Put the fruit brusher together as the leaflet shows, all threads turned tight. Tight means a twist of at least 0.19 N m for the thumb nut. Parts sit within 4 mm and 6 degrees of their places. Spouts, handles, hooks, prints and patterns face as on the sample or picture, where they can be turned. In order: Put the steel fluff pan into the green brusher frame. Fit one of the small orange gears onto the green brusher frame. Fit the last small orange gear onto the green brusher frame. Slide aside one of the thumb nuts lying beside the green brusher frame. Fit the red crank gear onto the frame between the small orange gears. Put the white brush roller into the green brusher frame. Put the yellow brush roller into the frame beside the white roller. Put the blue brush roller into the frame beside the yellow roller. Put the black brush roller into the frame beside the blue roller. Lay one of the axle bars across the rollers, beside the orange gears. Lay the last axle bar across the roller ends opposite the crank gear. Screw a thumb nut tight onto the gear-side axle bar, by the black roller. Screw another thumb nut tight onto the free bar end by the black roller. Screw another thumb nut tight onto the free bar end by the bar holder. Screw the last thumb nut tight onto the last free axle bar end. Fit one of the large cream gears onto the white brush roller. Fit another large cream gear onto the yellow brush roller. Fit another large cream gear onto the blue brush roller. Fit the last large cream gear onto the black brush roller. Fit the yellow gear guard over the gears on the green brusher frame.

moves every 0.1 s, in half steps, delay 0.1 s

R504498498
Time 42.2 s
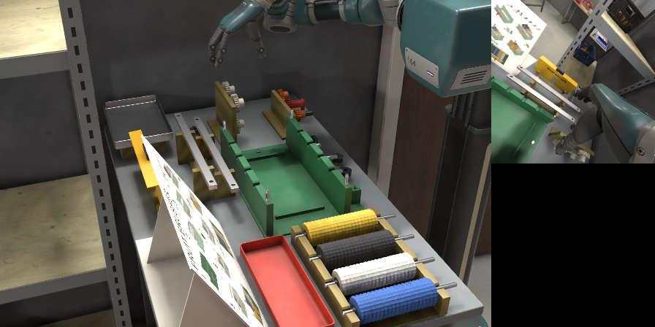C533 R492648597501600500407501464096t515488623i521606624m504606625r487607622l472604602e521645674

B499501504
B497504515
B493509531
B489514547
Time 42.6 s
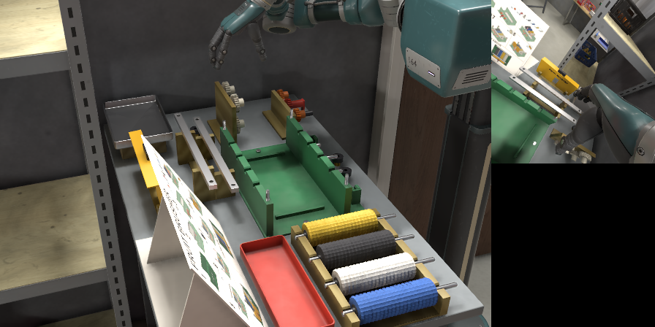C533 R493648593501600500408501462096t515488623i521606624m504606625r487607622l472604602e520645672

B486517560
B483519568
R503500501 B482520573
B482521575
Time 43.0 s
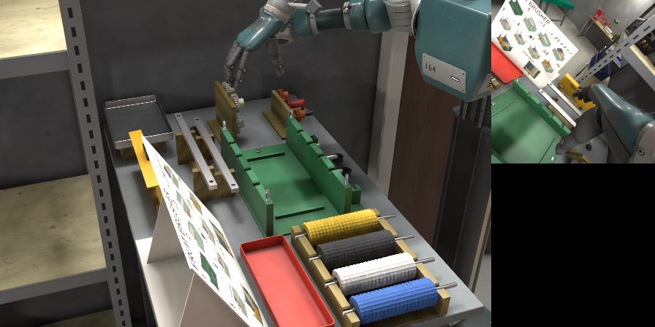C533 R505648566501600500416501446096t515488623i521606624m504606625r487607622l472604602e518645650

B483520573
B484518567
B486516558
B489513546
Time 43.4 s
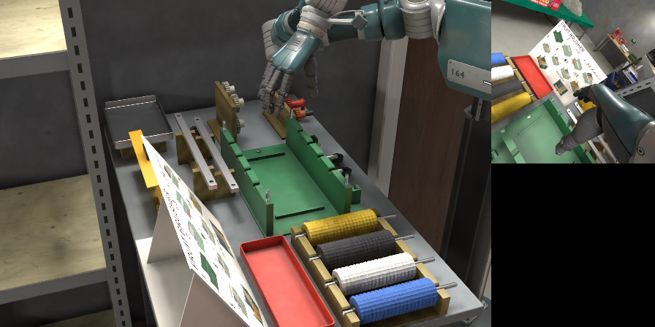C533 R525648538501600501429501430096t515488623i521606624m504606625r487607622l472604602e520645623

B493509531
B497504515
hold
hold
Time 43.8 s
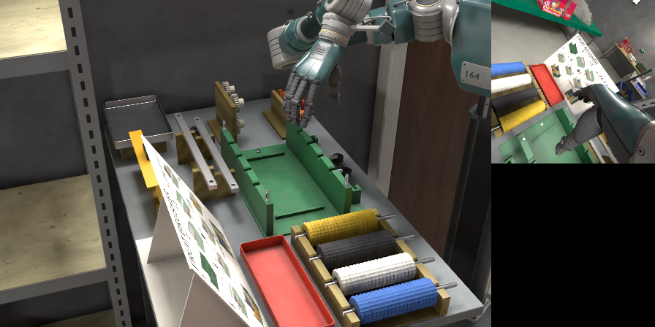C533 R534648529501600501434501425096t515488623i521606624m504606625r487607622l472604602e523645610

hold
hold
R506498499
Re497482515
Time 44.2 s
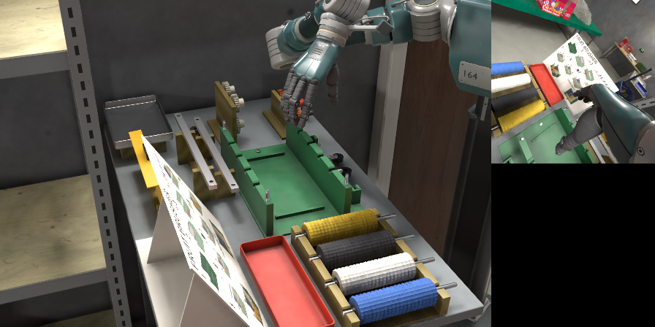C533 R533648529501600501434501425096t515488623i521606624m504606625r487607622l472604602e523645611

Re493458533
Re492444540
R504498500e494442535
Re496442531
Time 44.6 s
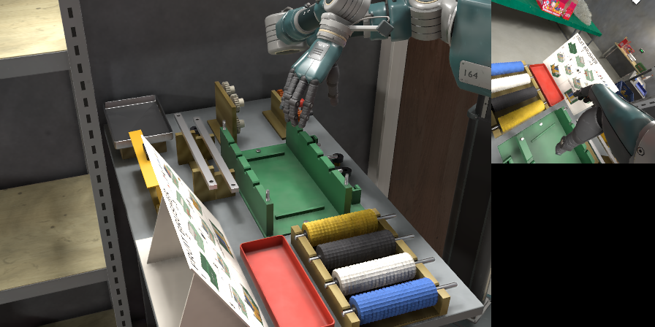C533 R533648529501600501434501425096t515488623i521606624m504606625r487607622l472604602e521638615

Re499448528
Re499448528
hold
hold
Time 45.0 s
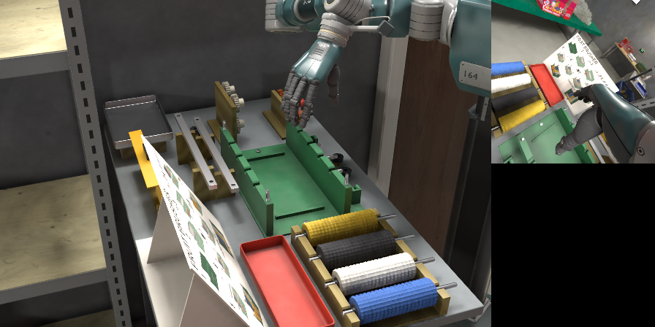C533 R533648529501600501434501425096t515488623i521606624m504606625r487607622l472604602e521626620

R504500498501498502500
hold
Re505442527
Re517380545
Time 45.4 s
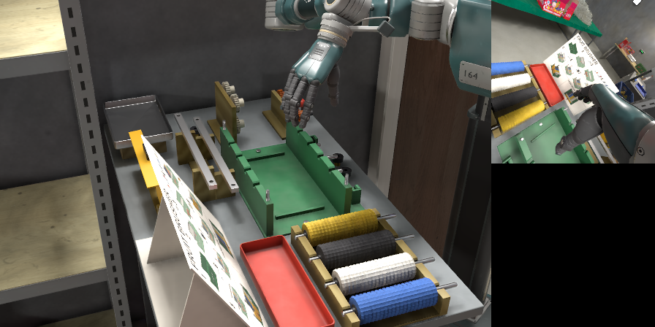C533 R533648529501600501435501424096t515488623i521606624m504606625r487607622l472604602e521625620

R502494504e520396537
Re518430525
Re515450515
Re513458511
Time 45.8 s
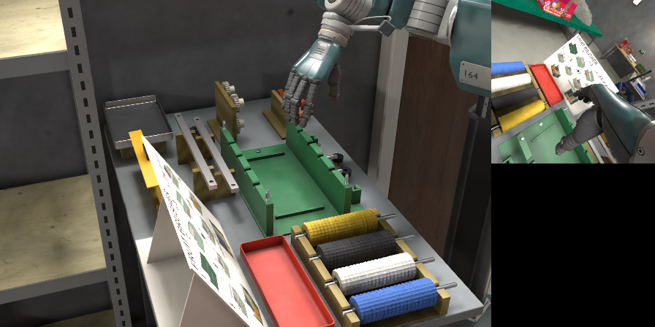C533 R533648529501600501434501425096t515488623i521606624m504606625r487607622l472604602e524606626

hold
hold
hold
hold
hold
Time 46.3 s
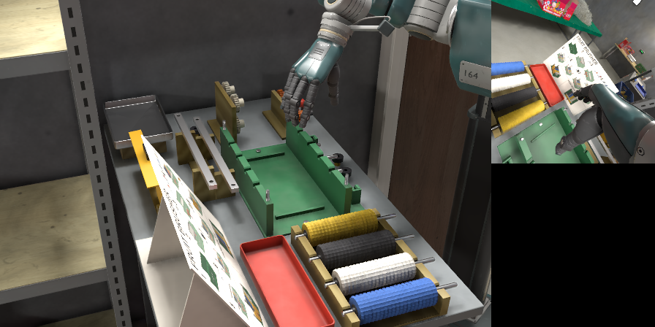C533 R533648529501600501434501425096t515488623i521606624m504606625r487607622l472604602e526600627

hold
Re503504505
R503498501e505508504
Re504514503
Re502518504
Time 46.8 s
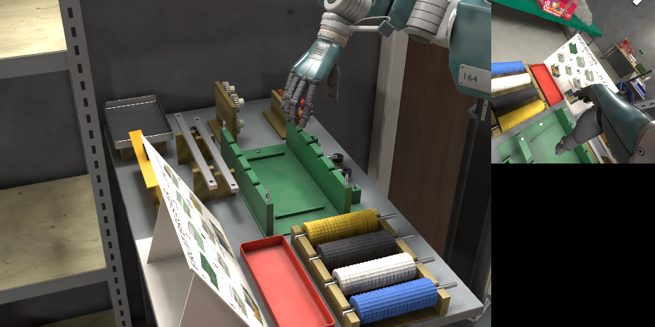C533 R533648529501600501434501425096t515488623i521606624m504606625r487607622l472604602e527601627

Re504520503
Re504524503
R505496502e503526501
Re503526501
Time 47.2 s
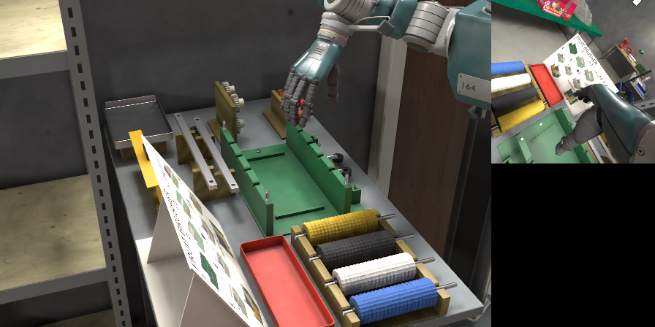C533 R533648529501600501434501425096t515488623i521606624m504606625r487607622l472604602e527605627

Re504526500
Re504528500
Re504528500
Re504528500
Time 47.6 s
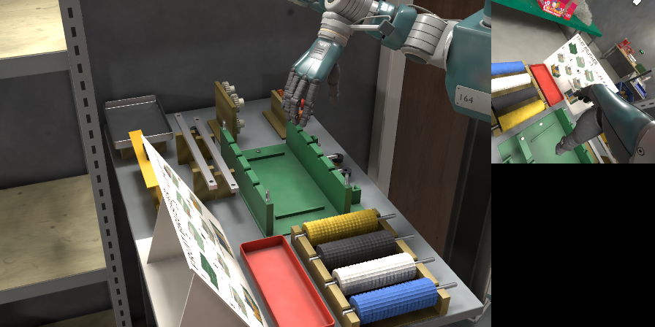C533 R533648529501600501434501425096t515488623i521606624m504606625r487607622l472604602e528610627

Re506528499
Re505530497
Re505530497
R504500500e505530497
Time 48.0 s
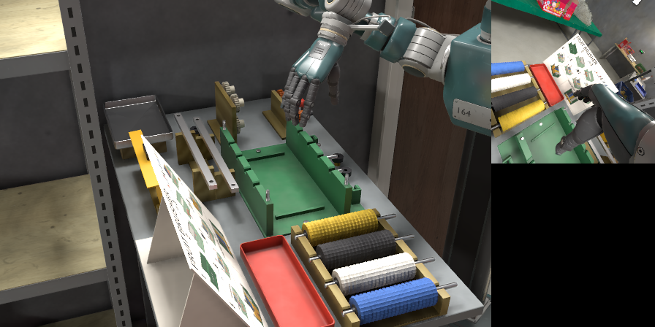C533 R533647529501600501434501425096t515488623i521606624m504606625r487607622l472604602e529615626

Re505530497
Re507528496
Re507528496
Re507528496
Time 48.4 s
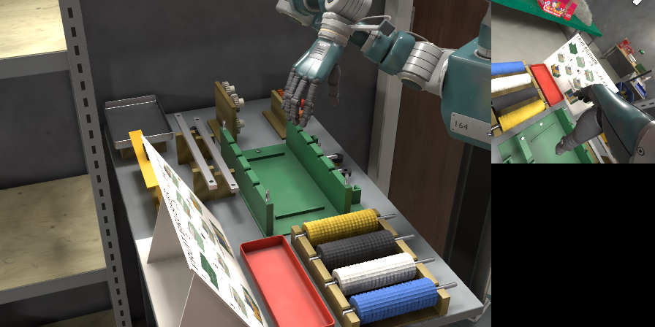C533 R533648529501600501434501425096t515488623i521606624m504606625r487607622l472604602e531621625

Re505526497
R503500501e504520498
Re502516499
hold
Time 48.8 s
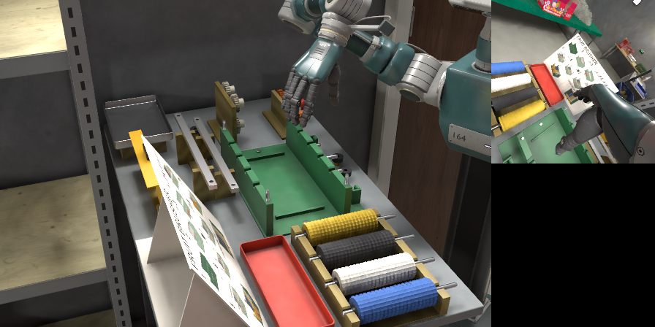C533 R533648529501600501434501425096t515488623i521606624m504606625r487607622l472604602e532626624

Re500510500
hold
hold
R504500500
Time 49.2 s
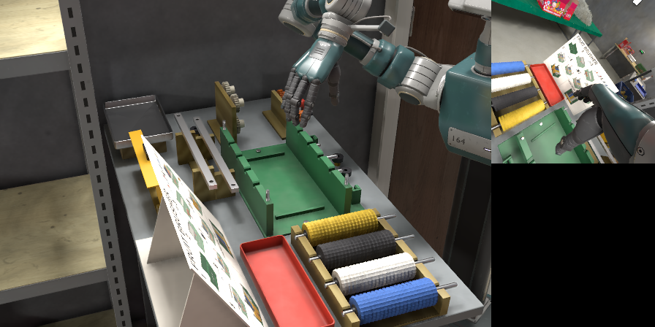C533 R533648529501600501434501425096t515488623i521606624m504606625r487607622l472604602e532627623

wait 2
R503500501
hold
Ri501500500r500489501l500498501
Ri502500500m501500500r500458494l502476507
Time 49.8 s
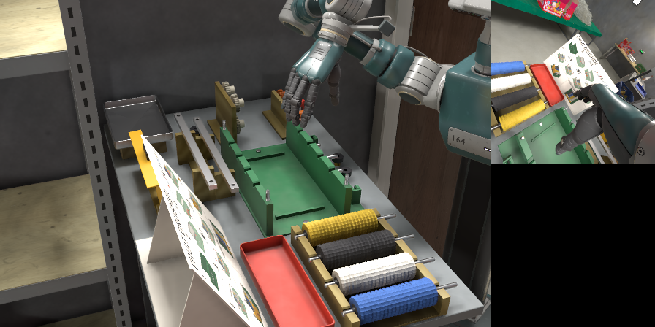C533 R533648529501600501434501425096t515488623i521606624m504606625r487607622l472604602e532627623

Rm502500500r502436467l506446496
Ri502500500m502500500r503447447l507438468
Rr502475452l504461454
Rl502487464
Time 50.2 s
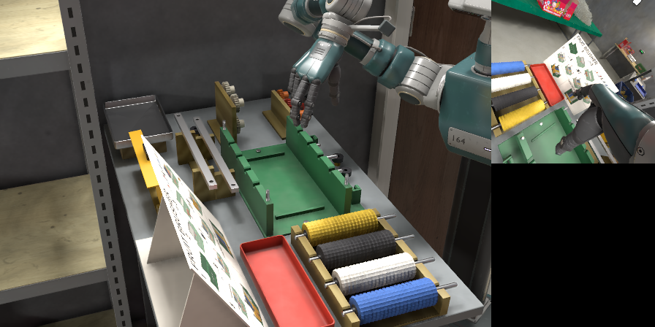C533 R533648529501600501434501425096t515488623i523605624m506606625r490540582l478542588e532627623

hold
Ri500498501r500500498l501500494
R496502505500504500500t500506501i500491501m500494500
R486506512498510501500t500511501i500486501m500488500
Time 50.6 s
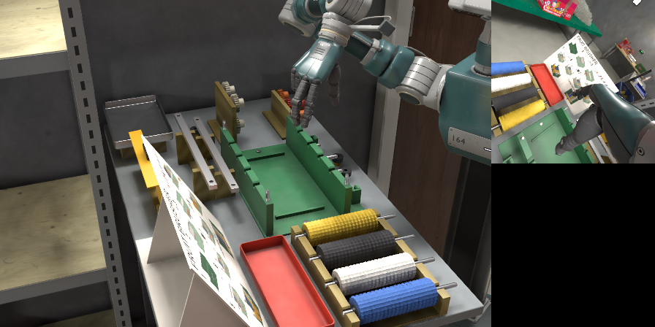C533 R533648529501600501434501425096t515488623i524605624m506606625r490540567l479539563e532627623

R471514522497520504500t500511501i500488500m500488500
R458520531497528504500t500512500i500490499m500488500l500500499
R445524538497534504500t500513500i500489500m500488500
R438526542496538505500t500513500i500488500m500488500
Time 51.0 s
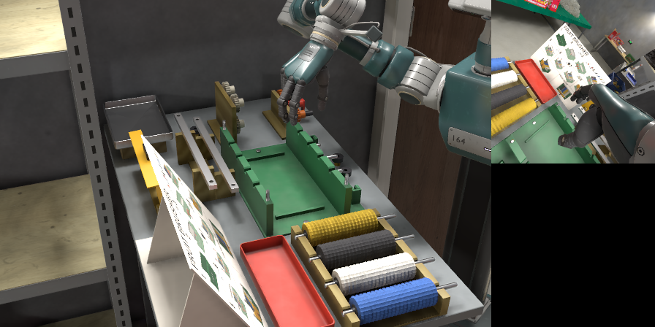C533 R526651534499600499423499436073t515502624i524588625m506591625r490540567l479539560e532630627

R438526542497540506500t500513500i500487500m500488500e499522532
R439528544497540506500t500512500i500488500m500488500e500520530
R439526544497540506500t500510500i500488500m500488500e498522526
R438526545497540506500t500509500i500488500m500488500e496524522
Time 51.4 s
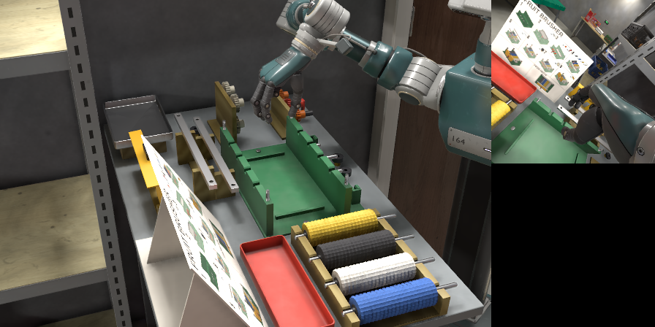C533 R512657543495600497408494460042t515517624i524573625m506576625r490540567l478539560e531634633

R438528542497538506500t500509500i500495500m500488500e497524520
R438528542497538506500t500510500i500495500m500495500e498522517
R438526542496540505500t500503500m500495500e498520513
R437526543496540505500t500504500e497518511
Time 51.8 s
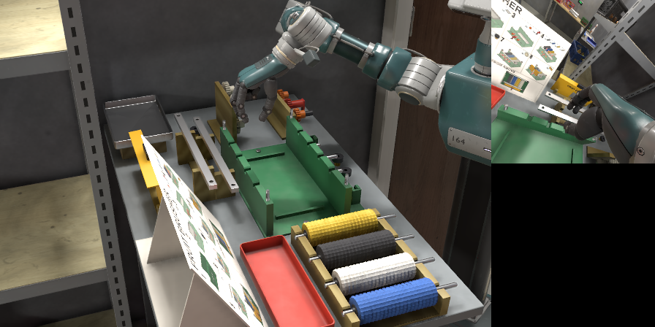C533 R498663552490599497401490487021t515528624i524564626m506565626r490540567l478539560e531639637

R438528542497540506500t500503499i500498499m500497499r500501499
R439528544497538506500t501512497i499494498m500494498r500500498l501500498
R438526542497538506500t500502500i500499500m500499500r500500499l501500500
R438526542497540506500t500506499i499497500m500497499r500500499l500500499
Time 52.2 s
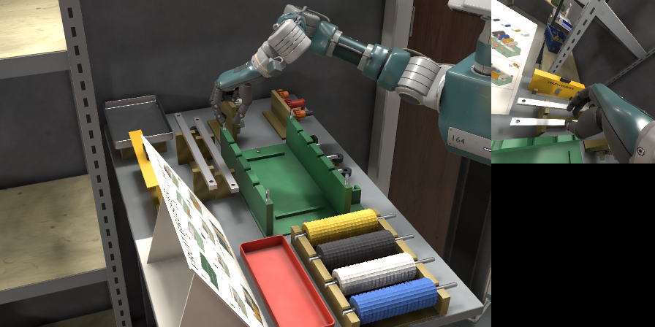C533 R485669562486599497402487516010t516535623i523559624m506560624r490540565l479539559e530642639

R438526542496540505500t499495502i500503501m500503501r500500501l500500501
R438528542496540505500e497506495
R437528543498540505500
R438524542497538506500
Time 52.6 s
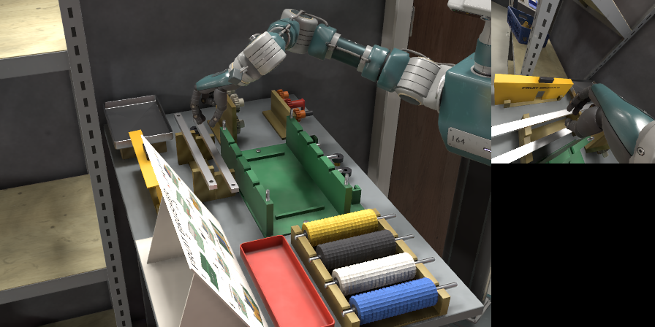C533 R471675571483598499411485543014t515532625i523561625m506562625r490540566l479539559e529645638

R438526542497538506500
R438526542497538506500
R437526540497540506500
R438526542496540505500e489502467
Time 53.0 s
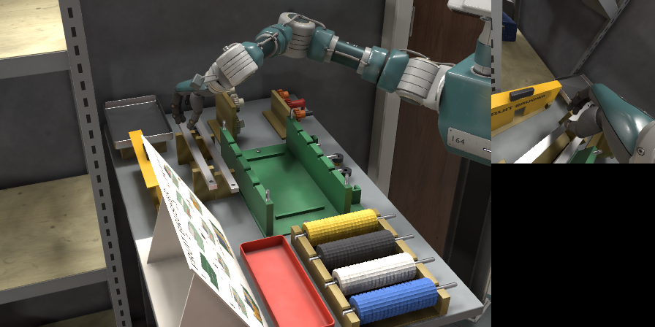C533 R459680579479598502425483564016t515531625i523562625m506562625r490540566l479539559e527646635

R440526541496538505500e489500463
R440526541497538506500e488504456
R439526539497538506500e488508448
R441526538497538506500e488510439
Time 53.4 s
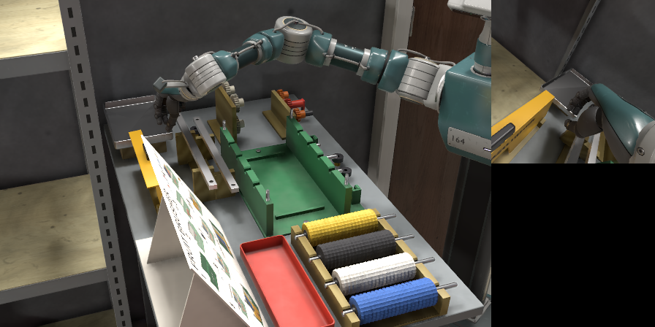C533 R444687589477597507450482585016t515531625i523562625m506562625r490540566l479539559e525646627

R453520532497530504500
R467514524497522504500
R482506514499512503500
R495502507
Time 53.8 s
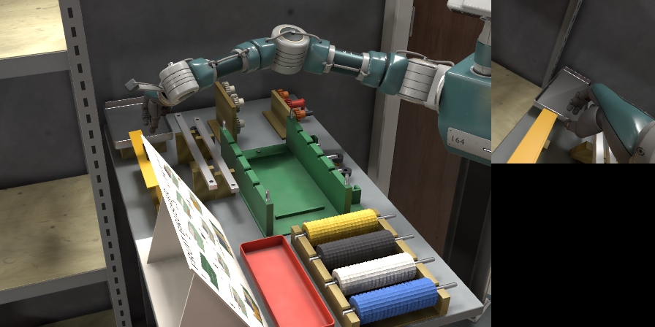C533 R434691595476597509468483593016t515531625i523562625m506562625r490540566l479539559e523648616

hold
hold
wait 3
R505496502
hold
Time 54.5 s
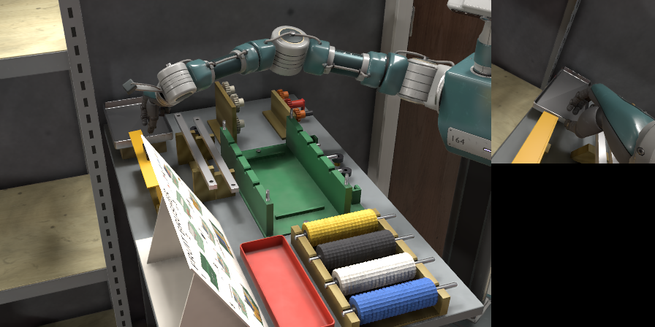C533 R434691596476597510469483593016t515531625i523562625m506562625r490540566l479539559e523649615

R505496502
hold
hold
R501510502
R497522504
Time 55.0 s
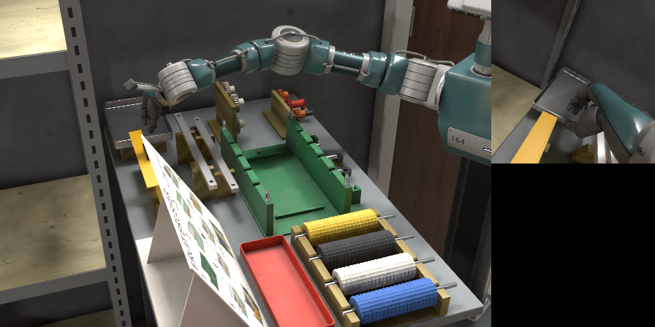C533 R434691596476597510469483593016t515531625i523562625m506562625r490540566l479539559e523649616

R494536506
R494542506
R496538505
R497526504501502502500
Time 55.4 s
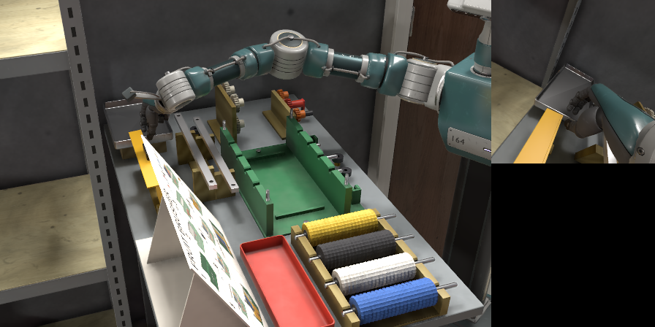C533 R433698597476597510469483593016t515531625i523562625m506562625r490540566l479539559e522652615

R499512503
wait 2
R504498500
Rt500505500i500498500m500497500
Rt500507500i500496500m500495500
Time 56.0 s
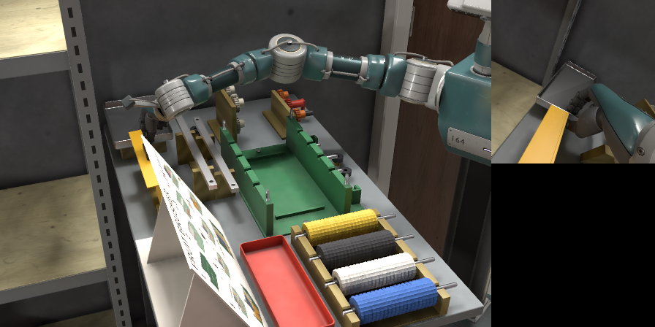C533 R432701597475596510470482594016t515531625i523562625m506562625r490540566l479539559e522654614

Ri500496500
Rt500506500i500495500m500495500
Rt500506500i500495500m500495500
Rt500502500i500495500m500495500
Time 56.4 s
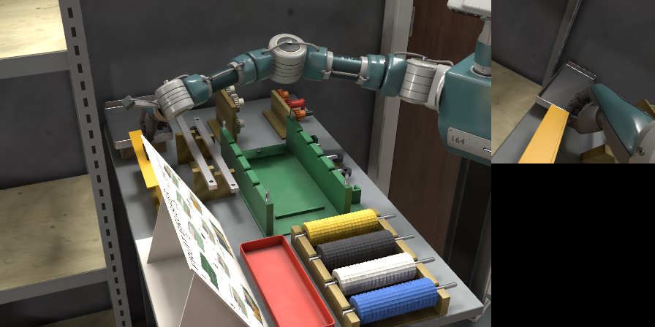C533 R432701597475596510470482594005t515538625i523558625m506557625r490540566l479539559e522654614

Rt500500499i500495500m500497500
R504498500504500503500t501511496i499496498m500496497
R504496498509502504500t503528488i498490495m499490494r500500498l500501498
R504492495518506508500t506541477i496484491m499484489r500500497l501500497
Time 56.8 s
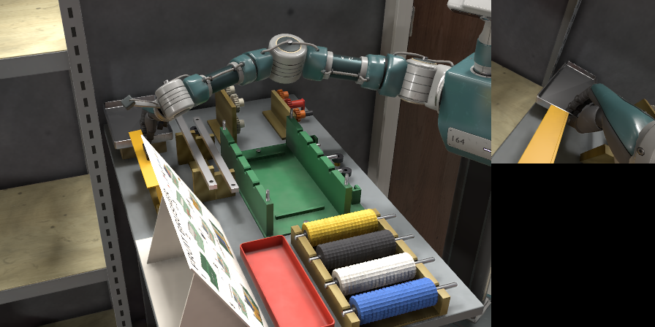C533 R432701597475596511470481593000t515538625i524554626m506553626r490540566l479539559e522654614

R506490494524508512500t506542475i496481490m499481488
R506488494528510515500t506539476i496479490m499480488r500500497l501501498
R506484494529510516500t507538477i497479489r500500497l501501498
R506476494528510515500i498478489m499479487l500500498
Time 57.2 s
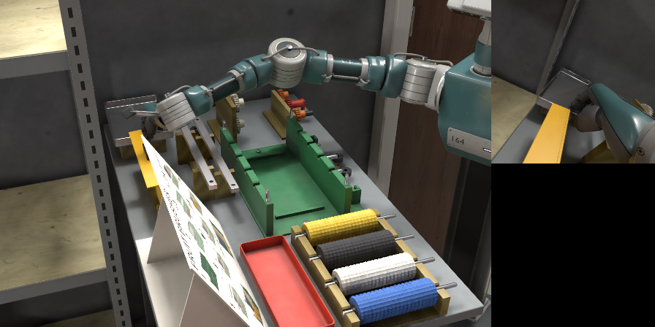C533 R432700597469591527476465590000t514543624i521555625m505555625r490540563l479539557e521655608

R507468496525508514500r500500497l500500498
R511452494524508512500
R515438494524508512500t505537478i496476488r500501497l500501498
R522424495518506508500
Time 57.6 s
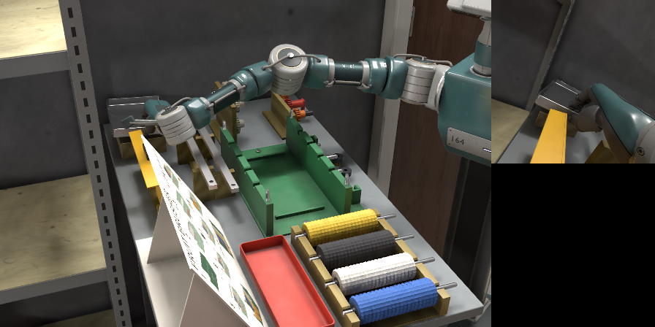C533 R432694596464581545485447583000t515544623i522558626m507555626r490540560l479540554e522655601

R529416496
R533416498t504535479i495474487r500501498l500501498
R531420499
R526438498
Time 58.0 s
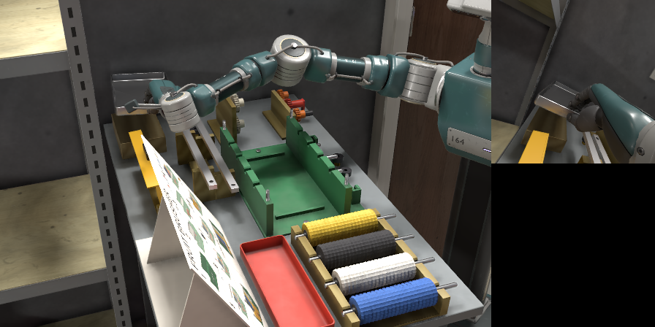C533 R436678595462577552489441580000t516544623i524558626m507556626r490541558l478541552e523649602

R520454499m497478485r500502499
R513476500
R507490501
hold
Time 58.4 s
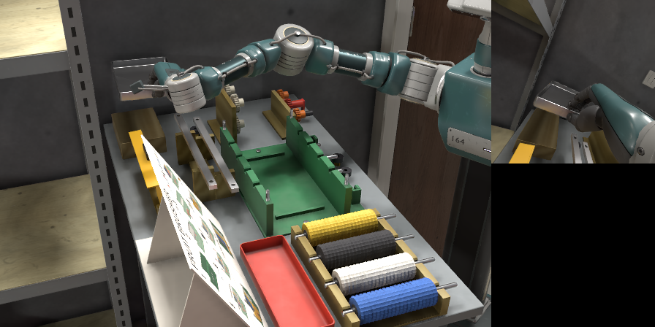C533 R440668595463577552489441580000t516544623i525557626m507556626r490543556l478542551e524644605

R504498498504500503500
R504496500
hold
hold
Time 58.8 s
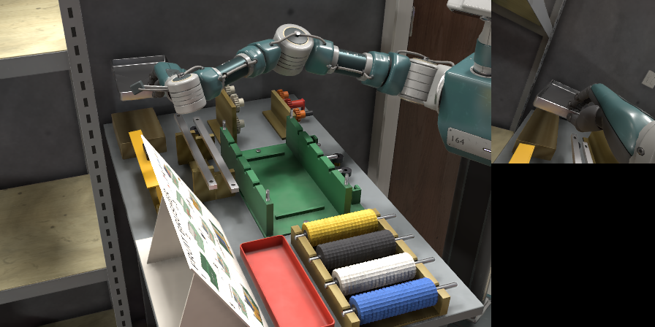C533 R440668595462576552489440580000t516544623i525558626m507556626r490543556l478542551e524644605

hold
Rt504535480m497476484r499500500e502496492
Re505488488
Re508482485
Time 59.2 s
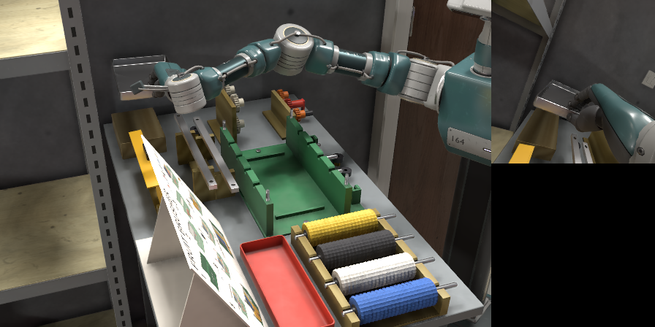C533 R440668595462576552489440580000t516544623i525557626m507556626r490543556l478542551e524644605

Re507484483
hold
R504496500503500501500
hold
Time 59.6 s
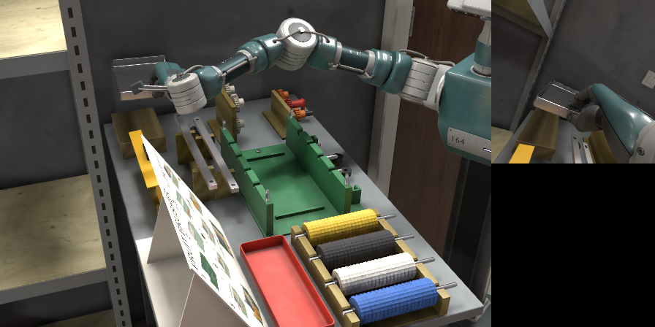C533 R440668595462576552489440580000t516544623i525557626m506556626r490543556l478542551e526640603

hold
B500501499
B501505496
Rt505534481i493474487 B502512491
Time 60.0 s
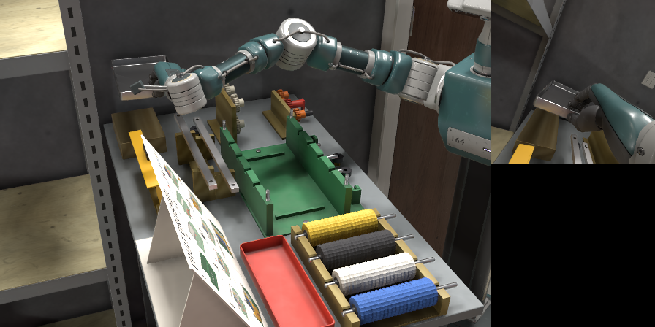C533 R440668595462576552489440579000t516544623i525557626m506556626r490543556l478542551e526640603

B503520486
B504528482
B505535478
B506542473
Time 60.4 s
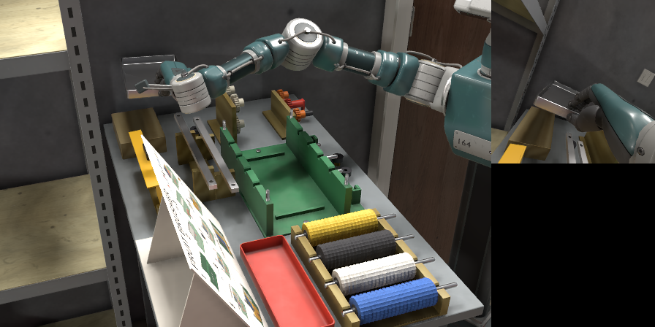C533 R445668597464576554492440580000t516544624i525558626m506556626r490543556l478542551e531640601

B508548469
B509553465
B510557462
B511562459
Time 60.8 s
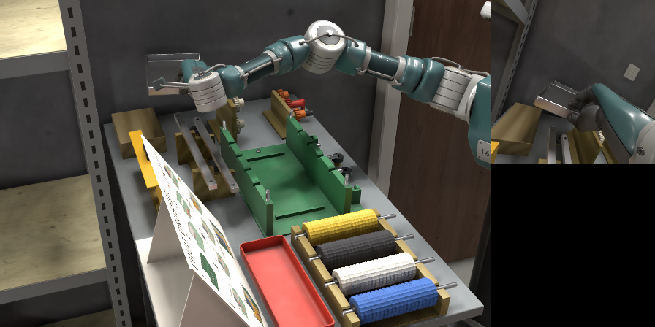C533 R458668599469576557499440580000t516544624i525558626m506556626r490543556l478542551e544640596

B512566456
B512570454
Rt504533481i494473486m498476483 B513572452
B513573451
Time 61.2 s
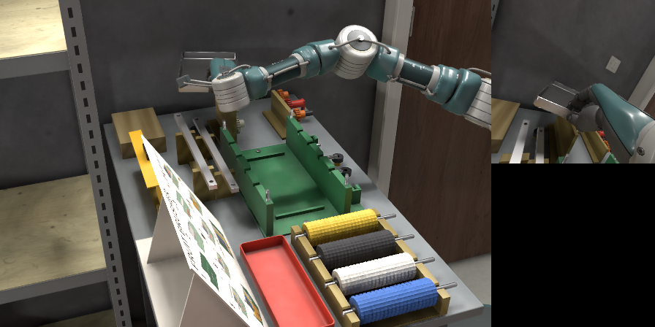C533 R477668601476576560509440580000t516544624i525558626m506556626r490543556l478542551e562640587

B513574450
B513574451
B513574451
B513572452
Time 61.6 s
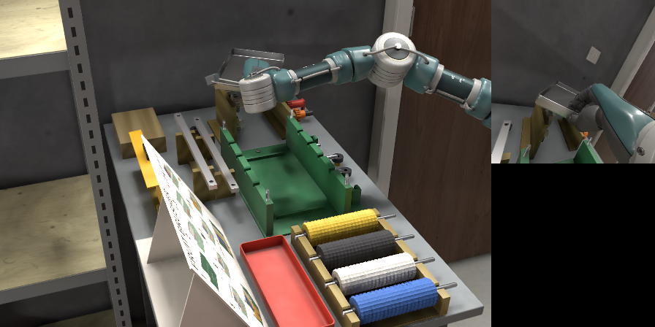C533 R499668600485576563520440578000t515544623i523558626m506555626r490543556l478542551e581640575

B513570453
B512567456
B511564458
B510560461
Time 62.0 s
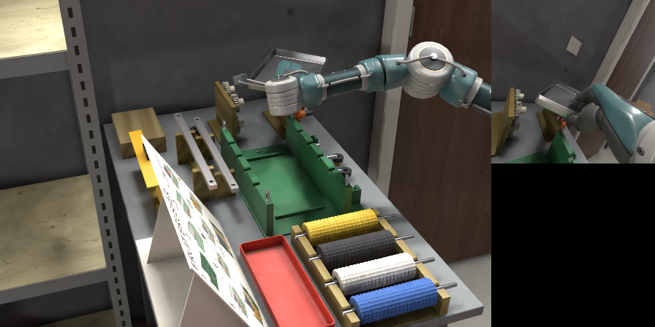C533 R519668596494576564531440574000t515544623i523558626m506555626r490543556l478542551e597640560

B509555463
Rt504532482i495472485 B508549467
B507543471
B506536476
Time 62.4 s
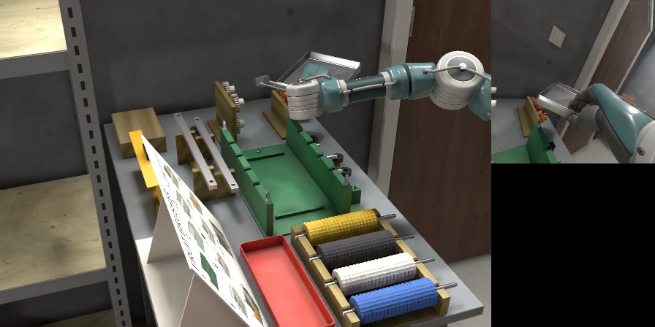C533 R535668591501576565539440570000t515544623i523558626m506555626r490543556l478542551e609640547

B505530480
B503523485
B502516490
B501508495
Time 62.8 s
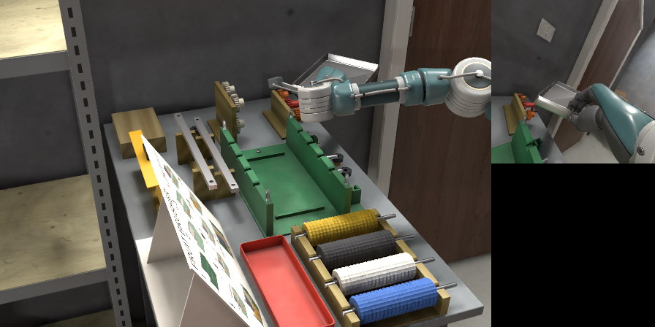C533 R543668588505576564543440568000t516543624i524557626m506555626r490543556l478542551e614640539

hold
hold
hold
hold
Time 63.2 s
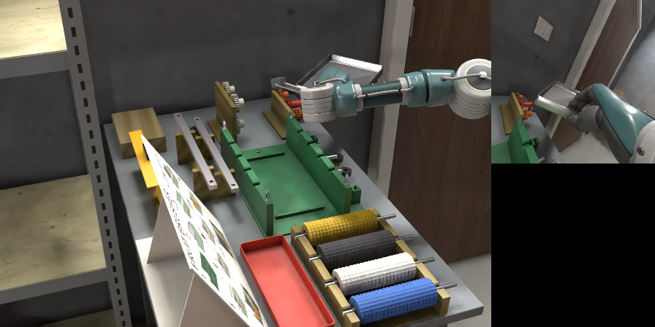C533 R545668588505576564543440567000t516543624i524557626m506555626r490543556l478542551e615640538

R503496494
R500498482502494499500
R496502466504488498500e503510510
R490504442504478498500e508506514
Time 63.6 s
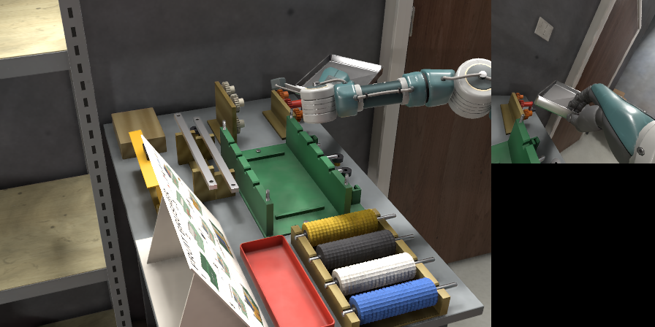C533 R544669586504577564542440568000t516543624i524557626m506555626r490543556l478542551e615640538

R485508424504472498500e509498509
R479508409504466498500e504490500
R478512403505464497500e503492496
R478516403505462497500e499494494
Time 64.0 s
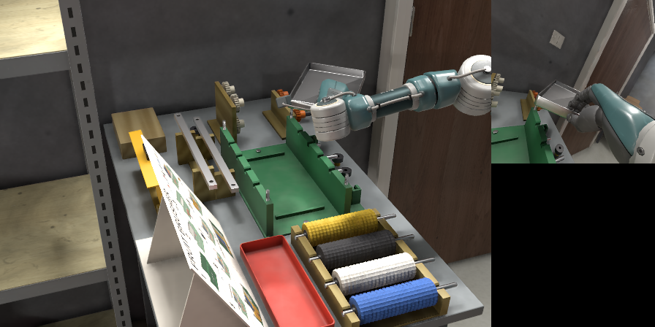C533 R540670572493576565528439574000t516543624i524557626m506555626r490543556l478542551e617639540

R478520407504462498500e496498493
R478528412504464498500e497502495
R480536416504464498500e492506493
R483542421504464498500e492508493
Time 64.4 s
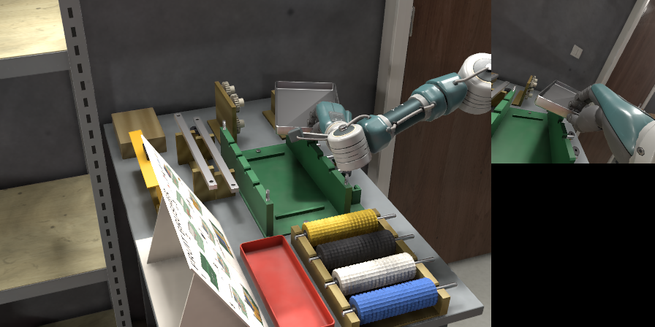C533 R534676553477575562506438578000t516543624i524557626m506555626r490543556l478542551e617638539

R486544431504468498500e493510495
R489538449504474498500
R494526467503482501500
R498510483e497514504
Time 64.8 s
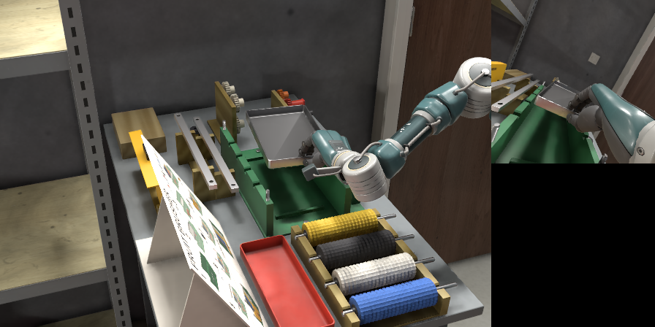C533 R530685539465575556487437577000t516543624i524557626m506555626r490543556l478542551e615640538

Rt503533482m498476482
hold
hold
R504496498
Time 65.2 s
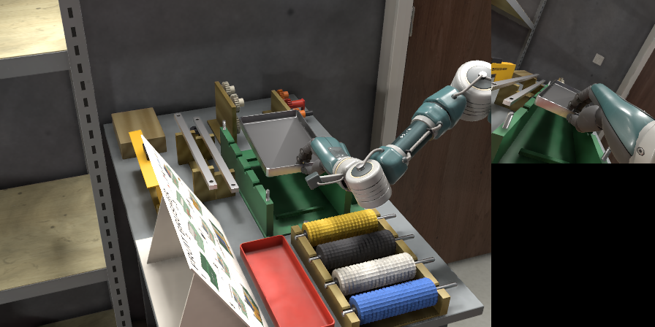C533 R529687537462575554485437576000t515543624i524557626m506555625r490543556l478542551e615641538

hold
R504502498502498499500
R503508501503494496500
R501520502502492495500
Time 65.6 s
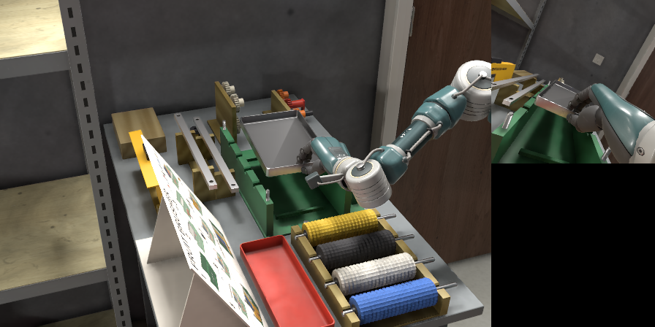C533 R529687537463575554484438576000t515543624i524557626m506555625r490543556l478542551e615641539

R501532502500494496500e499530514
R502542499498496496500e496538514
R504548500496498497500e495532507
R504546498497500499500e493524499
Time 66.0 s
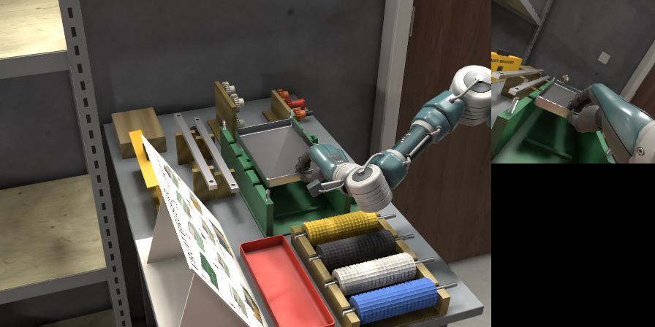C533 R529694538464578551478440577000t515543624i524557626m506555625r490543556l478542551e615646541

R504544498497500499500e492522498
R502540499497500499500e492520498
R502536499495500498500e496516500
R502524499490500498500e500512504
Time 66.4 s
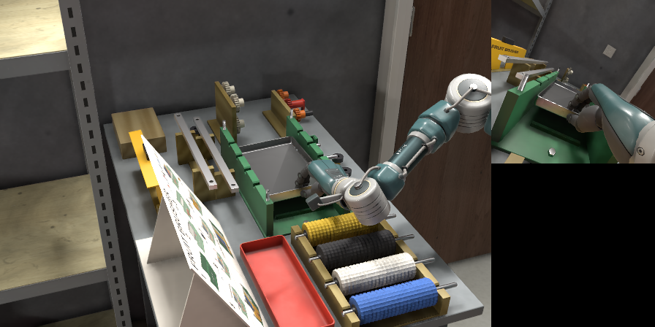C533 R529704537465580548477443579000t515543624i524557626m506555625r490543556l478542551e614650541

R501512502484500495500e508506511
R500504504476500490500e514502518
R501502506471498488500
R501502506467498488500
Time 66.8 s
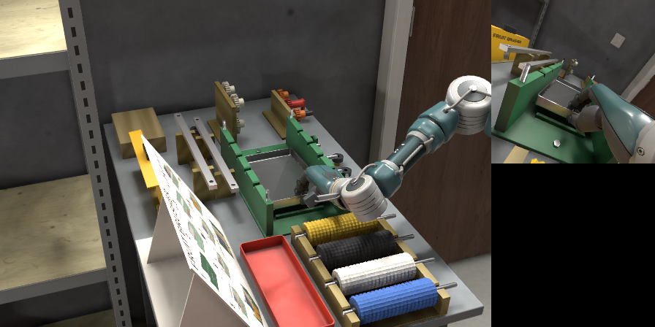C533 R529708538467586540476452584000t515543624i524556626m506555625r490543556l478542551e615652544

R499504507466498487500
R499504507466498487500
R498506505466498487500e515502515
R501506506466498487500
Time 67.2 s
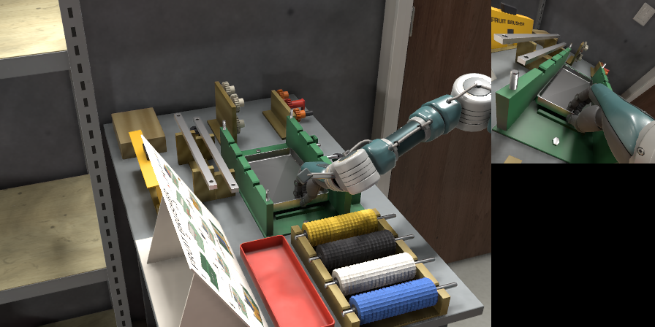C533 R529710538475596517471476593000t515542624i524554625m506554624r490543556l478542551e619653548

R500504504468498487500t504536481m498478485
R500504504472498490500
R499502503480498492500
R501502502488500495500t505537480i495479488
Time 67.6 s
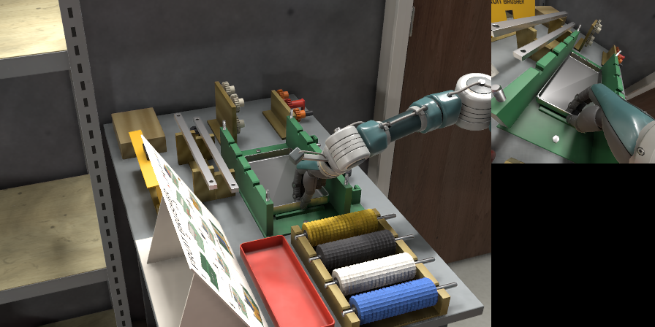C533 R529712539484598493469502595000t514541625i523552624m506553624r490543556l478542551e621654551

hold
R504500498499500498500
hold
hold
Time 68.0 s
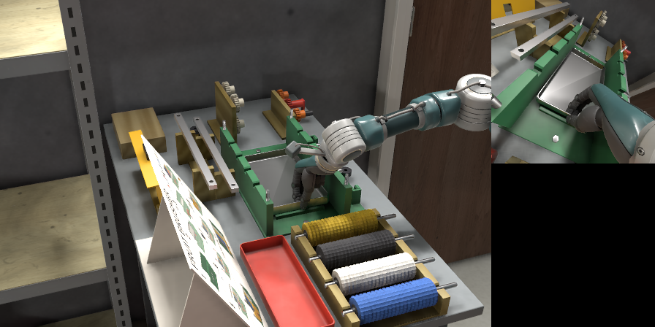C533 R529712539487598485469511595000t514540625i523551624m506552624r490543556l478542551e621654551

R502496499
Rt505538479m498480486
R502496499501500502500t505539478
hold
R504498498500500500500t503525489i497487493m499487492
Rt500504499i500498499m500498499
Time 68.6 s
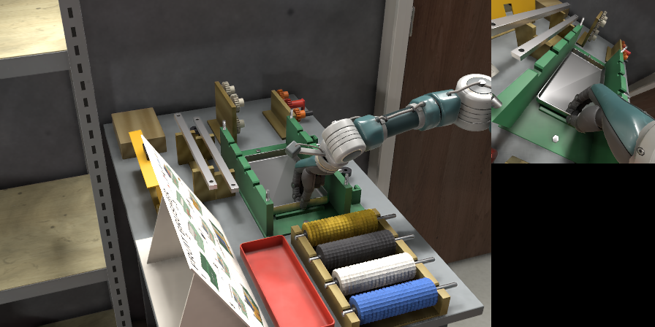C533 R528712539486598485469510595000t514540625i523551624m506552624r490543556l478542551e621654551

Rt500499500i500501500m500501500
Rt500499500i500501500m501501500
Rt500498500i500502500m500502500
Rt500498500i500502500
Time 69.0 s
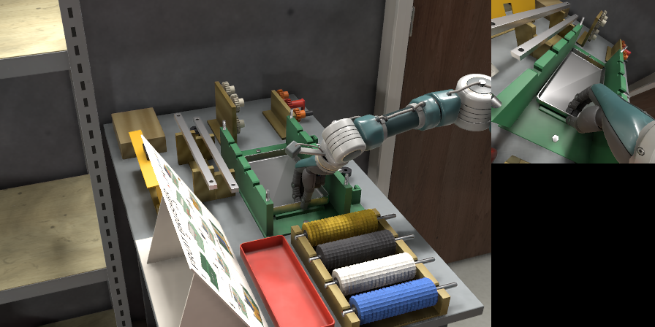C533 R529712539487598485469511595001t514538625i523553624m506554624r490543556l478542551e621654551

Rt500494499i500507500m500506500r500499502l500499502
Rt501494499i500506501r500499504l500499503
Rt501497499m500504501r501497505l501497504
Ri501501501r500499506l501499505
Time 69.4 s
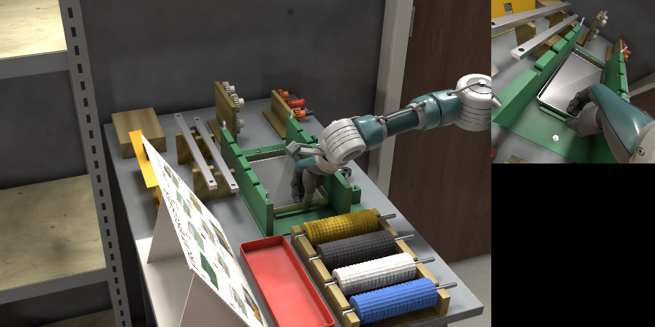C533 R529712539487598485469511595010t514533624i523559624m506559624r490542558l478541553e621654551

R502494499r500500504
R505482502r500500504l500500503
R506464503r500500502
R509442504r500500502l500500502
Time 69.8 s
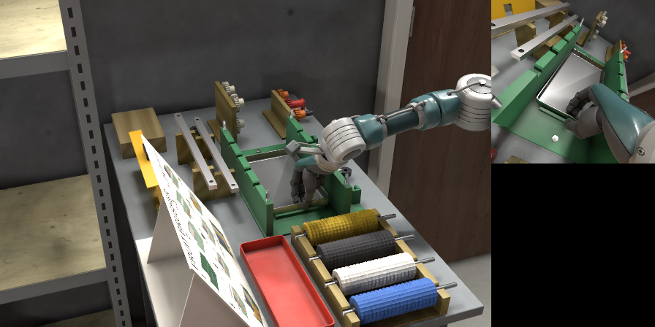C533 R529711539487598485469511595012t515533624i524560625m506560625r490541564l478540557e622654551

R507424505
R506408503r500500501l501500501
R504400500e498464488
R503402496e498460483
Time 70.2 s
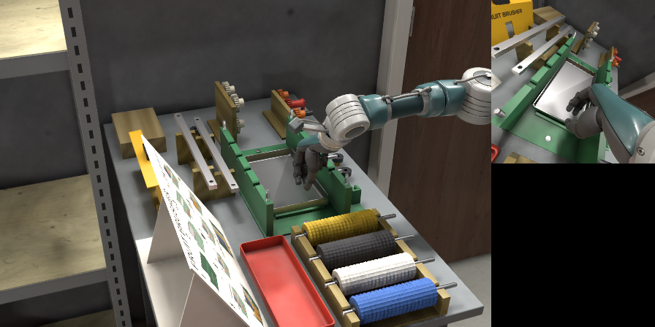C533 R530699540487598485469511595012t515533624i524560625m506560625r490541565l478539559e623650551

R501416497
R502438499
R502460499
R504480498
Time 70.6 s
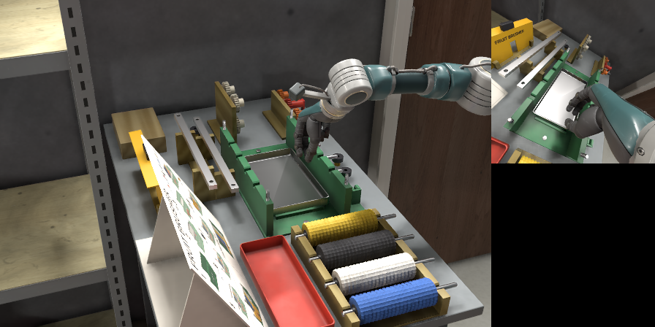C533 R529679540487598485469511594012t515533624i524560625m506560625r490541566l479539559e623643548

hold
hold
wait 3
R501500497
hold
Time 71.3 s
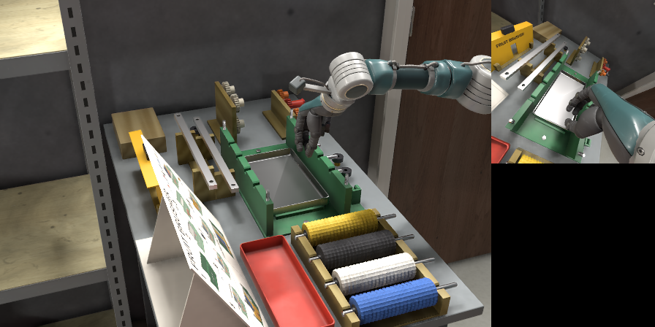C533 R529677540487598485469511595012t515533624i524560625m506560625r490541566l479539559e623642548

hold
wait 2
B500497498
B498489495
B497479490
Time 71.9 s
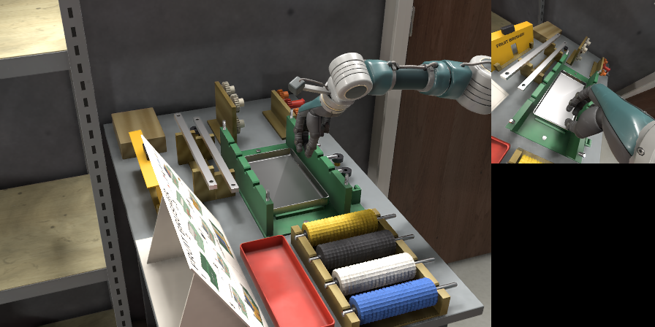C533 R529677540487598485469511595012t515533624i524560625m506560625r490541566l479539559e622642548

B495470486
B495463482
B493458480
B493454478
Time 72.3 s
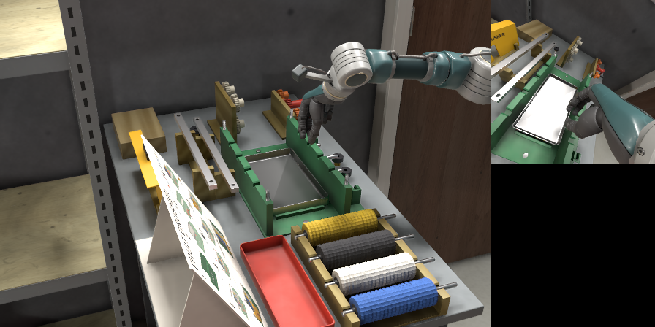C533 R533677558486598485473511596012t515533624i524560625m506560625r490541566l479539559e626642562

B492452477
B492451477
B492453478
B493457479
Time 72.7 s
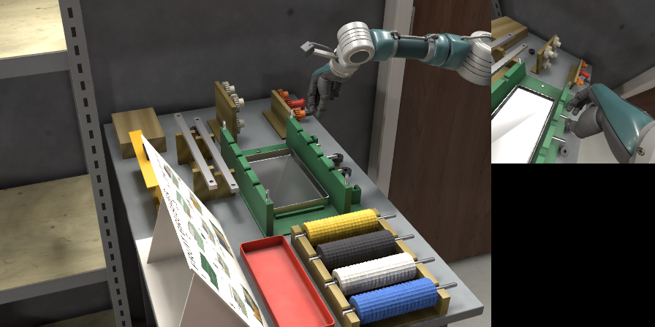C533 R541677589485598486479511597012t515533624i524560625m506560625r490541566l479539559e634642587

B494463482
B496470485
B497478489
B498486493
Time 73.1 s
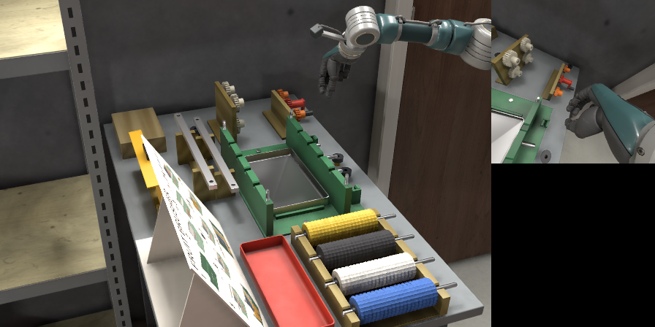C533 R549677614485598487484511598012t515533624i524560625m506560625r490541566l479539559e642642606

hold
hold
hold
hold
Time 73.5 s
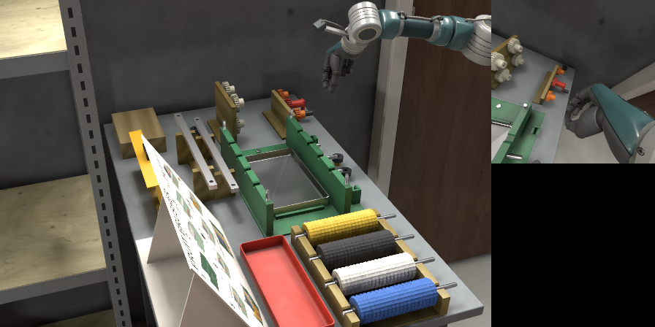C533 R550677619484598487486511598012t515533624i524560625m506560625r490541566l479539559e643642611

hold
hold
hold
hold
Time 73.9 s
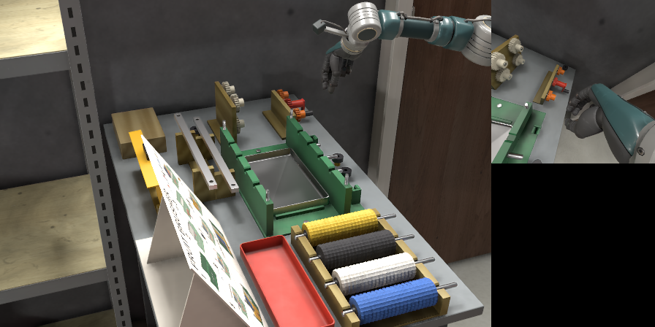C533 R550677619484598487486511598012t515533624i524560625m506560625r490541566l479539559e643642611

hold
Rt500498501i500504501m500499499
Rt500487503i499517503m499490490
Rt499471502i496532502m499482472
Rt500461499i493538498m500485463
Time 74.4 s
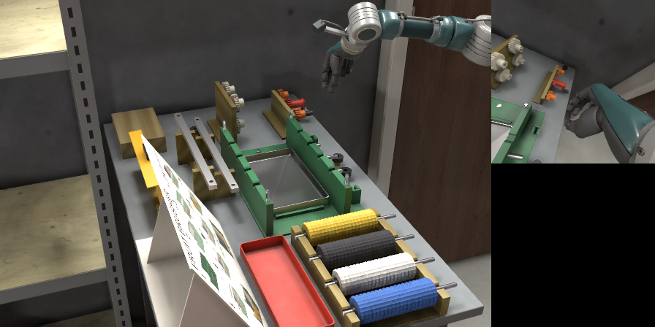C533 R550677619484598487486511598017t515530625i524565627m506557623r490541566l479539559e643642611

Rt500467496i494530495m501494465
Ri495516496m501499479
Ri497506498m501500490
Rm500500495
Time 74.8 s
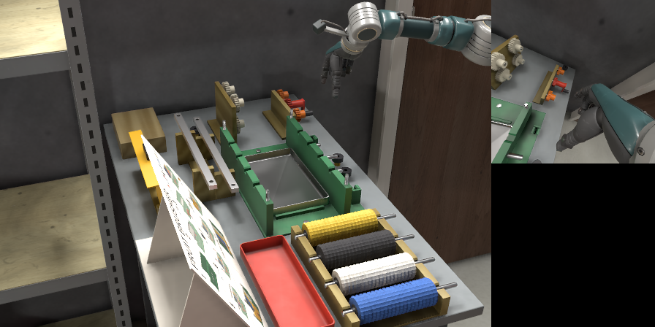C533 R550677619484598487486511598068t515490624i517604624m506543581r490541566l479539559e643642611

Rt500504501i499499500m500501496
R499504503500498504500t500511502i499494502
R497510511498498508500t500516501i499489501
R492522523495496516500t500514500i500488500
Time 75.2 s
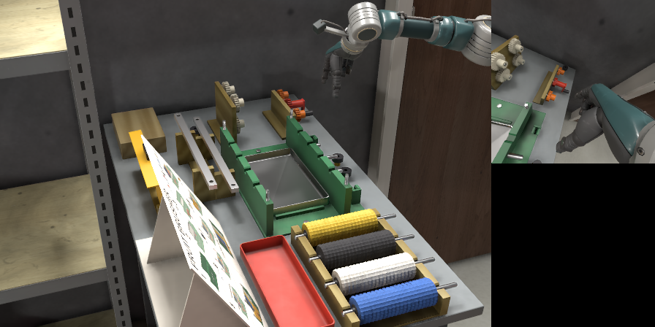C533 R550677619484598487485510598065t515492624i515602625m506543575r490541566l479539559e644642611

R487534532494492523500t500510500i500490500
R483544541495490530500t500510500i500491500
R481546544493490533500t500513500i500488500
R480544543493490533500t500513500i500489500
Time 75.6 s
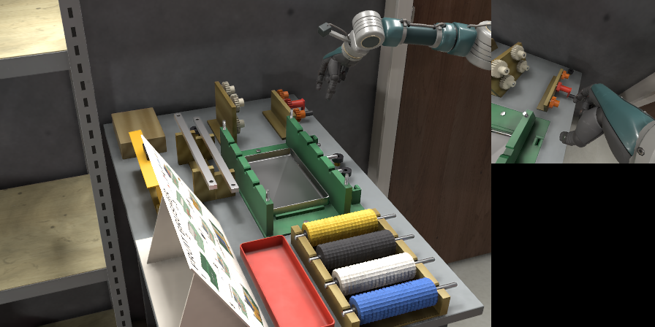C533 R547684626470594483479511597043t515508625i515589626m506544575r490541566l479539559e649649617

R481542542494492531500t500510500i500490500
R486534533495492525500t500499500i500498500
R490524524496494518500t501510498i501486498m500500498r500500499l500500499
R495512512498498513500t501500500i500496500m500500499r500500501l500500501
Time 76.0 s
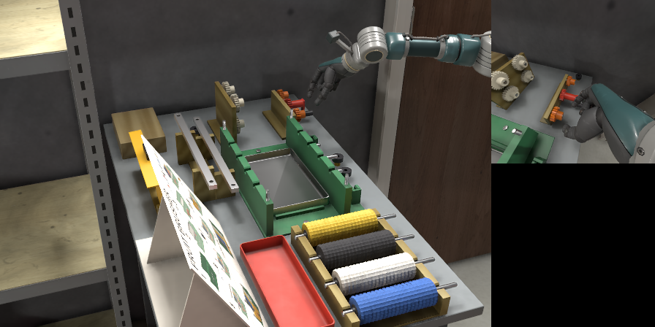C533 R542693634453585476470510595025t515520625i515577626m506543575r490541566l479539559e656656622

Rt500503500i500496500m500500501l500500501
Rt501512497i502488497m500500499r500500499l500500499
Rt500499500i500499500m500500499r500500499l500500499
Rt500498500m500500501r500499500l501500500
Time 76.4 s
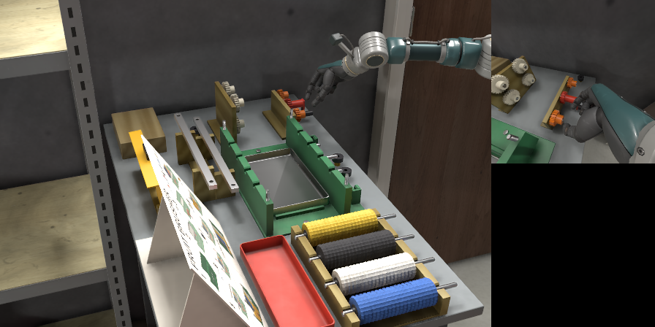C533 R541694636448582475469510595017t515524624i516569625m506543574r490541566l479539560e657658623

R497506495r500500501l500500501
R491516491500498500500m500500501
R484526488
R481532485e474500489
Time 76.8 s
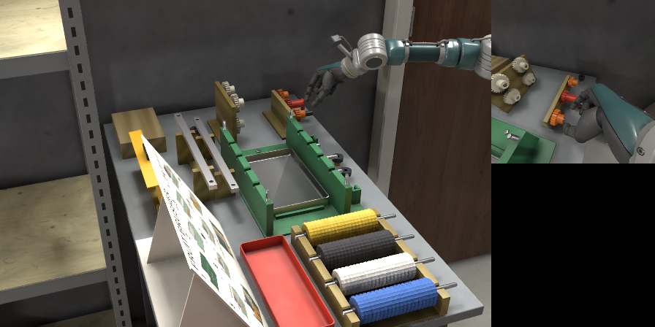C533 R540696635448582474468510594019t515523624i515570625m506543575r490540566l479539560e656658622

R481532485
R484526488
R492516493
hold
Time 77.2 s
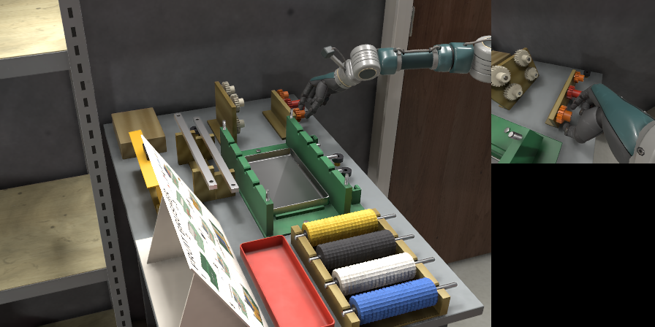C533 R536703633449582474468510594019t515523624i515570625m506543574r490540566l478539560e652659620

hold
R504498498
Ri500499500
Rt500504500i500495500
hold
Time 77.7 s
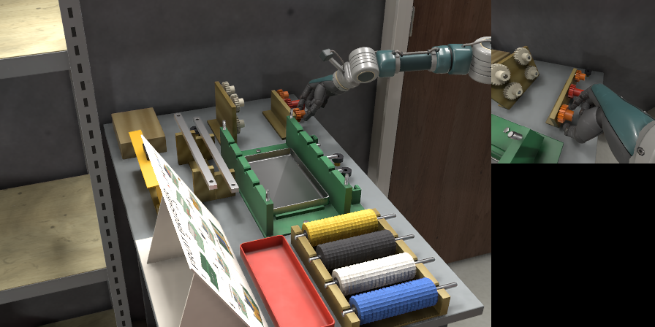C533 R535704633448582474468510594019t515523624i515570625m506543574r490540566l478539560e652659620

Ri500495500
Rt500503501i500495500
Rt500503501i500495500
Rt500503500i500495500
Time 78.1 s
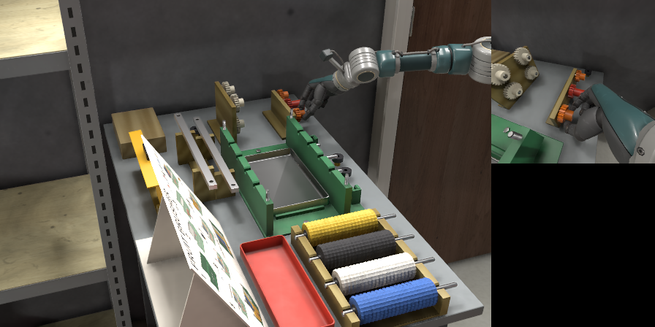C533 R535704633449582474468510594011t515527624i516564626m506543574r490540566l478539560e652659620

Rt500505500i500499500
Rt500502499i500497499
Rt500508498i501491497m500500499r500500499l501500499
Rt501514496i502484495m500500497r500500497l501500497
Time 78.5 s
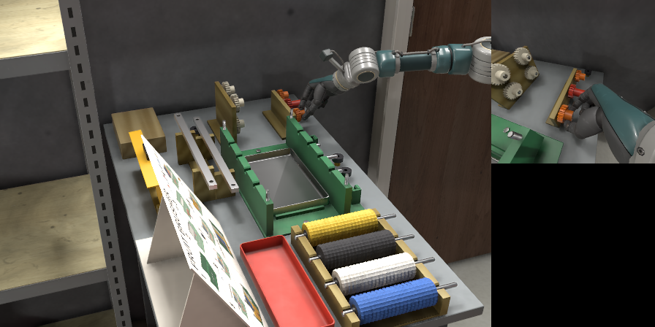C533 R535704633449582474468510594009t515529625i515562626m506543574r490540566l478539560e652659620

Rt501517495i503481494
Ri503483494m500500497r500500497
R513496500t502517495i503483494m500500497r500500497l501500497
R528496506m500500497
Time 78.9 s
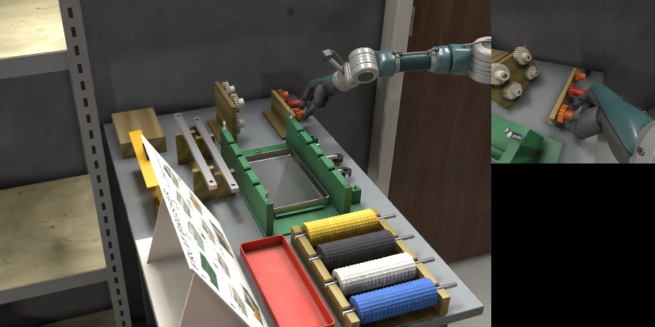C533 R535704633449582474468510594006t515530624i515560625m506543571r490540563l479539557e652659620

R542494511m500500497r500500497
R550494514t501516495m500500497r500500497l500500498
R549490494499500498500
R541484467497500495500m500500497r500501497l500500498
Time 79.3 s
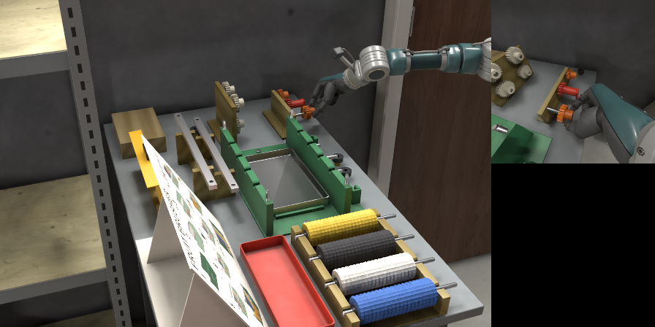C533 R542703635448582474468510594006t516531624i516560625m506544568r490540560l479539554e659660624

R531472434494500494500
R525464410494500492500
R524460397493500490500m500501498r499501499l500501499e490478494
R522458393493500490500e484472491
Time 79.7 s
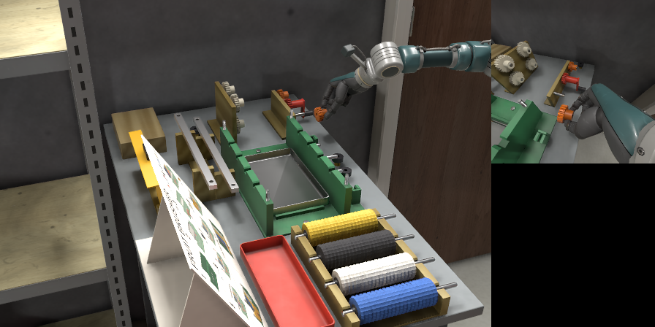C533 R550698621452583471469515594006t515531624i516560625m506544565r491541557l479539552e663660625

R521456391493500490500
R523458390493500490500m500501499r500501499l500501499
R523466390492500489500
R525476389492500489500
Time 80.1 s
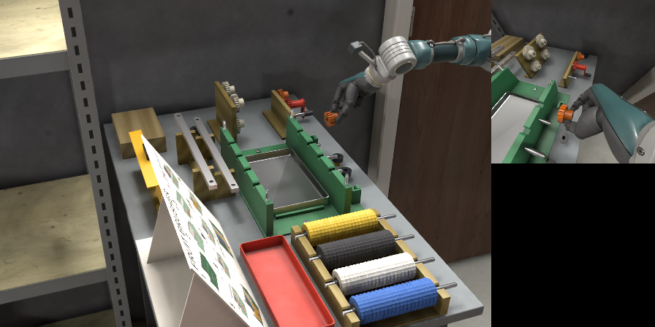C533 R554689598458584467471522593007t515531624i516560625m506545563r490542556l478541551e659654623

R523500390490500490500e465478478
R522526393490500490500e465484478
R521548403492500489500
R518562415493500490500
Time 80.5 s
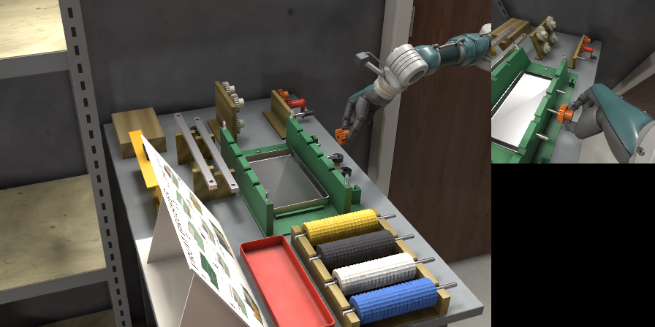C533 R558691576464585462473530592007t515531624i516560625m507546563r490542556l478541551e652650618

R514560436494500492500
R511546456495500496500
R507524476
hold
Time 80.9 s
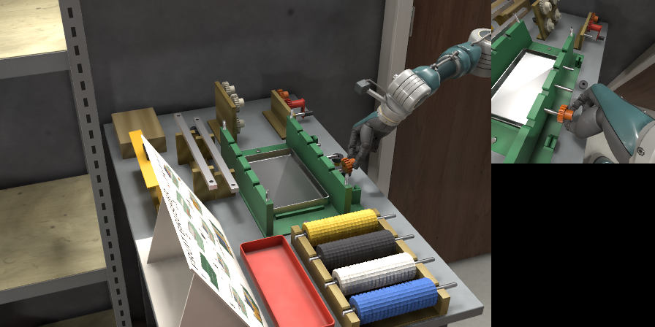C533 R561702564468585459475535591007t515531624i516560625m507546563r490542556l478541551e645652615

hold
R502498499
hold
R501500497498502501500
R501502497
R499504498499504503500
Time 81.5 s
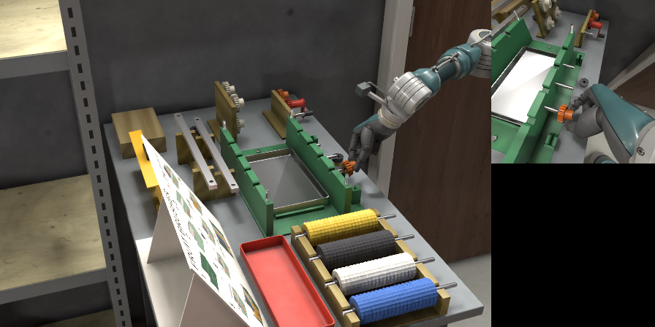C533 R561703564467585458476535590007t515531624i516560625m507546563r490542556l478541551e645652615

R499504498500506504500
R497502495
R494500494
R493498495
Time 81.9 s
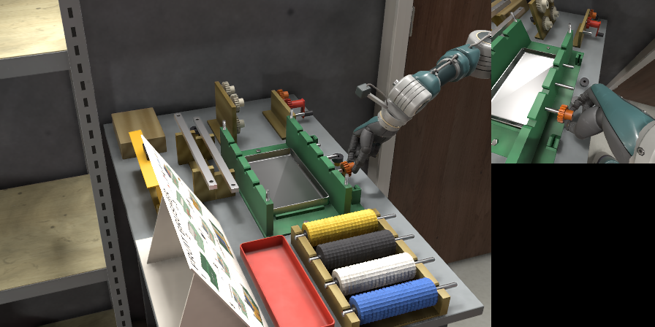C533 R560704563464584459478535591007t515531624i516560625m507546563r490542556l478541551e645653615

R494498497
R494500497498500505500
R495502496496500514500
R498504496494500519500e519506515
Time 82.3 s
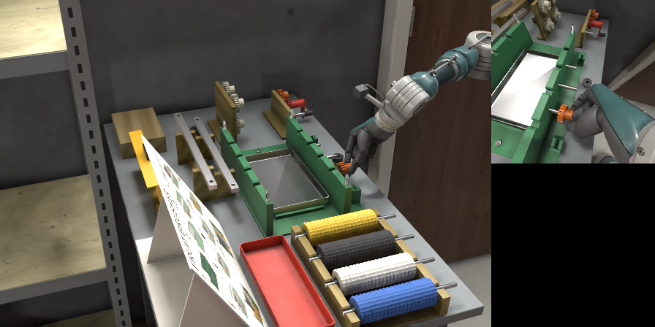C533 R558704563462583458477535591007t515531624i516560625m507546563r490542556l478541551e643653614

R498504496492500523500
R494502494493500517500
R493502495
R490500494
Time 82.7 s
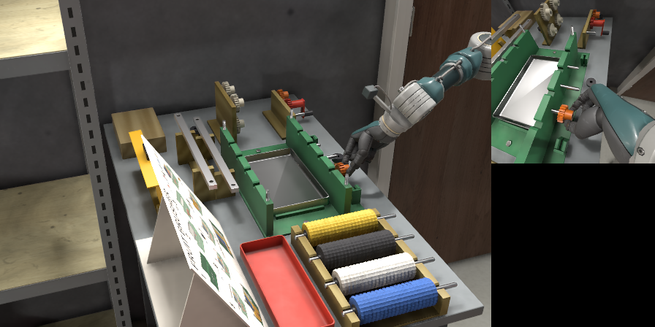C533 R557705563453576455473536589007t515531624i516560625m507546563r490542556l478541551e647655617

R490500494t503516495r500501500l500501500
R493498495
R493498495
R493498495
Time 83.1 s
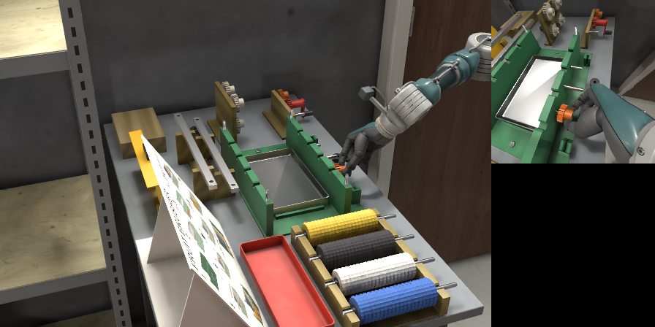C533 R554705562452575455472536589007t516531624i516560625m507546563r490543556l478542551e645655616

R493498495
R495498496
hold
hold
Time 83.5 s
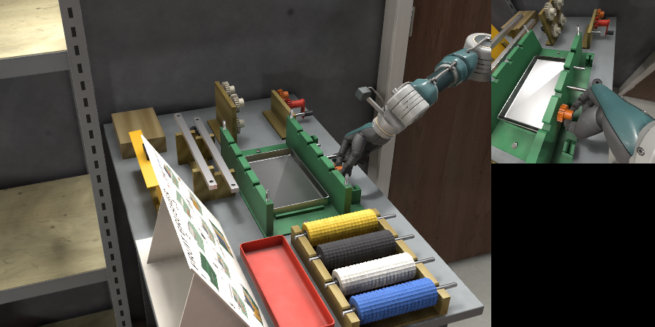C533 R553705561452575455472536589007t517531624i516560625m507546563r490543556l478542551e644655615

R502498499t500514495i502484494
Rt500507498i501493498
Rt500499500i500501500
hold
Rt501499500i500502500
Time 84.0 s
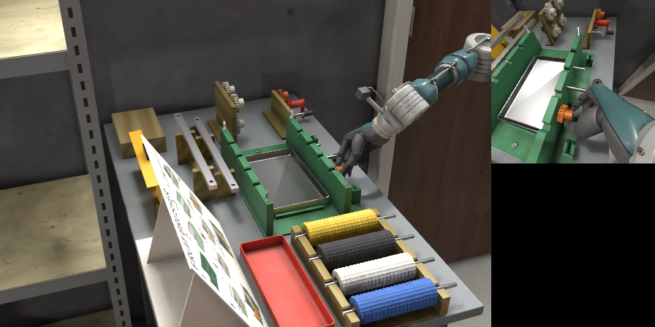C533 R553705561452575455472536589009t516530624i515561626m507546563r490543556l478542551e644655615

Rt501498500i500502500
Rt501496500i500503500
Rt500493500i500508500m500498504r500498503l501498502
Rt499495500m500499504r500497504l500499502
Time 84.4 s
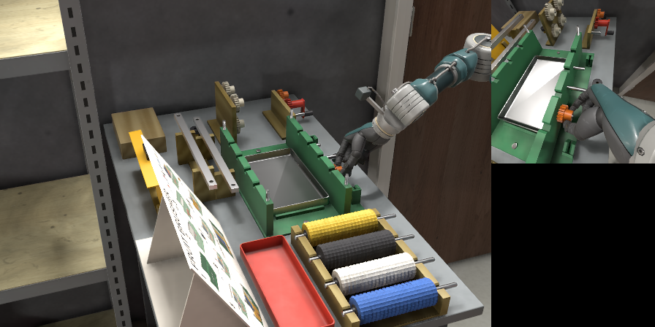C533 R553705561452575455472536589013t517527624i515564626m507545563r490543556l478542551e644655615

Rt498498500m500500506r500498506l501498506
Rm500500506l500499503
Rm500500506r500500503l501498504
Rm500499505r500500502l501499503
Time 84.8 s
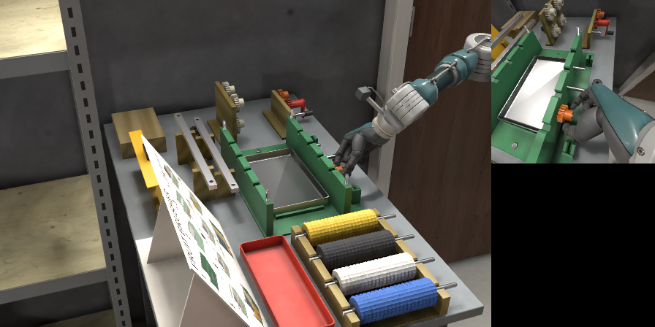C533 R553705561452575455472536589020t516523624i515571626m507545568r490540561l478540555e644655615

R508490502r500500502
R516476512r500500502
R518464529503500501500r500500502l500500501
R515458549505500502500
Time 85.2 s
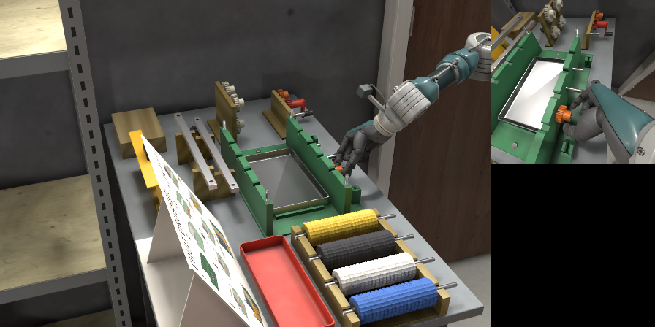C533 R554703562452575455472536589019t515523624i515571626m507543574r490540564l479539558e645654616

R502460572508500502500
R484466590514500504500e535500520
R474476600516500505500e528500515
R471480604516500505500e525504514
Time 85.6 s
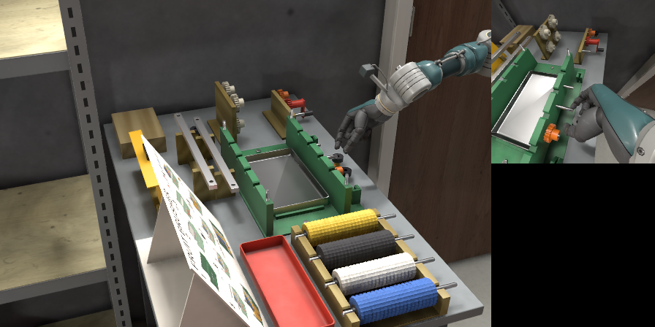C533 R554695577451577459472530591019t515523624i515571626m507543574r490540566l479539559e653654620

R474486604516500505500e523510513
R474490604516500505500e516510509
R474496604518500504500e513508507
R472500605518500504500e509506504
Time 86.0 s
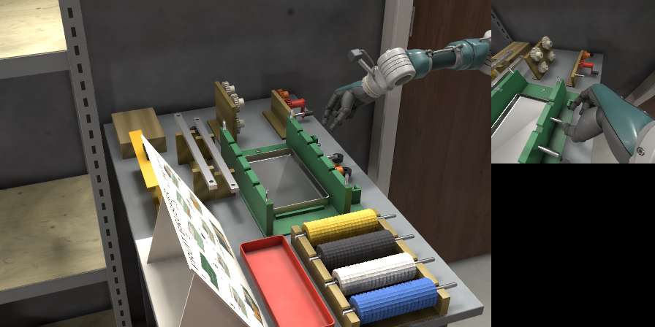C533 R548692599449580468470519594019t515523624i515571626m507543574r490540566l479539559e657655622

R472502605516500505500
R474502604517500507500
R474502604517500507500
R474502604516500505500
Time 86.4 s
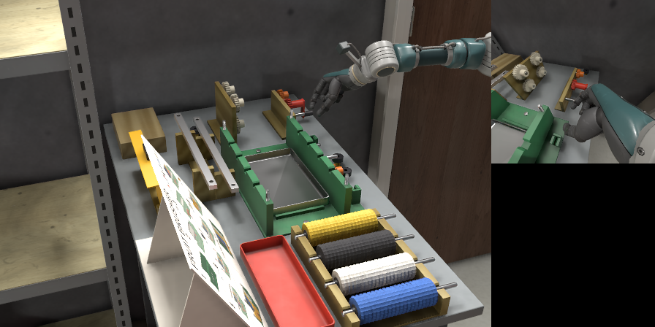C533 R542693622447582477469507595019t515523624i515571626m507543574r490540566l479539559e658657623

R473500603516500505500e485502492
R473502603516500505500e476498488
R474502600517500507500
R474502595516500505500
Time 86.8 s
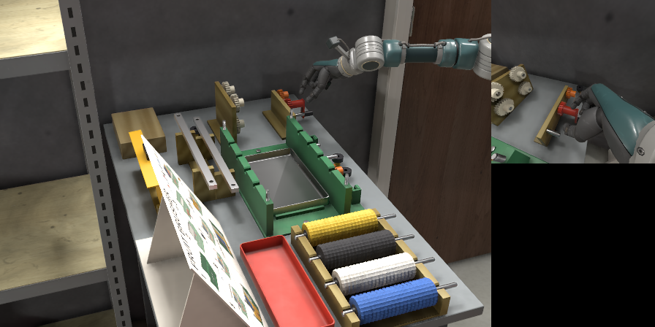C533 R537694645445582486468495595019t515523624i515571626m507543574r490540566l479539559e655657621

R480502578514500504500
R485500553509500504500
R492498527
R498496508
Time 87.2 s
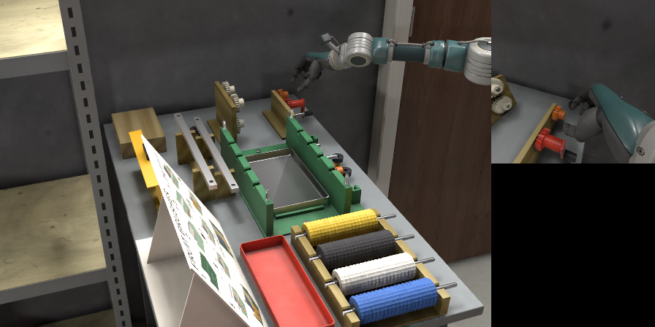C533 R532695662443582493468485594019t515523624i515571626m507543574r490540566l479539559e648659618

hold
hold
hold
hold
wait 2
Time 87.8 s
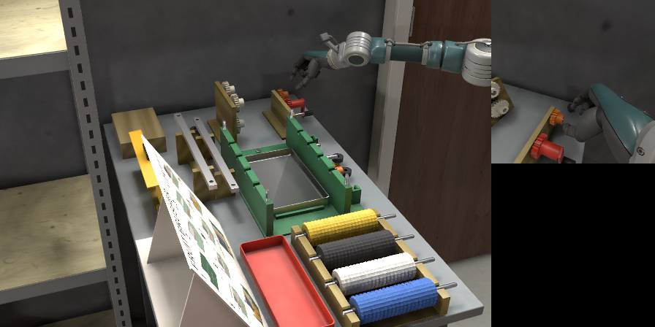C533 R532694664442581494468484594019t515523624i515571626m507543574r490540566l479539559e647659618

R503498494
hold
hold
hold
R495508498503500501500
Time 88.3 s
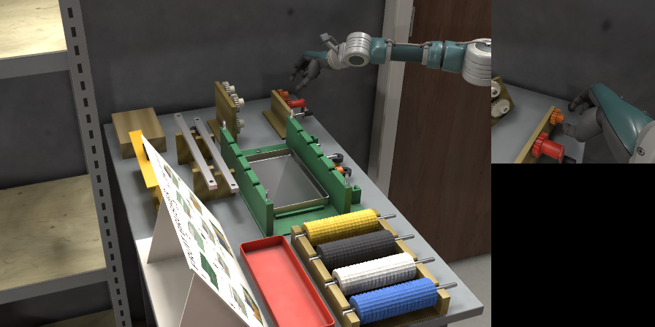C533 R532694663442581494468484594019t515523624i515571626m507543574r490540566l479539559e648659618

R487518498
R480530497
R478532496501502502500
R481530494
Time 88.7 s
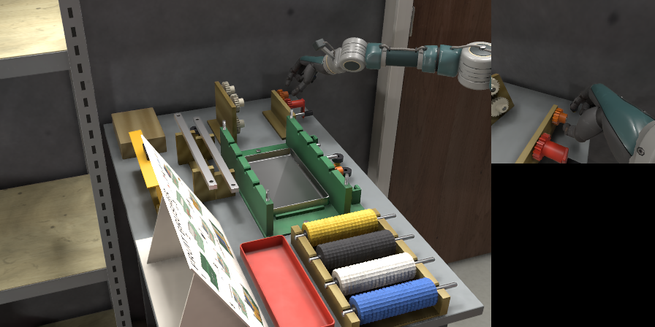C533 R529698664442581495468483593019t515523624i515571626m507543574r490540566l479539559e644661616

R486522494
R495510496
hold
hold
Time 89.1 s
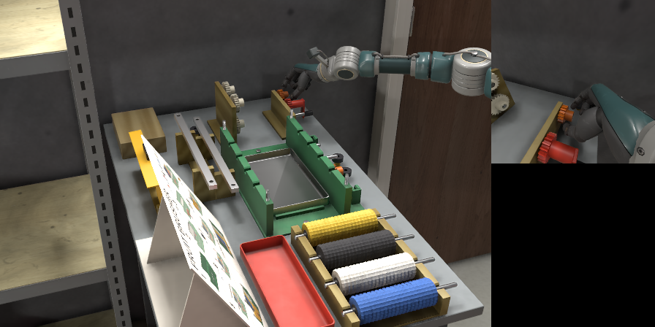C533 R525703663441581495469483594019t515523624i515571626m507543574r490540566l479539559e640664613

hold
R504498498
hold
Rt500505500i500494500
hold
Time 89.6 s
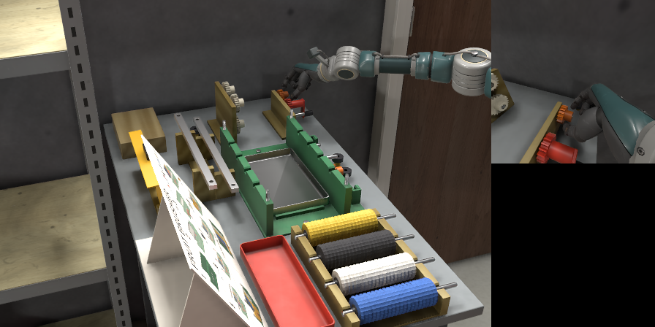C533 R525703664441581496469483594019t515523624i515571626m507543574r490540566l479539559e640664613

Rt500505500i500494500
Rt500504500i500494500
Rt500504500i500494500
Rt500504500i500493500
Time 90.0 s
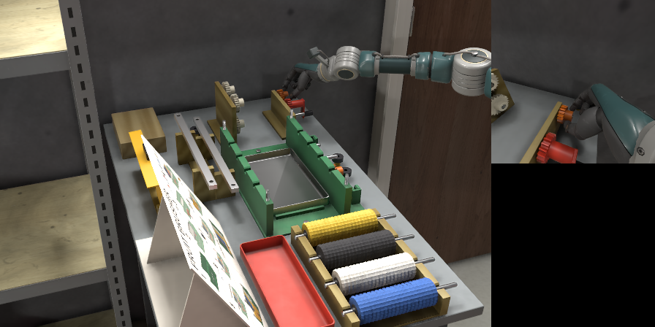C533 R525703664441581496469483594011t515528624i516565626m507543574r490540566l479539559e640664613

Rt500502500i500496499
Rt501509497i502490496m500500499r500500499l500501499
Rt501515495i503484494m500500497r500500497l501500497
Rt502518494i503483494
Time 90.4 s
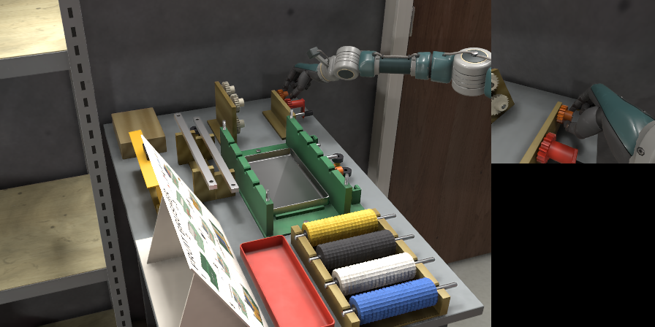C533 R525703664441581496469483594008t515529625i515561626m507543574r490540566l479539559e640664613

R511496499m500500497r500500497l501500497
R524496503m500500497r500500497l501500497
R538496507m500500497
R547496511t501511497i502488496m500500497r500500497l500500498e539490527
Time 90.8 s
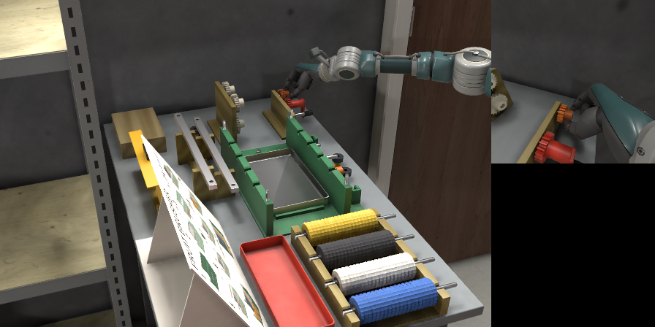C533 R527703664441581496469483594006t515531624i516561625m507544570r490540562l479539555e642664614

R546490505t501507499i501492498m500500497r500500497l500501498e543490525
R541476492499500498500m500500497
R534462471497500495500m500500497r499501498l500501499
R525442448494500494500l500501499
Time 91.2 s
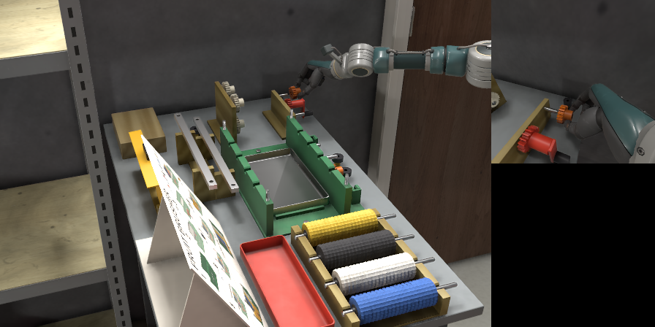C533 R535702665441581496469483594007t515530624i516561626m507544566r491540558l479540553e651661620

R519434429494500492500t501509497m500501498
R518436415493500490500t501511497i501490497r500501499l500501499
R520452406493500490500t501512496i502488496
R522470400493500490500t501514496i502486495m500500499r500501499l500501499e504482500
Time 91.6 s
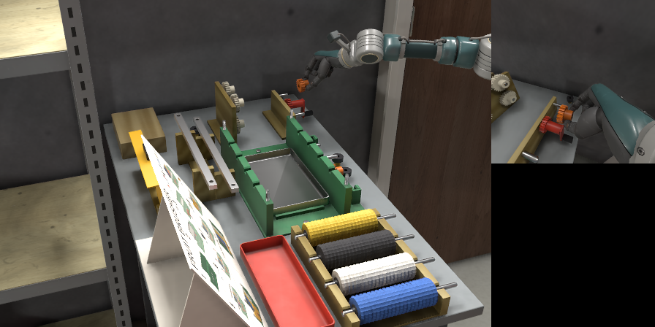C533 R539690652446584492469489594007t515530624i516561626m507545564r490541557l479541552e657657622

R522488397493500490500t501515495i502485494r500501499e502486499
R522504396493500490500t501516495i502484494e499492498
R522518397493500490500i503484494r500501499e494494497
R522526397493500490500
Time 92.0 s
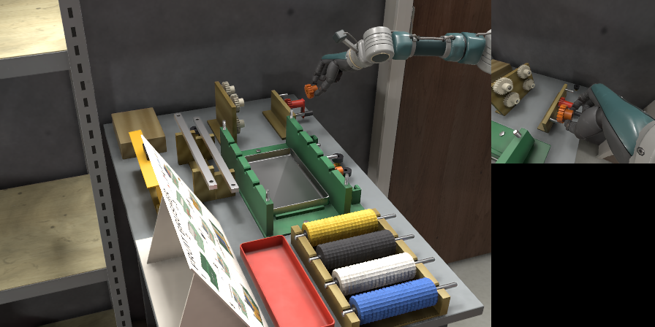C533 R544687631451586488469496595006t515531624i516560625m507545563r490542556l478542551e658655622

R522532397493502490500
R522536400493502490500
R519542408491500491500
R518544415492500493500e481498490
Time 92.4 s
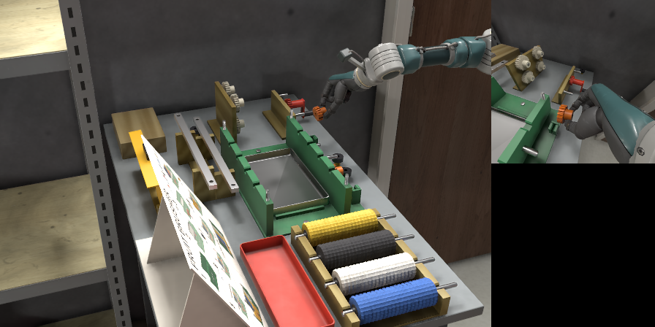C533 R548693610457589484470502595006t515531624i516560625m507545563r490543556l478542551e655654621

R515540431494500494500t501511497i501489497
R511530449497500495500t501506498i500494498
R508520468
Ri501493498
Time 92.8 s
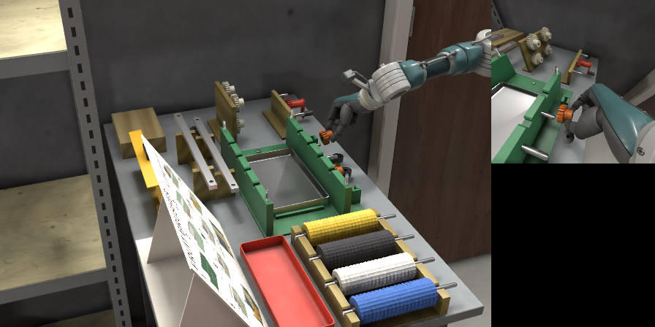C533 R551702596461590481471508595006t515531624i515560625m507545563r490543556l478542551e651654619

Rr500500501l500500501
hold
hold
hold
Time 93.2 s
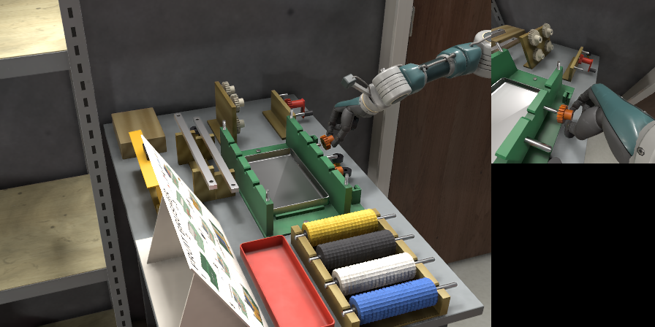C533 R551703594461590480471508595007t515531624i515560625m507545563r490543557l478542551e651654619

hold
hold
R502498499
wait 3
R501498497498500501500
R499498498496500502500
R498500496497500504500
R498500496498500505500
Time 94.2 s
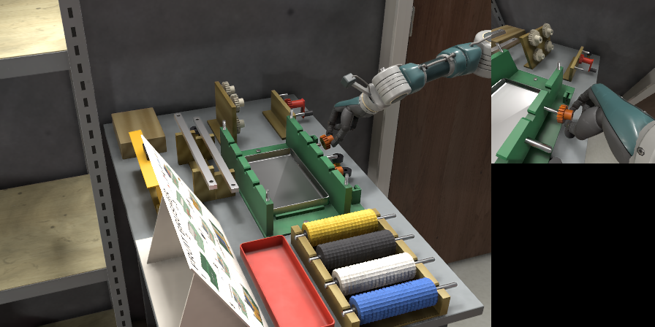C533 R551703594461589479471509595007t515531624i515560625m507545563r490543557l478542552e651654619

R497500495
R495500496
R493500495
R493498495
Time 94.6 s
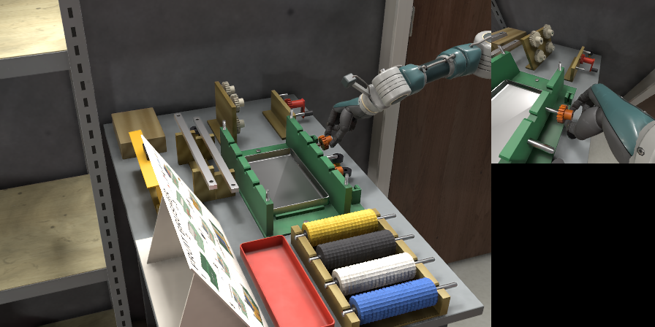C533 R550703594458588478470509595007t515531624i515560625m507545563r490543557l478542552e651655619

R494498497497502504500
R495500496497502511500
R498504496493500517500
R498506496492500523500
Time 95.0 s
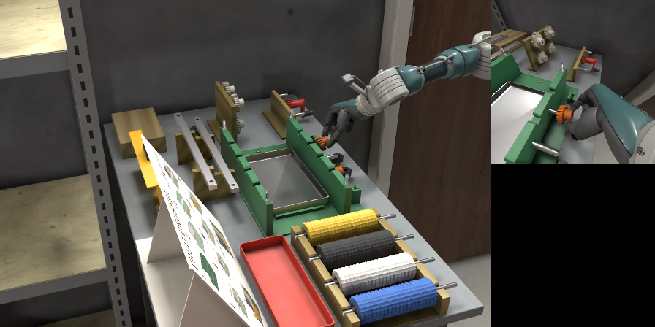C533 R548703594457587478471510595007t515531624i515561625m507545563r490543557l478542552e650655619

R495504496494500519500
R492502493497500511500
R489498492t502508499i501492498m500500501
R489498492t504509498i502490497r500500499
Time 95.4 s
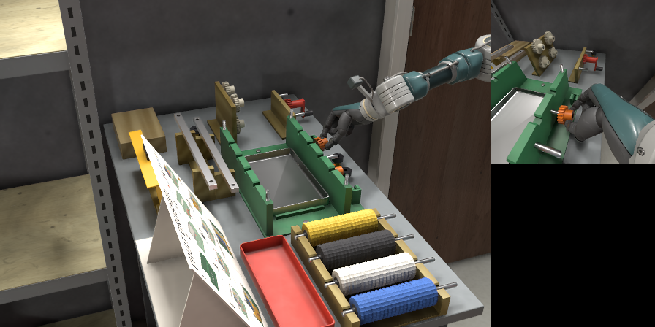C533 R547704593446580474470510595007t514531623i515560625m507545563r490543557l478542552e653658621

R489496492t505511497i502489496m500501500
R487496493t505513496i502487495l500500499
R488494495t504515496i502486495
R490492494t505517495i503485494
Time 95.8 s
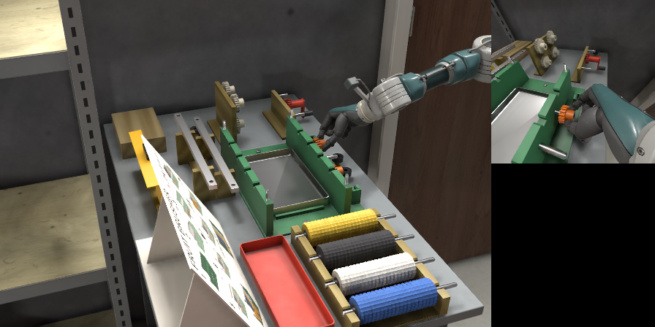C533 R544705592446580474470510595007t514531624i516559625m507545563r490542556l478542551e651658620

R492492493r499501500
R495492496
Rt505516495i502485495
hold
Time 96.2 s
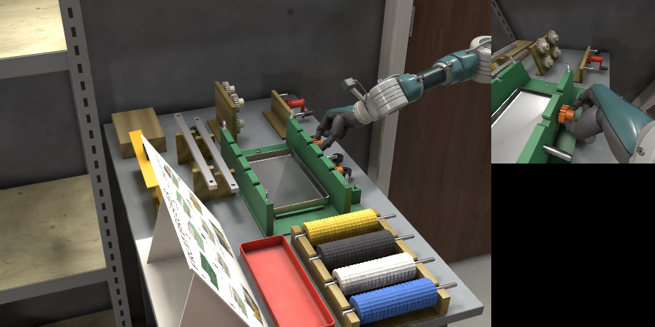C533 R543705592446580474470510595006t514531624i516559625m507545563r490543556l478542551e649658619

hold
R499492498
R496496497500500500500
R496498497
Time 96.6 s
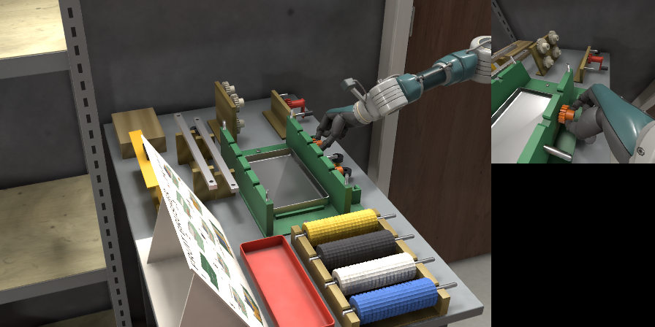C533 R543705591446580474470510595006t514531624i516560625m507545563r489543556l478542551e649658619

hold
hold
hold
Rt501508498i501492498
Rt500501500i500500501
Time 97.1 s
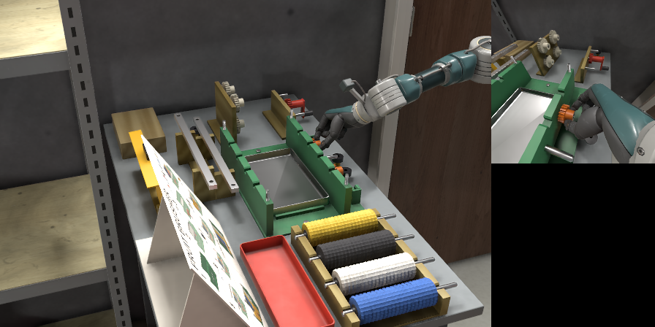C533 R542705591446580474469510595006t516531624i516559625m507545563r489543556l478542551e649658618

Rt500499500i500501500
Rt500498500i500501499
Rt501498500i500501499
Rt501498500i500503500
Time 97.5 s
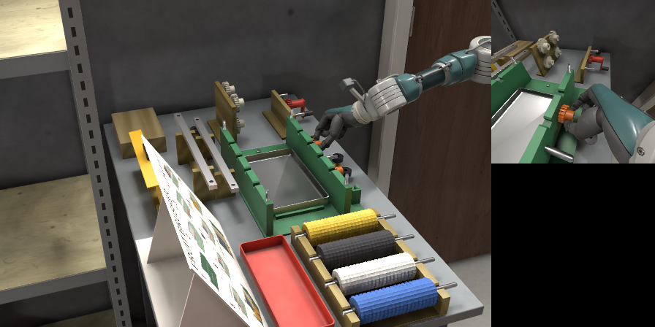C533 R542705591446580474470510595010t515528624i516561625m507546563r489543556l478542551e649658618

Rt501492500i500511500m500498503r500498503l501499503
Rt500490500i500512500m500499504r500499503
Rt499492500m499499507r500498506l501498506
Rt499497500m499500506l500499504
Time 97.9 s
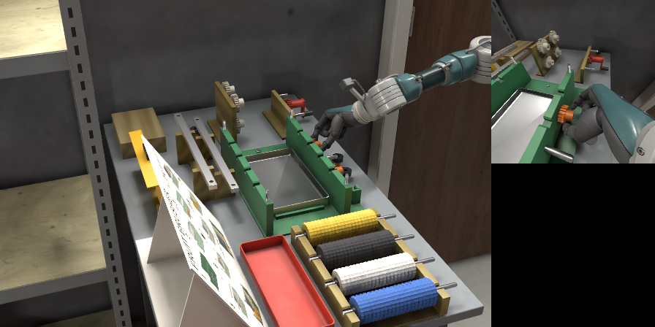C533 R542705591446580474470510595022t516521624i515572625m507544566r490542559l478541553e649658618

Rm500500506l500500503
Rm500500504r500500502l500500502
R507492501m500500503r500500502e505490502
R516478505500498500500e515492508
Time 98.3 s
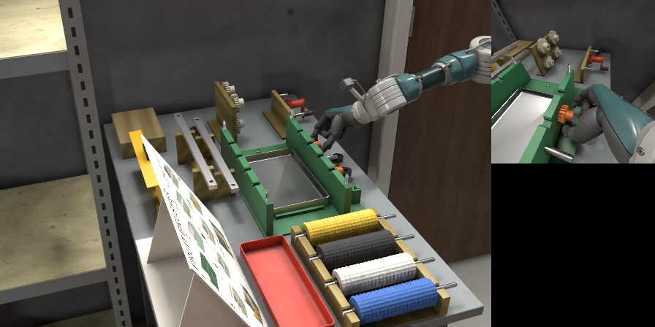C533 R542705591446580474470510595025t515519624i515574625m506544573r490541563l478540557e649658618

R525466505501498497500r500500502l501500501e518490508
R531464499504500491500l501500501
R528470485507500483500
R523482472514498475500r500499501l500499501
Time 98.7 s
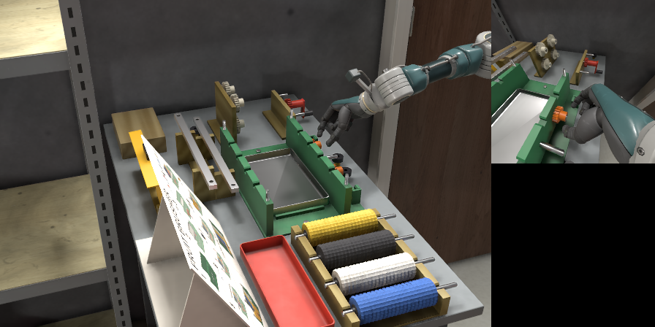C533 R547699592449582475470510595025t515519624i516574625m506544574r490541565l479540559e652655620

R520492460517496468500
R521496455518496466500
R521496455518498466500
R521496455518498466500
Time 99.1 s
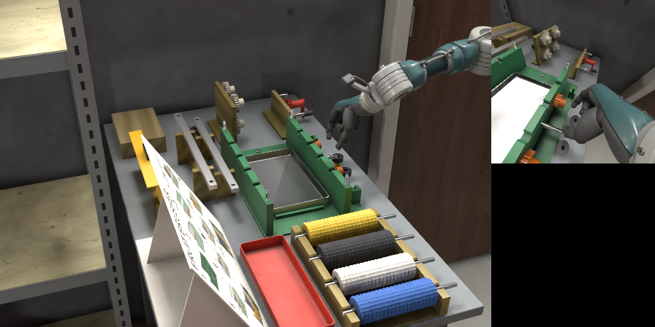C533 R552698585470594484469507595025t515519624i516574625m506544574r490540566l478539560e645650615

R519496456518498466500
R519498458516498466500e456472451
R517498464515498472500
R513498473511498478500
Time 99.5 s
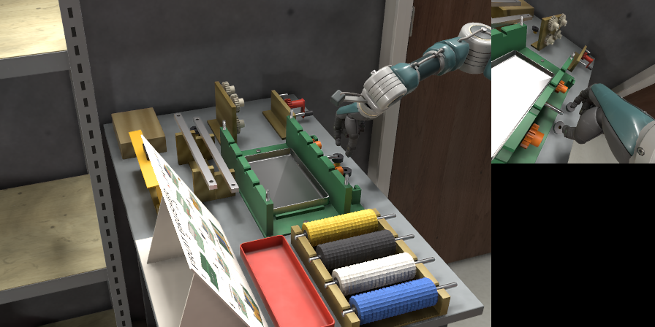C533 R556698577493600495469503595025t515519624i516574625m506544574r490540566l478539560e635645605

R508498482507498487500
hold
hold
hold
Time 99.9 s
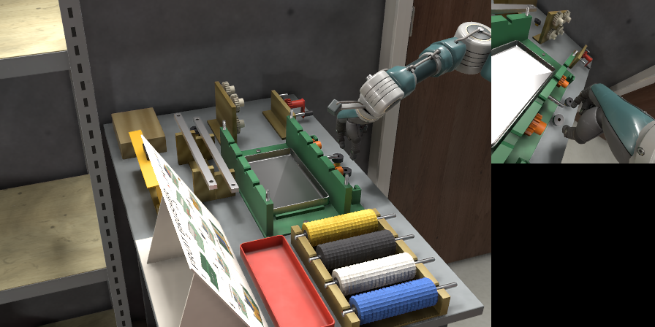C533 R558697574501600499468501595025t515519624i516574625m506544574r490540566l478539560e631643600

hold
hold
R502516499
R502534499500502500500
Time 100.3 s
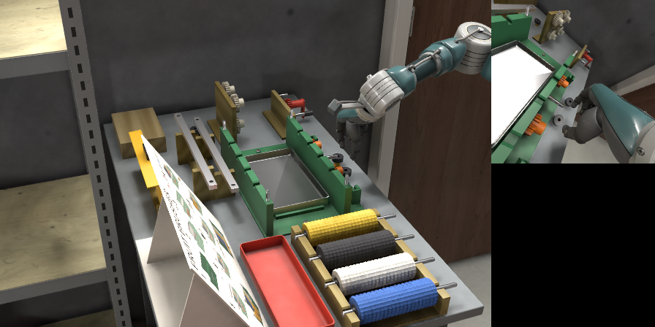C533 R558698574501600499468501595025t515519624i516574625m506544574r490540566l478539560e631643601

R502554499
R501560497
R503554496
R504538498
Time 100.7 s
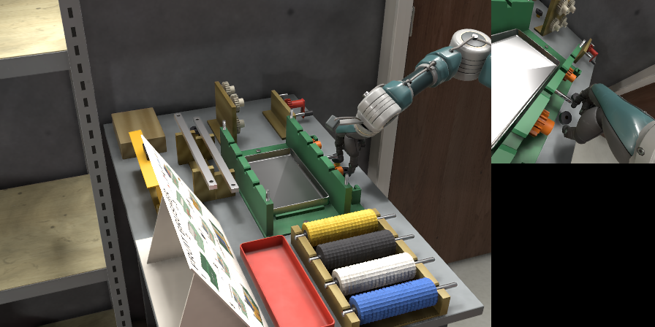C533 R558709574501600499469502595025t515519624i516574625m506544574r490540566l478539560e630647601

R504520498
R502506499
hold
hold
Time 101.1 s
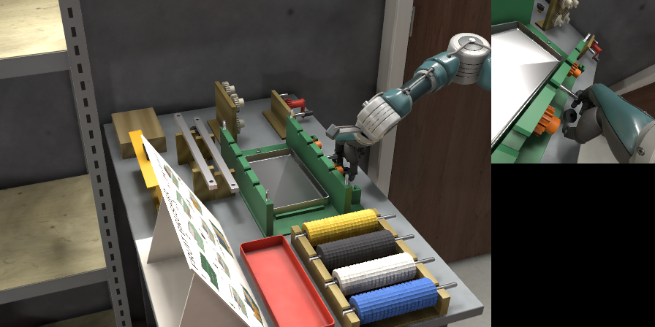C533 R558713574501600499469501595025t515519624i516574625m506544574r490540566l478539560e629650601

hold
hold
hold
Rt500501500
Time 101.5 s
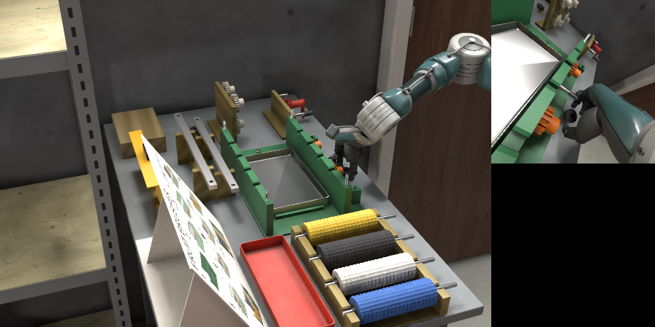C533 R558713574501600499469502595025t515519624i516574625m506544574r490540566l478539560e629650601

Rt500505500i499496500
hold
Rt500505500i500496500
Rt500504500i500495500
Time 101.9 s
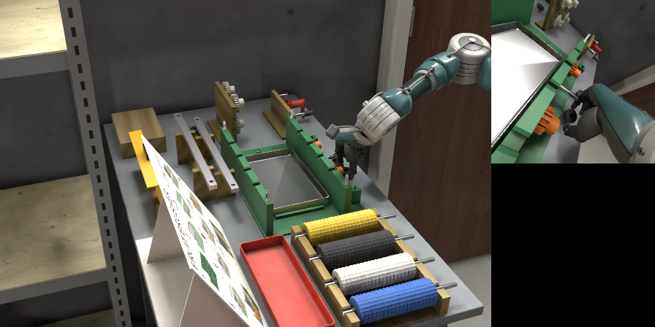C533 R558713574501600499469502595019t515523624i515571625m506544574r490540566l478539560e629650601

Rt500504500i500495500
Rt500504500i500495500
Rt500499500i500499500
Rt500505499i501494499m500500499r500500499
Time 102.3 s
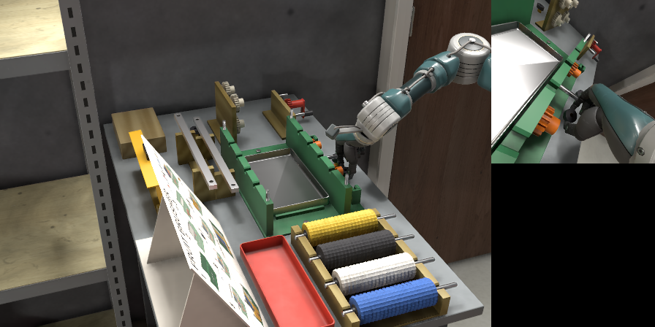C533 R558713574501600499469502595015t515526625i515568626m506544574r490540566l478539560e629650601

Rt501511497i502489497m500500497r500500497l501501497
Rt501515496i502486496
R507492496m500500497r500500497
R512480493t501514496i501486496m500500497r500500497l501501498e504486500
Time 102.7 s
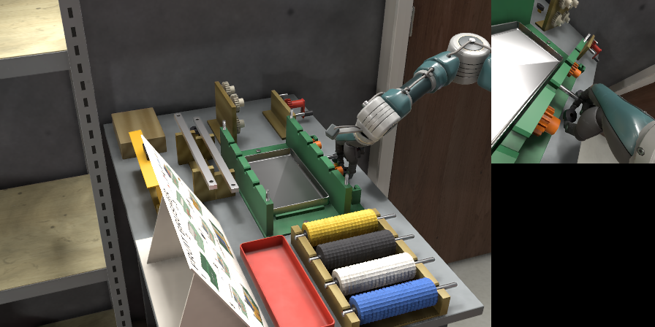C533 R558713574501600499469502595012t515528624i516566625m506544571r490540563l479540557e629650601

R524478476m500500497l501501498
R534486453503500501500m500500497r500500497l501500498
R537498442m500500497r500501497l500500498
R534504445
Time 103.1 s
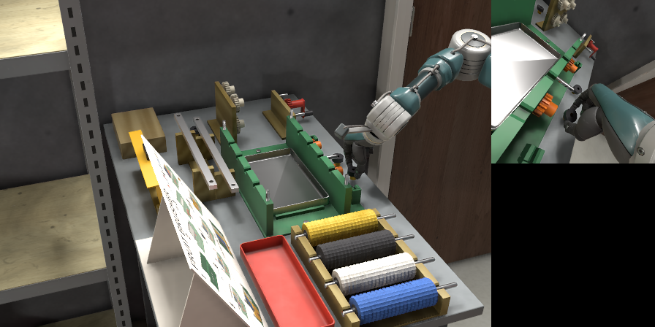C533 R563710568501600500469500595012t516528624i515566625m506544568r490540560l479540555e630647601

R524512465m500500497r500501497l500500498
R513516482
R504512495m500500497r500501498l500501498
hold
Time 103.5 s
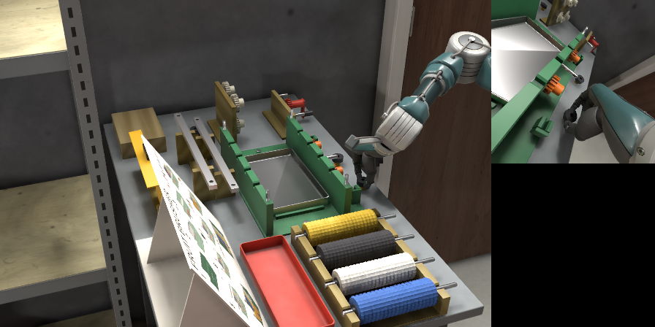C533 R567712562501600500469500595012t516528624i515566625m506544564r490541557l479540552e628648598

hold
Rt500513497m500501499r500501499l500501499
R501498497
hold
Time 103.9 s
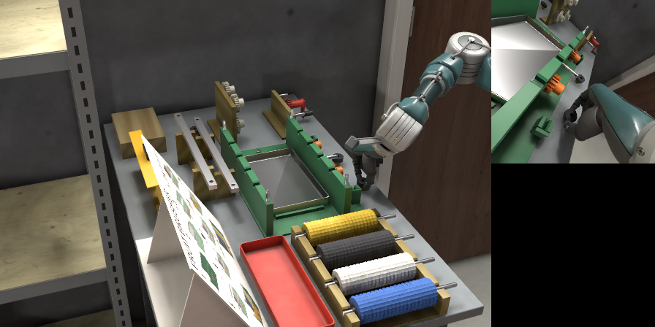C533 R567713562501600500469500595013t515528624i515566625m506545563r490542556l478542551e628648598

hold
Rt500512497i502488497r500501500
Rt500506499i501494499
Rt500499500i500501500r500499500
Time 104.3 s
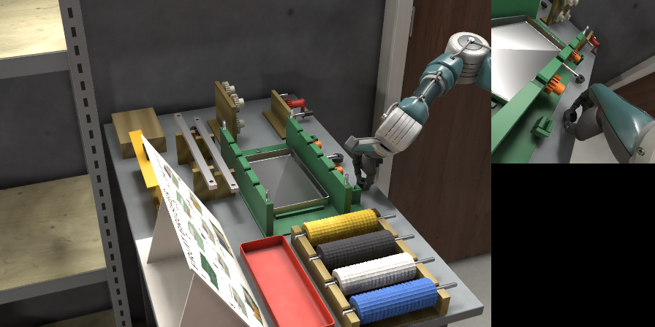C533 R567713562501600500469500595013t515528624i515566625m506545562r490543556l478542551e627648598

Rr500499500
Rt500498500i500502500
Rt500498500i500502500
Rt500497500i500503500
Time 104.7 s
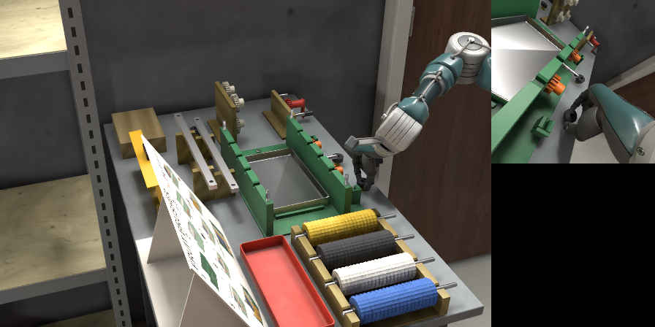C533 R567713562501600500469500595016t515526624i515568625m506545562r490542556l478542551e627648598

Rt500497500m500499502r500500501l500499501
Rm500499506r500499502
Ri500501500r500499506l501498505
Rt500499500m500500506r500499504l501499504
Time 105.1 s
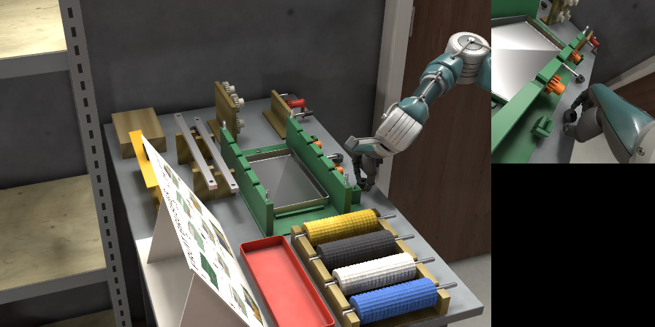C533 R567713562501600500469500595020t515523624i515571625m506544566r490541557l478541552e627648598

R502488499m500500506l501499506
R502472499m500500502r500500502
R499456507498500501500m500500502l500499504e513480507
R496448518497500504500m500500502r500500502l500500502e519480515
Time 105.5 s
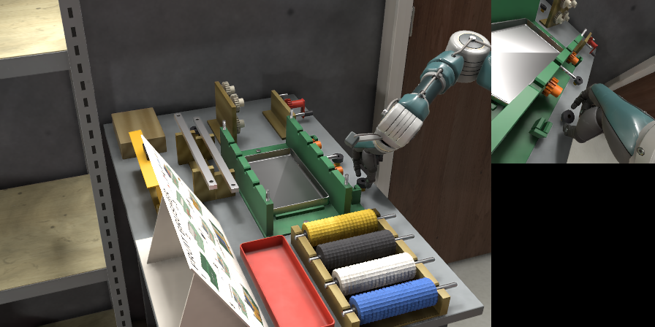C533 R566709562501600500469500595021t515522624i515572625m506544571r490541562l479540558e628647598

R489454547496500509500r500500502l500500501e532488531
R479464575494502514500m500500502e545500546
R473474594491502516500r500500502e554510555
R471478599492500518500e552516551
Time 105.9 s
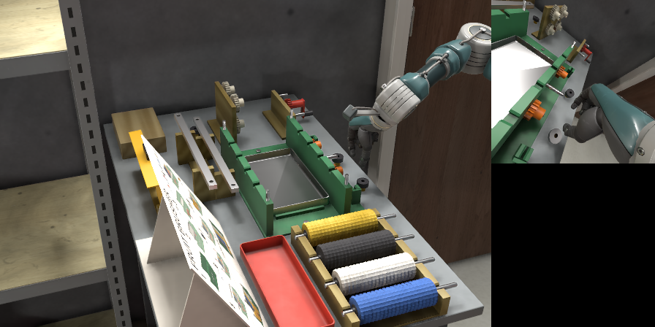C533 R563701573494600496469502595021t515522624i515572625m507543573r490541564l478539559e634645604

R471482599492500518500r500500502e553520549
R471484599492502518500e547522541
R469488600492502518500e544522536
R470492602492502520500e542524532
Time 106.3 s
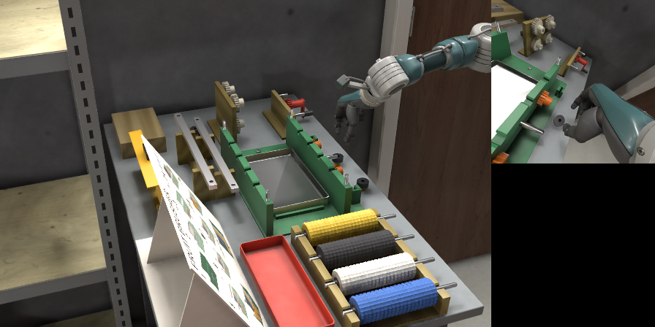C533 R557697592483598490469505595021t515522624i515572625m507543574r490541566l478539559e645648614

R470494602492500520500e537524528
R472494601492500518500e533524523
R471494599492502518500e525518516
R471494599492502518500e517516511
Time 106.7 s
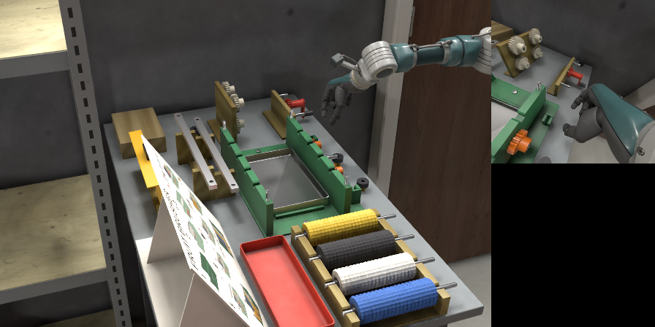C533 R549696616469594483469507595021t515522624i515572625m507543574r490541566l478539559e653653620

R469494600492502520500e511516508
R470494602491502521500e500516504
R472494596492502518500e497514499
R474496591493500517500e484512495
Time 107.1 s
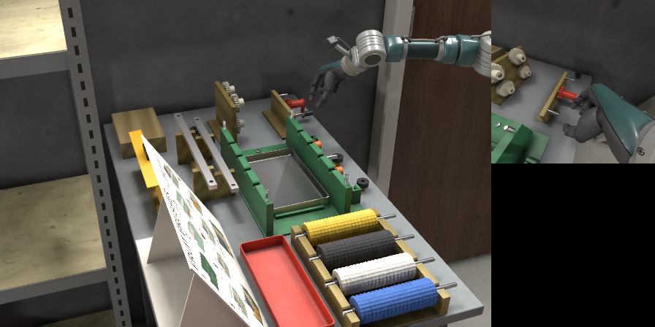C533 R543695637457587478469509595021t515522624i515572625m507543574r490541566l478539559e655656621

R477494571494500514500
R484496551495502512500
R493496524
hold
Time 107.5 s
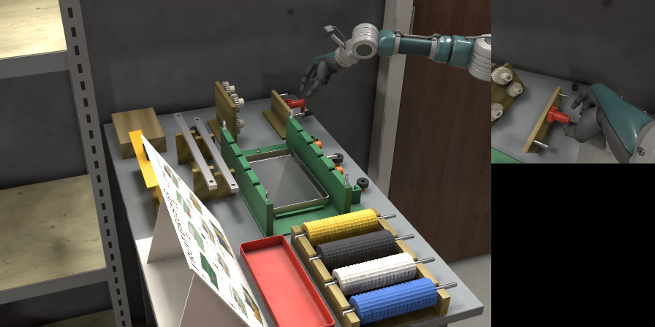C533 R538695652449582475469510595021t515522624i515572625m507543574r490541566l478539559e652657620

R501496497
hold
hold
hold
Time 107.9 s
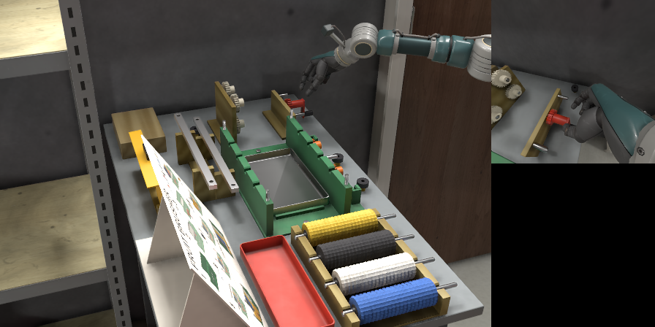C533 R538694652449582475469510595021t515522624i515572625m507543574r490541566l478539559e652658620

hold
hold
hold
hold
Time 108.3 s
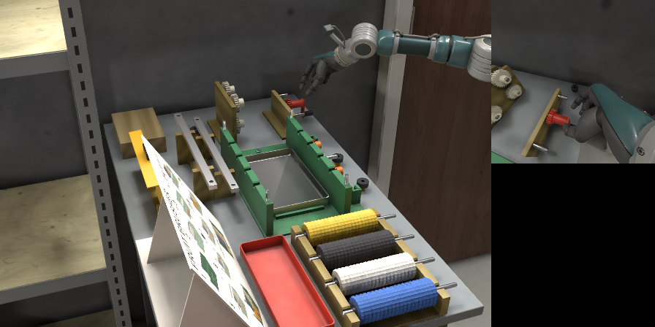C533 R538694652449582475469510595021t515522624i515572625m507543574r490541566l478539559e652658620

hold
hold
hold
hold
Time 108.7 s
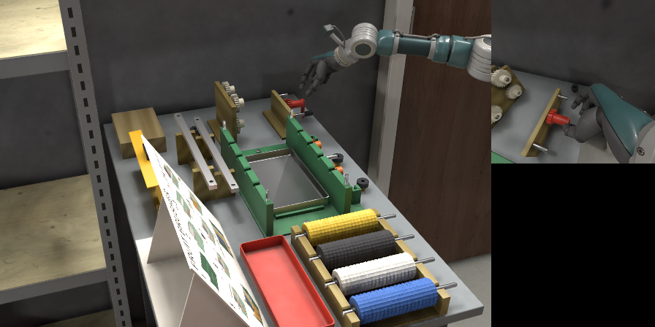C533 R538694652449582475469510595021t515522624i515572625m507543574r490541566l478539559e652658620

R496508493
R490520490498498501500
R481532485
R478534484
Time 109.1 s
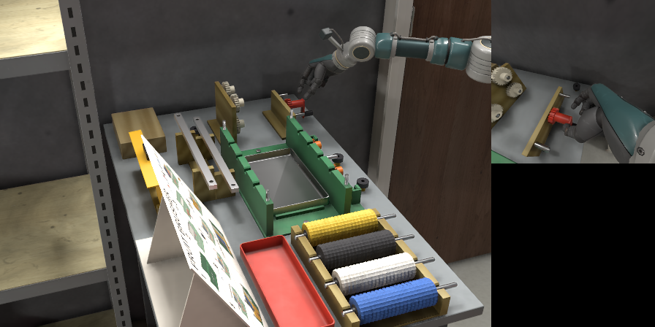C533 R536697651449582474468510594021t515522624i515572625m507543574r490541566l478539559e651658619

R481530485
R490522490
R496510493
hold
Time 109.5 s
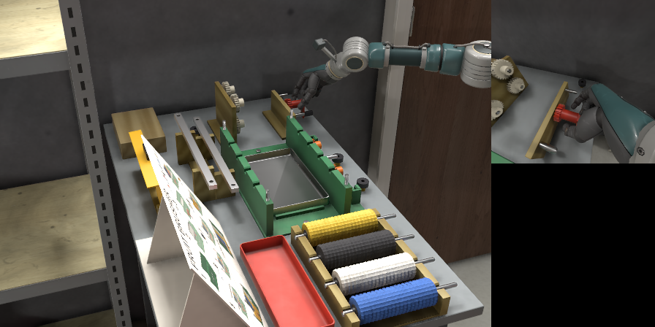C533 R532703649449582474468510594021t515522624i515572625m507543574r490541566l478539559e647660617

hold
hold
hold
hold
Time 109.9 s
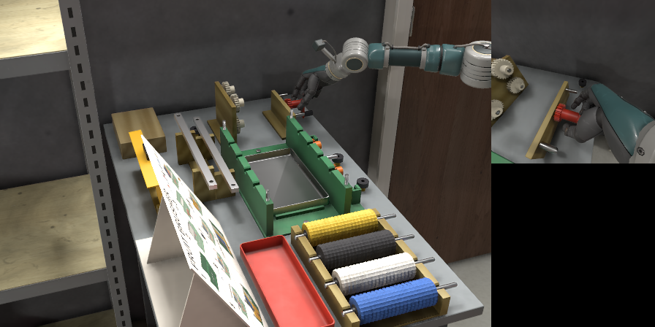C533 R532703649449582474468510594021t515522624i515572625m507543574r490541566l478539559e646661617

hold
hold
Rt500505500i500495500
hold
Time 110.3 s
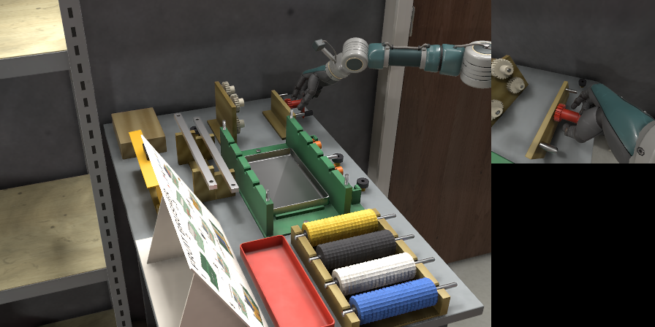C533 R532703649449582474468510594021t515522624i515572625m507543574r490541566l478539559e646661617

Ri500495500
Rt500504500i500495500
Rt500504500i500495500
Rt500504500i501494500
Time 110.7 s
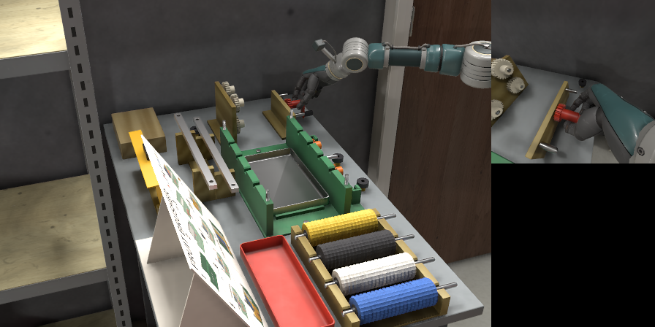C533 R532703649449582474468510594012t515528624i515566626m507543574r490541566l478539559e646661617

Rt500504500i501494500
Rt500502499i500497499
Rt501508498i501491497m500500499r500500498l501500499
Rt501515495i502485494m500500497r500500497l501500497
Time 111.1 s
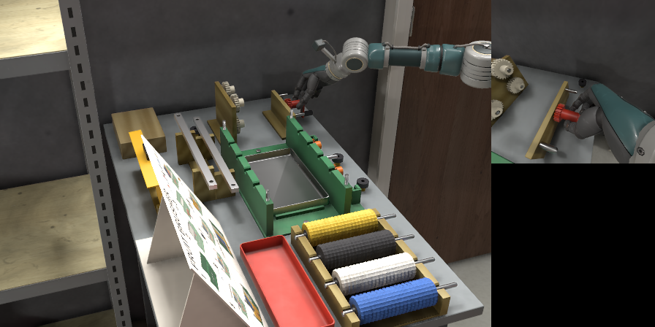C533 R532703649449582474468510594009t515529624i515562626m507544574r490541566l478539559e646661617

R509498500t502517494i503484494
R522498504t502517495m500500497r500500497
R537498510m500500497r500500497l500500498
R547496511m500500497l500500498
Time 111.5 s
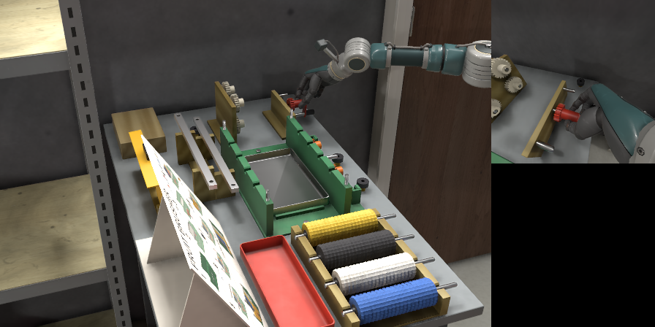C533 R535703650449582474469510594007t516531624i516561625m507544570r491541563l479539556e648661618

R550496514m500500497r499500497l500501498
R550496512i502485495m500500497r499500497l501501498
R547496502e543496518
R543496484m500500497r500501497l500501498e541500517
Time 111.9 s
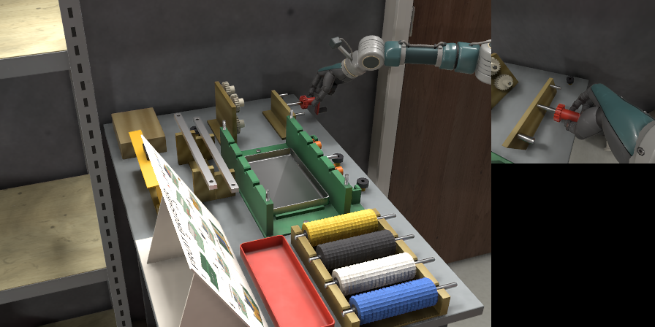C533 R544703653448582474469510594007t516531624i516561625m507544567r490540559l479540554e658662623

R537492455501500497500e536498513
R529490426502500495500e527500508
R523484402501500493500m500501498r500501499l500501499
R522484393501500493500
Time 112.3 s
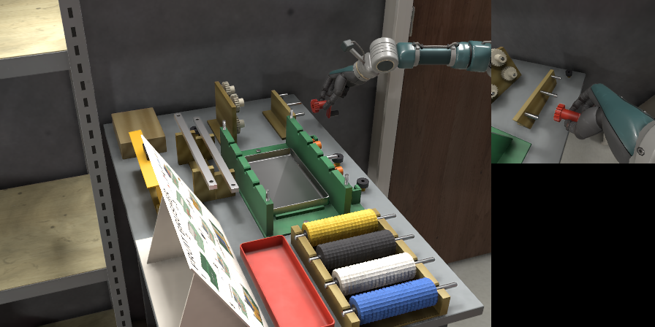C533 R551702642450583474469510594007t516531624i516561625m507544564r490541557l478541552e666661626

R521482391502498492500
R521484391502498492500r500501499
R521486391
R523488390501500493500e483486493
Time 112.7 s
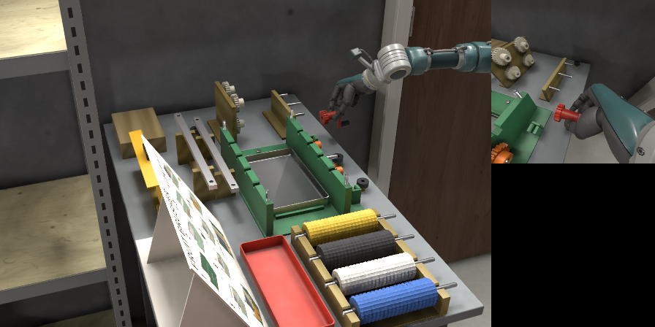C533 R555699620455586475469511594007t516531624i516561625m507545563r490542556l478542551e666660626

R523494390501500493500e476480490
R522500389501500493500
R521510394501498493500
R520516401501498493500
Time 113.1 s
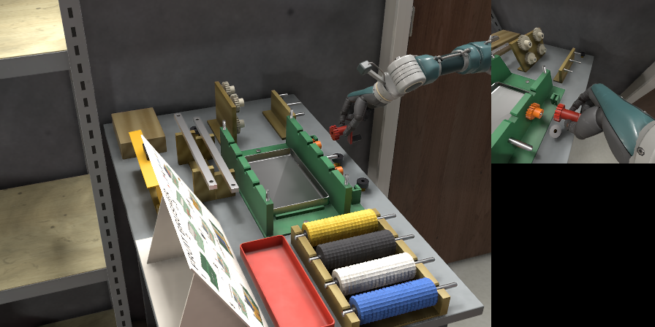C533 R560699597458588476470512595007t516531624i516561625m507545563r490543556l478542551e661657624

R518518418502500495500
R515514438
R509510461501500497500e485494492
Re493492495
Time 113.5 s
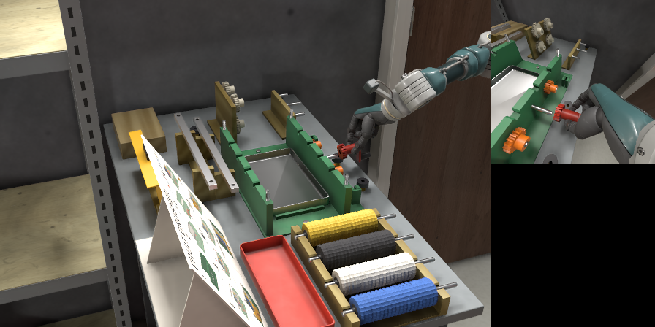C533 R563702582461589477470511595007t516531624i516561625m507545563r490543556l478542551e654656621

hold
hold
hold
hold
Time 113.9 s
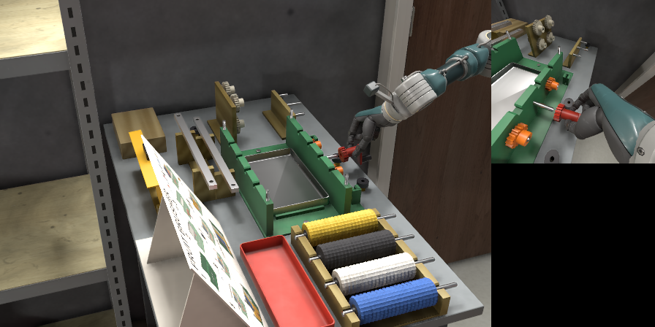C533 R563703581462590477470512595007t516531624i516561625m507545563r490543556l478542551e653655620

hold
hold
hold
hold
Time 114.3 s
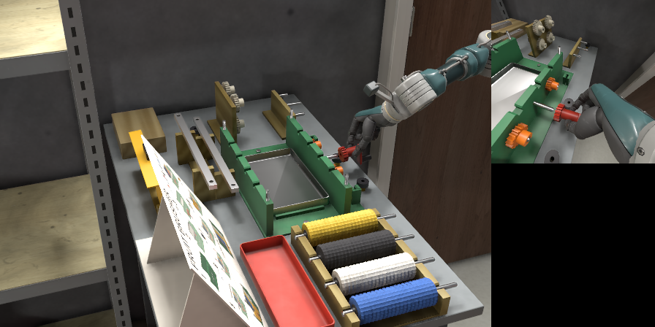C533 R563703581462590477470512595007t516531624i516561625m507545563r490543556l478542551e653655620

hold
R501498497497500499500
R499498498492500498500
R497498499488502495500
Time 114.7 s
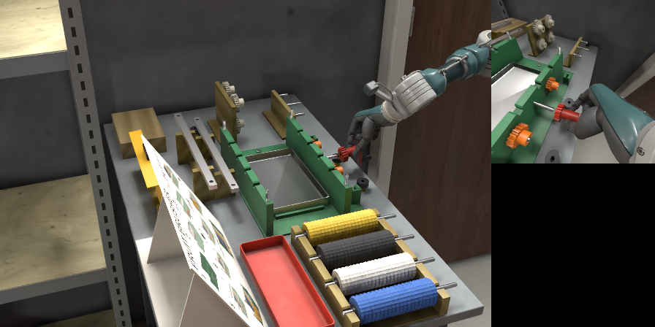C533 R562703581463589476470513595007t516531624i516561625m507545563r490543556l478542551e653655620

R497498499486502496500
R496498497489502497500
R495500496
R493500495
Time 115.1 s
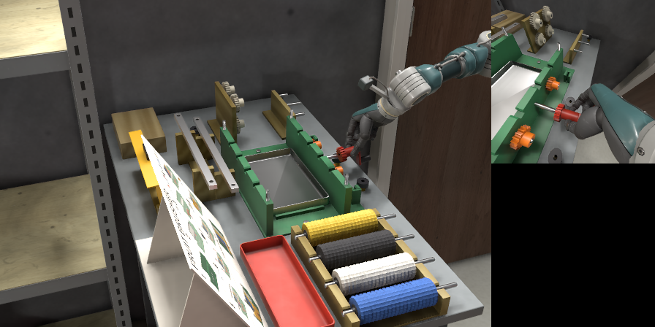C533 R562703581464588469472521594007t516531624i516561625m507545563r490543556l478542551e653655620

R493498495
R495498496500500504500
R497502495497500511500
R498506496495500516500
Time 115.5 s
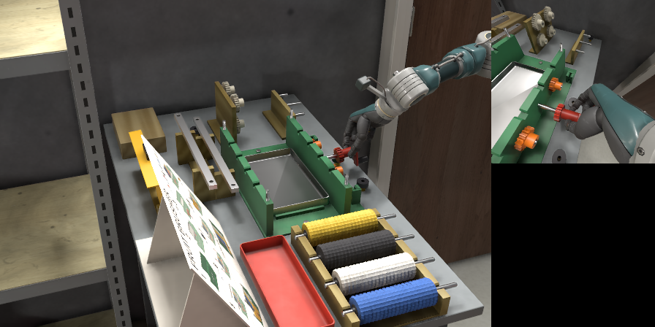C533 R560703580463587469472522593007t516531624i516561625m507545563r490543556l478542551e652655620

R498506496492500520500
R495506496494498519500
R493504495497498511500
R490500494
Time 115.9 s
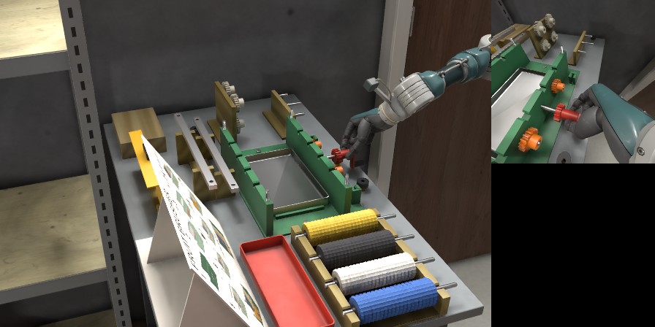C533 R558704580453581465468522592007t516531624i516561625m507545563r490543556l478542551e655658622

R490498494
R492498493
R493498495
R493498495
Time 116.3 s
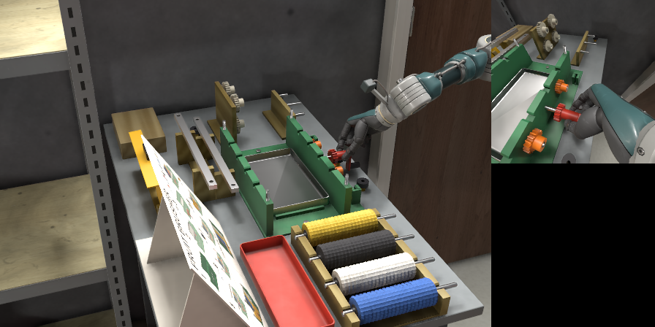C533 R556704579452581465468522592007t516531624i516561625m507545563r490543556l478542551e654658621

R490498494
R490498494
R492498493
R493498495
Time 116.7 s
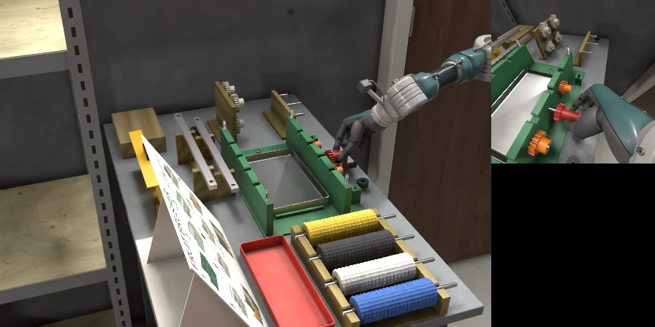C533 R554704578452581465468522592007t516531624i516561625m507545563r490543556l478542551e652658620

R491498496
R490498494498500501500
R492500493496500500500
R493500495495502498500e493494495
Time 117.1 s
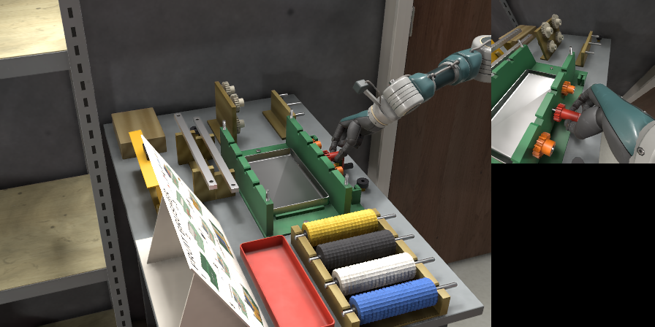C533 R551704577452580464468523592007t516531624i516561625m507545563r490543556l478542551e650658619

R491498496494500497500
R493498495495500498500
R496498497
hold
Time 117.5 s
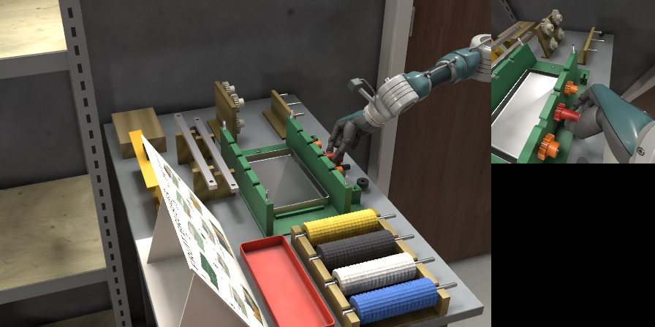C533 R549704577453579461469527591007t516531624i516561625m507545563r490543556l478542551e649657618

hold
hold
hold
hold
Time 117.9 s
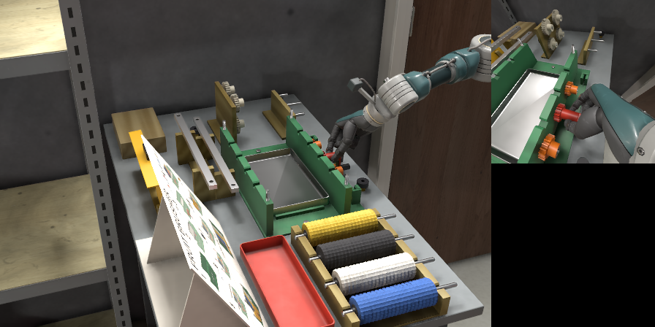C533 R549704577453579461469527591007t516531624i516561625m507545563r490543556l478542551e649657618

hold
Rt501509498i501491498
Rt500501500i500499500
Rt500499500i500501500
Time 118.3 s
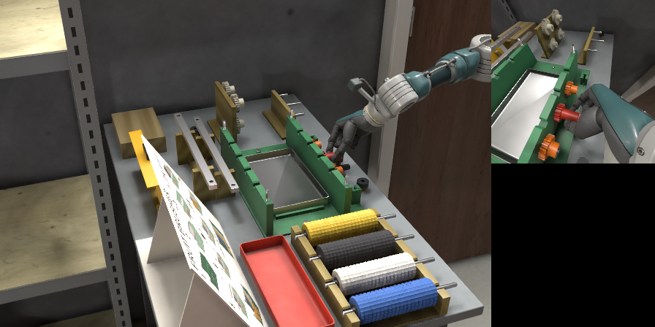C533 R549704577453579461469527591008t516531624i515562625m507545563r490543556l478542551e649657618

Rt500499500i500501500
Rt500498500i500502500
Rt500498500i500502500
Rt500495500i500506500m500500502r500498502l500499501
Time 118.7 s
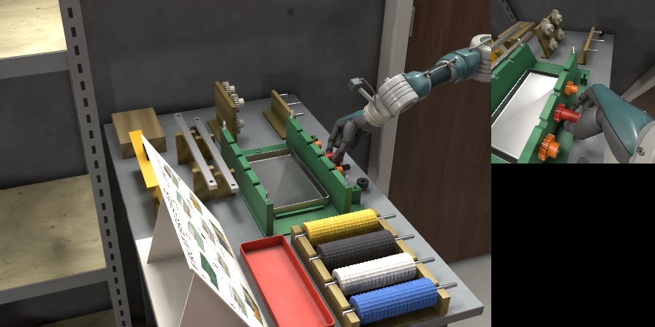C533 R549704577453579461469527591011t515528624i515564626m507545563r490543556l478542551e649657618

Rt500496500i500505500m500499507r500498506l501498505
Rm499500507r500500505l500499503
Rm499500506r500499503l501498505
R507494501m500500505r500500502l500499504
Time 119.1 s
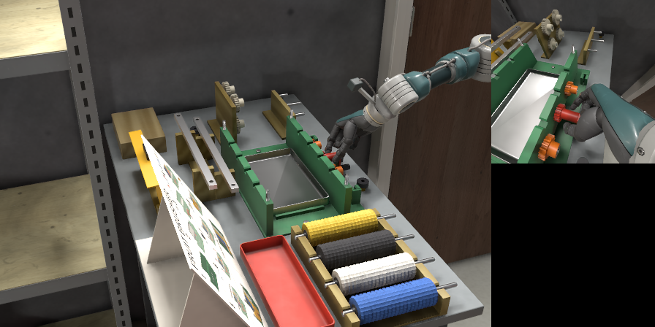C533 R549704577453579461469527591017t515524624i515569626m506544569r490541561l478540555e649657618

R514480509m500499504r500500502
R521458514r500500502
R522434516m500500502r500500502l501500501
R519414510m500500501r500500502
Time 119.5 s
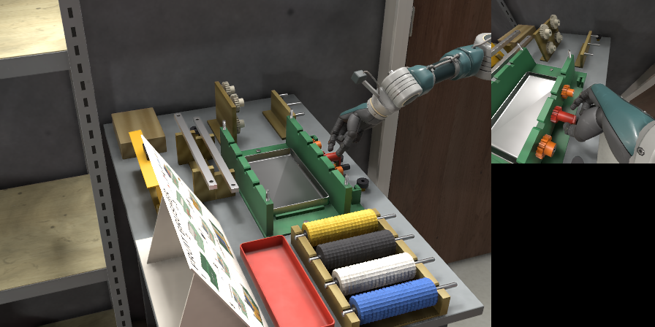C533 R552699579453579461469527591017t515524624i515570626m506543573r490541563l478539559e651656619

R511402503r500500502e508470498
R504408500e498466492
R501428497
R501456497
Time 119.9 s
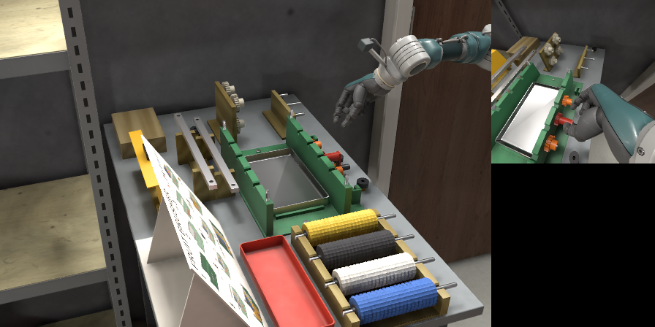C533 R554682580453579461469527591017t515524624i515570626m506543574r490541565l479539559e653651619

R501480497
R502494499
hold
hold
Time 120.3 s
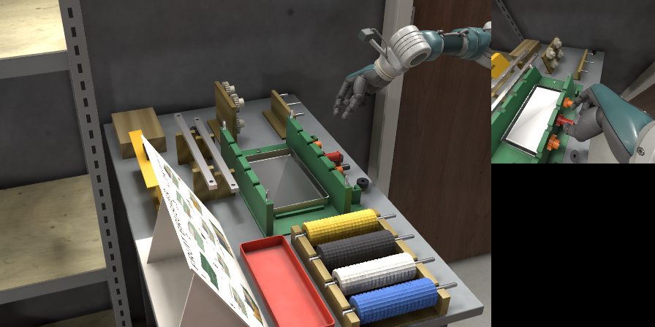C533 R553676580453579461469527591017t515524624i515570626m506543574r490541565l479539559e652649619

hold
hold
hold
R503500496
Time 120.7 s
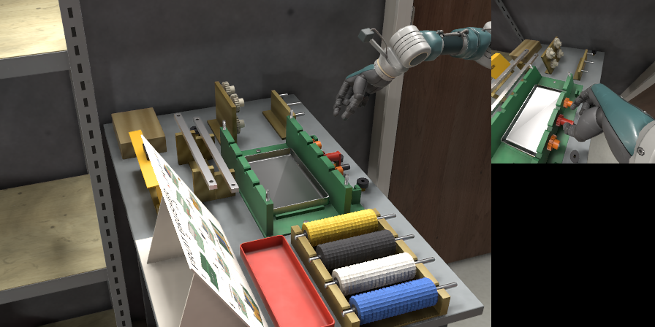C533 R553676580453579461469527591017t515524624i515570626m506543574r490541565l479539559e653649619

hold
hold
hold
hold
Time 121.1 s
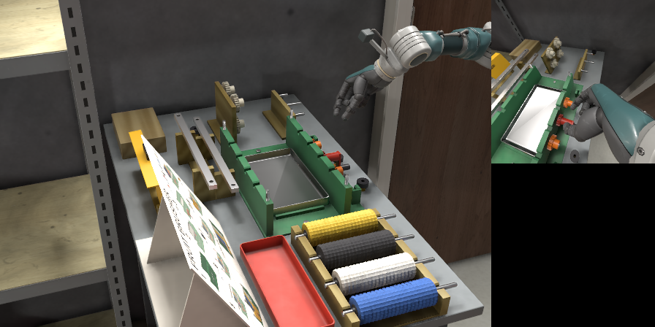C533 R553676580453579461469527591017t515524624i515570626m506543574r490541565l479539559e652649619

Rt500499500i500501500
Rt500493502i500509502m499501510
Rt500480502i502520502m498510530
Rt500470500i505530499m498538547
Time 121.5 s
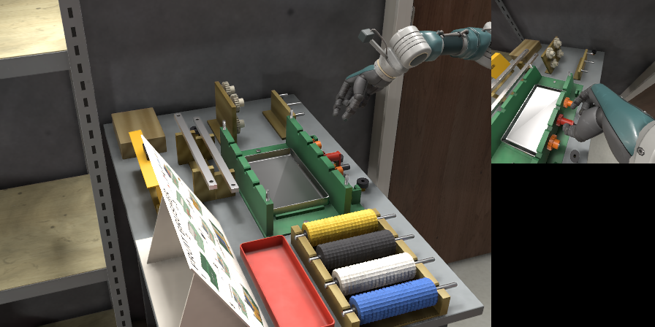C533 R553676580453579461469527591024t515520625i515575627m506543579r490541565l479539559e652649619

Rt500471497i507526497m500558540
Ri507517496m502547521
Ri504507498m502528503
Rm501513499
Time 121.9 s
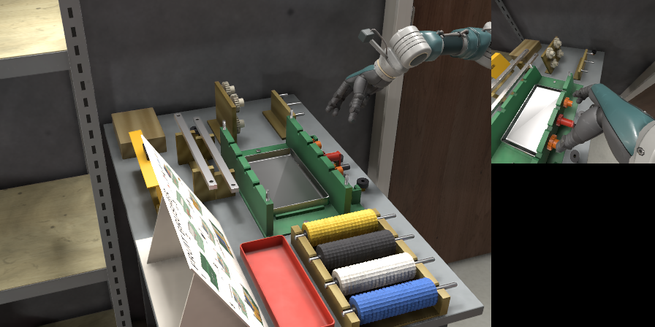C533 R553676580453579461469527591096t515490624i523604625m506597626r490541565l479539559e652649619

hold
hold
hold
hold
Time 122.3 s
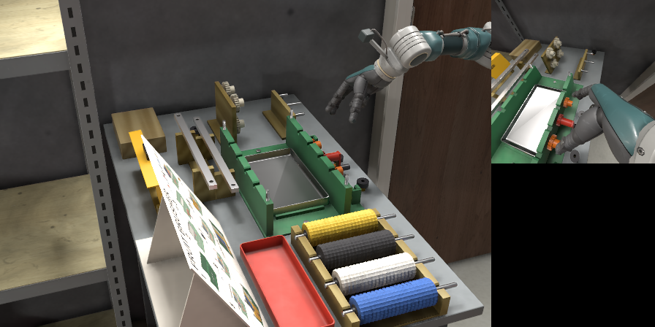C533 R553676580453579461469527591096t515488623i523603625m506607625r490541565l479539559e652649619

hold
R504500482502500499500t500504501i500497500m500494500
R505502463505500497500t500509501i500491500m500489500
R508504434509498495500t500513501i500491500m500487501
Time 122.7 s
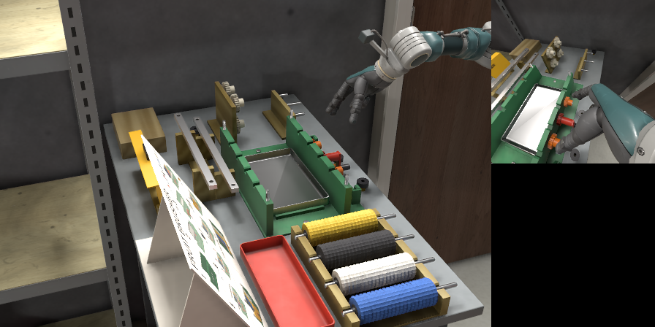C533 R554677579453579461469527591096t515489623i523602626m506606625r490541565l479539559e652649618

R509504414511498494500t500513501m500487501
R511506397512500493500t500512500i500493499m500487500e445470452
R512508390511500492500t500510500i500490500m500490500e442464442
R512506390511498492500t500504500i500498500m500499500e440466434
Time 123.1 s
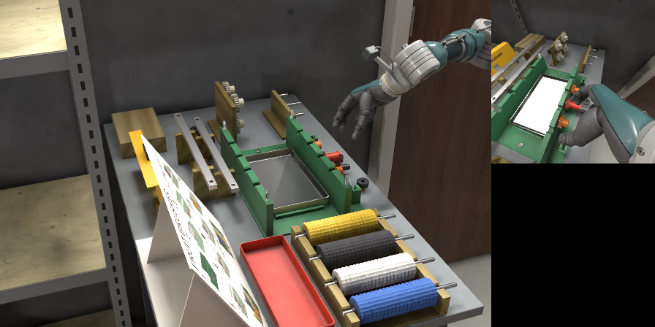C533 R555678563457584467470521593071t515504625i523591626m506589626r490541565l479539559e643644611

R513508391511498492500i501500500m500499500e439472428
R513508391514500492500t500499500i500501500e440474421
R513510389514500492500t500506500i500496500m500495500e441474411
R513508389512498493500t500501500i500499500m500498500
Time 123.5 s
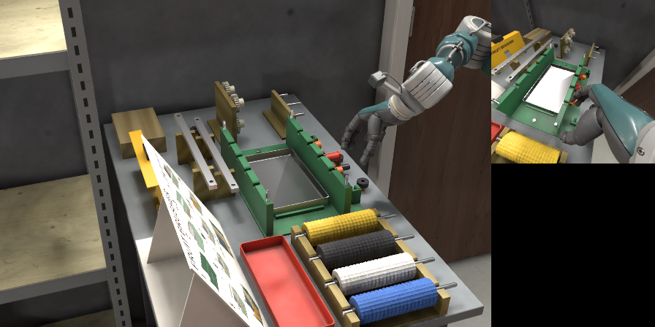C533 R557680539463590476470514595063t515508625i524587626m506585625r490541565l479539559e630638596

R512508390511498492500i500501500
R512510390513498491500t500506499i500497499m500497499
R512512390513498491500t500501500i500499500m501500500e465478387
R513518391512498493500t500503500m500498500e478470382
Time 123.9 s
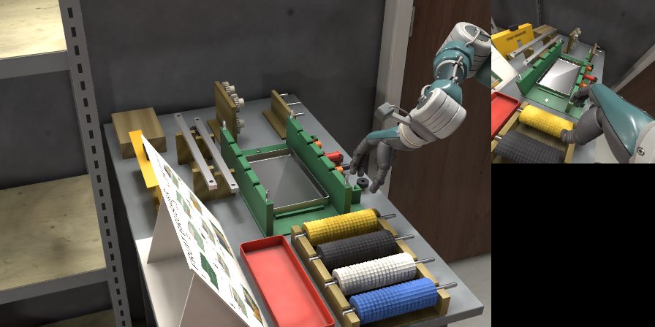C533 R559683516469594484470507595055t515513624i523584625m506582625r490541565l479539559e619634576

R513522393512500493500t500497500i500499500m500502500e481486383
R512530394512498493500m500501500e479510384
R511534397511498492500e482524385
R510538404512498493500e484540393
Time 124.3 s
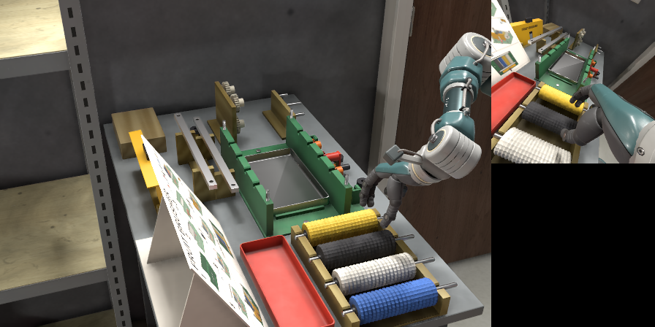C533 R561688495474596492469499595057t515511624i523583625m506583625r490541565l479539559e614631551

R510536413512500493500e483562405
R507530433509500495500e487562428
R505522454505500497500e494542451
R505510479
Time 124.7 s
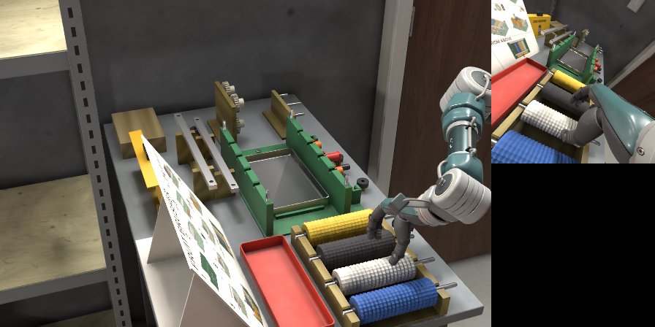C533 R562695479479598500469493595057t515511624i523583625m506583625r490541565l479539559e611641531

hold
R503498501
hold
hold
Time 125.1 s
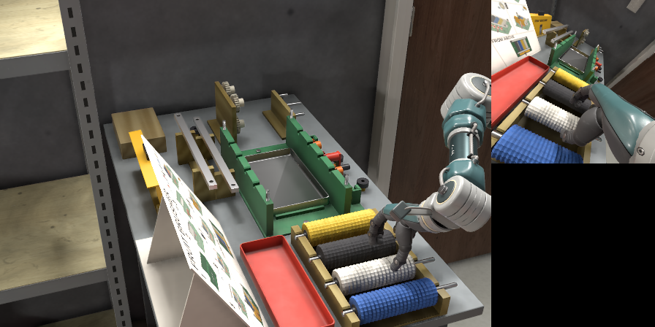C533 R563696477479598500469493595057t515511624i523583625m506583625r490541565l479539559e611643528

hold
hold
R501498502
hold
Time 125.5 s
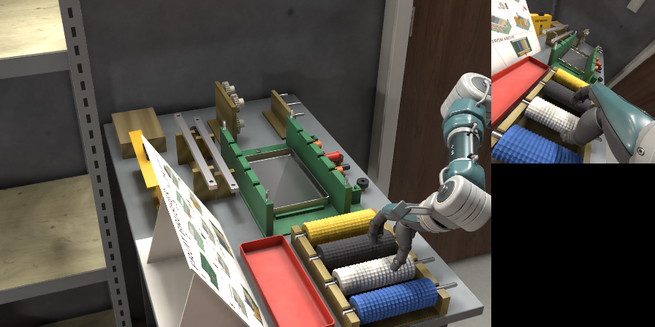C533 R563696477479598500469493595057t515511624i523583625m506583625r490541565l479539559e611643529

hold
R502500499
hold
hold
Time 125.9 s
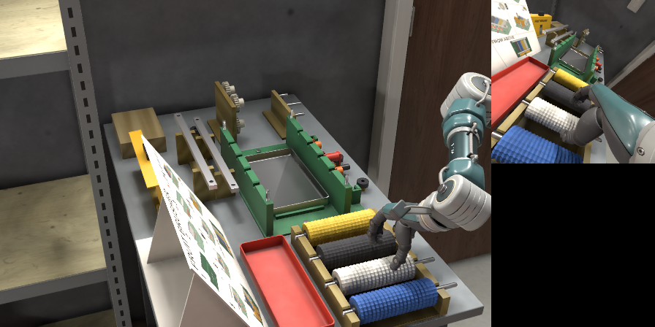C533 R562695477478598500469493595057t515511624i523583625m506583625r490541565l479539559e611643529

hold
hold
R500512500
R497526499
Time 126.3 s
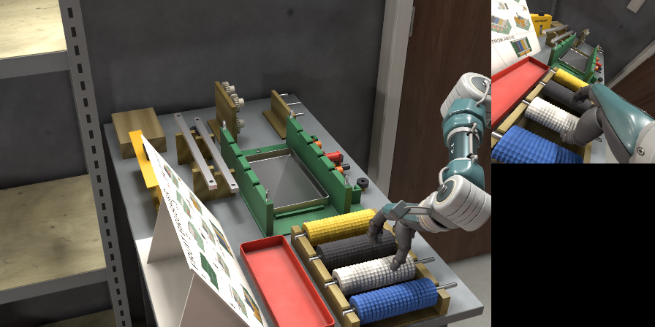C533 R562696477478598500469493595057t515511624i523583625m506583625r490541565l479539559e611643529

R493538499e491536500
R493542499499498498500e488546504
R494540501
R496530500500500500500
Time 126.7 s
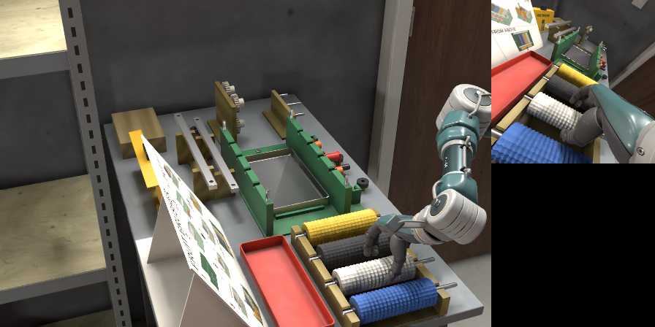C533 R561704477479598499468494595057t515511624i523583625m506583625r490541565l479539559e609650529

R497516499
hold
hold
hold
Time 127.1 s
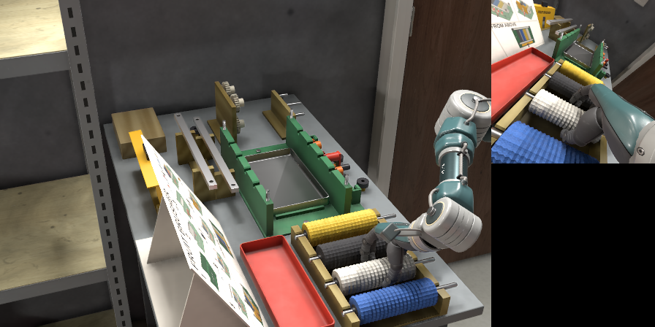C533 R560707477479598500468494595057t515511624i523583625m506582625r490541565l479539559e609653528

hold
hold
hold
Rm500501500
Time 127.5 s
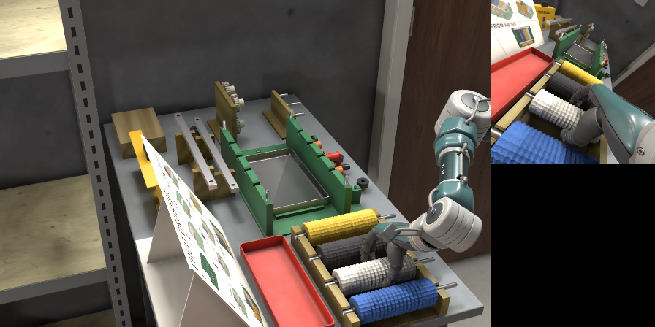C533 R560707477479598500468494595057t515511624i523583625m507582625r490541565l479539559e609653528

hold
hold
Rm499501500
Rt500504500i500496500m500497500
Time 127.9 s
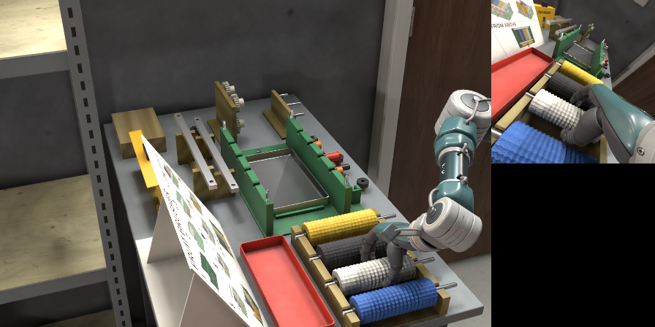C533 R560707477479598500468493595057t515511624i523583625m507583625r490541565l479539559e609653528

Rt500505500i500495500m500495500
Rt500505500i500495500
Rt500504500i500495500m500495500
Rt500499500i500495500m500501500
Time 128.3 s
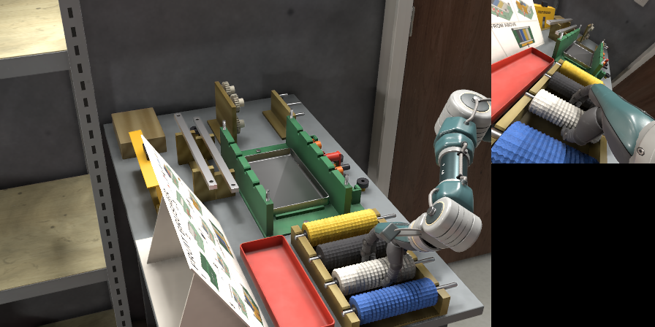C533 R560707477479598500468494595050t515514624i523578625m506579625r490541565l479539559e609653528

Rt500507500i500497500m500497500
Rt501519497i499493499m500492498r500500498l500500498
Rt502530494i499488498m499486497r500500497
R503496501t502529493i499487497m499487496l501500497
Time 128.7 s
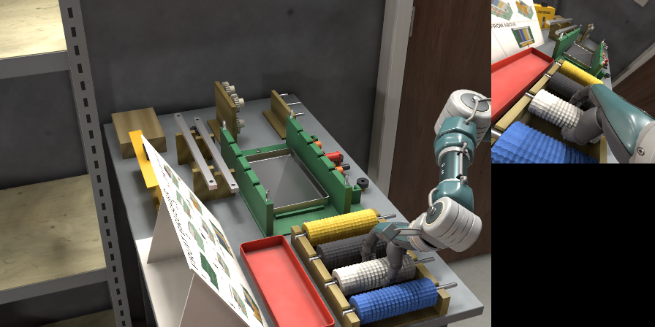C533 R560707477479598500468494595047t515515624i523577625m507578625r490541564l479539558e609652529

R503482501t502530493i499484497m499484496r500500497
R503466501r500500497l501500498
R502452499l500500498
R503446501m500485496r499500497l500500498
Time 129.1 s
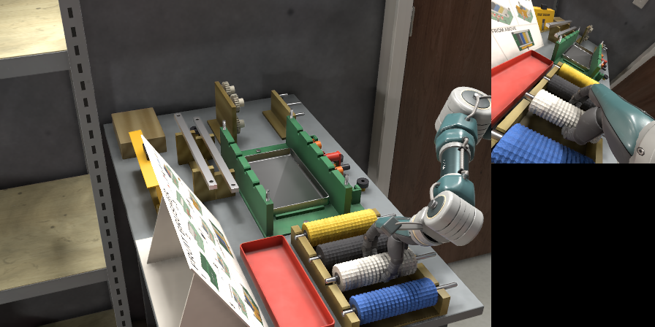C533 R560702477479598500468494595046t515516625i524576625m506577625r491540561l480539555e609651529

R500442504
R495438516501500502500r500501497l500501498
R484430538503500501500
R475424559505500502500e508456536
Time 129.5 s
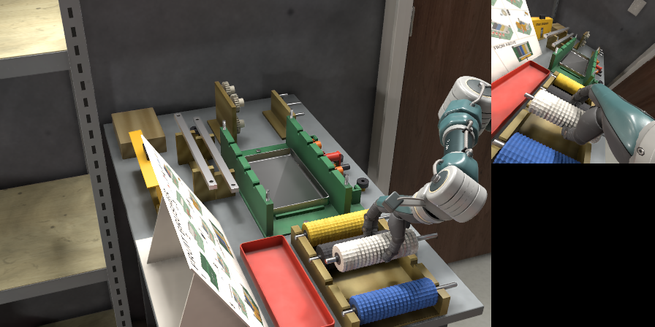C533 R559690479479598500468493594046t515516625i524576625m506577625r490541558l479540553e610645530

R470420571505500502500t503530492r499501499l500501499e510454544
R469420573506500503500e514452543
R466424577506500503500e521442539
R464432581506500503500r500501499l500501499e523444540
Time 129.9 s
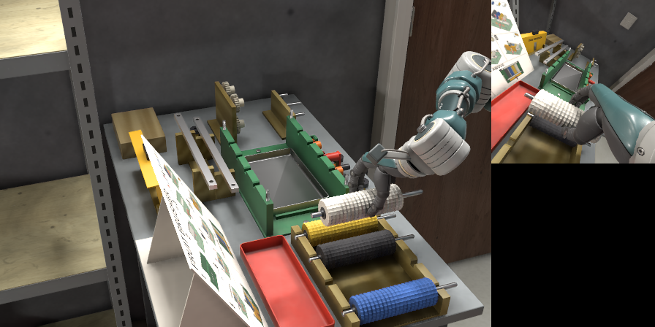C533 R552674494478597504468489594046t515516624i524576625m506577625r490542557l478541552e612636538

R463444588505500502500e516462543
R459462594505500502500e508484550
R457480598506500503500e501498554
R456492600506500503500e500504555
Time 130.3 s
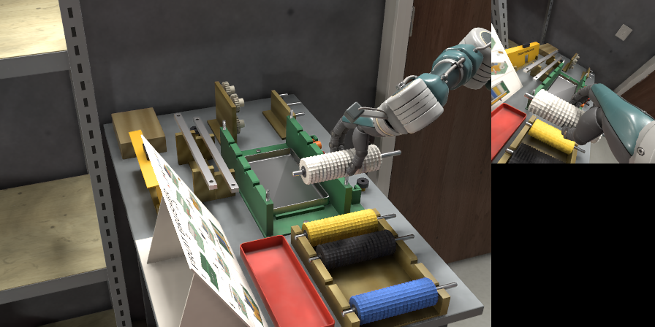C533 R544664513477597508468485594046t515516624i524576625m506577625r490542556l478542551e616627548

R456502600506500503500e500508552
R456506600506500503500e500510547
R457508598506500503500
R457508598505500502500
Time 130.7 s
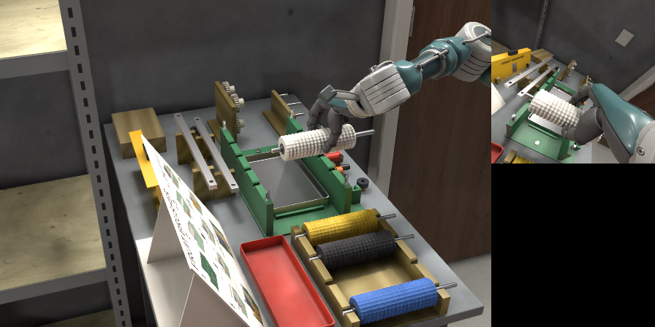C533 R534665535475596512468481593046t515516624i524576625m506577625r490542556l478542551e617628559

R455510599505500502500
R455508599506500503500
R455506599506500503500e500516525
R458508599506500503500
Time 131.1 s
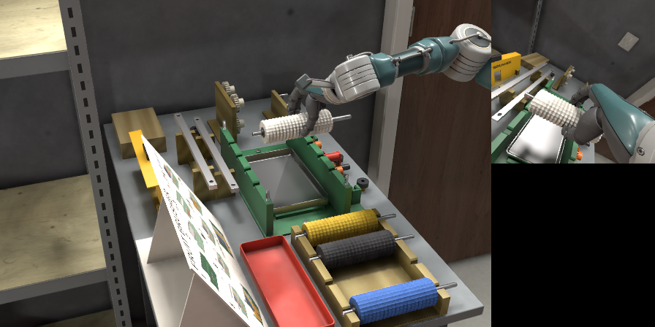C533 R525668556474595515468477592046t515516624i524576625m506577625r490542556l478542551e617632568

R457506598506500503500
R457514598506500503500
R460532591506500503500
R465552580508500502500
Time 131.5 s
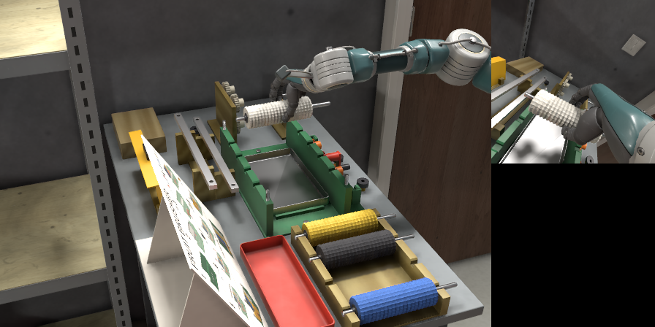C533 R516670578473594519469473591046t515516624i524576625m506577625r490542556l478542551e616637572

R475574556508500502500e488544507
R486582530506500503500e488540507
R496570509505500504500e492534506
R501546502e496524505
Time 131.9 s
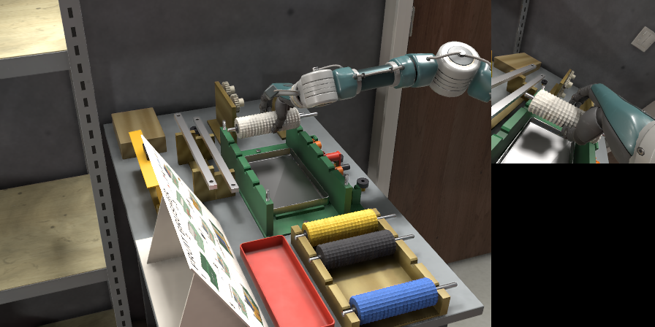C533 R511686589472593523469468590046t515516624i524576625m506577625r490542556l478542551e614645575

R504522498
hold
hold
hold
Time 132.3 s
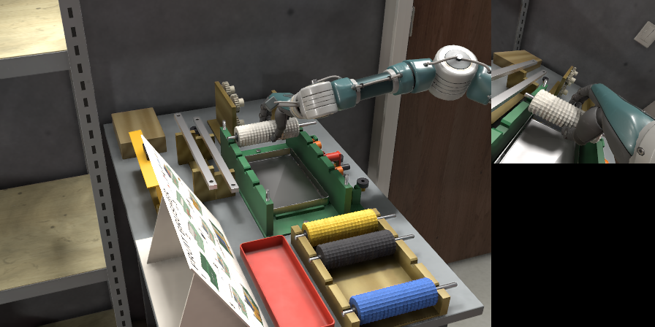C533 R511690589471593524469467589046t515516624i524576625m506577625r490542556l478542551e614648576

hold
hold
R504496495
hold
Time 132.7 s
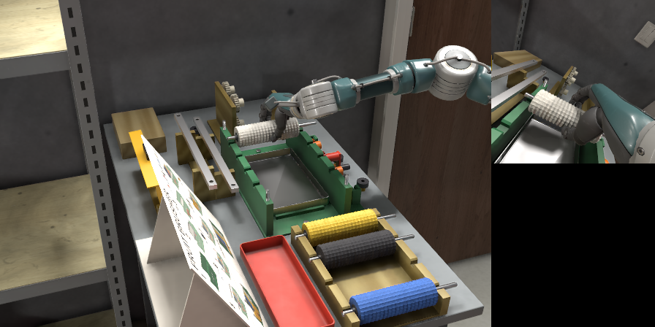C533 R511691589471593524469467589046t515516624i524576625m506577625r490542556l478542551e614648576

hold
hold
hold
hold
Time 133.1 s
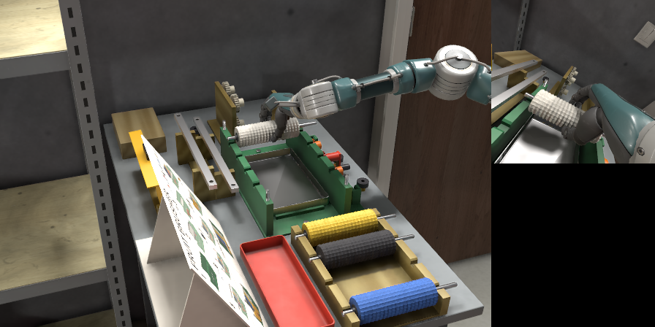C533 R511690588471593524469467589046t515516624i524576625m506577625r490542556l478542551e614648576

hold
hold
hold
hold
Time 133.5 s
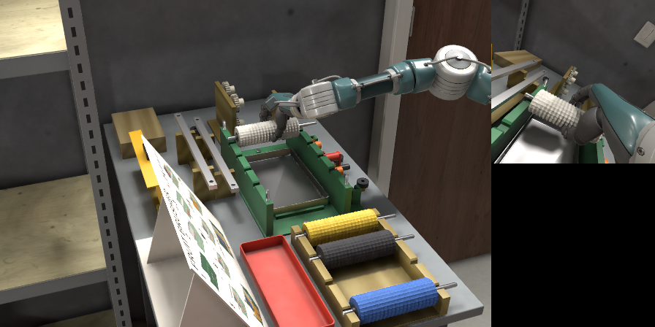C533 R511690589471593524469467589046t515516624i524576625m506577625r490542556l478542551e614648576

hold
R504500498
R504508498
R502516499503502501500
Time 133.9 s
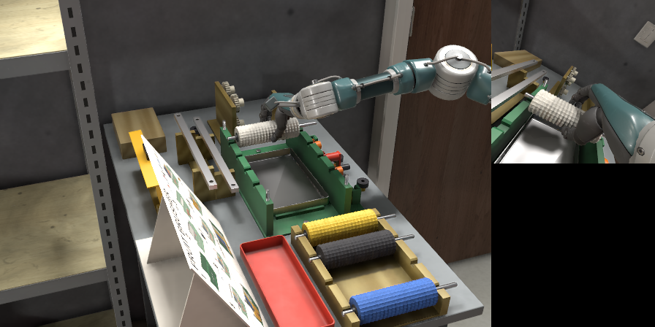C533 R511691589471593524469467589046t515516624i524576625m506577625r490542556l478542551e614648576

R502522499
R504520498
R504510498
hold
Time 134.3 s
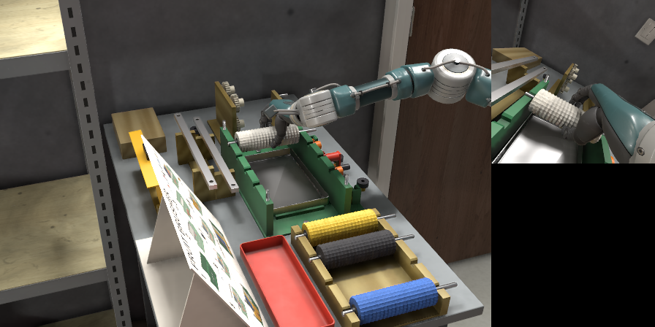C533 R511695589471592526470466589046t515516624i524576625m506577625r490542556l478542551e614650576

hold
hold
R504500498t502523495i499489498m500489497
Rt501508499i500496499m500496499
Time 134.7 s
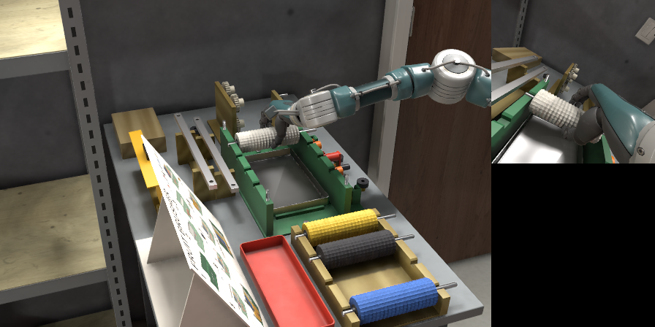C533 R511695589471592526470466589046t515516624i524576625m506577625r490542556l478542551e613650576

Rt500499500i500501500m500501500
Rt500499500i500501500m500501500
Rt500498500i500502500m500502500
Rt500498500i500502500m500502500
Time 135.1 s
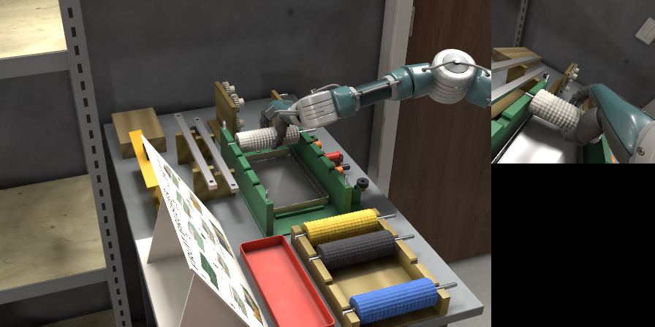C533 R511695589471592526470466589050t515514624i524578625m507579625r490542556l478542551e614650576

Rt500494500i500505500m500505500r500499501l500499501
Rt500496500r500497503l500500503
Rt500498500i500502500m500502500r500498506l500499504
Rt500501500l501497504
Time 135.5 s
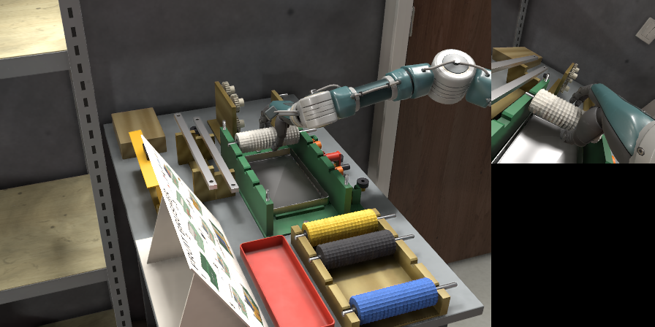C533 R511696589471592525470466589059t515509624i524583625m507584625r490540558l478541553e613650576

R503494496r500500503l501498505
R508482494r500500502
R513466486r500500502
R525450471496500497500r500500502l500500502
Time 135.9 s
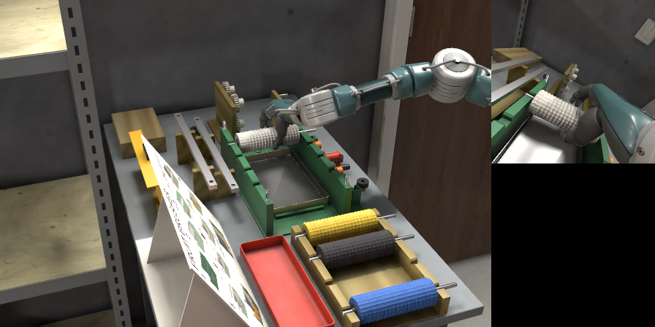C533 R512694588471592526470466589057t515510624i524583625m507583625r490540563l479539558e614650576

R533446451492500493500r500500502
R541454428485500490500r500500502e505464488
R545468410481500485500
R548478399480500484500r500500501
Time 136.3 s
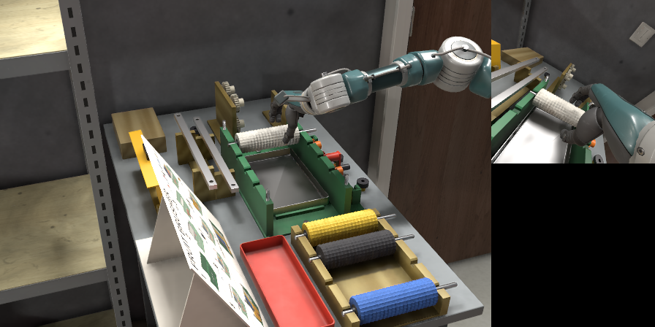C533 R517685579475595520469473591057t515510624i524583625m507583625r490540565l478539560e616643576

R550486399479500482500
R550494399479500482500e494490472
R550502399477500483500e494492472
R550508399477500483500e491498471
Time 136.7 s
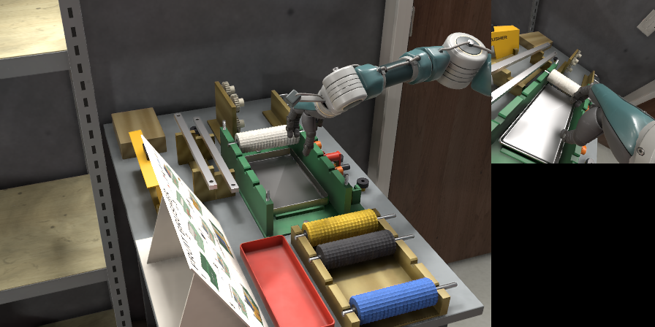C533 R528682555487599504467492594057t515510624i524583625m507583625r490540566l478539560e615639572

R549514401479500482500e489504472
R548526402479500482500e488512473
R547536405480500484500e486518474
R543544411480500484500
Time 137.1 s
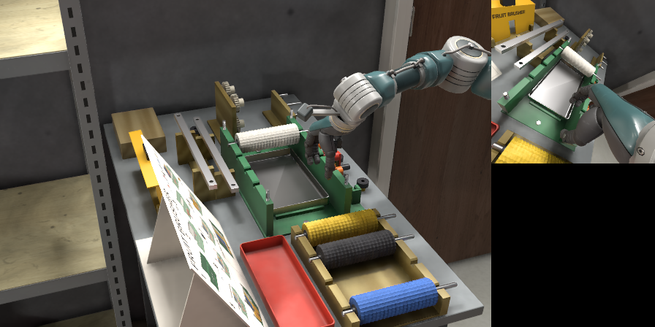C533 R538686534499599488467511594057t515510624i524583625m507583625r490540566l478539560e614639567

R539544420481500485500
R531540438484502488500
R521528459489502492500
R513514477493500495500
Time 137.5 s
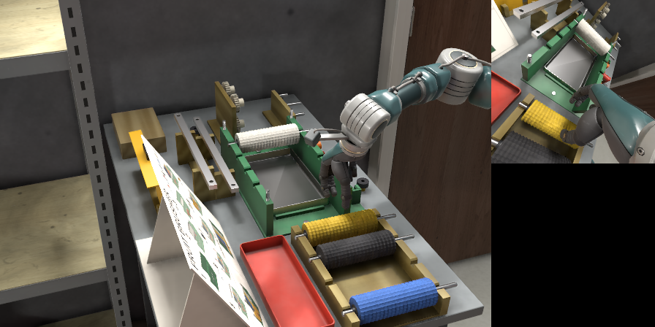C533 R545695519508597476470525592057t515510624i524583625m507583625r490540566l478539560e611644563

hold
hold
hold
hold
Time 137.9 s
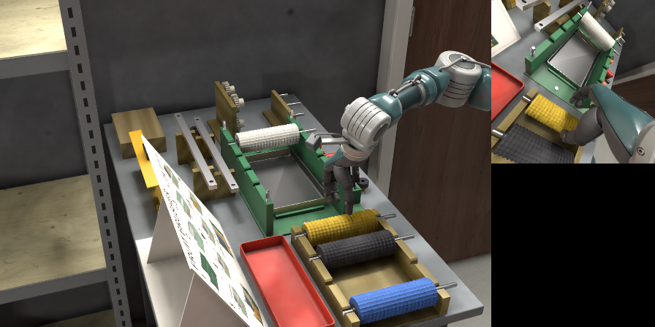C533 R546696517510596474470528591057t515510624i524583625m507583625r490540566l478539560e611645562

hold
R501500502
hold
hold
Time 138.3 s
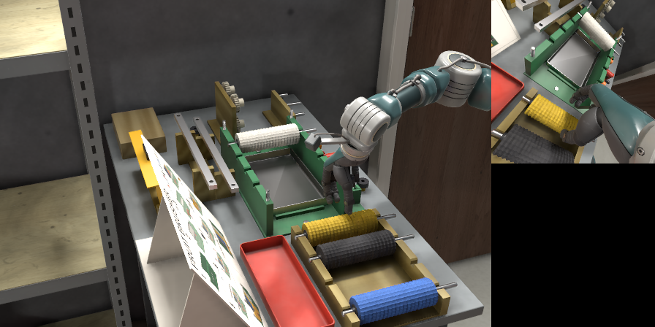C533 R546696517510596474470528591057t515510624i524583625m507583625r490540566l478539560e611645562

hold
hold
hold
hold
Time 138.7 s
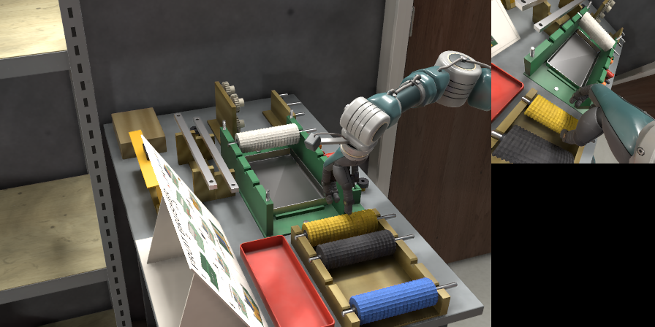C533 R546696517510596474470528591057t515510624i524583625m507583625r490540566l478539560e611645563

hold
R503512494
R503524489501500502500
R506538486
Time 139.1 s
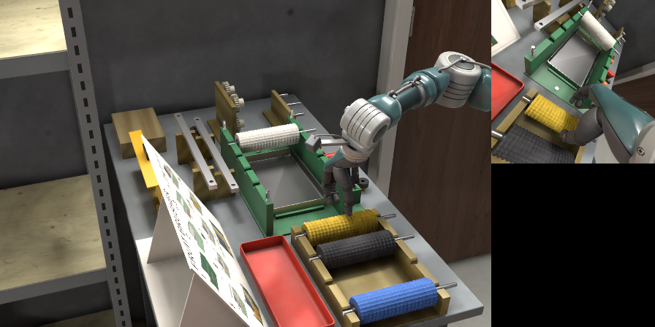C533 R546698517510596474470528591057t515510624i524583625m507583625r490540566l478539560e610646562

R506540486e495516496
R505538488e494516494
R504528491e498510496
R503516494e499508498
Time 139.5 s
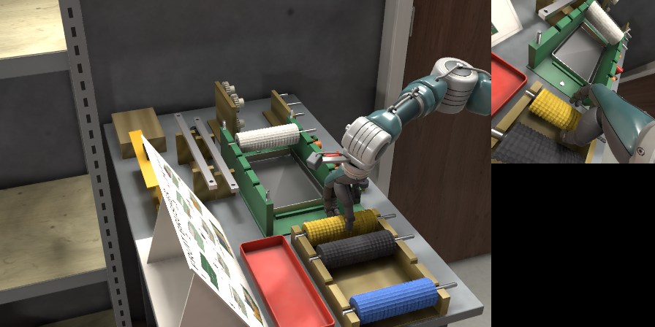C533 R547706514509596474470527591057t515510624i524583625m507583625r490540566l478539560e609649562

hold
hold
hold
hold
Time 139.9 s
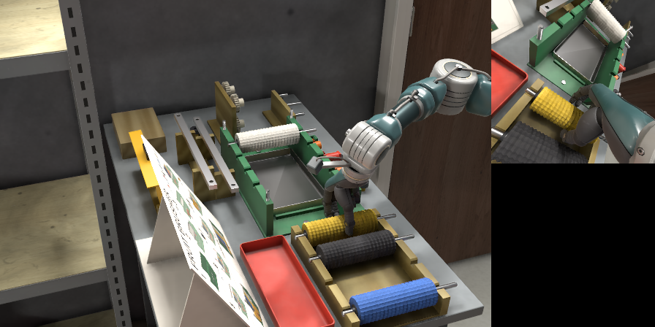C533 R547707514509596474470527591057t515510624i524583625m507583625r490540566l478539560e609650562

Rt500505500i500495500m500495500
hold
Rt500505500i500495500m500495500
Rt500499500i500495500m500495500
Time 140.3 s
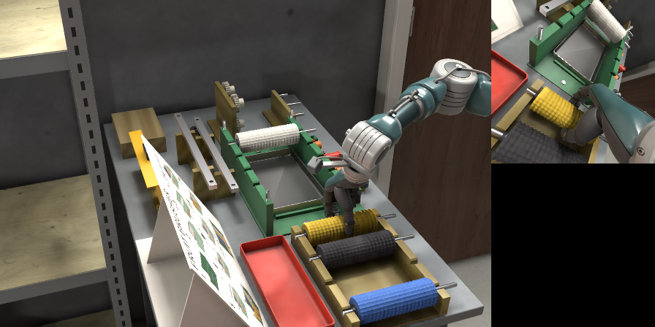C533 R547707514509596474470527591051t515513624i524579625m507579625r490540566l478539560e609650562

Rt499500500i499500500m500499500
Rt500511499i499496500m499495499r500500499l501500499
R504498498t501524496i499492498m499492497r500500497l501500497
Rt502531493i499486497m499487496
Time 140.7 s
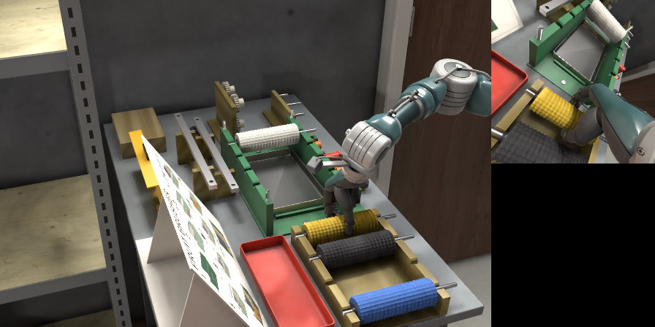C533 R547707514509596474470527591049t515514624i523577625m506577626r490540565l479539559e609650562

R504490498r500500497
R502476499t502529493i499484497m500485496r500500497l501500497
R502460499
R502450499r500500497
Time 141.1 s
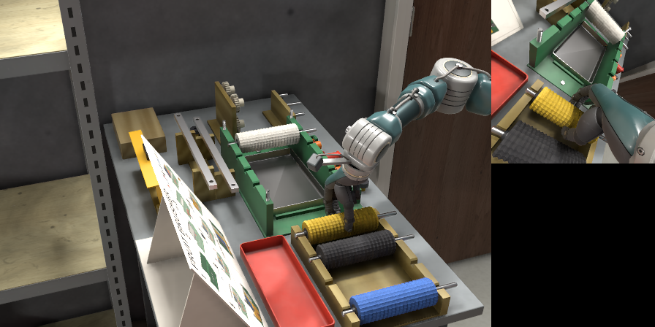C533 R547704514509596474470527591046t515516624i524577625m506577625r490540561l479539556e609649562

R502446499r500501497l500500498
R501440502501500502500
R497430511506500503500
R488418524514500504500r500501498l500501498
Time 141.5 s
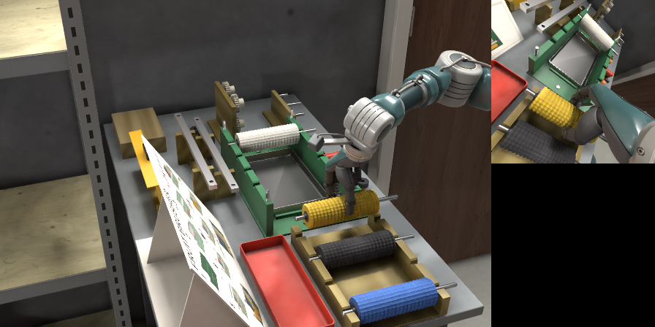C533 R547695514509596474470527591046t515516624i524577625m507577625r490540559l479539554e610644561

R480408535519500506500e512456471
R475404543523500508500e514452467
R471410552525500509500r499501499l500501499e514460467
R466424563525500509500e510472472
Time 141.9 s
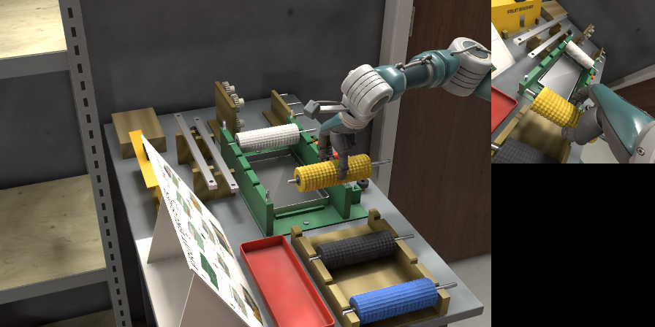C533 R542674523504599488469513594046t515516624i524577625m507577625r490541557l479540552e613635556

R460446573525500509500
R454468583525500509500
R451490587525500509500
R450508590525500509500
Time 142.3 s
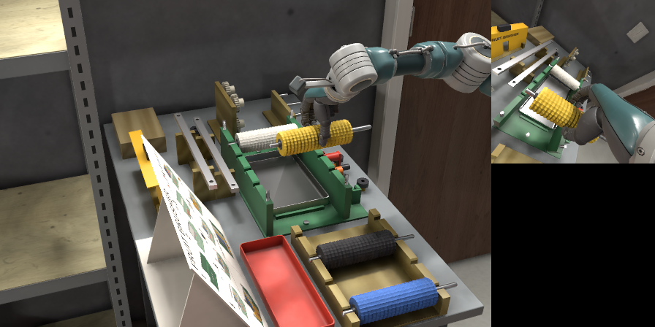C533 R532665540499600506468494595046t515516624i524577625m507577625r490542556l478541551e614632552

R450516590524500510500
R452520589524498510500t503529493r500501499l500501500
R454532583525498509500
R459552576528500510500e487540505
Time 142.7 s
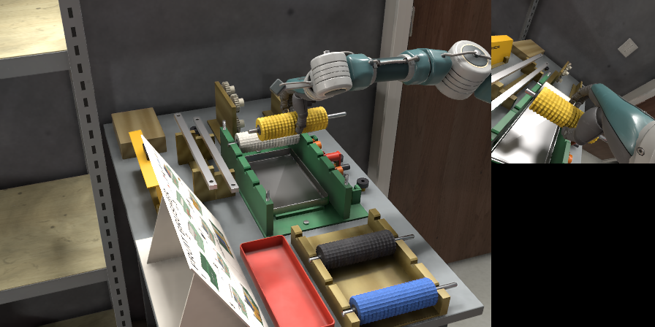C533 R522668560493597523469476592046t515516624i524577625m507577625r490542556l478542551e612636554

R467572558526500511500
R481586537526500511500
R492582518521500509500e487556514
R497562504514500506500
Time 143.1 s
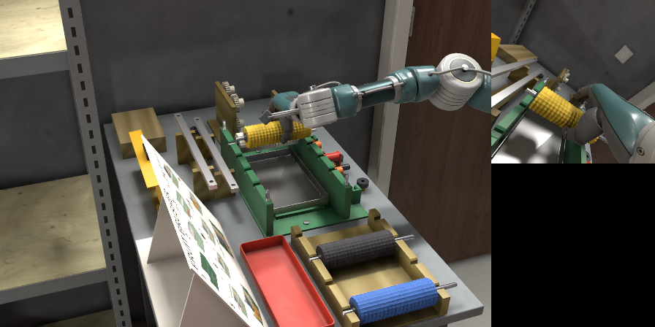C533 R516684572487590541471457586046t516515624i524577625m507577625r490543556l478542551e610645557

R504536498508500502500
R504514495
R505500497501500502500
R504496498
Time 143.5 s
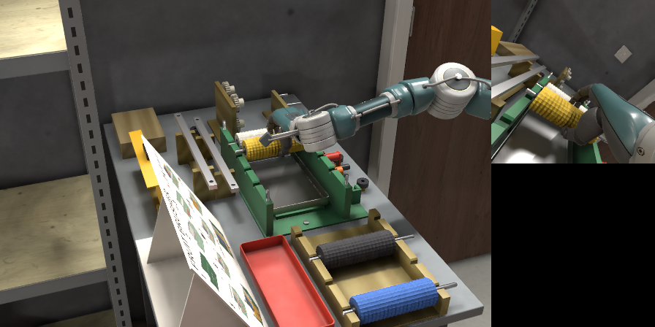C533 R515690573486588545471452583046t516515624i524577625m507577625r490543556l478542551e608650558

hold
hold
hold
hold
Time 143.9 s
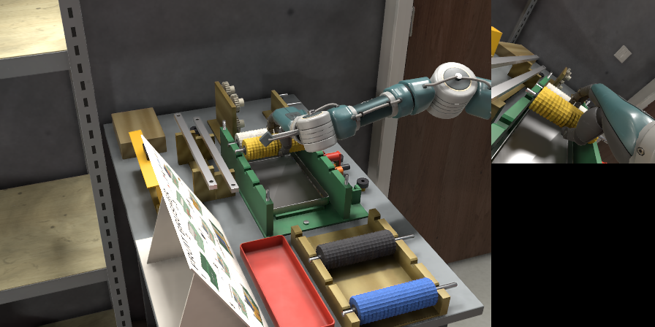C533 R515690573485588545472452583046t516515624i524577625m507577625r490543556l478542551e609650558

hold
R504506498
R504516500498498501500
R504522500
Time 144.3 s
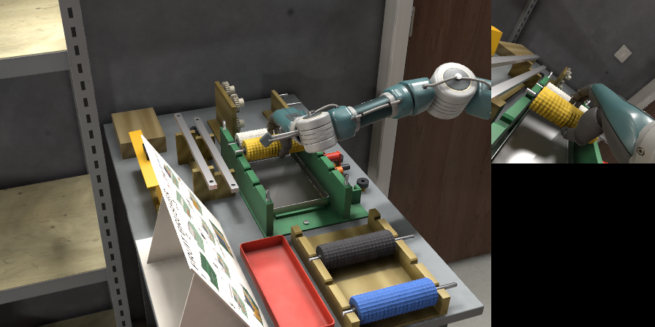C533 R515692573485588545471453583046t516515624i524577625m507577625r490543556l478542551e608651558

R504518500
R504512498
hold
hold
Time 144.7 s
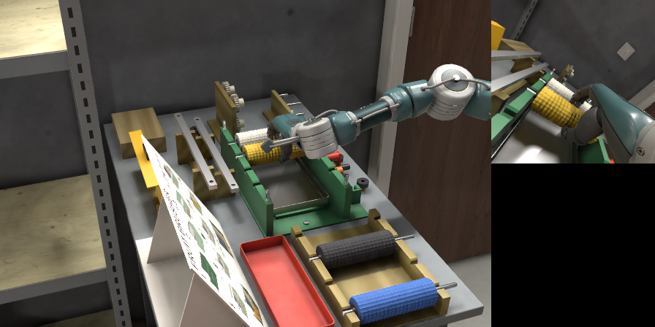C533 R515695573485588545471453583046t516515624i524577625m507577625r490543556l478542551e608652560

Rt501515498i499492499m500493499
Rt499500500i500499500m500499500
Rt500499500i500501500m500501500
Rt500499500i500502500m500501500
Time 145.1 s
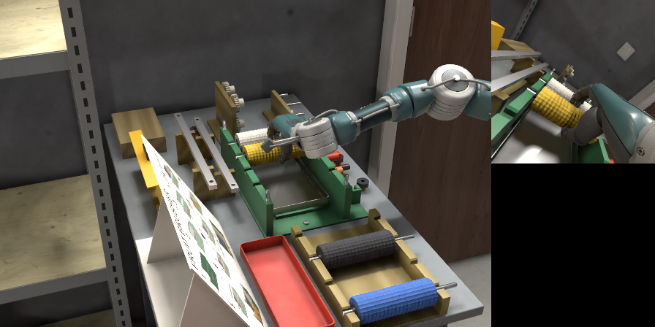C533 R515695573485588544471453583049t516514625i524577625m507578626r490543556l478542551e608652560

Rt500499500i500502500m500502500
Rt500498500i500502500m500503500
Rt500495500i500505500m500505500r500499504l501498502
Rt500497500l500499503
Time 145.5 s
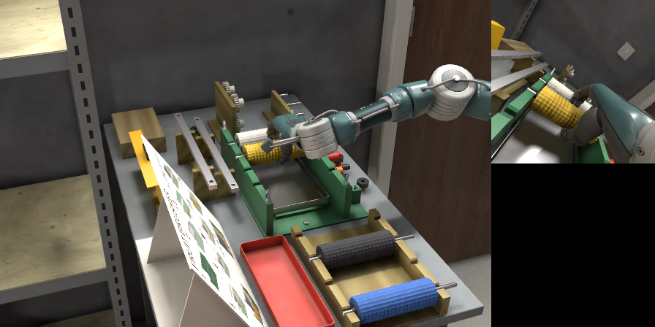C533 R515695573485588544471453583052t516512625i524580625m507580626r490543556l478542551e608652560

Rt500499500i500502500m499502500r500498507l501498505
Rr500499504l500499503
R504492495
R506482490t499501500r500500502l500500502
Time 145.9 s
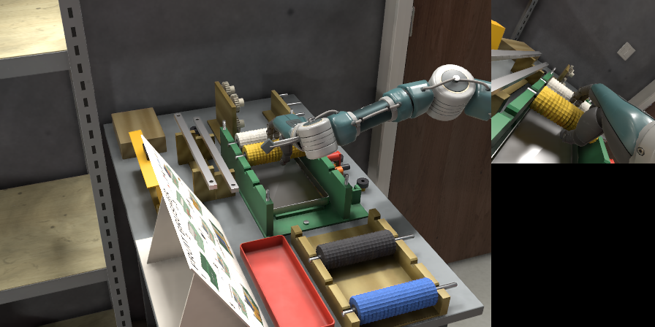C533 R515695573485588544471453583058t516510625i524583625m506583626r490541562l478540556e608652560

R508466485r500500502
R509452479r500500502
R509440479r500500502l501500502
R507432487r500500502
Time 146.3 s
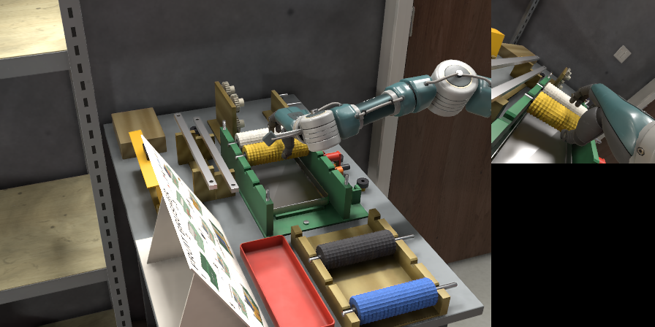C533 R516688570485588544471453583057t515511625i524583625m506583626r490541564l478540558e609649559

R503436494
R504450498l500499501
R504470498e501488488
Re499492489
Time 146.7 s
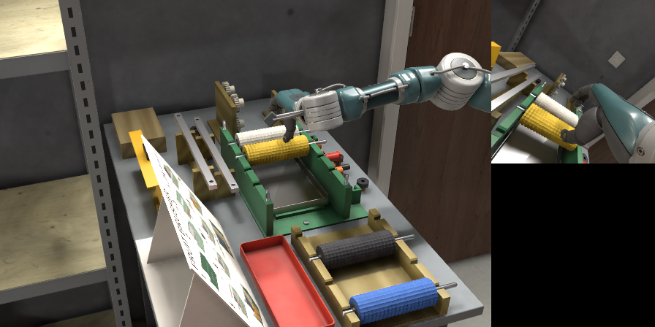C533 R517676569485588544471453583057t515511625i524583625m506583626r490541566l479539559e610645557

hold
hold
hold
hold
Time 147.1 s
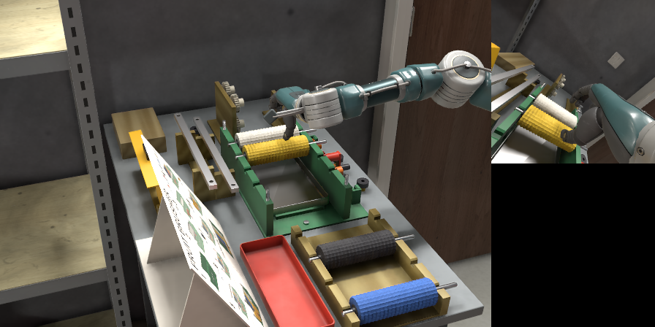C533 R517676569485588544471453583057t515511625i524583625m506583626r490540566l478539560e610643556

hold
R504498498
hold
hold
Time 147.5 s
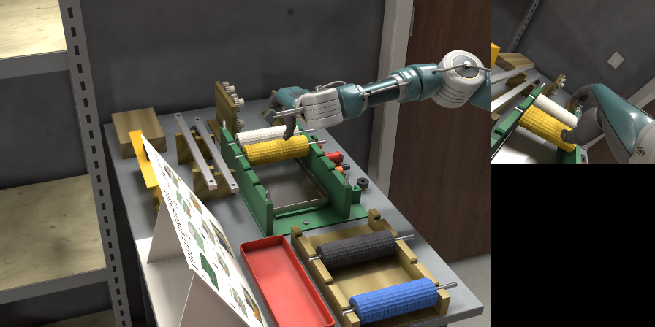C533 R517676569485588544471453583057t515511625i524583625m506583626r490540566l478539560e610643556

R504498498
hold
hold
R504494498
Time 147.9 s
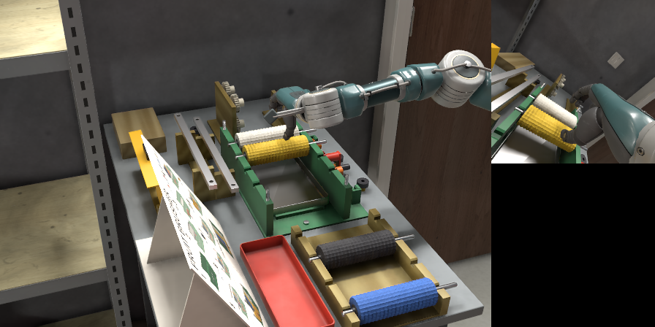C533 R517676569485588544471453583057t515511625i524583625m506583626r490540566l478539560e610643557

R504484498e498492496
R504470498e498476496
R504456498e497464495
R504446498e498460492
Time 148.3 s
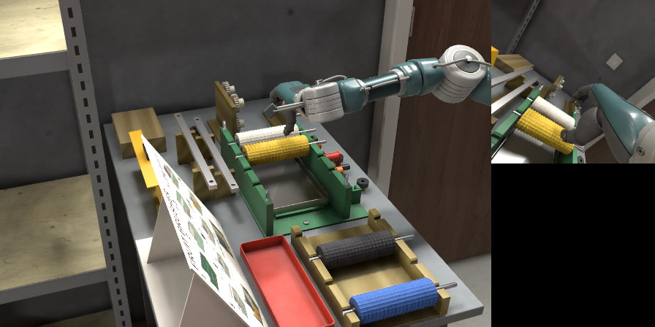C533 R517671569485588544471453583057t515511625i524583625m506583626r490540566l478539560e610640557

R504448498e498464492
R504462498e497470495
R503470496e496472497
R503462496e495466496
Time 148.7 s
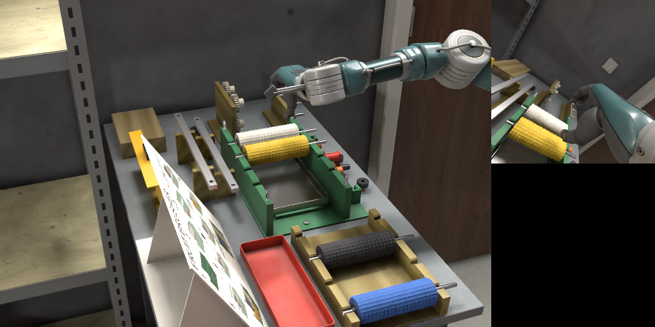C533 R517662569485588544471453583057t515511625i524583625m506583626r490540566l478539560e611631556

R504456498e497462495
R504456498e497464495
R504458498e497466495
R504460498e497468495
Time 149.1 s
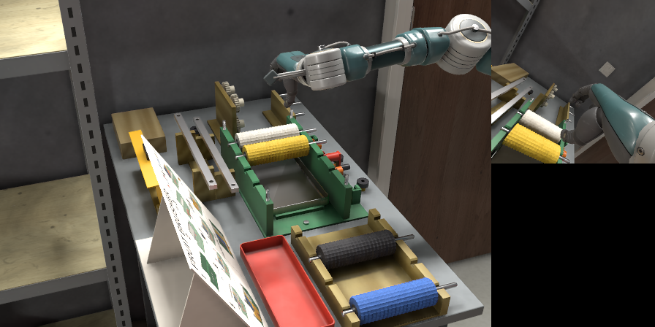C533 R517654569485588544471453583057t515511625i524583625m506583626r490540566l478539560e610623556

R504462498e497470495
R504466498e497470495
R504468498e496472497
R504478498e495476498
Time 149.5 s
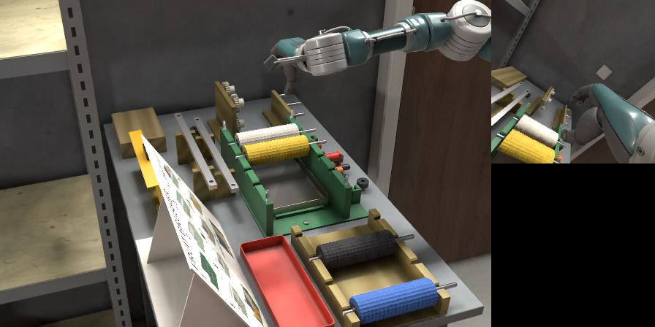C533 R517646569485588544471453583057t515511625i524583625m506583626r490540566l478539560e611615556

R504490498
hold
hold
hold
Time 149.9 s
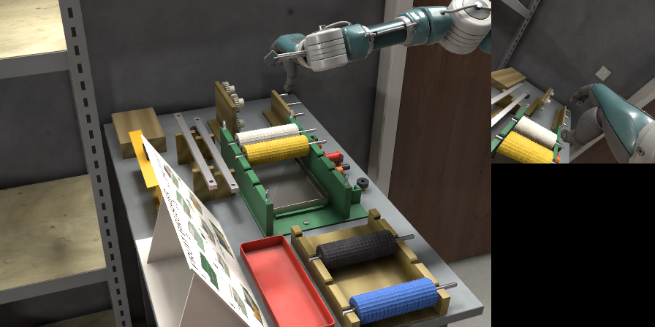C533 R517645569485588544471453583057t515511625i524583625m506583626r490540566l478539560e610612557

hold
hold
hold
R509506484498500501500
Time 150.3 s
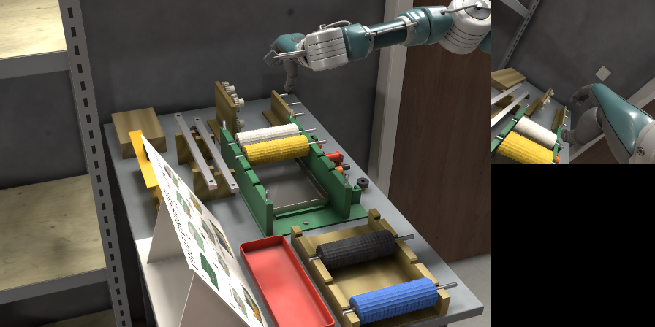C533 R517644569485588544471453583057t515511625i524583625m506583626r490540566l478539560e610612557

R521514466493500499500
R533526442486500499500
R542534426481502499500
R546542412478500498500
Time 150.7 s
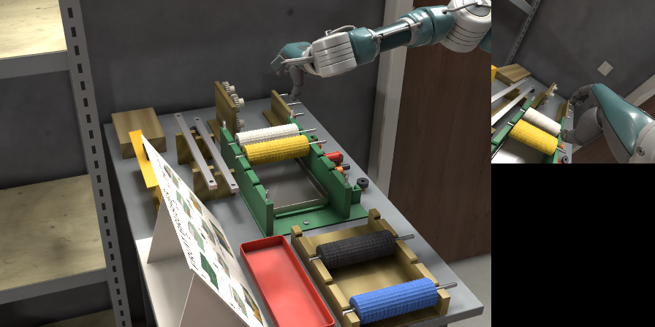C533 R521649561485591538471459587057t515511625i524583625m506583626r490540566l478539560e611611558

R548544407478500498500e496504493
R548544407478500498500e496506488
R550544406478500496500e495510487
R550546407478500496500
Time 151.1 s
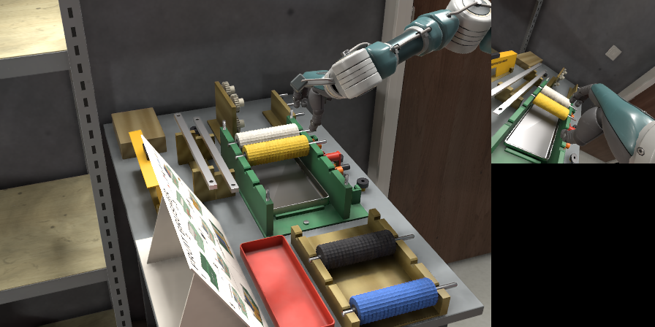C533 R530658541486596524471473592057t515511625i524583625m506583626r490540566l478539560e610612558

R549544408476500497500
R549546408476500497500
R548544407478500498500
R548546407478500498500e493520474
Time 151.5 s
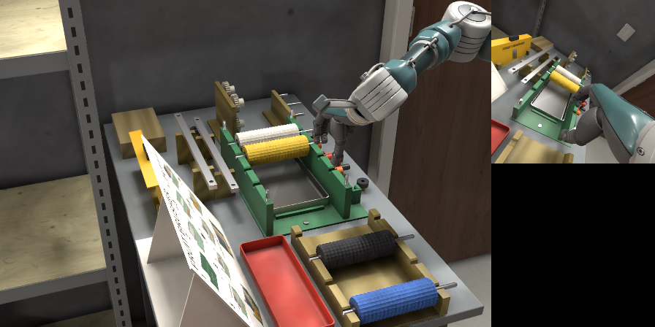C533 R540668521488599507471489595057t515511625i524583625m506583626r490540566l478539560e609616556

R548546407478500496500
R549546408476500497500
R549546408477500499500
R549546408478500498500
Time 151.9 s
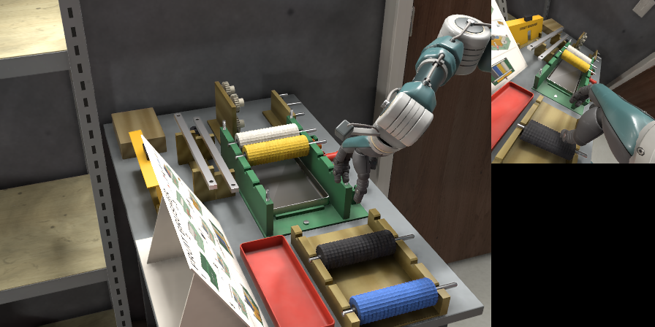C533 R549678502489599492471505596057t515511625i524583625m506583626r490540566l478539560e607621550

R548546407478498496500
R548546407476500497500e497532468
R547546409477500499500e497532465
R548546411478500498500e499536464
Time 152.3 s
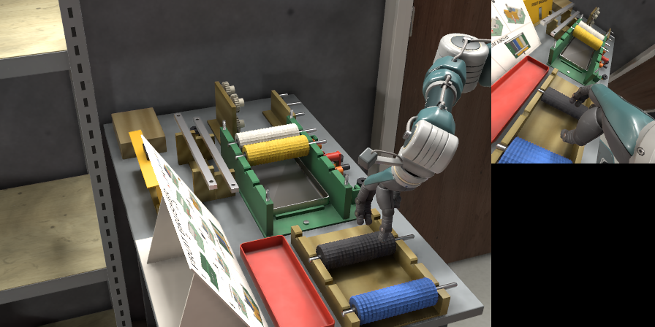C533 R559688482490596476471521594057t515511625i524583625m506583626r490540566l478539560e606628544

R544544417480500497500e500536462
R533532435484500500500
R522520457488498499500
R514510479
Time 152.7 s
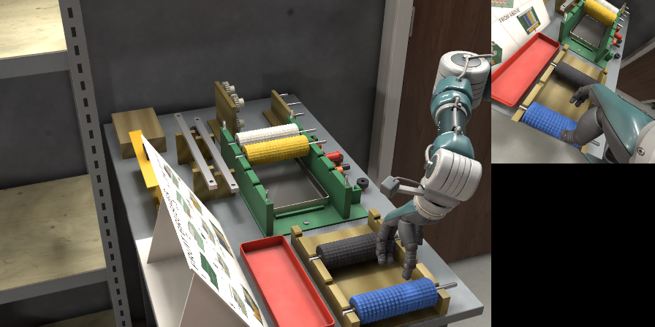C533 R566695466491593464471532590057t515511625i524583625m506583626r490540566l478539560e606634537

hold
hold
hold
hold
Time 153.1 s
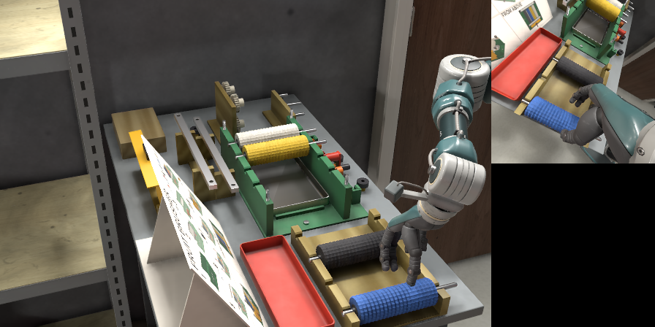C533 R567696464492592462471534589057t515511625i524583625m506583626r490540566l478539560e606636536

hold
R498500501
hold
hold
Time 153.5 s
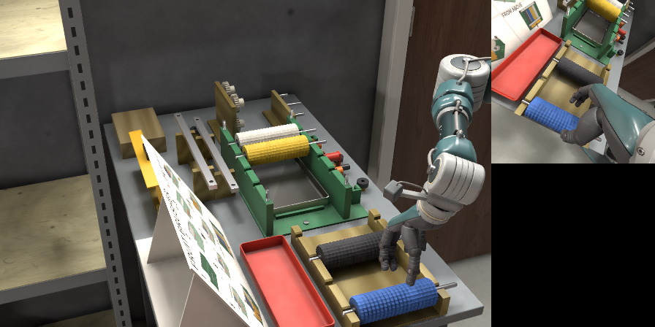C533 R567696464492592462471534589057t515511625i524583625m506583626r490540566l478539560e606636536

hold
hold
hold
hold
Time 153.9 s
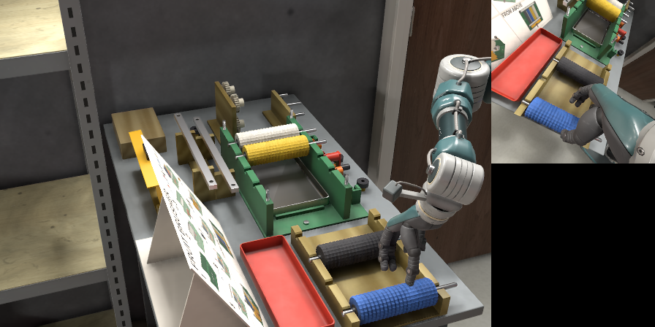C533 R567696464492592462471534589057t515511625i524583625m506583626r490540566l478539560e606636536

hold
hold
R502510495
R502524490
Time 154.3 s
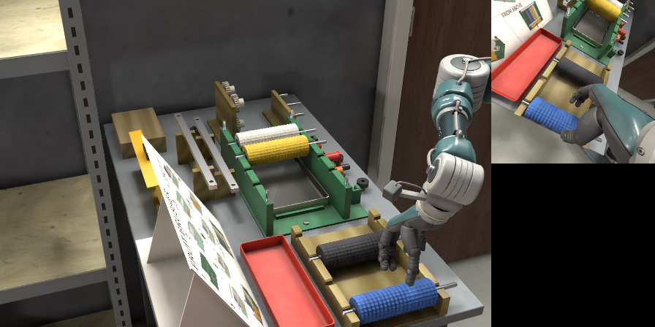C533 R567697464492592462471534589057t515511625i524583625m506583626r490540566l478539560e606636536

R499536485498500501500e502548483
R498542483e504550482
R499538485e505538484
R501526488e504526486
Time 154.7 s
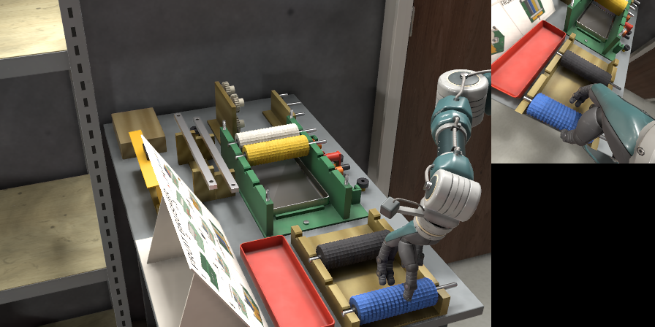C533 R566703462492592462471535589057t515511625i524583625m506583626r490540566l478539560e607643533

R502514495
hold
hold
hold
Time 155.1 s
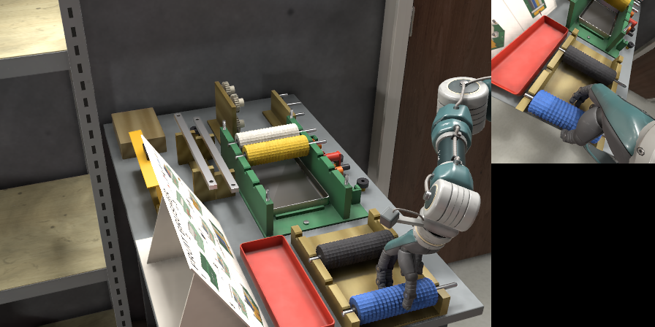C533 R566707460491592462471535589057t515511625i524583625m506583626r490540566l478539560e607646532

hold
hold
hold
Rt500505500i500495500m500495500
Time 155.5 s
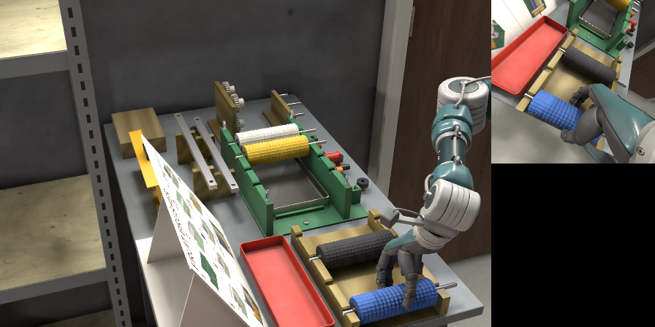C533 R566707460491592461471535589057t515511625i524583625m506583626r490540566l478539560e607646532

hold
Ri500495500m500495500
Rt500499500i500495500m500495500
Rt500501500i500499500m500499500
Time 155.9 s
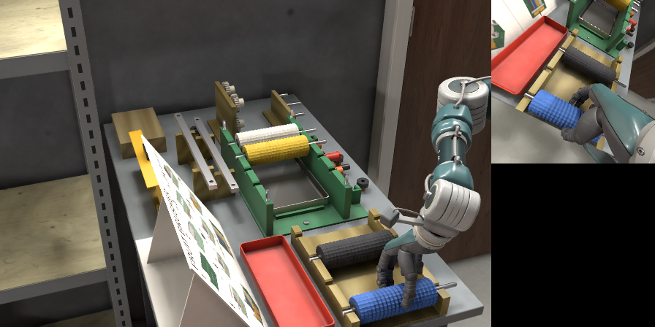C533 R566707460491592461471535589050t515514625i524579625m506579626r490540566l478539560e607646532

Rt501512499i499495500m500495499r500500499l501501499
Rt502524496i499491499m500491497r500500497l501500497
Rt502530493i498487498m500487496
R502492499r500500497l501500497
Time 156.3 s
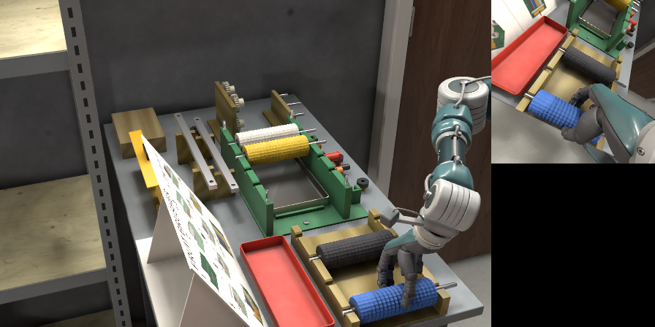C533 R566707460491592461471535589047t515516625i524577625m506578625r490540564l479539558e607646532

R502476499t502530493i499484497m500484496r500500497l501501497
R502458499t502529493i499484497
R502448499r500500497l500500498
R500444504r500500497l500500498
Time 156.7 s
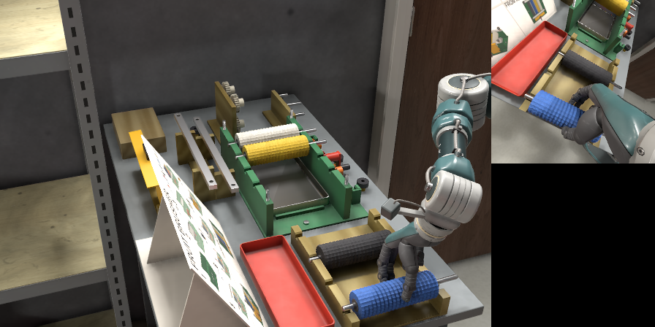C533 R566701460491592462471535589046t515516625i524577625m507577626r490540561l479540555e607644532

R497440511503500501500
R487436532508500502500e496458514
R475432556514500504500r500501498l500501498e496448522
R465432575517500507500
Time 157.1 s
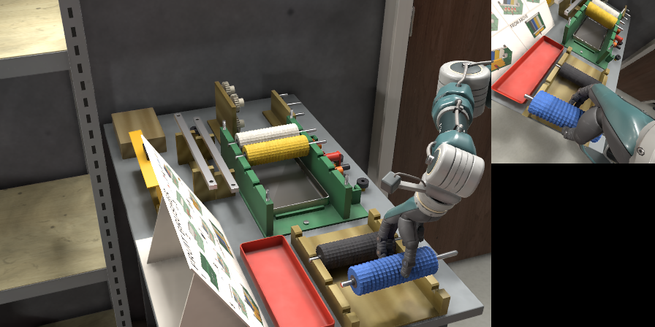C533 R564689464490593465470531590046t515516625i524576625m507577626r490540558l479540553e606638533

R463434583520500508500
R460438587520500508500
R460450591522500507500r499501499l500501499e505446543
R458464595522500507500e507446544
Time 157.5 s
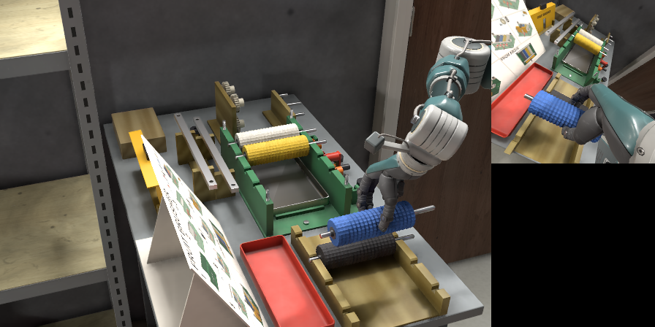C533 R555676483486597478469517594046t515516625i524576625m507577626r490541557l478541551e606628542

R457474598520500508500e506464545
R455486599520500508500e505488547
R453490600520500508500e505490543
R453494600521500509500
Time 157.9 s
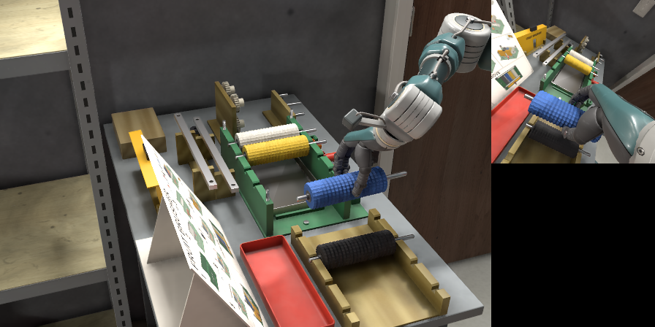C533 R547672501482598490469504595046t515516625i524576625m507577626r490542556l478542551e608620552

R453494600521500509500
R456496600520500508500
R455494599520500508500e506498533
R453496600520502508500e507500530
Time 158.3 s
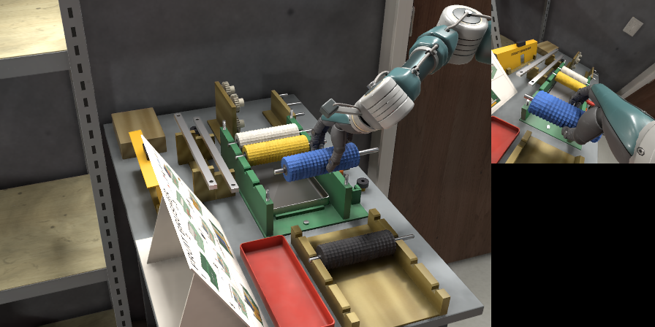C533 R536671526476597506469487594046t515516625i524576625m507577626r490542556l478542551e609619561

R453494600520502508500e504502525
R456506596523500508500e503510523
R458524592524500510500t503530492r500501500
R467552574524500510500
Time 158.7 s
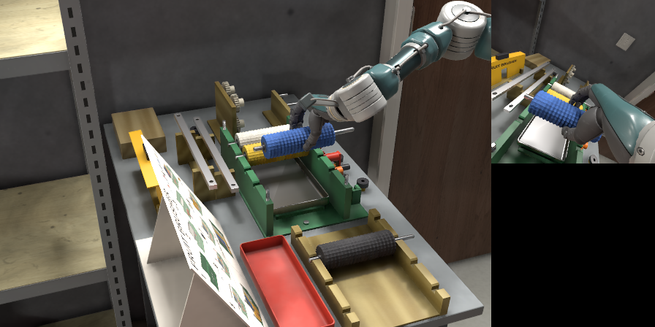C533 R526672548472594520470471591046t515516625i524576625m507577626r490542556l478542551e610619567

R477576551524500510500
R490580524520500508500
R498566505514500506500
R504538498509500504500
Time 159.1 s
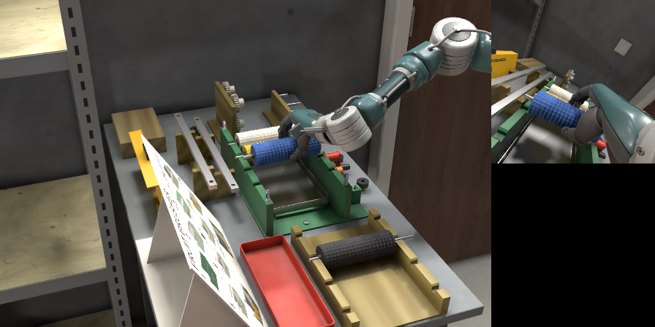C533 R521687558467588534472456585045t515516624i524576625m507577626r490543556l478542550e609629567

R505516497
R504502498
hold
hold
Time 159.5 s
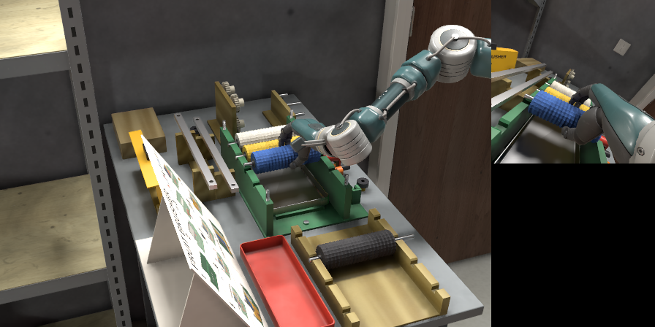C533 R522690558466587536472454584045t515516624i524576625m507577626r490543556l478542550e608632566

hold
R503496496
R504496495
hold
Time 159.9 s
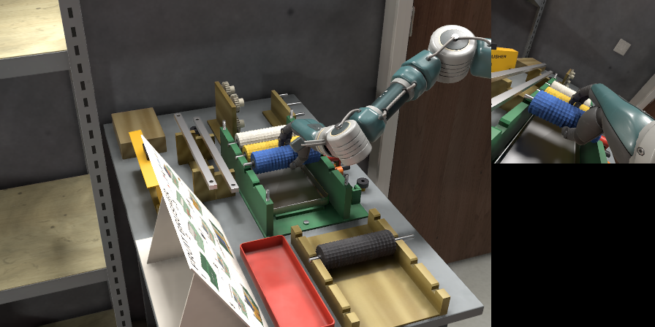C533 R521690558466587536472454584045t515516624i524576625m507577626r490543556l478542550e608632566

hold
hold
hold
R502506499499498503500
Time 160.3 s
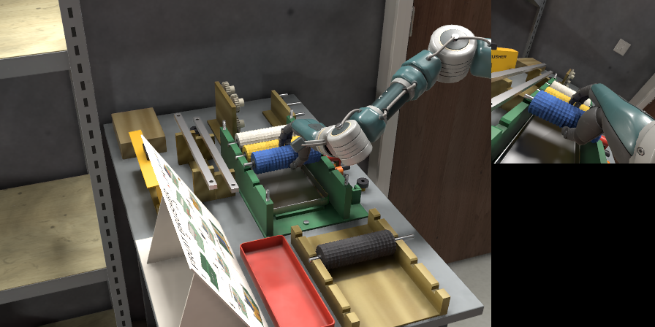C533 R522690558466587536472454584045t515516624i524576625m507577626r490543556l478542550e608632566

R502514499498498505500
R502522499
R501522497
R503514496
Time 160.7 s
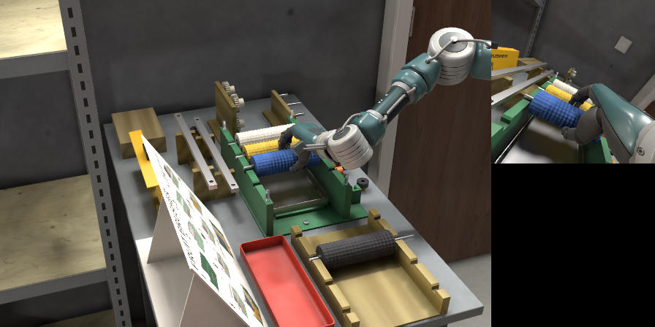C533 R521694558464586535473454584046t515516624i524576625m507577626r490543556l478542550e608634567

hold
Rt504530492m499485495
hold
hold
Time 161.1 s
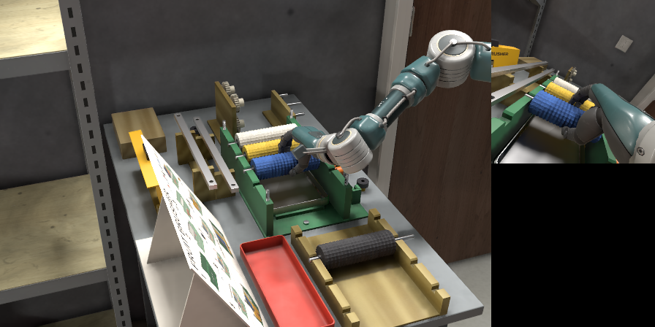C533 R521695558464586535472454584045t515516624i524576625m506577625r490543556l478542550e608635566

hold
Rt503523495i499489498m499489497
Rt501508499i500496499m500496499
Rt500499500i500501500m500501500
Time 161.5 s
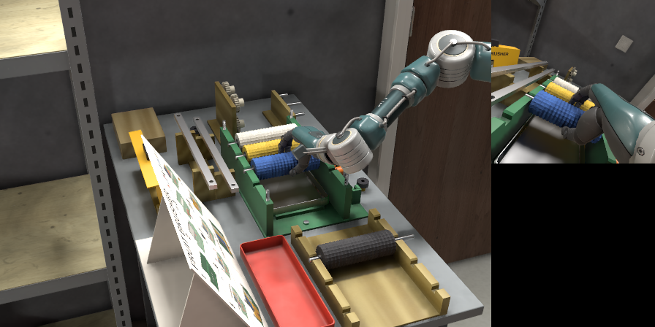C533 R521695558464586535472454584046t515516624i524576625m506577625r490543556l478542550e608635566

Rt500499500i500501500
Rt500499500i500502500m500502500
Rt500499500i500503500m500502500
Rt500495500i500506500m500506500r500499501l500499501
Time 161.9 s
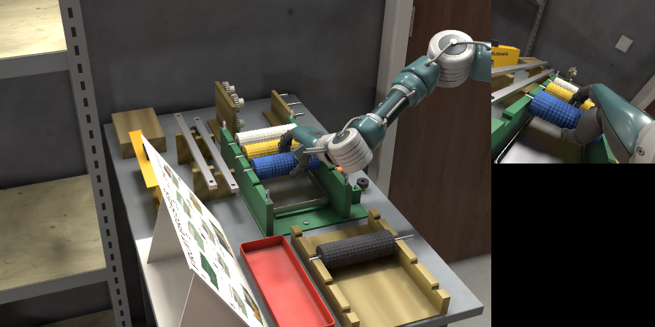C533 R521695558464586535473454584050t515513624i524578625m506579625r490543556l478542550e608635566

Ri500504500m500504500r500497503l501497503
Rt500498500m500502500r500498506l500499504
Rr500499504l500499503
R504498498r500500503l501500506
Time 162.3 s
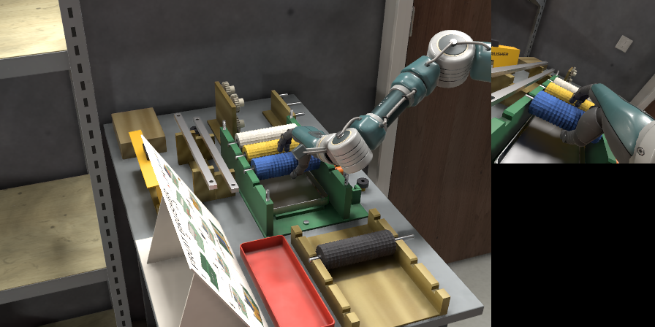C533 R521695558464586535473454584059t515509624i524583625m506583625r490540560l478540554e608635566

R508486494t500501500r500500502
R515472485r500500502
R523462472496500497500r500500502l500500502
R530462459492500493500r500500502e501472497
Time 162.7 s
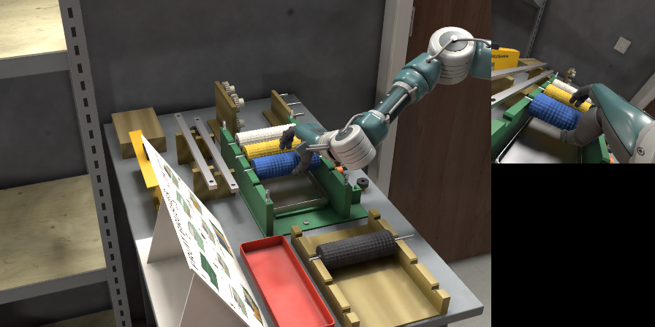C533 R523692556464586535472454584057t515510624i524583625m506583625r490540563l479539559e608634567

R535474443483500489500r500500502e502474495
R539492429474500482500r500500502
R540502422471500479500
R540504422472500477500
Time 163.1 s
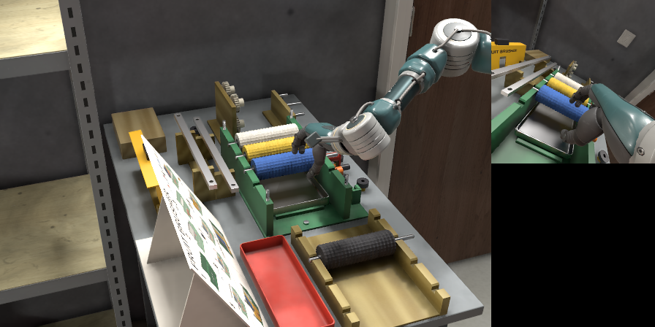C533 R530688543472593522469469590057t515510624i524583625m506583625r490540566l479539560e609629566

R542504421472500477500
R542504421470500477500e493504479
R542506421470500477500e496502480
R540510422471500479500
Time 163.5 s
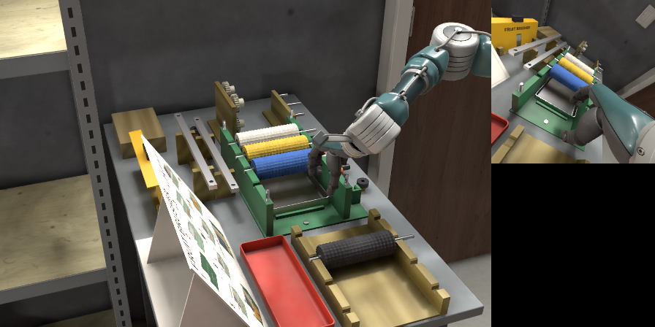C533 R539689526487599502466494594057t515510624i524583625m506583625r490540566l479539560e608630563

R538514423471500479500
R539518425470502477500
R538522430471500479500
R534522437474500482500
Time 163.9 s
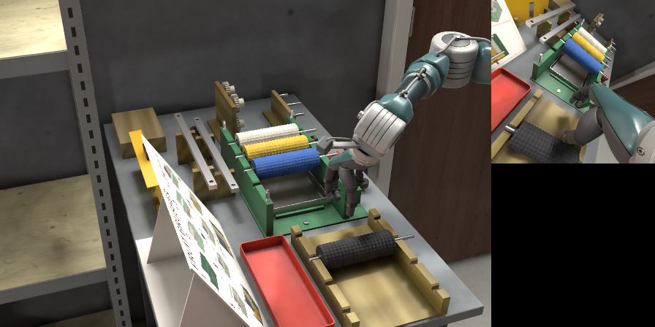C533 R547693510502598481468519593057t515510624i524583625m506583625r490540566l479539560e607633559

R526518450481500485500
R520514465485500490500
R510506481
hold
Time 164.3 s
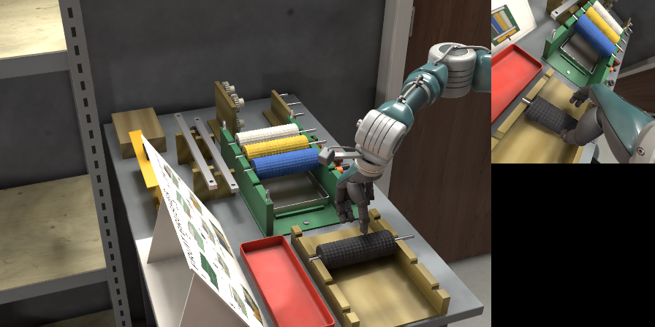C533 R552696500511594468470534589057t515510624i524583625m506583625r490540566l479539560e606637557

hold
hold
hold
hold
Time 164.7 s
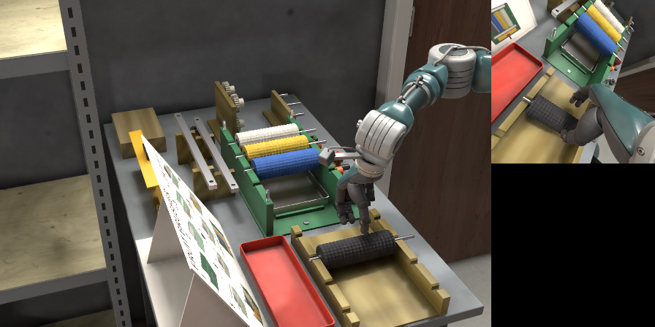C533 R552696500511594468470534589057t515510624i524583625m506583625r490540566l479539560e606638557

R502500499
hold
hold
hold
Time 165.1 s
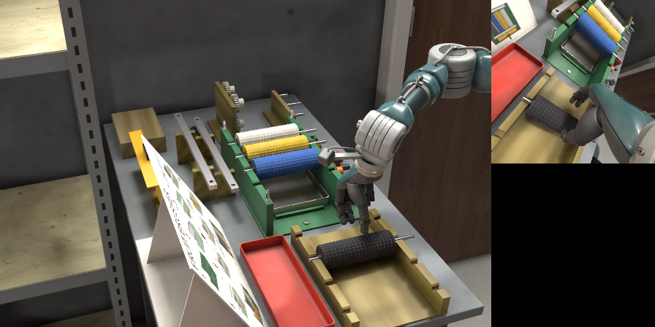C533 R552696500511594468470534589057t515510624i524583625m506583625r490540566l479539560e606638557

hold
R504512495
R506524490e498506492
R508536485
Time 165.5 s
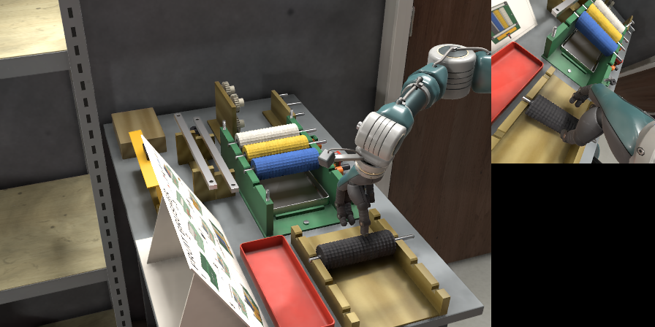C533 R552697500511594468470534589057t515510624i524583625m506583625r490540566l479539560e606638557

R507538483499500498500
R509538486
R506528490500500500500
R505516493
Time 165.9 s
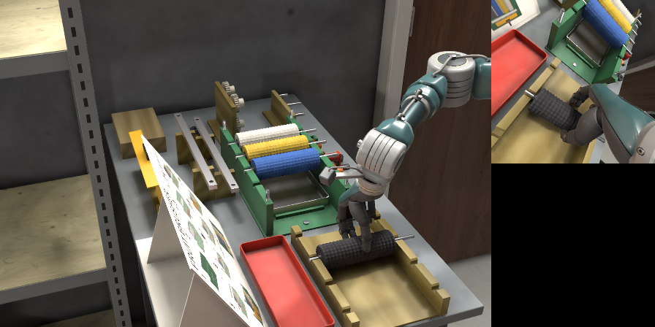C533 R553706497512594467471535589057t515510624i524583625m506583625r490540566l479539560e606642555

hold
hold
hold
hold
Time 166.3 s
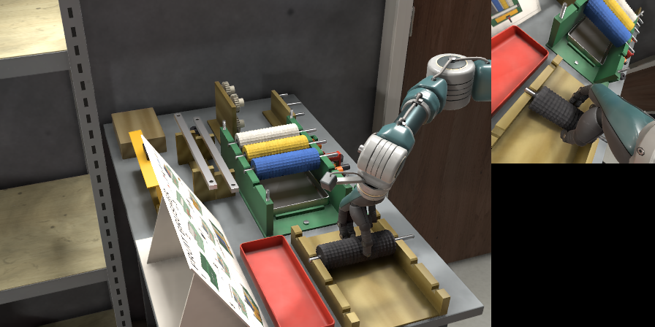C533 R554707496512594467471535589057t515510624i524583625m506583625r490540566l479539560e606643554

hold
Rt500505500i499495500m500495500
hold
Rt500505500i500495500m500495500
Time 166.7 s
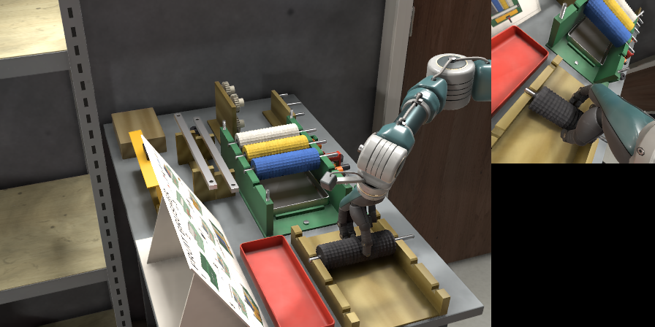C533 R553707496512594467471535589053t515512624i524581625m506581626r490540566l479539560e606643554

Rt500499500i500495500m500495500
Ri500495500m500499500
Rt501510499m500496499r500500499l500500499
Rt502523496i499493498m500492497r500500497l500500497
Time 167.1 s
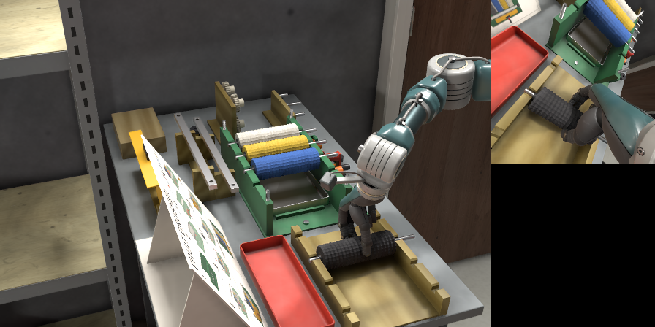C533 R553707496512594467471535589050t515512625i524576626m506577626r490540566l479539560e606643554

Rt502532493i499489498m500487496l501500497
R502490499t502529493i499488497r500500497
R502476499t502530493i499485497m500485496r500500497l501501498
R502460499l501500498
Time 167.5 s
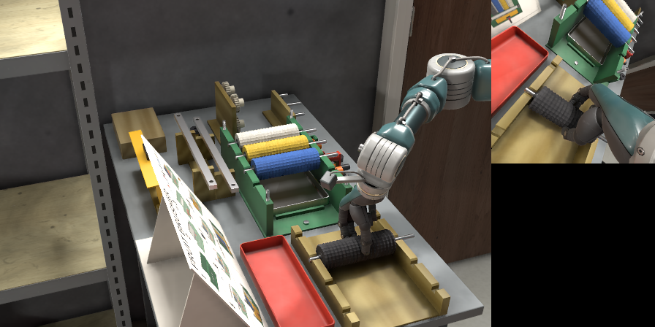C533 R554706496512594467471535589046t515516624i524577625m506577625r490540563l479539557e606643554

R502450499r500500497l500500498
R501444502r500500497l500500498
R497440504503500501500
R488436520511500503500r500501497l500501498
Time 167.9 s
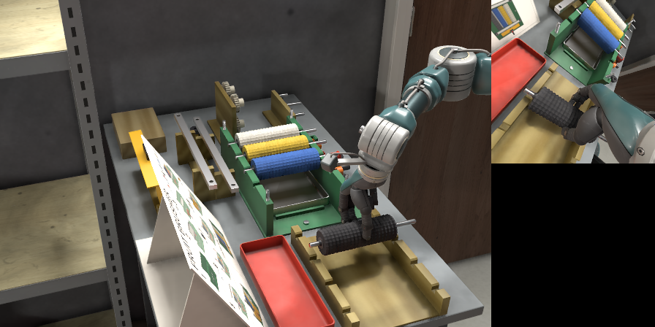C533 R553697497512594467471535589046t515516624i524576625m507576625r490540560l479540554e606638555

R475434543523500508500
R461434564531500511500e504448491
R455440574532500510500t503530493m499485496r500501499l500501499
R452448580533500512500
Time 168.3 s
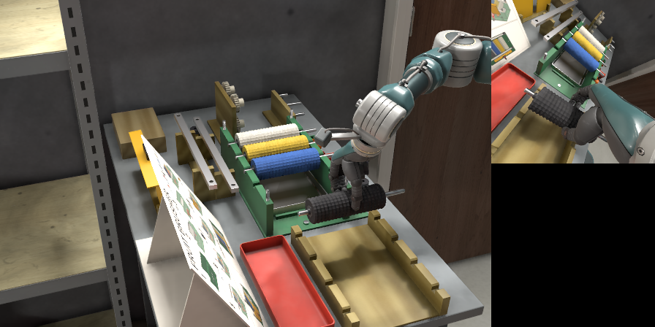C533 R547683508507598483469518593046t515516624i524576625m507576625r490541557l479541552e606630554

R449460584533500512500
R448468586533500512500r499501499l500501499
R448474586533500512500
R452490580534500513500
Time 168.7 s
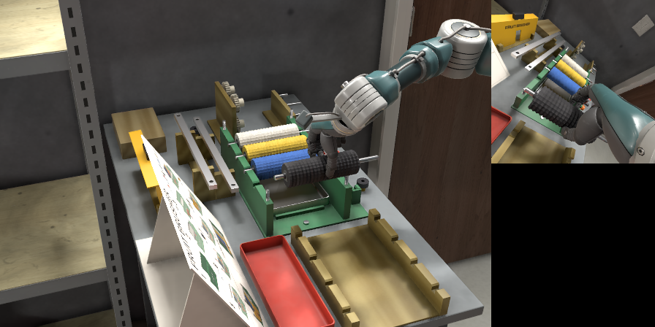C533 R535675527500600507469494595046t515515624i524576625m506576625r490542556l478542551e607624553

R458512570537500514500e496514484
R470542550537500514500e494528476
R480566531536500513500
R491572514531498511500
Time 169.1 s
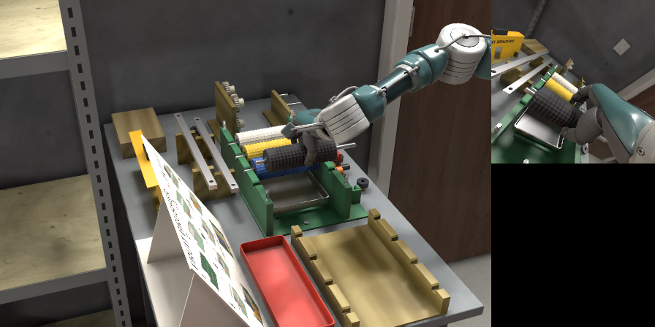C533 R527678540492595529470470591046t515515624i524576625m506576625r490542556l478542551e607626551

R499560503521498509500
R504538498512500505500
hold
R503502496501500502500
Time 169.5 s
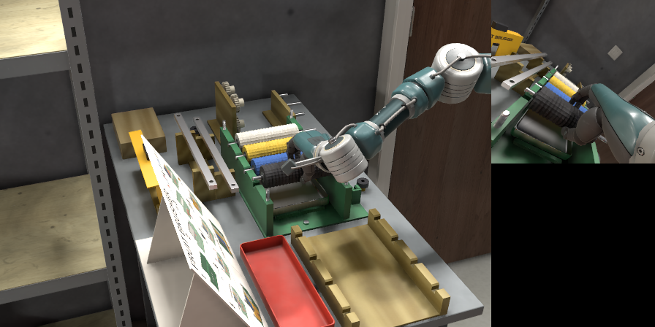C533 R526690543487589544471454584046t515515624i524576625m506576625r490542556l478542551e606635547

hold
hold
hold
hold
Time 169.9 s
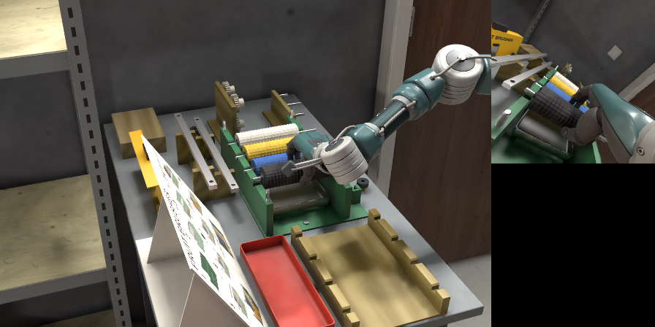C533 R526690543486589544472454584046t515515624i524576625m506576625r490542556l478542551e606636546

hold
hold
hold
hold
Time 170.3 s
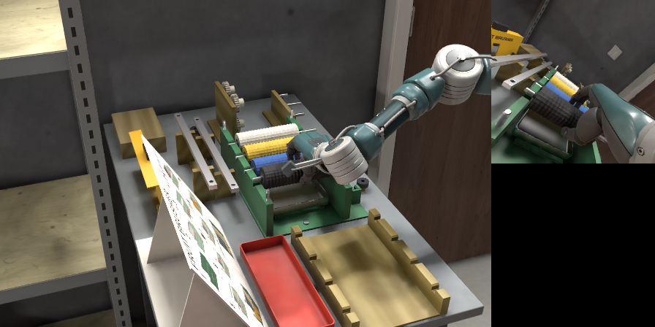C533 R526690543486589544472454584046t515515624i524576625m506576625r490542556l478542551e606636546

R504506500
R504516500
R504522498
R501518497
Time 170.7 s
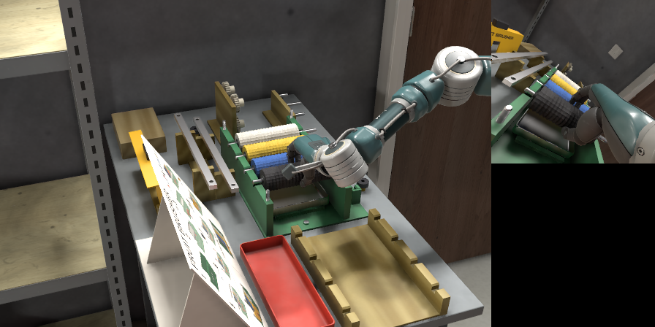C533 R526693543486589544472454584046t515515624i524576625m506576625r490542556l478542551e606637547

R503510496
hold
hold
hold
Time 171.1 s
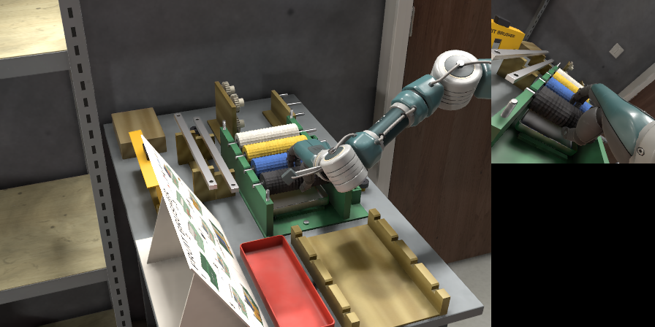C533 R526695543486589544472454584046t515515624i524576625m506576625r490542556l478542551e606638546

hold
hold
hold
hold
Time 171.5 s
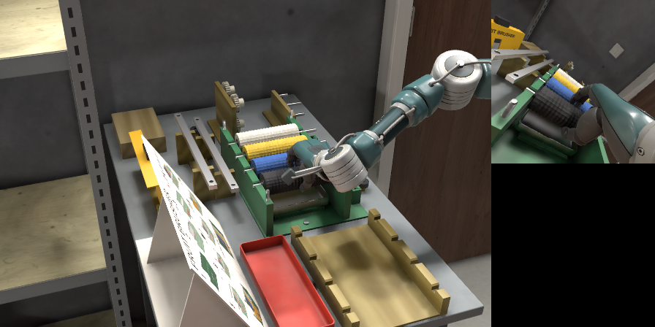C533 R526695543486589544472454584046t515515624i524576625m506576625r490542556l478542551e606638546

hold
hold
hold
hold
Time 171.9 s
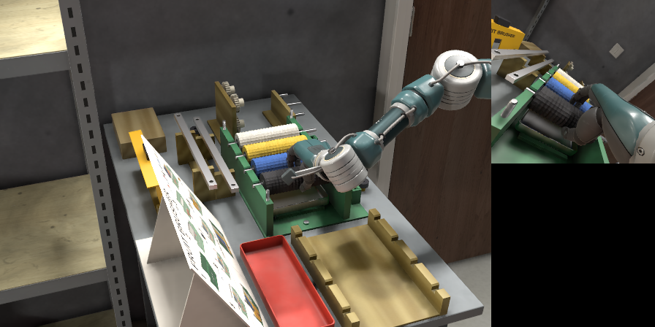C533 R526695543486589544472454584046t515515624i524576625m506576625r490542556l478542551e606638546

hold
hold
hold
hold
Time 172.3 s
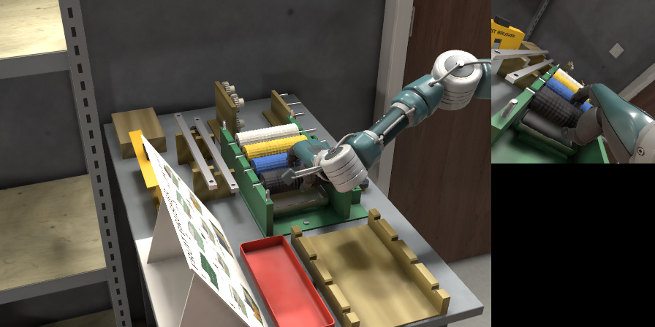C533 R526695543486589544472454584046t515515624i524576625m506576625r490542556l478542551e606638546

hold
R502500499t501523495i499489498m500489497r500501500
Rt500508499i500496499m500496499
Rt500499500i500501500m500501500r500499500
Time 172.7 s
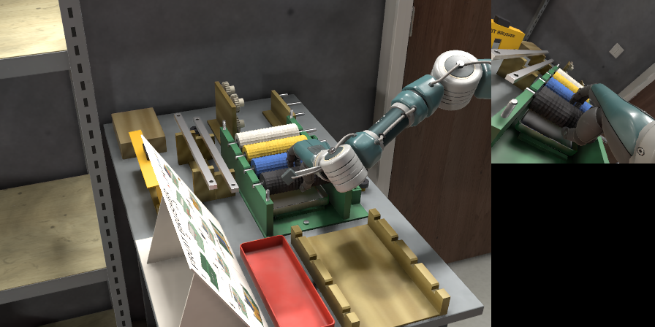C533 R526695543486589544472454584046t515515624i524576625m506576625r490542556l478542551e606639546

Rt500499500i500501500m500501500r500499500
Rt500498500i500502500m500502500
Rt500498500i500502500m500502500
Rt500495500i500506500m500505500r500500501l500499501
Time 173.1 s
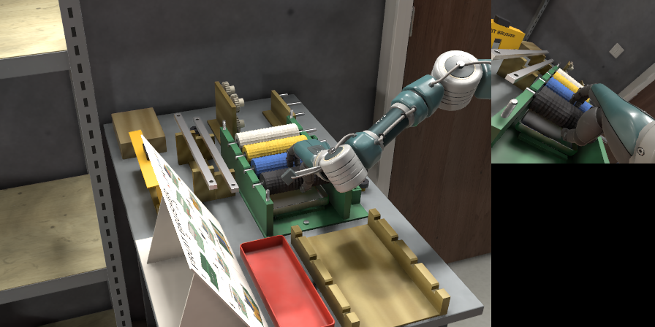C533 R526695543486589544472454584051t515513624i524579625m506578625r490542556l478542551e606639546

Rt500497500r500499504l501498504
Rt500499500i500503500r500501505l500499503
Rr500499506l501498505
R504496498l500500503
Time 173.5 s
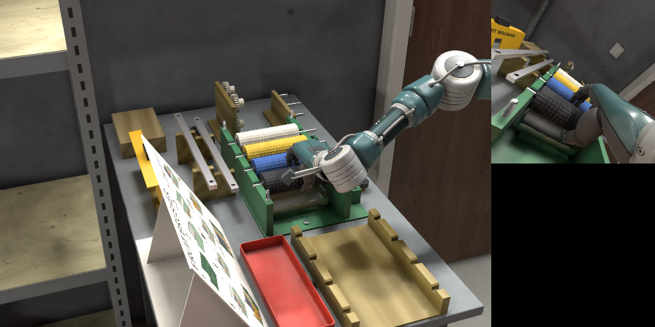C533 R526695543486589544472454584058t515510624i524583625m506583625r490541560l478541554e606639546

R506486494r500500502l500500503
R507474487r500500502l500500502
R508460482r500500502
R509448479502500499500r500500502e501468486
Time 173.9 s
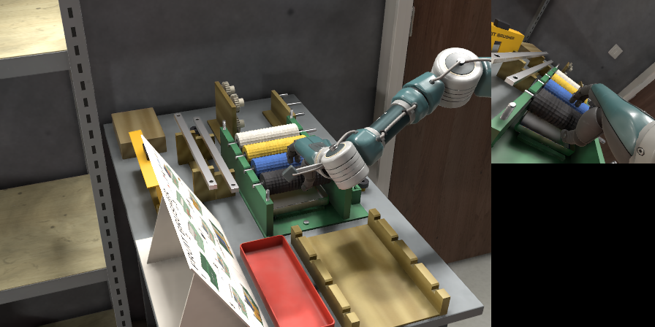C533 R526692542486589544472454584058t515510624i524583625m506583625r490541564l478540558e606637546

R508436485r500500502l501500501
R506432490
R504446495
R502460499l500499501
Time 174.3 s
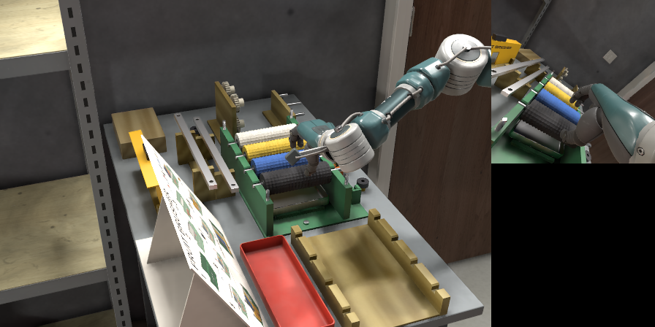C533 R527679539486588545471453584058t515510624i524583625m506583625r490541566l479540559e606630545

R502480499
hold
hold
hold
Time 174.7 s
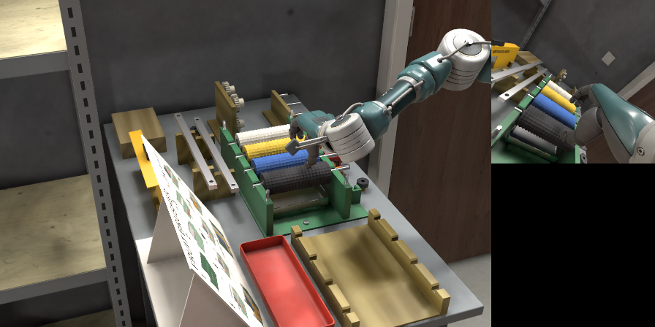C533 R527676539487589545471454584058t515510624i524583625m506583625r490541566l478539560e606627545

hold
hold
hold
B501499500
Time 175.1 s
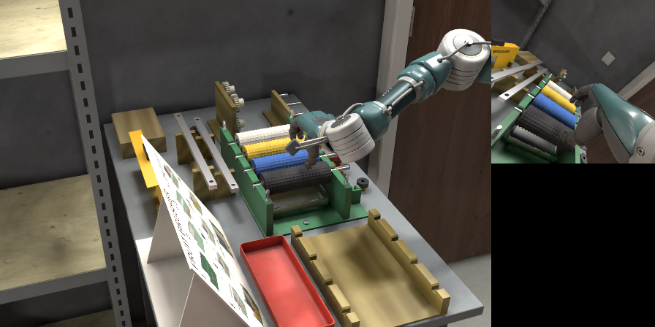C533 R527676539487588545471453584058t515510624i524583625m506583625r490541566l478539560e606627545

B504494502
B509485506
B515474510
B521465513
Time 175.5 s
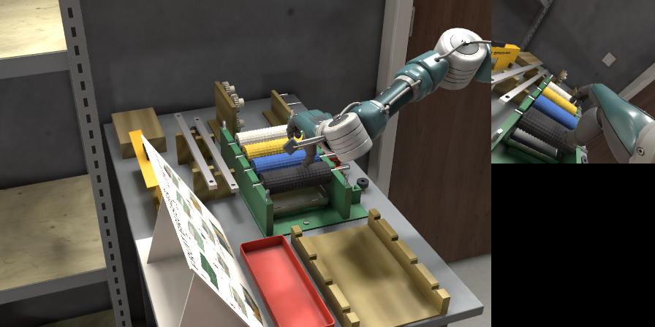C533 R525675540486588545471453583058t515510624i524583625m506583625r490541566l478539560e605627547

B526457516
B530451518
R503498501 B532446520
B534444521
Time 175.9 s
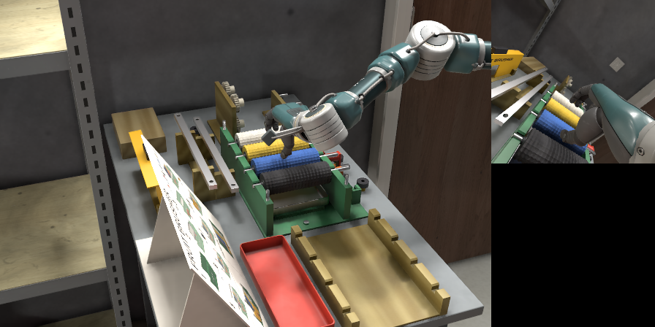C533 R512676551484588544467453582058t515510624i524583625m506583625r490541566l478539560e593627559

B535443522
B535444521
B532447520
B529451519
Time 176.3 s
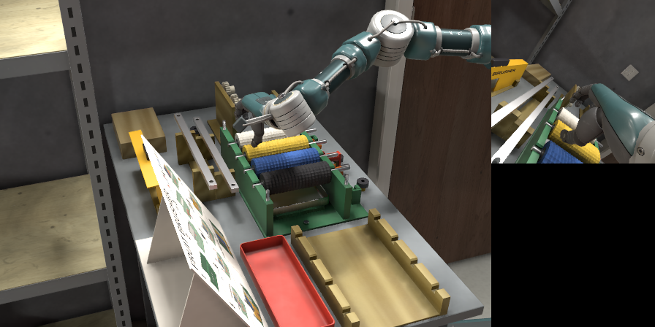C533 R495676563481589543462454580058t515510624i524583625m506583625r490541566l478539560e575627576

B526457517
B522464514
B516473510
B510483506
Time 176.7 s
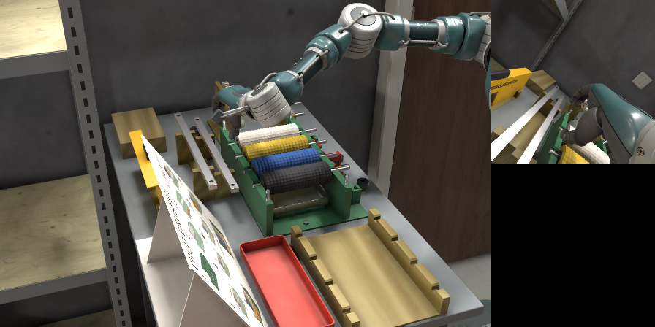C533 R484676570480589542458454578058t515510624i524583625m506583625r490541566l478539560e561627589

B504493503
hold
hold
hold
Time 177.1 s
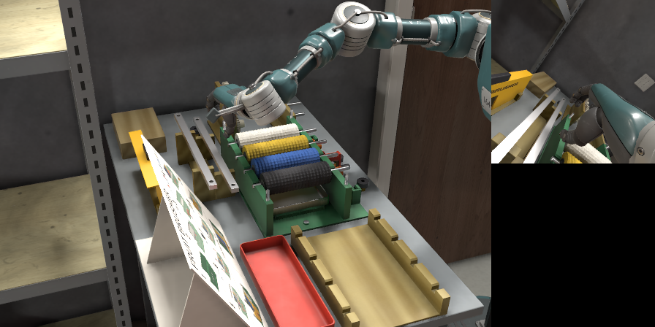C533 R481676571479588542457453577058t515510624i524583625m506583625r490541566l478539560e557627591

hold
hold
hold
hold
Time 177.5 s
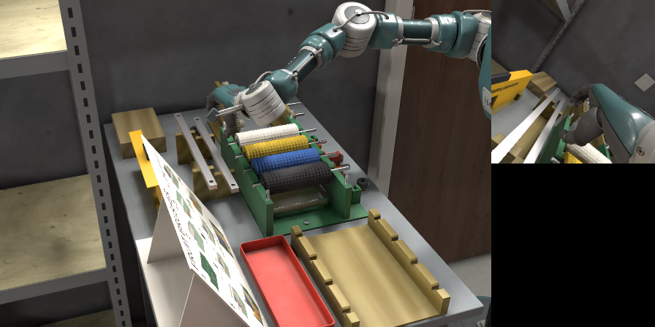C533 R481676572479589542457453578058t515510624i524583625m506583625r490541566l478539560e558627591

hold
Rm500499500
Rt500496501i498506502m499489496
Rt500488501i495514501m499474483
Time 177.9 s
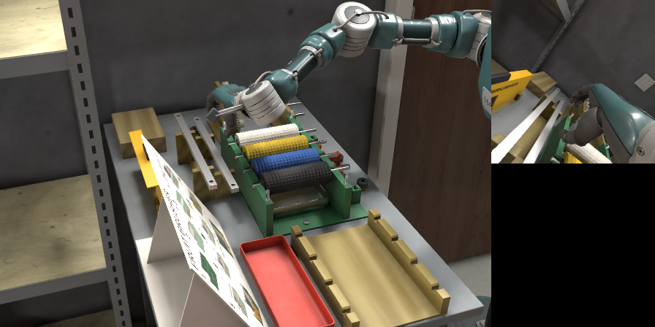C533 R481676572479588542457453578058t515510624i524583625m506582625r490541566l478539560e558627592

Rt500481500i494517500m499466465
Rt500482498i494516497m501472455
Ri495509498m501486467
hold
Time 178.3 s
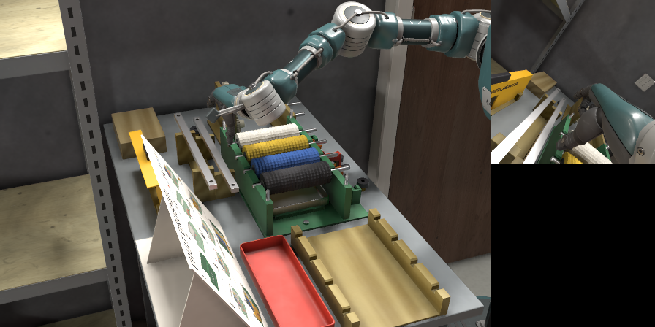C533 R481676572479588542457453578069t515491624i517603625m506545584r490541566l478539560e558627592

Rm500500495
Ri500501500
Rm500500499
hold
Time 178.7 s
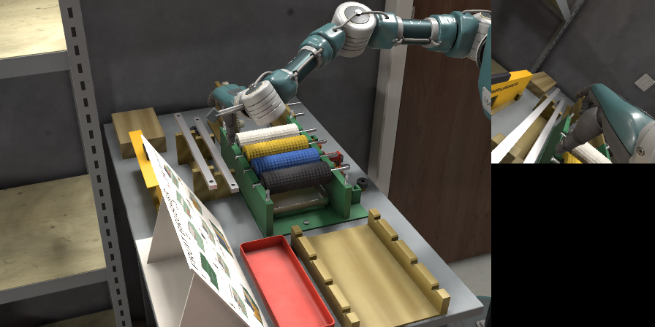C533 R481676572479588542457453578072t515488623i515606624m506544574r490541566l478539560e558627592

hold
R500500500501494497500t500509501i500495501
R497500499500488496500t500515502i500490502
R496502500501480493500t500515501i500489501
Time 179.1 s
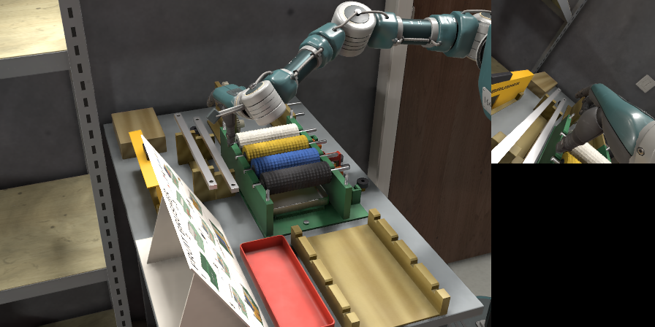C533 R480676572479589541455454576066t515492624i515603625m506544574r490541566l478539560e557627592

R493502499501474488500t500512500i500487500
R490502498500468487500t500510500i500488500
R488502499500466487500t500512500i500488500
R487504500500466487500t500513500i500487500
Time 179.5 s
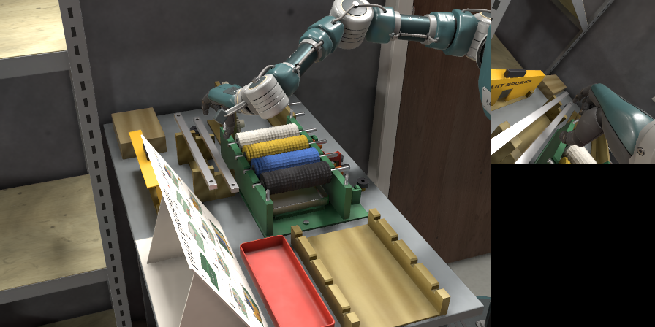C533 R478677571479591537437459566042t515508625i515587625m506544574r490541566l478539560e557625598

R486504499500466487500t500511500i500488500
R487504498500466484500t500509500i500488500e503488530
R488504499500466484500t500501500i500499500
R488502499500466487500t500506499i500492499m500500499r500500499l501500499
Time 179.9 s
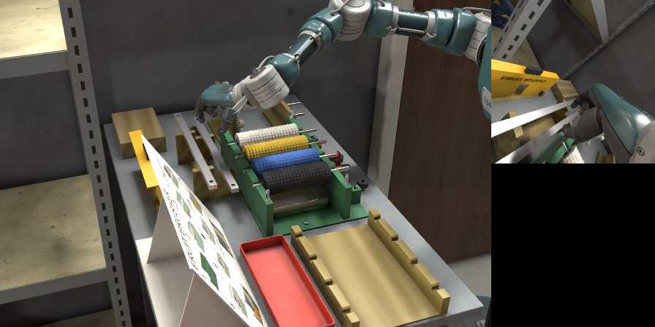C533 R475678572481593532419467548021t515521625i516572625m506544574r490541566l478539560e557623606

R488504499500464487500t500501500i499498500m500500501r500499500l501500500
R486504499500464487500t500502500i500497500m500500501
R486504499500466487500t501513497i501489497m500500498r500500499l500500499
R487504498499466485500t500502500i500498500m500501500r500501500l500501500
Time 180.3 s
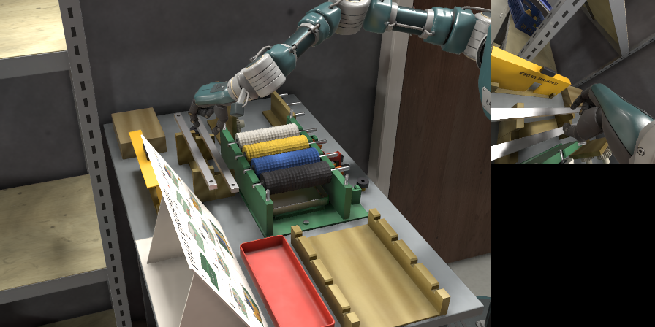C533 R472679571483595527406476526018t515523625i515570625m506543575r490540566l479539560e558622613

R488504499499466485500t500507499i500494499m500500499r500500499
R487504500500466487500t499495501i499505501m500500501r500500501l500500501
R487504500501466486500m500500501
R487504498501466486500e500506504
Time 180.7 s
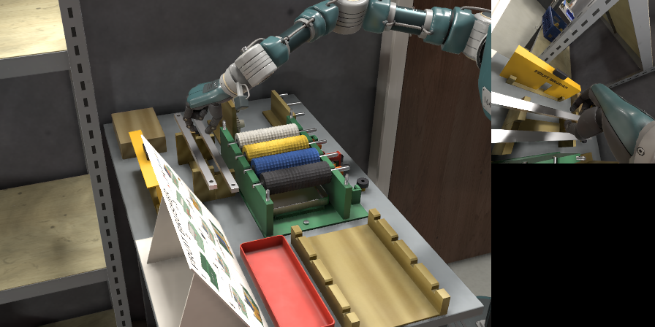C533 R469681571487596523401486502011t515528624i515566625m506544574r490540566l479539560e558623618

R487504498500466487500i500502501
R487504498500466487500
R488504499500470487500
R492504498500476491500
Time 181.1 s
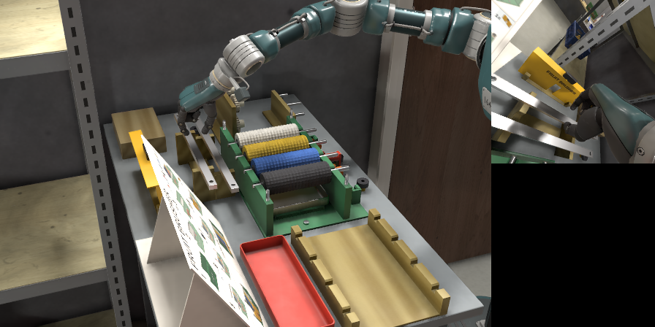C533 R466682571492598520402497478016t515526624i515569626m506544574r490540566l479539560e558625619

R496500497499484494500
R500500500501492497500
R502498499
hold
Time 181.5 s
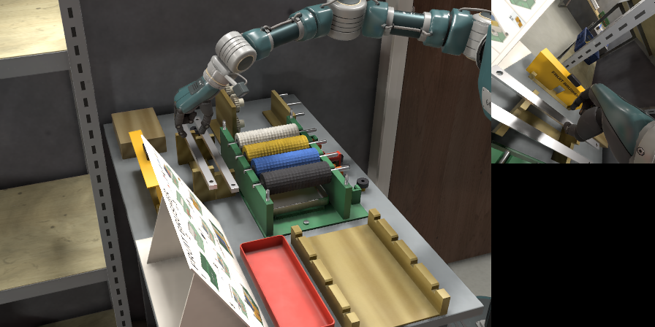C533 R464682571494598520405501469016t515526624i515569626m506544574r490540566l479539560e557628618

hold
hold
hold
hold
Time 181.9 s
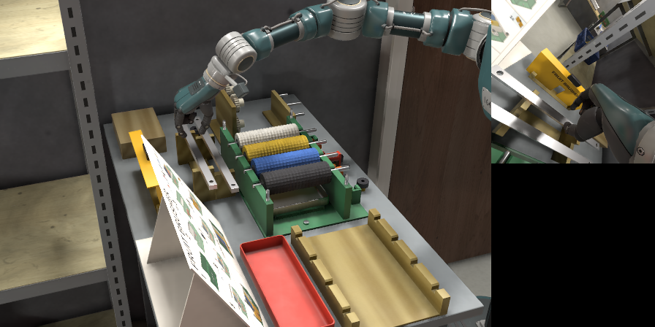C533 R464682571494598520405501469016t515526624i515569626m506544574r490540566l479539560e557628618

R504498500
hold
hold
R504498498
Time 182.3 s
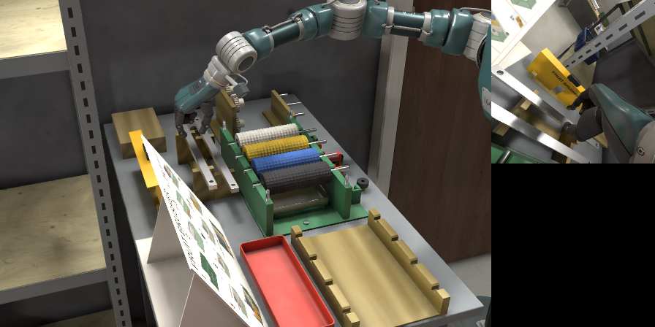C533 R465682571494598520405501469016t515526624i515569626m506544574r490540566l479539560e557627619

hold
hold
hold
R503510501
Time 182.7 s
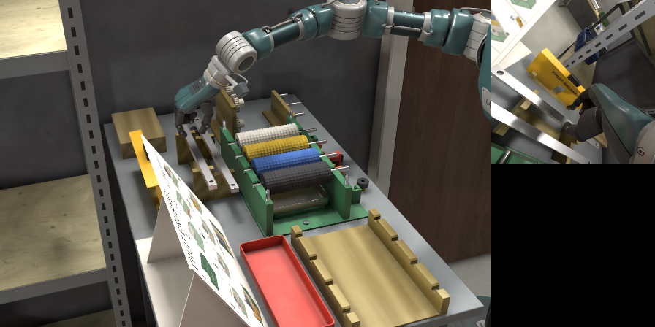C533 R465682571494598520405501469016t515526624i515569626m506544574r490540566l479539560e557627619

R501524502500498500500
R498538505
R499542507
R501540506
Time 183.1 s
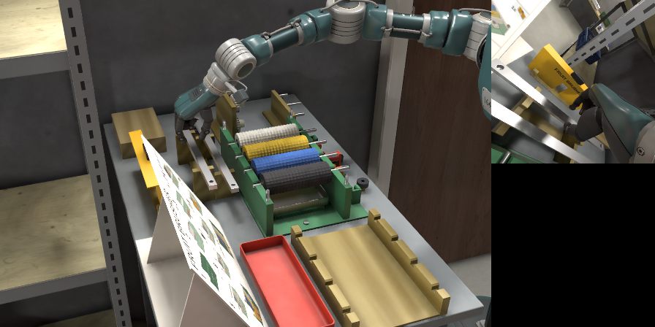C533 R464688572494598520405501468016t515526624i515569626m506544574r490540566l479539560e557630619

R503528505
R502516504
R502504499
hold
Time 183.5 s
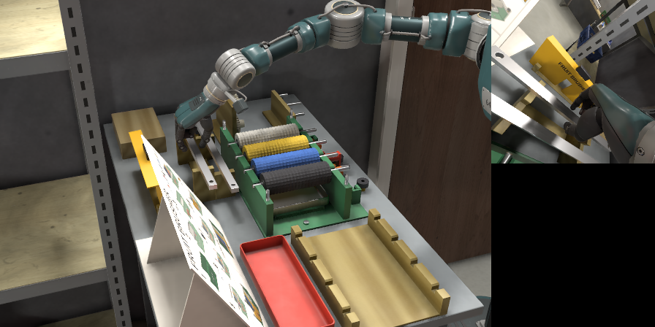C533 R464694573494598520405501468016t515526624i515569626m506544574r490540566l479539560e557633619

hold
hold
hold
hold
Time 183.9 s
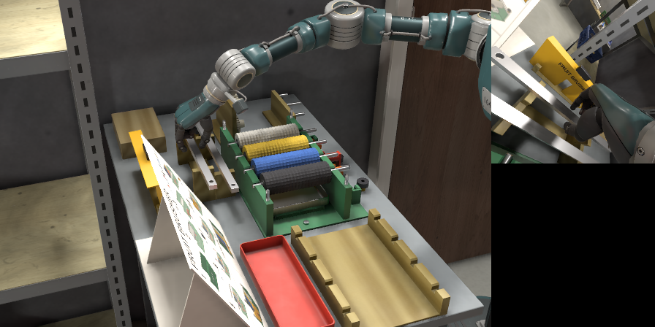C533 R464693573494598520405501468016t515526624i515569626m506544574r490540566l479539560e557634619

hold
hold
hold
hold
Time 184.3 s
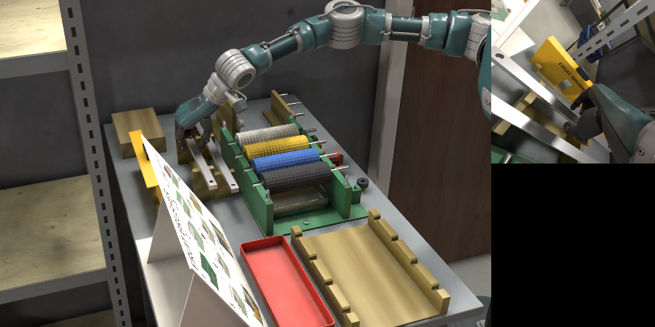C533 R464693573494598520405501468016t515526624i515569626m506544574r490540566l479539560e557634619

Rt501504500i500495500
Ri500494500
Rt500504500i500494500
Rt500504500i500494500
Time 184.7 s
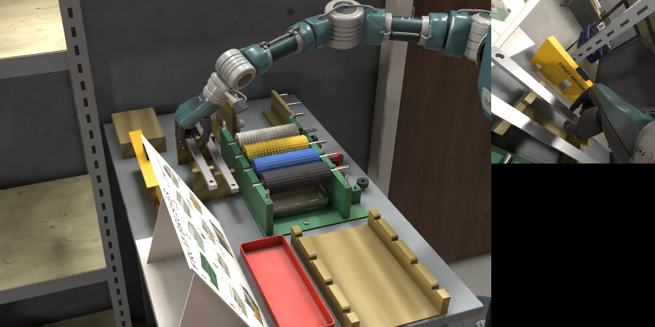C533 R464693573494598520405501468010t515529624i515564626m506544574r490540566l479539560e557633619

Ri501494500
Rt500503500i501494500
Ri500495498
Rt501507498i501491497m500500498r500500498l500500498
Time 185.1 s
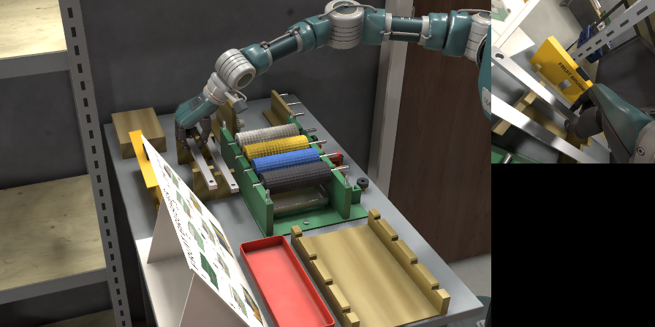C533 R464693573494598520405501468007t515530624i516561627m506544574r490540566l479539560e557633619

Rt501513496i502486495m500500497r500500497l501500497
Rt501514495i502486495
R504494500t501515496i502485495m500500497r500500497l501501497
R504480498m500500497r500500497
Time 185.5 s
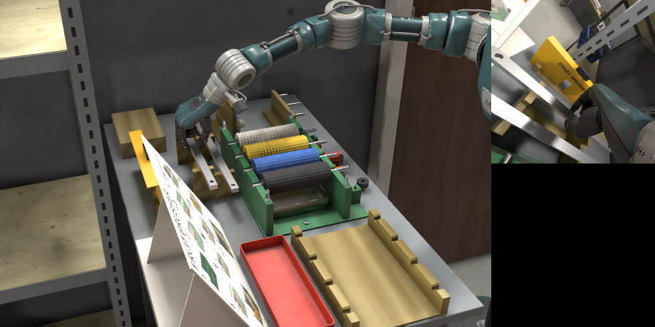C533 R464693573494598520405501468005t515531624i516559626m506544572r490540563l479539557e557634619

R508462498m500500497l500500498e503478501
R524446499m500500497r500500497l500500498
R547440500
R575440501m500500497r500501497l500501498
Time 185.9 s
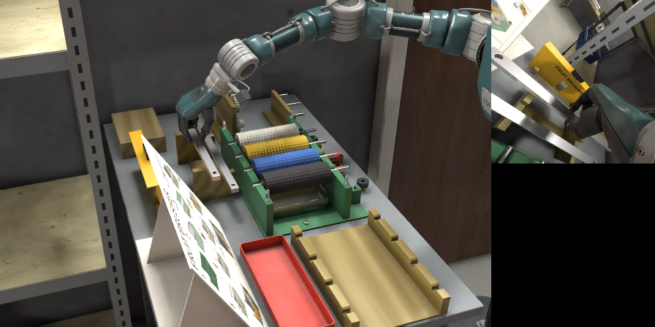C533 R467686573494598520405501468005t515531624i516559626m506544568r490540560l479540554e558629621

R595448499
R606462498m500500497r500501498l500501498e527462563
R610478498e528468557
R611492500t501515495m500500497r500501498l500501498e526482554
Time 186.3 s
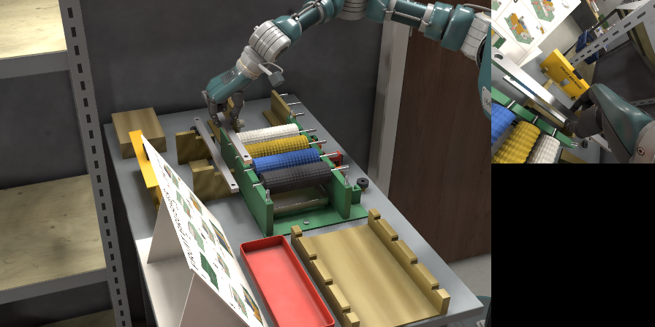C533 R486677573494598519405500468005t515531624i516559626m507544565r490541558l478541552e563620635

R613504499e525488548
R610512498
R612516497t501514496m500501499r499502499
R611518500
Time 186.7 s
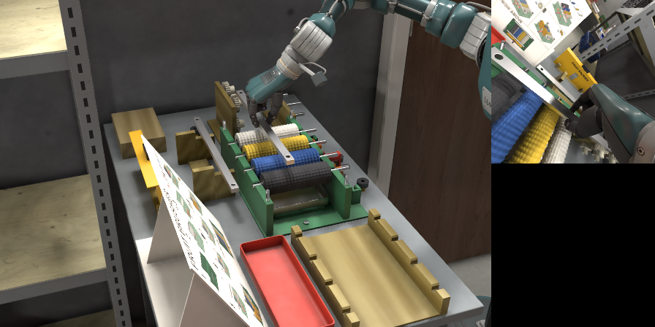C533 R508678573494598519405500468005t515532624i516559626m507544563r490542556l478542551e568617645

R611516500e517498527
R606516498e513496520
R594514498e509498513
R572512498e505502509
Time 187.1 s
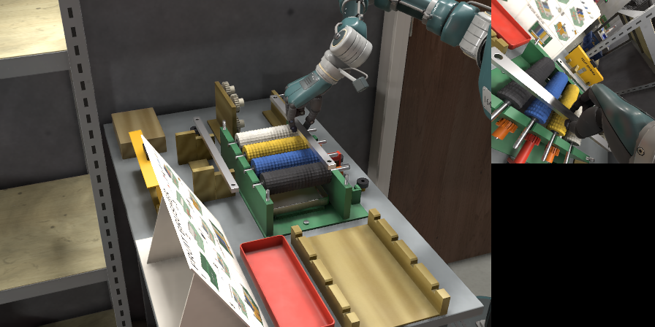C533 R530681573494598519405501468006t515531624i516559626m507545562r490543555l478542551e572617651

R546508498e503502505
R523502497e501500502
hold
hold
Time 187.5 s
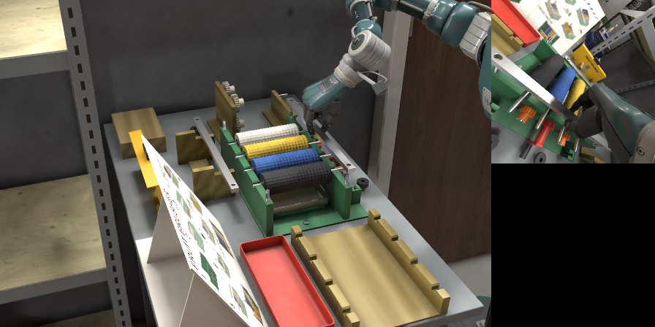C533 R539683573495598520405501468006t515531624i516559626m507545562r490543555l478542551e573617652

hold
hold
hold
hold
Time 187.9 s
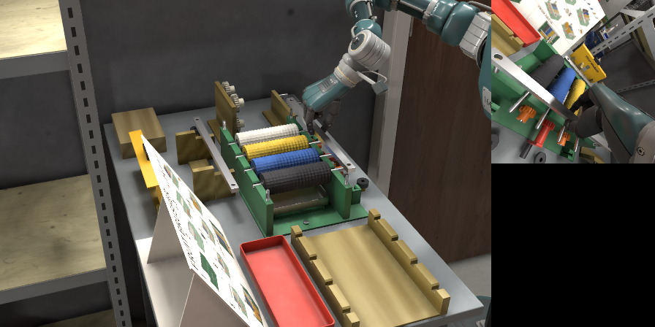C533 R539683573495598520405501468006t515531624i516559626m507545562r490543555l478542551e573617652

R501500497
hold
hold
hold
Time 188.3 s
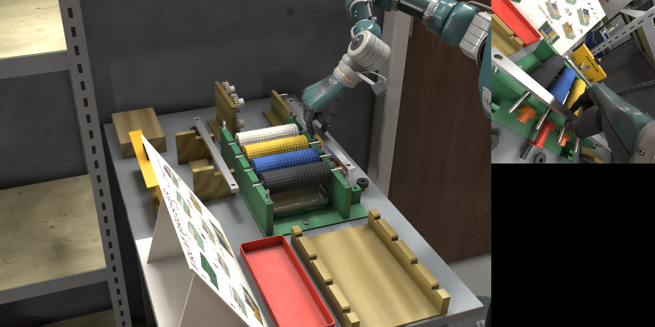C533 R538683572495598520405501468006t515531624i516559626m507545562r490543555l478542551e572617652

hold
hold
hold
hold
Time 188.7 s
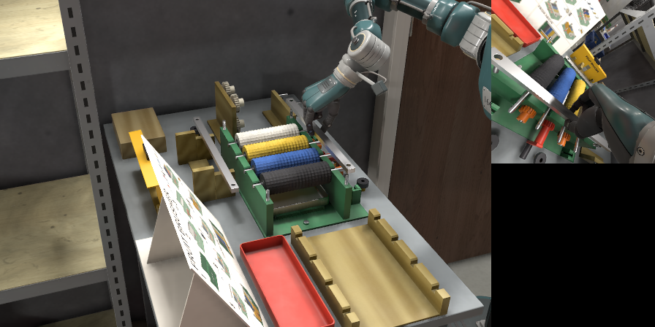C533 R538683572495598520405501468006t515531624i516559626m507545562r490543555l478542551e572617652

R502502499
R503506501498500501500
R503510501
R504510500
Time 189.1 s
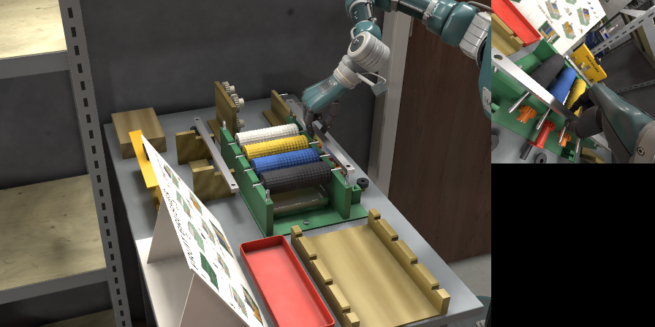C533 R538684573495598519405501468006t515531624i516559626m507545562r490543555l478542551e573617652

R504510498501502502500
R503510496
R504510498
R502508499
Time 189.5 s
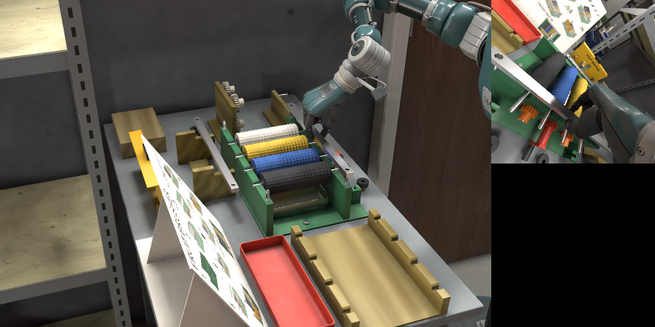C533 R538687573494598519405500469006t515531624i516559626m507545562r490543555l478542551e572619652

R502508499
R502508499t502515495
R504508498
R504508498
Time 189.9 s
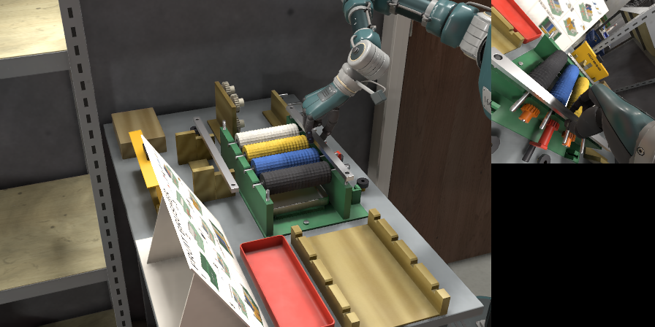C533 R538689573494598519405500469006t515532624i516559626m507545562r490543555l478542551e571620652

R503508496
R501510497
R502510499
R502508499
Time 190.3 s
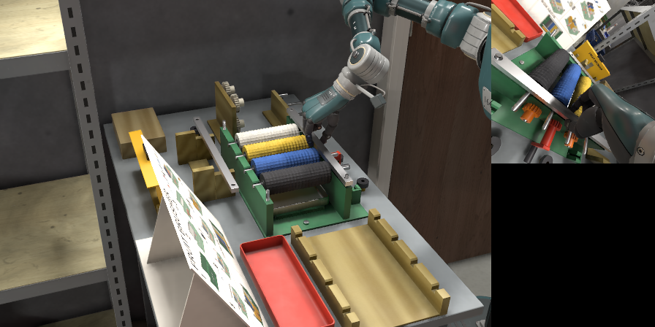C533 R538691573494598519405500469006t515532624i516559626m507545562r490543555l478542551e571621651

R504508498
R504508498
hold
hold
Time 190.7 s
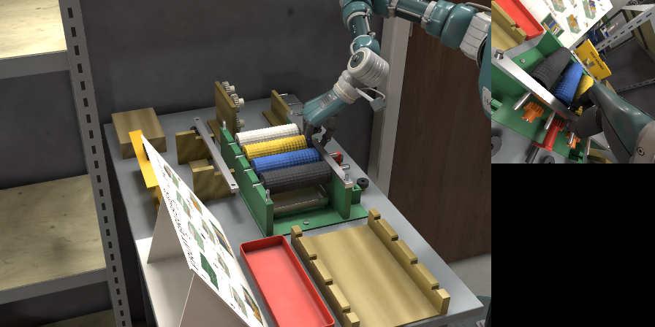C533 R538693573494598519405500469006t515532624i516559626m507545562r490543555l478542551e571622651

hold
hold
hold
hold
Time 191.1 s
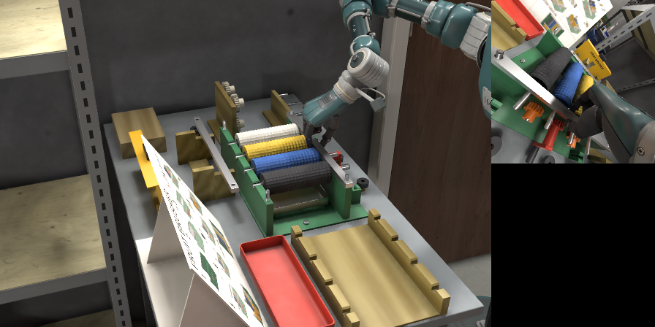C533 R539693573494598519405500469006t515532624i516559626m507545562r490543555l478542551e571622651

hold
hold
hold
hold
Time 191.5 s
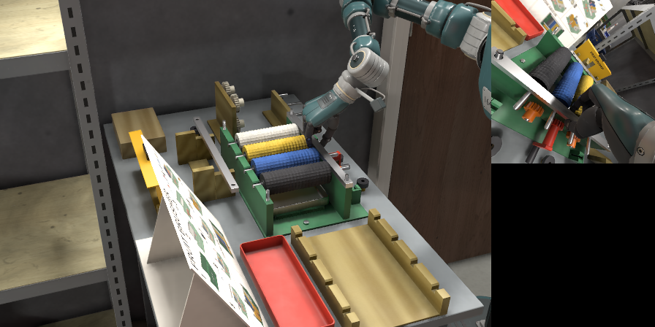C533 R539693573494598519405500469006t515532624i516559626m507545562r490543555l478542551e571622651

hold
hold
Rt501509497i502490497
Rt500502499i500498499
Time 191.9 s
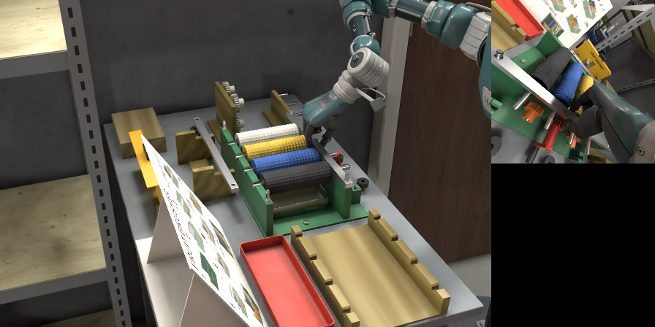C533 R539693573494598519405500469006t515532624i516559626m507545562r490543555l478542551e571622651

Rt500499500i500501500
Rt500499500i500502500
Rt500498500i500502500
Rt500498500i499502500
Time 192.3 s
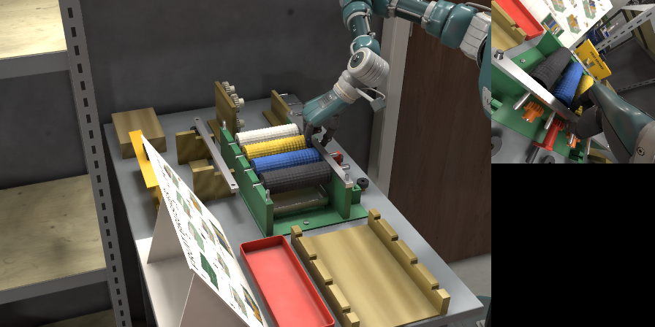C533 R539693573494598519405500469009t515529624i516561626m507545562r490543555l478542551e571622651

Rt500494500i499508500m500500502r500499502l500499501
Rt500496500i499507499m500497504r501496503l501497503
Rt500498500m500499505r500499505l501498505
R502500499i500502500m500499507r500499504
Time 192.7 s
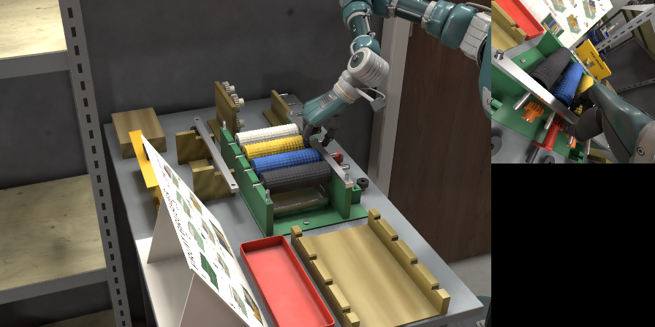C533 R539693573494598519405500469016t515525624i515568625m507544565r490541558l478540553e571622651

R503494496m500500506r500500507l500500503
R503478494m499501504l500501503e503486501
R500462491i500499500m499500502l500500503e505474502
R486450491499500498500m500500502
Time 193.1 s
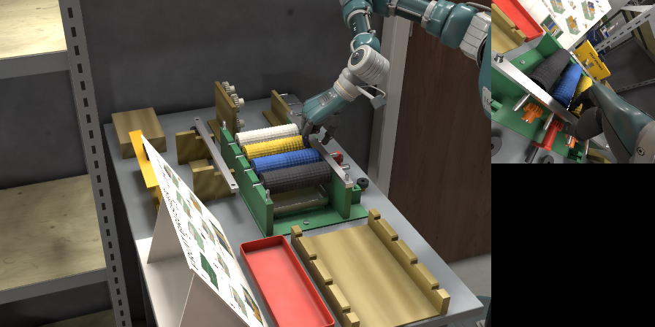C533 R539690572494598519405500469016t515525624i515569626m506544571r490540565l478540557e571621651

R463448495497500495500m500500502r500500501
R429458499496500488500m500500502l501500501
R403474504494500485500
R387488505494502485500e489502483
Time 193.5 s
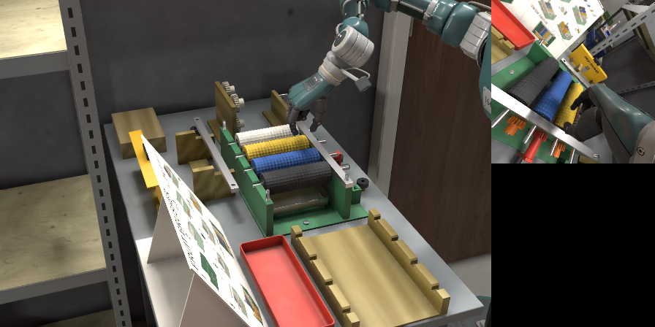C533 R528681572500599517405505469016t515525624i515569626m506543573r490540566l479539559e572617651

R386498506494502485500
R386506506495500487500
R387516508495500487500
R387520508495502487500
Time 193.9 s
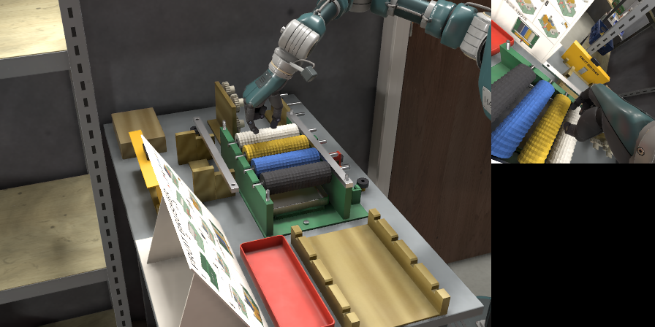C533 R504681574511599513406515469016t515525624i515569626m506543574r490540566l479539559e568619645

R390522506497502486500
R398520504495500487500e465534417
R409518503496500488500
R429514504498500492500
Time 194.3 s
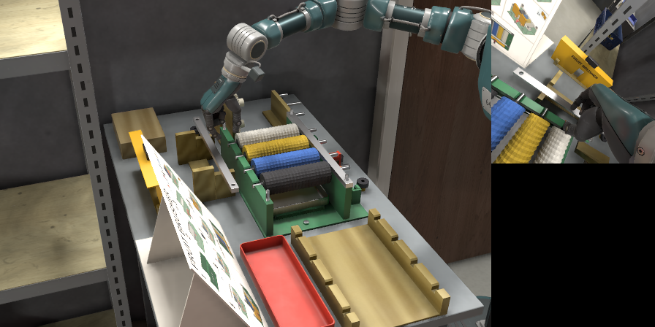C533 R482686576522597509408523469016t515525624i515569626m506543574r490540566l479539559e560626631

R451512501499500494500
R476506501
hold
hold
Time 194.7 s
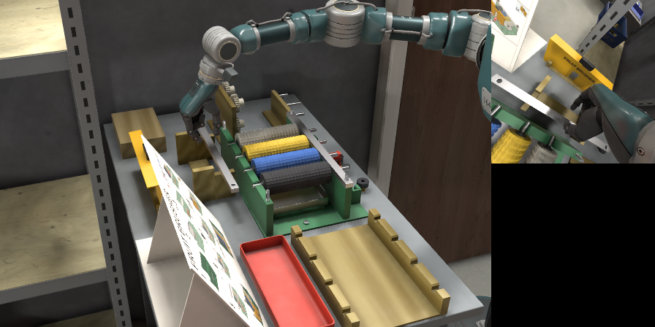C533 R472687576525596508409527469016t515525624i515569626m506543574r490540566l479539559e557631616

hold
hold
R503500496
hold
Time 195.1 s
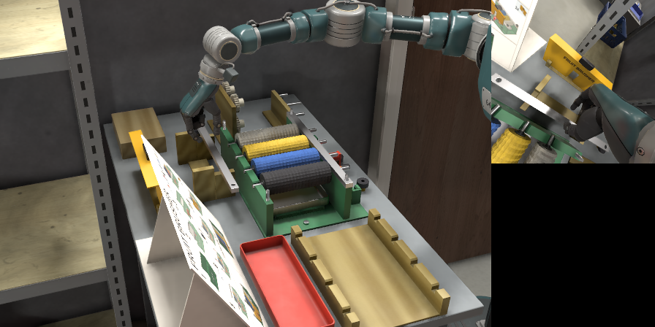C533 R472687577525596508409526469016t515525624i515569626m506543574r490540566l479539559e557631617

hold
hold
hold
hold
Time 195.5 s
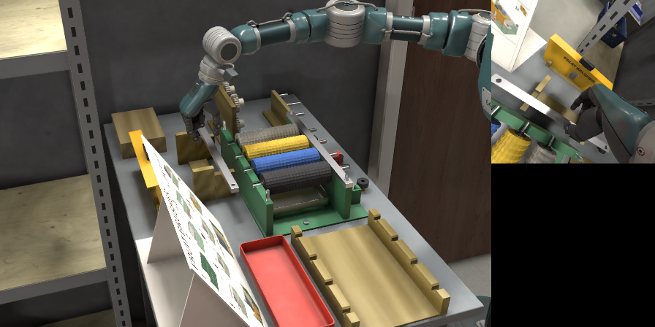C533 R472688576525596508409526469016t515525624i515569626m506543574r490540566l479539559e557632616

R507510501500502500500
R510524502
R514536504
R515540503
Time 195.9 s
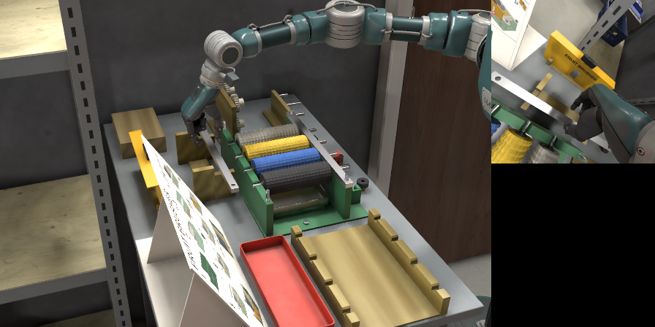C533 R473691577525596508408527470016t515525624i515569626m506543574r490540566l479539559e557633618

R514536501
R511528499
R506514499
R504504500
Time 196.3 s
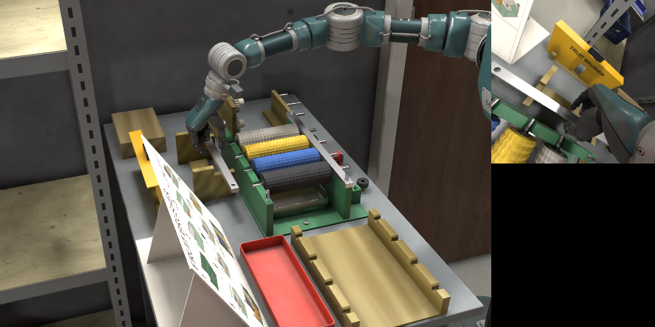C533 R475698577525596508408527470016t515525624i515569626m506543574r490540566l479539559e557636621

hold
hold
hold
hold
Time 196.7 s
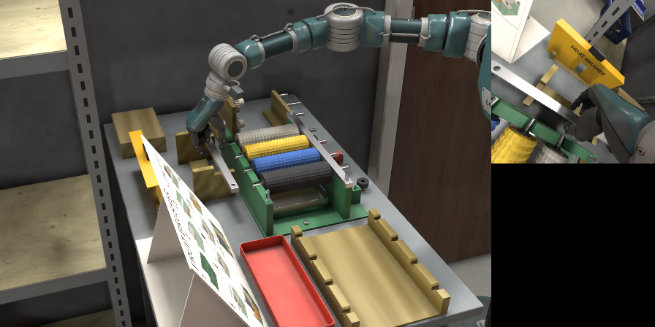C533 R475698577525596508408527470016t515525624i515569626m506543574r490540566l479539559e557636621

R504498500
hold
hold
hold
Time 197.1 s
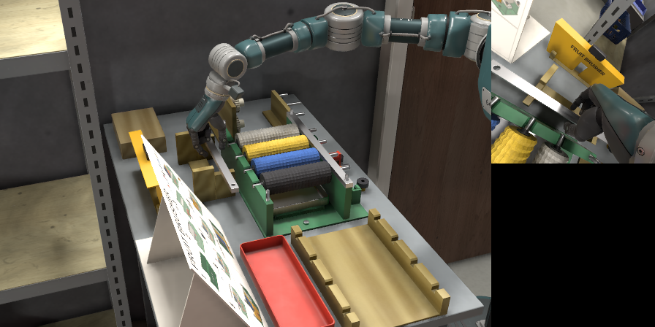C533 R475698578525596508408527470016t515525624i515569626m506543574r490540566l479539559e557636622

hold
hold
hold
hold
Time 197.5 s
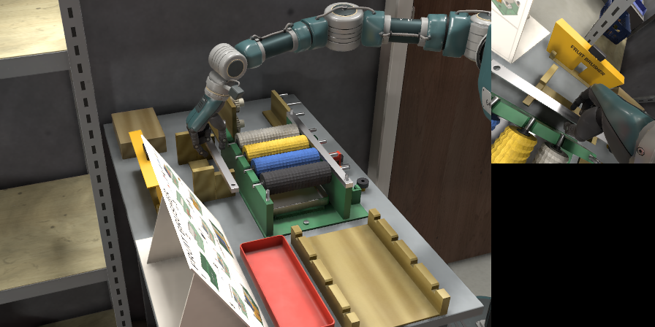C533 R475698578525596508408527470016t515525624i515569626m506543574r490540566l479539559e557636622

hold
hold
hold
hold
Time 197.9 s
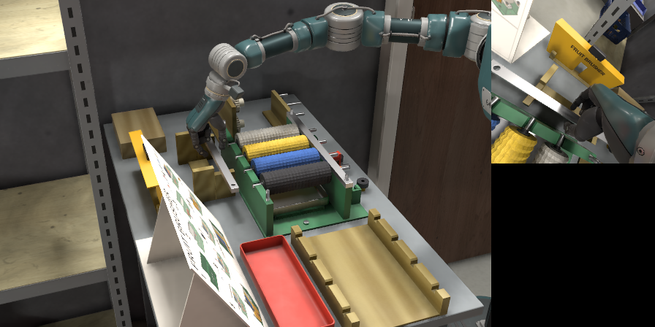C533 R475698578525596508408527470016t515525624i515569626m506543574r490540566l479539559e557636621

Rt500504500i500494500
hold
Rt500504500i500494500
Rt500504500i501493500
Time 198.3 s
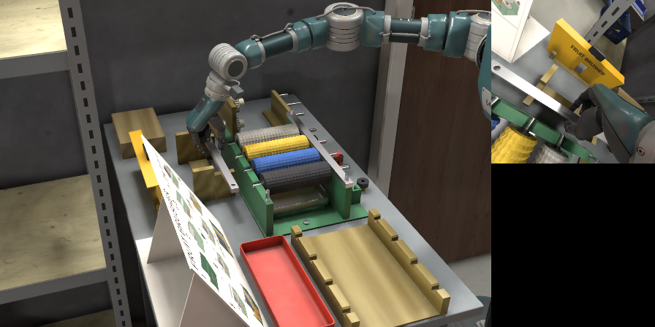C533 R475698578525596508408527470010t515529624i515564626m506543574r490540566l479539559e557636621

Ri501493500
Rt500504500i500499499
Rt501504499i501494498r500500499
Rt501510497i502490496m500500497r500500497l500500498
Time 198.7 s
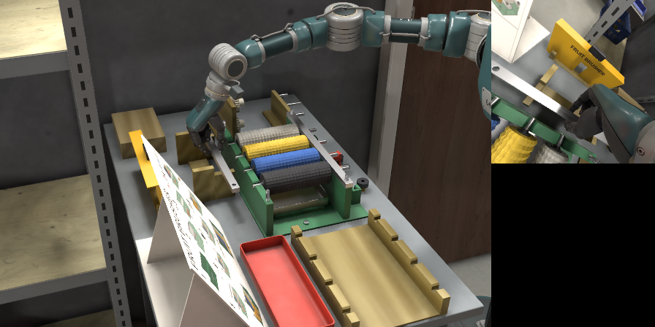C533 R475698578525596508408527470008t515530625i515562626m506543574r490540566l479539559e557636621

Rt501514495i502484495
Rm500500497r500500497l500500497
R504492498t501514496m500500497r500500497
R504480498m500500497r500500497l501501498
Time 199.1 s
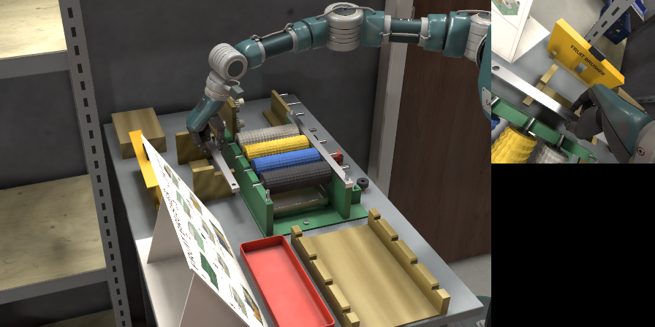C533 R475698578525596508408527470006t515531624i516560625m506544571r490540563l479540557e557636622

R504466498m500500497r500500497l501501498e499482494
R508456494e504474498
R518448486m500500497r500500497l500500498
R531448472
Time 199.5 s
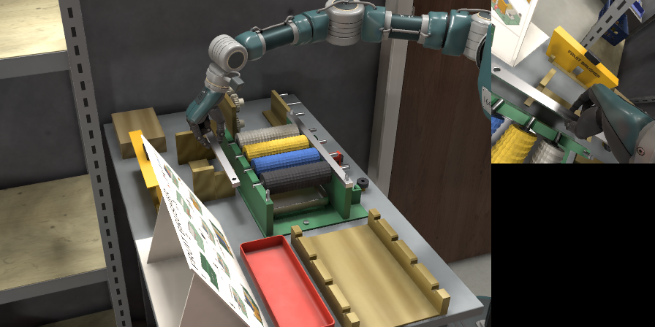C533 R476692577525596508408527470005t515532624i515560626m506544568r490540560l479541554e557632622

R542446460m500500497r500501497l500500498
R554448449
R559456446m500500497l500501498
R559478446
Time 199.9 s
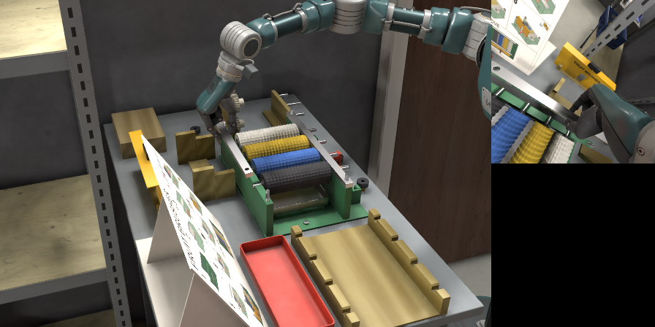C533 R484681568525596508408526470005t515532624i515560626m506544565r491541557l479541552e559626624

R552500449m500501498r499501499e503486496
R539514463
R524514476
Rr500502499
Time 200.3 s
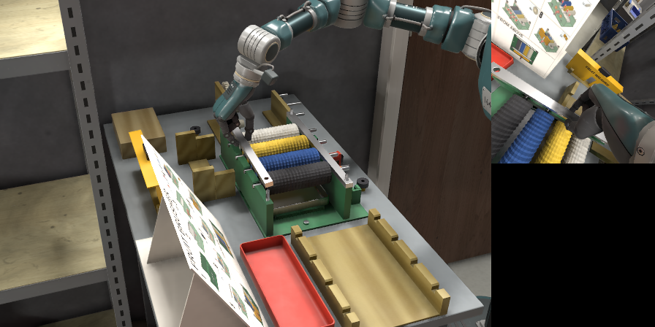C533 R493681560525596508408527470006t515532624i515560626m506545563r490542556l478541551e559622625

R505502497
hold
hold
hold
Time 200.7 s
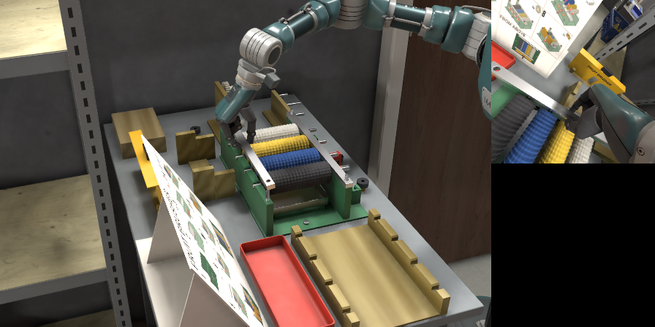C533 R494683559526596508408527470006t515532624i515560626m506545563r490543556l478541551e559623625

hold
hold
hold
hold
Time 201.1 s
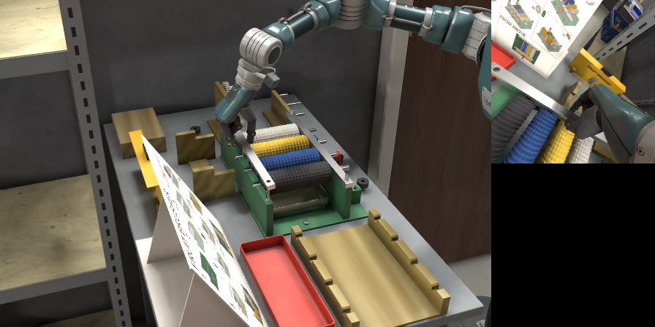C533 R494683559526596508408527470006t515532624i515560626m506545563r490543556l478541551e559623625

hold
hold
hold
hold
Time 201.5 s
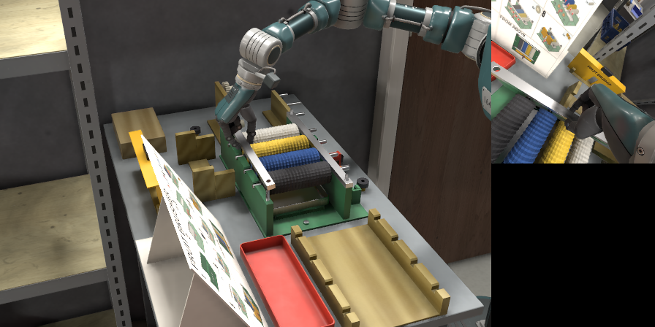C533 R494683559526596508408527470006t515532624i515560626m506545563r490543556l478541551e559623625

hold
hold
R504498498499502503500
R504502498497502506500
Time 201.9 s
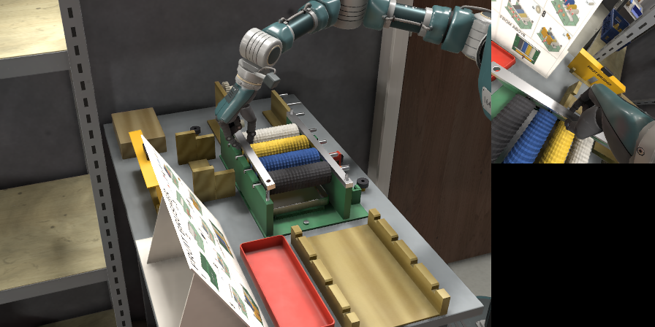C533 R494683559526596508408527470006t515532624i515560626m506545563r490543556l478541551e559623625

R503504501494500510500
R503508501493500513500
R504508500492500515500
R505508497493500513500
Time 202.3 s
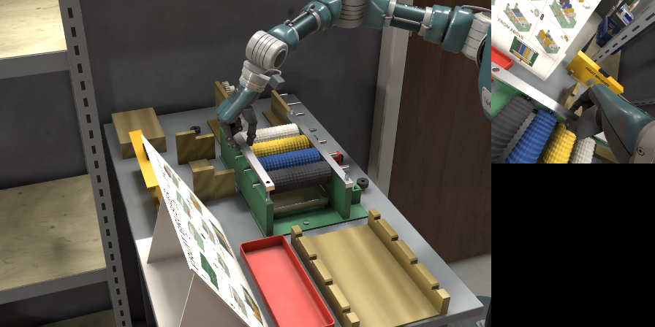C533 R494685559518598504407519470006t515532624i515560626m506545563r490543556l478541551e560623628

R504506498496500509500
R504508498
R502510499
R502510499
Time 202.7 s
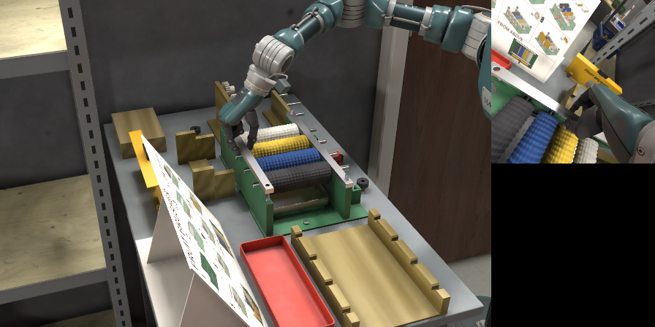C533 R494687559513599501406513469006t515532624i515560626m506545563r490543556l478541551e561624632

R504510498
R504508498
R504508498
R502508499
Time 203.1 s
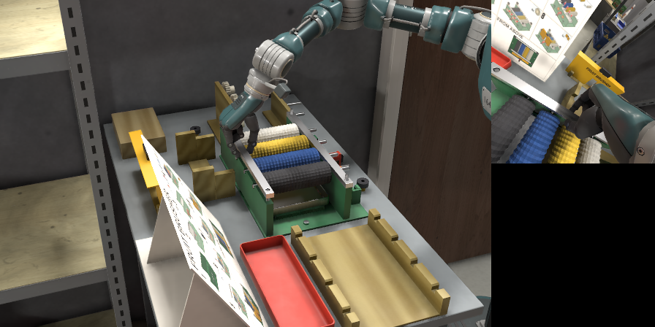C533 R494689559513599501406513469006t515532624i515560626m506545562r490543556l478541551e561626632

R502510499
R502508499
R504508498
R504508498
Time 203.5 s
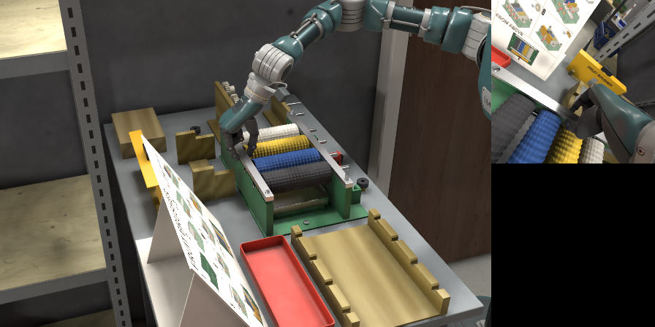C533 R494691559513599501406513469006t515532624i515560626m506545563r490543556l478541551e561627632

R504508498
hold
hold
hold
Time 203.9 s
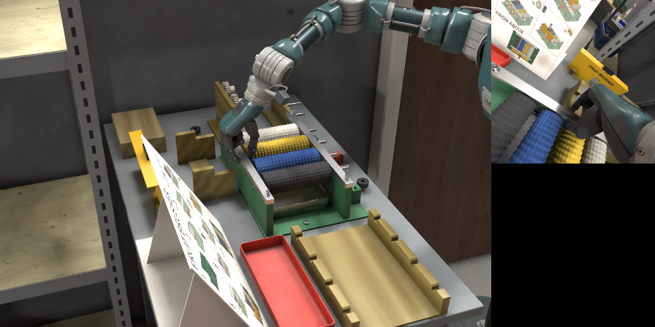C533 R494693559513599501406513469006t515532624i515560626m506545563r490543556l478541551e560628632

hold
hold
hold
hold
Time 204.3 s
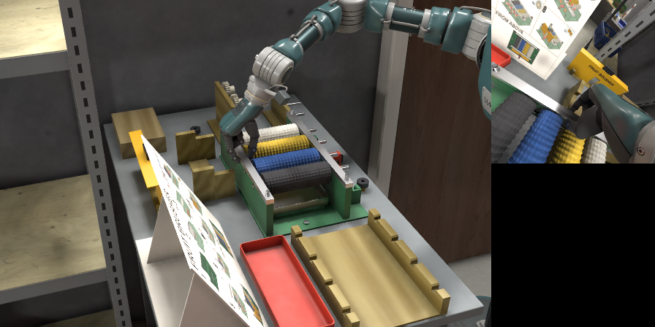C533 R494693559513599501406513469006t515532624i515560626m506545562r490543556l478541551e560628632

hold
hold
hold
R502500499t501508498i501490497
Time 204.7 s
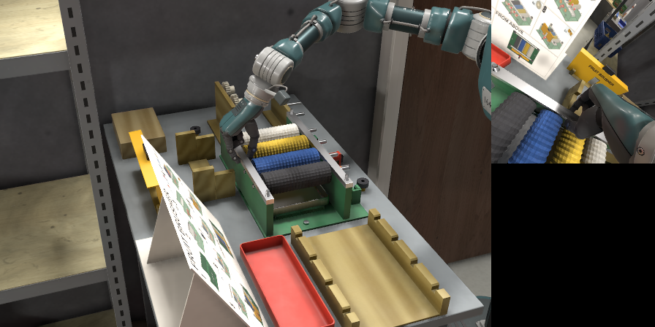C533 R494693559513599501406513469006t515532624i515560626m506545562r490543556l478541551e560628632

Rt500502499i500498499
Rt500499500i500501500
Rt500499500i500501500
Rt500498500i500502500
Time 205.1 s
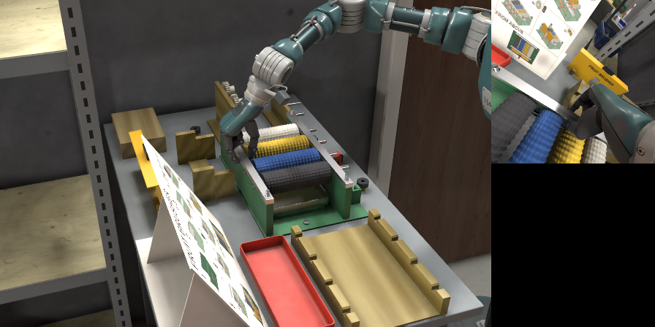C533 R494693559513599501406513469008t515530624i515562626m506545563r490543556l478541551e560628632

Rt500498500i500502500
Rt500493500i499508499m500500502r500499502l500499501
Rt500489500i499512499m500497504r500496503l501497503
Ri500510500m500500506r500499505l500498505
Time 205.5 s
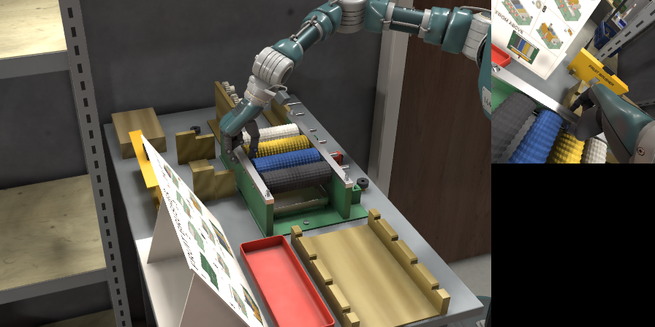C533 R494693559513599501406513469014t515526624i515566625m506545563r490543556l478541551e560628632

Rt500495500m500500506r500499504
Rm500500506r500500507l500500503
Rm500500505r500499505l500501503
R504492498m500500504r500499504
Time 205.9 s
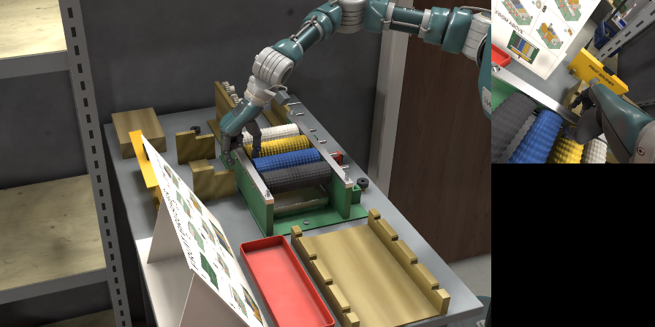C533 R494693559513599501406513469025t515519624i515574626m506543571r490540563l478539556e560628632

R501476497l501500502
R502460499500498500500r500500501e501482497
R511454499500492500500e506478506
R527456499498484501500l500500501e510478519
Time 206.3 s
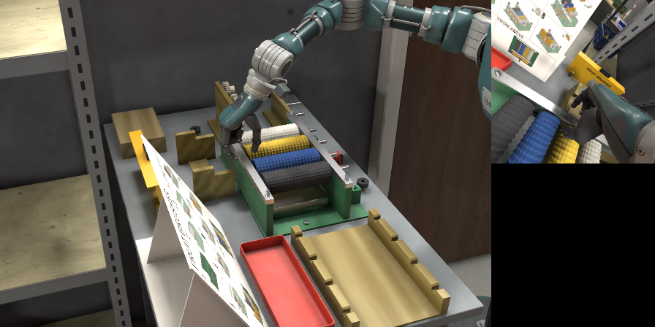C533 R494688559513599501406513468025t515519624i515574626m506544574r490540566l479539559e561626632

R547466500498472501500e514492535
R560476502498464501500e516500543
R567484503498462501500e517506545
R569484502496460502500e519504544
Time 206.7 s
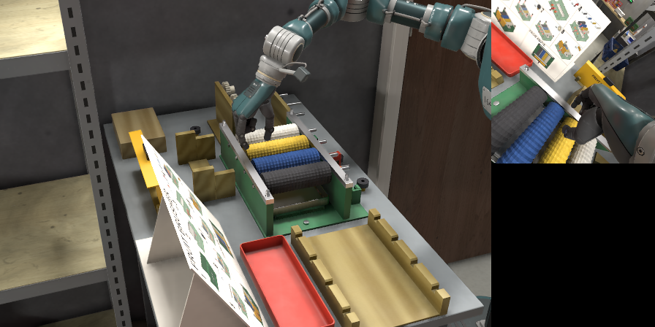C533 R504681559512599503414511449025t515519624i515574626m506544574r490540566l479539559e564623638

R571484501496460502500e520504542
R571484501498460501500
R571484501498460501500
R569484502497460499500
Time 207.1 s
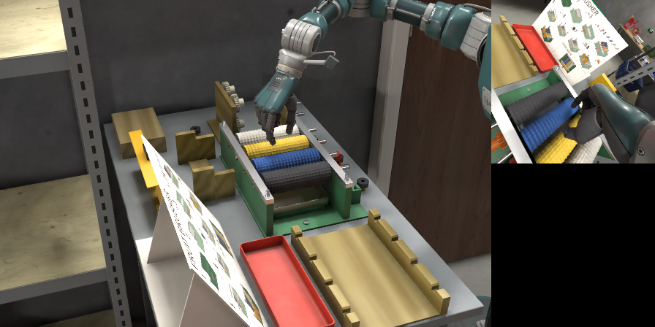C533 R518678560509599504432509427025t515519624i515574626m506544574r490540566l479539559e568624647

R569484502497460499500
R569484502498460501500
R569488502498460501500e516506526
R566492501496460500500e514508522
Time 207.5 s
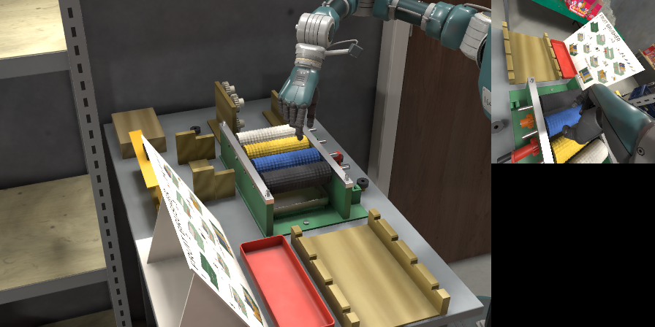C533 R532675560507600504456507411025t515519624i515574626m506544574r490540566l479539559e572625653

R564500500496460500500e511510517
R560508502498460501500
R556514502498460501500
R553520501498462501500
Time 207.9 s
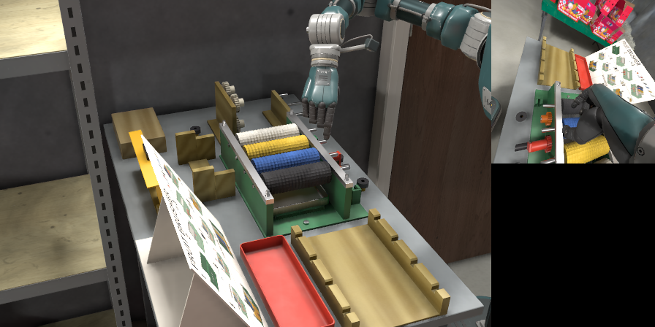C533 R544675560505600503483504402025t515519624i515574626m506544574r490540566l479539559e574627657

R550530501498462501500
R547538500498460501500
R543546500497460499500
R541552501498460501500
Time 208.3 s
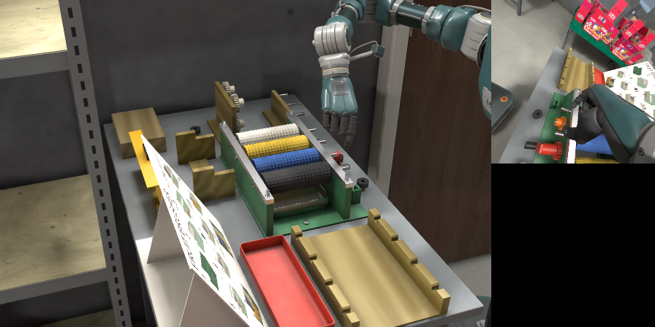C533 R554682561504600503511502401025t515519624i515574626m506544574r490540566l479539559e575632659

R541554501496460502500
R538556500496460502500e495526496
R536556499498462501500e494526492
R531550499498466501500e494526492
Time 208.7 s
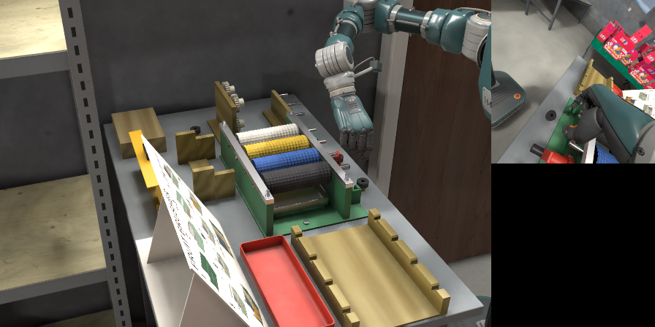C533 R562693561502600501539500408025t515519624i515574626m506544574r490540566l479539559e574639658

R525538500498474501500
R519524501500482500500
hold
R505502497500498500500
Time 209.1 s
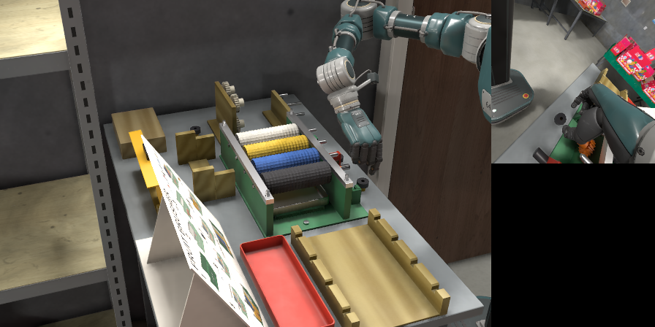C533 R566701561502600500554500416025t515519624i515574626m506544574r490540566l479539559e572643656

hold
R502500499
hold
hold
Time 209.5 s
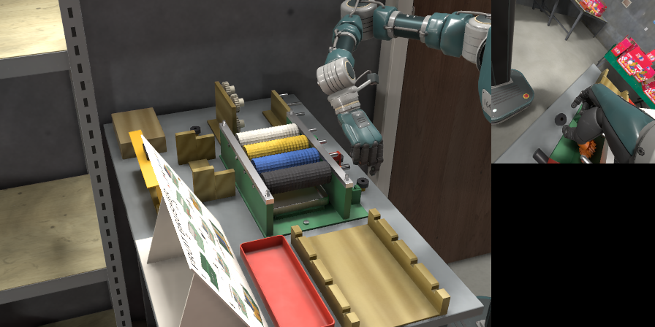C533 R566701561502600500554499416025t515519624i515574626m506544574r490540566l479539559e572643656

hold
R501512497
R503526496
R504540498
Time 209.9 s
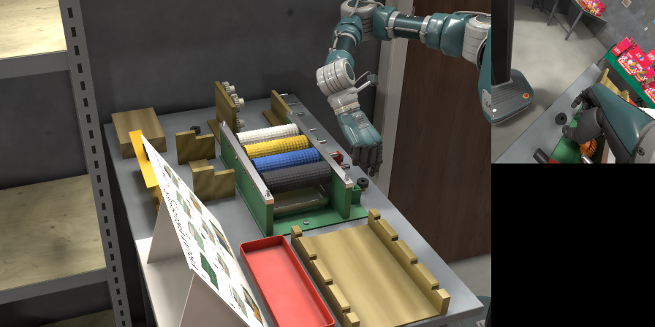C533 R566702561502600500554499416025t515519624i515574626m506544574r490540566l479539559e572644656

R502544499
R502540499
R502530499
R504518498
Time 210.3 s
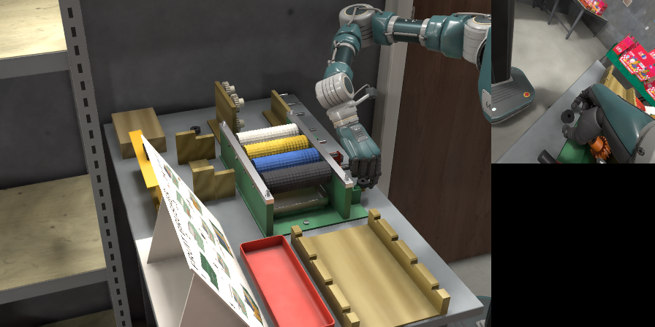C533 R566710561502600500554499416025t515519624i515574626m506544574r490540566l479539559e572648655

hold
hold
R502498499
hold
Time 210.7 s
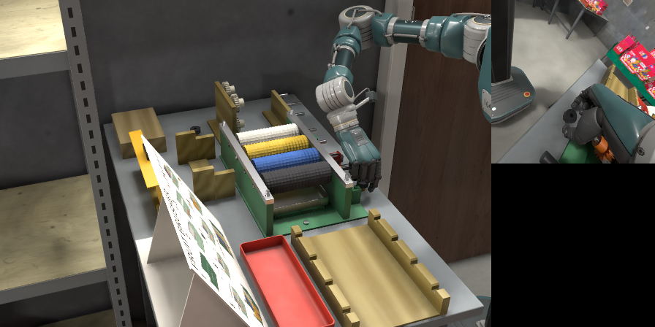C533 R567712561502600500554499416025t515519624i515574626m506544574r490540566l479539559e572649655

hold
Rt500502501i500497500
Rt500504501i500494500
Rt500505500
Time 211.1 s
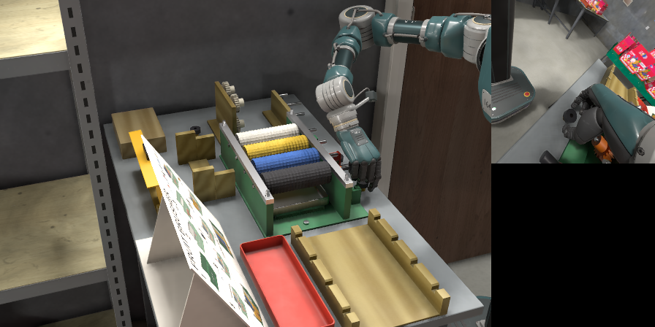C533 R567712561502600500554499416024t515520624i515573626m506544574r490540566l479539559e572649655

Rt500506500i500494500
Rt500506500i500494500
Rt500505500i500494500
Rt500502500i500496500
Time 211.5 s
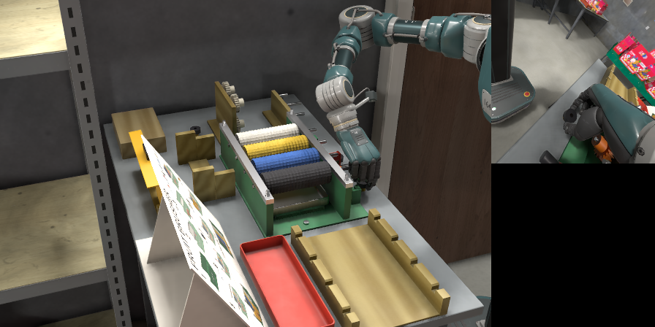C533 R567712561502600500554499416014t515526625i515566626m507544574r490540566l479539559e572649655

Rt500505498i500494498r500500499
Rt501511497i502489496m500500497r500500497l500500498
Rt501516495i502486495l501500497
R502496499m500500497r500500497
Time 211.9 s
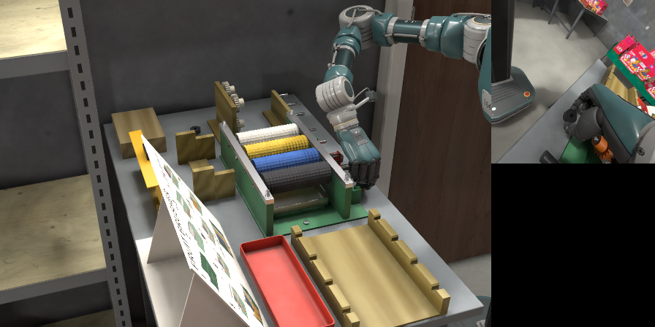C533 R567712561502600500554499416013t515526624i516564625m507544573r490540564l479539558e572649655

R504484498m500500497r500500497l501501497
R505468497m500500497r500500497
R507456496i502486496m500500497r500500497l500500498e500476504
R506450494m500500497r500500497l500500498e498472501
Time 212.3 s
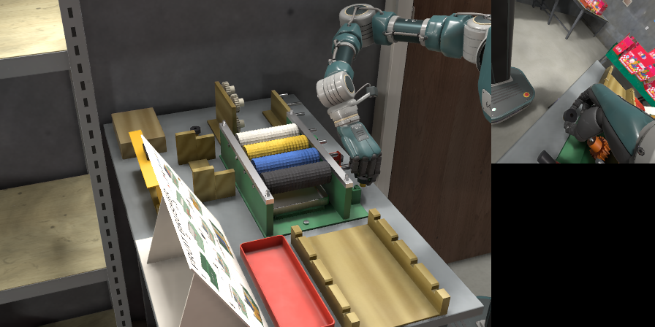C533 R567708561501600500554499416012t515527624i515565625m507544569r490540561l479540555e572648656

R501448488501508502500
R495446482500520500500t502514497m500500497r500501497l500501498
R490446473500530500500
R486448469500536500500m500500497l500501498
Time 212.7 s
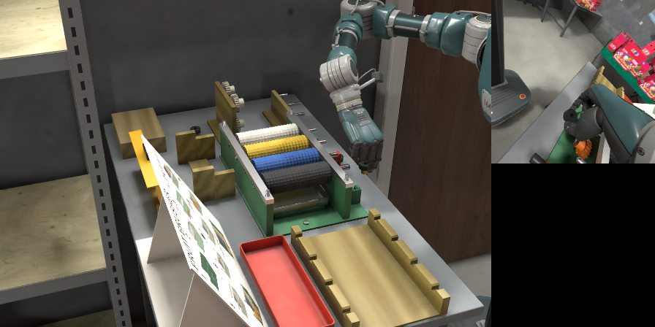C533 R566697559501600500546500411012t515527624i515565625m507544566r491540558l479541553e572642656

R484450466500538500500m500501498r499501499
R481452465500538500500e493462488
R482452462500538500500
R481456460500540500500t501514496m500500499r500502499
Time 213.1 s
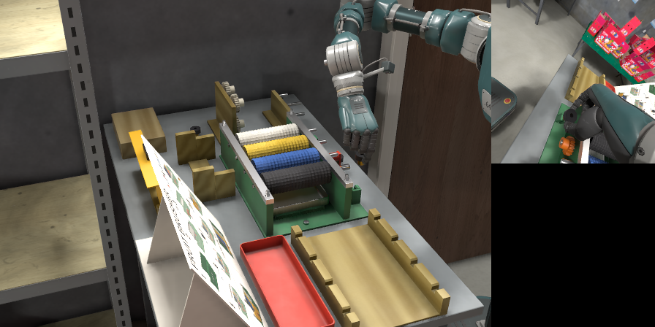C533 R562688553502600500524500403013t515527624i515565625m507545563r490541557l478541551e571636654

R480460458500540500500
R479466457500538500500
R479476457498538501500
R477490458498538501500
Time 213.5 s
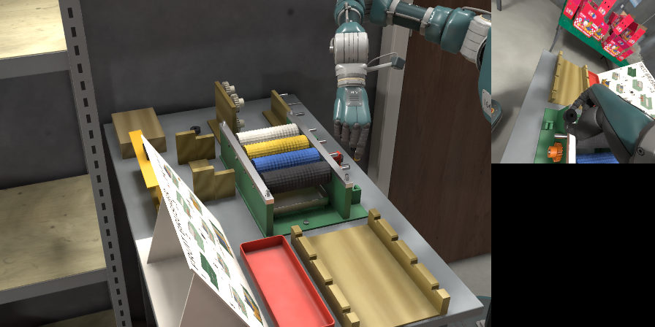C533 R557679543502600500493500400012t515527624i515565625m507545562r490543556l478541551e568628648

R480502458500538500500e487474466
R481510460500536500500
R486514469501528502500
R491512480500518500500
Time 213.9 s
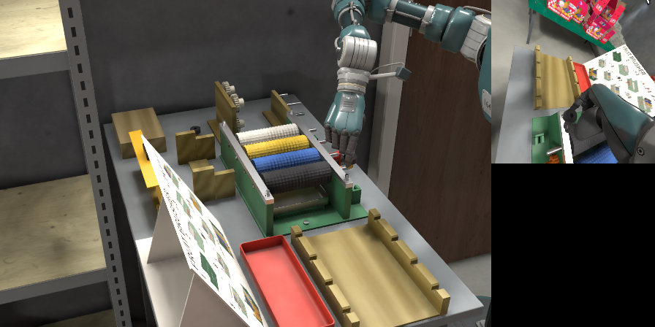C533 R552680535502600500468500405012t515527624i515565625m507545562r490543556l478541551e565623641

R497506490500510500500
hold
R504500498
hold
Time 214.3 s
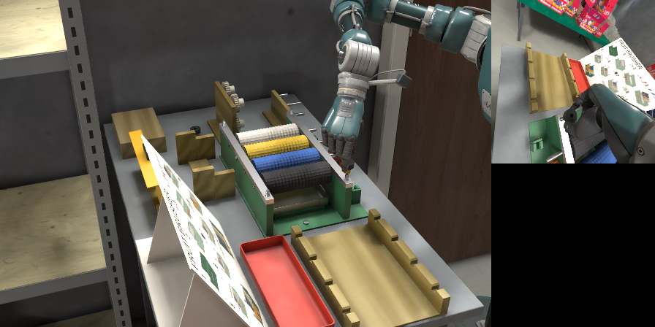C533 R551681534502600500462501408012t515527624i515565625m507545562r490543556l478541551e564623638

hold
hold
hold
R501502497
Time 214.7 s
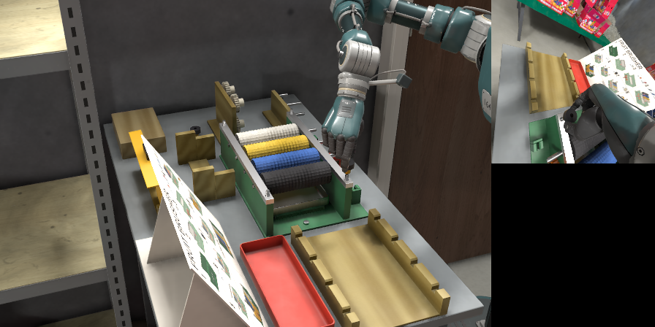C533 R551682534502600500462501407012t515527624i515565625m507545562r490543556l478541551e564623638

hold
hold
hold
hold
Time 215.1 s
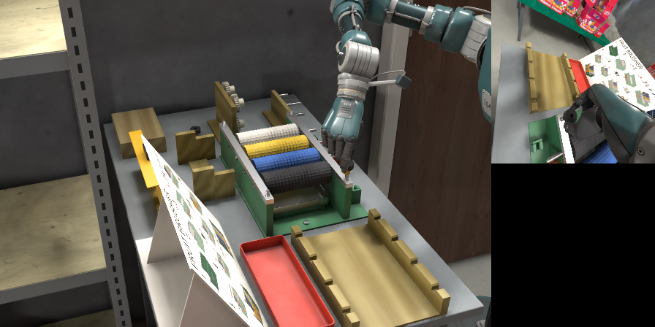C533 R551682534502600500462501407012t515527624i515565625m507545562r490543556l478541551e564623638

hold
R504502500501498502500
R506506499
R506510499
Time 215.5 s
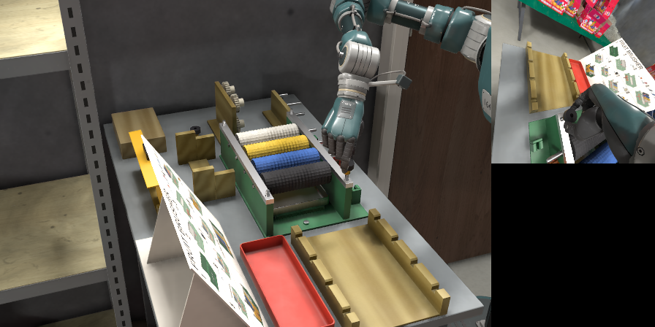C533 R551682534501600500463501407012t515527624i515565625m507545562r490543556l478541551e564623638

R504510498
R502510499
R502510499
R504510498
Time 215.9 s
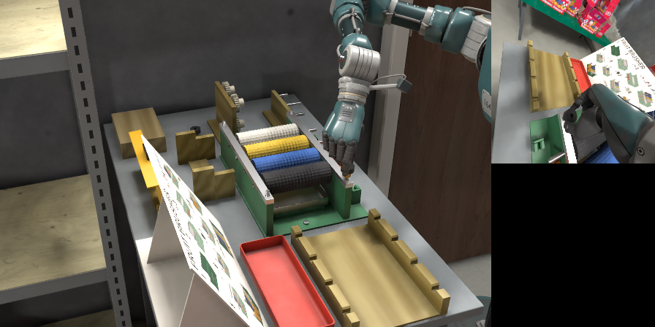C533 R551684534501600500463501407012t515527624i515565625m507545562r490543556l478541551e563624638

R504508498
R504506498
hold
hold
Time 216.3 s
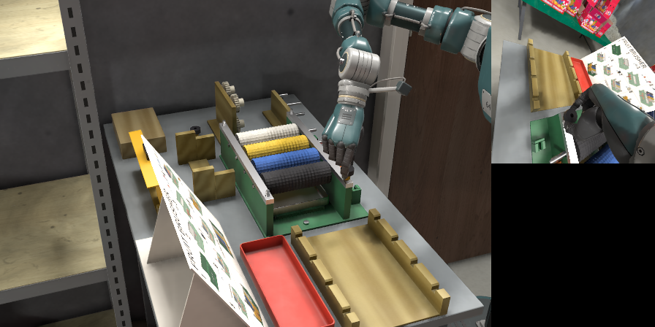C533 R551686534501600500463501407012t515527624i515565625m507545562r490543556l478541551e563625638

hold
hold
hold
R502500499500534500500e497504495
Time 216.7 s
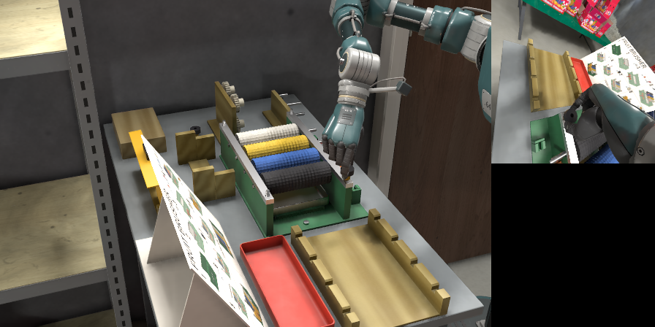C533 R551686534501600500463501407012t515527624i515565625m507545562r490543556l478541551e563625638

R502502499500568500500
R504502500501590502500
R504500498503600501500e481482435
R502500499500604500500
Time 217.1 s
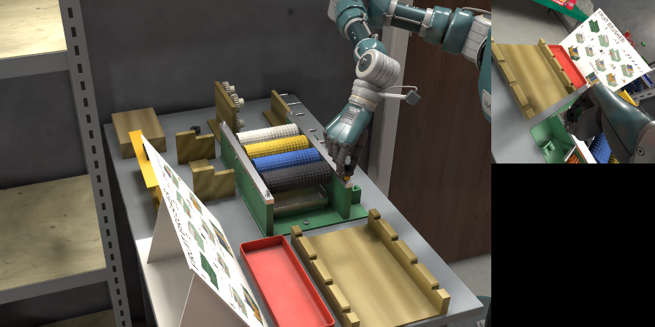C533 R552686534501600501424501435012t514528624i515565625m507545562r490543556l478541551e562624633

R502500499500606500500e484480406
R504500500501606502500
R504500500503606501500
R504500500503580501500
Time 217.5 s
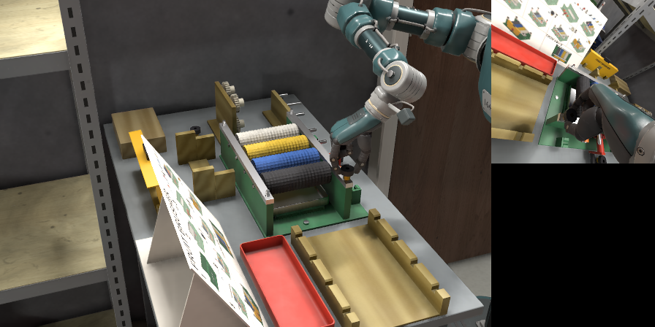C533 R551686534501600500400501494012t514528624i515565625m507545562r490543556l478541551e558621615

R504500500502540499500
R504500500502510499500
hold
Rt501512497i502486496
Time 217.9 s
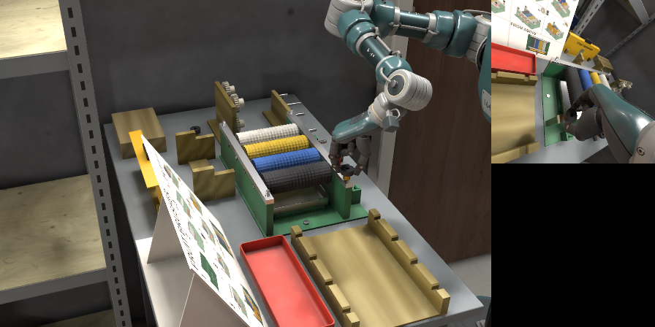C533 R551686534501600501405501530012t515528624i515565625m507545562r490543556l478541551e557622605

R508500498500496500500t500506499i501493499
R516500496500488500500t499500500i500501500
R524500503500484500500t500499500e502490512
R526502515502482499500t500497500i500499499e501492524
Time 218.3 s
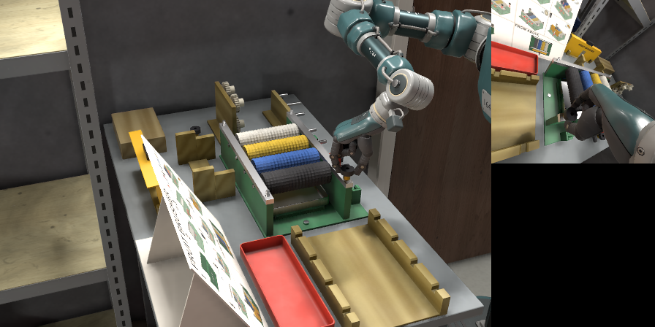C533 R552686534501600500403500526013t514529624i515570626m507545562r490543556l478541551e558622606

R529502521502480499500t500496500i500497499
R533502514501480497500t500495500i501497499
R533500503499482498500i501497499
R531500490500482500500t500498500
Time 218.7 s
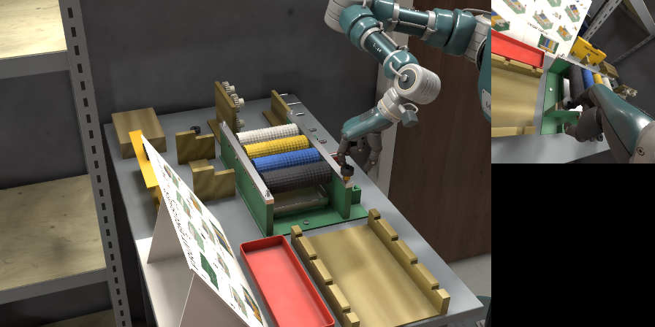C533 R558686538501600501401501513020t514524624i514573626m507545562r490543556l478541551e558621610

R524500481500482500500i501496499
R515500474500480500500i502496500
R504500469500480500500
R490502469500480500500
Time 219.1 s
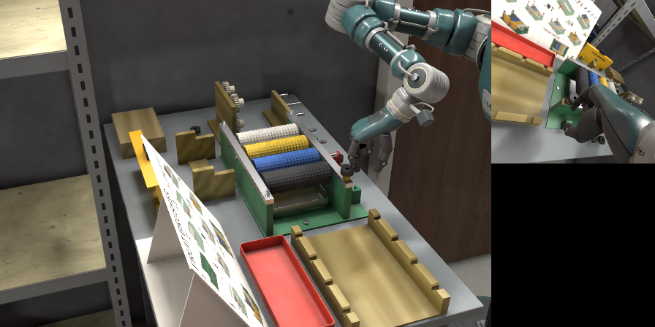C533 R562686535501600501400501501017t514523624i515566624m507545562r490543556l478541551e558621609

R480502479500482500500i500504501
R474502489500482500500i500506501
R471500502500482500500i499507501
R471500513500482500500i499508501
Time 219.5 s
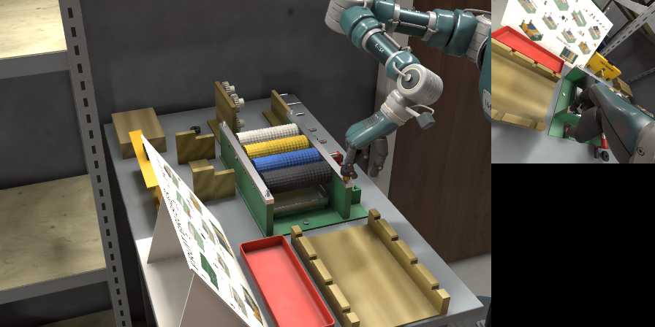C533 R558686530501600501401501488017t514523624i517566625m507545562r490543556l478541551e558621610

R475500525500482500500i498508501
R481500537500484500500e509498559
R493502542500484500500i498503500
R508500536500484500500i498498499
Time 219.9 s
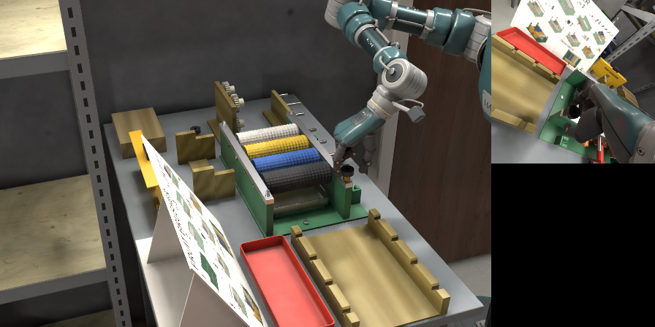C533 R554687535501600500403501476022t514523624i515577626m507545562r490543556l478541551e559622619

R520500525500482500500i499496499
R526498515501482502500i500495499
R529500503503482501500i501495500
R528500494502482499500i501493500
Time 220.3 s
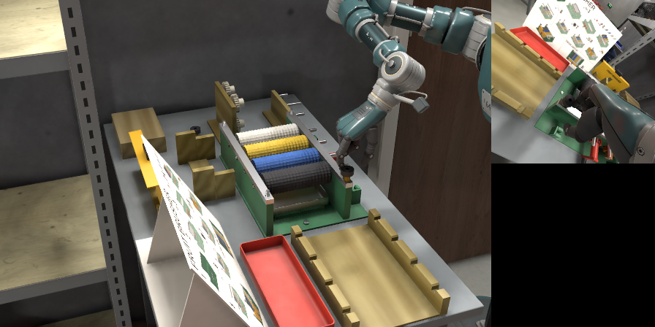C533 R557687541501600501407501464022t514523624i514576625m507545562r490543556l478541551e561622628

R526500481499482498500i501493500
R523500470499480498500i501493500
R506502465500480500500i501499500
R490502469500480500500i501502500
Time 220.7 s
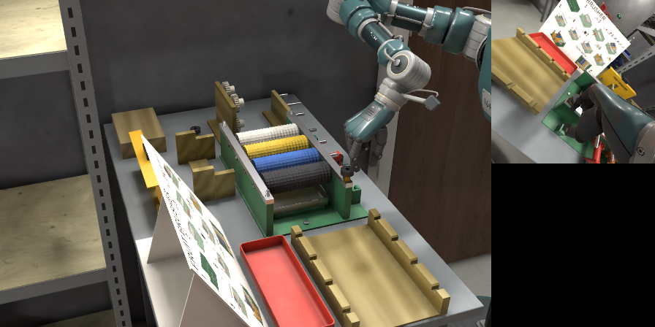C533 R562686538501600501412501453017t514523624i515565625m507545562r490543556l478541551e560622628

R480502479500482500500i500505500
R473502487500484500500i500507501
R468502499500484500500i499509501e507498521
R466500509500484500500i499509501e509500534
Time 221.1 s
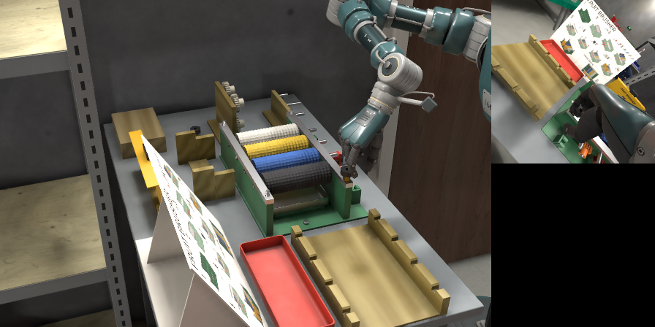C533 R558687533501600500419501442016t514523624i517564624m507545562r490543556l478541551e560624628

R462498527501484502500i498511502
R458500545501486502500i498508501
R460500528500484500500i498500500
R459498488500482500500i499497500m500500501r500499501l500500501
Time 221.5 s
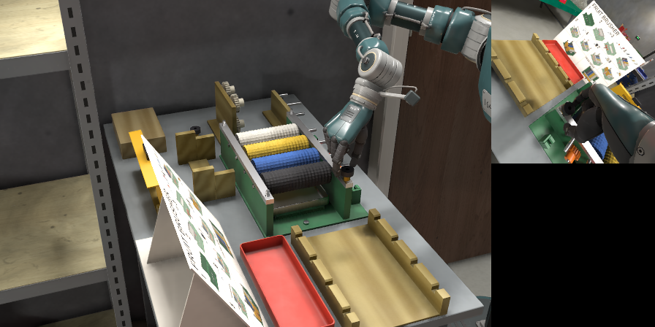C533 R551687539501600500426501432022t514523624i515576626m507545562r490543556l478541551e563624636

R488498448500482500500i499496500m500499506r500498504l500500503
R539500429500484500500i500496500l500499503e481496440
R568498457500484500500t501499501m500500506r500499507l501498505e491492466
R565498504498482501500t508505501m499500506r500499505l501498504e506498515
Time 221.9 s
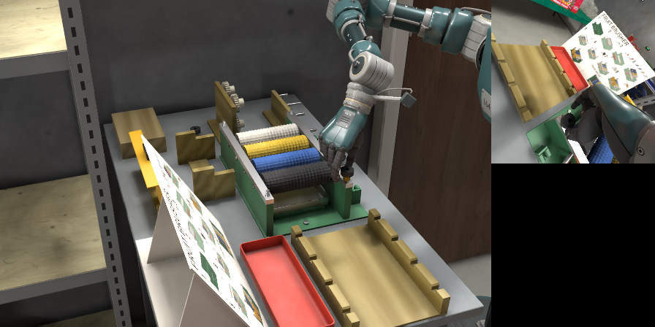C533 R549687532501600501434502425025t508518624i514572626m507544567r490541559l478541553e561625632

R515498544500484500500t505505500m500500502r500499504l501499504e518504556
R456500562500484500500t501501500m500500502r500500502l500500502e526508575
R431500532500484500500m500500502r500500502l500500502
R442502488500484500500i500493499m500500503
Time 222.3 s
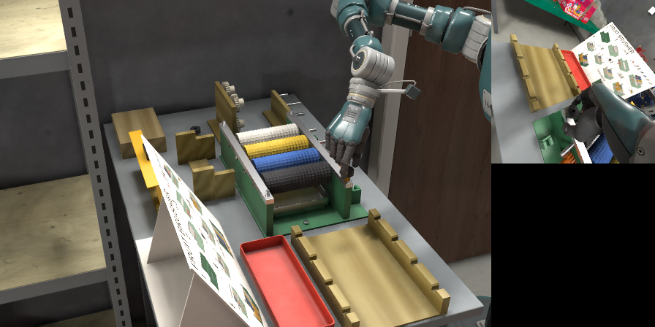C533 R551686538501600500446501416022t516523625i515576626m507544571r490540564l479539558e564625638

R496500450500482500500
R555500441500482500500i500499500
R560498473501482502500
R522498511500482500500t506506500
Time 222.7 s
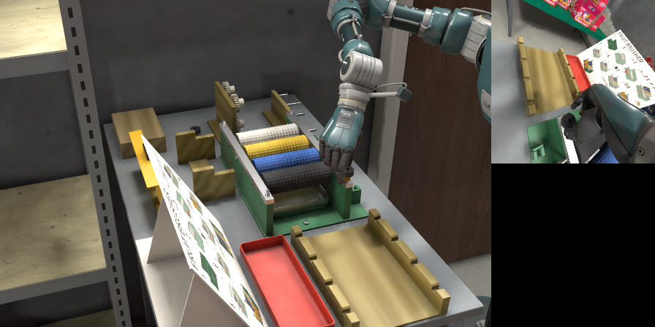C533 R552687530501600501457501410027t511516625i515571626m507544574r490540566l479539559e562626634

R486498530500488500500t504507499e513502536
Rt501502500e509498525
hold
Rt499499500
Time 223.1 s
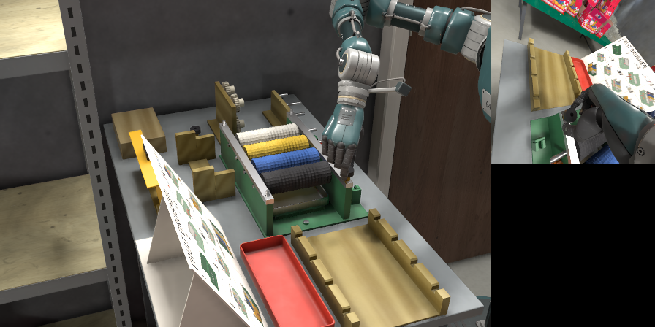C533 R551686534501600500463501407019t516523624i515571626m507544574r490540566l479539559e563626638

hold
hold
hold
hold
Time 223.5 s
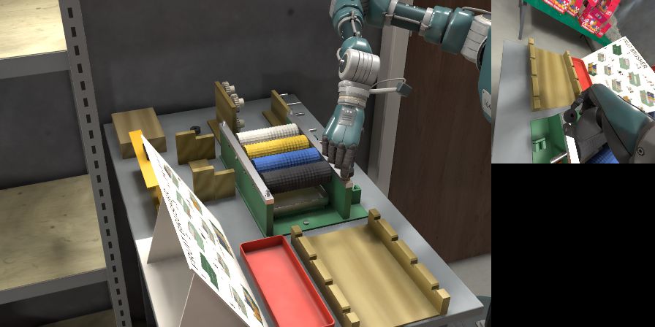C533 R552686534501600500463501407020t515522624i515571626m507544574r490540566l479539559e563625638

Rt500502500i500496500
Rt500505500i500493500
hold
Rt500505500i500498499
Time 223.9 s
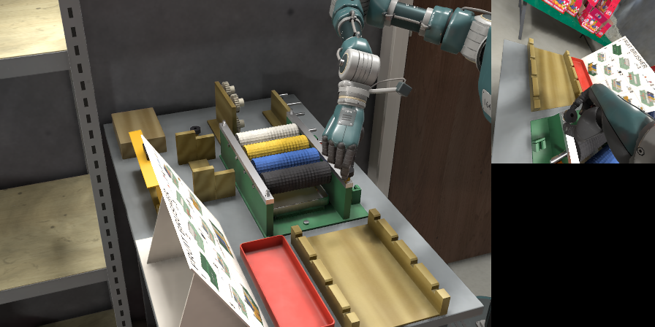C533 R552686534501600500463501407016t515525624i515568626m507544574r490540566l479539559e563625638

R502500499t500505499i501492498
Rt502521494i504476492m500500498r500500498l500500498
Rt503535485i507463483m500500497r500500497l501500497
Rt504540481i508458478m500500497
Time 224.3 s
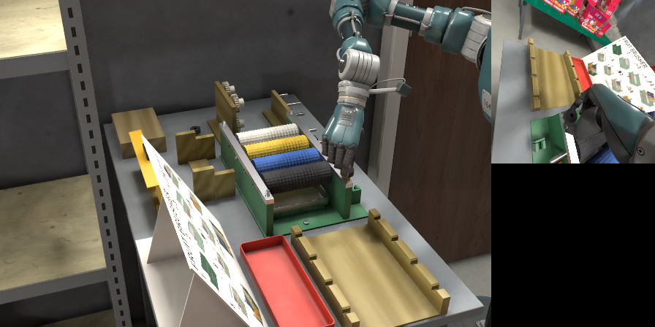C533 R551686534501600500463501407012t516527624i515565625m507544573r490540565l479539558e563625638

R504498498500504500500t504538482i507461480m500500497r500500497l501501497
R502498499500530500500t503531488i506467486m500500497r500500497e497508495
R502500499500562500500t502522492i504474490m500500497l500500498
R502500499500582500500t502518495i503479493m500500497r500500497l500500498
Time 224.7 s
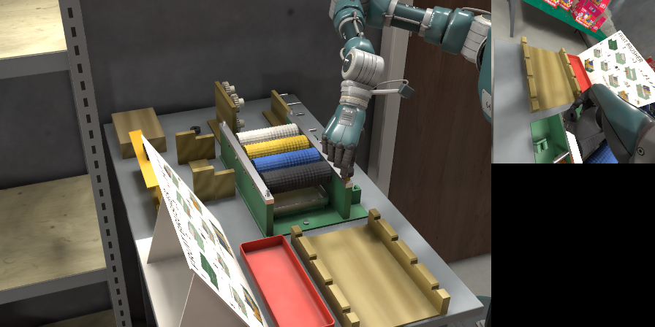C533 R551686534501600500451501413011t515528624i516565626m507544569r490540561l479540555e563626637

R502498499501590502500m500500497l500500498
R503498501501590502500m500500497r500501497l500501498
R503500501500582500500t503521493i504476492m500500497l500501498e486484431
R503500501500574500500t503519494i503479493m500500497
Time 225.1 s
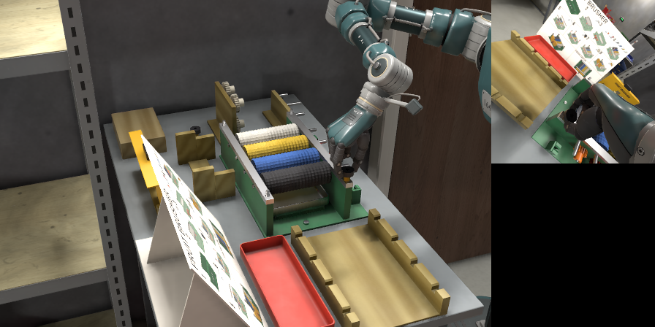C533 R551686534501600500409501458012t515528624i516565626m507544565r490541558l479540553e560625627

R504498500502566499500m500501498r499501499l500501499
R504500498502558499500l500501499
R504500500502550499500
R504498500501544502500r500501499e499494455
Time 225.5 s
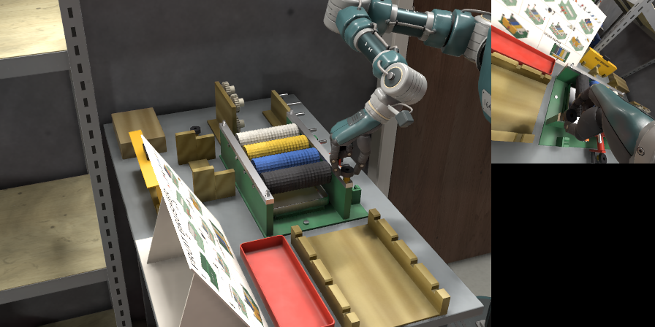C533 R551687534501600500400501502012t515527624i517565626m507545563r490542557l478542551e558623614

R504498500501540502500t503521493i502477492
R504498500502538499500t504526491i503473489r500501499
R504500500501536497500t505530488i505469486e500500470
R504500500500528500500t504533486i506466484
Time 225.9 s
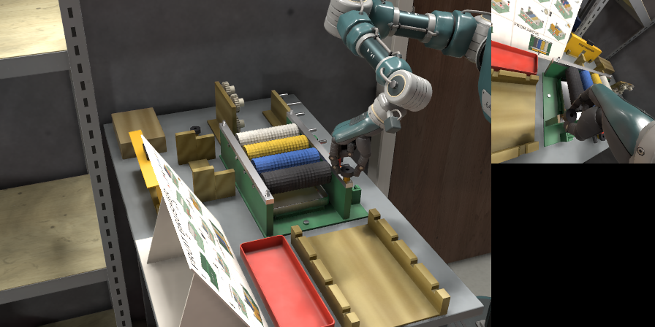C533 R551686534501600501405501531012t516528624i516565626m507545563r490542556l478542551e557623606

Rt505537483i507462481e502490487
Rt505540480i509460478
hold
R502498499t504539481i509459478
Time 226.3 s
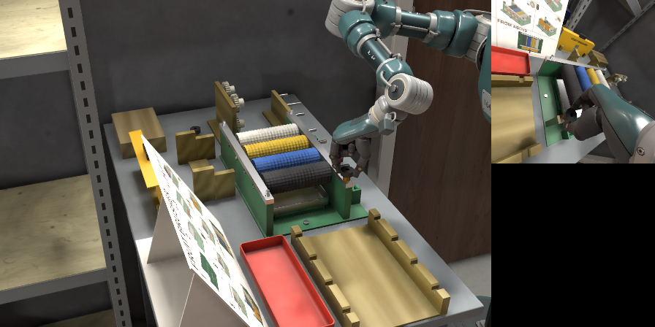C533 R551686534501600501408500539011t517529624i515565626m507545563r490543556l478542551e558621603

hold
hold
R502498499500486500500t501523492i504475491
R503498496500472500500t500502500i500498500
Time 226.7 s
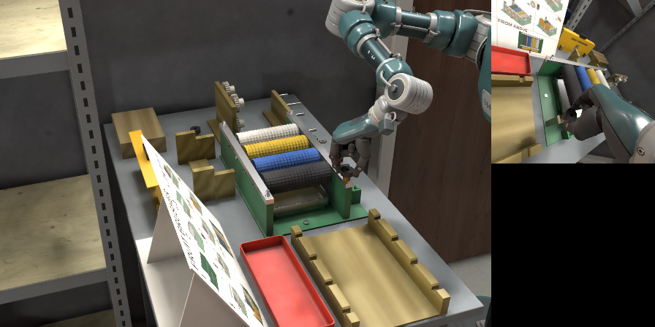C533 R551686534501600501408500539011t517529624i515565626m507545563r490543556l478542551e558621603

R504498482500466500500t500499500i500501500
R507500467500466500500t500499500i500501500
R517500464500466500500t500498499i500501499
R525500482500464500500t500497500i500500499
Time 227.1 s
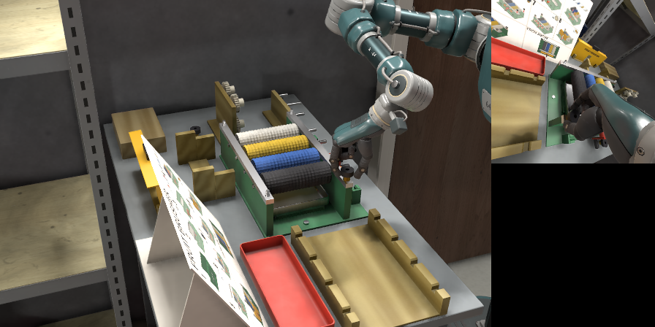C533 R552686531501600501401501516014t517528624i515568626m507545563r490543556l478542551e558621605

R517498536500466500500t499494500i500505500m500500502r500498502l500499501e503494569
R499498580500466500500i500504500m500498507r500498506l501498505e509496615
R471500570500468500500t499497500m500498508r500500505l500499504e513502609
R454500520499466498500i500495499m499499507r500499504l500499503
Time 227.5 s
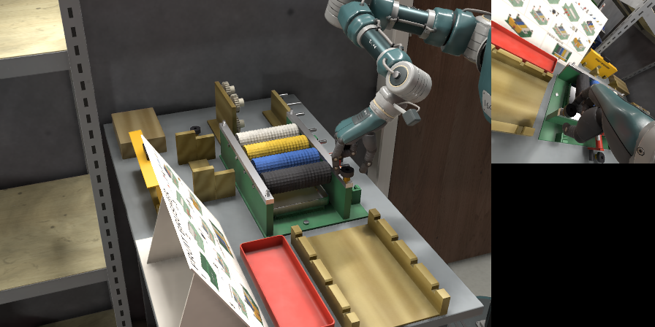C533 R553686538501600501400501491022t516522624i515574626m507544567r490541559l478540553e559620616

R472500451500466500500m499500505r500500502l501498503
R511502415502466499500m500500502r500500502l501498503
R548500441500466500500t500501500m500500502r500500502e495500469
R553498497498468501500t504506500r500500502l500500502e505496522
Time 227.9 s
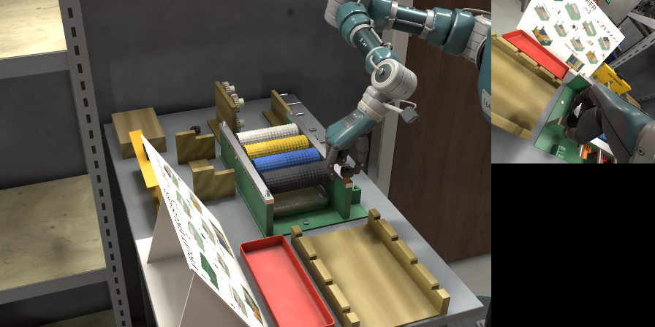C533 R551687529501600501406502466024t514519624i515572625m506543573r490541563l479538557e559622619

R518498556498468501500t501502500m500501501r500500502e516502586
R473500578500466500500t500501500r500500502e526512617
R446500543500466500500l500501501e521514582
R451502490499466498500i500494499
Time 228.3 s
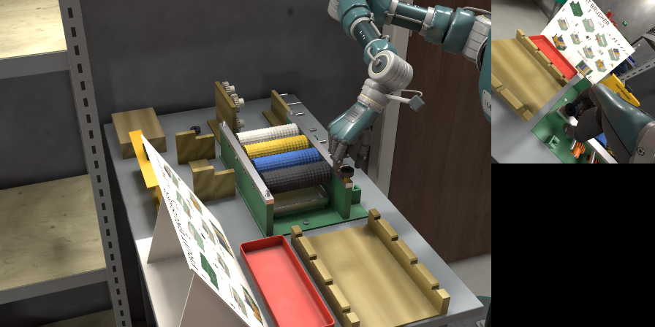C533 R551686539501600501417501445021t515522624i515574626m506544574r490541565l479538559e561622631

R498500440500466500500i500498500
R548500429500466500500
R568498471500466500500
R552498520500466500500t507507500
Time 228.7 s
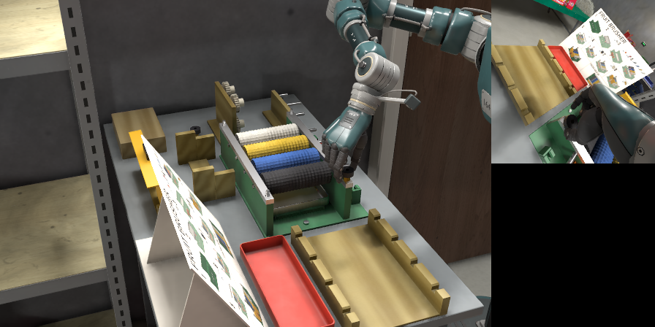C533 R553686530501600501433501426024t512518624i515571625m506544574r490541566l478539559e561624630

R491498555500468500500t502503500e525502577
R445500554500468500500t501501500
R458500515500468500500i499500500
R494502480500470500500i499493499
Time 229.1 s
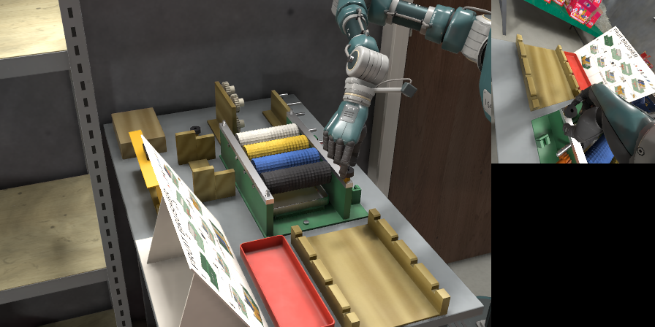C533 R550686538501600501452501412022t516523624i515575626m506544574r490541566l478539559e564624639

R517500468500480500500t500499500i500496499
hold
Ri499500500
R503500501500500500500i500501500
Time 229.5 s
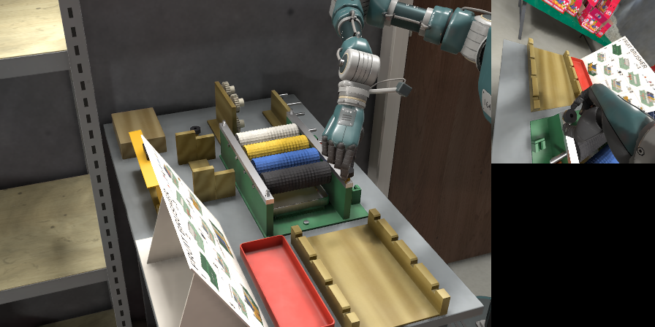C533 R551686534501600500463501407020t515522624i515570625m506544574r490541566l478539559e563625638

hold
hold
hold
hold
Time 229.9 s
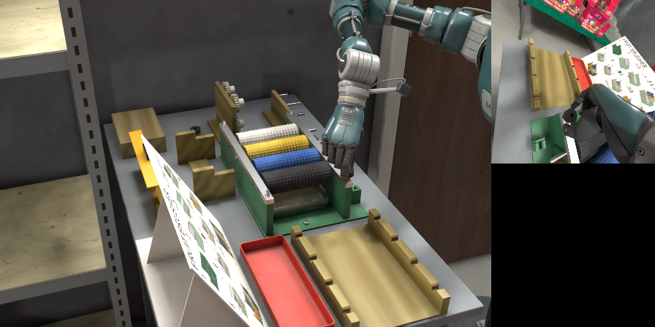C533 R551686534501600500463501407020t515522624i515571625m506544574r490541566l478539559e563625638

Rt500502500i500499500
Rt500505500i500497500
hold
Rt500504500i500497500
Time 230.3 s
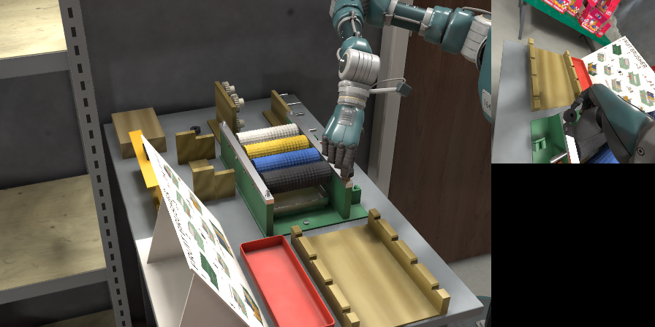C533 R552686534501600500463501407017t516525624i515570625m506544574r490541566l478539559e563625638

Rt500499500i500497500
Ri500496500
Rt501515496i502487496m500500499r500500499l501500499
Rt503531489i504472489m500500497r500500497l501500497
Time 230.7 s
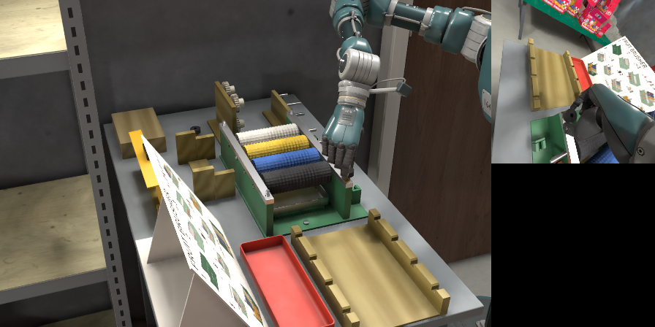C533 R551686534501600500463501407016t515525624i515568625m506544574r490541566l478539559e563625638

R502500499500506500500t505542481i507462481
R502498499500534500500t505540481m500500497r500500497e497502495
R502498499500564500500t504540481i507463481m500500497r500500497l501500498
R502498499500584500500m500500497l501501498
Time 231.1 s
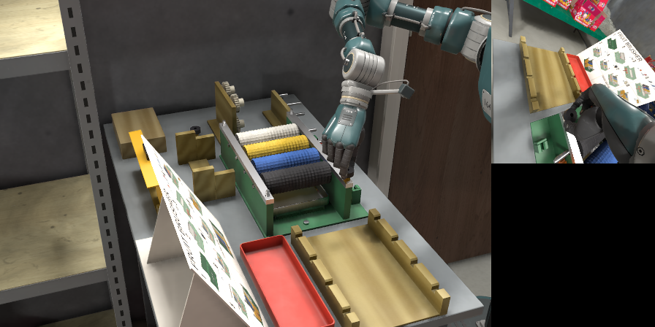C533 R552687534501600500449501414011t516529624i515566624m507544571r490541562l479539557e563625637

R502498499501592502500i507462481m500500497r500500497l500501498
R502498499501590502500t506539481m500500497r500500497l500500498e483484430
R500498500500582500500
R500498500500572500500t511539481m500500497r500501497l500501498
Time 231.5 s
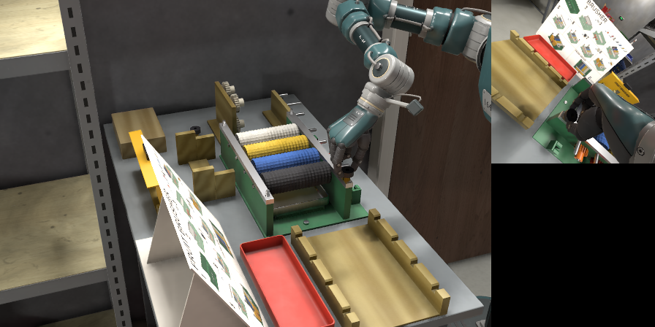C533 R552687534501600501409501459011t510529623i517566625m507544567r490540559l479540554e560623627

R504498498500564500500e492494434
R504498498503558501500
R503498501502552499500t514539481m500501498r499501499l500501499
R503498501502546499500
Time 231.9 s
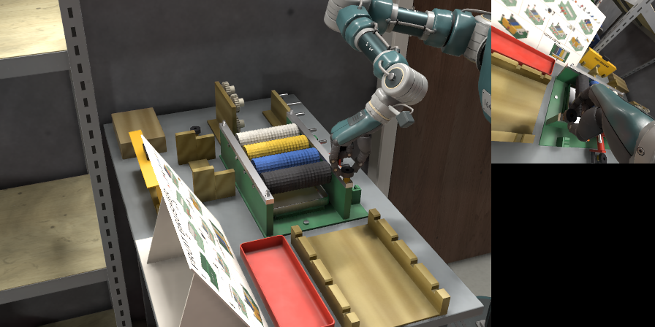C533 R551687534501600501400501502009t507530623i517564624m507544564r490541557l479541552e558622614

R504498503502542499500t518539481i505465482r499501499l500501499e500496462
R505498502502534499500
R504498500500522500500t520540480r500501499
R504498500500514500500
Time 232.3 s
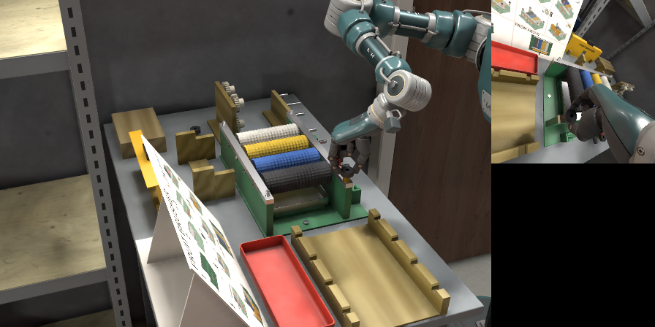C533 R551687534501600501404501529009t506530623i517564624m507545563r489542556l478542551e558622606

R504498500500512500500
R504498500502512499500e502492490
R504498500501512497500t521540479i505466482
R504498500501510497500
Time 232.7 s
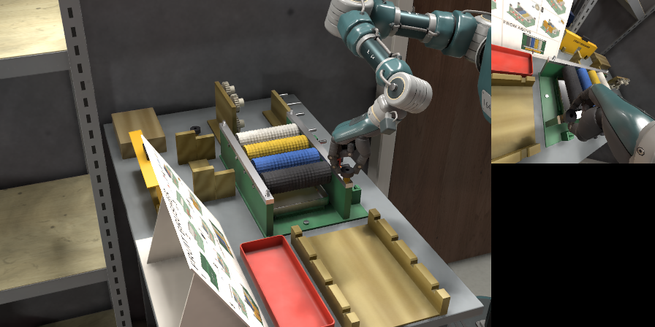C533 R551686534501600501407500536010t507530623i517564624m507545563r490543556l478542551e558622604

R504498500500506500500t522541479i505466483
hold
hold
Rt516532488i503472488
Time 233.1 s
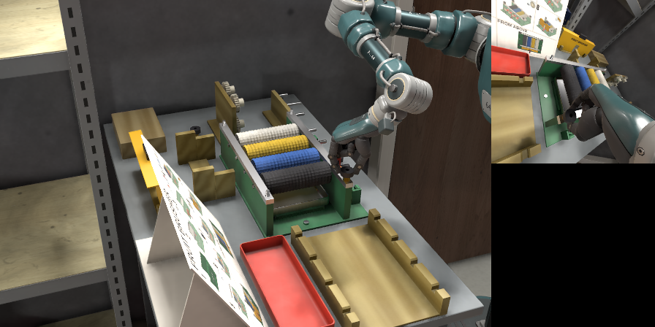C533 R551686535501600501408500539010t509530623i517564625m507545563r490543556l478542551e558621603

R504498498499492498500t506511497i500490497e502490508
R504500498499456498500t499500500i500501500
R504500498500416500500t500499500i500501500
R502500499500394500500t500498500i501501500
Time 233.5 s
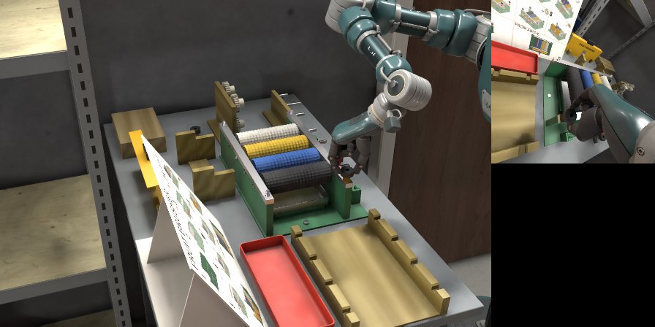C533 R551686534501600501402501519013t508528624i517567625m507545563r490543556l478542551e558620606

R501500497500390500500t500498500i501500500e512508607
R503500496500388500500t501494500i500504500m500499502r500499501l500499501
R504498495500394500500t504494500i499506500m500499505r500499502l500500503
R501498497498432501500t505496501i498507500m500498507r500498506l500499504
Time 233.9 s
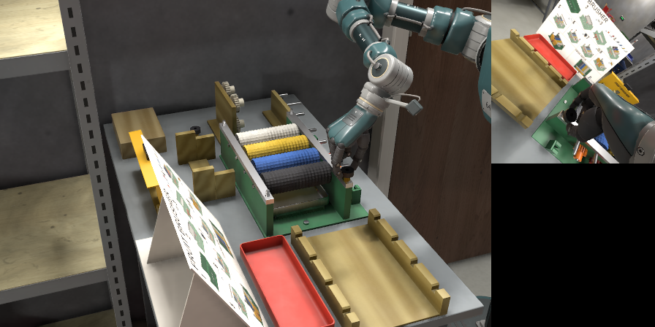C533 R552687534501600502417502444018t509524624i517569625m507544564r490542556l478542551e560621626

R499498498i498502500m500499507r500499504l501498506
Rt503500500i499499500m500500506
Rt502501500i499497500r500498503l500499502
Rt502504500m500501503r500499505l501499503
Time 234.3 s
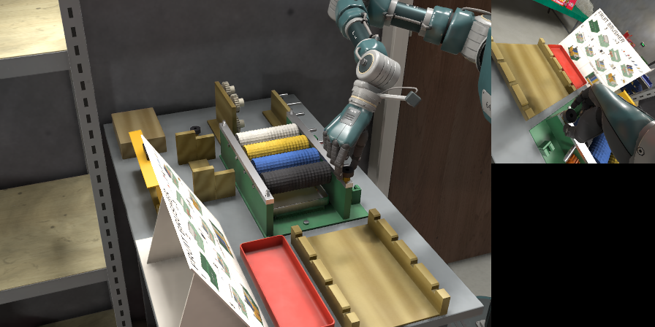C533 R551686534501600501430501428021t514522624i515573625m507543572r490541561l478540557e562623633

Rt501504500i500496500r500500505
Rt500504500i500496500
Rt500504500i500496500
Ri500496500
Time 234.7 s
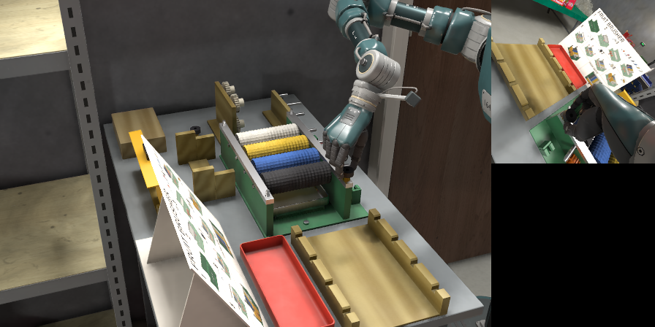C533 R551686534501600500430501428016t515526624i515569625m507544574r490540566l479539560e562624633

Rt500499500i500496500
Ri500495500
Rt501509498i501492498r500500499l500500499
Rt503526492i504477492m500500497r500500497l500500498
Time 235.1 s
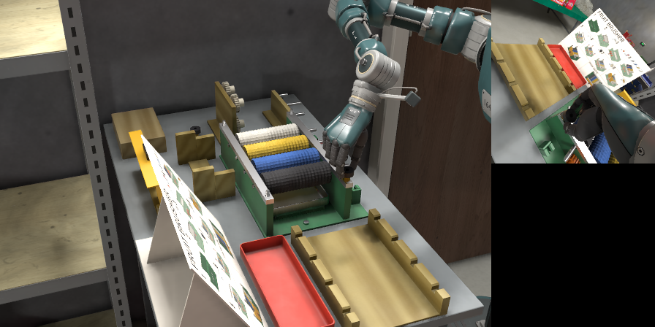C533 R551686534501600500430501428015t515525624i515566626m507544574r490540566l479539560e562624633

Rt505539483i507465482l501500497
R504500498500504500500t505541480i507462479m500500497r500500497
R504500498500530500500t504541481i507461479m500500497r500500497l501501497e496488475
R504500498500560500500m500500497r500500497
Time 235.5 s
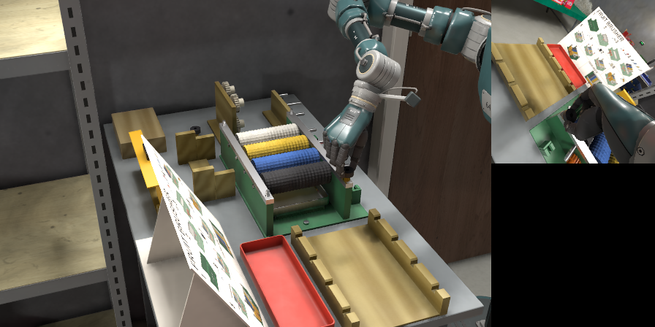C533 R551686534501600500428501431010t515529624i515564625m507544571r490540563l479539557e562624633

R504500498500574500500m500500497r500500497l500500498
R503500501502572499500t510540480m500500497r500500497l500500498
R501498502502564499500e492488438
R502498504503558501500t517539481i506462480m500500497r500501497l500501498
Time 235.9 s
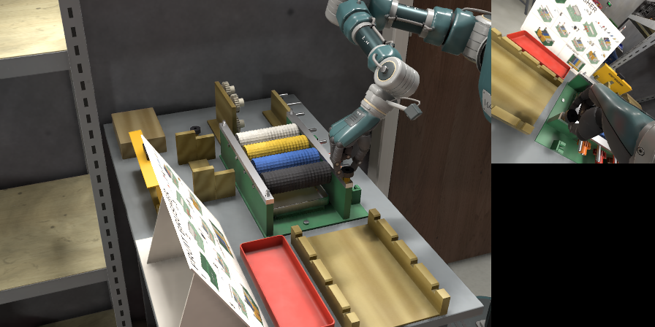C533 R552687533502600500404502472009t505530623i517564625m507544567r490540559l479539554e559621622

R503498505501552502500
R503498505502546499500t522539481i505464480m500500497l500501498
R504498507502534499500t525539480r500501499
R505498509502522499500
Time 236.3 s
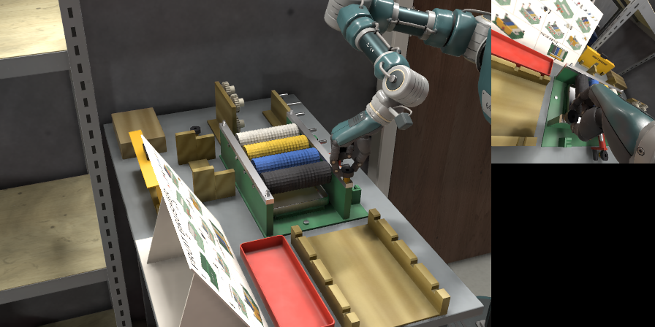C533 R551687533501600500400501506007t501531622i518562625m507544564r490541557l478541552e558620612

R504498503500490500500t527540480i505465481m500501499r499501499l500501499
hold
Rt528541479r499501499
hold
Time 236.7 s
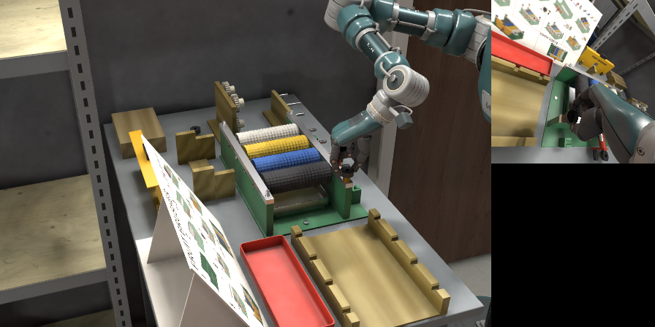C533 R551687533500600499400500503008t502531622i518562625m507545563r490542556l478542551e558621612

hold
hold
hold
R503500501500500500500
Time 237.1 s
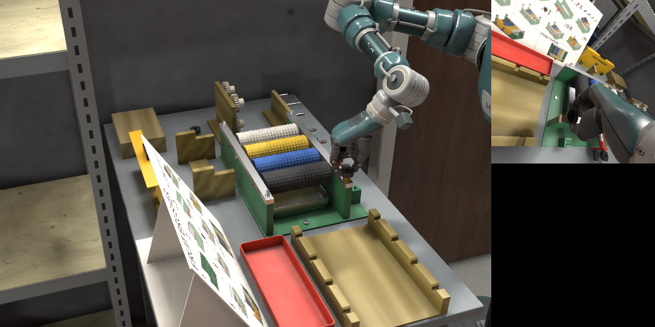C533 R551687533500600500400500503008t502530622i518562625m507545563r490542556l478542551e558621612

hold
hold
hold
Rt517527491i502477490
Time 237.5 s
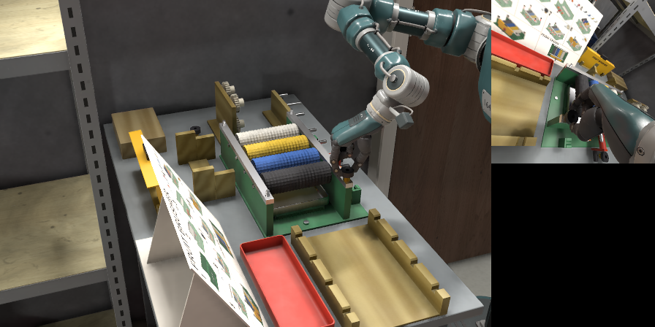C533 R551687533500600499400500502008t502530622i518562625m507545563r490542556l478542551e558621612

Rt503505500i500496499
Rt500499500i500501500
Rt500498500i499502500
Rt501498500i499502500
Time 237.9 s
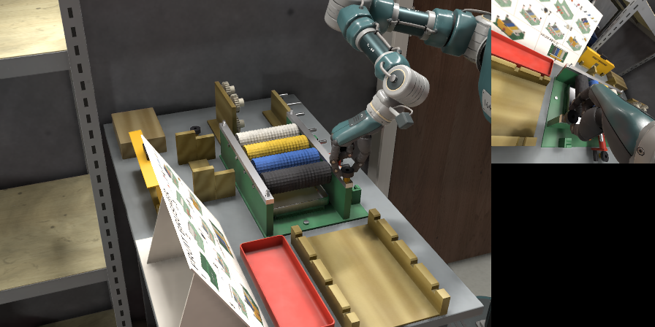C533 R551687533500600499400500502011t501529623i518564625m507545563r490542556l478542551e558621612

Rt502498500i500502500
Rt505490500i499507500m500499503r500499502l500499502
Rt509490501i498512500m500499506r500499503l500499503
Rt509493502i497511500r500498507l501497504
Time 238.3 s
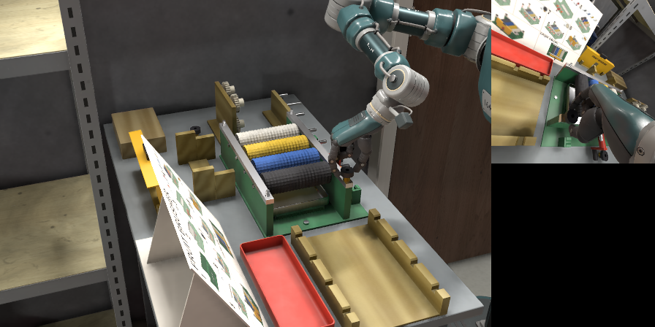C533 R551687534500600500400500503019t504523623i518570625m507545564r490542557l478541552e558621612

Rt508498501i498504500m499500506l501499505
R503492496t505500501i499498500m499500506r500500504
R504474498500502500500r500500502l500500503
R503460505500504500500r500500502
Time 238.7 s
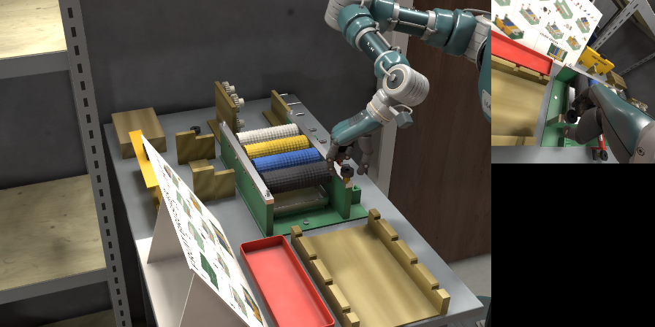C533 R551686533500600500400500503026t513519624i515576625m506544571r490540563l478539557e558621612

R503460519500506500500t501501500r500500502l500500502
R504472541502512499500r500500502
R504494572502522499500l501500501
R506514596502528499500e511504571
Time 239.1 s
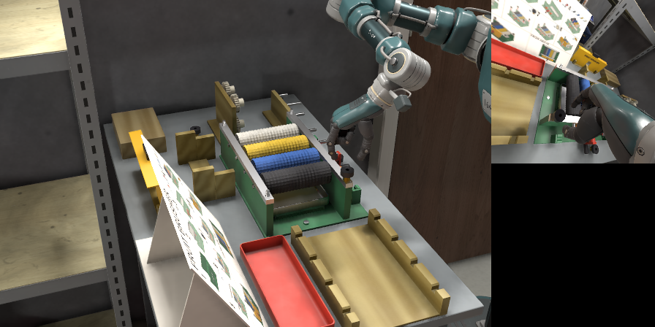C533 R551679538501600500400501508025t514519624i515575625m506544574r490540565l478539559e559617616

R508522609500532500500e515508580
R507520612500532500500e521510586
R507522612502532499500e525516589
R506524610502534499500e529522584
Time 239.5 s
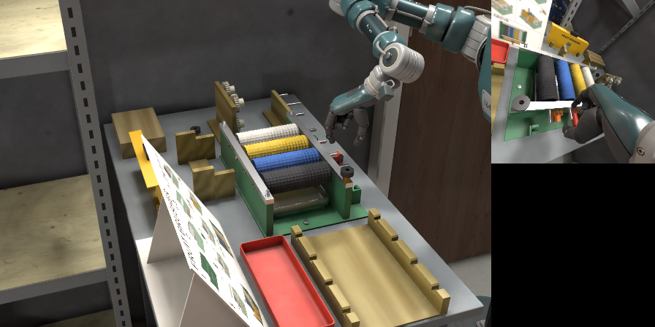C533 R553683562501600499405501532025t515519624i515575625m506544574r490540566l479539559e563619632

R506530610502536499500e534524581
R506538601502536499500
R506556583502536499500
R504564559502532499500
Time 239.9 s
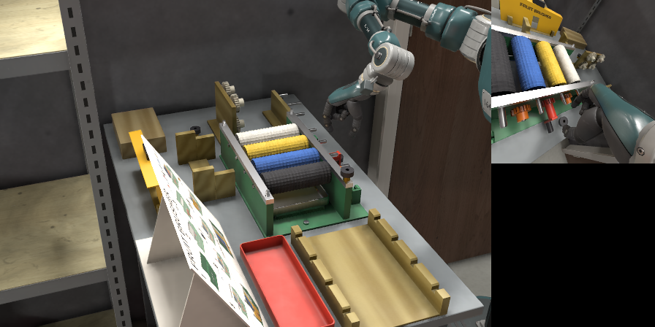C533 R555690584502600499416502555025t515519624i515575625m506544574r490540566l479539559e569624649

R503558532502524499500
R504540512502516499500
R503520501
hold
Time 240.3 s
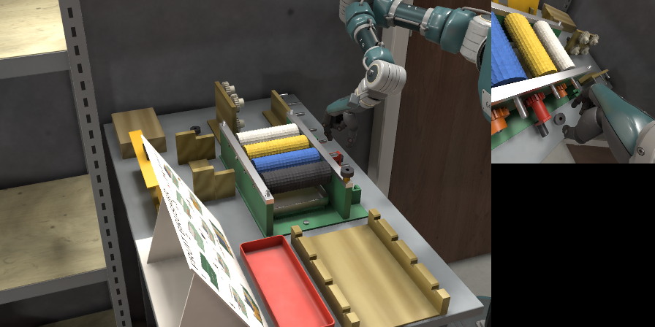C533 R555701591503600500426502567025t515519624i515575625m506544574r490540566l479539559e570631653

hold
hold
hold
hold
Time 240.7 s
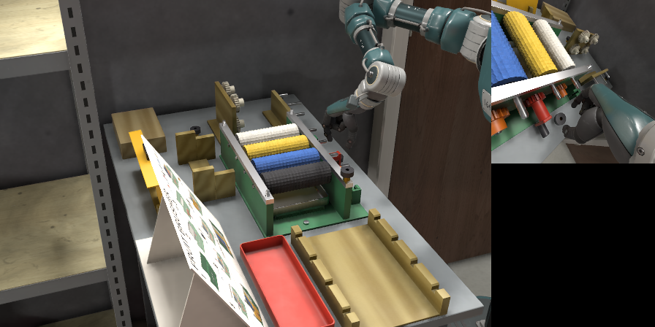C533 R555701591502600500426502567025t515519624i515575625m506544574r490540566l479539559e570632652

R501498497
hold
hold
hold
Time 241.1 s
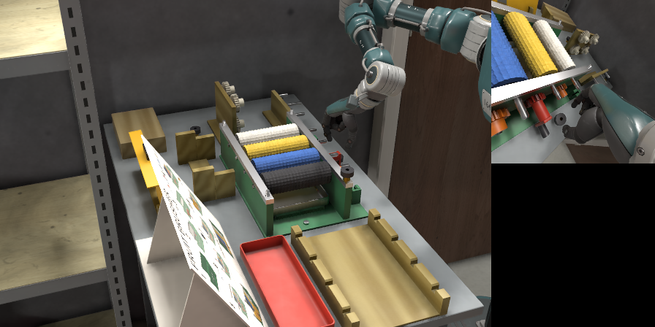C533 R555701591502600500426502567025t515519624i515575625m506544574r490540566l479539559e570632652

hold
hold
R502512499
R504526498e497508499
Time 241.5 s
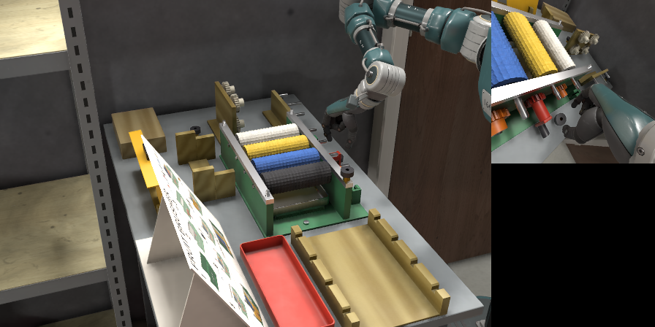C533 R555701591502600500426502567025t515519624i515575625m506544574r490540566l479539559e570632652

R504540498499498503500
R503544496
R504540498
R502530499
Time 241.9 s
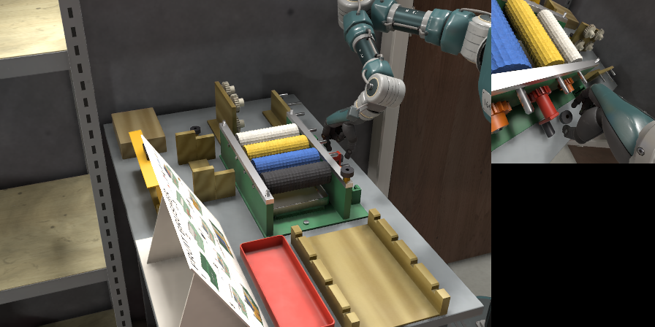C533 R555709591502600500425501566025t515519624i515575625m506544574r490540566l479539559e569635651

R502516499
hold
hold
hold
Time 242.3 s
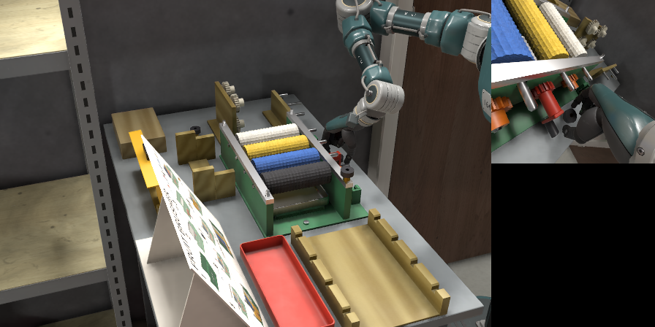C533 R555712591501600500425501566025t515519624i515575625m506544574r490540566l479539559e569637651

Rt501503500i500498500
Rt501505500i500496500
Rt500505500
Rt500504500i500496500
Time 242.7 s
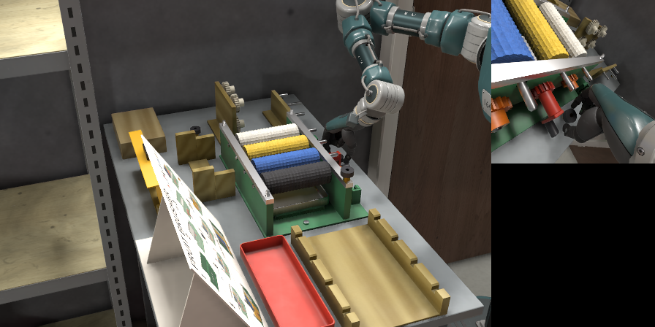C533 R555712591501600500425501566022t515522624i515573625m506544574r490540566l479539559e569637651

Rt500504500i500496500
Rt500504500i500496500
Rt500504500i500496500
Rt500504500i500495500
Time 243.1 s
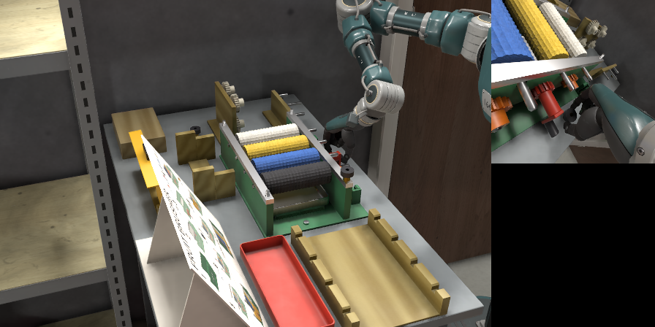C533 R555712591501600500425501566015t515527624i516569625m506544574r490540566l479539559e569637651

Rt500503499i500496499
Rt501508498i501492498m500500498r500500498l500500498
Rt501513496i502487496m500500497r500500497
Rt501514496l501500497
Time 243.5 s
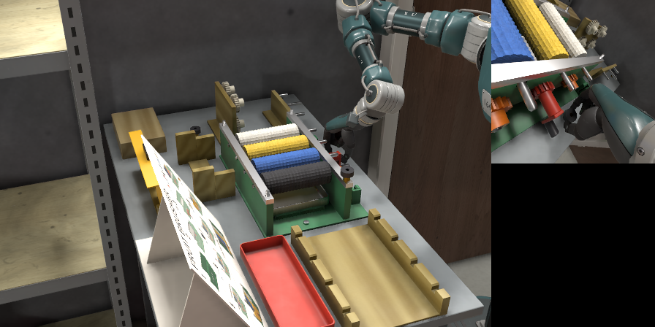C533 R555712591501600500425501566013t516528624i516567625m506544573r490540565l479539558e569637651

R502498499i501486496m500500497r500500497
R502484499m500500497r500500497l501501498
R502468499m500500497l501501498
R503456496m500500497r500500497l500500498e506472506
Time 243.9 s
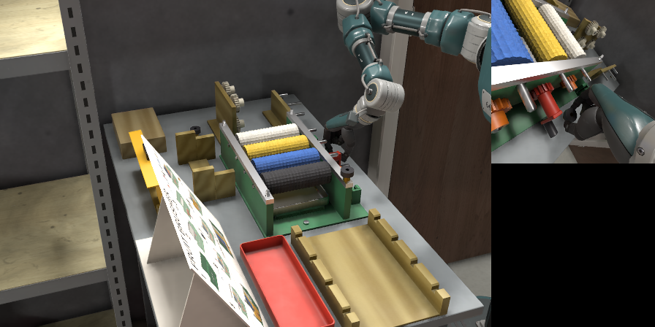C533 R555710591501600500425501566012t516529624i515567625m506544569r490540561l479540556e569637651

R503450496m500500497l500500498
R501448497
R501446497m500500497r500501498l500501498
R498444492500496500500e509450500
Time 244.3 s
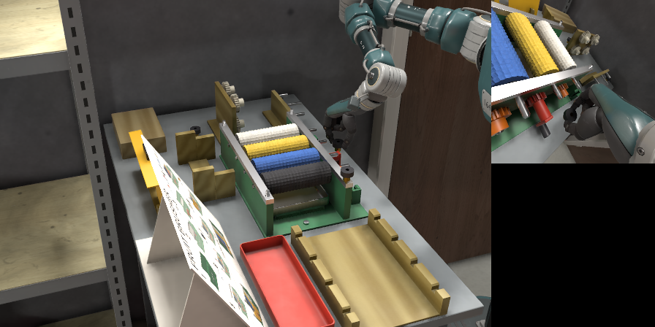C533 R555700591501600500425501566011t516529624i515567625m506544566r490540559l479540553e570631652

R494440485500492500500e510438497
R487436475500488500500t500513497m500501498r500501498l500501499e508450494
R480438463502482499500e502464490
R470446448500472500500e497472481
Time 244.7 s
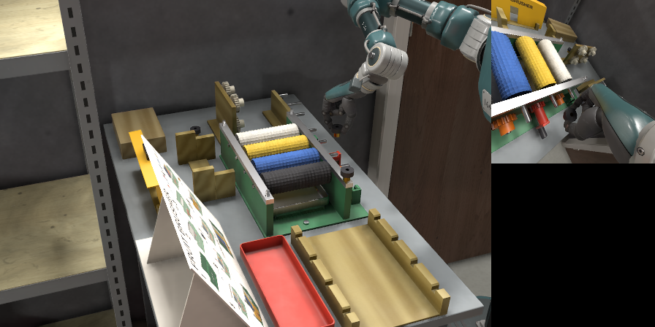C533 R552688587501600500421501561012t516529624i515567625m506545563r490541557l478541552e572621651

R462454437500466500500r500502499e493476474
R458464429500464500500e489482470
R457474428500462500500
R457478428499460503500
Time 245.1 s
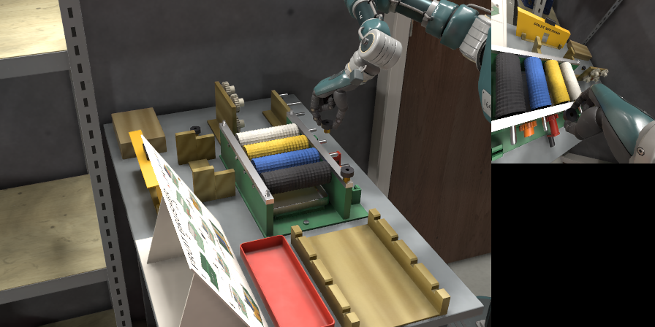C533 R544679574502600500409502541012t515529624i515567625m506545562r490543556l478542551e570616646

R457480428499460503500
R457480428498462501500e483510468
R457480428498462501500
R457480428498462501500
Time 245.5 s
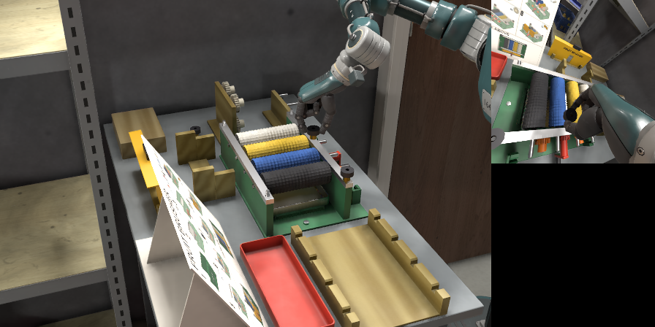C533 R535676561502600500401502517012t515529624i515567625m506545562r490543556l478542551e566615639

R457482428498462501500
R458488429500460500500
R458494429500460500500
R459502431498462501500
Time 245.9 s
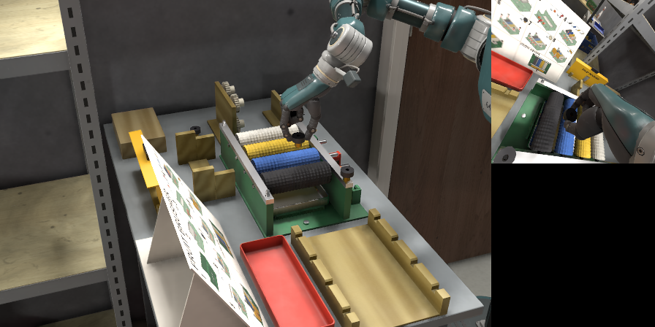C533 R524672545502600501401502485012t515529624i515567625m506545562r490543556l478542551e563617631

R459510431498462501500e486518460
R460518433498462501500t499513496l500500499e486522460
R461526435498462501500e485532458
R464532437498464501500e485536454
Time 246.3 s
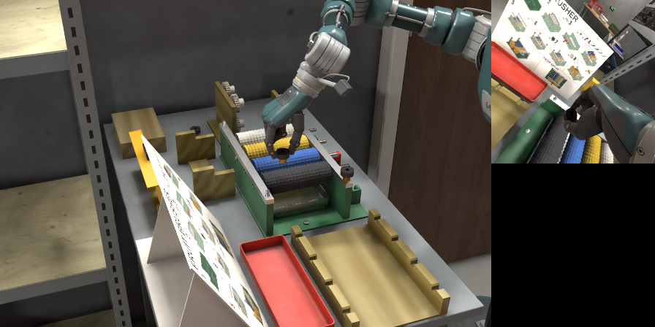C533 R515674531502600500409502459012t515529624i515567625m506545562r490543556l478542551e560620622

R467536443498466501500
R474530455498472501500
R484522470498482501500
R494510485
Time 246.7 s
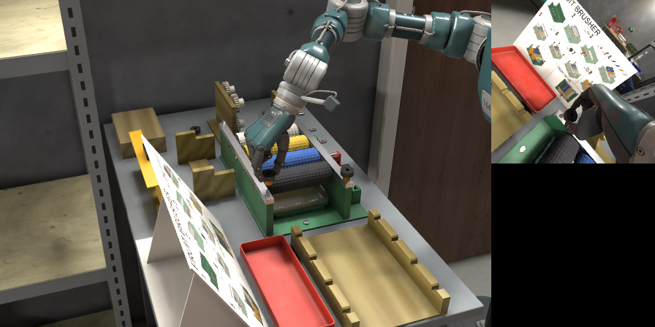C533 R508681521502600500420501440012t514529624i515567625m506545562r490543556l478542551e557627614

R500504496500498500500
hold
R504500498
hold
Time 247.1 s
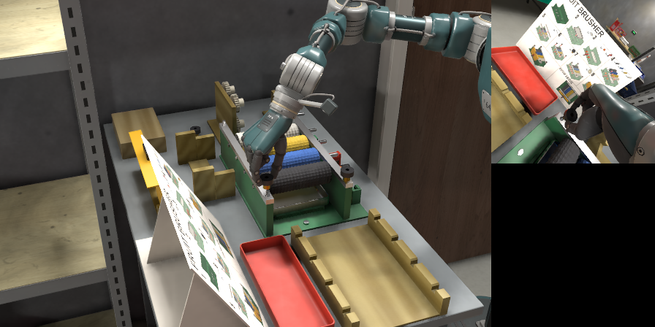C533 R507682520502600500422501438012t514529624i515567625m506545562r490543556l478542551e557629612

hold
Rt502513496
hold
hold
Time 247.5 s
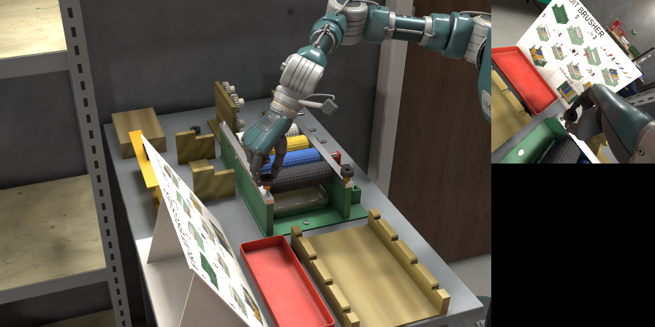C533 R507682520502600500421501438012t514529624i515567625m506545562r490543556l478542551e557629612

hold
hold
R504502498501500502500
R505506497
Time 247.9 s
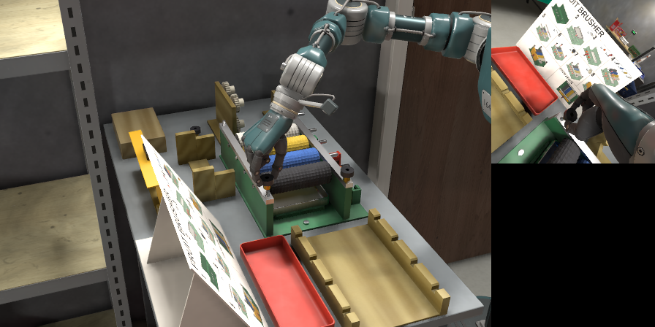C533 R507682520502600500421501438012t515529624i515567625m506545562r490543556l478542551e557629612

R505508497
R504510498
R502510499
R502512499
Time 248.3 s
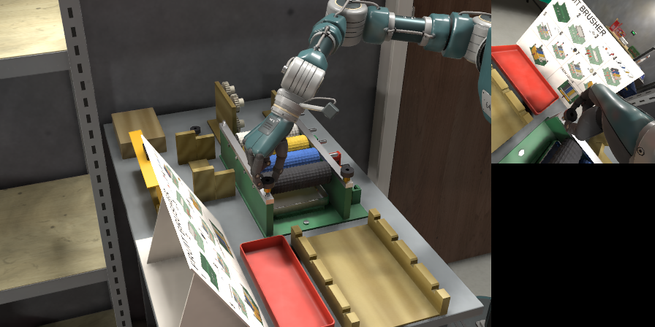C533 R508684519501600500422501438012t515529624i515567625m506545562r490543556l478542551e557629612

R504510498
R504510498
R504508498
hold
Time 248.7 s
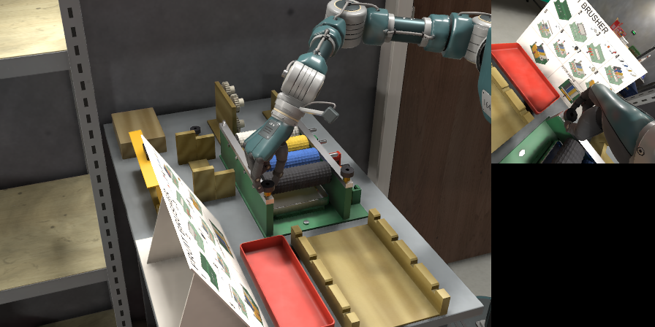C533 R508686520501600500421501438012t514529624i515566625m506545562r490543556l478542551e556630612

hold
hold
hold
hold
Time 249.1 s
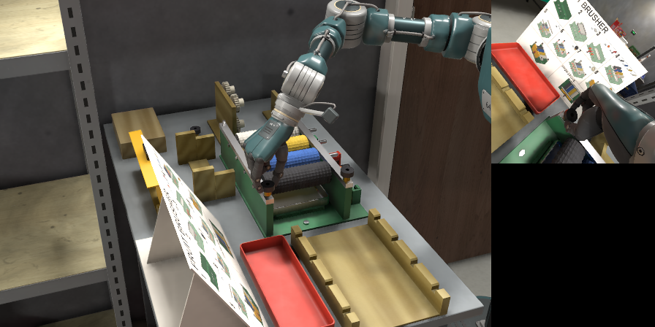C533 R508686520501600500421501438012t514529624i515566625m506545562r490543556l478542551e556631612

hold
R502502499500540500500e498506479
R502502499500582500500
R504502498501604502500
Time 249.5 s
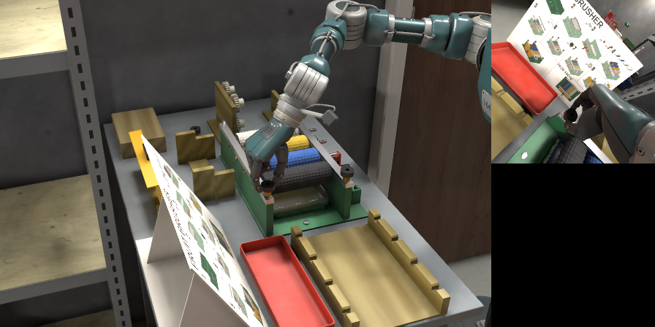C533 R508686520501600500412501453012t514529624i515566625m506545562r490543556l478542551e556631611

R504500498503606501500
R503500501503608501500
R503500501503608501500
R503500501501606502500e521528394
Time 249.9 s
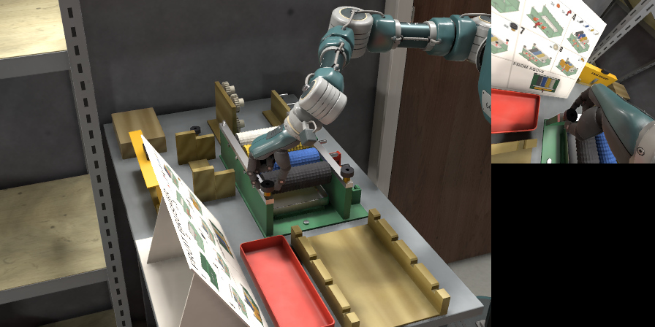C533 R508686520501600500403501526012t514529624i515566625m506545562r490543556l478542551e557630595

R504500500500598500500
R504500500502564499500
hold
hold
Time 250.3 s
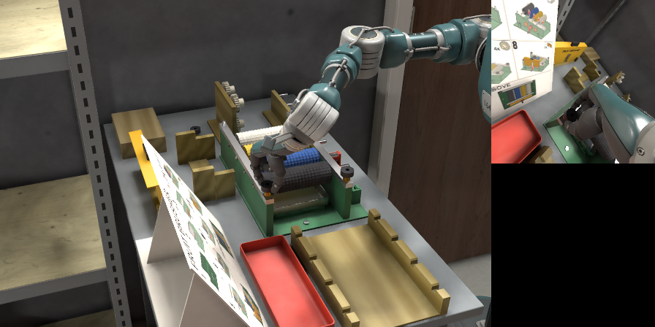C533 R508686519501600500431500573012t514529624i515566625m506545562r490543556l478542551e561634576

hold
R509502495500494500500t501510498i502490498
R515502490500490500500t500503499i500497499
R525502496500486500500t500499500i500499500
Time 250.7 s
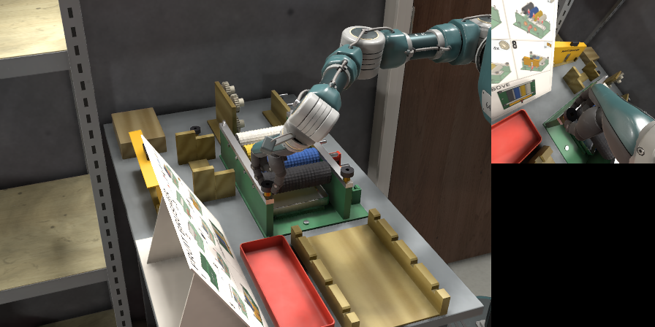C533 R508686519501600501431500572012t515530624i515568625m506545562r490543556l478542551e561634575

R533502503500484500500t499497500i500499499
R538502500500484500500t499495501i500498500
R536502490500486500500t499495500i500498499
R528500481499486498500i501497499
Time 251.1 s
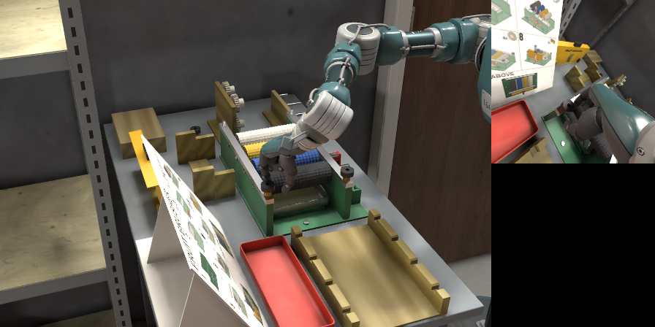C533 R514686520500600501425499566017t515527624i514573626m506545562r490543556l478542551e560634581

R520500474499486498500t500498500
R506500469500484500500i501495499
R495500464498484501500i502494499
R479500468498482501500i501497500
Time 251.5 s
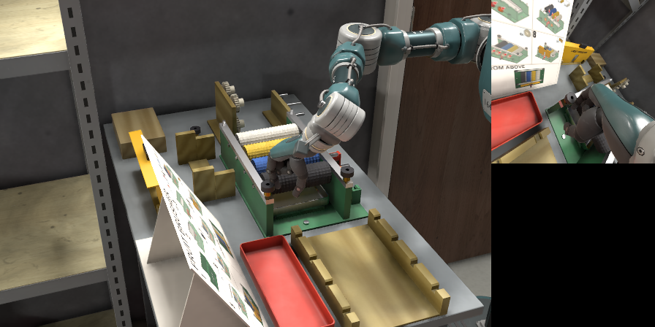C533 R517686516500600501419500559017t514524624i515568624m506545562r490543556l478542551e560634580

R471502484500484500500
R470502500500484500500i500504502
R473502512498486501500i500506502
R479500525498486501500i500507502e489492531
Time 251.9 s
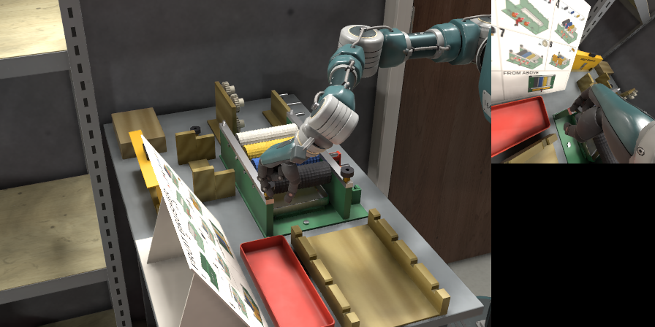C533 R512686512500600501413500550015t514524624i516564624m506545562r490543556l478542551e561634577

R488500533500486500500i499508501
R500498538500486500500i498508501
R510498544500488500500i498510501
R522500545502488499500i496508500
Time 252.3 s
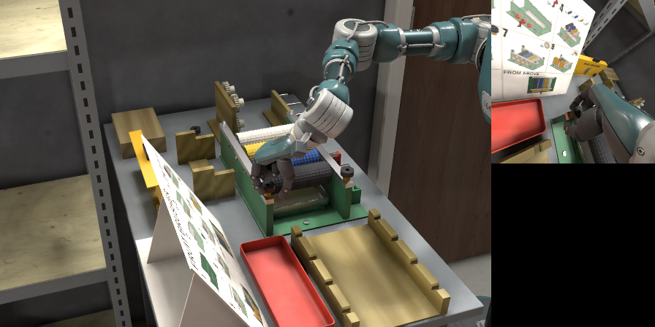C533 R510686515500600500409500541019t514525624i518573626m506545562r490543556l478542551e558633584

R534500530499488498500i497498499
R534498505500486500500i498496499
R529500491502488499500t500499500i500495500m500499504r500498502l501498502
R521500480502488499500i501496500m500499506r500497503l501497503
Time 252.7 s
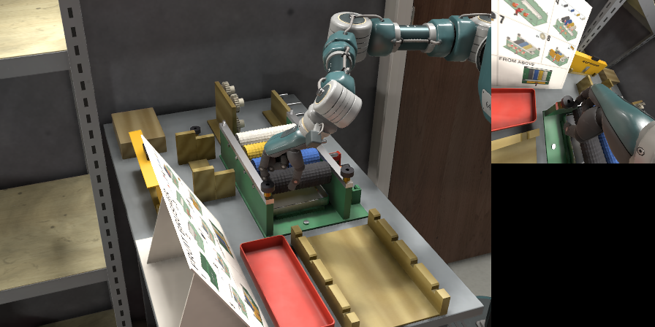C533 R515687522500600500406500533020t514524624i514575625m506545562r490543556l478542551e557633594

R515500474500486500500t500499500i501495500
R505500468500484500500i502494499m500500503r500500502l500500502
R495500460498484501500r500500502
R480502463500484500500i501500500m500500501
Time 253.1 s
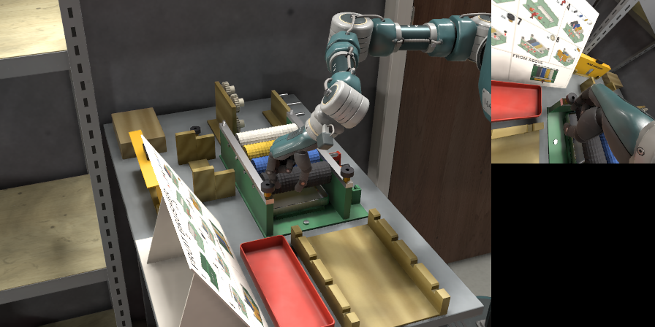C533 R518686518500600501403500525016t514524624i515566624m506544568r490541559l478539554e557633593

R471504484500484500500i500504501r500500502l500500501
R471502504500486500500i500505501
R475498518498486501500t501499500i500503501m500500502r500500502l501500502
R482498526500486500500i499504501r500500502e495498534
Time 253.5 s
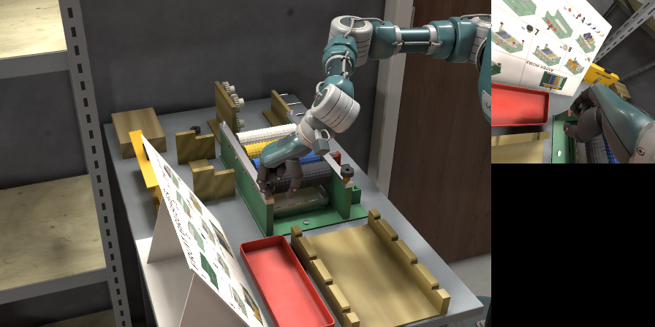C533 R512687514501600501401500515017t514524624i516567624m506544569r490541561l478539555e557634591

R486498533500488500500i498505501e496492539
R491500530i498506501l500500501e497496529
R498500522i498502500
R504498507500500500500i498498500
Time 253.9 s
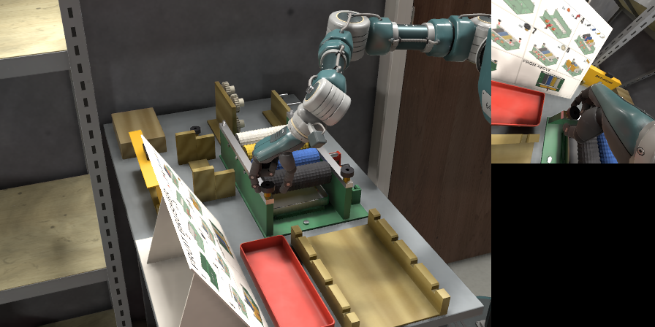C533 R510687519501600500400501508022t515523624i515575626m506544570r490541563l479539556e556633597

hold
R504500500i499495499
R508498519500496500500i500495499
R506498537500490500500i501494499
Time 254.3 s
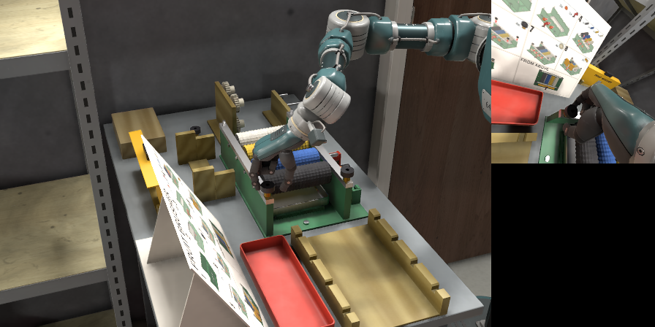C533 R510687520501600500400500508022t515522624i514575626m506544570r490541563l478539557e556633598

R481496533500486500500i501494499
R455498506500486500500i501497500m500500501
R464500453500488500500i501500500m500500502r500500502l500500502
R494500417500488500500i500501500
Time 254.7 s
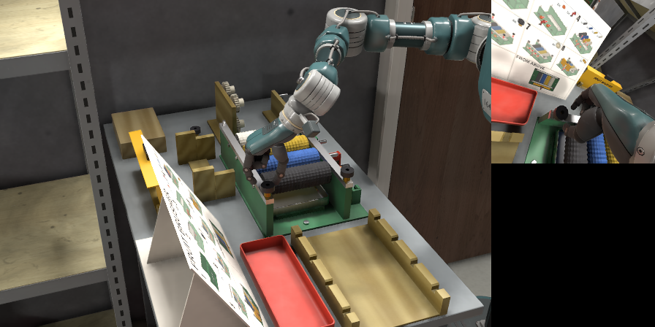C533 R504687525501600500400501498019t515522624i515570625m506543571r490541563l478539557e556633605

R534498432501486502500i500501500m500500502e504498452
R553500476499486503500t510508500m500500502r500499501e499494507
R537500544500488500500t503504500e495494564
R502498585500488500500t500501500r500500501l501500501e496500590
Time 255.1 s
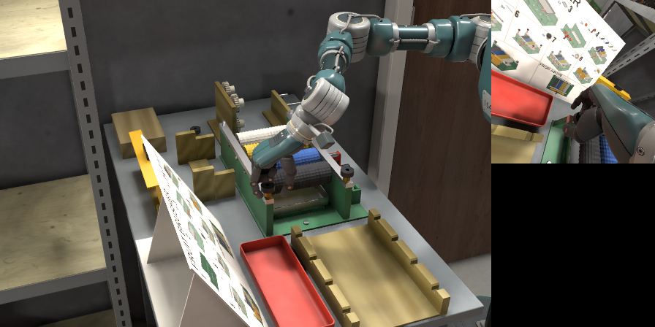C533 R511687515500600501401500488020t516522624i515571625m506543573r490540565l478539559e556633597

R466498563500488500500m500500501e499506562
R454500515499488498500i499494499e499508507
R475500448500488500500e500506448
R510500413500486500500e502504431
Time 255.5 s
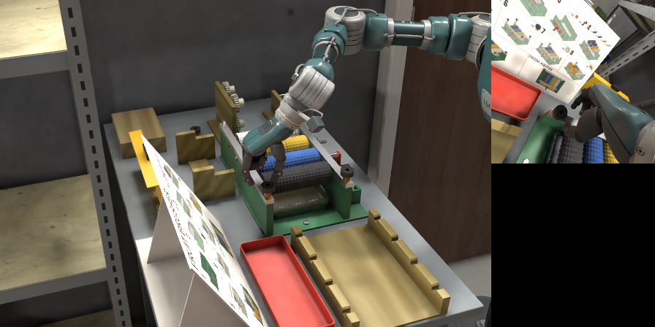C533 R505687525501600500402501481020t515523624i515572625m506543574r490541566l479539559e556634608

R544498438501486502500
R554498487499488503500t508508500
R525500552500488500500
R487496582499488498500t500501500
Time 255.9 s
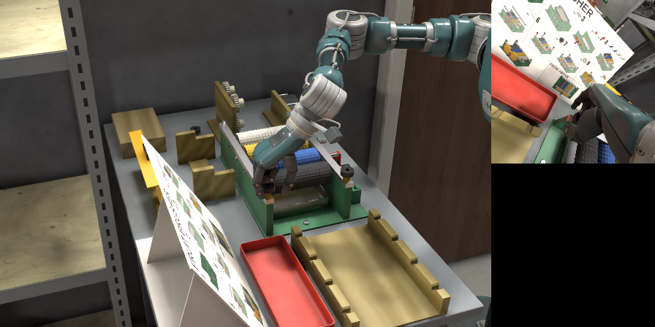C533 R512687515500600501404500471020t515522624i515571625m506543574r490541566l479539559e556634602

R455498556500488500500i500499500
R451500506500488500500i500494500e500506496
R484500445500486500500e499498451
R526500416500486500500i500499500
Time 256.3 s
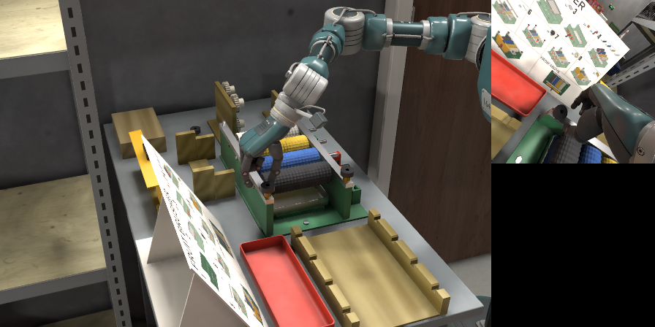C533 R503687524501600500407501462020t515523624i515572625m506543574r490541566l479539559e556635611

R553498447500488500500
R554496496498488501500t508507500
R516498555501488502500
R473500578500488500500t501501500
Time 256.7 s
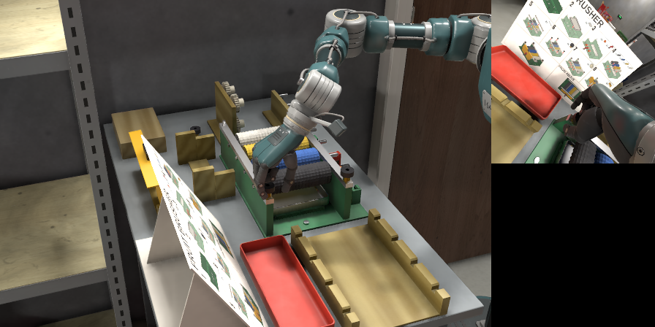C533 R512687516500600500412500453020t515522624i515571625m506543574r490541566l479539559e556635606

R447502546500488500500i500499500
R451502497499488498500i500494499
R493498440500486500500e497502447
R536498422500486500500i500499500e498494445
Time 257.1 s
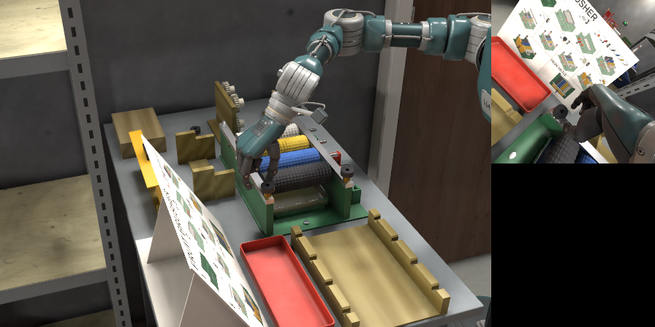C533 R503687524501600500415500447020t515523624i515572625m506543574r490541566l479539559e556637613

R539498466501486502500t501501500
R517498516498488501500t508508500
R498498535500494500500
Rt502503500
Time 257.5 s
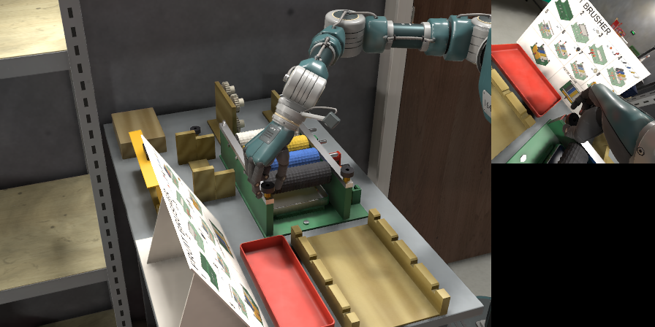C533 R508687518500600500421500438020t515522624i515571625m506543574r490541566l479539559e556636610

Rt500501500
Rt499499500
hold
R503500501
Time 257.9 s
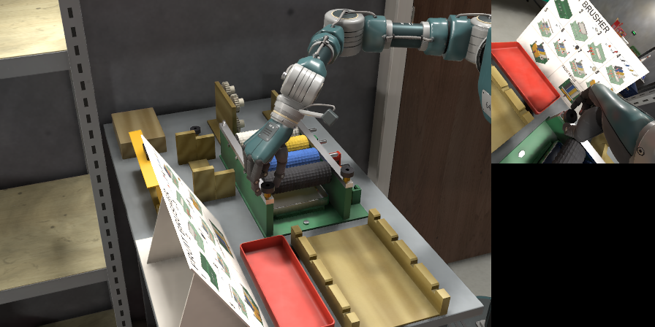C533 R507687519501600500422501438019t516523624i515571625m506543574r490541566l479539560e556636612

hold
Rt500505500i500495500
hold
Ri500495500
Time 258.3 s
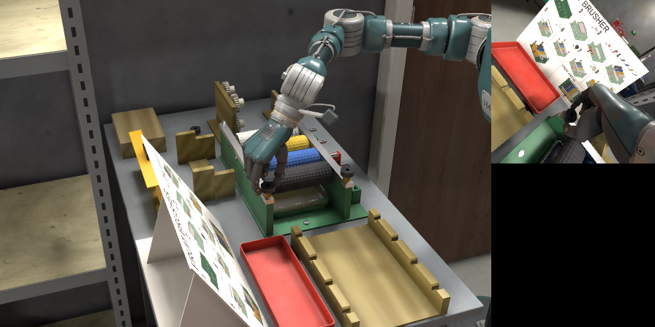C533 R507687519501600500422501438017t515524624i515569625m506543574r490541566l479539559e556636612

Rt500501500i500495500
Ri500499500
Rt501516495i502484495m500500499r500500499l500500499
Rt503532488i505470487m500500497r500500497l500500497
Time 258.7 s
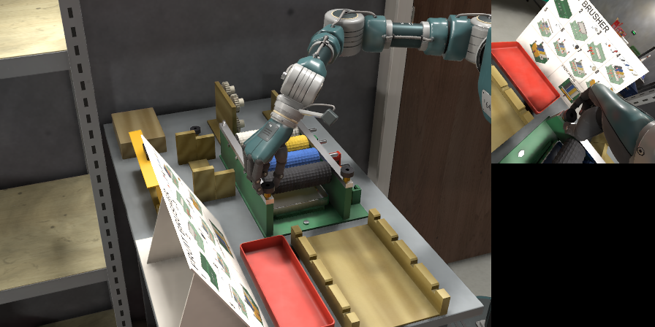C533 R507687519501600500422501438014t515525625i515566626m506543574r490541566l479539559e556636612

Rt505542480i508461479
R504498498500522500500m500500497r500500497
R504498498500560500500i507462479m500500497r499500497l501500498
R502498499501588502500m500500497l501501498
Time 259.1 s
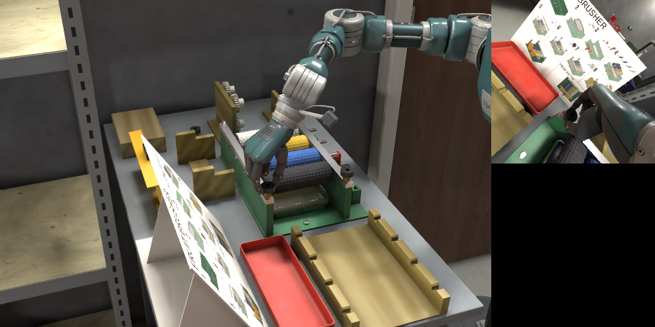C533 R508687520501600500415501447010t515529624i515565625m506543571r491540563l479539557e556636612

R502498499501596502500m500500497r500500497l501501498e502482427
R502498499500592500500m500500497r500501497l500500498
R502498499500584500500
R503498501502574499500t508540481m500500497r500501497l500500498
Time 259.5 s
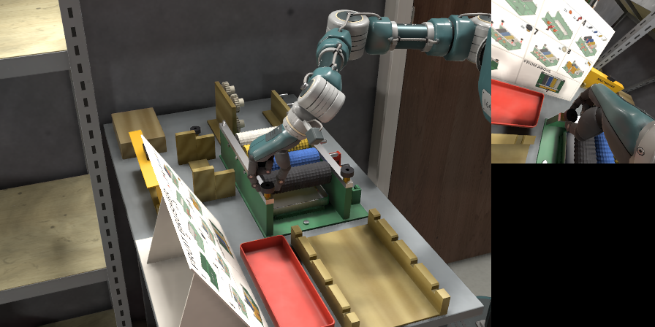C533 R508687519501600500400501509010t513529624i516564625m507543567r490541559l479540554e556633599

R503498501503564501500e513500430
R503498501503556501500
R503496501500550500500i507462480m500501498r499501499l500501499
R503498501500546500500
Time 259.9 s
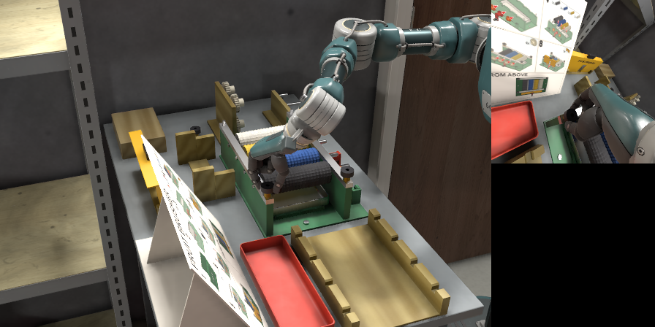C533 R507687519501600501414500552010t513529624i516564625m507544565r490542557l479540552e558633586

R504498500500542500500
R504498500500538500500
R503498501500534500500
R503498501502526499500t509540480r500501499l500501499
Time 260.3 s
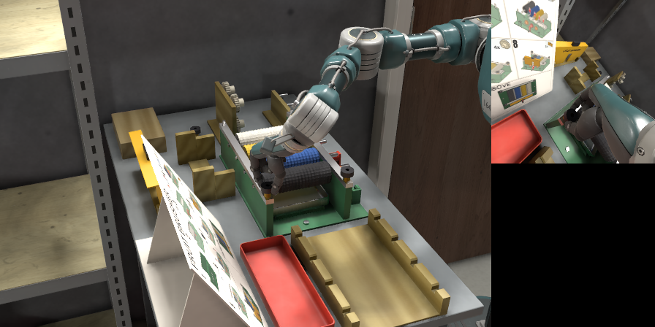C533 R507687519501600500433500574011t513529624i516564625m507544563r490542557l478541552e561635576

R504498500503514501500
hold
hold
hold
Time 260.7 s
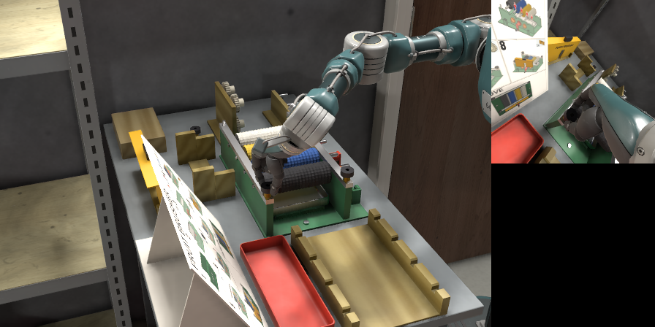C533 R508687519500600501440499580011t515529624i516565625m507544563r490543556l478542551e563636572

hold
hold
R501496502
hold
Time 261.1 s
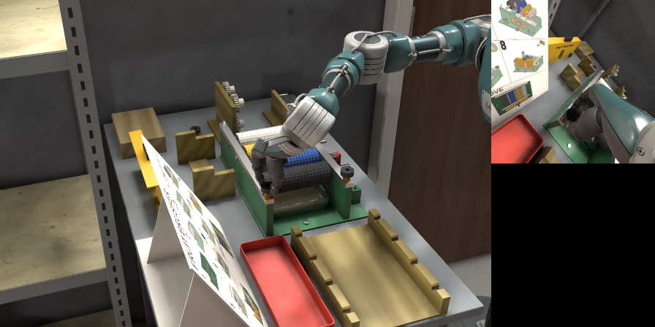C533 R508687519500600501440499580011t515529624i515565625m507544563r490543556l478542551e563636572

hold
hold
hold
hold
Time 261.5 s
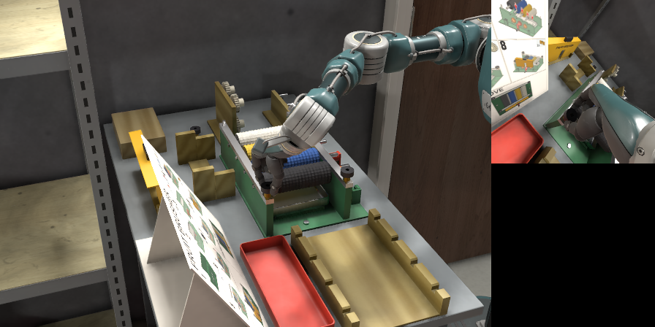C533 R507687519501600501440500580011t515529624i515565625m507544563r490543556l478542551e563636572

hold
R501496502500486500500t504524492i504477492e495494516
R500496500500472500500t500502500i500498500
R494496485500466500500t500499500i500501500
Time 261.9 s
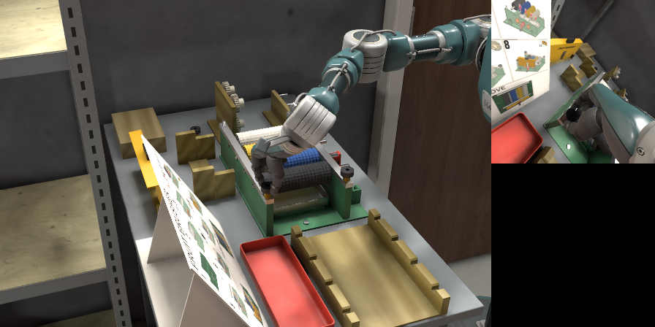C533 R508687520501600501435500576011t515528624i516565625m507544563r490543556l478542551e562635573

R489498470500466500500t500499500i499501500
R499500464500464500500t501499499i500501499
R516502475500466500500t500495500i500504500m500500502r500499501l500499501e495492521
R532498522498468501500t500494500i500505500m500499506r500499502l500500503
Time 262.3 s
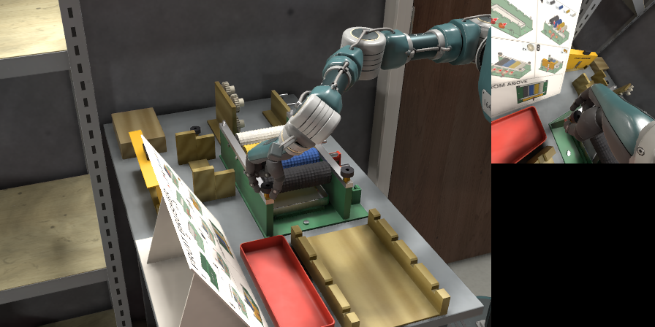C533 R506686514501600501418500558014t515527624i515567625m507544563r490543556l478542551e562635575

R540498567498468501500t500496500m500498507r500498506l500499504
R514500577500468500500m500499507r500499504l501498506
R476498549499468498500i499494499m500500505r500497504
R453498484501466497500t500500501m500501504r500498503l501499502
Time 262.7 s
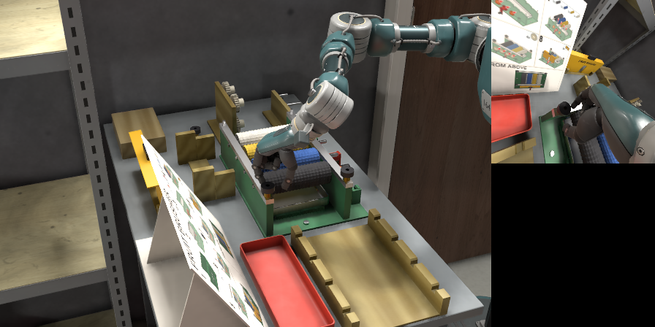C533 R510686525500600501407499537020t515522624i515572625m507543571r490541561l478540556e557632593

R463502427502466499500i500499500r500499503l500500502
R506502422500466500500e507502458
R544500454498466501500t510506500r500500502e500494509
R543498525498468501500r500500502l501500501e490492571
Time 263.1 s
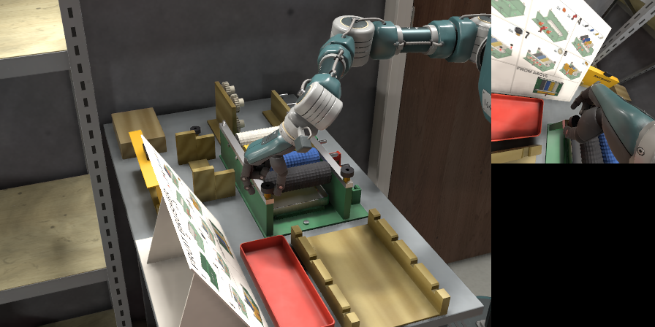C533 R506687514501600501401501513022t513520625i515571625m507544574r490539564l478540559e557633590

R522498579498468501500t501502500r500501501e488498610
R480498574500466500500r500501501
R454502533502466499500t499500500l500499500
R467498463500466500500
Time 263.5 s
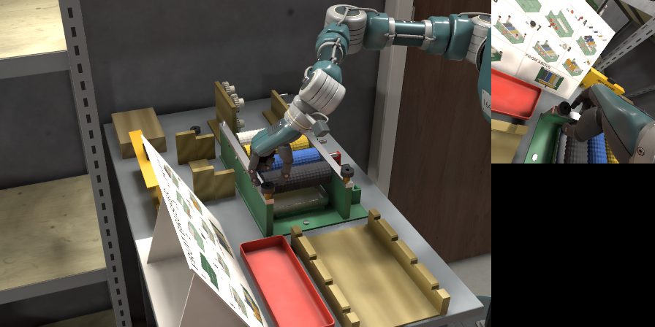C533 R507686526500600501401500489020t515523625i515572625m507544574r490540566l479540559e556632607

R503500417500468500500
R540498431500466500500e500504470
R560498477497466499500t511503501e500498525
R530498539498468501500t508505500e500502572
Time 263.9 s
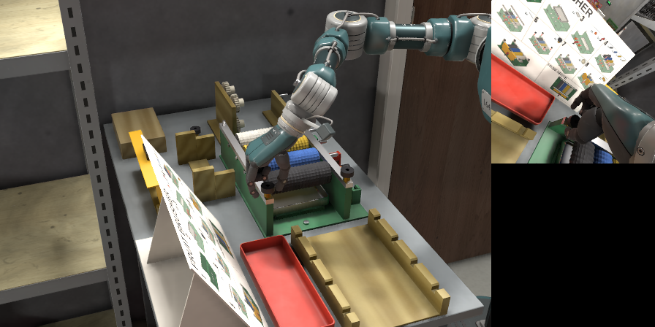C533 R509687514501600501406501465022t512520624i515571625m507544574r490540566l478539559e556634602

R485500578498468501500t502501500e502512589
R471500547500466500500e502514551
R475502504503470501500t499500500i498496499e499508498
R499500469500478500500i499496500
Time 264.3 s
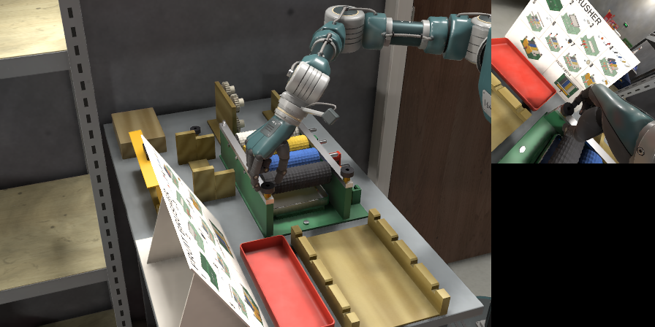C533 R508687523500600500418500443021t516522624i516572625m507544574r490540566l478539559e556635615

Ri499499500
Ri499500500
hold
hold
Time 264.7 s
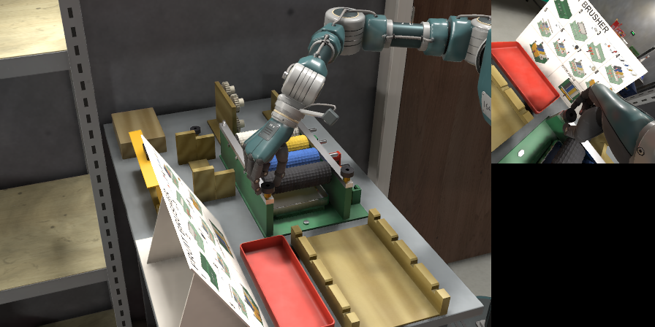C533 R508687520500600500422500438020t515522624i515571625m507544574r490540566l478539559e556636613

hold
R503500496
hold
R503502496
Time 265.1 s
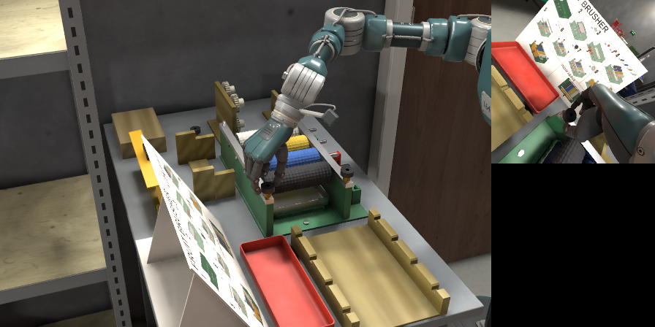C533 R507687520500600500421500438020t515522624i515571625m507544574r490540566l478539559e556636612

hold
hold
hold
hold
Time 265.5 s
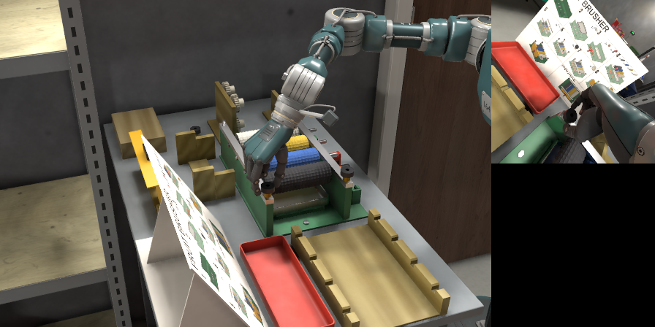C533 R507687520500600500421500438020t515522624i515571625m507544574r490540566l478539559e556636612

hold
hold
Rt500501500i500499500
Rt500505500i500495500
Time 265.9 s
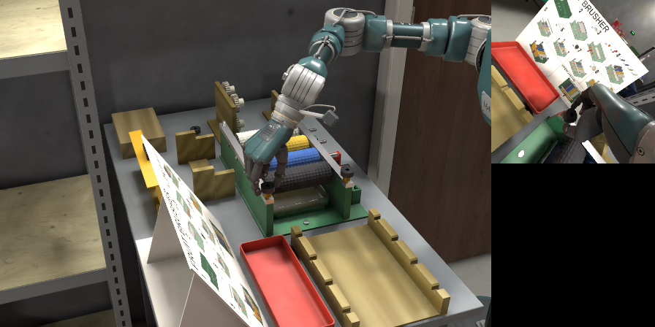C533 R507687519500600500421500438020t515522624i515571625m507544574r490540566l478539559e556636612

hold
Rt500505500i500495500
Rt499505500i500495500
Rt499500500i500497500
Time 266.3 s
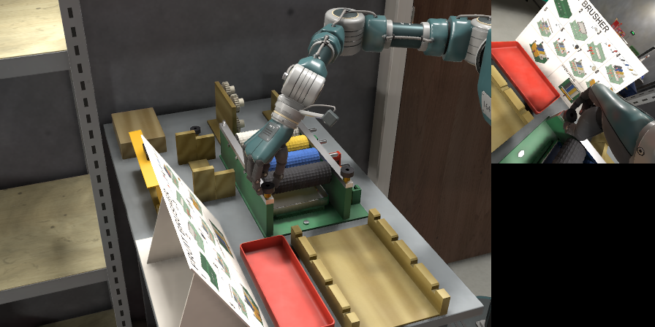C533 R507687520500600500421500438014t515526625i515567626m507544574r490540566l478539559e556636612

Rt501512497i502488497m500500499r500500499
Rt503527490i505474489m500500497r500500497l501501498
Rt505541481i508462480
R504498498500530500500t505541480i507462479m500500497r500500497l501501497e498516483
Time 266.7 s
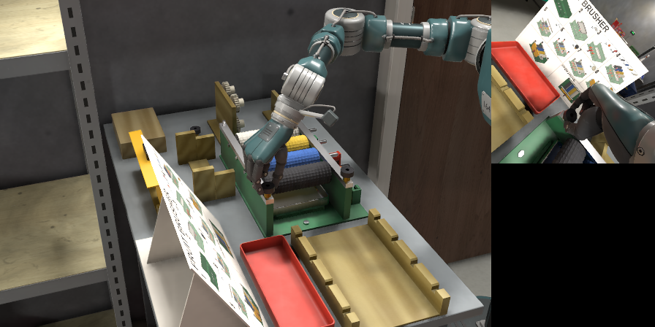C533 R507687520500600500421500438011t516528624i516565625m507544572r490540564l479539558e556636612

R504498498500570500500t505541480i507461479m500500497r500500497
R502498499500596500500m500500497l500500498
R503498501500598500500m500500497r500500497l500500498
R502496504500590500500t515540480m500500497l500500498
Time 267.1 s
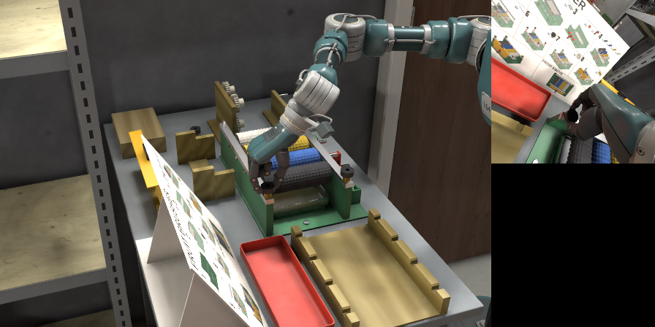C533 R508687519501600500402501482009t506530623i516564625m507544569r490540561l479540555e556637605

R503496505502580499500e509490423
R503496505503560501500t520540480m500500497r500501497l500501498
R506496506503540501500
R506496506502526499500t524540480i506463480m500500497l500501498
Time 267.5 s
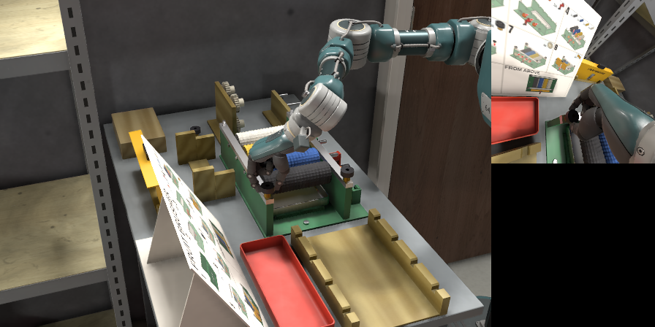C533 R507687518500600500405500531007t502531622i518563625m507544565r490540558l478540553e557635592

R504498503500496500500
Rt526540479m500501498r500501499l500501499
hold
hold
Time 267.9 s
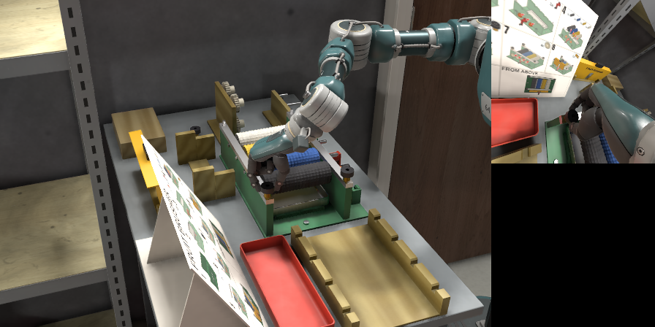C533 R507687519499600500405499531008t504530623i517563625m507544563r490541557l478542551e557636591

Rt525541478r499502499
hold
R503498501500500500500
hold
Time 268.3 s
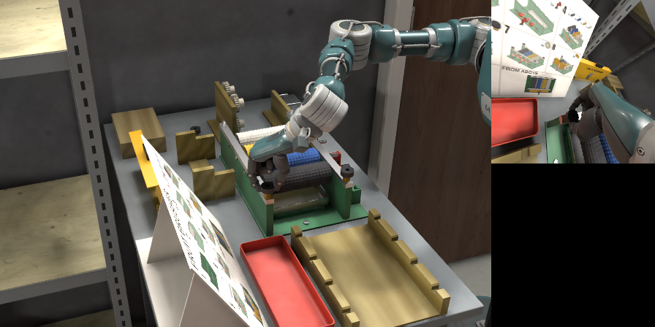C533 R507687519499600500405499530009t504530623i517563625m507545562r490543556l478542551e557636591

hold
hold
R503498501500500500500
hold
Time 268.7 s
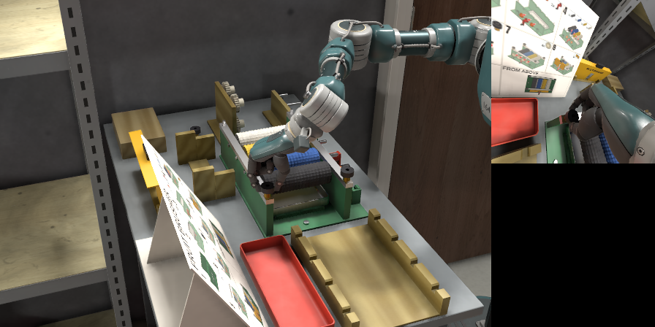C533 R507687519499600500405499530009t504530623i517563625m507545562r490543556l478542551e557636591

hold
hold
R502498499500500500500
hold
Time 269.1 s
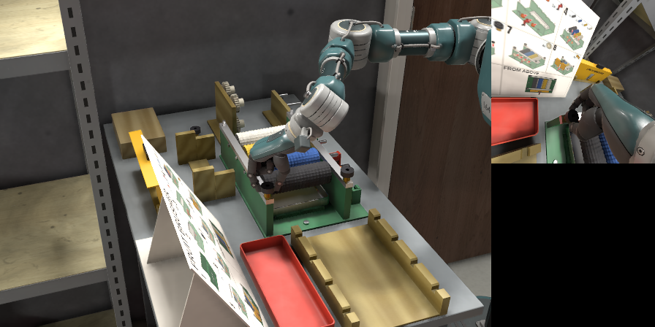C533 R507687519499600500404499529009t504530623i517563625m507545562r490543556l478542551e557636591

hold
hold
hold
Rt516525492i502478491
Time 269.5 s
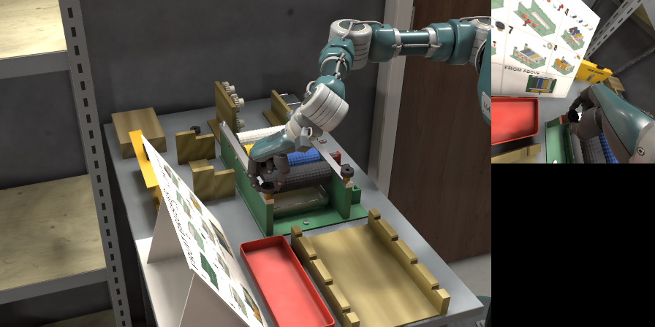C533 R507687519499600500404499528009t504530623i517563625m507545562r490543556l478542551e557636591

Rt502502500i500498500
Rt500499500i500501500
Rt501499500i500502500
Rt502499500i500502500
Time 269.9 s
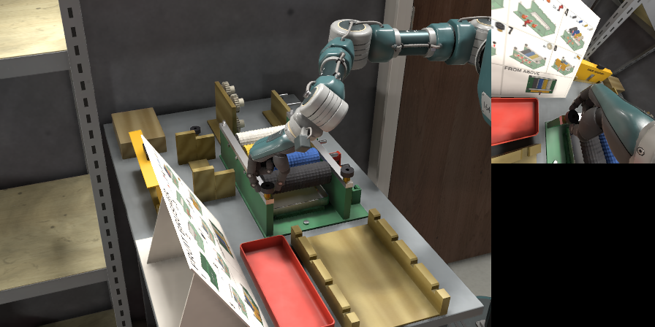C533 R507687518499600500404499528012t502528623i517565625m507545562r490543556l478542551e557636591

R503500501t502498500i500502500
Rt506490500i500509500m500499504r500499502l500499501
Rt510489501i499512500m500498507r500498506l501498505
Rt509493501i498510500m500499509r500499504l500499503
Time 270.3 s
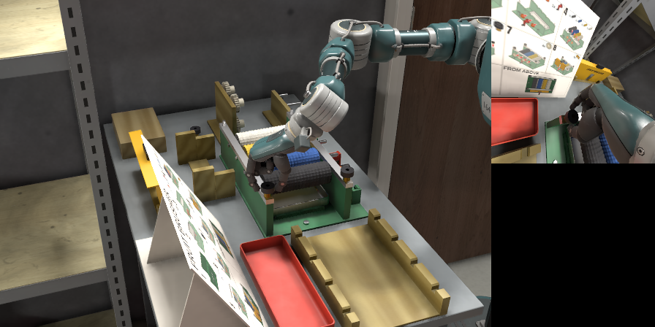C533 R507687519499600500404499529020t506522623i517571625m507544564r490542557l478541552e557636591

Rt506499501i498502500m500499507r501497504l501498505
R504492500500502500500i499497500m499500505r501498504l501499504
R504476500501506497500
R501460506t501501500m500501502r500500502
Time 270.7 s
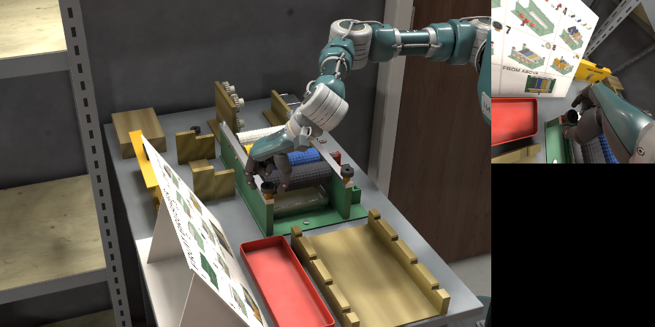C533 R507686519499600500405499530025t514519624i515575625m506543573r491539563l479539558e557636591

R495452516r500500502l500500501
R487458539l500500501
R472472567500502500500r500501501
R461486589500504500500r499501501e494492569
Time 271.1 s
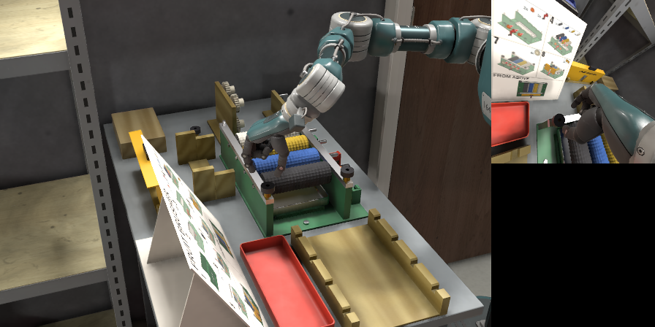C533 R505678524500600500405500531025t515519624i515574625m507544574r491539565l479539559e557632594

R457492598500504500500e496492574
R457492598500504500500
R460492599
R459490597500504500500
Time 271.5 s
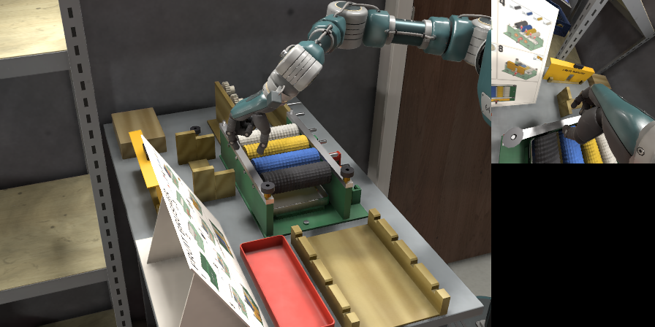C533 R496676545500600500406500534025t515519624i515574625m507544574r490540566l479539560e556631609

R459490597
R457490598500504500500e509500559
R457492598500504500500e511496555
R458492599500504500500e510498549
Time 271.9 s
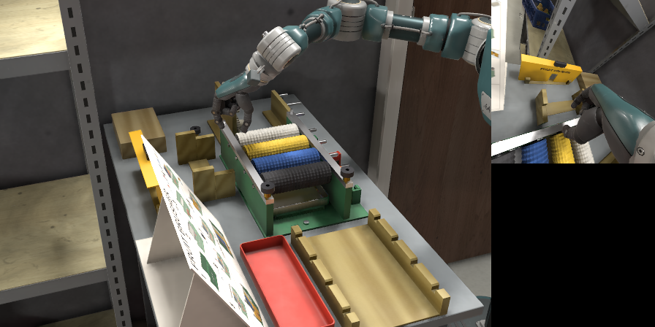C533 R487674566500600500407501537025t515519624i515574625m507544574r490540566l479539560e558631623

R460492599502504499500e512502544
R459490597e512504539
R459496597500504500500e513506536
R459504597e511510533
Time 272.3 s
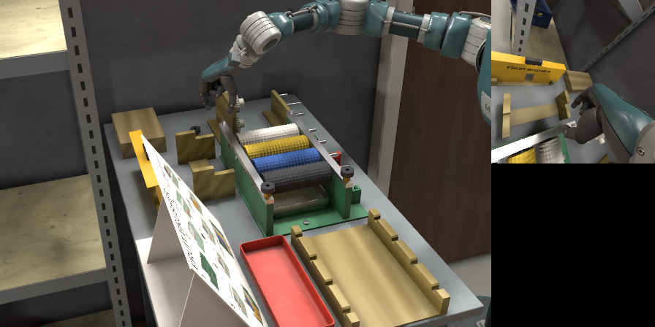C533 R478673586501600500408501539025t515519624i515574625m507544574r490540566l479539560e561631633

R458518595501504502500e506514524
R459534590501504502500
R463550583500504500500
R467562579500504500500
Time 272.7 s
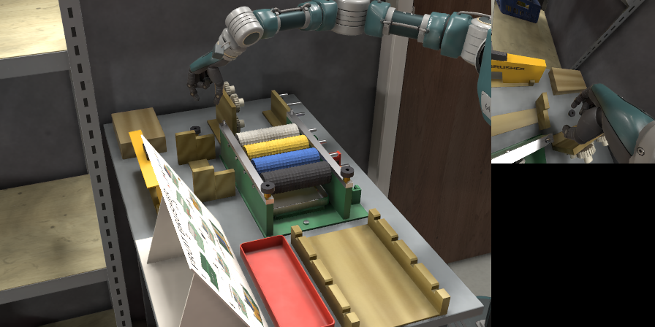C533 R469678606501600500409501541025t515519624i515574625m507544574r490540566l479539560e563633639

R470570572501504502500
R473572569501504502500
R474570566500504500500
R477560555500504500500
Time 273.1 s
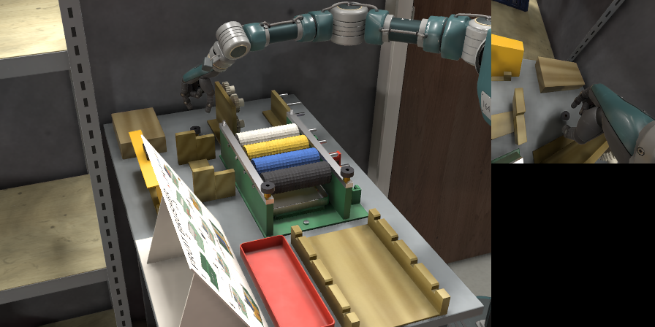C533 R463693622501600500410501544025t515519624i515574625m507544574r490540566l479539560e563641641

R484544538
R492526523
hold
hold
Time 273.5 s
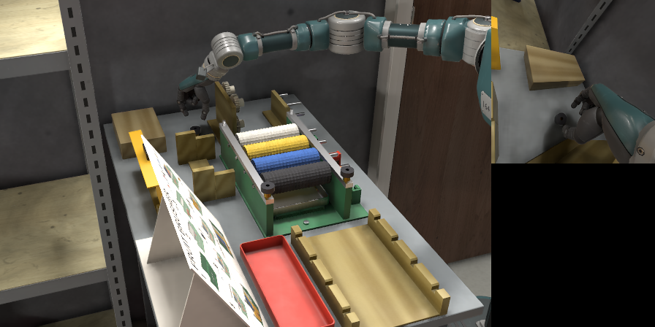C533 R459701630502600500411502545025t515519624i515574625m507544574r490540566l479539560e562646639

hold
hold
hold
hold
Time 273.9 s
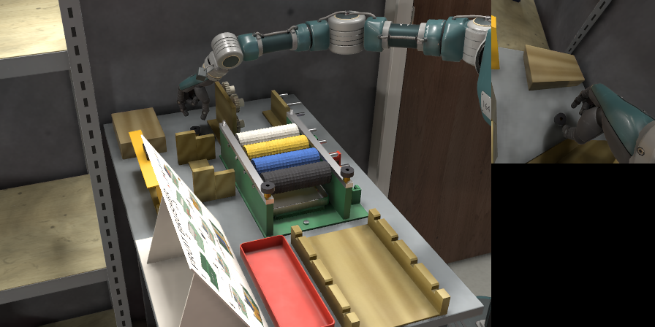C533 R459701630501600500411501545025t515519624i515574625m507544574r490540566l479539560e562646639

R504496498
hold
R504496498
hold
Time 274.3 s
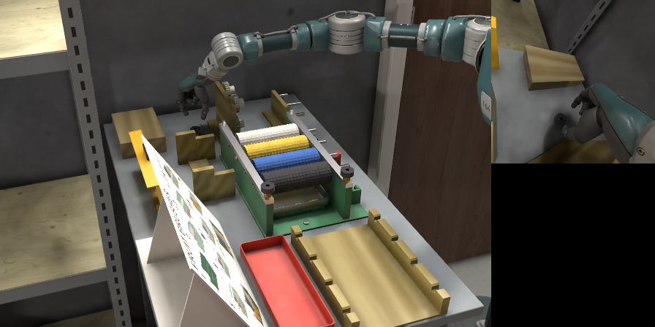C533 R459701630501600500411501545025t515519624i515574625m507544574r490540566l479539560e562646639

hold
hold
R505510497
R505524497501500502500e494508494
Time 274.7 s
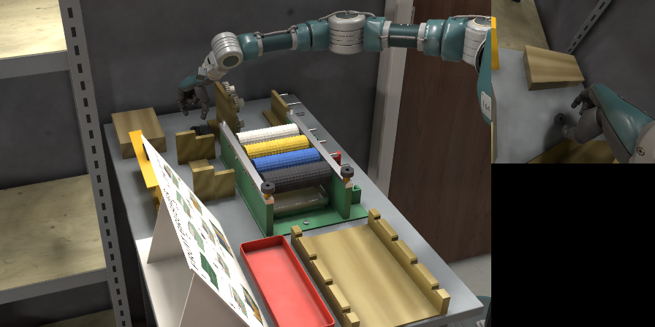C533 R459701630501600500411501545025t515519624i515574625m507544574r490540566l479539560e562646639

R504540495
R503544496
R503540496
R504530498
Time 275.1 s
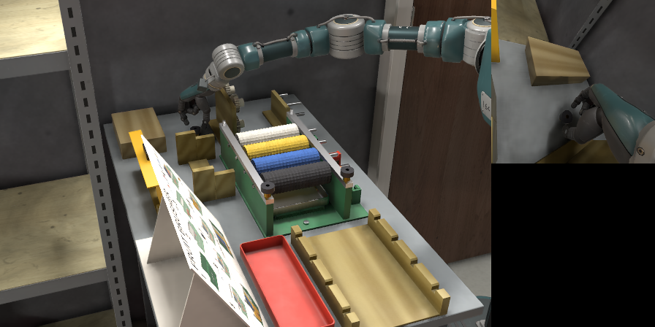C533 R460710630501600500411501545025t515519624i515574625m507544574r490540566l479539560e562649638

R504514498
hold
hold
hold
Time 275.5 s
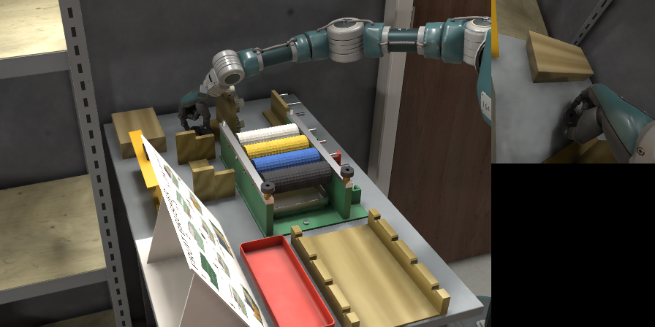C533 R460713630501600500411500545025t515519624i515574625m507544574r490540566l479539560e562651638

Rt500502500i499498500
Rt500504500i499496500
Ri500496500
Rt500504500i500495500
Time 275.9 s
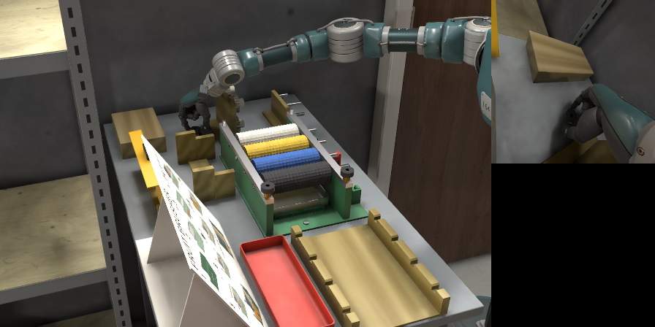C533 R460712629501600500411500545021t515521624i515572625m507544574r490540566l479539560e562651637

Rt500504500i500495500
Ri500495500
Rt500504500i500495500
Rt500501500i500498500
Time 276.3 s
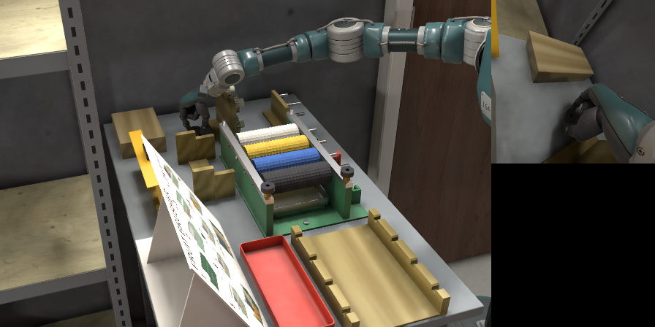C533 R460712629501600500411500545016t515525624i515568626m507544574r490540566l479539560e562651637

Rt501505499i501494499m500500498r500500499l500500499
Rt501508498i502492498m500500497r500500497l501500497
R504496498t501510498i502490497m500500497
R504484498m500500497r500500497
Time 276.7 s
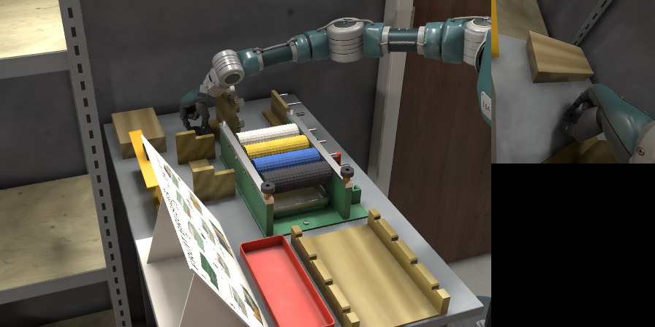C533 R460712629501600500411500545014t515526624i516566626m507544572r490540564l479539558e562651637

R505466497m500500497r500500497l501500497
R508450494501496502500t500510498m500500497
R515440485500492500500m500500497r500500497
R528430467500480500500t501511498i501491498m500500497r500501497l500500498
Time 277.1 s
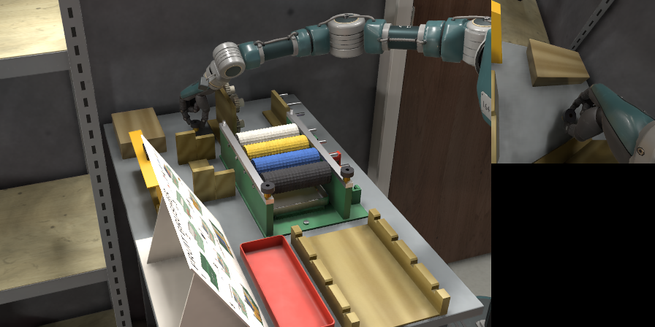C533 R460705629500600501410500543014t515526624i516565625m507544569r490540561l479539555e563649639

R540424447500470500500i500490498m500500497l500500498e516466539
R546420437500464500500t502511497i501489497m500500497r500501498l500501498e518464538
R548420433500464500500t501512497i501487496m500500497r500501498e515466528
R550430433499462498500t501514497i502485496m500501498l500501499e515474524
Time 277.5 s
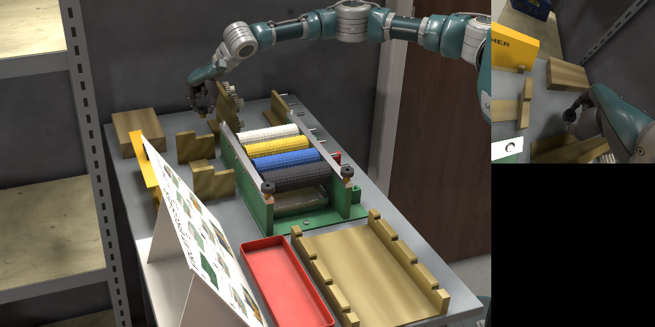C533 R468690618500600501403500524013t516527624i515566625m507544565r490541558l479540553e567641647

R550440433499462498500t501514496m500501498r500501499l500501499
R549462431499464498500r500501499
R547484434500466500500t501512497i502488497l500501499
R538502448500474500500t500510498i502489497r499501499
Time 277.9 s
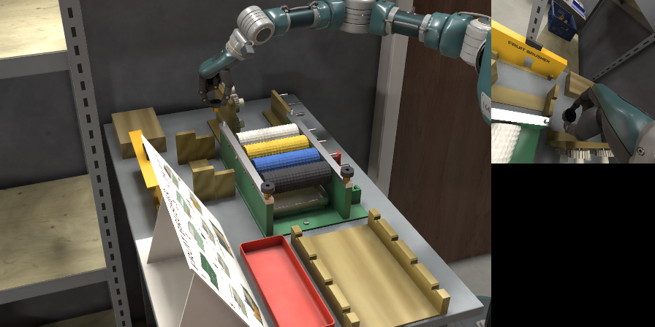C533 R477680604501600500400501498013t516527624i515565626m507545563r490542557l478541552e569637652

R527510465499482498500t500506499i501493498
R516508483m500500501r500501500l500500501
R507502492500496500500m500500502r500500501
hold
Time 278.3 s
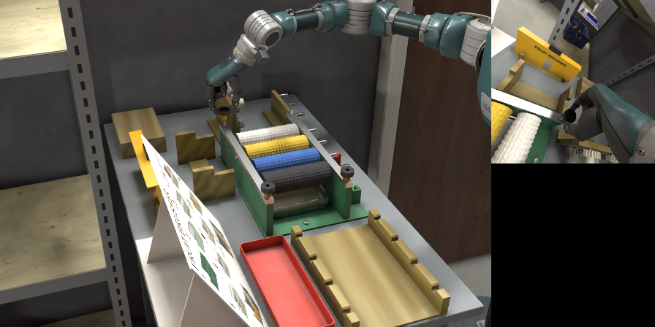C533 R482682598501600500401501486014t515526624i515565625m507545563r490542556l478542551e570638653

hold
hold
hold
R502500499
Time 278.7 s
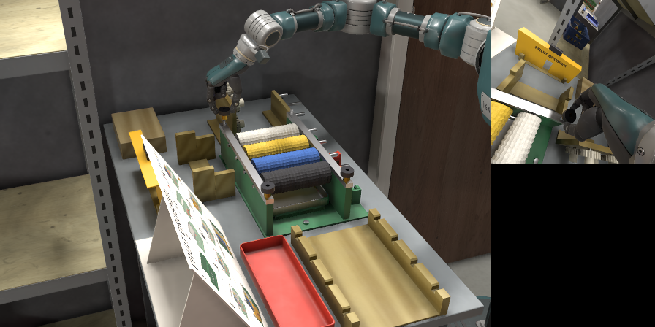C533 R482682598501600500401501486014t515526624i515565625m507545564r490542557l478542552e570638653

R502504499498500501500
R500506500
R500508500
R502510499
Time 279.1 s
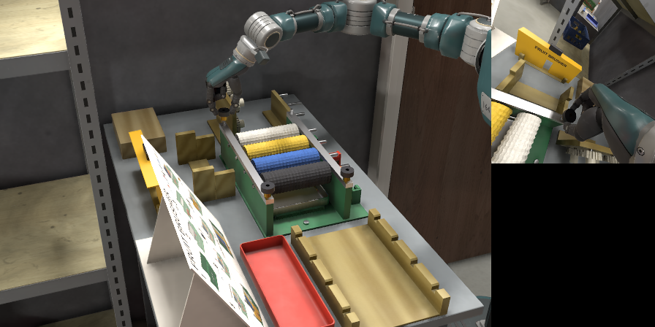C533 R481683598501600500401500486014t515526624i515565625m507545564r490542557l478542552e570639653

R504510498
R504510498
R504510498
R502510499
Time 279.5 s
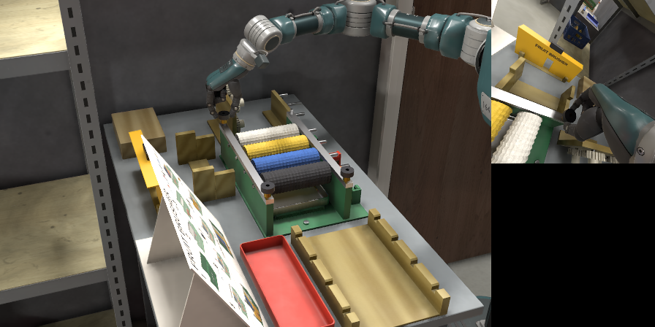C533 R481685598501600500401501486014t515526624i515565625m507545564r490542557l478542552e570640653

hold
R504500498
Rt500508498r500500501
hold
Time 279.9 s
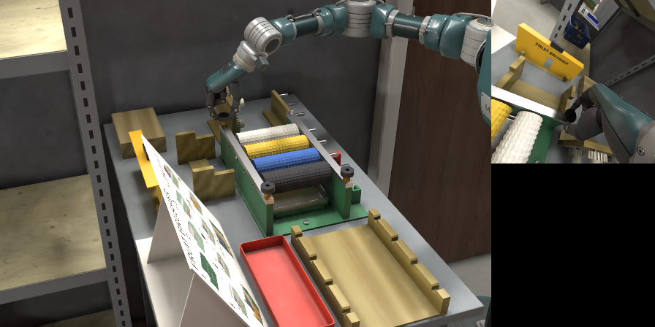C533 R481686598501600500401500486014t515526624i515566625m507545564r490542557l478542552e570641653

hold
Rl501500500
hold
hold
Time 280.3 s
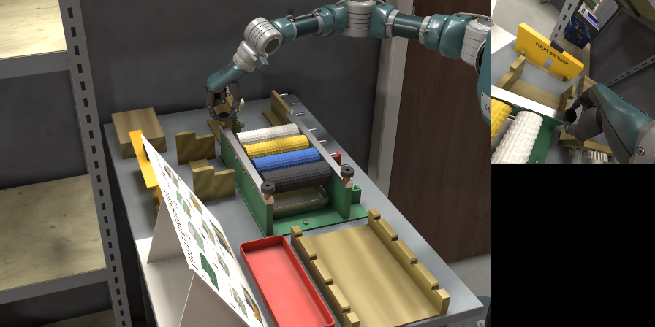C533 R481686598501600500401501486014t515526624i515566625m507545564r490542558l478542552e570641653

R504500498500542500500e489492483
R504500498500582500500
R503498496500602500500i501491498r500500499e466482441
R501498497500606500500t502509499i502490498m500500499r500501499l500500499
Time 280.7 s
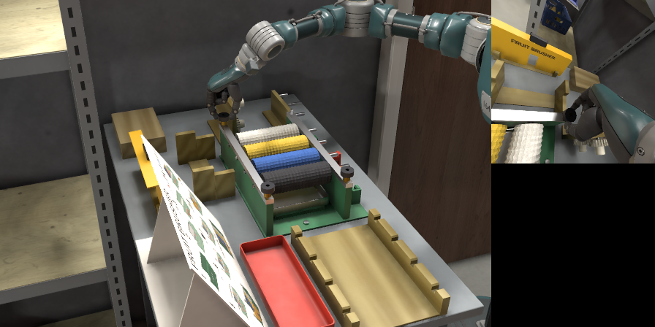C533 R482686598501600499401501513013t514527624i515566625m507545564r490542558l478542552e568639650

R501498497502608499500t503510498i502489497r500501498
R503498496502606499500t503513497i502489497
R503498496503606501500t504515496i501488496
R503498496503600501500t505516496e471502386
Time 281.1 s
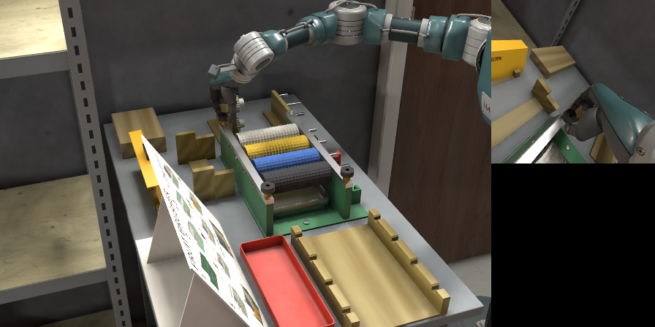C533 R482686598501600499444501583013t512526624i516564625m507545563r490543556l478542551e561638634

R503498496501564502500m500500499
R501498497501526502500t506515496
Ri502486496
hold
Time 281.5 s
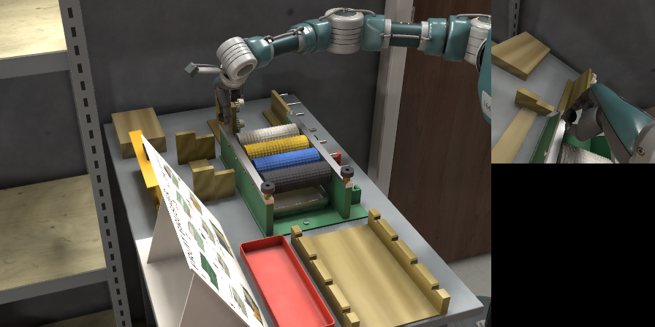C533 R482686598500600500478500598013t512527624i515565625m507545563r490543556l478542551e557638620

hold
R499498498500500500500
R501498497t505511498i502490498
R503500489500496500500t502504499i501497499
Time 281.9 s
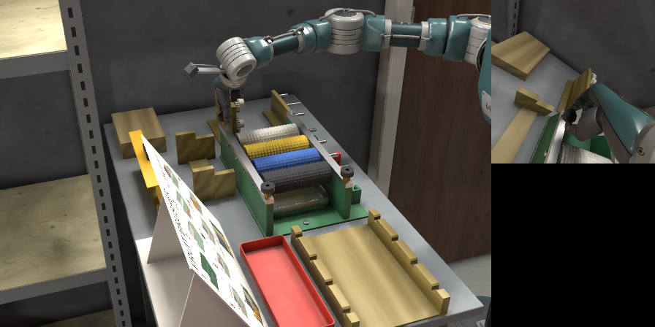C533 R482686598500600500479500598013t512527624i515565625m507545563r490543556l478542551e557638619

R508502482499490503500t500499500i500501500
R519502481499486503500t500498500
R530500484500486500500t499496500i500499499
R534500482499486498500t499496500i500497499
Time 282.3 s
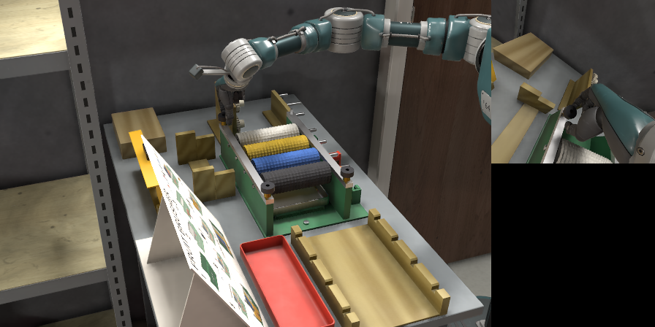C533 R484686596499600500472500596017t513527624i514572626m507545563r490543556l478542551e557638622

R527498474499486498500t500496500i501497499
R515498469500486500500
R505498466500486500500i501496499
R492498468498486501500i502494499
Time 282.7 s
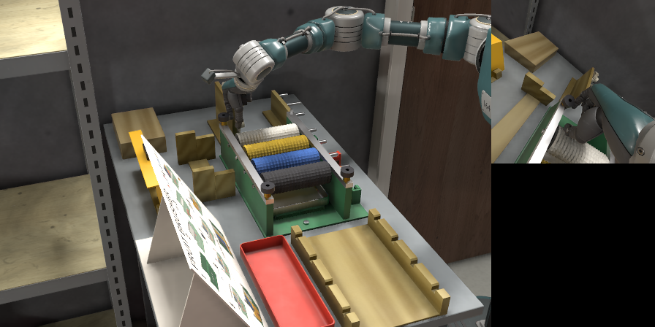C533 R488686592500600501464499593022t513523624i514574626m507545563r490543556l478542551e558639625

R479500473498484501500i502493499
R466500484500484500500
R469504501500484500500e499492494
R476502515500486500500i500504501
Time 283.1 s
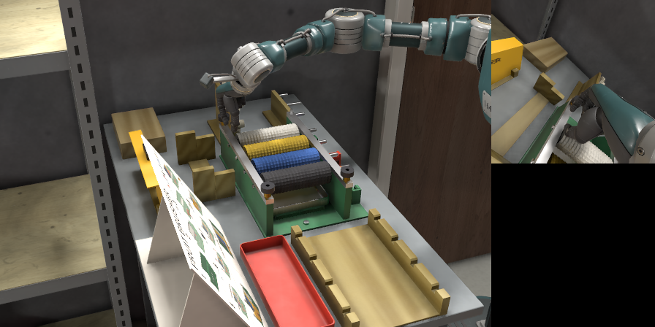C533 R484686587500600501455500589017t513522624i516564624m507545563r490543556l478542551e557639621

R486500525500486500500i500505501
R496500531500486500500i500507501
R507500535498486501500i499508502
R521500534500488500500i498509502
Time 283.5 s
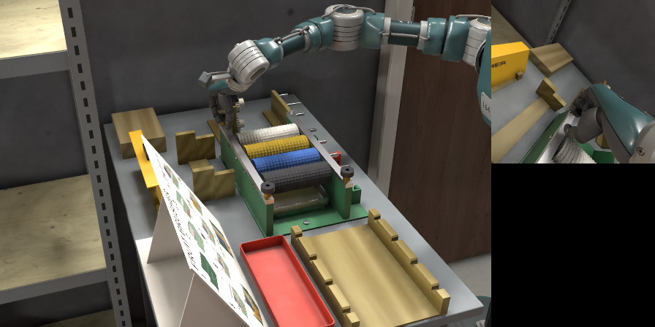C533 R481687591500600500447500585017t513522624i517563624m507545563r490543556l478542551e558637624

R531500533501490497500i498511502
R542500528501490497500i497512502
R549502524501492497500i495510501
R549502515501492497500i493501499
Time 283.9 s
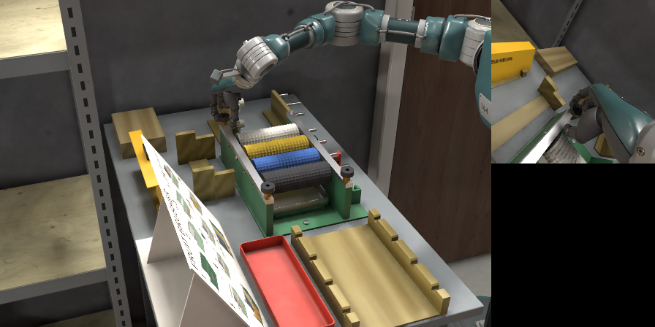C533 R484686594499600500437500578026t513522624i520583627m507545563r490543556l478542551e560637633

R530500484500488500500i496492499
R507502467502488499500t501500500i499494499m500499504r500498503l500499501
R496504463501488497500i500495500m500499506r500497504l501498505
R488500473500488500500i501496500r500498506
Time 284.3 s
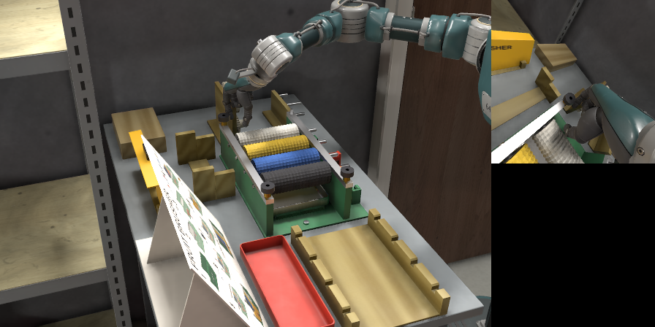C533 R491687594500600500433500574023t513522624i514575625m507545563r490543557l478541551e562638638

R478500471498484501500t501500501i502494500m499500505
R465500473498480501500i502494499r500500503l500500502
R459502479498478501500i502495499
R458502484496476502500l500500501e502492504
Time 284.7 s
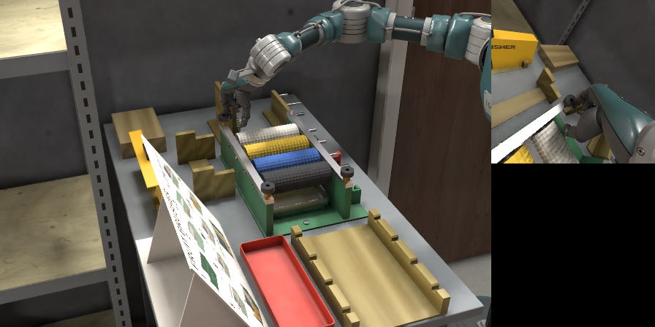C533 R489687595501600501429500570021t514522625i514573626m506544570r490540563l479540556e562638636

R459502490496476502500i502495499m500500501e503496510
R473502496497476499500i503490499e511496526
R504500516498482501500i503486499e519502544
R514492526499488503500i501494499
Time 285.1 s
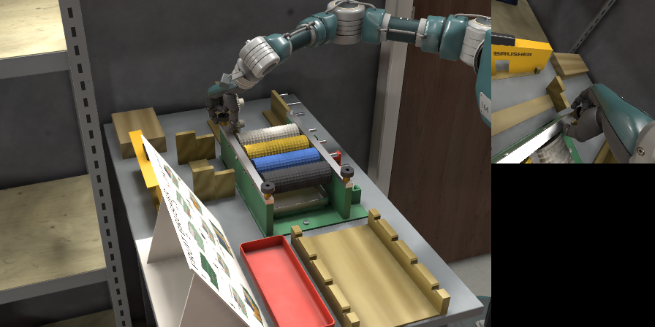C533 R481688592501600501420501559020t514522625i516570625m506544571r490540563l478540557e561638636

Ri499501500m500500501r500500501l500500501
R508494507i499498500
Ri499496500m500500501
Ri499495499
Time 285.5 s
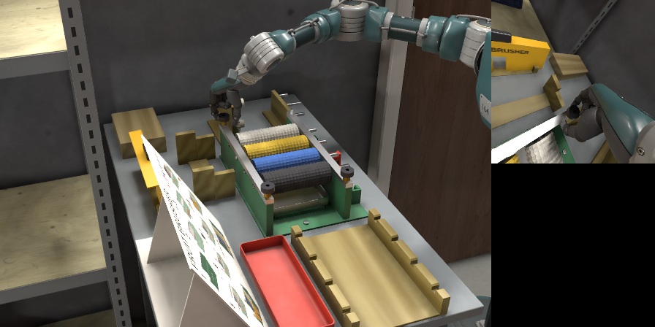C533 R483687597500600500418500557022t514522625i516574626m506543572r490540564l478539558e563638641

Ri499494499
Ri499493498
hold
R517496511500496500500i500492499
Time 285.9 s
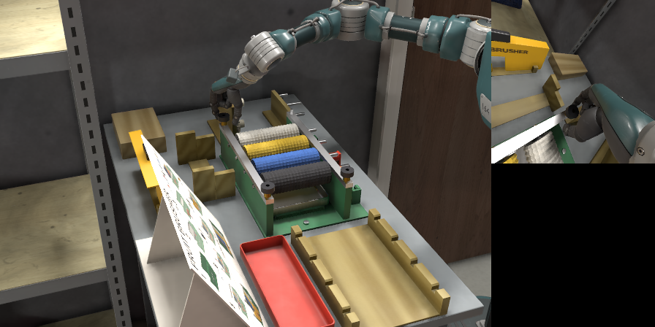C533 R483687597500600500418500557022t514522625i515574626m506543572r490540564l478539558e564638641

R530494527500492500500i500492499
R509494538500488500500
R471496531500488500500
R447502490500488500500i500502500m500500501r500500501l501500501
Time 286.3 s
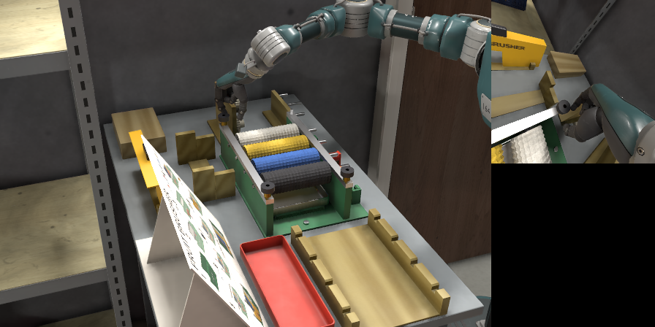C533 R485687603500600500414500551018t514522625i515567625m506543572r490540564l478539558e567638647

R448502437500488500500t501500500i500504501m500500502
R487500425500486500500r500500502
R529498444499486503500t509507500r500500501e498496496
R551498511501488502500i500501500
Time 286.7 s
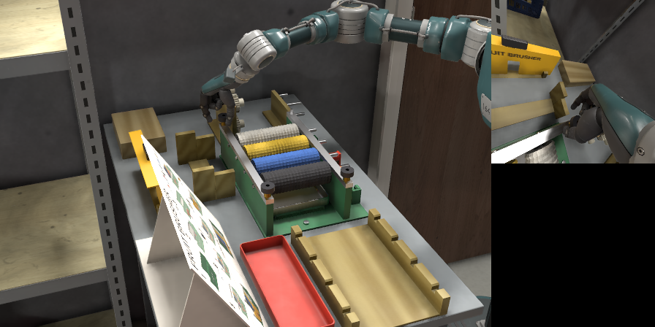C533 R479687593501600500410501543022t514520625i515571626m506543574r490540566l479539559e562639639

R549496567500488500500t501501500
R513498575499488498500
R473500546499488498500t499500500i499494499
R453498480500488500500i500498500
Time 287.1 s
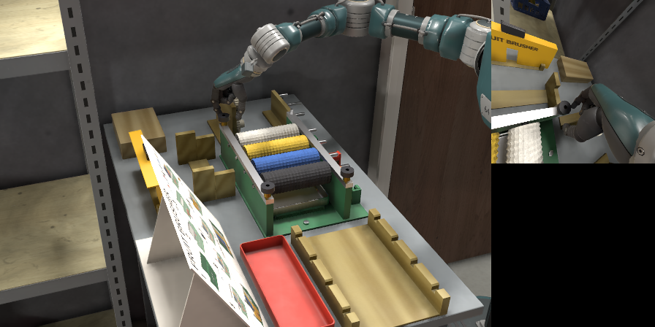C533 R484687603501600500406501535021t516522625i515572626m506543574r490540566l479539559e569639651

R461500426500486500500i500499500e467498438
R502498422501486502500
R538496453501488502500t509507500
R549500519501488502500
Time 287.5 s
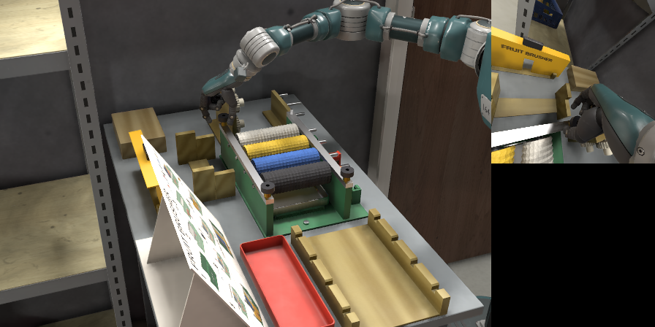C533 R480687592501600500403501525022t513520625i515572626m506543574r490540566l479539559e564638643

R537498573498488501500t501501500
R499498575498488501500
R465500541499488498500i500493499
R455498472500486500500i500498500e473496458
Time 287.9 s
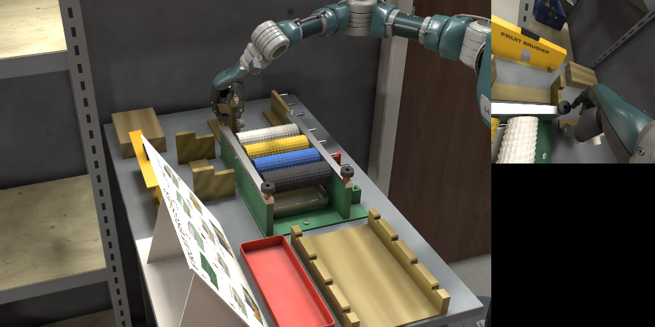C533 R483687604500600499401500517021t515522625i515572626m506543574r490540566l479539559e571640654

R473500419502486499500
R513496423501488502500
R545496458499488503500t508507500
R547498529500488500500
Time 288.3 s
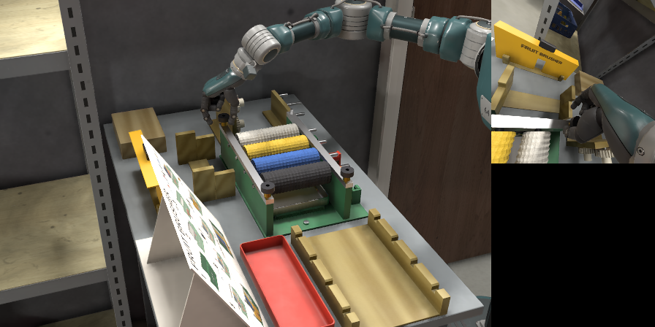C533 R480687592501600500400501507022t514520625i515571626m506543574r490540566l479539559e566639646

R524498580500488500500t501501500
R484500572500488500500
R457502534499488498500t499500500i499493499e492502489
R462498463500486500500i500498499e470496457
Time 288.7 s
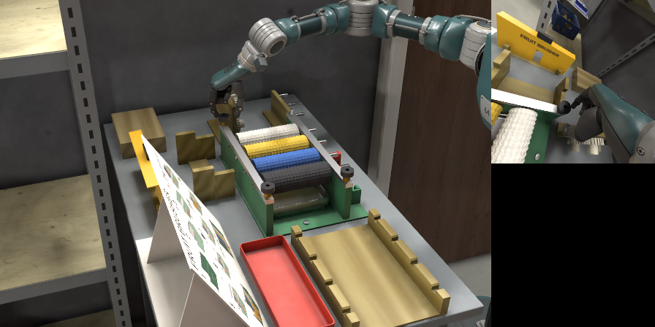C533 R482687604501600500400501499021t516522625i515572626m506543574r490540566l479539559e572640656

R488498418501486502500e469496451
R513498443501488502500
R524496499498488501500t507507499
R519496531500492500500t504507499
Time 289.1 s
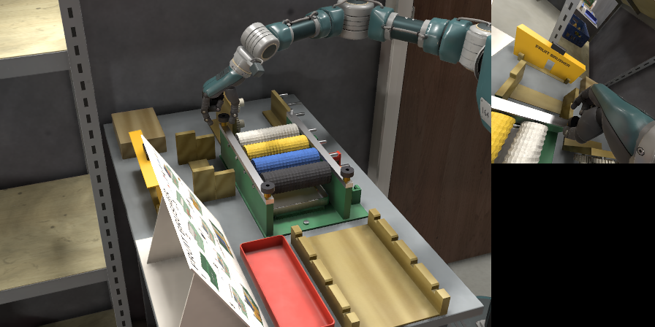C533 R480687594501600500401501489023t514519625i515571625m506543574r490540566l479539559e568640649

R511500521
R505498502t500501500
Rt499499500
Rt499499500
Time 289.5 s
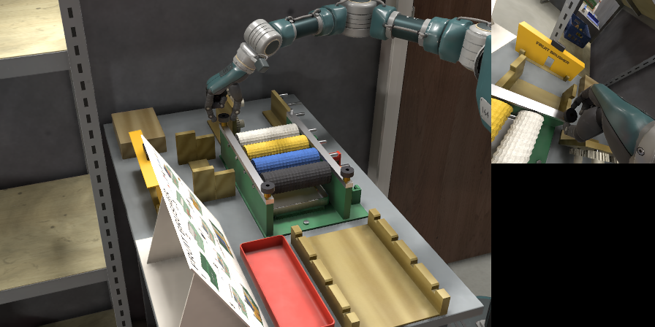C533 R482687598501600500401501486018t516524624i515571625m506543574r490540566l479539559e570640653

Rt499503500i500496500
R502498499
Rt500504500
Rt500499500i500496500
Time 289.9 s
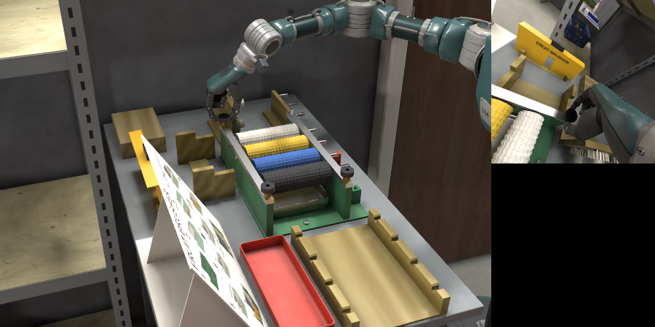C533 R482687598501600500401501486015t515525624i515568625m506543574r490540566l479539559e570640653

hold
Ri500496500
Rt501513497i501489497r500500499
Rt503528491i504475490m500500497r500500497l500500498
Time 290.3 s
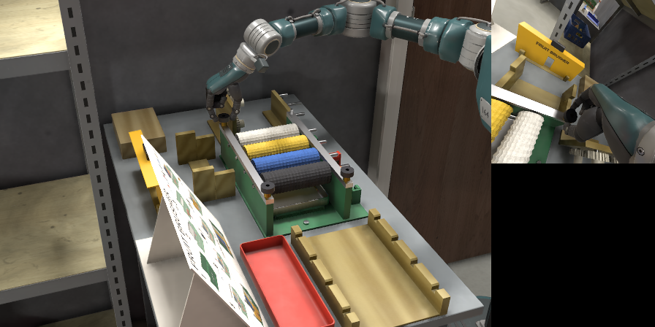C533 R481687598501600500401501486015t515524624i515566625m506543574r490540566l479539559e570640653

Rt503531489i505473488
R504498498500502500500t503531489i505472488m500500497r500500497l501500497
R504498498500534500500i506471488m500500497r500500497
R504498498500574500500t503531488i506471487m500500497l501500498
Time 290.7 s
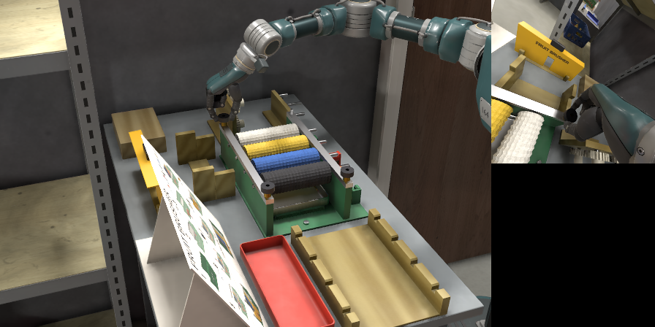C533 R481687598501600500401501489011t515528624i515564625m506543571r490540562l479540557e570640653

R504498498500596500500t504532487i506470486m500500497r500500497l500500498
R504498498501598502500t504534486i506468485m500500497l500500498e467486434
R504498498501588502500t505538483i507464482m500500497r500501497l500500498
R504498498502578499500t506540481i507462480m500500497l500501498
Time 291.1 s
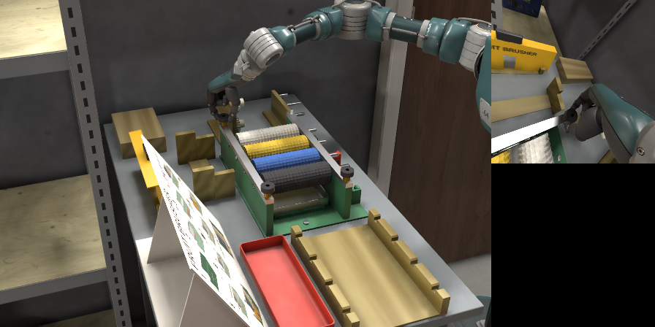C533 R482687598500600499414501551011t513528624i516564625m506544567r490540559l479540554e565638644

R504498500502570499500t508539481m500500497r500501498l500501498
R504498500502562499500i506463480m500501498r499501498
R504498500500554500500m500501498l500501499
R504498500500548500500e484498445
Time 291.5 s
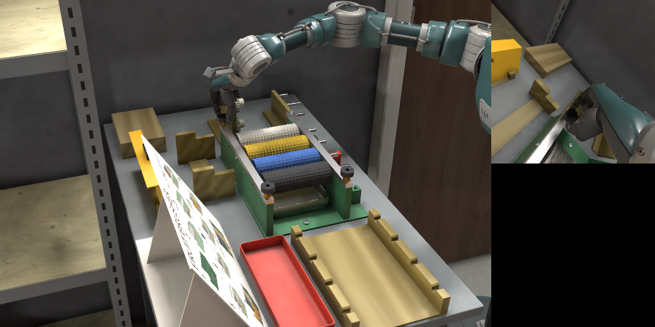C533 R481687598500600500448500585010t512529623i517564625m506544564r490541557l479541552e560638631

R504498500500544500500t510539482m500501499r500502499l500501499
R504498498500540500500
R504498498500536500500
R504498498502532499500
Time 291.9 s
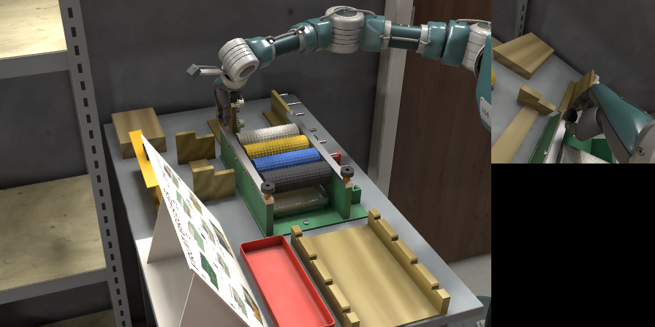C533 R482687598500600500476500597011t513528624i516564625m506545562r490543556l478542551e557638621

R504498498502522499500
hold
hold
hold
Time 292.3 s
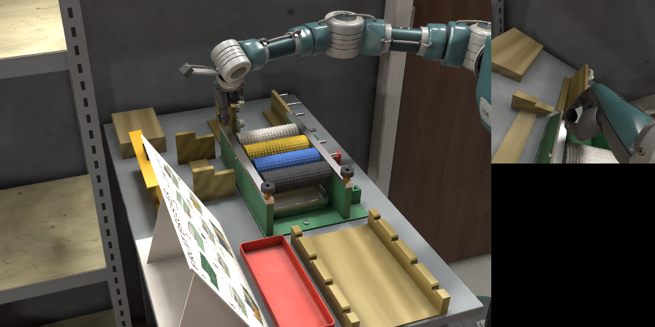C533 R482687598500600500489500599011t514528624i516564625m506545562r490543556l478542551e556639615

hold
Rt509540480
Rt508535485i505467485
R502498499500490500500t503515496i501485496
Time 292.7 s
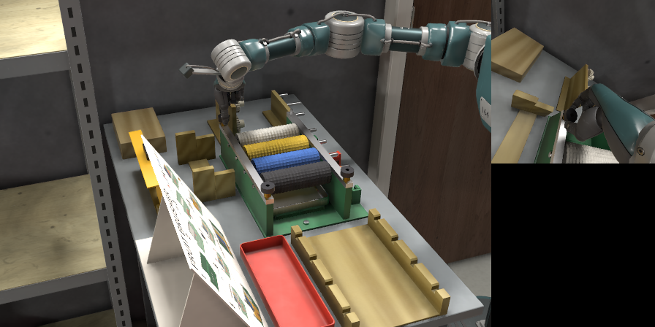C533 R482687598500600500489500599011t514528624i516564625m506545562r490543556l478542551e556639615

R502498499500476500500t499500500i500501500
R489498492500468500500t499499500
R476498481500466500500t499499500i501501500
R480498470501466502500t500499500i501501500
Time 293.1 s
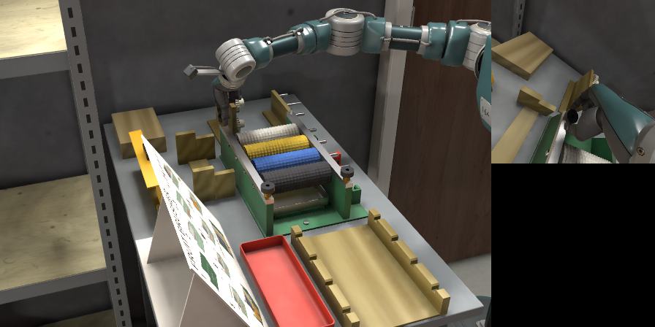C533 R480687597501600500473500596015t514526624i516567625m506545562r490543556l478542551e557638618

R497498470501466502500t500494500i500505500m500499502r500499502l500499501
R532498497498468501500t501495500m500498507r500498504l500498504
R563498530498470501500i499503500m500498507r500497505l501497504e526490609
R556498554500470500500t501500500m500499507r500499506l501499505
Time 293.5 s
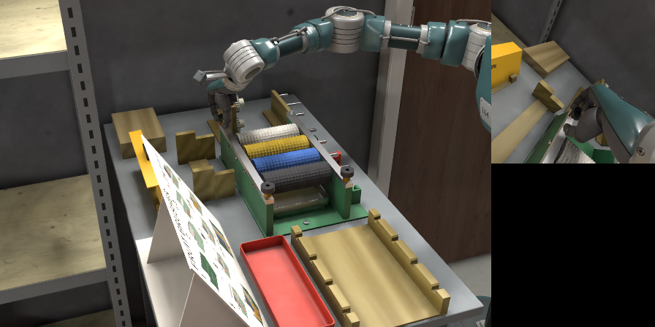C533 R481687594500600500450500587022t514522624i517574626m506544567r490542559l478540553e558638623

R518498556499468498500m500500505
R465498523500466500500i499498500m500501504r500500504l500500503
R434502469500466500500m500500502
R452502435500466500500m500500502r500500502l500500502
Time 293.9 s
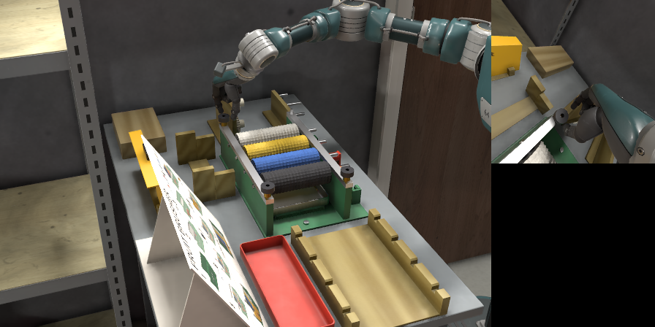C533 R482687602501600500432501573021t512521624i515571625m507543573r490541564l478539558e563637639

R501498434500466500500t507505500
R544500481501466502500t504505500r500500501e519496549
R562496544499466503500t501501500e542496600
R535496574498468501500e544502596
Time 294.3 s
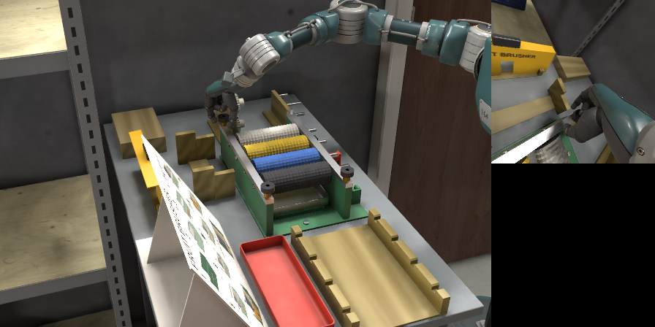C533 R482687593500600500415500553020t515522624i515573626m507543574r490541566l478539559e562637637

R490500562499468498500
R456500503500466500500
R454500439500466500500
R488498418500466500500
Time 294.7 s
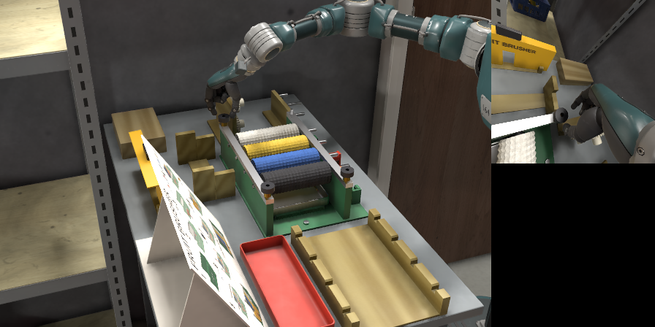C533 R480687602501600500405501532021t513521624i515572626m507543574r490540566l478539559e568638649

R533496442500466500500t506505500
R548498504500466500500t504506500
R534498568498466501500t501502500e546504578
R507498569498466501500
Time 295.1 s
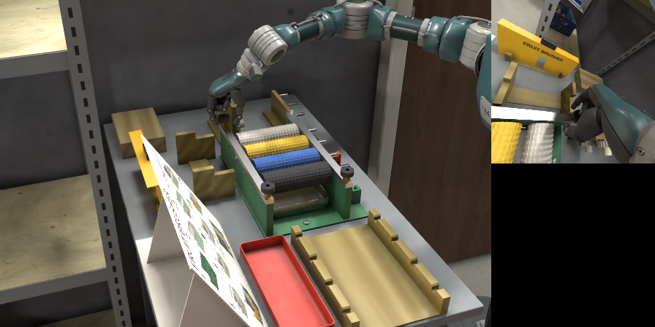C533 R483687593501600500401501510020t515522624i515571626m507543574r490540566l478539559e567639649

R486500516500468500500t500499500i500495499
R481500469500474500500
R489500470
R500498491500496500500
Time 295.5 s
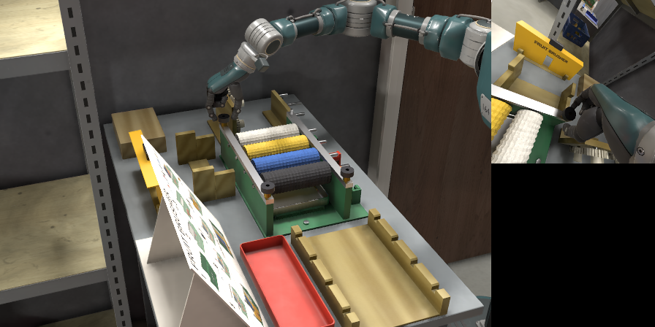C533 R481687598501600500401501486020t515522624i515571625m507543574r490540566l478539559e571640654

hold
hold
hold
hold
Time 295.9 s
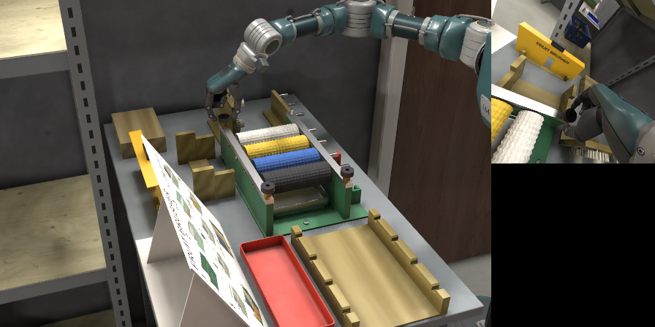C533 R482687598501600499401501486020t515522624i515571625m507543574r490540566l478539559e570640653

hold
Rt500505500i500496500
hold
Ri500496500
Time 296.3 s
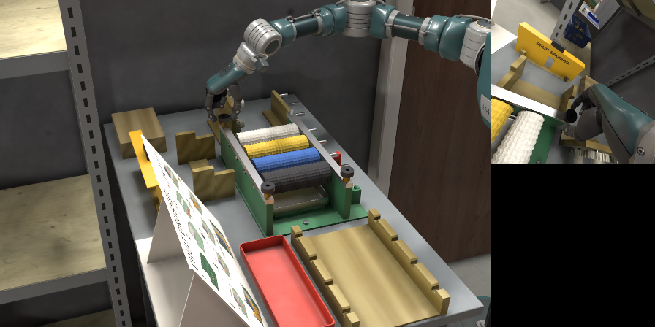C533 R481687598501600499401501486017t515524624i515569625m507543574r490540566l478539559e570640653

Rt500499500i500496500
Ri500496500
Rt500508498i501493498
Rt502525492i504478492m500500497r500500498l501500498
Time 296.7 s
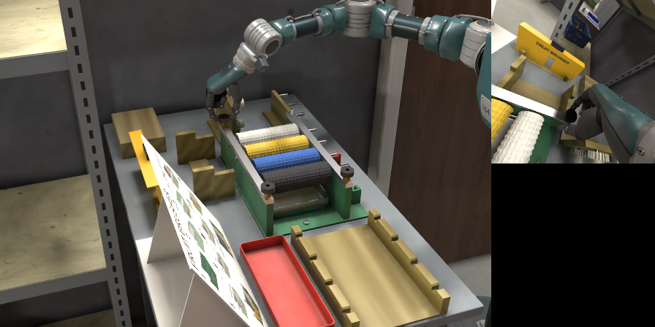C533 R481687598501600499401501486015t515524624i515566626m507543574r490540566l478539559e570640653

Rt504537485i506467484r500500497
R504498498500524500500t504536485i506467484m500500497l501500497
R504498498500564500500t504538483i506464482m500500497r500500497
R504498498500592500500t504537484i506466483m500500497r500500497l500500498
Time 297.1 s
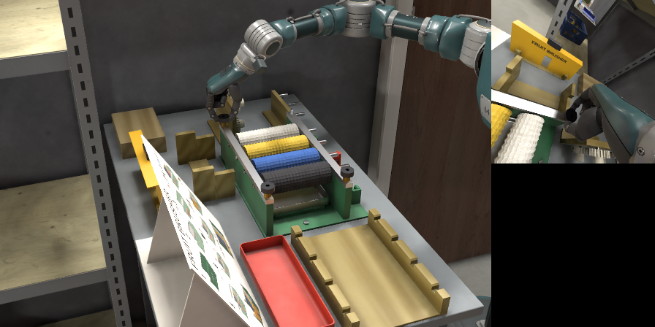C533 R482687598501600499400501498011t515528624i515565625m507543571r490540563l479539557e570640653

R502498499503598501500t505529489i505472488m500500497l500500498e466486436
R503498501503592501500t506521493i503480493m500500497r500500497l500501498
R503498501500582500500t509522493i502480493m500500497l500501498
R504498500500572500500t511526490i502476490m500500497r500501497l500501498
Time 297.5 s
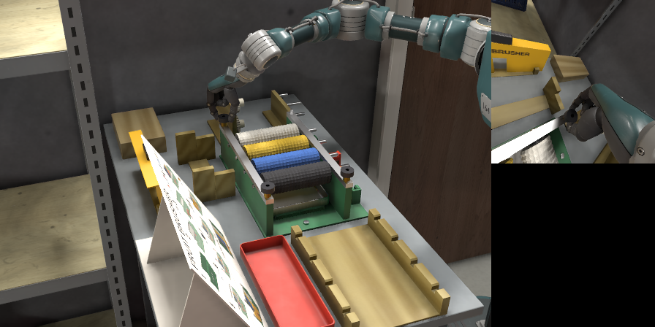C533 R481687597500600500420501560010t509528623i517564625m507543567r490540560l479540554e564638642

R504498500502564499500t512531488i503472488m500500497r500501497l500501498
R504498500502556499500t514534485i505469485l500501498e481498438
R506496499500550500500t515538483i506466483m500501498r499501498
R505496497500540500500t517540481i504465481
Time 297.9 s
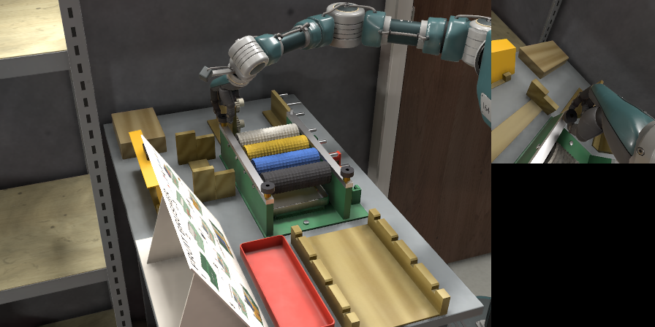C533 R481687598500600500452500588009t508529623i519563625m507543564r490541557l478541552e559638629

R505498497500528500500m500501499r499502499
R506496499500518500500t519540481m500501499
R506496499500514500500t520540480i505466482
R508496498501514497500
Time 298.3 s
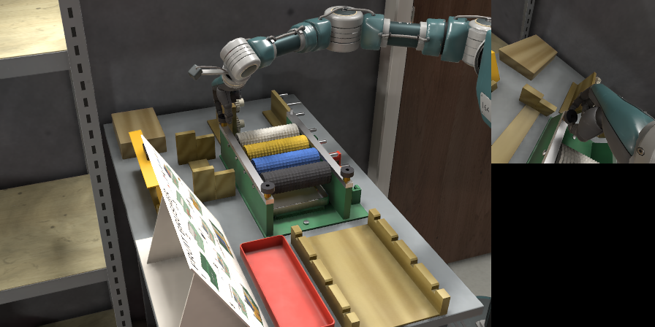C533 R481687598500600500469500595010t506529623i517563624m507545563r490543556l478542551e557638623

R507496496501514497500t522541479
R505496497500514500500
R504498500500498500500
R504498500500492500500t523540479i505466482
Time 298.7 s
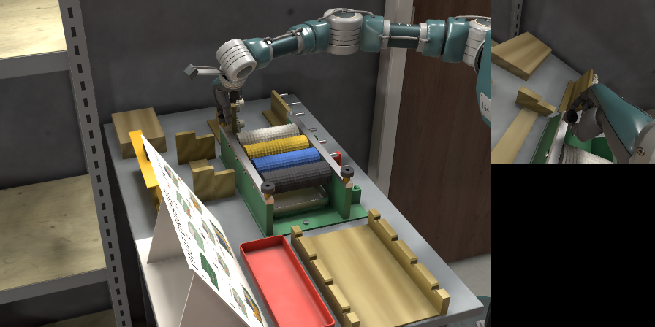C533 R481687598500600500477500597010t506529623i518563625m507545562r490543556l478542551e557638620

hold
R504498498
hold
hold
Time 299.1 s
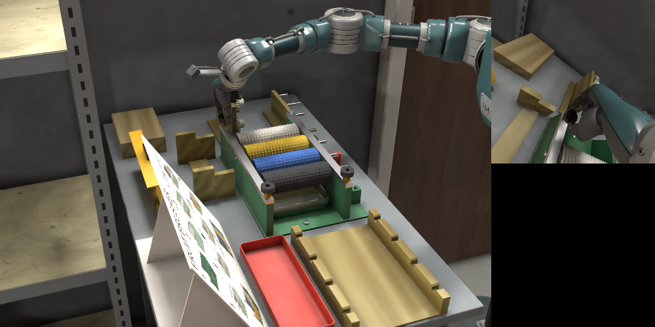C533 R481687598500600501473499596010t507529623i517563624m507545562r490543556l478542551e557638621

hold
hold
hold
hold
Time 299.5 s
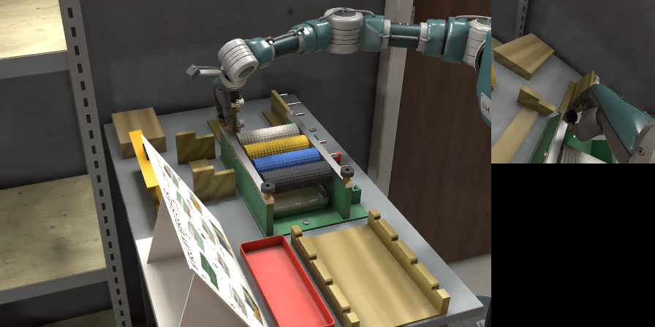C533 R481687598500600501473500596010t507529623i517563624m507545562r490543556l478542551e557638621

hold
Rt515526491i502478491
Rt503505499i500496499
Rt500499500i500501500
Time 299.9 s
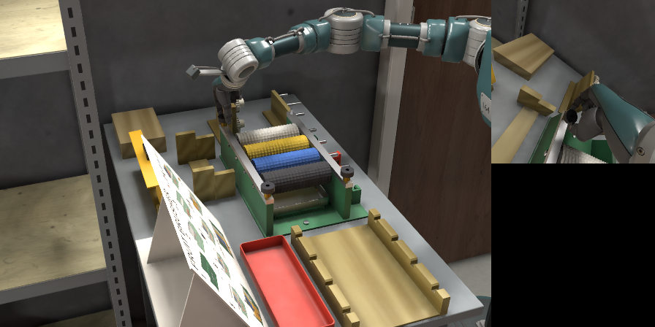C533 R481687598500600501473500596011t507529623i517563625m507545562r490543556l478542551e557638621

Rt501499500i500501500
Rt502498500i500502500
Rt501498500i500502500
Rt503492500i499506500m500499503r500498502l500499502
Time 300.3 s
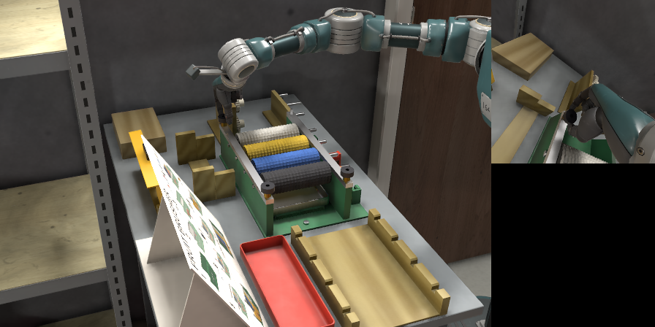C533 R481687598500600500474500596015t507526623i517567625m507545562r490543556l478542551e557638621

Rt505494501i498508500m500498507r500499504l501497503
Rt506497501i498506500m500499508r501497504l501498505
Rt505500501i499501500m500499507r500499506l500499503
R504494498i499498500m500500505r500499503l500500502
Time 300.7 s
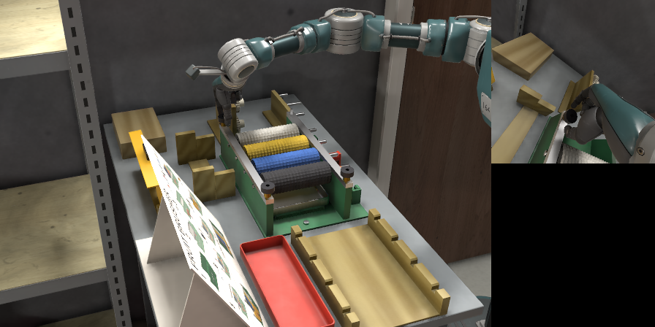C533 R481687598500600500473500596023t512520624i516574625m507543570r490541560l479539555e557638621

R504484498t502501500r500500502l500500502
R504470498r500500502
R502458499m499500501l501500502
R502454499r500500502
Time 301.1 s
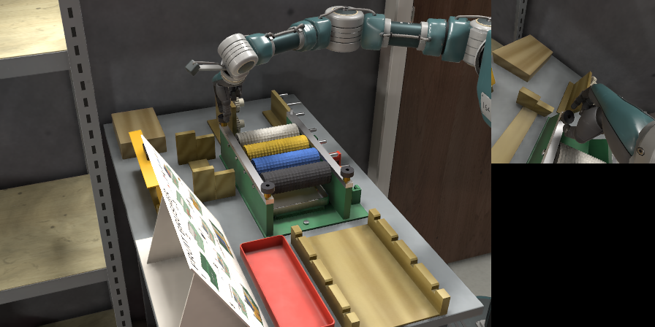C533 R481683598500600500473500596021t514521624i515572625m507543573r490540563l478539557e557637621

R504460498r500500502l501500502
R504472498
R504486498l500500501
hold
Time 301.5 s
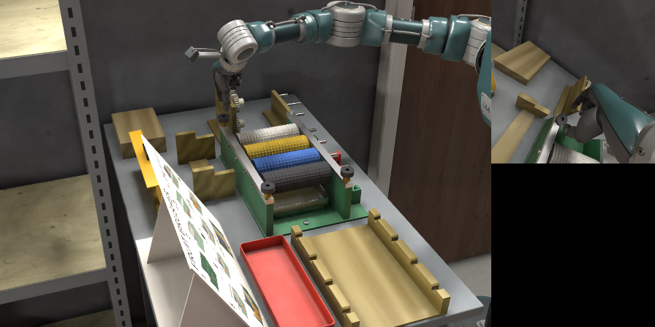C533 R481676598500600500473500596021t515522624i515572625m506543574r490540566l479539559e557634620

hold
hold
Re499486494
Re501472493
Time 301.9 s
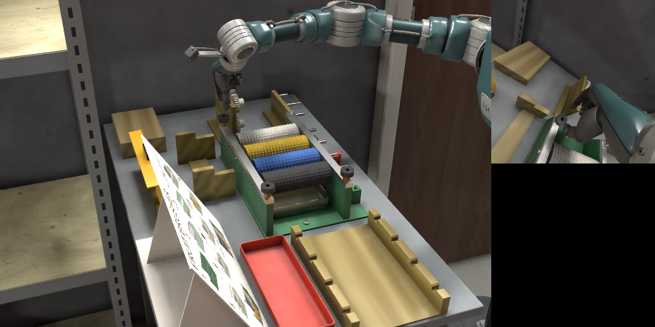C533 R481676598500600500473500596021t515522624i515572625m506543574r490540566l479539559e557633620

Re502466492
Re505468493
Re503470489
Re504470486
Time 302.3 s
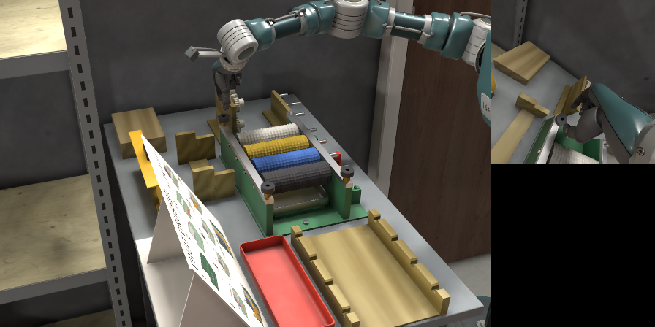C533 R481676598500600500473500596021t515522624i515572625m506543574r490540566l479539559e558627619

hold
hold
hold
hold
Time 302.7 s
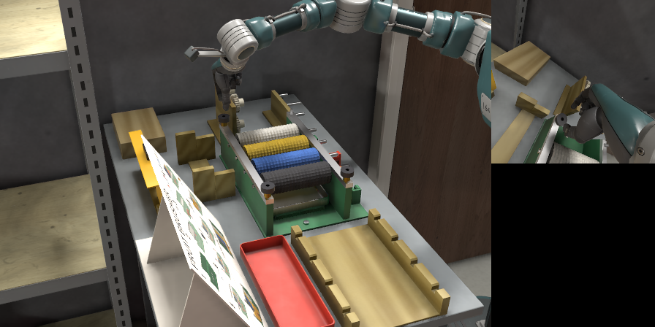C533 R481676598500600500474500596021t515522624i515572625m506543574r490540566l479539559e559623618

hold
hold
hold
B500505497
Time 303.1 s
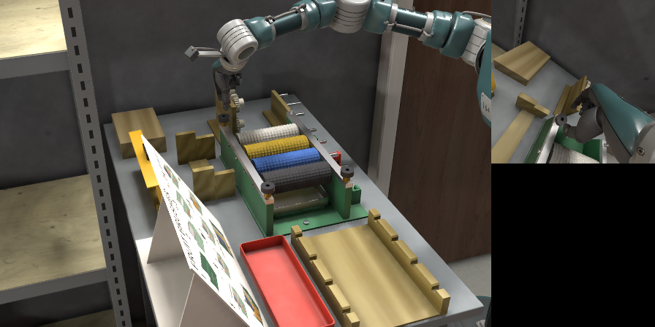C533 R481676598500600500474500596021t515522624i515572625m506543574r490540566l479539559e559623618

B499517491
B497533482
B496547474
B496556469
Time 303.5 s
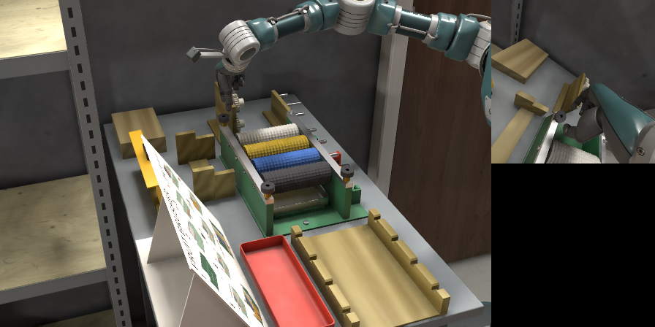C533 R484676596501600500477500597021t515522624i515572625m506543574r490540566l479539559e561623614

B496561466
B496560466
B497555469
B497545475
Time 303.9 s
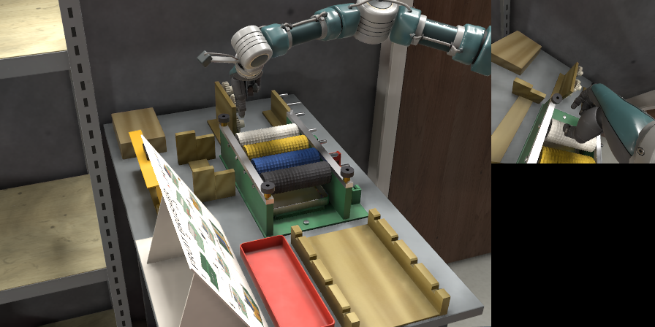C533 R493676588500600500486500599021t515522624i515572625m506543574r490540566l479539559e571623600

R501500502 B498532482
B499516490
hold
hold
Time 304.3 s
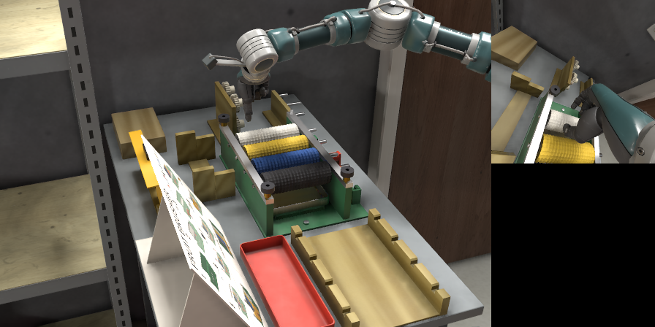C533 R497676584500600500491500600021t515522624i515572625m506543574r490540566l479539559e576623591

hold
hold
hold
hold
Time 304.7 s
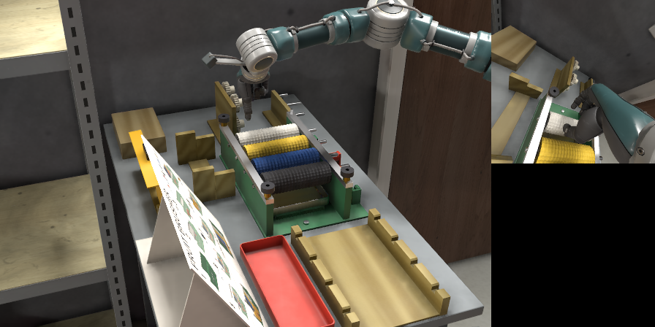C533 R496676585500600500491500600021t515522624i515572625m506543574r490540566l479539559e576623591

hold
hold
hold
hold
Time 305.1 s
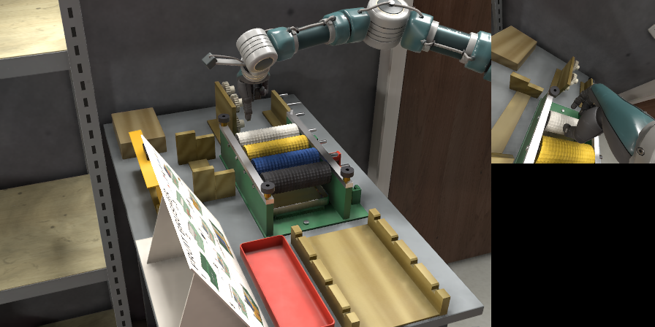C533 R496676585500600500491500600021t515522624i515572625m506543574r490540566l479539559e576623591

hold
R504498500t500498500i500502500
R506500515502496499500
R510504536504490495500
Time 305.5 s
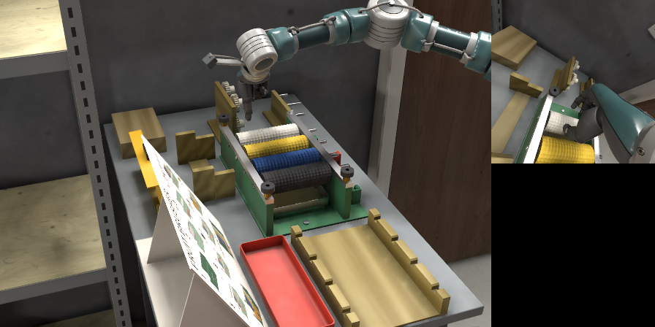C533 R497676585500600500491500600022t514521624i515573625m506543574r490540566l479539559e576623591

R514510565506482490500
R519514587509474486500
R523516603509470486500e532500569
R525516607511470487500
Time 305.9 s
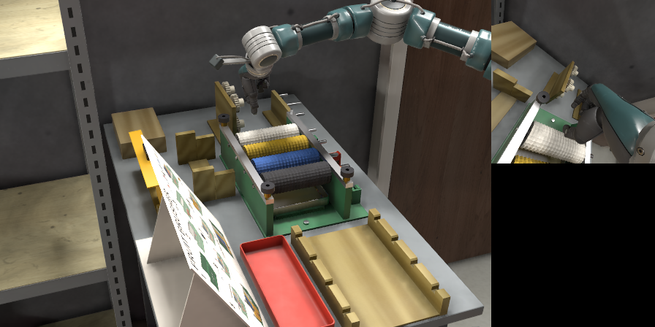C533 R500678600508600505476497597024t514520624i515574625m506543574r490540566l479539559e580623600

R525516607511470487500
R522516606510470485500
R523516608510468485500e538508555
R523518608510468485500e539506552
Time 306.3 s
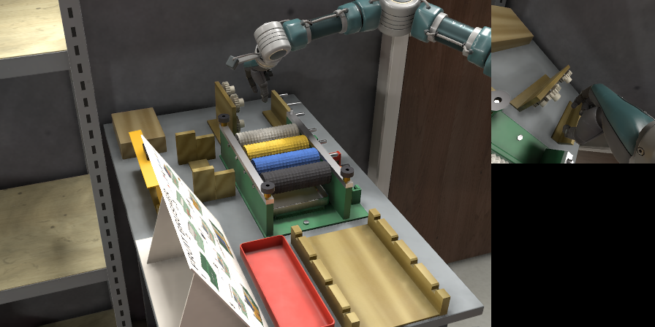C533 R505682623516598515455494589024t514520624i515574625m506543574r490540566l479539559e588624614

R525516607510470485500e539510547
R525518607510470485500e537514544
R525518607513470486500
R523518608513468486500
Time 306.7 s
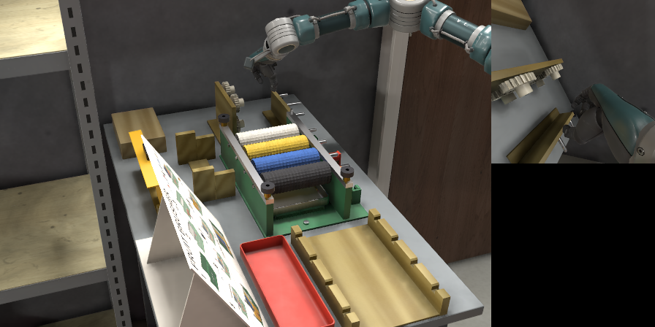C533 R510686646522594526435495576024t514520624i515574625m506543574r490540566l479539559e597625624

R524524605510468485500
R525532598510468485500
R520546580512468484500
R515558558512468484500
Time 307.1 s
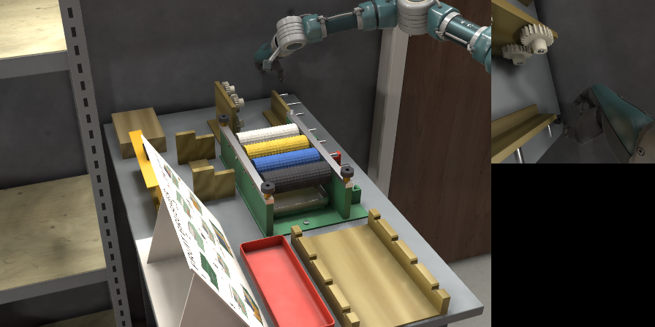C533 R516692668525589538419497559024t514520624i515574625m506543574r490540566l479539559e605630632

R510556531508476489500
R507546512506484494500
R504526500504492498500
R504508498502496499500
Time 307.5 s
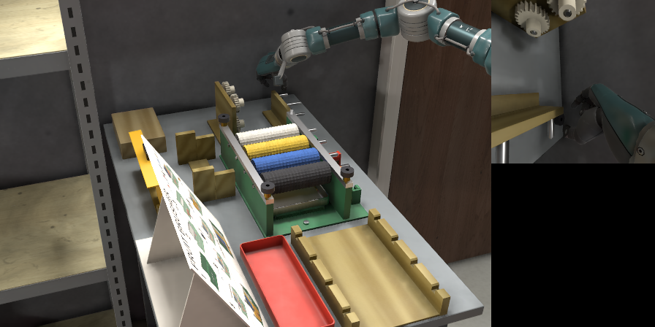C533 R517703675525585547411501545024t514520624i515574625m506543574r490540566l479539559e606635634

hold
hold
R505508504
R507518510
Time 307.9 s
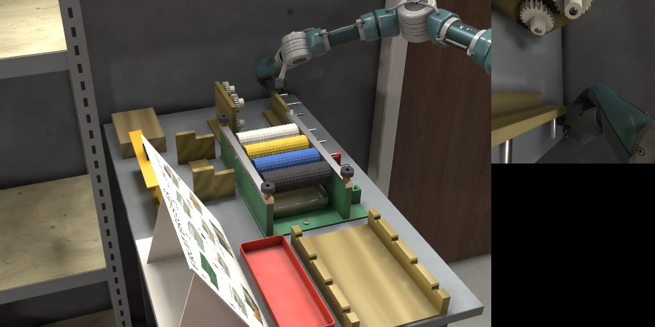C533 R517704675524585547410501545024t514520624i515574625m506543574r490540566l479539559e607636634

R513530516
R514534518
R514532518
R509522513501500502500
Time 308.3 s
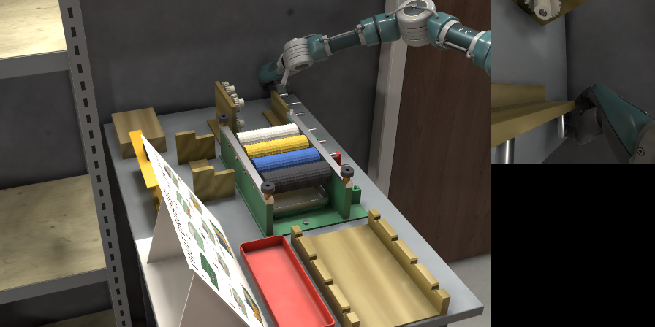C533 R519710679525585547411501545024t514520624i515574625m506543574r490540566l479539559e607638635

R505510504
hold
R503498496
hold
Rt501502500i500498500
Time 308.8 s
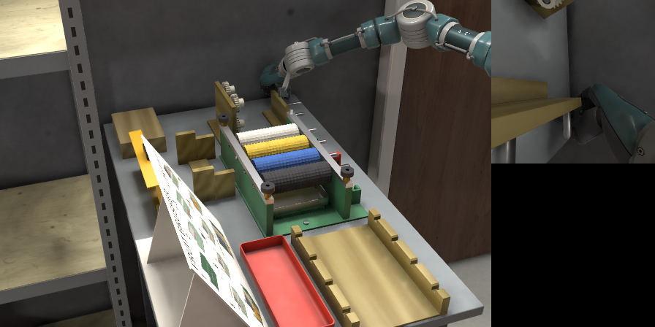C533 R520713680524585547411500545024t514520624i515574625m506543574r490540566l479539559e607640635

Rt501505500i500496500
hold
Rt500504500i500496500
Rt500503500i500496500
Rt500503500
Rt500503500i500496500
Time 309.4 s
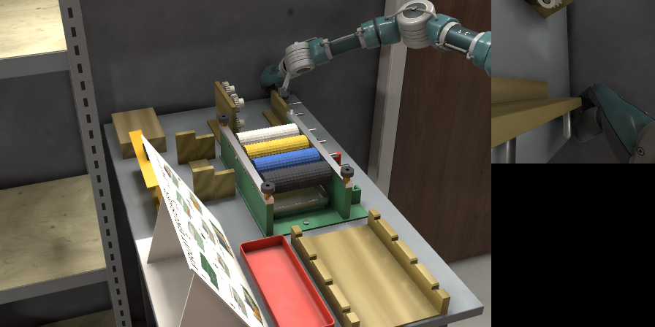C533 R520713680524585547411500545016t515525624i515570625m506543574r490540566l479539559e607640635

Rt500503500i500496500
Rt500499500i500496500
Rt500503499i500497499
Rt501509498i501493498m500501498r500500498l500500498
Rt501515496i501488496m501500497r500500497l501500497
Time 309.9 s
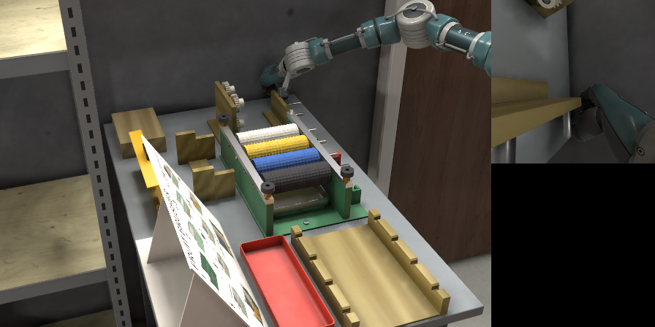C533 R520713680524585547411500545013t515526624i516566625m506543574r490540566l479539559e607640635

R503496496
R503482496i502487497m500500497r500500497l501501497
R504468495m500500497r500500497
R503456494m500500497l500500498
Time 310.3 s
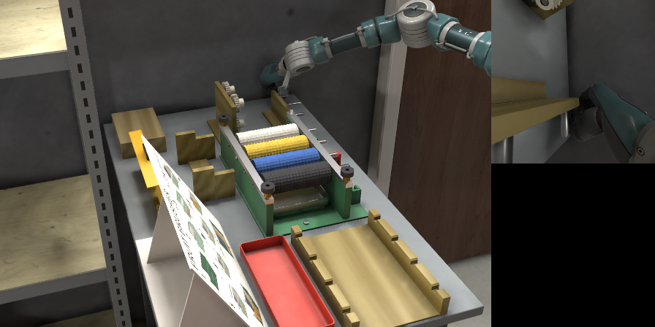C533 R520711680524585547411500545011t515528624i516566625m506543570r490540562l479540556e607640635

R504448491i501487496m500500497r500500497l500500498
R507440478500496500500
R507432462500490500500m500500497r500501497l500501498
R508424443500482500500
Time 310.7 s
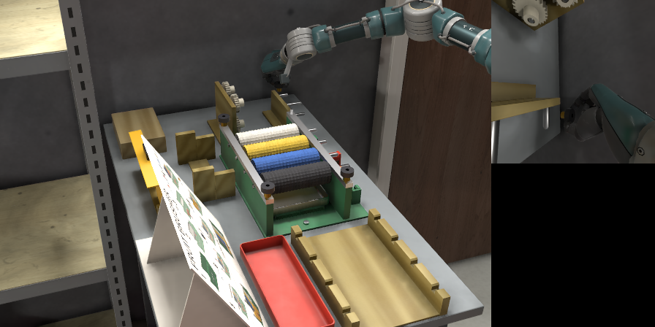C533 R520700677523585548410500543011t515528624i515566625m506544567r490540559l479540553e611636637

R512422428500478500500t501513497m500500497l500501498e535468515
R512428416500476500500m500501498r500501498
R513436409500474500500
R512450403499474498500
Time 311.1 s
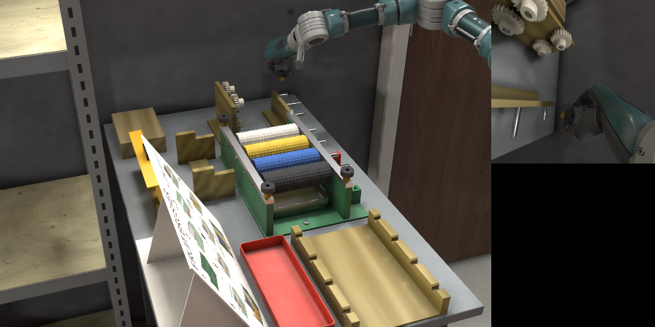C533 R521685662515585551404500528012t515528624i515565625m507544564r490541557l478541551e618630640

R514460398499476498500m500501499r499502499l500501500
R513474393500476500500
R513482391500476500500e502490499
R514494390500476500500e495488496
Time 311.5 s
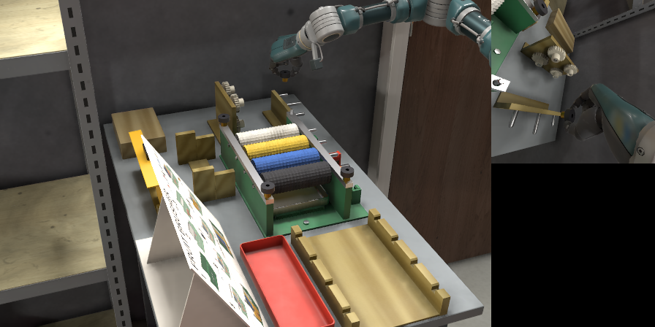C533 R523678641505585552400500510012t515528624i515565625m507545563r490543556l478542551e622628642

R513502391500476500500e490490494
R514512398499476498500e488500495
R512516408499478498500e485500492
R510518429498484501500e487500493
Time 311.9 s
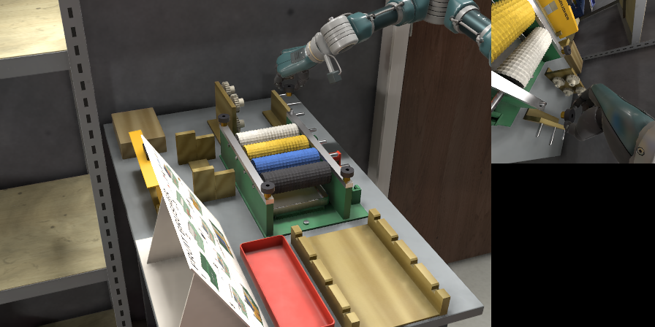C533 R525679620497585553400501493012t515528624i515565625m507545562r490543556l478542551e620626641

R508512451498488501500
R505506475
hold
hold
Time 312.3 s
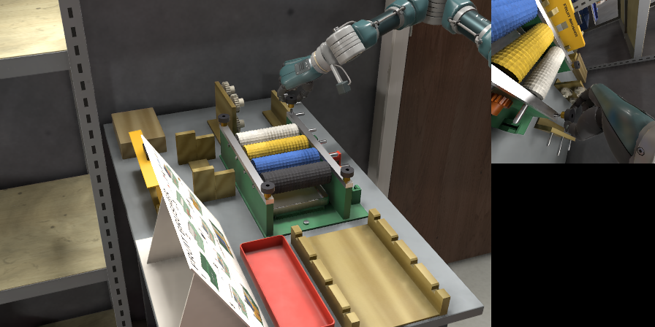C533 R525682611493585552401500485012t515528624i515565625m507545562r490543556l478542551e618626640

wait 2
R503498496
R503500496
R505506497502500499500
R504510500
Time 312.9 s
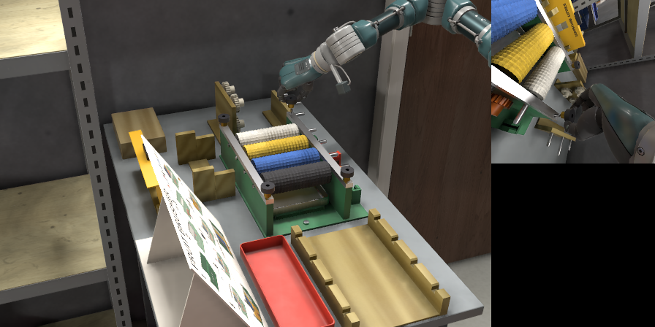C533 R525682611493585551401500486012t515528624i515565625m507545562r490543556l478542551e618626639

R504510498
R502510499
R503510496
R501510497
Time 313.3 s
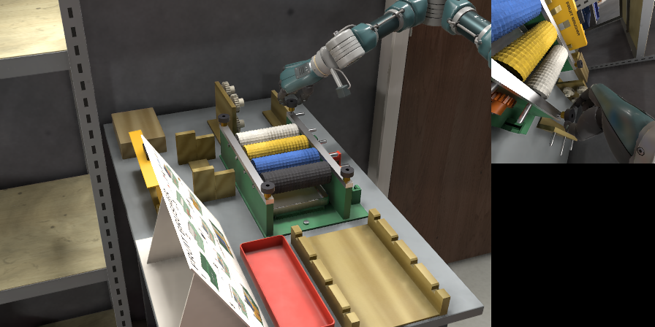C533 R526684611493585552401501486012t515528624i515565625m507545562r490543556l478542551e618627639

R501508497
R502506499
hold
hold
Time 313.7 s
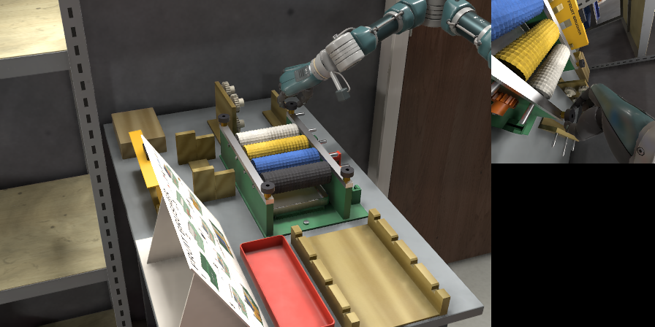C533 R526686611493585552401501486012t515528624i515565625m507545562r490543556l478542551e617628639

R501500497500516500500
R499500498500532500500
R498500496502540499500
R499500498502540499500e457486471
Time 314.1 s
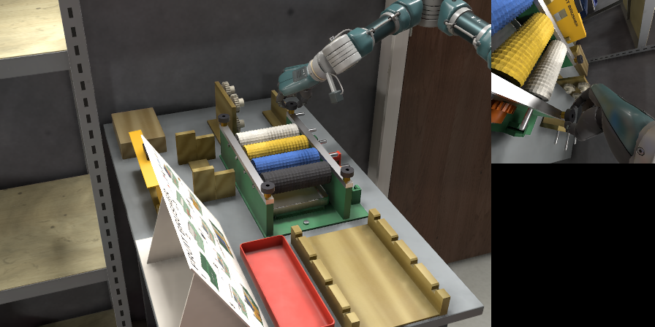C533 R526686611501585552400501500012t514528624i515565625m507545562r490543556l478542551e614627638

R499500498500540500500
R499500498500540500500
R499500498500540500500
R499500498500540500500
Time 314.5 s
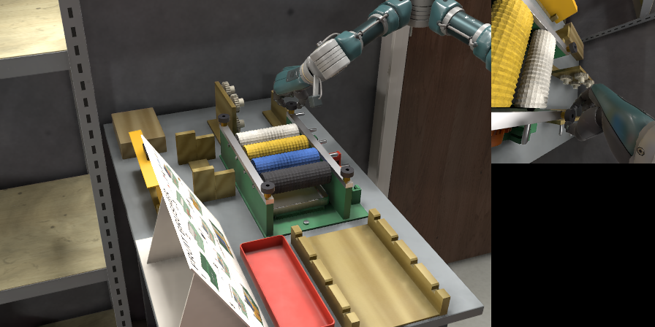C533 R525686611516585550404501528012t514528624i515566625m507545562r490543556l478542551e606625632

R500500500500540500500
R500500500502540499500e463496465
R500500500502540499500
R498500501500540500500
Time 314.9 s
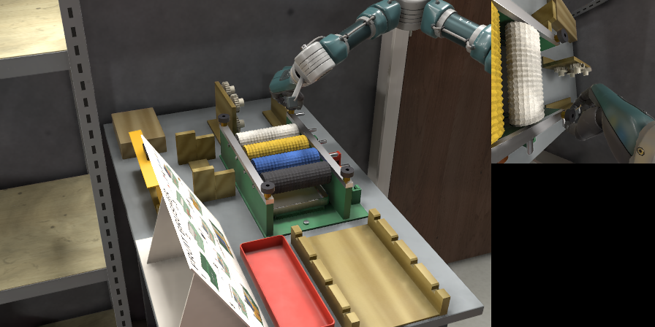C533 R525686612530585544416501555012t514528624i515566625m507545562r490543556l478542551e598624625

R499500503500540500500
R501500502500540500500
R501500502500540500500
R501500502500538500500
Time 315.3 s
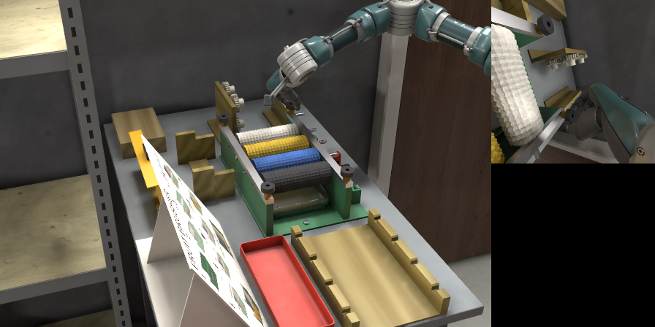C533 R525686612541585534436501576012t514528624i515566625m507545562r490543556l478542551e592625619

R502500499502524499500
hold
R504500498500502500500
hold
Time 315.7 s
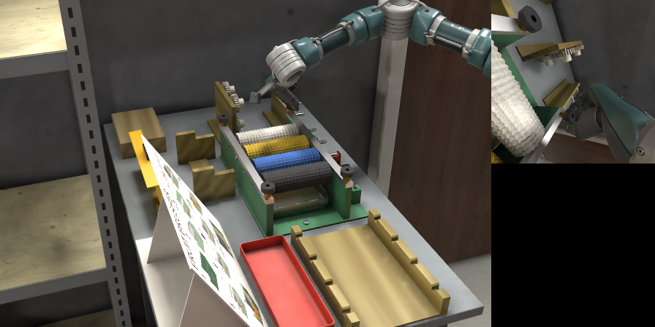C533 R525686612546584528447500585012t514528624i515566625m507545562r490543556l478542551e588627615

R504500498498498501500t502510498i501491498
R511500494495496507500t501503499i501497499e513494516
R519500490491492516500t500499500i500501500
R530500493486490521500t500498500
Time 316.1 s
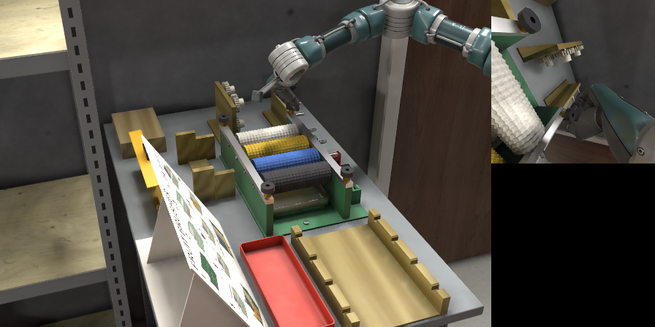C533 R526686611542587527446501584012t515530624i515569625m507545562r490543556l478542551e589626616

R538500500484490522500t499496501i500498500
R538498495484490520500t500496500i501497499
R535496486482490521500t500496500
R524496476482488521500
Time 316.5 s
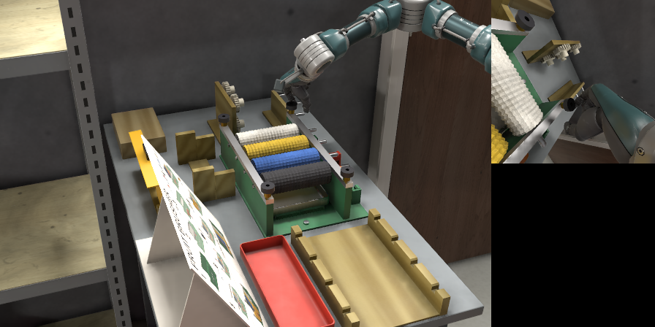C533 R532687611527594519440501580018t514526624i514573625m507545562r490543556l478542551e600626627

R514496470484488520500i501495499
R501496468484488520500i502494499
R488496468482488521500i502493499
R473498476482488521500i502496500
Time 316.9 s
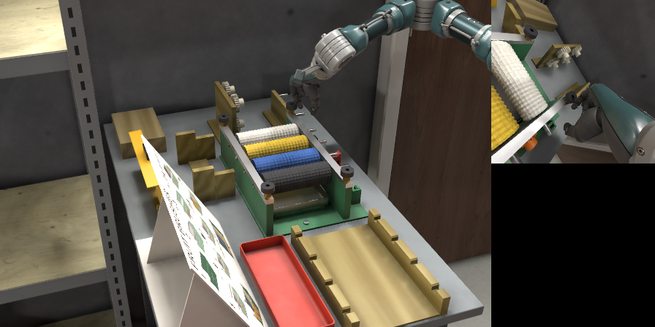C533 R535686606512599509435501576018t514524624i515568624m507545562r490543556l478542551e608628634

R468502492483488518500i501501501
R472504508488488511500i500504501
R479500520496488505500i499504501
R489498526500490500500t500499500i499505501m500500501r500499501l500500501e516498509
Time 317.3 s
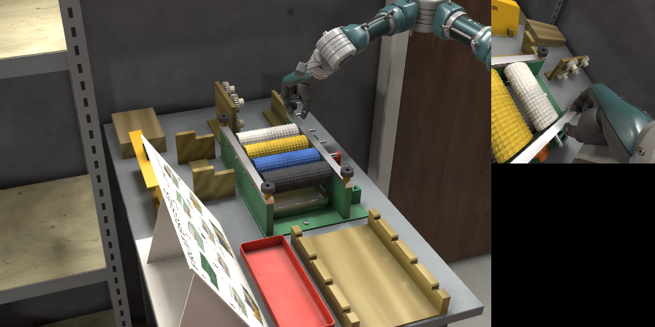C533 R528687604502600500429501570016t514524624i516565624m507545562r490543556l478542551e611630636

R497498533500490500500i499506501
R510500536500492500500i498508501r500500501
R522500538500492500500i497509501
R537500530502492499500i497505501
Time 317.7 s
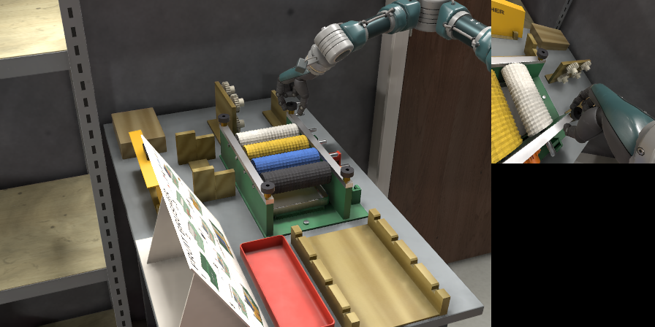C533 R526687608501600499423502564021t514523624i517573625m507545563r490542557l478542552e614631638

R539498513503490501500i498498500
R532498492503490501500i499497500
R524500481500490500500i500496499m500499504r500499502l501498502
R515500472499490498500i501497500m500500506r500498504l500499503
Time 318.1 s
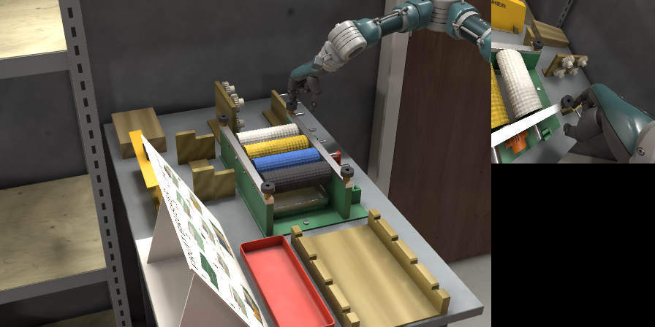C533 R534687612501600500419501559022t514523624i514574626m507545563r490543557l478542552e623633643

R506500469500490500500i501496500m500499506r500499504
R494500467500490500500t501500500r500499503l500500502
R482500466500488500500r500500502
R470502477500488500500i501502500
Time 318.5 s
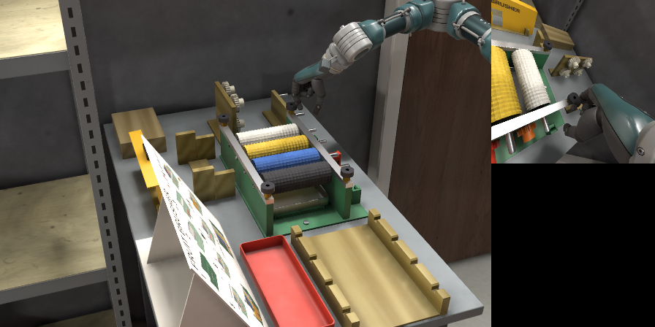C533 R535687607501600500416501554017t514523624i515566625m507544570r490541561l478541555e623633643

R468502495500488500500i501505500l501500501
R473502512499490498500i500506500
R481500524499490498500i500507501l501499501
R491498530500490500500i499505501e515498508
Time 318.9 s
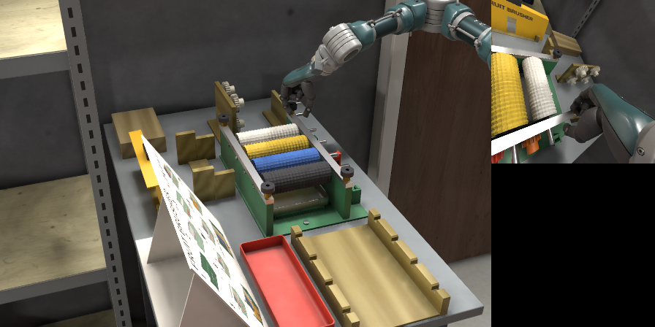C533 R528687605502600500412502547018t515523624i516568624m507544570r490541562l478541556e619632641

R500498534501490502500i499505501
R505500527i498504500
Ri498500500
Ri498497500
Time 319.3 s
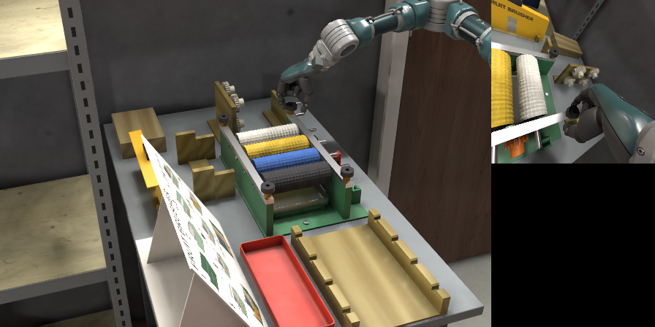C533 R528687611501600500409501542022t515523624i516576626m507544570r490541562l479540557e622633642

Ri499496500
R503498501i500494499
R514498518500496500500i500493499
R521496534500492500500i500493499
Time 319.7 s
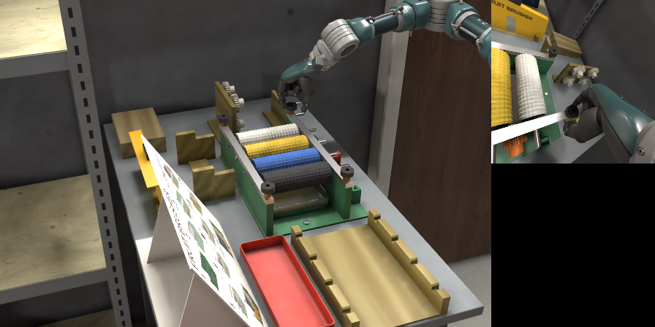C533 R528687611501600500409501542022t515523624i514575626m507544570r490541562l479540557e622633643

R497496538500490500500i500493499
R464496521500490500500i501497500m500500501r500500501l500500501
R447498469500490500500i501500500m500500502r500500502
R462498425500490500500i500502500l500500502
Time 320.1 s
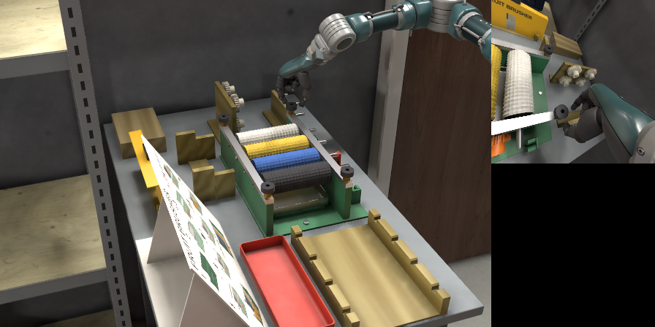C533 R525687618501600500407501535019t515523624i515569625m507544570r490541563l478540557e624634644

R506498426500490500500i500502500m500500502r500500502e481490490
R539498459501490502500t509507500m500500502
R551498527501492502500t503503500r500499501
R537498573498492501500t501501500m500500502
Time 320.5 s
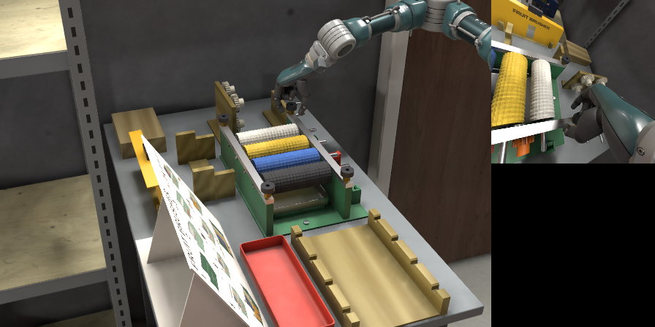C533 R527687606501600500404501528020t515522624i515571625m507544573r490541565l478540559e620632641

R496500570498490501500l501499501
R462500531500490500500t499500500i499493499
R453498464502490499500i500498500
R473498419502490499500e452484478
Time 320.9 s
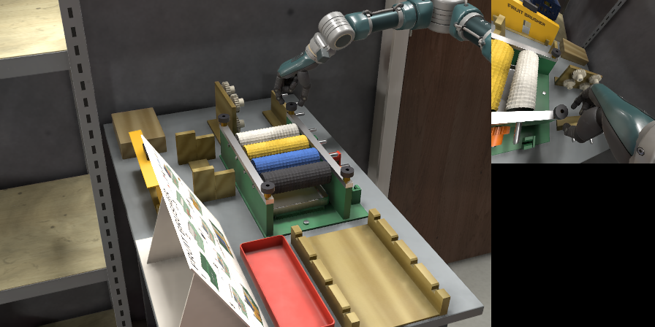C533 R524687617501600499402501522020t515523624i515571625m507544574r490540566l479539560e626634644

R516498428500490500500
R544496468499490503500t507507500
R546498535500492500500
R525498577500490500500t501501500
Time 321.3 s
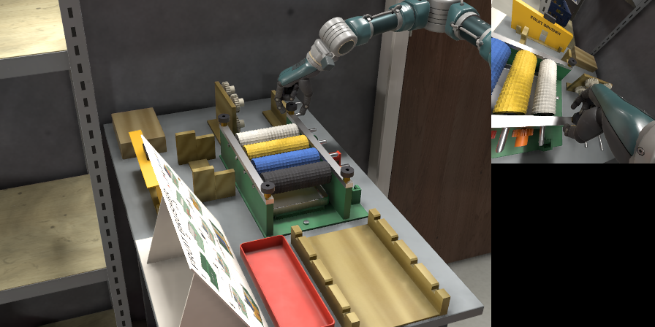C533 R527687607501600500401501514020t515522624i515571625m507544574r490540566l479539560e623633643

R484500568500490500500
R459500526500490500500
R459498456500490500500
R484498415500490500500e461484482
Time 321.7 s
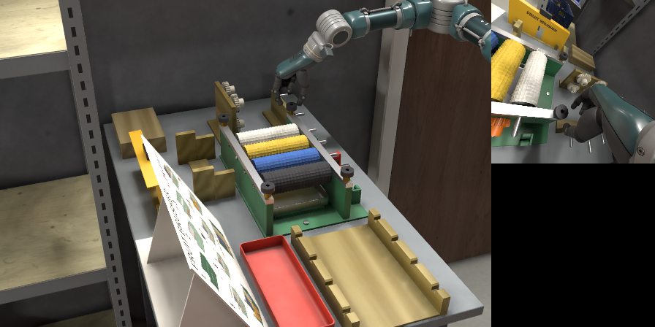C533 R523687617501600500400501507020t515523624i515571625m507544574r490540566l479539560e626635644

R524496431501490502500
R549496472501490502500t507507500
R542500541500492500500t502503500
R514500581498490501500
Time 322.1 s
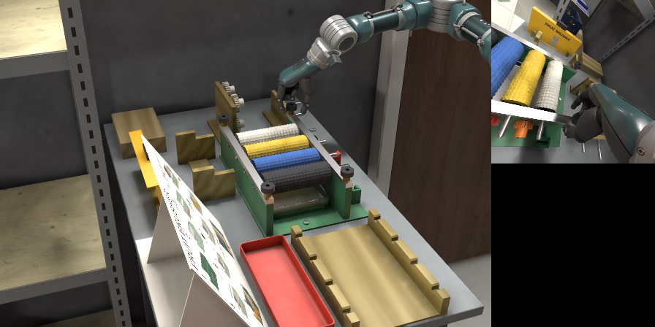C533 R528687607501600500400501500020t515522624i515571625m507544574r490540566l479539560e625633644

R475500563500490500500t499500500
R456500519499492498500
R465496451500490500500
R494498420500490500500e471488488
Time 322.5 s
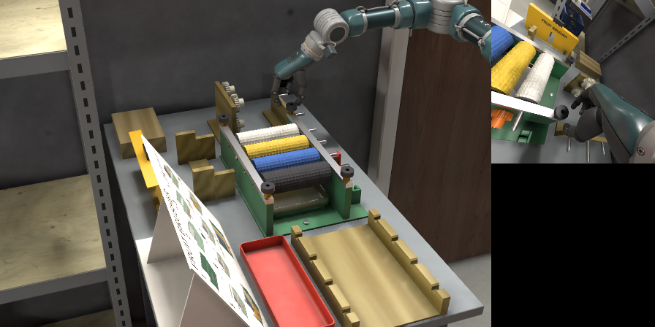C533 R523687617501600499400501493020t515523624i515571625m507544574r490540566l479539560e626635644

R519496454501490502500
R523496506501490502500t508507500
R518500529t505506500
Rt502502500
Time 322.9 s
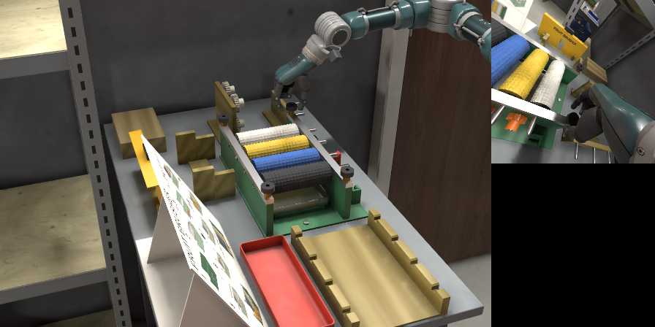C533 R525687611501600500401501486021t515522624i515571625m507544574r490540566l479539560e625634644

Rt499500500
hold
hold
hold
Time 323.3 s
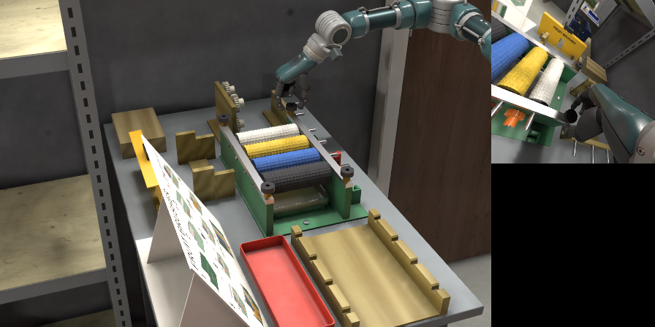C533 R525687612501600500401501486020t515523624i515571625m507544574r490540566l479539560e626634644

hold
R503498496
R508498482
R514498467
R523498470
R524498490
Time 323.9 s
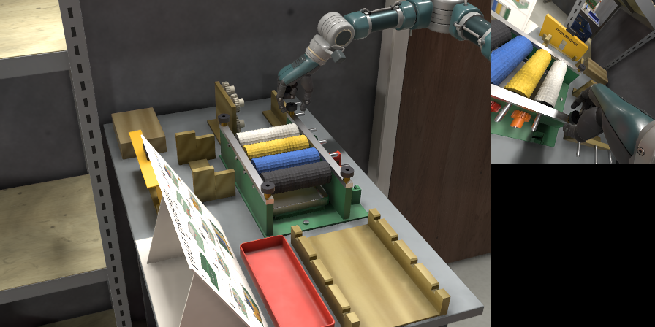C533 R527687608501600500401501486020t515523624i515571625m507544574r490540566l479539560e626634644

R511500537
R491500573
R467500561
R455502517i499494499
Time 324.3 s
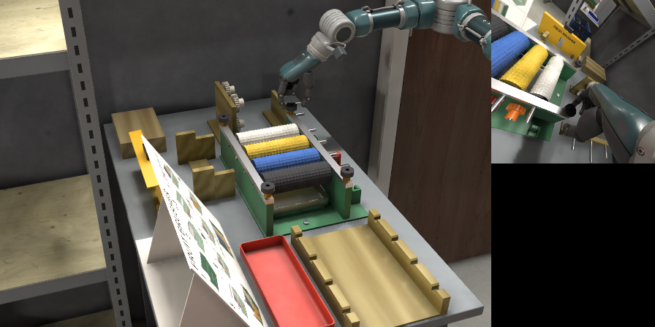C533 R527687616501600500401501486021t515522624i515574626m507544574r490540566l479539560e629635645

R469498451i500499500e457486482
R501498416
R538494435t502501500
R552496479t508507500
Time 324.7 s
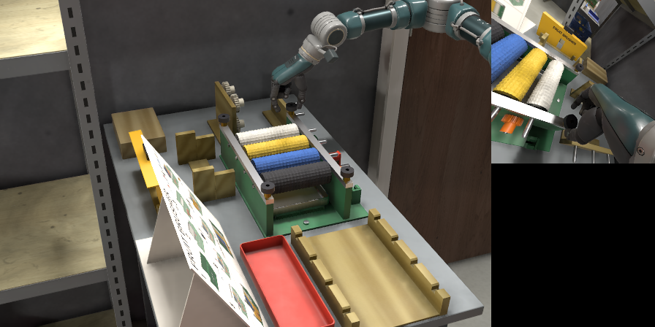C533 R524687608501600500401501486025t511517625i515572625m507544574r490540566l479539560e623633643

R533498546
R502500580t501501500
R467502561
R453502514t499500500i499494499
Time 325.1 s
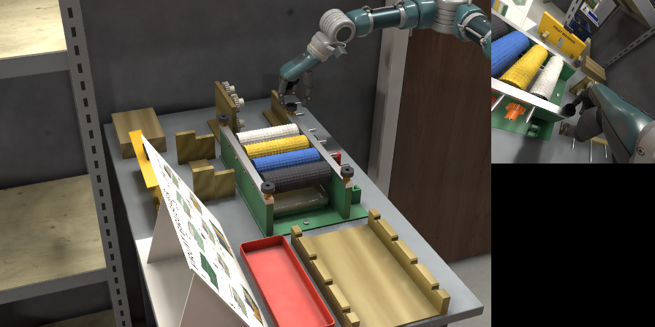C533 R527687616501600500401501486021t516523624i515574626m507544574r490540566l479539560e629635645

R470498448i500498500e457486482
R502496415
R539494436
R552496479t509507500
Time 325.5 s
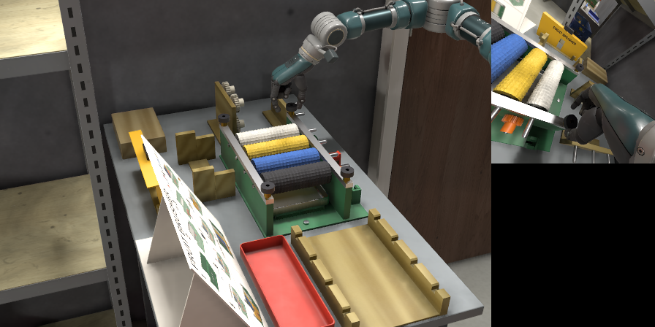C533 R524687608501600500401501486025t510517625i515571625m507544574r490540566l479539560e623633643

R535500545t503503500
R505500577t501501500
R484500542i499499500
R483502489i499493499
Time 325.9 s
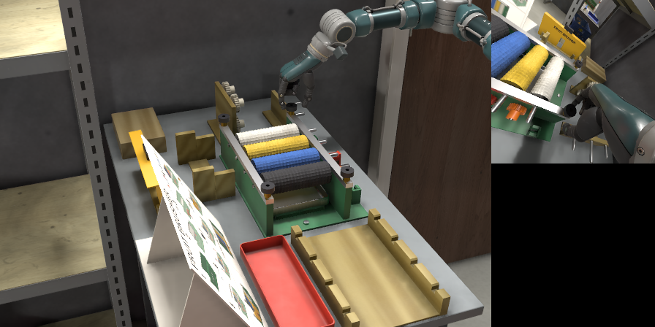C533 R528687615501600500401501486021t516523625i515574626m507544574r490540566l479539560e629635645

R488498465
R496498480i500499500
hold
hold
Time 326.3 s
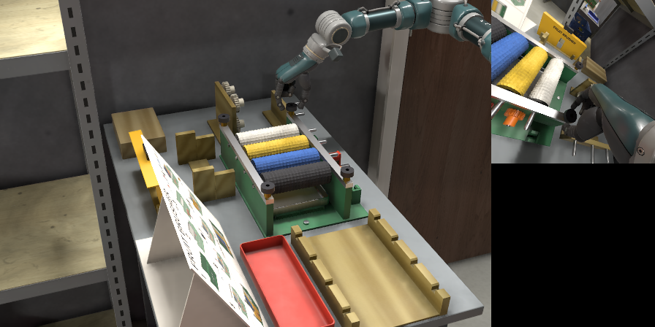C533 R525687612501600500401501486020t516523625i515571626m507544574r490540566l479539560e626635644

hold
hold
R500498496
hold
R501500497
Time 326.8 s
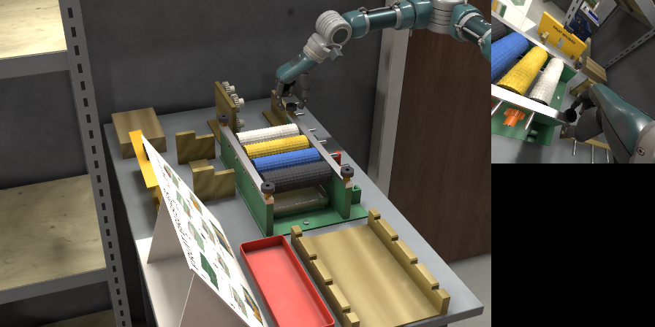C533 R525687612501600500401501486020t516523625i515571626m507544574r490540566l479539560e626635644

hold
hold
hold
Rt499505500i500494500
hold
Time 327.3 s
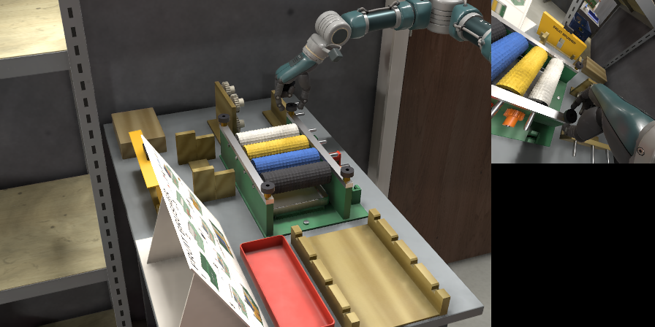C533 R525687612501600500401501486020t516523625i515571626m507544574r490540566l479539560e626635644

Rt500505500i500494500
Rt500500499i500493500
Rt500509498i501490498
Rt502525492i504475491m500500497r500501498l500501498
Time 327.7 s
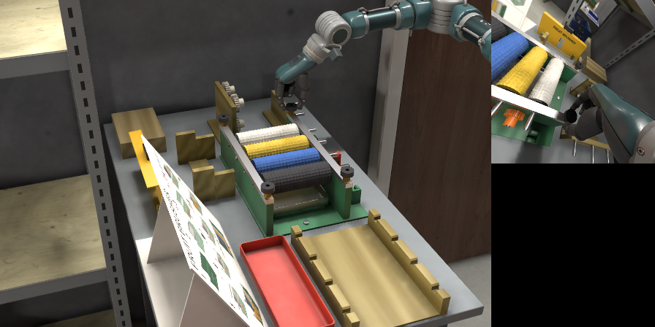C533 R525687612501600500401501486014t515525625i515566626m507544574r490540566l479539560e626635644

Rt505540483i508464481r500500497l501500497
Rt505543480i508461478m500500497
R504498498500518500500t506544479i509460477m500500497r500500497l501500497
R504498498500552500500m500500497r500500497e491490496
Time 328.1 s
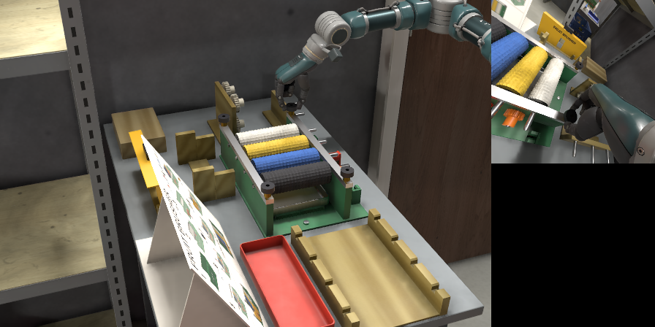C533 R525687612501600500401501486011t514527624i515563626m507544572r490540563l479539557e626635644

R504498498500576500500m500500497l500500498
R502498499500588500500m500500497r500500497l500500498e465494485
R502498499500592500500
R503498501502586499500t511542480m500500497r500501497l500501498
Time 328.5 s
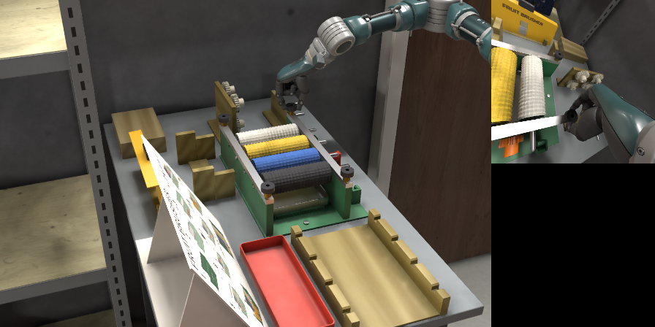C533 R525687612501600499408501539011t510528624i516564626m507544568r490540560l479539554e622633643

R504498500502578499500
R505496502500570500500t516542480m500500497l500501498
R507496501500560500500t518542480r500501499
R507496501502544499500t520542480i507461478m500501498r500501499l500501499
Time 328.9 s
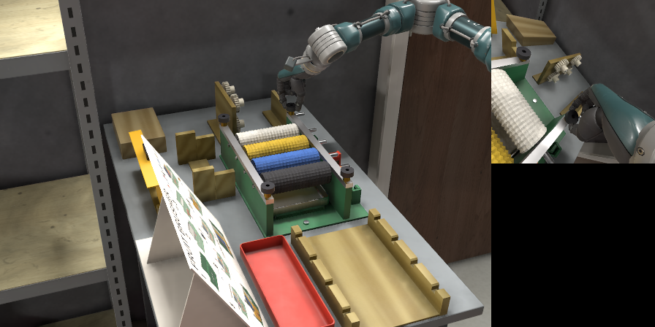C533 R525687612501600499440501580010t504529623i517563625m507544564r490541558l478540552e612632637

R508496498501528497500t521542479l500501499
R508496498499518498500e484490488
R509496500499516498500t523543479r499501499e487484489
R509496500499518498500
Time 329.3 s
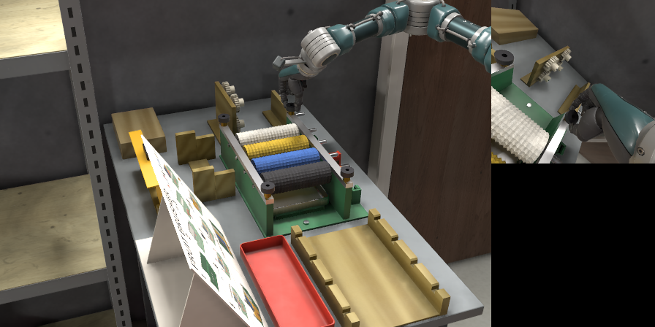C533 R525687612500600500455500589010t504529623i518563625m507545563r490541557l478541551e607631634

R509496500499518498500t524543478r499501499
R504498498500494500500
Rt525543478r500501500
hold
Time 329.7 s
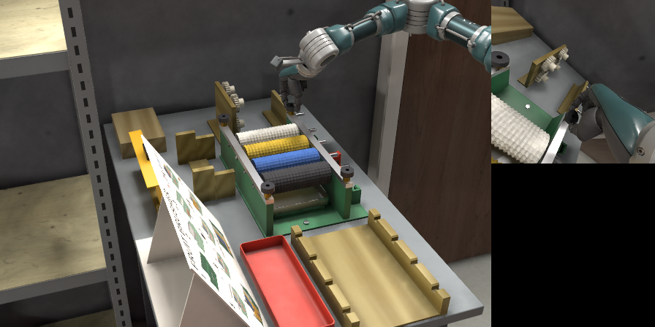C533 R525687612500600500456500590010t505529623i518563625m507545563r489542556l478541551e606630633

hold
hold
R501498497500500500500
hold
hold
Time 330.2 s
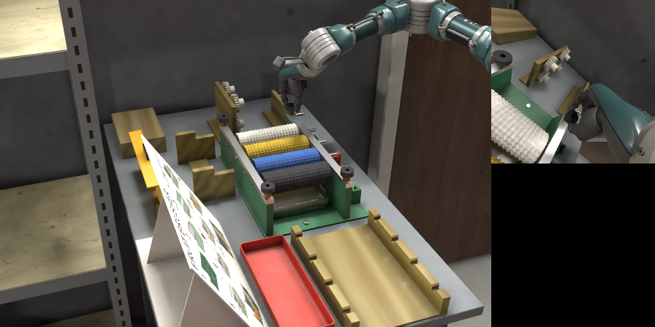C533 R525687612500600501455499589011t506528623i517563625m507545563r490543556l478541551e606630634

hold
Rt516528490i502474489
Rt503505499i500495499
R501498497t500499500i499501500
Rt498498500i495502500
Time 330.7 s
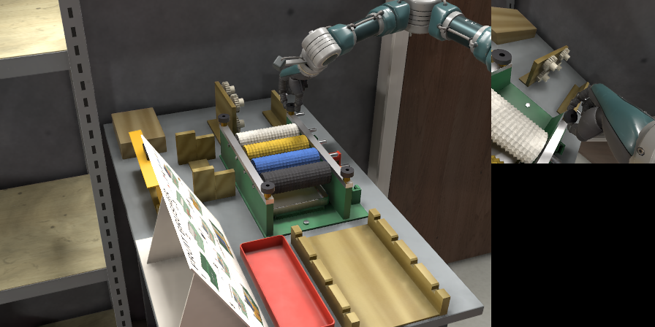C533 R526687612500600500455500589010t508528624i523562626m507545563r490543556l478541551e607630634

Rt500498500i498502500
Rt502498500i499503500
Rt505493500i499508499m500499503r500499502l500499501
Rt509494500i498509499m500499507r500497504l500499503
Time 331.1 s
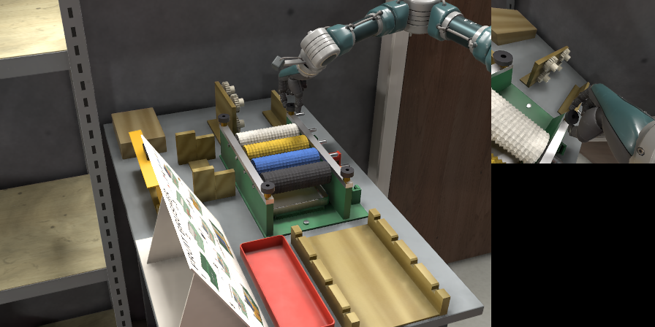C533 R525687612500600500456500590016t505525623i518566626m507545563r490543556l478541551e606630633

Rt508497501i498506500m500498507r500498507l501497504
Rt505501501i498501500m499499507r500500504l501499506
R504494498m499500505r500500503l501500504
R504480498500502500500t501502500r500500502l501500503
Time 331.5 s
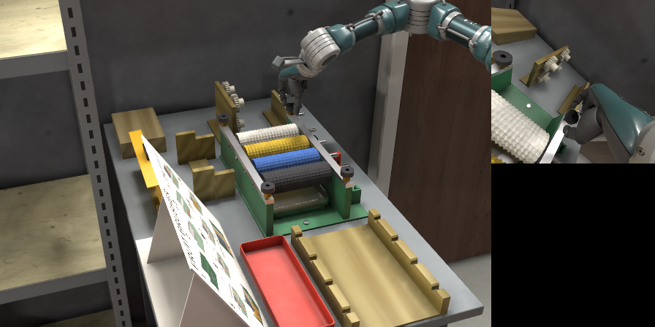C533 R525687612500600500456500590023t514520624i516574625m507543571r490541562l478539555e606630633

R499464498498502501500r500500502l500500502
R492454502497502504500r500500502
R481458510495504507500r500500502l500500501
R459476522490508515500
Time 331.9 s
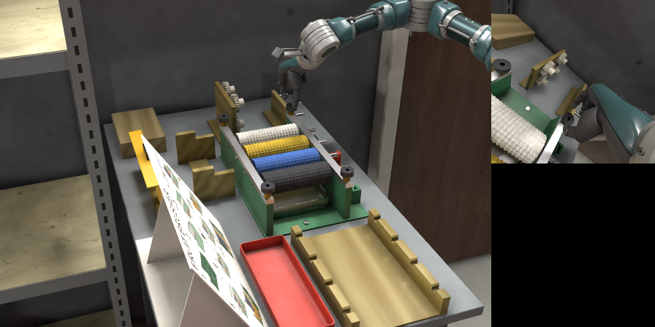C533 R524681612499600499457500590021t514522624i515573625m506543574r490541564l478539559e606628633

R440492532484510520500
R429502540481512524500
R425502542482512526500e486510491
R428502538482512526500
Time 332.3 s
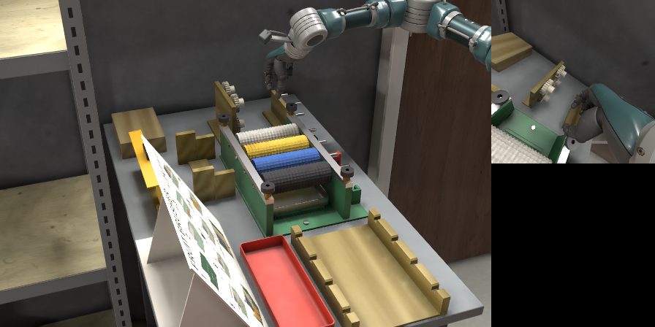C533 R512678618486599489463505593021t514522624i515573625m506543574r490541566l479539559e605630633

R440500532484510522500
R456502523489508517500
R474500514493504513500
R489500506
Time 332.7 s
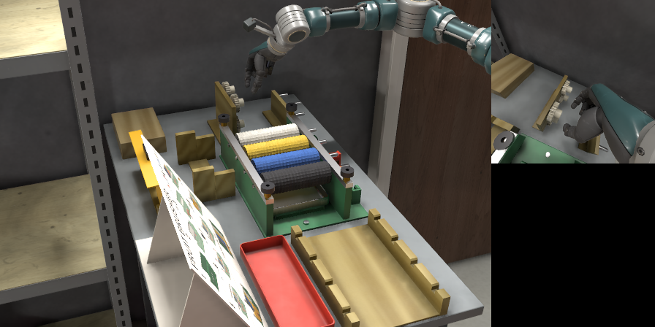C533 R498679626471594481469510594021t514522624i515573625m506543574r490541566l479539559e602632630

hold
hold
hold
hold
hold
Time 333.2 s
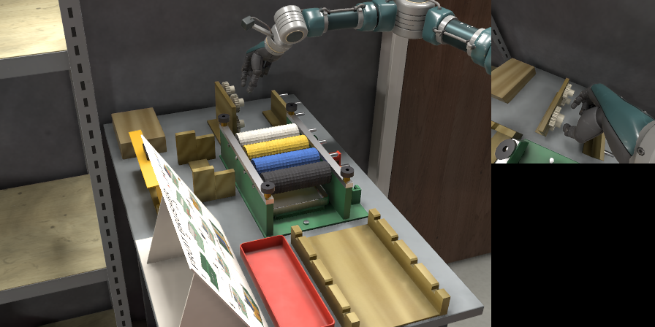C533 R496679627468593480469510594021t514522624i515573625m506543574r490541566l479539559e602632630

R504498498
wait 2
R498508496t501501500i500499500
R494522494t501503500i500497500
R490534490t501510498i501491498m500500499r500500499l500500499
R487540489t500501500i500498500m500500501r500500501l500500501
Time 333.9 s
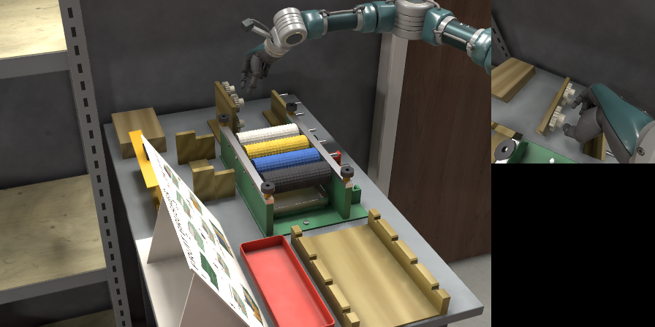C533 R496681626468593480469510594020t515523624i515572625m506543574r490541566l479539559e601633630

R488534490t500498500
R494526492i499504501
R497512495501502502500
hold
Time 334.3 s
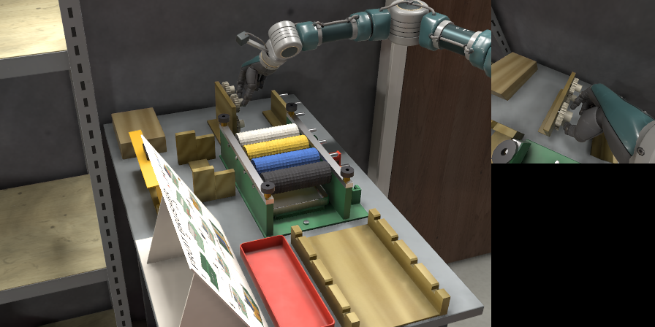C533 R493688625468593480469510594018t515524624i516570625m506543574r490541566l478539560e598636628

hold
R504498498
Rt500502500i500498500
Rt500504500i500496500
Ri500495500
Rt500504500i500495500
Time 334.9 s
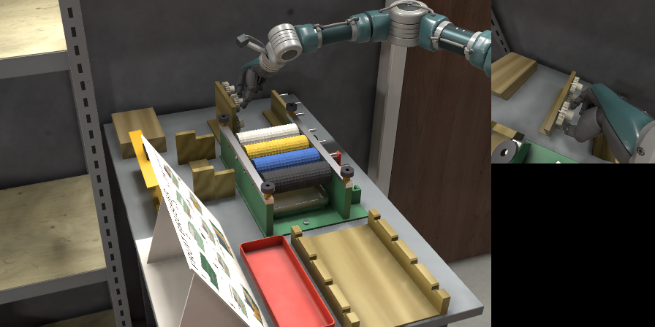C533 R493689625468593480469510595017t515525624i515570625m506543574r490541566l478539560e598637628

Ri500495500
Rt500503500i500495500
Rt500503500i500495500
Ri500495500
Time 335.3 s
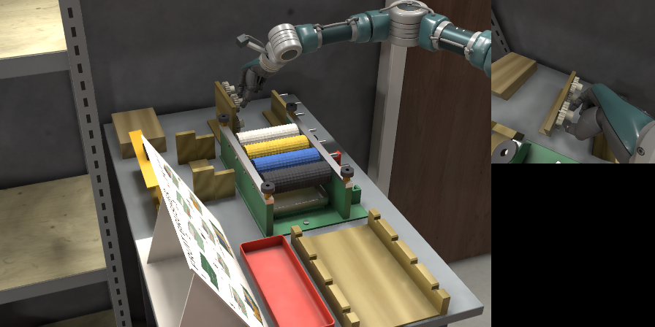C533 R493689625468593480469510595010t515528624i516564626m506543574r490541566l478539560e598637628

Ri500496499r500500499l501500499
Rt500508498i501490497m500500498r500500498l501500498
Rt501515495i503485494m500500497r500500497l501500497
Rt501517495i503484494r500500497
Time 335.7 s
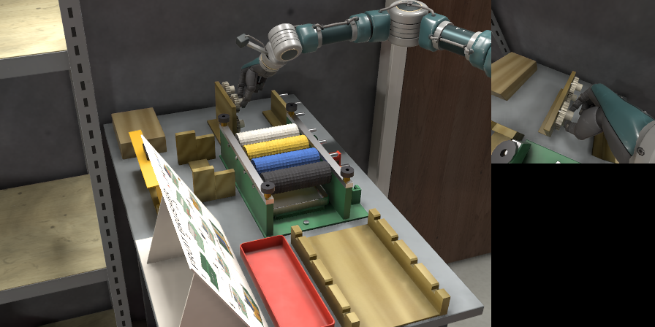C533 R493689625468593480470510595008t515529624i515562626m506543574r490541566l479539559e598637628

R504498498t502517495i503484495m500500497r500500497l501500497
R517498502t501517495i502484495m500500497r500500497e509496509
R532498508m500500497r500500497l501500498e522496520
R543496513m500500497r500500497l500500498e533498528
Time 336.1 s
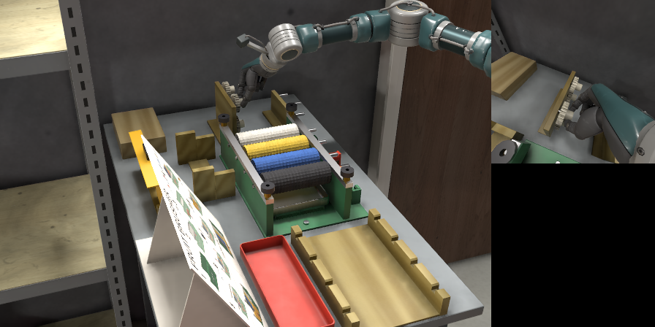C533 R494689625468593480470510595006t515531624i516561625m506544570r490540562l479539556e599636629

R550496512e538498529
R556482502501500497500t502517495m500500497r500501497l500500498
R561464488
R568448471503500496500m500500497r500501498l500501498
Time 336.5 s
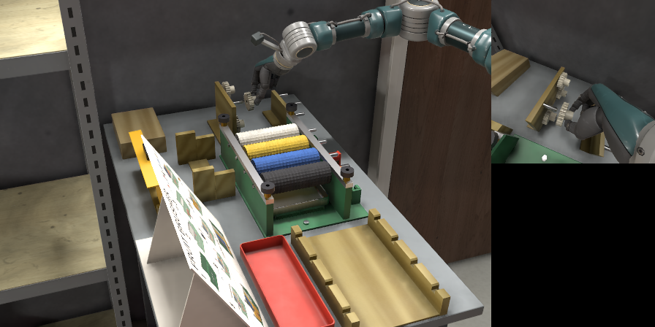C533 R504688627468593480470510595007t515530624i516561625m506544567r490540559l479539554e607635635

R578440459502500495500
R582440450501500493500m500501497r500501498
R587448447501500493500
R589458446502500495500r499501499l500501499e535484515
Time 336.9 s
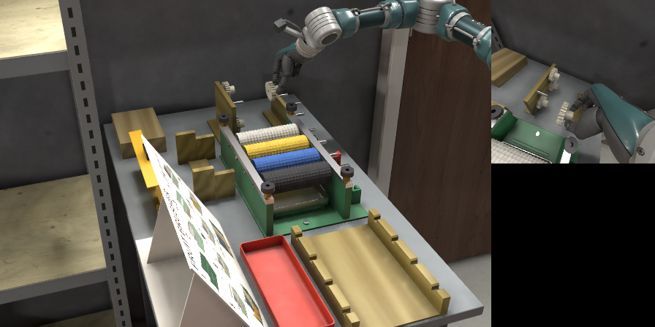C533 R519677620471594481470509595007t515530624i516561625m506544564r490541557l479540552e616632640

R590464443502500495500
R593480441502500492500
R590502443502500490500
R571540455502500490500
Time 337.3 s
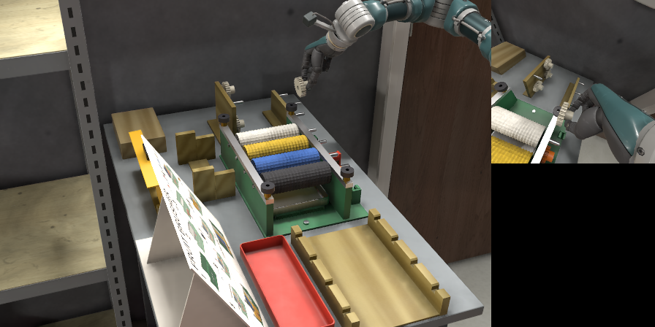C533 R537670608474595483471509595007t515530624i516561625m506545563r490542556l478541551e622630642

R549576469502500492500
R525596482501500493500
R510594493501500493500e496522502
R503576496e492514498
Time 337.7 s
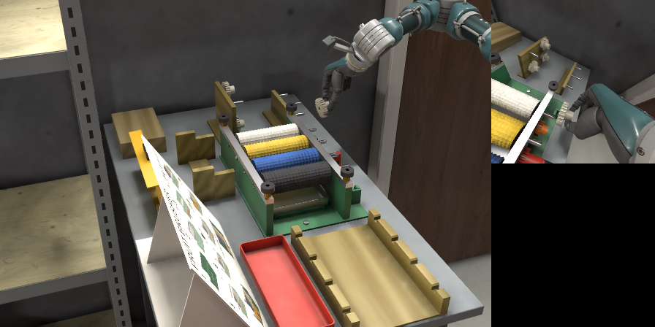C533 R548683602479597484471510595007t515530624i516561625m506545563r490542556l478541551e623634643

R501550497e494506497
R503524496e500504500
R502506499e503502501
Re503502501
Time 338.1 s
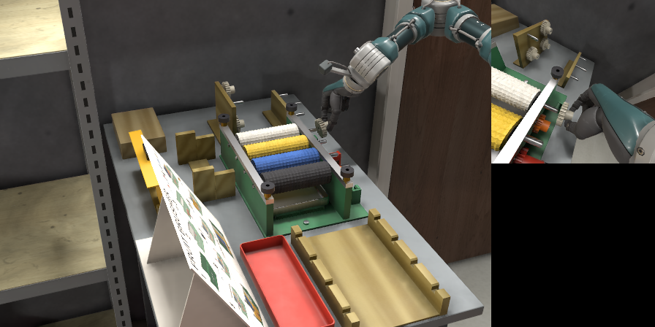C533 R548695601482597484472510595007t515530624i516561625m506545563r490542556l478541551e622636643

hold
hold
R501498497
R498500496500502504500
R498500496499502507500
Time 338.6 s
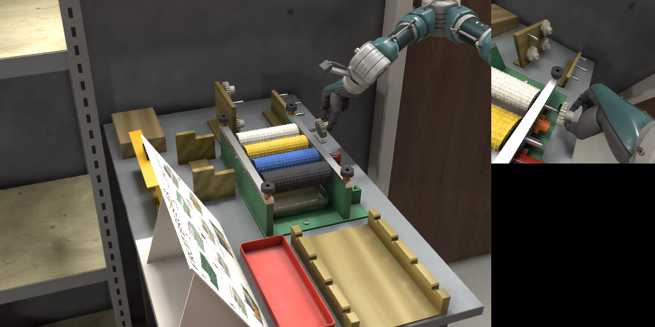C533 R548695602481597484472510595007t515530624i516561625m506545563r490542556l478541551e622636643

R498500496498502505500
R496498497
R493498495
R493498495t504517494r500501500l500501500
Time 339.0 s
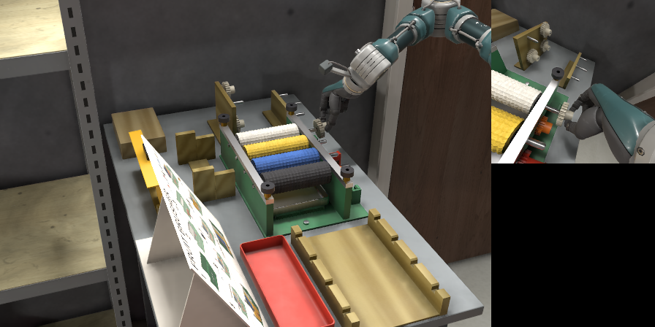C533 R547695601478596484473510596007t515530624i516561625m506545563r490542556l478541551e622636643

R493500495499500503500
R495500496498500508500
R498502496496500514500
R498504496494500519500
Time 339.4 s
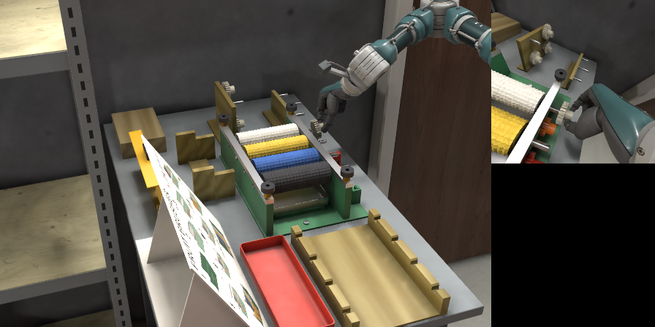C533 R545696601475595483472510596007t516531624i516561626m506545563r490543556l478542551e621636643

R495504496493500522500
R493502495495500516500
R493500495t502517495
R493500495
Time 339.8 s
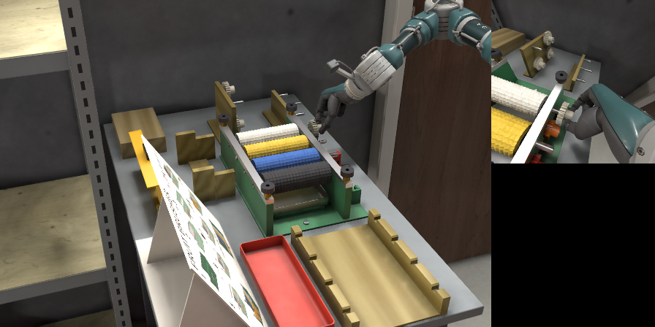C533 R544696600464591479471510595007t516531624i515561626m506545563r490543556l478542551e625638644

R492500493
R490498494
R491498496
R493498495
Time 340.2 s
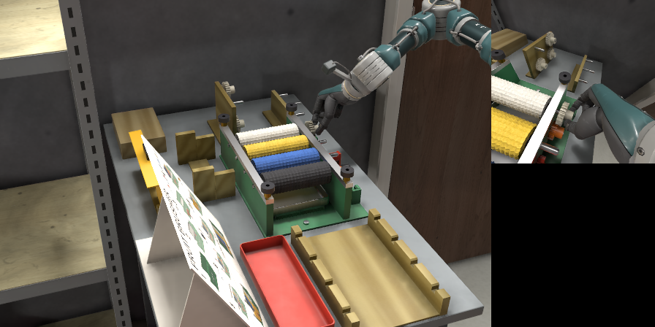C533 R541697599464591479471510595007t516530624i515561625m506545563r490543556l478542551e623638643

R493498495
R495498496
hold
hold
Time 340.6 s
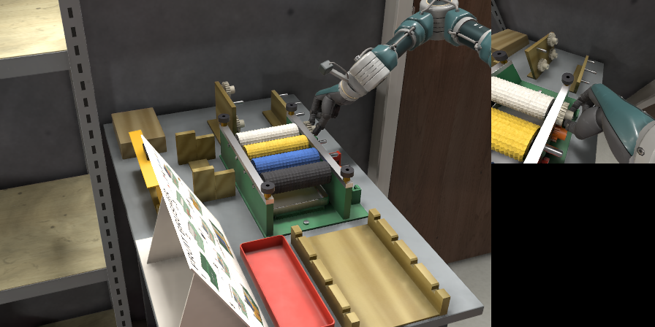C533 R540697599464591479471510595007t516530624i515561625m506545563r490543556l478542551e621638643

hold
Rt501509498i501492498
Rt499500500i500499500
Rt500499500i500501500
Rt500498500i500501500
Ri500502500
Rt501498500i500502500
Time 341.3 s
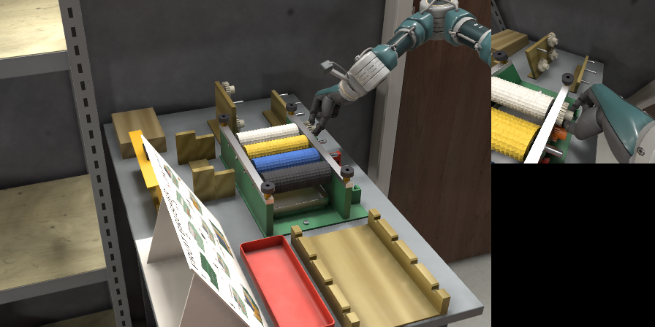C533 R540697599464591479471510595011t515528624i515563626m506545563r490543556l478542551e621638643

Rt500493500i500509499m500499504r500498503l501498502
Rt500494500i500507499r500497504l500499503
Rt499497500m500499508r500498506l501498506
Rm500499507l501499504
R504492500m500500506r500500503l501500502
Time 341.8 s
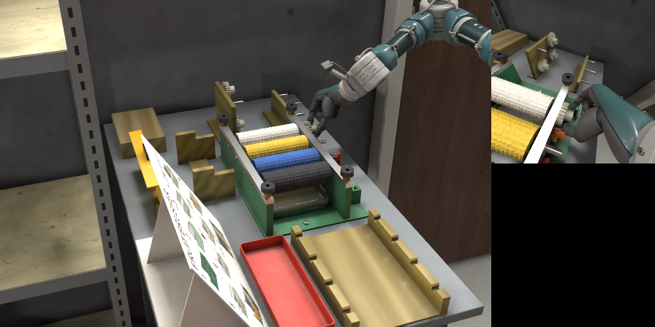C533 R540697599464591479471510595020t515522624i515570625m506544567r490540560l478540554e621638643

R511478503m500500502r500500502l500500502
R512458510m500501502r500500502
R507438517503500501500r500500502
R488426524505500502500r500500502l500500501
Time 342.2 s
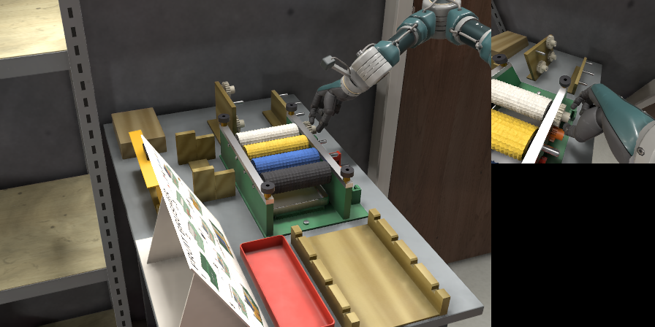C533 R541694600464591479471510595019t515523624i515571625m506543573r490540563l478540557e624638644

R466422534509500500500r500500502l501500501e500478500
R446428543512498501500e487474493
R432438552513498502500
R426458557513498502500l500499501
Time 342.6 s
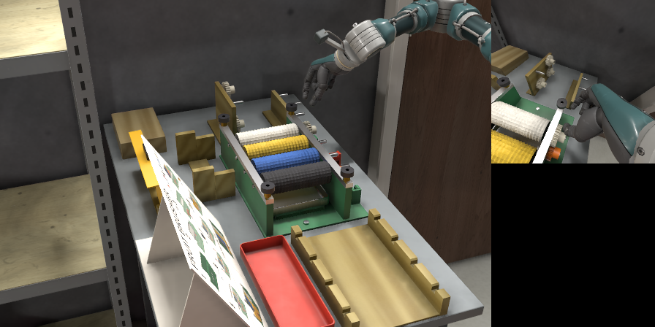C533 R535677607464592484470505595019t515523624i515571625m506544574r490540566l479540559e624633643

R422476562513500502500
R419494561513500502500
R417510562513498502500
R420520563511498503500e462504479
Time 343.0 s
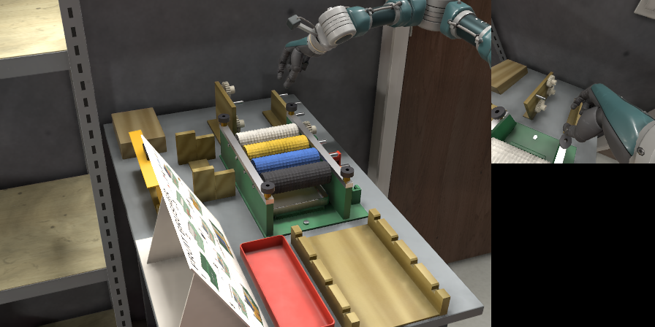C533 R518672621463593492469497595019t515523624i515571625m506544574r490540566l478539560e617631640

R420522563512500505500e457502475
R422520562512500505500e453504471
R426522557511500503500
R438518549510500502500
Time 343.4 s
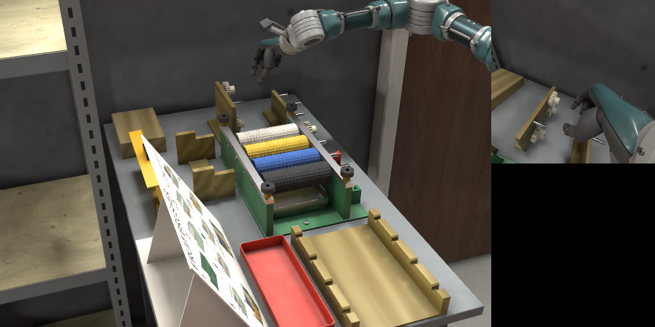C533 R503675633462592498469490594019t515523624i515571625m506544574r490540566l478539560e608632635

R455512535508500502500
R474506519
R492504506
hold
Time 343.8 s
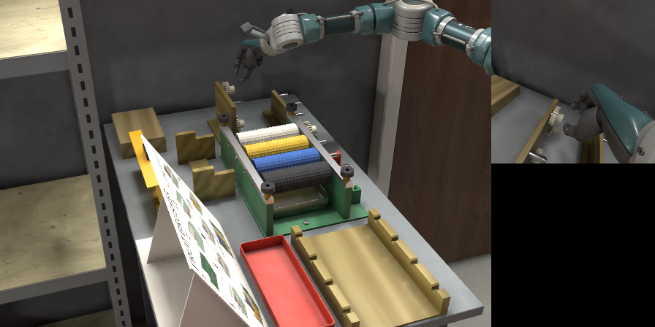C533 R491679644461592503468484594019t515523624i515571625m506544574r490540566l478539560e601634630

hold
hold
R496510497
R491522496
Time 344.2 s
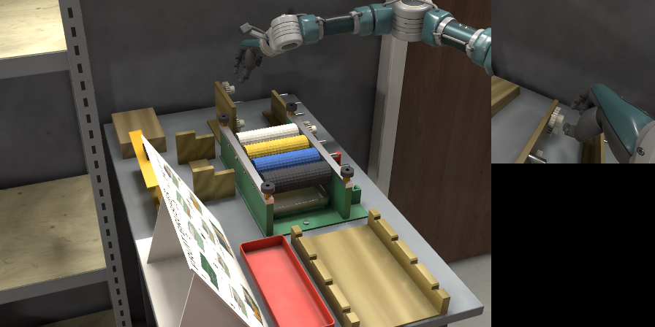C533 R491679644461592503469483594019t515523624i515571625m506544574r490540566l478539560e601634630

R486534496
R486540499
R487536500
R490526498
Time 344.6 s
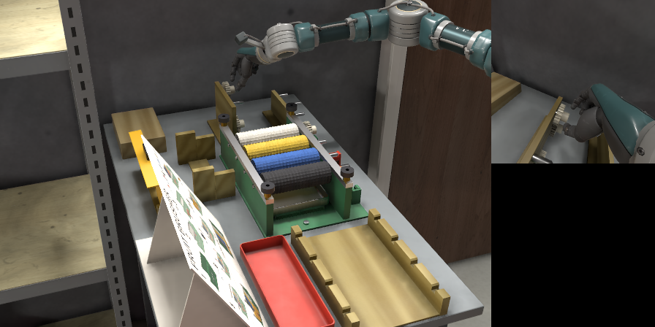C533 R488686644461592503469484594019t515523624i515571625m506544574r490540566l478539560e598637628

R496512497
hold
hold
hold
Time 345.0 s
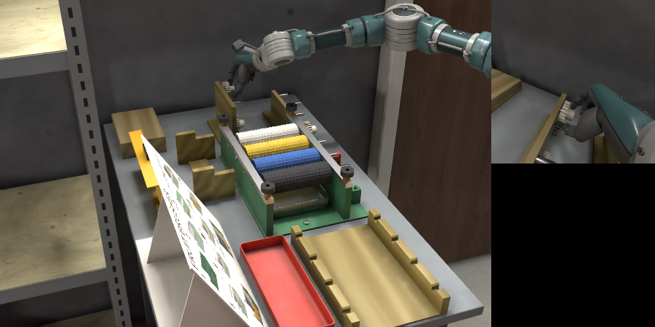C533 R486690644461592503469483593019t515523624i515571625m506544574r490540566l478539560e596639626

hold
Rt500503500i500499500
Rt500505500i500497500
Rt500505500
Rt500505500i500497500
Rt500504500i500497500
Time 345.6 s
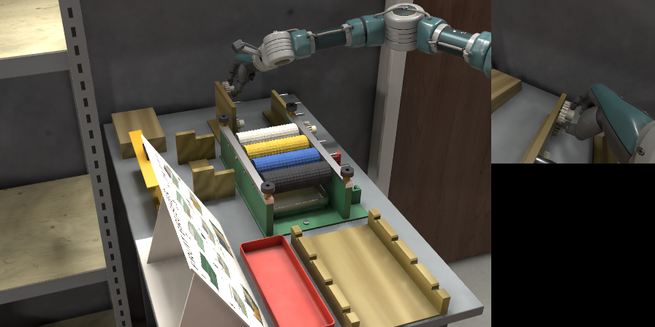C533 R486690644461592503469483594014t515528624i516569625m506544574r490540566l478539560e596639626

Rt500504500i500497500
Rt500504500i500497500
Rt500504500i500497500
Rt500499500i500496500
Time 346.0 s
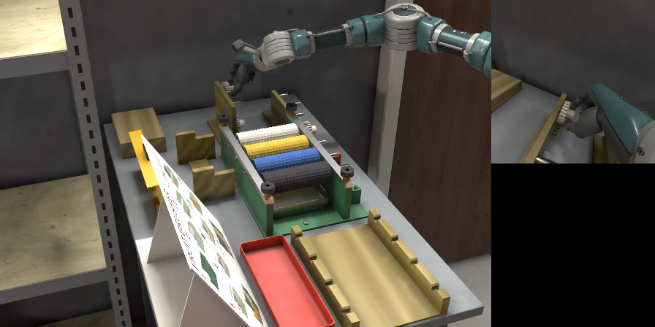C533 R486689644461592503469483593008t515531625i516566625m506544574r490540566l478539560e596639626

Rt500503499i500498500
Rt501510497i501492498m500500498r500500498l501501498
Rt502517495i502487496m500500497r500500497
R504498500t502518494i502485495m500500497l501501497
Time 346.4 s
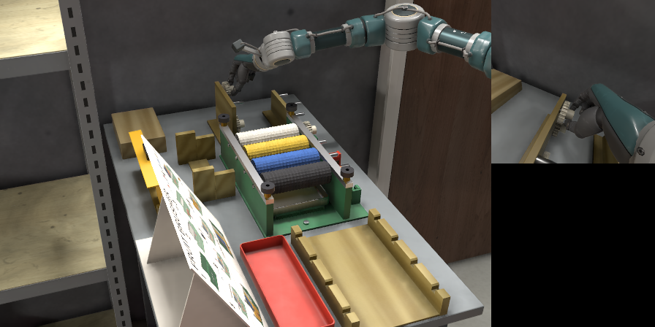C533 R486689644460592503469483594007t515532624i516564625m506544573r490540565l479539559e596639626

R515498503i502484495m500500497r500500497l501500497
R530496509m500500497r500500497e524490519
R543496513501500502500t501516495m500500497l500500498
R550496512m500500497r500500497l500500498
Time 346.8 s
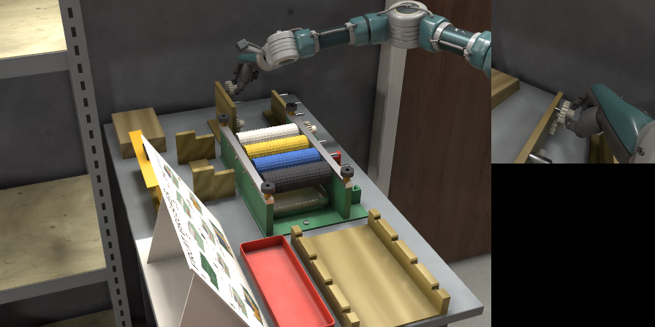C533 R490690645460592503469483593005t516534624i516564625m506544569r490540562l479539556e599638628

R554488499499500498500
R557476479498500496500m500500497r500501497l500501498
R561460456497500495500
R565452438494500494500
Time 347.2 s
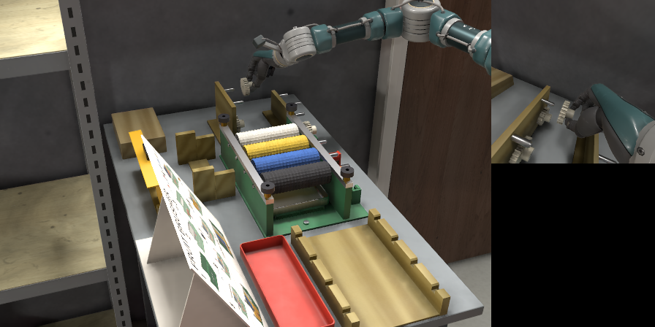C533 R501687644461592503469484594005t515534624i515564625m507544566r490541559l479540553e608636635

R565450427494500494500m500501497r500501498l500501498
R568456423494500494500e528480515
R570464422494500492500
R571470421494500492500r500501499
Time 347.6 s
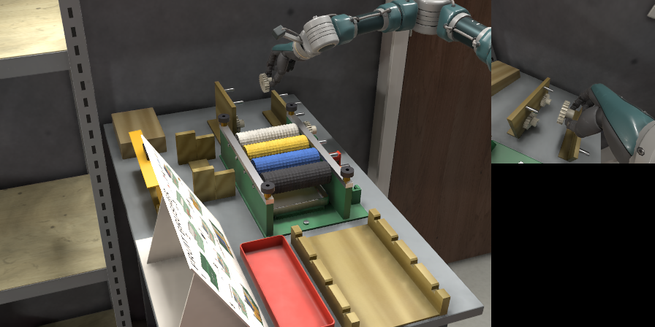C533 R514677629465594499468489594005t515534624i515564625m507545563r490542557l478541551e615633639

R571476421495500491500
R572478419495500491500
R572478419494500492500
R572478419494500492500e502484499
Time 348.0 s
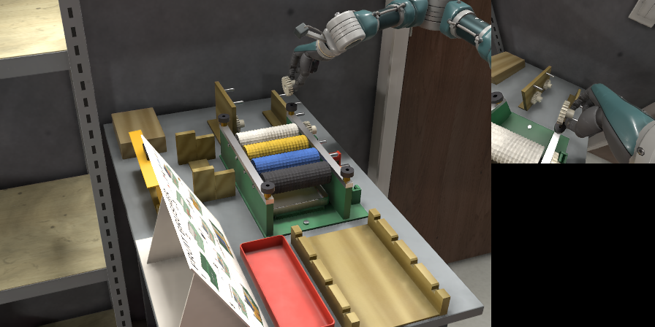C533 R527673615469595496468493595005t515534624i515564625m507545563r490542556l478541551e618631640

R573480420494500492500
R574484418494500492500
R572500419494500492500
R566522424493500490500
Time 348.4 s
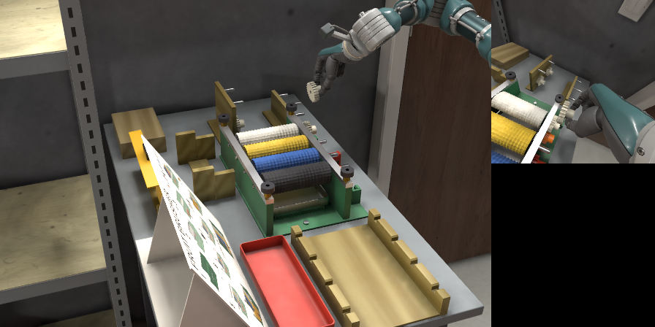C533 R544669596474596492468499595005t515534624i515564625m507545563r490542556l478541551e617628640

R550558441493500490500
R532584463493500490500e486522494
R516596483494500492500e492528498
R507590492494500494500e496530500
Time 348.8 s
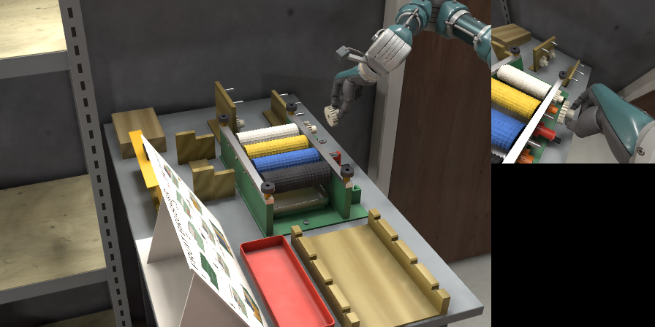C533 R553682586479597487469506595005t515534624i515564625m507545563r490542556l478541551e613630638

R504572498495500496500e501524502
R502548499498500496500
R502522499
hold
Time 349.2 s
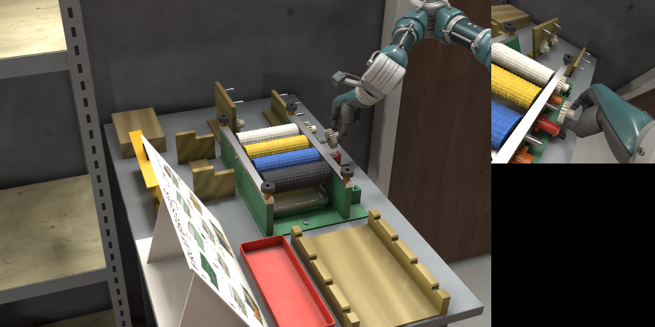C533 R553695586482597485469509595005t515534624i515564625m507545563r490542556l478541551e612635638

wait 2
R501498497498502501500t500515495i503483494r499501499
R500498496
R500498496497504504500
R499498494498504505500
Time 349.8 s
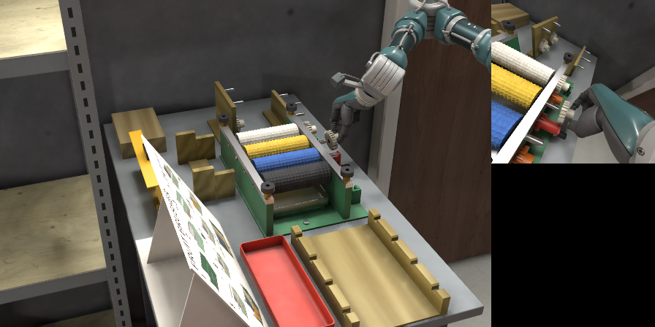C533 R553696586482597484470510595005t515534624i516564625m507545563r490543556l478541551e612635638

R497500495498502505500
R494500494
R493498495
R493498495
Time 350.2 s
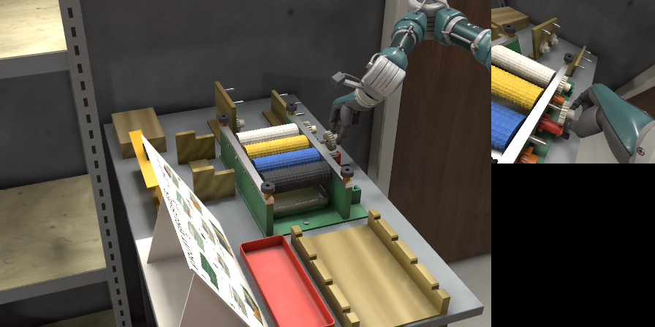C533 R552696585479596484471510595005t514534624i516564625m507545563r490543556l478541551e612636638

R493500495498502505500t504515495
R493502495497500511500
R493502495493500517500
R491502496492500523500
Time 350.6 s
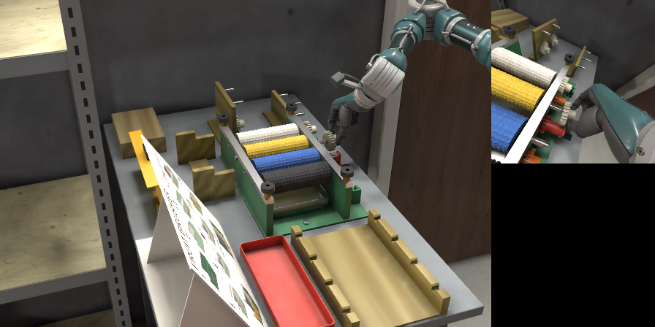C533 R551696585476596483472510595005t512534624i516564625m507545563r490543556l478541551e612636638

R488502495493500522500t507516495
R501498497502500495500
hold
hold
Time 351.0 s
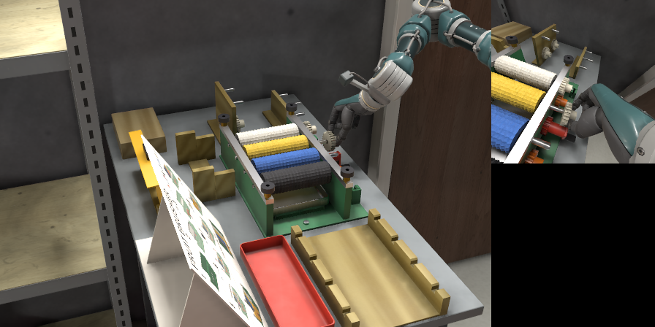C533 R551697585469593480471511595005t512534624i516563625m507545563r490543556l478541551e614638639

hold
hold
hold
hold
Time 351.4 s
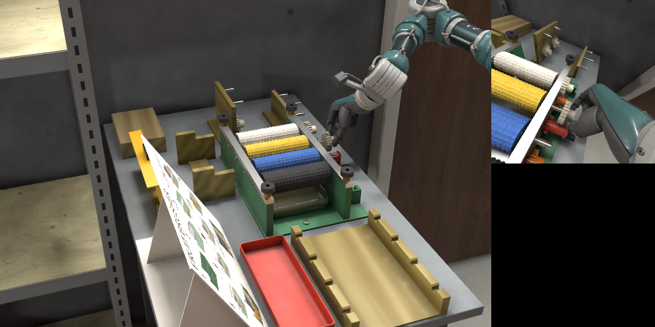C533 R550696584472594481471511595006t516533624i516563625m507545563r490543556l478541551e613637638

R509500500
R514500501
R520500503
R520498503
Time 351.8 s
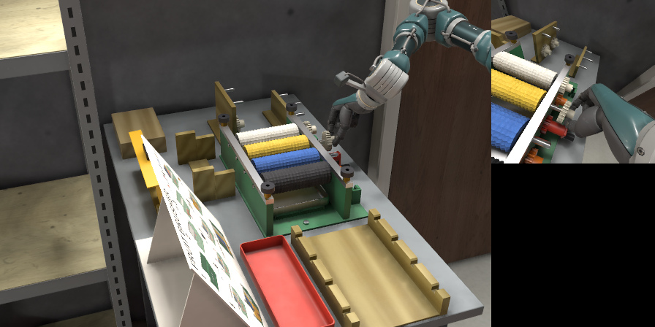C533 R551696584472594481471511595006t517533624i516563625m507545563r490543556l478541551e614637639

hold
R504498500
hold
hold
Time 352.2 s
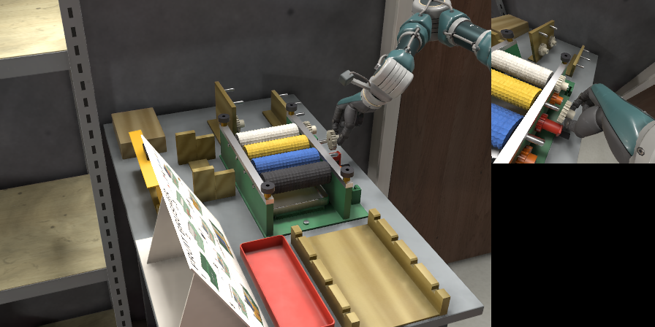C533 R554696585472594481471511595006t517533624i516563625m507545563r490543556l478541551e616638640

hold
hold
R501498497502498499500t501516495i502484495
R499498498503494496500
R496496497502490492500
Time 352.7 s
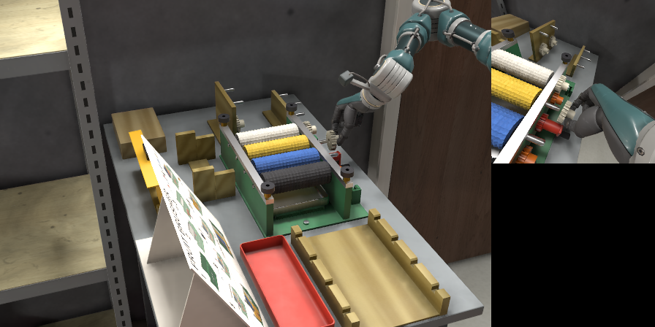C533 R554696585473594481470510595006t516533624i516563625m507545563r490543556l478541551e615638640

R495496498504488486500
R495494498506486486500
R495496498505488488500
R495496496502492492500
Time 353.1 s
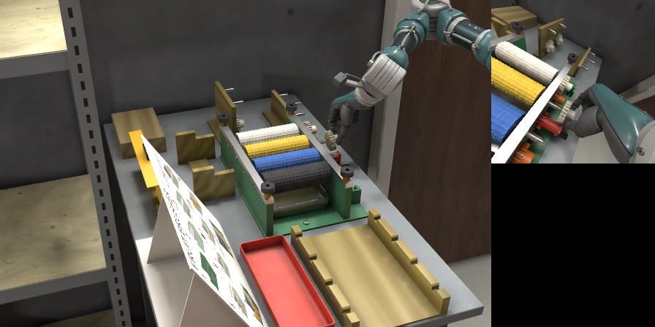C533 R553696585483597482463511592006t516534624i516564625m507545563r490543556l478541551e614637639

R494498494
R493498495500500500500
R493500495
R494500497498500505500
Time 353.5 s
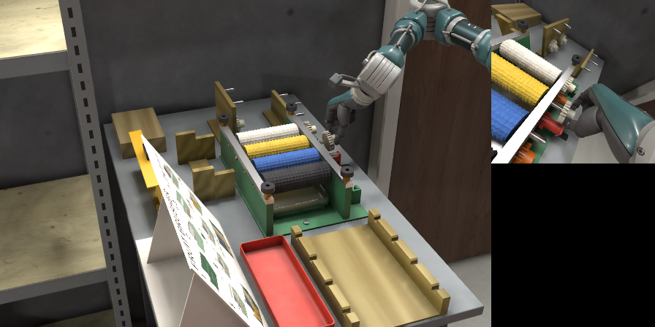C533 R551696585486597482461511591006t516534624i516564625m507545563r490543556l478541551e613636638

R496502497497500511500
R498502496495500516500
R498504496493500522500
R494504494492500520500e519504510
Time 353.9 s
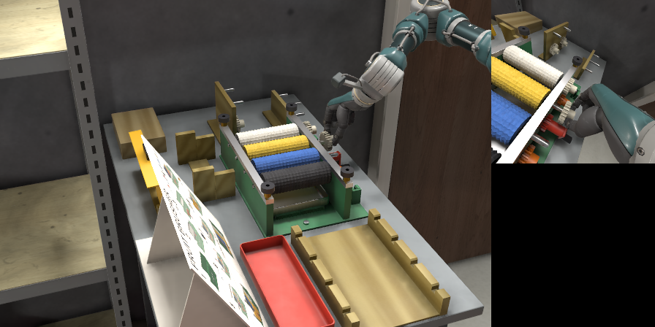C533 R550696585478595480460510591006t516534624i516564625m507545563r490543556l478541551e614637639

R493502495
R490498494
R490498494
R492498493
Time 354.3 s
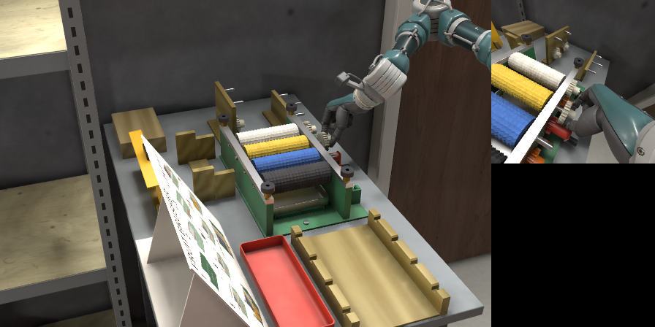C533 R548697584471593477460510591006t515534624i516564625m507545563r490543556l478541551e616638640

R493500495
R493500495
R493498495
R493498495
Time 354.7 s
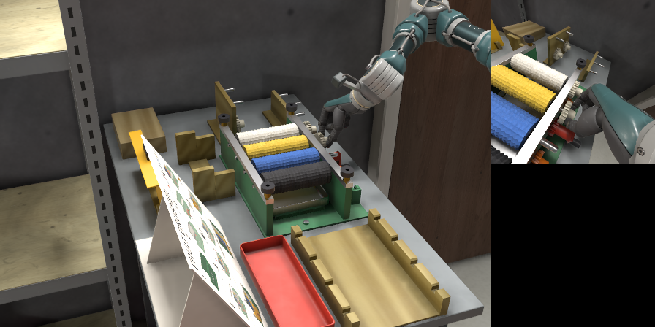C533 R546697583471593477460510591006t515534624i516564625m507545563r490543556l478541551e614638639

hold
hold
hold
Rt501512497i501487496
R501500497t500504499i500496499
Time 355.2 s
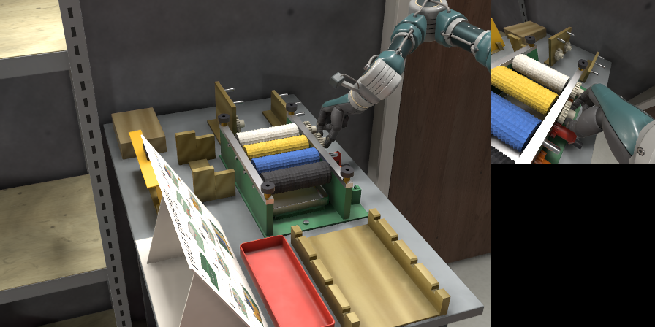C533 R545697583471593477460510591006t516534624i516564625m507545563r490543556l478541551e613637638

Rt500499500i500501500
Ri501502500
Rt501498500i501502500
Rt500498500i500502500
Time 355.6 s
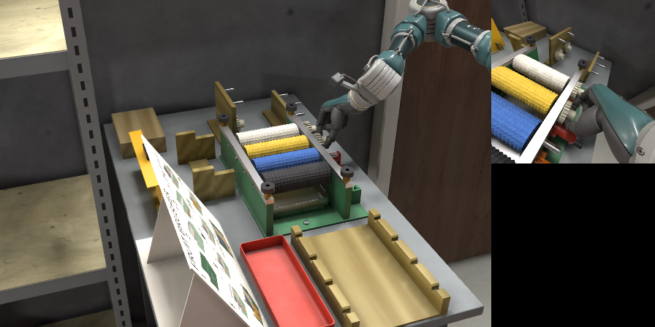C533 R545697583471593477460510591008t515532624i516566625m507545563r490543556l478541551e613637638

Rt500493500i500506500m500499502r500499501l500499501
Rt500492500i500508500m500499506r500499502l501498503
Ri499508500m500498507r500498506l501498505
Ri499506500m500499507r500499504
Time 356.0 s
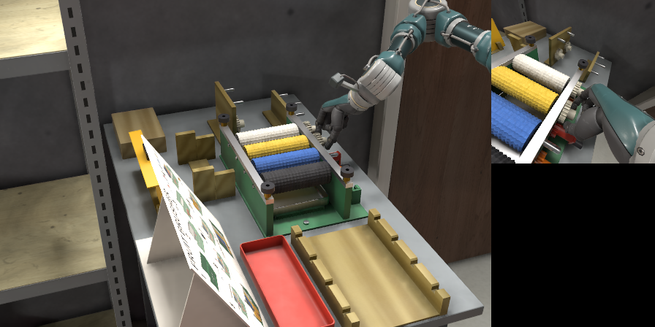C533 R545697583471593477460510591018t515525624i516571625m507544566r490542557l478540553e613638638

R502496499t500499500m500500506r501497504
R506484503i500501500r500499505l500500502
R510468506i500497500
R508446511503500501500i500495500m500500501l500500502
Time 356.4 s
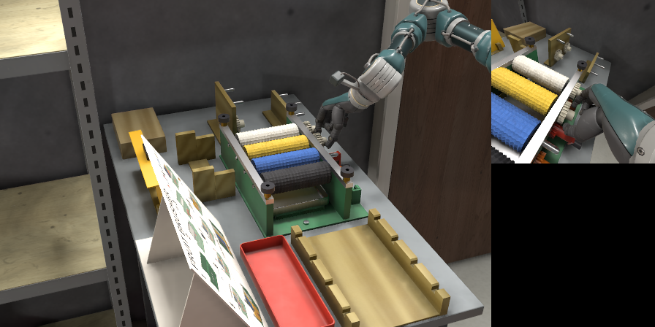C533 R545695583471593477460510591021t515523624i515576625m507543573r490539564l478539557e614637639

R499432519
R477424530506502503500r500500501l501500502
R454424538509504504500e501474497
R434438546512504505500e492476493
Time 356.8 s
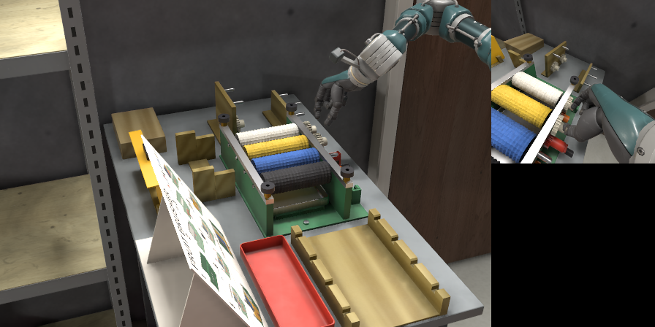C533 R542681589470593480460507592019t515523624i515571625m507543574r490540566l479539559e617634640

R426462553512504505500e485486490
R422494557512504505500e485500492
R423520559513506507500e478510489
R425540556511504508500e478514489
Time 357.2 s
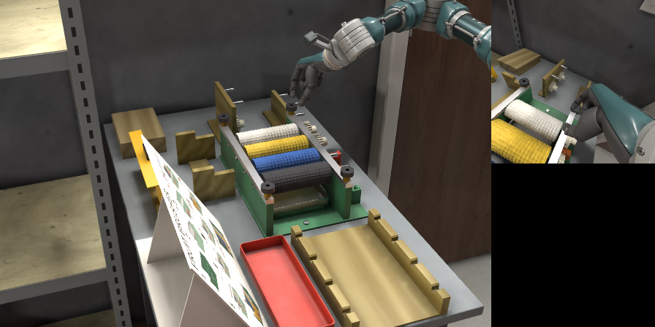C533 R526676601467594488463498593019t515523624i515571625m507543574r490540566l479539559e614631638

R427548555510504506500
R429552554510504506500
R431554553510504506500
R431552550510504506500
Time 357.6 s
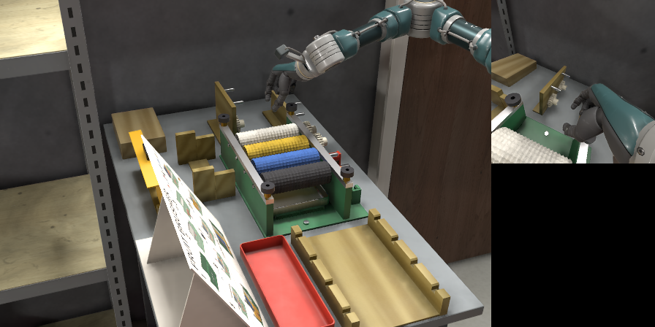C533 R511686613463593496466490593019t515523624i515571625m507543574r490540566l479539559e608634635

R438548545510504506500
R453538534507502505500
R469526523
R486512512504500503500
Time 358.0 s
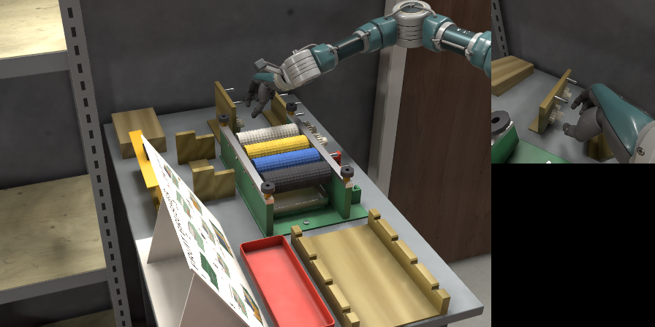C533 R499694623461592502468484593019t515523624i515571625m507543574r490540566l479539559e602638631

hold
hold
hold
R496510497e492502493
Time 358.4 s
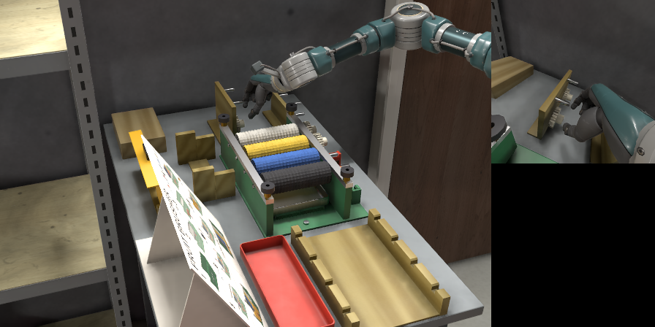C533 R498695624460592503468483593019t515523624i515571625m507543574r490540566l479539559e601639630

R492522498500502500500e487506489
R486534496e483512484
R486540499e483516484
R486534499498500501500
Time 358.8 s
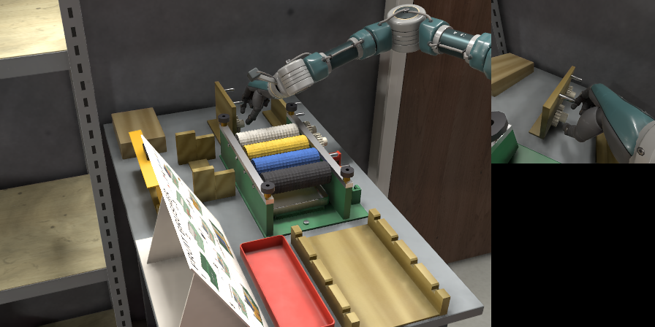C533 R495701624460592503469483593019t515523624i515571625m507543574r490540566l479539559e598640628

R490524498
R495512498500500500500
hold
hold
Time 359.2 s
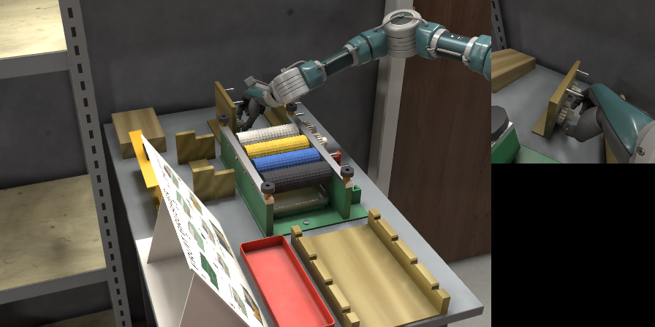C533 R493706624460592503469483594019t515523624i515571625m507543574r490540566l479539559e596643626

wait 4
R503496501
hold
hold
hold
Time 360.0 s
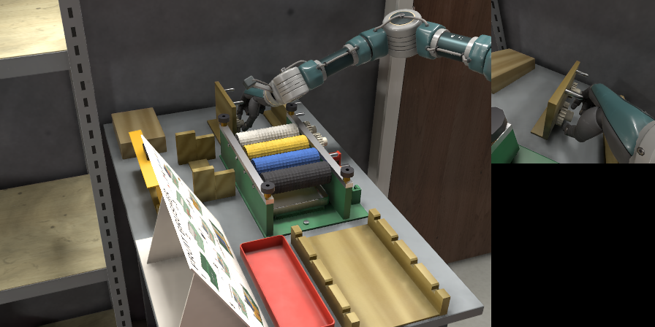C533 R493705624460592503469483594019t515523624i515571625m507543574r490540566l479539559e596643626

Rt500505500i500496500
hold
Rt500505500i500496500
Rt500505500i500496500
Rt500504500i500496500
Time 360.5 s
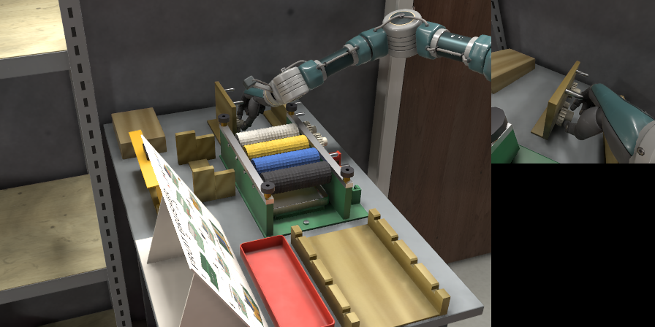C533 R493705624460592503469483594012t516528625i515567625m507543574r490540566l479539559e596643626

Rt499504500i500496500
Rt499499500i500495500
Ri500495500
Rt501507498i501495498r500500499
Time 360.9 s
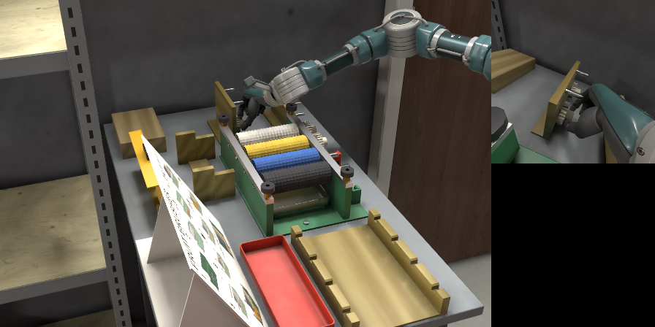C533 R493705624460592503469483594009t515530625i515564626m507543574r490540566l479539559e596643626

Rt502515496i502490497m500500497r500500497l500500498
Rt502521494i502486495
R503498496t502518494i502485495m500500497r500500497l501500497
R510498502i502484494m500500497r500500497
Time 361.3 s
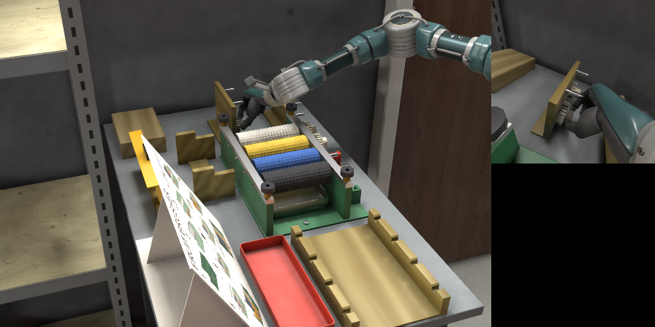C533 R493706624460592503469483594006t515532624i515562625m507543571r490540564l479539557e596643626

R523498506m500500497r500500497l501501498
R538498512m500500497r500500497l500500498
R546498514m500500497r500500497l500500498
R549486508
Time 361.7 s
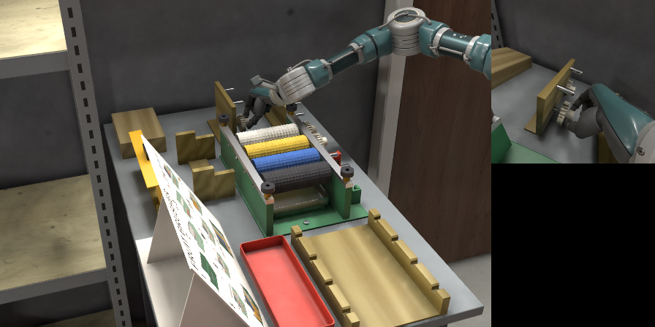C533 R498706626460592503469483594006t515532624i515562625m507544568r490540561l479540555e599643629

R552468495498500496500m500500497r500501497l500501498
R550440478496500497500e533474523
R547418464495500496500m500500497l500501498e527464517
R545408453495500496500e520464512
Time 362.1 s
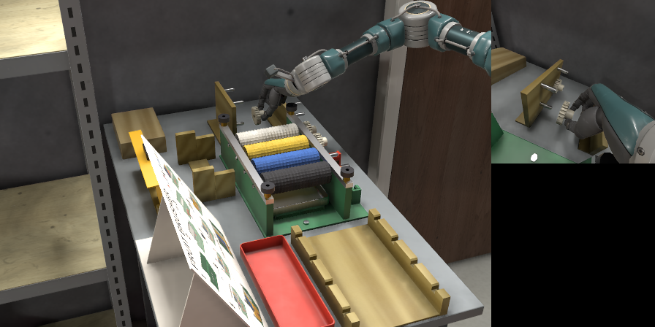C533 R508697624462593501469486594005t515532624i515562625m507544565r490540558l478540552e607640635

R548410450494500494500m500501498r500501499l500501499e518468508
R554416444494500492500
R561430436495500491500
R568442428496502493500t501516495r500502499
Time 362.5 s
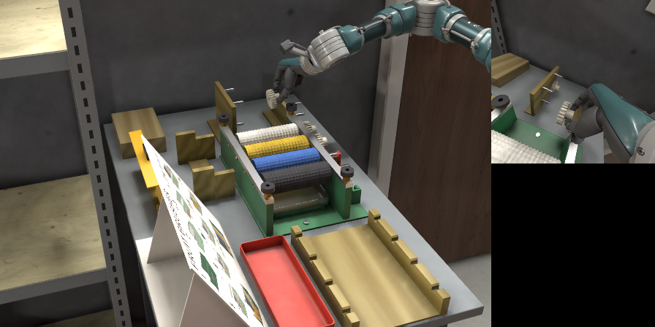C533 R519680613466594498468491594006t516533624i515562625m507545563r490541557l478541551e611633637

R572458423494502494500
R575468419494500492500
R578474418494500492500e494480492
R578478418494500492500e487478489
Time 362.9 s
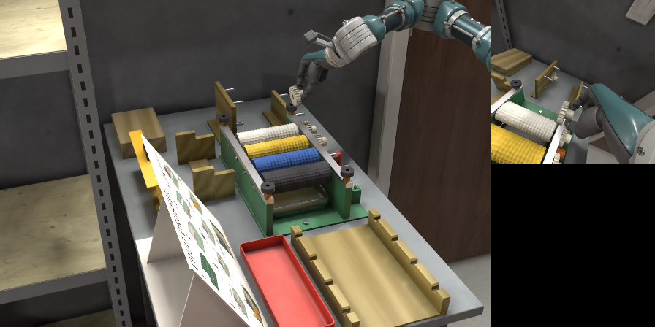C533 R533672598470595495469496595006t515532624i515562625m507545563r490543556l478542551e612630637

R578480418495500491500e483476484
R578490418495500491500e482462478
R578504418494500492500e482448471
R568530428494500492500e482448471
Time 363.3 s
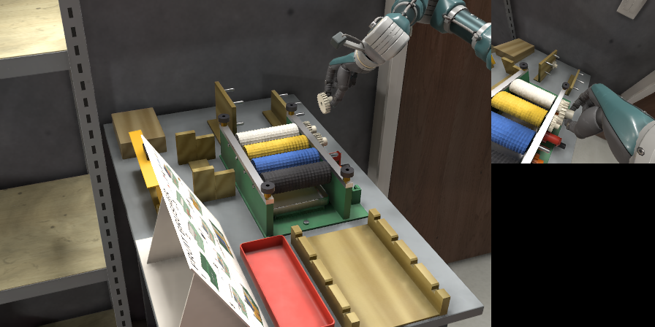C533 R549669581474596491469500595006t515532624i515562625m507545563r490543556l478542551e609624633

R551566446493502490500e479478477
R531592468493502490500
R513600486494500492500
R504588495494500494500
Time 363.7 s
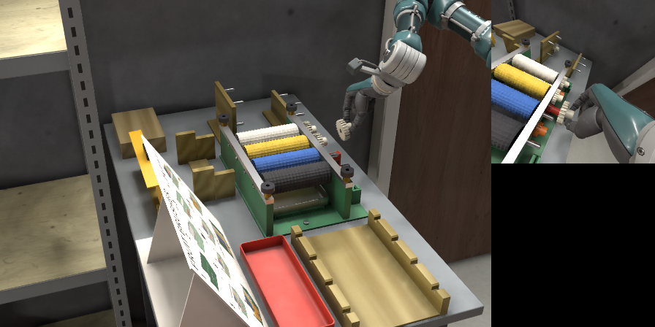C533 R558683572480597487470507595006t515532624i515562625m507545563r490543556l478542551e604619628

R504566498
R503538496499500498500
hold
hold
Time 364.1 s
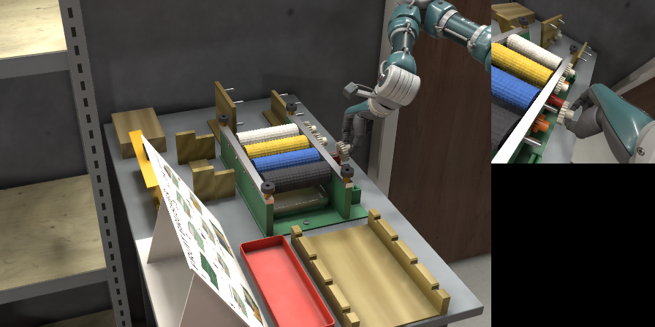C533 R559695572482597485471509595006t515532624i515562625m507545563r490543556l478542551e601626628

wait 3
R501500497
hold
hold
R501498497
hold
hold
R501498497499500503500
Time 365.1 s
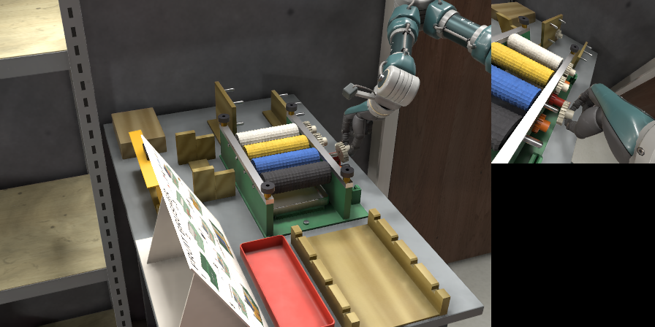C533 R558695571482597485470509595006t515532624i515562625m507545563r490543556l478542551e601626628

R500500496497500506500
R500500496497502506500
R500500496497502506500
R497500495
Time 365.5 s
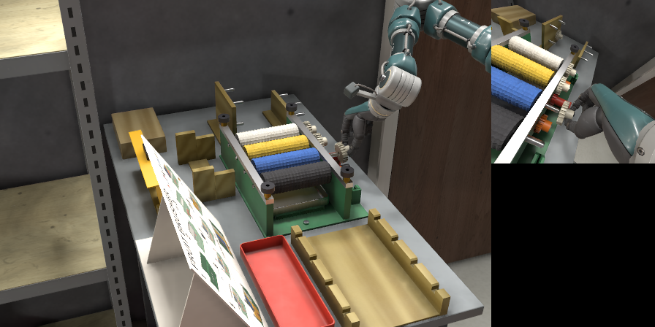C533 R558695571479596484471510595006t515532624i515562625m507545563r490543556l478542551e601627629

R494500494e497492495
R493500495e497490495
R493498495501500502500e499498498
R495500496499500507500e503508505
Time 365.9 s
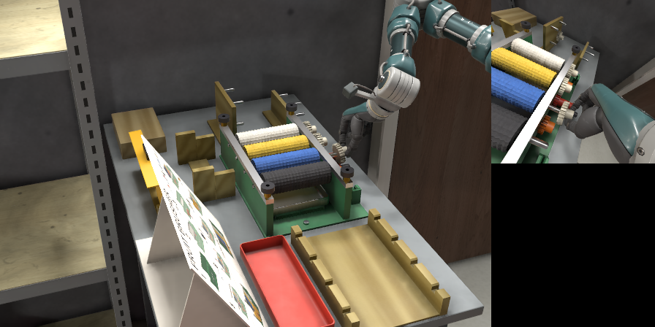C533 R556696570478596483471510595006t515532624i515562625m507545563r490543556l478542551e600626628

R496502497496500514500e507510510
R498504496492500520500
R497506495492500523500
R494504494
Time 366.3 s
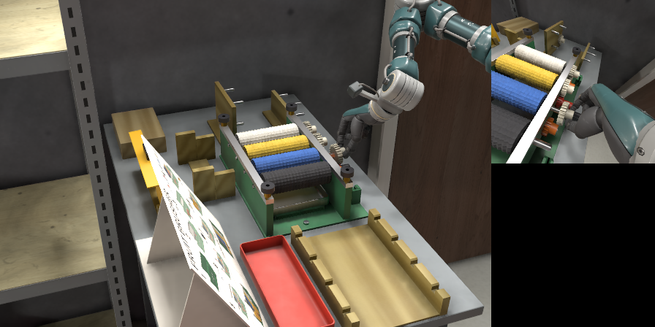C533 R555696570468593480470510595006t515532624i515562625m507545563r490543556l478542551e601627629

R493500495498500505500
R490498494
R490498494
R490498494
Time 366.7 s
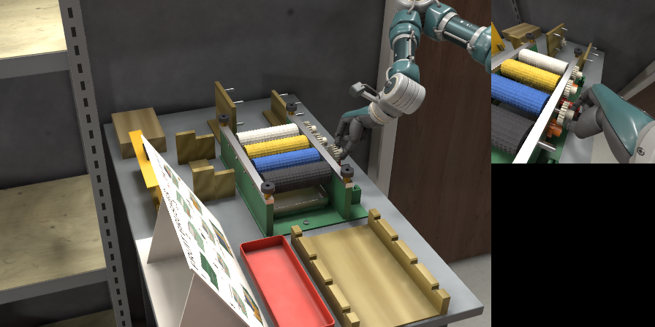C533 R553697569464591479469510595006t515532624i515562625m507545563r490543556l478542551e601629629

R493498495
R493500495
R493500495
R495498496
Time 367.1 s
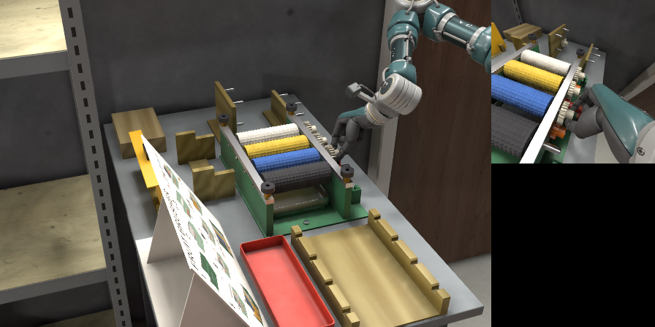C533 R551697568464591479469510595006t515532624i515562625m507545563r490543556l478542551e600629628

hold
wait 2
Rt501508498i501491498
Rt499500500i500499500
Rt500499500i500501500
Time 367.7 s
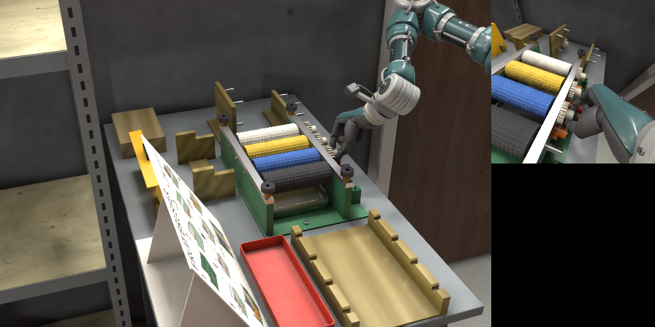C533 R550697568464591479469510595007t515532624i515563625m507545563r490543556l478542551e600629628

Rt500498500i500501500
Rt500498500i500502500
Rt500498500i500502500
Rt500494500i500506500m500499504r500500503l500499501
Rt501494500i500505500m500498507r500499504l501498505
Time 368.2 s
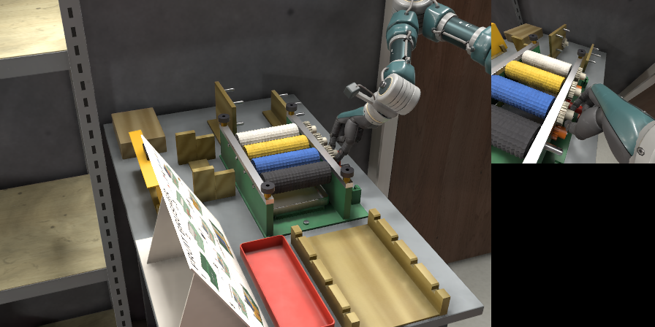C533 R550696568464591479469510595011t514529624i515566626m507545563r490543556l478542551e600629628

Rm499499509r500498507l500499504
Rl500499503
Rt500499500m499501505r499500503l500500502
Rm500500502r500500502
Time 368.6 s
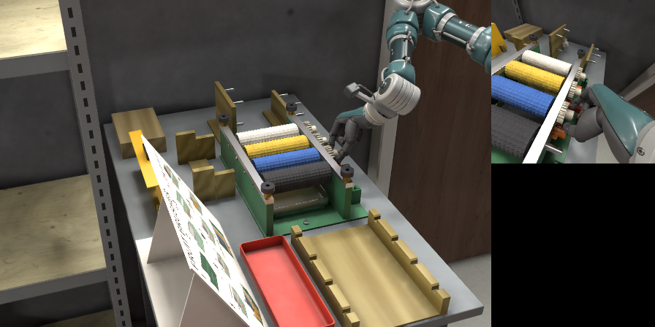C533 R550696568464591479469510595018t515524624i515571626m506543572r490541563l478540556e600629628

R504492500m500500502r500500502l501500502
R511476503
R513454511r500500502l500500502
R507436521503500501500r500499501e535474524
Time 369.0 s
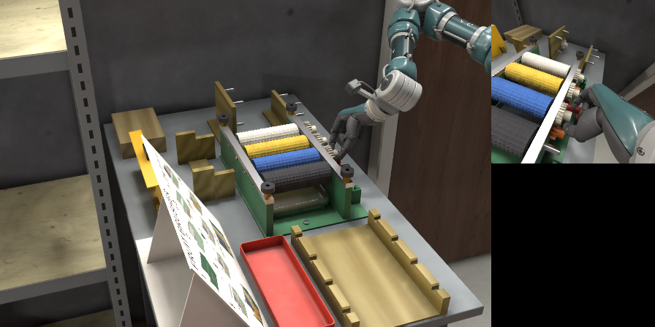C533 R551693569464591479469510595019t515523624i515571626m506543574r490541565l479540558e601628629

R490422532r500499501e542468523
R471414543505500502500e542472523
R458414549507500501500l501499501e537476519
R451416553509500500500e530480514
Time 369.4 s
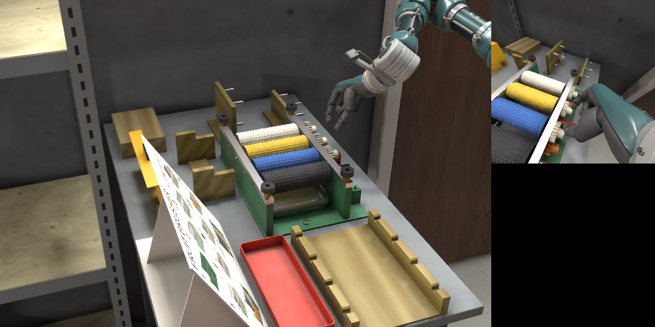C533 R548677577463591481469508595019t515523624i515571626m506543574r490540566l478540559e609622633

R446428560510500502500e527488513
R439450569510500502500e519498510
R436484575510500502500e516506512
R434516576508500502500
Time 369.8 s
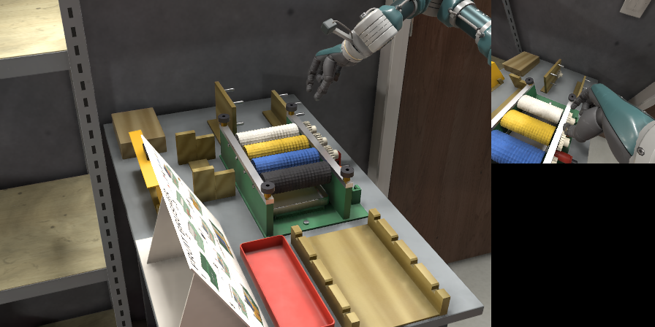C533 R535665591463592486469502595019t515523624i515571626m506543574r490540566l479539560e614619636

R435542573508500502500
R437556570508500502500
R439560569508500502500
R439560569508500502500
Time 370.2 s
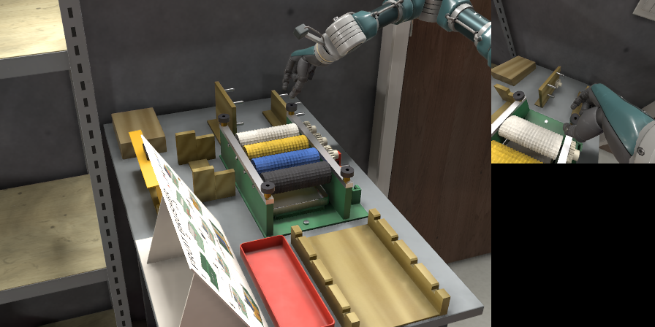C533 R522674607463592491468496595019t515523624i515571626m506543574r490540566l479539560e614624637

R439558569508500502500e480520492
R437556570508500502500e476518488
R436552572508500502500e472522485
R436548575508500502500e467522481
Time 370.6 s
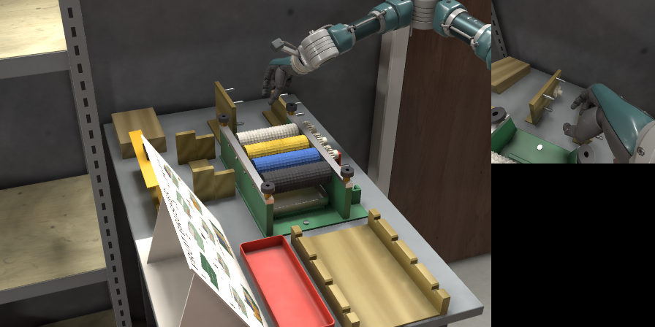C533 R509685622463593496468491594019t515523624i515571626m506543574r490540566l479539560e610628635

R435540573508500502500e463522477
R436534570506500503500e458524472
R445526559506500503500e463520472
R460518544
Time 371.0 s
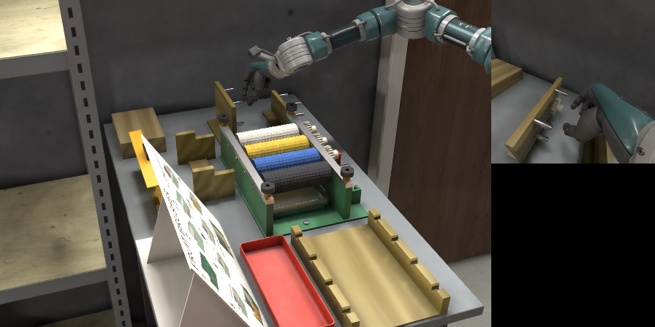C533 R495693639462592501468486594019t515523624i515571626m506543574r490540566l479539560e603632631

R476508524504500503500
hold
R499500498
R503500496
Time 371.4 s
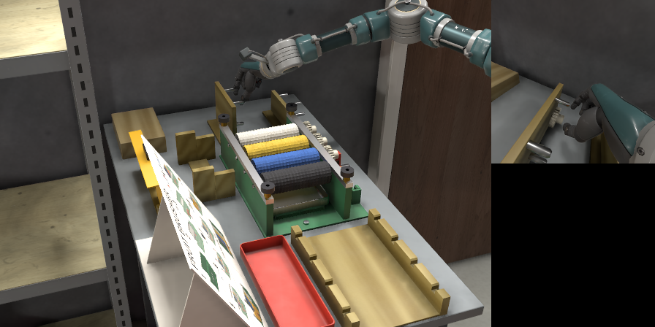C533 R491695644461592502468484594019t515523624i515571626m506543574r490540566l479539560e599634628

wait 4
R504498498
hold
R504498498
hold
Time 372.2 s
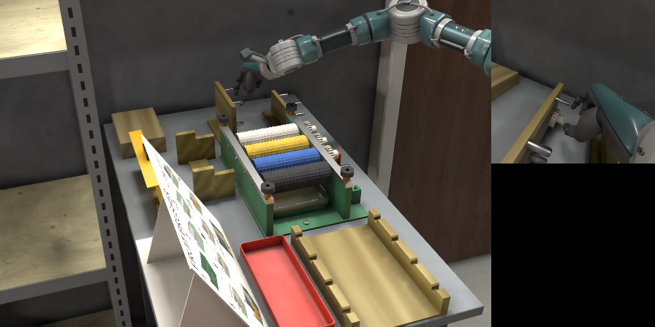C533 R491695644461592503468484594019t515523624i515571626m506543574r490540566l479539560e599634628

R501500497
R497510499
R493522499
R488534499
R484538500
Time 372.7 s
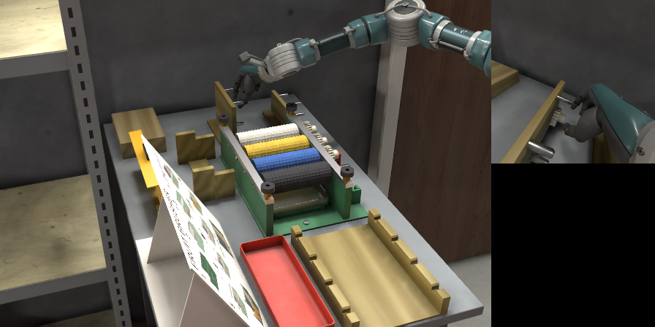C533 R490699644461592503469484594019t515523624i515571626m506543574r490540566l479539560e598636627

R486534499
R490524498501500502500
R496512497
hold
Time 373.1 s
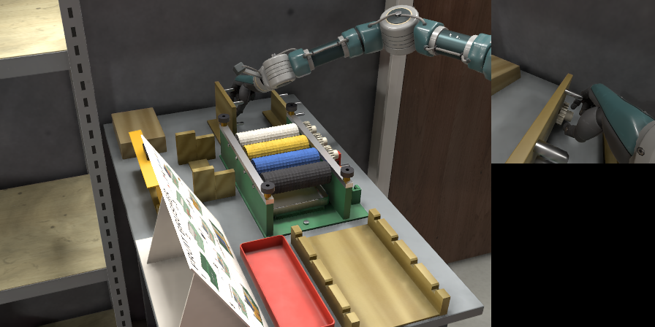C533 R487705644460592503468483593019t515523624i515571626m506543574r490540566l479539560e594640624

hold
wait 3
R502496499
hold
hold
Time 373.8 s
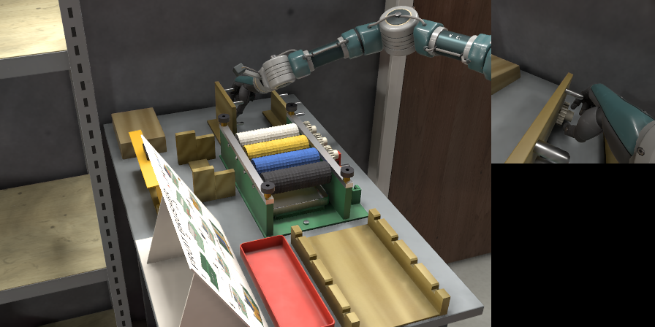C533 R486706645460592503469483593019t515523624i515571626m506543574r490540566l479539560e594640624

hold
Rt500504500i500494500
hold
Rt500504500i500494500
Rt500504500i500494500
Ri500494500
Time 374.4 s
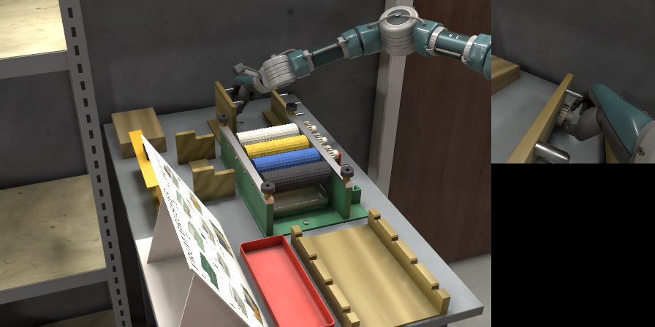C533 R486705645460592503469483593012t515527624i515566626m506543574r490540566l479539560e594640624

Rt500504500i501494500
Rt500502500i501496499
Rt500508498i501490497m500500499r500500498l500501498
Rt501514495i502484494m500500497r500500497l500500497
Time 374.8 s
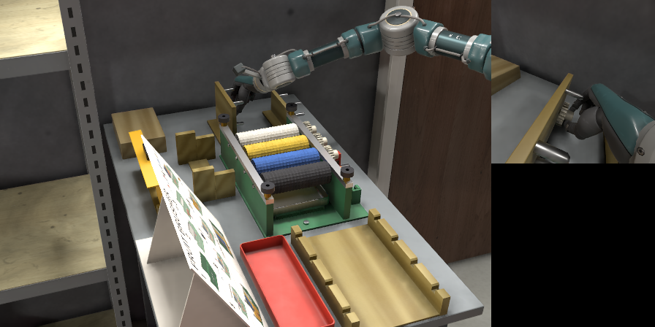C533 R486705645460592503469483593009t515529625i516562626m506543574r490540566l479539560e594640624

Rt501517494i502483493l501500497
R512498501t501518495i503482494m500500497r500500497l501500497
R525496505m500500497r500500497
R539496509t501517495m500500497l500500498e525492525
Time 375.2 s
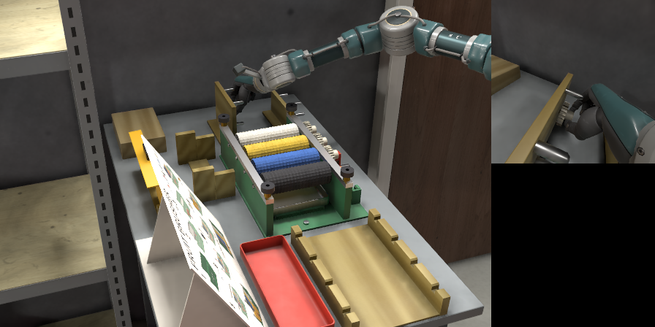C533 R487706645460592503469483593006t516530624i515560625m506543571r490540563l479539556e594640624

R548496513i503482493m500500497r500500497l500500498e531488529
R545486512e534488530
R535464511498500496500m500500497r500500497l500501498e532484526
R523434506495500496500e521476518
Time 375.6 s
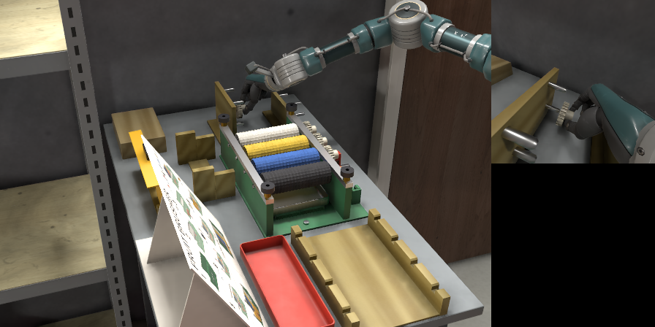C533 R495705647460592503469483593006t515530624i515560626m506544568r491540560l479539554e601638630

R512412501493502495500e518466508
R511396487491502496500m500500497r499501499l500501499
R520392474490500494500
R536412453491500491500
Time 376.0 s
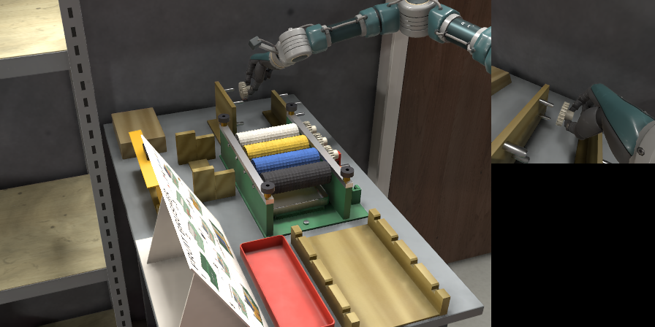C533 R498688647463593499469489594006t515530624i515560626m506544565r490540558l479540552e606631633

R550436433491500491500m500501499r500501499l500501499
R559460419489500492500e524480512
R564478412490502494500e524480510
R568488410492502493500r500502499
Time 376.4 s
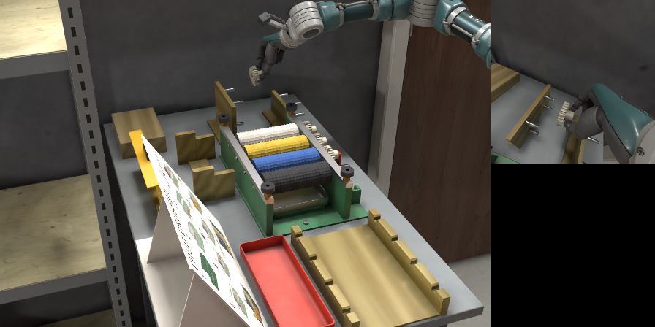C533 R507674635468594492469497595007t515530624i515560626m506544563r490541557l478542551e612625636

R568492410492500493500
R568490410492500493500
R567490408492500493500
R568490407490502494500
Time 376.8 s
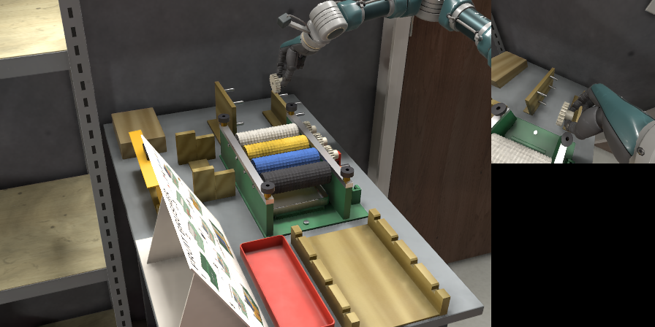C533 R521672616472595487469504595007t515530624i515560626m506545563r490543556l478542551e616623638

R567492408490502494500e500484496
R567492408492500493500
R567490408492500493500
R567490408492500493500
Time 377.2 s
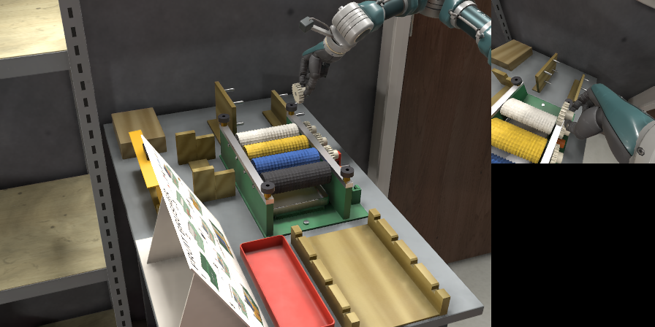C533 R534670597475595481471511595007t515530624i515560626m506545563r490543556l478542551e615620637

R567490408490500494500
R567492408489500492500e479476477
R567492408489502492500
R567500408492502493500
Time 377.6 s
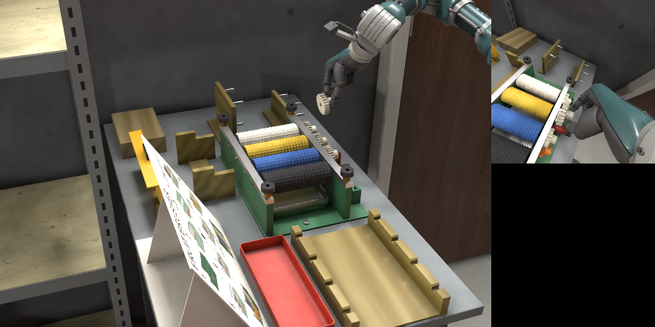C533 R548668579479595475471518594007t515530624i515560626m506545563r490543556l478542551e612617633

R563516410489500492500
R554544423488500490500
R542576446488502490500e471518484
R523596467489502492500
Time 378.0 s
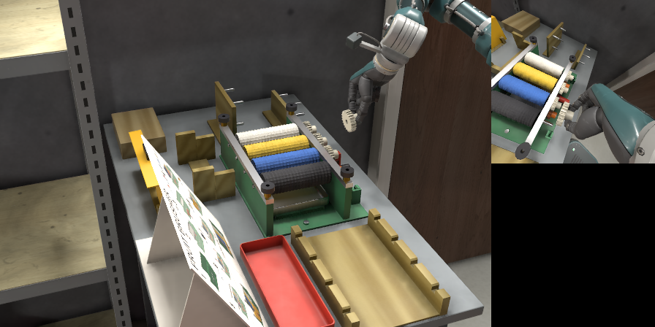C533 R560671561484594469473526593007t515530624i515560626m506545563r490543556l478542551e605614627

R510600485490500494500
R504588495493500495500
R504564498494500497500
R504538498
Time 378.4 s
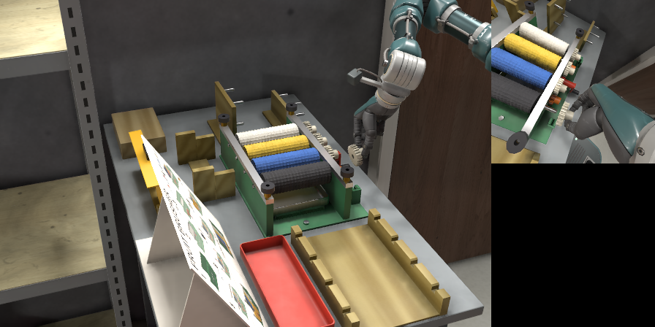C533 R563690557488592463476533591007t515530624i515560626m506545563r490543556l478542551e600622627

hold
hold
hold
hold
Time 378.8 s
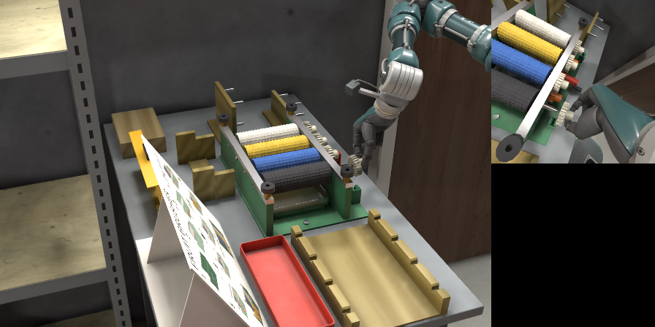C533 R564695557489592462476535591007t515530624i515560626m506545563r490543556l478542551e600625627

hold
R499500498
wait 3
R500500496500502500500
R499502494499504503500
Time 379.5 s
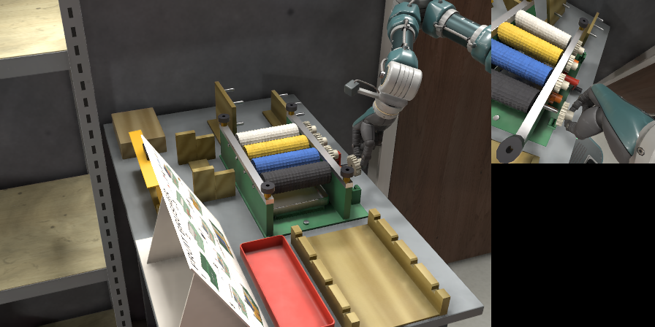C533 R563695557489592462476535591007t515530624i515560626m506545563r490543556l478542551e600625627

R496502493
R494500494499502503500
R493500495
R493500495
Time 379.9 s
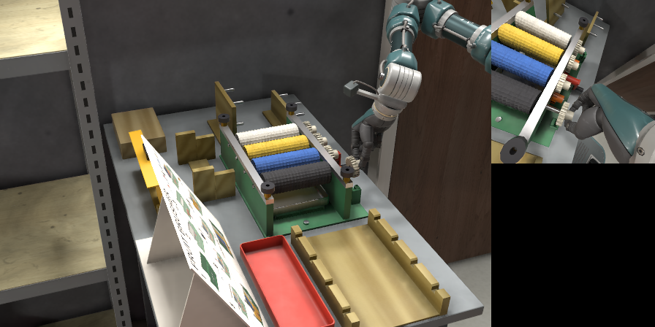C533 R562696556487591462477535591007t515530624i515560626m506545563r490543556l478542551e599625626

R493500495500500504500e499494498
R495500496497500511500
R498502496495500516500
R498506496492500520500
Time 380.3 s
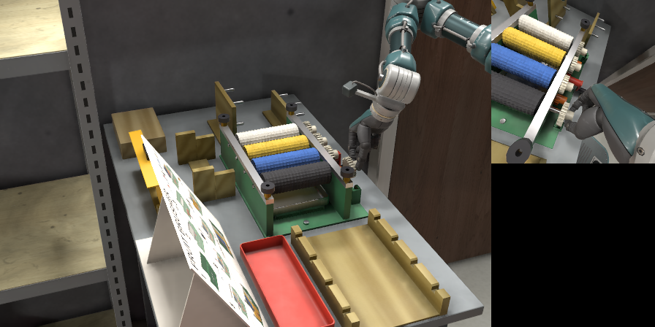C533 R560696555483590461476535591007t515530624i515560626m506545563r490543556l478542551e598625626

R495506496494500519500
R493502495497500511500
R490500494
R490498494
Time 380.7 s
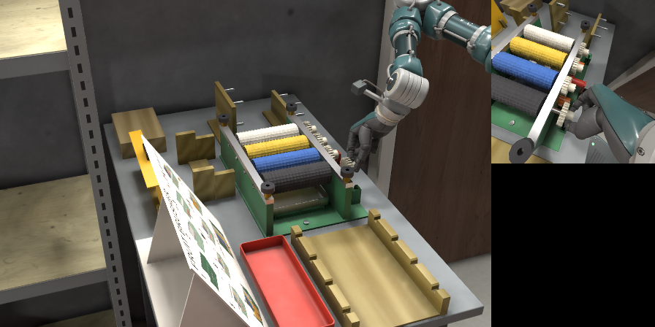C533 R559697555473586458472535589007t515530624i515560626m506545563r490543556l478542551e600627628

R491498496
R493498495
R492500493
R492500493t503517495
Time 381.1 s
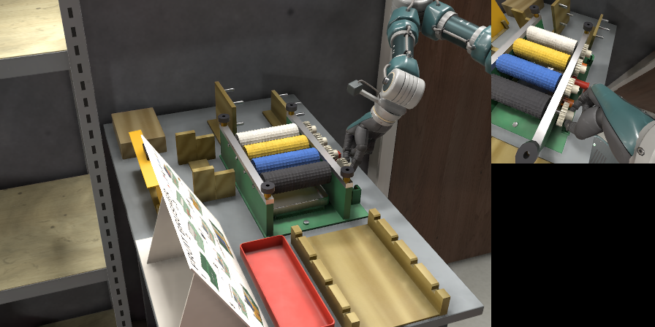C533 R557697554473586458472535589007t515530624i515560626m506545563r490543556l478542551e599627627

R493500495
hold
hold
hold
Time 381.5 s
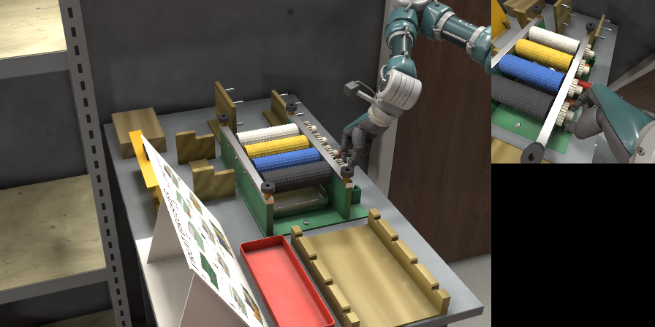C533 R555697554473586458472535589007t516530624i515560626m506545563r490543556l478542551e598627626

Rt501509498i502491498
Rt499500500i500499500
Rt500499500i500501500
Rt500498500i499501500
Rt500498500i499502500
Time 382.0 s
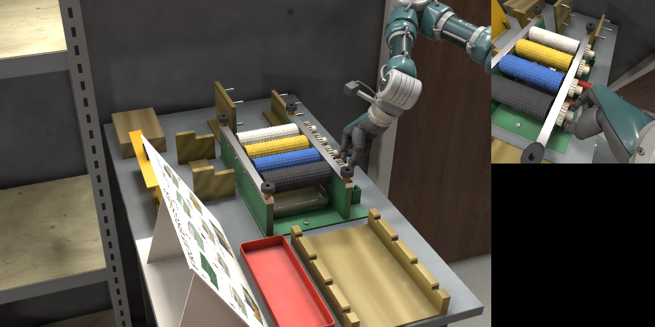C533 R555697554473586457472535589010t516528624i515562626m506545563r490543556l478542551e598627626

Rt500498500i499503500
Rt500495500i500507499m500499504r500500503l501498502
Rt500496500r500499504l501497503
Rt500498500m500499508r500498507l500498506
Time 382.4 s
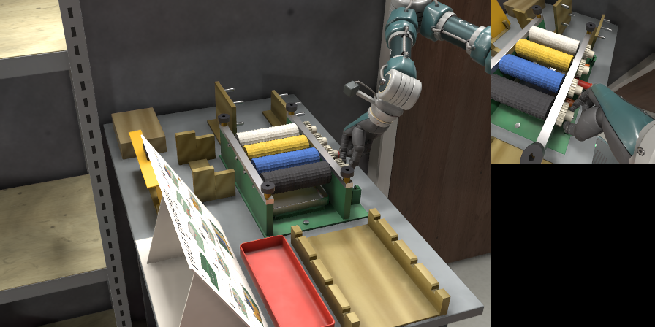C533 R555697554473586458472535589015t515525624i515566626m506544565r490543557l479541552e598627626

Rl500499504
R504492500m500500506r500500504
R508482507m500500502r500500502l501500502
R511466512m500500502r500500502
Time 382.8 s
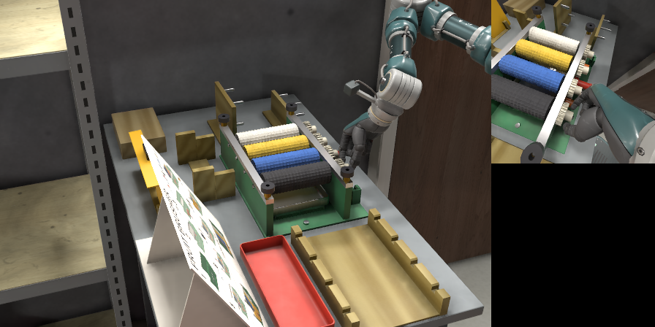C533 R555697554473586458472535589017t515524624i515570625m507543571r490541563l478539557e598627626

R514450518m500500502l500500502e532478522
R512438514r500499502l500500502e531474520
R508428507e526468511
R504434500
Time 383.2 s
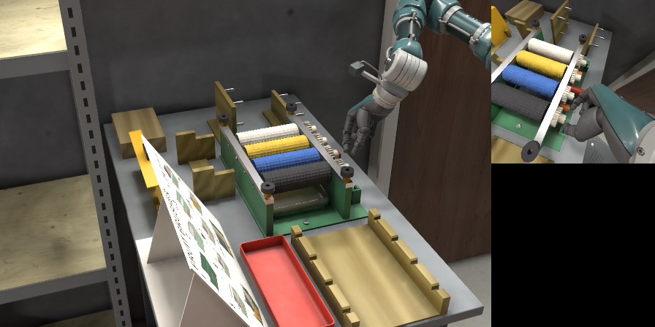C533 R557685557473586457472536589017t515524624i515570625m507543574r490540566l479539559e604623630

R501448497
R501470497
hold
hold
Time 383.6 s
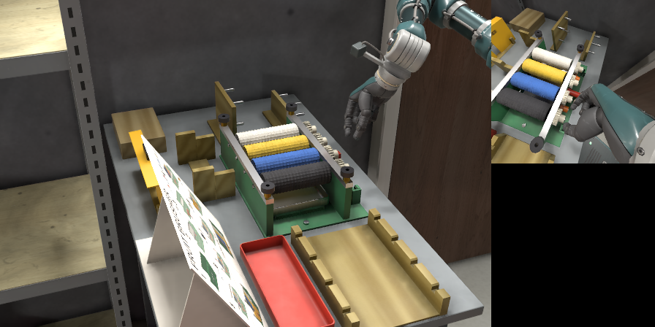C533 R557676557473586457472535589017t515524624i515570625m507543574r490540566l479539560e606618630

hold
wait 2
B503495509
B508486525
B514476544
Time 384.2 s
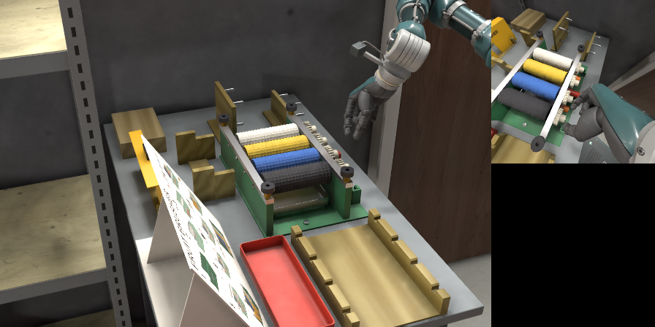C533 R557676556474586457471535589017t515524624i515570625m507543574r490540566l479539560e605618630

B519469557
R498500501 B522465566
R501498497 B523463569
B522465566
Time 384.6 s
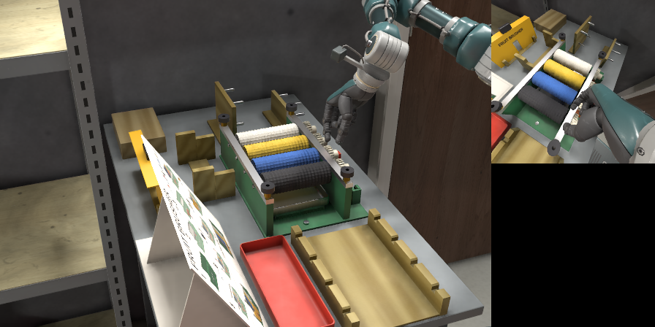C533 R544676551481586453456536583017t515524624i515570625m507543574r490540566l479539560e583619631

B520470558
B515477544
B509486528
hold
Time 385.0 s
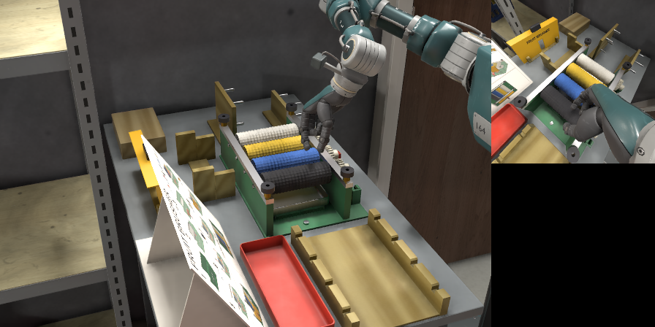C533 R533676543489586451444536575017t515524624i515570625m507543574r490540566l479539560e557618627

hold
hold
hold
hold
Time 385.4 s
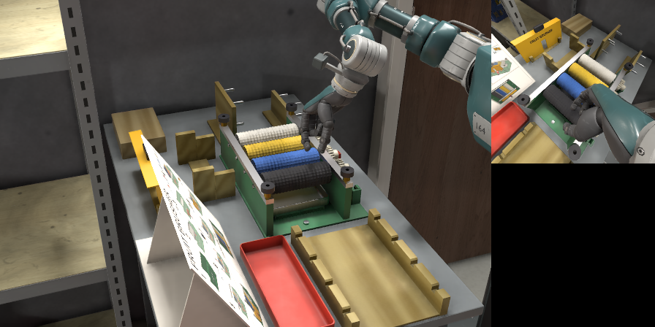C533 R534676542489586451443535575017t515524624i515570625m507543574r490540566l479539560e555618627

hold
hold
hold
hold
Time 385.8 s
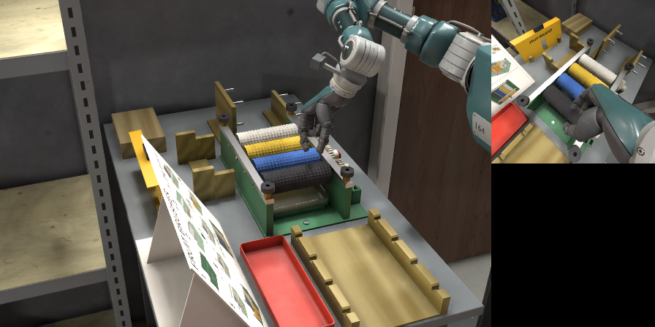C533 R533676542489586451444535575017t515524624i515570625m507543574r490540566l479539560e555618627

Rt499495501i500507502m499500507
Rt499483502i500519502m498509528
Rt500471500i503528500m497535546
Rt500470497i506527497m500558542
Rt501479497i506519497m501554523
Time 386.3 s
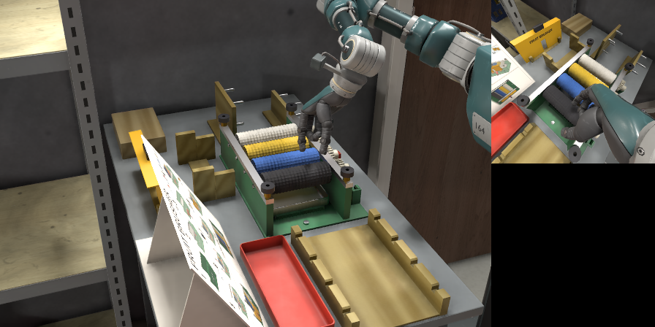C533 R533676542489586451443535575045t515509626i516587627m505551602r490540566l479539560e555618627

Ri506509498m503531505
Rt500496499m501513499
Rm501505500
Rm500503500
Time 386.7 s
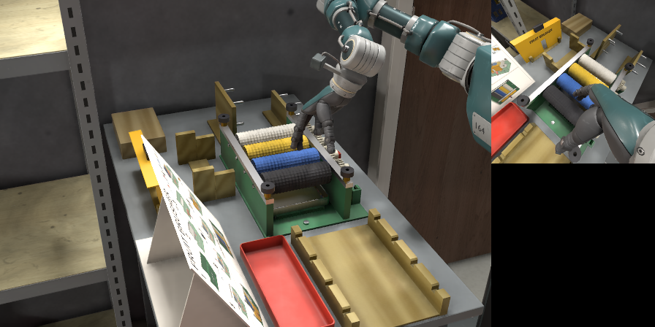C533 R533676542489586451443535575096t515488623i523605624m506603625r490540566l479539560e555618627

hold
hold
R489500501503496501500t500508501i500493501m500497500
R474498502505490504500t500513501i500488501m500492500
R452498507508482507500t500516501i500485501m500488500
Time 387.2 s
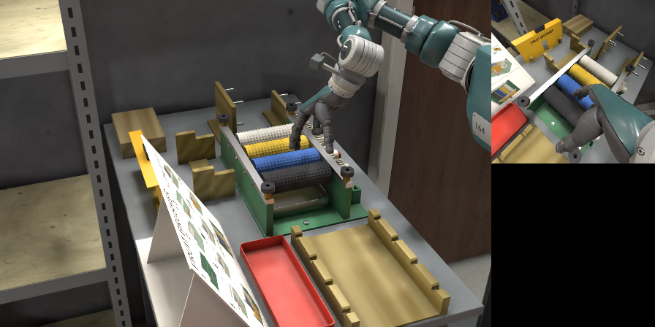C533 R532676542490587452442534574096t515492624i524601625m506605625r490540566l479539560e555618627

R437498509512474510500t500514500i500488500m500488500
R424498511515470510500t500514500i500488500m500488500
R420498511515468510500t500514500i500488500m500488500
R418498512516468512500t500514500i500488500m500488500e504504507
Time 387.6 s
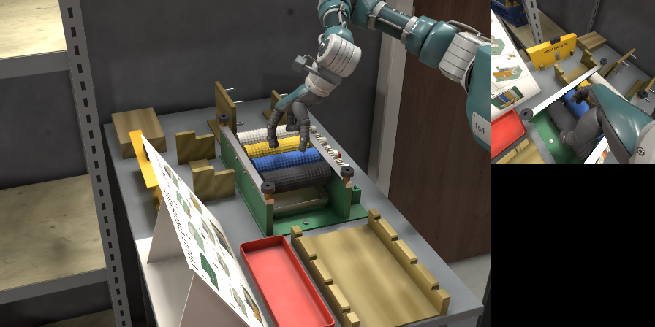C533 R518676545493590457427525564062t515510624i524585625m506590625r490540566l479539560e555621629

R416496513516468512500t500512500i500488500m500488500e502502504
R417496510516468512500t500509500i500488500m500488500e498506501
R418498512516468512500t500507500i500495500m500488500e496506497
R418496512514468513500t500501500i500495500m500490500e495506496
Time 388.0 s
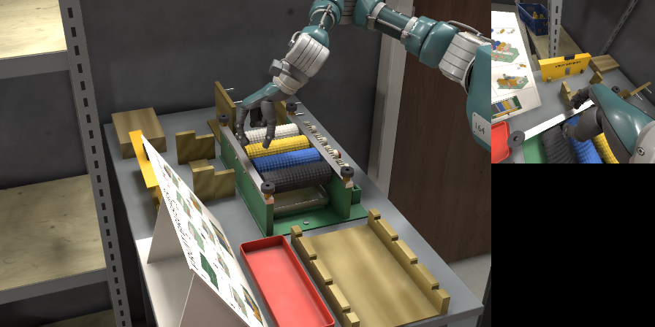C533 R500676548496594466412513547034t515524624i524570626m506575625r490540566l479539560e555622629

R417496510514468513500t500502500m500495500e494506492
R417498510516468512500t500500499i500498500m500500499e491504487
R417498510516468512500t500507499i500496499m500498499r500500498l500500499
R419496509514468513500t500499500i500499500m501500500r499500500l501500500
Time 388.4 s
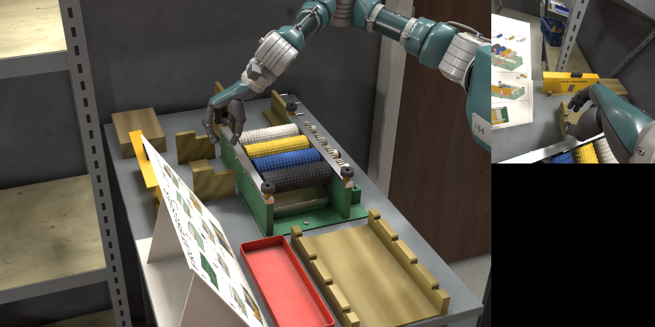C533 R482676551495597475403502526027t515526624i524567625m506568625r490540566l479539560e554622628

R420496511514468513500t500504499i500497499m500497499r500500499l500500499
R420496511516468512500t500499501i500501501m500500501r500500501l500500501
R419496509516468512500t500503500i500499500m500499500l500501500
R418498507514468513500t501508498i499496499m500497499r500501498l500501498e479510464
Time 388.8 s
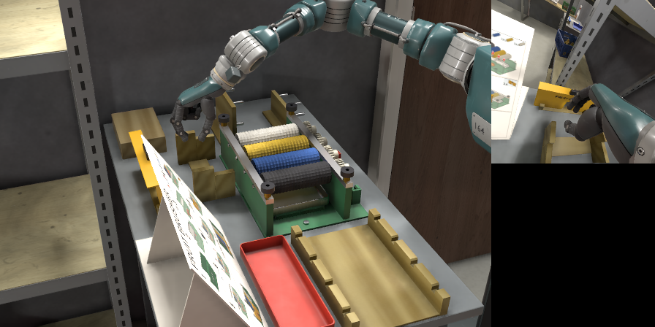C533 R464676555492598484400492502022t515529624i524565625m506567625r490540566l479539559e551624623

R419498509514468513500t500499500i500501500m500499500r500501500l501500500e479512461
R423498509513468511500m500500501l500499501e476516454
R431496507513472511500r500500502l500500501
R446496506509478509500
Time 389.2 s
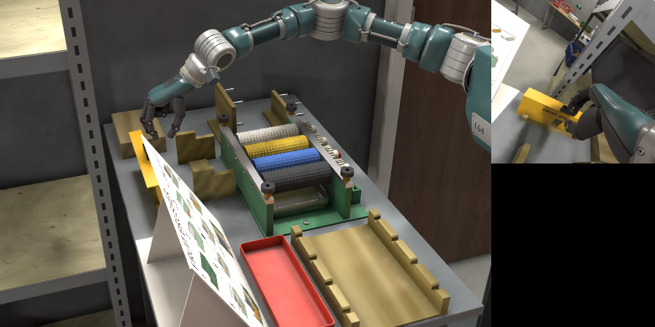C533 R447676558488599492403486479022t515529624i524566625m506566625r490541566l479539560e546626615

R465498503506484508500
R485498501l501500500
hold
hold
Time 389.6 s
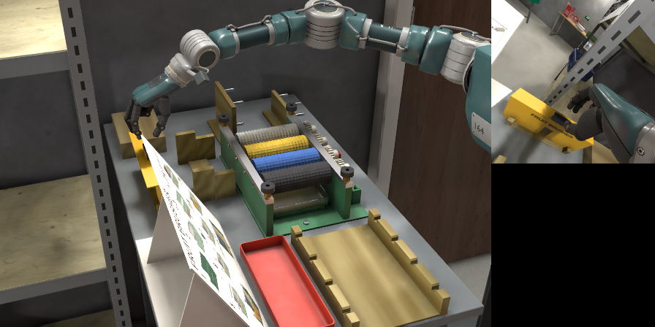C533 R440676559484599494406483469023t515528624i524566625m506566626r490541566l479540559e543629609

hold
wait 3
R505498497
hold
hold
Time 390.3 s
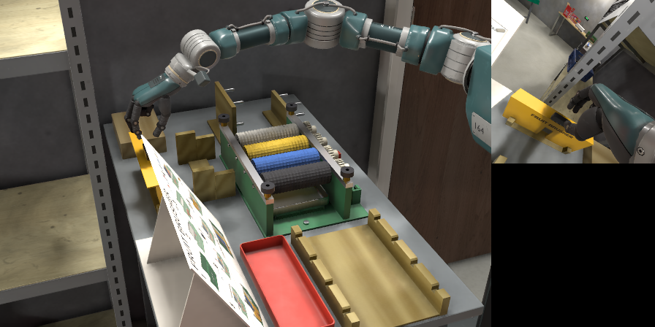C533 R440676559484599494406483469023t515528624i524566625m506566626r490541566l479539559e543629609

hold
R502510499502500499500
R500522500
R498536496
R496542497
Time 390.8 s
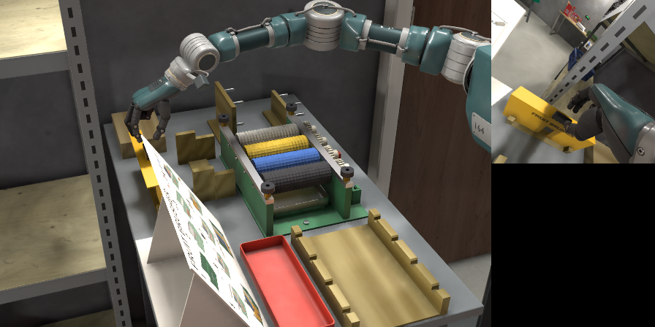C533 R440679559484599495406484469023t515528624i524566625m506566626r490541566l479539559e543630609

R496538497
R499528498
R503514496
hold
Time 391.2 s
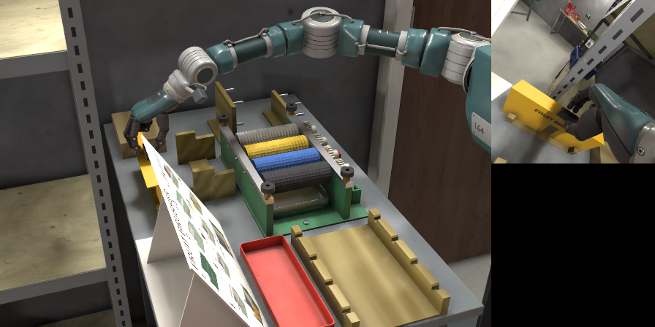C533 R438686559484599495406484469023t515528624i524566625m506566626r490541567l479539559e542634607

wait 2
Rt500504501i500495500m500494500
hold
Rt500504500i500494500m500494500
Rt500506500i500494500m500494500
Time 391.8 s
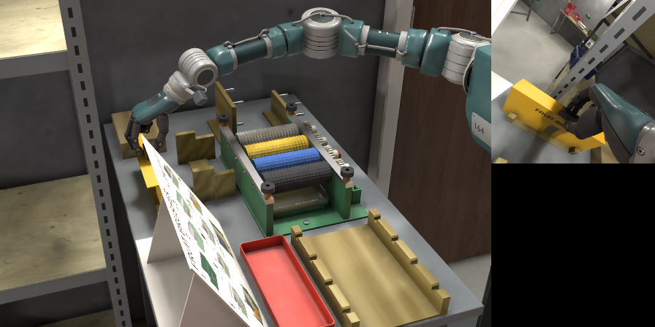C533 R439687559484599495406484469017t515530625i524563626m506562626r490541567l479539559e542635607

R504498498t500506500i500494500m500494500
Rt500505500i500494500m500494500
Rt500503499i500498499m500498499
Rt501513495i499494497m499494496r500500498l500500499
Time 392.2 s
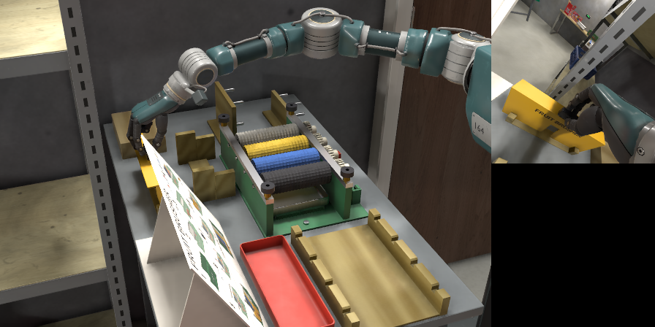C533 R438686559484599495406483469009t515533625i524558626m507557627r490541567l479539559e542635607

Rt503524490i498490495m499490493r500500497l500500497
Rt504530487i497487495m499486493
R504488498i497487495r500500497
R504472498t503528488r500500497l501500498
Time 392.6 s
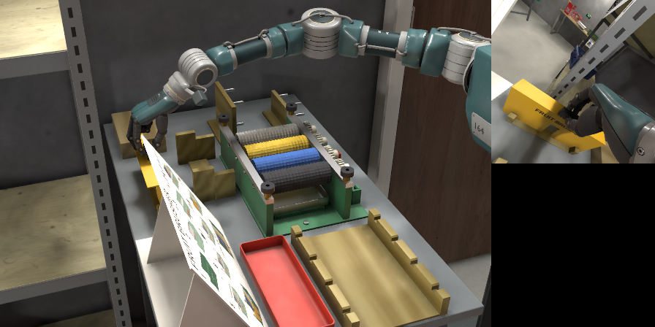C533 R438687559484599495406484469007t515535624i524557625m507557625r490541564l479540557e542635607

R501458497i497486494m498486493l501501498
R501450497r500500497l500501498
R501446497r500500497l500500498e501476488
R502442499
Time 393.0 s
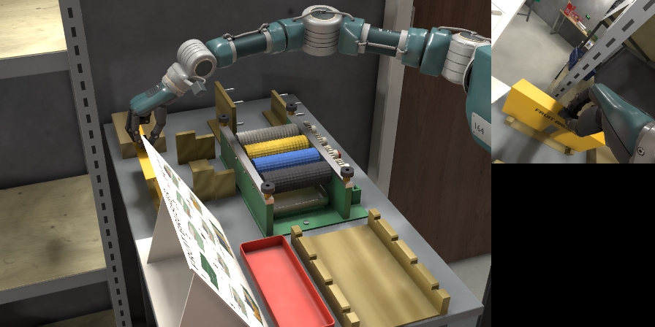C533 R438680558484599495406484469006t515535624i524557625m507557626r490540561l479540555e542632607

R508436498r500501497l500500498
R518424495
R529410496
R538404495i498487495r499501499l500501499
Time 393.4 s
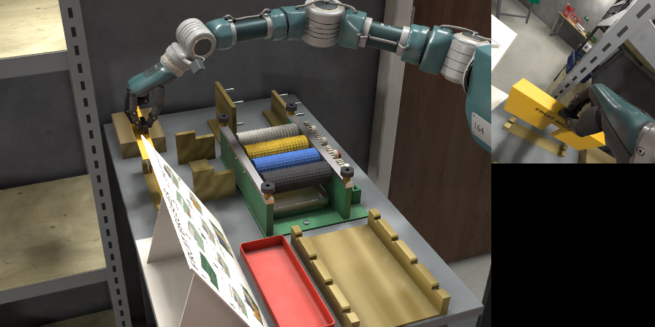C533 R439667558484599495406483469006t515535624i524556625m507556625r491541558l479540553e543626606

R537414496
R528434494e510468502
R518462495r500501499l500501499
R510482497
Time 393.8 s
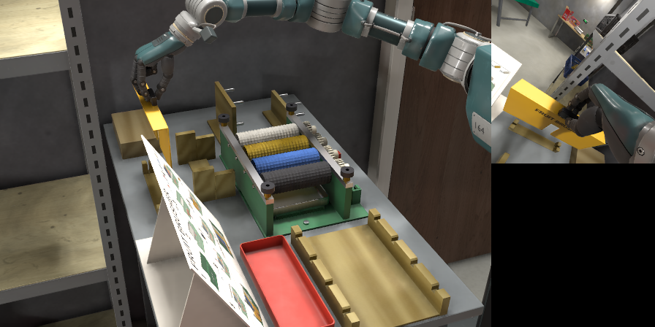C533 R445650557484599495406483469006t515535624i525556625m507556625r490542557l478541552e546618609

hold
hold
hold
R504498498 B497502497
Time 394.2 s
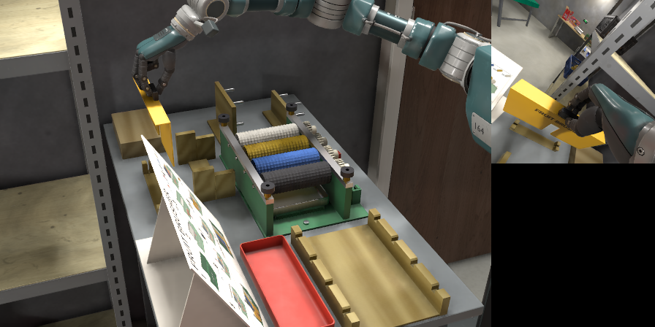C533 R446648557484599495406484469006t515535624i525556625m507556625r490543556l478542551e546617609

B490509489
B480518478
B470527466
R512492496 B461534456
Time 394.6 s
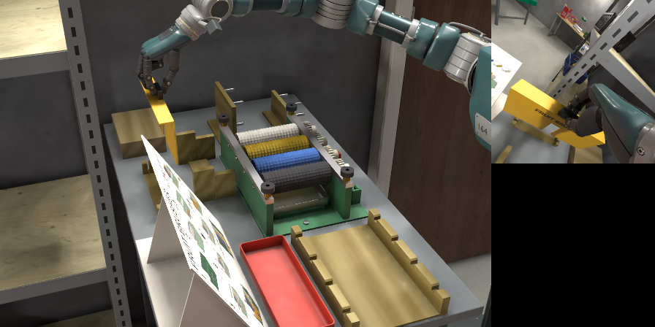C533 R450649561485599495405484472006t515535624i525556625m507556625r490543556l478542551e553617611

B456540449
B453544446
B452545445
B453543447
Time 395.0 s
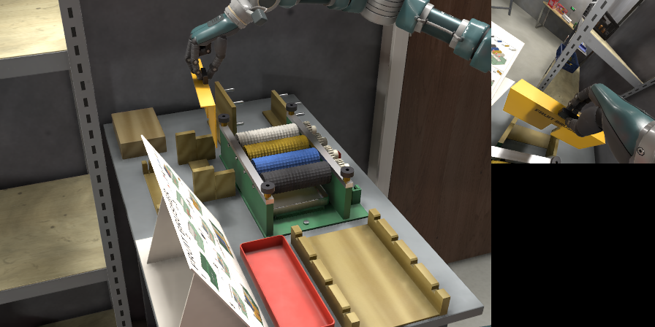C533 R476648579484599498403483485006t515535624i525556625m507556625r490543556l478542551e584617614

B458539451
B464533458
B472525467
B482516478
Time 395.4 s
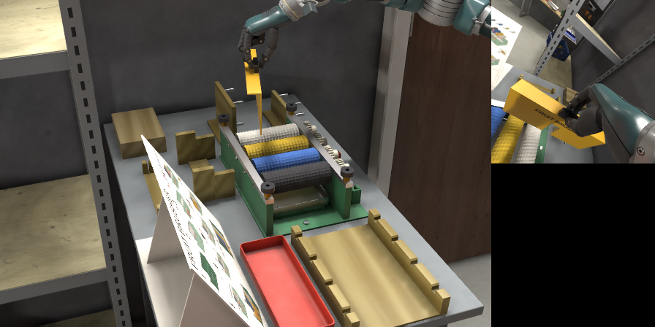C533 R505648593483599500401483499006t515535624i525556625m507556625r490543556l478542551e616617611

Rt504528488 B492507490
hold
hold
hold
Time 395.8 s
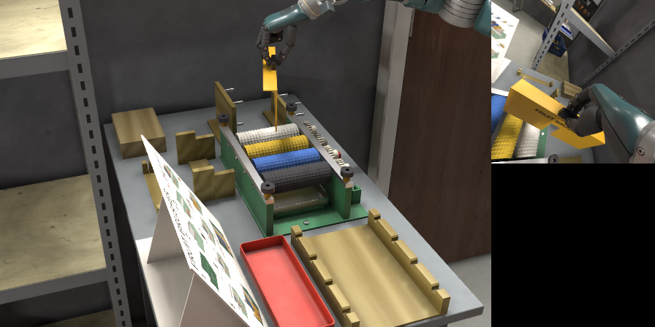C533 R512648596483599501401483503006t515535624i525556625m507556625r490543556l478542551e624617610

hold
hold
hold
hold
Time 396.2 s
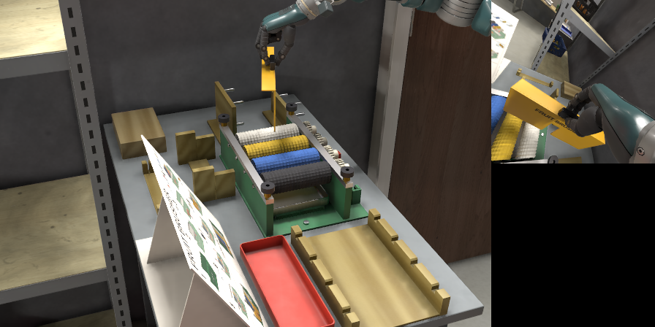C533 R512648596483599501401483503006t515535624i525556625m507556625r490543556l478542551e624617611

hold
hold
hold
R516490492500496500500
R530484484501494502500
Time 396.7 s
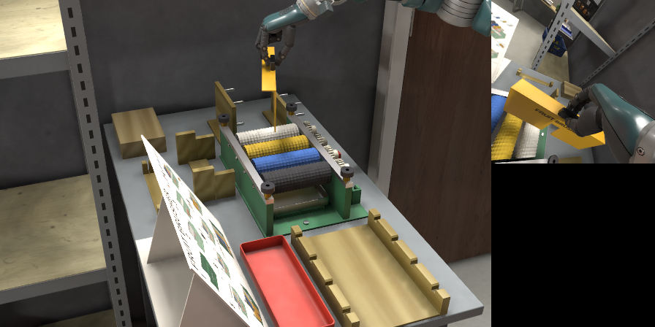C533 R512648596484599501401484503006t515535624i525556625m507556625r490543556l478542551e625617611

R554476474499488503500
R573478466499484503500
R585490459499480503500
R591510454499478503500e558510553
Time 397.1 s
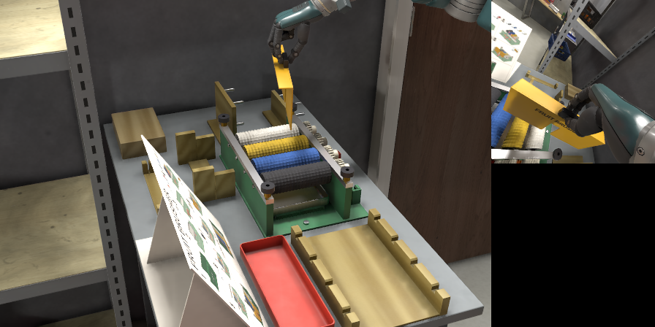C533 R519645592482598499402482497006t515535624i525556625m507556625r490543556l478542551e632616618

R589530455499478503500e556518550
R584546458499478503500e554526546
R573556463499478503500t505528488
R565558468498480501500
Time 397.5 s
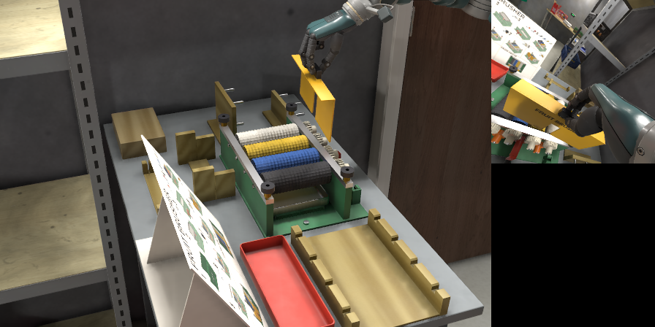C533 R539650582480598496404479481006t515535624i525556625m507556625r490543556l478542551e644619628

R546548476500484500500
R532534483500490500500
R515516490
hold
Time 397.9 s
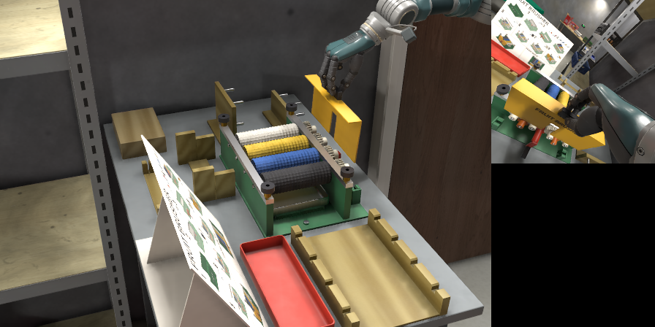C533 R549660577479598493407478470006t516535624i525556625m507556625r490543556l478542551e650625633

R503498496
hold
R502500499
R500504500502498495500i496486494
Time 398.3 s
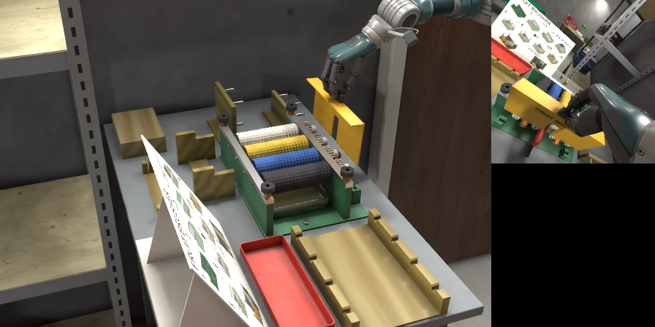C533 R550660577480598493407478470006t516535624i525556625m507556625r490543556l478542551e650625633

R499514498504498491500
R498528496504498491500
R501540497
R500544500
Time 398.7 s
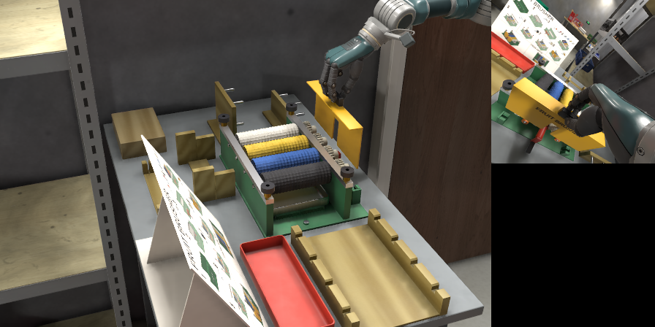C533 R549664577484599494407484468006t516535624i524556625m507556625r490543556l478542551e648625632

R499540498
R498536496e497504499
R500530496e497504499
R500516496
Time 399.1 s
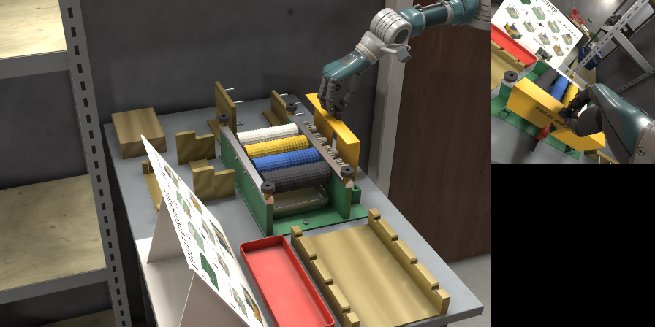C533 R549673577485599495407484468006t516535624i524556625m507556625r490543556l478542551e647628632

R503506496
hold
R504498498
hold
Rt503529487i497487494m498488493
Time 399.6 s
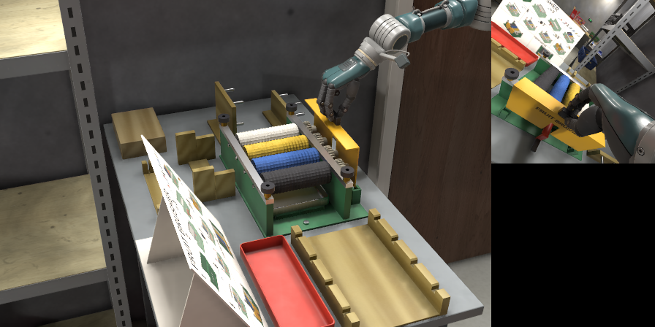C533 R549675577485599495407484468006t516535624i524556625m507556625r490543556l478542551e647628632

R502498499
R500498500
hold
hold
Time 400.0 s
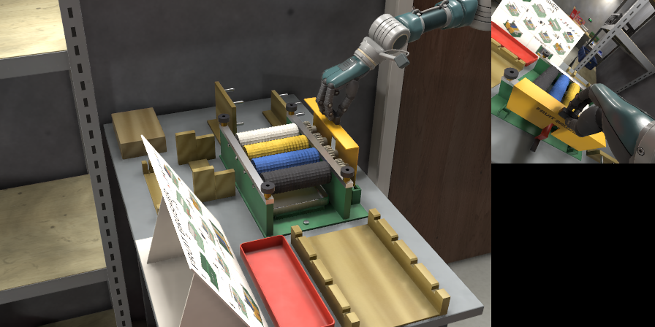C533 R548675577485599495407484468006t515535624i523556625m505556625r490543556l478542551e647628632

hold
R503500496500498500500
R503504494500496500500
R503508494
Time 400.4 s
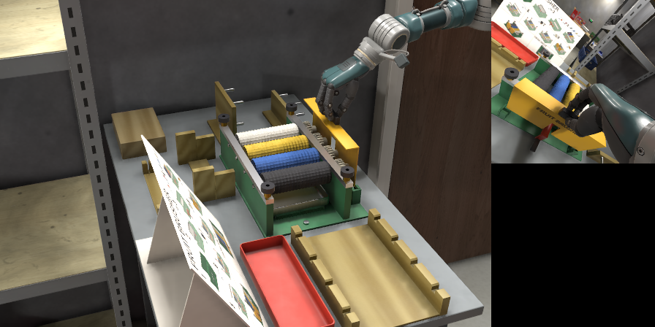C533 R548675577485599494407484467006t515535624i523557625m505556625r490543556l478542551e647628632

R502508495500498500500
R503508496
R501510497
R502510499
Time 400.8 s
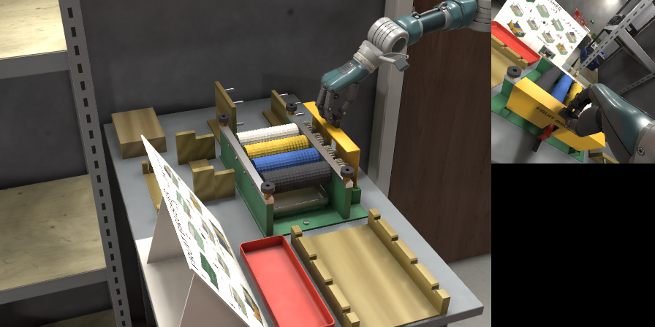C533 R548677576486599494407484466006t515535624i523556625m505556625r490543556l478542551e647629632

R501510497
R504510498
R503510496t503528488
R504510498
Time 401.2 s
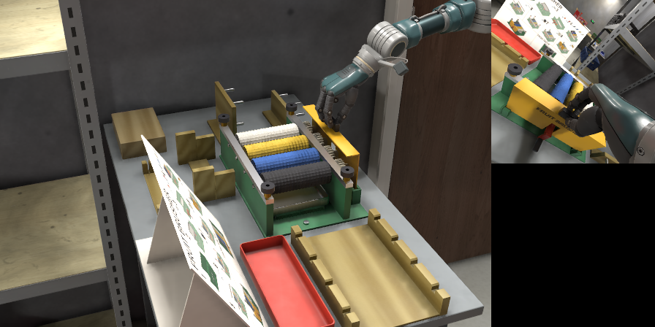C533 R548680576486599494407484466006t515535624i523557625m505556625r490543556l478542551e647630632

R503510496
R502510499
R501508497
R502508499
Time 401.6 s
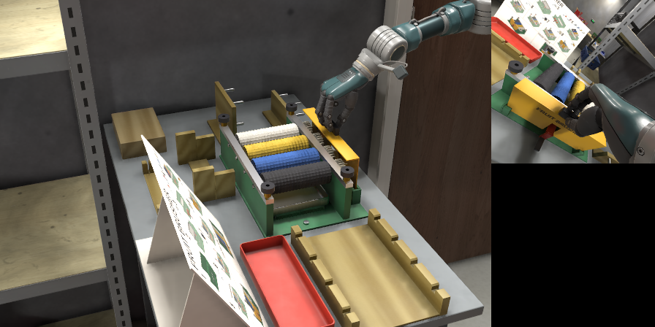C533 R548682576486599494407484466006t515535624i523556625m505556625r490543556l478542551e647631632

R503510496
R504510498
R503510496
R502508499
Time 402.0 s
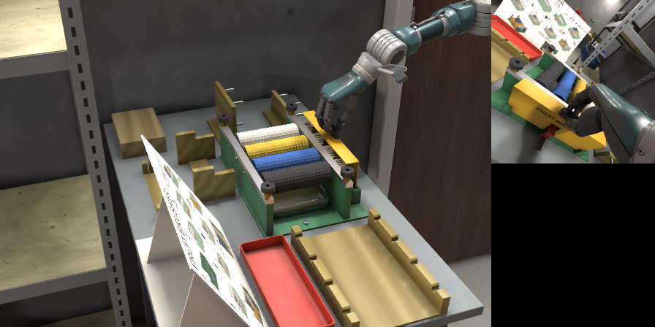C533 R548684576486599494407484466006t515535624i523556625m505556625r490543556l478542551e646631632

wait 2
Rt502522492i498489496m501491496
Rt500508498i499496499m500497499
Rt500499500i500501500m500501500
R503500496t500499500i500501500m499501500
Rt500498500i500502500m499502500
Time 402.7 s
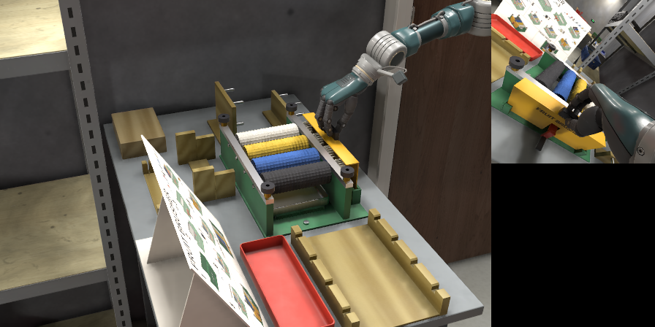C533 R548685576485599494407484466008t515534625i523557625m505557625r490543556l478542551e646632632

Rt500498500i500502500m499502500
Rt500495500i500506500m500506500r500499501l500499501
Rt500491500i500510500m501510500r500497503l500500503
Rt500493500m502509500r500498506l500499504
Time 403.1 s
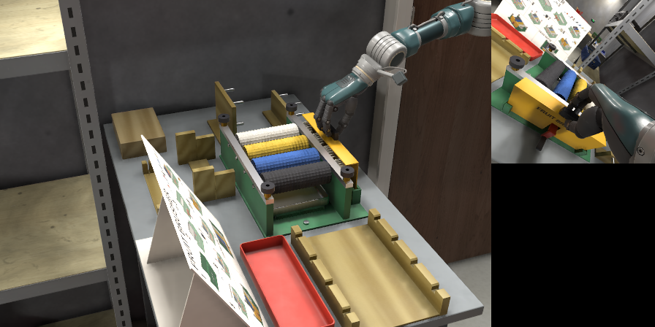C533 R548685576486599494407484466017t515530625i523562625m504562625r490542556l478542551e646632632

Rr500499504l501498506
Rr500500503
Rr500500502l500499502
R502496499r500500502l500500502
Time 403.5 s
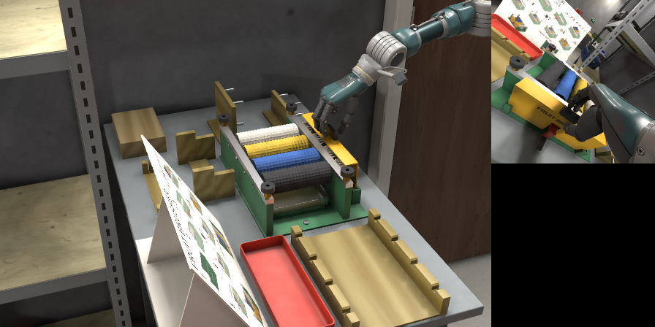C533 R548685576486599494407484466030t514524625i523569625m506569625r490540562l479540557e646632632

R504486500r500500502
R506470499r500500502
R509450500r500500502
R509434500r500500502l501499501e510476502
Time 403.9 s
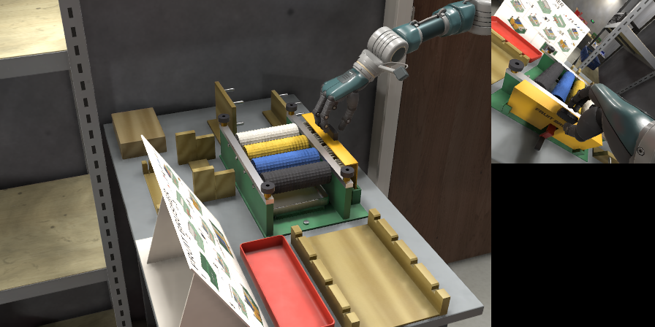C533 R549681576485599494407484466030t514524625i523569625m506569625r490540564l478540559e647631633

R509424500
R509424500
R508440498
R506458499
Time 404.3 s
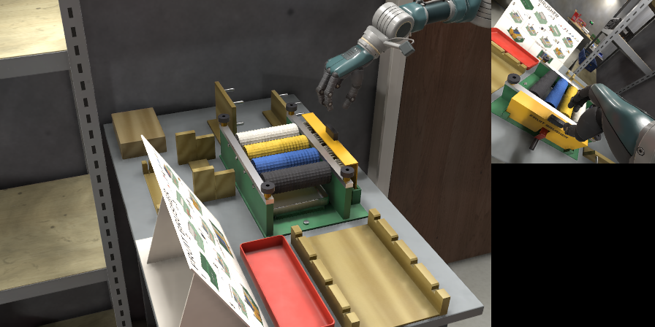C533 R550667577485599494407484466030t514524625i523569625m506569625r490540566l479539560e649627633

R504478498
hold
hold
hold
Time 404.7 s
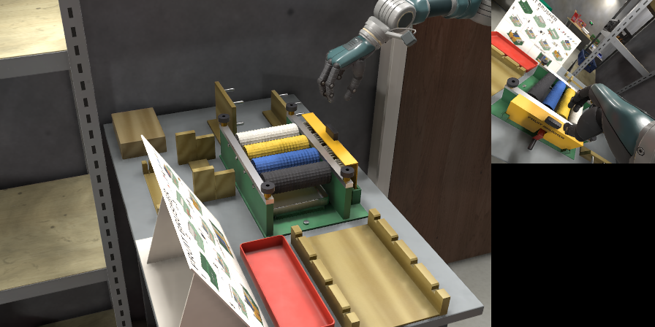C533 R551663577485599494407484466030t514524625i523569625m506569625r490540566l479539560e649625633

hold
hold
hold
hold
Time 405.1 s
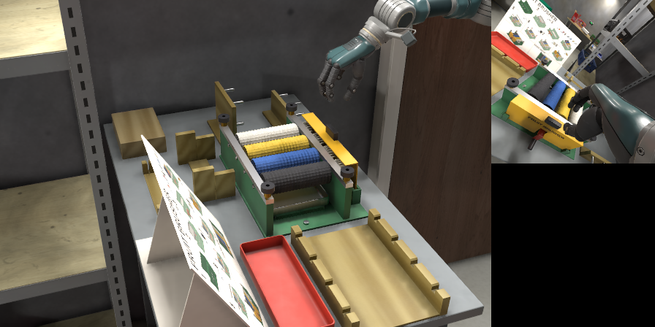C533 R551663577485599494407484466030t514524625i523569625m506569625r490540566l479539560e649625633

hold
hold
hold
hold
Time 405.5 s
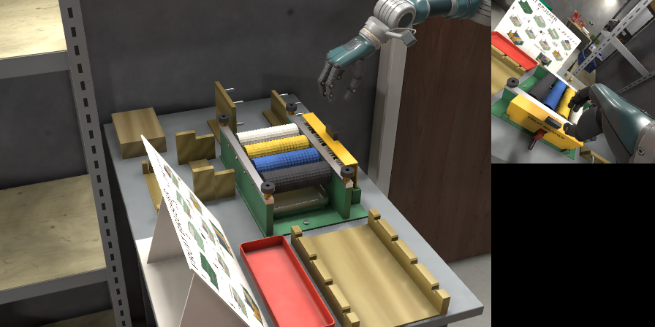C533 R551663577485599494407484466030t514524625i523569625m506569625r490540566l479539560e649625633

done
